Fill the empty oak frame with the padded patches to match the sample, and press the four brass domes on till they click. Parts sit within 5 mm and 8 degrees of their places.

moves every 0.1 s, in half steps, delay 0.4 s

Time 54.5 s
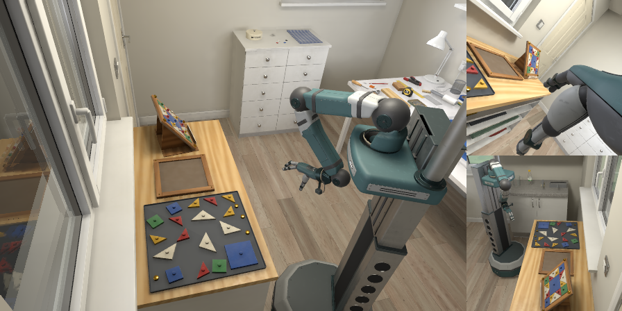C539 R583754520464588531439453563096t515488623i523605624m506606625e578658532

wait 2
Ri501500500
Ri502500500m501500500
Rm502500500
Rm502500500
hold
Ri501500500
hold
Rt500501500i500499500m500499500
R502498513499504498500t500511501i500485501m500488500
R506496534498512497500t500513501i500485501
R501490562494516494500t500514501i500487500m500488500
R491482588493518493500t500513500i500489500m500488500
R487474600493520493500t500513500i500488500m500488500
R491468602493518493500t500512500i500488500m500488500
R500460601493518493500t500511500i500489500m500488500
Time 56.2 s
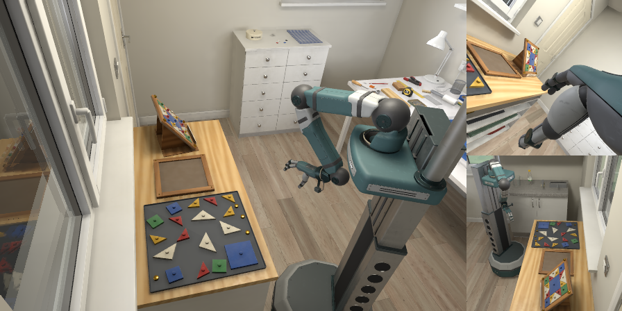C539 R584754524466589531441454566083t515497624i524593626m506597625e579656534

R509454600494518494500t500509500i500495500m500489500
R517450594494518494500t500502500i500497500m500495500
R525446591491518494500t500503500m500497500
R532442587491518494500t500501500i500497500
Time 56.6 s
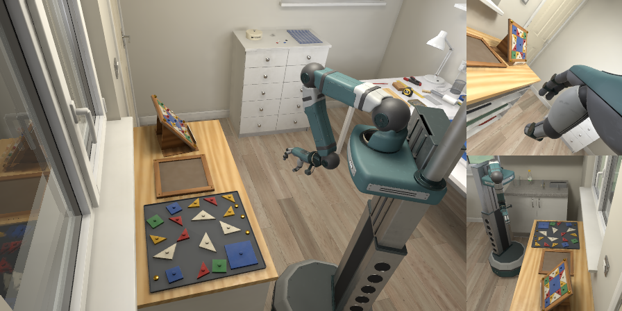C539 R582749544475592530448461576053t515513624i524579625m506583625e587635544

R539438580492518496500t500507499i500495499m500496499
R546434573492518496500t500502500i500499500m500498500
R553432568491518494500t499500500i500502500m500501500
R557430560491518494500t500498500
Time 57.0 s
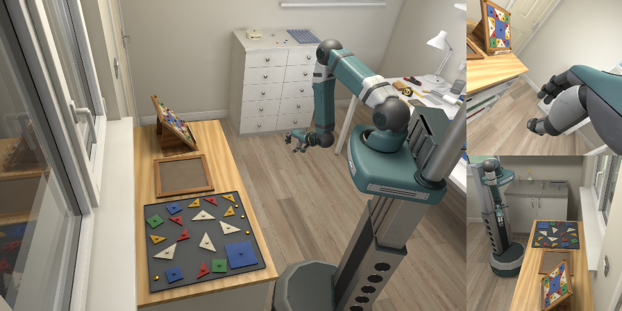C539 R585739565483595528458467585039t515519625i524573625m506573625e600613547

R564428553492518496500
R571428544489518495500
R574428535489518495500
R577428525489518495500
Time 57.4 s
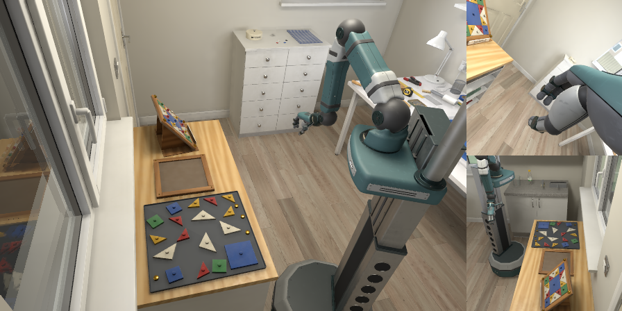C539 R595725581490597523469475592033t515523624i524571625m506571625e613593543

R581430513488518496500
R584438492488520496500
R585446469489520498500
R584458449489518498500
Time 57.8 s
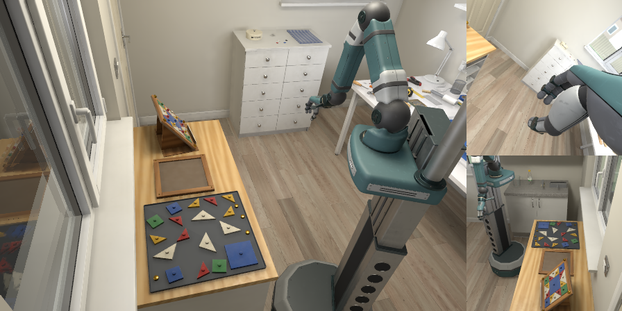C539 R609709591495598517481482597036t515522624i524572625m506572625e625577533

R578470433486518497500
R565480435489516498500
R546492447492512498500
R527498465494506499500
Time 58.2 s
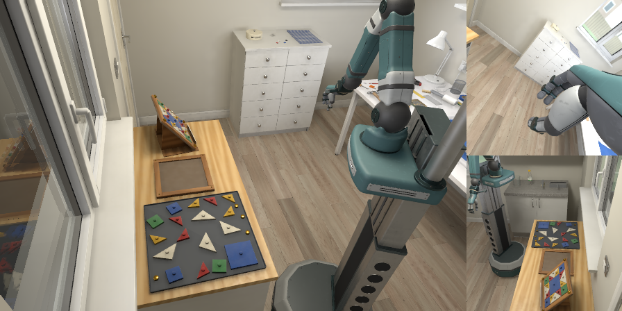C539 R629694587499600508497492600036t515522624i524572625m506573625e637563515

R513500487
hold
hold
hold
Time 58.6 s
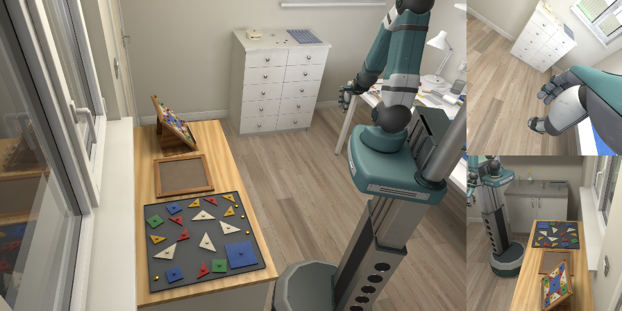C539 R640690575499600501506499600036t515522624i524572625m506573625e640559507

hold
B501500500
B510500500
B521500500
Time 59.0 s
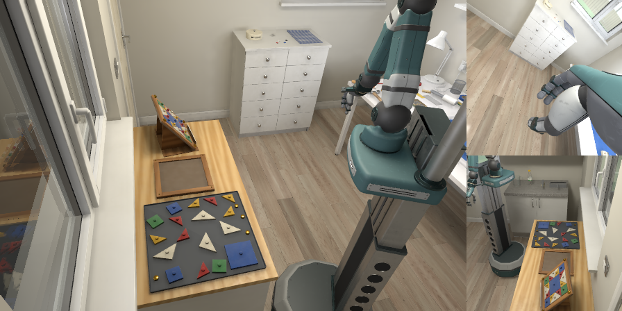C539 R641690573500600500507500600036t515522624i524572625m506573625e640559506

B525500500
B518500500
B507500501
B500500505
B499500510
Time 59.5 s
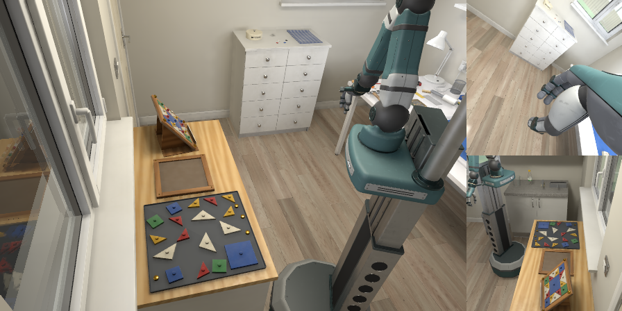C539 R638690574500600500507500600036t515522624i524572625m506573625e636559507

B500500516
B500500522
B500500528
B500500533
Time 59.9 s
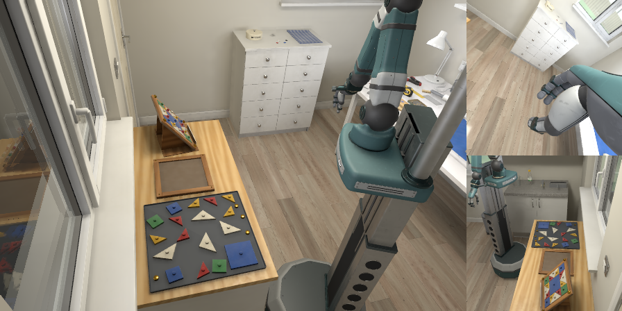C539 R633690575500600500506500600036t515522624i524572625m506573625e631559507

R502500499 B500500538
B500500543
B500500547
B500500551
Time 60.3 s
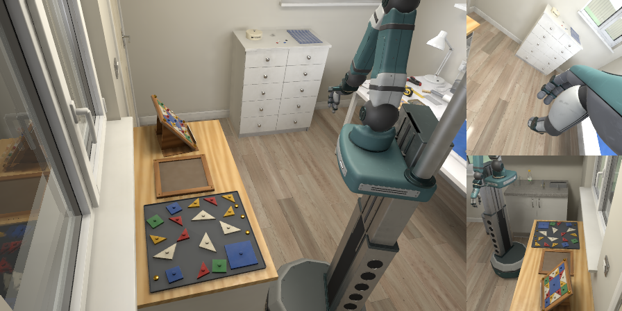C539 R625691574500600500500500600036t515522624i524572625m506573625e629559507

B500500556
B500500561
R497500499 B500500564
B500500567
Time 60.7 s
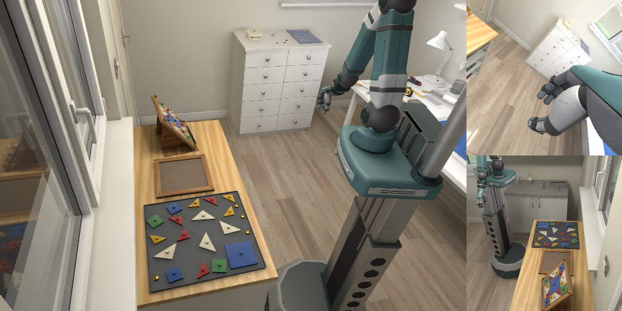C539 R612691571500600500487500599036t515522624i524572625m506573625e625559505

B500500571
B500500574
B500500576
R498500500 B500500579
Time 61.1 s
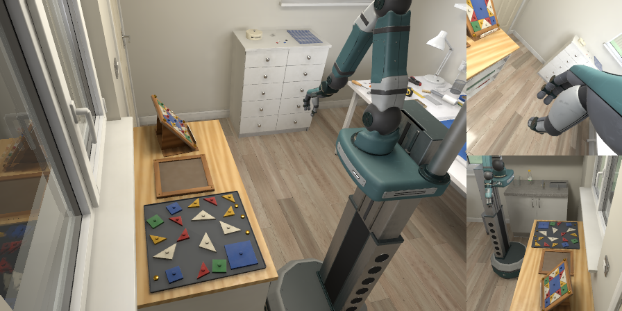C539 R595691563500600500470500595036t515522624i524572625m506573625e619559501

B500500581
B500500583
B500500584
B500500585
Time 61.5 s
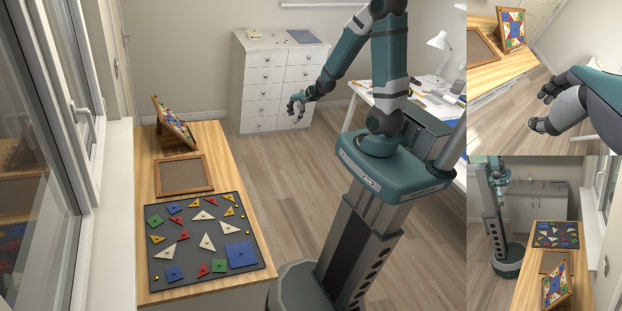C539 R577691550500600500449500586036t515522624i524572625m506573625e614559494

B500500585
B500500585
B500500585
B500500584
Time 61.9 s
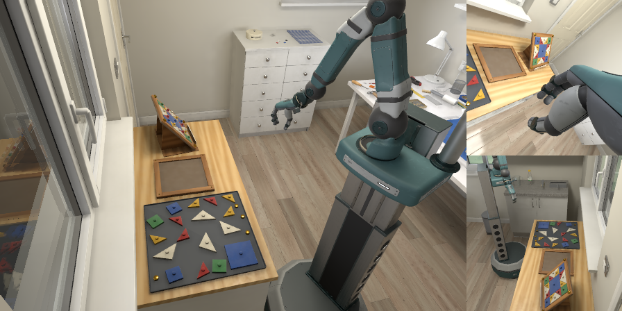C539 R559691531500600500429500570036t515522624i524572625m506573625e610559486

B500500583
B500500583
B500500581
B500500578
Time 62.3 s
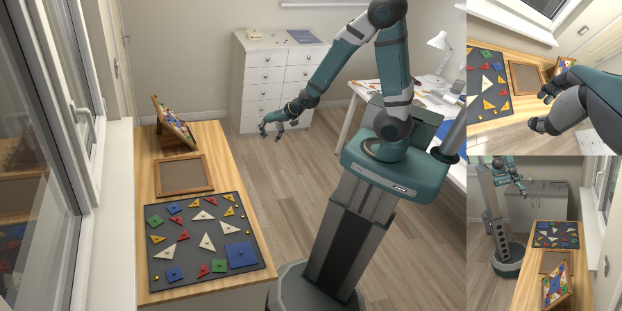C539 R547691507500600500413500550036t515522624i524572625m506573625e608559477

B500500576
B500500573
B500500570
B500500567
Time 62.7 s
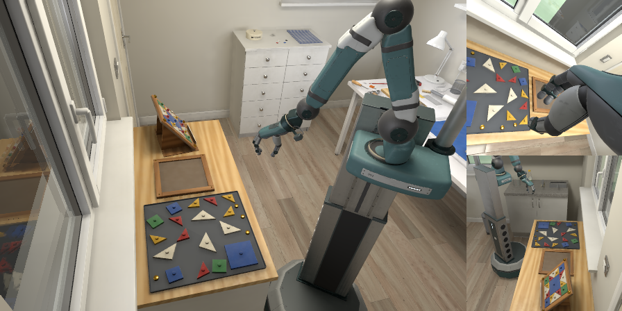C539 R542691482500600500404500526036t515522624i524572625m506573625e608559468

B500500563
B500500559
B500500555
R500500500 B500500551
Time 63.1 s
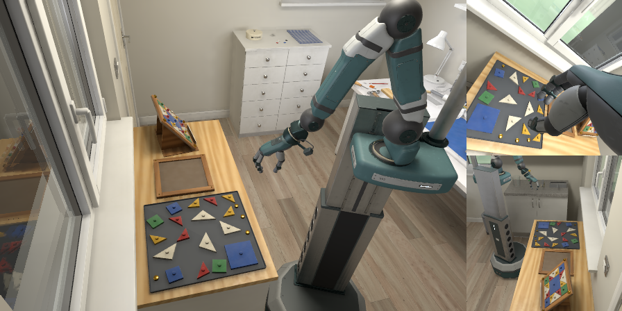C539 R543691459500600500400500504036t515522624i524572625m506573625e610559460

B500500546
B500500541
B500500536
B500500531
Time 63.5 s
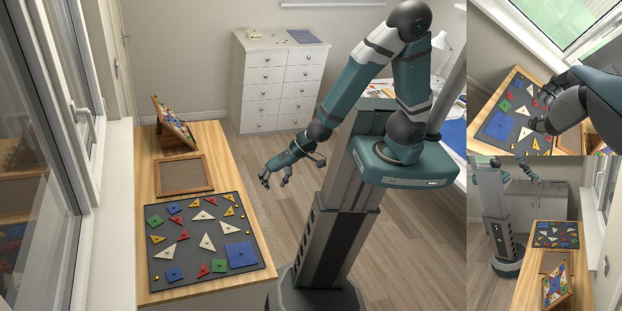C539 R547691441500600500401500486036t515522624i524572625m506573625e613559454

B500500526
B500500521
R498500502 B500500515
B500500509
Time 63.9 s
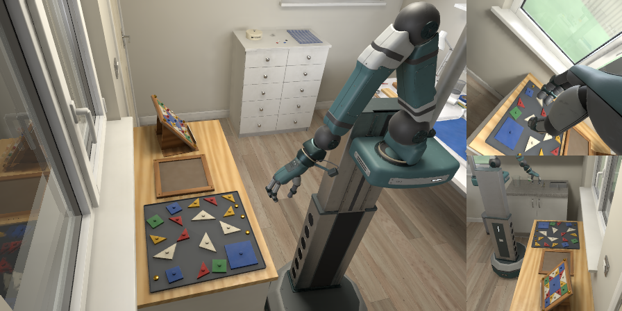C539 R552691428500600500404500473036t515522624i524572625m506573625e616559450

hold
hold
hold
R479500494
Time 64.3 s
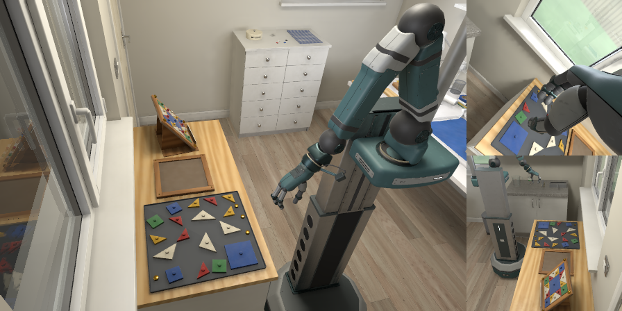C539 R555691423500600500406500467036t515522624i524572625m506573625e617559449

R455500488500502500500
R431500486
R413500491500504500500
R412500509500508500500
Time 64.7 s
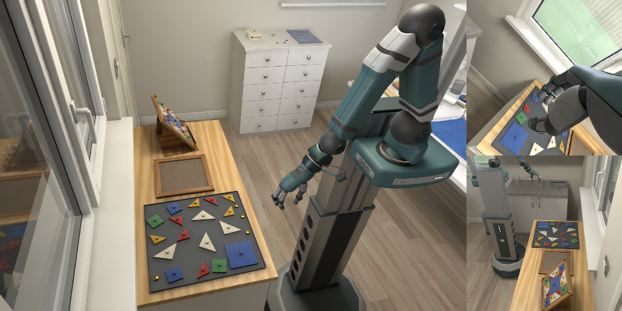C539 R555691422500600500406500466036t515522624i524572625m506573625e617559448

R417500525500512500500
R411498524500512502500
R402498511500508502500
R397500506500506502500
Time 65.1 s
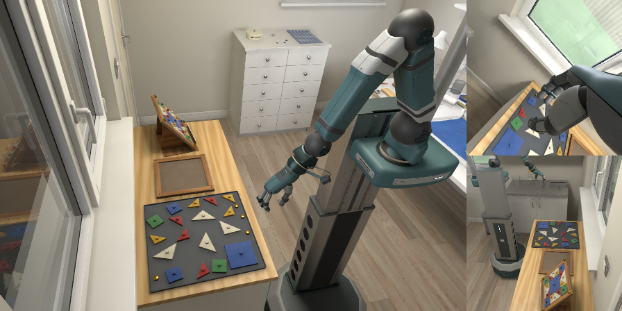C539 R541691420500600500405500468036t515522624i524572625m506573625e610562447

R397500504500506502500
R399500505500506502500
R399498505500504502500
R397498506500504502500
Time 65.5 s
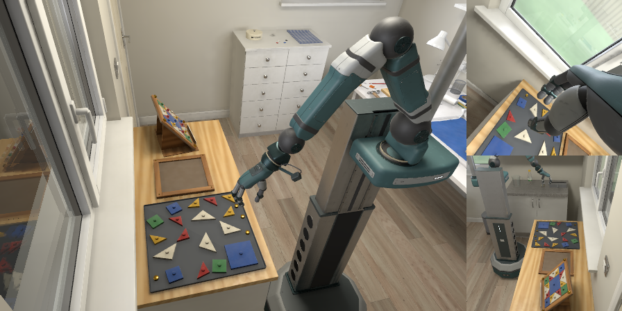C539 R521690423501600500403501475036t515522624i524572625m506573625e600568447

R397500506500504502500
R397500506498504502500
R399500503498504502500
R399500503500504502500
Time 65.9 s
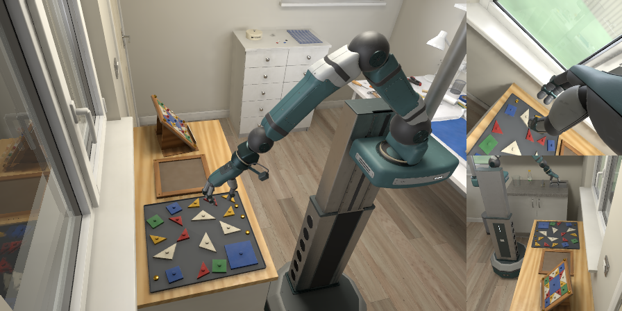C539 R499691424501600500402501479036t515522624i524572625m506573625e589577447

R401500505500504502500
R419500504
R443500502
R470498501
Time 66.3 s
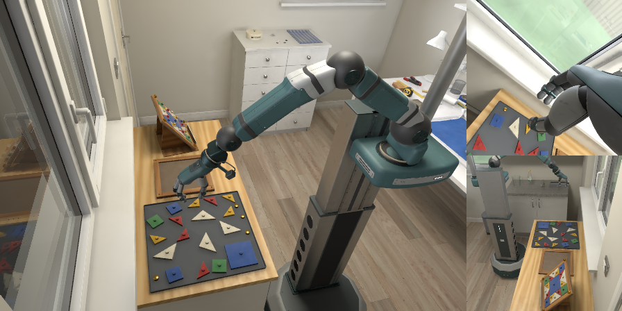C539 R476691425501600500402501482036t515522624i524572625m506573625e577591447

hold
hold
hold
hold
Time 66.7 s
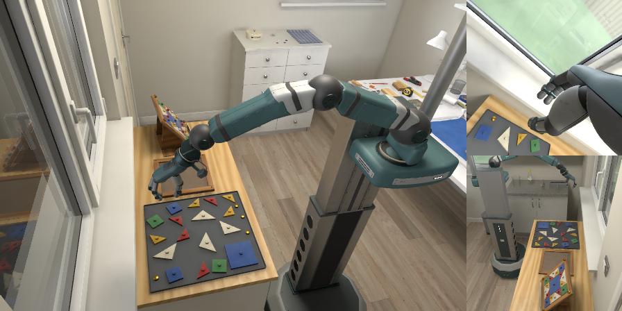C539 R459691426501600500401501484036t515522624i524572625m506573625e568607447

R500504500
R500510500e500510500
R502516500e500516500
R502522500e500522500
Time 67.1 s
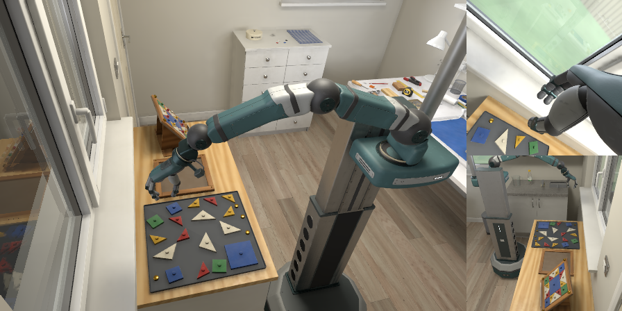C539 R458691426500600500401500484036t515522624i524572625m506573625e568609447

R500528500e500530500
R500534500e500536500
R500540500e500540500
R500546500e500544500
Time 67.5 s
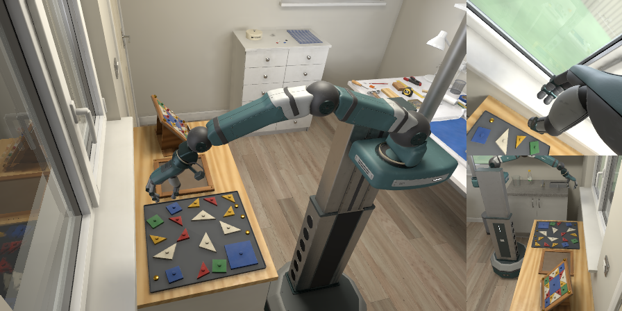C539 R458693426500600500401500484036t515522624i524572625m506573625e568611447

R500552500e498548500
R500548500e498544500
R500540500e500538500
R502534500e500536500
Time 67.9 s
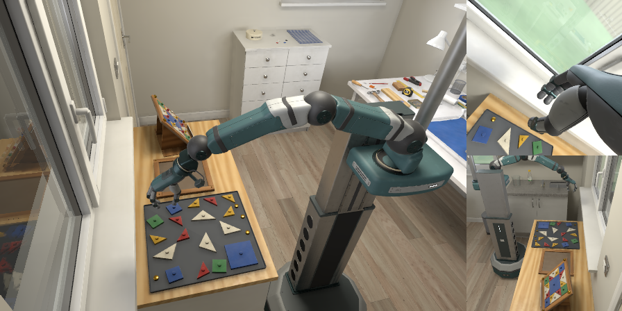C539 R458702426500600500401500484036t515522624i524572625m506573625e568618447

R502538500e500540500
R500542500e500542500
R500540500e500540500
R500538500e500540500
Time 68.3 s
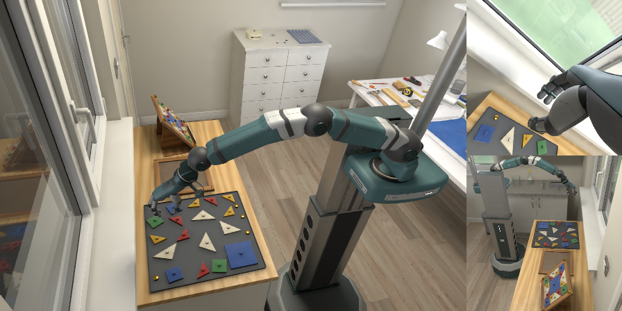C539 R457712426500600500401500484036t515522624i524572625m506573625e568628447

R500540500e500542500
R500540500e500542500
R500542500e500542500
R500542500e500540500
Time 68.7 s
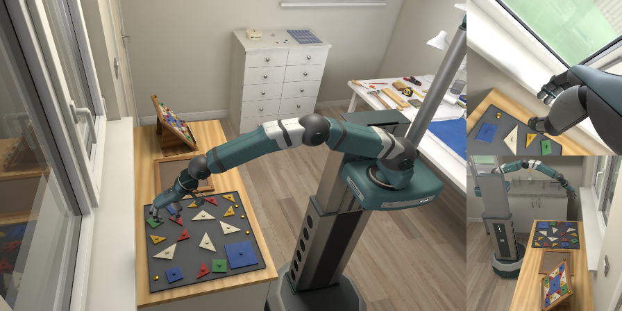C539 R458721426500600500401500484036t515522624i524572625m506573625e568637447

R500540500e500538500
R500534500e500536500
R500534500e502536500
R502536500e500538500
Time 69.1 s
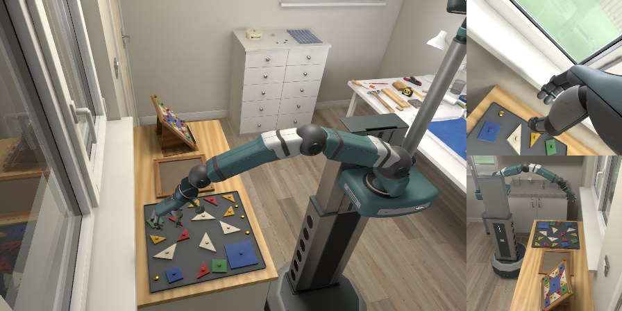C539 R457730426500600500401500484036t515522624i524572625m506573625e568646447

R502542500e500542500
R500546500e500544500
R500540500e500540500
R500540500e500540500
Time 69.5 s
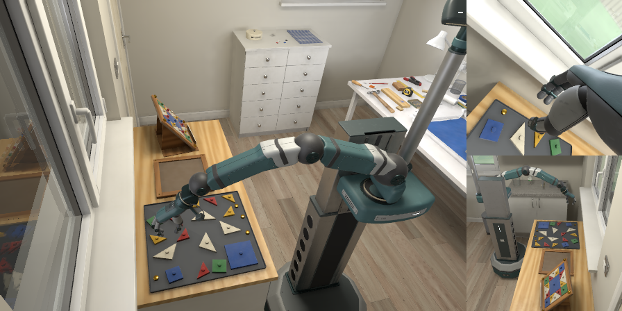C539 R457738426500600500401500484036t515522624i524572625m506573625e568654447

R500540500e500540500
R500538500e500538500
R500536500e500536500
R500536500e500536500
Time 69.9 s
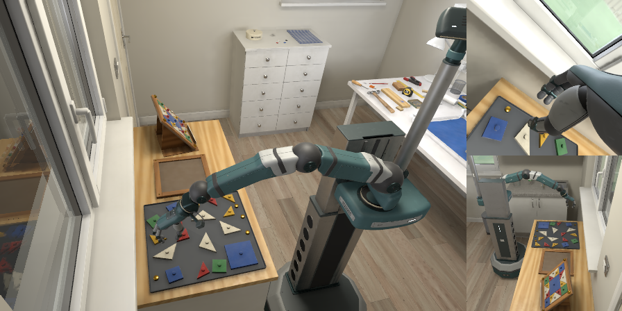C539 R457747426500600500401500484036t515522624i524572625m506573625e568663447

R500532500e500534500
R500532500e502534500
R500536500e500538500
R502540500e500540500
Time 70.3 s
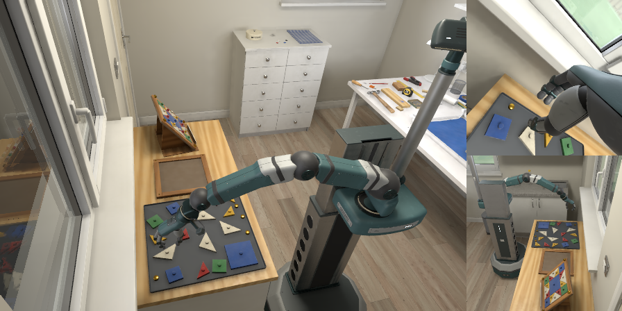C539 R458756426500600500401500484036t515522624i524572625m506573625e568672447

R500542500e500542500
R500540500e500542500
R500542500e500542500
R500542500e500540500
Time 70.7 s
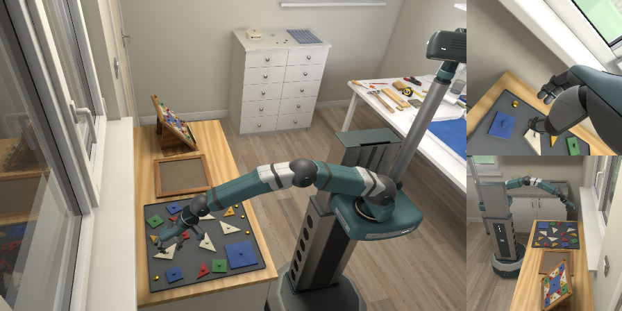C539 R457764426500600500401500484036t515522624i524572625m506573625e568680447

R500536500e500536500
R500534500e500534500
R502532502e500534500
R500536500e502538500
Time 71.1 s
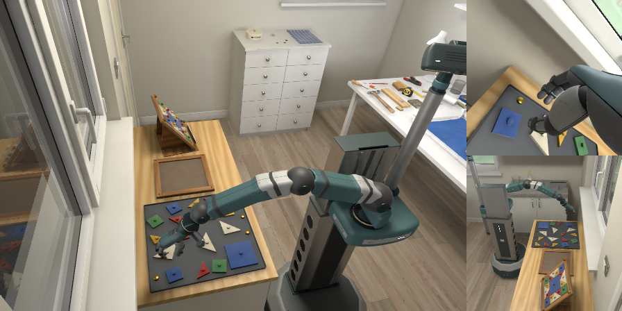C539 R458773426500600500401500484036t515522624i524572625m506573625e568689447

R500534500e500538500
R500530500e502534500
R500524500e502528500
R500518500e500520500
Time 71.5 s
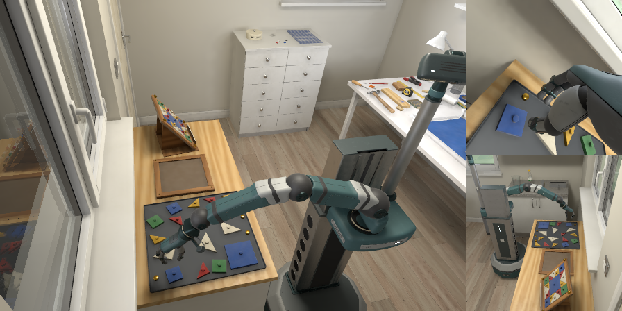C539 R458781426500600500401500484036t515522624i524572625m506573625e568697447

R500510500e500510500
hold
hold
R504530499t500502500i500498500m500498500
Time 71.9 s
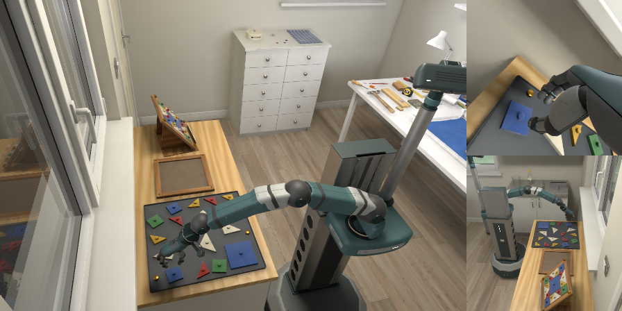C539 R457787426500600500401500484036t515522624i524572625m506573625e568705447

R506558499498502500500t500505500i500495500m500495500
R504562499
R502548500t500504500i500495500m500495500
R500528500t500503500i500495500m500495500
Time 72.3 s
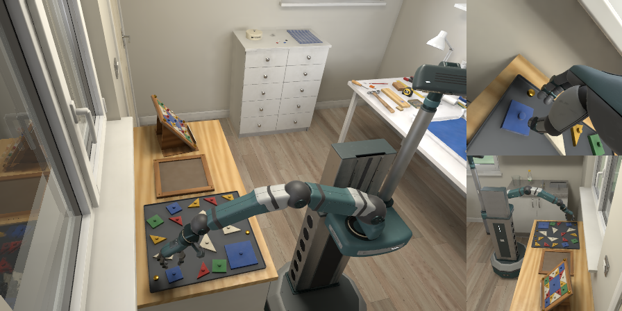C539 R457788426500600500401500484036t515522624i524572625m506572625e568706447

R500512500t500503500i500495500m500495500
R500504500t500503500i500495500m500495500
Rt500504500i500495500m500495500
Rt500504500i500495500m500495500
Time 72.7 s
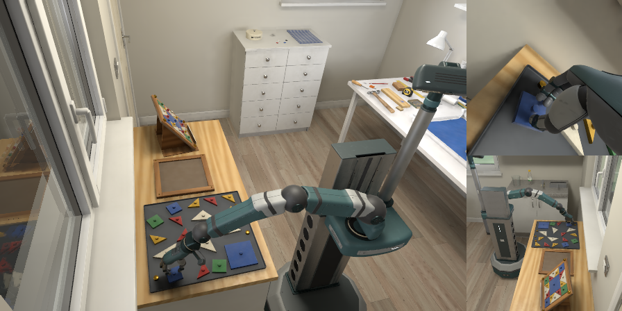C539 R458800425500600500401500485025t515527624i524566625m506567625e566711446

Rt500504500i500495500m500495500
Rt500504500i500495500m500495500
Rt500502500i500499500m500495500
Rt500499500m500495500
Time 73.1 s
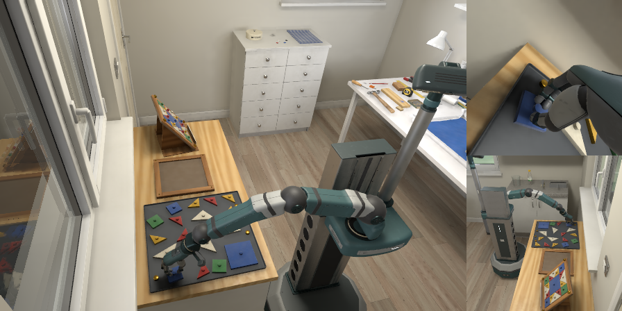C539 R458801425500600500401500485015t516531624i524560625m506560625e566712446

R500498500t500503499i499497499m500499499
R500490500t500508498i499494498m500498498
R500476502t500507499i500496499m500500499
R501460506t500507498m500499499
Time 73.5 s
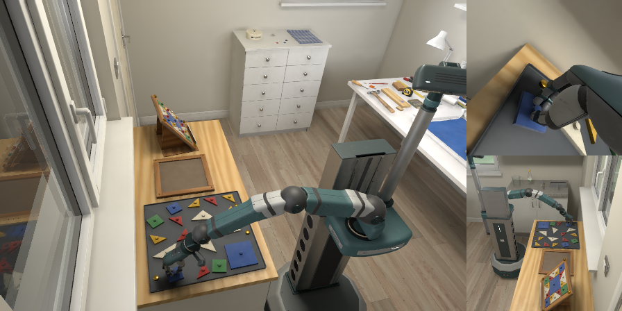C539 R458801425500600500401500485009t515532625i524558626m506555626e566712446

R499448516500502500500i499497499m500498499
R494450548500508498500t501506498i499496499
R489462579500512498500
R488480595500514500500
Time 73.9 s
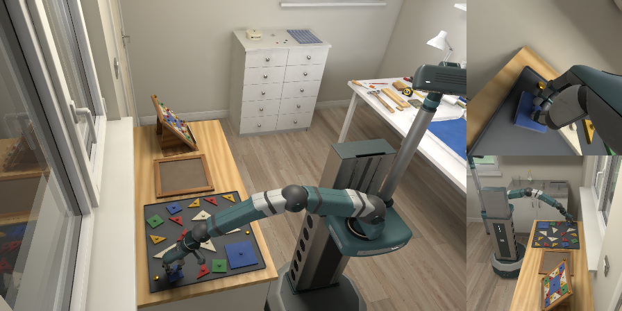C539 R458797426500600500401500485008t515533625i524556626m506555625e566710446

R488494604500514500500
R488500606500516500500t501507498
R488502604500516500500
R491508585500512500500
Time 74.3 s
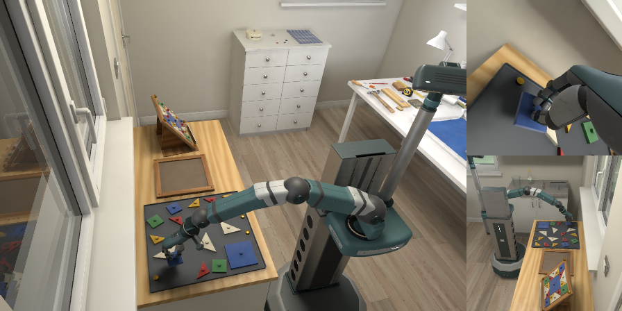C539 R457788438500600500400500492008t515533624i524556626m506555625e568705451

R494510560500508500500i498495498m500497498
R497506531
hold
Rt502508498
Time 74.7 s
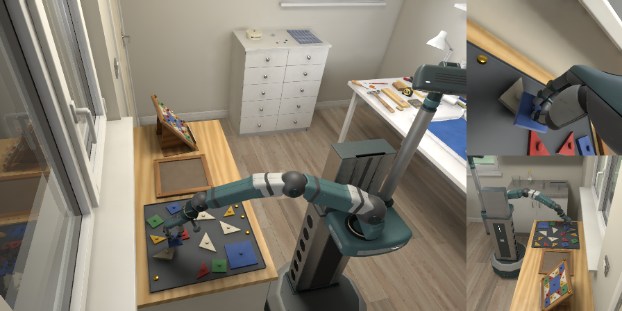C539 R454788460500600499400500503007t515534624i525556626m506555625e567706460

Rm500497499
R500500502500500500500
Rt501508498 B495500501
B486500501
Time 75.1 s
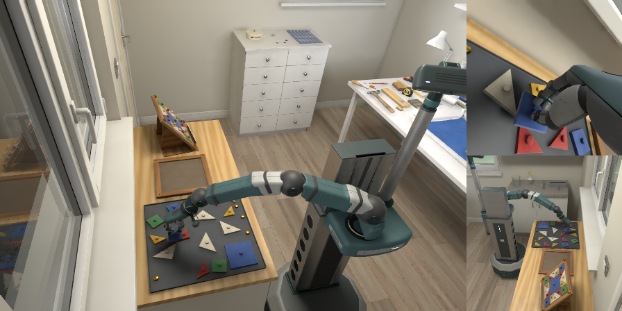C539 R453789465500600500400500506007t515533624i524556626m506555625e566708463

B475500501
B465500500
B457500501
B449500501
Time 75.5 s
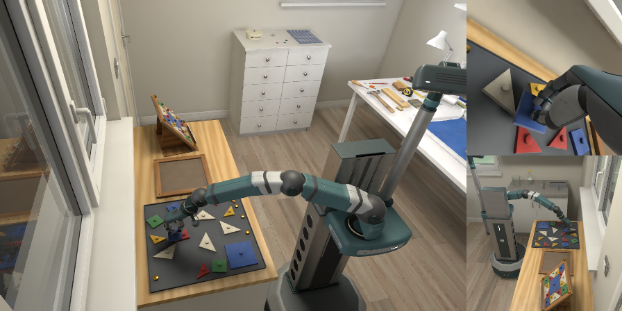C539 R453789468500600500400500506007t516533624i524556626m507555625e565709466

B443500501
B439500501
B435500502
R500500500 B433500502
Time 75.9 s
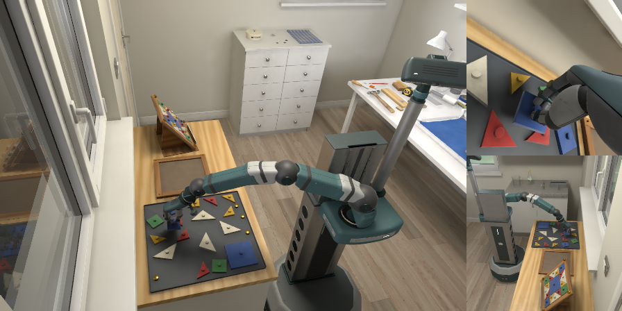C539 R449789482500600500400500506007t516533624i524556626m507555625e563709478

B433500501
B435500501
B438500501
B443500501
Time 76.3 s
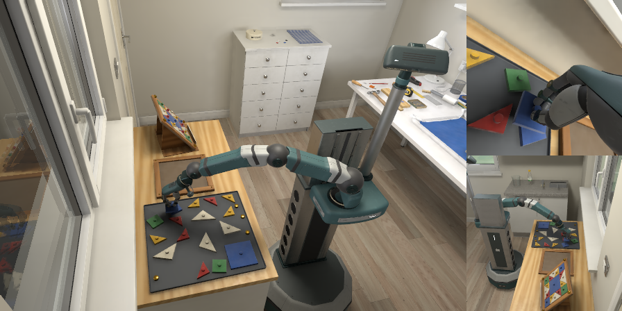C539 R443789508500600500400500505007t516533624i524556626m507555625e557709503

B449500501
B456500501
B465500501
B474500501
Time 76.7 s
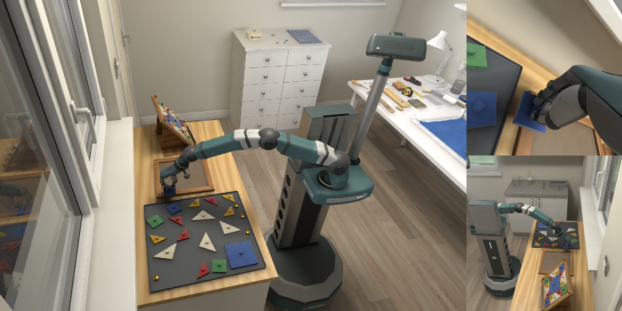C539 R436789535500600500400500505007t516533624i524556626m507555625e550709531

B484500500
hold
hold
R501500496 B500500500
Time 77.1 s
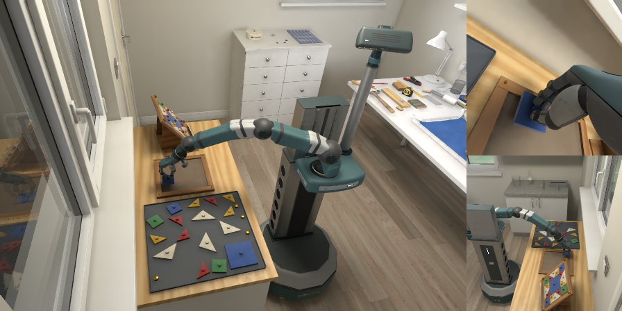C539 R432789552500600500400500505007t516533624i524556626m507555625e545709550

R500502486500498498500
R500504474500496498500
R501504465500496498500
R501504467500496498500
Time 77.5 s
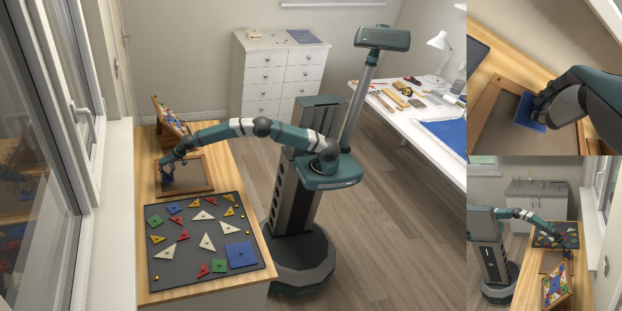C539 R431789554500600500400500505007t516533624i524556626m507555625e544709554

R501516480
R501528492
R500528498
R500524500
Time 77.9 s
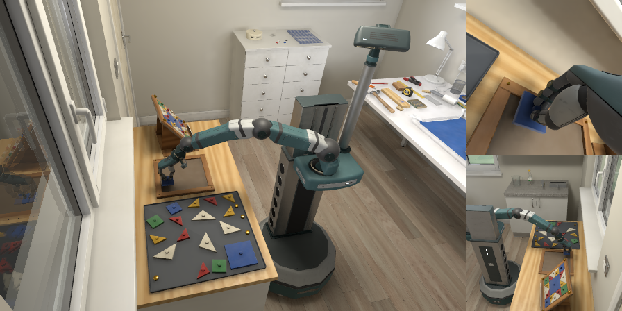C539 R432790549502600499400502502007t516533624i524556626m507555625e544710552

R500518498t500508497m500498499
R499516496
R497512496
R497508496
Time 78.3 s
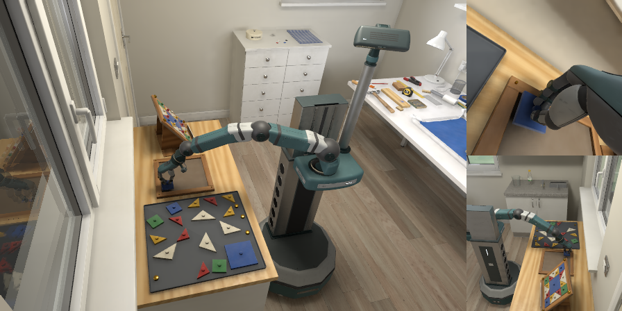C539 R432795547502600499400502501007t516533624i524556626m507555625e543713551

hold
hold
hold
R500502498t500504499i500497499m500499500
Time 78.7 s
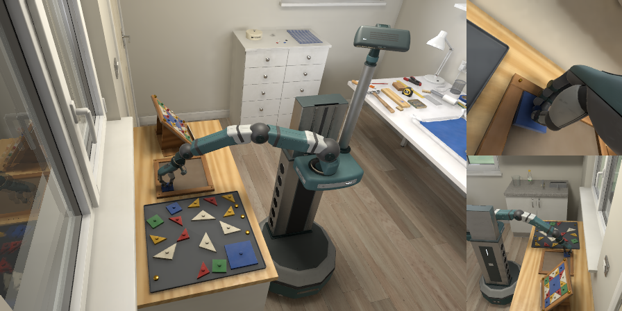C539 R431799546502600499400502501007t515533624i524556626m507555625e542715551

Rt500499500i500499500m500499500
Rt500498500i500502500m500502500
R500498500t500496500i500505500m500505500
R500496500t500490500i501513500m500515500
R500492500t500488500i500515500m500518500
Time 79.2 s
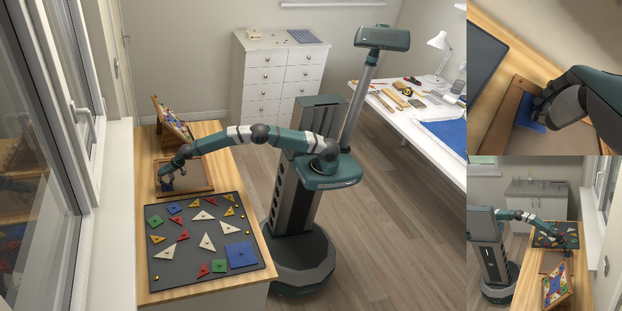C539 R431799546502600499400502501008t515533624i524556626m507555625e542716550

R500484500t500494500i499510500m500512500
R504476499i499504500m500504500
R513464490500500500500
R525456478500498500500
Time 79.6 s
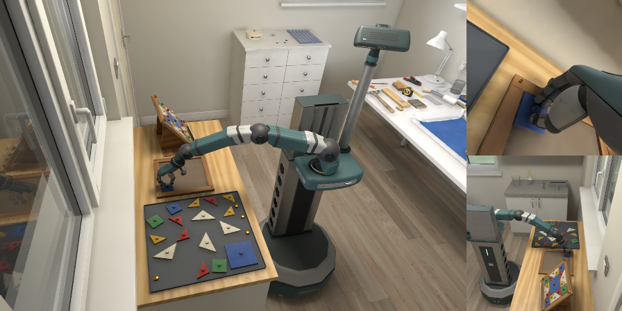C539 R431799546502600499400502501024t515526624i524565626m507565625e542716550

R548466458500494500500
R569482440500490500500
R578492431500488500500
R580496428500486500500
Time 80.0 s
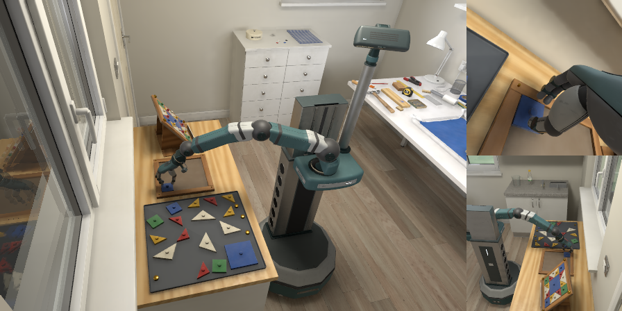C539 R433792545502600499400502501035t515522624i523572626m507572625e543711550

R580500428500486500500
R580500428500486500500
R579500426500484500500
R579500426500484498500
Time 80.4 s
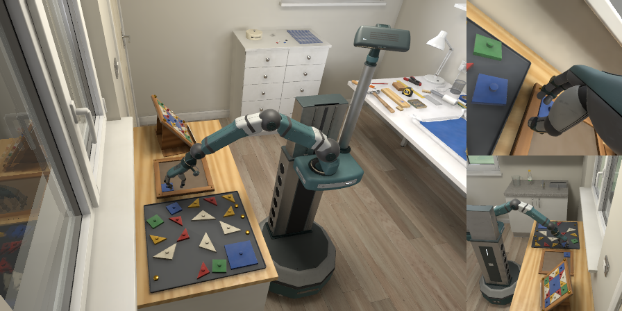C539 R448789532501600499400501493035t515522624i523572626m507572625e551694545

R579502426500484498500
R576502431500484500500
R562506443500486500500
R544510456500490498500
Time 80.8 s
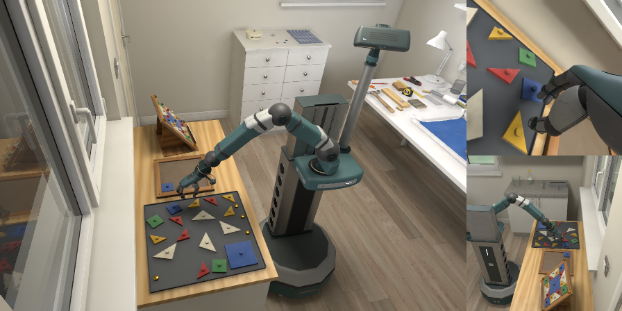C539 R465789517500600500402500482035t515522624i523572626m507572625e559682539

R522506474
hold
R502500498500500500500
hold
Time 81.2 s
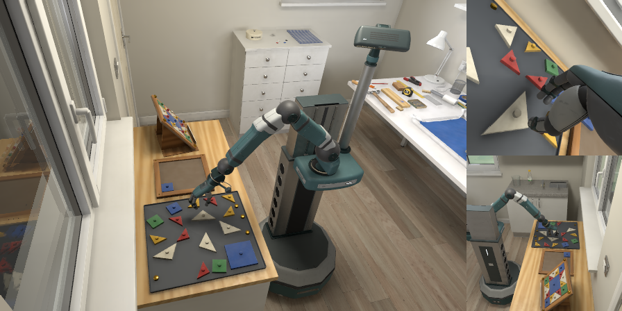C539 R480790504500600500404500471035t515522624i523572626m507572625e566675534

hold
R500524498t500505500i500494499m500495500
R500546498
R498548500i500494500m500495500
R500538500t500504500i500496500m500495500
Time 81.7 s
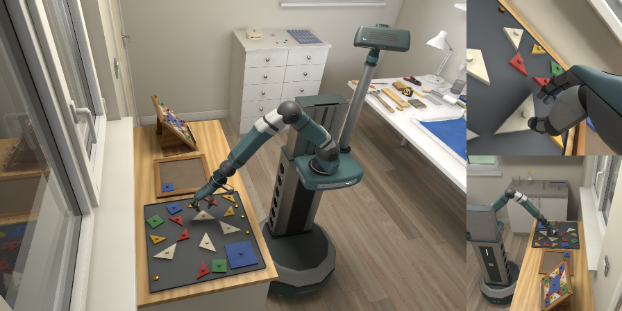C539 R482790502500600500405500470035t515522624i523572626m507572625e567675533

R500522500i500496500m500495500
R500510500t500503500i500495500m500495500
Rt500503500m500495500
Rt500503500i500496500m500495500
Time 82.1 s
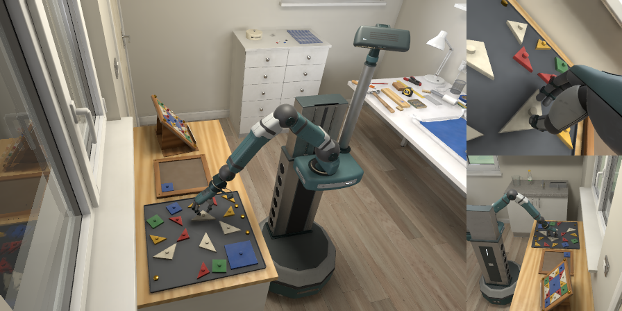C539 R482798502500600500405500470026t515526624i523566625m507567625e564679531

Rt500504500i500495500m500495500
Rt500504500i500495500m500495500
Rt500504500i500495500m500495500
Rt500501500i500499500m500499500
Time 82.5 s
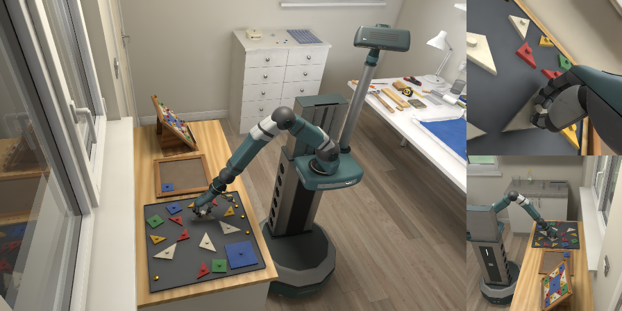C539 R482801502500600500405500470016t515530624i524561625m507561625e562681531

Rt500505499i499498499m499498499
R500500500t500508497i499497498m499497497
R500492500i499496498
R500480500t501509498i499495499m500496499
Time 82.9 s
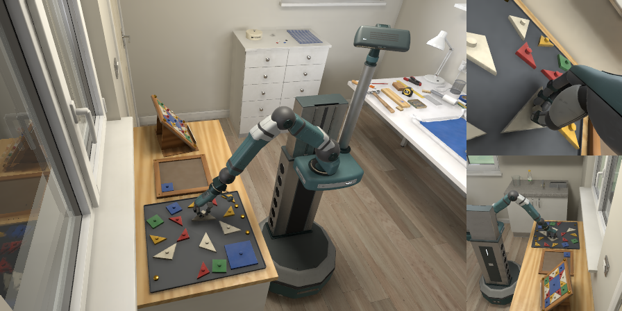C539 R482801502500600500405500470009t516532625i524557626m507556626e562681531

R500466498m500496499
R497454492t501508498
R485450472500496500500i499494498
R472454452500492500500
R463472435500490500500
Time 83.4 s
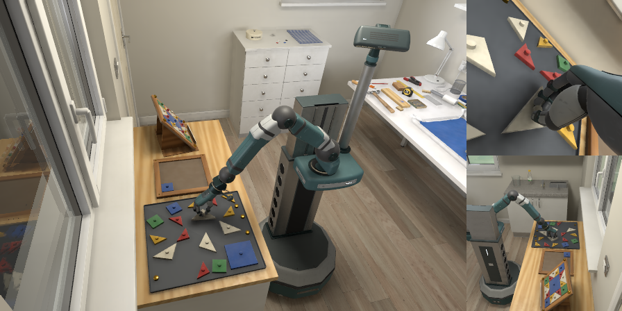C539 R481799502500600500405500470008t515533624i524556625m506556625e563680531

R460492429500490500500
R468506442
R479510459498496500500
R491506479
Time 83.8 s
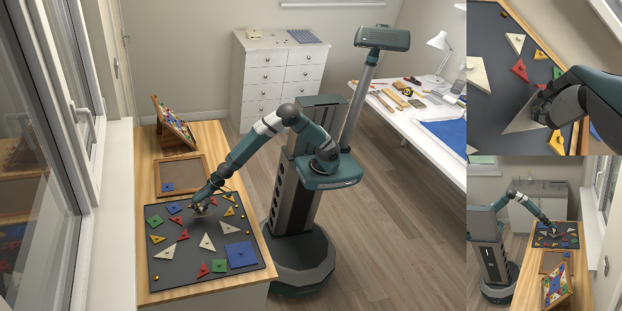C539 R477788494500600500406500467007t515533624i524556626m506555625e565678529

R497502492
hold
hold
B499500500
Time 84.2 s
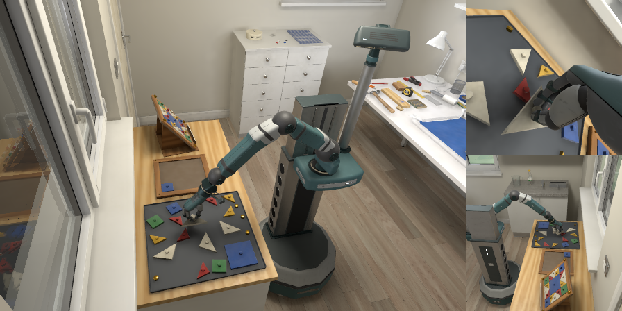C539 R471789484500600500407500463007t515533624i524556626m506555625e562684525

B493500500
B482500501
B469500502
B457500502
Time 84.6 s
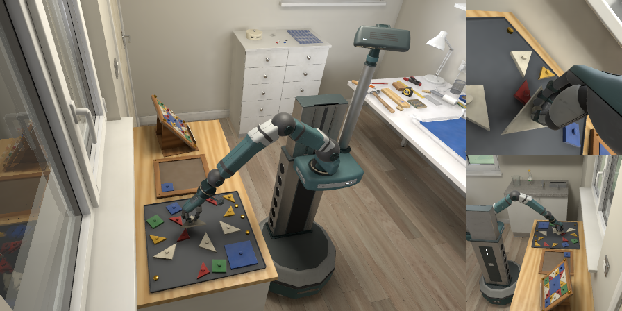C539 R471789483500600500407500462007t515533624i524556626m506555625e562684524

B448500502
B442500503
B439500503
B439500503
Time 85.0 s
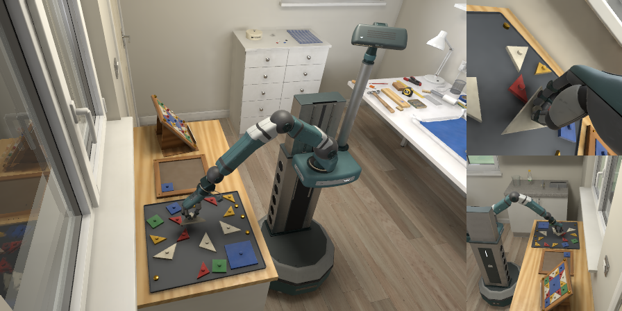C539 R469789489500600500407500462007t515533624i524556626m506555625e560684532

B441500503
B446500503
B455500502
B466500502
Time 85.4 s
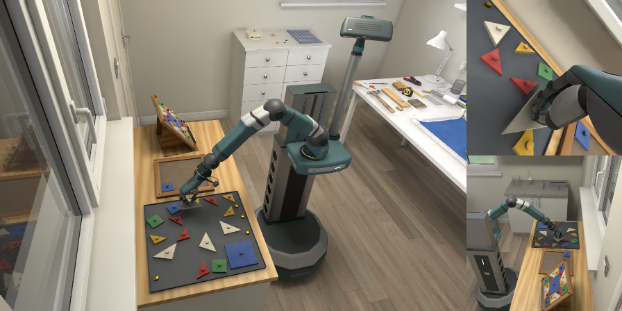C539 R463789516500600500408500461007t515533624i524556626m506555625e553684561

B477500501
B489500500
hold
hold
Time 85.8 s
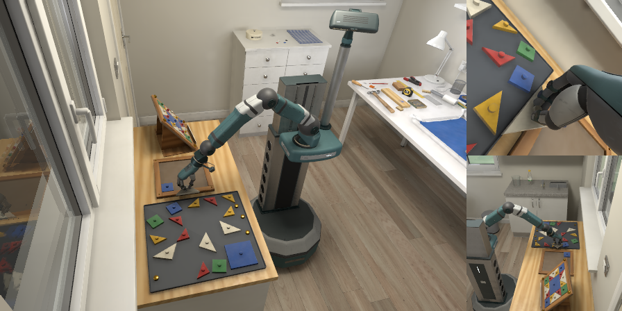C539 R458789535500600499408500461007t515533624i524556626m506555625e549684577

hold
hold
R495502519502502500500
R489504536504504499500
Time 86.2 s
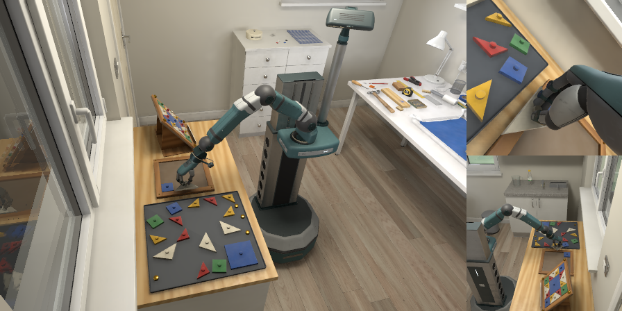C539 R457789540500600500408500461007t515533624i524556626m506555625e547684583

R484504545504504499500
R486506542504504499500
R492516527
R497526510
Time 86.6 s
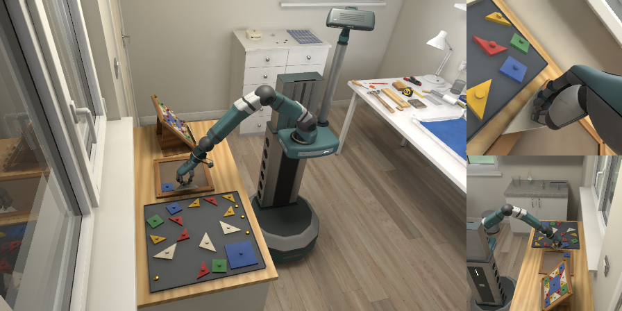C539 R457789541500600500408500461007t515533624i524556626m506555625e547684584

R498528502
R500524500
R500520498
R499516496
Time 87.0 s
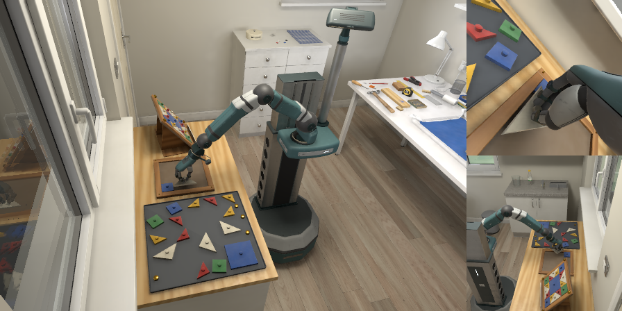C539 R454791550501600502407502463007t515533624i524556626m506555625e545685587

R499510496
R499508496
hold
hold
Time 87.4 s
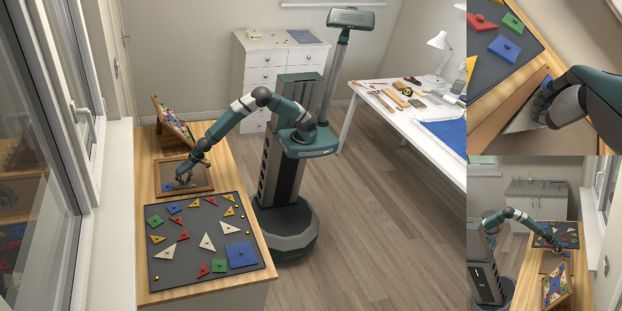C539 R454797550501600502407502463007t515533624i524556626m506555625e543688586

hold
hold
hold
Rt501504499i499497499m500498499
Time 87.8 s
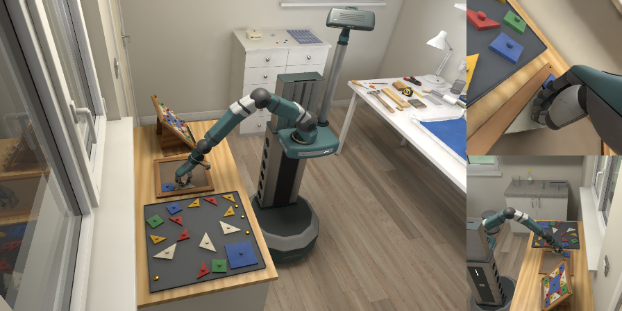C539 R454799549501600502407502463007t515533624i524556626m506555625e542690585

Rt500501500i500499500m500499500
Rt500498500i500502500m500502500
Rt500496500i500504500m500505500
Rt500490499i500516500m500512499
Rt500488500i500514500m500516500
Rt500493500i500511499m500511500
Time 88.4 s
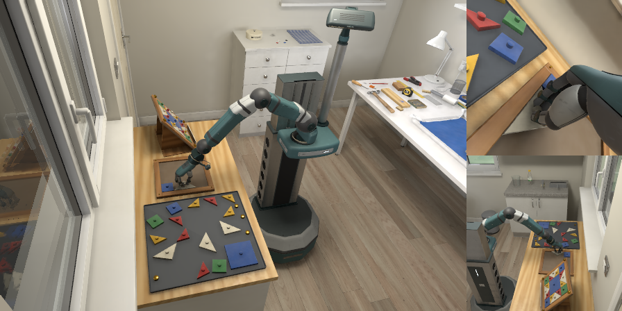C539 R453799549501600502407502463009t515532625i524556626m506556626e542690585

Rt500498500i500504499
Ri500501500
hold
hold
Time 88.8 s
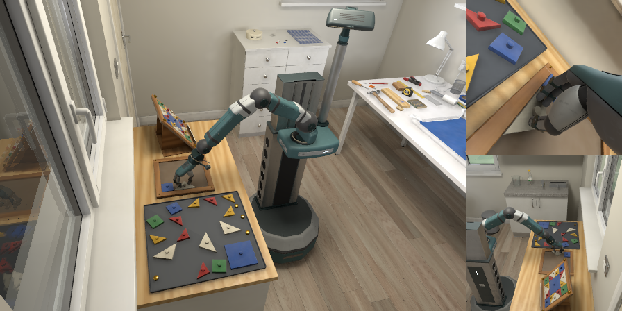C539 R453799549501600502407502463033t515522624i524570626m506569625e542690585

hold
R500498500
R500496500
R500490500
R502484500
R499474496500500500500
R496462486
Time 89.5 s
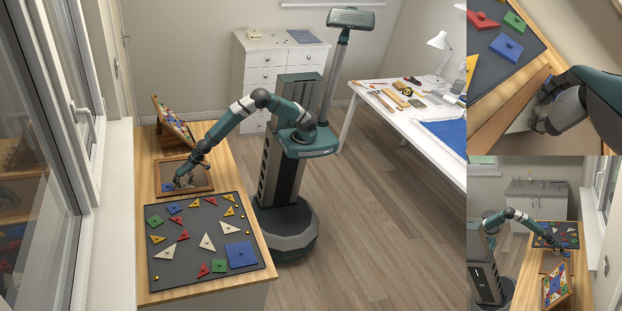C539 R453799549501600502407502463035t515522624i524572626m506572625e542690585

R491462465500496500500
R485472437500492500500
R480486418498490500500
R479494412498490500500
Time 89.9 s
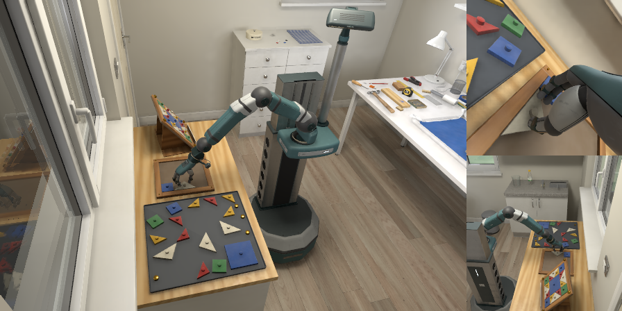C539 R453795548501600502407501463035t515522624i524572626m506572625e543688586

R481500412498492500500
R481502412498492500500
R483504422498492502500
R487508439498494502500
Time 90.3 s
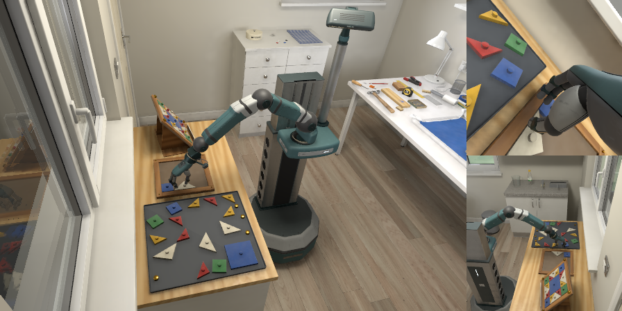C539 R450789536501600502409501458035t515522624i524572626m506572625e544690581

R493508463
R498504484
R501500496498500502500
hold
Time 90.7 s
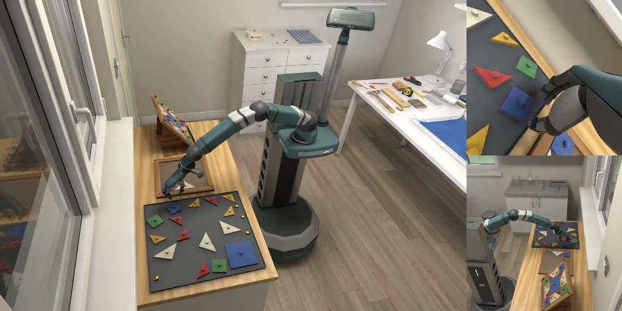C539 R446789518501600501412501452035t515522624i524572626m506572625e541702573

hold
R500524498t500505500i500494500m500495500
R500546498
R500548498i500494500m500495500
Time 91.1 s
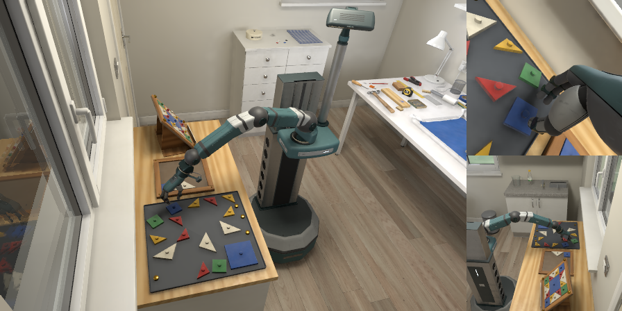C539 R445790513500600500413500451035t515522624i524572626m506572625e540706571

R500536498t500504500i500494500m500495500
R500522500i500494500m500495500
R500512500t500504500i500494500m500495500
Rt500504500i500494500m500495500
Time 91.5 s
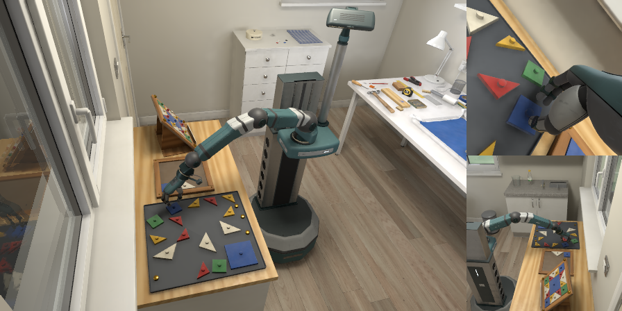C539 R445795513500600500413500451028t515525624i524568626m506568625e539709571

Rt500504500i500494499m500495500
Rt500504500i500493499m500495500
Rt500504500i500494500m500495500
Rt500499500i499500500m500495500
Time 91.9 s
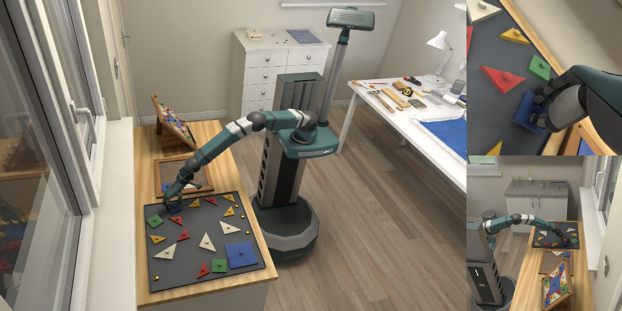C539 R445801513500600500413500451018t515529624i524561626m506562625e538712570

Rt500501500i499499500m500499500
Rt500506498i499496498m500499498
R500498500t501509498
R500488500m500498499
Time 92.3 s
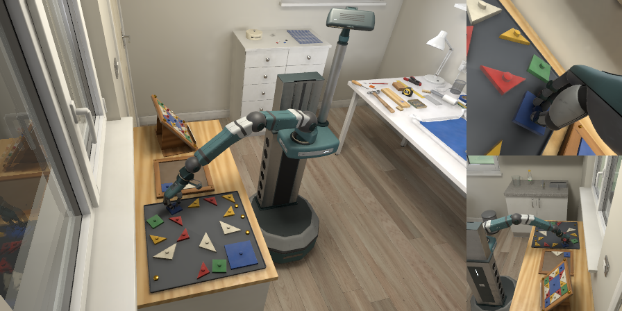C539 R445801513500600499413500451009t515532625i525555626m506557626e538712570

R500474502i499496499
R503458506
R507446517m500497499
R515450548500506500500
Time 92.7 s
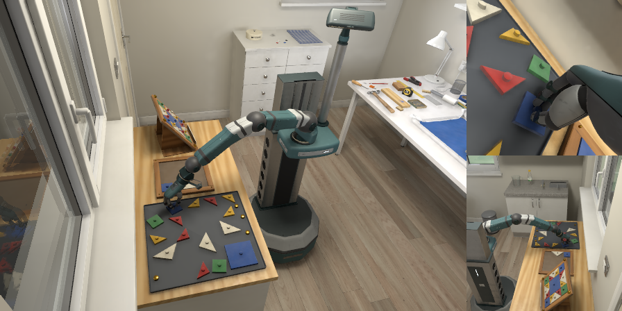C539 R445801513500600499413500451008t515532624i524554626m506556625e538712570

R524464581500510498500
R528480599500512498500i499495498
R531494603502512500500t501508498m499497498
R531500605502512500500m499496498
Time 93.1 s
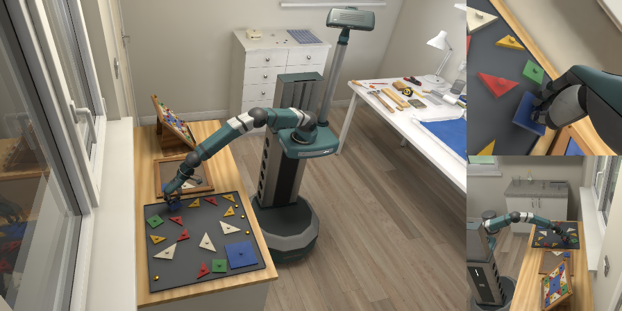C539 R445792514500600500413499451008t515533624i524555626m507556625e540706572

R531500607502514498500
R529500607502516498500t501509498
R529500607500516500500m500497499
R530500609500516500500
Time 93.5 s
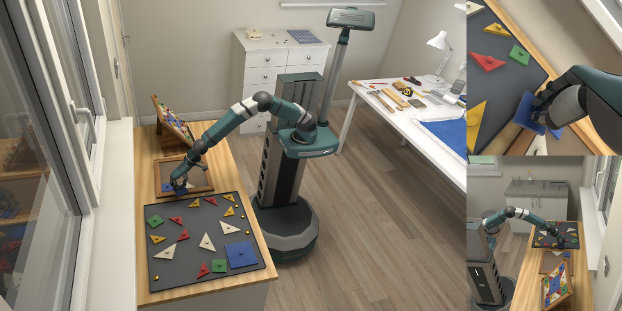C539 R451787534499600499409499459007t515533624i524554626m507556625e545689581

R530500611502516498500
R528502609502518498500
R527504603502518498500
R522508586502514500500
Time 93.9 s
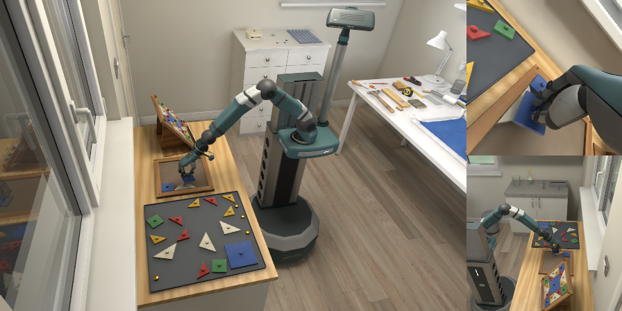C539 R458787557499600499405499470007t515533625i525554626m506555625e549679591

R517510562502510500500
R509508533
R502502514500502500500
R499500504
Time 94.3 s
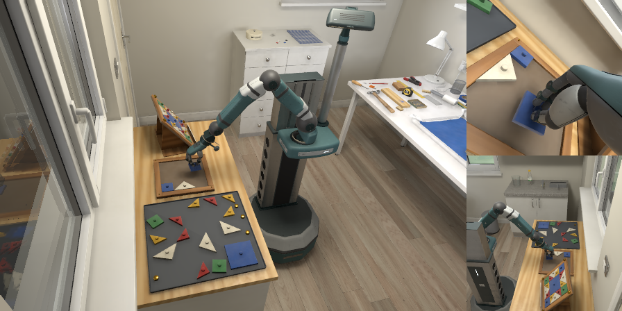C539 R465788579500600499402500482007t515533625i525554626m506556625e553672600

hold
B499500500
B492500499
B482500496
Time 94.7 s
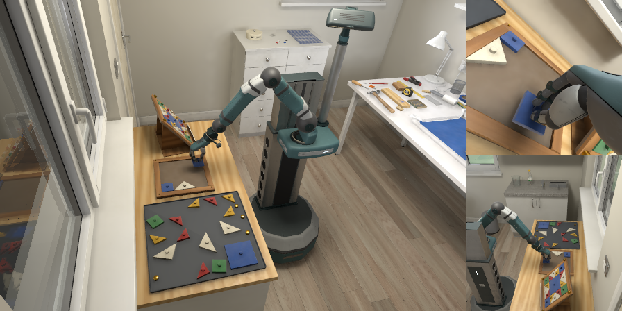C539 R467789588500600500401500487007t515533625i525554626m506556625e554671603

B478500494
B484500496
hold
hold
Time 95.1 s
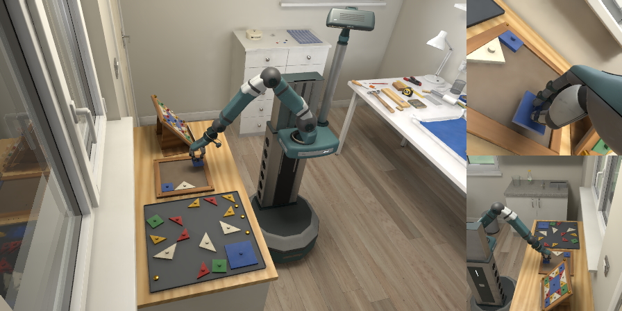C539 R467789589500600500401500487007t515533625i525554626m506556625e553671604

hold
hold
R496504513500502500500
R491510522500506498500
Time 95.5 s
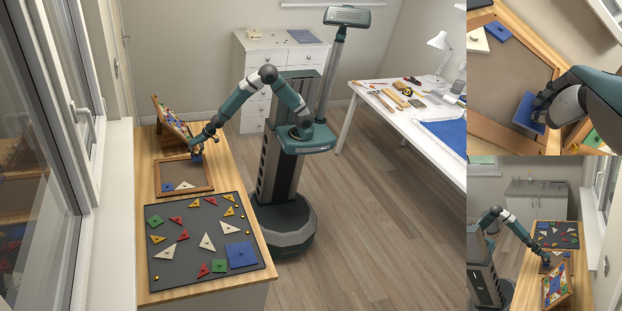C539 R465789597500600500401500488007t515533625i525554626m506556625e552671611

R493520517
R497528507
R500528502
R500522502
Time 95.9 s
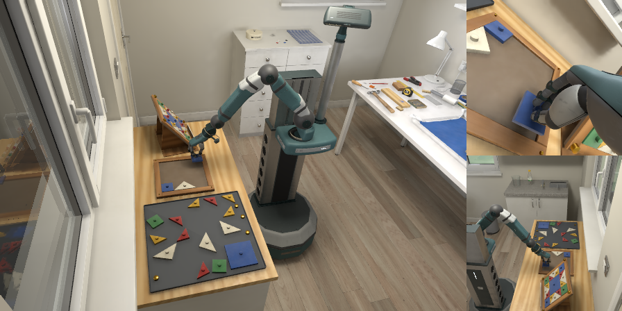C539 R464790598500600500401500489007t515533625i525554626m506556625e551672612

R503518504
R503516504
R503512504
R503508504
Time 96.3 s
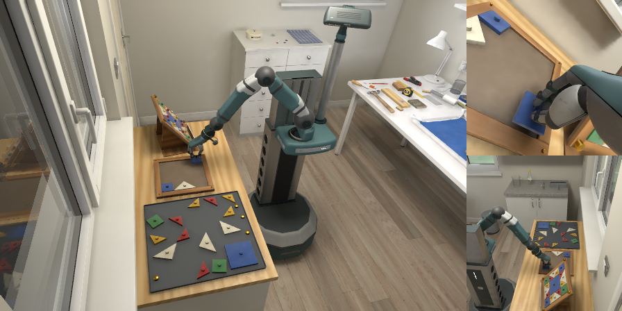C539 R463795600501600500400501491007t515533625i525554626m506556625e548675612

hold
hold
R500500500
hold
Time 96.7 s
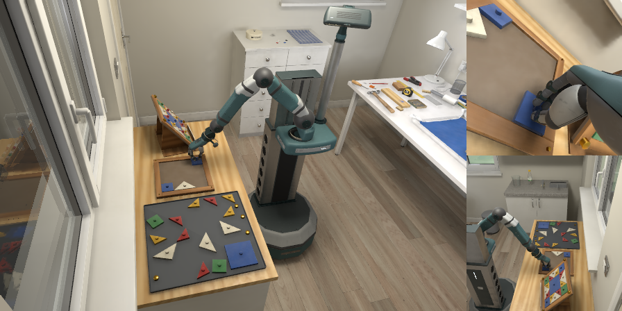C539 R464798601501600500400501491007t515533625i525554626m506556625e546676612

Rt501506498m500498499
Rt500502500i500499500m500499500
Rt500499500i500501500m500501500
Rt500497500i500503500m500503500
Rt500495500i500505500m500505500
Rt500486499i500518499m500516499
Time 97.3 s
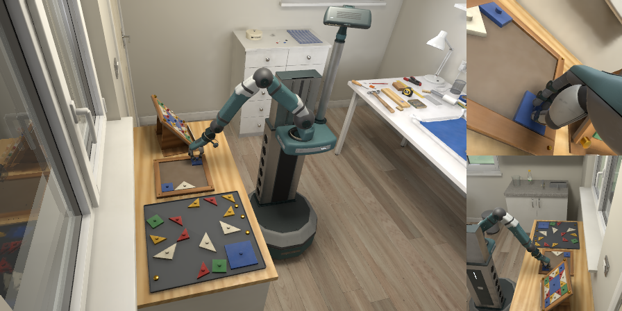C539 R464799601501600500400501491007t515533625i525554626m506556625e546677612

Rt500491500i499516500m500513500
Ri499510500
hold
Rt500501500
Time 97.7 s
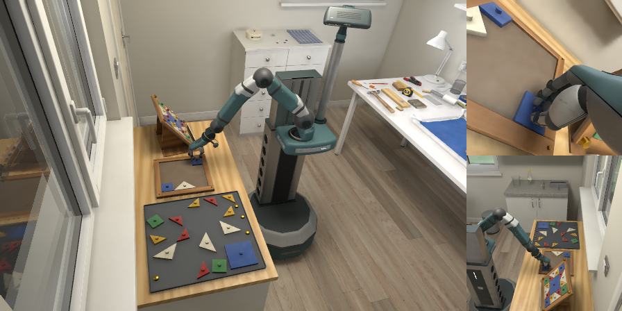C539 R464799601501600500400501491013t515530625i525557626m506559625e546677612

hold
hold
hold
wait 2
R500498500
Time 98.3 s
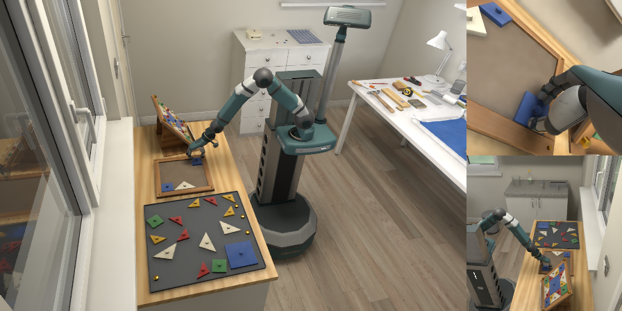C539 R464799601501600500400501491035t515522625i524572626m506572625e546677612

R500494500
R500484500
R502474498
R504462485500496500500
R509458464500492500500
R514470433500486500500
R520486410500482500500
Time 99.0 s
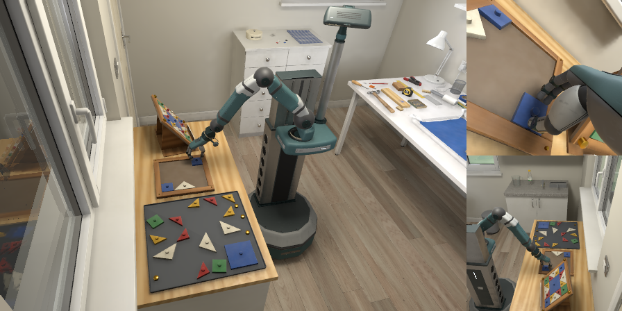C539 R464797601500600500400500491035t515522625i524572626m506572625e547676612

R518498418500484500500
R513506439500488500500
R507508467
R504504485
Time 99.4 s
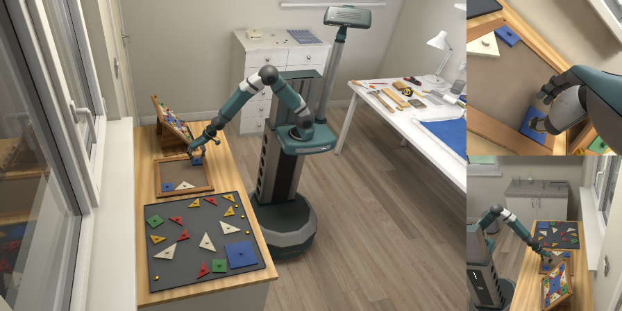C539 R466789590500600500401500483035t515522625i524572626m506572625e552671610

hold
hold
hold
hold
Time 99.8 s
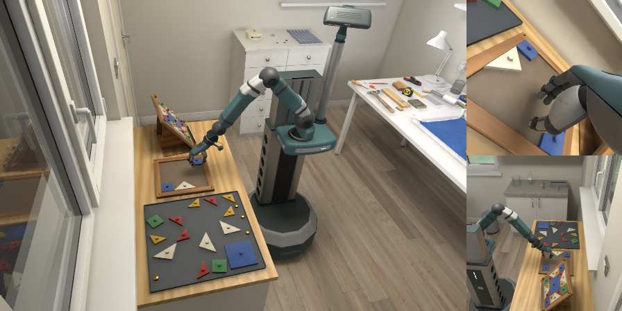C539 R469790580500600500403500476035t515522625i524572626m506572625e552672604

B502500500
B506500500
B513500500
B521500500
B528500500
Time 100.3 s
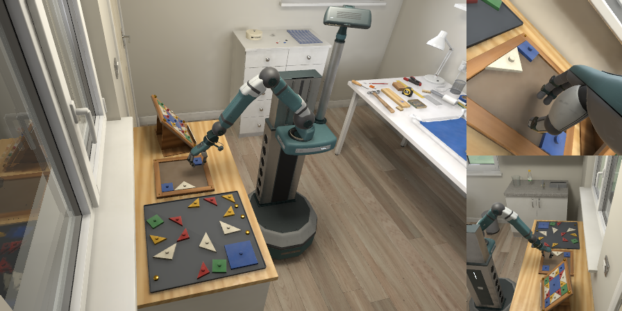C539 R469790579500600500403500476035t515522625i524572626m506572625e552672604

B535500500
B541500500
B547500499
B552500499
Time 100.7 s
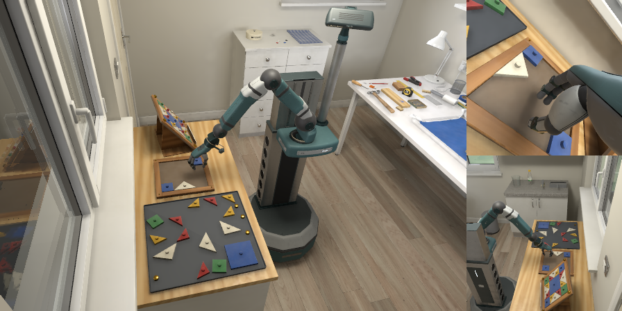C539 R470790573500600500403500476035t515522625i524572626m506572625e554672599

B557500499
B561500499
B564500499
B567500499
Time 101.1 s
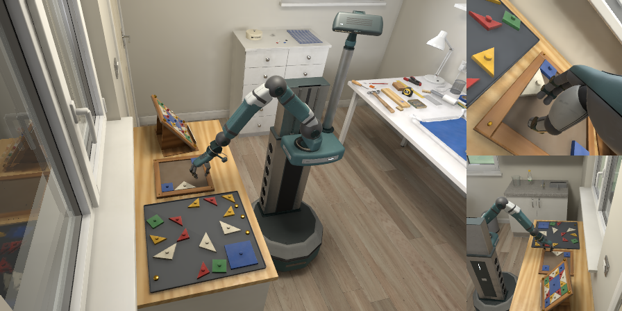C539 R475790555500600500403500476035t515522625i524572626m506572625e558672582

B569500499
B571500499
B572500498
B571500498
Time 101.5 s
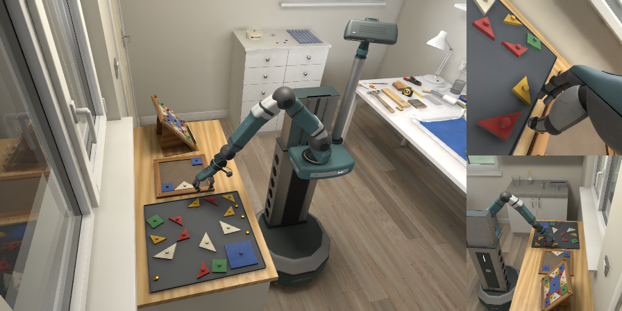C539 R482790525500600500403500477035t515522625i524572626m506572625e566672549

B570500499
B569500499
B567500499
B564500499
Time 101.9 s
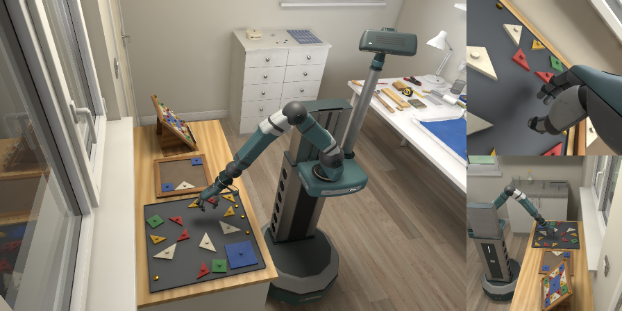C539 R489790499500600500403500477035t515522625i524572626m506572625e572672527

B560500499
B556500498
B551500499
B545500499
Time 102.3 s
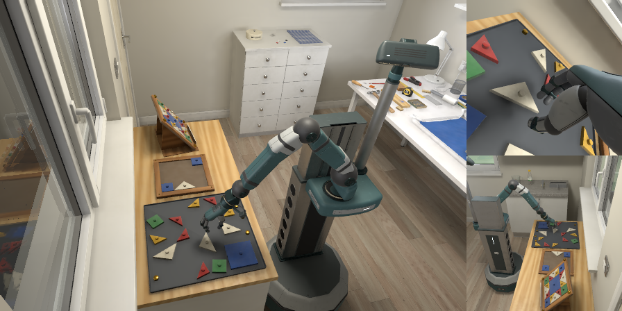C539 R496790470500600500403500477035t515522625i524572626m506572625e579672497

B539500499
B533500499
B527500500
B520500500
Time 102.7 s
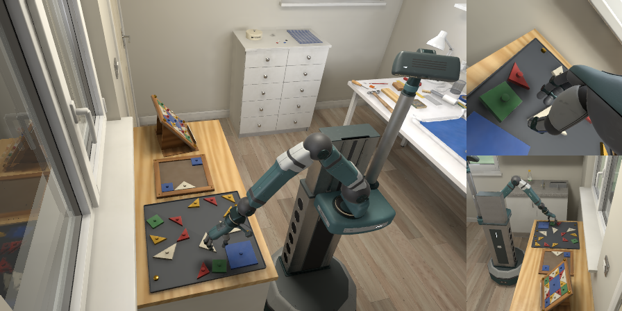C539 R501790447500600500403500478035t515522625i524572626m506572625e584672473

B512500500
hold
hold
hold
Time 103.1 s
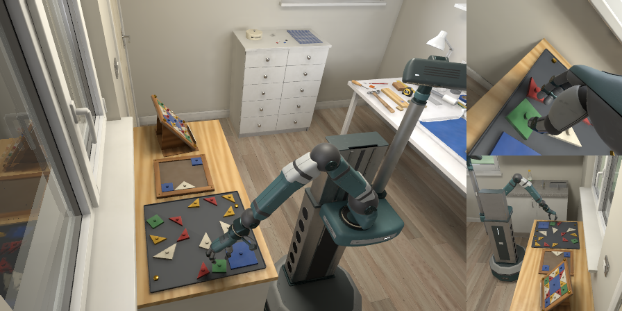C539 R504790434500600500402500478035t515522625i524572626m506572625e588672459

hold
R496524513500502500500t500506500i500493500m500495500
R492546526500504500500
R494548521500504500500t500506500i500493500m500495500
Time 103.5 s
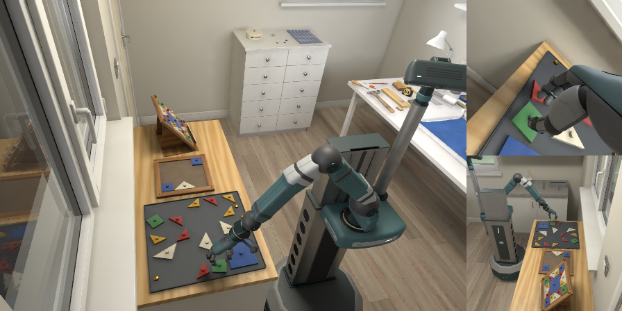C539 R504790433500600500402500478035t515522625i524572626m506572625e588672456

R498538511t500505500i500493500m500495500
R501522504t500505500i500493500m500495500
R500510502t500505500i500493500m500495500
Rt500505500i500492499m500495500
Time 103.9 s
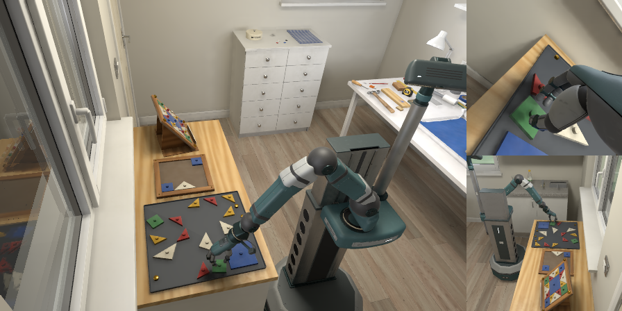C539 R503797436500600500402500480025t515527625i524566626m506567625e585674456

Rt500505500i500492499m500495500
Rt500501500i499498500m500495500
Ri499499499m500495500
Rm500494500
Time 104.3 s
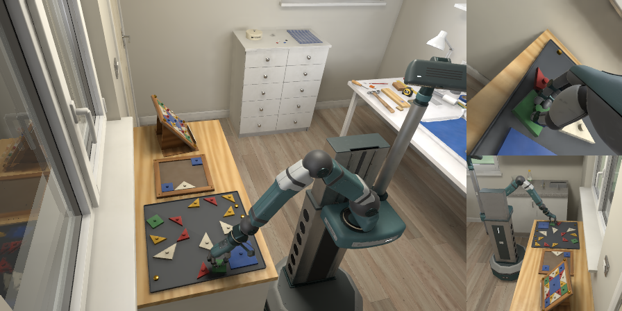C539 R503801436500600500402500480013t515532625i524558626m506562625e582678456

Rt500507498i499495499m500499499
Rt501512497i499493499m500499498
Rt501510497i499494498
R500492500t501509498i499495498
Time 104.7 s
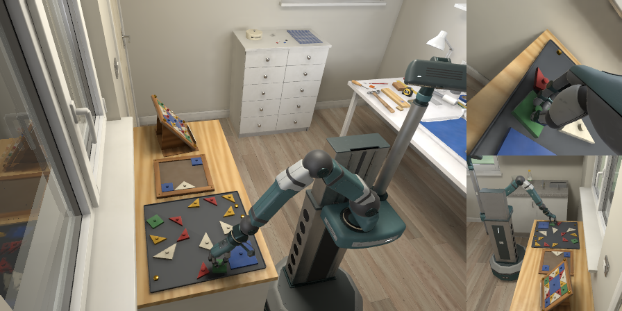C539 R503801437500600500402500480009t515532625i524556626m506556626e582678456

R500480500m500497499
R502466500
R503456493
R509450472500496500500
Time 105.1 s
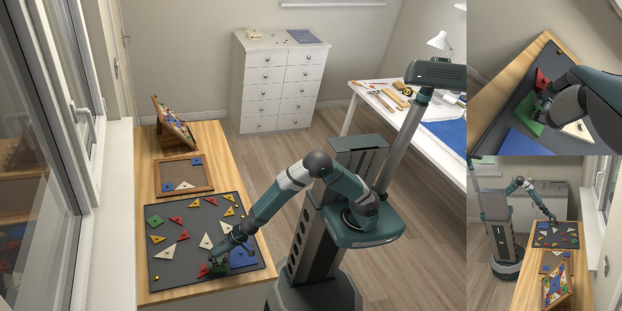C539 R503801437500600500402500480007t515534625i524555626m506557625e582678456

R518454450500490500500m500496498
R521472435500486500500
R524492429500484500500t501509497i499494498
R520504440500488500500
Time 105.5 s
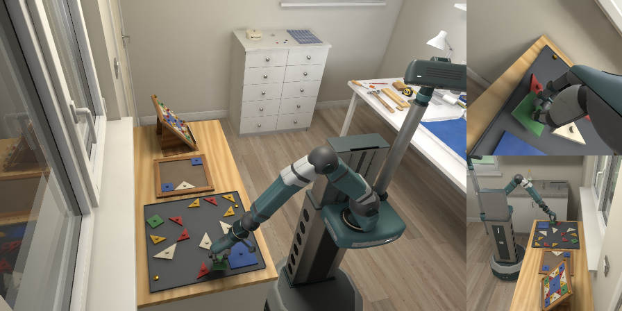C539 R504793435500600500402500480007t515534625i524555626m506557626e586674457

R515508457500492498500
R508506476
R502504489500498500500
hold
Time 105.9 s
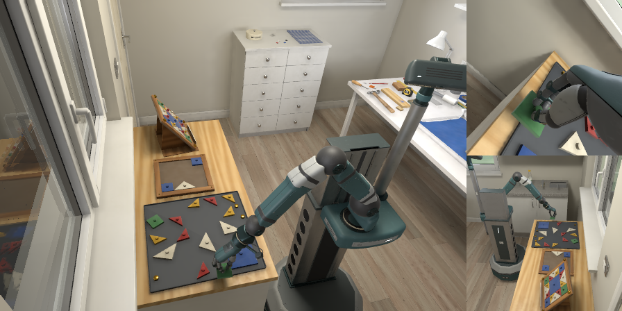C539 R508788422500600500405500470007t515534625i525555626m507557625e591670452

hold
hold
B496500500
Rt502509498i498495498 B490500500
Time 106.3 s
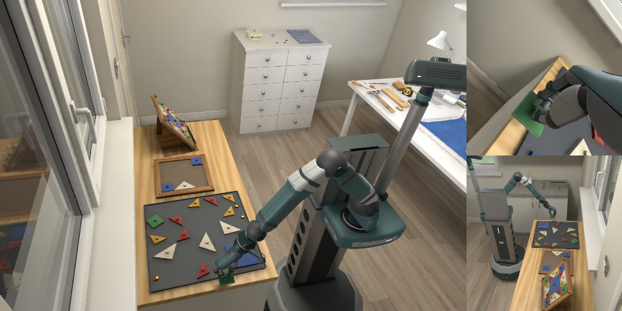C539 R510789418500600500406500467007t515534625i525554626m507557625e591671450

R500498502 B482500501
B475500501
B468500501
B461500502
Rt502510497i498494498 B455500502
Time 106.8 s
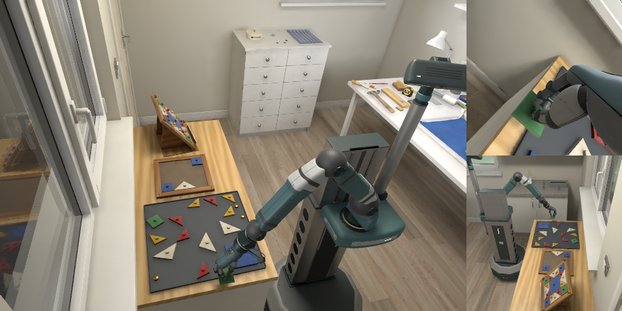C539 R509789419500600500406500467007t515534625i525554626m507557625e591671452

B450500502
Rm499496498 B445500503
B440500503
B436500503
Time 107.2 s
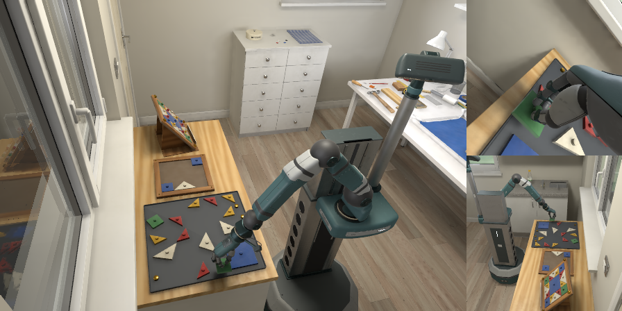C539 R507789432500600500406500467007t515534625i525555626m507557625e588671465

B433500503
B431500503
B430500503
B429499504
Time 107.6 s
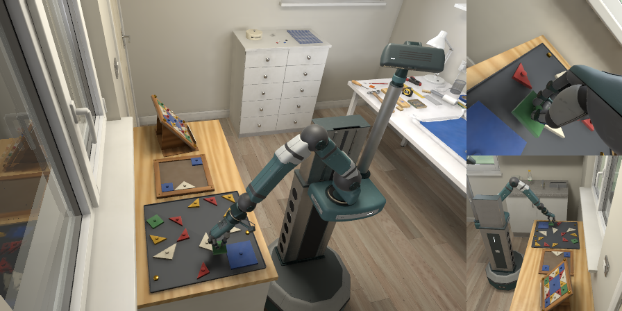C539 R501789454500600500406500466007t515534625i524555626m506556625e582671488

B429499504
B430500501
B432500501
B434500503
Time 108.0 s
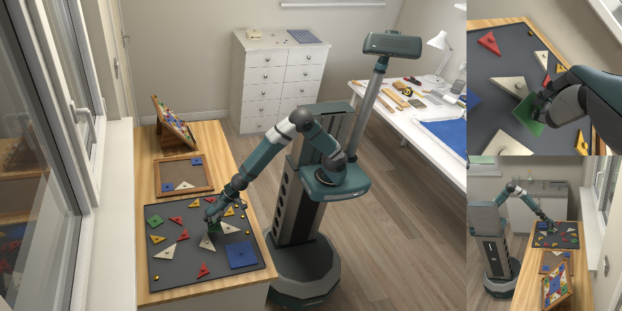C539 R495789483500600500406500465007t515534625i524555626m506556625e575671516

B437500503
B442500502
B447500502
B451500502
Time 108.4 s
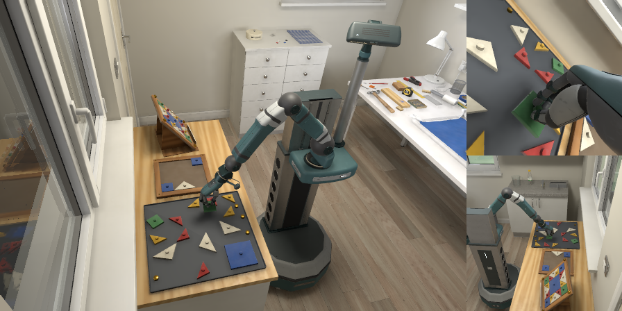C539 R487789511500600500407500464007t515534625i524555626m506556625e568671546

B457500502
B463500502
B470500502
B477500501
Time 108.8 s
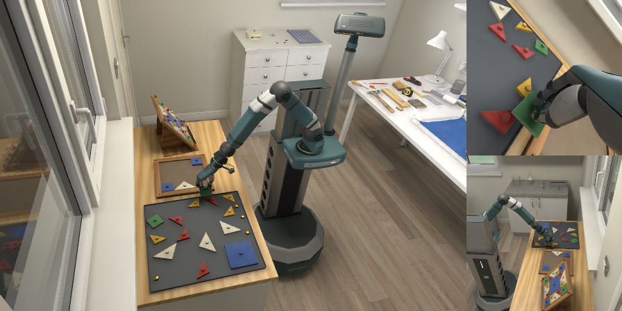C539 R481789535500600500407500464007t515534625i524555626m506556625e561671571

B485500501
B492500500
hold
hold
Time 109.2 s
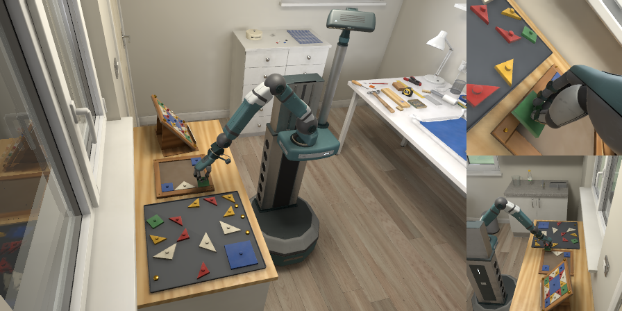C539 R477789551500600500407500463007t515534625i524555626m506556625e557671586

Rt500510498
hold
hold
hold
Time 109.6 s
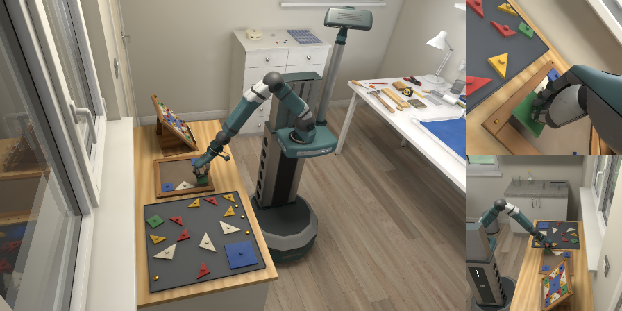C539 R476789555500600500407500463007t515534625i524555626m506556625e556671591

R495504511502500502500
R490510519
R492520515502500502500
R497528506
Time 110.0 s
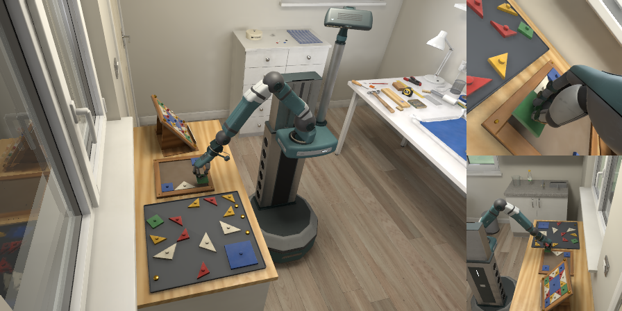C539 R476789555500600500407500463007t515534625i524555626m506557625e556671591

R500528502
R502524500
R504518497
R505514495
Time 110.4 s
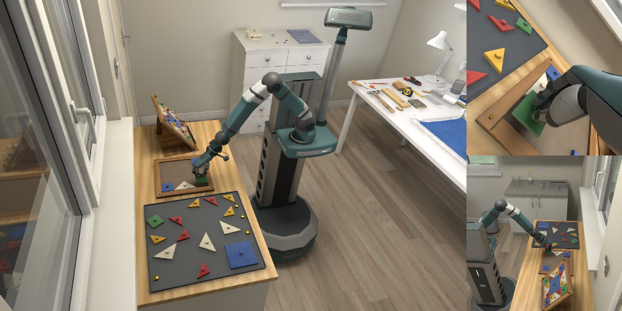C539 R475792558499600501407500463007t514534625i524555626m506557625e554672591

R505512495500500500500
R503508496
R502504498
R502500500500500500500
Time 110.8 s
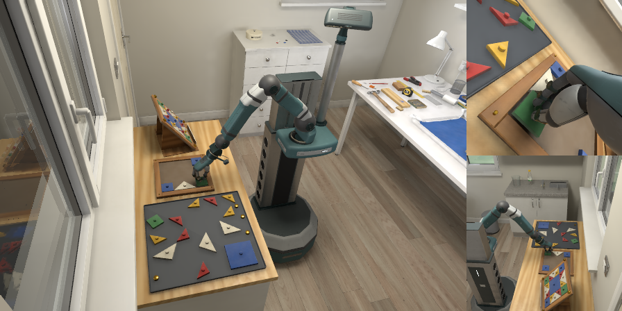C539 R475797558499600502407500463007t514534625i524555626m506557625e551675590

hold
hold
Rt502507498i499495499m500497499
Rt501502499i500498499m500499499
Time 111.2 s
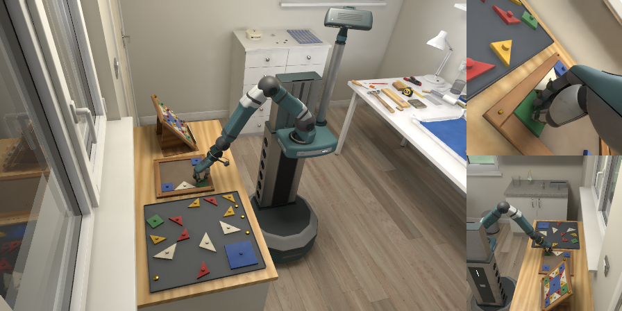C539 R476799557499600501407500463007t514534625i524555626m506557625e551676589

Rt500499500i500501500m500501500
Rt500497500i500504500m500503500
Rt500495500i500505500m500505500
Rt500486499i500513499m500513499
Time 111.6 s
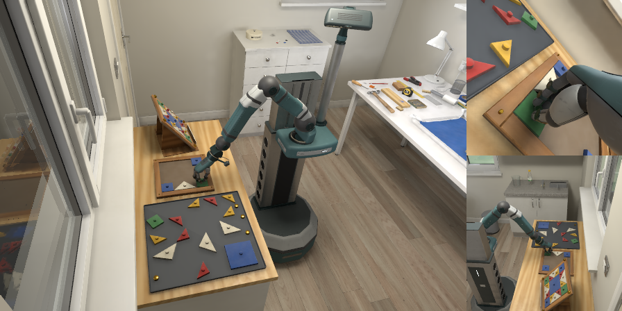C539 R476799557499600501407500463007t515534625i524555626m506557625e551676589

Rt500489499i499514499m500515499
Rt501493499m500509500
hold
Ri500501500m500499501
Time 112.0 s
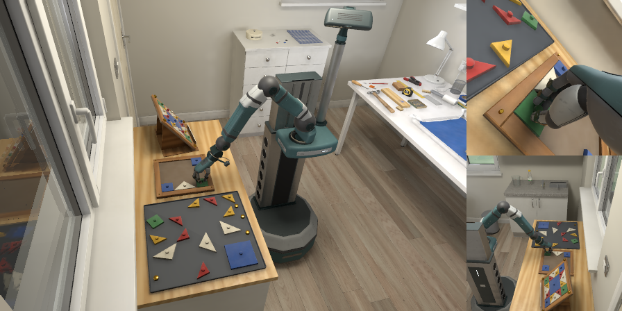C539 R476799557499600501407500463013t515531625i525559626m506560625e551676589

Rt500501500
hold
hold
R500498500
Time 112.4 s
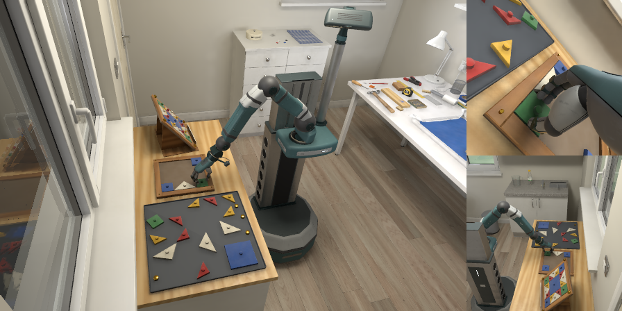C539 R476799557499600501407500463037t515521624i524572625m506573625e551676589

R500494500
R500484500
R499474496
R502464484500498500500
R506458465500494500500
R510468434500488500500
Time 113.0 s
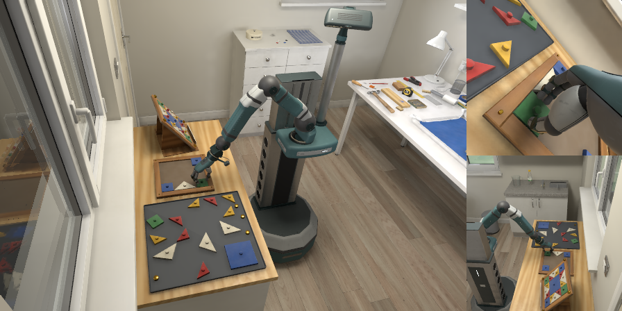C539 R476798557499600501407500463035t515522624i524572625m506572625e551675589

R512484406500482500500
R514496391500480498500
R518498389500482498500
R518500389498482500500
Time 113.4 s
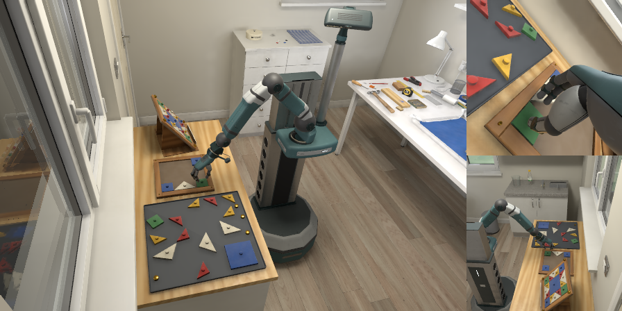C539 R476790551499600501409500459035t515522624i524572625m506572625e555672589

R518500389498482500500
R518500389498482500500
R518500389498484500500
R518500389498484500500
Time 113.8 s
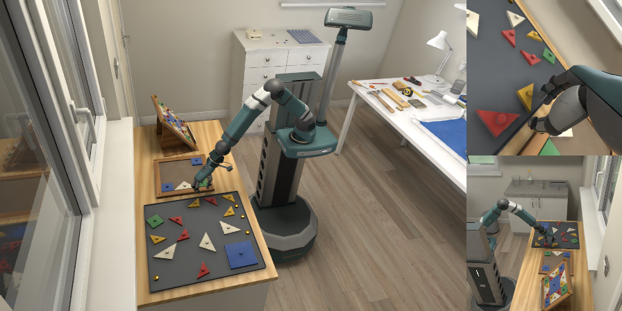C539 R479789528500600501415500447035t515522624i524572625m506572625e556674581

R518500389500484500500
R518500389498486500500
R518500391498488500500
R518500391498486500500
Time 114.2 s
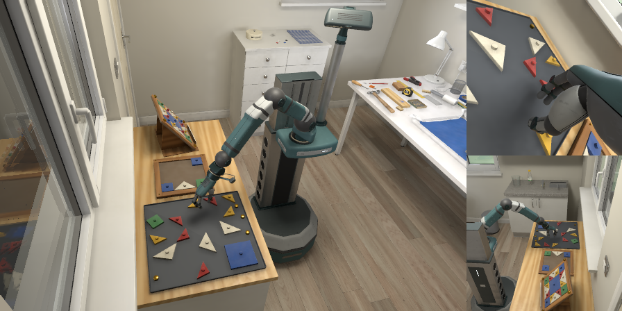C539 R483789504500600501423500436035t515522624i524572625m506572625e556681571

R516502393498488500500
R515506413498490500500
R510510440498494500500
R506506469
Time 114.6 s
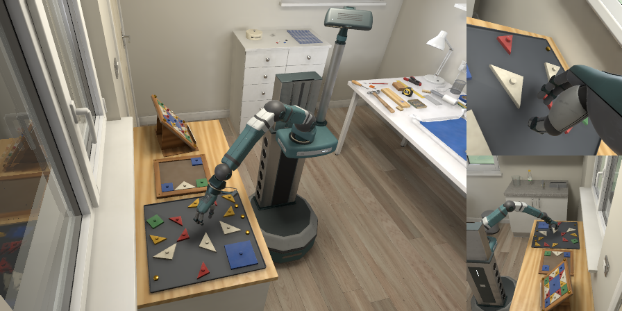C539 R486789481500600501430501428035t515522624i524572625m506572625e557691560

hold
hold
hold
R500524500t500504500i500495500m500495500
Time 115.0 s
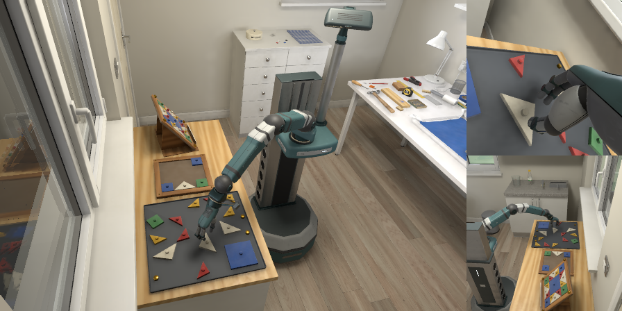C539 R488790464501600500435501424035t515522624i524572625m506572625e557703551

R500546500
R500548500t500504500i500495500m500495500
R500538500t500504500i500495500m500495500
R500522500i500495500m501495500
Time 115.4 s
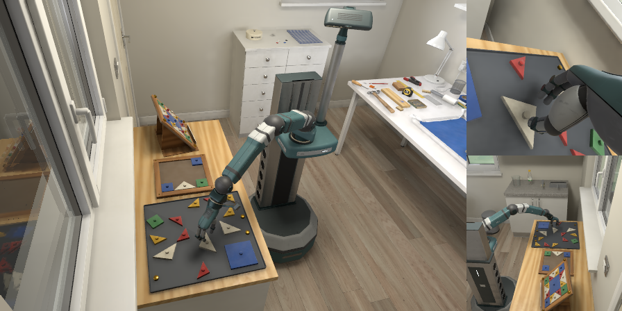C539 R489792464500600500435500424033t515523624i524571625m506571626e557705550

R500510500t500503500i500495500m501494500
Rt500504500i500495500m500494500
R500500500i500495500m500494500
Rt500504500i500495500m500494500
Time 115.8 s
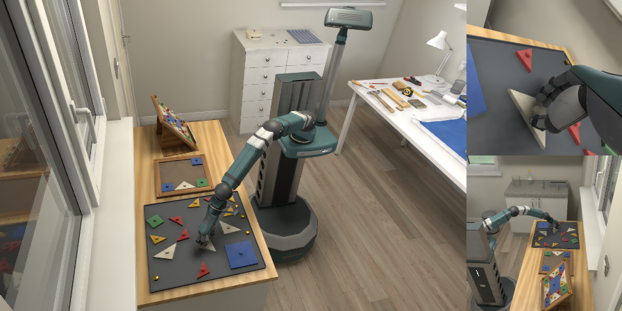C539 R489800464500600500435500424023t515527624i524565625m506565626e556709549

Rt500504500i500495500m500494499
Rt499499500i500495500m500499499
Ri500494500
Rt500504499i499499499m500497499
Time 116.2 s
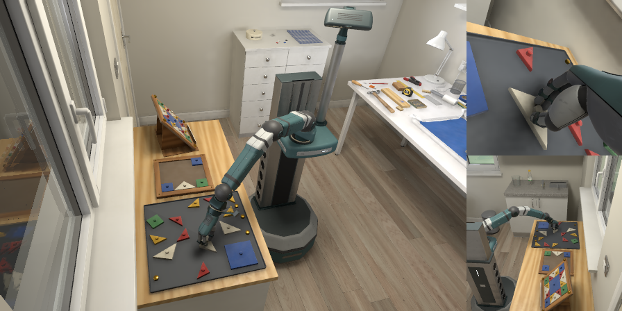C539 R489801464500600500435500424012t516531624i524559625m507558626e556710549

R500498500t501510498i499498499m499495499
R500488500t501508499i499500499m499496499
R500476502
R501460506t500506498i499497498
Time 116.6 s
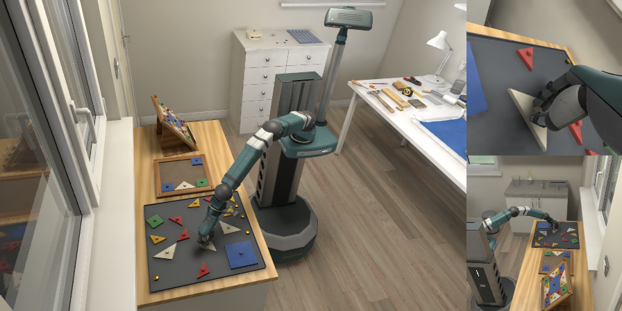C539 R489801464500600500435500424010t515530624i524554626m507556625e556710549

R502450516
R502450544500504500500
R504460576500506500500
R506476594502508500500
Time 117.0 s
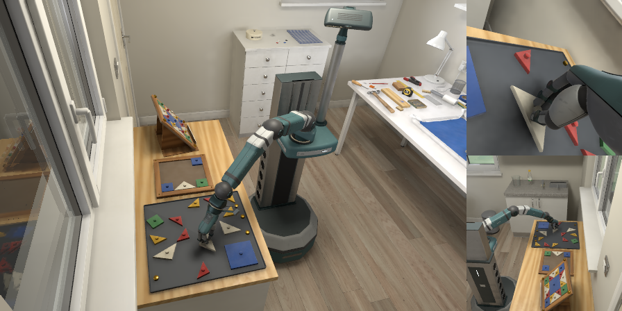C539 R489797464500600500435500424008t516532625i524556626m506555626e556708549

R505492600502510500500t499507498m500496498
R505500602502512498500t499508498
R505500602502512498500m500495498
R504500604502512500500
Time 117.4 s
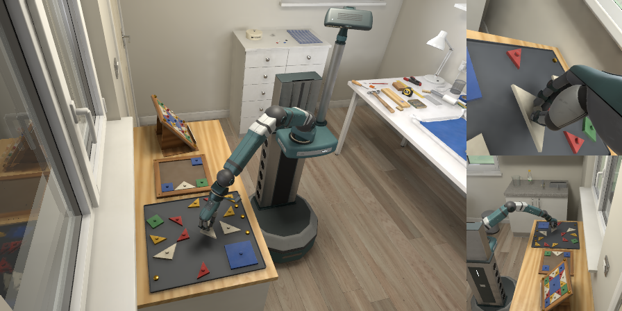C539 R489788476500600499433499426008t516532624i524555625m506555626e558695555

R503504600500512500500
R502508580500510500500
R501510556502508500500
R500508530
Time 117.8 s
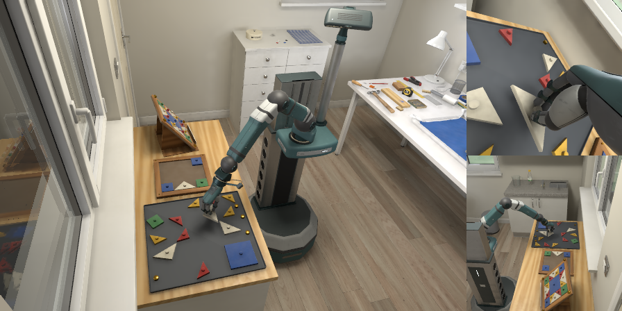C539 R491787498500600500426500432008t515533624i524555625m506555625e560681566

hold
R498500502
hold
hold
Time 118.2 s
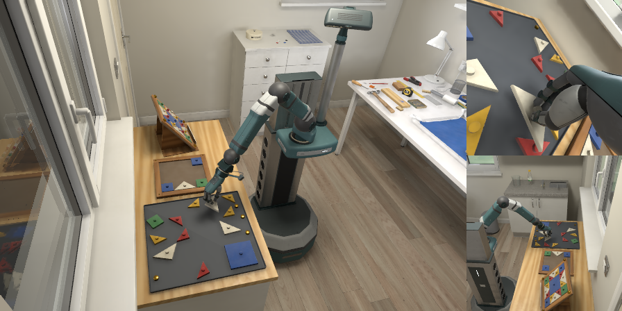C539 R492789513500600500422500438008t515532624i524555625m506555626e561675574

hold
B497500500
B490500500
B480500499
B469500498
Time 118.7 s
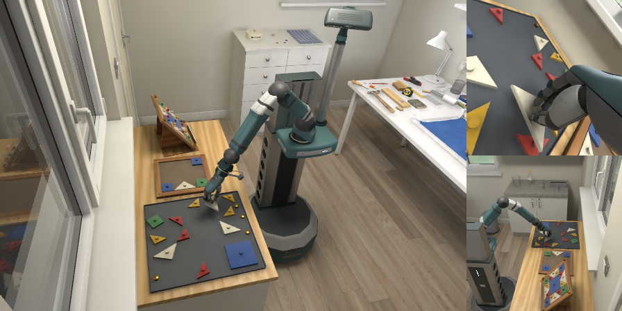C539 R492789514500600500422500438008t515532624i524555625m506555626e561675574

B459500498
B450500498
B443500497
B439500497
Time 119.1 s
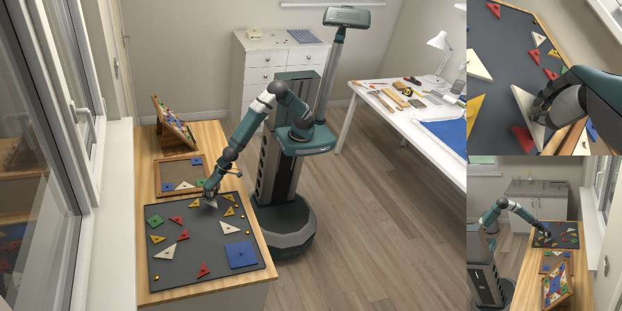C539 R490789520500600500422500438008t515532624i524555625m506555626e560675578

B436500497
B434500496
B434500496
Rt499508498i500498500m500494497 B436500496
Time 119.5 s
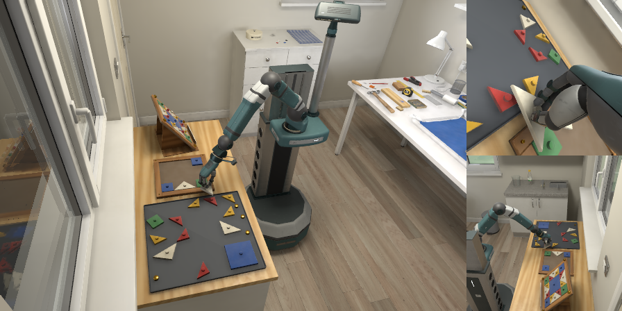C539 R483789543500600500421500438008t515532624i524555625m506555626e554675599

B440500497
B447500497
B454500498
B463500498
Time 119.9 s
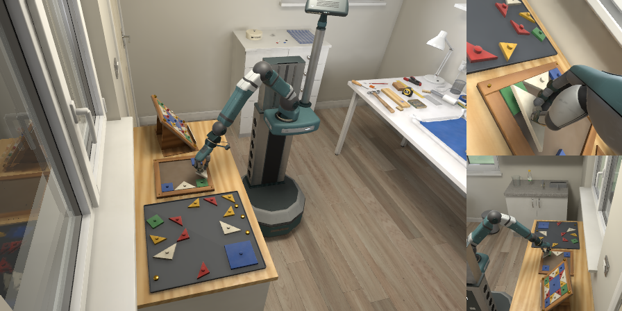C539 R474789571500600500421500439008t515532624i524555625m506555626e546675627

B473500499
B484500499
B494500500
hold
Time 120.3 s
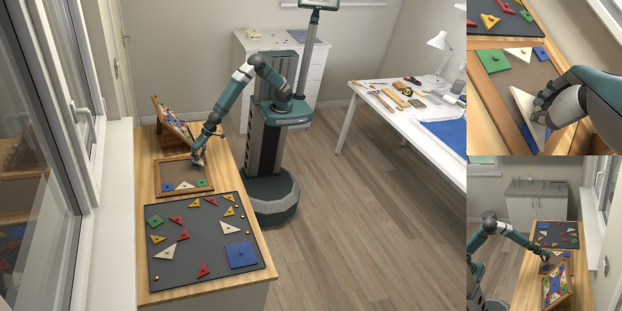C539 R468789594500600500420500440008t515532624i524555626m507555625e540675650

hold
R500500502
hold
hold
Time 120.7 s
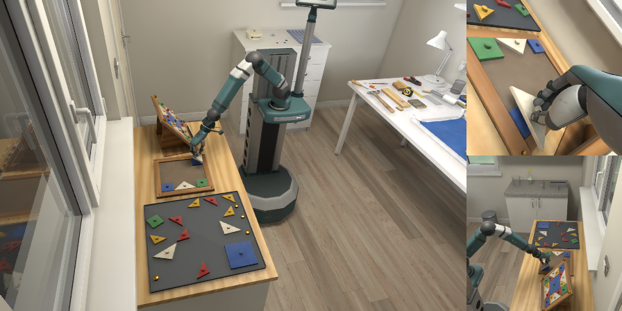C539 R466789600500600500420500440008t515532624i524555626m507555625e537675658

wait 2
B502500500
B511500500
B524500500
B534500501
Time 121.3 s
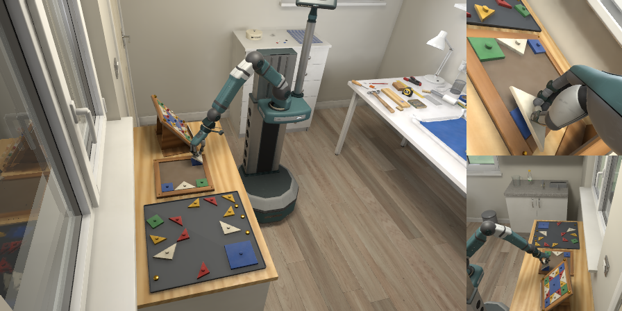C539 R467789600500600500420500440008t515532624i524555626m507555625e537675658

B533500501
B521500501
hold
hold
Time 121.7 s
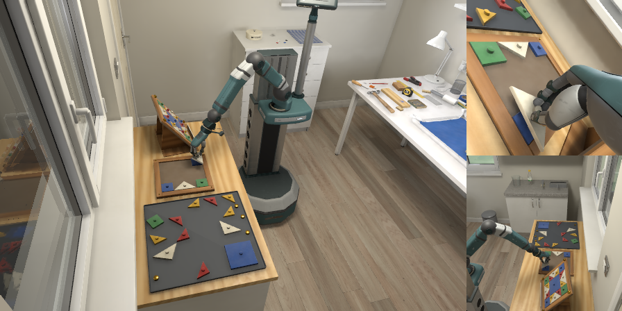C539 R468789595500600500420500440008t515532624i524555626m507555625e539675653

hold
hold
R502502488500496502500
R504504477501492504500
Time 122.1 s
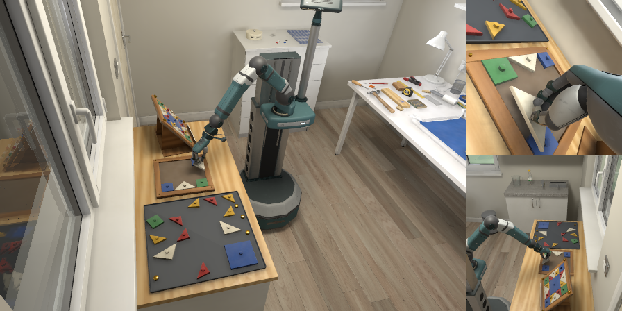C539 R470789585500600500420500440008t515532624i524555626m507555625e541675644

R507506470501490504500
R508508472501490504500
R505516483501494504500
R503528493
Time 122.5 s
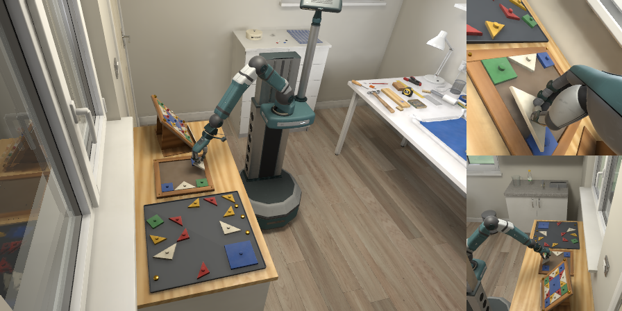C539 R470789585499600500421500439008t515532624i524555626m507555625e541675643

R500528498
R500524500
R502518502
R504514501500500500500
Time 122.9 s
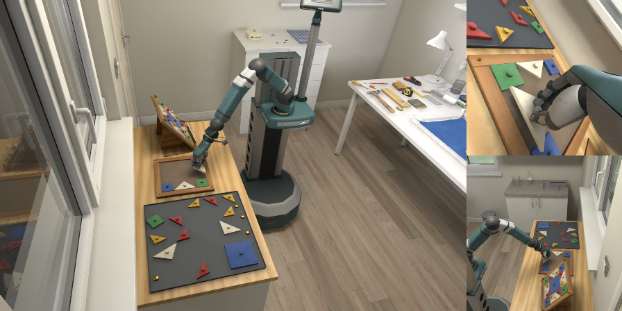C539 R471792580496600501425498434008t515532624i524555626m507555625e541677641

R502512500
R502510500
hold
hold
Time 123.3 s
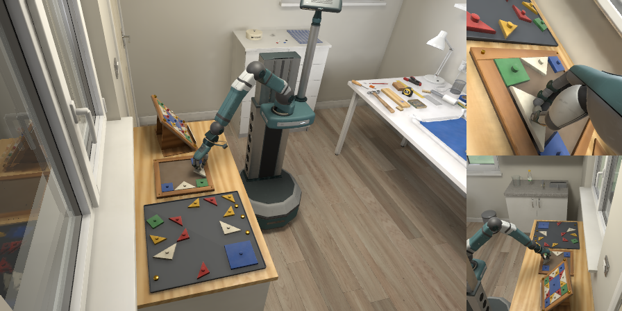C539 R471797580496600501425497434008t515532624i524555626m507555625e539680639

hold
Rt500504499i500499499m500497498
Rt500501500i500499500m500499500
Rt500498500i500502500m500502500
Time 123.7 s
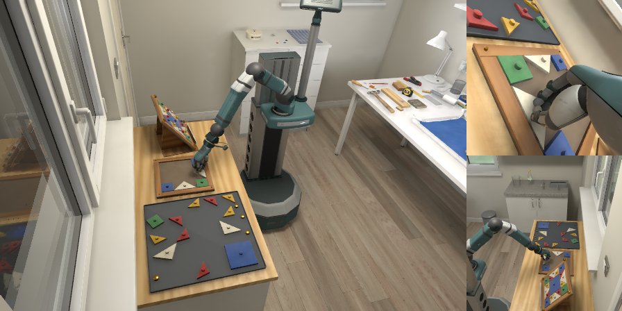C539 R472799580496600501425498434008t515532624i524555626m507555625e538681638

Rt500496500i500504500m500504500
Rt500490500i501513500m500515500
Rt499488500i499514500m500518500
Rt499494500i499512500m500512500
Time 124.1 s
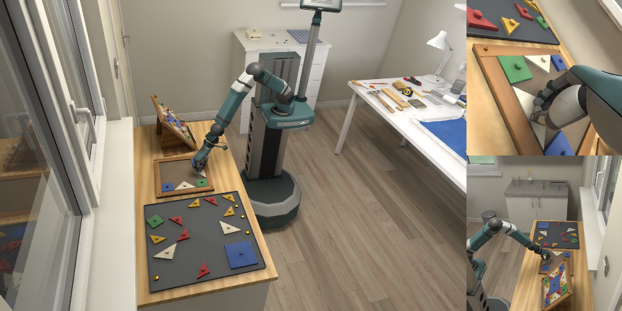C539 R472799580496600501425498434009t516532625i524555625m507555625e538681638

hold
Ri500502500
Rm499499500
hold
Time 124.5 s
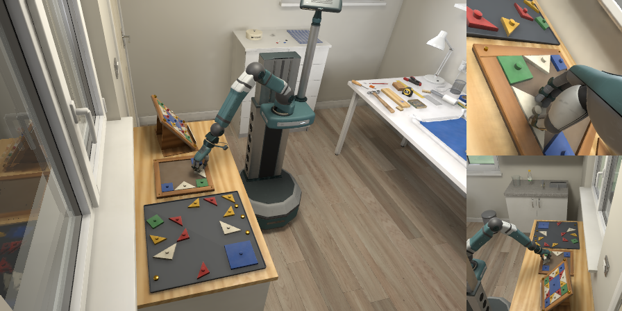C539 R472799580496600501425498434029t516523625i525566626m507568626e538681638

hold
R500498500
R500496500
R500490500
R500480500
R495468495
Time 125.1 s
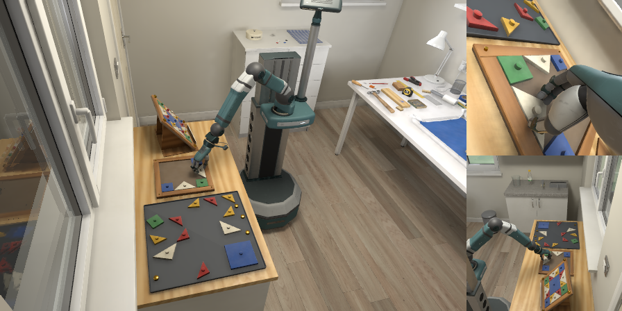C539 R472799580496600501425498434036t515521625i524572625m506572625e538681638

R484458486
R462462467500502498500
R439476449
R425490435500502498500
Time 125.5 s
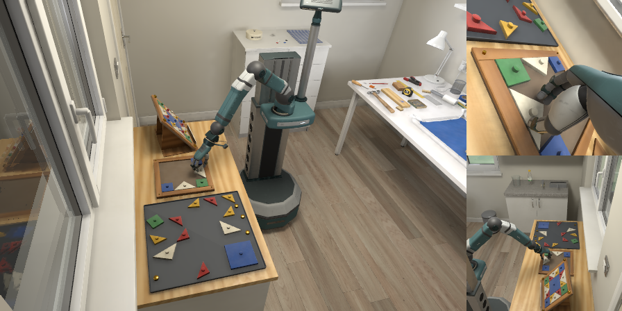C539 R472796580496600501425498434036t515521625i524572625m506572625e539680639

R420496430500502498500
R418500430500502498500
R418502430498502498500
R428506439498502500500
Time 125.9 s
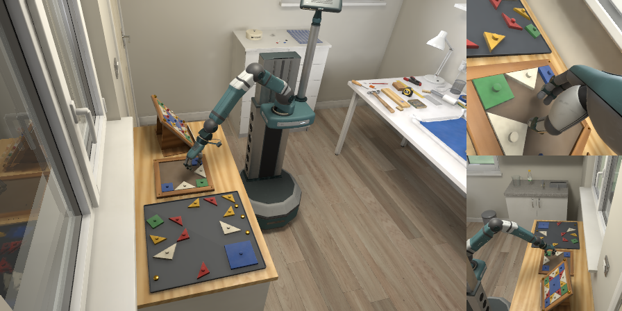C539 R462789571498600501425499434036t515521625i524572625m506572625e538682638

R446508454498502500500
R467508471
R486504488
hold
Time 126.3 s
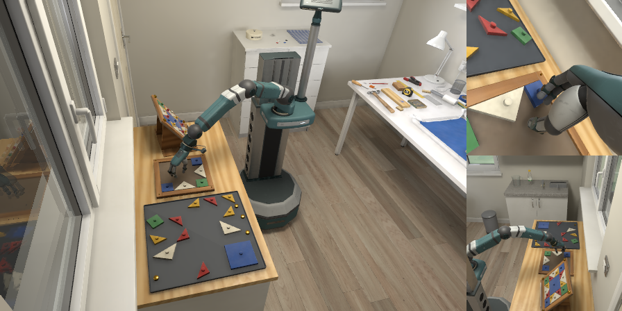C539 R444789556500600501423501436036t515521625i524572625m506572625e529702630

R500500500
hold
hold
hold
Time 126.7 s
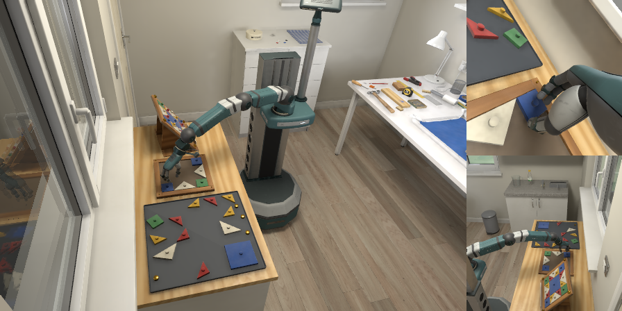C539 R438790551500600500423500436036t515521625i524572625m506572625e525719627

B504500500
B511500500
B520500501
B528500501
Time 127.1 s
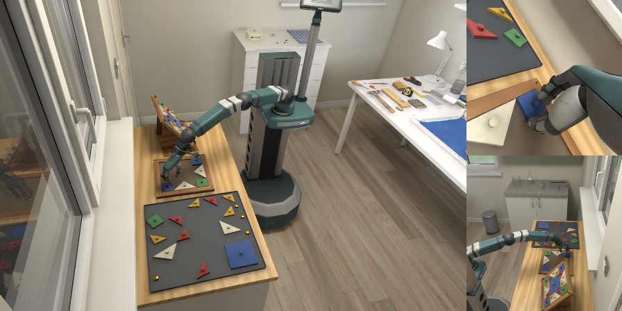C539 R438790551500600500423500436036t515521625i524572625m506572625e525718627

B535500500
B541500500
B548500500
B554500501
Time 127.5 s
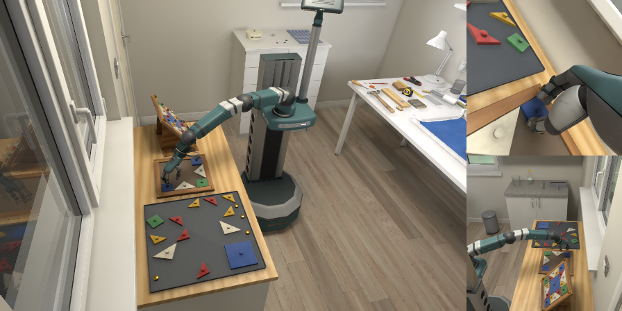C539 R440790544500600500423500436036t515521625i524572625m506572625e526718622

B559500501
B562500500
B565500500
B569500500
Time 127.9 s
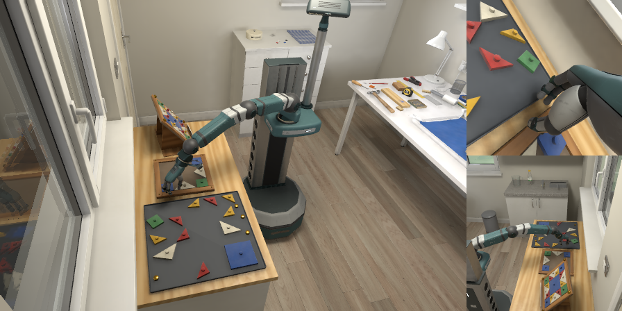C539 R445790526500600500423500436036t515521625i524572625m506572625e530718605

B570500500
B571500500
B570500501
B568500501
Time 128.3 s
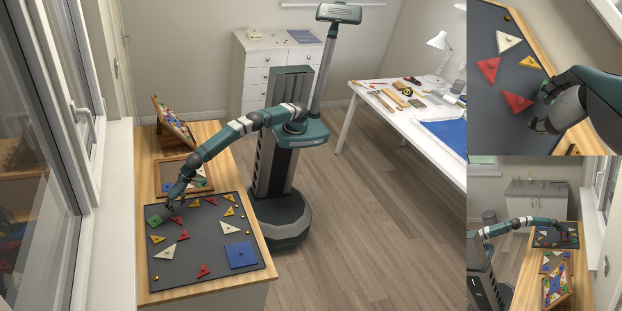C539 R452790499500600500423500436036t515521625i524572625m506572625e537718579

B566500500
B563500500
B559500500
B554500500
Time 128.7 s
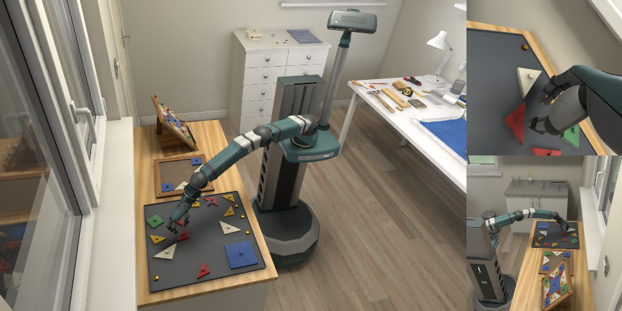C539 R459790468500600500423500436036t515521625i524572625m506572625e545718549

B549500500
B542500501
B535500501
B528500500
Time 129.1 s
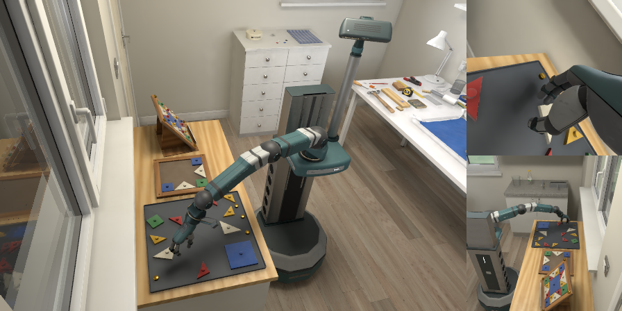C539 R466790442500600500423500436036t515521625i524572625m506572625e552718522

B520500500
B512500500
B505500498
B500500490
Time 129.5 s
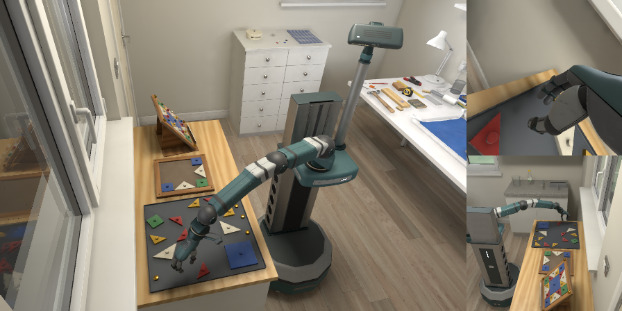C539 R471790425500600500423500436036t515521625i524572625m506572625e556718503

B499500475
R498500502 B500500458
R498500500 B500500445
R498500500 B500500437
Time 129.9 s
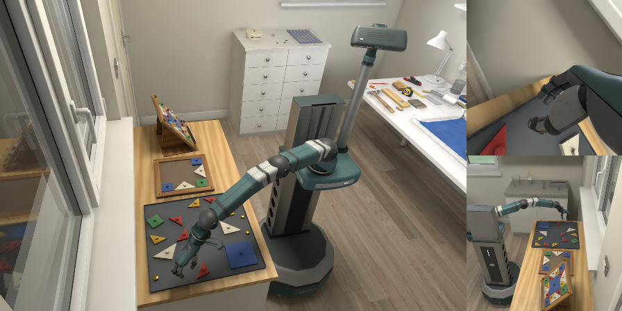C539 R471790421500600500423500436036t515521625i524572625m506572625e558718497

B500500433
R501500502 B500500431
B500500435
B500500444
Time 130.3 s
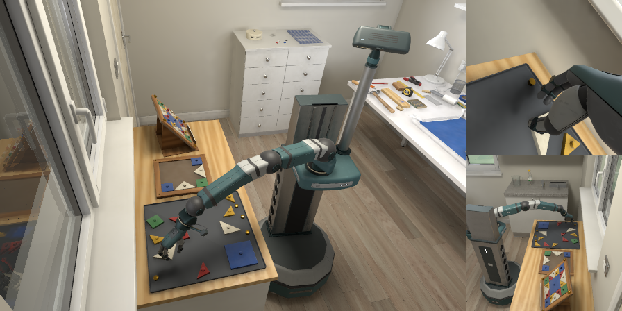C539 R453790443500600500415500447036t515521625i524572625m506572625e550719505

R501500497 B500500457
B500500472
R501500497 B500500487
R501498497
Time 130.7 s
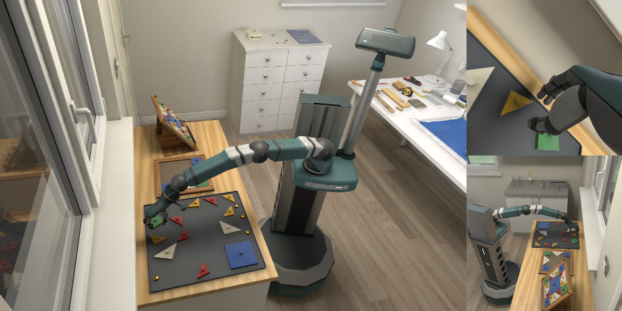C539 R431790479500600500406500465036t515521625i524572625m506572625e539718520

hold
hold
R501500502
hold
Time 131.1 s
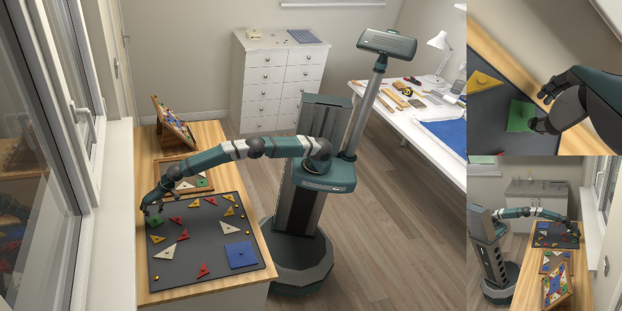C539 R426790492500600500404500472036t515521625i524572625m506572625e535719528

R500500500
hold
hold
R502524499t500506500i500495500m500495500
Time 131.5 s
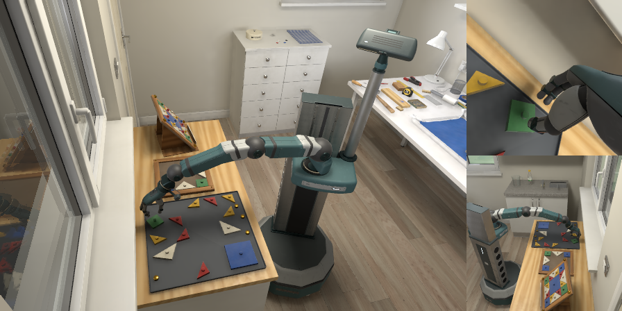C539 R426790492500600500404500472036t515521625i524572625m506572625e536718527

R502546499
R500548500t500506500i500495500m500495500
R500538500t500505500i500495500m500495500
R500522500t500505500i500495500m500495500
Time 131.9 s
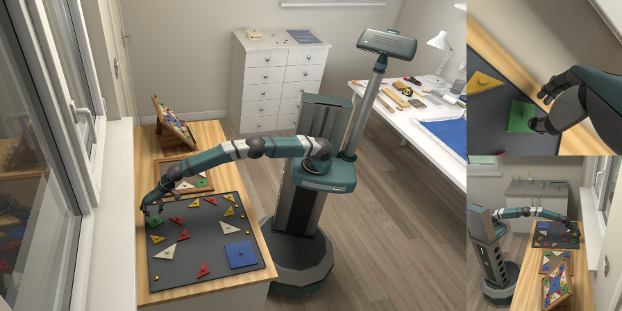C539 R426791492500600500404500472035t515521625i524572625m506572626e536719527

R500510500t500505500i500494500m500494500
R500502500t500505500i500494500m500494500
Rt500505500i500494500m500494500
Rt500505500i500494500m500494500
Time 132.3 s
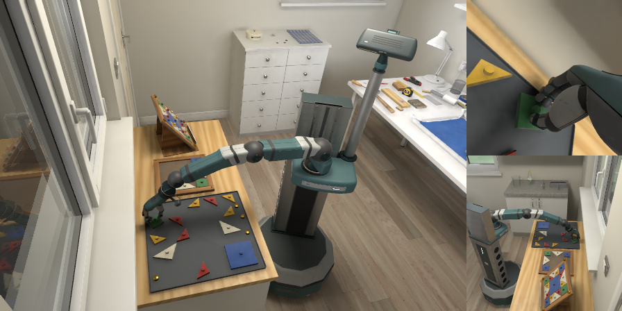C539 R426800492500600500404500472021t515529625i524565626m506565626e535724527

Rt500501500i500499500m500494500
Rt500505499i499498499m500498499
Rt501509497i499496498m500498497
Rt501508498i499497499m500499498
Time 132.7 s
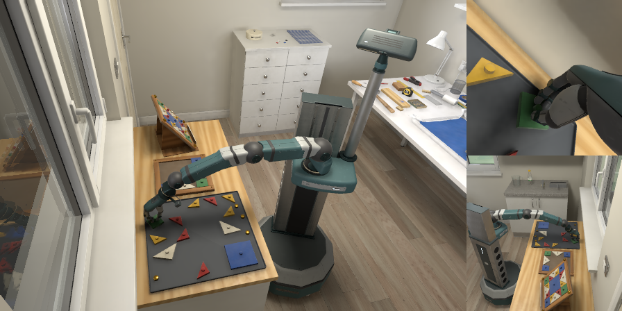C539 R426801492500600500404500472009t515534625i524558626m506558626e535725527

R500498500
R500488500t500506498m500497499
R500476500i499496499
R500458504
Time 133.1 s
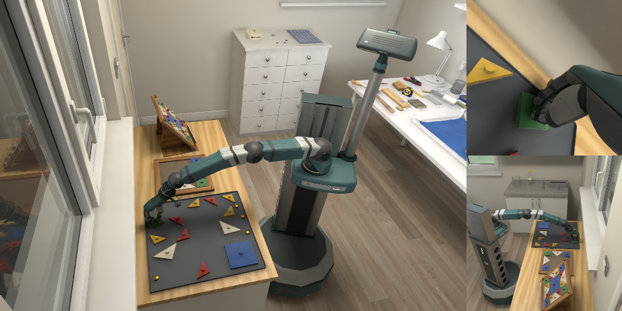C539 R426801492500600500404500472008t515535625i524558626m506557625e535725527

R501446516500502500500t501506498
R499450548500508500500
R495462579500512500500t501507498
R494478599500514500500
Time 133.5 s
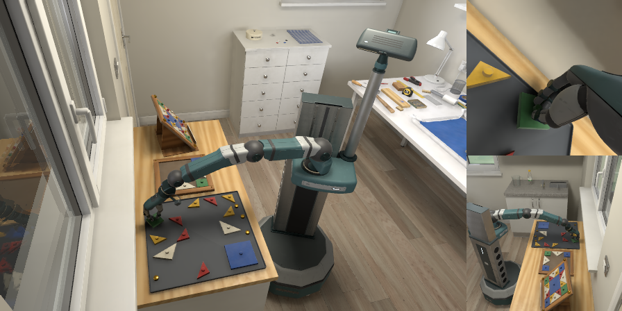C539 R426798492500600500404500472008t515535625i524558626m506557626e535723527

R494492603500514500500
R495500605502516499500i499496498
R495500608501516497500
R495500608500516500500
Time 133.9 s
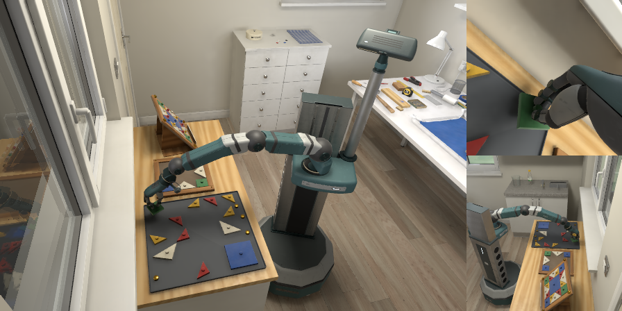C539 R425788504499600500402499478008t515535624i524558626m506557626e536712532

R495498608500516500500
R496498609500516500500t501508498m500496498
R493500609500516500500
R495500608500514500500i500495499
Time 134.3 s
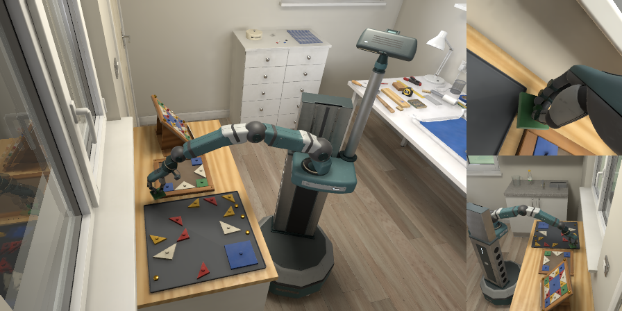C539 R424788527500600500400500490008t515535624i523558625m506557626e536707541

R495500608500514500500
R495500608500516500500
R495500608500516500500
R495502608500514500500
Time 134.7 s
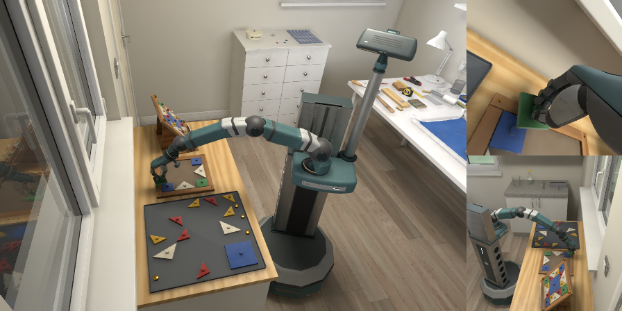C539 R423787550500600499400500502007t515535624i524558625m506557625e536706551

R495502605500514500500
R497506585500512500500
R497510559501508502500
R499508532
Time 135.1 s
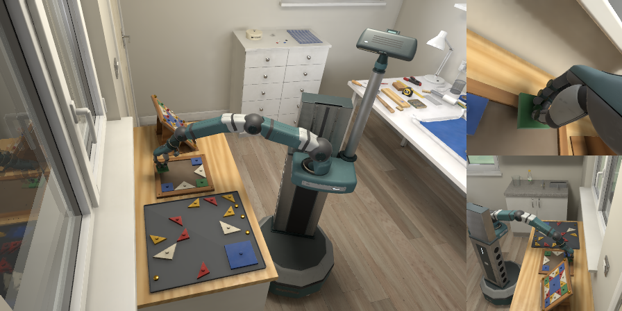C539 R422788573500600499401500514007t515535625i525557626m506557625e535710560

hold
hold
hold
hold
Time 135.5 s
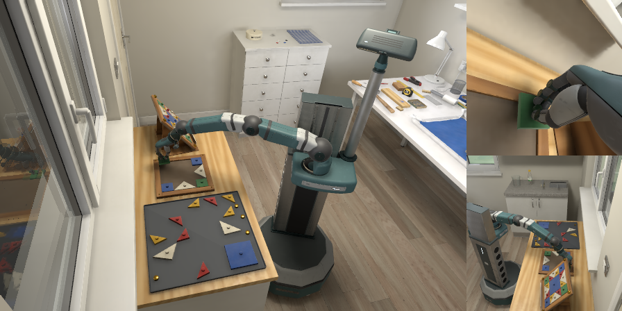C539 R421789589500600500402500522007t515535625i525557626m506557625e534717568

R503516501498506504500
R506534501493512507500
R506534501
R500526500499502503500
R498520501
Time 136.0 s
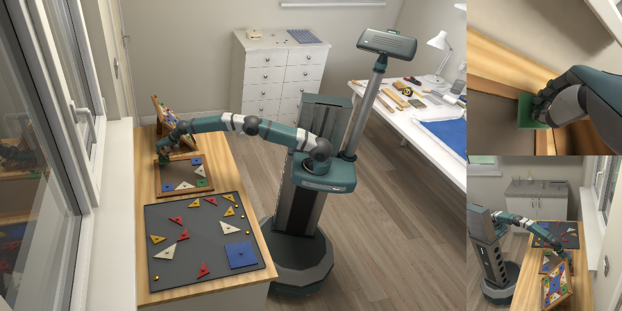C539 R421789590500600500402500522007t515535625i525557626m506557625e534717569

R497516502
R495512503
R497508502
R498502501t502508497
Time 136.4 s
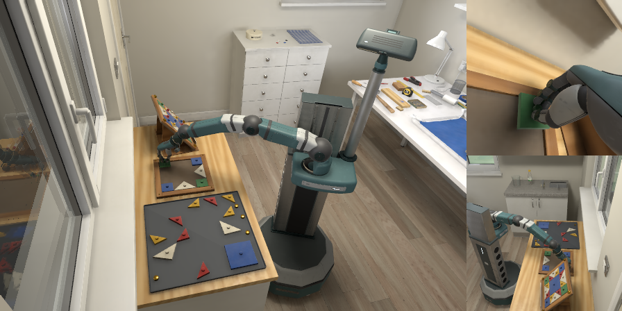C539 R421796590496600497404497527007t515535625i525557626m506557625e534717569

hold
hold
R500502500t501504499i499498499m500498499
R500504500t500500501i499500500m500500501
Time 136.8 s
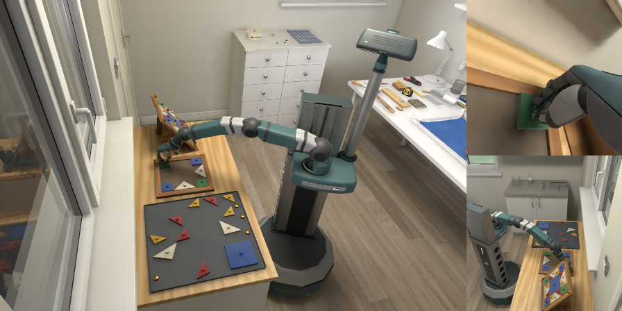C539 R421799590496600497404497527007t515535625i525557626m506557625e534721569

R500500500t500498500i500502500m500502500
R500496500t500496500i500504500m500504500
R500494500t500490499i501511500m500511499
R500492500t500488500i500514500m500515500
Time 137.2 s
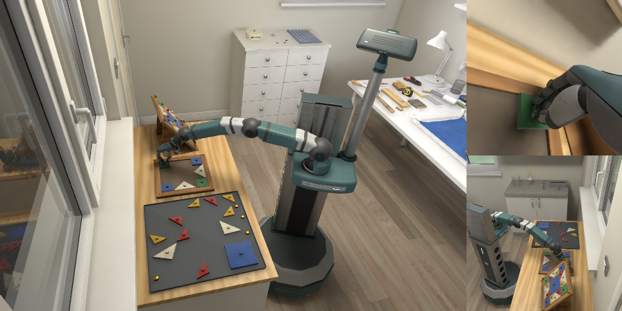C539 R420799590496600497404497527007t515535624i525557626m506557625e534721569

R500484500t500492500i500510500m500511500
R501474497m500505500
R505464485500498500500
R507460467500496500500i499500500
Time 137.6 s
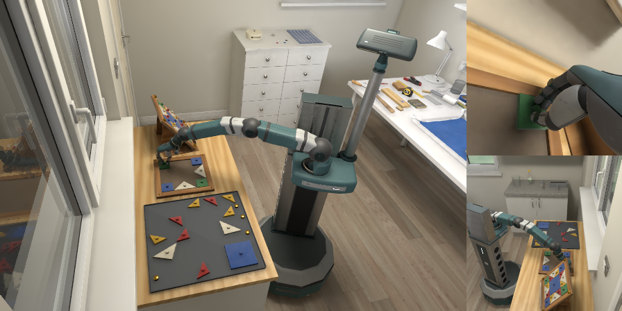C539 R420799590496600497404497527018t515530624i524563626m507562625e534721569

R513468438500492500500
R519482410501486497500
R523492398501484497500
R523498395501484497500
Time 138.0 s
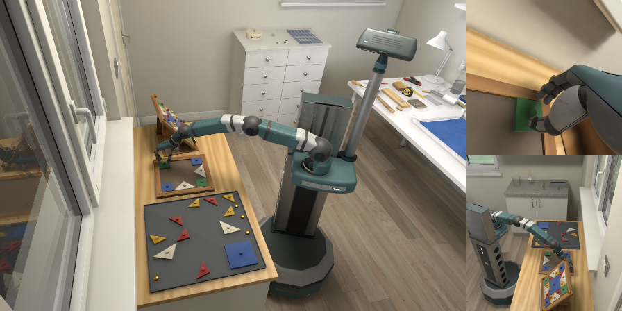C539 R421793589496600497404497526036t515522624i524572626m507572625e535717568

R523500395500484500500
R522500393500484500500
R522500393501484497500
R521500394501484497500
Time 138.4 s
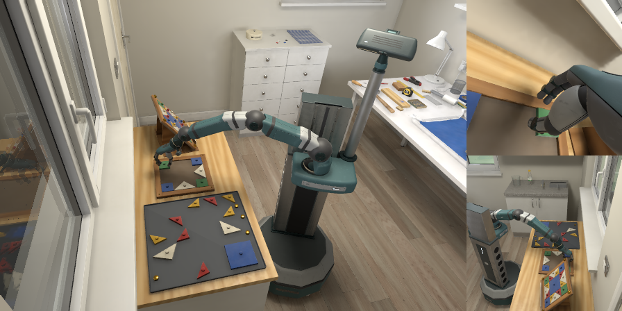C539 R424789572496600497402497517036t515522624i524572626m507572625e537705561

R522500393500482500500
R522498393500482500500
R523500395501482497500
R522500393501482497500
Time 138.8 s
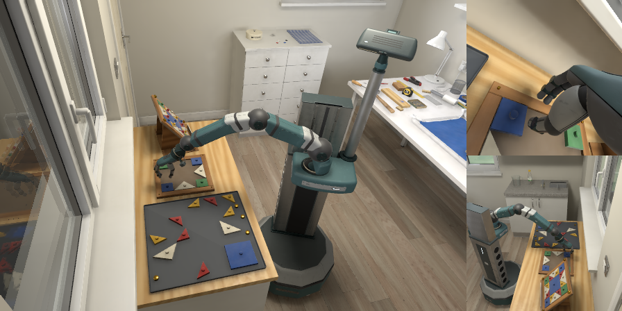C539 R430789549497600497400498505036t515522624i524572626m507572625e539698552

R522500393500484500500
R522500393500484500500
R523500395500482500500
R523500395500482500500
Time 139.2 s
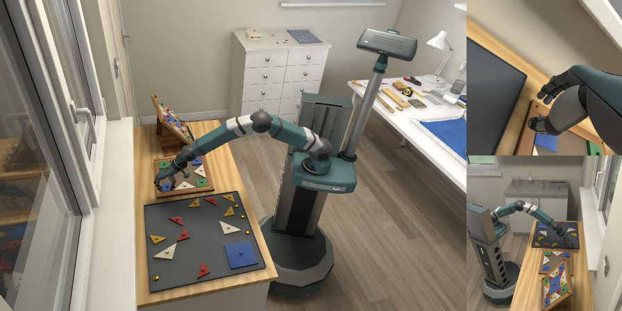C539 R434789526498600498400498492036t515522624i524572626m507572625e541695542

R524500392500482500500
R524500392500482500500
R523500395502484499500
R523500395502484499500
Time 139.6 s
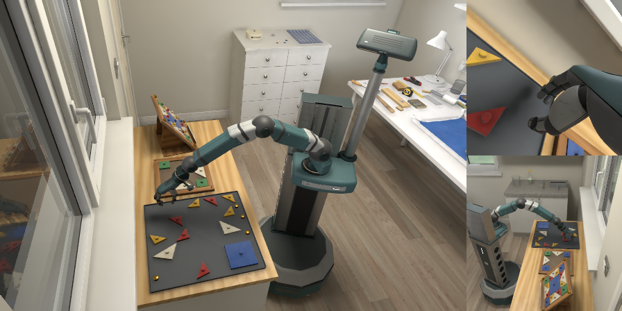C539 R439789504499600498402498478036t515522624i524572626m507572625e543695533

R522500393500484500500
R525500394500484500500
R525500394500484500500
R523500395500484500500
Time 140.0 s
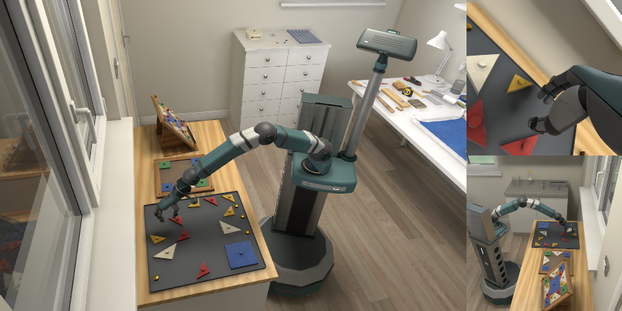C539 R444789481499600499406499465036t515522624i524572626m507572625e544697523

R523500395500484500500
R523502398500484500500
R520506416500488500500
R515510441500492500500
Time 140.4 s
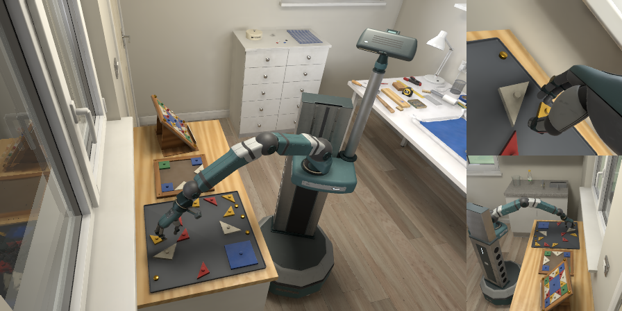C539 R449789458500600499411500454036t515522624i524572626m507572625e546704514

R507506470
R504502491
hold
hold
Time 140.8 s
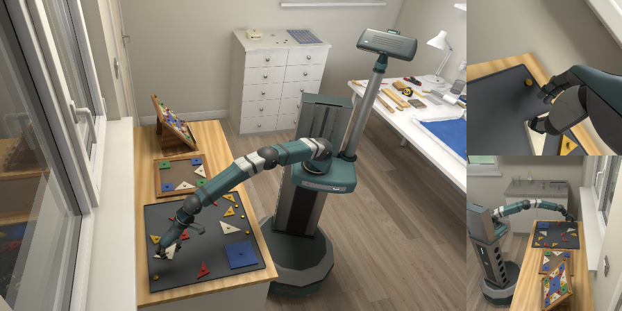C539 R454790437500600500417501444036t515522624i524572626m507572625e547716504

B500500499
B500500489
B500500471
R497500502 B500500455
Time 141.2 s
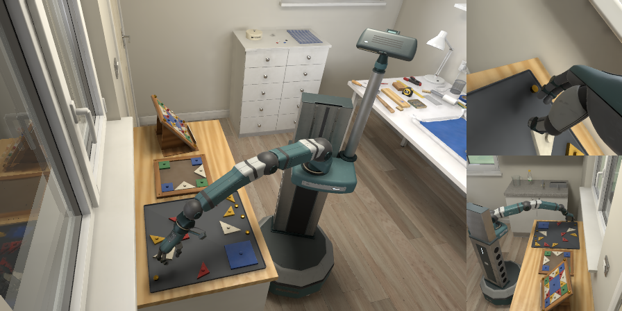C539 R455790434500600500418500443036t515522624i524572626m507572625e547719503

R497500502 B500500448
B500500450
B500500462
B500500481
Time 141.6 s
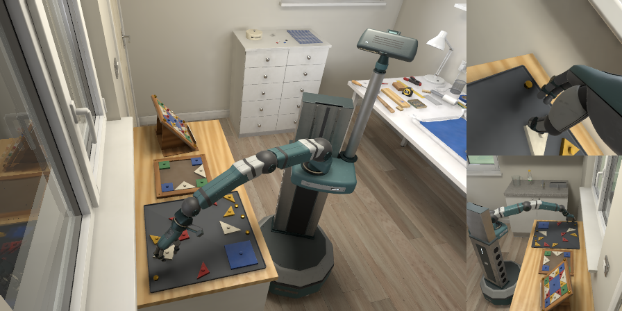C539 R450790440500600500416500446036t515522624i524572626m507572625e545719506

R501500499
R503500497
hold
hold
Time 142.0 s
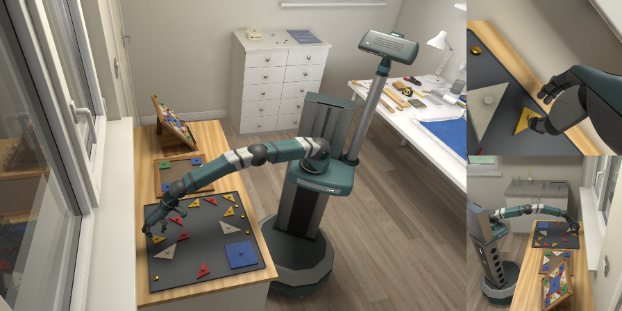C539 R433790466500600500409500459036t515522624i524572626m507572625e537719517

hold
R501524499t500505500i500494500m500495500
R501546499
R501550499t500505500i500494500m500495500
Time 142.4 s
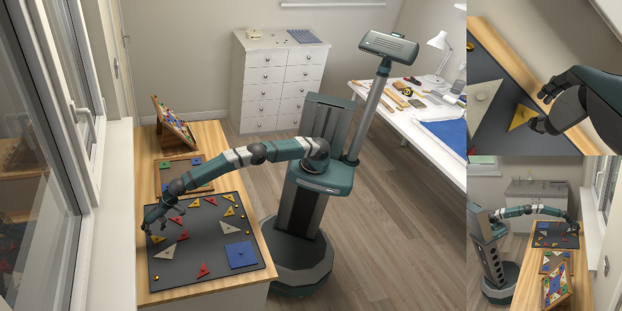C539 R433790467500600500409500460036t515522624i523572626m507572625e537719517

R500538500t500504500i500494500m500495500
R500522500t500504500i500494500m500495500
R500510500t500504500i500493500m500495500
Rt500504500i500493500m500495500
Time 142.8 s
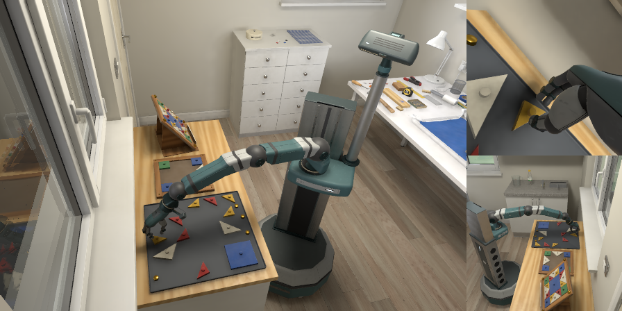C539 R433797467501600500409501459027t515526624i524567626m507568625e536722517

Rt500504500i500493499m500495500
Rt500504500i500493499m500495500
Rt500505500i500494500m500495500
Rt500501500i500499500m500499500
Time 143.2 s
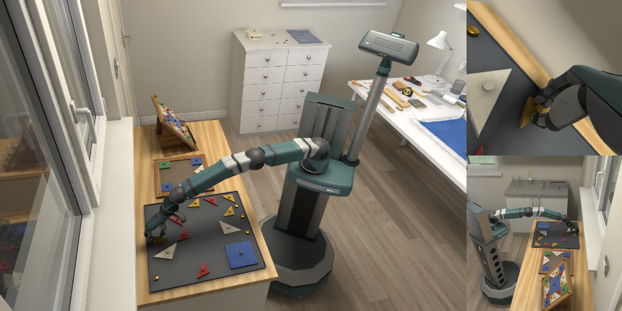C539 R433801467500600500409500459016t515530624i524560626m507562625e536725517

Rt500505498i499498498m500498498
Rt501509497i499497498m499497498
R500498500
R500488500t501509498i499496499m500496499
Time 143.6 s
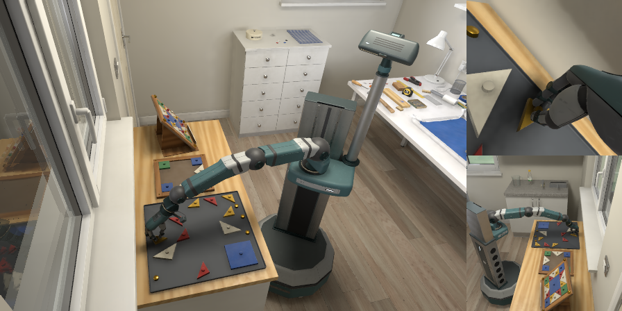C539 R433801467500600500409500459008t515533625i524554627m507558626e536725517

R501474501t500508498m500495498
R503458506
R505446517500502500500
R517450550500506500500
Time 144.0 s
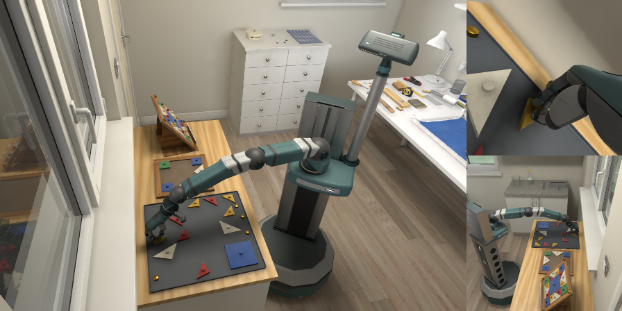C539 R433801467500600500409500459007t515534624i524554626m506558625e536725517

R529462583500510500500
R534478600500512500500
R535494604501512499500
R536500606501514499500
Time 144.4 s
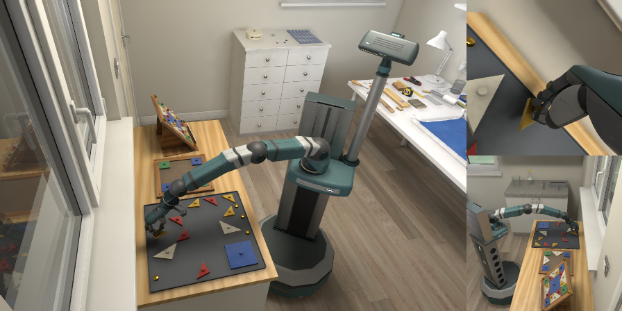C539 R434791469500600500408500461007t515534624i524554626m506558625e537717518

R536500609501514499500
R536500609501516499500
R535500607500516497500
R533500609501516499500
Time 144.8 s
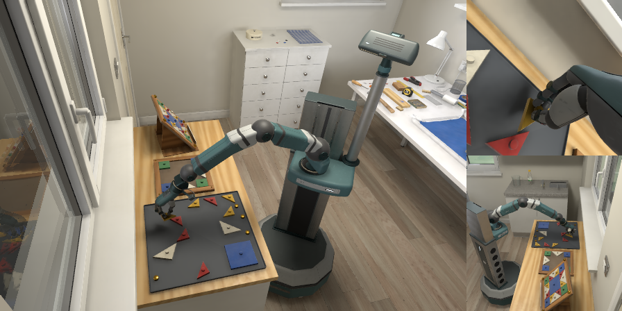C539 R442787491500600500405500469007t515534624i524554626m506558625e542695527

R535500610501516499500
R535502610501518499500
R533502609500518500500
R535500610501518499500
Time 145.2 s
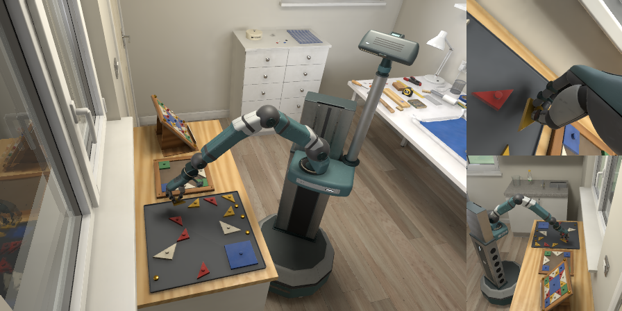C539 R450787514500600500402500481007t515534624i524554626m506558625e547684537

R535498610501520499500
R535500610500520500500
R538502610501520499500
R536500609501520499500
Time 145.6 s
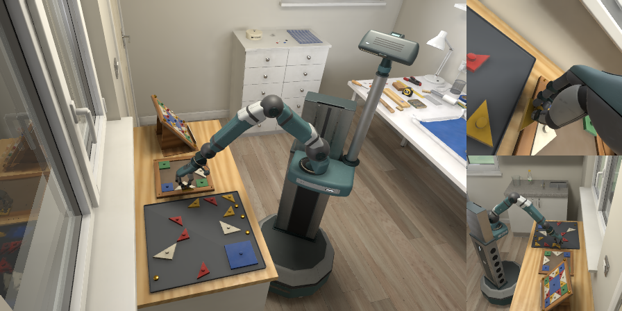C539 R457788537499600500400499494007t515534624i524554626m506558625e551677546

R536500611501522499500
R536498611500522500500
R536500611500522500500
R538500610501522499500
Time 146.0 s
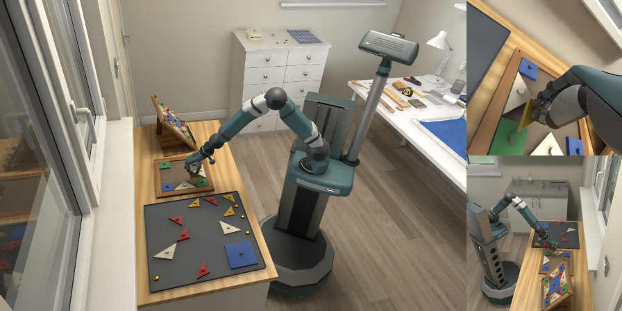C539 R466788561500600500400500509007t515534624i524554626m506558625e555672555

R536500611501522499500
R538500610501522499500
R538500610501522499500
R538500610500522500500
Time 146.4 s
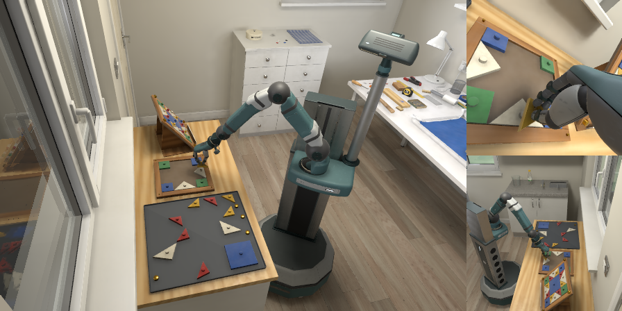C539 R473788584500600499403500526007t515534624i524554626m506558625e559670564

R538502607500522500500
R530508587501516499500
R522512562503510500500
R512508533501506501500
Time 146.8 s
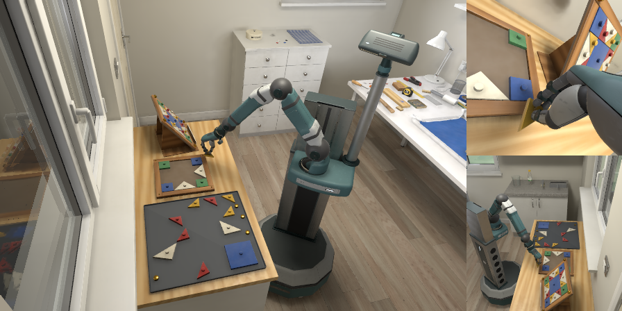C539 R481788607500600499409500542007t515534624i524554626m506558625e563670573

R507502513
hold
hold
hold
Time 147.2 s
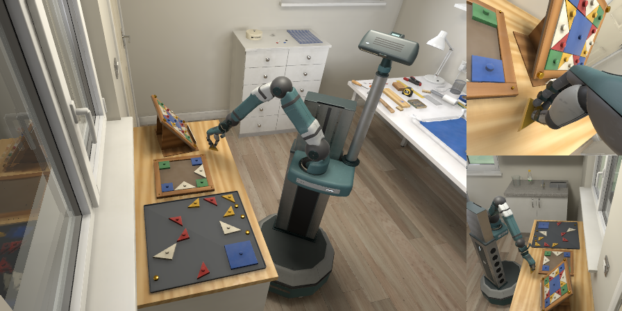C539 R486789623500600500414500552007t515534624i524554626m506558625e564672580

hold
B500500503
B500500512
B500500526
R499500499 B500500539
B500500551
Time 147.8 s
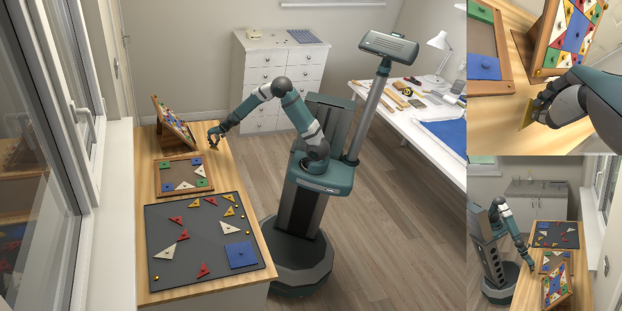C539 R487789624500600500415500552007t515534624i524554626m506558625e564672581

R499500498 B500500560
B500500567
B500500572
R502498499 B500500574
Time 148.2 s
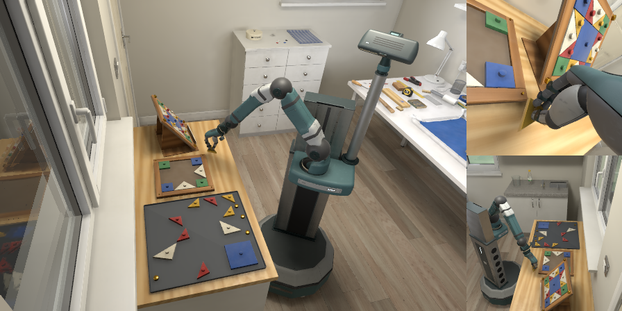C539 R483789614500600500411500546007t515534624i524554626m506558625e563672577

Rt501507498i499495498 B500500574
B500500570
B500500564
B500500556
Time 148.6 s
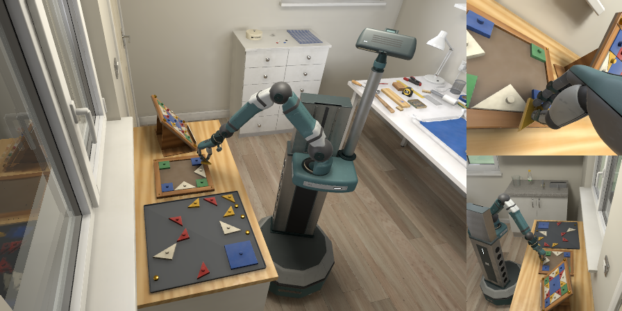C539 R476789586500600500404500527007t515534624i524554626m506558625e562672566

R500500500 B500500546
B500500534
B500500521
R500500500 B498500508
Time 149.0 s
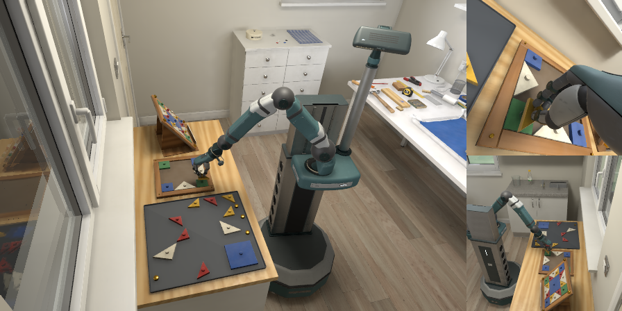C539 R475789555500600500400500506007t515534624i524553625m506558625e563672554

R498500502 B489500501
B474500499
B462500500
B459500500
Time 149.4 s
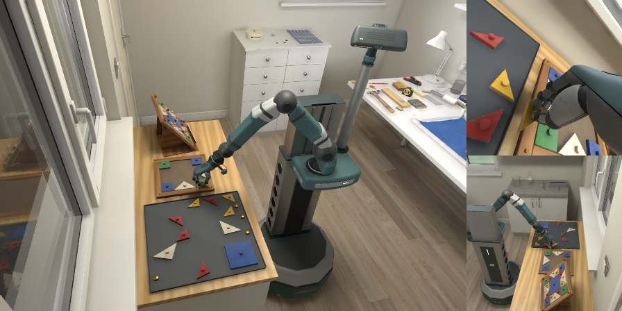C539 R477789540500600500400500495007t515534624i524553625m506558625e565672548

B466500500
B481500500
hold
hold
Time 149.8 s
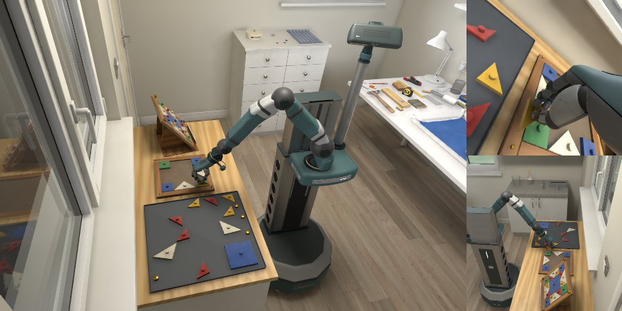C539 R474789549500600500400500495007t515534624i524553625m506558625e562672558

hold
hold
hold
hold
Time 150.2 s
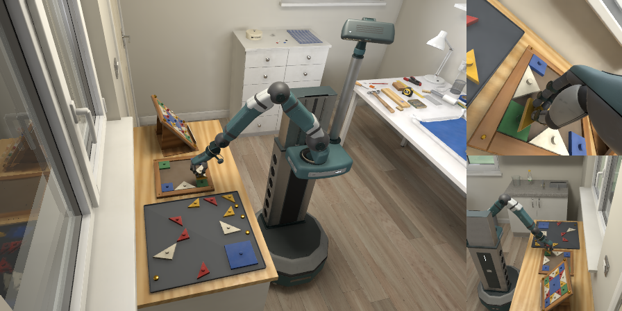C539 R472789558500600500400500495007t515534624i524553625m506558625e560672567

hold
R495502519502502502500
R488504538505502503500
R485504547505502505500
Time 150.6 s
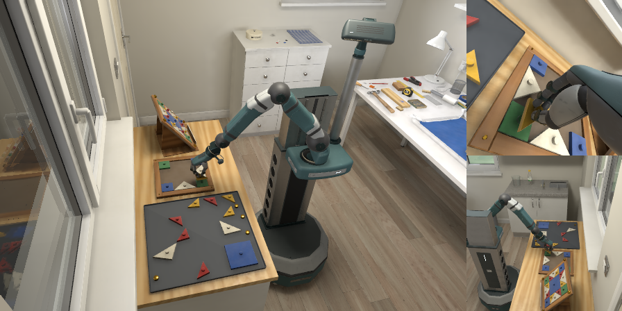C539 R472789558500600500400500495007t515534624i524553625m506558625e560672567

R486506543505502505500
R494518527
R498528511
R500528502
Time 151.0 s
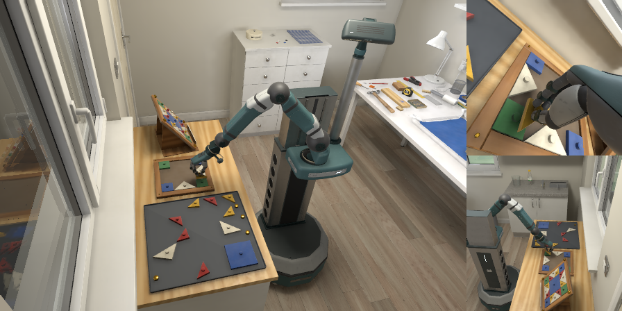C539 R470790563498600502400498496007t515534624i524553625m506558625e559673569

R502524502
R504518501
R506516499
R506512499
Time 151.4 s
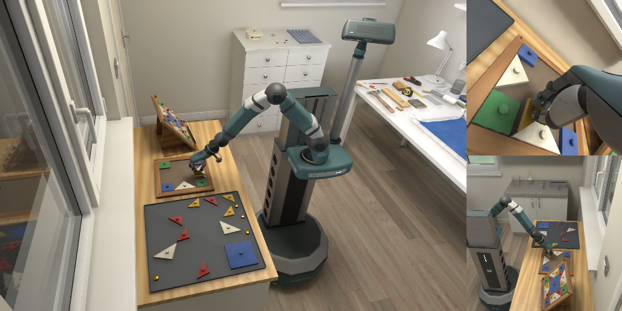C539 R469793568496600504400497496007t515534624i524553625m506557625e557675570

R504508501
R502504502
hold
hold
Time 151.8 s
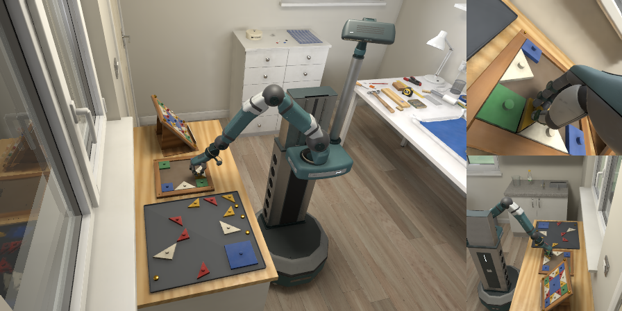C539 R470798568496600504400497496007t515534624i524553625m506557625e555677570

Rt501506499i499497499m500497499
Rt500502500i500499500m500499500
Rt500499500i500501500m500501500
Rt500497500i500503500m500503500
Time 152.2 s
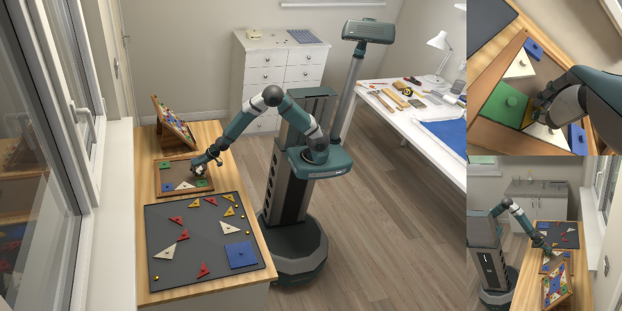C539 R470799568496600504400496496007t515534624i524553625m506558625e554677570

Rt500495499i500505499m500505499
Rt500486499i500518499m500513499
Rt500490500i499515500m500512500
Rt500494500i500511500m500508500
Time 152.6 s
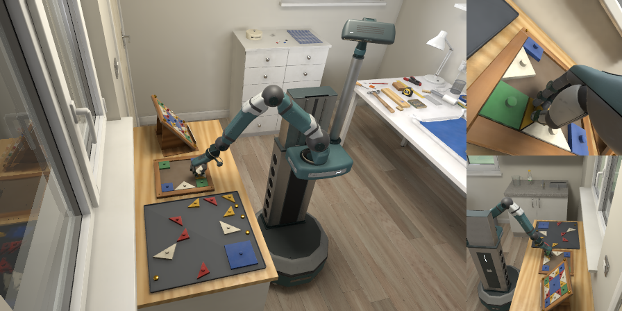C539 R470799568496600504400497496009t515533625i524554626m506559626e554677570

hold
Ri500501500
hold
hold
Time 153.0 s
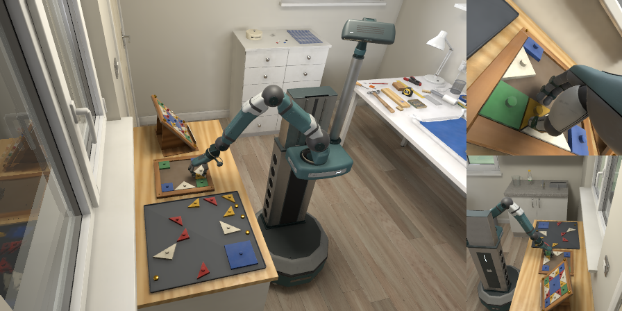C539 R470799568496600504400497496034t515522624i524570625m506571625e554677570

hold
R500496500
R500492500
R500484500
R499476496
R499464484
R498458464498496500500
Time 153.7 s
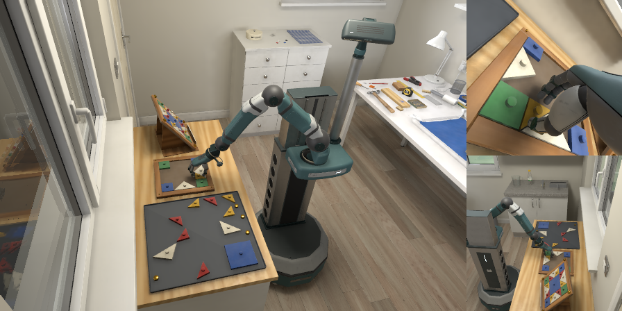C539 R470799568496600504400497496036t515521624i524572625m506572625e554677570

R495468432498490498500
R491482404496488499500
R489494390496486499500
R491500388496486499500
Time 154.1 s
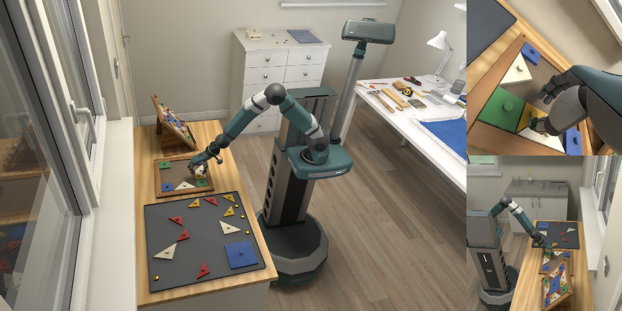C539 R470793567496600503400496496036t515521624i524572625m506572625e557674570

R491500388496486499500
R492500386496486499500
R492500386494488499500
R490498386494488499500
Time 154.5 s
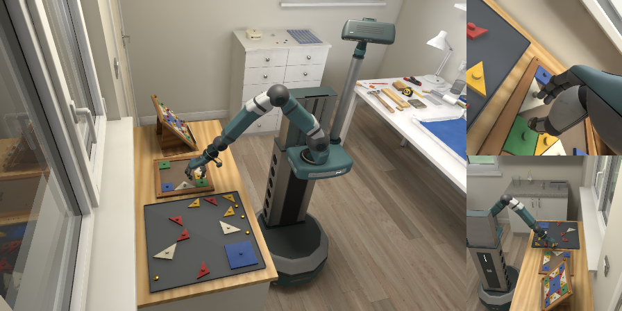C539 R468789548497600500401497487036t515521624i524572625m506572625e559673563

R490498386496488499500
R492500386495488497500
R492500388495490497500
R491500388494490499500
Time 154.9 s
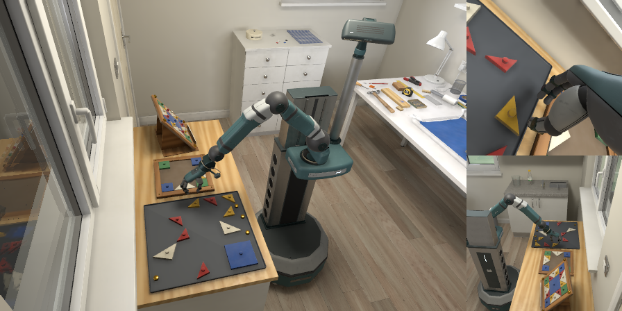C539 R466789524499600497403498477036t515521624i524572625m506572625e557677553

R491500388496490499500
R493502392496492499500
R494506412496494499500
R496508438496496499500
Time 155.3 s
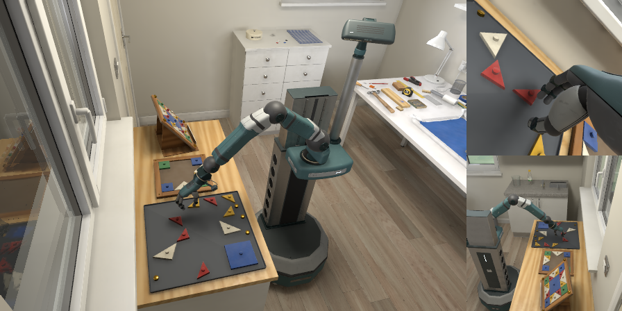C539 R464789500502600494405500469036t515521624i524572625m506572625e554684543

R499506468498498500500
hold
hold
hold
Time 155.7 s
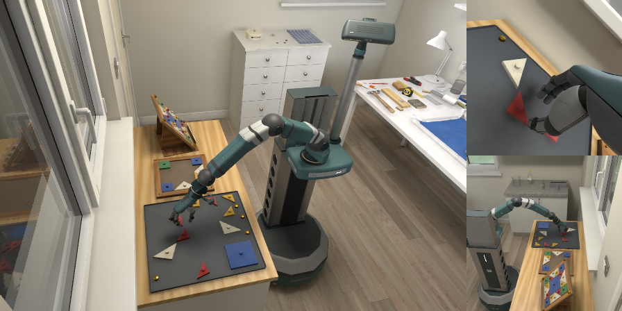C539 R462789478504600491407500463036t515521624i524572625m506572625e552693533

R502524498t500505500i500496500m500496500
R504546497
R502550498i500496500m500496500
R500538500t500504500i500496500m500496500
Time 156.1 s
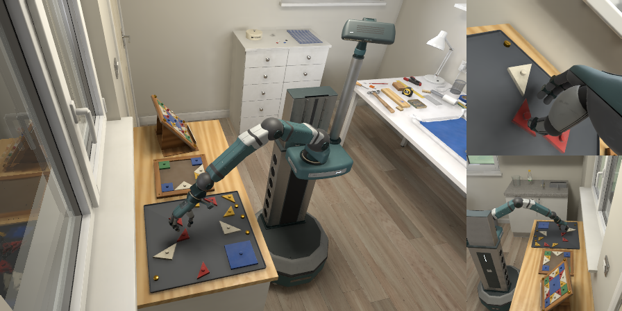C539 R462790474504599491408500462036t515521624i524572625m506572625e552696532

R500522500i500496500m500496500
R500510500t500504500i500496500m500496500
Rt500504500i500496500m500496500
Rt500504500i500496500m500496500
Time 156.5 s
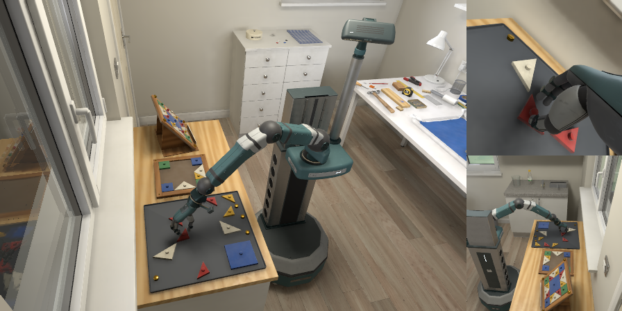C539 R462798473504599490408500462028t515526624i524568625m506568625e550700530

Rt500504500i500496500m500496500
Rt500504500i500496500m500496500
Rt500504500i500496500m500496500
Rt499504500i500496500m500495500
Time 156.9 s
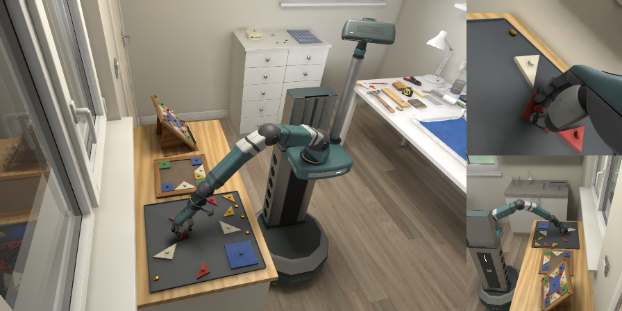C539 R462801473504599490408500462019t515530624i524563625m506564625e550702530

Rt499499500i500495500m500501500
R502498500t500503499i500499499m500499499
R502488500t501508497i499498498m500497498
R500476500t501507498i499500499m500497499
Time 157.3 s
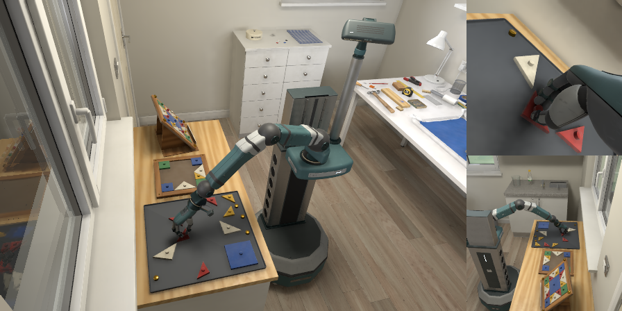C539 R462801473504599490408500462010t516534625i524558625m506559625e550701530

R502458502504494499500
R506444501510488498500i499498500
R516440499522472499500i500497499
R522446499534458497500
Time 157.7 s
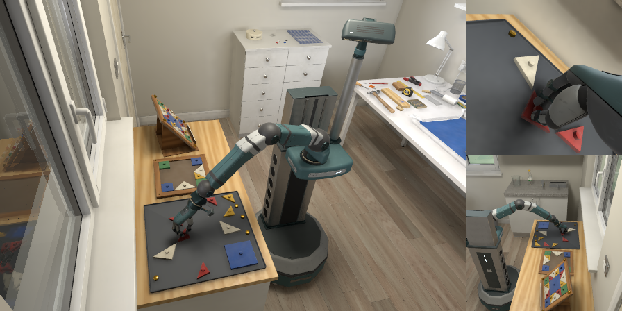C539 R462800473504599490408500462009t515534624i524557625m506559625e550701530

R524458500536450494500m500497499
R526470500536448494500t500506498i499497499m500496498
R528478500533446493500t501507498
R528482500531446493500
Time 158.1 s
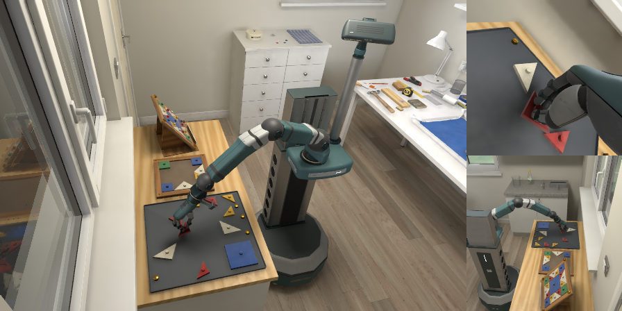C539 R464789474505600500412504452008t516535624i524558625m506559625e553695531

R527486502529446491500
R527488504529446489500
R529490504527444490500
R529490504524444488500
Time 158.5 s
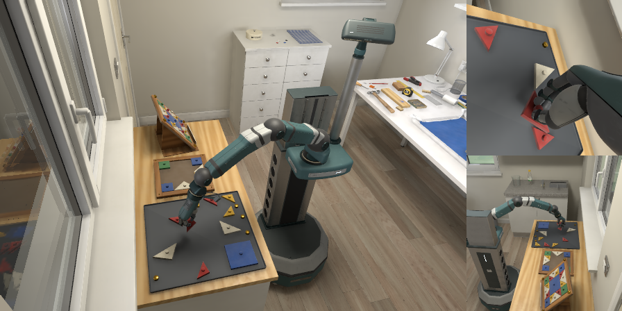C539 R470782475503596528437523426008t516535624i524557625m507558625e554695529

R529490506522444486500
R529494506520442487500
R529496506518442485500
R530496508518442483500
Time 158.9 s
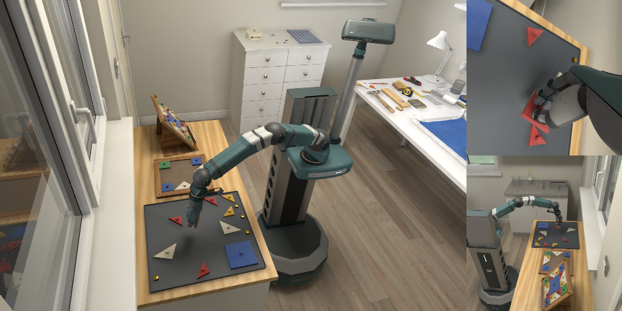C539 R475779476493588547474544414008t516535624i524557625m507558625e554698526

R530500509515442481500
R530502509513442482500
R530502509513444480500
R528504510511444478500
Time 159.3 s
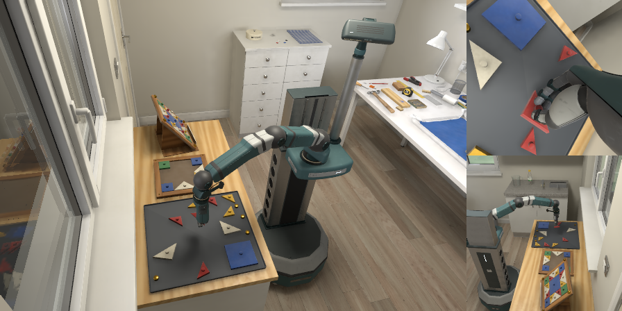C539 R481777477478581554517557420008t516535624i524557625m507558625e554701523

R526508510508444476500
R528510512508444474500
R528510512506444473500
R526512510504444471500
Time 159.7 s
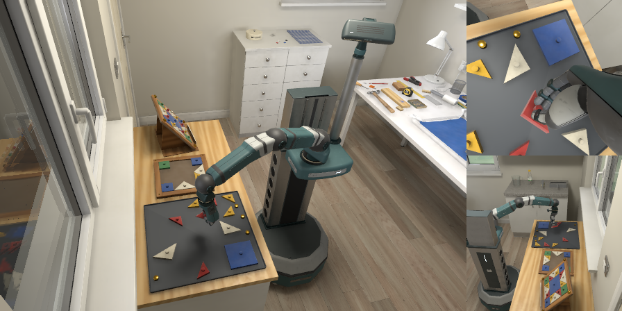C539 R487777479466580550556560443008t516535624i524557625m507558625e555702521

R526514510501444469500
R526514512499446470500
R524516512497448468500
R524518510497450466500
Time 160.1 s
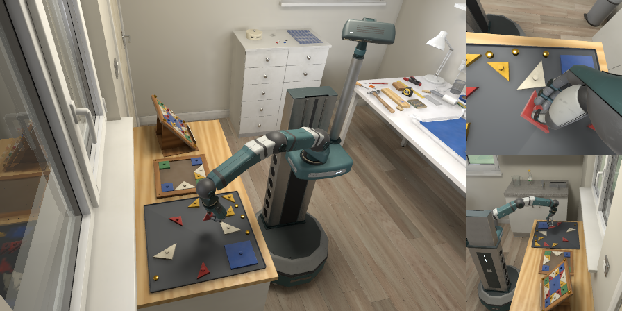C539 R493779481462584538585548477008t516535624i524557625m507558625e555705520

R522524511494450462500
R522526511492452463500
R517524507493462469500
R513520506495474479500
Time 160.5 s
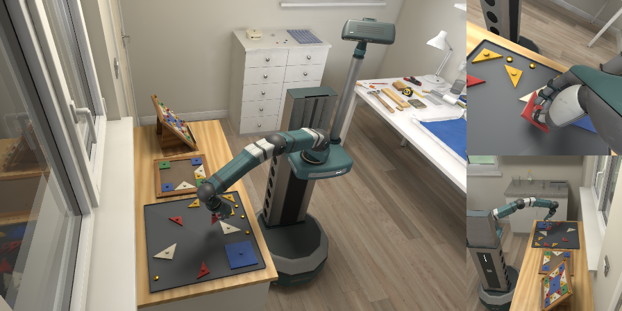C539 R499782483470593523595527515008t516535624i524557625m507558625e555707519

R507512503496488488500
hold
R500500500500500500500
hold
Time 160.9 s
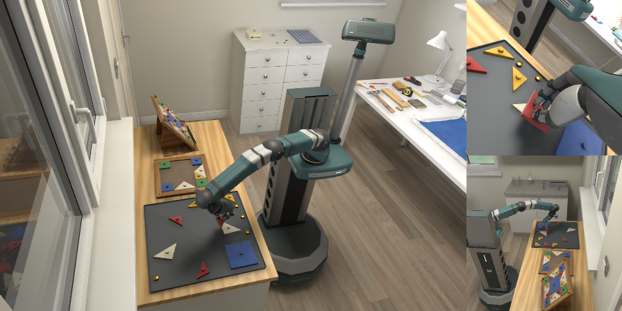C539 R504788485490599511588504547008t516535624i524557625m507558625e553714517

B499500500
B493500500
R500500500 B482500500
B469500500
B458500500
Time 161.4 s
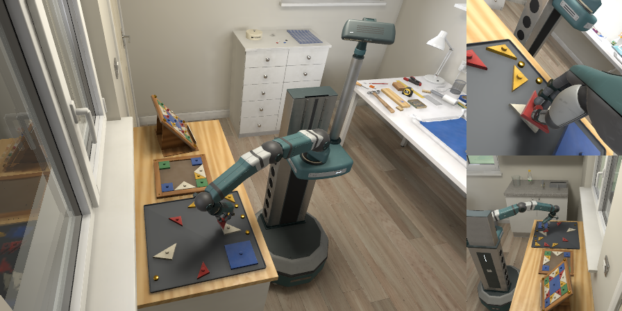C539 R505789485495599509586500552008t516535624i524557625m507558625e553716517

B449500501
B442500501
B439500501
B438500500
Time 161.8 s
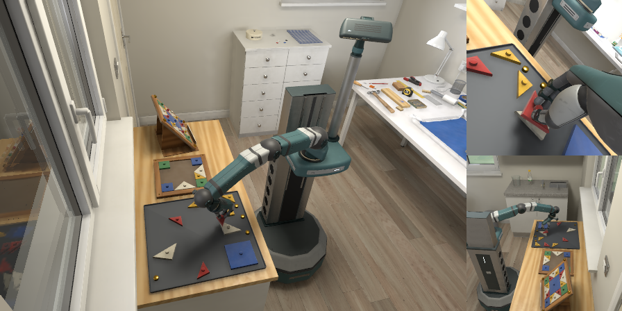C539 R503789492494599509586500552008t516535624i524557625m507558625e551716525

B440500500
B445500500
B453500501
B463500501
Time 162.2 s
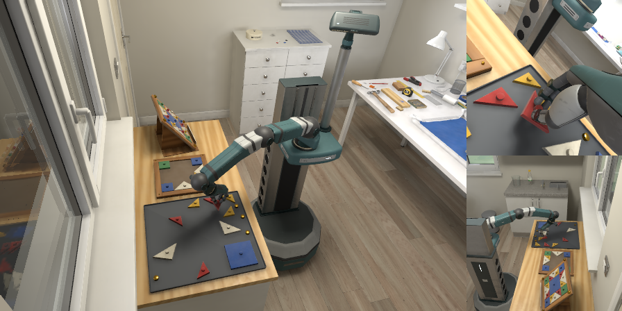C539 R497789516494599509585500552008t516535624i524557625m507558625e545716548

B475500500
B488500500
B497500494
B501500479
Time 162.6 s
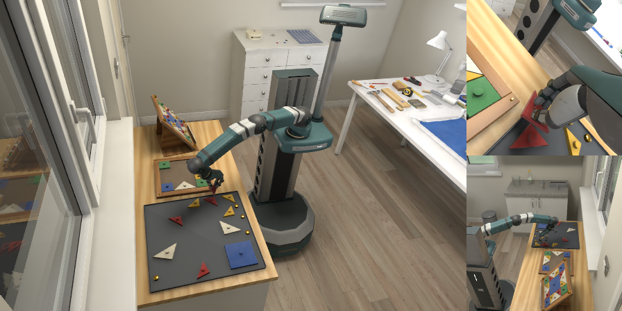C539 R491789540494599508585500552008t516535624i524557625m507558625e539716572

B501500461
R499500504 B500500448
B500500440
R499500502 B500500438
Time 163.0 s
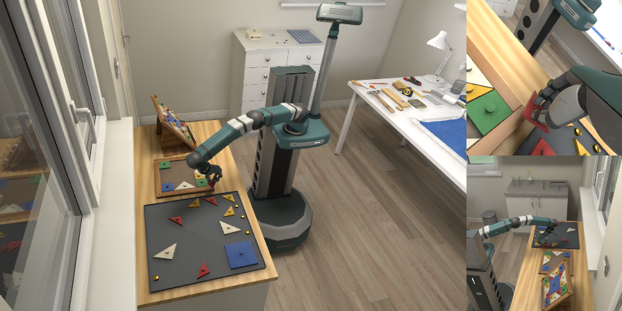C539 R489789547494599509586500552008t516535624i524557625m507558625e537716579

R498500501 B500500442
B500500453
B500500468
R501500497 B500500486
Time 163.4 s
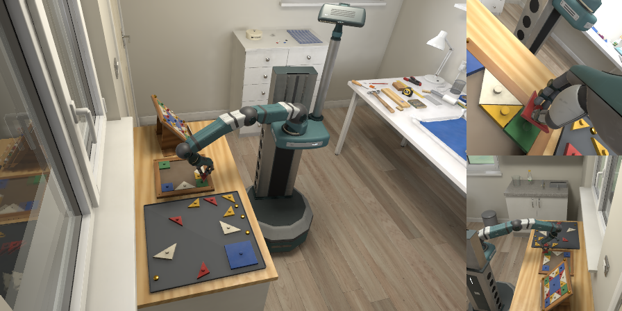C539 R476789564496599509592500539008t516535624i524557625m507558625e528716588

R502500495
hold
hold
hold
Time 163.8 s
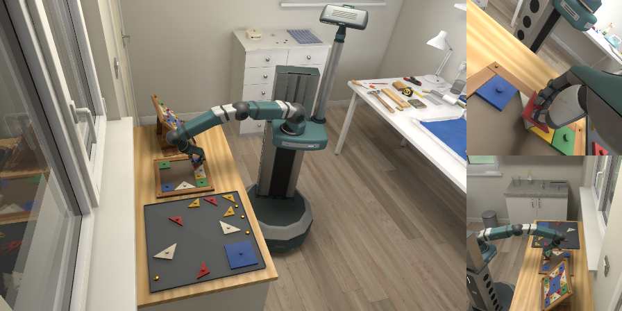C539 R465789582497599510597500525008t516535624i524557625m507558625e520716599

R494500519499502498500
R486504536498504496500
R489512528499504498500
R497516508
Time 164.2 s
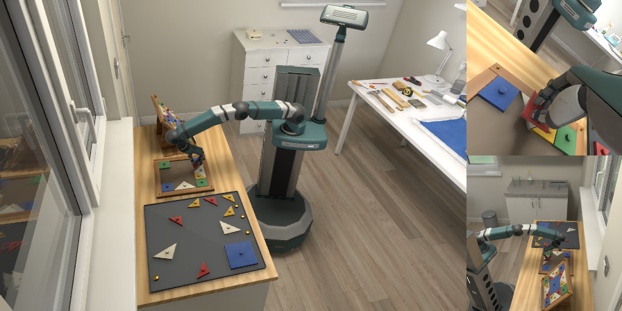C539 R465789582497599510597500524008t516535624i524557625m507558625e520716599

R502512499
hold
R500500500
hold
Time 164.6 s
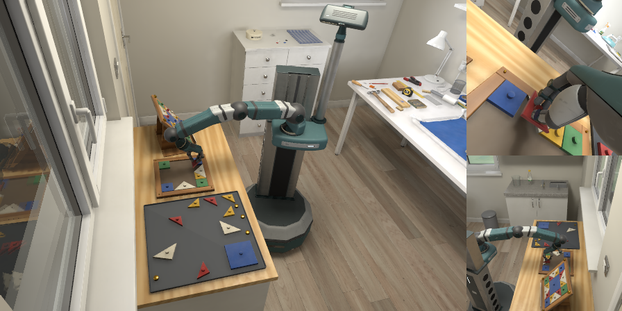C539 R463791587499600509597499522008t516535624i524557625m507558625e519718602

R500500500
R498506501
R498514501
R500520500
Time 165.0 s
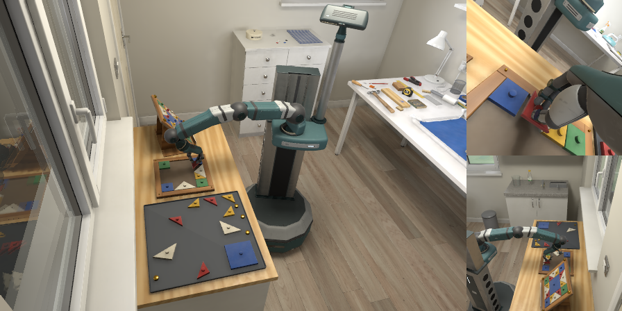C539 R464792587499600509598499522008t516535624i524557625m507558625e519719602

R503520501
R504518500
R505516502
R504512503
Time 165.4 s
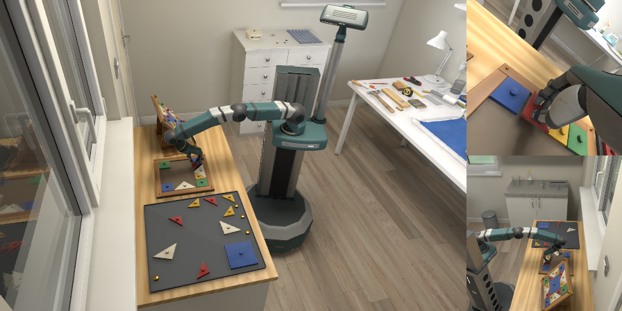C539 R463794587499600509598499522008t516535624i524557625m507558625e518721602

R504508503t499507498
hold
hold
hold
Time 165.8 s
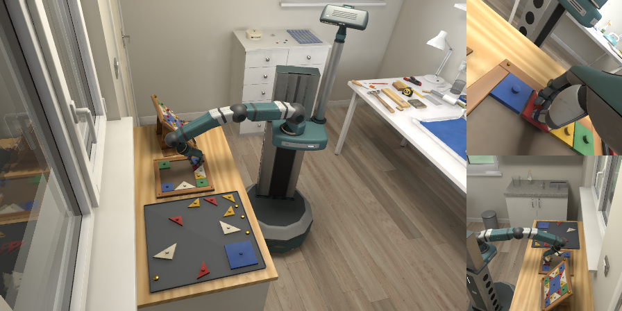C539 R464798588499600509598499522008t516535624i524557625m507558625e518721602

Rt500504499i500499500m500498499
Rt501500500i500501500m500499500
Rt500498500i500502500m500502500
Rt500496500i500504500m500504500
Rt499489500i501511500m500512500
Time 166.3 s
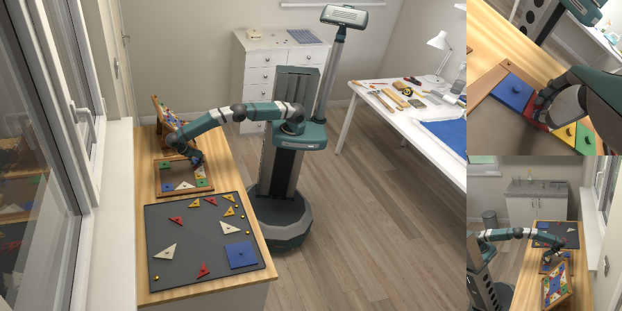C539 R464799588499600509598499522008t515535624i524557625m507558625e518721602

Rt500489500i500513500m500513500
Rt500492500i500509500m500509500
Rm500503500
hold
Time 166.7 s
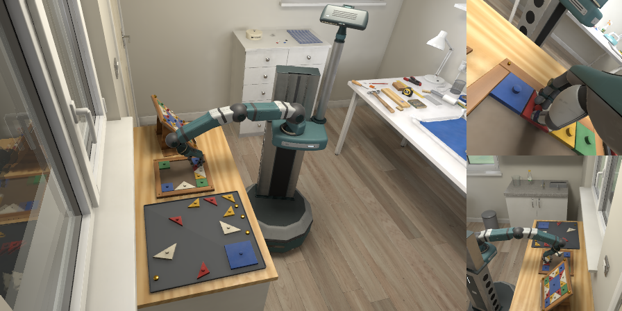C539 R464799588499600509598499522014t516532624i524561625m507561625e518721602

Rt500499500
hold
hold
R500498500
R500496500
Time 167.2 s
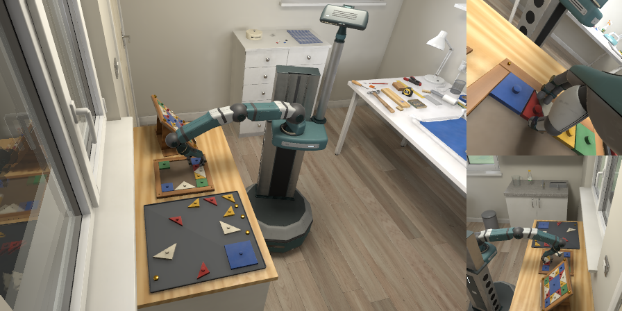C539 R464799588499600509598499522035t515522624i524572625m507572625e518721602

R500488500
R500480500
R499468494502504504500
R499454480507510510500
R500450458513520523500
R497454435518532533500
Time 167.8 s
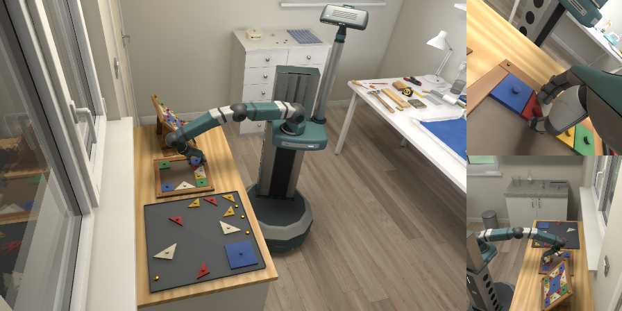C539 R464798588499600509598499522035t515522624i524572625m507572625e518720602

R495462422519542540500
R495472420516548541500
R492478424510550539500
R491482427508552539500
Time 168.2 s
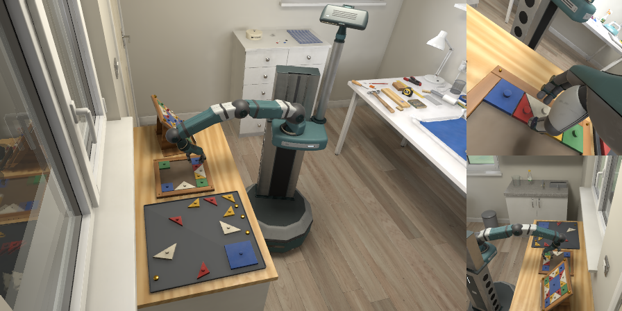C539 R464789583491598515599507514035t515522624i524572625m507572625e521713600

R488484426502554537500
R490486425499554534500
R488490426495554531500
R487494428491556531500
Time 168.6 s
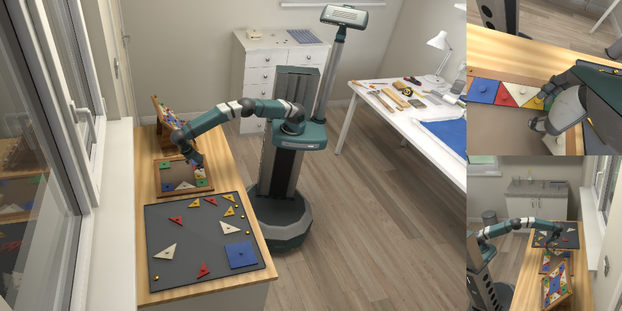C539 R462781564469588536589540479035t515522624i524572625m507572625e528707590

R487496428487558528500
R486498429484558526500
R486504429482558522500
R485506432478558519500
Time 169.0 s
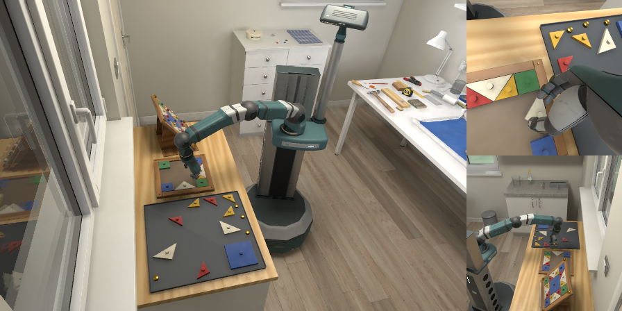C539 R460778550466581548565557450035t515522624i524572625m507572625e530708585

R485508434476556519500
R485510434472556516500
R487514433470556512500
R486518435468556511500
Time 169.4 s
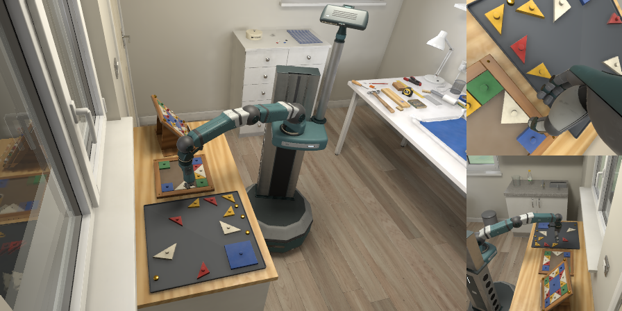C539 R458778534474581553525558423035t515522624i524572625m507572625e532712581

R487518437465554510500
R487518437463554507500
R487522437462552503500
R488528439459550502500
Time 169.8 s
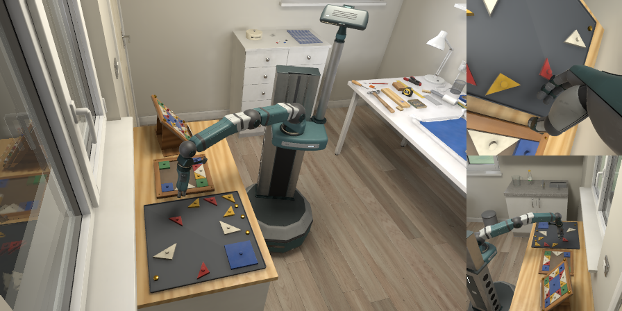C539 R455780520486588545482543411035t515522624i524572625m507572625e533715578

R490528447461544501500
R491526460469532500500
R495520476480520501500
hold
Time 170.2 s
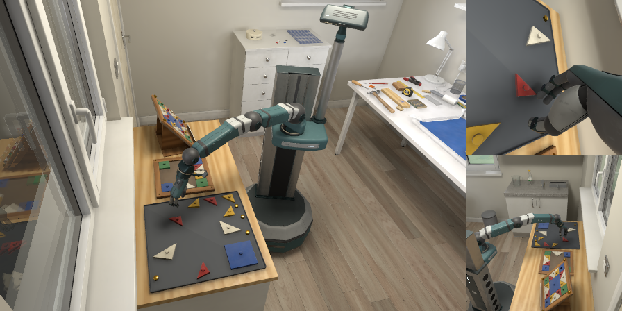C539 R453785505497597523445518418035t515522624i524572625m507572625e534717576

R499502498
R500500500500500500500
hold
R500514500t500505500i500496500m500495500
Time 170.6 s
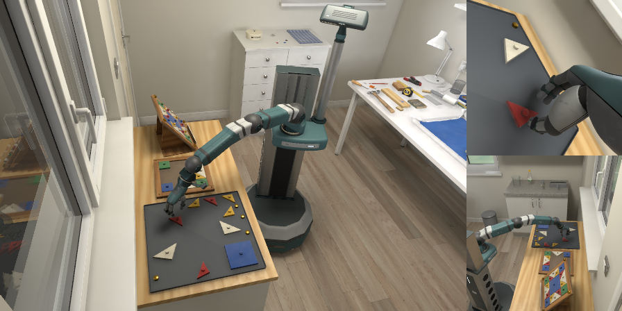C539 R452790495500600501426501433035t515522624i524572625m507572625e535718574

R500538500
R502550499i500496500m500495500
R502544499t500504500i500496500m500495500
R502530499i500496500m500495500
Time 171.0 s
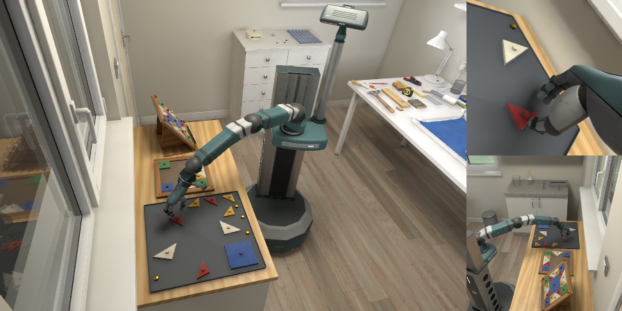C539 R452790495500600500425500433035t515522624i524572625m507572625e535718574

R499516498t500503500i500496500m500495500
Rt500504500i500496500m500495500
Ri500496500m500495500
Rt500504500i500495500m500495500
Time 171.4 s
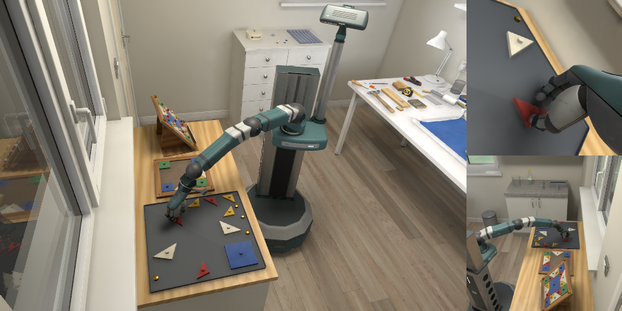C539 R452799495500600500425500433024t515527624i524567625m507566625e534723574

Rt500504500i500495500m500495500
Rt500504500i500495500m500497500
Rt500499500i500495500m499500500
Ri500495500
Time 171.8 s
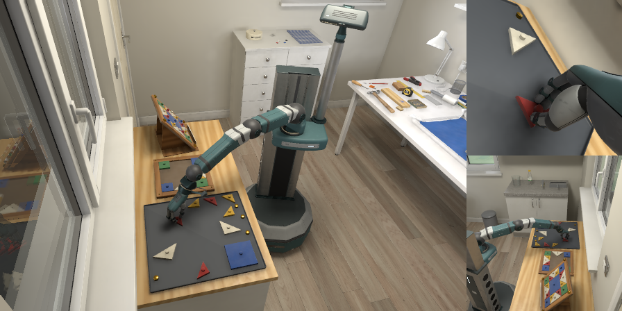C539 R452801495500600500425500433014t515531624i524562625m507559625e534725573

Rt500504499i499499500m500497499
R501494502t500510498i499499499m500495498
R501484502t500508499i499500499m500497499
R499468503i499498499m500497499
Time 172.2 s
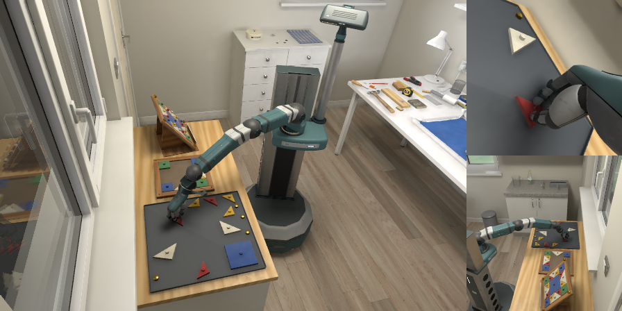C539 R452801495500600500425500433009t516532625i524556626m507557626e534725574

R499452507t500506498m500496498
R494446529500504500500
R489452563500508500500
R484468590500512500500t500507498
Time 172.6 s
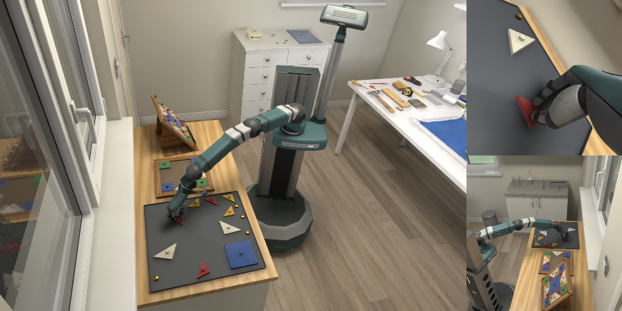C539 R452799495500600500425500433008t516534625i524556626m506557626e535722574

R482486600500514500500
R481498603502514499500
R480500605502514499500t500508498i499497498
R480498605502514499500m499495498
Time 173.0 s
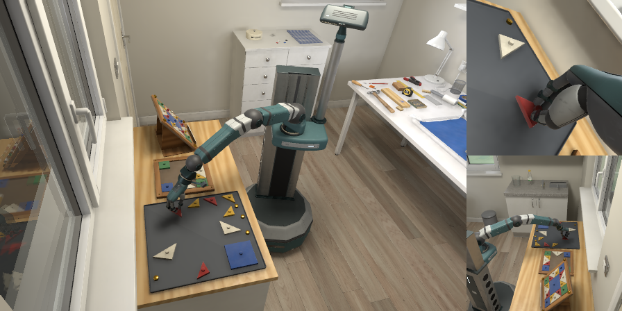C539 R450789502500600500423500436008t516533624i524556626m507556625e535710578

R480498605502516499500
R479500604500516500500t500508498i500496499
R480502605500516500500
R483506593502514499500
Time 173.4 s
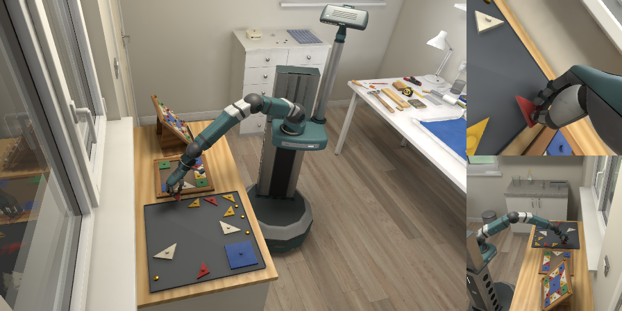C539 R447788524500600500417500444008t516534624i524556625m507556625e534696588

R486510571502510499500i499497499
R491510545502506499500
R494504521
R498500505
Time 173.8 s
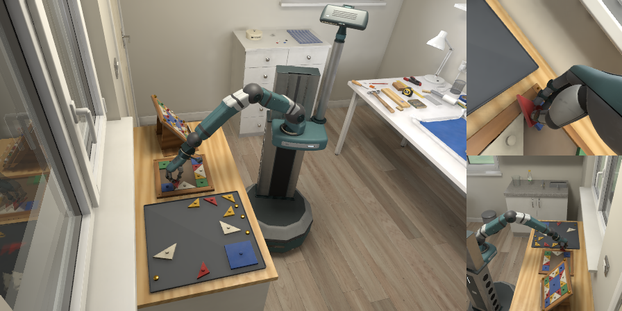C539 R443788547499600500411499455007t516534624i524556625m506556625e534689597

R499500503
hold
hold
hold
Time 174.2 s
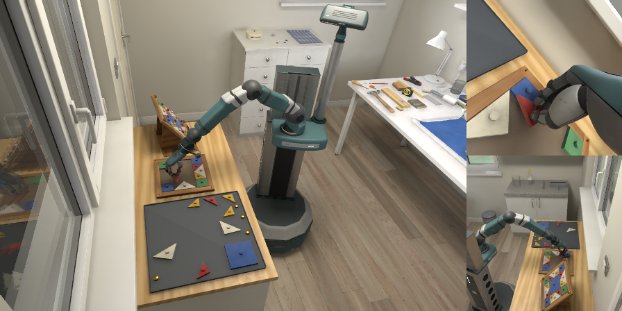C539 R441789557500600500409500459007t516534624i524556625m506556625e532688601

B500500509
B500500526
R503500496 B500500544
R503500497 B500500556
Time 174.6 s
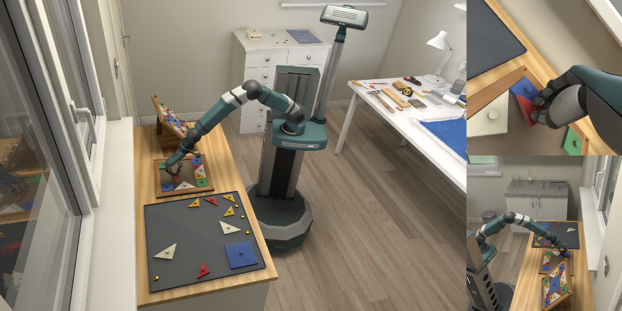C539 R440789557500600501409500459007t516534624i524556625m506556625e532688602

B500500561
R500498500 B500500561
B500500554
B500500541
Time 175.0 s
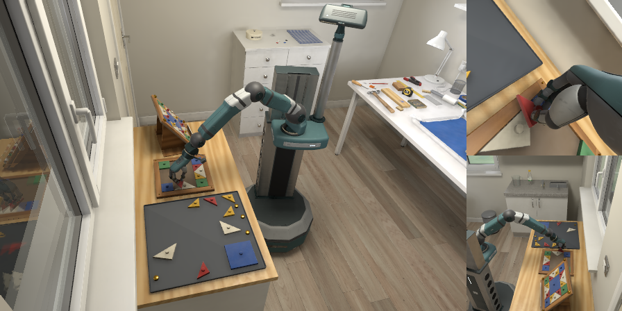C539 R450789542500600500413500451007t516534624i524556625m506556625e536688597

B500500523
R498500500 B497500507
R498500502 B488500500
B474500499
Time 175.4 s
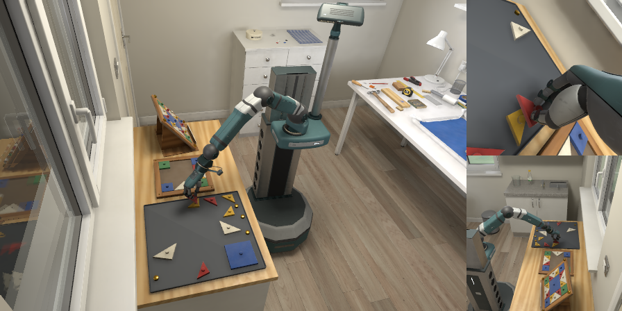C539 R470789518500600500423500436007t516534624i524556625m506556625e546688586

B460500500
B449500500
R500500500 B443500500
B441500500
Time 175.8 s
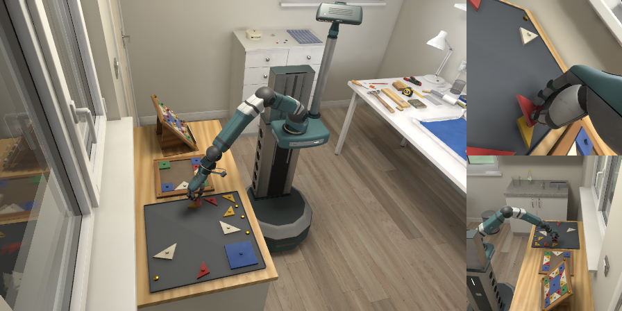C539 R472790518500600501424500435007t516534624i524556625m506556625e547688586

B444500500
B450500501
B460500501
B473500500
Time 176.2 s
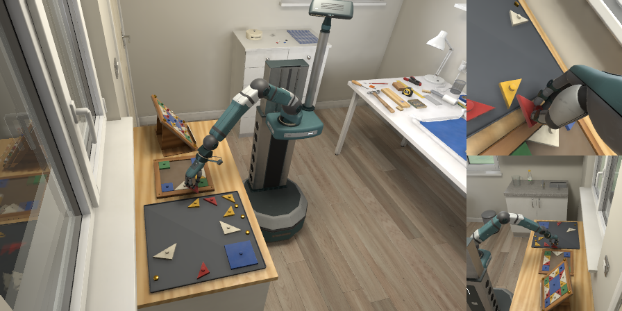C539 R466789541500600501424500435007t516534624i524556625m506556625e542688607

B487500500
Rt499508497
hold
hold
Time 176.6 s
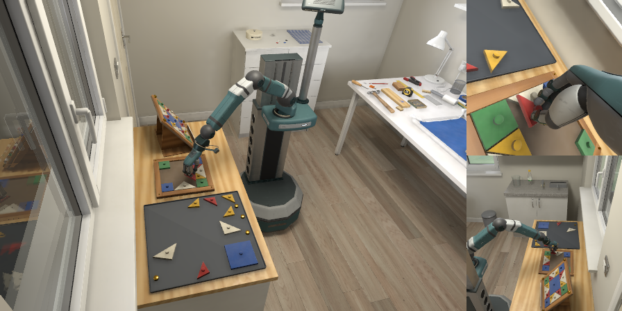C539 R462789560500600500424500434007t516534624i524556625m506556625e537688628

hold
R503502491500496502500
R505504483499492506500
R505504481499492508500
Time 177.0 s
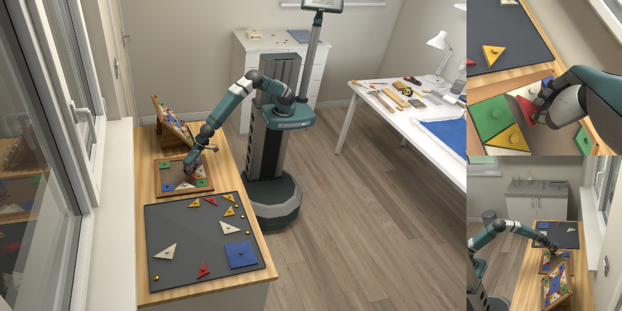C539 R461789561500600500425500434007t515534624i524556625m506556625e536688631

R505506483499492506500
R504516489
R501528496
R500530500
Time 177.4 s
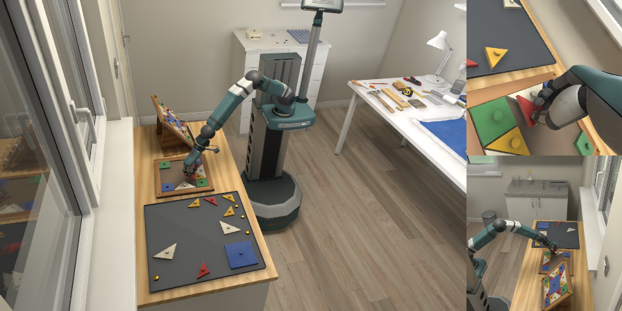C539 R462790559497600500427498432007t515534624i524556625m506556625e537688630

R500524500
R502520498
R503516495
R503510495
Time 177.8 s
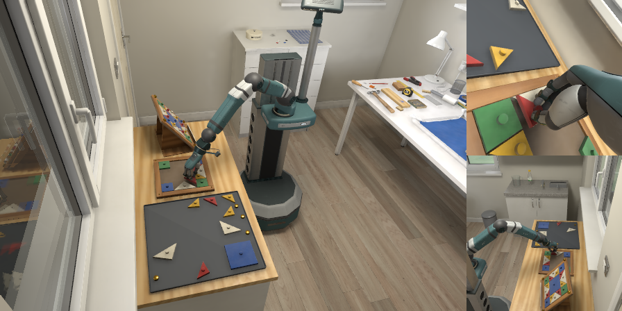C539 R462794557495600500429496430007t515534624i524556625m506556625e536691628

R501508496
R502504498
hold
hold
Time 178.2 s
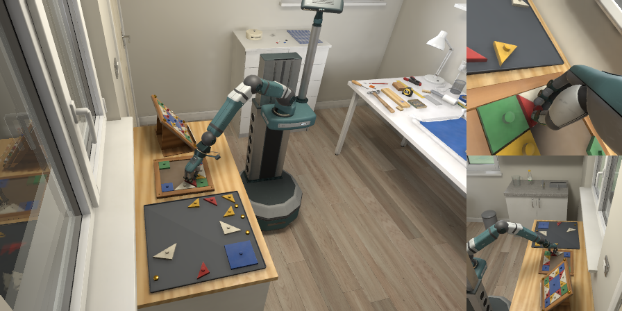C539 R463798557495600500429496430007t515534624i524556625m506556625e535693627

R500500500
Rt500506499i500498500m500496499
Rt500502500i500499500m500499500
Rt500499500i500501500m500501500
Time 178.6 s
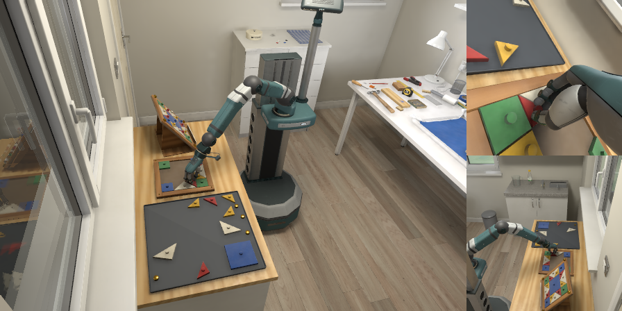C539 R463799556495600500429496430007t515534624i524556625m506556625e535694627

Rt500497500i500503500m500503500
Rt500495499i500505499m500505499
Rt500487500i500515500m500517500
Rt500491500i500513500m500514499
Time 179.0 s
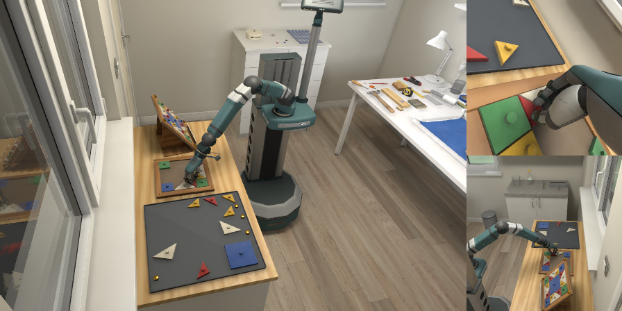C539 R463799556495600500429496430008t515533624i524556626m506557626e535694627

Rm500509499
Rm500501500
hold
hold
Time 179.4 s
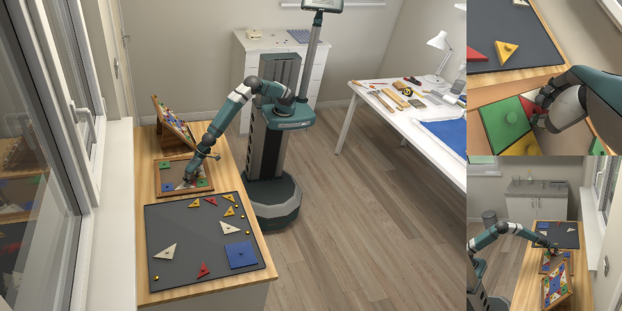C539 R463799556495600500429496430028t515525624i524567625m506568626e535694627

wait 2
R500496500
R500492500
R500486500
R502476500502498500500
R504462501508492501500
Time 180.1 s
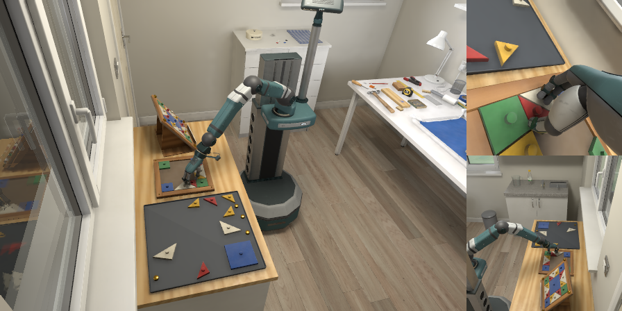C539 R463799556495600500429496430035t515522624i524572625m506572626e535694627

R507452505516482501500
R511454506527468502500
R515460508535458503500
R518470509537452502500
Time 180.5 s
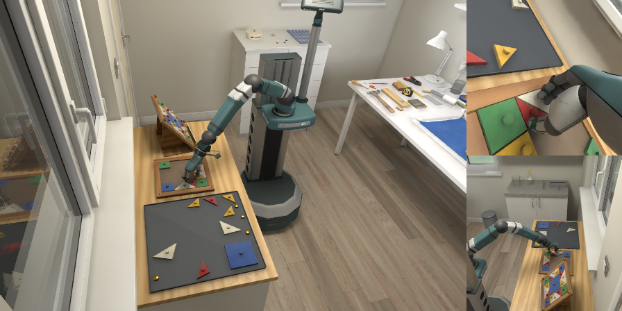C539 R463795556495600501430497429035t515522624i524572625m506572626e536692627

R518476511536452500500
R518480513534450499500
R518484513534450497500
R518486513532448495500
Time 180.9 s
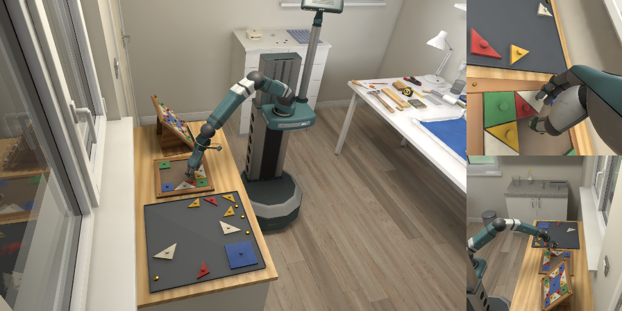C539 R466786559490597520451513414035t515522624i524572625m506572626e538688628

R518488513529448493500
R519490515527446494500
R519490515527446492500
R519492517524446488500
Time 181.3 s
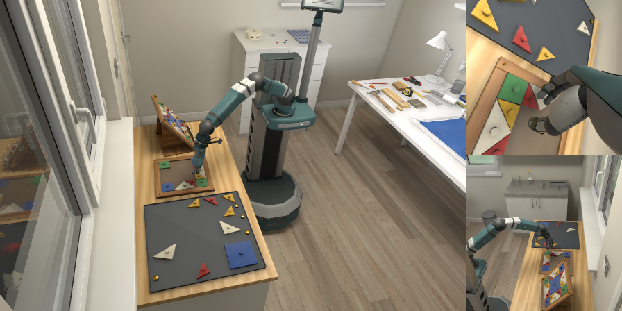C539 R469781562479590539486536408035t515522624i524572625m506572626e539689627

R517496518524446488500
R517498518522446486500
R517500518520446485500
R517502520520446483500
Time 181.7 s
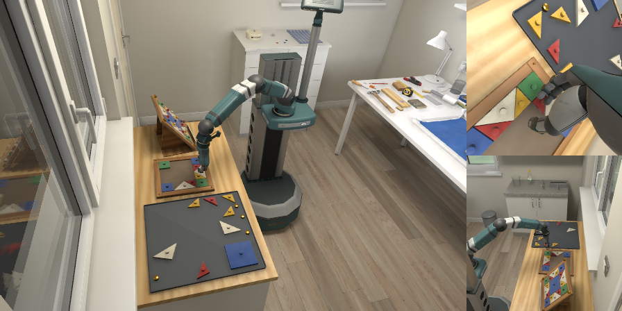C539 R473778566466583545525554420035t515522624i524572625m506572626e539691625

R517504520517444481500
R517506520515444477500
R517508520514446475500
R515510520512448474500
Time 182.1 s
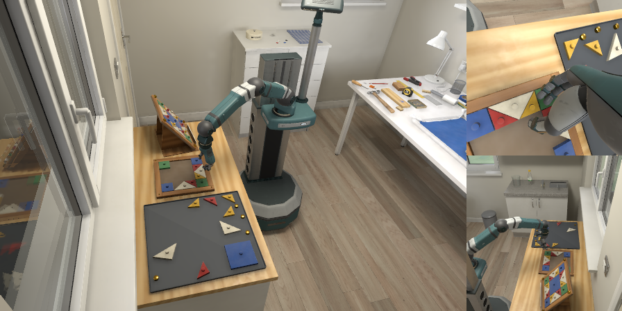C539 R476778570456580541560560447035t515522624i524572625m506572626e538694623

R515510520510448472500
R515514520507448470500
R513516520505450469500
R513518520505450467500
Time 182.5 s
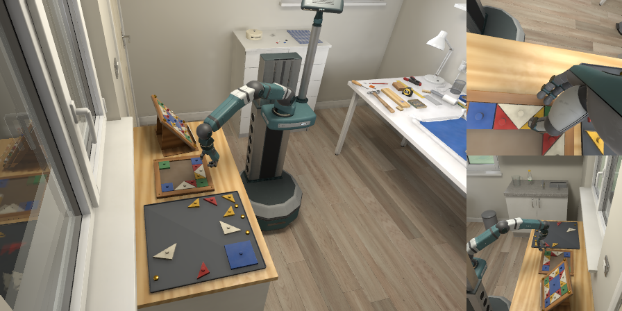C539 R480779574455584531584551485035t515522624i524572625m506572626e537698621

R513518520503452465500
R513524520500452464500
R511526518498456462500
R508524515499466468500
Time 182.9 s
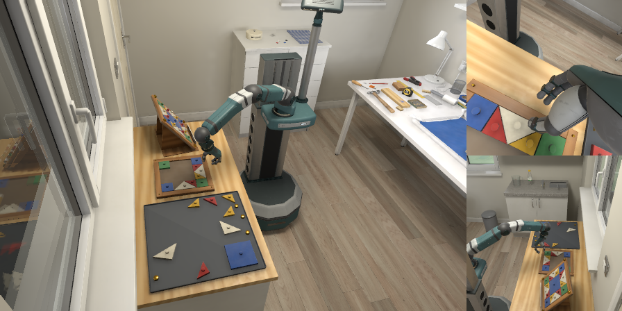C539 R483783578465592519593531522035t515522624i524572625m506572626e535703620

R506520509498476476500
R505512505498488488500
R502504502
R500498500500500500500
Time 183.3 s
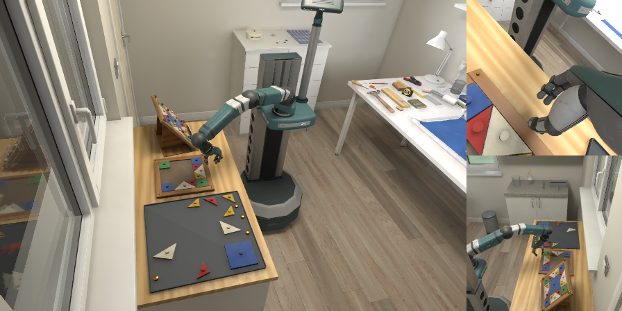C539 R487788582487599510584506553035t515522624i524572625m506572626e533711619

hold
hold
R502500500 B505500500
B514500500
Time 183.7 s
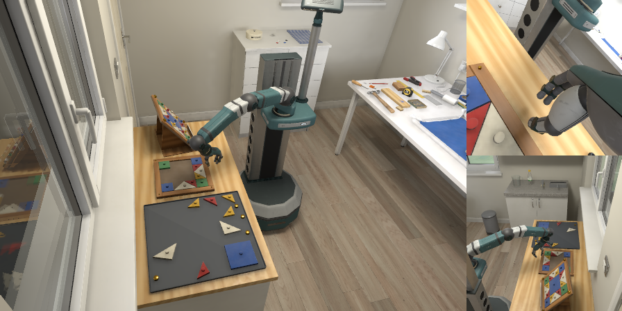C539 R487790583494599508580500560035t515522624i524572625m506572626e531715619

B524500500
B533500500
B542500500
B550500500
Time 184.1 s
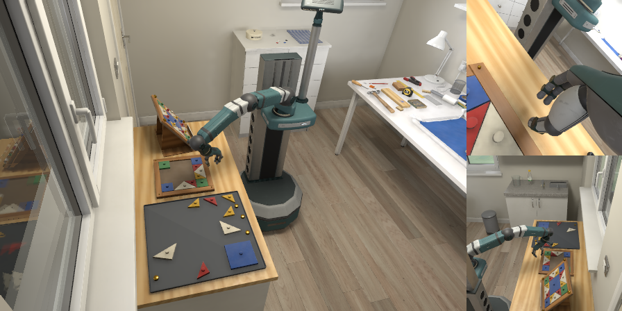C539 R488790582494599508580500560035t515522624i524572625m506572626e531715618

B556500500
B561500500
B565500500
B567500500
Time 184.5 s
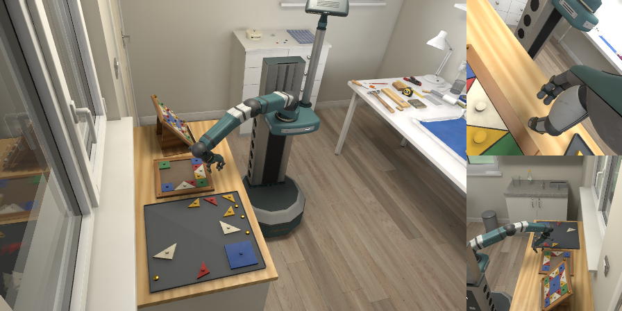C539 R492790566494599508580500560035t515522624i524572625m506572626e535715605

B567500500
B567500500
B565500500
B561500500
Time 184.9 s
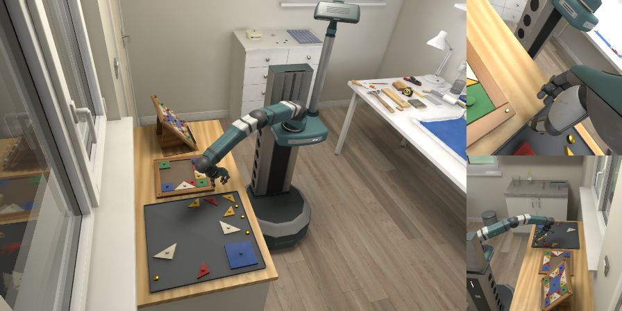C539 R498790539494599508580500560035t515522624i524572625m506572626e541715579

B556500500
B549500500
B542500500
B534500500
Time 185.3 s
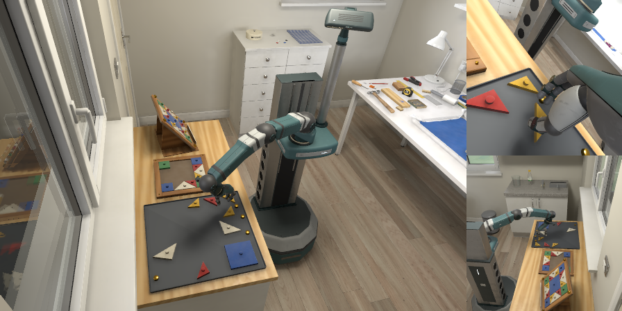C539 R506790511494599509580500560035t515522624i524572625m506572626e548715551

B524500500
B514500500
hold
hold
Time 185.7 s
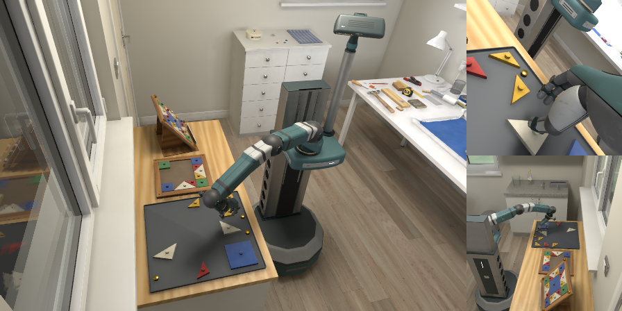C539 R511790491494599509580500560035t515522624i524572625m506572626e554715529

R500524498t500502500i500498500m500497500 B500500500
R499546492t500505500i500495500m500495500
R501550492500498500500m500495500
R500538498t500504500i500495500m500495500
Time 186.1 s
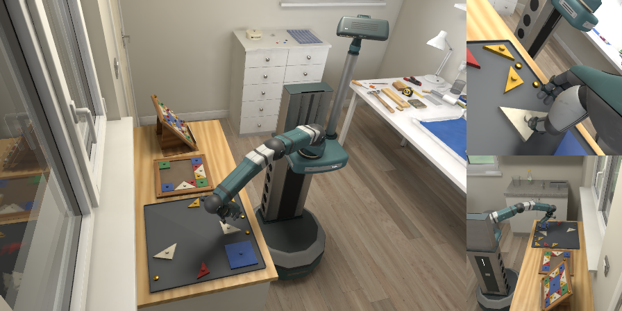C539 R512790486494599509580500560035t515522624i524572625m506572626e555715522

R500522500t500504500i500495500m500495500
R500510498i500495500m500495500
Rt500504500i500495500m500494500
Rt500504500i500495500m500494500
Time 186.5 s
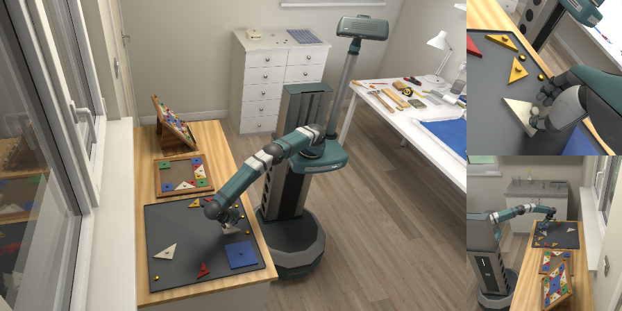C539 R512799485494599509580500561026t515526624i524567625m506567626e555721521

Rt500504500i500495500m500494500
Rt500504500i500495500m500494500
Rt500504500i500495500m500494499
Rt500501500i499499500m500499499
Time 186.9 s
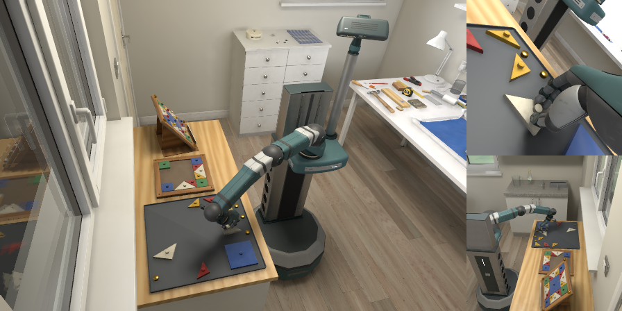C539 R512801485494599508580500561016t515530624i524561625m506560626e555724521

Rt500505498i499498499m500498498
Rt501508497i499497498m500497498
R500490500
R500476502t501508498i499496498m500496498
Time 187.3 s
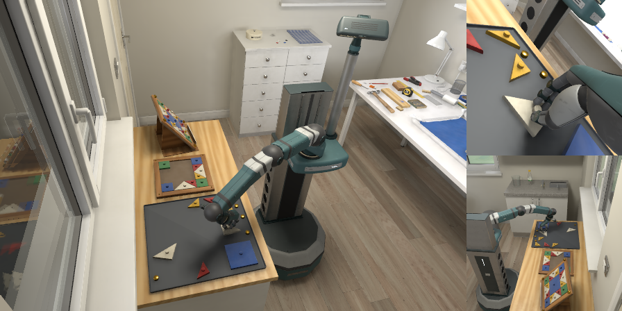C539 R512801485494599508580500561009t515532625i524557626m506555626e555724521

R497458505500504502500
R492444511501510506500i499496499
R478440528503526518500
R464446544506542527500
R458462553507550529500
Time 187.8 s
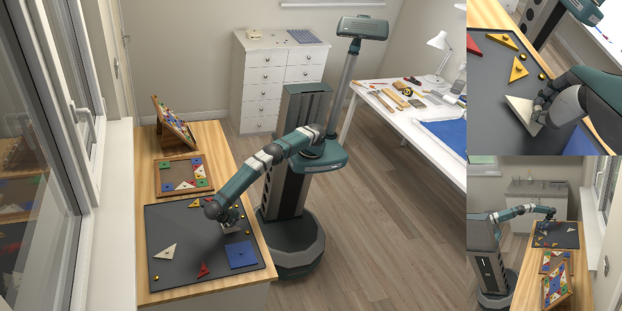C539 R512797485494599508580500560007t515534624i524557625m506555625e555722521

R456476554507554529500
R456482552505554530500
R455484550504554528500
R455486550504556528500
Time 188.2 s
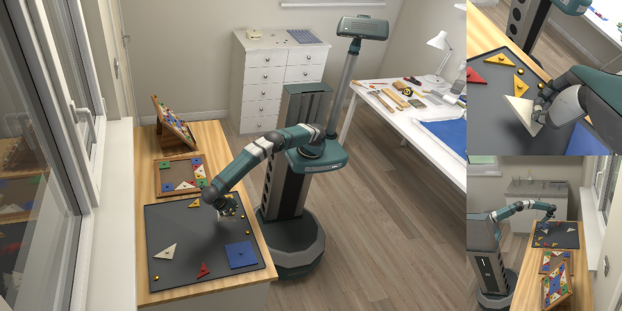C539 R505785492481597514591512540007t515534624i524557625m506555625e554708526

R455486550504556526500
R456488552502556524500
R453488550502556524500
R453490550501558522500
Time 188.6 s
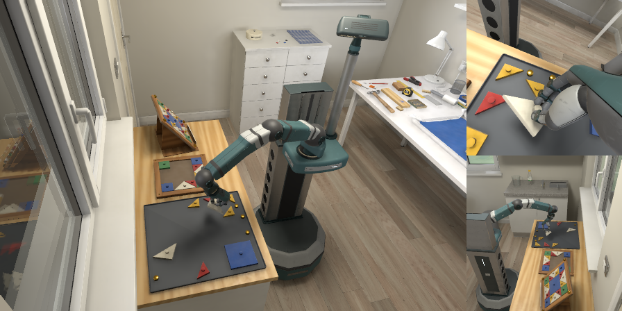C539 R495781505470591529595531501007t515534624i524557625m506555625e552699534

R451490550500558522500
R451492550500556522500
R453492550499558520500
R451494550497558521500
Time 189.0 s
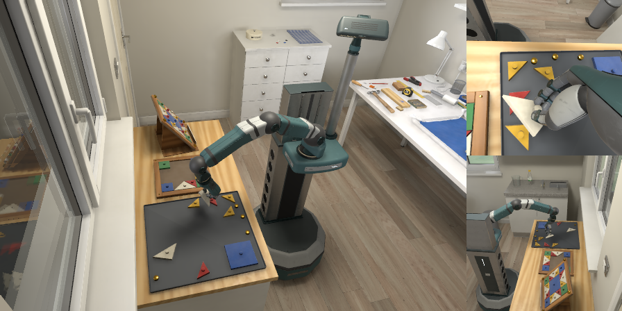C539 R484779517469584544580548463007t515534624i524557625m506555625e550695542

R451496550497558519500
R452496552497558519500
R450498553495558519500
R450500555493558519500
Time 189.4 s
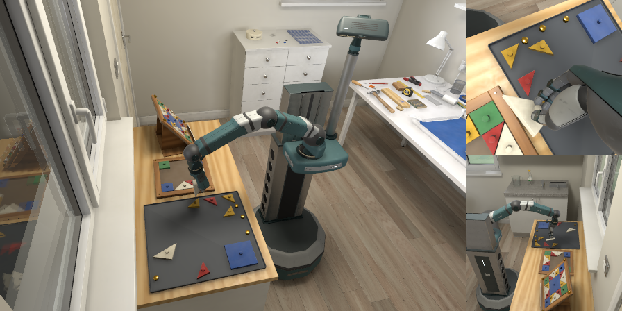C539 R474777528479580556547559434007t515534624i524557625m506555625e547693550

R450502555493558519500
R450502555491558518500
R452504556491558518500
R451504558489556518500
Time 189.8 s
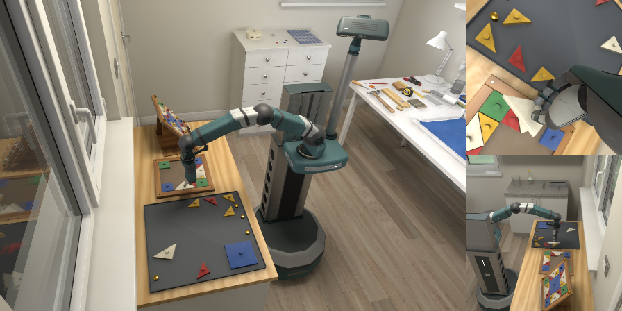C539 R463776540494580560505560420007t515534624i524557625m506555625e544694557

R451504558489556518500
R451508558487558518500
R451510560485558519500
R451510560485556519500
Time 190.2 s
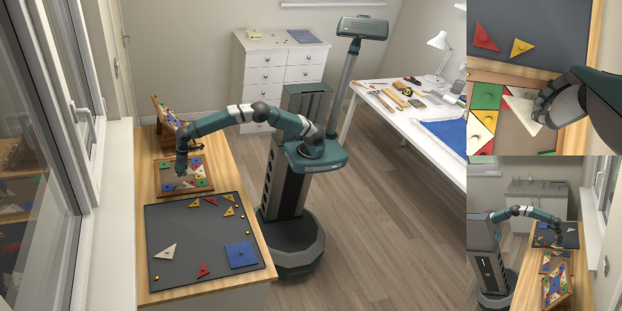C539 R453777552509584553462552424007t515534624i524557625m506555625e541695564

R451510562483554519500
R453512562483554519500
R453514562481554521500
R453516564479554522500
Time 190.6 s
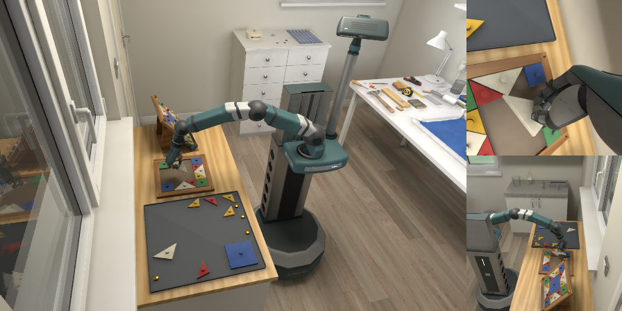C539 R442779564518591538426538445007t515534624i524557625m506555625e538698572

R453516564477554522500
R453518564477554522500
R455522562477550522500
R464524552481540519500
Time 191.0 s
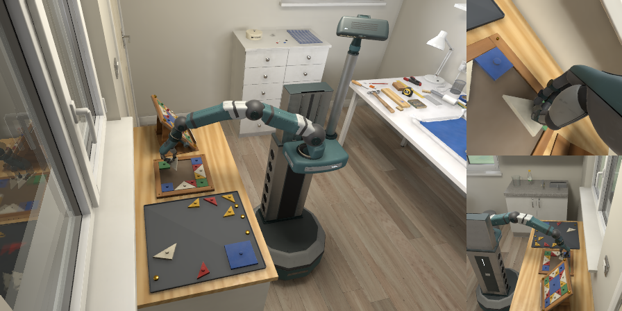C539 R432782577516597517405520477007t515534624i524557625m506555625e536702579

R476522538486528514500
R489514518493514507500
R497504507
Rt499507498m500496499
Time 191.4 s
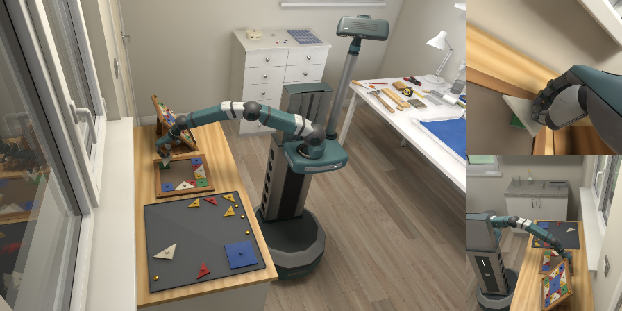C539 R421787590503600495401504513007t515534624i524557625m506555625e534708586

hold
B501500500
B509500500
B523500500
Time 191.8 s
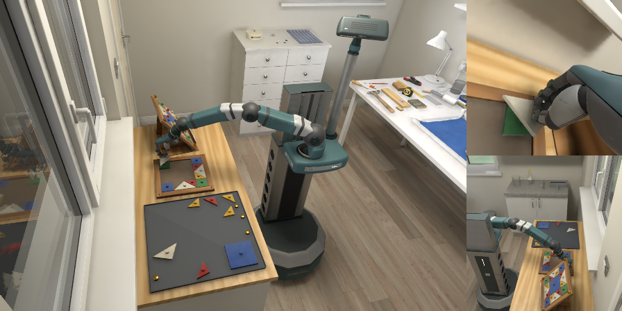C539 R419789593498599490403500523007t515534624i524557625m506555625e533711588

B538500501
B549500501
B553500501
B550500500
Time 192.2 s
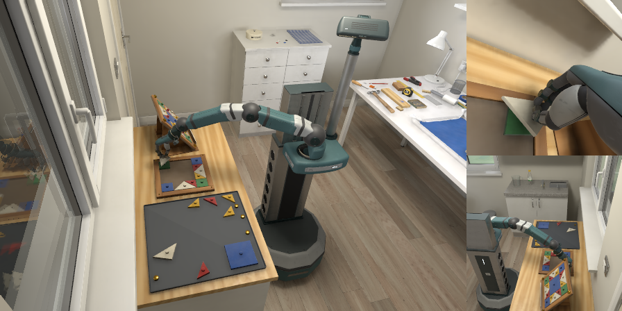C539 R419789591498599490403500522007t515534624i524557625m507555626e533711587

Rt501507498 B543500500
B530500500
B513500500
B502500491
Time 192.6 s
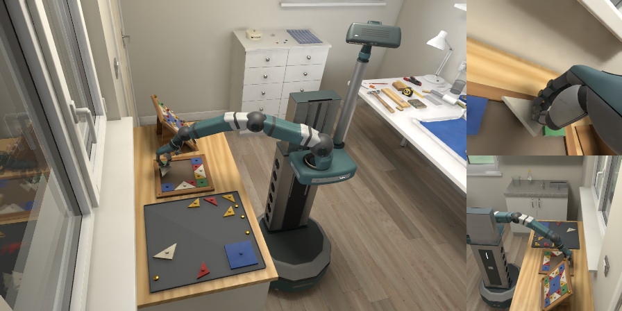C539 R425789567498599490402500522007t515534624i524557625m507555626e539711562

B499500475
R500498500 B500500463
B500500465
B500500478
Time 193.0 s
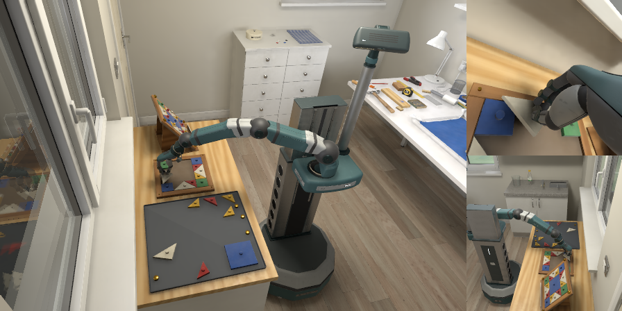C539 R427789560498599490403500522007t515534624i524557625m507555626e541711554

hold
R499500496
hold
hold
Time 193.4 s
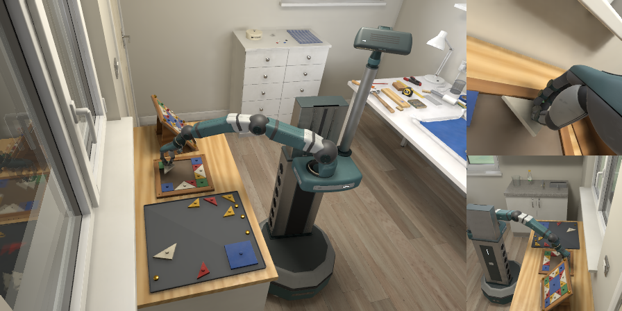C539 R428789579497599490405500532007t515534624i524557625m507555626e541711562

R499500496
R494502477501496502500
R487504458502492506500
R485504450503490505500
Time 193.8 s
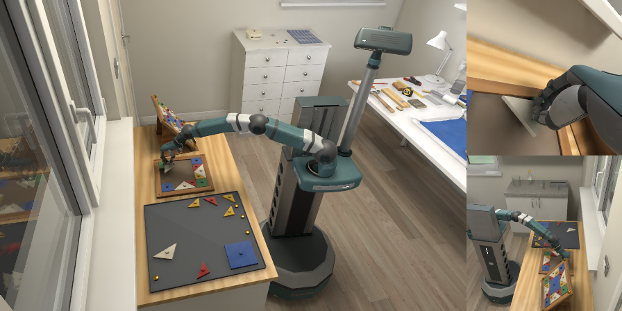C539 R428789579497599490405500532007t515534624i524557625m507555626e541711563

R485506452502490506500
R490518470
R496526486
R500528500
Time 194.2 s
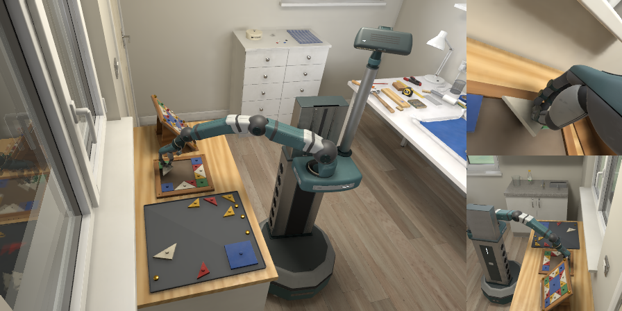C539 R426790573495599491404498528007t515534624i524557625m507555626e540711561

R501524502
R498518501
R498516499
R498512499t502507498m499495497
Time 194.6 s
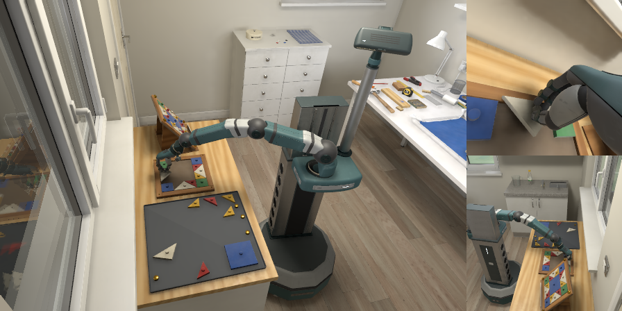C539 R424794568493599491403496525007t515534624i524557625m507555626e539714558

R498506501
R500504500
R499502498
Rt501508498m500497499
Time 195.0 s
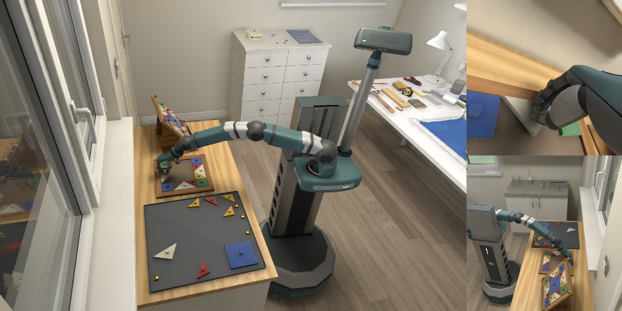C539 R424798568494599491403496525007t515534624i524557625m507555626e539717558

hold
hold
hold
R501500502
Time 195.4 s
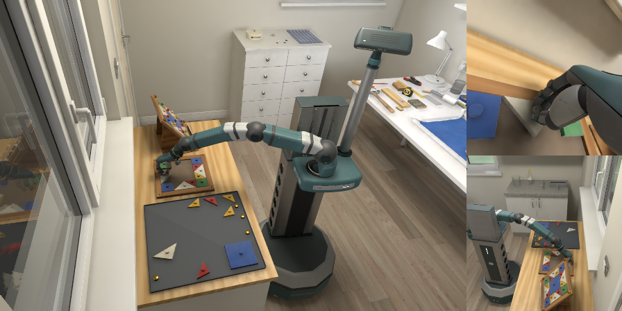C539 R423799567493599491403496525007t515534624i524557625m506554625e538718558

hold
hold
hold
Rt501504499i500498499m500498499
Rt500499500i500499500m500499500
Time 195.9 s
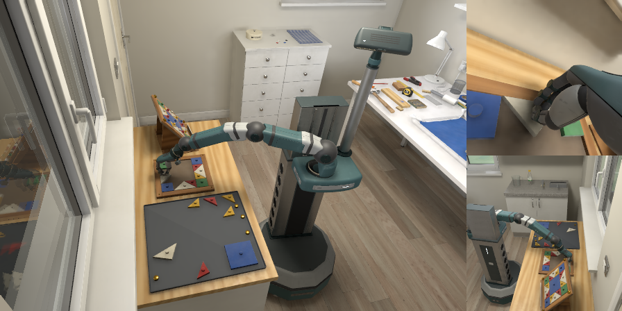C539 R423799568493599491403496525007t515534624i524557625m506555626e538719558

Rt500498500i500502500m500502500
Rt500496500i500504500m500504500
Rt500490500i501511500m500515500
Rt500488500i500514500m500517500
Rt500493500i499510500m500512499
Ri499505500
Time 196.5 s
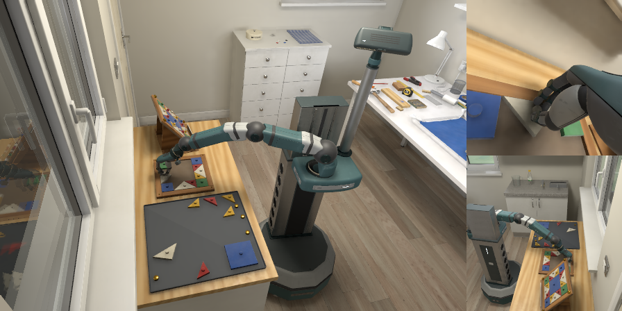C539 R423799568493599491403496525010t515532624i524558625m506556626e538719558

hold
hold
hold
hold
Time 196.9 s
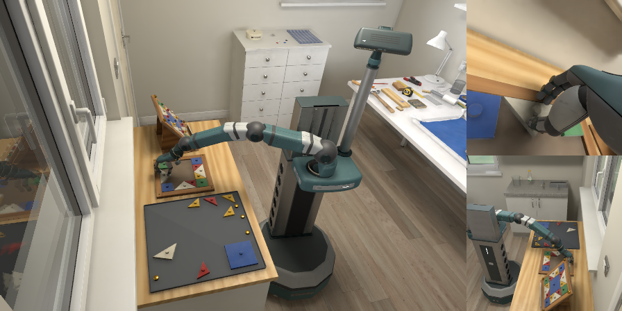C539 R423799568493599491403496525035t515522624i524571625m506572625e538719558

R500498500
R500494500
R500488500
R501480502
R506468500503494497500
R514456496510486491500
R525452493518474483500
R537456492525460477500
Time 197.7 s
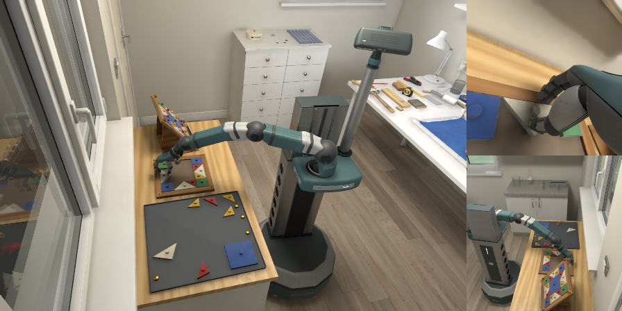C539 R423798568493599491403496525036t515522624i524572625m506573625e538718558

R543464491528452472500
R547472490527448470500
R547478490525446471500
R549482489521444472500
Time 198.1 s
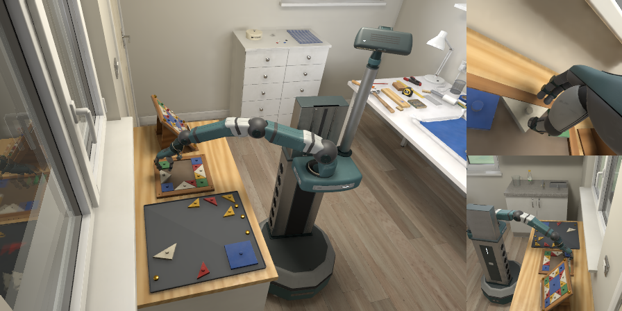C539 R427789567500600499401501514036t515522624i524572625m506573625e540712557

R549484489520444472500
R551488489518444473500
R551488491516442473500
R552490493513442472500
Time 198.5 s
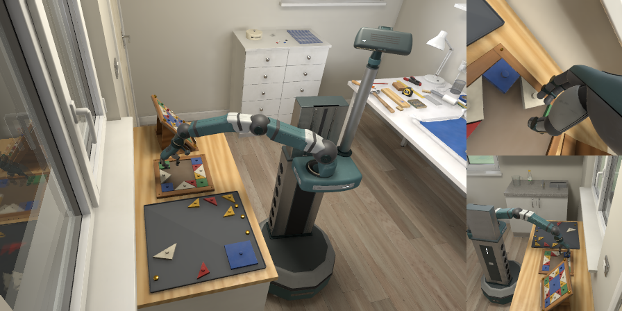C539 R437783566517596522405521478036t515522624i524572625m506573625e541707556

R552492493511442472500
R554494492507440473500
R554496492505440472500
R554498494503442472500
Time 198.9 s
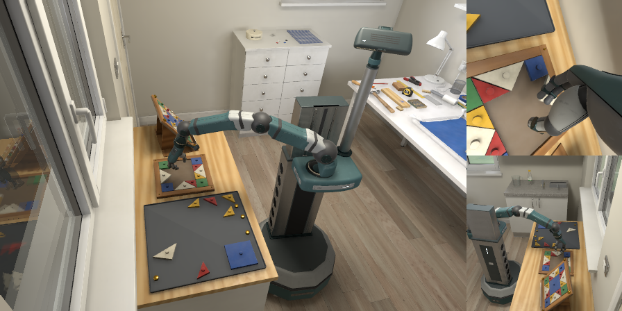C539 R448779565520588544428543446036t515522624i524572625m506573625e543702554

R555504496499442473500
R555504496497440474500
R555506496495440474500
R555506496491440473500
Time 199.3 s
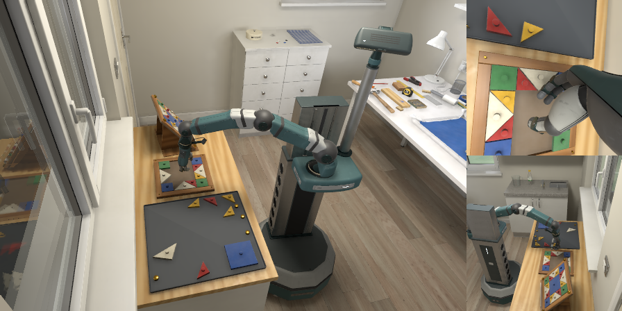C539 R459777564514581557468558425036t515522624i524572625m506573625e544698552

R555508496488442472500
R555512498487442473500
R553514498483444474500
R554516500481444474500
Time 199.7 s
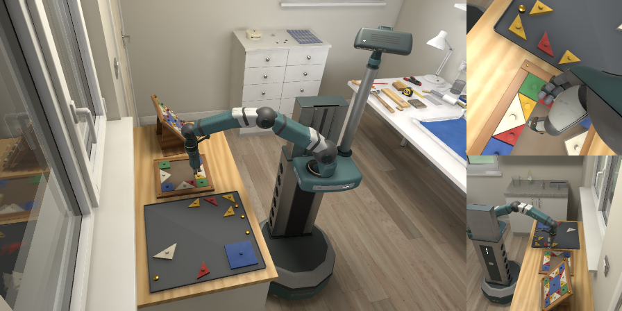C539 R471778563502580559515559420036t515522624i524572625m506573625e547694551

R554518500477446475500
R554518500474446474500
R554520502473448474500
R552524503469450475500
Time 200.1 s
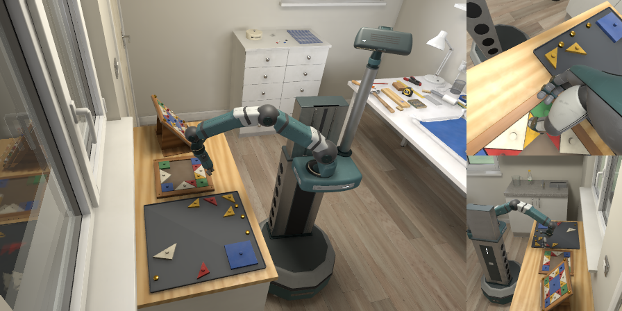C539 R484781563493588548563541434036t515522624i524572625m506573625e549690551

R546524502469458477500
R535522501476468481500
R520516499485480490500
R508508500493492496500
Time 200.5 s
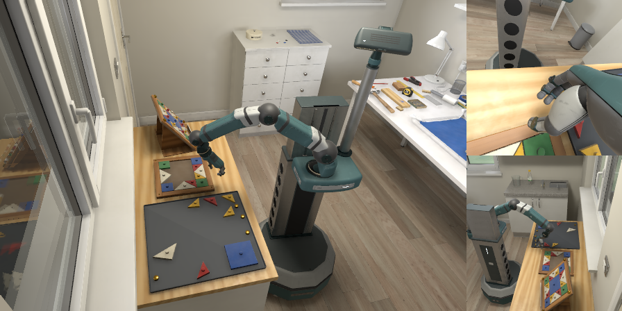C539 R494785562494596529588519457036t515522624i524572625m506573625e549690551

R502502499
hold
hold
hold
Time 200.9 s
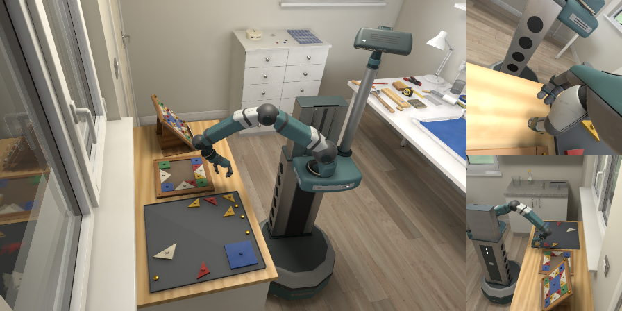C539 R502790562502600510598500479036t515522624i524572625m506573625e548692553

hold
hold
R499500498
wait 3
B500500504
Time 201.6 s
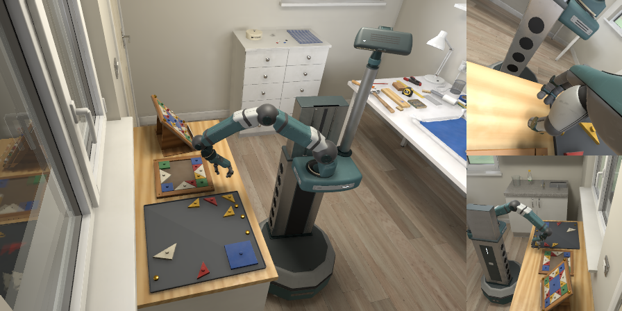C539 R502790562502600510598500479036t515522624i524572625m506573625e548692553

B500500518
B500500533
R501500498500500500500 B500500538
B500500530
B501500514
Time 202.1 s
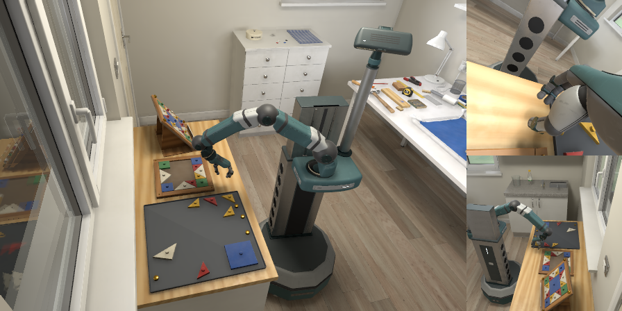C539 R502790561502599510598500480036t515522624i524572625m506573625e548692553

B510500502
B524500499
B539500499
B549500500
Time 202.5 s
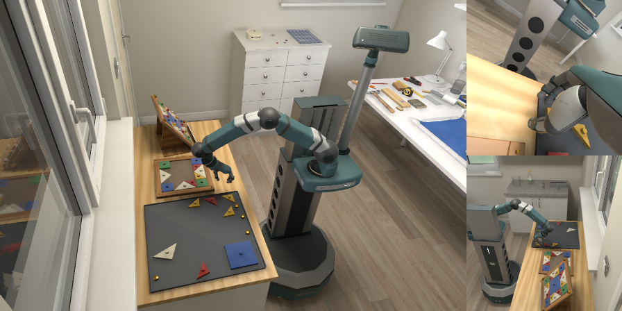C539 R503790549501599510599500489036t515522624i524572625m506573625e549692546

B554500500
B555500500
B550500500
B540500500
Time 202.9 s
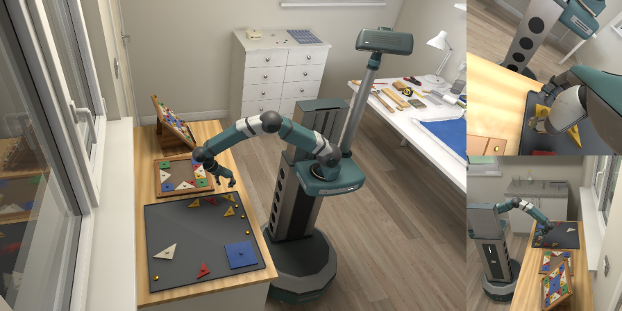C539 R506790540501600510599500490036t515522624i524572625m506573625e552692536

R499500504 B526500500
B512500500
hold
hold
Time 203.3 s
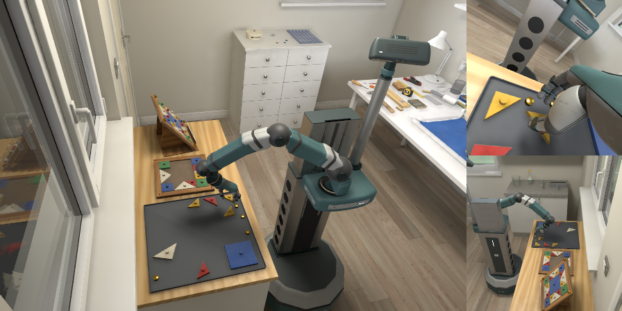C539 R511790517501599510599500490036t515522624i524572625m506573625e558692513

hold
hold
hold
R498524498t500506500i500495500m500496500
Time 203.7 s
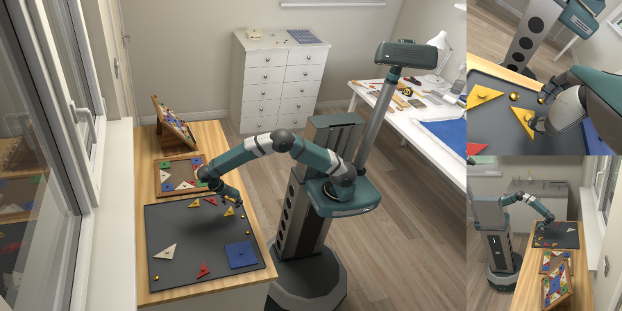C539 R513790510501599510599500490036t515522624i524572625m506573625e559692507

R497548494
R497550494i500495500m500496500
R500538498t500504500i500495500m500496500
R500522500t500504500i500495500m501496500
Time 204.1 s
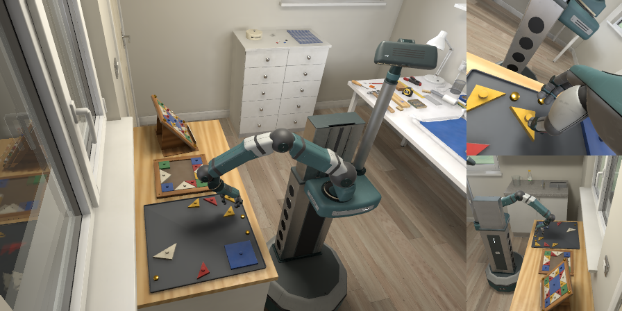C539 R513790511501600510599500490036t515522624i524572625m506573625e559692507

R500510500t500504500i500495500m501496500
Rt500504500i500495500m500496500
Rt500504500i500495500m500496500
Rt500504500i500494500m500496500
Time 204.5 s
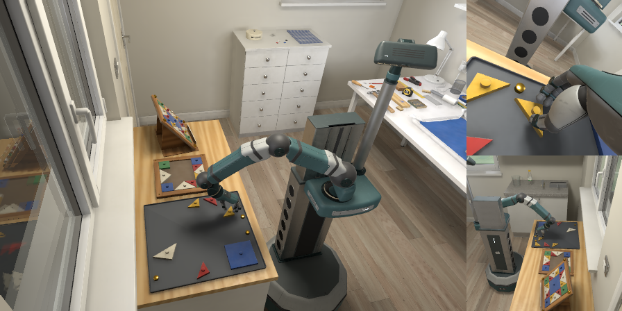C539 R513800510502599510599499490024t515528624i524566625m506568625e556698506

R500500500500500500500t500504500i500494500m500496500
Rt500499500i500499499m500496500
Ri500500499m500496500
Rm500495500
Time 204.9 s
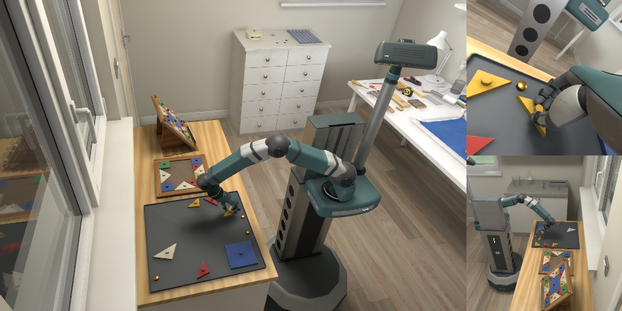C539 R513801510501599510599500490014t515533624i524560626m506563625e556698506

R500498500t500505499i499497500m499500500
R500488500t500509498i499495499m500499499
R500476500t501511497
R498458498503504504500t501506499i499497499
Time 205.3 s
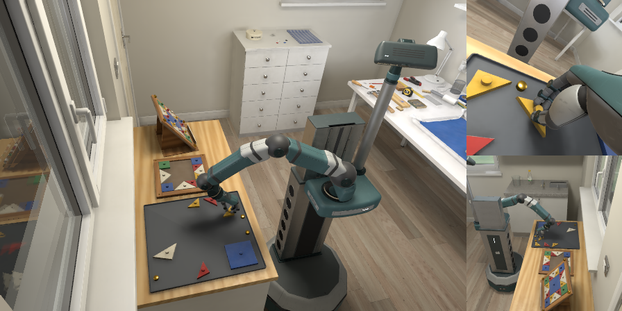C539 R513801510501599510599500490010t515532625i524557625m507558625e556698506

R491444497507510507500
R481440497518524513500
R471444494527538520500
R467458493528546524500
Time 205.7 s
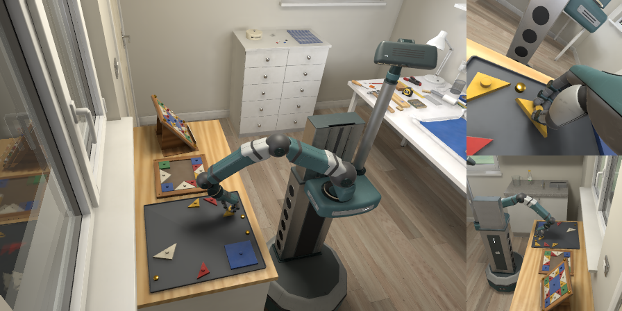C539 R513798510501599510599500490008t515535624i524556626m507558625e557697506

R465472493526548526500
R463480494524550527500
R463482494522552525500
R463484496518552526500
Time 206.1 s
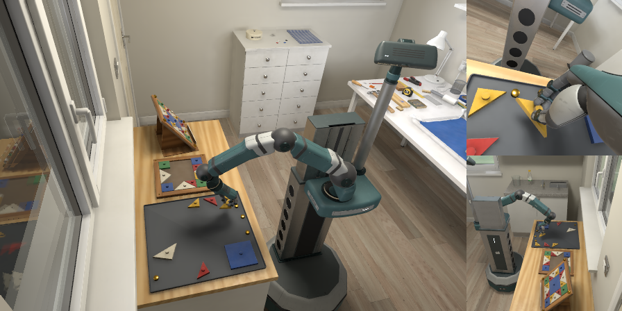C539 R508786509494597523596512473008t515534625i524557626m507558625e561689505

R463486498516552526500
R463488498514554524500
R463490498512556524500
R461492498508556525500
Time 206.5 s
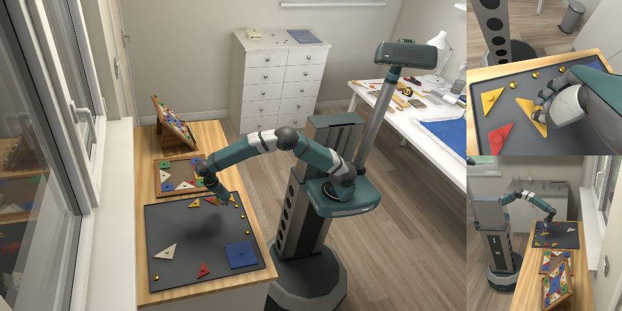C539 R500780508489589545575537445008t515534625i524557626m507558625e562687504

R462494500506556525500t501506498i500496498m499497498
R464496500504556524500t501507497
R464498500502556524500i499495498
R462500500499556522500t501507498i499496499
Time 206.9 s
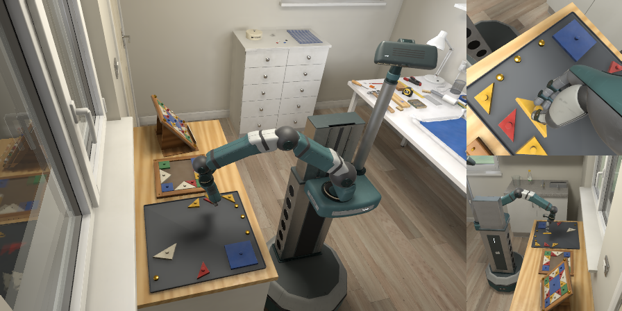C539 R492778508495582558539555426008t515534625i524557626m507558625e562687504

R462500500497556523500
R464502500495556523500
R466504501491556524500
R464506503490556524500
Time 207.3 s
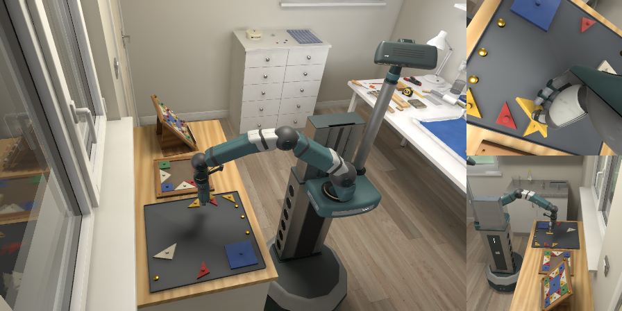C539 R484777508506580560494560420007t515535624i524556625m506558625e562687505

R464508503488554524500
R466510501486554524500
R466510501483554523500
R466512503481554523500
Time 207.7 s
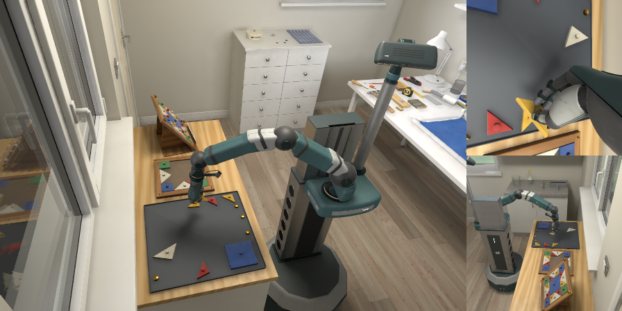C539 R476777508517584552451553430007t515535624i524556625m506558625e561688506

R468516505479552523500
R468518505477552524500
R468520505475550524500
R470522505473550524500
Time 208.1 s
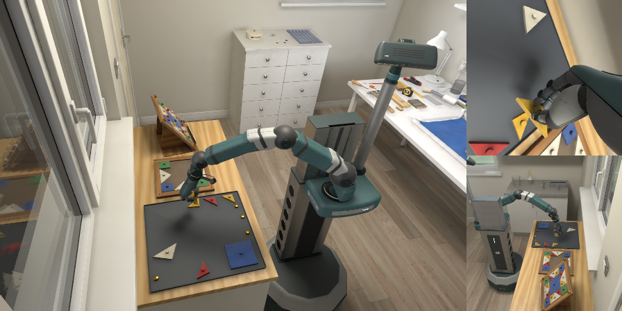C539 R468780508521592534419536454007t515535624i524556625m506558625e561688508

R472524504473548522500
R478524503476536518500
R484522502484526515500
R492512501491514507500t500505499
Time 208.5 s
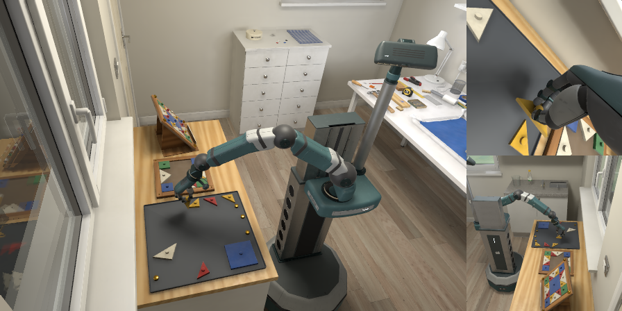C539 R461784508513599511402515486007t515535624i524556625m506558625e561689509

Rt500504499m500498500
R500500500500500502500
hold
hold
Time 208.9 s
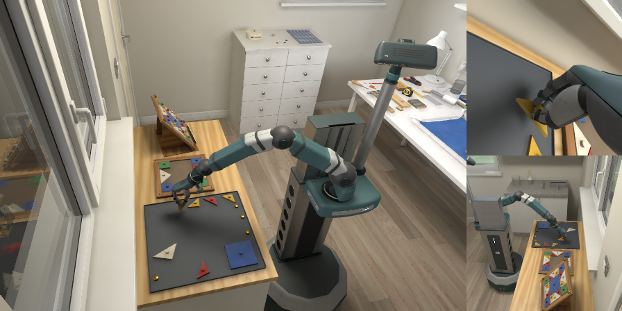C539 R455789508500600491401501514007t515535624i524556625m506558625e560691510

B499500500
B492500500
B478500500
R499500504 B463500499
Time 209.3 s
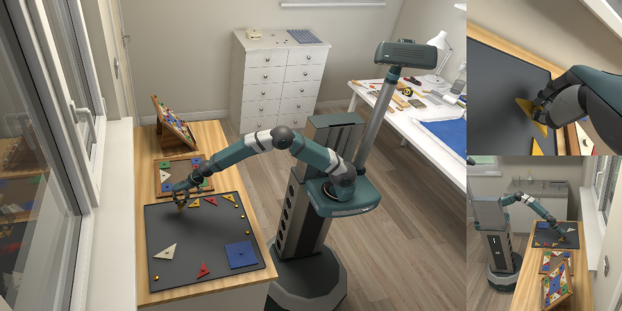C539 R455789508498599490401500516008t515534624i524556625m506558625e560691510

B451500499
B446500499
B446500499
B451500499
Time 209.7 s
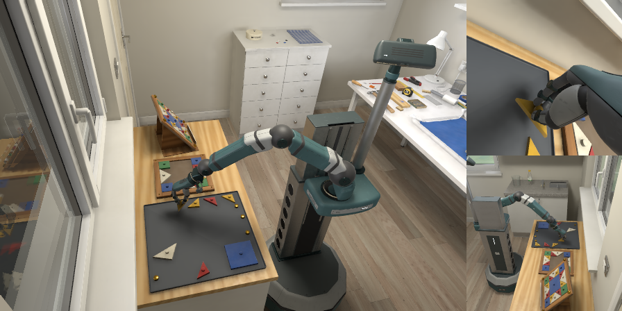C539 R454789511498600490401500516008t515534624i524556625m506558625e559691515

B461500500
B475500500
B490500500
hold
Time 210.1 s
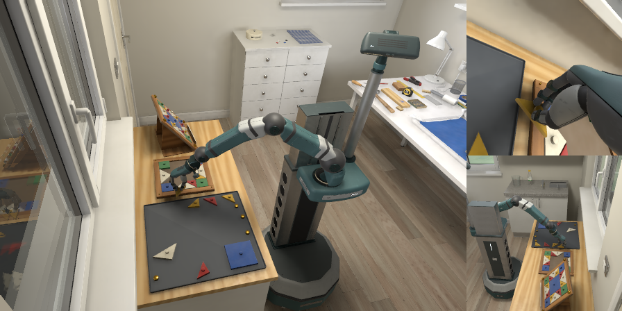C539 R448789534498599490401500516008t515534624i524556625m506558625e553691537

hold
hold
hold
R498502512498504502500
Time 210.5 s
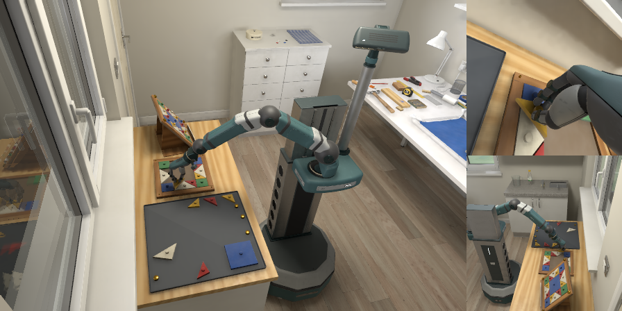C539 R445789546498599490401500516008t515534624i524556625m506558625e550691548

R494502527499506506500
R493504535499508506500
R493506531499508506500
R495518521
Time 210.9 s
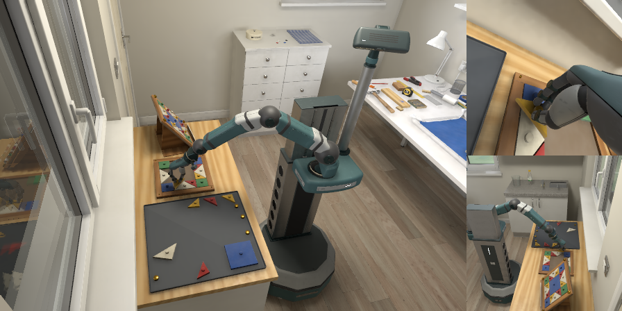C539 R445789546498599490401500516008t515534624i524556625m506558625e550691548

R499528508500502502500
R500528502
R502524500
R501520496
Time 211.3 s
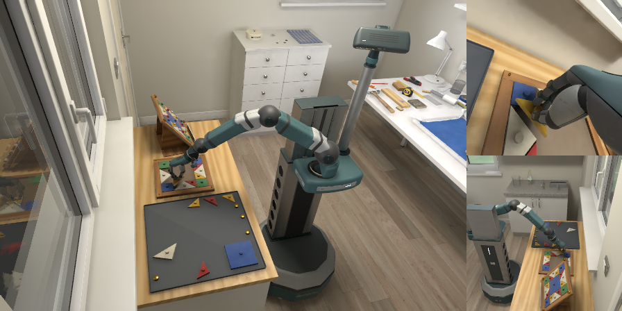C539 R443790552493599489402496521008t515534624i524556625m506558625e550692551

R498514490
R498510490498500500500
R499508494
R500504498
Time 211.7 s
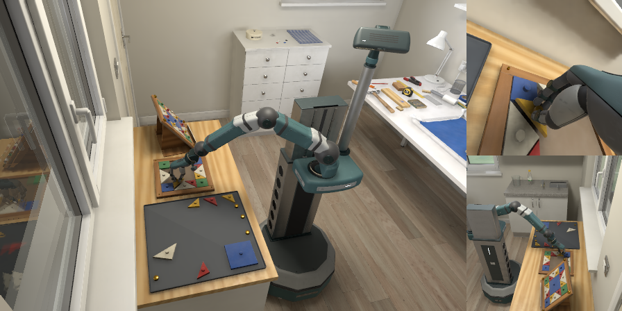C539 R443796553493599489403495522008t515534624i524556625m506558625e548695551

hold
hold
Rt501502499i499498499m500499499
Rt501500500i500499500m500499500
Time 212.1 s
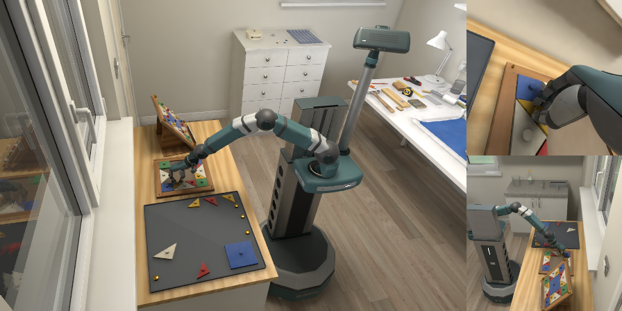C539 R443799551492599488403495522008t515534624i524556625m506558625e547697550

Rt500498500i500502500m500502500
Rt500496500i500505500m500505500
Rt500490500i500509499m500511500
Rt500489500i500515500m500512500
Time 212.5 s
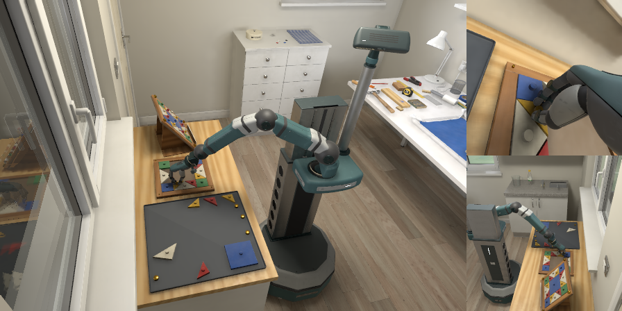C539 R443799551492599488403495522008t515534624i524556625m506558625e547697550

Rt500492500i500512500
hold
Rt501499500i500502500
hold
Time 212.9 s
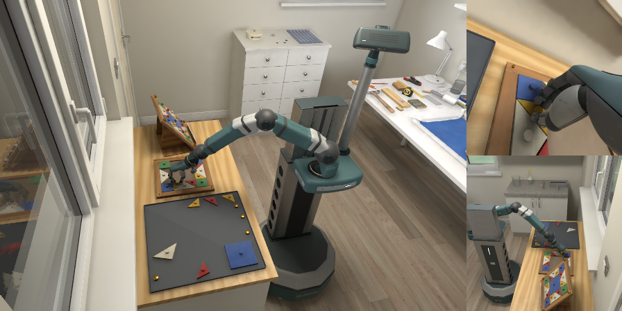C539 R443799551492599488403495522018t515529624i524561625m506563625e547697550

hold
hold
hold
R500496500
R500488500
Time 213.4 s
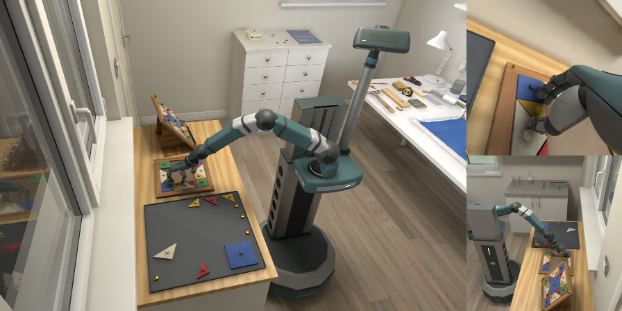C539 R443799551492599488403495522036t515521624i524572625m506572625e547697550

R502480500
R510470496
R523458494502498500500
R551460488504494497500
R582476479506492497500
R601490474506490497500
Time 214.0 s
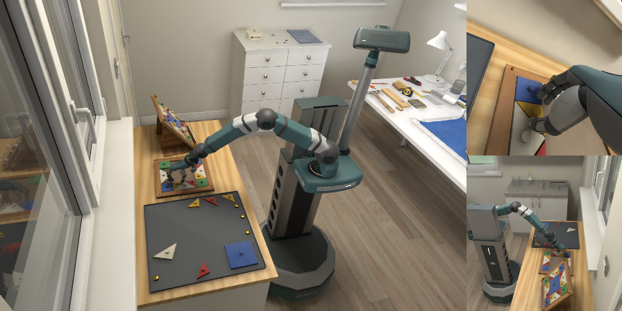C539 R443796551492599488403495522036t515521624i524572625m506572625e548695550

R607498471505488495500
R609500471505488495500
R609500471505488495500
R609500471505486495500
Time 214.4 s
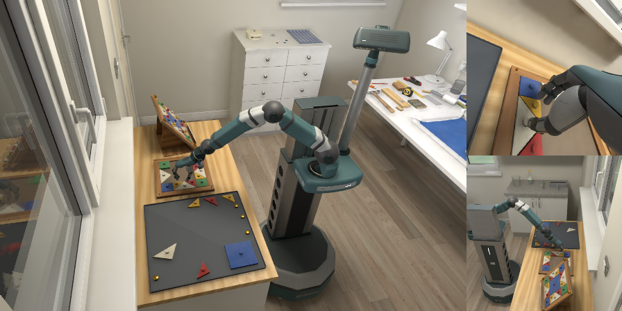C539 R454789549493599490402495518036t515521624i524572625m506572625e555683549

R609502471505486495500
R609502471505486495500
R609502471505484495500
R595506473505486495500
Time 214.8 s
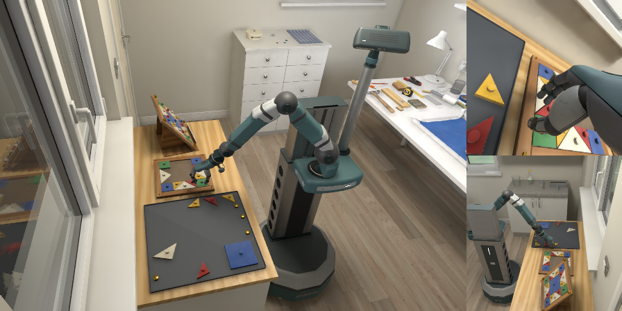C539 R478789543496600494401496509036t515521624i524572625m506572625e567671547

R572510479504490497500
R545510487502492498500
R519504493502496498500
hold
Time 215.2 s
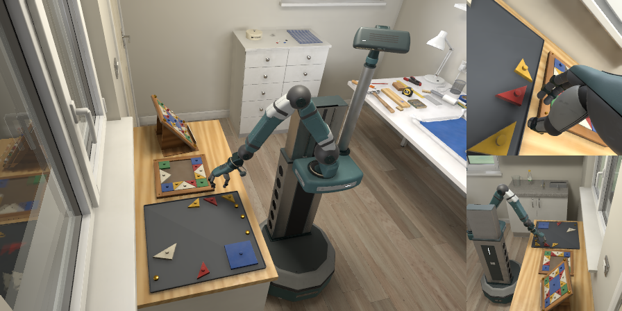C539 R502789537498600498400498499036t515521624i524572625m506572625e578662544

hold
hold
R502526498t500505500i500496500m500495500
R501548496
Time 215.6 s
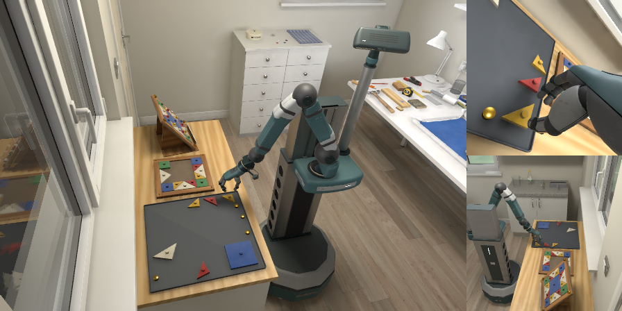C539 R512790535499600500400499493036t515521624i524572625m506572625e582660543

R499548496t500505500i500496500m500495500
R500538498500500500500t500504500i500496500m500495500
R502522500t500504500i500496500m500495500
R500510500t500504500i500496500m500495500
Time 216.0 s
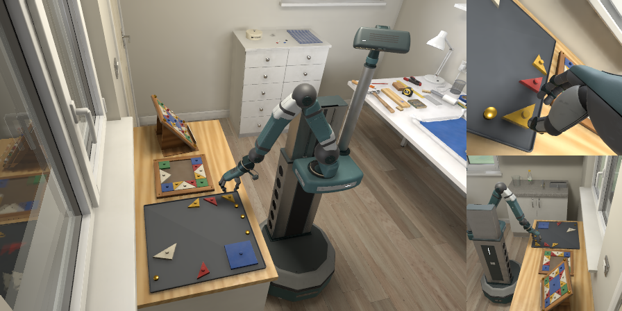C539 R513792534500600500400500493034t515522624i524571625m506571625e580661543

Rt500504500i500496500m500495500
Rt500504500i500496500m500495500
Rt499504500i500496500m500495500
Rt499504500i500496500m500495500
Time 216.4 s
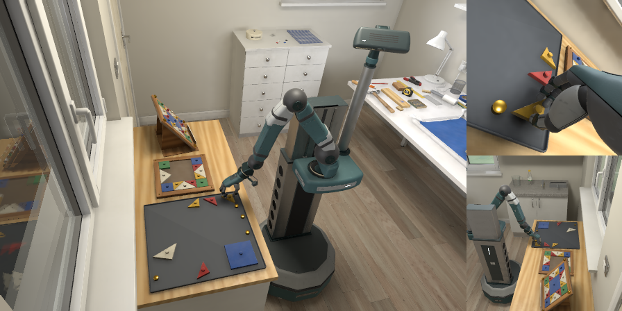C539 R513801534500600500400500493022t516528624i524566625m506564625e573666542

Rt500502500i500495500m501500500
Rt500500499i500495500
Ri500495500m500500499
R500498498t500504499i499500500m500497499
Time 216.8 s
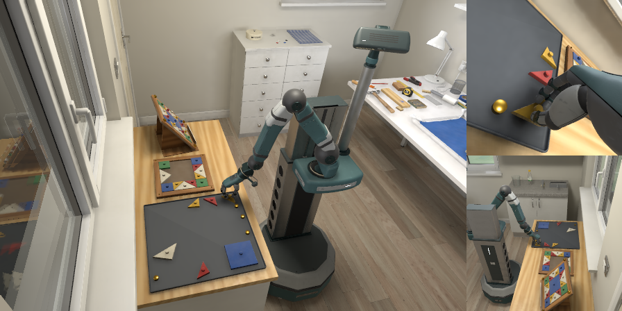C539 R513801534500600500400500493012t515533624i524561625m506558626e573666542

R500488500t501509498i499499499m500496498
R500476500m500497499
R496460499t500507499
R486448498t500506499i500497499
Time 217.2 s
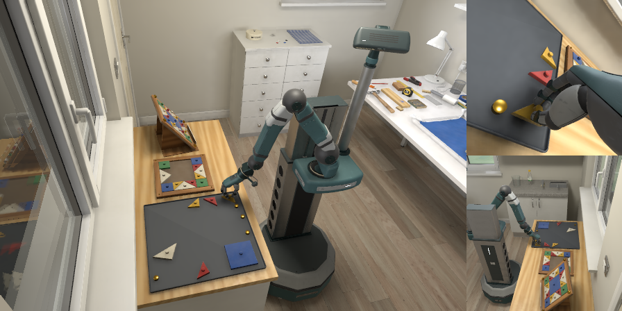C539 R513801534500600500400500493010t515532624i524556626m507558626e573666542

R455450499t500505499m499496499
R423460498i499497499
R404478495
R398494496
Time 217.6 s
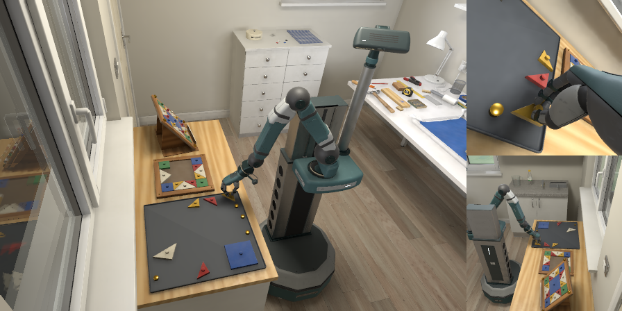C539 R512794534500600500400500493008t516535624i524558625m507558626e579662543

R398500496
R398500496t500507498m500496498
R398500496i500496499
R396500496t500508498
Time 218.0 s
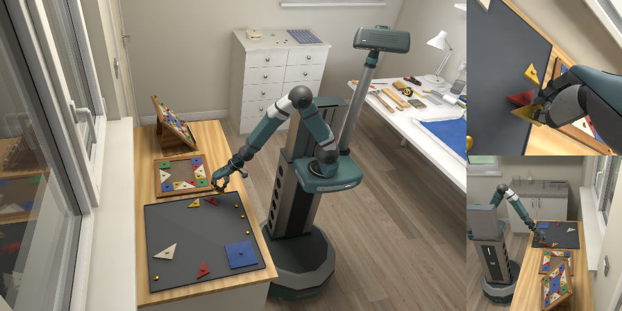C539 R497788533500600500400500493008t516535625i524557625m506557626e577663543

R396500496
R396500496m500496498
R398500496
R402502495
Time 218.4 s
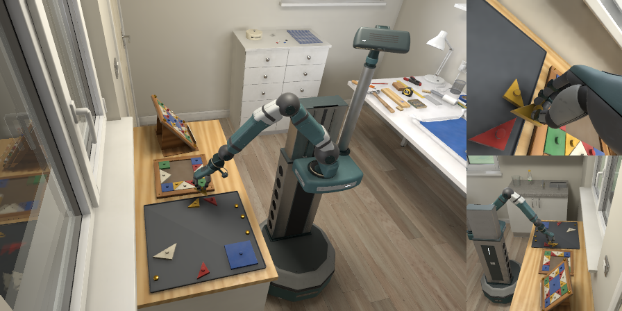C539 R475788532501600500400501493008t516535625i524557625m506557626e565673542

R420508496498502502500
R445512497
R471508498
hold
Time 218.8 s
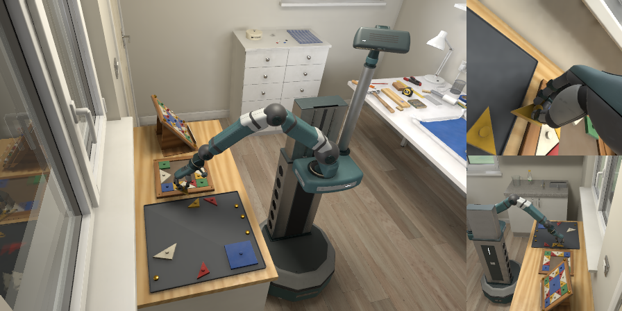C539 R452788531501600500400501493007t516535625i524557625m506557625e554686541

hold
hold
B499500500
B493500500
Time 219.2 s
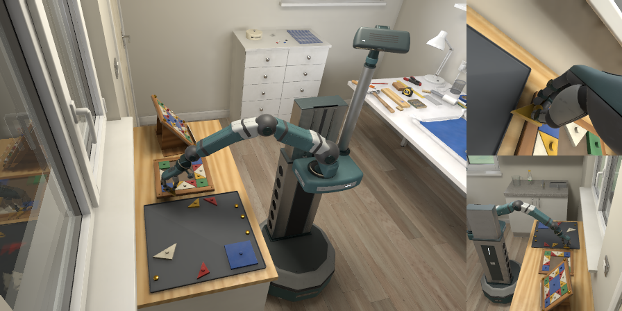C539 R439789530501600500400501494007t516535625i524557625m506557625e547698541

B480500500
B467500500
B455500500
B447500500
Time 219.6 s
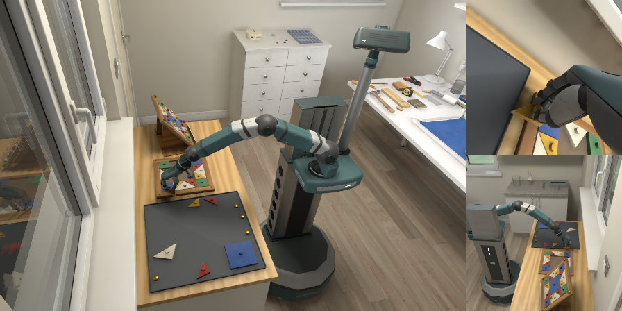C539 R439789530500600500400500494007t516535625i524557625m506557625e547698541

B442500500
B440500500
B441500500
Rt499507498 B446500500
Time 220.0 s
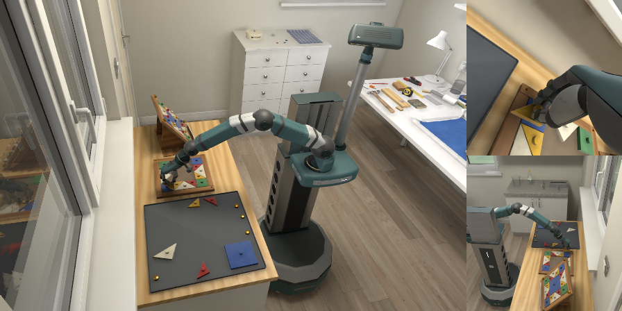C539 R436789543500600500400500494007t516535625i524557625m506557625e543698554

B455500500
B467500500
B480500500
Rt499505498i499497499m500496498
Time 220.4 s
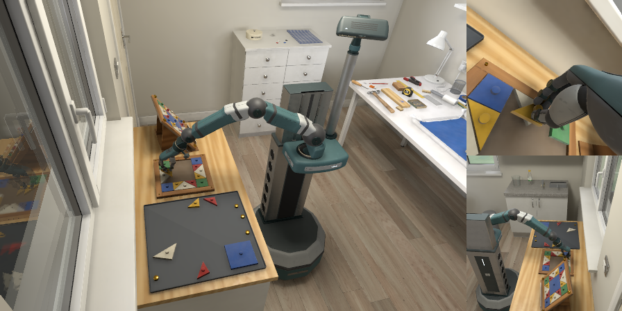C539 R430789568500600500400500494007t516535625i524557625m506557625e537698579

hold
Ri499498499
Rm500497499
hold
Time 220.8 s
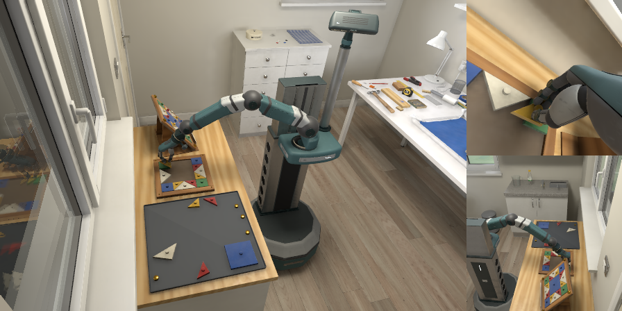C539 R426789583500600500400500494007t515535625i524557625m506557625e533698594

hold
R505502481495504505500
R511508468489506510500
R508518476493504507500
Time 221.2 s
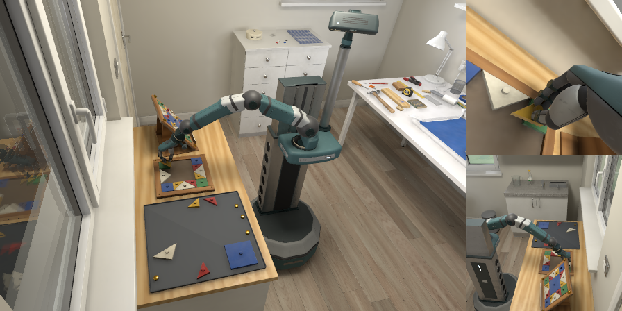C539 R426789583500600500400500494008t515534624i524557625m506557625e533698594

R503528491
R500530498
R500524498
R498518498
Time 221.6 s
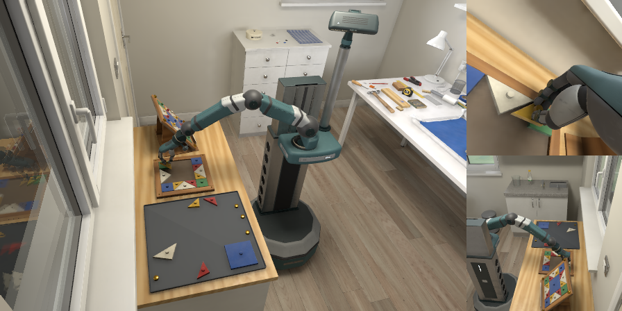C539 R427790579496600496400496496008t515534624i524557625m506557626e534696593

R494516499
R494512501
R496508501
R498504500
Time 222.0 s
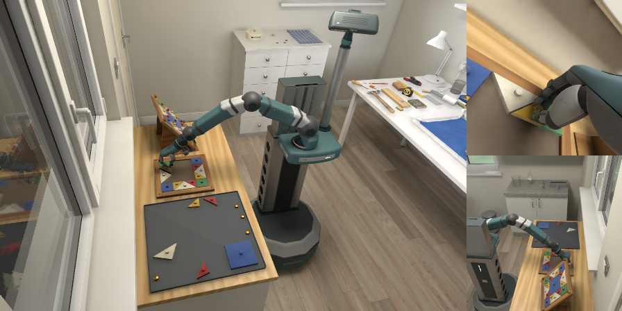C539 R427796578495600495400495497008t515534624i524557625m506557626e533699592

hold
hold
Rt501504499
Rt500501500i500499500m500499500
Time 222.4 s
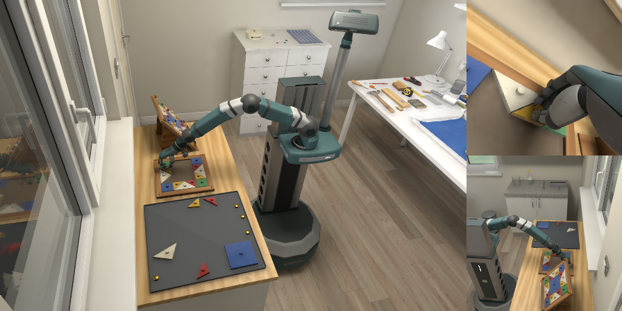C539 R426799578496600495400495497008t515534624i524557625m506557626e532701592

Rt500499500i500501500m500501500
Rt500497500i500503500m500503500
Rt500495500i500506500m500505500
Rt500487500i500514500m500513499
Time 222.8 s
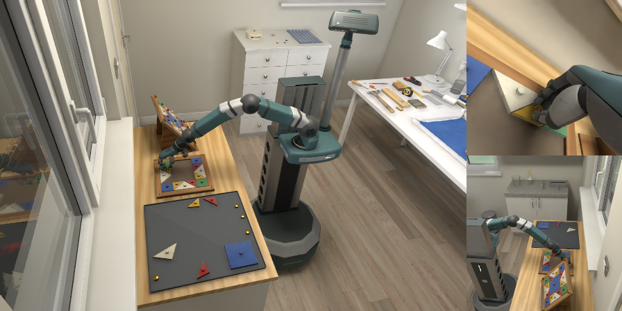C539 R426799578495600495400495497008t515534624i524557625m506557626e532702592

Rt500490500m500513500
Rt500494500m500509500
Rm500503500
hold
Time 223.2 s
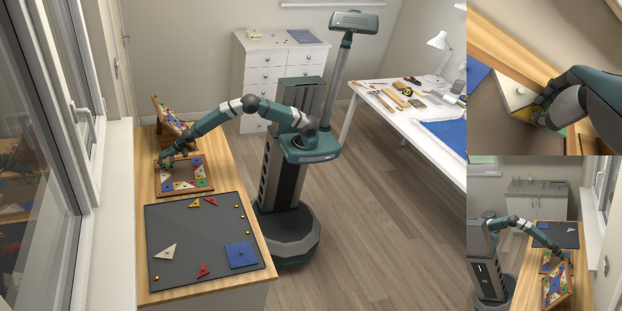C539 R426799578495600495400495497017t515530625i524561625m507561626e532702592

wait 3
R500496500
R500492500
R500484500
R502476498
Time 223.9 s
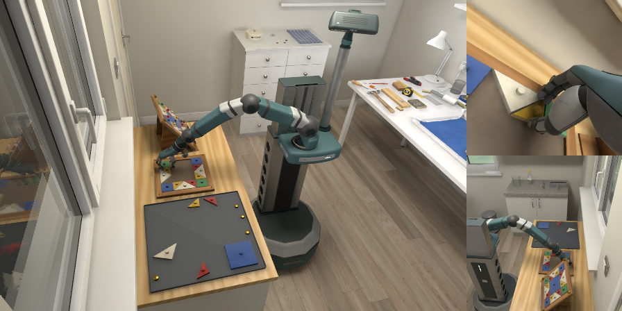C539 R426799578495600495400495497036t515521625i524572625m507572625e532702592

R501464484500498500500
R502456463500494500500
R506468432502488498500
R507484404502482498500
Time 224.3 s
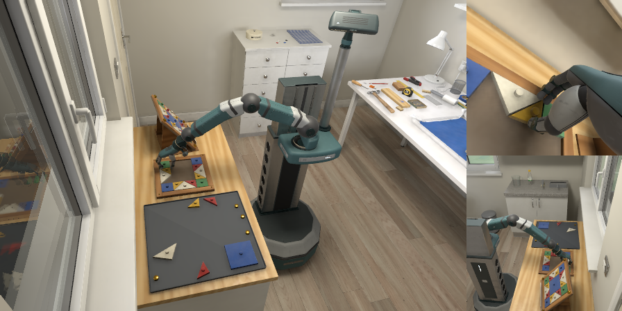C539 R426796578495600495400495497036t515521625i524572625m507572625e532701592

R509494389502480498500
R511498387502480498500
R511500387502480498500
R511500387502482500500
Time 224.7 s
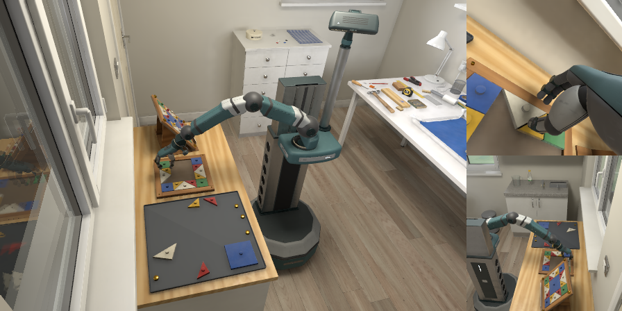C539 R427789567497600496401496490036t515521625i524572625m507572625e534697589

R511500387502482500500
R511500387502482500500
R510502385502482500500
R511502389502482500500
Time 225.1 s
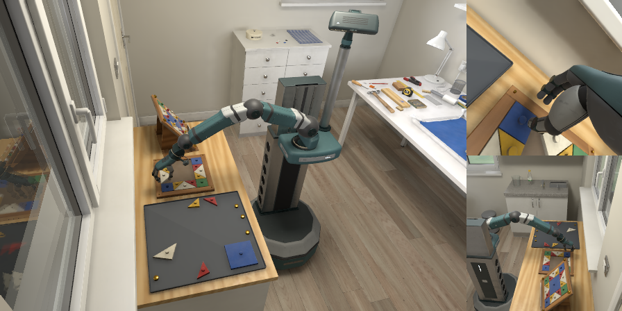C539 R429789543499600497403498475036t515521625i524572625m507572625e534701579

R510506411502486500500
R506508436500490500500
R503506465
hold
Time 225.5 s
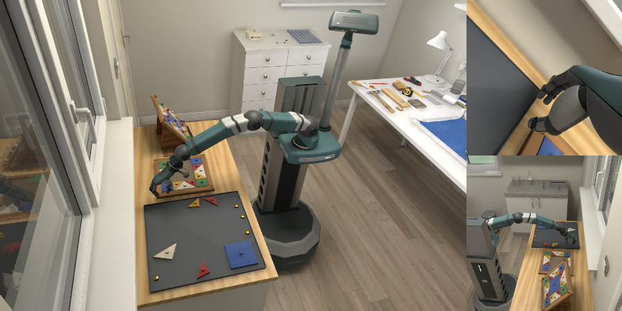C539 R431789519500600499408499462036t515521625i524572625m507572625e534710568

R502498498500500500500
hold
hold
hold
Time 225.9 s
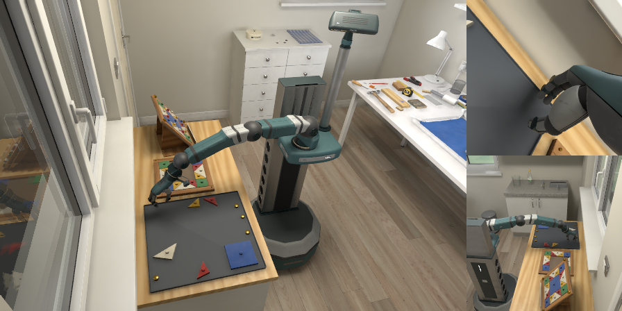C539 R432790508500600500410500456036t515521625i524572625m507572625e534721562

B507500500
B519500500
B532500500
B543500500
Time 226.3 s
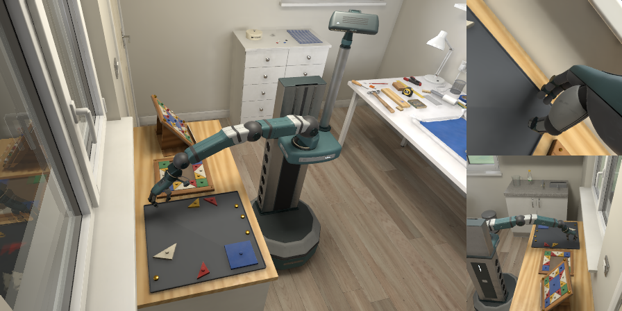C539 R432790507500600500410500456036t515521625i524572625m507572625e534721562

B552500500
B558500500
B561500500
B561500501
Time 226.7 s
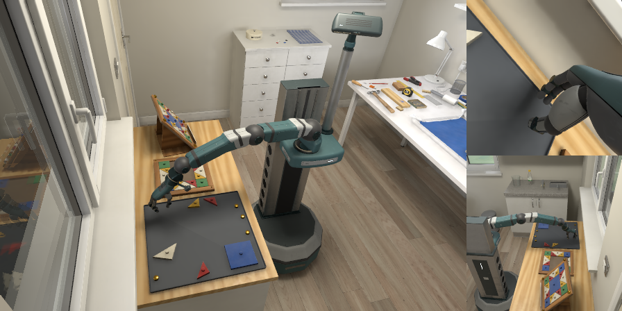C539 R435790498500600500410500456036t515521625i524572625m507572625e536721554

B557500501
B551500500
B541500500
B530500500
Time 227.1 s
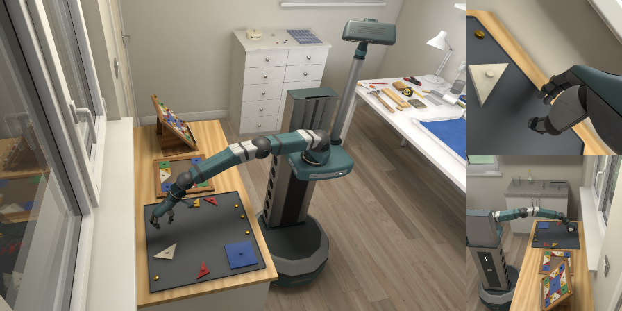C539 R441790473500600500410500456036t515521625i524572625m507572625e542721530

B517500500
hold
hold
hold
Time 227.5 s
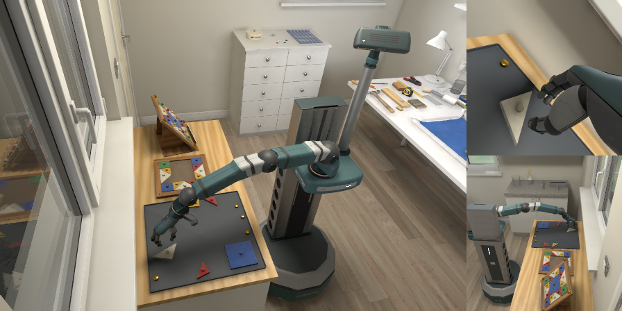C539 R446790452500600500410500456036t515521625i524572625m507572625e548721509

hold
R502524498t500506500i500496500m500495500
R502546498i500495500
R501550496t500506500m500495500
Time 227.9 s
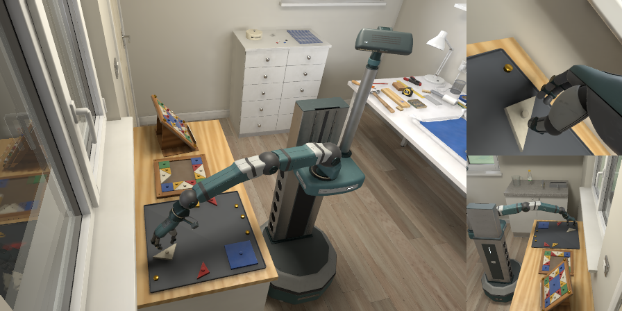C539 R447790450500600500410500456036t515521625i524572625m507572625e549721505

R502540498t500505500i500495500m500495500
R502524500t500505500i500495500m500495500
Rt500505500i500495500m500495500
R500502500t500505500i500495500m500495500
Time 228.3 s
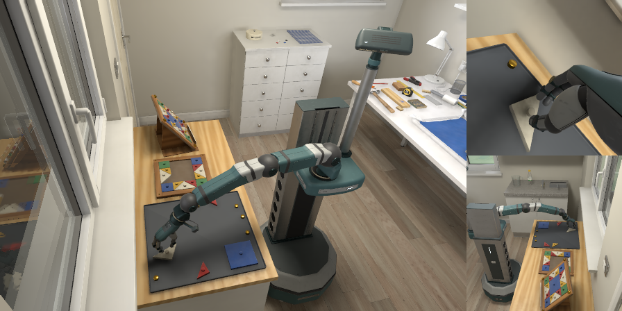C539 R447797450500600500410500456027t515526625i524568625m507568625e549724504

Rt500505500i500495500m500495500
Rt500505500i500495500m500495500
Rt500501500i500495500m500495500
Rt500502499i500499499m500499499
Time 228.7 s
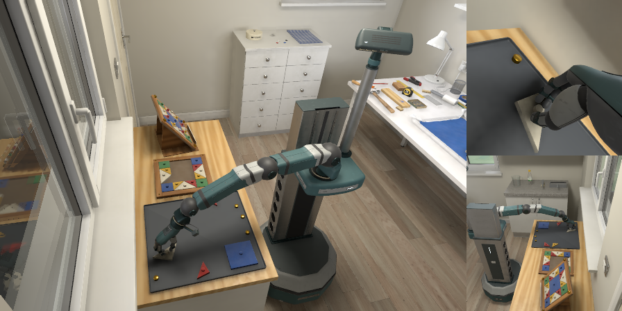C539 R447801449500600500410500456015t515532625i524562625m507562625e548727504

Rt501507498i499498499m500498498
Rt501511497i499498499m500497498
R500498500i499497499
R500488500
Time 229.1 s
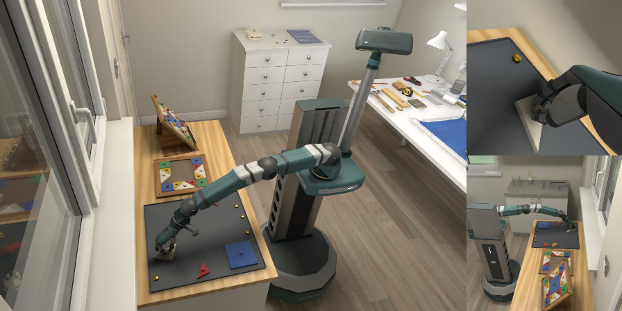C539 R447801450500600500410500456009t515534625i524558626m507558626e548727504

R500476500i499496498m499495498
R503458504
R502446516
R505448548500506500500
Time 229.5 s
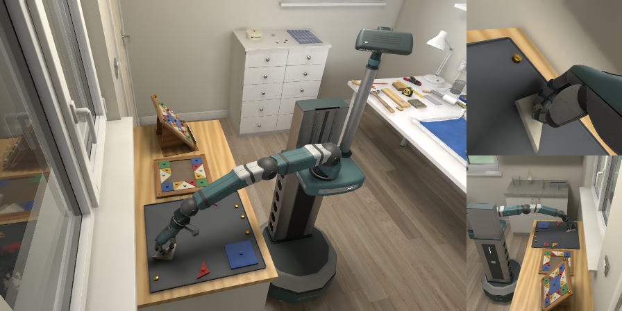C539 R447801450500600500410500456008t515536625i524559625m507559625e548727504

R510460577500510500500
R513478595500512500500
R514492603502514498500
R512500605502514498500
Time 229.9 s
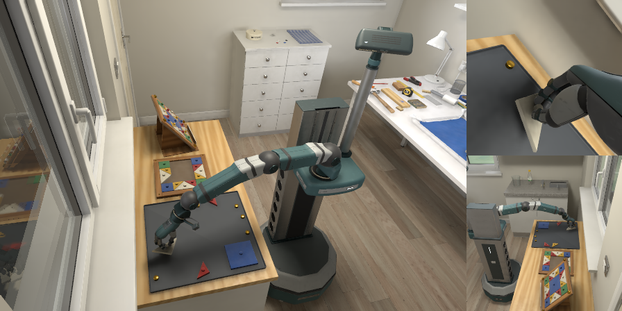C539 R447791452500600500410500457007t515536625i524559625m506558625e549720505

R512500605500514500500
R512500605500514500500
R513500607502514498500
R513500607502516498500
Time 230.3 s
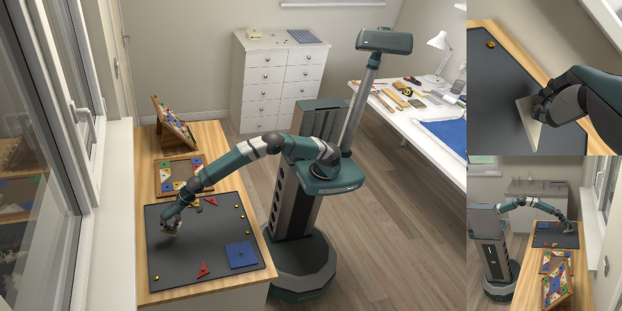C539 R450787473500600500406500466007t515536625i524558625m506558625e551701514

R513498607500516500500
R513498607500516500500
R513500607500516500500
R513502607502516498500
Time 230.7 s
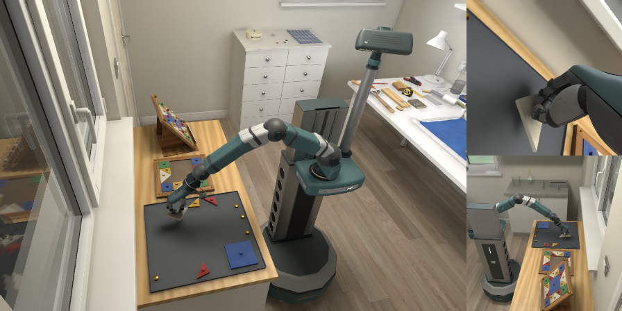C539 R453788496500600500403500476007t515536625i524558625m506558625e554691523

R512504603502516498500t499508497i500496499m500496498
R509508584500514500500
R505510560500510500500
R503508532
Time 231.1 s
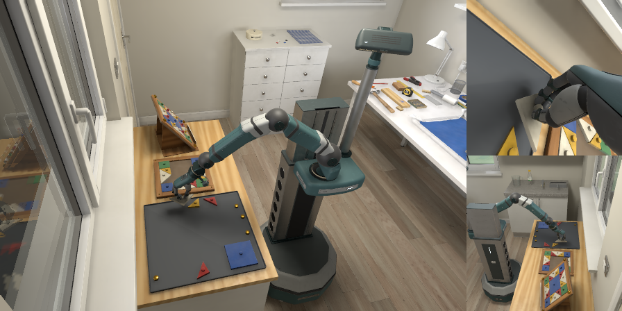C539 R456788519500600500401499489007t515536625i524558625m506558625e556685533

R502502512
hold
hold
R498500502500500500500
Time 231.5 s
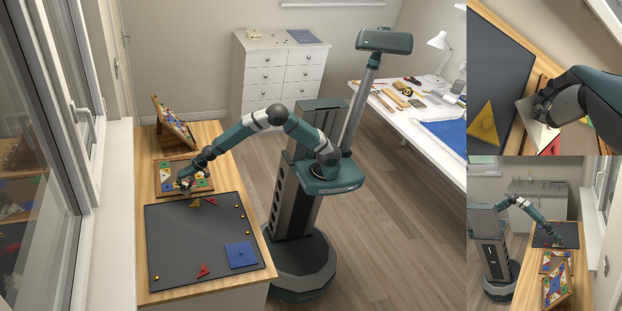C539 R458789534500600500400500498007t514536624i524558625m506558625e557683540

B493500500
B480500500
B465500500
B454500499
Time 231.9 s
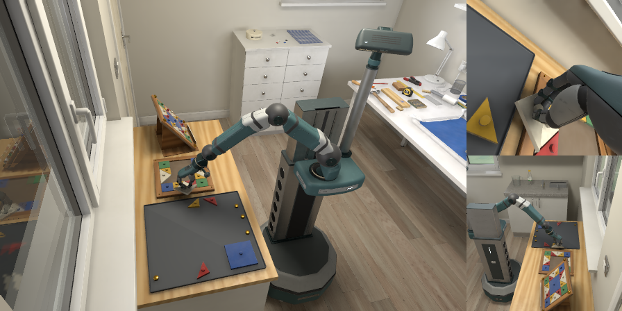C539 R458789535500600500400500498007t514536624i524558625m506558625e557683540

B446500499
Rt501508498 B442500500
B440500500
B443500500
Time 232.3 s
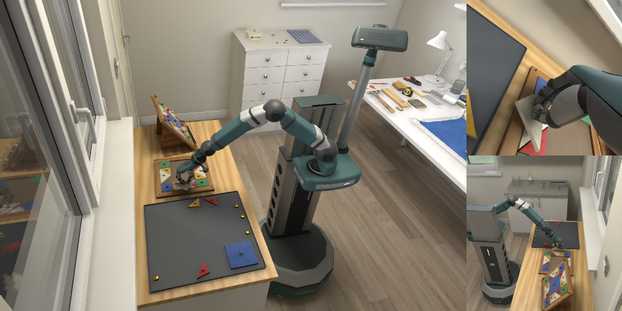C539 R455789546500600500400500498007t514536624i524558625m506558625e555683549

B450500500
B460500500
B473500499
B486500499
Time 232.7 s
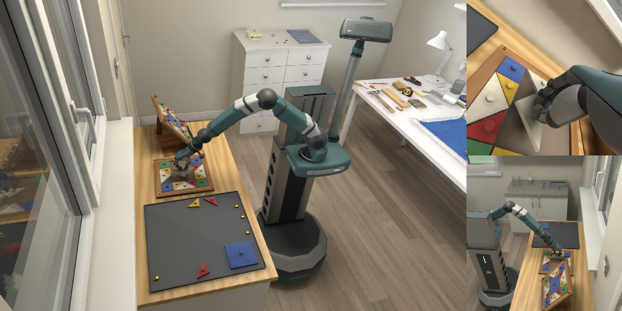C539 R449789571500600500400500498007t515536624i524558625m506558625e548683573

hold
hold
hold
hold
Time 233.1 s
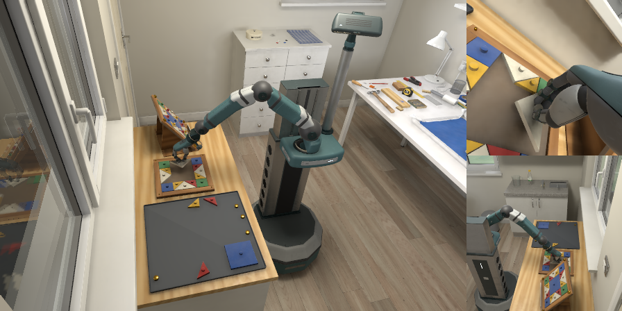C539 R445789586500600500400500498007t515536624i524558625m506558625e544683590

R496502523502502502500
R491504544502504502500
R488504553502504502500
R489506548505504503500
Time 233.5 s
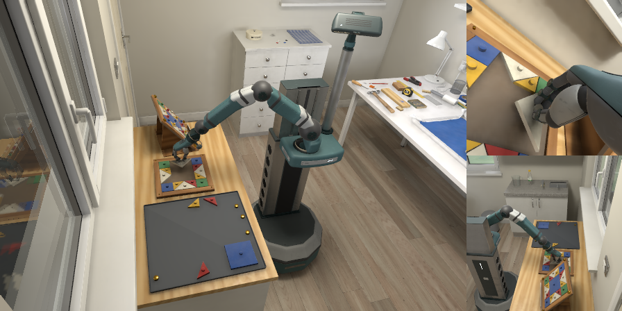C539 R445789586500600500400500498007t515536624i524558625m506558625e544683591

R495518531
R500528512
R500528502
R500524500
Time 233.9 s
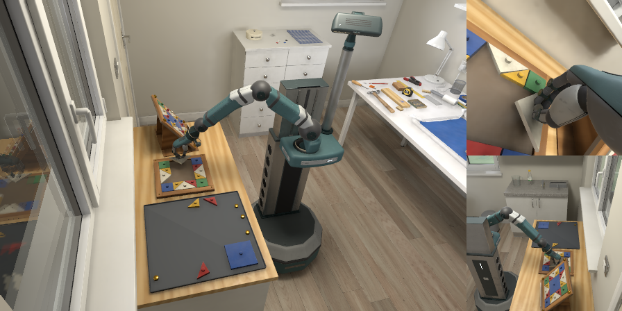C539 R443790595499600502400499501007t515536624i524558625m506558625e543684594

R500520502
R499514504
R499512504
R500508502
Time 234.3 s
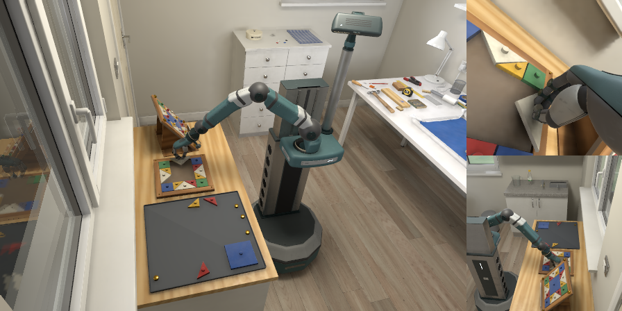C539 R443796597498600503400498501007t515536624i524558625m506558625e541687596

R500504500t502508497i498496499
hold
hold
hold
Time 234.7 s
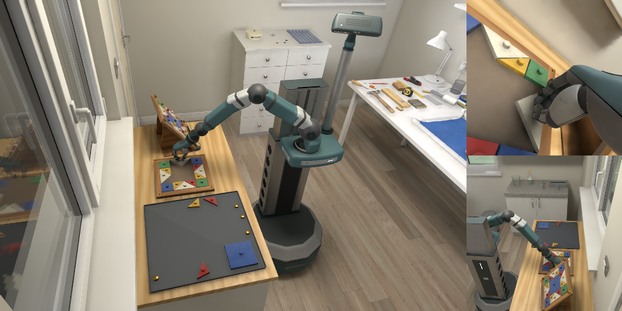C539 R442799598498600503400498502007t515536624i524558625m506558625e539690596

Rt501507498i500497499m500497499
Rt500502500i500499500m500499500
Rt500499500i500501500m500501500
Rt500497500i500503500m500503500
Rt500495500i500505500m500505500
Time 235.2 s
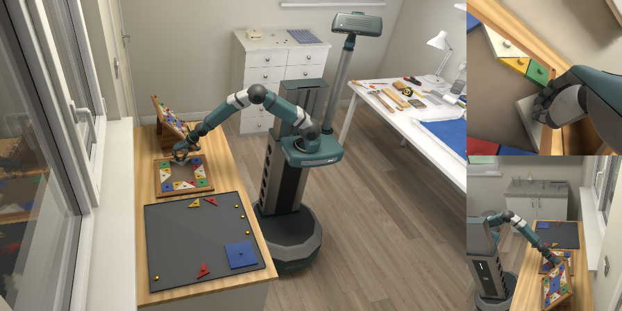C539 R442799598498600503400498501008t515536624i523558625m506558625e539690596

Rt500487500i500512500m500514500
Rt500489500i500511500m500511500
hold
hold
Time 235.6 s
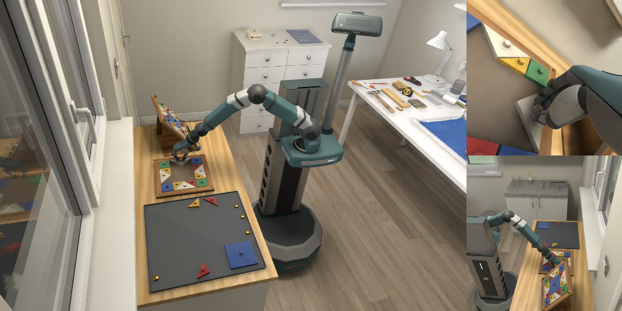C539 R442799598498600503400498501011t515534624i524559625m506560625e539690596

hold
hold
Rt501500500
hold
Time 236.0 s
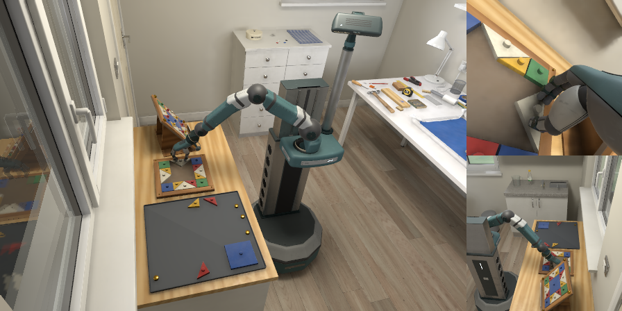C539 R442799598498600503400498502034t514522624i524571625m506572625e539690596

R500498500
R500494500
R500484500
R502476498
R504466489500498500500
R508460474500496500500
R516466447500492498500
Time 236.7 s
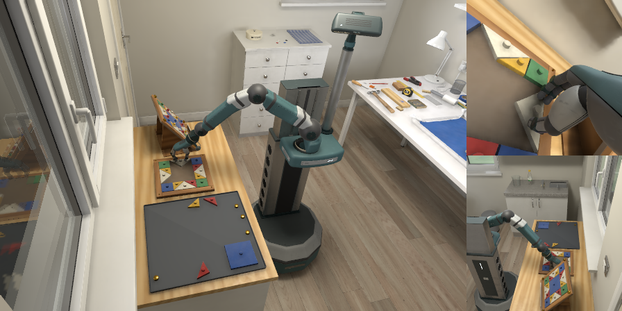C539 R442799598498600503400498502036t515521624i524572625m506572625e539690596

R522478424500488498500
R524490411498486498500
R526498407498486498500
R528500407498486498500
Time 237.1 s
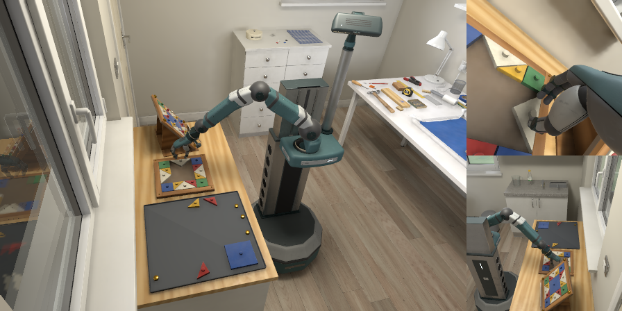C539 R444791594498600503400498499036t515521624i524572625m506572625e543684593

R527500405498486498500
R527500405498484498500
R527500405498484498500
R527500405498484498500
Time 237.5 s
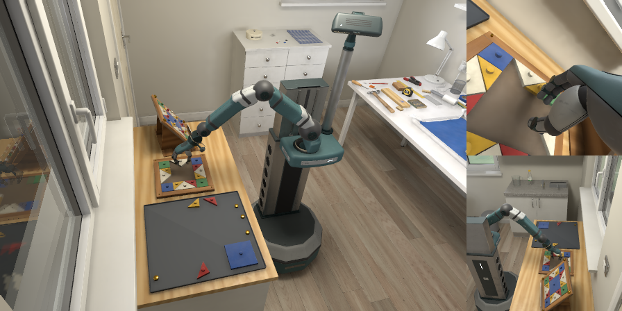C539 R448789577499600502400499490036t515521624i524572625m506572625e546681588

R526502409498486498500
R521506426498488500500
R516508447498492500500
R509506470
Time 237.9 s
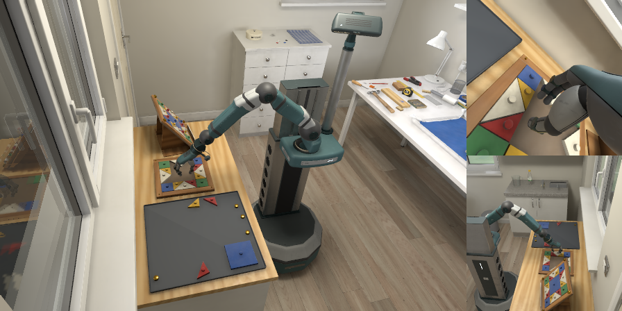C539 R454789557499600501402500479036t515521624i524572625m506572625e548679579

hold
R501500496
hold
hold
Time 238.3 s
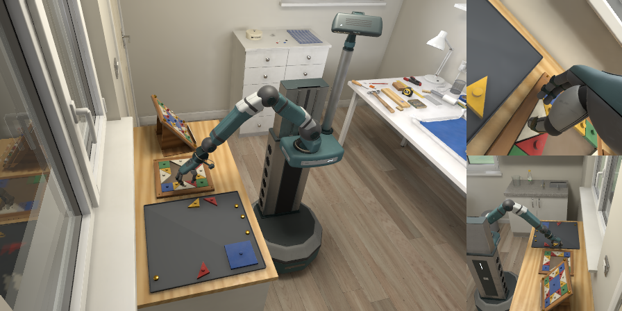C539 R459790541500600500404500470036t515521624i524572625m506572625e549680573

hold
B502500500
B508500500
B517500500
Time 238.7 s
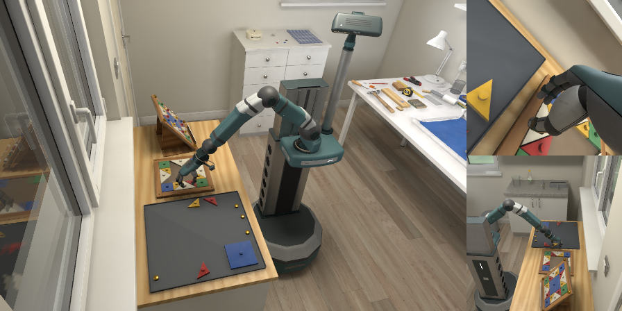C539 R459790540500600500405500470036t515521624i524572625m506572625e549680572

B527500500
B535500500
B543500500
B550500500
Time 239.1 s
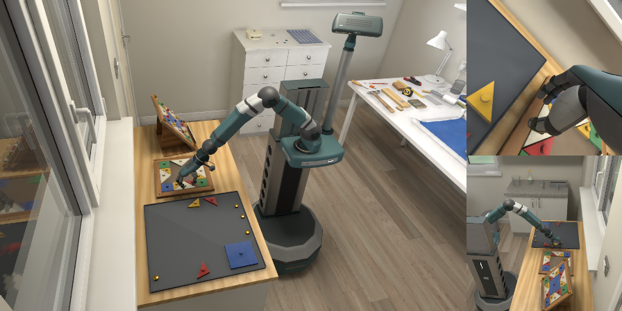C539 R460790538500600499405500470036t515521624i524572625m506572625e550680571

B556500500
B560500500
B564500500
B567500500
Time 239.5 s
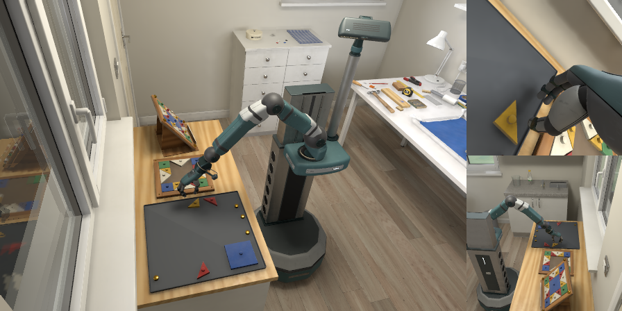C539 R464790522500600500405500470036t515521624i524572625m506572625e553680557

B569500500
B568500500
B567500500
B565500500
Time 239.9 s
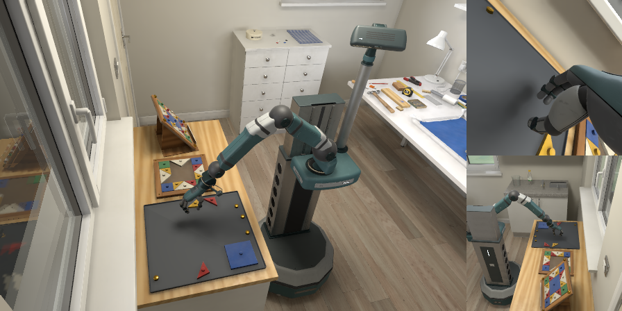C539 R471790492500600500405500470036t515521624i524572625m506572625e561680524

B561500500
B556500500
B550500500
B544500500
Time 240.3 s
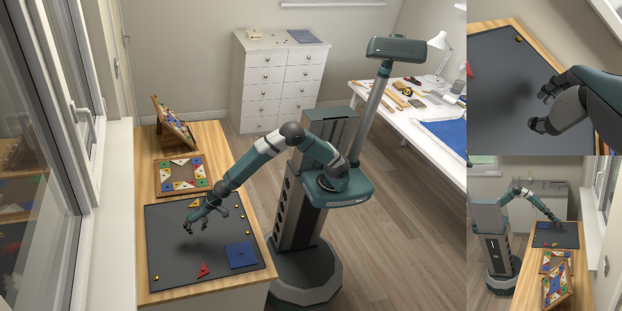C539 R478790466500600500405500470036t515521624i524572625m506572625e567680502

B536500500
B527500500
B518500500
B509500500
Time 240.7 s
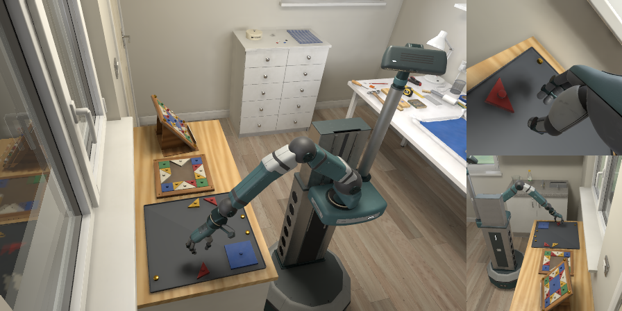C539 R484790443500600500405500470036t515521624i524572625m506572625e573680478

hold
hold
hold
hold
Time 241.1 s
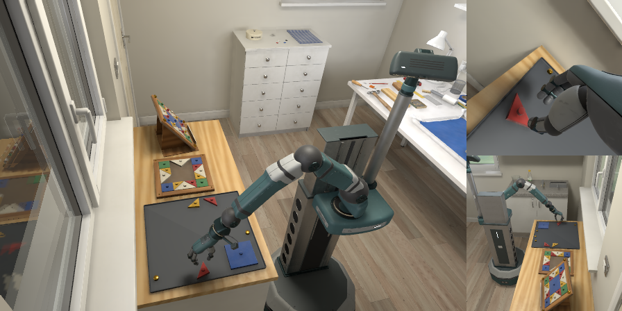C539 R486790433500600500405500470036t515521624i524572625m506572625e576680466

R503524491500498500500t500505500i500495500m500495500
R506546485500496500500
R506550487i500495500m500495500
R503538493t500504500i500495500m500495500
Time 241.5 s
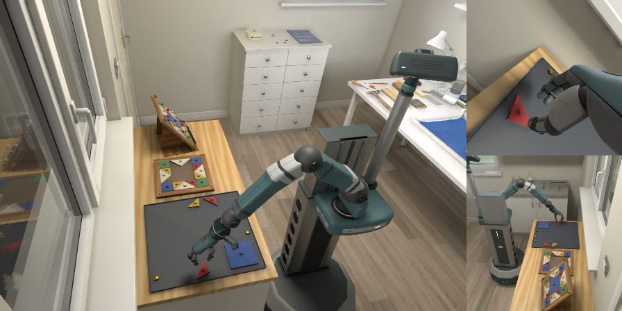C539 R486790433500600500405500470036t515521624i524572625m506572625e576680465

R502522498t500504500i500495500m500495500
R500510498t500504500i500495500m500495500
R500502500t500504500i500495500m500495500
Rt500504500i500495500m500495500
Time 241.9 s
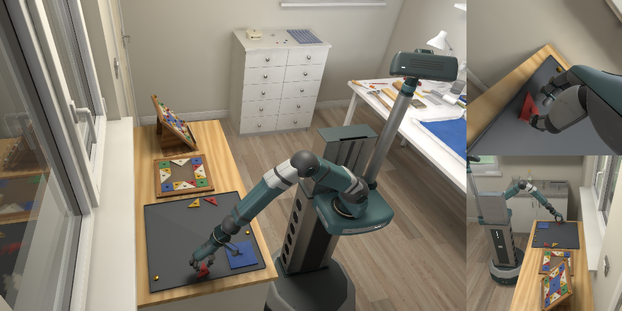C539 R487799430500600500405500469026t515526624i524567625m506567625e573684463

Rt500504500i500495500m500495500
Rt499504500i500495500m500495500
Rt499500500i500494500m500494500
Rt500503499i500498499m500498499
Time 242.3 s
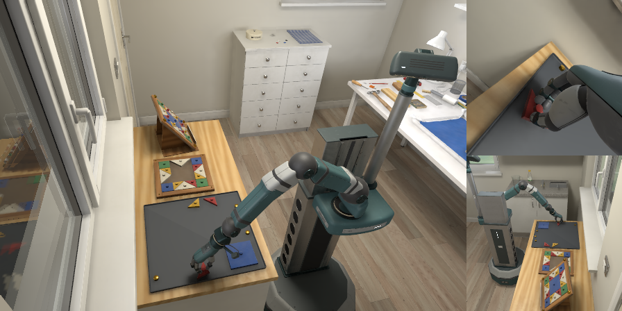C539 R487801430500600500405500469014t516531624i524560625m506560625e572686463

Rt501508498i499498499m500498498
R500498500t501508498i499500499
R500490500t501508498i499498499m500497499
R500478500i499496499
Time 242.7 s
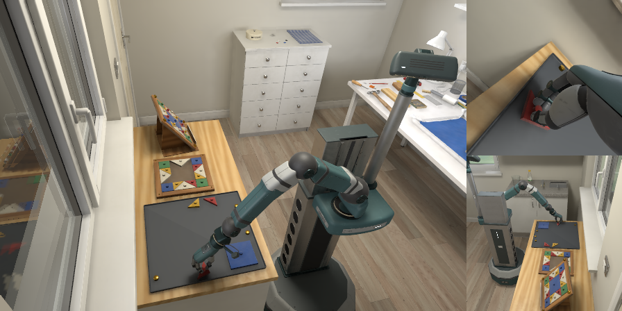C539 R487801430500600500405500469009t515532625i524555626m506556626e572686463

R498460502t500506499
R494448511500502500500
R475450536500508500500
R457460560500512500500
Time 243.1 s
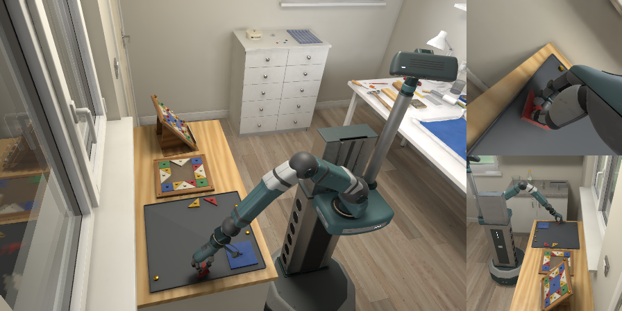C539 R487800430500600500405500469008t516534624i524557626m507557626e573685463

R447476573500514500500
R444492582500516500500t501507498m499496498
R441500584500516500500
R441500584500514500500t501508498
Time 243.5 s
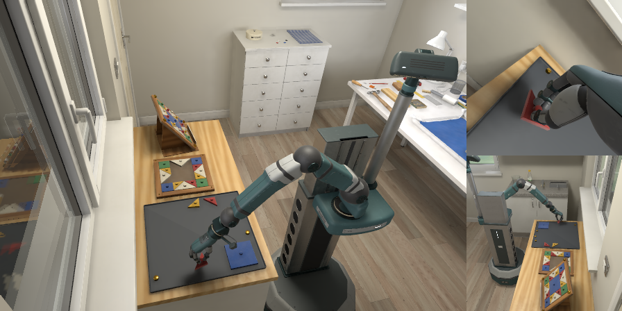C539 R483789436500600500404499472008t515533625i524556626m507556626e575681466

R442500584500514500500
R443500586500514500500
R443502586500514500500t500508497i499495498
R444504582500512502500t500509497m500496498
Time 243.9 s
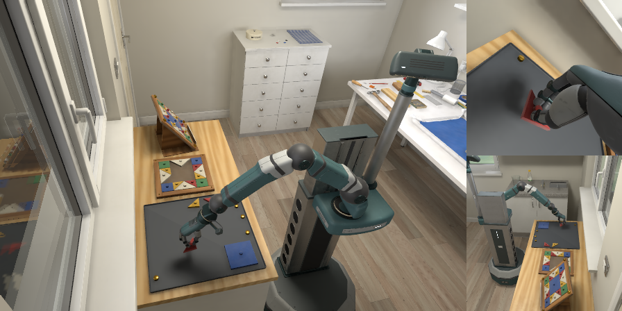C539 R471788453500600500401500484008t516534625i524556626m506556626e571684472

R456508566500510502500
R469510547500508502500
R484508527
hold
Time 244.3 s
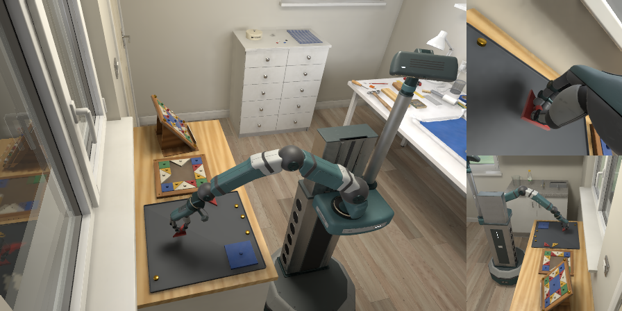C539 R458788471501600500400501495007t515534624i524556626m506556626e565692480

hold
hold
hold
B494500500
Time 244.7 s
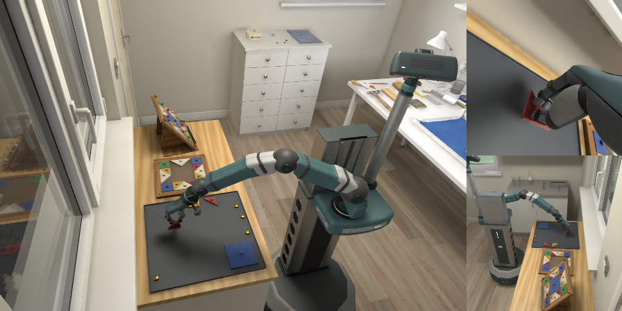C539 R452790479500600500400500499007t515534624i524556626m506556625e561699484

B484500500
B473500500
B463500500
B454500500
B447500500
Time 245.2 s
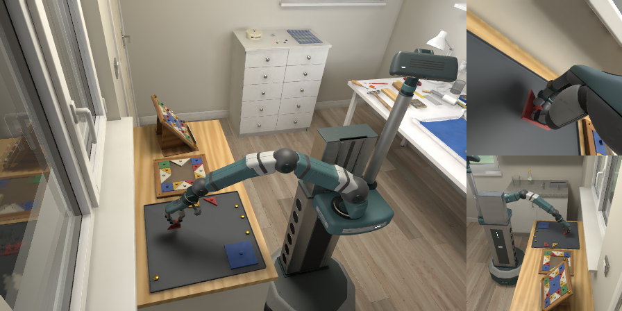C539 R452789480500600500400500499007t515534624i524556626m506556625e561699485

B441500501
B437500501
B434500500
B434500500
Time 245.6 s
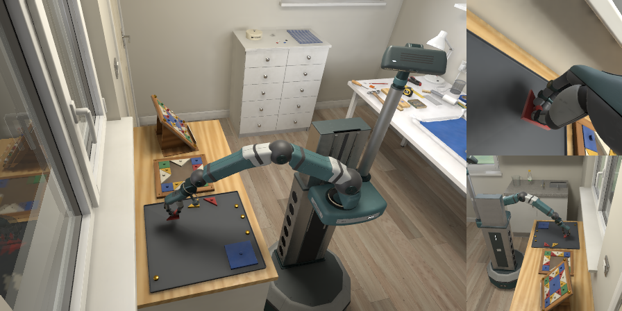C539 R449790495500600500400500499007t515534624i524556626m506556625e557699500

B436500500
B441500501
B446500501
B453500500
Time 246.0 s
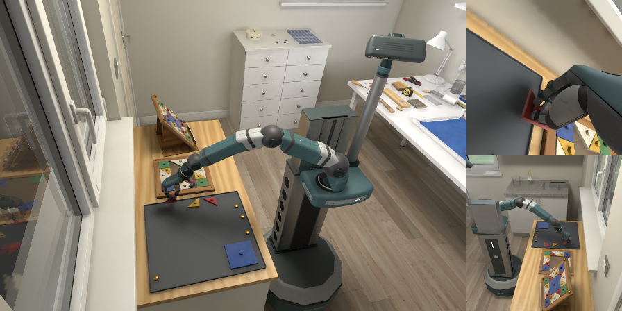C539 R442790521500600500400500499007t515534624i524556626m506556625e551699526

B462500500
B472500500
B483500500
hold
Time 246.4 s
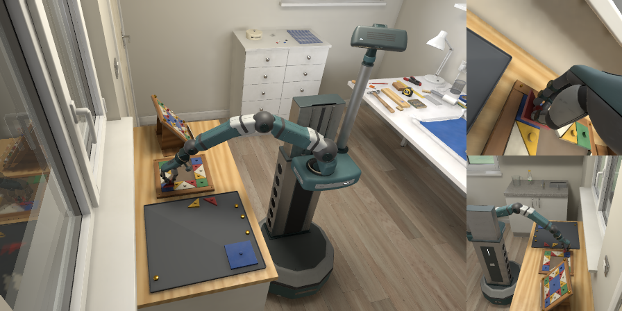C539 R435790546500600500400500499007t515534624i524556626m506556625e544699552

hold
hold
hold
hold
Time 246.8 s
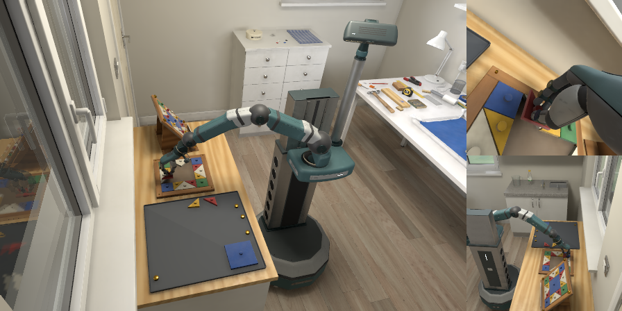C539 R432790559500600500400500499007t515534624i524556626m506556625e541699564

hold
R500518500
R498534502500500502500
R498534502
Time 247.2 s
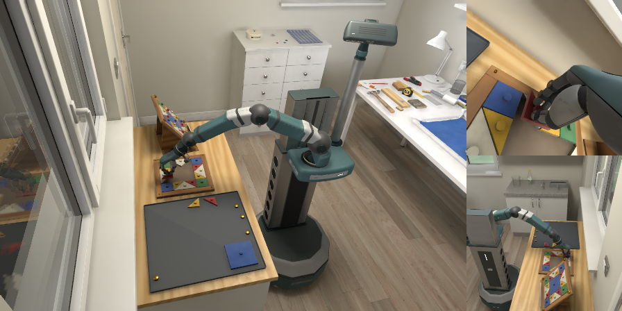C539 R432790559500600500400500499007t515534624i524556626m506556625e541699564

R500524500
R496518499
R493514497
R493512497
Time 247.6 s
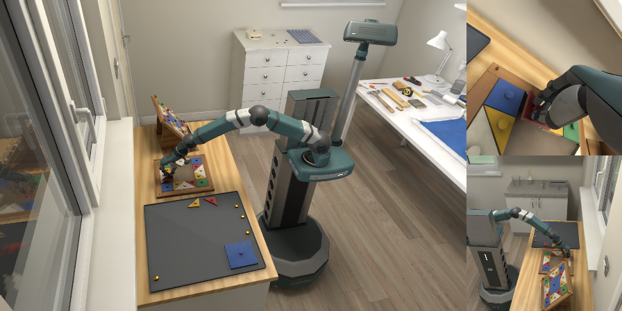C539 R432793559499600500400499499007t515534624i524556626m506556625e540701564

R495508497
R498504498
hold
hold
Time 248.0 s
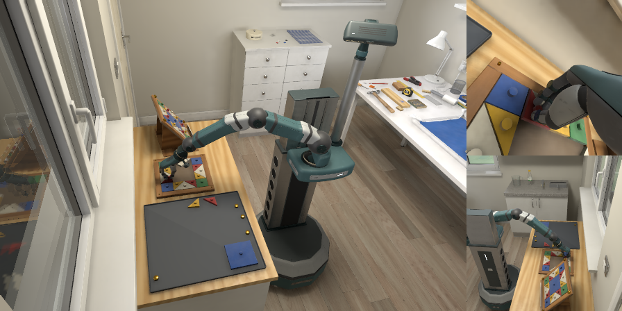C539 R431798559499600500400499499007t515534624i524556626m506556625e539704564

Rt501506498i499497499m500497499
Rt500502500i500499500m500499500
Rt500499500i500501500m500501500
Rt500497500i500503500m500503500
Rt500495500i500505500m500505500
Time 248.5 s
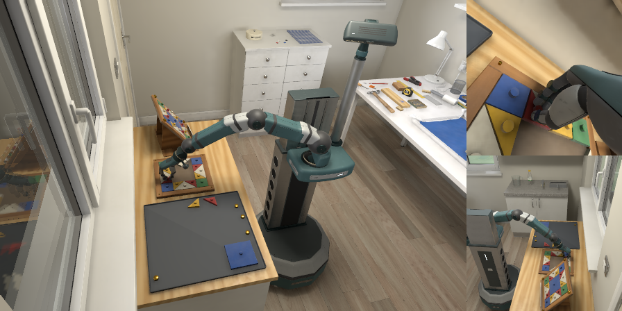C539 R431799559499600500400499499007t515534624i524556626m506556625e538706564

Rt500486499i500512499m500513499
Rt500491500i500514500m500514500
Ri500510500m500510500
Ri500504500m500504500
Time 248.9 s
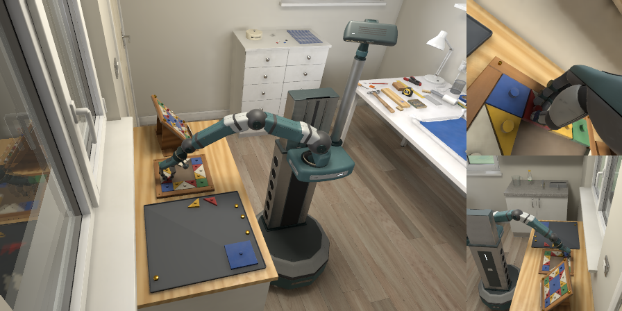C539 R431799559499600500400499499011t515532625i524558626m506558626e538706564

hold
hold
hold
hold
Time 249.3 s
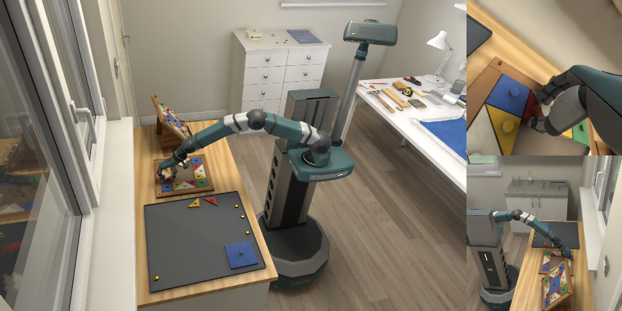C539 R431799559499600500400499499035t515521624i524571626m506572626e538706564

R500496500
R500492500
R500484500
R502476498502498500500
R507464495506490497500
R515456490513480490500
R524456482520468485500
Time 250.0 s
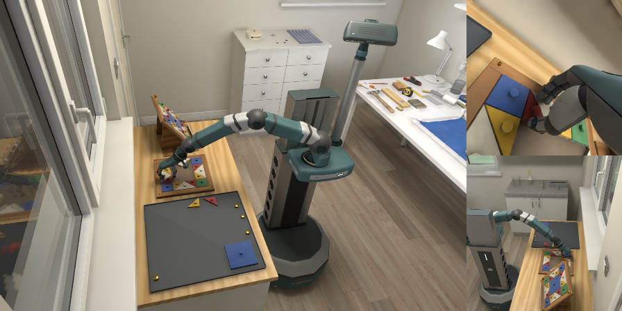C539 R431798559499600500400499499036t515521625i524572625m506572625e538705564

R529460477525456480500
R533468477527450478500
R535476476527448478500
R534482474525448478500
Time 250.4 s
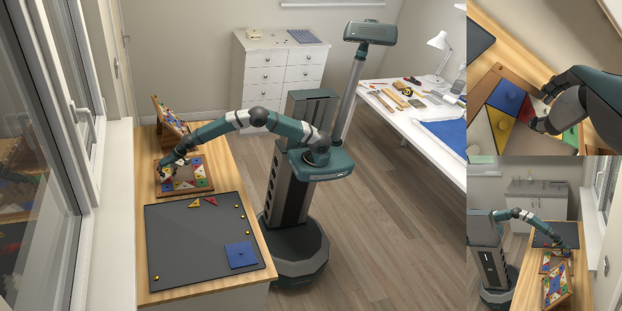C539 R432791558502600505400502491036t515521625i524572625m506572625e540701563

R536484474523446478500
R537486476521446479500
R537488478519446479500
R537490478517446477500
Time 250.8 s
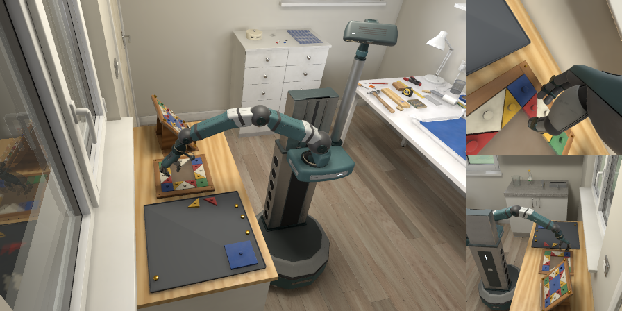C539 R440784554511596527411522459036t515521625i524572625m506572625e541698560

R537490478515446477500
R537492478513444478500
R539496480511444478500
R539498480509444478500
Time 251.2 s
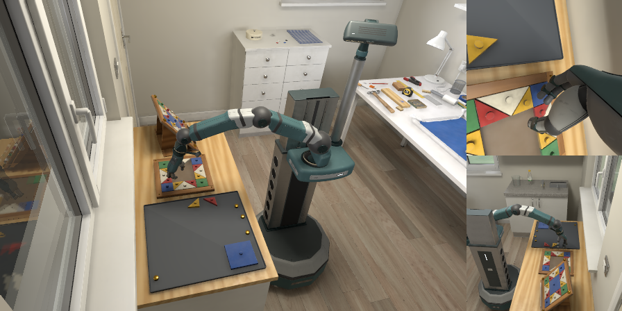C539 R447780549509588547439542433036t515521625i524572625m506572625e542698557

R538498482506444477500
R538500482506444477500
R540502482505444477500
R540504484503444477500
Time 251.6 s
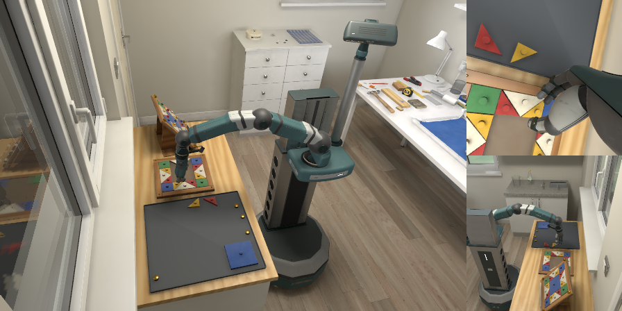C539 R455778545500582558480557420036t515521625i524572625m506572625e542698553

R538504484500444476500
R538506484498444474500
R538510484496446474500
R538510484494446475500
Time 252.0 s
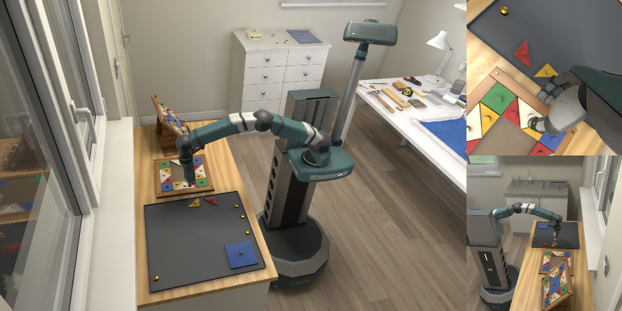C539 R463778541488580559524560424036t515521625i524572625m506572625e543697549

R536512486492446473500
R534514487490448473500
R536516486487448472500
R536518486487448472500
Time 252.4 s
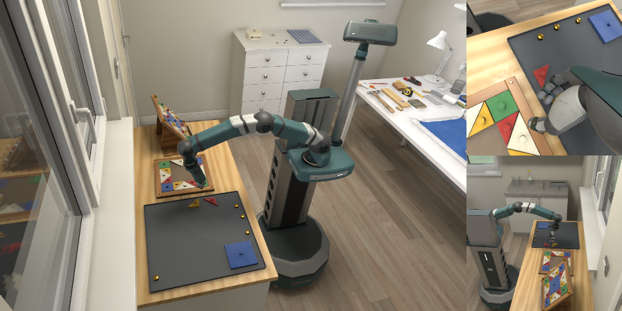C539 R471780537479584551564551442036t515521625i524572625m506572625e544697546

R534520487485450470500
R532522487483450468500
R532522487481452471500
R526522488484462476500
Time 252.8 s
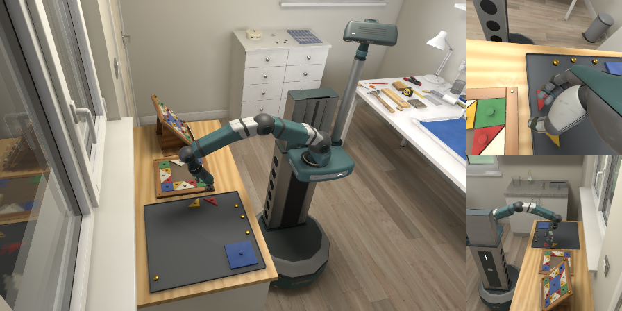C539 R479783533479591535591532472036t515521625i524572625m506572625e544699544

R519518491489474481500
R510512496494486489500
hold
hold
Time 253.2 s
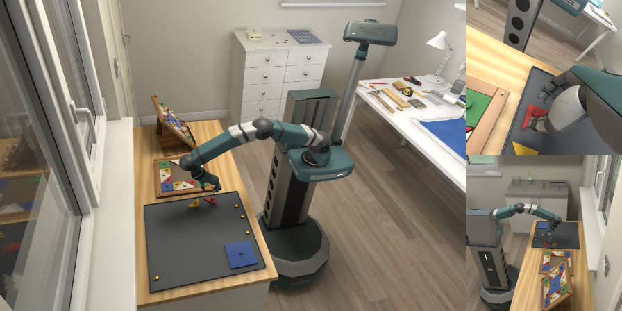C539 R487788530491598516599508506036t515521625i524572625m506572625e543703541

hold
R498524498t500506500i500495500m500495500
R498546498
R498548498t500506500i500495500m500495500
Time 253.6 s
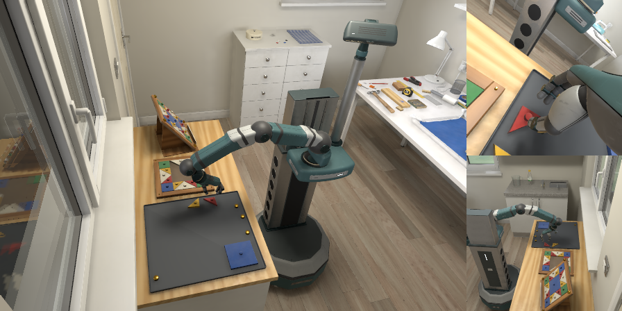C539 R490791528498599510598500519036t515521625i524572625m506572625e542706540

R498536498t500505500i500495500m500495500
R500522498t500505500i500495500m500495500
R500510500t500504500i500495500m500495500
Rt500505500i500495500m500495500
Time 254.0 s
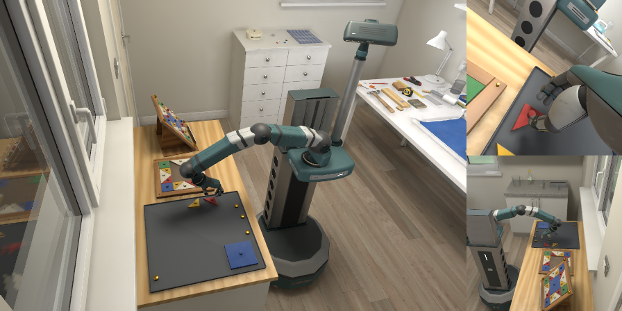C539 R490796528498599510598500518028t515525625i524568625m506569625e541709540

Rt500505500i500495500m500495500
Rt500505500i500495500m500495500
Rt500505500i500495500m500495500
Rt500503499i500499499m500499499
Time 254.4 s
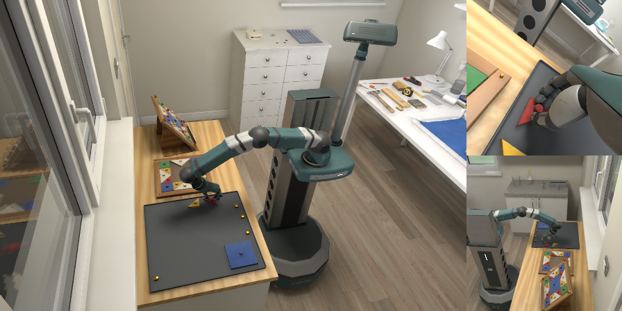C539 R490801528498599510598500518017t515531625i524562625m506563625e540713539

Rt500507497i499498498m500498498
Rt501509496i499497498m500497498
R502498500t501508497
R502488500i499496499m500496499
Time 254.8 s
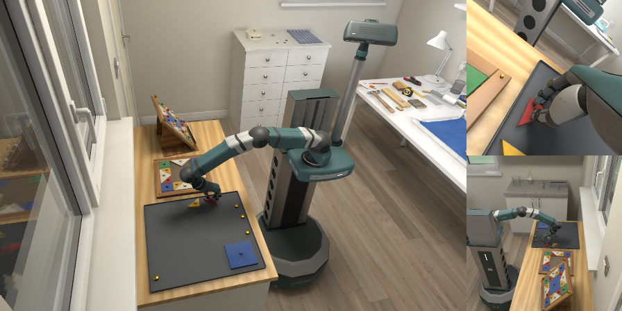C539 R490801528498599510598500518009t515535625i524558626m506559626e540713539

R500476498500500502500t500507498
R498456498503504504500
R495442497507512509500
R490438489515526520500
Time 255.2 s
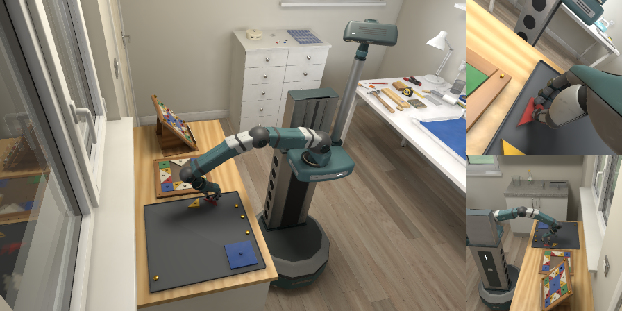C539 R490801528498599510598500518007t516536624i524558625m506559625e540712539

R485444482521540531500
R481458481522548535500
R479472483517552534500
R477478483515554534500
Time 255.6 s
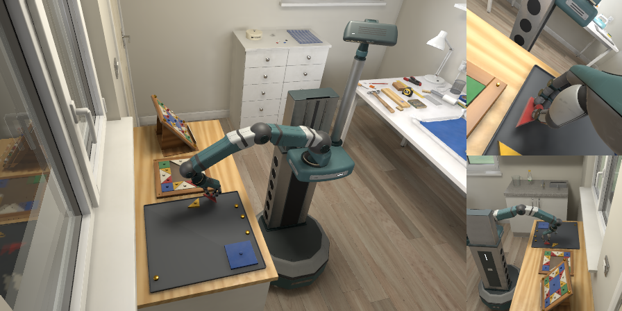C539 R489792527495599513599503514007t515536624i524558625m506559625e542706540

R477482483513556532500
R477484483509556531500
R475486484507556529500
R475488486504558528500
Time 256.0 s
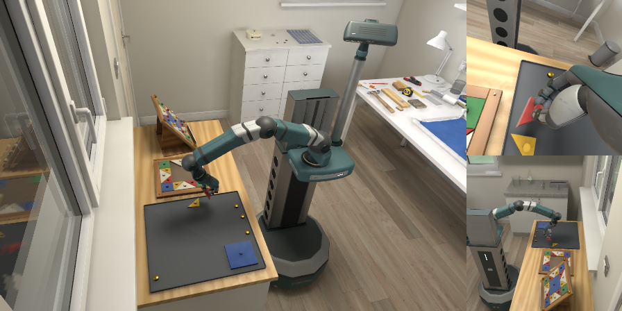C539 R485782524479592532594528482007t515536624i524558625m506559625e546698538

R475490486500558528500
R475492486498558527500
R474494486496558525500
R474498488494560525500
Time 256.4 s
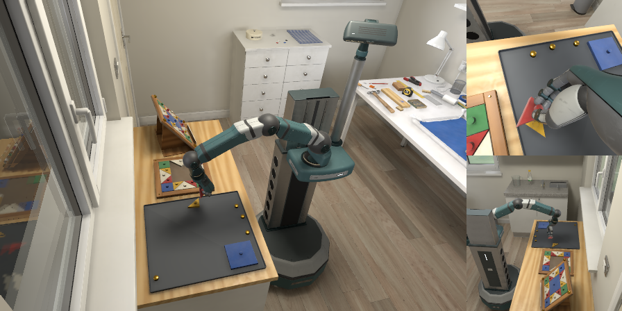C539 R479779521476583550570550449007t515536624i524558625m506559625e548695538

R474498488492560524500
R476500488489560522500
R474504488485560523500
R474506490483558521500
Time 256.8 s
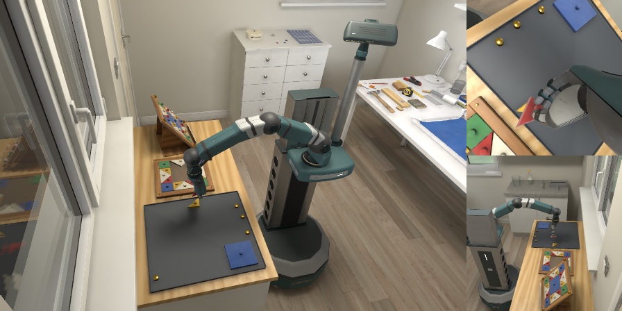C539 R474777518485580559530560426007t515536624i524558625m506559625e549693538

R476506492481558519500
R476508492479558520500
R476512492476558518500
R478514491474556516500
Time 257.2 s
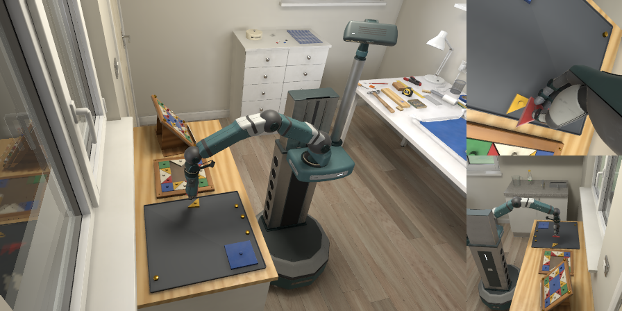C539 R469777515498583556483555418007t515536624i524558625m506559625e550690540

R479516493472556516500
R479516493470556517500
R479520493468554515500
R479524495466552513500
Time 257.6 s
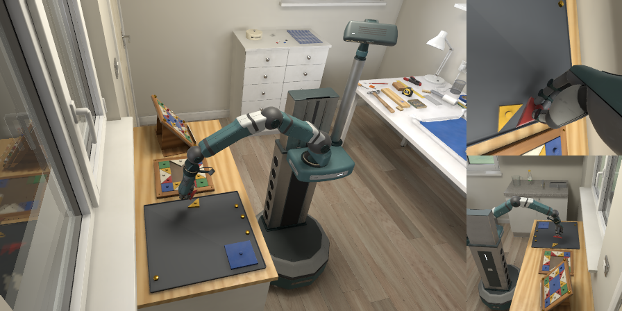C539 R464779512508591541441538428007t515536624i524558625m506559625e551688541

R481526495466550513500t501507498m500495497
R485524496469540511500
R490522498477528508500
R496514499488514504500
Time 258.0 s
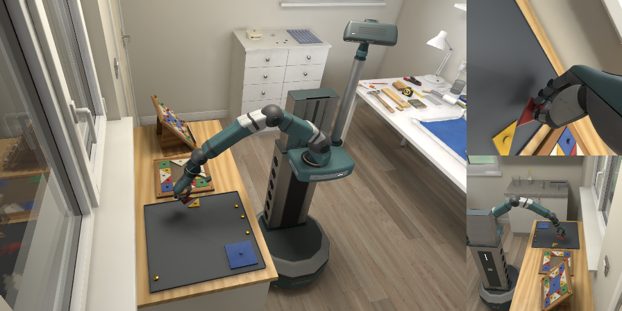C539 R459783510509598516412516454007t515536624i524558625m506559625e552686543

hold
R500500500500500502500
hold
hold
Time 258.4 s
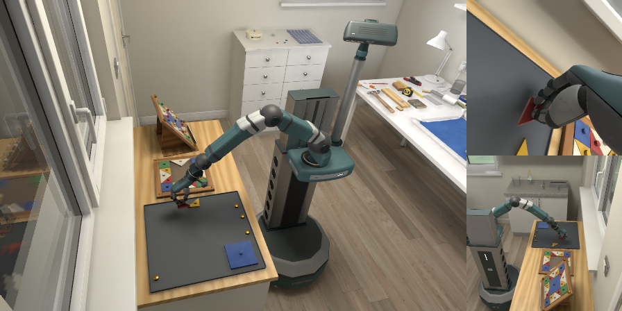C539 R455789508503600491402501481007t516536624i524558625m507558625e551687544

B499500500
B494500500
B484500500
B473500500
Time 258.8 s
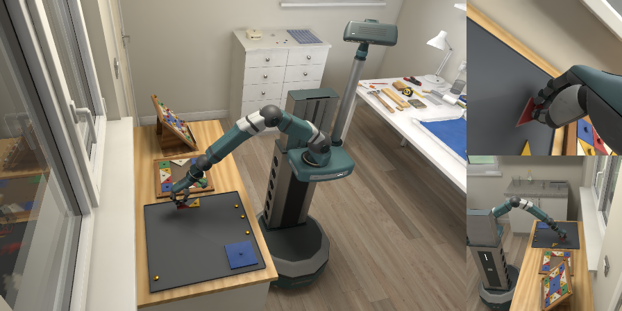C539 R455789508501599490401500483007t516536624i524558625m507558625e551687544

B462500499
B453500499
B446500499
B440500499
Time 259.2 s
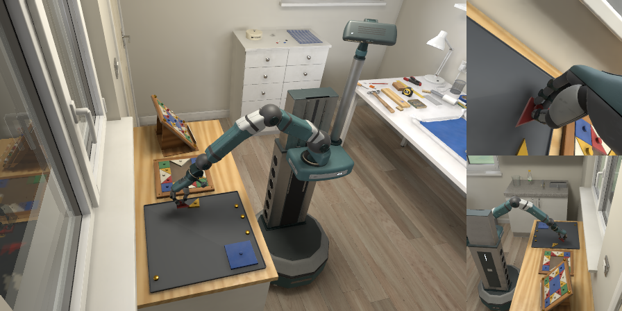C539 R454789511501599490401500483007t516536624i524558625m507558625e550687547

R502500500500500500500 B436500499
B435500499
B436500499
B438500499
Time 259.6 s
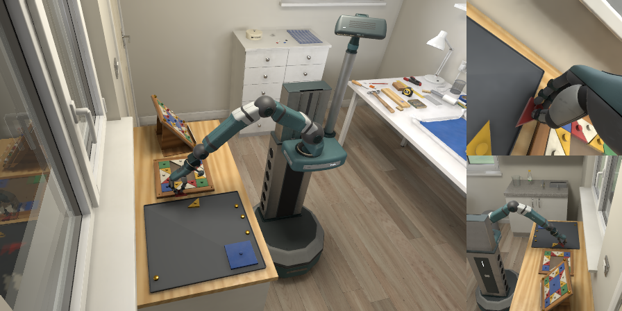C539 R449789530501599490401500483007t516536624i524558625m507558625e545687566

B443500499
B449500499
B458500499
B467500499
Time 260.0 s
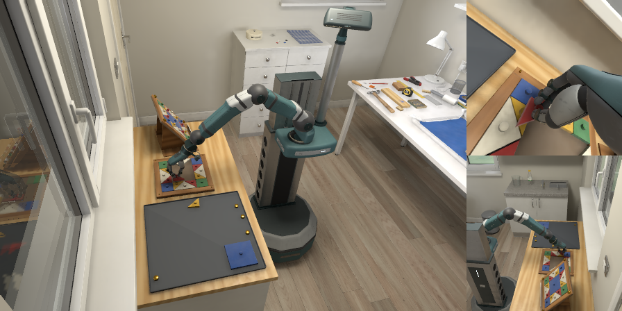C539 R442789558501599490401500483007t516536624i524558625m507558625e538687594

B478500500
B489500500
hold
hold
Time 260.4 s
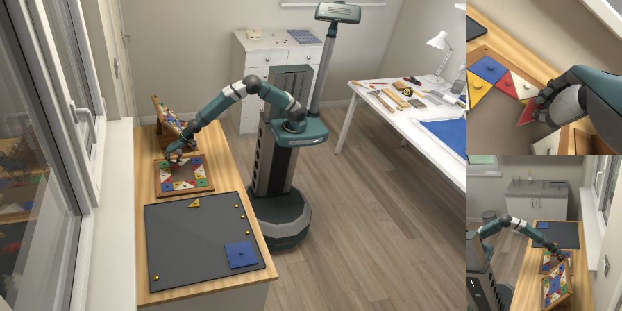C539 R436789581501599490401500484007t516536624i524558625m507558625e533687616

hold
hold
R496504511502498500500
R493508521506498499500t499507498m499496499
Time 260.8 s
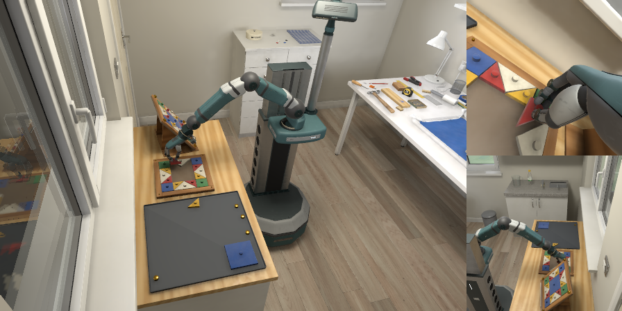C539 R435789587501599490401500484007t516536624i524558625m507558625e531687622

R495518517
R497528507
R500528500
R500524500
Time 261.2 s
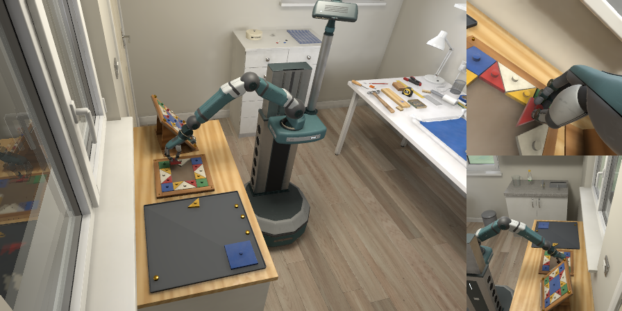C539 R435790588501600491401500483007t516536624i524558625m507558625e531688622

R498518502
R497516505
R499512504
R499508504
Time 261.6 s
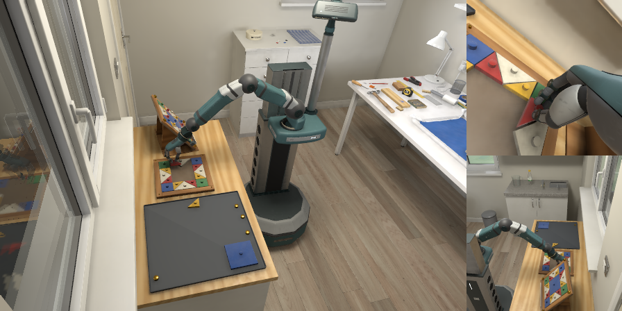C539 R434796590502600492402501483007t515536624i524558625m506558625e529691622

hold
hold
hold
Rt501505499i500498500m500497499
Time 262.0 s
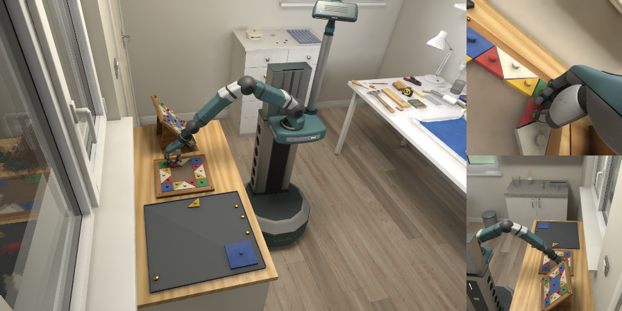C539 R433799590502600492402501483007t515536624i524558625m506558625e528693622

Rt500502500i500499500m500499500
Rt500499500i500501500m500501500
Rt500497500i500503500m500503500
Rt500495500i500505500m500505500
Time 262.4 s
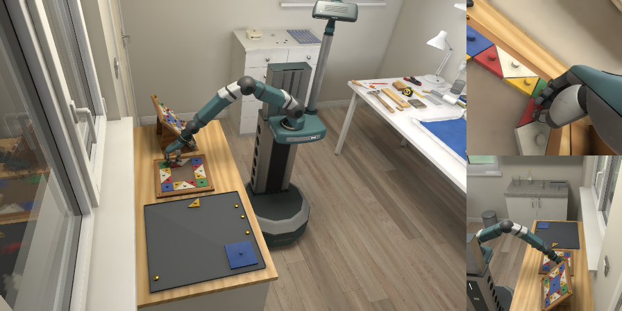C539 R433799591502600492401501483007t515536624i524558625m506558625e527693622

Rt500487500i500514500m500514500
Rt500489500i500511500m500511500
hold
hold
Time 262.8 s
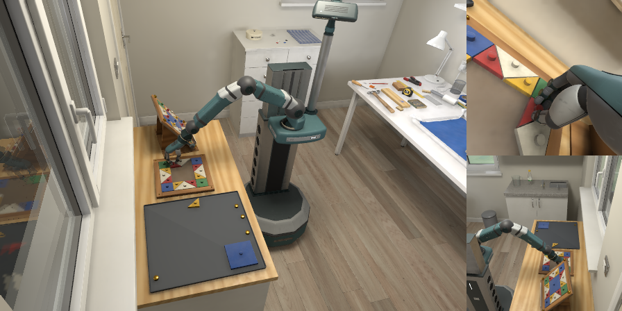C539 R433799591502600492401501483012t515533624i524560625m506561625e527693622

hold
hold
hold
hold
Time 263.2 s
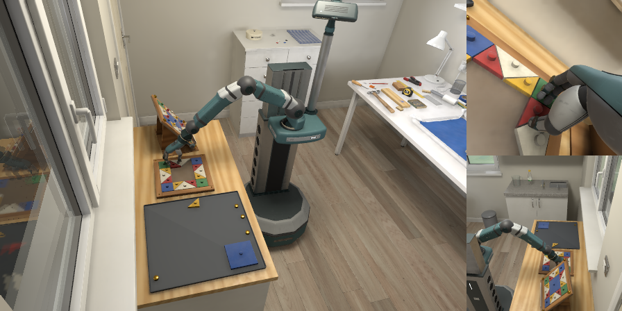C539 R433799591502600492401501483035t515522624i524572625m506572625e527693622

R500498500
R500494500
R500484500
R502474498500498500500
R508464487500496500500
R515460471502494500500
R529466444502488500500
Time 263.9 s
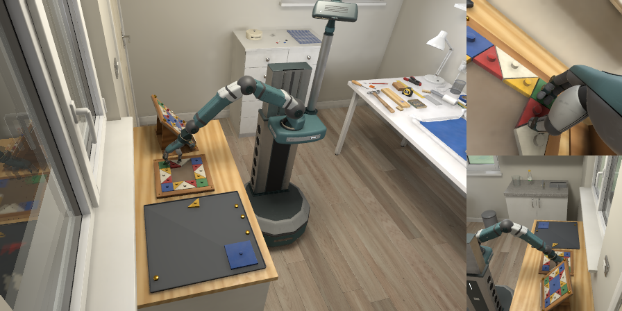C539 R433798591502600492401501483035t515522624i524572625m506572625e528693622

R544482420502482502500
R550494409502478502500
R549498407502478502500
R549498405502478500500
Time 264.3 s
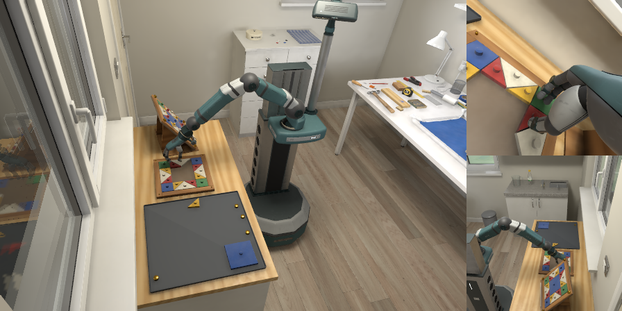C539 R436790586502600493402500479035t515522624i524572625m506572625e531688622

R551500404502478500500
R551500404502478502500
R551500404502478502500
R551500404502480502500
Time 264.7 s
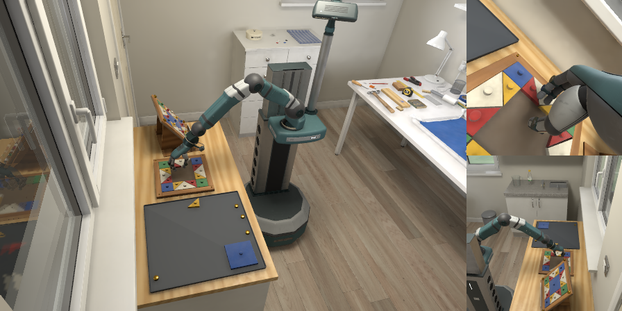C539 R446789567502600496407500463035t515522624i524572625m506572625e535685614

R553500402502480502500
R553500402502478502500
R552504408502480502500
R541506426500484502500
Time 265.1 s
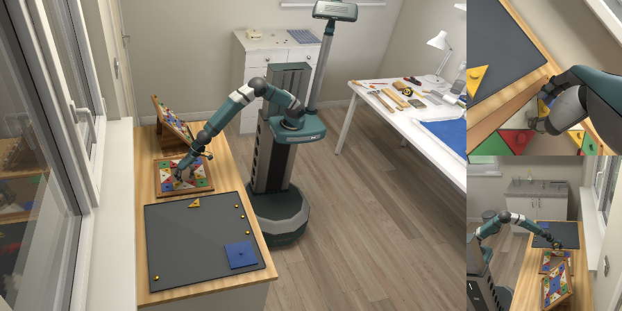C539 R457789547501600498414500448035t515522624i524572625m506572625e540686606

R530508446500490502500
R517506471500494500500
hold
hold
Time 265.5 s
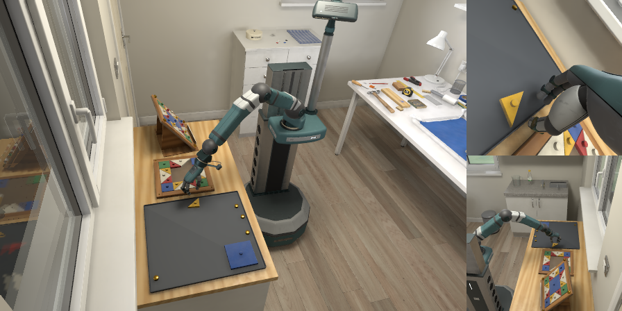C539 R468789527500600500423500436035t515522624i524572625m506572625e543689597

R502500500
R502504500t500506500i500495500m501495500
R502524498
R500544498i500494500m500495500
R500548498t500505500i500494500m500494500
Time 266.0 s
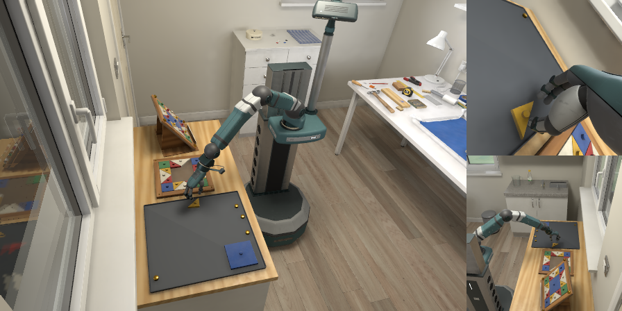C539 R470790522500600500426500433035t515522624i524572625m506572625e545691594

R500538500t500504500i500494500m500495500
R500522500t500504500i500494500m500494500
R500510500t500504500i500494500m500494500
Rt500504500i500494500m500494500
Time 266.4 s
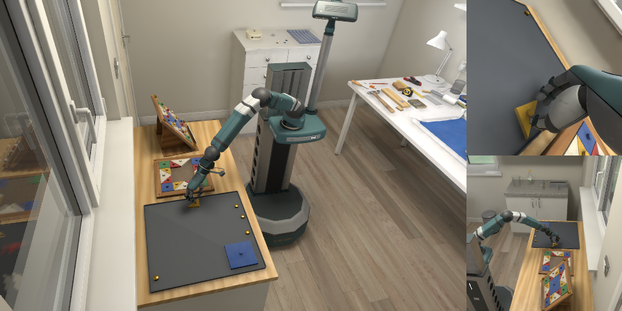C539 R471795521500600500426500433025t515527624i524567626m507568625e544693593

Rt500505500i500494500m500494500
Rt500500499i500493500m500499500
Rt500503499i499498499m500498499
Rt501507498i498497498m500496498
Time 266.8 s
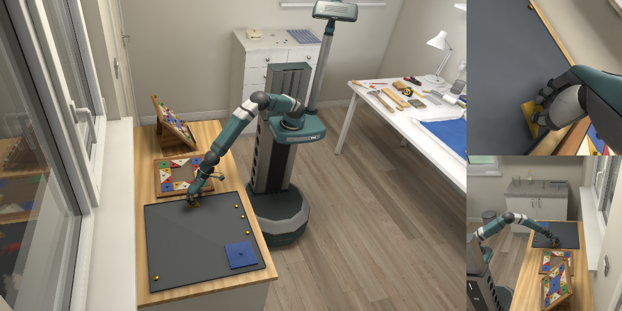C539 R470801521500600500426500433013t515532624i524559626m507561626e542697591

Rt501509498
Rt501507498m500497499
R500498500
R500488500i500497499
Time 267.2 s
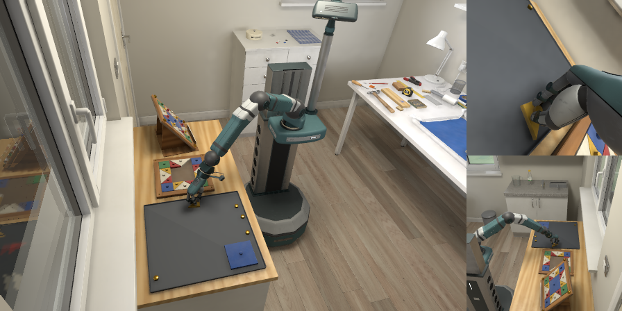C539 R470801521500600500426500433009t515532624i525554627m507557626e542697592

R500476500m499497498
R501458496
R504446485500498500500
R511450454500494500500
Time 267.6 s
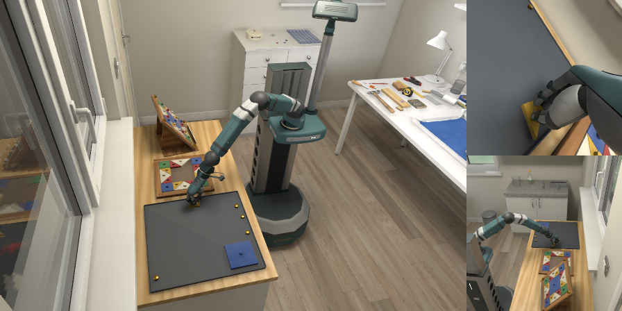C539 R471801521500600500426500433008t515534624i524555626m507557626e542697592

R516464426500490500500t500507499
R517488430500490500500
R514504447500492500500
R507506470
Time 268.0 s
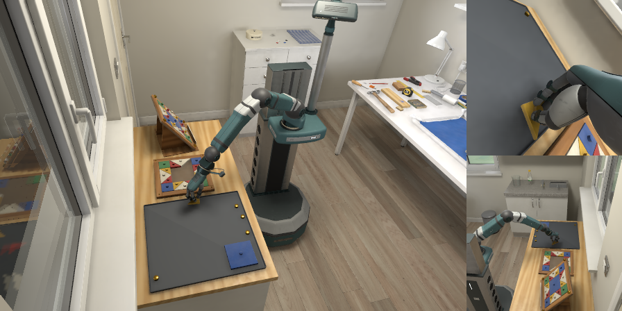C539 R471793520500600500426500432008t515534624i524555626m506557625e544693593

Rt501507498m500496499
Ri499496499
hold
Ri499496498 B499500500
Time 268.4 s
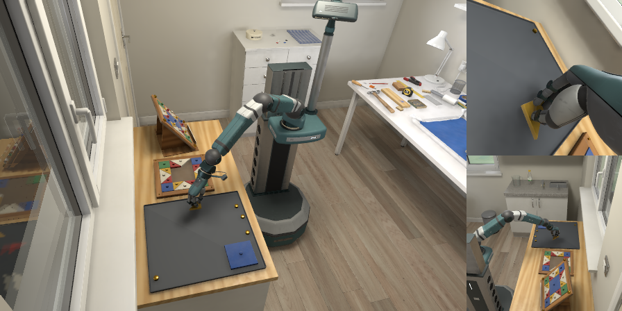C539 R474789506500600500431500428007t515534625i524555626m506557625e546698587

Rm500496498 B494500500
B485500500
Rt501508498 B474500500
Rt501508497 B464500500
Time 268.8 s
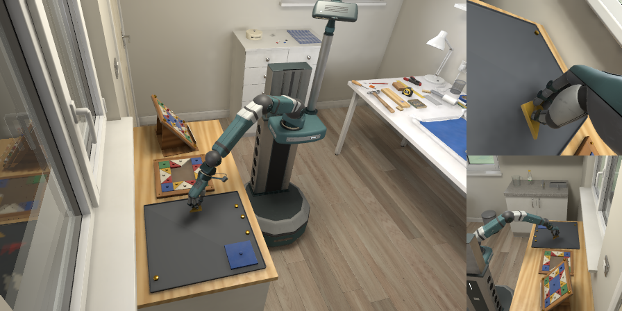C539 R474789505500600500431500427007t515534625i524555626m506557626e546698587

B455500501
B448500501
B442500501
B437500501
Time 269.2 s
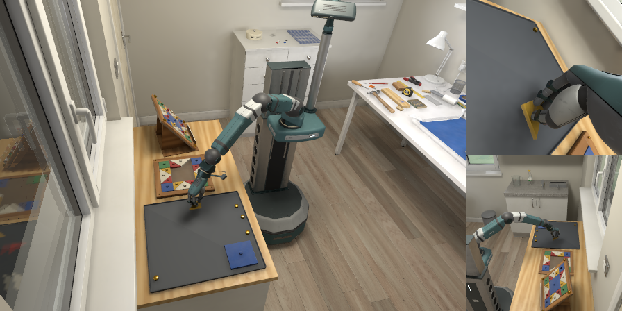C539 R473789511500600500431500427007t515534625i524555625m506557626e544698593

B434500501
B433500501
B435500501
B437500501
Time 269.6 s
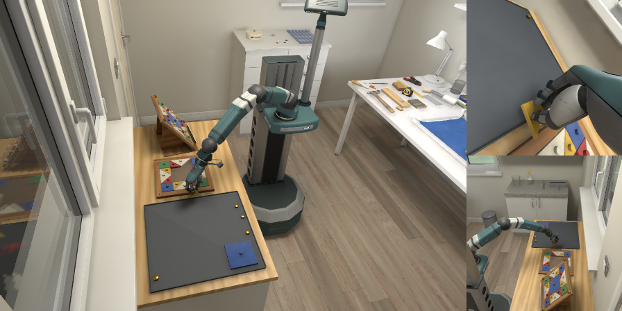C539 R468789532500600500432500427007t515534624i524555625m506557626e539698614

B442500501
B448500501
B456500500
B465500500
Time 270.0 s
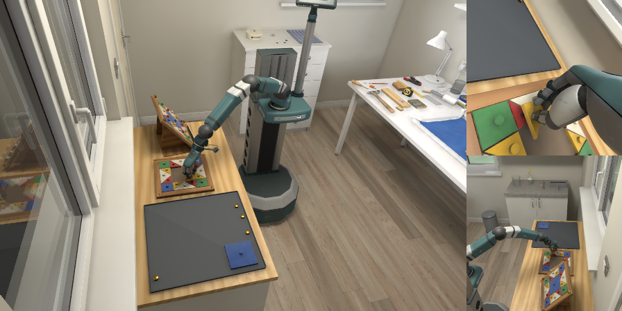C539 R461789560500600500432500427007t515534624i524555625m506557626e532698642

B475500500
B486500500
hold
hold
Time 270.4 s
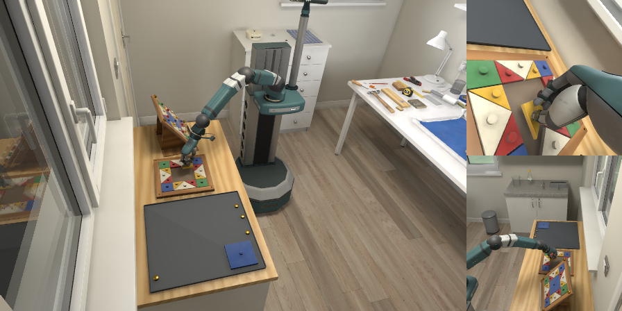C539 R456789583500600500432500427007t515534624i524555625m506557626e527698665

hold
hold
hold
hold
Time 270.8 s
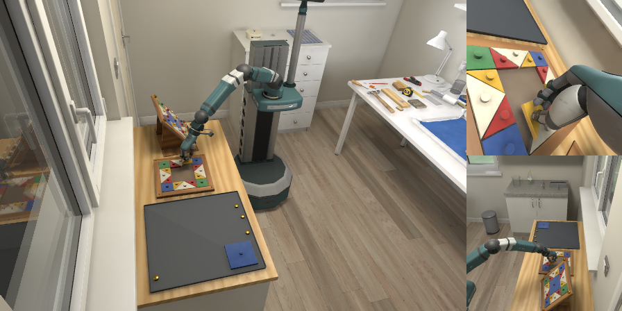C539 R454789590500600500432500427007t515534624i524555625m506557626e525698672

R497504519499500504500
R493510535497500509500
R496518527
R499528508
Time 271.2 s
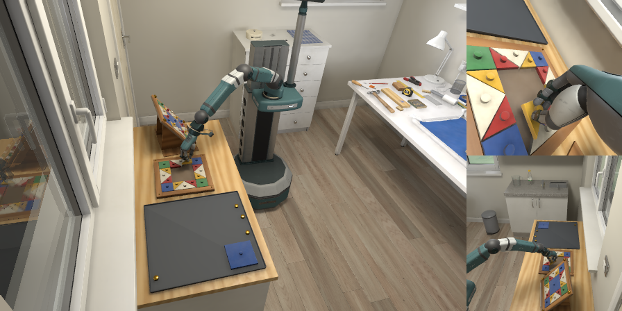C539 R454789589500600500432500427007t515534624i524555625m506557626e525698671

R500530500
R500526500
R501518504
R501514508
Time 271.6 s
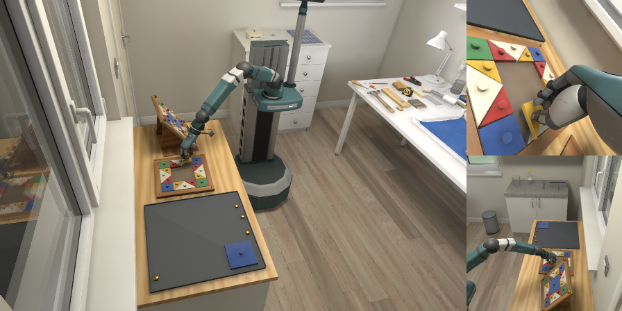C539 R453791594496600498432496427007t515534624i524555625m506557626e525696673

R502512510
R501510508
hold
Rm500495498
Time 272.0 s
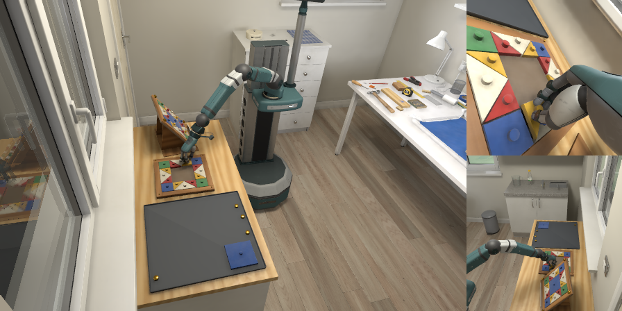C539 R453797594496600499432496427007t515534624i524555625m506557626e524699672

hold
hold
Rt500503500i499498500m500497499
Rt500501500i499500500m499500500
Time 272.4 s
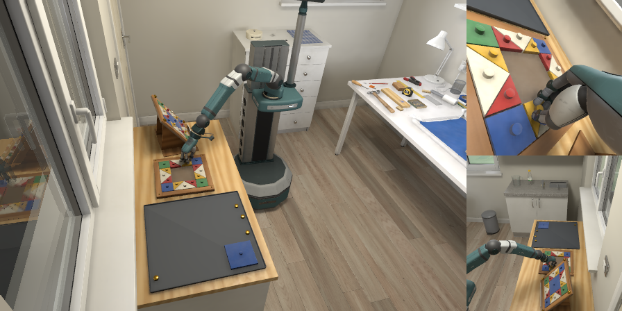C539 R453799596496600499432496427007t515535624i524556625m507558626e524699673

Rt500498500i500502500m500502500
Rt500496500i500504500m500504500
R500500500t500489500i501511500m500511499
Rt500489500i501516499m500515499
Ri500512499m500510499
Ri499506500m500504500
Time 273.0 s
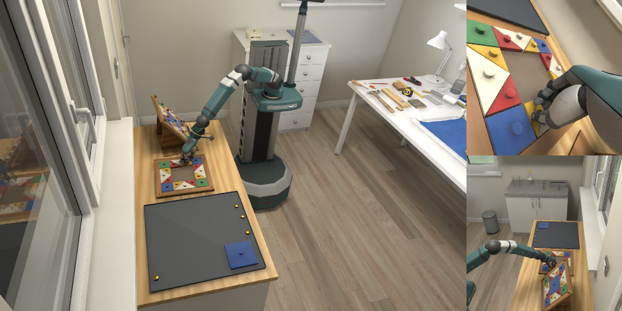C539 R453799596496600499432496427009t515534624i524557626m506559626e524699673

Ri499501500m500499500
hold
Ri500499500
hold
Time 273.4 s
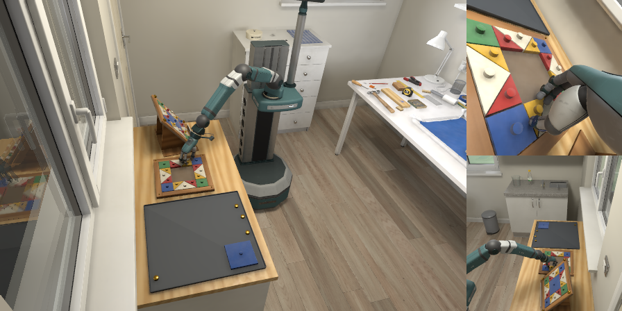C539 R453799596496600499432497427034t515523624i525571625m506573625e524699673

R500498500
R500496500
R500490500
R500482500
R505472503
R514460510
R532460523
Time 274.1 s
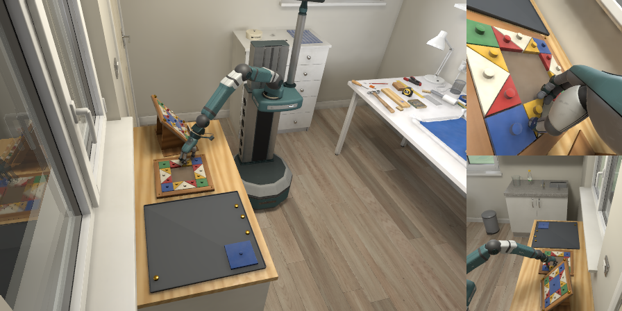C539 R453799596496600499432496427035t515522624i524572625m506572625e524699673

R553472540502498498500
R569486550
R575494553501500496500
R576498555501500496500
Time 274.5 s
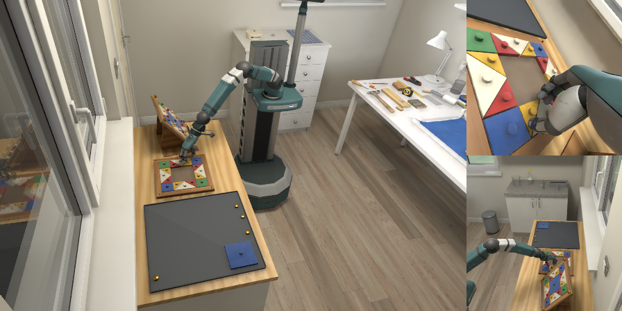C539 R455793597496600499432496427035t515522624i524572625m506572625e526694674

R576502555501498496500
R568506548
R550510537501500496500
R530508522
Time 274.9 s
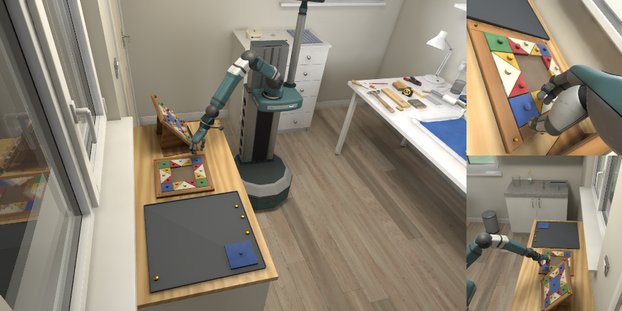C539 R468789607497600499432497426035t515522624i524572625m506572625e533680680

R513504508
hold
hold
hold
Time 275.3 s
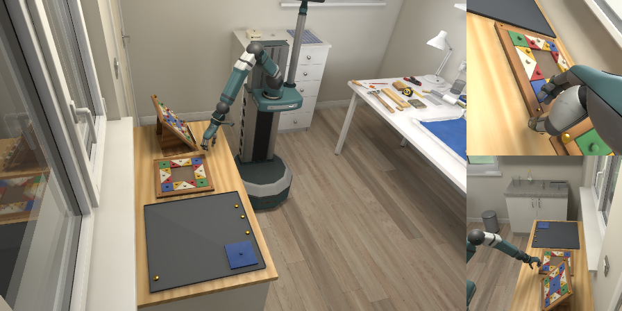C539 R482790617499600499433499426035t515522624i524572625m506572625e539672685

B501500500
B506500500
B513500500
B520500500
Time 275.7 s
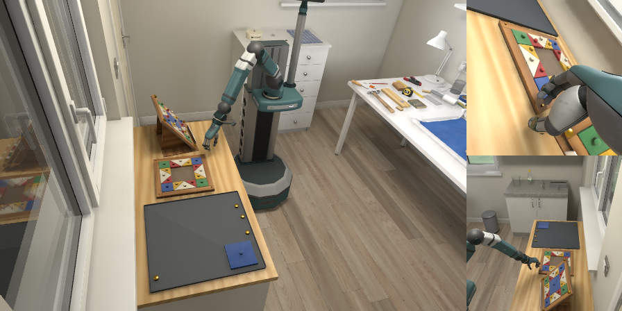C539 R484790618500600499433500426035t515522624i524572625m506572625e540671686

B526500499
B532500499
B537500499
B543500499
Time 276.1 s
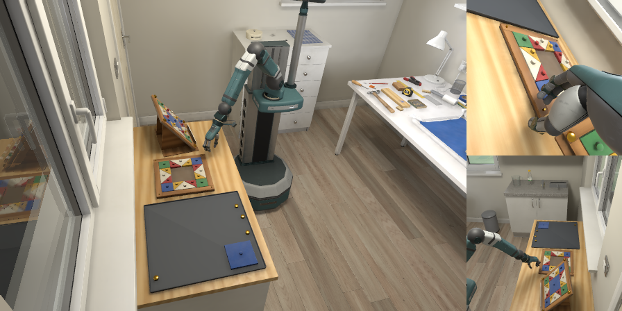C539 R485790615500600499433500426035t515522624i524572625m506572625e540671683

B549500499
B554500499
B558500499
B561500499
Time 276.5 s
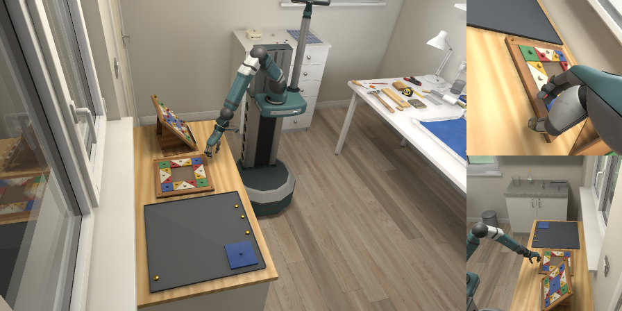C539 R488790601500600499432500426035t515522624i524572625m506572625e543671670

B565500499
B568500499
B569500499
B570500499
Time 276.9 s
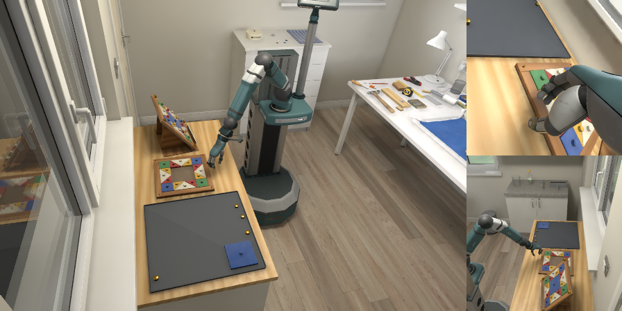C539 R494790577500600499432500426035t515522624i524572625m506572625e549671647

B572500499
B572500498
B572500498
B571500499
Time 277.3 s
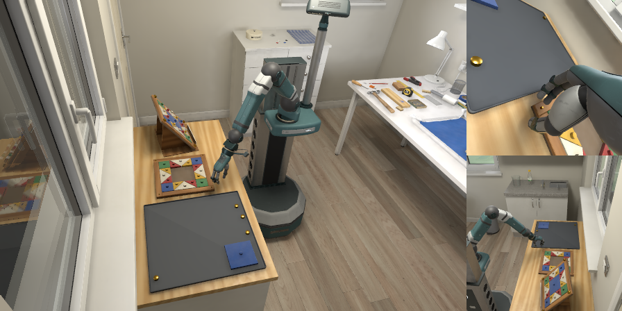C539 R501790548500600500432500427035t515522624i524572625m506572625e556671619

B569500499
B567500499
B564500499
B560500499
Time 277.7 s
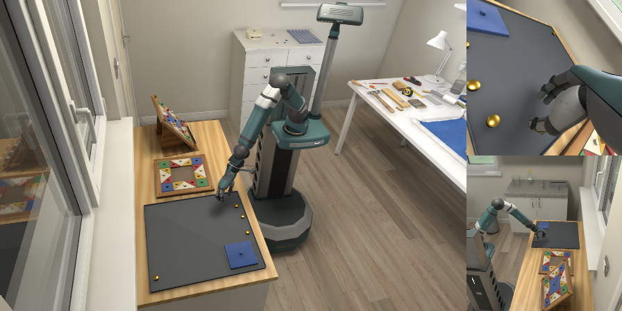C539 R508790518500600500432500427035t515522624i524572625m506572625e563671588

B556500499
B552500499
B547500499
B542500499
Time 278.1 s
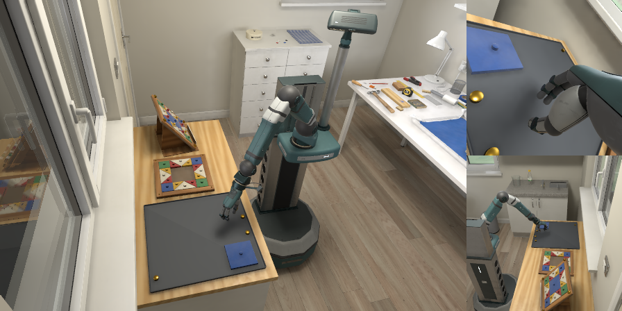C539 R514790490500600500432500427035t515522624i524572625m506572625e570671559

B536500499
B530500499
B524500500
B518500500
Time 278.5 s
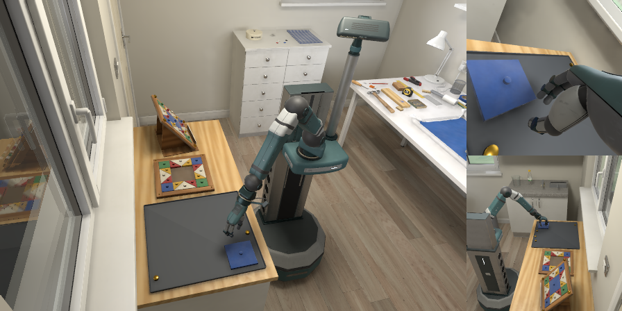C539 R519790468500600500431500427035t515522624i524572625m506572625e575671537

B511500500
hold
hold
hold
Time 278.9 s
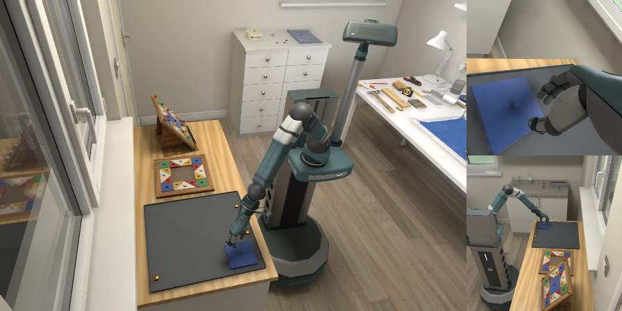C539 R521790457500600500431500427035t515522624i524572625m506572625e578671524

hold
R511506492500498500500t500504500i500496500m500496500
R520514486500494500500
R520532484t500504500i500496500m500496500
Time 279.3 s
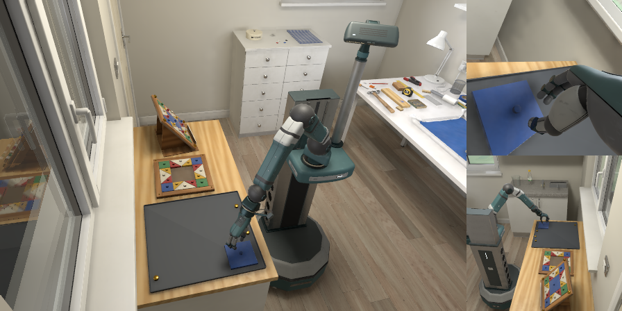C539 R522790455500600500431500427035t515522624i524572625m506572625e578671521

R516546487500496500500t500504500i500496500m500496500
R511544492i500496500m500496500
R506530497t500503500i500495500m500496500
R502516500t500504500i500495500m500496500
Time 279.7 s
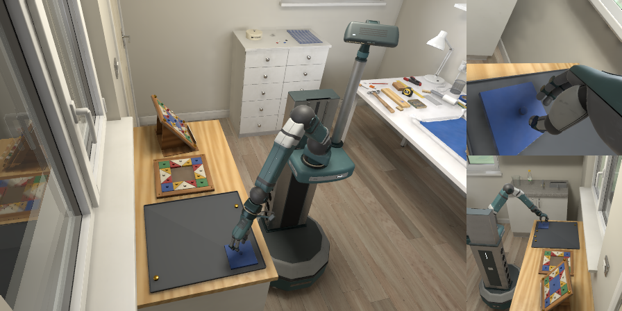C539 R524793453500600500433500426029t515525624i524568625m506568625e579672520

Rt500504500i500495500m500496500
Rt500504500i500495500m500496500
Rt500504500i500495500m500496500
Rt500504500i500495500m500495500
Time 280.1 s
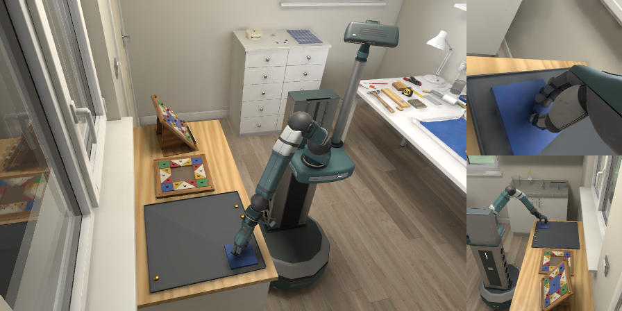C539 R526801452500600500434500425020t515529624i524563625m506564625e576677515

Rt500504500i500494500m500495500
Rt500501499i499498499m500500499
R500498500t500505498i499498498m500499498
R500488500t501508497i499497498m500498498
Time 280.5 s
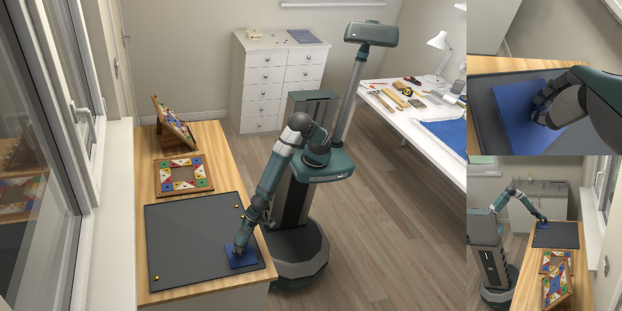C539 R526801452500600500434500425010t515533624i524558626m506559625e576677515

R500474500t501505499i499498500m500498500
R495456497i499498500
R486444488i499497499m500498499
R459450465t500505498m500497498
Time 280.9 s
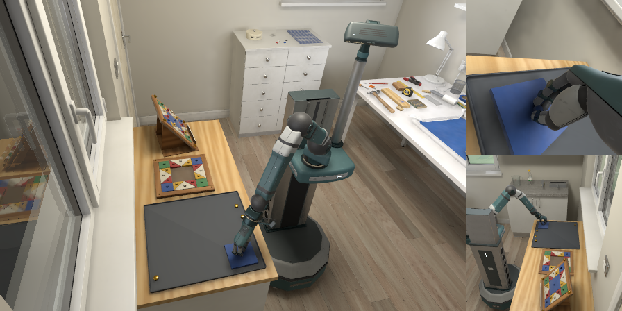C539 R526801452500600500434500425009t515534624i524556625m507558625e576677515

R435464442500502500500t501507498i499496498
R421482431
R416492430500504500500
R414498430
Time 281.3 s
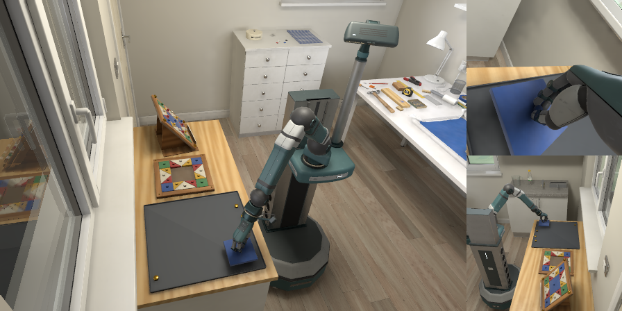C539 R524791450500600500434500425008t515534624i524556626m507558625e579673518

R412500428
R412502428498502502500
R416504430
R433508445
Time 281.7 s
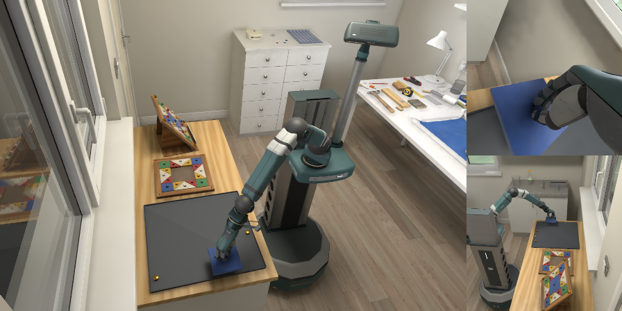C539 R506787434501600500432501426008t515534624i524556625m507558625e573682513

R455512461498502502500
R476508480
hold
hold
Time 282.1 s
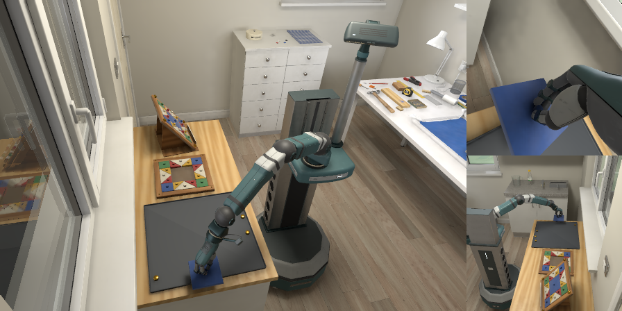C539 R488788419501600501432501427008t515534624i524556625m507558625e563704505

hold
B499500500
B494500500
B486500500
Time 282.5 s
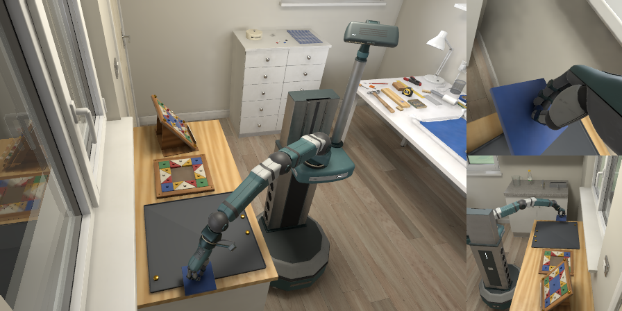C539 R484789416500600500431500427008t515534624i524556625m507558625e560718502

B478500501
B472500501
B466500502
R500498500500500500500 B459500502
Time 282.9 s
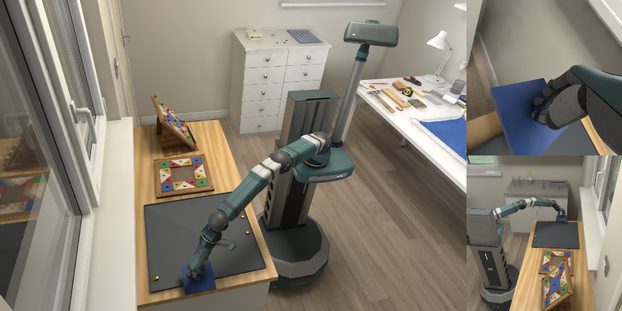C539 R483790417500600500431500427008t515534624i524556625m507558625e560717503

B453500502
R500498502 B448500502
B443500503
B439500503
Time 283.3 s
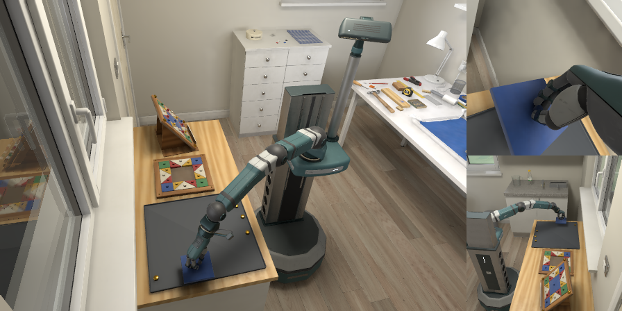C539 R481790430500600500432500427008t515534624i524556625m507558625e557717514

B436500503
B433500503
B430500504
B429499504
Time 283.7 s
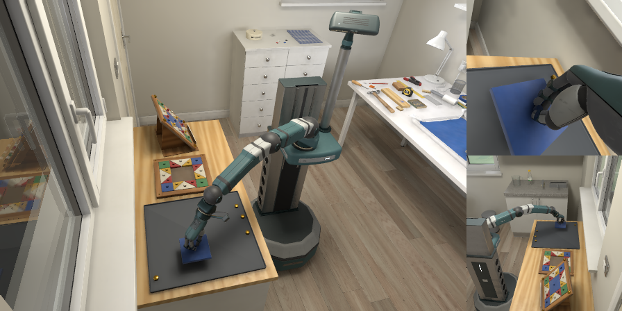C539 R476789452500600500432500427008t515534624i524556625m507558625e553717536

B429499503
B429500501
B430500501
B432500503
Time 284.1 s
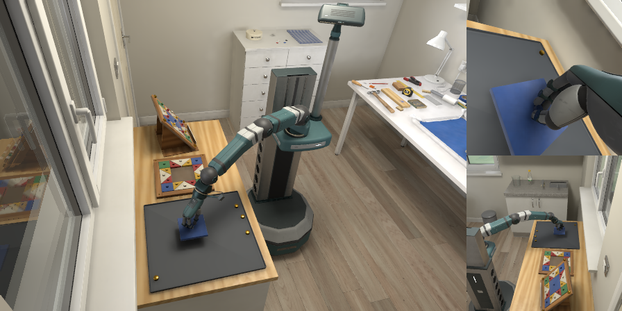C539 R470789483500600500433500426008t515534624i524556625m507558625e545717571

B434500503
Rt500507498i500497499m499497499 B437500503
B441500503
B445500503
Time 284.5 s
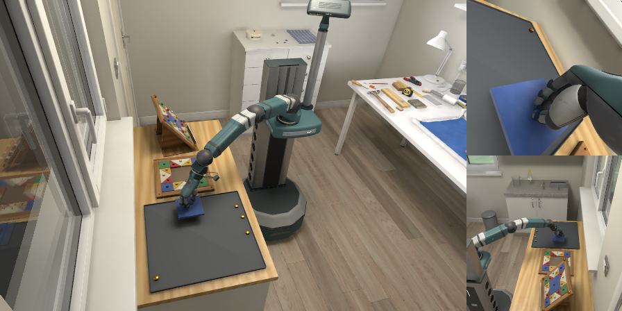C539 R464789509500600500433500425008t515534624i524556625m507558625e539717594

B450500502
B456500502
B462500502
B468500502
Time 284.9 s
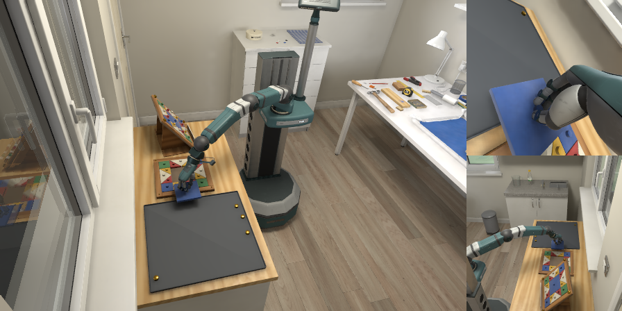C539 R459789534500600500434500425007t515535624i524556625m506558625e533717620

B475500501
B482500501
B489500500
hold
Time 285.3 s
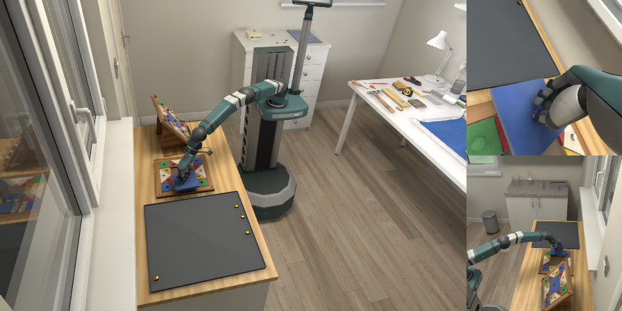C539 R455789551500600500434500425007t515535624i524556625m506558625e528717639

hold
hold
hold
hold
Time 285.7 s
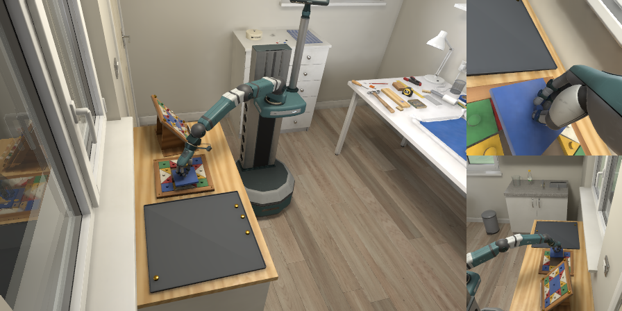C539 R454789558500600500435500424007t515535624i524556625m506558625e526717647

B505500498
B516500495
B526500492
B525500491
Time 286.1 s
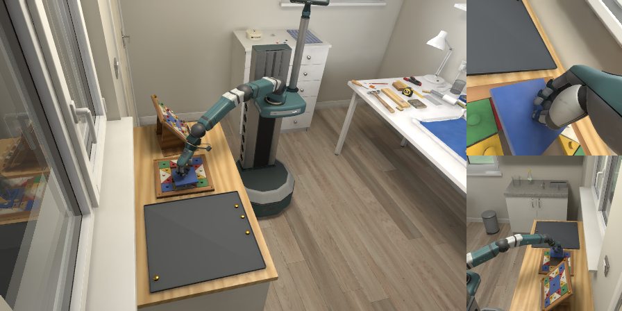C539 R453789558500600500435500424007t515535624i524556625m506558625e526717647

B514500494
hold
hold
hold
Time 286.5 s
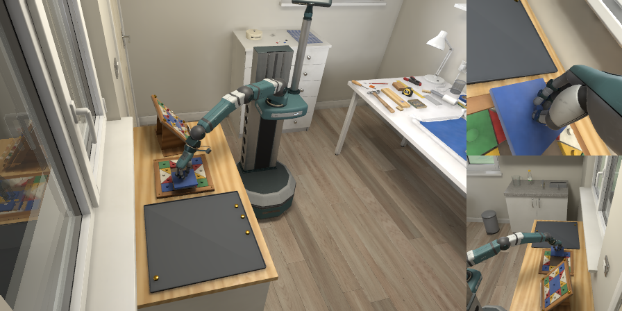C539 R453789552500600500433500425007t515535624i524556625m506558625e527717642

hold
hold
hold
R497500521
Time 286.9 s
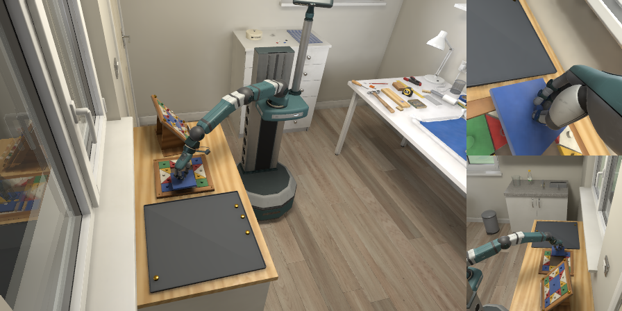C539 R452789551500600500433500426007t515535624i524556625m506558625e527717639

R493500546500502502500
R489496575499504504500
R488496589501504506500
R490498578501504504500
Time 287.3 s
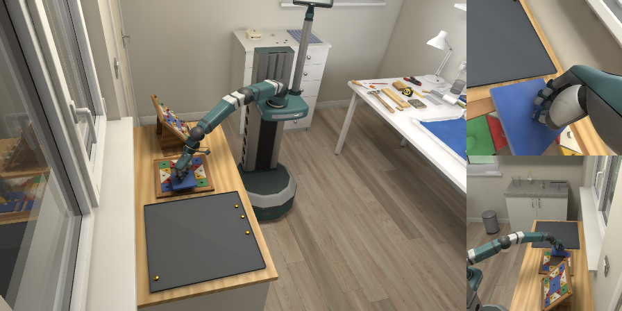C539 R452790552500600500433500426007t515535624i524556625m506558625e527717639

R491500558501504504500
R493500531t502506498i499497499
hold
R500500502
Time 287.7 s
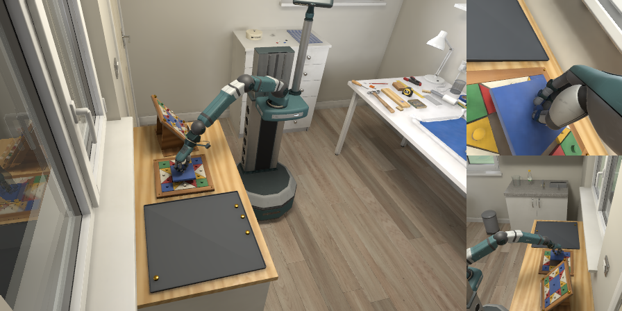C539 R450789568496600500431497428007t515535624i524556625m506558625e527702646

hold
R500502500
R498516500502496502500
R500532500503494504500
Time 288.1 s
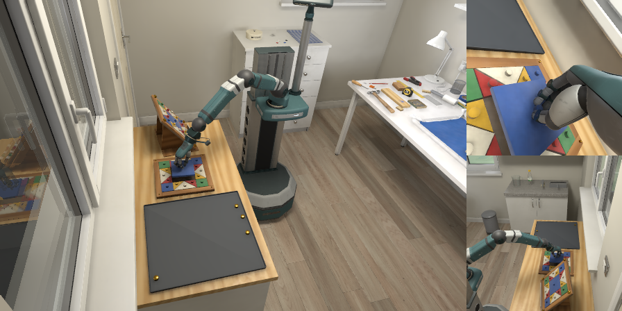C539 R449789573495600500430496429007t516535624i524556625m506558625e527697649

R500532500501496504500
R500526500
R500518500
R500514500
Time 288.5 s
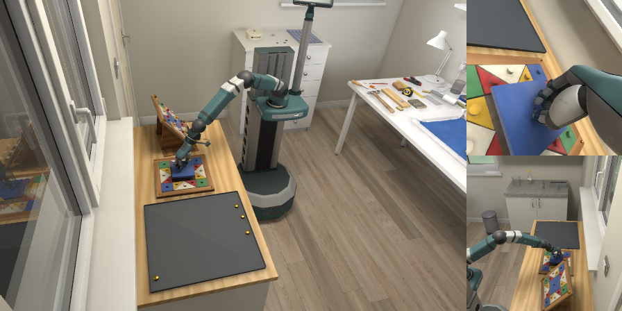C539 R449792573494600501431496428007t516535624i524556625m506558625e526698649

R500512500
R500508500
R500504500
hold
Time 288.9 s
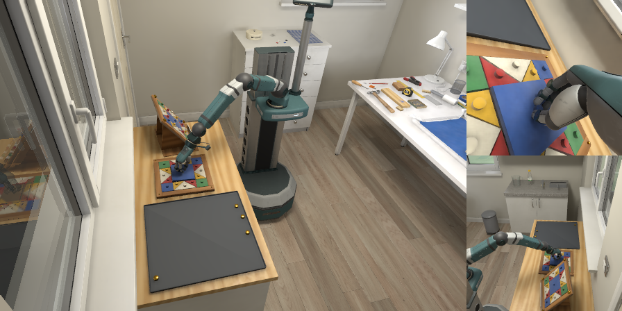C539 R449797573492600501432496427007t516535624i524557625m506558625e525701648

Rt500506499
hold
Rt500505499m500498499
R500500502t500502499i500499500m500499500
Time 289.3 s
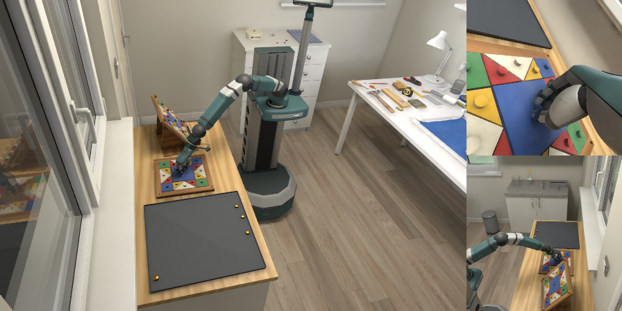C539 R449799573492600501432496427007t516535624i524557625m506558625e525702648

R502502502t500499500i500501500m500501500
R500500500t500497500i500503500m500503500
R500496498t500495500i500505500m500505500
R500494500t500487500i500515500m500513500
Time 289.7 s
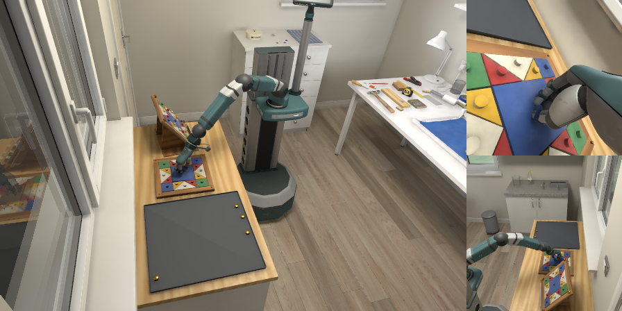C539 R449799573492600501432496427008t515535624i524557625m506558625e525702648

R500492500t500490500i500513500
R500486500
R502476500
R511466492500498500500
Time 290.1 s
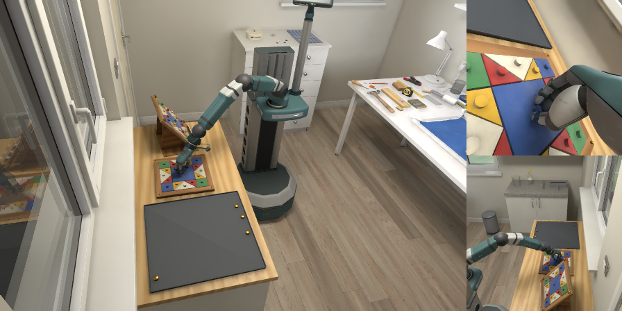C539 R449799573492600501432496427016t515530624i524561625m506562625e525702648

R525460480500496500500
R549468462502492498500
R568482445502488498500
R579494437500486498500
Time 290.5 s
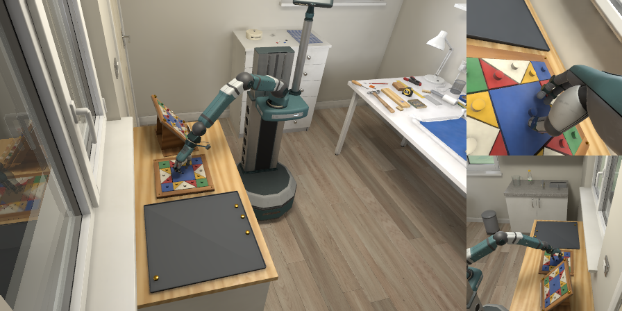C539 R449795573492600501432495427035t515522624i524572625m506572625e526700648

R581498437500488498500
R581498437499488496500
R581498435500486498500
R581500435500486498500
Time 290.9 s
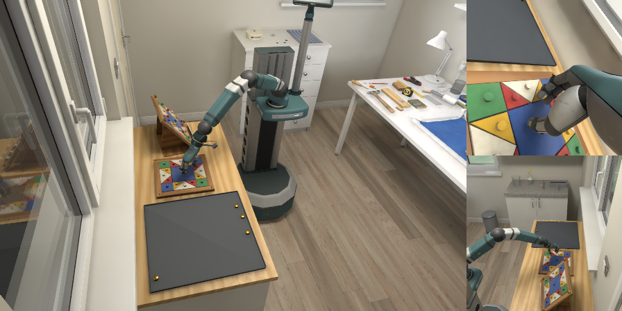C539 R461789564493600501438496422036t515522624i524572625m506572625e531696646

R581500435500488498500
R583500434499488496500
R583502434500486498500
R583500432500486498500
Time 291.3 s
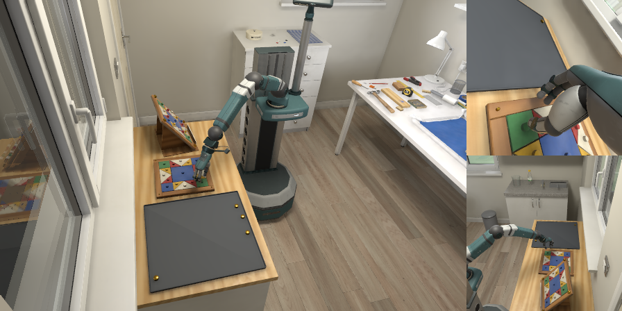C539 R478789550495600500446497416036t515522624i524572625m506572625e538695640

R583500434500488498500
R581500435500488498500
R581500437500488498500
R583500436500488498500
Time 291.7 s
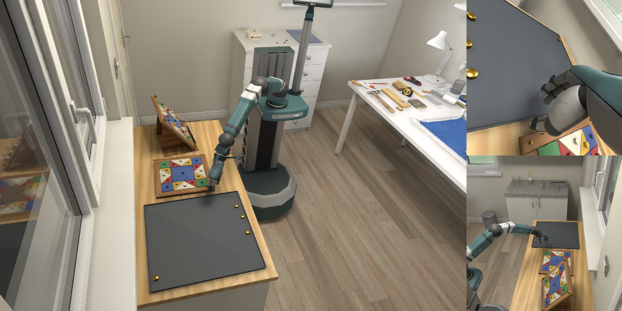C539 R496789536497600500455498411036t515522624i524572625m506572625e545698634

R579502437500488498500
R565506449500492498500
R545510465500494498500
R524506482
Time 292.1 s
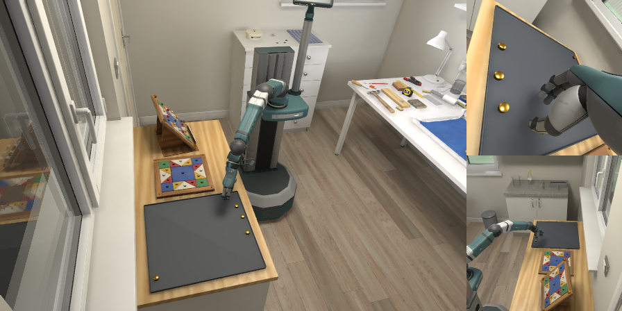C539 R513789522499600500463499407036t515522624i524572625m506572625e551705628

hold
hold
R502500500
hold
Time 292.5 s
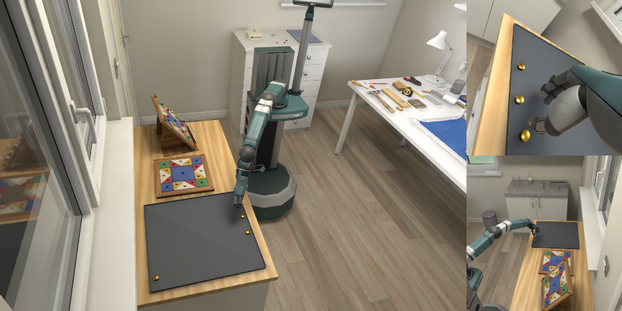C539 R525790512500600500469500405036t515522624i524572625m506572625e557714622

hold
B504500500
B516500500
B531500500
B544500499
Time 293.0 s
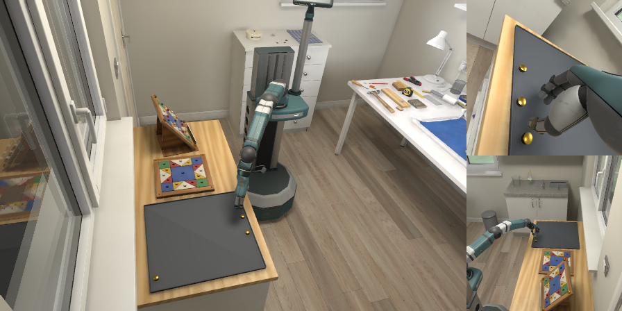C539 R526790512500600500469500405036t515522624i524572625m506572625e557715622

R500502498 B550500499
B550500500
B542500500
B529500500
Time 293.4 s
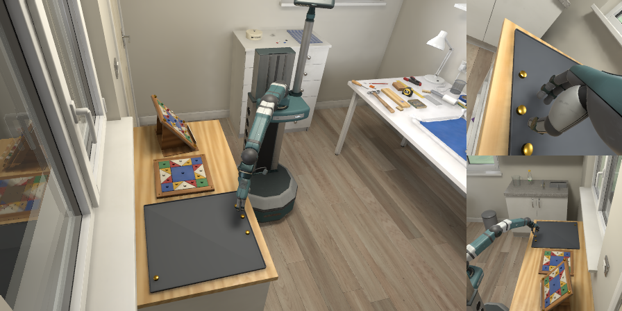C539 R528790505500600499469499405036t515522624i524572625m506572625e559715615

B514500500
hold
hold
hold
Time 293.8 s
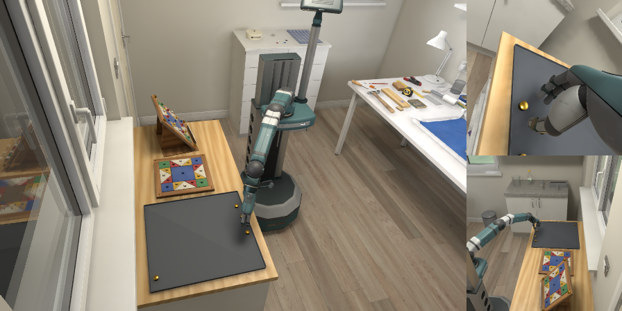C539 R533791485500600500469500405036t515522624i524572625m506572625e564715595

hold
R502530500t500505500i499495500m500495500 B500500500
R502560500
R502566498i500495500m500495500
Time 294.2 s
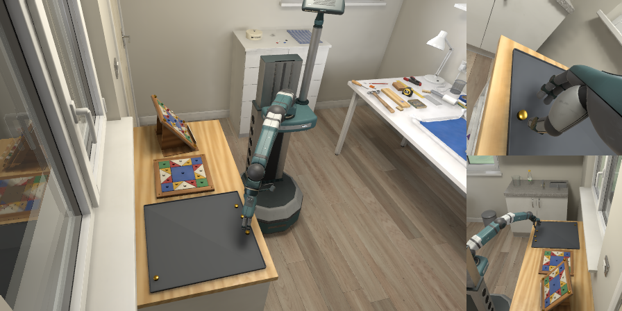C539 R533790482500600500469500405036t515522624i524572625m506572625e565715592

R502550498t500504500i500495500m500495500
R502528500i500495500m500495500
R500512500t500503500i500495500m500495500
Rt500503500i500495500m500495500
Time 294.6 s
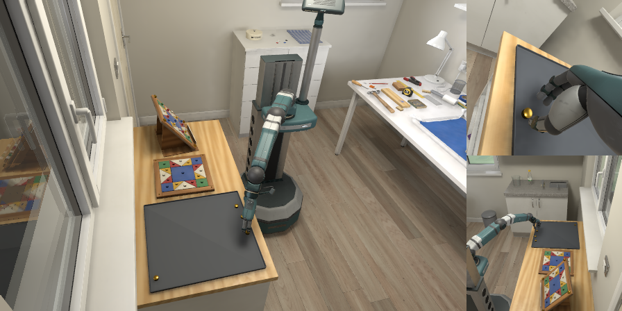C539 R534797482500600500469500405029t515525624i524569625m506569625e565719591

Rt500504500i500495500m500495500
Ri500495500m500495500
Rt500501500i500499500m500499500
Rt501507498i499497498m500498498
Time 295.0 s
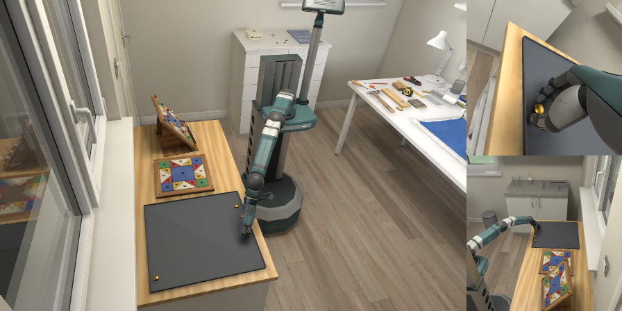C539 R534804481500600500469500405019t515529624i524563625m506563625e565724590

Rt501514496i499494498m500495497
Rt502517494i498492497m500493496
hold
R500490500t501515495i498491497m500492497
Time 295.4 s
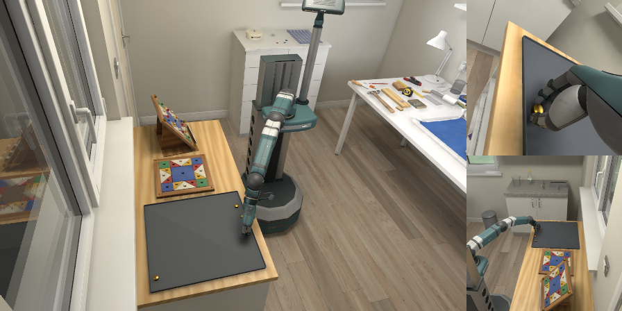C539 R534804482500600500469500405015t515530625i524560626m506559626e565724590

R500474500
R499456504
R494442513
R482442541500504500500
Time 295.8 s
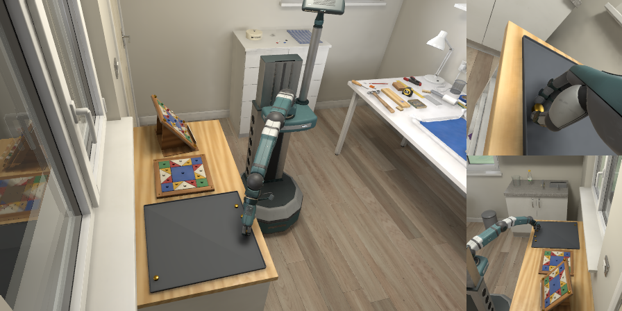C539 R534804482500600500469500405012t516532624i524560625m506559625e565724590

R468452570500508500500
R459470589502510500500
R454490596502512500500
R454500598502514500500
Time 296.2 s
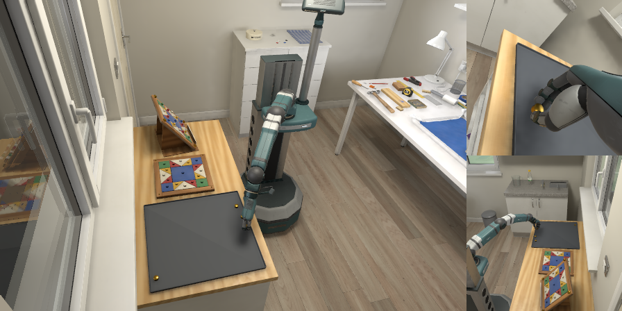C539 R533794484500600499469499405012t516532624i524559625m506559625e565716592

R454502598502514500500
R453500600502514500500
R451500601502514500500
R451500599502514500500
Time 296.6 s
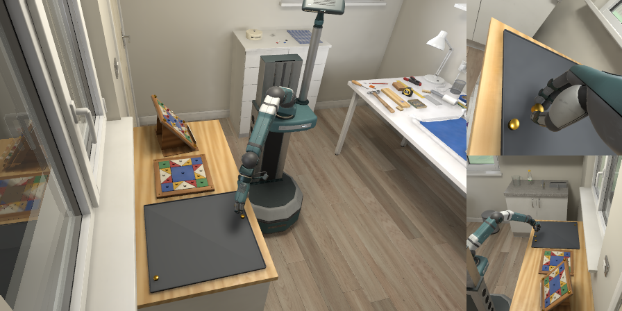C539 R524789503500600499461499408012t516532624i524559625m506559625e562695601

R451500599502516500500
R453500600502516500500
R453500600502516500500
R451500601502518500500
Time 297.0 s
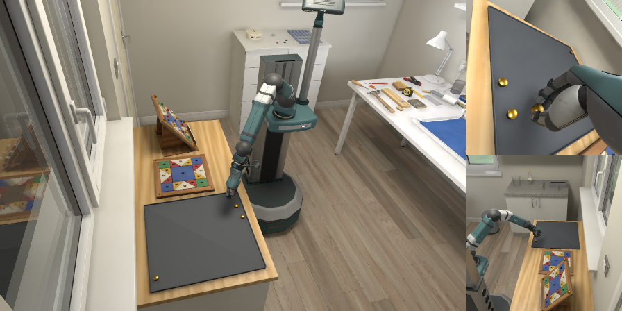C539 R514789525500600499451499413012t516532624i524559625m506559625e559683611

R451500599500518500500
R451500599500520500500
R451502601502520500500
R449502603502520500500
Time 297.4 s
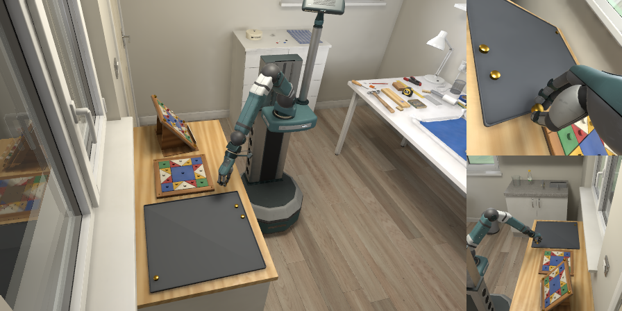C539 R505789547500600500441500419012t516532624i524559625m506559625e556675621

R449500603502520500500
R451500603502522500500
R451500601500522500500
R451500603500522500500
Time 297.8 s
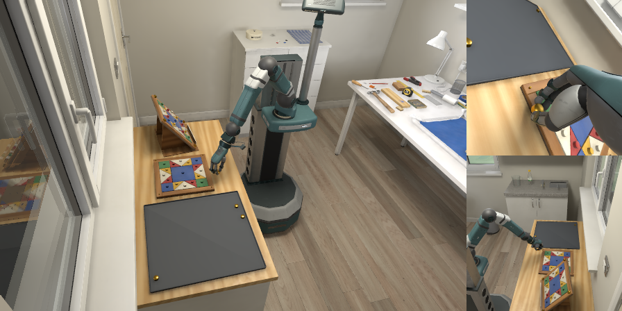C539 R495789568500600499429500429012t516532624i524559625m506559625e553670631

R451500603502522500500
R451504603502524500500
R453512598500522500500
R463522575500516502500
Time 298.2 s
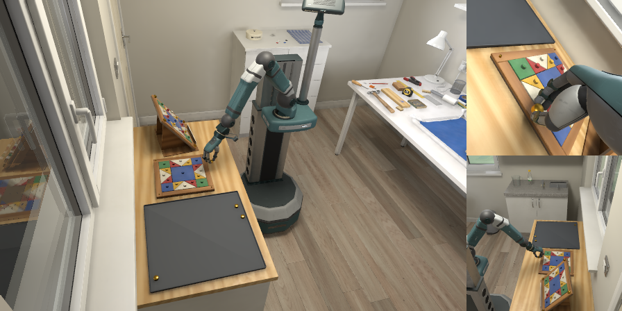C539 R485789590500600499418500442012t516532624i524559625m506559625e550667640

R477532548500510500500t499515496
R488532526
R496526511
R497514505500500502500
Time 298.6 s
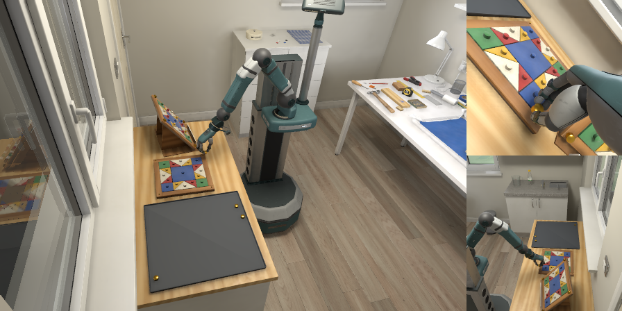C539 R475791610500600499410500457012t516532624i524559625m506559625e546666648

R498506502
R500502500
Rt502516495i499492497
R500500500
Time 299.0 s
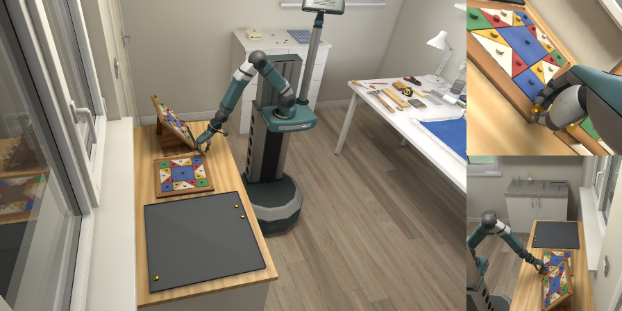C539 R473797614500600500409500460012t514532624i524559625m506559625e541669649

hold
hold
R498502498
R496504499
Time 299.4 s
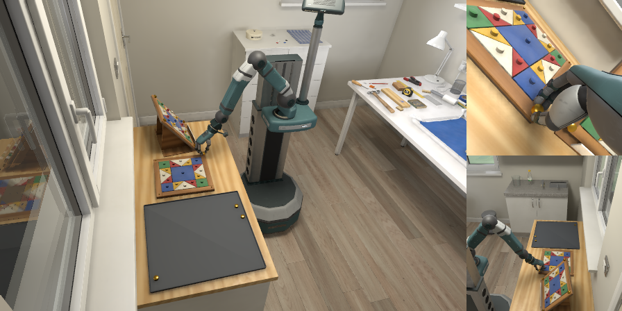C539 R473798614500600500409500459012t515532624i524558625m507559625e540670648

R496504499
hold
R500502500
R500502500
R500502500
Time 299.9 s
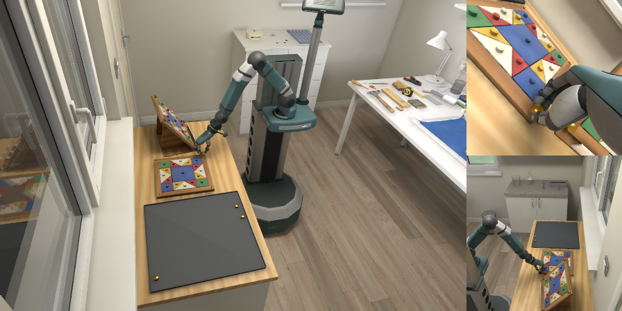C539 R472798614500600500409500459012t515532624i524558625m507559625e539670648

R502502498
R502502500
hold
R500502502
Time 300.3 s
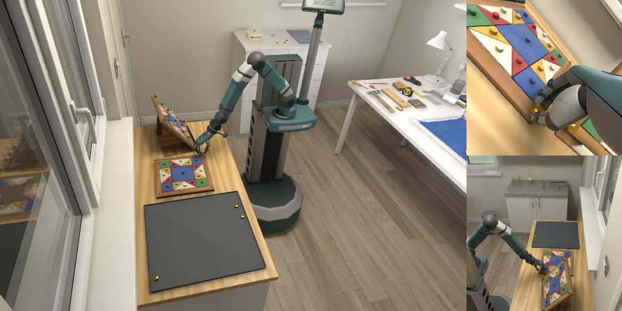C539 R472798614500600500409500459012t515532624i524558625m507559625e539671648

R500504500
hold
hold
hold
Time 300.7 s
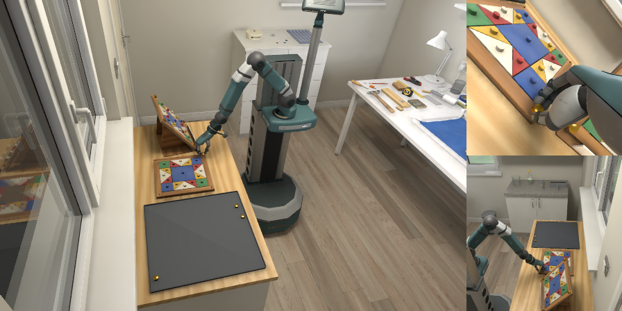C539 R472799614500600500409500459012t515532624i524558625m507559625e539671648

Rt501508498i499496499m500496499
Rt500499500i500499500m500499500
Rt500498500i500502500m500502500
Rt500496500i500504500m500504500
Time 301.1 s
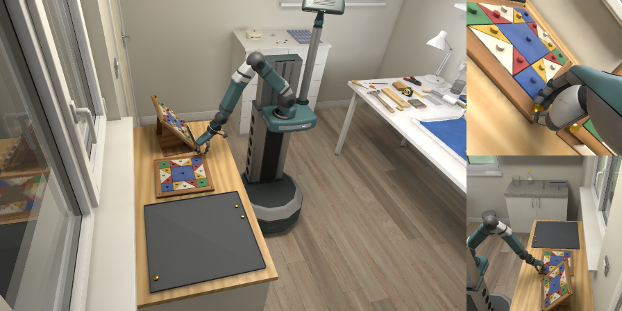C539 R472799614500600500409500459012t515532624i524558625m507559625e539671648

Rt500491500i501511500m500512500
Rt500491500i500512500m500513500
Rt500495500i499508500m500508500
hold
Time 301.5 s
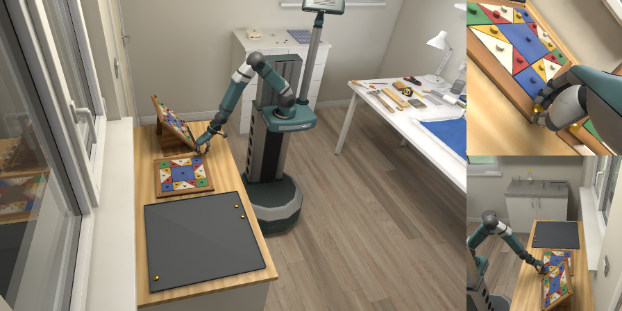C539 R472799614500600500409500459015t515530625i525559625m507560626e539671648

hold
hold
hold
hold
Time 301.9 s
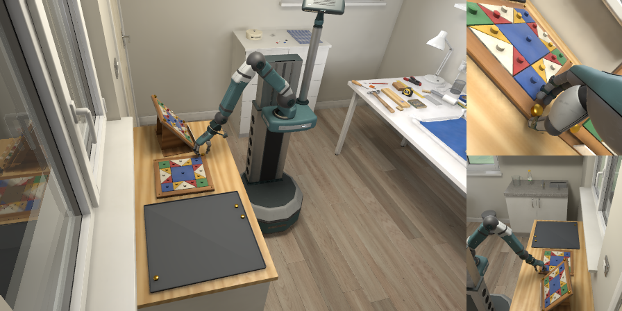C539 R472799614500600500409500459036t515521624i525571625m507572625e539671648

R500498500
R500496500
R500490500
R500480500
R507468495500498500500
R518458487500496500500
R540462474500490500500
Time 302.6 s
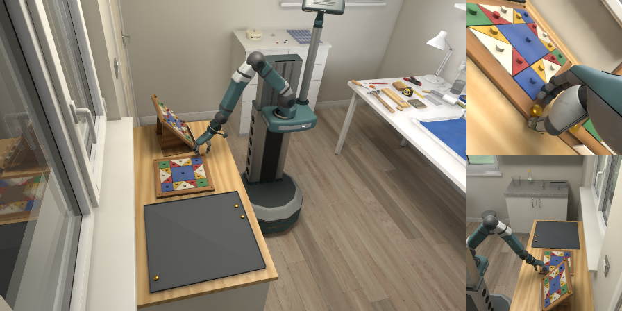C539 R472799614500600500409500459036t515521624i524572625m507572625e539671648

R568476455500484498500
R584488442500480498500
R590496438500478500500
R591498435500476500500
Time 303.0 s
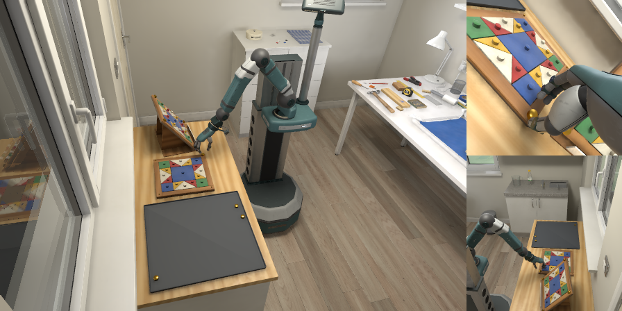C539 R475791612499600500410499457036t515521624i524572625m507572625e544667649

R591500435500476498500
R593500435500476498500
R595500433500474498500
R595500433500472500500
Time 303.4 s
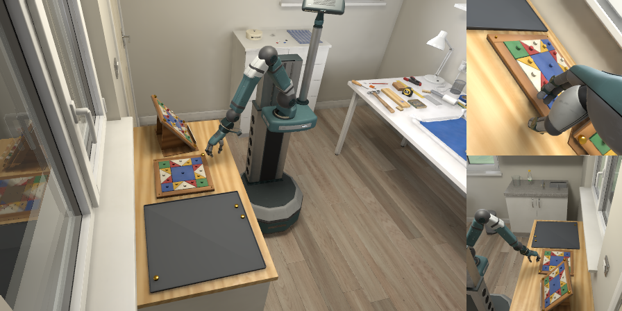C539 R493789601499600500417499444036t515521624i524572625m507572625e553662647

R595500433500472500500
R595502435500474498500
R595502435500474498500
R597500434498472498500
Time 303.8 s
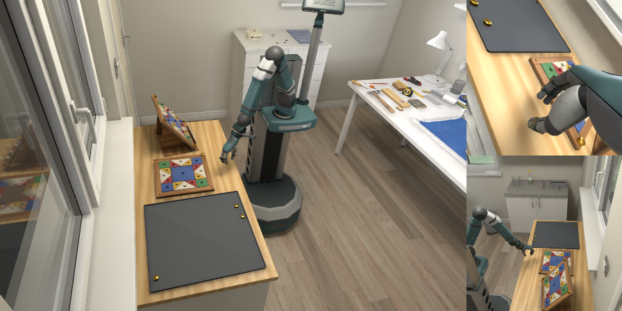C539 R512789588500600500430500429036t515521624i524572625m507572625e561660643

R597500432498472498500
R597500432500472498500
R597502434500474498500
R586504442498478498500
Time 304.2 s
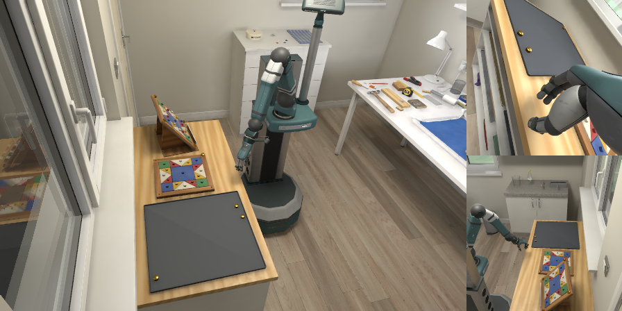C539 R532789574500600501446500416036t515521624i524572625m507572625e567660638

R568508455498482500500
R544508471500488500500
R522506486
hold
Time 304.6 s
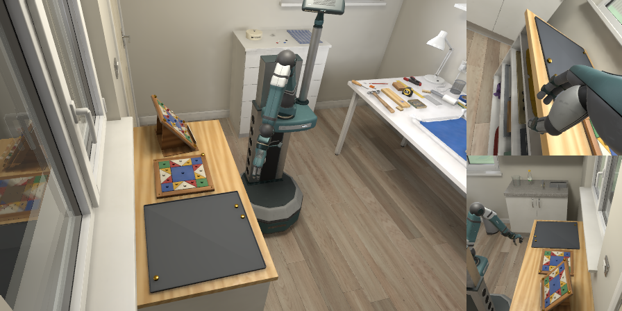C539 R551789561500600500463500407036t515521624i524572625m507572625e574661632

hold
hold
hold
hold
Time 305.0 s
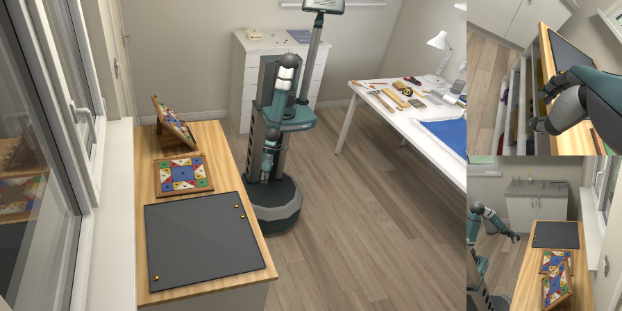C539 R558790556500600500470500404036t515521624i524572625m507572625e577662628

B506500500
B517500500
B529500500
R501502496500500500500 B539500500
B547500500
B555500501
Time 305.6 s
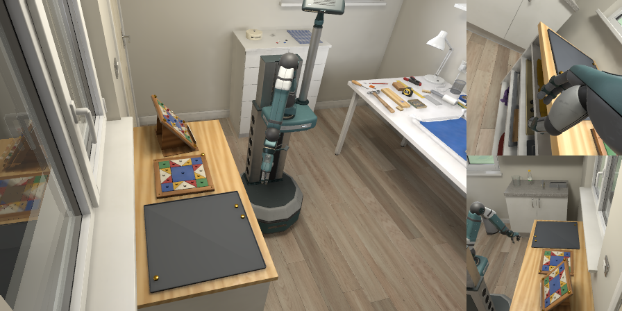C539 R559790556500600500470500405036t515521624i524572625m507572625e577662627

B561500501
B564500501
B565500501
B564500501
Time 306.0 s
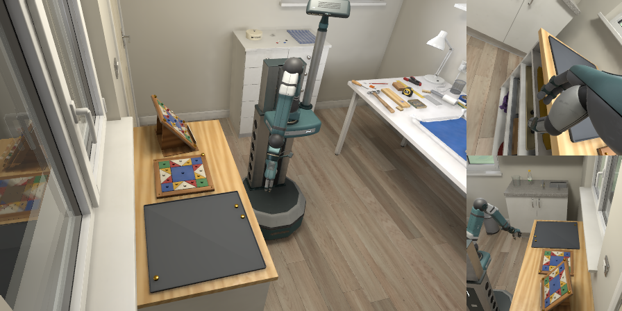C539 R563790540500600500470500405036t515521624i524572625m507572625e581662612

B560500500
B554500500
R498498502 B547500500
B538500501
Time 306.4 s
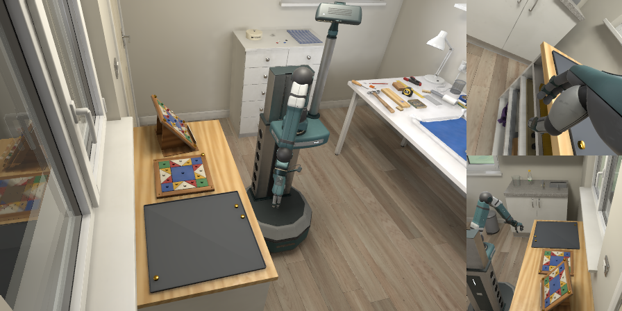C539 R570790513500600500470500404036t515521624i524572625m507572625e588662585

B527500501
B516500500
B505500497
B500500487
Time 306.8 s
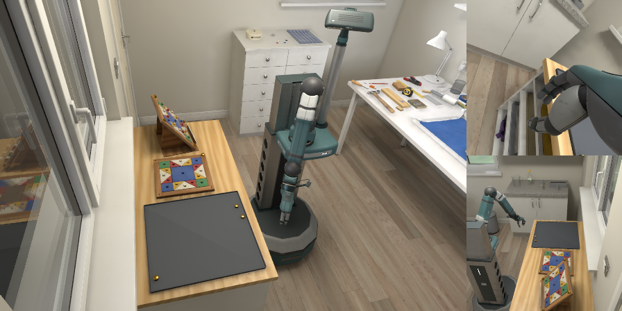C539 R576790489500600500471500404036t515521624i524572625m507572625e594662561

B499500472
B500500456
R498500500 B500500444
B500500436
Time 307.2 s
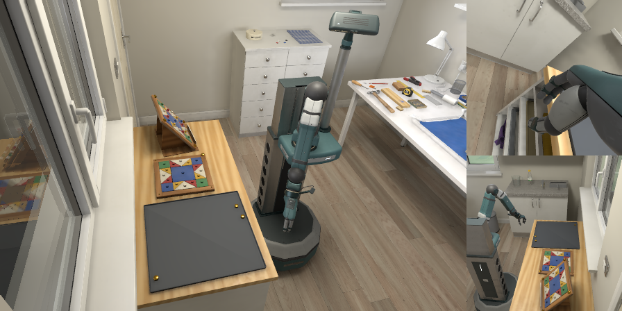C539 R578791481500600500470500404036t515521624i524572625m507572625e596662554

B500500432
B500500433
B500500439
B500500449
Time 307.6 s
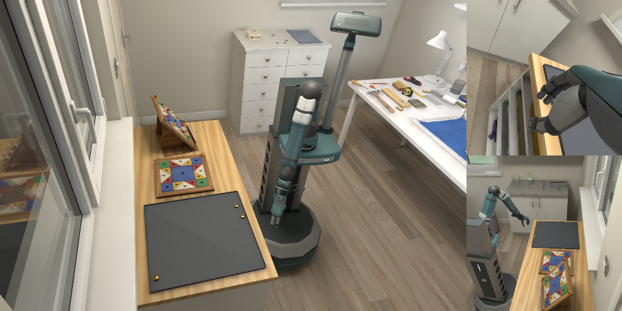C539 R562790486500600500459500409036t515521624i524572625m507572625e589662556

R500500500 B500500462
B500500478
R500500500
R502500499
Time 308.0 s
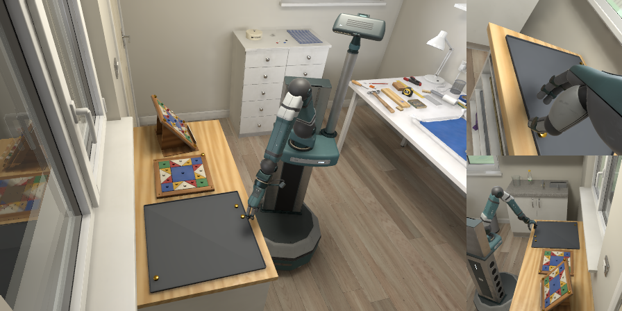C539 R538790498500600500442500419036t515521624i524572625m507572625e579662560

hold
hold
hold
R492518495
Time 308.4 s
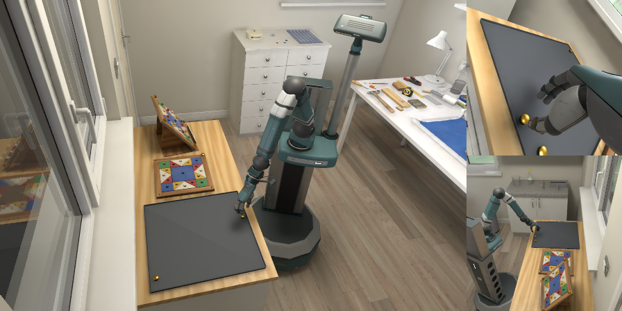C539 R530790503500600500436500424036t515521624i524572625m507572625e575662562

R484538493500502500500
R480546491
R483542492500502500500
R490530495
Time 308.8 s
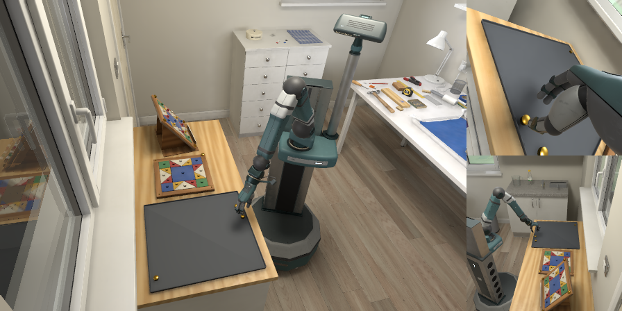C539 R530790503500600500436500423036t515521624i524572625m507572625e575662562

R496520498
R494510494
R488502488
R481502481
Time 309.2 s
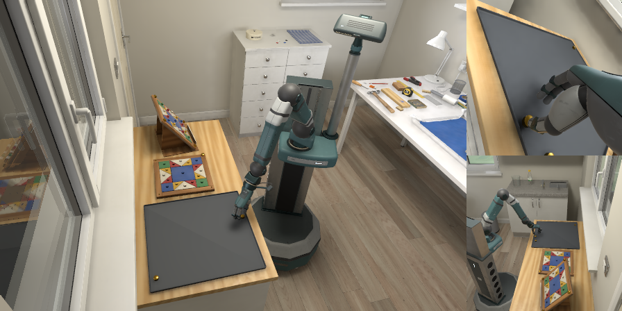C539 R527799501500600500435500424036t515521624i524572625m507572625e569668556

R479500478t501501500
R486492485t501503500
R497478495
R509462511
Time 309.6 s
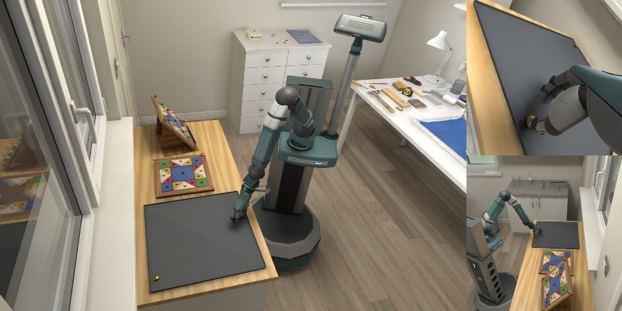C539 R525802499500600500435500424036t515521625i524572625m507572625e567671554

R516454523
R515458521
R511470514
R507486507
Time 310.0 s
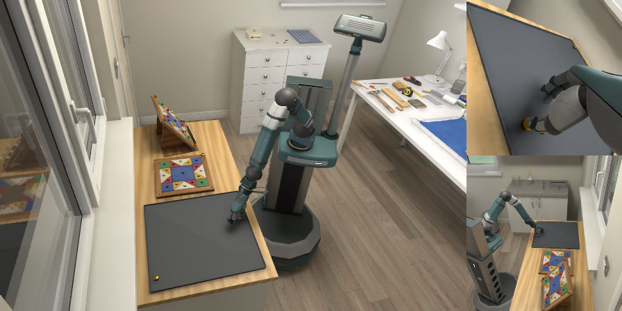C539 R522799496500600500435500424035t515522625i524572625m507572625e567671554

hold
hold
hold
R501530502t500506500i500495500m500495500
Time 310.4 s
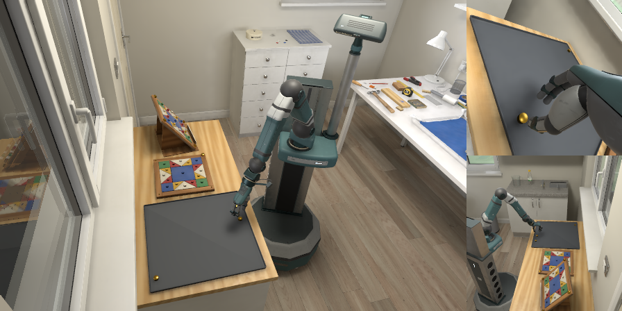C539 R525791500500600500435500424035t515522625i524572625m507572625e572664560

R504558502
R504562502t500506500i500495500m500494500
R501550502t500505500i500495500m500494500
R501530502t500505500i500495500m500494500
R500512500t500505500i500494500m500494500
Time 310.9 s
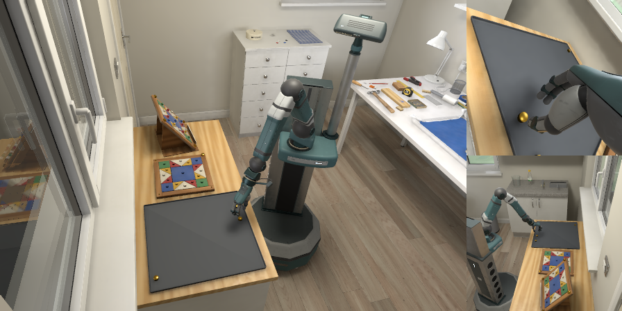C539 R526793501500600500435500424033t515523625i524571625m507571626e572665559

Rt500505500i500494500m500494500
R500500500t499500500i500494500m500499500
Rt500505498i499498499m500497498
Rt501512496i499496498m499495497
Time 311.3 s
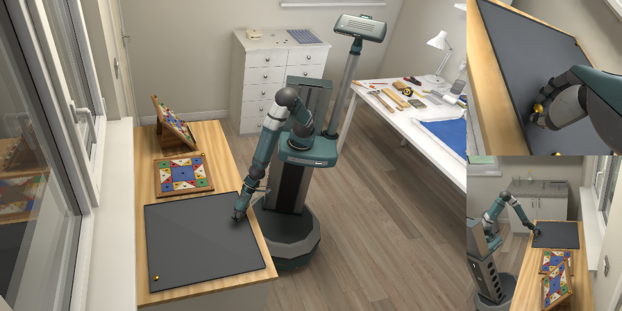C539 R526804501500600500435500424018t516531625i524564626m507563626e566671554

Rt502518494i499495497m499493496
Rt501516495i499494498m499493497
hold
R500498500i498493498m500492497
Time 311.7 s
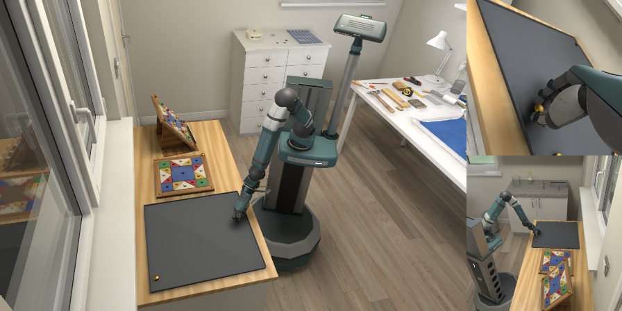C539 R526804501500600500435500424014t515531625i524559626m507561626e566671553

R500488500t501515495
R500476500
R497458502500502500500
R488446503500504500500
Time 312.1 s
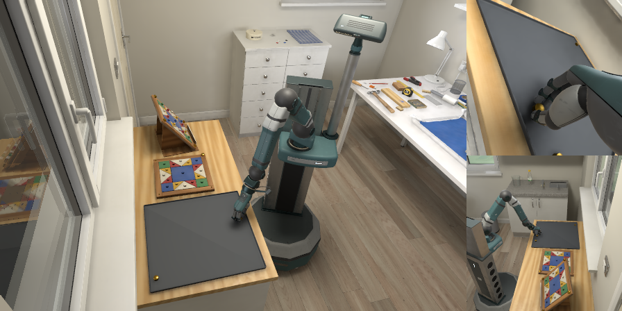C539 R526804501500600500435500424012t516534624i524560625m506561625e566671553

R461444512500508500500
R431450521500514500500
R409470528500518500500
R400490533500520500500
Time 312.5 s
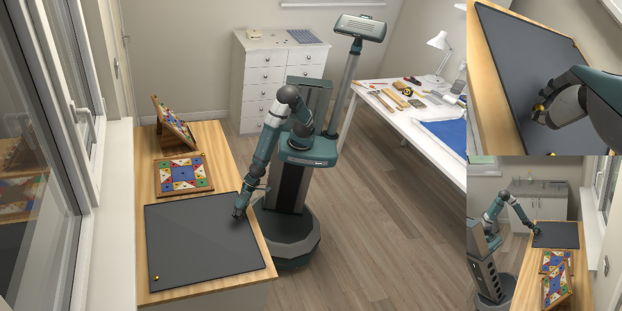C539 R526799501500600500434500425012t516534624i523560625m506561625e569668556

R397500535500520500500t500516494i499492497m500491496
R397500535500518500500
R397500535501518502500
R395502536501516502500
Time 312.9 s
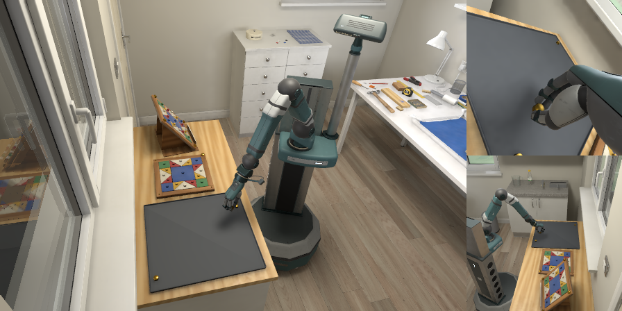C539 R513789505500600500427500431012t516534624i523560625m506561625e568665563

R395502536501516502500
R395500536500516500500
R397498535498516501500
R399500534499514503500
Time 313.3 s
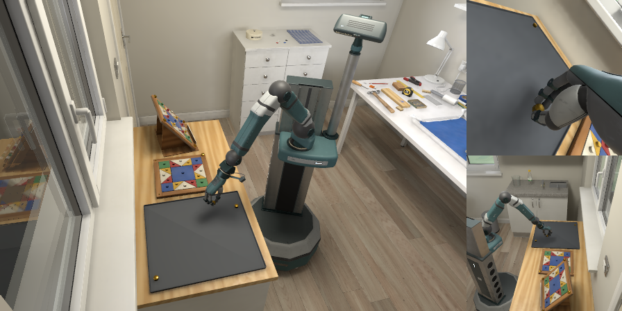C539 R491789512500600500418500443011t515534624i524559625m507561625e559669565

R399500534501512502500
R399500534501512502500
R399500534499512503500
R399500534499512503500
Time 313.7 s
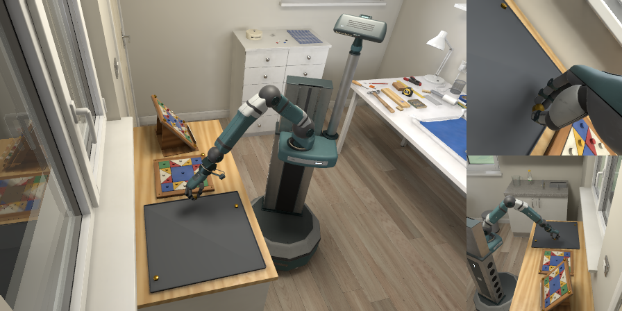C539 R465789519501600500411500454012t515534624i524559625m507561625e546679567

R399506534501510502500
R405512532501510502500
R429522525
R457530514499504503500
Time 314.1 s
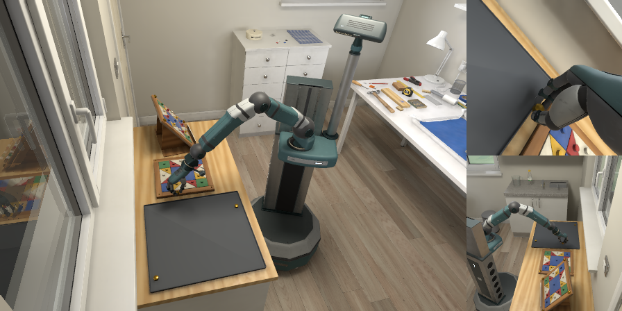C539 R446789525501600500408500461012t515534624i524559625m507561625e539687569

R480530505
R494526501
R498516501
R500508500
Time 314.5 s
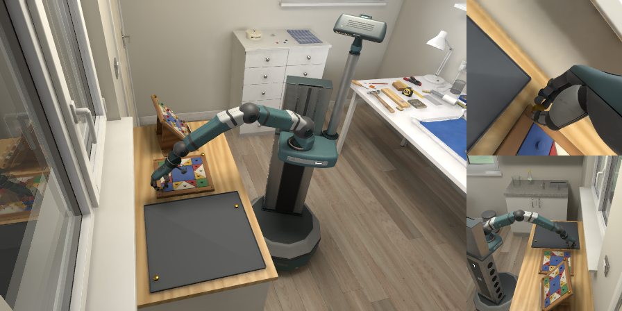C539 R425792532501600500405501468012t515534624i524559625m507561625e528706571

hold
R502500499
hold
hold
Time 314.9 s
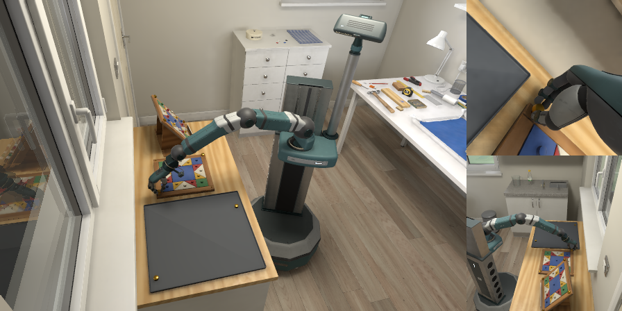C539 R424797533500600500405500468012t515534624i524559625m507561625e527709571

R502504499505490504500
R503506498511482507500
R503504498509486506500
R502504499
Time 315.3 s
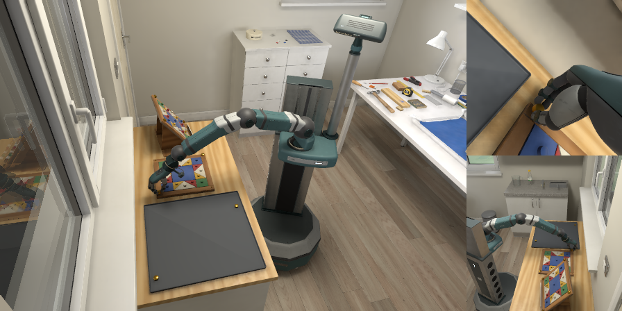C539 R424797533500600500405500468012t515534624i524559625m507561625e527709571

R500504500
hold
hold
R502502499
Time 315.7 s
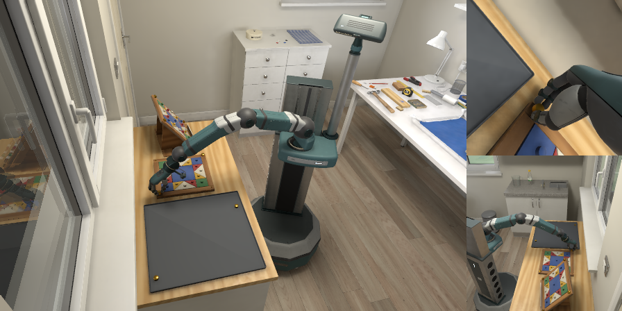C539 R424798532496600505408498460012t515534624i524559625m507561625e527708570

hold
R501502502
R501502502t502516495
R500504500
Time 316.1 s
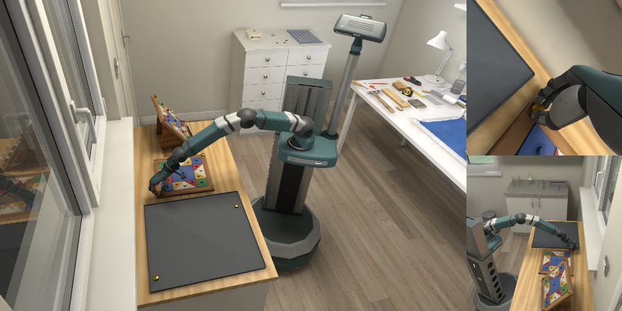C539 R424799532495600505408498460012t515534624i524559625m507561625e527709570

hold
hold
hold
hold
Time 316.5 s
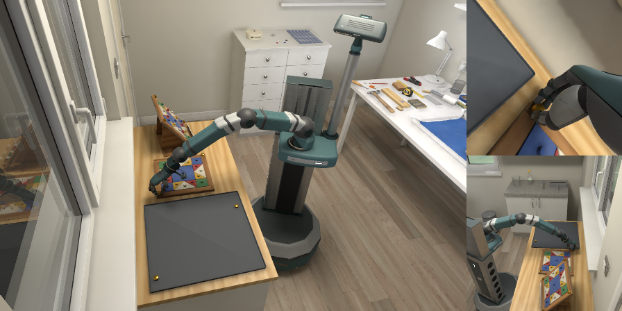C539 R424799532495600505408498460011t515534624i524559625m507561625e527709570

Rt500508498i499497499m500495498
Rt500499500i500499500m500499500
Rt500498500i500502500m500502500
Rt500496500i500504500m500504500
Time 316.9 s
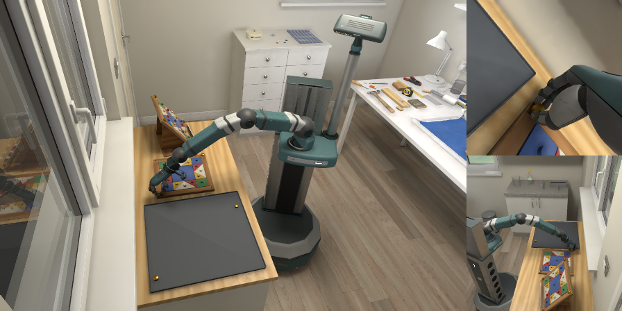C539 R424799532495600505408498460011t516533624i524559625m507561625e527709570

Rt500491500i500511500m500511500
Rt500491500i500512500m500511500
Ri500508500m500507500
Rm500501500
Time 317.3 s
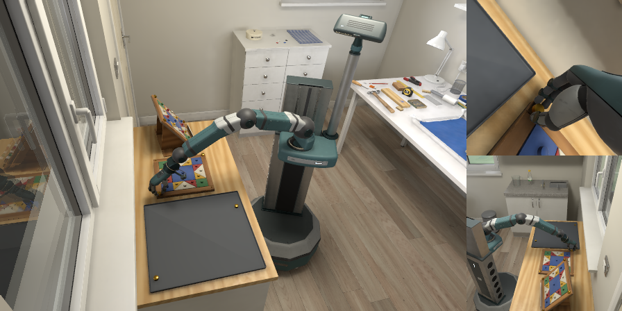C539 R424799532495600505408498460016t516531624i524561625m507562625e527709570

hold
R498500501
hold
hold
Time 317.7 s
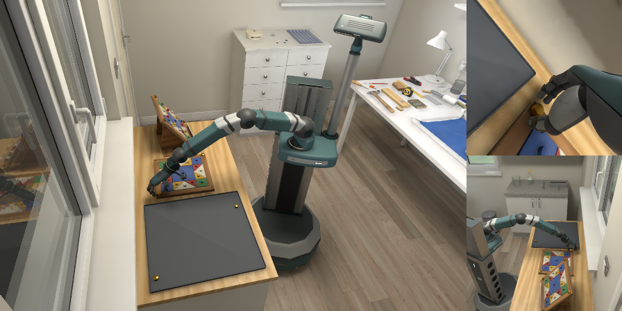C539 R424799532495600505408498460036t515522624i524572625m507573625e527709570

R500496500
R500494500
R500490500
R501482502
R509470499
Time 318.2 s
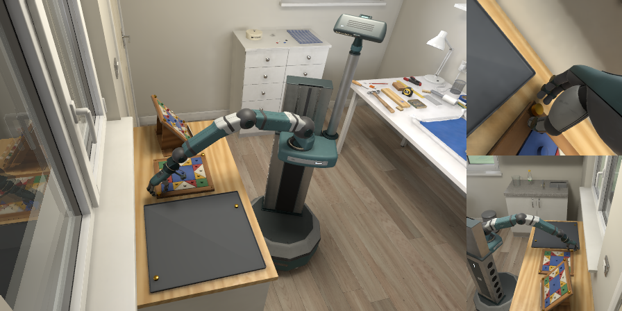C539 R424800533495600505408498460036t515522624i524572625m507572625e527709570

R521458496
R542458493499498498500
R572472491499496498500
R594486489499496498500
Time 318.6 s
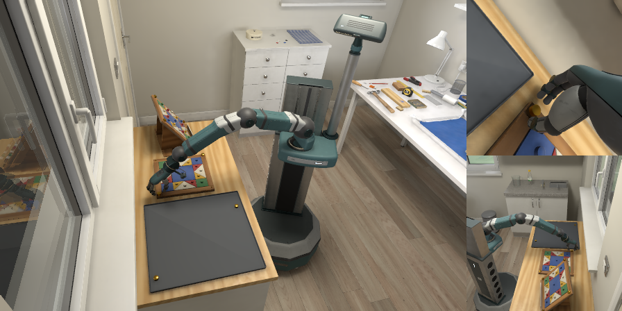C539 R424797533495600505408498460036t515522624i524572625m507572625e527708571

R600494488499496498500
R600500488499494498500
R600502488500494496500
R602500487500494496500
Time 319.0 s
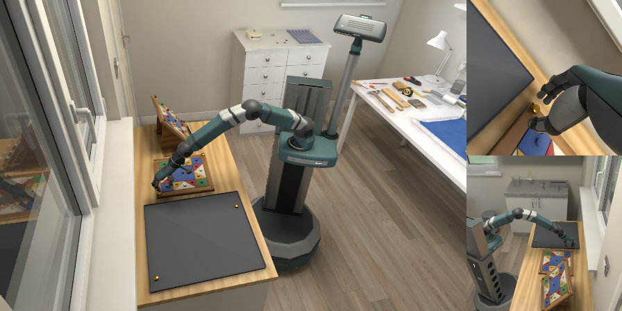C539 R433790531495600504409498459036t515522624i524572625m507572625e533694571

R602500487498494497500
R601500485499492498500
R601500485501492497500
R601500485500490496500
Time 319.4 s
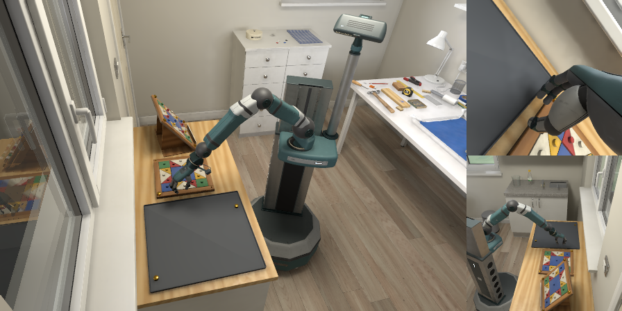C539 R456789529496600503411498455036t515522624i524572625m507572625e544680571

R601500485500490496500
R602500487498490497500
R604500486498490497500
R603502484498488497500
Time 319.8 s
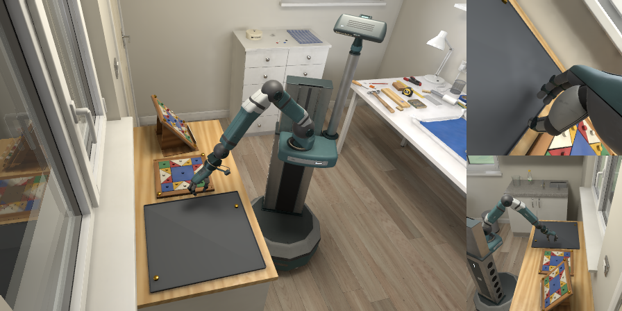C539 R478789527497600502413498450036t515522624i524572625m507572625e554671570

R601504485501486497500
R589504485501486497500
R570508488499490498500
R544508492499494498500
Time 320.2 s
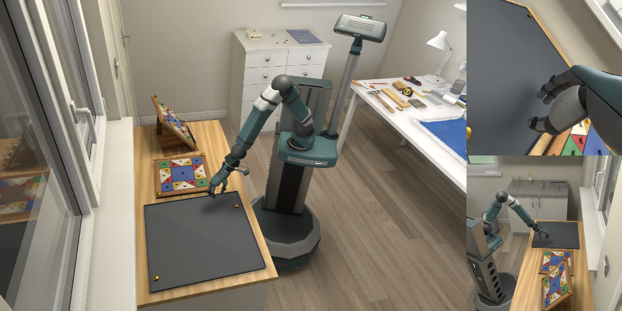C539 R500789524498600500417499444036t515522624i524572625m507572625e564664571

hold
hold
R502500496
hold
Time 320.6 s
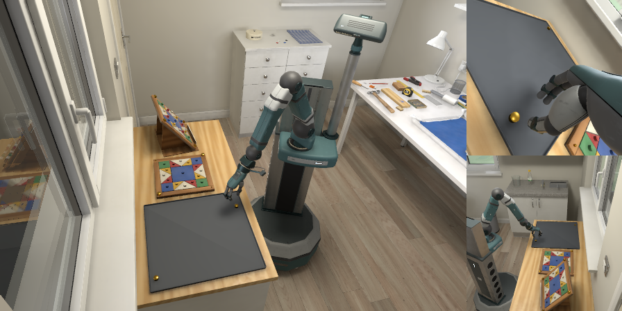C539 R519790522499600500423499436036t515522624i524572625m507572625e572660570

R502518499t500505500i500496500m500495500
R502548499
R501562497t500505500i500496500m500495500
R500556500t500504500i500496500m500495500
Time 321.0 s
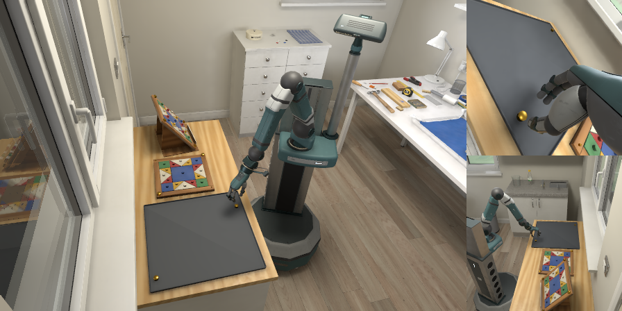C539 R521790521500600500424500435036t515522624i524572625m507572625e573660570

R501540502500500500500t500504500i500496500m500495500
R500520500t499504500i500496500m500494500
Rt499504500i500496500m500494500
R500500500t500504500i500496500m500494500
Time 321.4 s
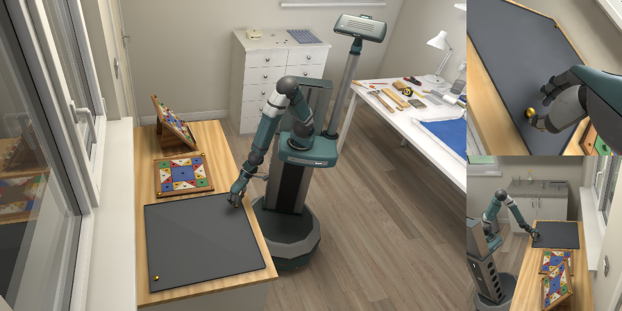C539 R521799521500600500424500435027t516526624i524568625m507567625e567665565

Rt500499500i500495500m500500499
Ri500495500
Ri500495500
Rt500506499i499499500m499497500
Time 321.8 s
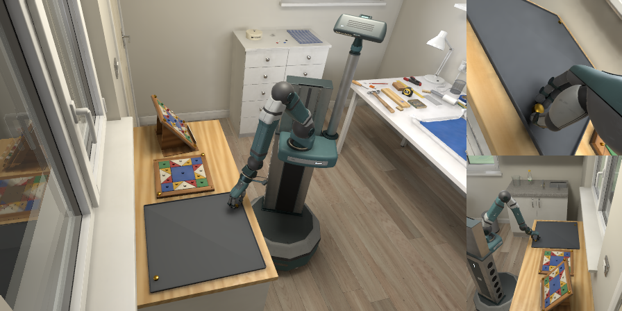C539 R521804521500600500424500435017t515530625i524564625m507561626e563668562

Rt501512497i499498499m499495499
hold
R500494500i499497498m500495498
R500482500t501511497i499495498m500494497
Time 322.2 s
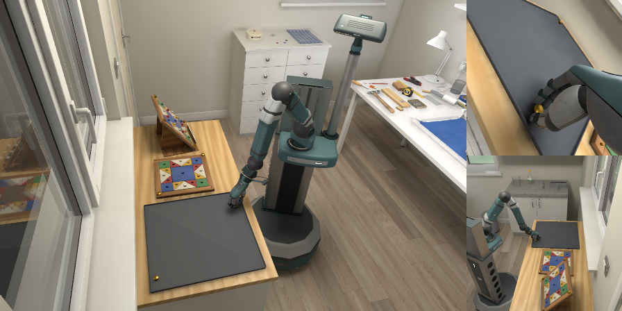C539 R521804521500600500424500435016t515529625i524559626m507561625e563668562

R498466501t501511497
R495448503500502500500
R475442517500508500500
R447448537500516500500
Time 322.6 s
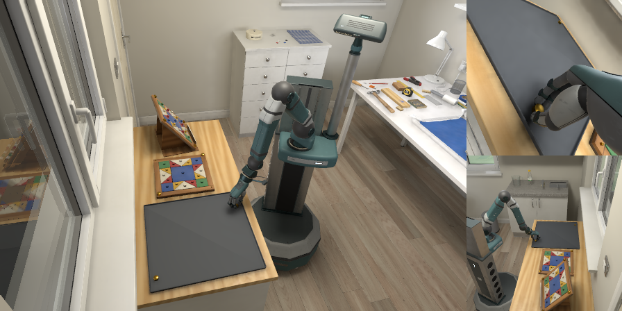C539 R521804521500600500424500435013t515532624i524559625m506560626e563668562

R424464551500520500500
R412484559502524499500t500513496m500494497
R408496564502524499500t500514496i499494498m500493497
R405500567501524502500t501516495i499493498m500492497
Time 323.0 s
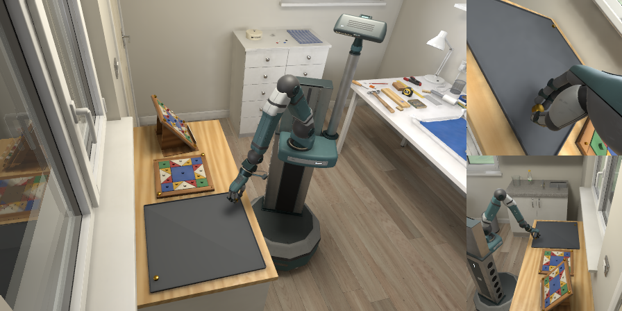C539 R519794523500600500422500437013t516532624i524559625m506560625e569662568

R403500568501522502500
R403500568501522502500t501516495m499491496
R405502567501520502500
R405502570501520502500
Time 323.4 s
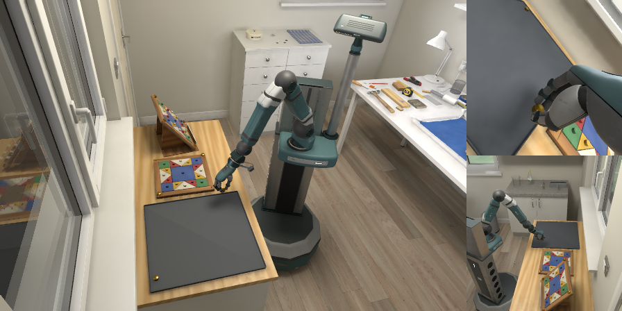C539 R499789536501600500412501453012t515532624i524559625m507560625e564662576

R405500570501520502500
R405500567500518500500
R407502566501516502500
R407502566501514502500
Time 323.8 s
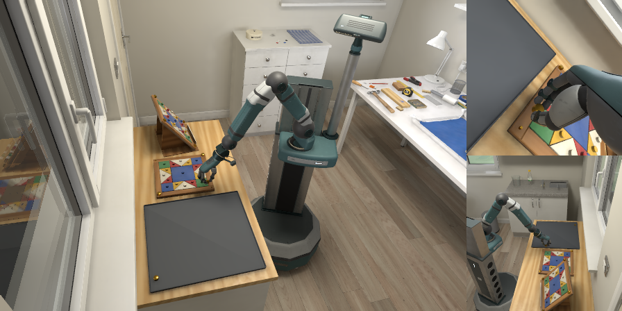C539 R481789548500600500406500466012t515532624i524559625m506560625e557666579

R407500566501514502500
R407500566501514502500
R407502566501514502500
R409502565499512503500
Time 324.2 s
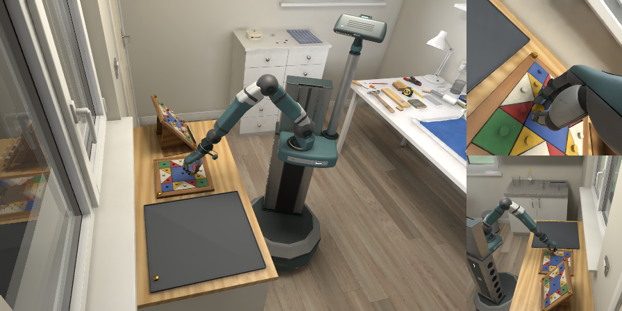C539 R461789562501600500402501479012t515533624i524559625m506560625e547672584

R408500564501512502500
R406500565501512502500
R408504564501510502500
R408510564501510502500
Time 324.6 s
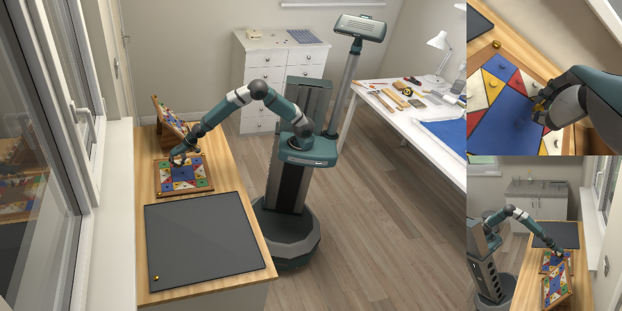C539 R440789575501600500401501490012t515533624i524559625m506560625e537682589

R423518554499508503500
R447530537499506503500
R470532520
R488530507
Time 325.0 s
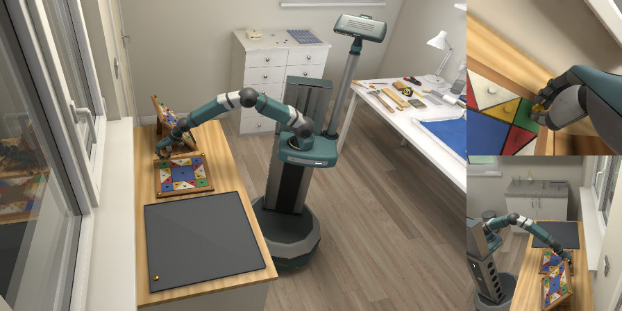C539 R420789589501600500400501498012t515533624i524559625m506560625e527697595

R498522501t500513496i498494498m500492497
R500512500t499510497i498495498m500493497
R500504500
hold
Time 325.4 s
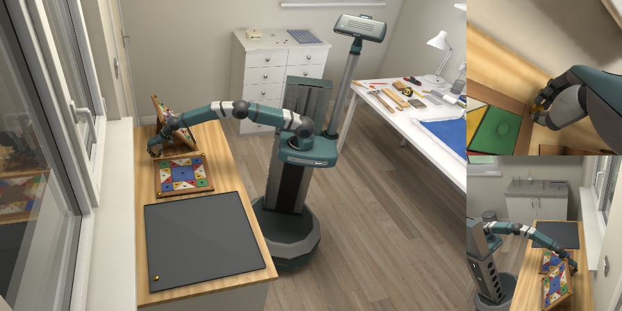C539 R408794598501600500400501503012t515533624i524559625m506560625e521715599

Ri499496499
hold
hold
R499502498
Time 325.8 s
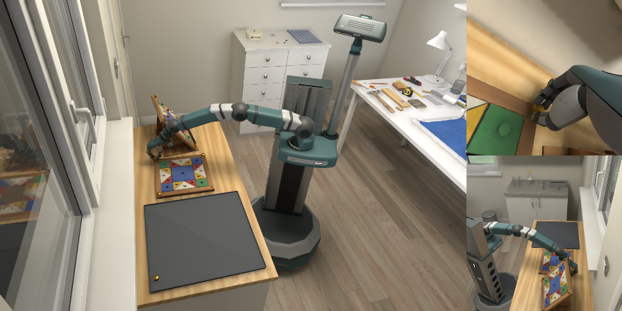C539 R407797598500600500400500503012t515532624i523559625m506560625e520718599

R497504495
R498504497
R499504498
hold
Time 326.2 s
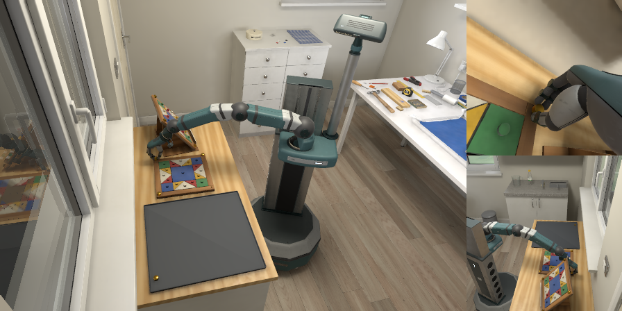C539 R407797598500600500400500503013t514532624i523559625m506560625e520717599

R500502500
R500502500
R502502499
hold
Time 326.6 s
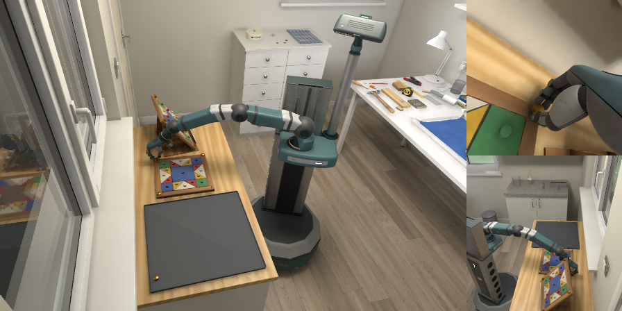C539 R407798597500600500400500503013t514532624i523559625m506560625e520719598

R501500502
R501502502
R500504500
hold
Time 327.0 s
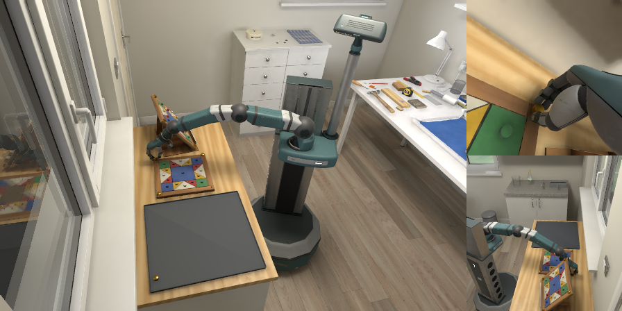C539 R407799597500600500400500503013t514532624i523559625m506560625e520719598

hold
R500496500t501513497i500495498m500492497
R500490500t502514496i499494498m500491496
R500488500t501511497i499496498m500493497
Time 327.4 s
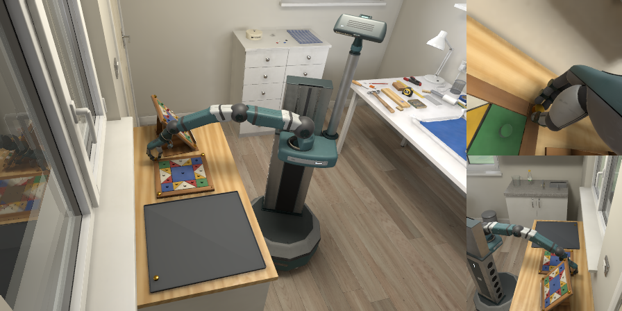C539 R407799597500600500400500503013t514532624i523559625m506560625e520719598

R500490500m499493497
R500494500
hold
hold
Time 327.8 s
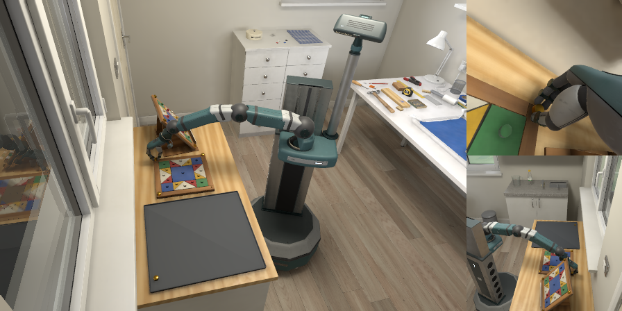C539 R407798597500600500400500503012t515532624i524558625m507560625e520719598

R499504498507490500500
R500510500513482499500
R502510499509486499500
hold
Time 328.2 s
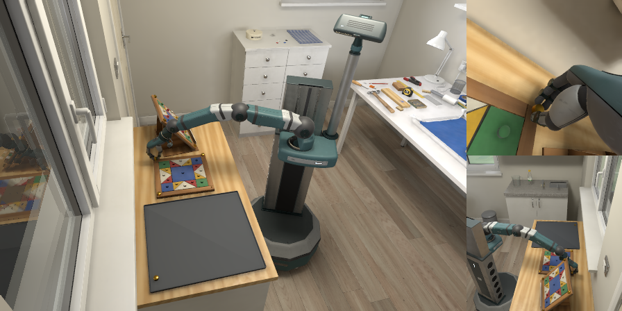C539 R407797597500600500400500503013t515532624i523559625m506559625e520718598

R502502499
R500502500500500500500
hold
R501500502
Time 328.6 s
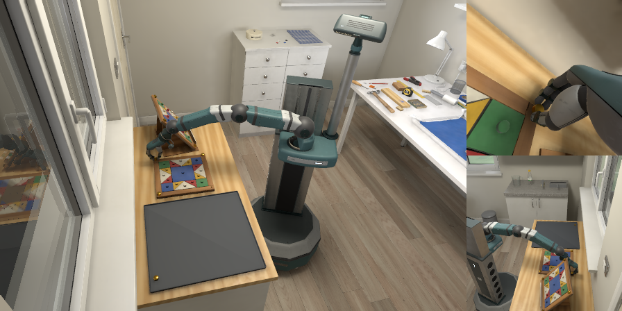C539 R407798597500600506400501494013t515532624i523559625m506559625e520719598

R500500500
R497500499
R499502498
R502504499
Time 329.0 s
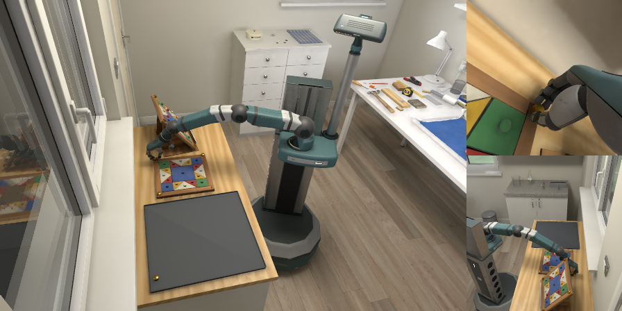C539 R407799597500600506400501494013t515532624i523559625m506559625e520720598

hold
hold
hold
Rt500506499i500498500m500496499
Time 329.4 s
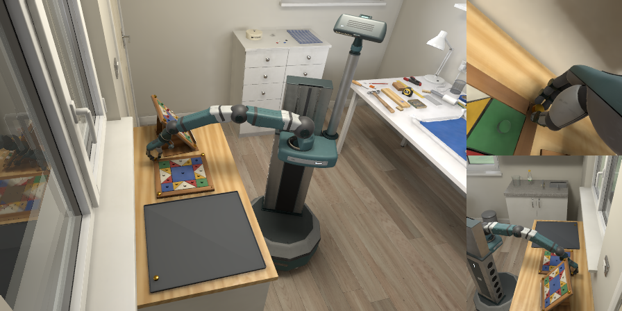C539 R407799597500600506400501494013t515532624i523559625m506559625e520720598

Rt500499500i500499500m500499500
Rt500498500i500502500m500502500
Rt500496500i500504500m500504500
Rt500491500i500512500m500512500
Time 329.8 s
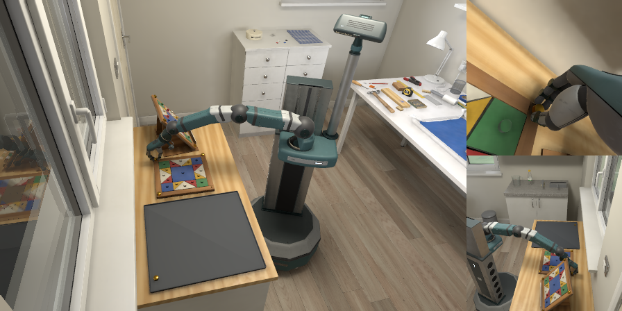C539 R407799597500600506400501494013t515532624i523559625m506560625e520720598

Rm500512499
Rm500507500
Rt501499499
R501500502
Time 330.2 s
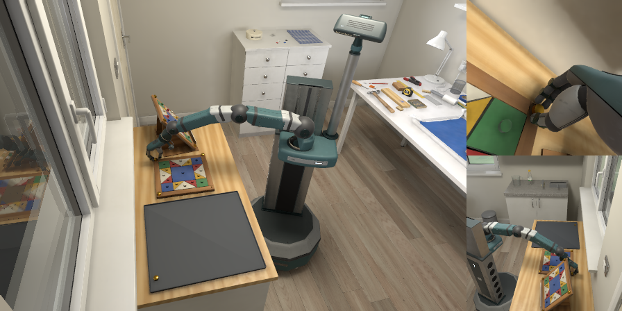C539 R407799597500600506400501494020t515528625i523562625m506563625e520720598

hold
hold
hold
R500498500
R500494500
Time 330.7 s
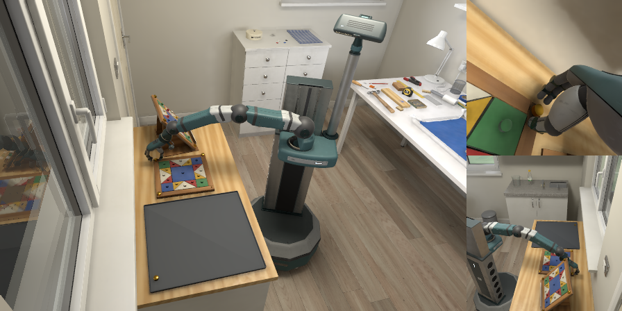C539 R407800597500600506400501494035t515522624i523572625m506572625e520720598

R500488500
R500480500
R507470500
R522458501500502500500
R545458505497504499500
R576472512496508500500
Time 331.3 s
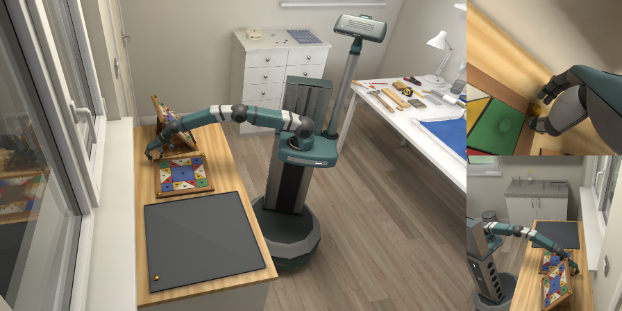C539 R407798597500600506400501494035t515522624i523572625m506572625e520719598

R596488523494512501500
R601496532495514499500
R588504533493514497500
R567510525496510498500
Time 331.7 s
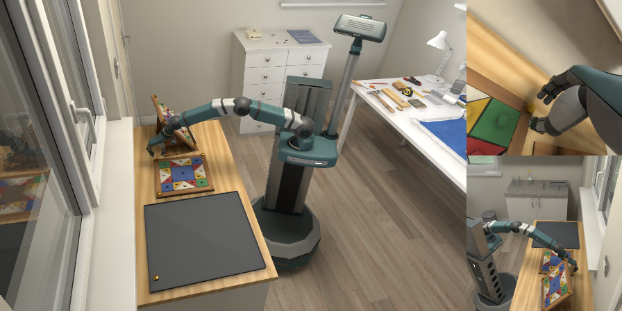C539 R412791598500600505400500495035t515522624i523572625m506572625e523706598

R543510516499506498500
hold
R502500503
hold
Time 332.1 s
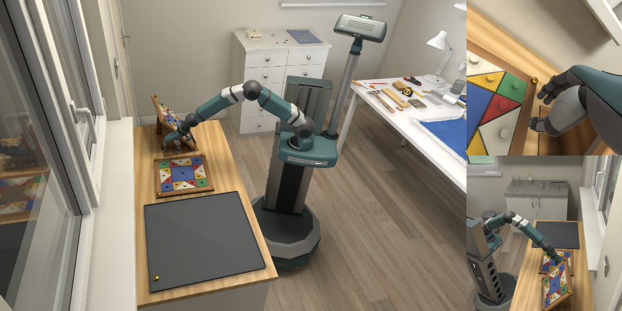C539 R432789603499600501400499505035t515522624i523572625m506572625e534686601

hold
hold
hold
B500500508
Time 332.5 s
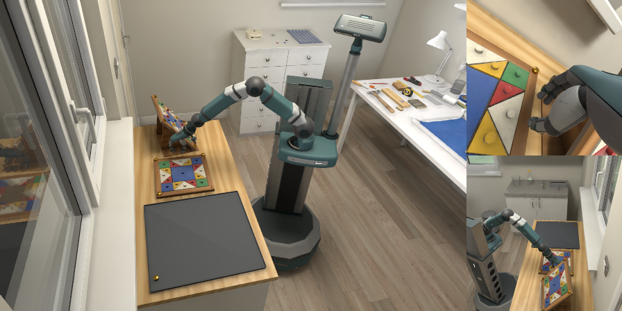C539 R438790605500600500400500508035t515522624i523572625m506572625e536683602

B500500523
R501500497500500500500 B500500540
R501500497 B500500553
B500500562
B500500567
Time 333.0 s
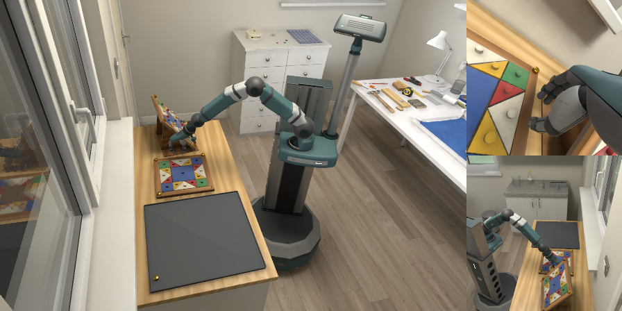C539 R438790604500600500400500507035t515522624i523572625m506572625e536683601

R502500499 B500500567
B500500563
B500500554
B500500542
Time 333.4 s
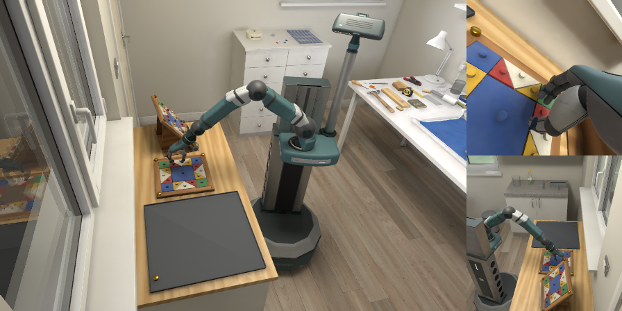C539 R441790579500600500400500492035t515522624i523572625m506572625e538683591

R498500500 B500500527
B500500512
R498500502 B504500502
B512500499
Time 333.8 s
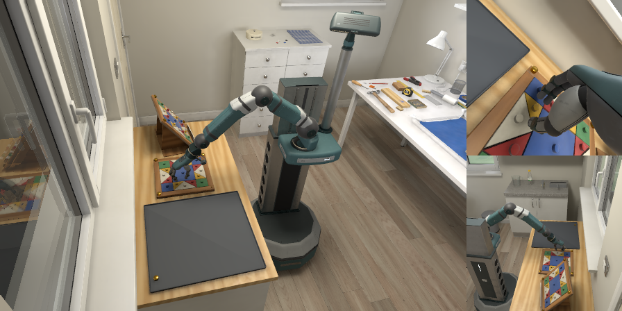C539 R450790548500600500404500473035t515522624i523572625m506572625e544683578

B520500499
B528500499
B535500499
B543500499
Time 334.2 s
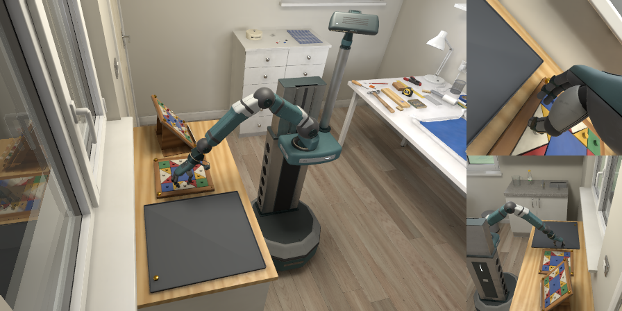C539 R453790540500600500405500468035t515522624i523572625m506572625e545683575

B549500500
B554500500
B559500500
B564500499
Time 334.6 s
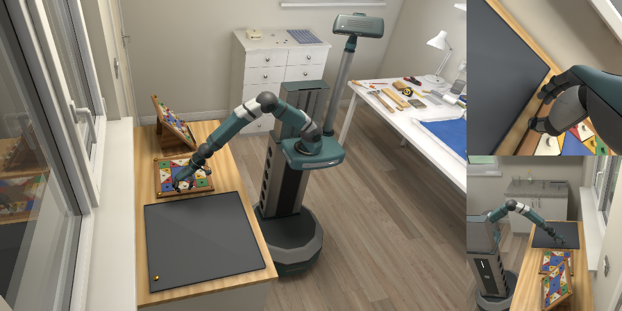C539 R456790529500600500405500468035t515522624i523572625m506572625e548683563

B567500500
B569500500
B570500500
B570500499
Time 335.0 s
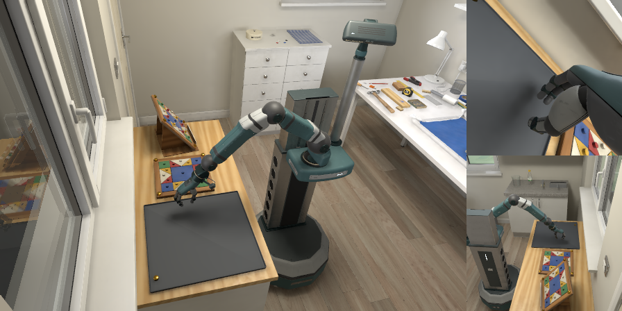C539 R462790506500600500405500468035t515522624i523572625m506572625e554683541

B569500499
B567500500
B564500500
B561500500
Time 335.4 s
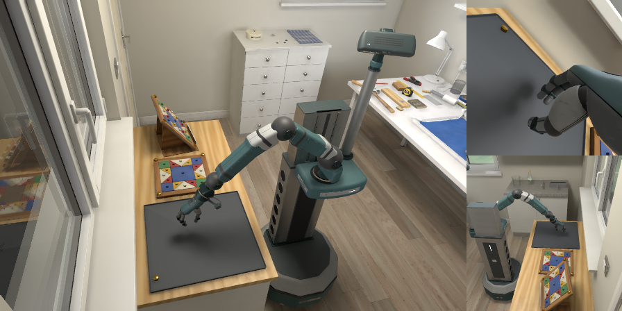C539 R470790477500600500405500468035t515522624i523572625m506572625e562683512

B556500500
B550500500
B544500500
B538500500
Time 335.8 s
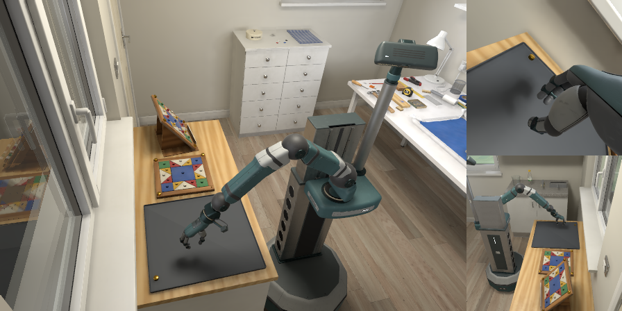C539 R477790448500600500405500468035t515522624i523572625m506572625e569683483

B531500500
B522500500
B514500500
R500498502 B506500499
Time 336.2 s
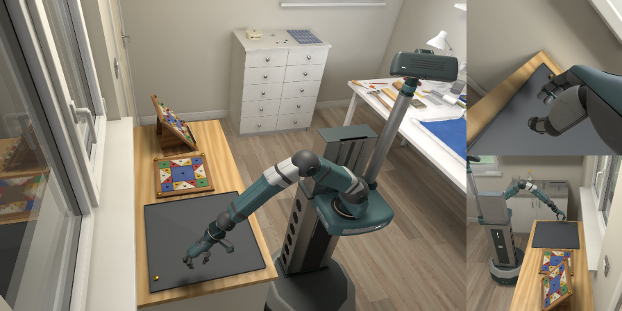C539 R482790427500600500405500469035t515522624i523572625m506572625e574683461

B501500495
B499500485
B499500473
R500500500 B500500462
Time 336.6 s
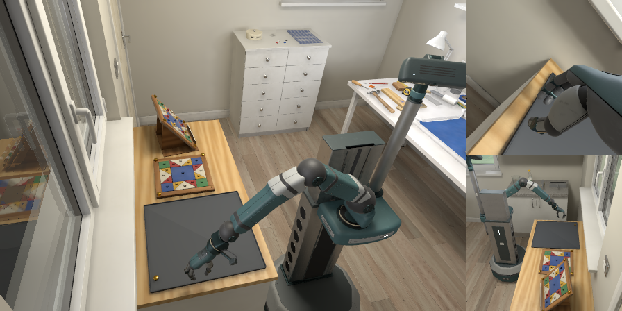C539 R485790417500600500405500469035t515522624i523572625m506572625e577683451

B500500453
R500500502 B500500444
B500500437
B500500431
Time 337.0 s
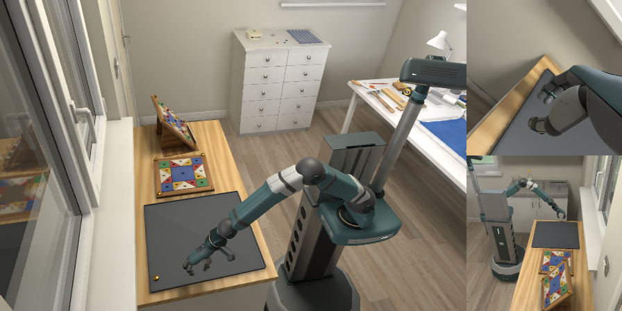C539 R482790423500600500404500473035t515522624i523572625m506572625e576683454

R500500500 B500500426
B500500423
B500500422
R500500500 B500500423
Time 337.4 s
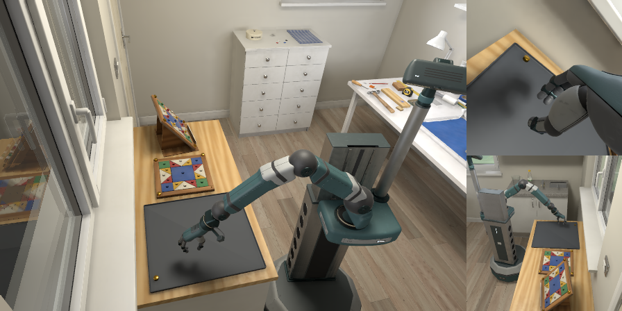C539 R474790450500600500401500489035t515522624i523572625m506572625e571683464

B500500425
B500500429
B500500435
B500500442
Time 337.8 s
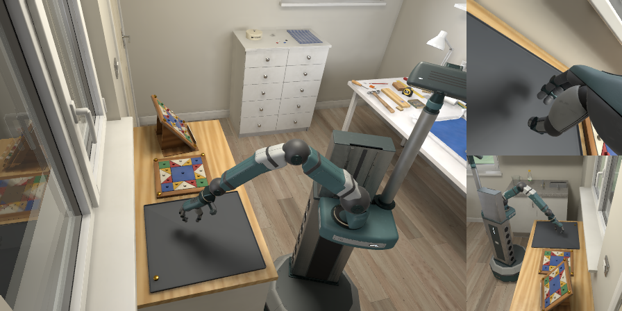C539 R470790489500600500401500512035t515522624i523572625m506572625e568683480

B500500450
R500500500 B500500460
B500500471
R498500499 B500500482
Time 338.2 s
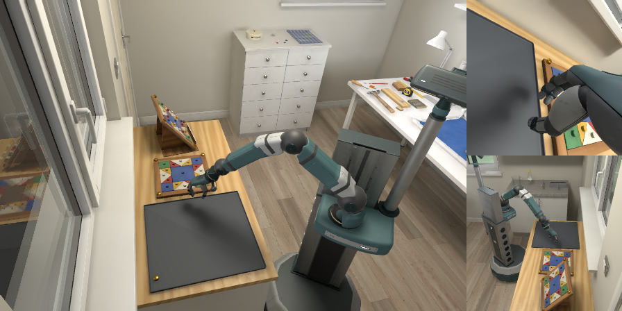C539 R474790525500600500406500533035t515522624i523572625m506572625e568683496

B500500492
R500498497
R501498498
hold
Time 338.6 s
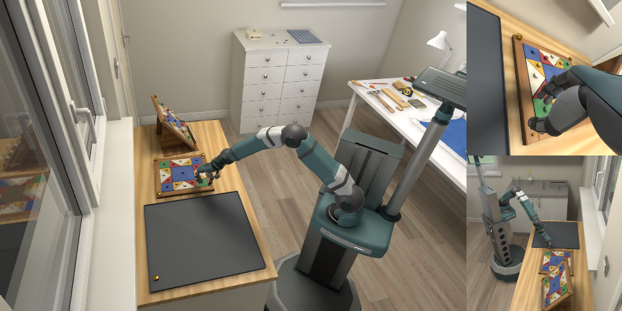C539 R481790546500600500411500545035t515522624i523572625m506572625e570683505

hold
hold
R493500478500496500500
R485500452500492500500
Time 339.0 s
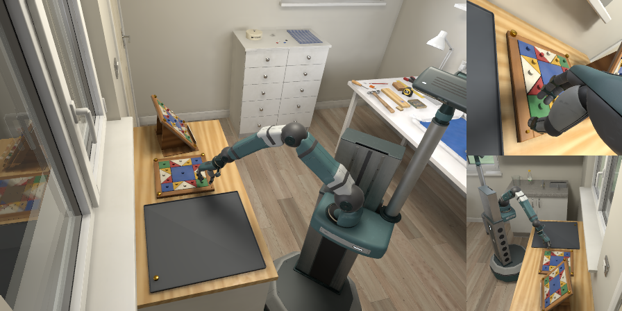C539 R481790548500600500411500546035t515522624i523572625m506572625e570683505

R475500424500486500500
R469500402500482500500
R466500395500482500500
R466500392500482500500
R466500392500480500500
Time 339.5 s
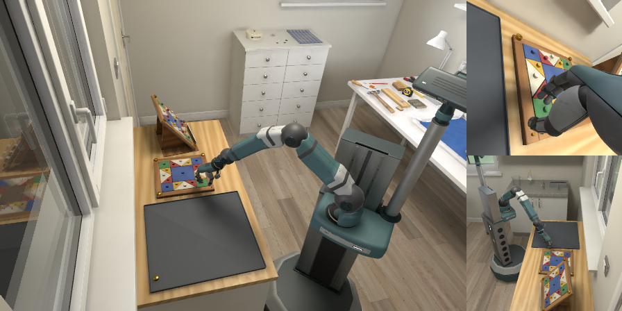C539 R480790543500600500410500544035t515522624i523572625m506572625e569683503

R464500391500480500500
R465500390500482500500
R467500391500482500500
R467500391500482500500
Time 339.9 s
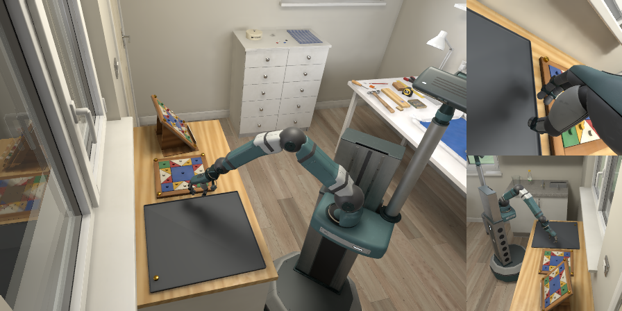C539 R473790521500600500405500531035t515522624i523572625m506572625e566682495

R466498392500482500500
R467500391500482500500
R467500391499482502500
R464500391499484502500
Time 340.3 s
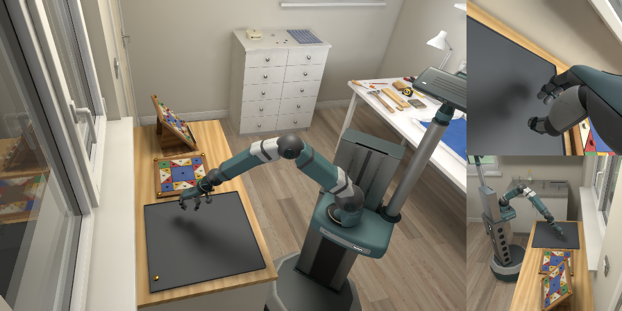C539 R465790495500600501401500514035t515522624i523572625m506572625e562684483

R466500392500484500500
R467500391500484500500
R467500391499484502500
R469500392499484502500
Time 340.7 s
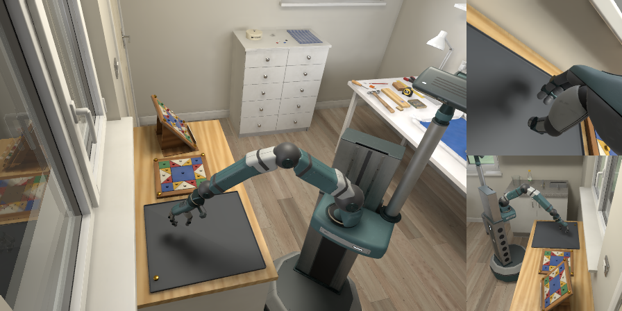C539 R458790475500600501400500502035t515522624i523572625m506572625e559687476

R467500394500484500500
R467500394500486500500
R468500396499486502500
R475500414499488502500
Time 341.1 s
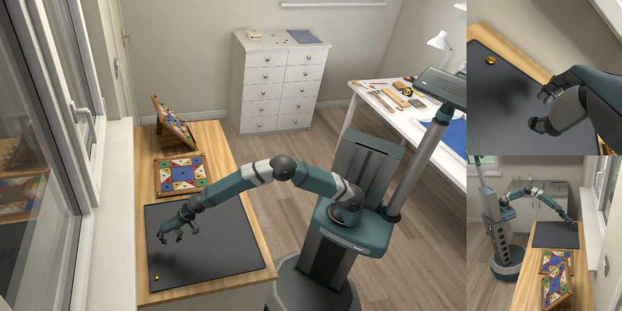C539 R450790452500600500401500490035t515522624i523572625m506572625e555695466

R482500438499492502500
R491500467
R498500489
hold
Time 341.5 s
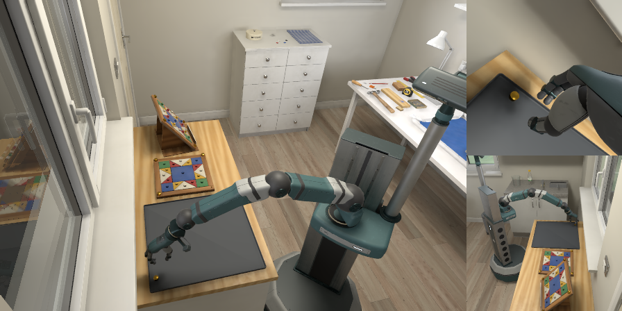C539 R443790429500600500402501478035t515522624i523572625m506572625e551707457

hold
R500530500t500504501i500496501m500495500
R498560499
R498564499t500504500i500495500m500495500
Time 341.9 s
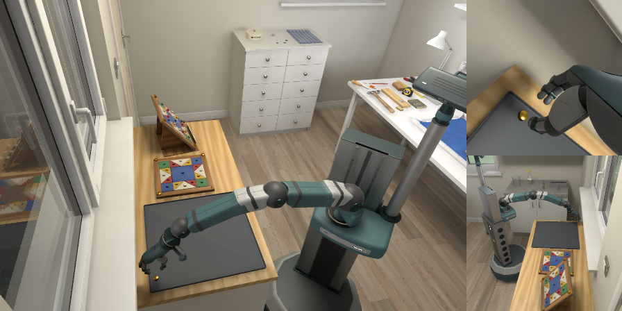C539 R441790421500600500403500475035t515522624i523572625m506572625e550713453

R500550497t500505500i500493500m500495500
R501530498t500505500i500493500m500495500
R500512500i500494500m500495500
Rt499505500i500493500m500495500
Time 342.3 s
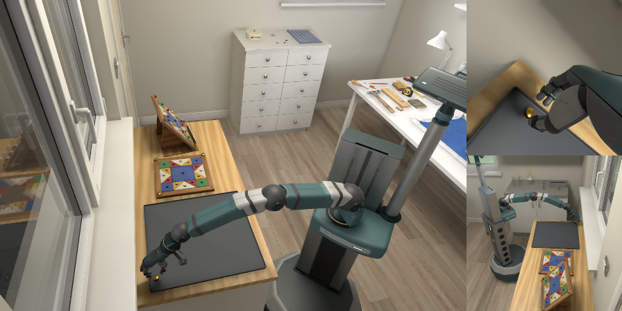C539 R441799421500600500403500475028t516525625i523568626m506568625e549717453

Rt499505500i500493500m500495500
Rt500501499i500497499m500499499
Rt501507498i499497498m500497498
Rt502514495i499495497m500494497
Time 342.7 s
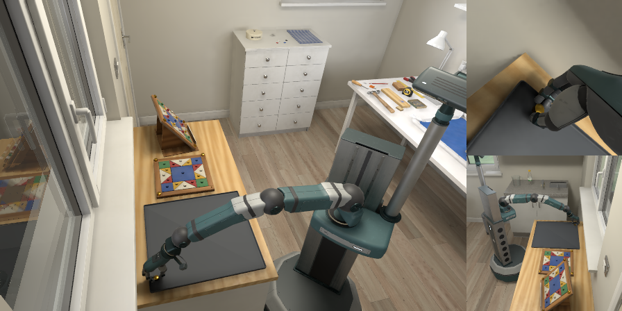C539 R441804420500600500403500475016t516530625i524561626m506562626e548722452

Rt502519494i498492497m500492497
hold
R500498500t502516495
R500488500m499491496
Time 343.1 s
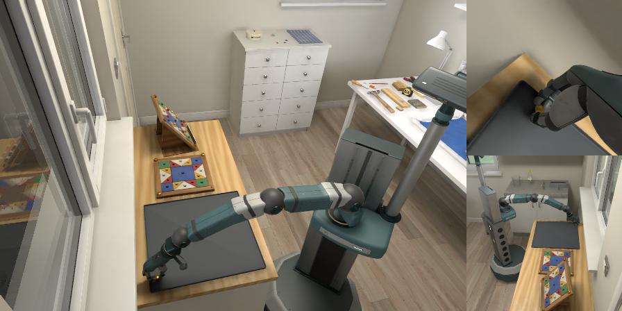C539 R441804420500600500403500475013t515531624i524558625m506560625e548722452

R500474500
R502456504
R505444513500502500500
R516442543500506500500
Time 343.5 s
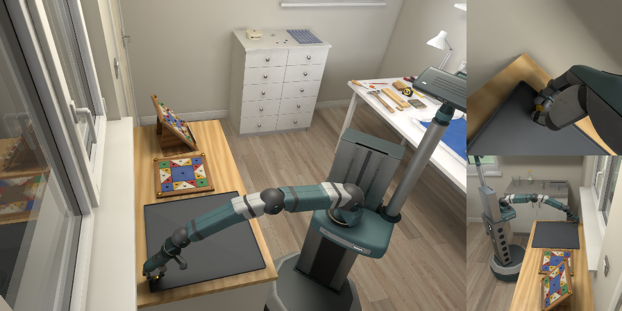C539 R441804420500600500403500475012t516533624i523558625m506560625e548722452

R528452574501510498500
R536472594501512498500
R538490603500514500500
R536498604500516500500
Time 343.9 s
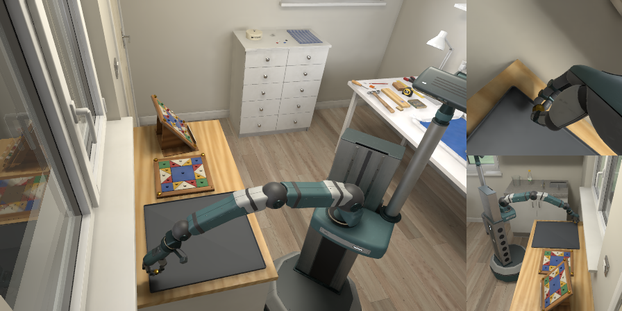C539 R442794423500600500403499476011t516533624i523558625m506560625e550715453

R538500605501516498500
R538500605501516498500
R538500605501516498500
R540500607501516498500
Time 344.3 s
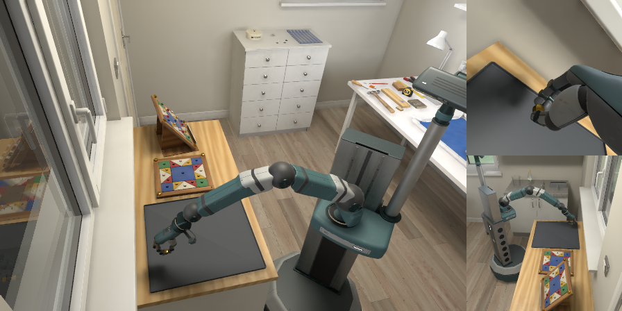C539 R449789443499600500401499486011t516533624i523558625m506560625e555697462

R539500608501518498500
R537500607501518498500
R538500605501518498500
R540500607500518500500t500516495m500492497
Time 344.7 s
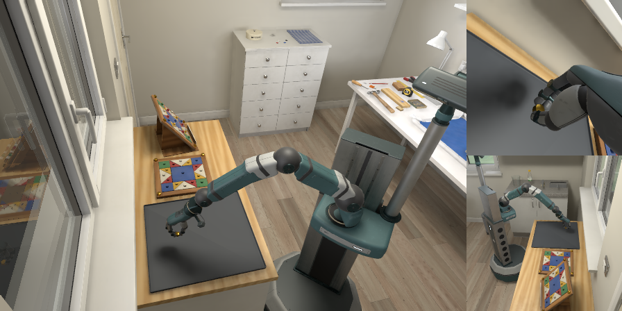C539 R458789466499600500400499498011t516533624i523558625m506560625e559687471

R539500608500518500500
R539500608501520498500
R540500607501520498500
R539498608500520500500
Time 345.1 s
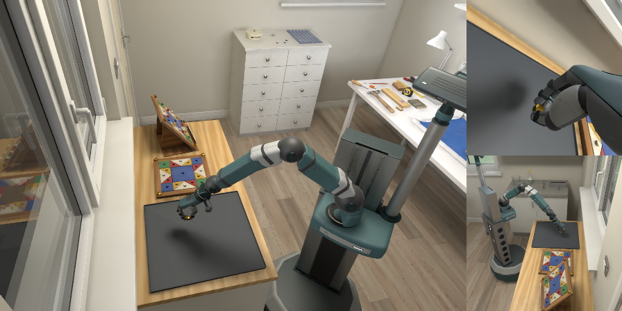C539 R466789488500600500401500512011t516533624i523558625m506560625e564682480

R539500608500520500500
R539500608501520498500
R540500607501518498500
R541506608502520501500
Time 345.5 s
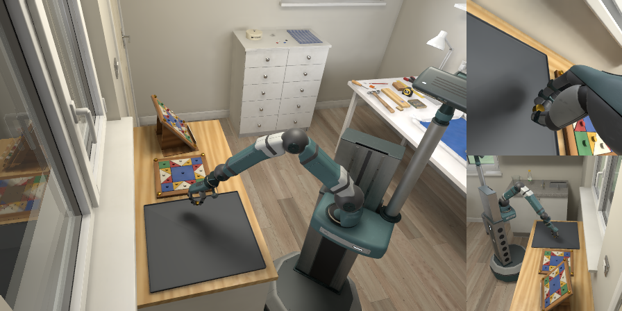C539 R475789511500600500404500526011t515533624i523558625m506560625e568679489

R539512604500518500500
R531522578501514498500
R520530548500508500500
R510530524
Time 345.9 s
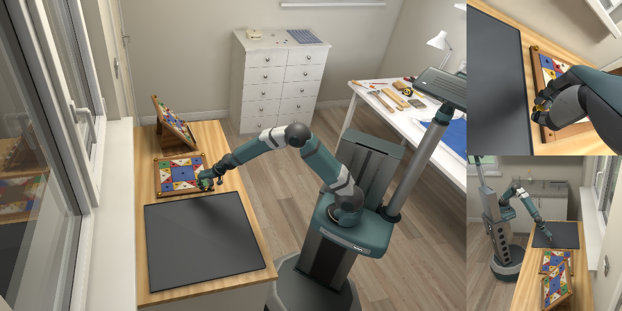C539 R483789534500600500409500540011t515533624i523558625m506560625e571678498

R503526510
R502516504502500501500
R502508501
hold
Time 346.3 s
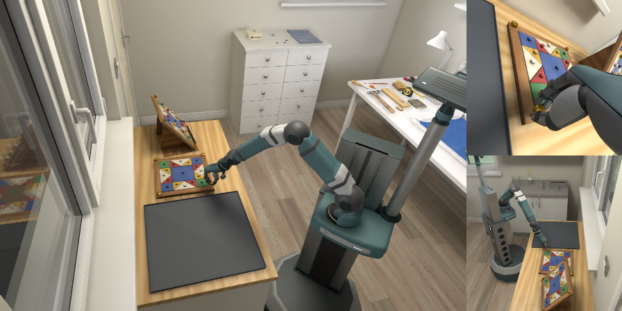C539 R488794548500600500413500549011t515533624i523558625m506560625e572681506

hold
hold
R498502499
R498504496
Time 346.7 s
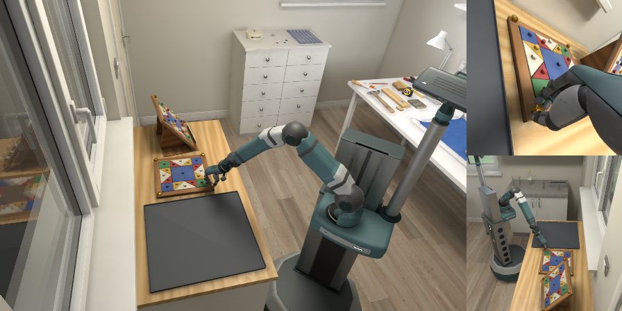C539 R489797549500600500413500549011t515533624i523558625m506560625e571683507

R498504496
R498504499
hold
R500502500
hold
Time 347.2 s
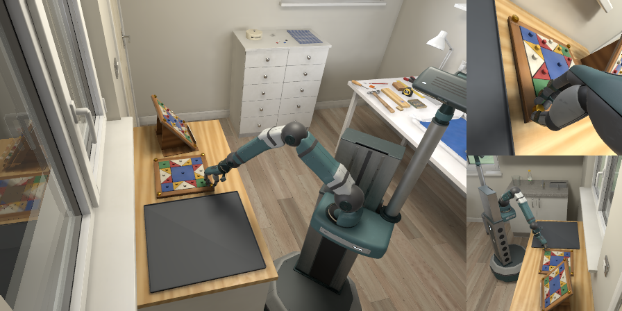C539 R488798549500600500413500549011t515533624i523558625m506560625e571684507

R501502498
hold
R502500501t502515495i499492497m500491495
R502502501
R500504500
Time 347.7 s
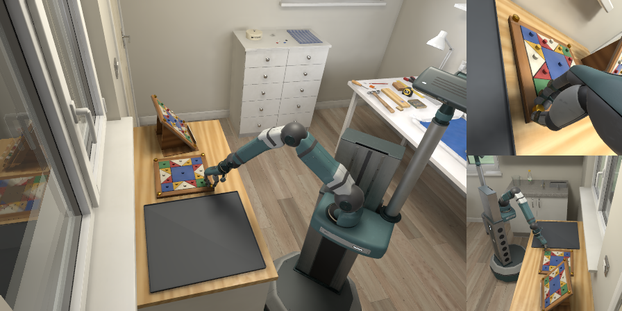C539 R488798549500600500413500549011t515533624i523558625m506560625e570684507

hold
hold
R500496500
R500490500
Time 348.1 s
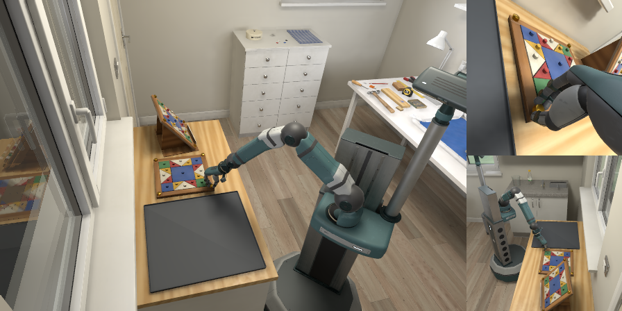C539 R488799549500600500413499549011t516532624i524557625m506560625e570684507

R500488500
R500488500
hold
hold
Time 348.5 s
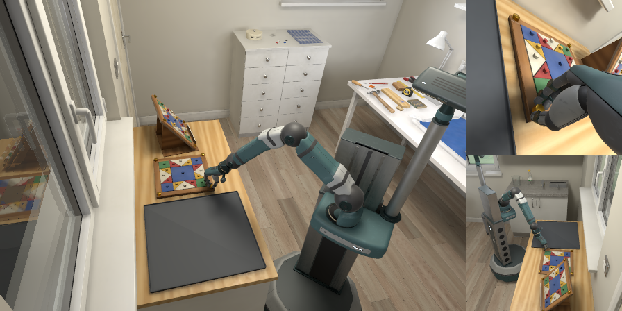C539 R488799549500600500413500549011t516532624i524557625m506560624e570684507

hold
R500506500
R500510500
R500508500
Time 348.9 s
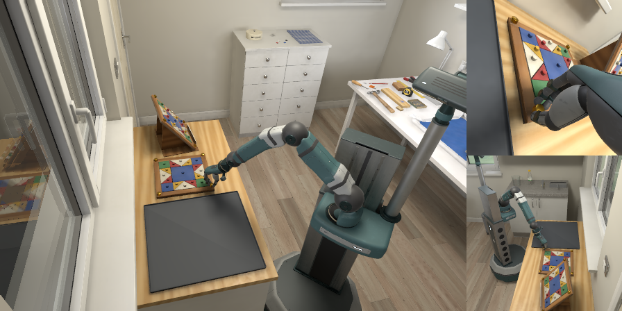C539 R488797549500600500413500549011t516532624i524557625m506560624e571683507

R500504500t501516495m500492497
R501504498
hold
hold
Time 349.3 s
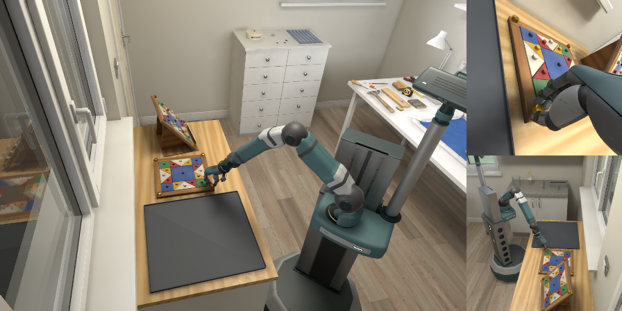C539 R488798549500600500413500549011t516532624i524557625m506560624e570684507

R502500501
R499502502
R497502500
R498502499
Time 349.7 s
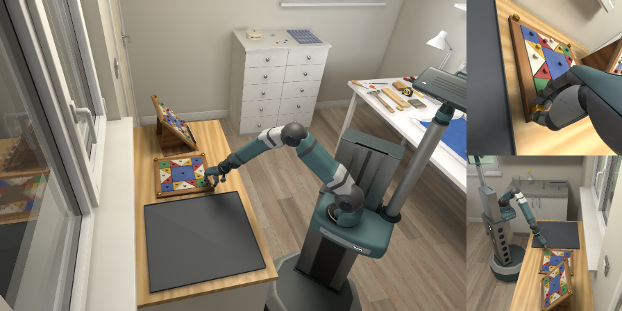C539 R488799549500600500413499549011t516532624i524557625m506560625e570684507

R501504498
hold
hold
hold
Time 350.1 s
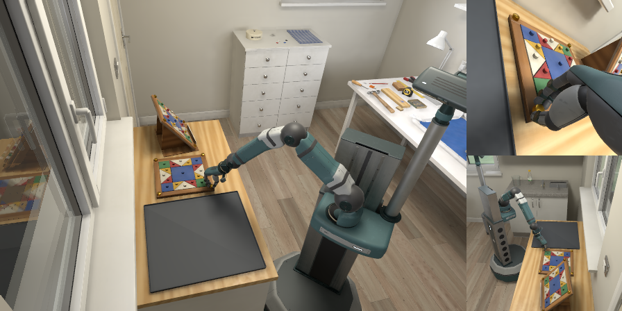C539 R488799549500600500413500549011t516532624i524557625m506560625e570685507

hold
Rt501508498i499496499m500496499
Rt501500500i500499500m500499500
Rt500498500i500502500m500502500
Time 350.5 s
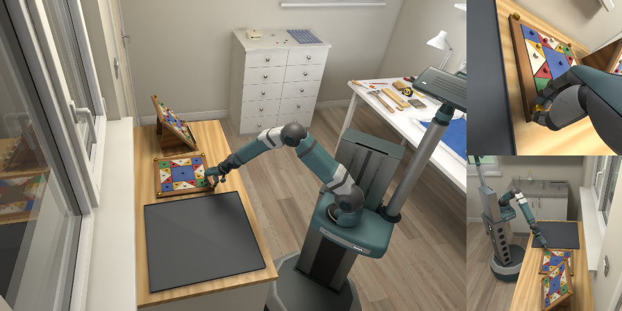C539 R488799549500600500413499549011t515532624i524557625m506560625e570685507

Rt500496500i500504500m500504500
Rt500490500i501511500m500511500
Rt500490500i500514500m500512500
Rt500494500i499510500m500507500
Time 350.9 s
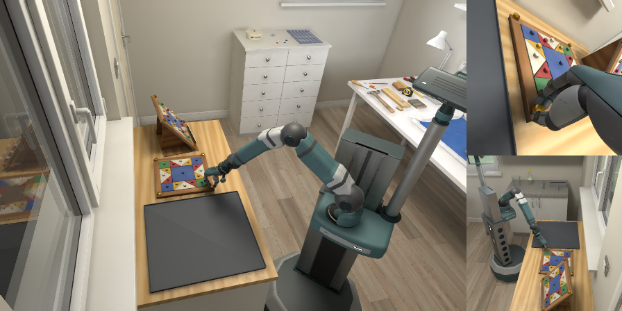C539 R488799549500600500413499549013t516532624i524558626m507561625e570685507

Ri499504500
Rm500499500
hold
hold
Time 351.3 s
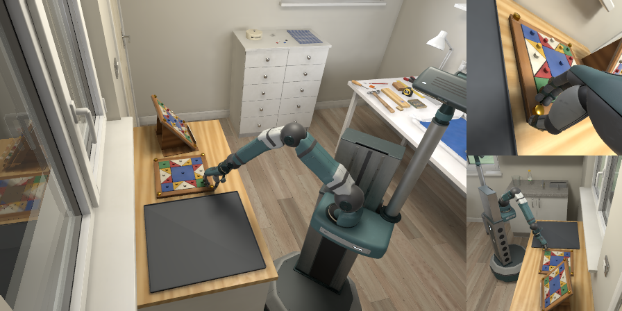C539 R488800549500600500413500549031t515523624i525568626m507571625e570685507

hold
R500498500
R500494500
R500490500
R500482500
R502472501
R502464504
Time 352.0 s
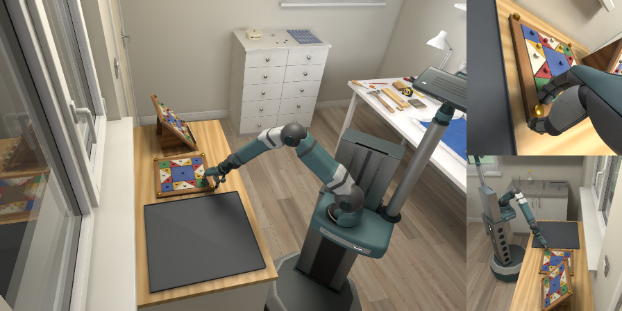C539 R488799549500600500413500549036t515521624i524572626m507572625e570685507

R504470505
hold
R500496500498500499500
hold
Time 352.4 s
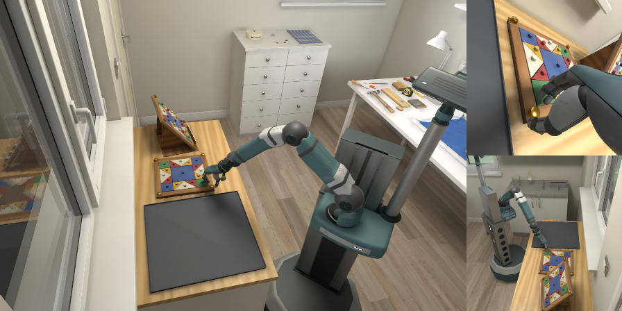C539 R488795549500600500413499549036t515521624i524572626m507572625e571682507

hold
Rt504503500i500504500m500501500
Rt528516498i502523499m500513503
Rt548536485i502546491m500541501
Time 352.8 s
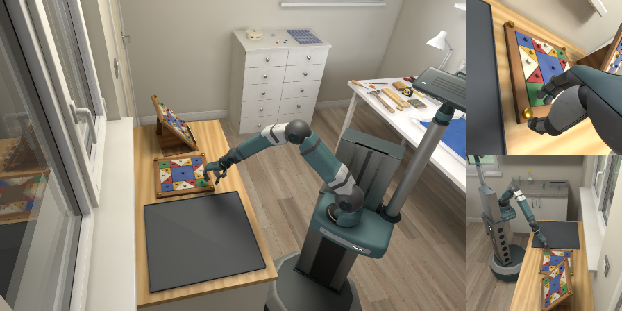C539 R489791549500600500413500549036t515521624i524572626m507572625e573680506

Rt546554468i502555480m499558492
Rt520562457i501542477m498559478
Rt494550462i500523484m498536481
Rt485528480i500510492
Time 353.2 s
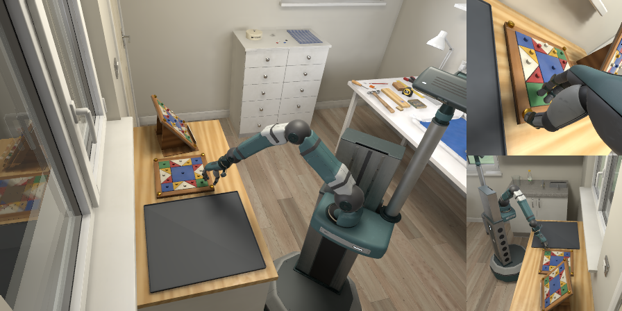C539 R489791549500600500413500549039t533529624i525587626m507580628e573680506

Rt492507496i499500501m499503498
Rt497493506i493477517m499477513
Rt493478512i490445527m499430514
Rt482465511i493423519m501405479
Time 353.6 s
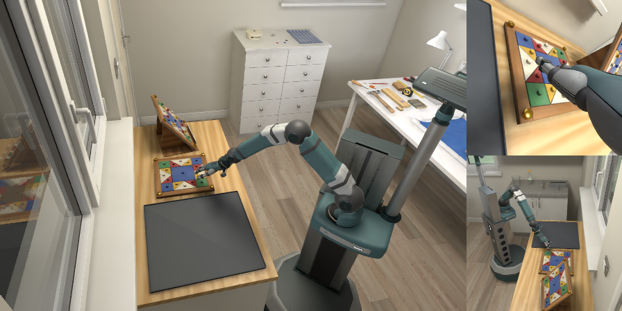C539 R489791549500600500413500549030t565597578i526639602m505646609e573680506

Rt470457500i498433505m502428456
Rt472463493i501461497m502468455
Rt481477494m501493478
Ri500496499m501499492
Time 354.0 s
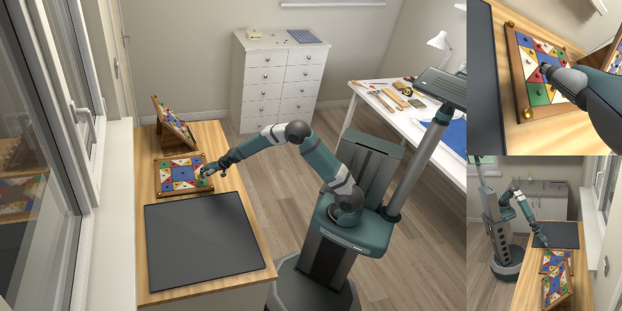C539 R489791549500600500413500549000t554588586i518603625m504597625e573680506

Rt498498498i500498499m500500497
R500506500t499499499i500498499m500500499
R500518500t499499499
R499526502
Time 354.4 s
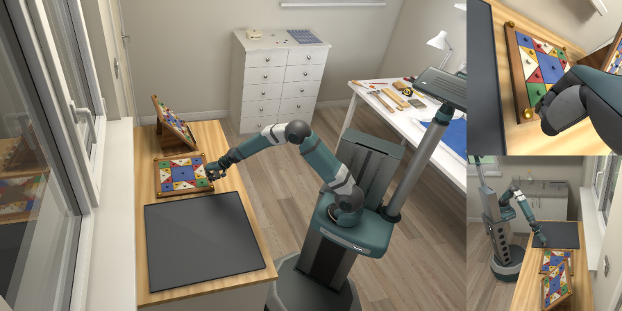C539 R489791549500600500413500549000t524546582i517551626m506544576e573680506

R499524502t499500499
R502524501i500502501
R503526500
R504526498
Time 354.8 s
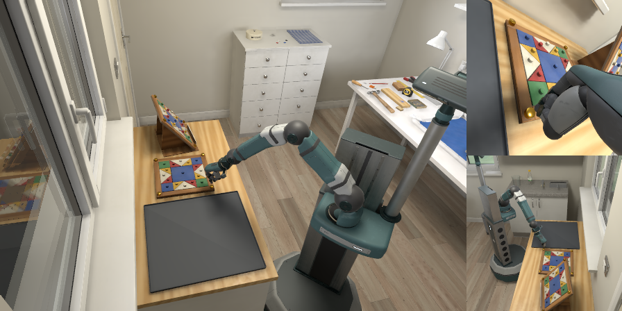C539 R489794549500600500413500549000t522544581i518546624m506544574e572681506

R507534497i499503501
R508538496
R508538496498500496500
R508526496i499505502
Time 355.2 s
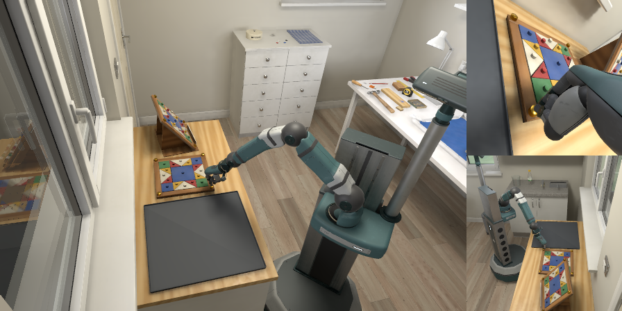C539 R488798549499600500413499549000t521544580i518545624m506544574e570684508

R506504499i499506502
R503482500i499506502
R502462501i499506502
R502460501i500502501
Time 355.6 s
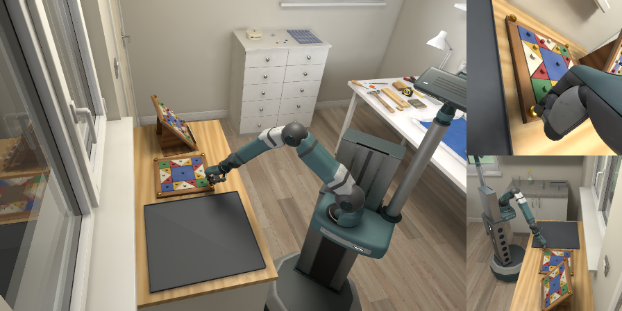C539 R488798550498600501413498550000t521544580i518544623m506544574e570685508

Ri500499500
Ri500498499
R500500500i500498499
hold
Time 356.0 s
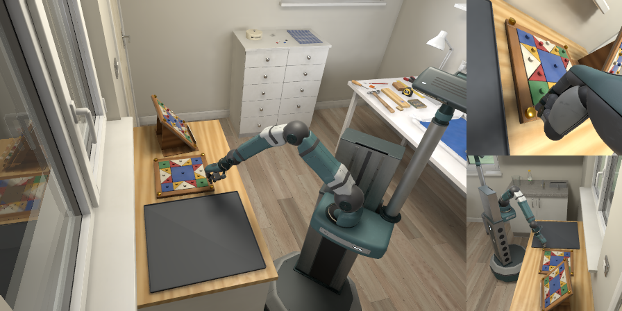C539 R489793549500600500413500549000t521544580i517550625m506544574e572682507

R491498491500498500500
R476498475500494500500i500502501
R467498464500492500500
R464498457500490500500
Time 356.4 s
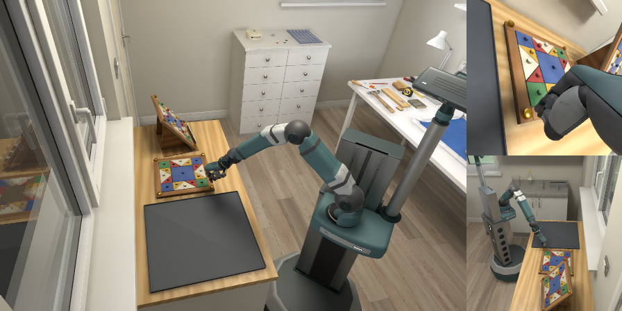C539 R489792549500600500413500549000t521544580i518546624m506544574e573681506

R473500466500492500500
R486500482
hold
hold
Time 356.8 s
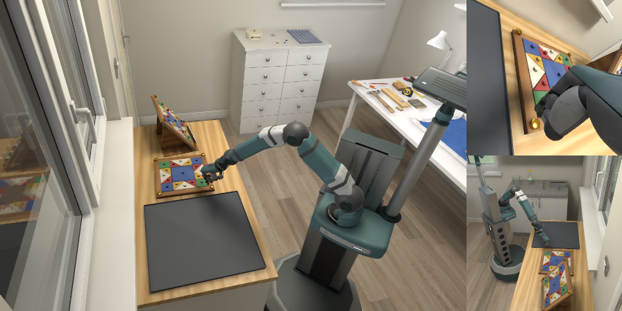C539 R483792544500600500411500545000t521544580i518547624m506544574e571681504

hold
B500500505
B500500516
B500500529
R500500497 B500500540
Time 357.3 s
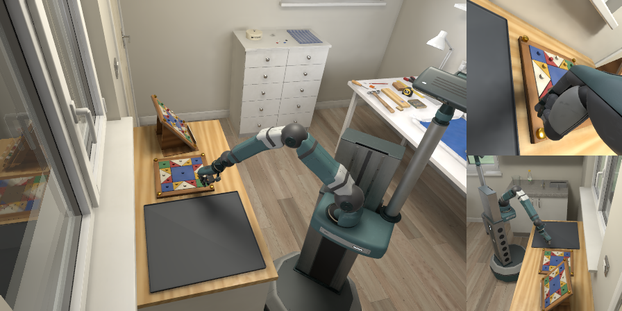C539 R481791541500600500410500543000t521544580i518547624m506544574e569682503

B500500549
B500500557
B500500564
B500500571
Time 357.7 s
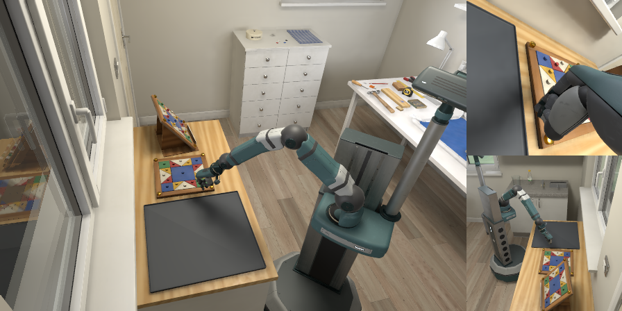C539 R478792533500600500408500539000t521544580i518547624m506544574e569682499

R500500497 B500500575
B500500577
B500500577
B500500576
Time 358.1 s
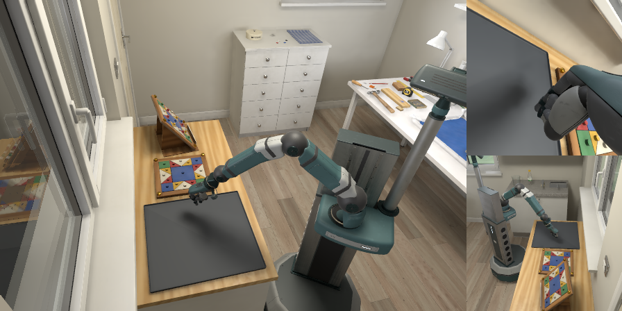C539 R473792505500600500403500523000t521544580i518547624m506544574e568682487

B500500573
B500500568
B500500562
R500500500 B500500554
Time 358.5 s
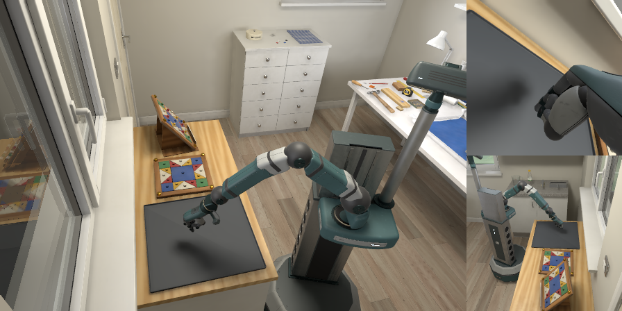C539 R473792466500600500400500499000t521544580i518547624m506544574e569682471

B500500544
R500500500 B500500534
R498498502 B500500523
B500500512
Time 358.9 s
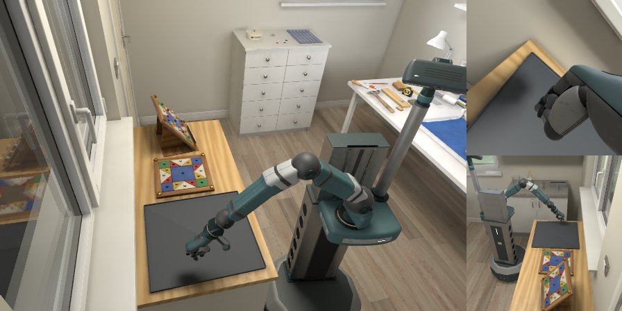C539 R481792432500600500402500478000t521544580i518547624m506544574e574682457

B498500503
R500500500 B492500499
B483500499
B474500499
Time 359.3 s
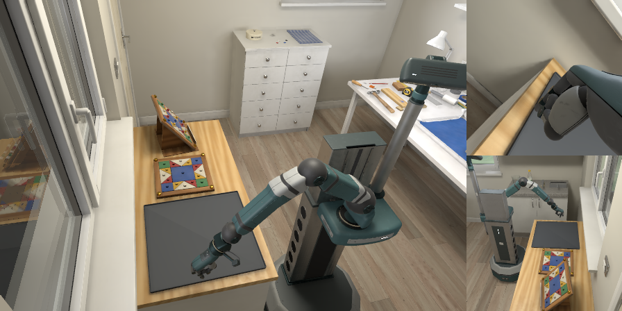C539 R488791415500600500405500467000t521544580i518547624m506544574e578682450

B467500500
B460500500
B453500500
B447500499
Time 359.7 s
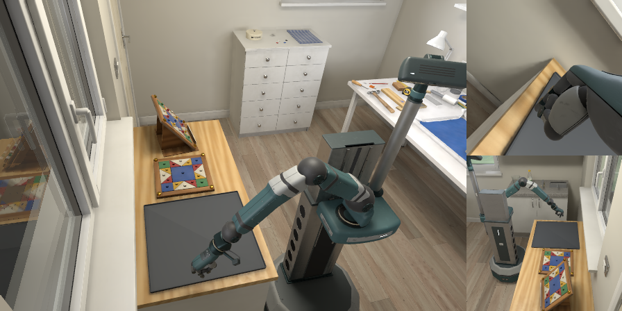C539 R487791418500600500406500467000t521544580i518547624m506544574e577682453

B442500499
B438500500
B434500500
B431500500
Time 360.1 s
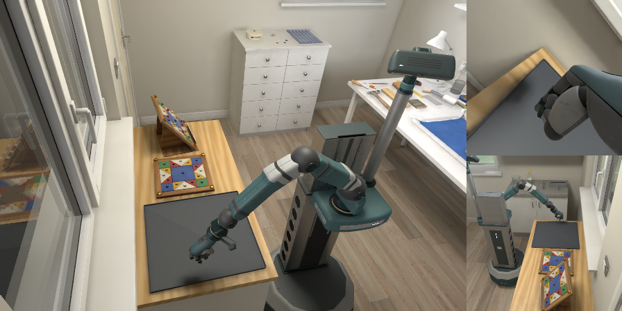C539 R483791435500600500406500467000t521544580i518547624m506544574e573682470

B430500500
B431500500
B431500500
B432500500
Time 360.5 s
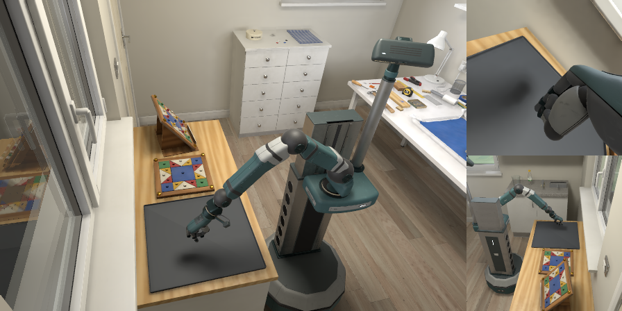C539 R477791462500600500405500467000t521544580i518547624m506544574e567682497

B436500500
B440500499
B445500499
B450500500
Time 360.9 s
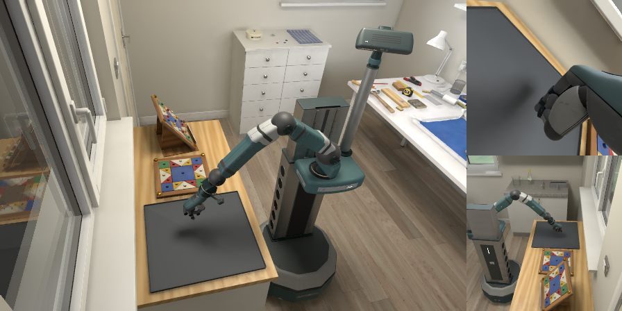C539 R470791491500600500405500467000t521544580i518547624m506544574e560682527

B456500500
B463500500
B471500500
B479500500
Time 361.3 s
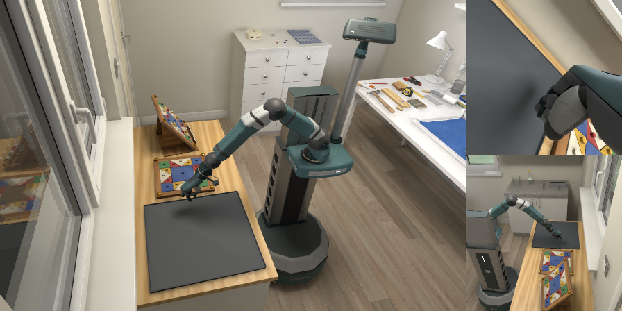C539 R464791518500600500405500468000t521544580i518547624m506544574e554682553

B487500500
B495500499
B500500490
B501500475
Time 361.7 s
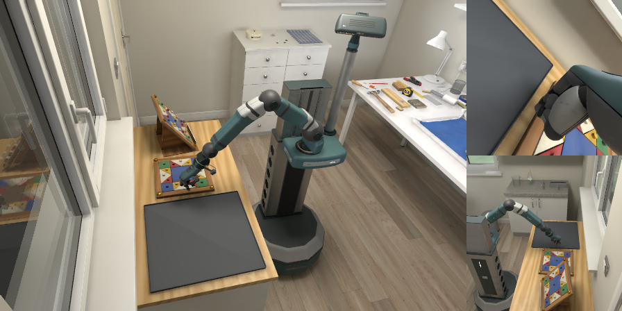C539 R460791535500600500405500468000t521544580i518547624m506544574e550682571

R498500502 B500500458
R499500504 B500500445
B500500436
R500500500 B500500432
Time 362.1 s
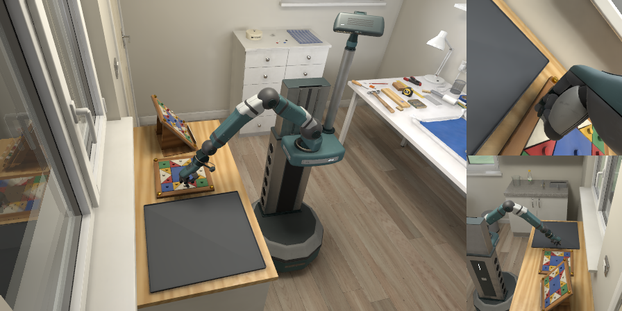C539 R459791539500600500405500468000t521544580i518547624m506544574e550682573

B500500433
B500500439
B500500448
B500500461
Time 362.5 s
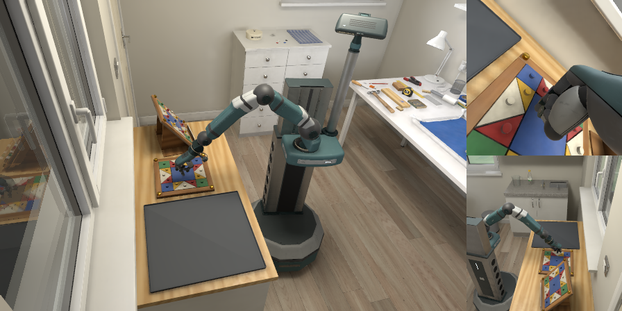C539 R450791564500600500401500484000t521544580i518547624m506544574e545682583

R502500499 B500500477
R501500497
hold
R500500500
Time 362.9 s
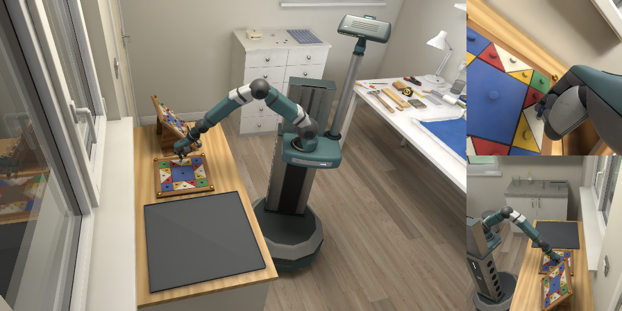C539 R444791595500600500400500502000t521544580i518547624m506544574e541682596

hold
hold
R493500478500496500500
R486500452500492500500
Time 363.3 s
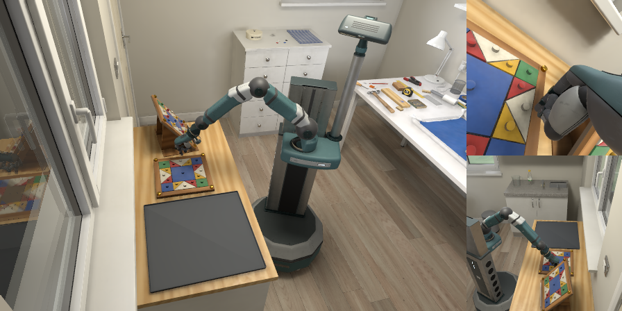C539 R444791601500600500400500507000t521544580i518547624m506544574e541682599

R477500424500488500500
R471498404500484500500
R470500395500482500500
R469500394500482500500
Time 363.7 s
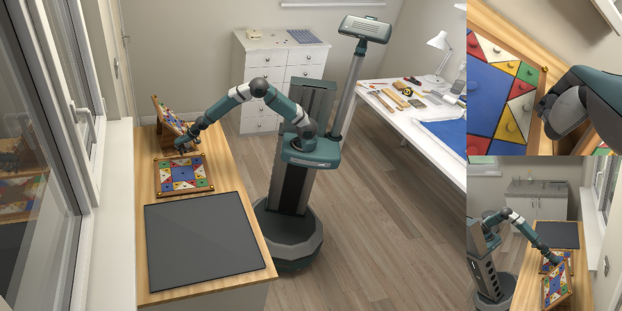C539 R443791599500600500400500505000t521544580i518547624m506544574e540683598

R467500395498484501500
R469500394498484501500
R471502393498484501500
R470500391499484503500
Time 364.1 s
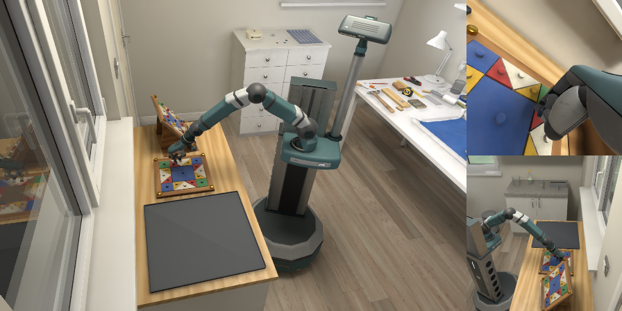C539 R438792580501600500400501494000t521544580i518547624m506544574e537687590

R470502391498486501500
R471506397500486500500
R478512419500488500500
R486518445499494503500
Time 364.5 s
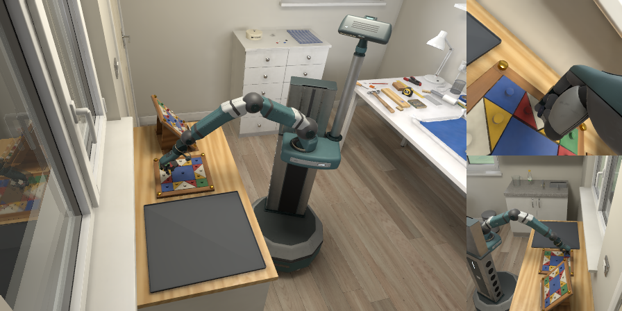C539 R431792557501600500402501482000t521544580i518547624m506544574e533695580

R491520472
R498522489
R502526496500500500500
R504530499
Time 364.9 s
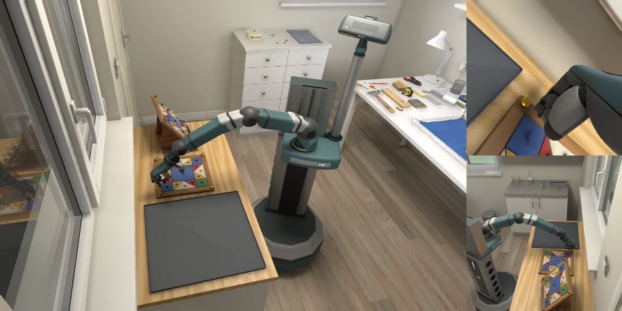C539 R425793536501600501404501471000t521544580i518547624m506544574e530708571

R506534501
R507544503i499502501
R509546503i499503501
R509540503
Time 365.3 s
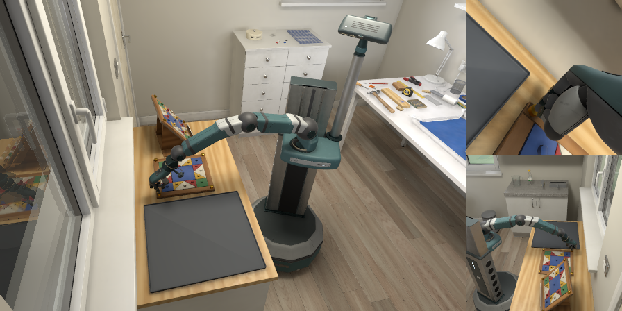C539 R424798533500600500404500471000t521544580i518547624m506544574e529714570

R506518501i499503501
R501494502i499504501
R500474500i499504501
R500458500i499503501
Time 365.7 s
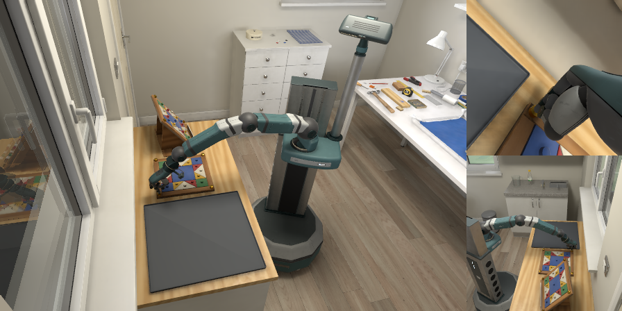C539 R423798533498600499404498471000t521544580i518545624m506544574e529714569

R501468502i500499500
R498488504
R498500504
hold
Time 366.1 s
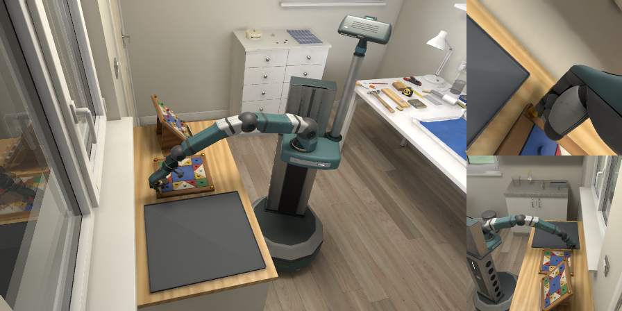C539 R424796532500600500404500470000t521544580i517549625m506544574e529713570

R500498504
R494498520500504500500
R489500543500506500500
R484500570500510500500
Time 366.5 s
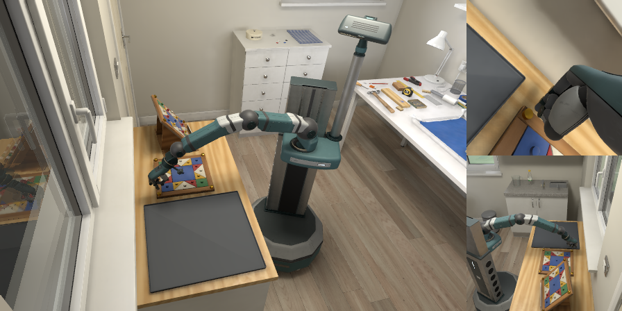C539 R423792533500600500404500470000t521544580i517548625m506544574e530711570

R476500592500514500500
R474500600500516500500
R476500599500514500500
R476500599500514500500
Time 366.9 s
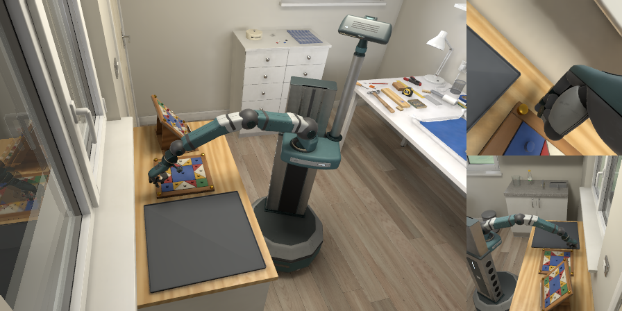C539 R422792538500600500404500473000t521544580i517548625m506544574e529710572

R475500602500516500500
R475500605500516500500
R475500605501514502500
R474502603501514502500
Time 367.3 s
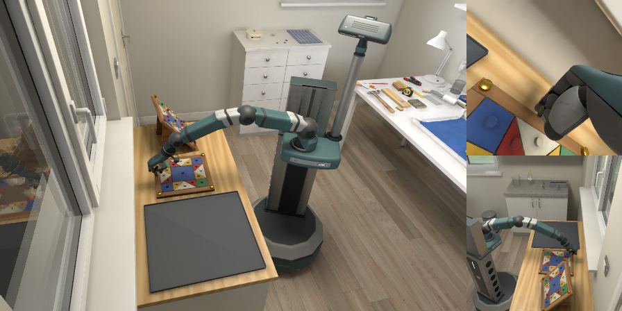C539 R417792558500600500401500484000t521544580i517548625m506544574e527710581

R476506599500514500500
R482512579500510500500
R487518554500506500500
R494522528500504500500
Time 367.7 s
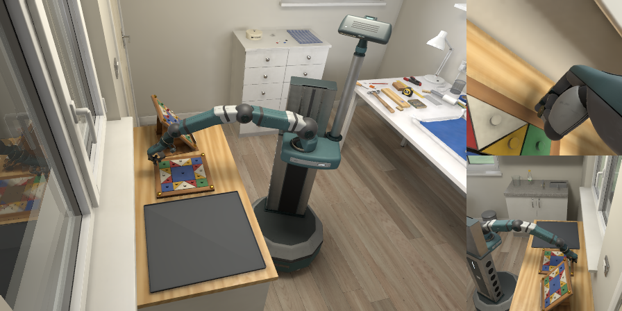C539 R411792583500600500400500496000t521544580i517548625m506544574e524717592

R498524511
R501526502
R504530502
R507536503
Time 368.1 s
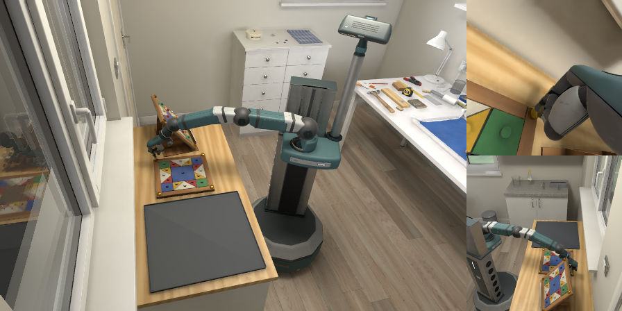C539 R407794597501600500400501503000t521544580i517548625m506544574e523725597

R508546502
R508546502i500502501
R508542502i499503501
R506520501
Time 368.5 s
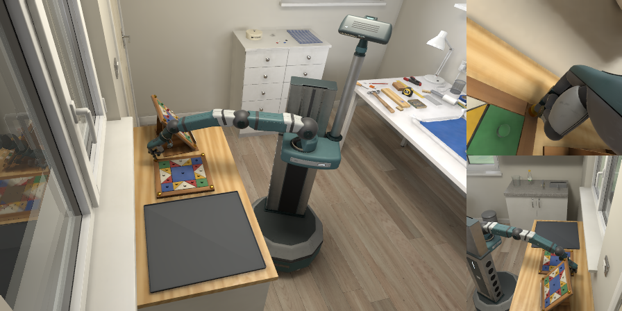C539 R407798598499600500400499504000t521544580i517547624m506544574e523728597

R503494501
R500474500i499503501
R500458500
R503468501i500499500
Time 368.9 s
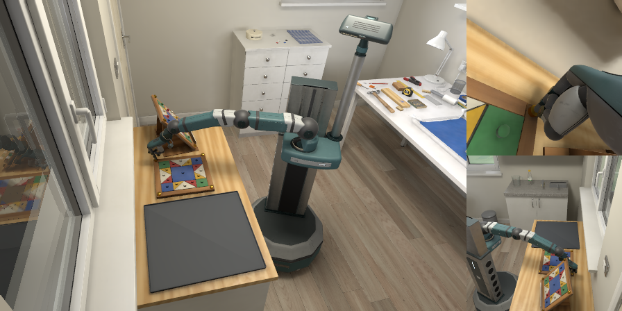C539 R407798598498600500400498504000t521544580i518545624m506544574e523728597

hold
hold
hold
R521498499
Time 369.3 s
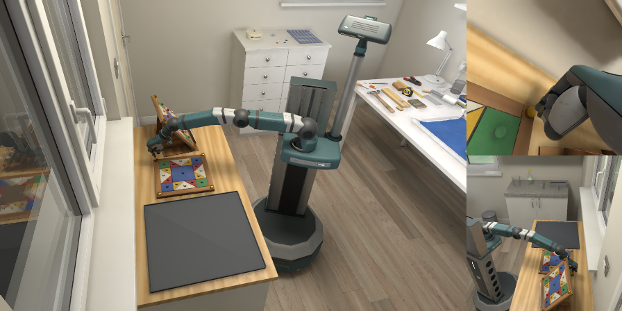C539 R407793598500600500400500504000t521544580i517549625m506544574e523725597

R546500501
R575496509501502502500
R593498518500504500500
R600500526499504498500
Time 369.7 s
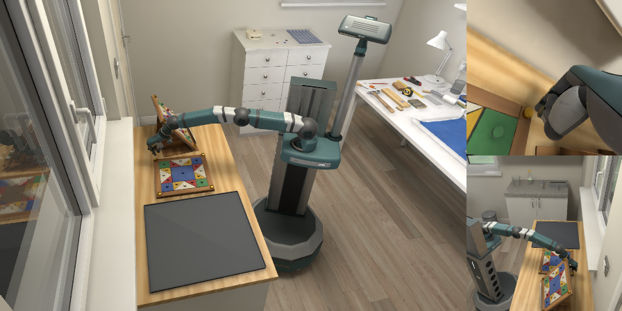C539 R407792598500600500400500504000t521544580i517548624m506544574e523724597

R601502530501506497500
R600502533501506497500
R600502533501506497500
R601502530499508498500
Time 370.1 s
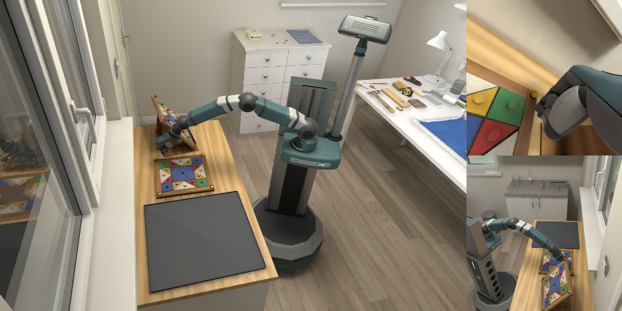C539 R422792600499600500400499505000t521544580i517548624m506544574e530700598

R601502530499508498500
R600504528501506497500
R596506526501506497500
R576514522501506497500
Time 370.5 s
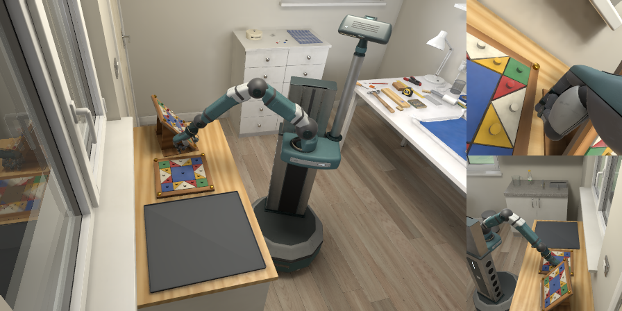C539 R443792607499600500400499510000t521544580i517548624m506544574e540683601

R553520516501506497500
R525524510
R507524503
R501526502
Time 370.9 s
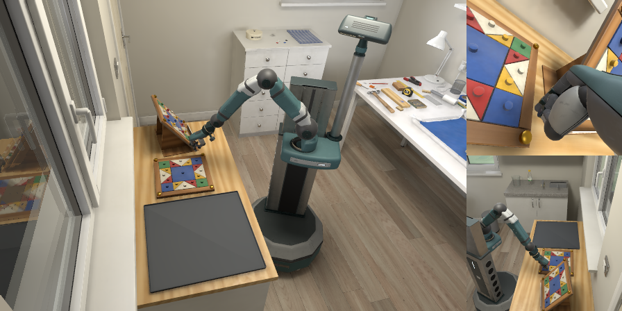C539 R465792612499600500401499515000t521544580i517548624m506544574e551672603

R503524501
R507528500i500501500
R507534500
R509534499500500496500i500501500
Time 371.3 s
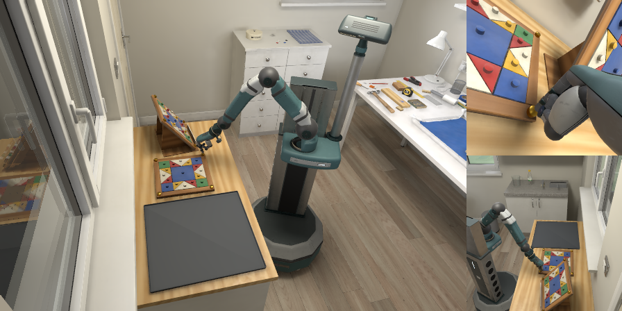C539 R472797614500600500402500518000t521544580i517548624m506544574e551672604

R511530498i500501501
R511514498i499503501
R506494498i500502501
R503474501
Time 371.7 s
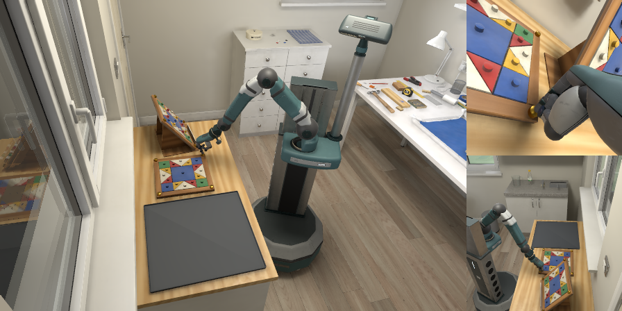C539 R471798615498600500402498518000t521544580i518545623m506544574e549673605

R500458500i500501501
R500470500
R500490500
hold
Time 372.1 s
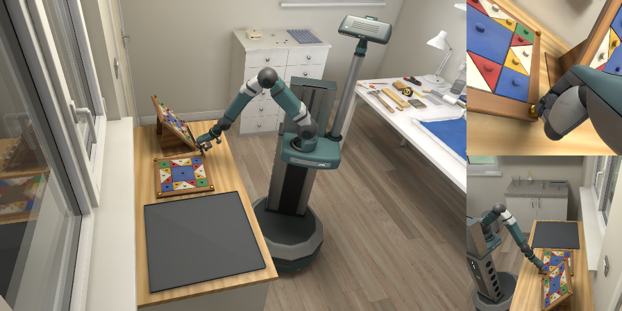C539 R472798614500600500402500518000t521544580i517547624m506544574e551672604

R501500502i500501500
R503498501
R518494498
R537482495i499502501
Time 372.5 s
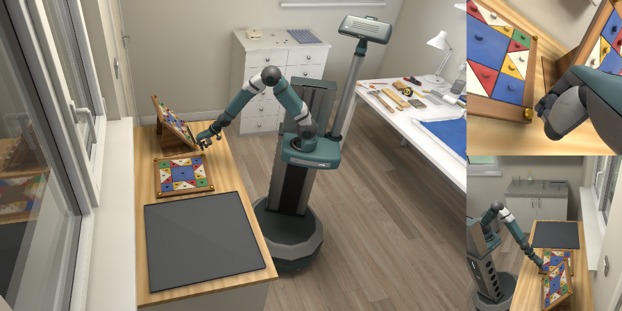C539 R472792614500600500402500518000t521544580i518547624m506544574e554669604

R551458493i499502501
R558440491
R560430490
R558424491
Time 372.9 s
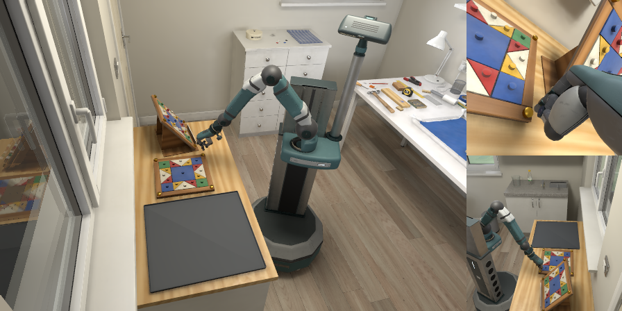C539 R474791614500600500402500518000t521544580i518546624m506544574e555668604

R558426491
R560432490
R556452490
R543474493
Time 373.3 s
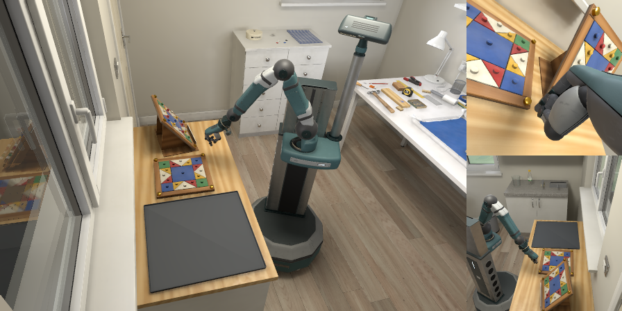C539 R486780613499600500402499518000t521544580i517547624m506544574e570659601

R524490496
hold
hold
hold
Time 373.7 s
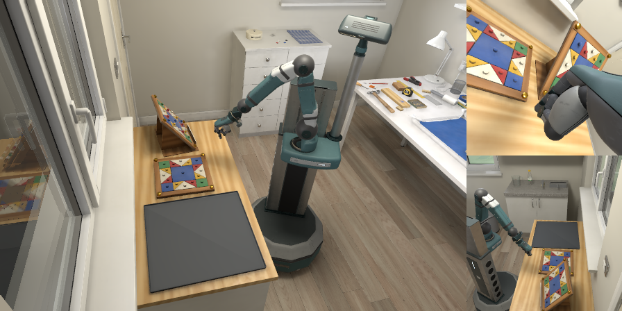C539 R499766610499600500402499518000t521544580i517547624m506544574e590651597

Rt500501502i499504501m500500501
Rt499499515i498518504m500500511
Rt497483537i500538504m498514534
Rt495455541i502546502m498537546
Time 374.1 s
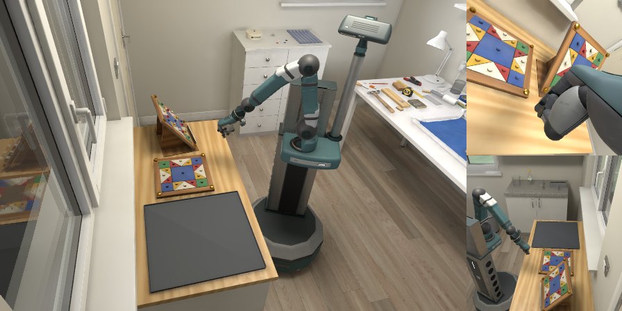C539 R502764610500600500402500518000t521544580i517547624m506544574e594651597

Rt495449526i504538498m498557536
Rt497462507i504524496m500542516
Rt499481498i503515496m500524502
Rm500512499
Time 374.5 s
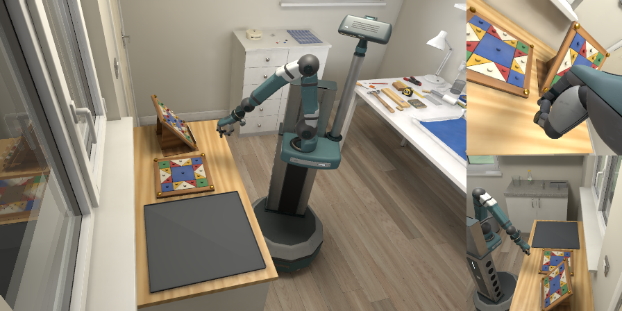C539 R502764610500600500402500518008t519537608i516570629m505549599e593651597

Rm500508500
hold
hold
hold
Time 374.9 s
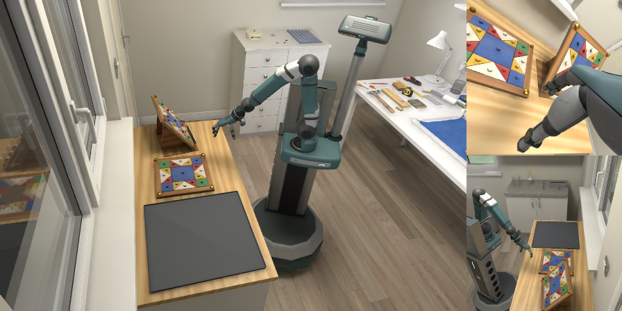C539 R502764610500600500402500518095t515490624i521600626m504600625e593651597

hold
hold
hold
hold
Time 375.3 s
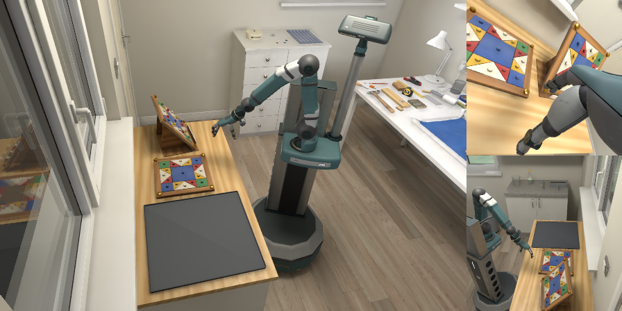C539 R502764610500600500402500518096t515488623i521603625m504606625e593651597

hold
hold
hold
hold
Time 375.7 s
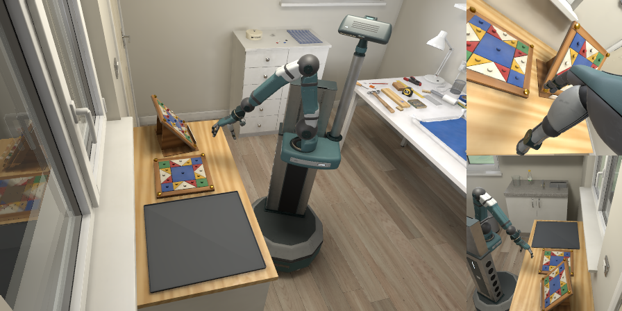C539 R502764610500600500402500518096t515488623i521603625m504606625e593651597

done
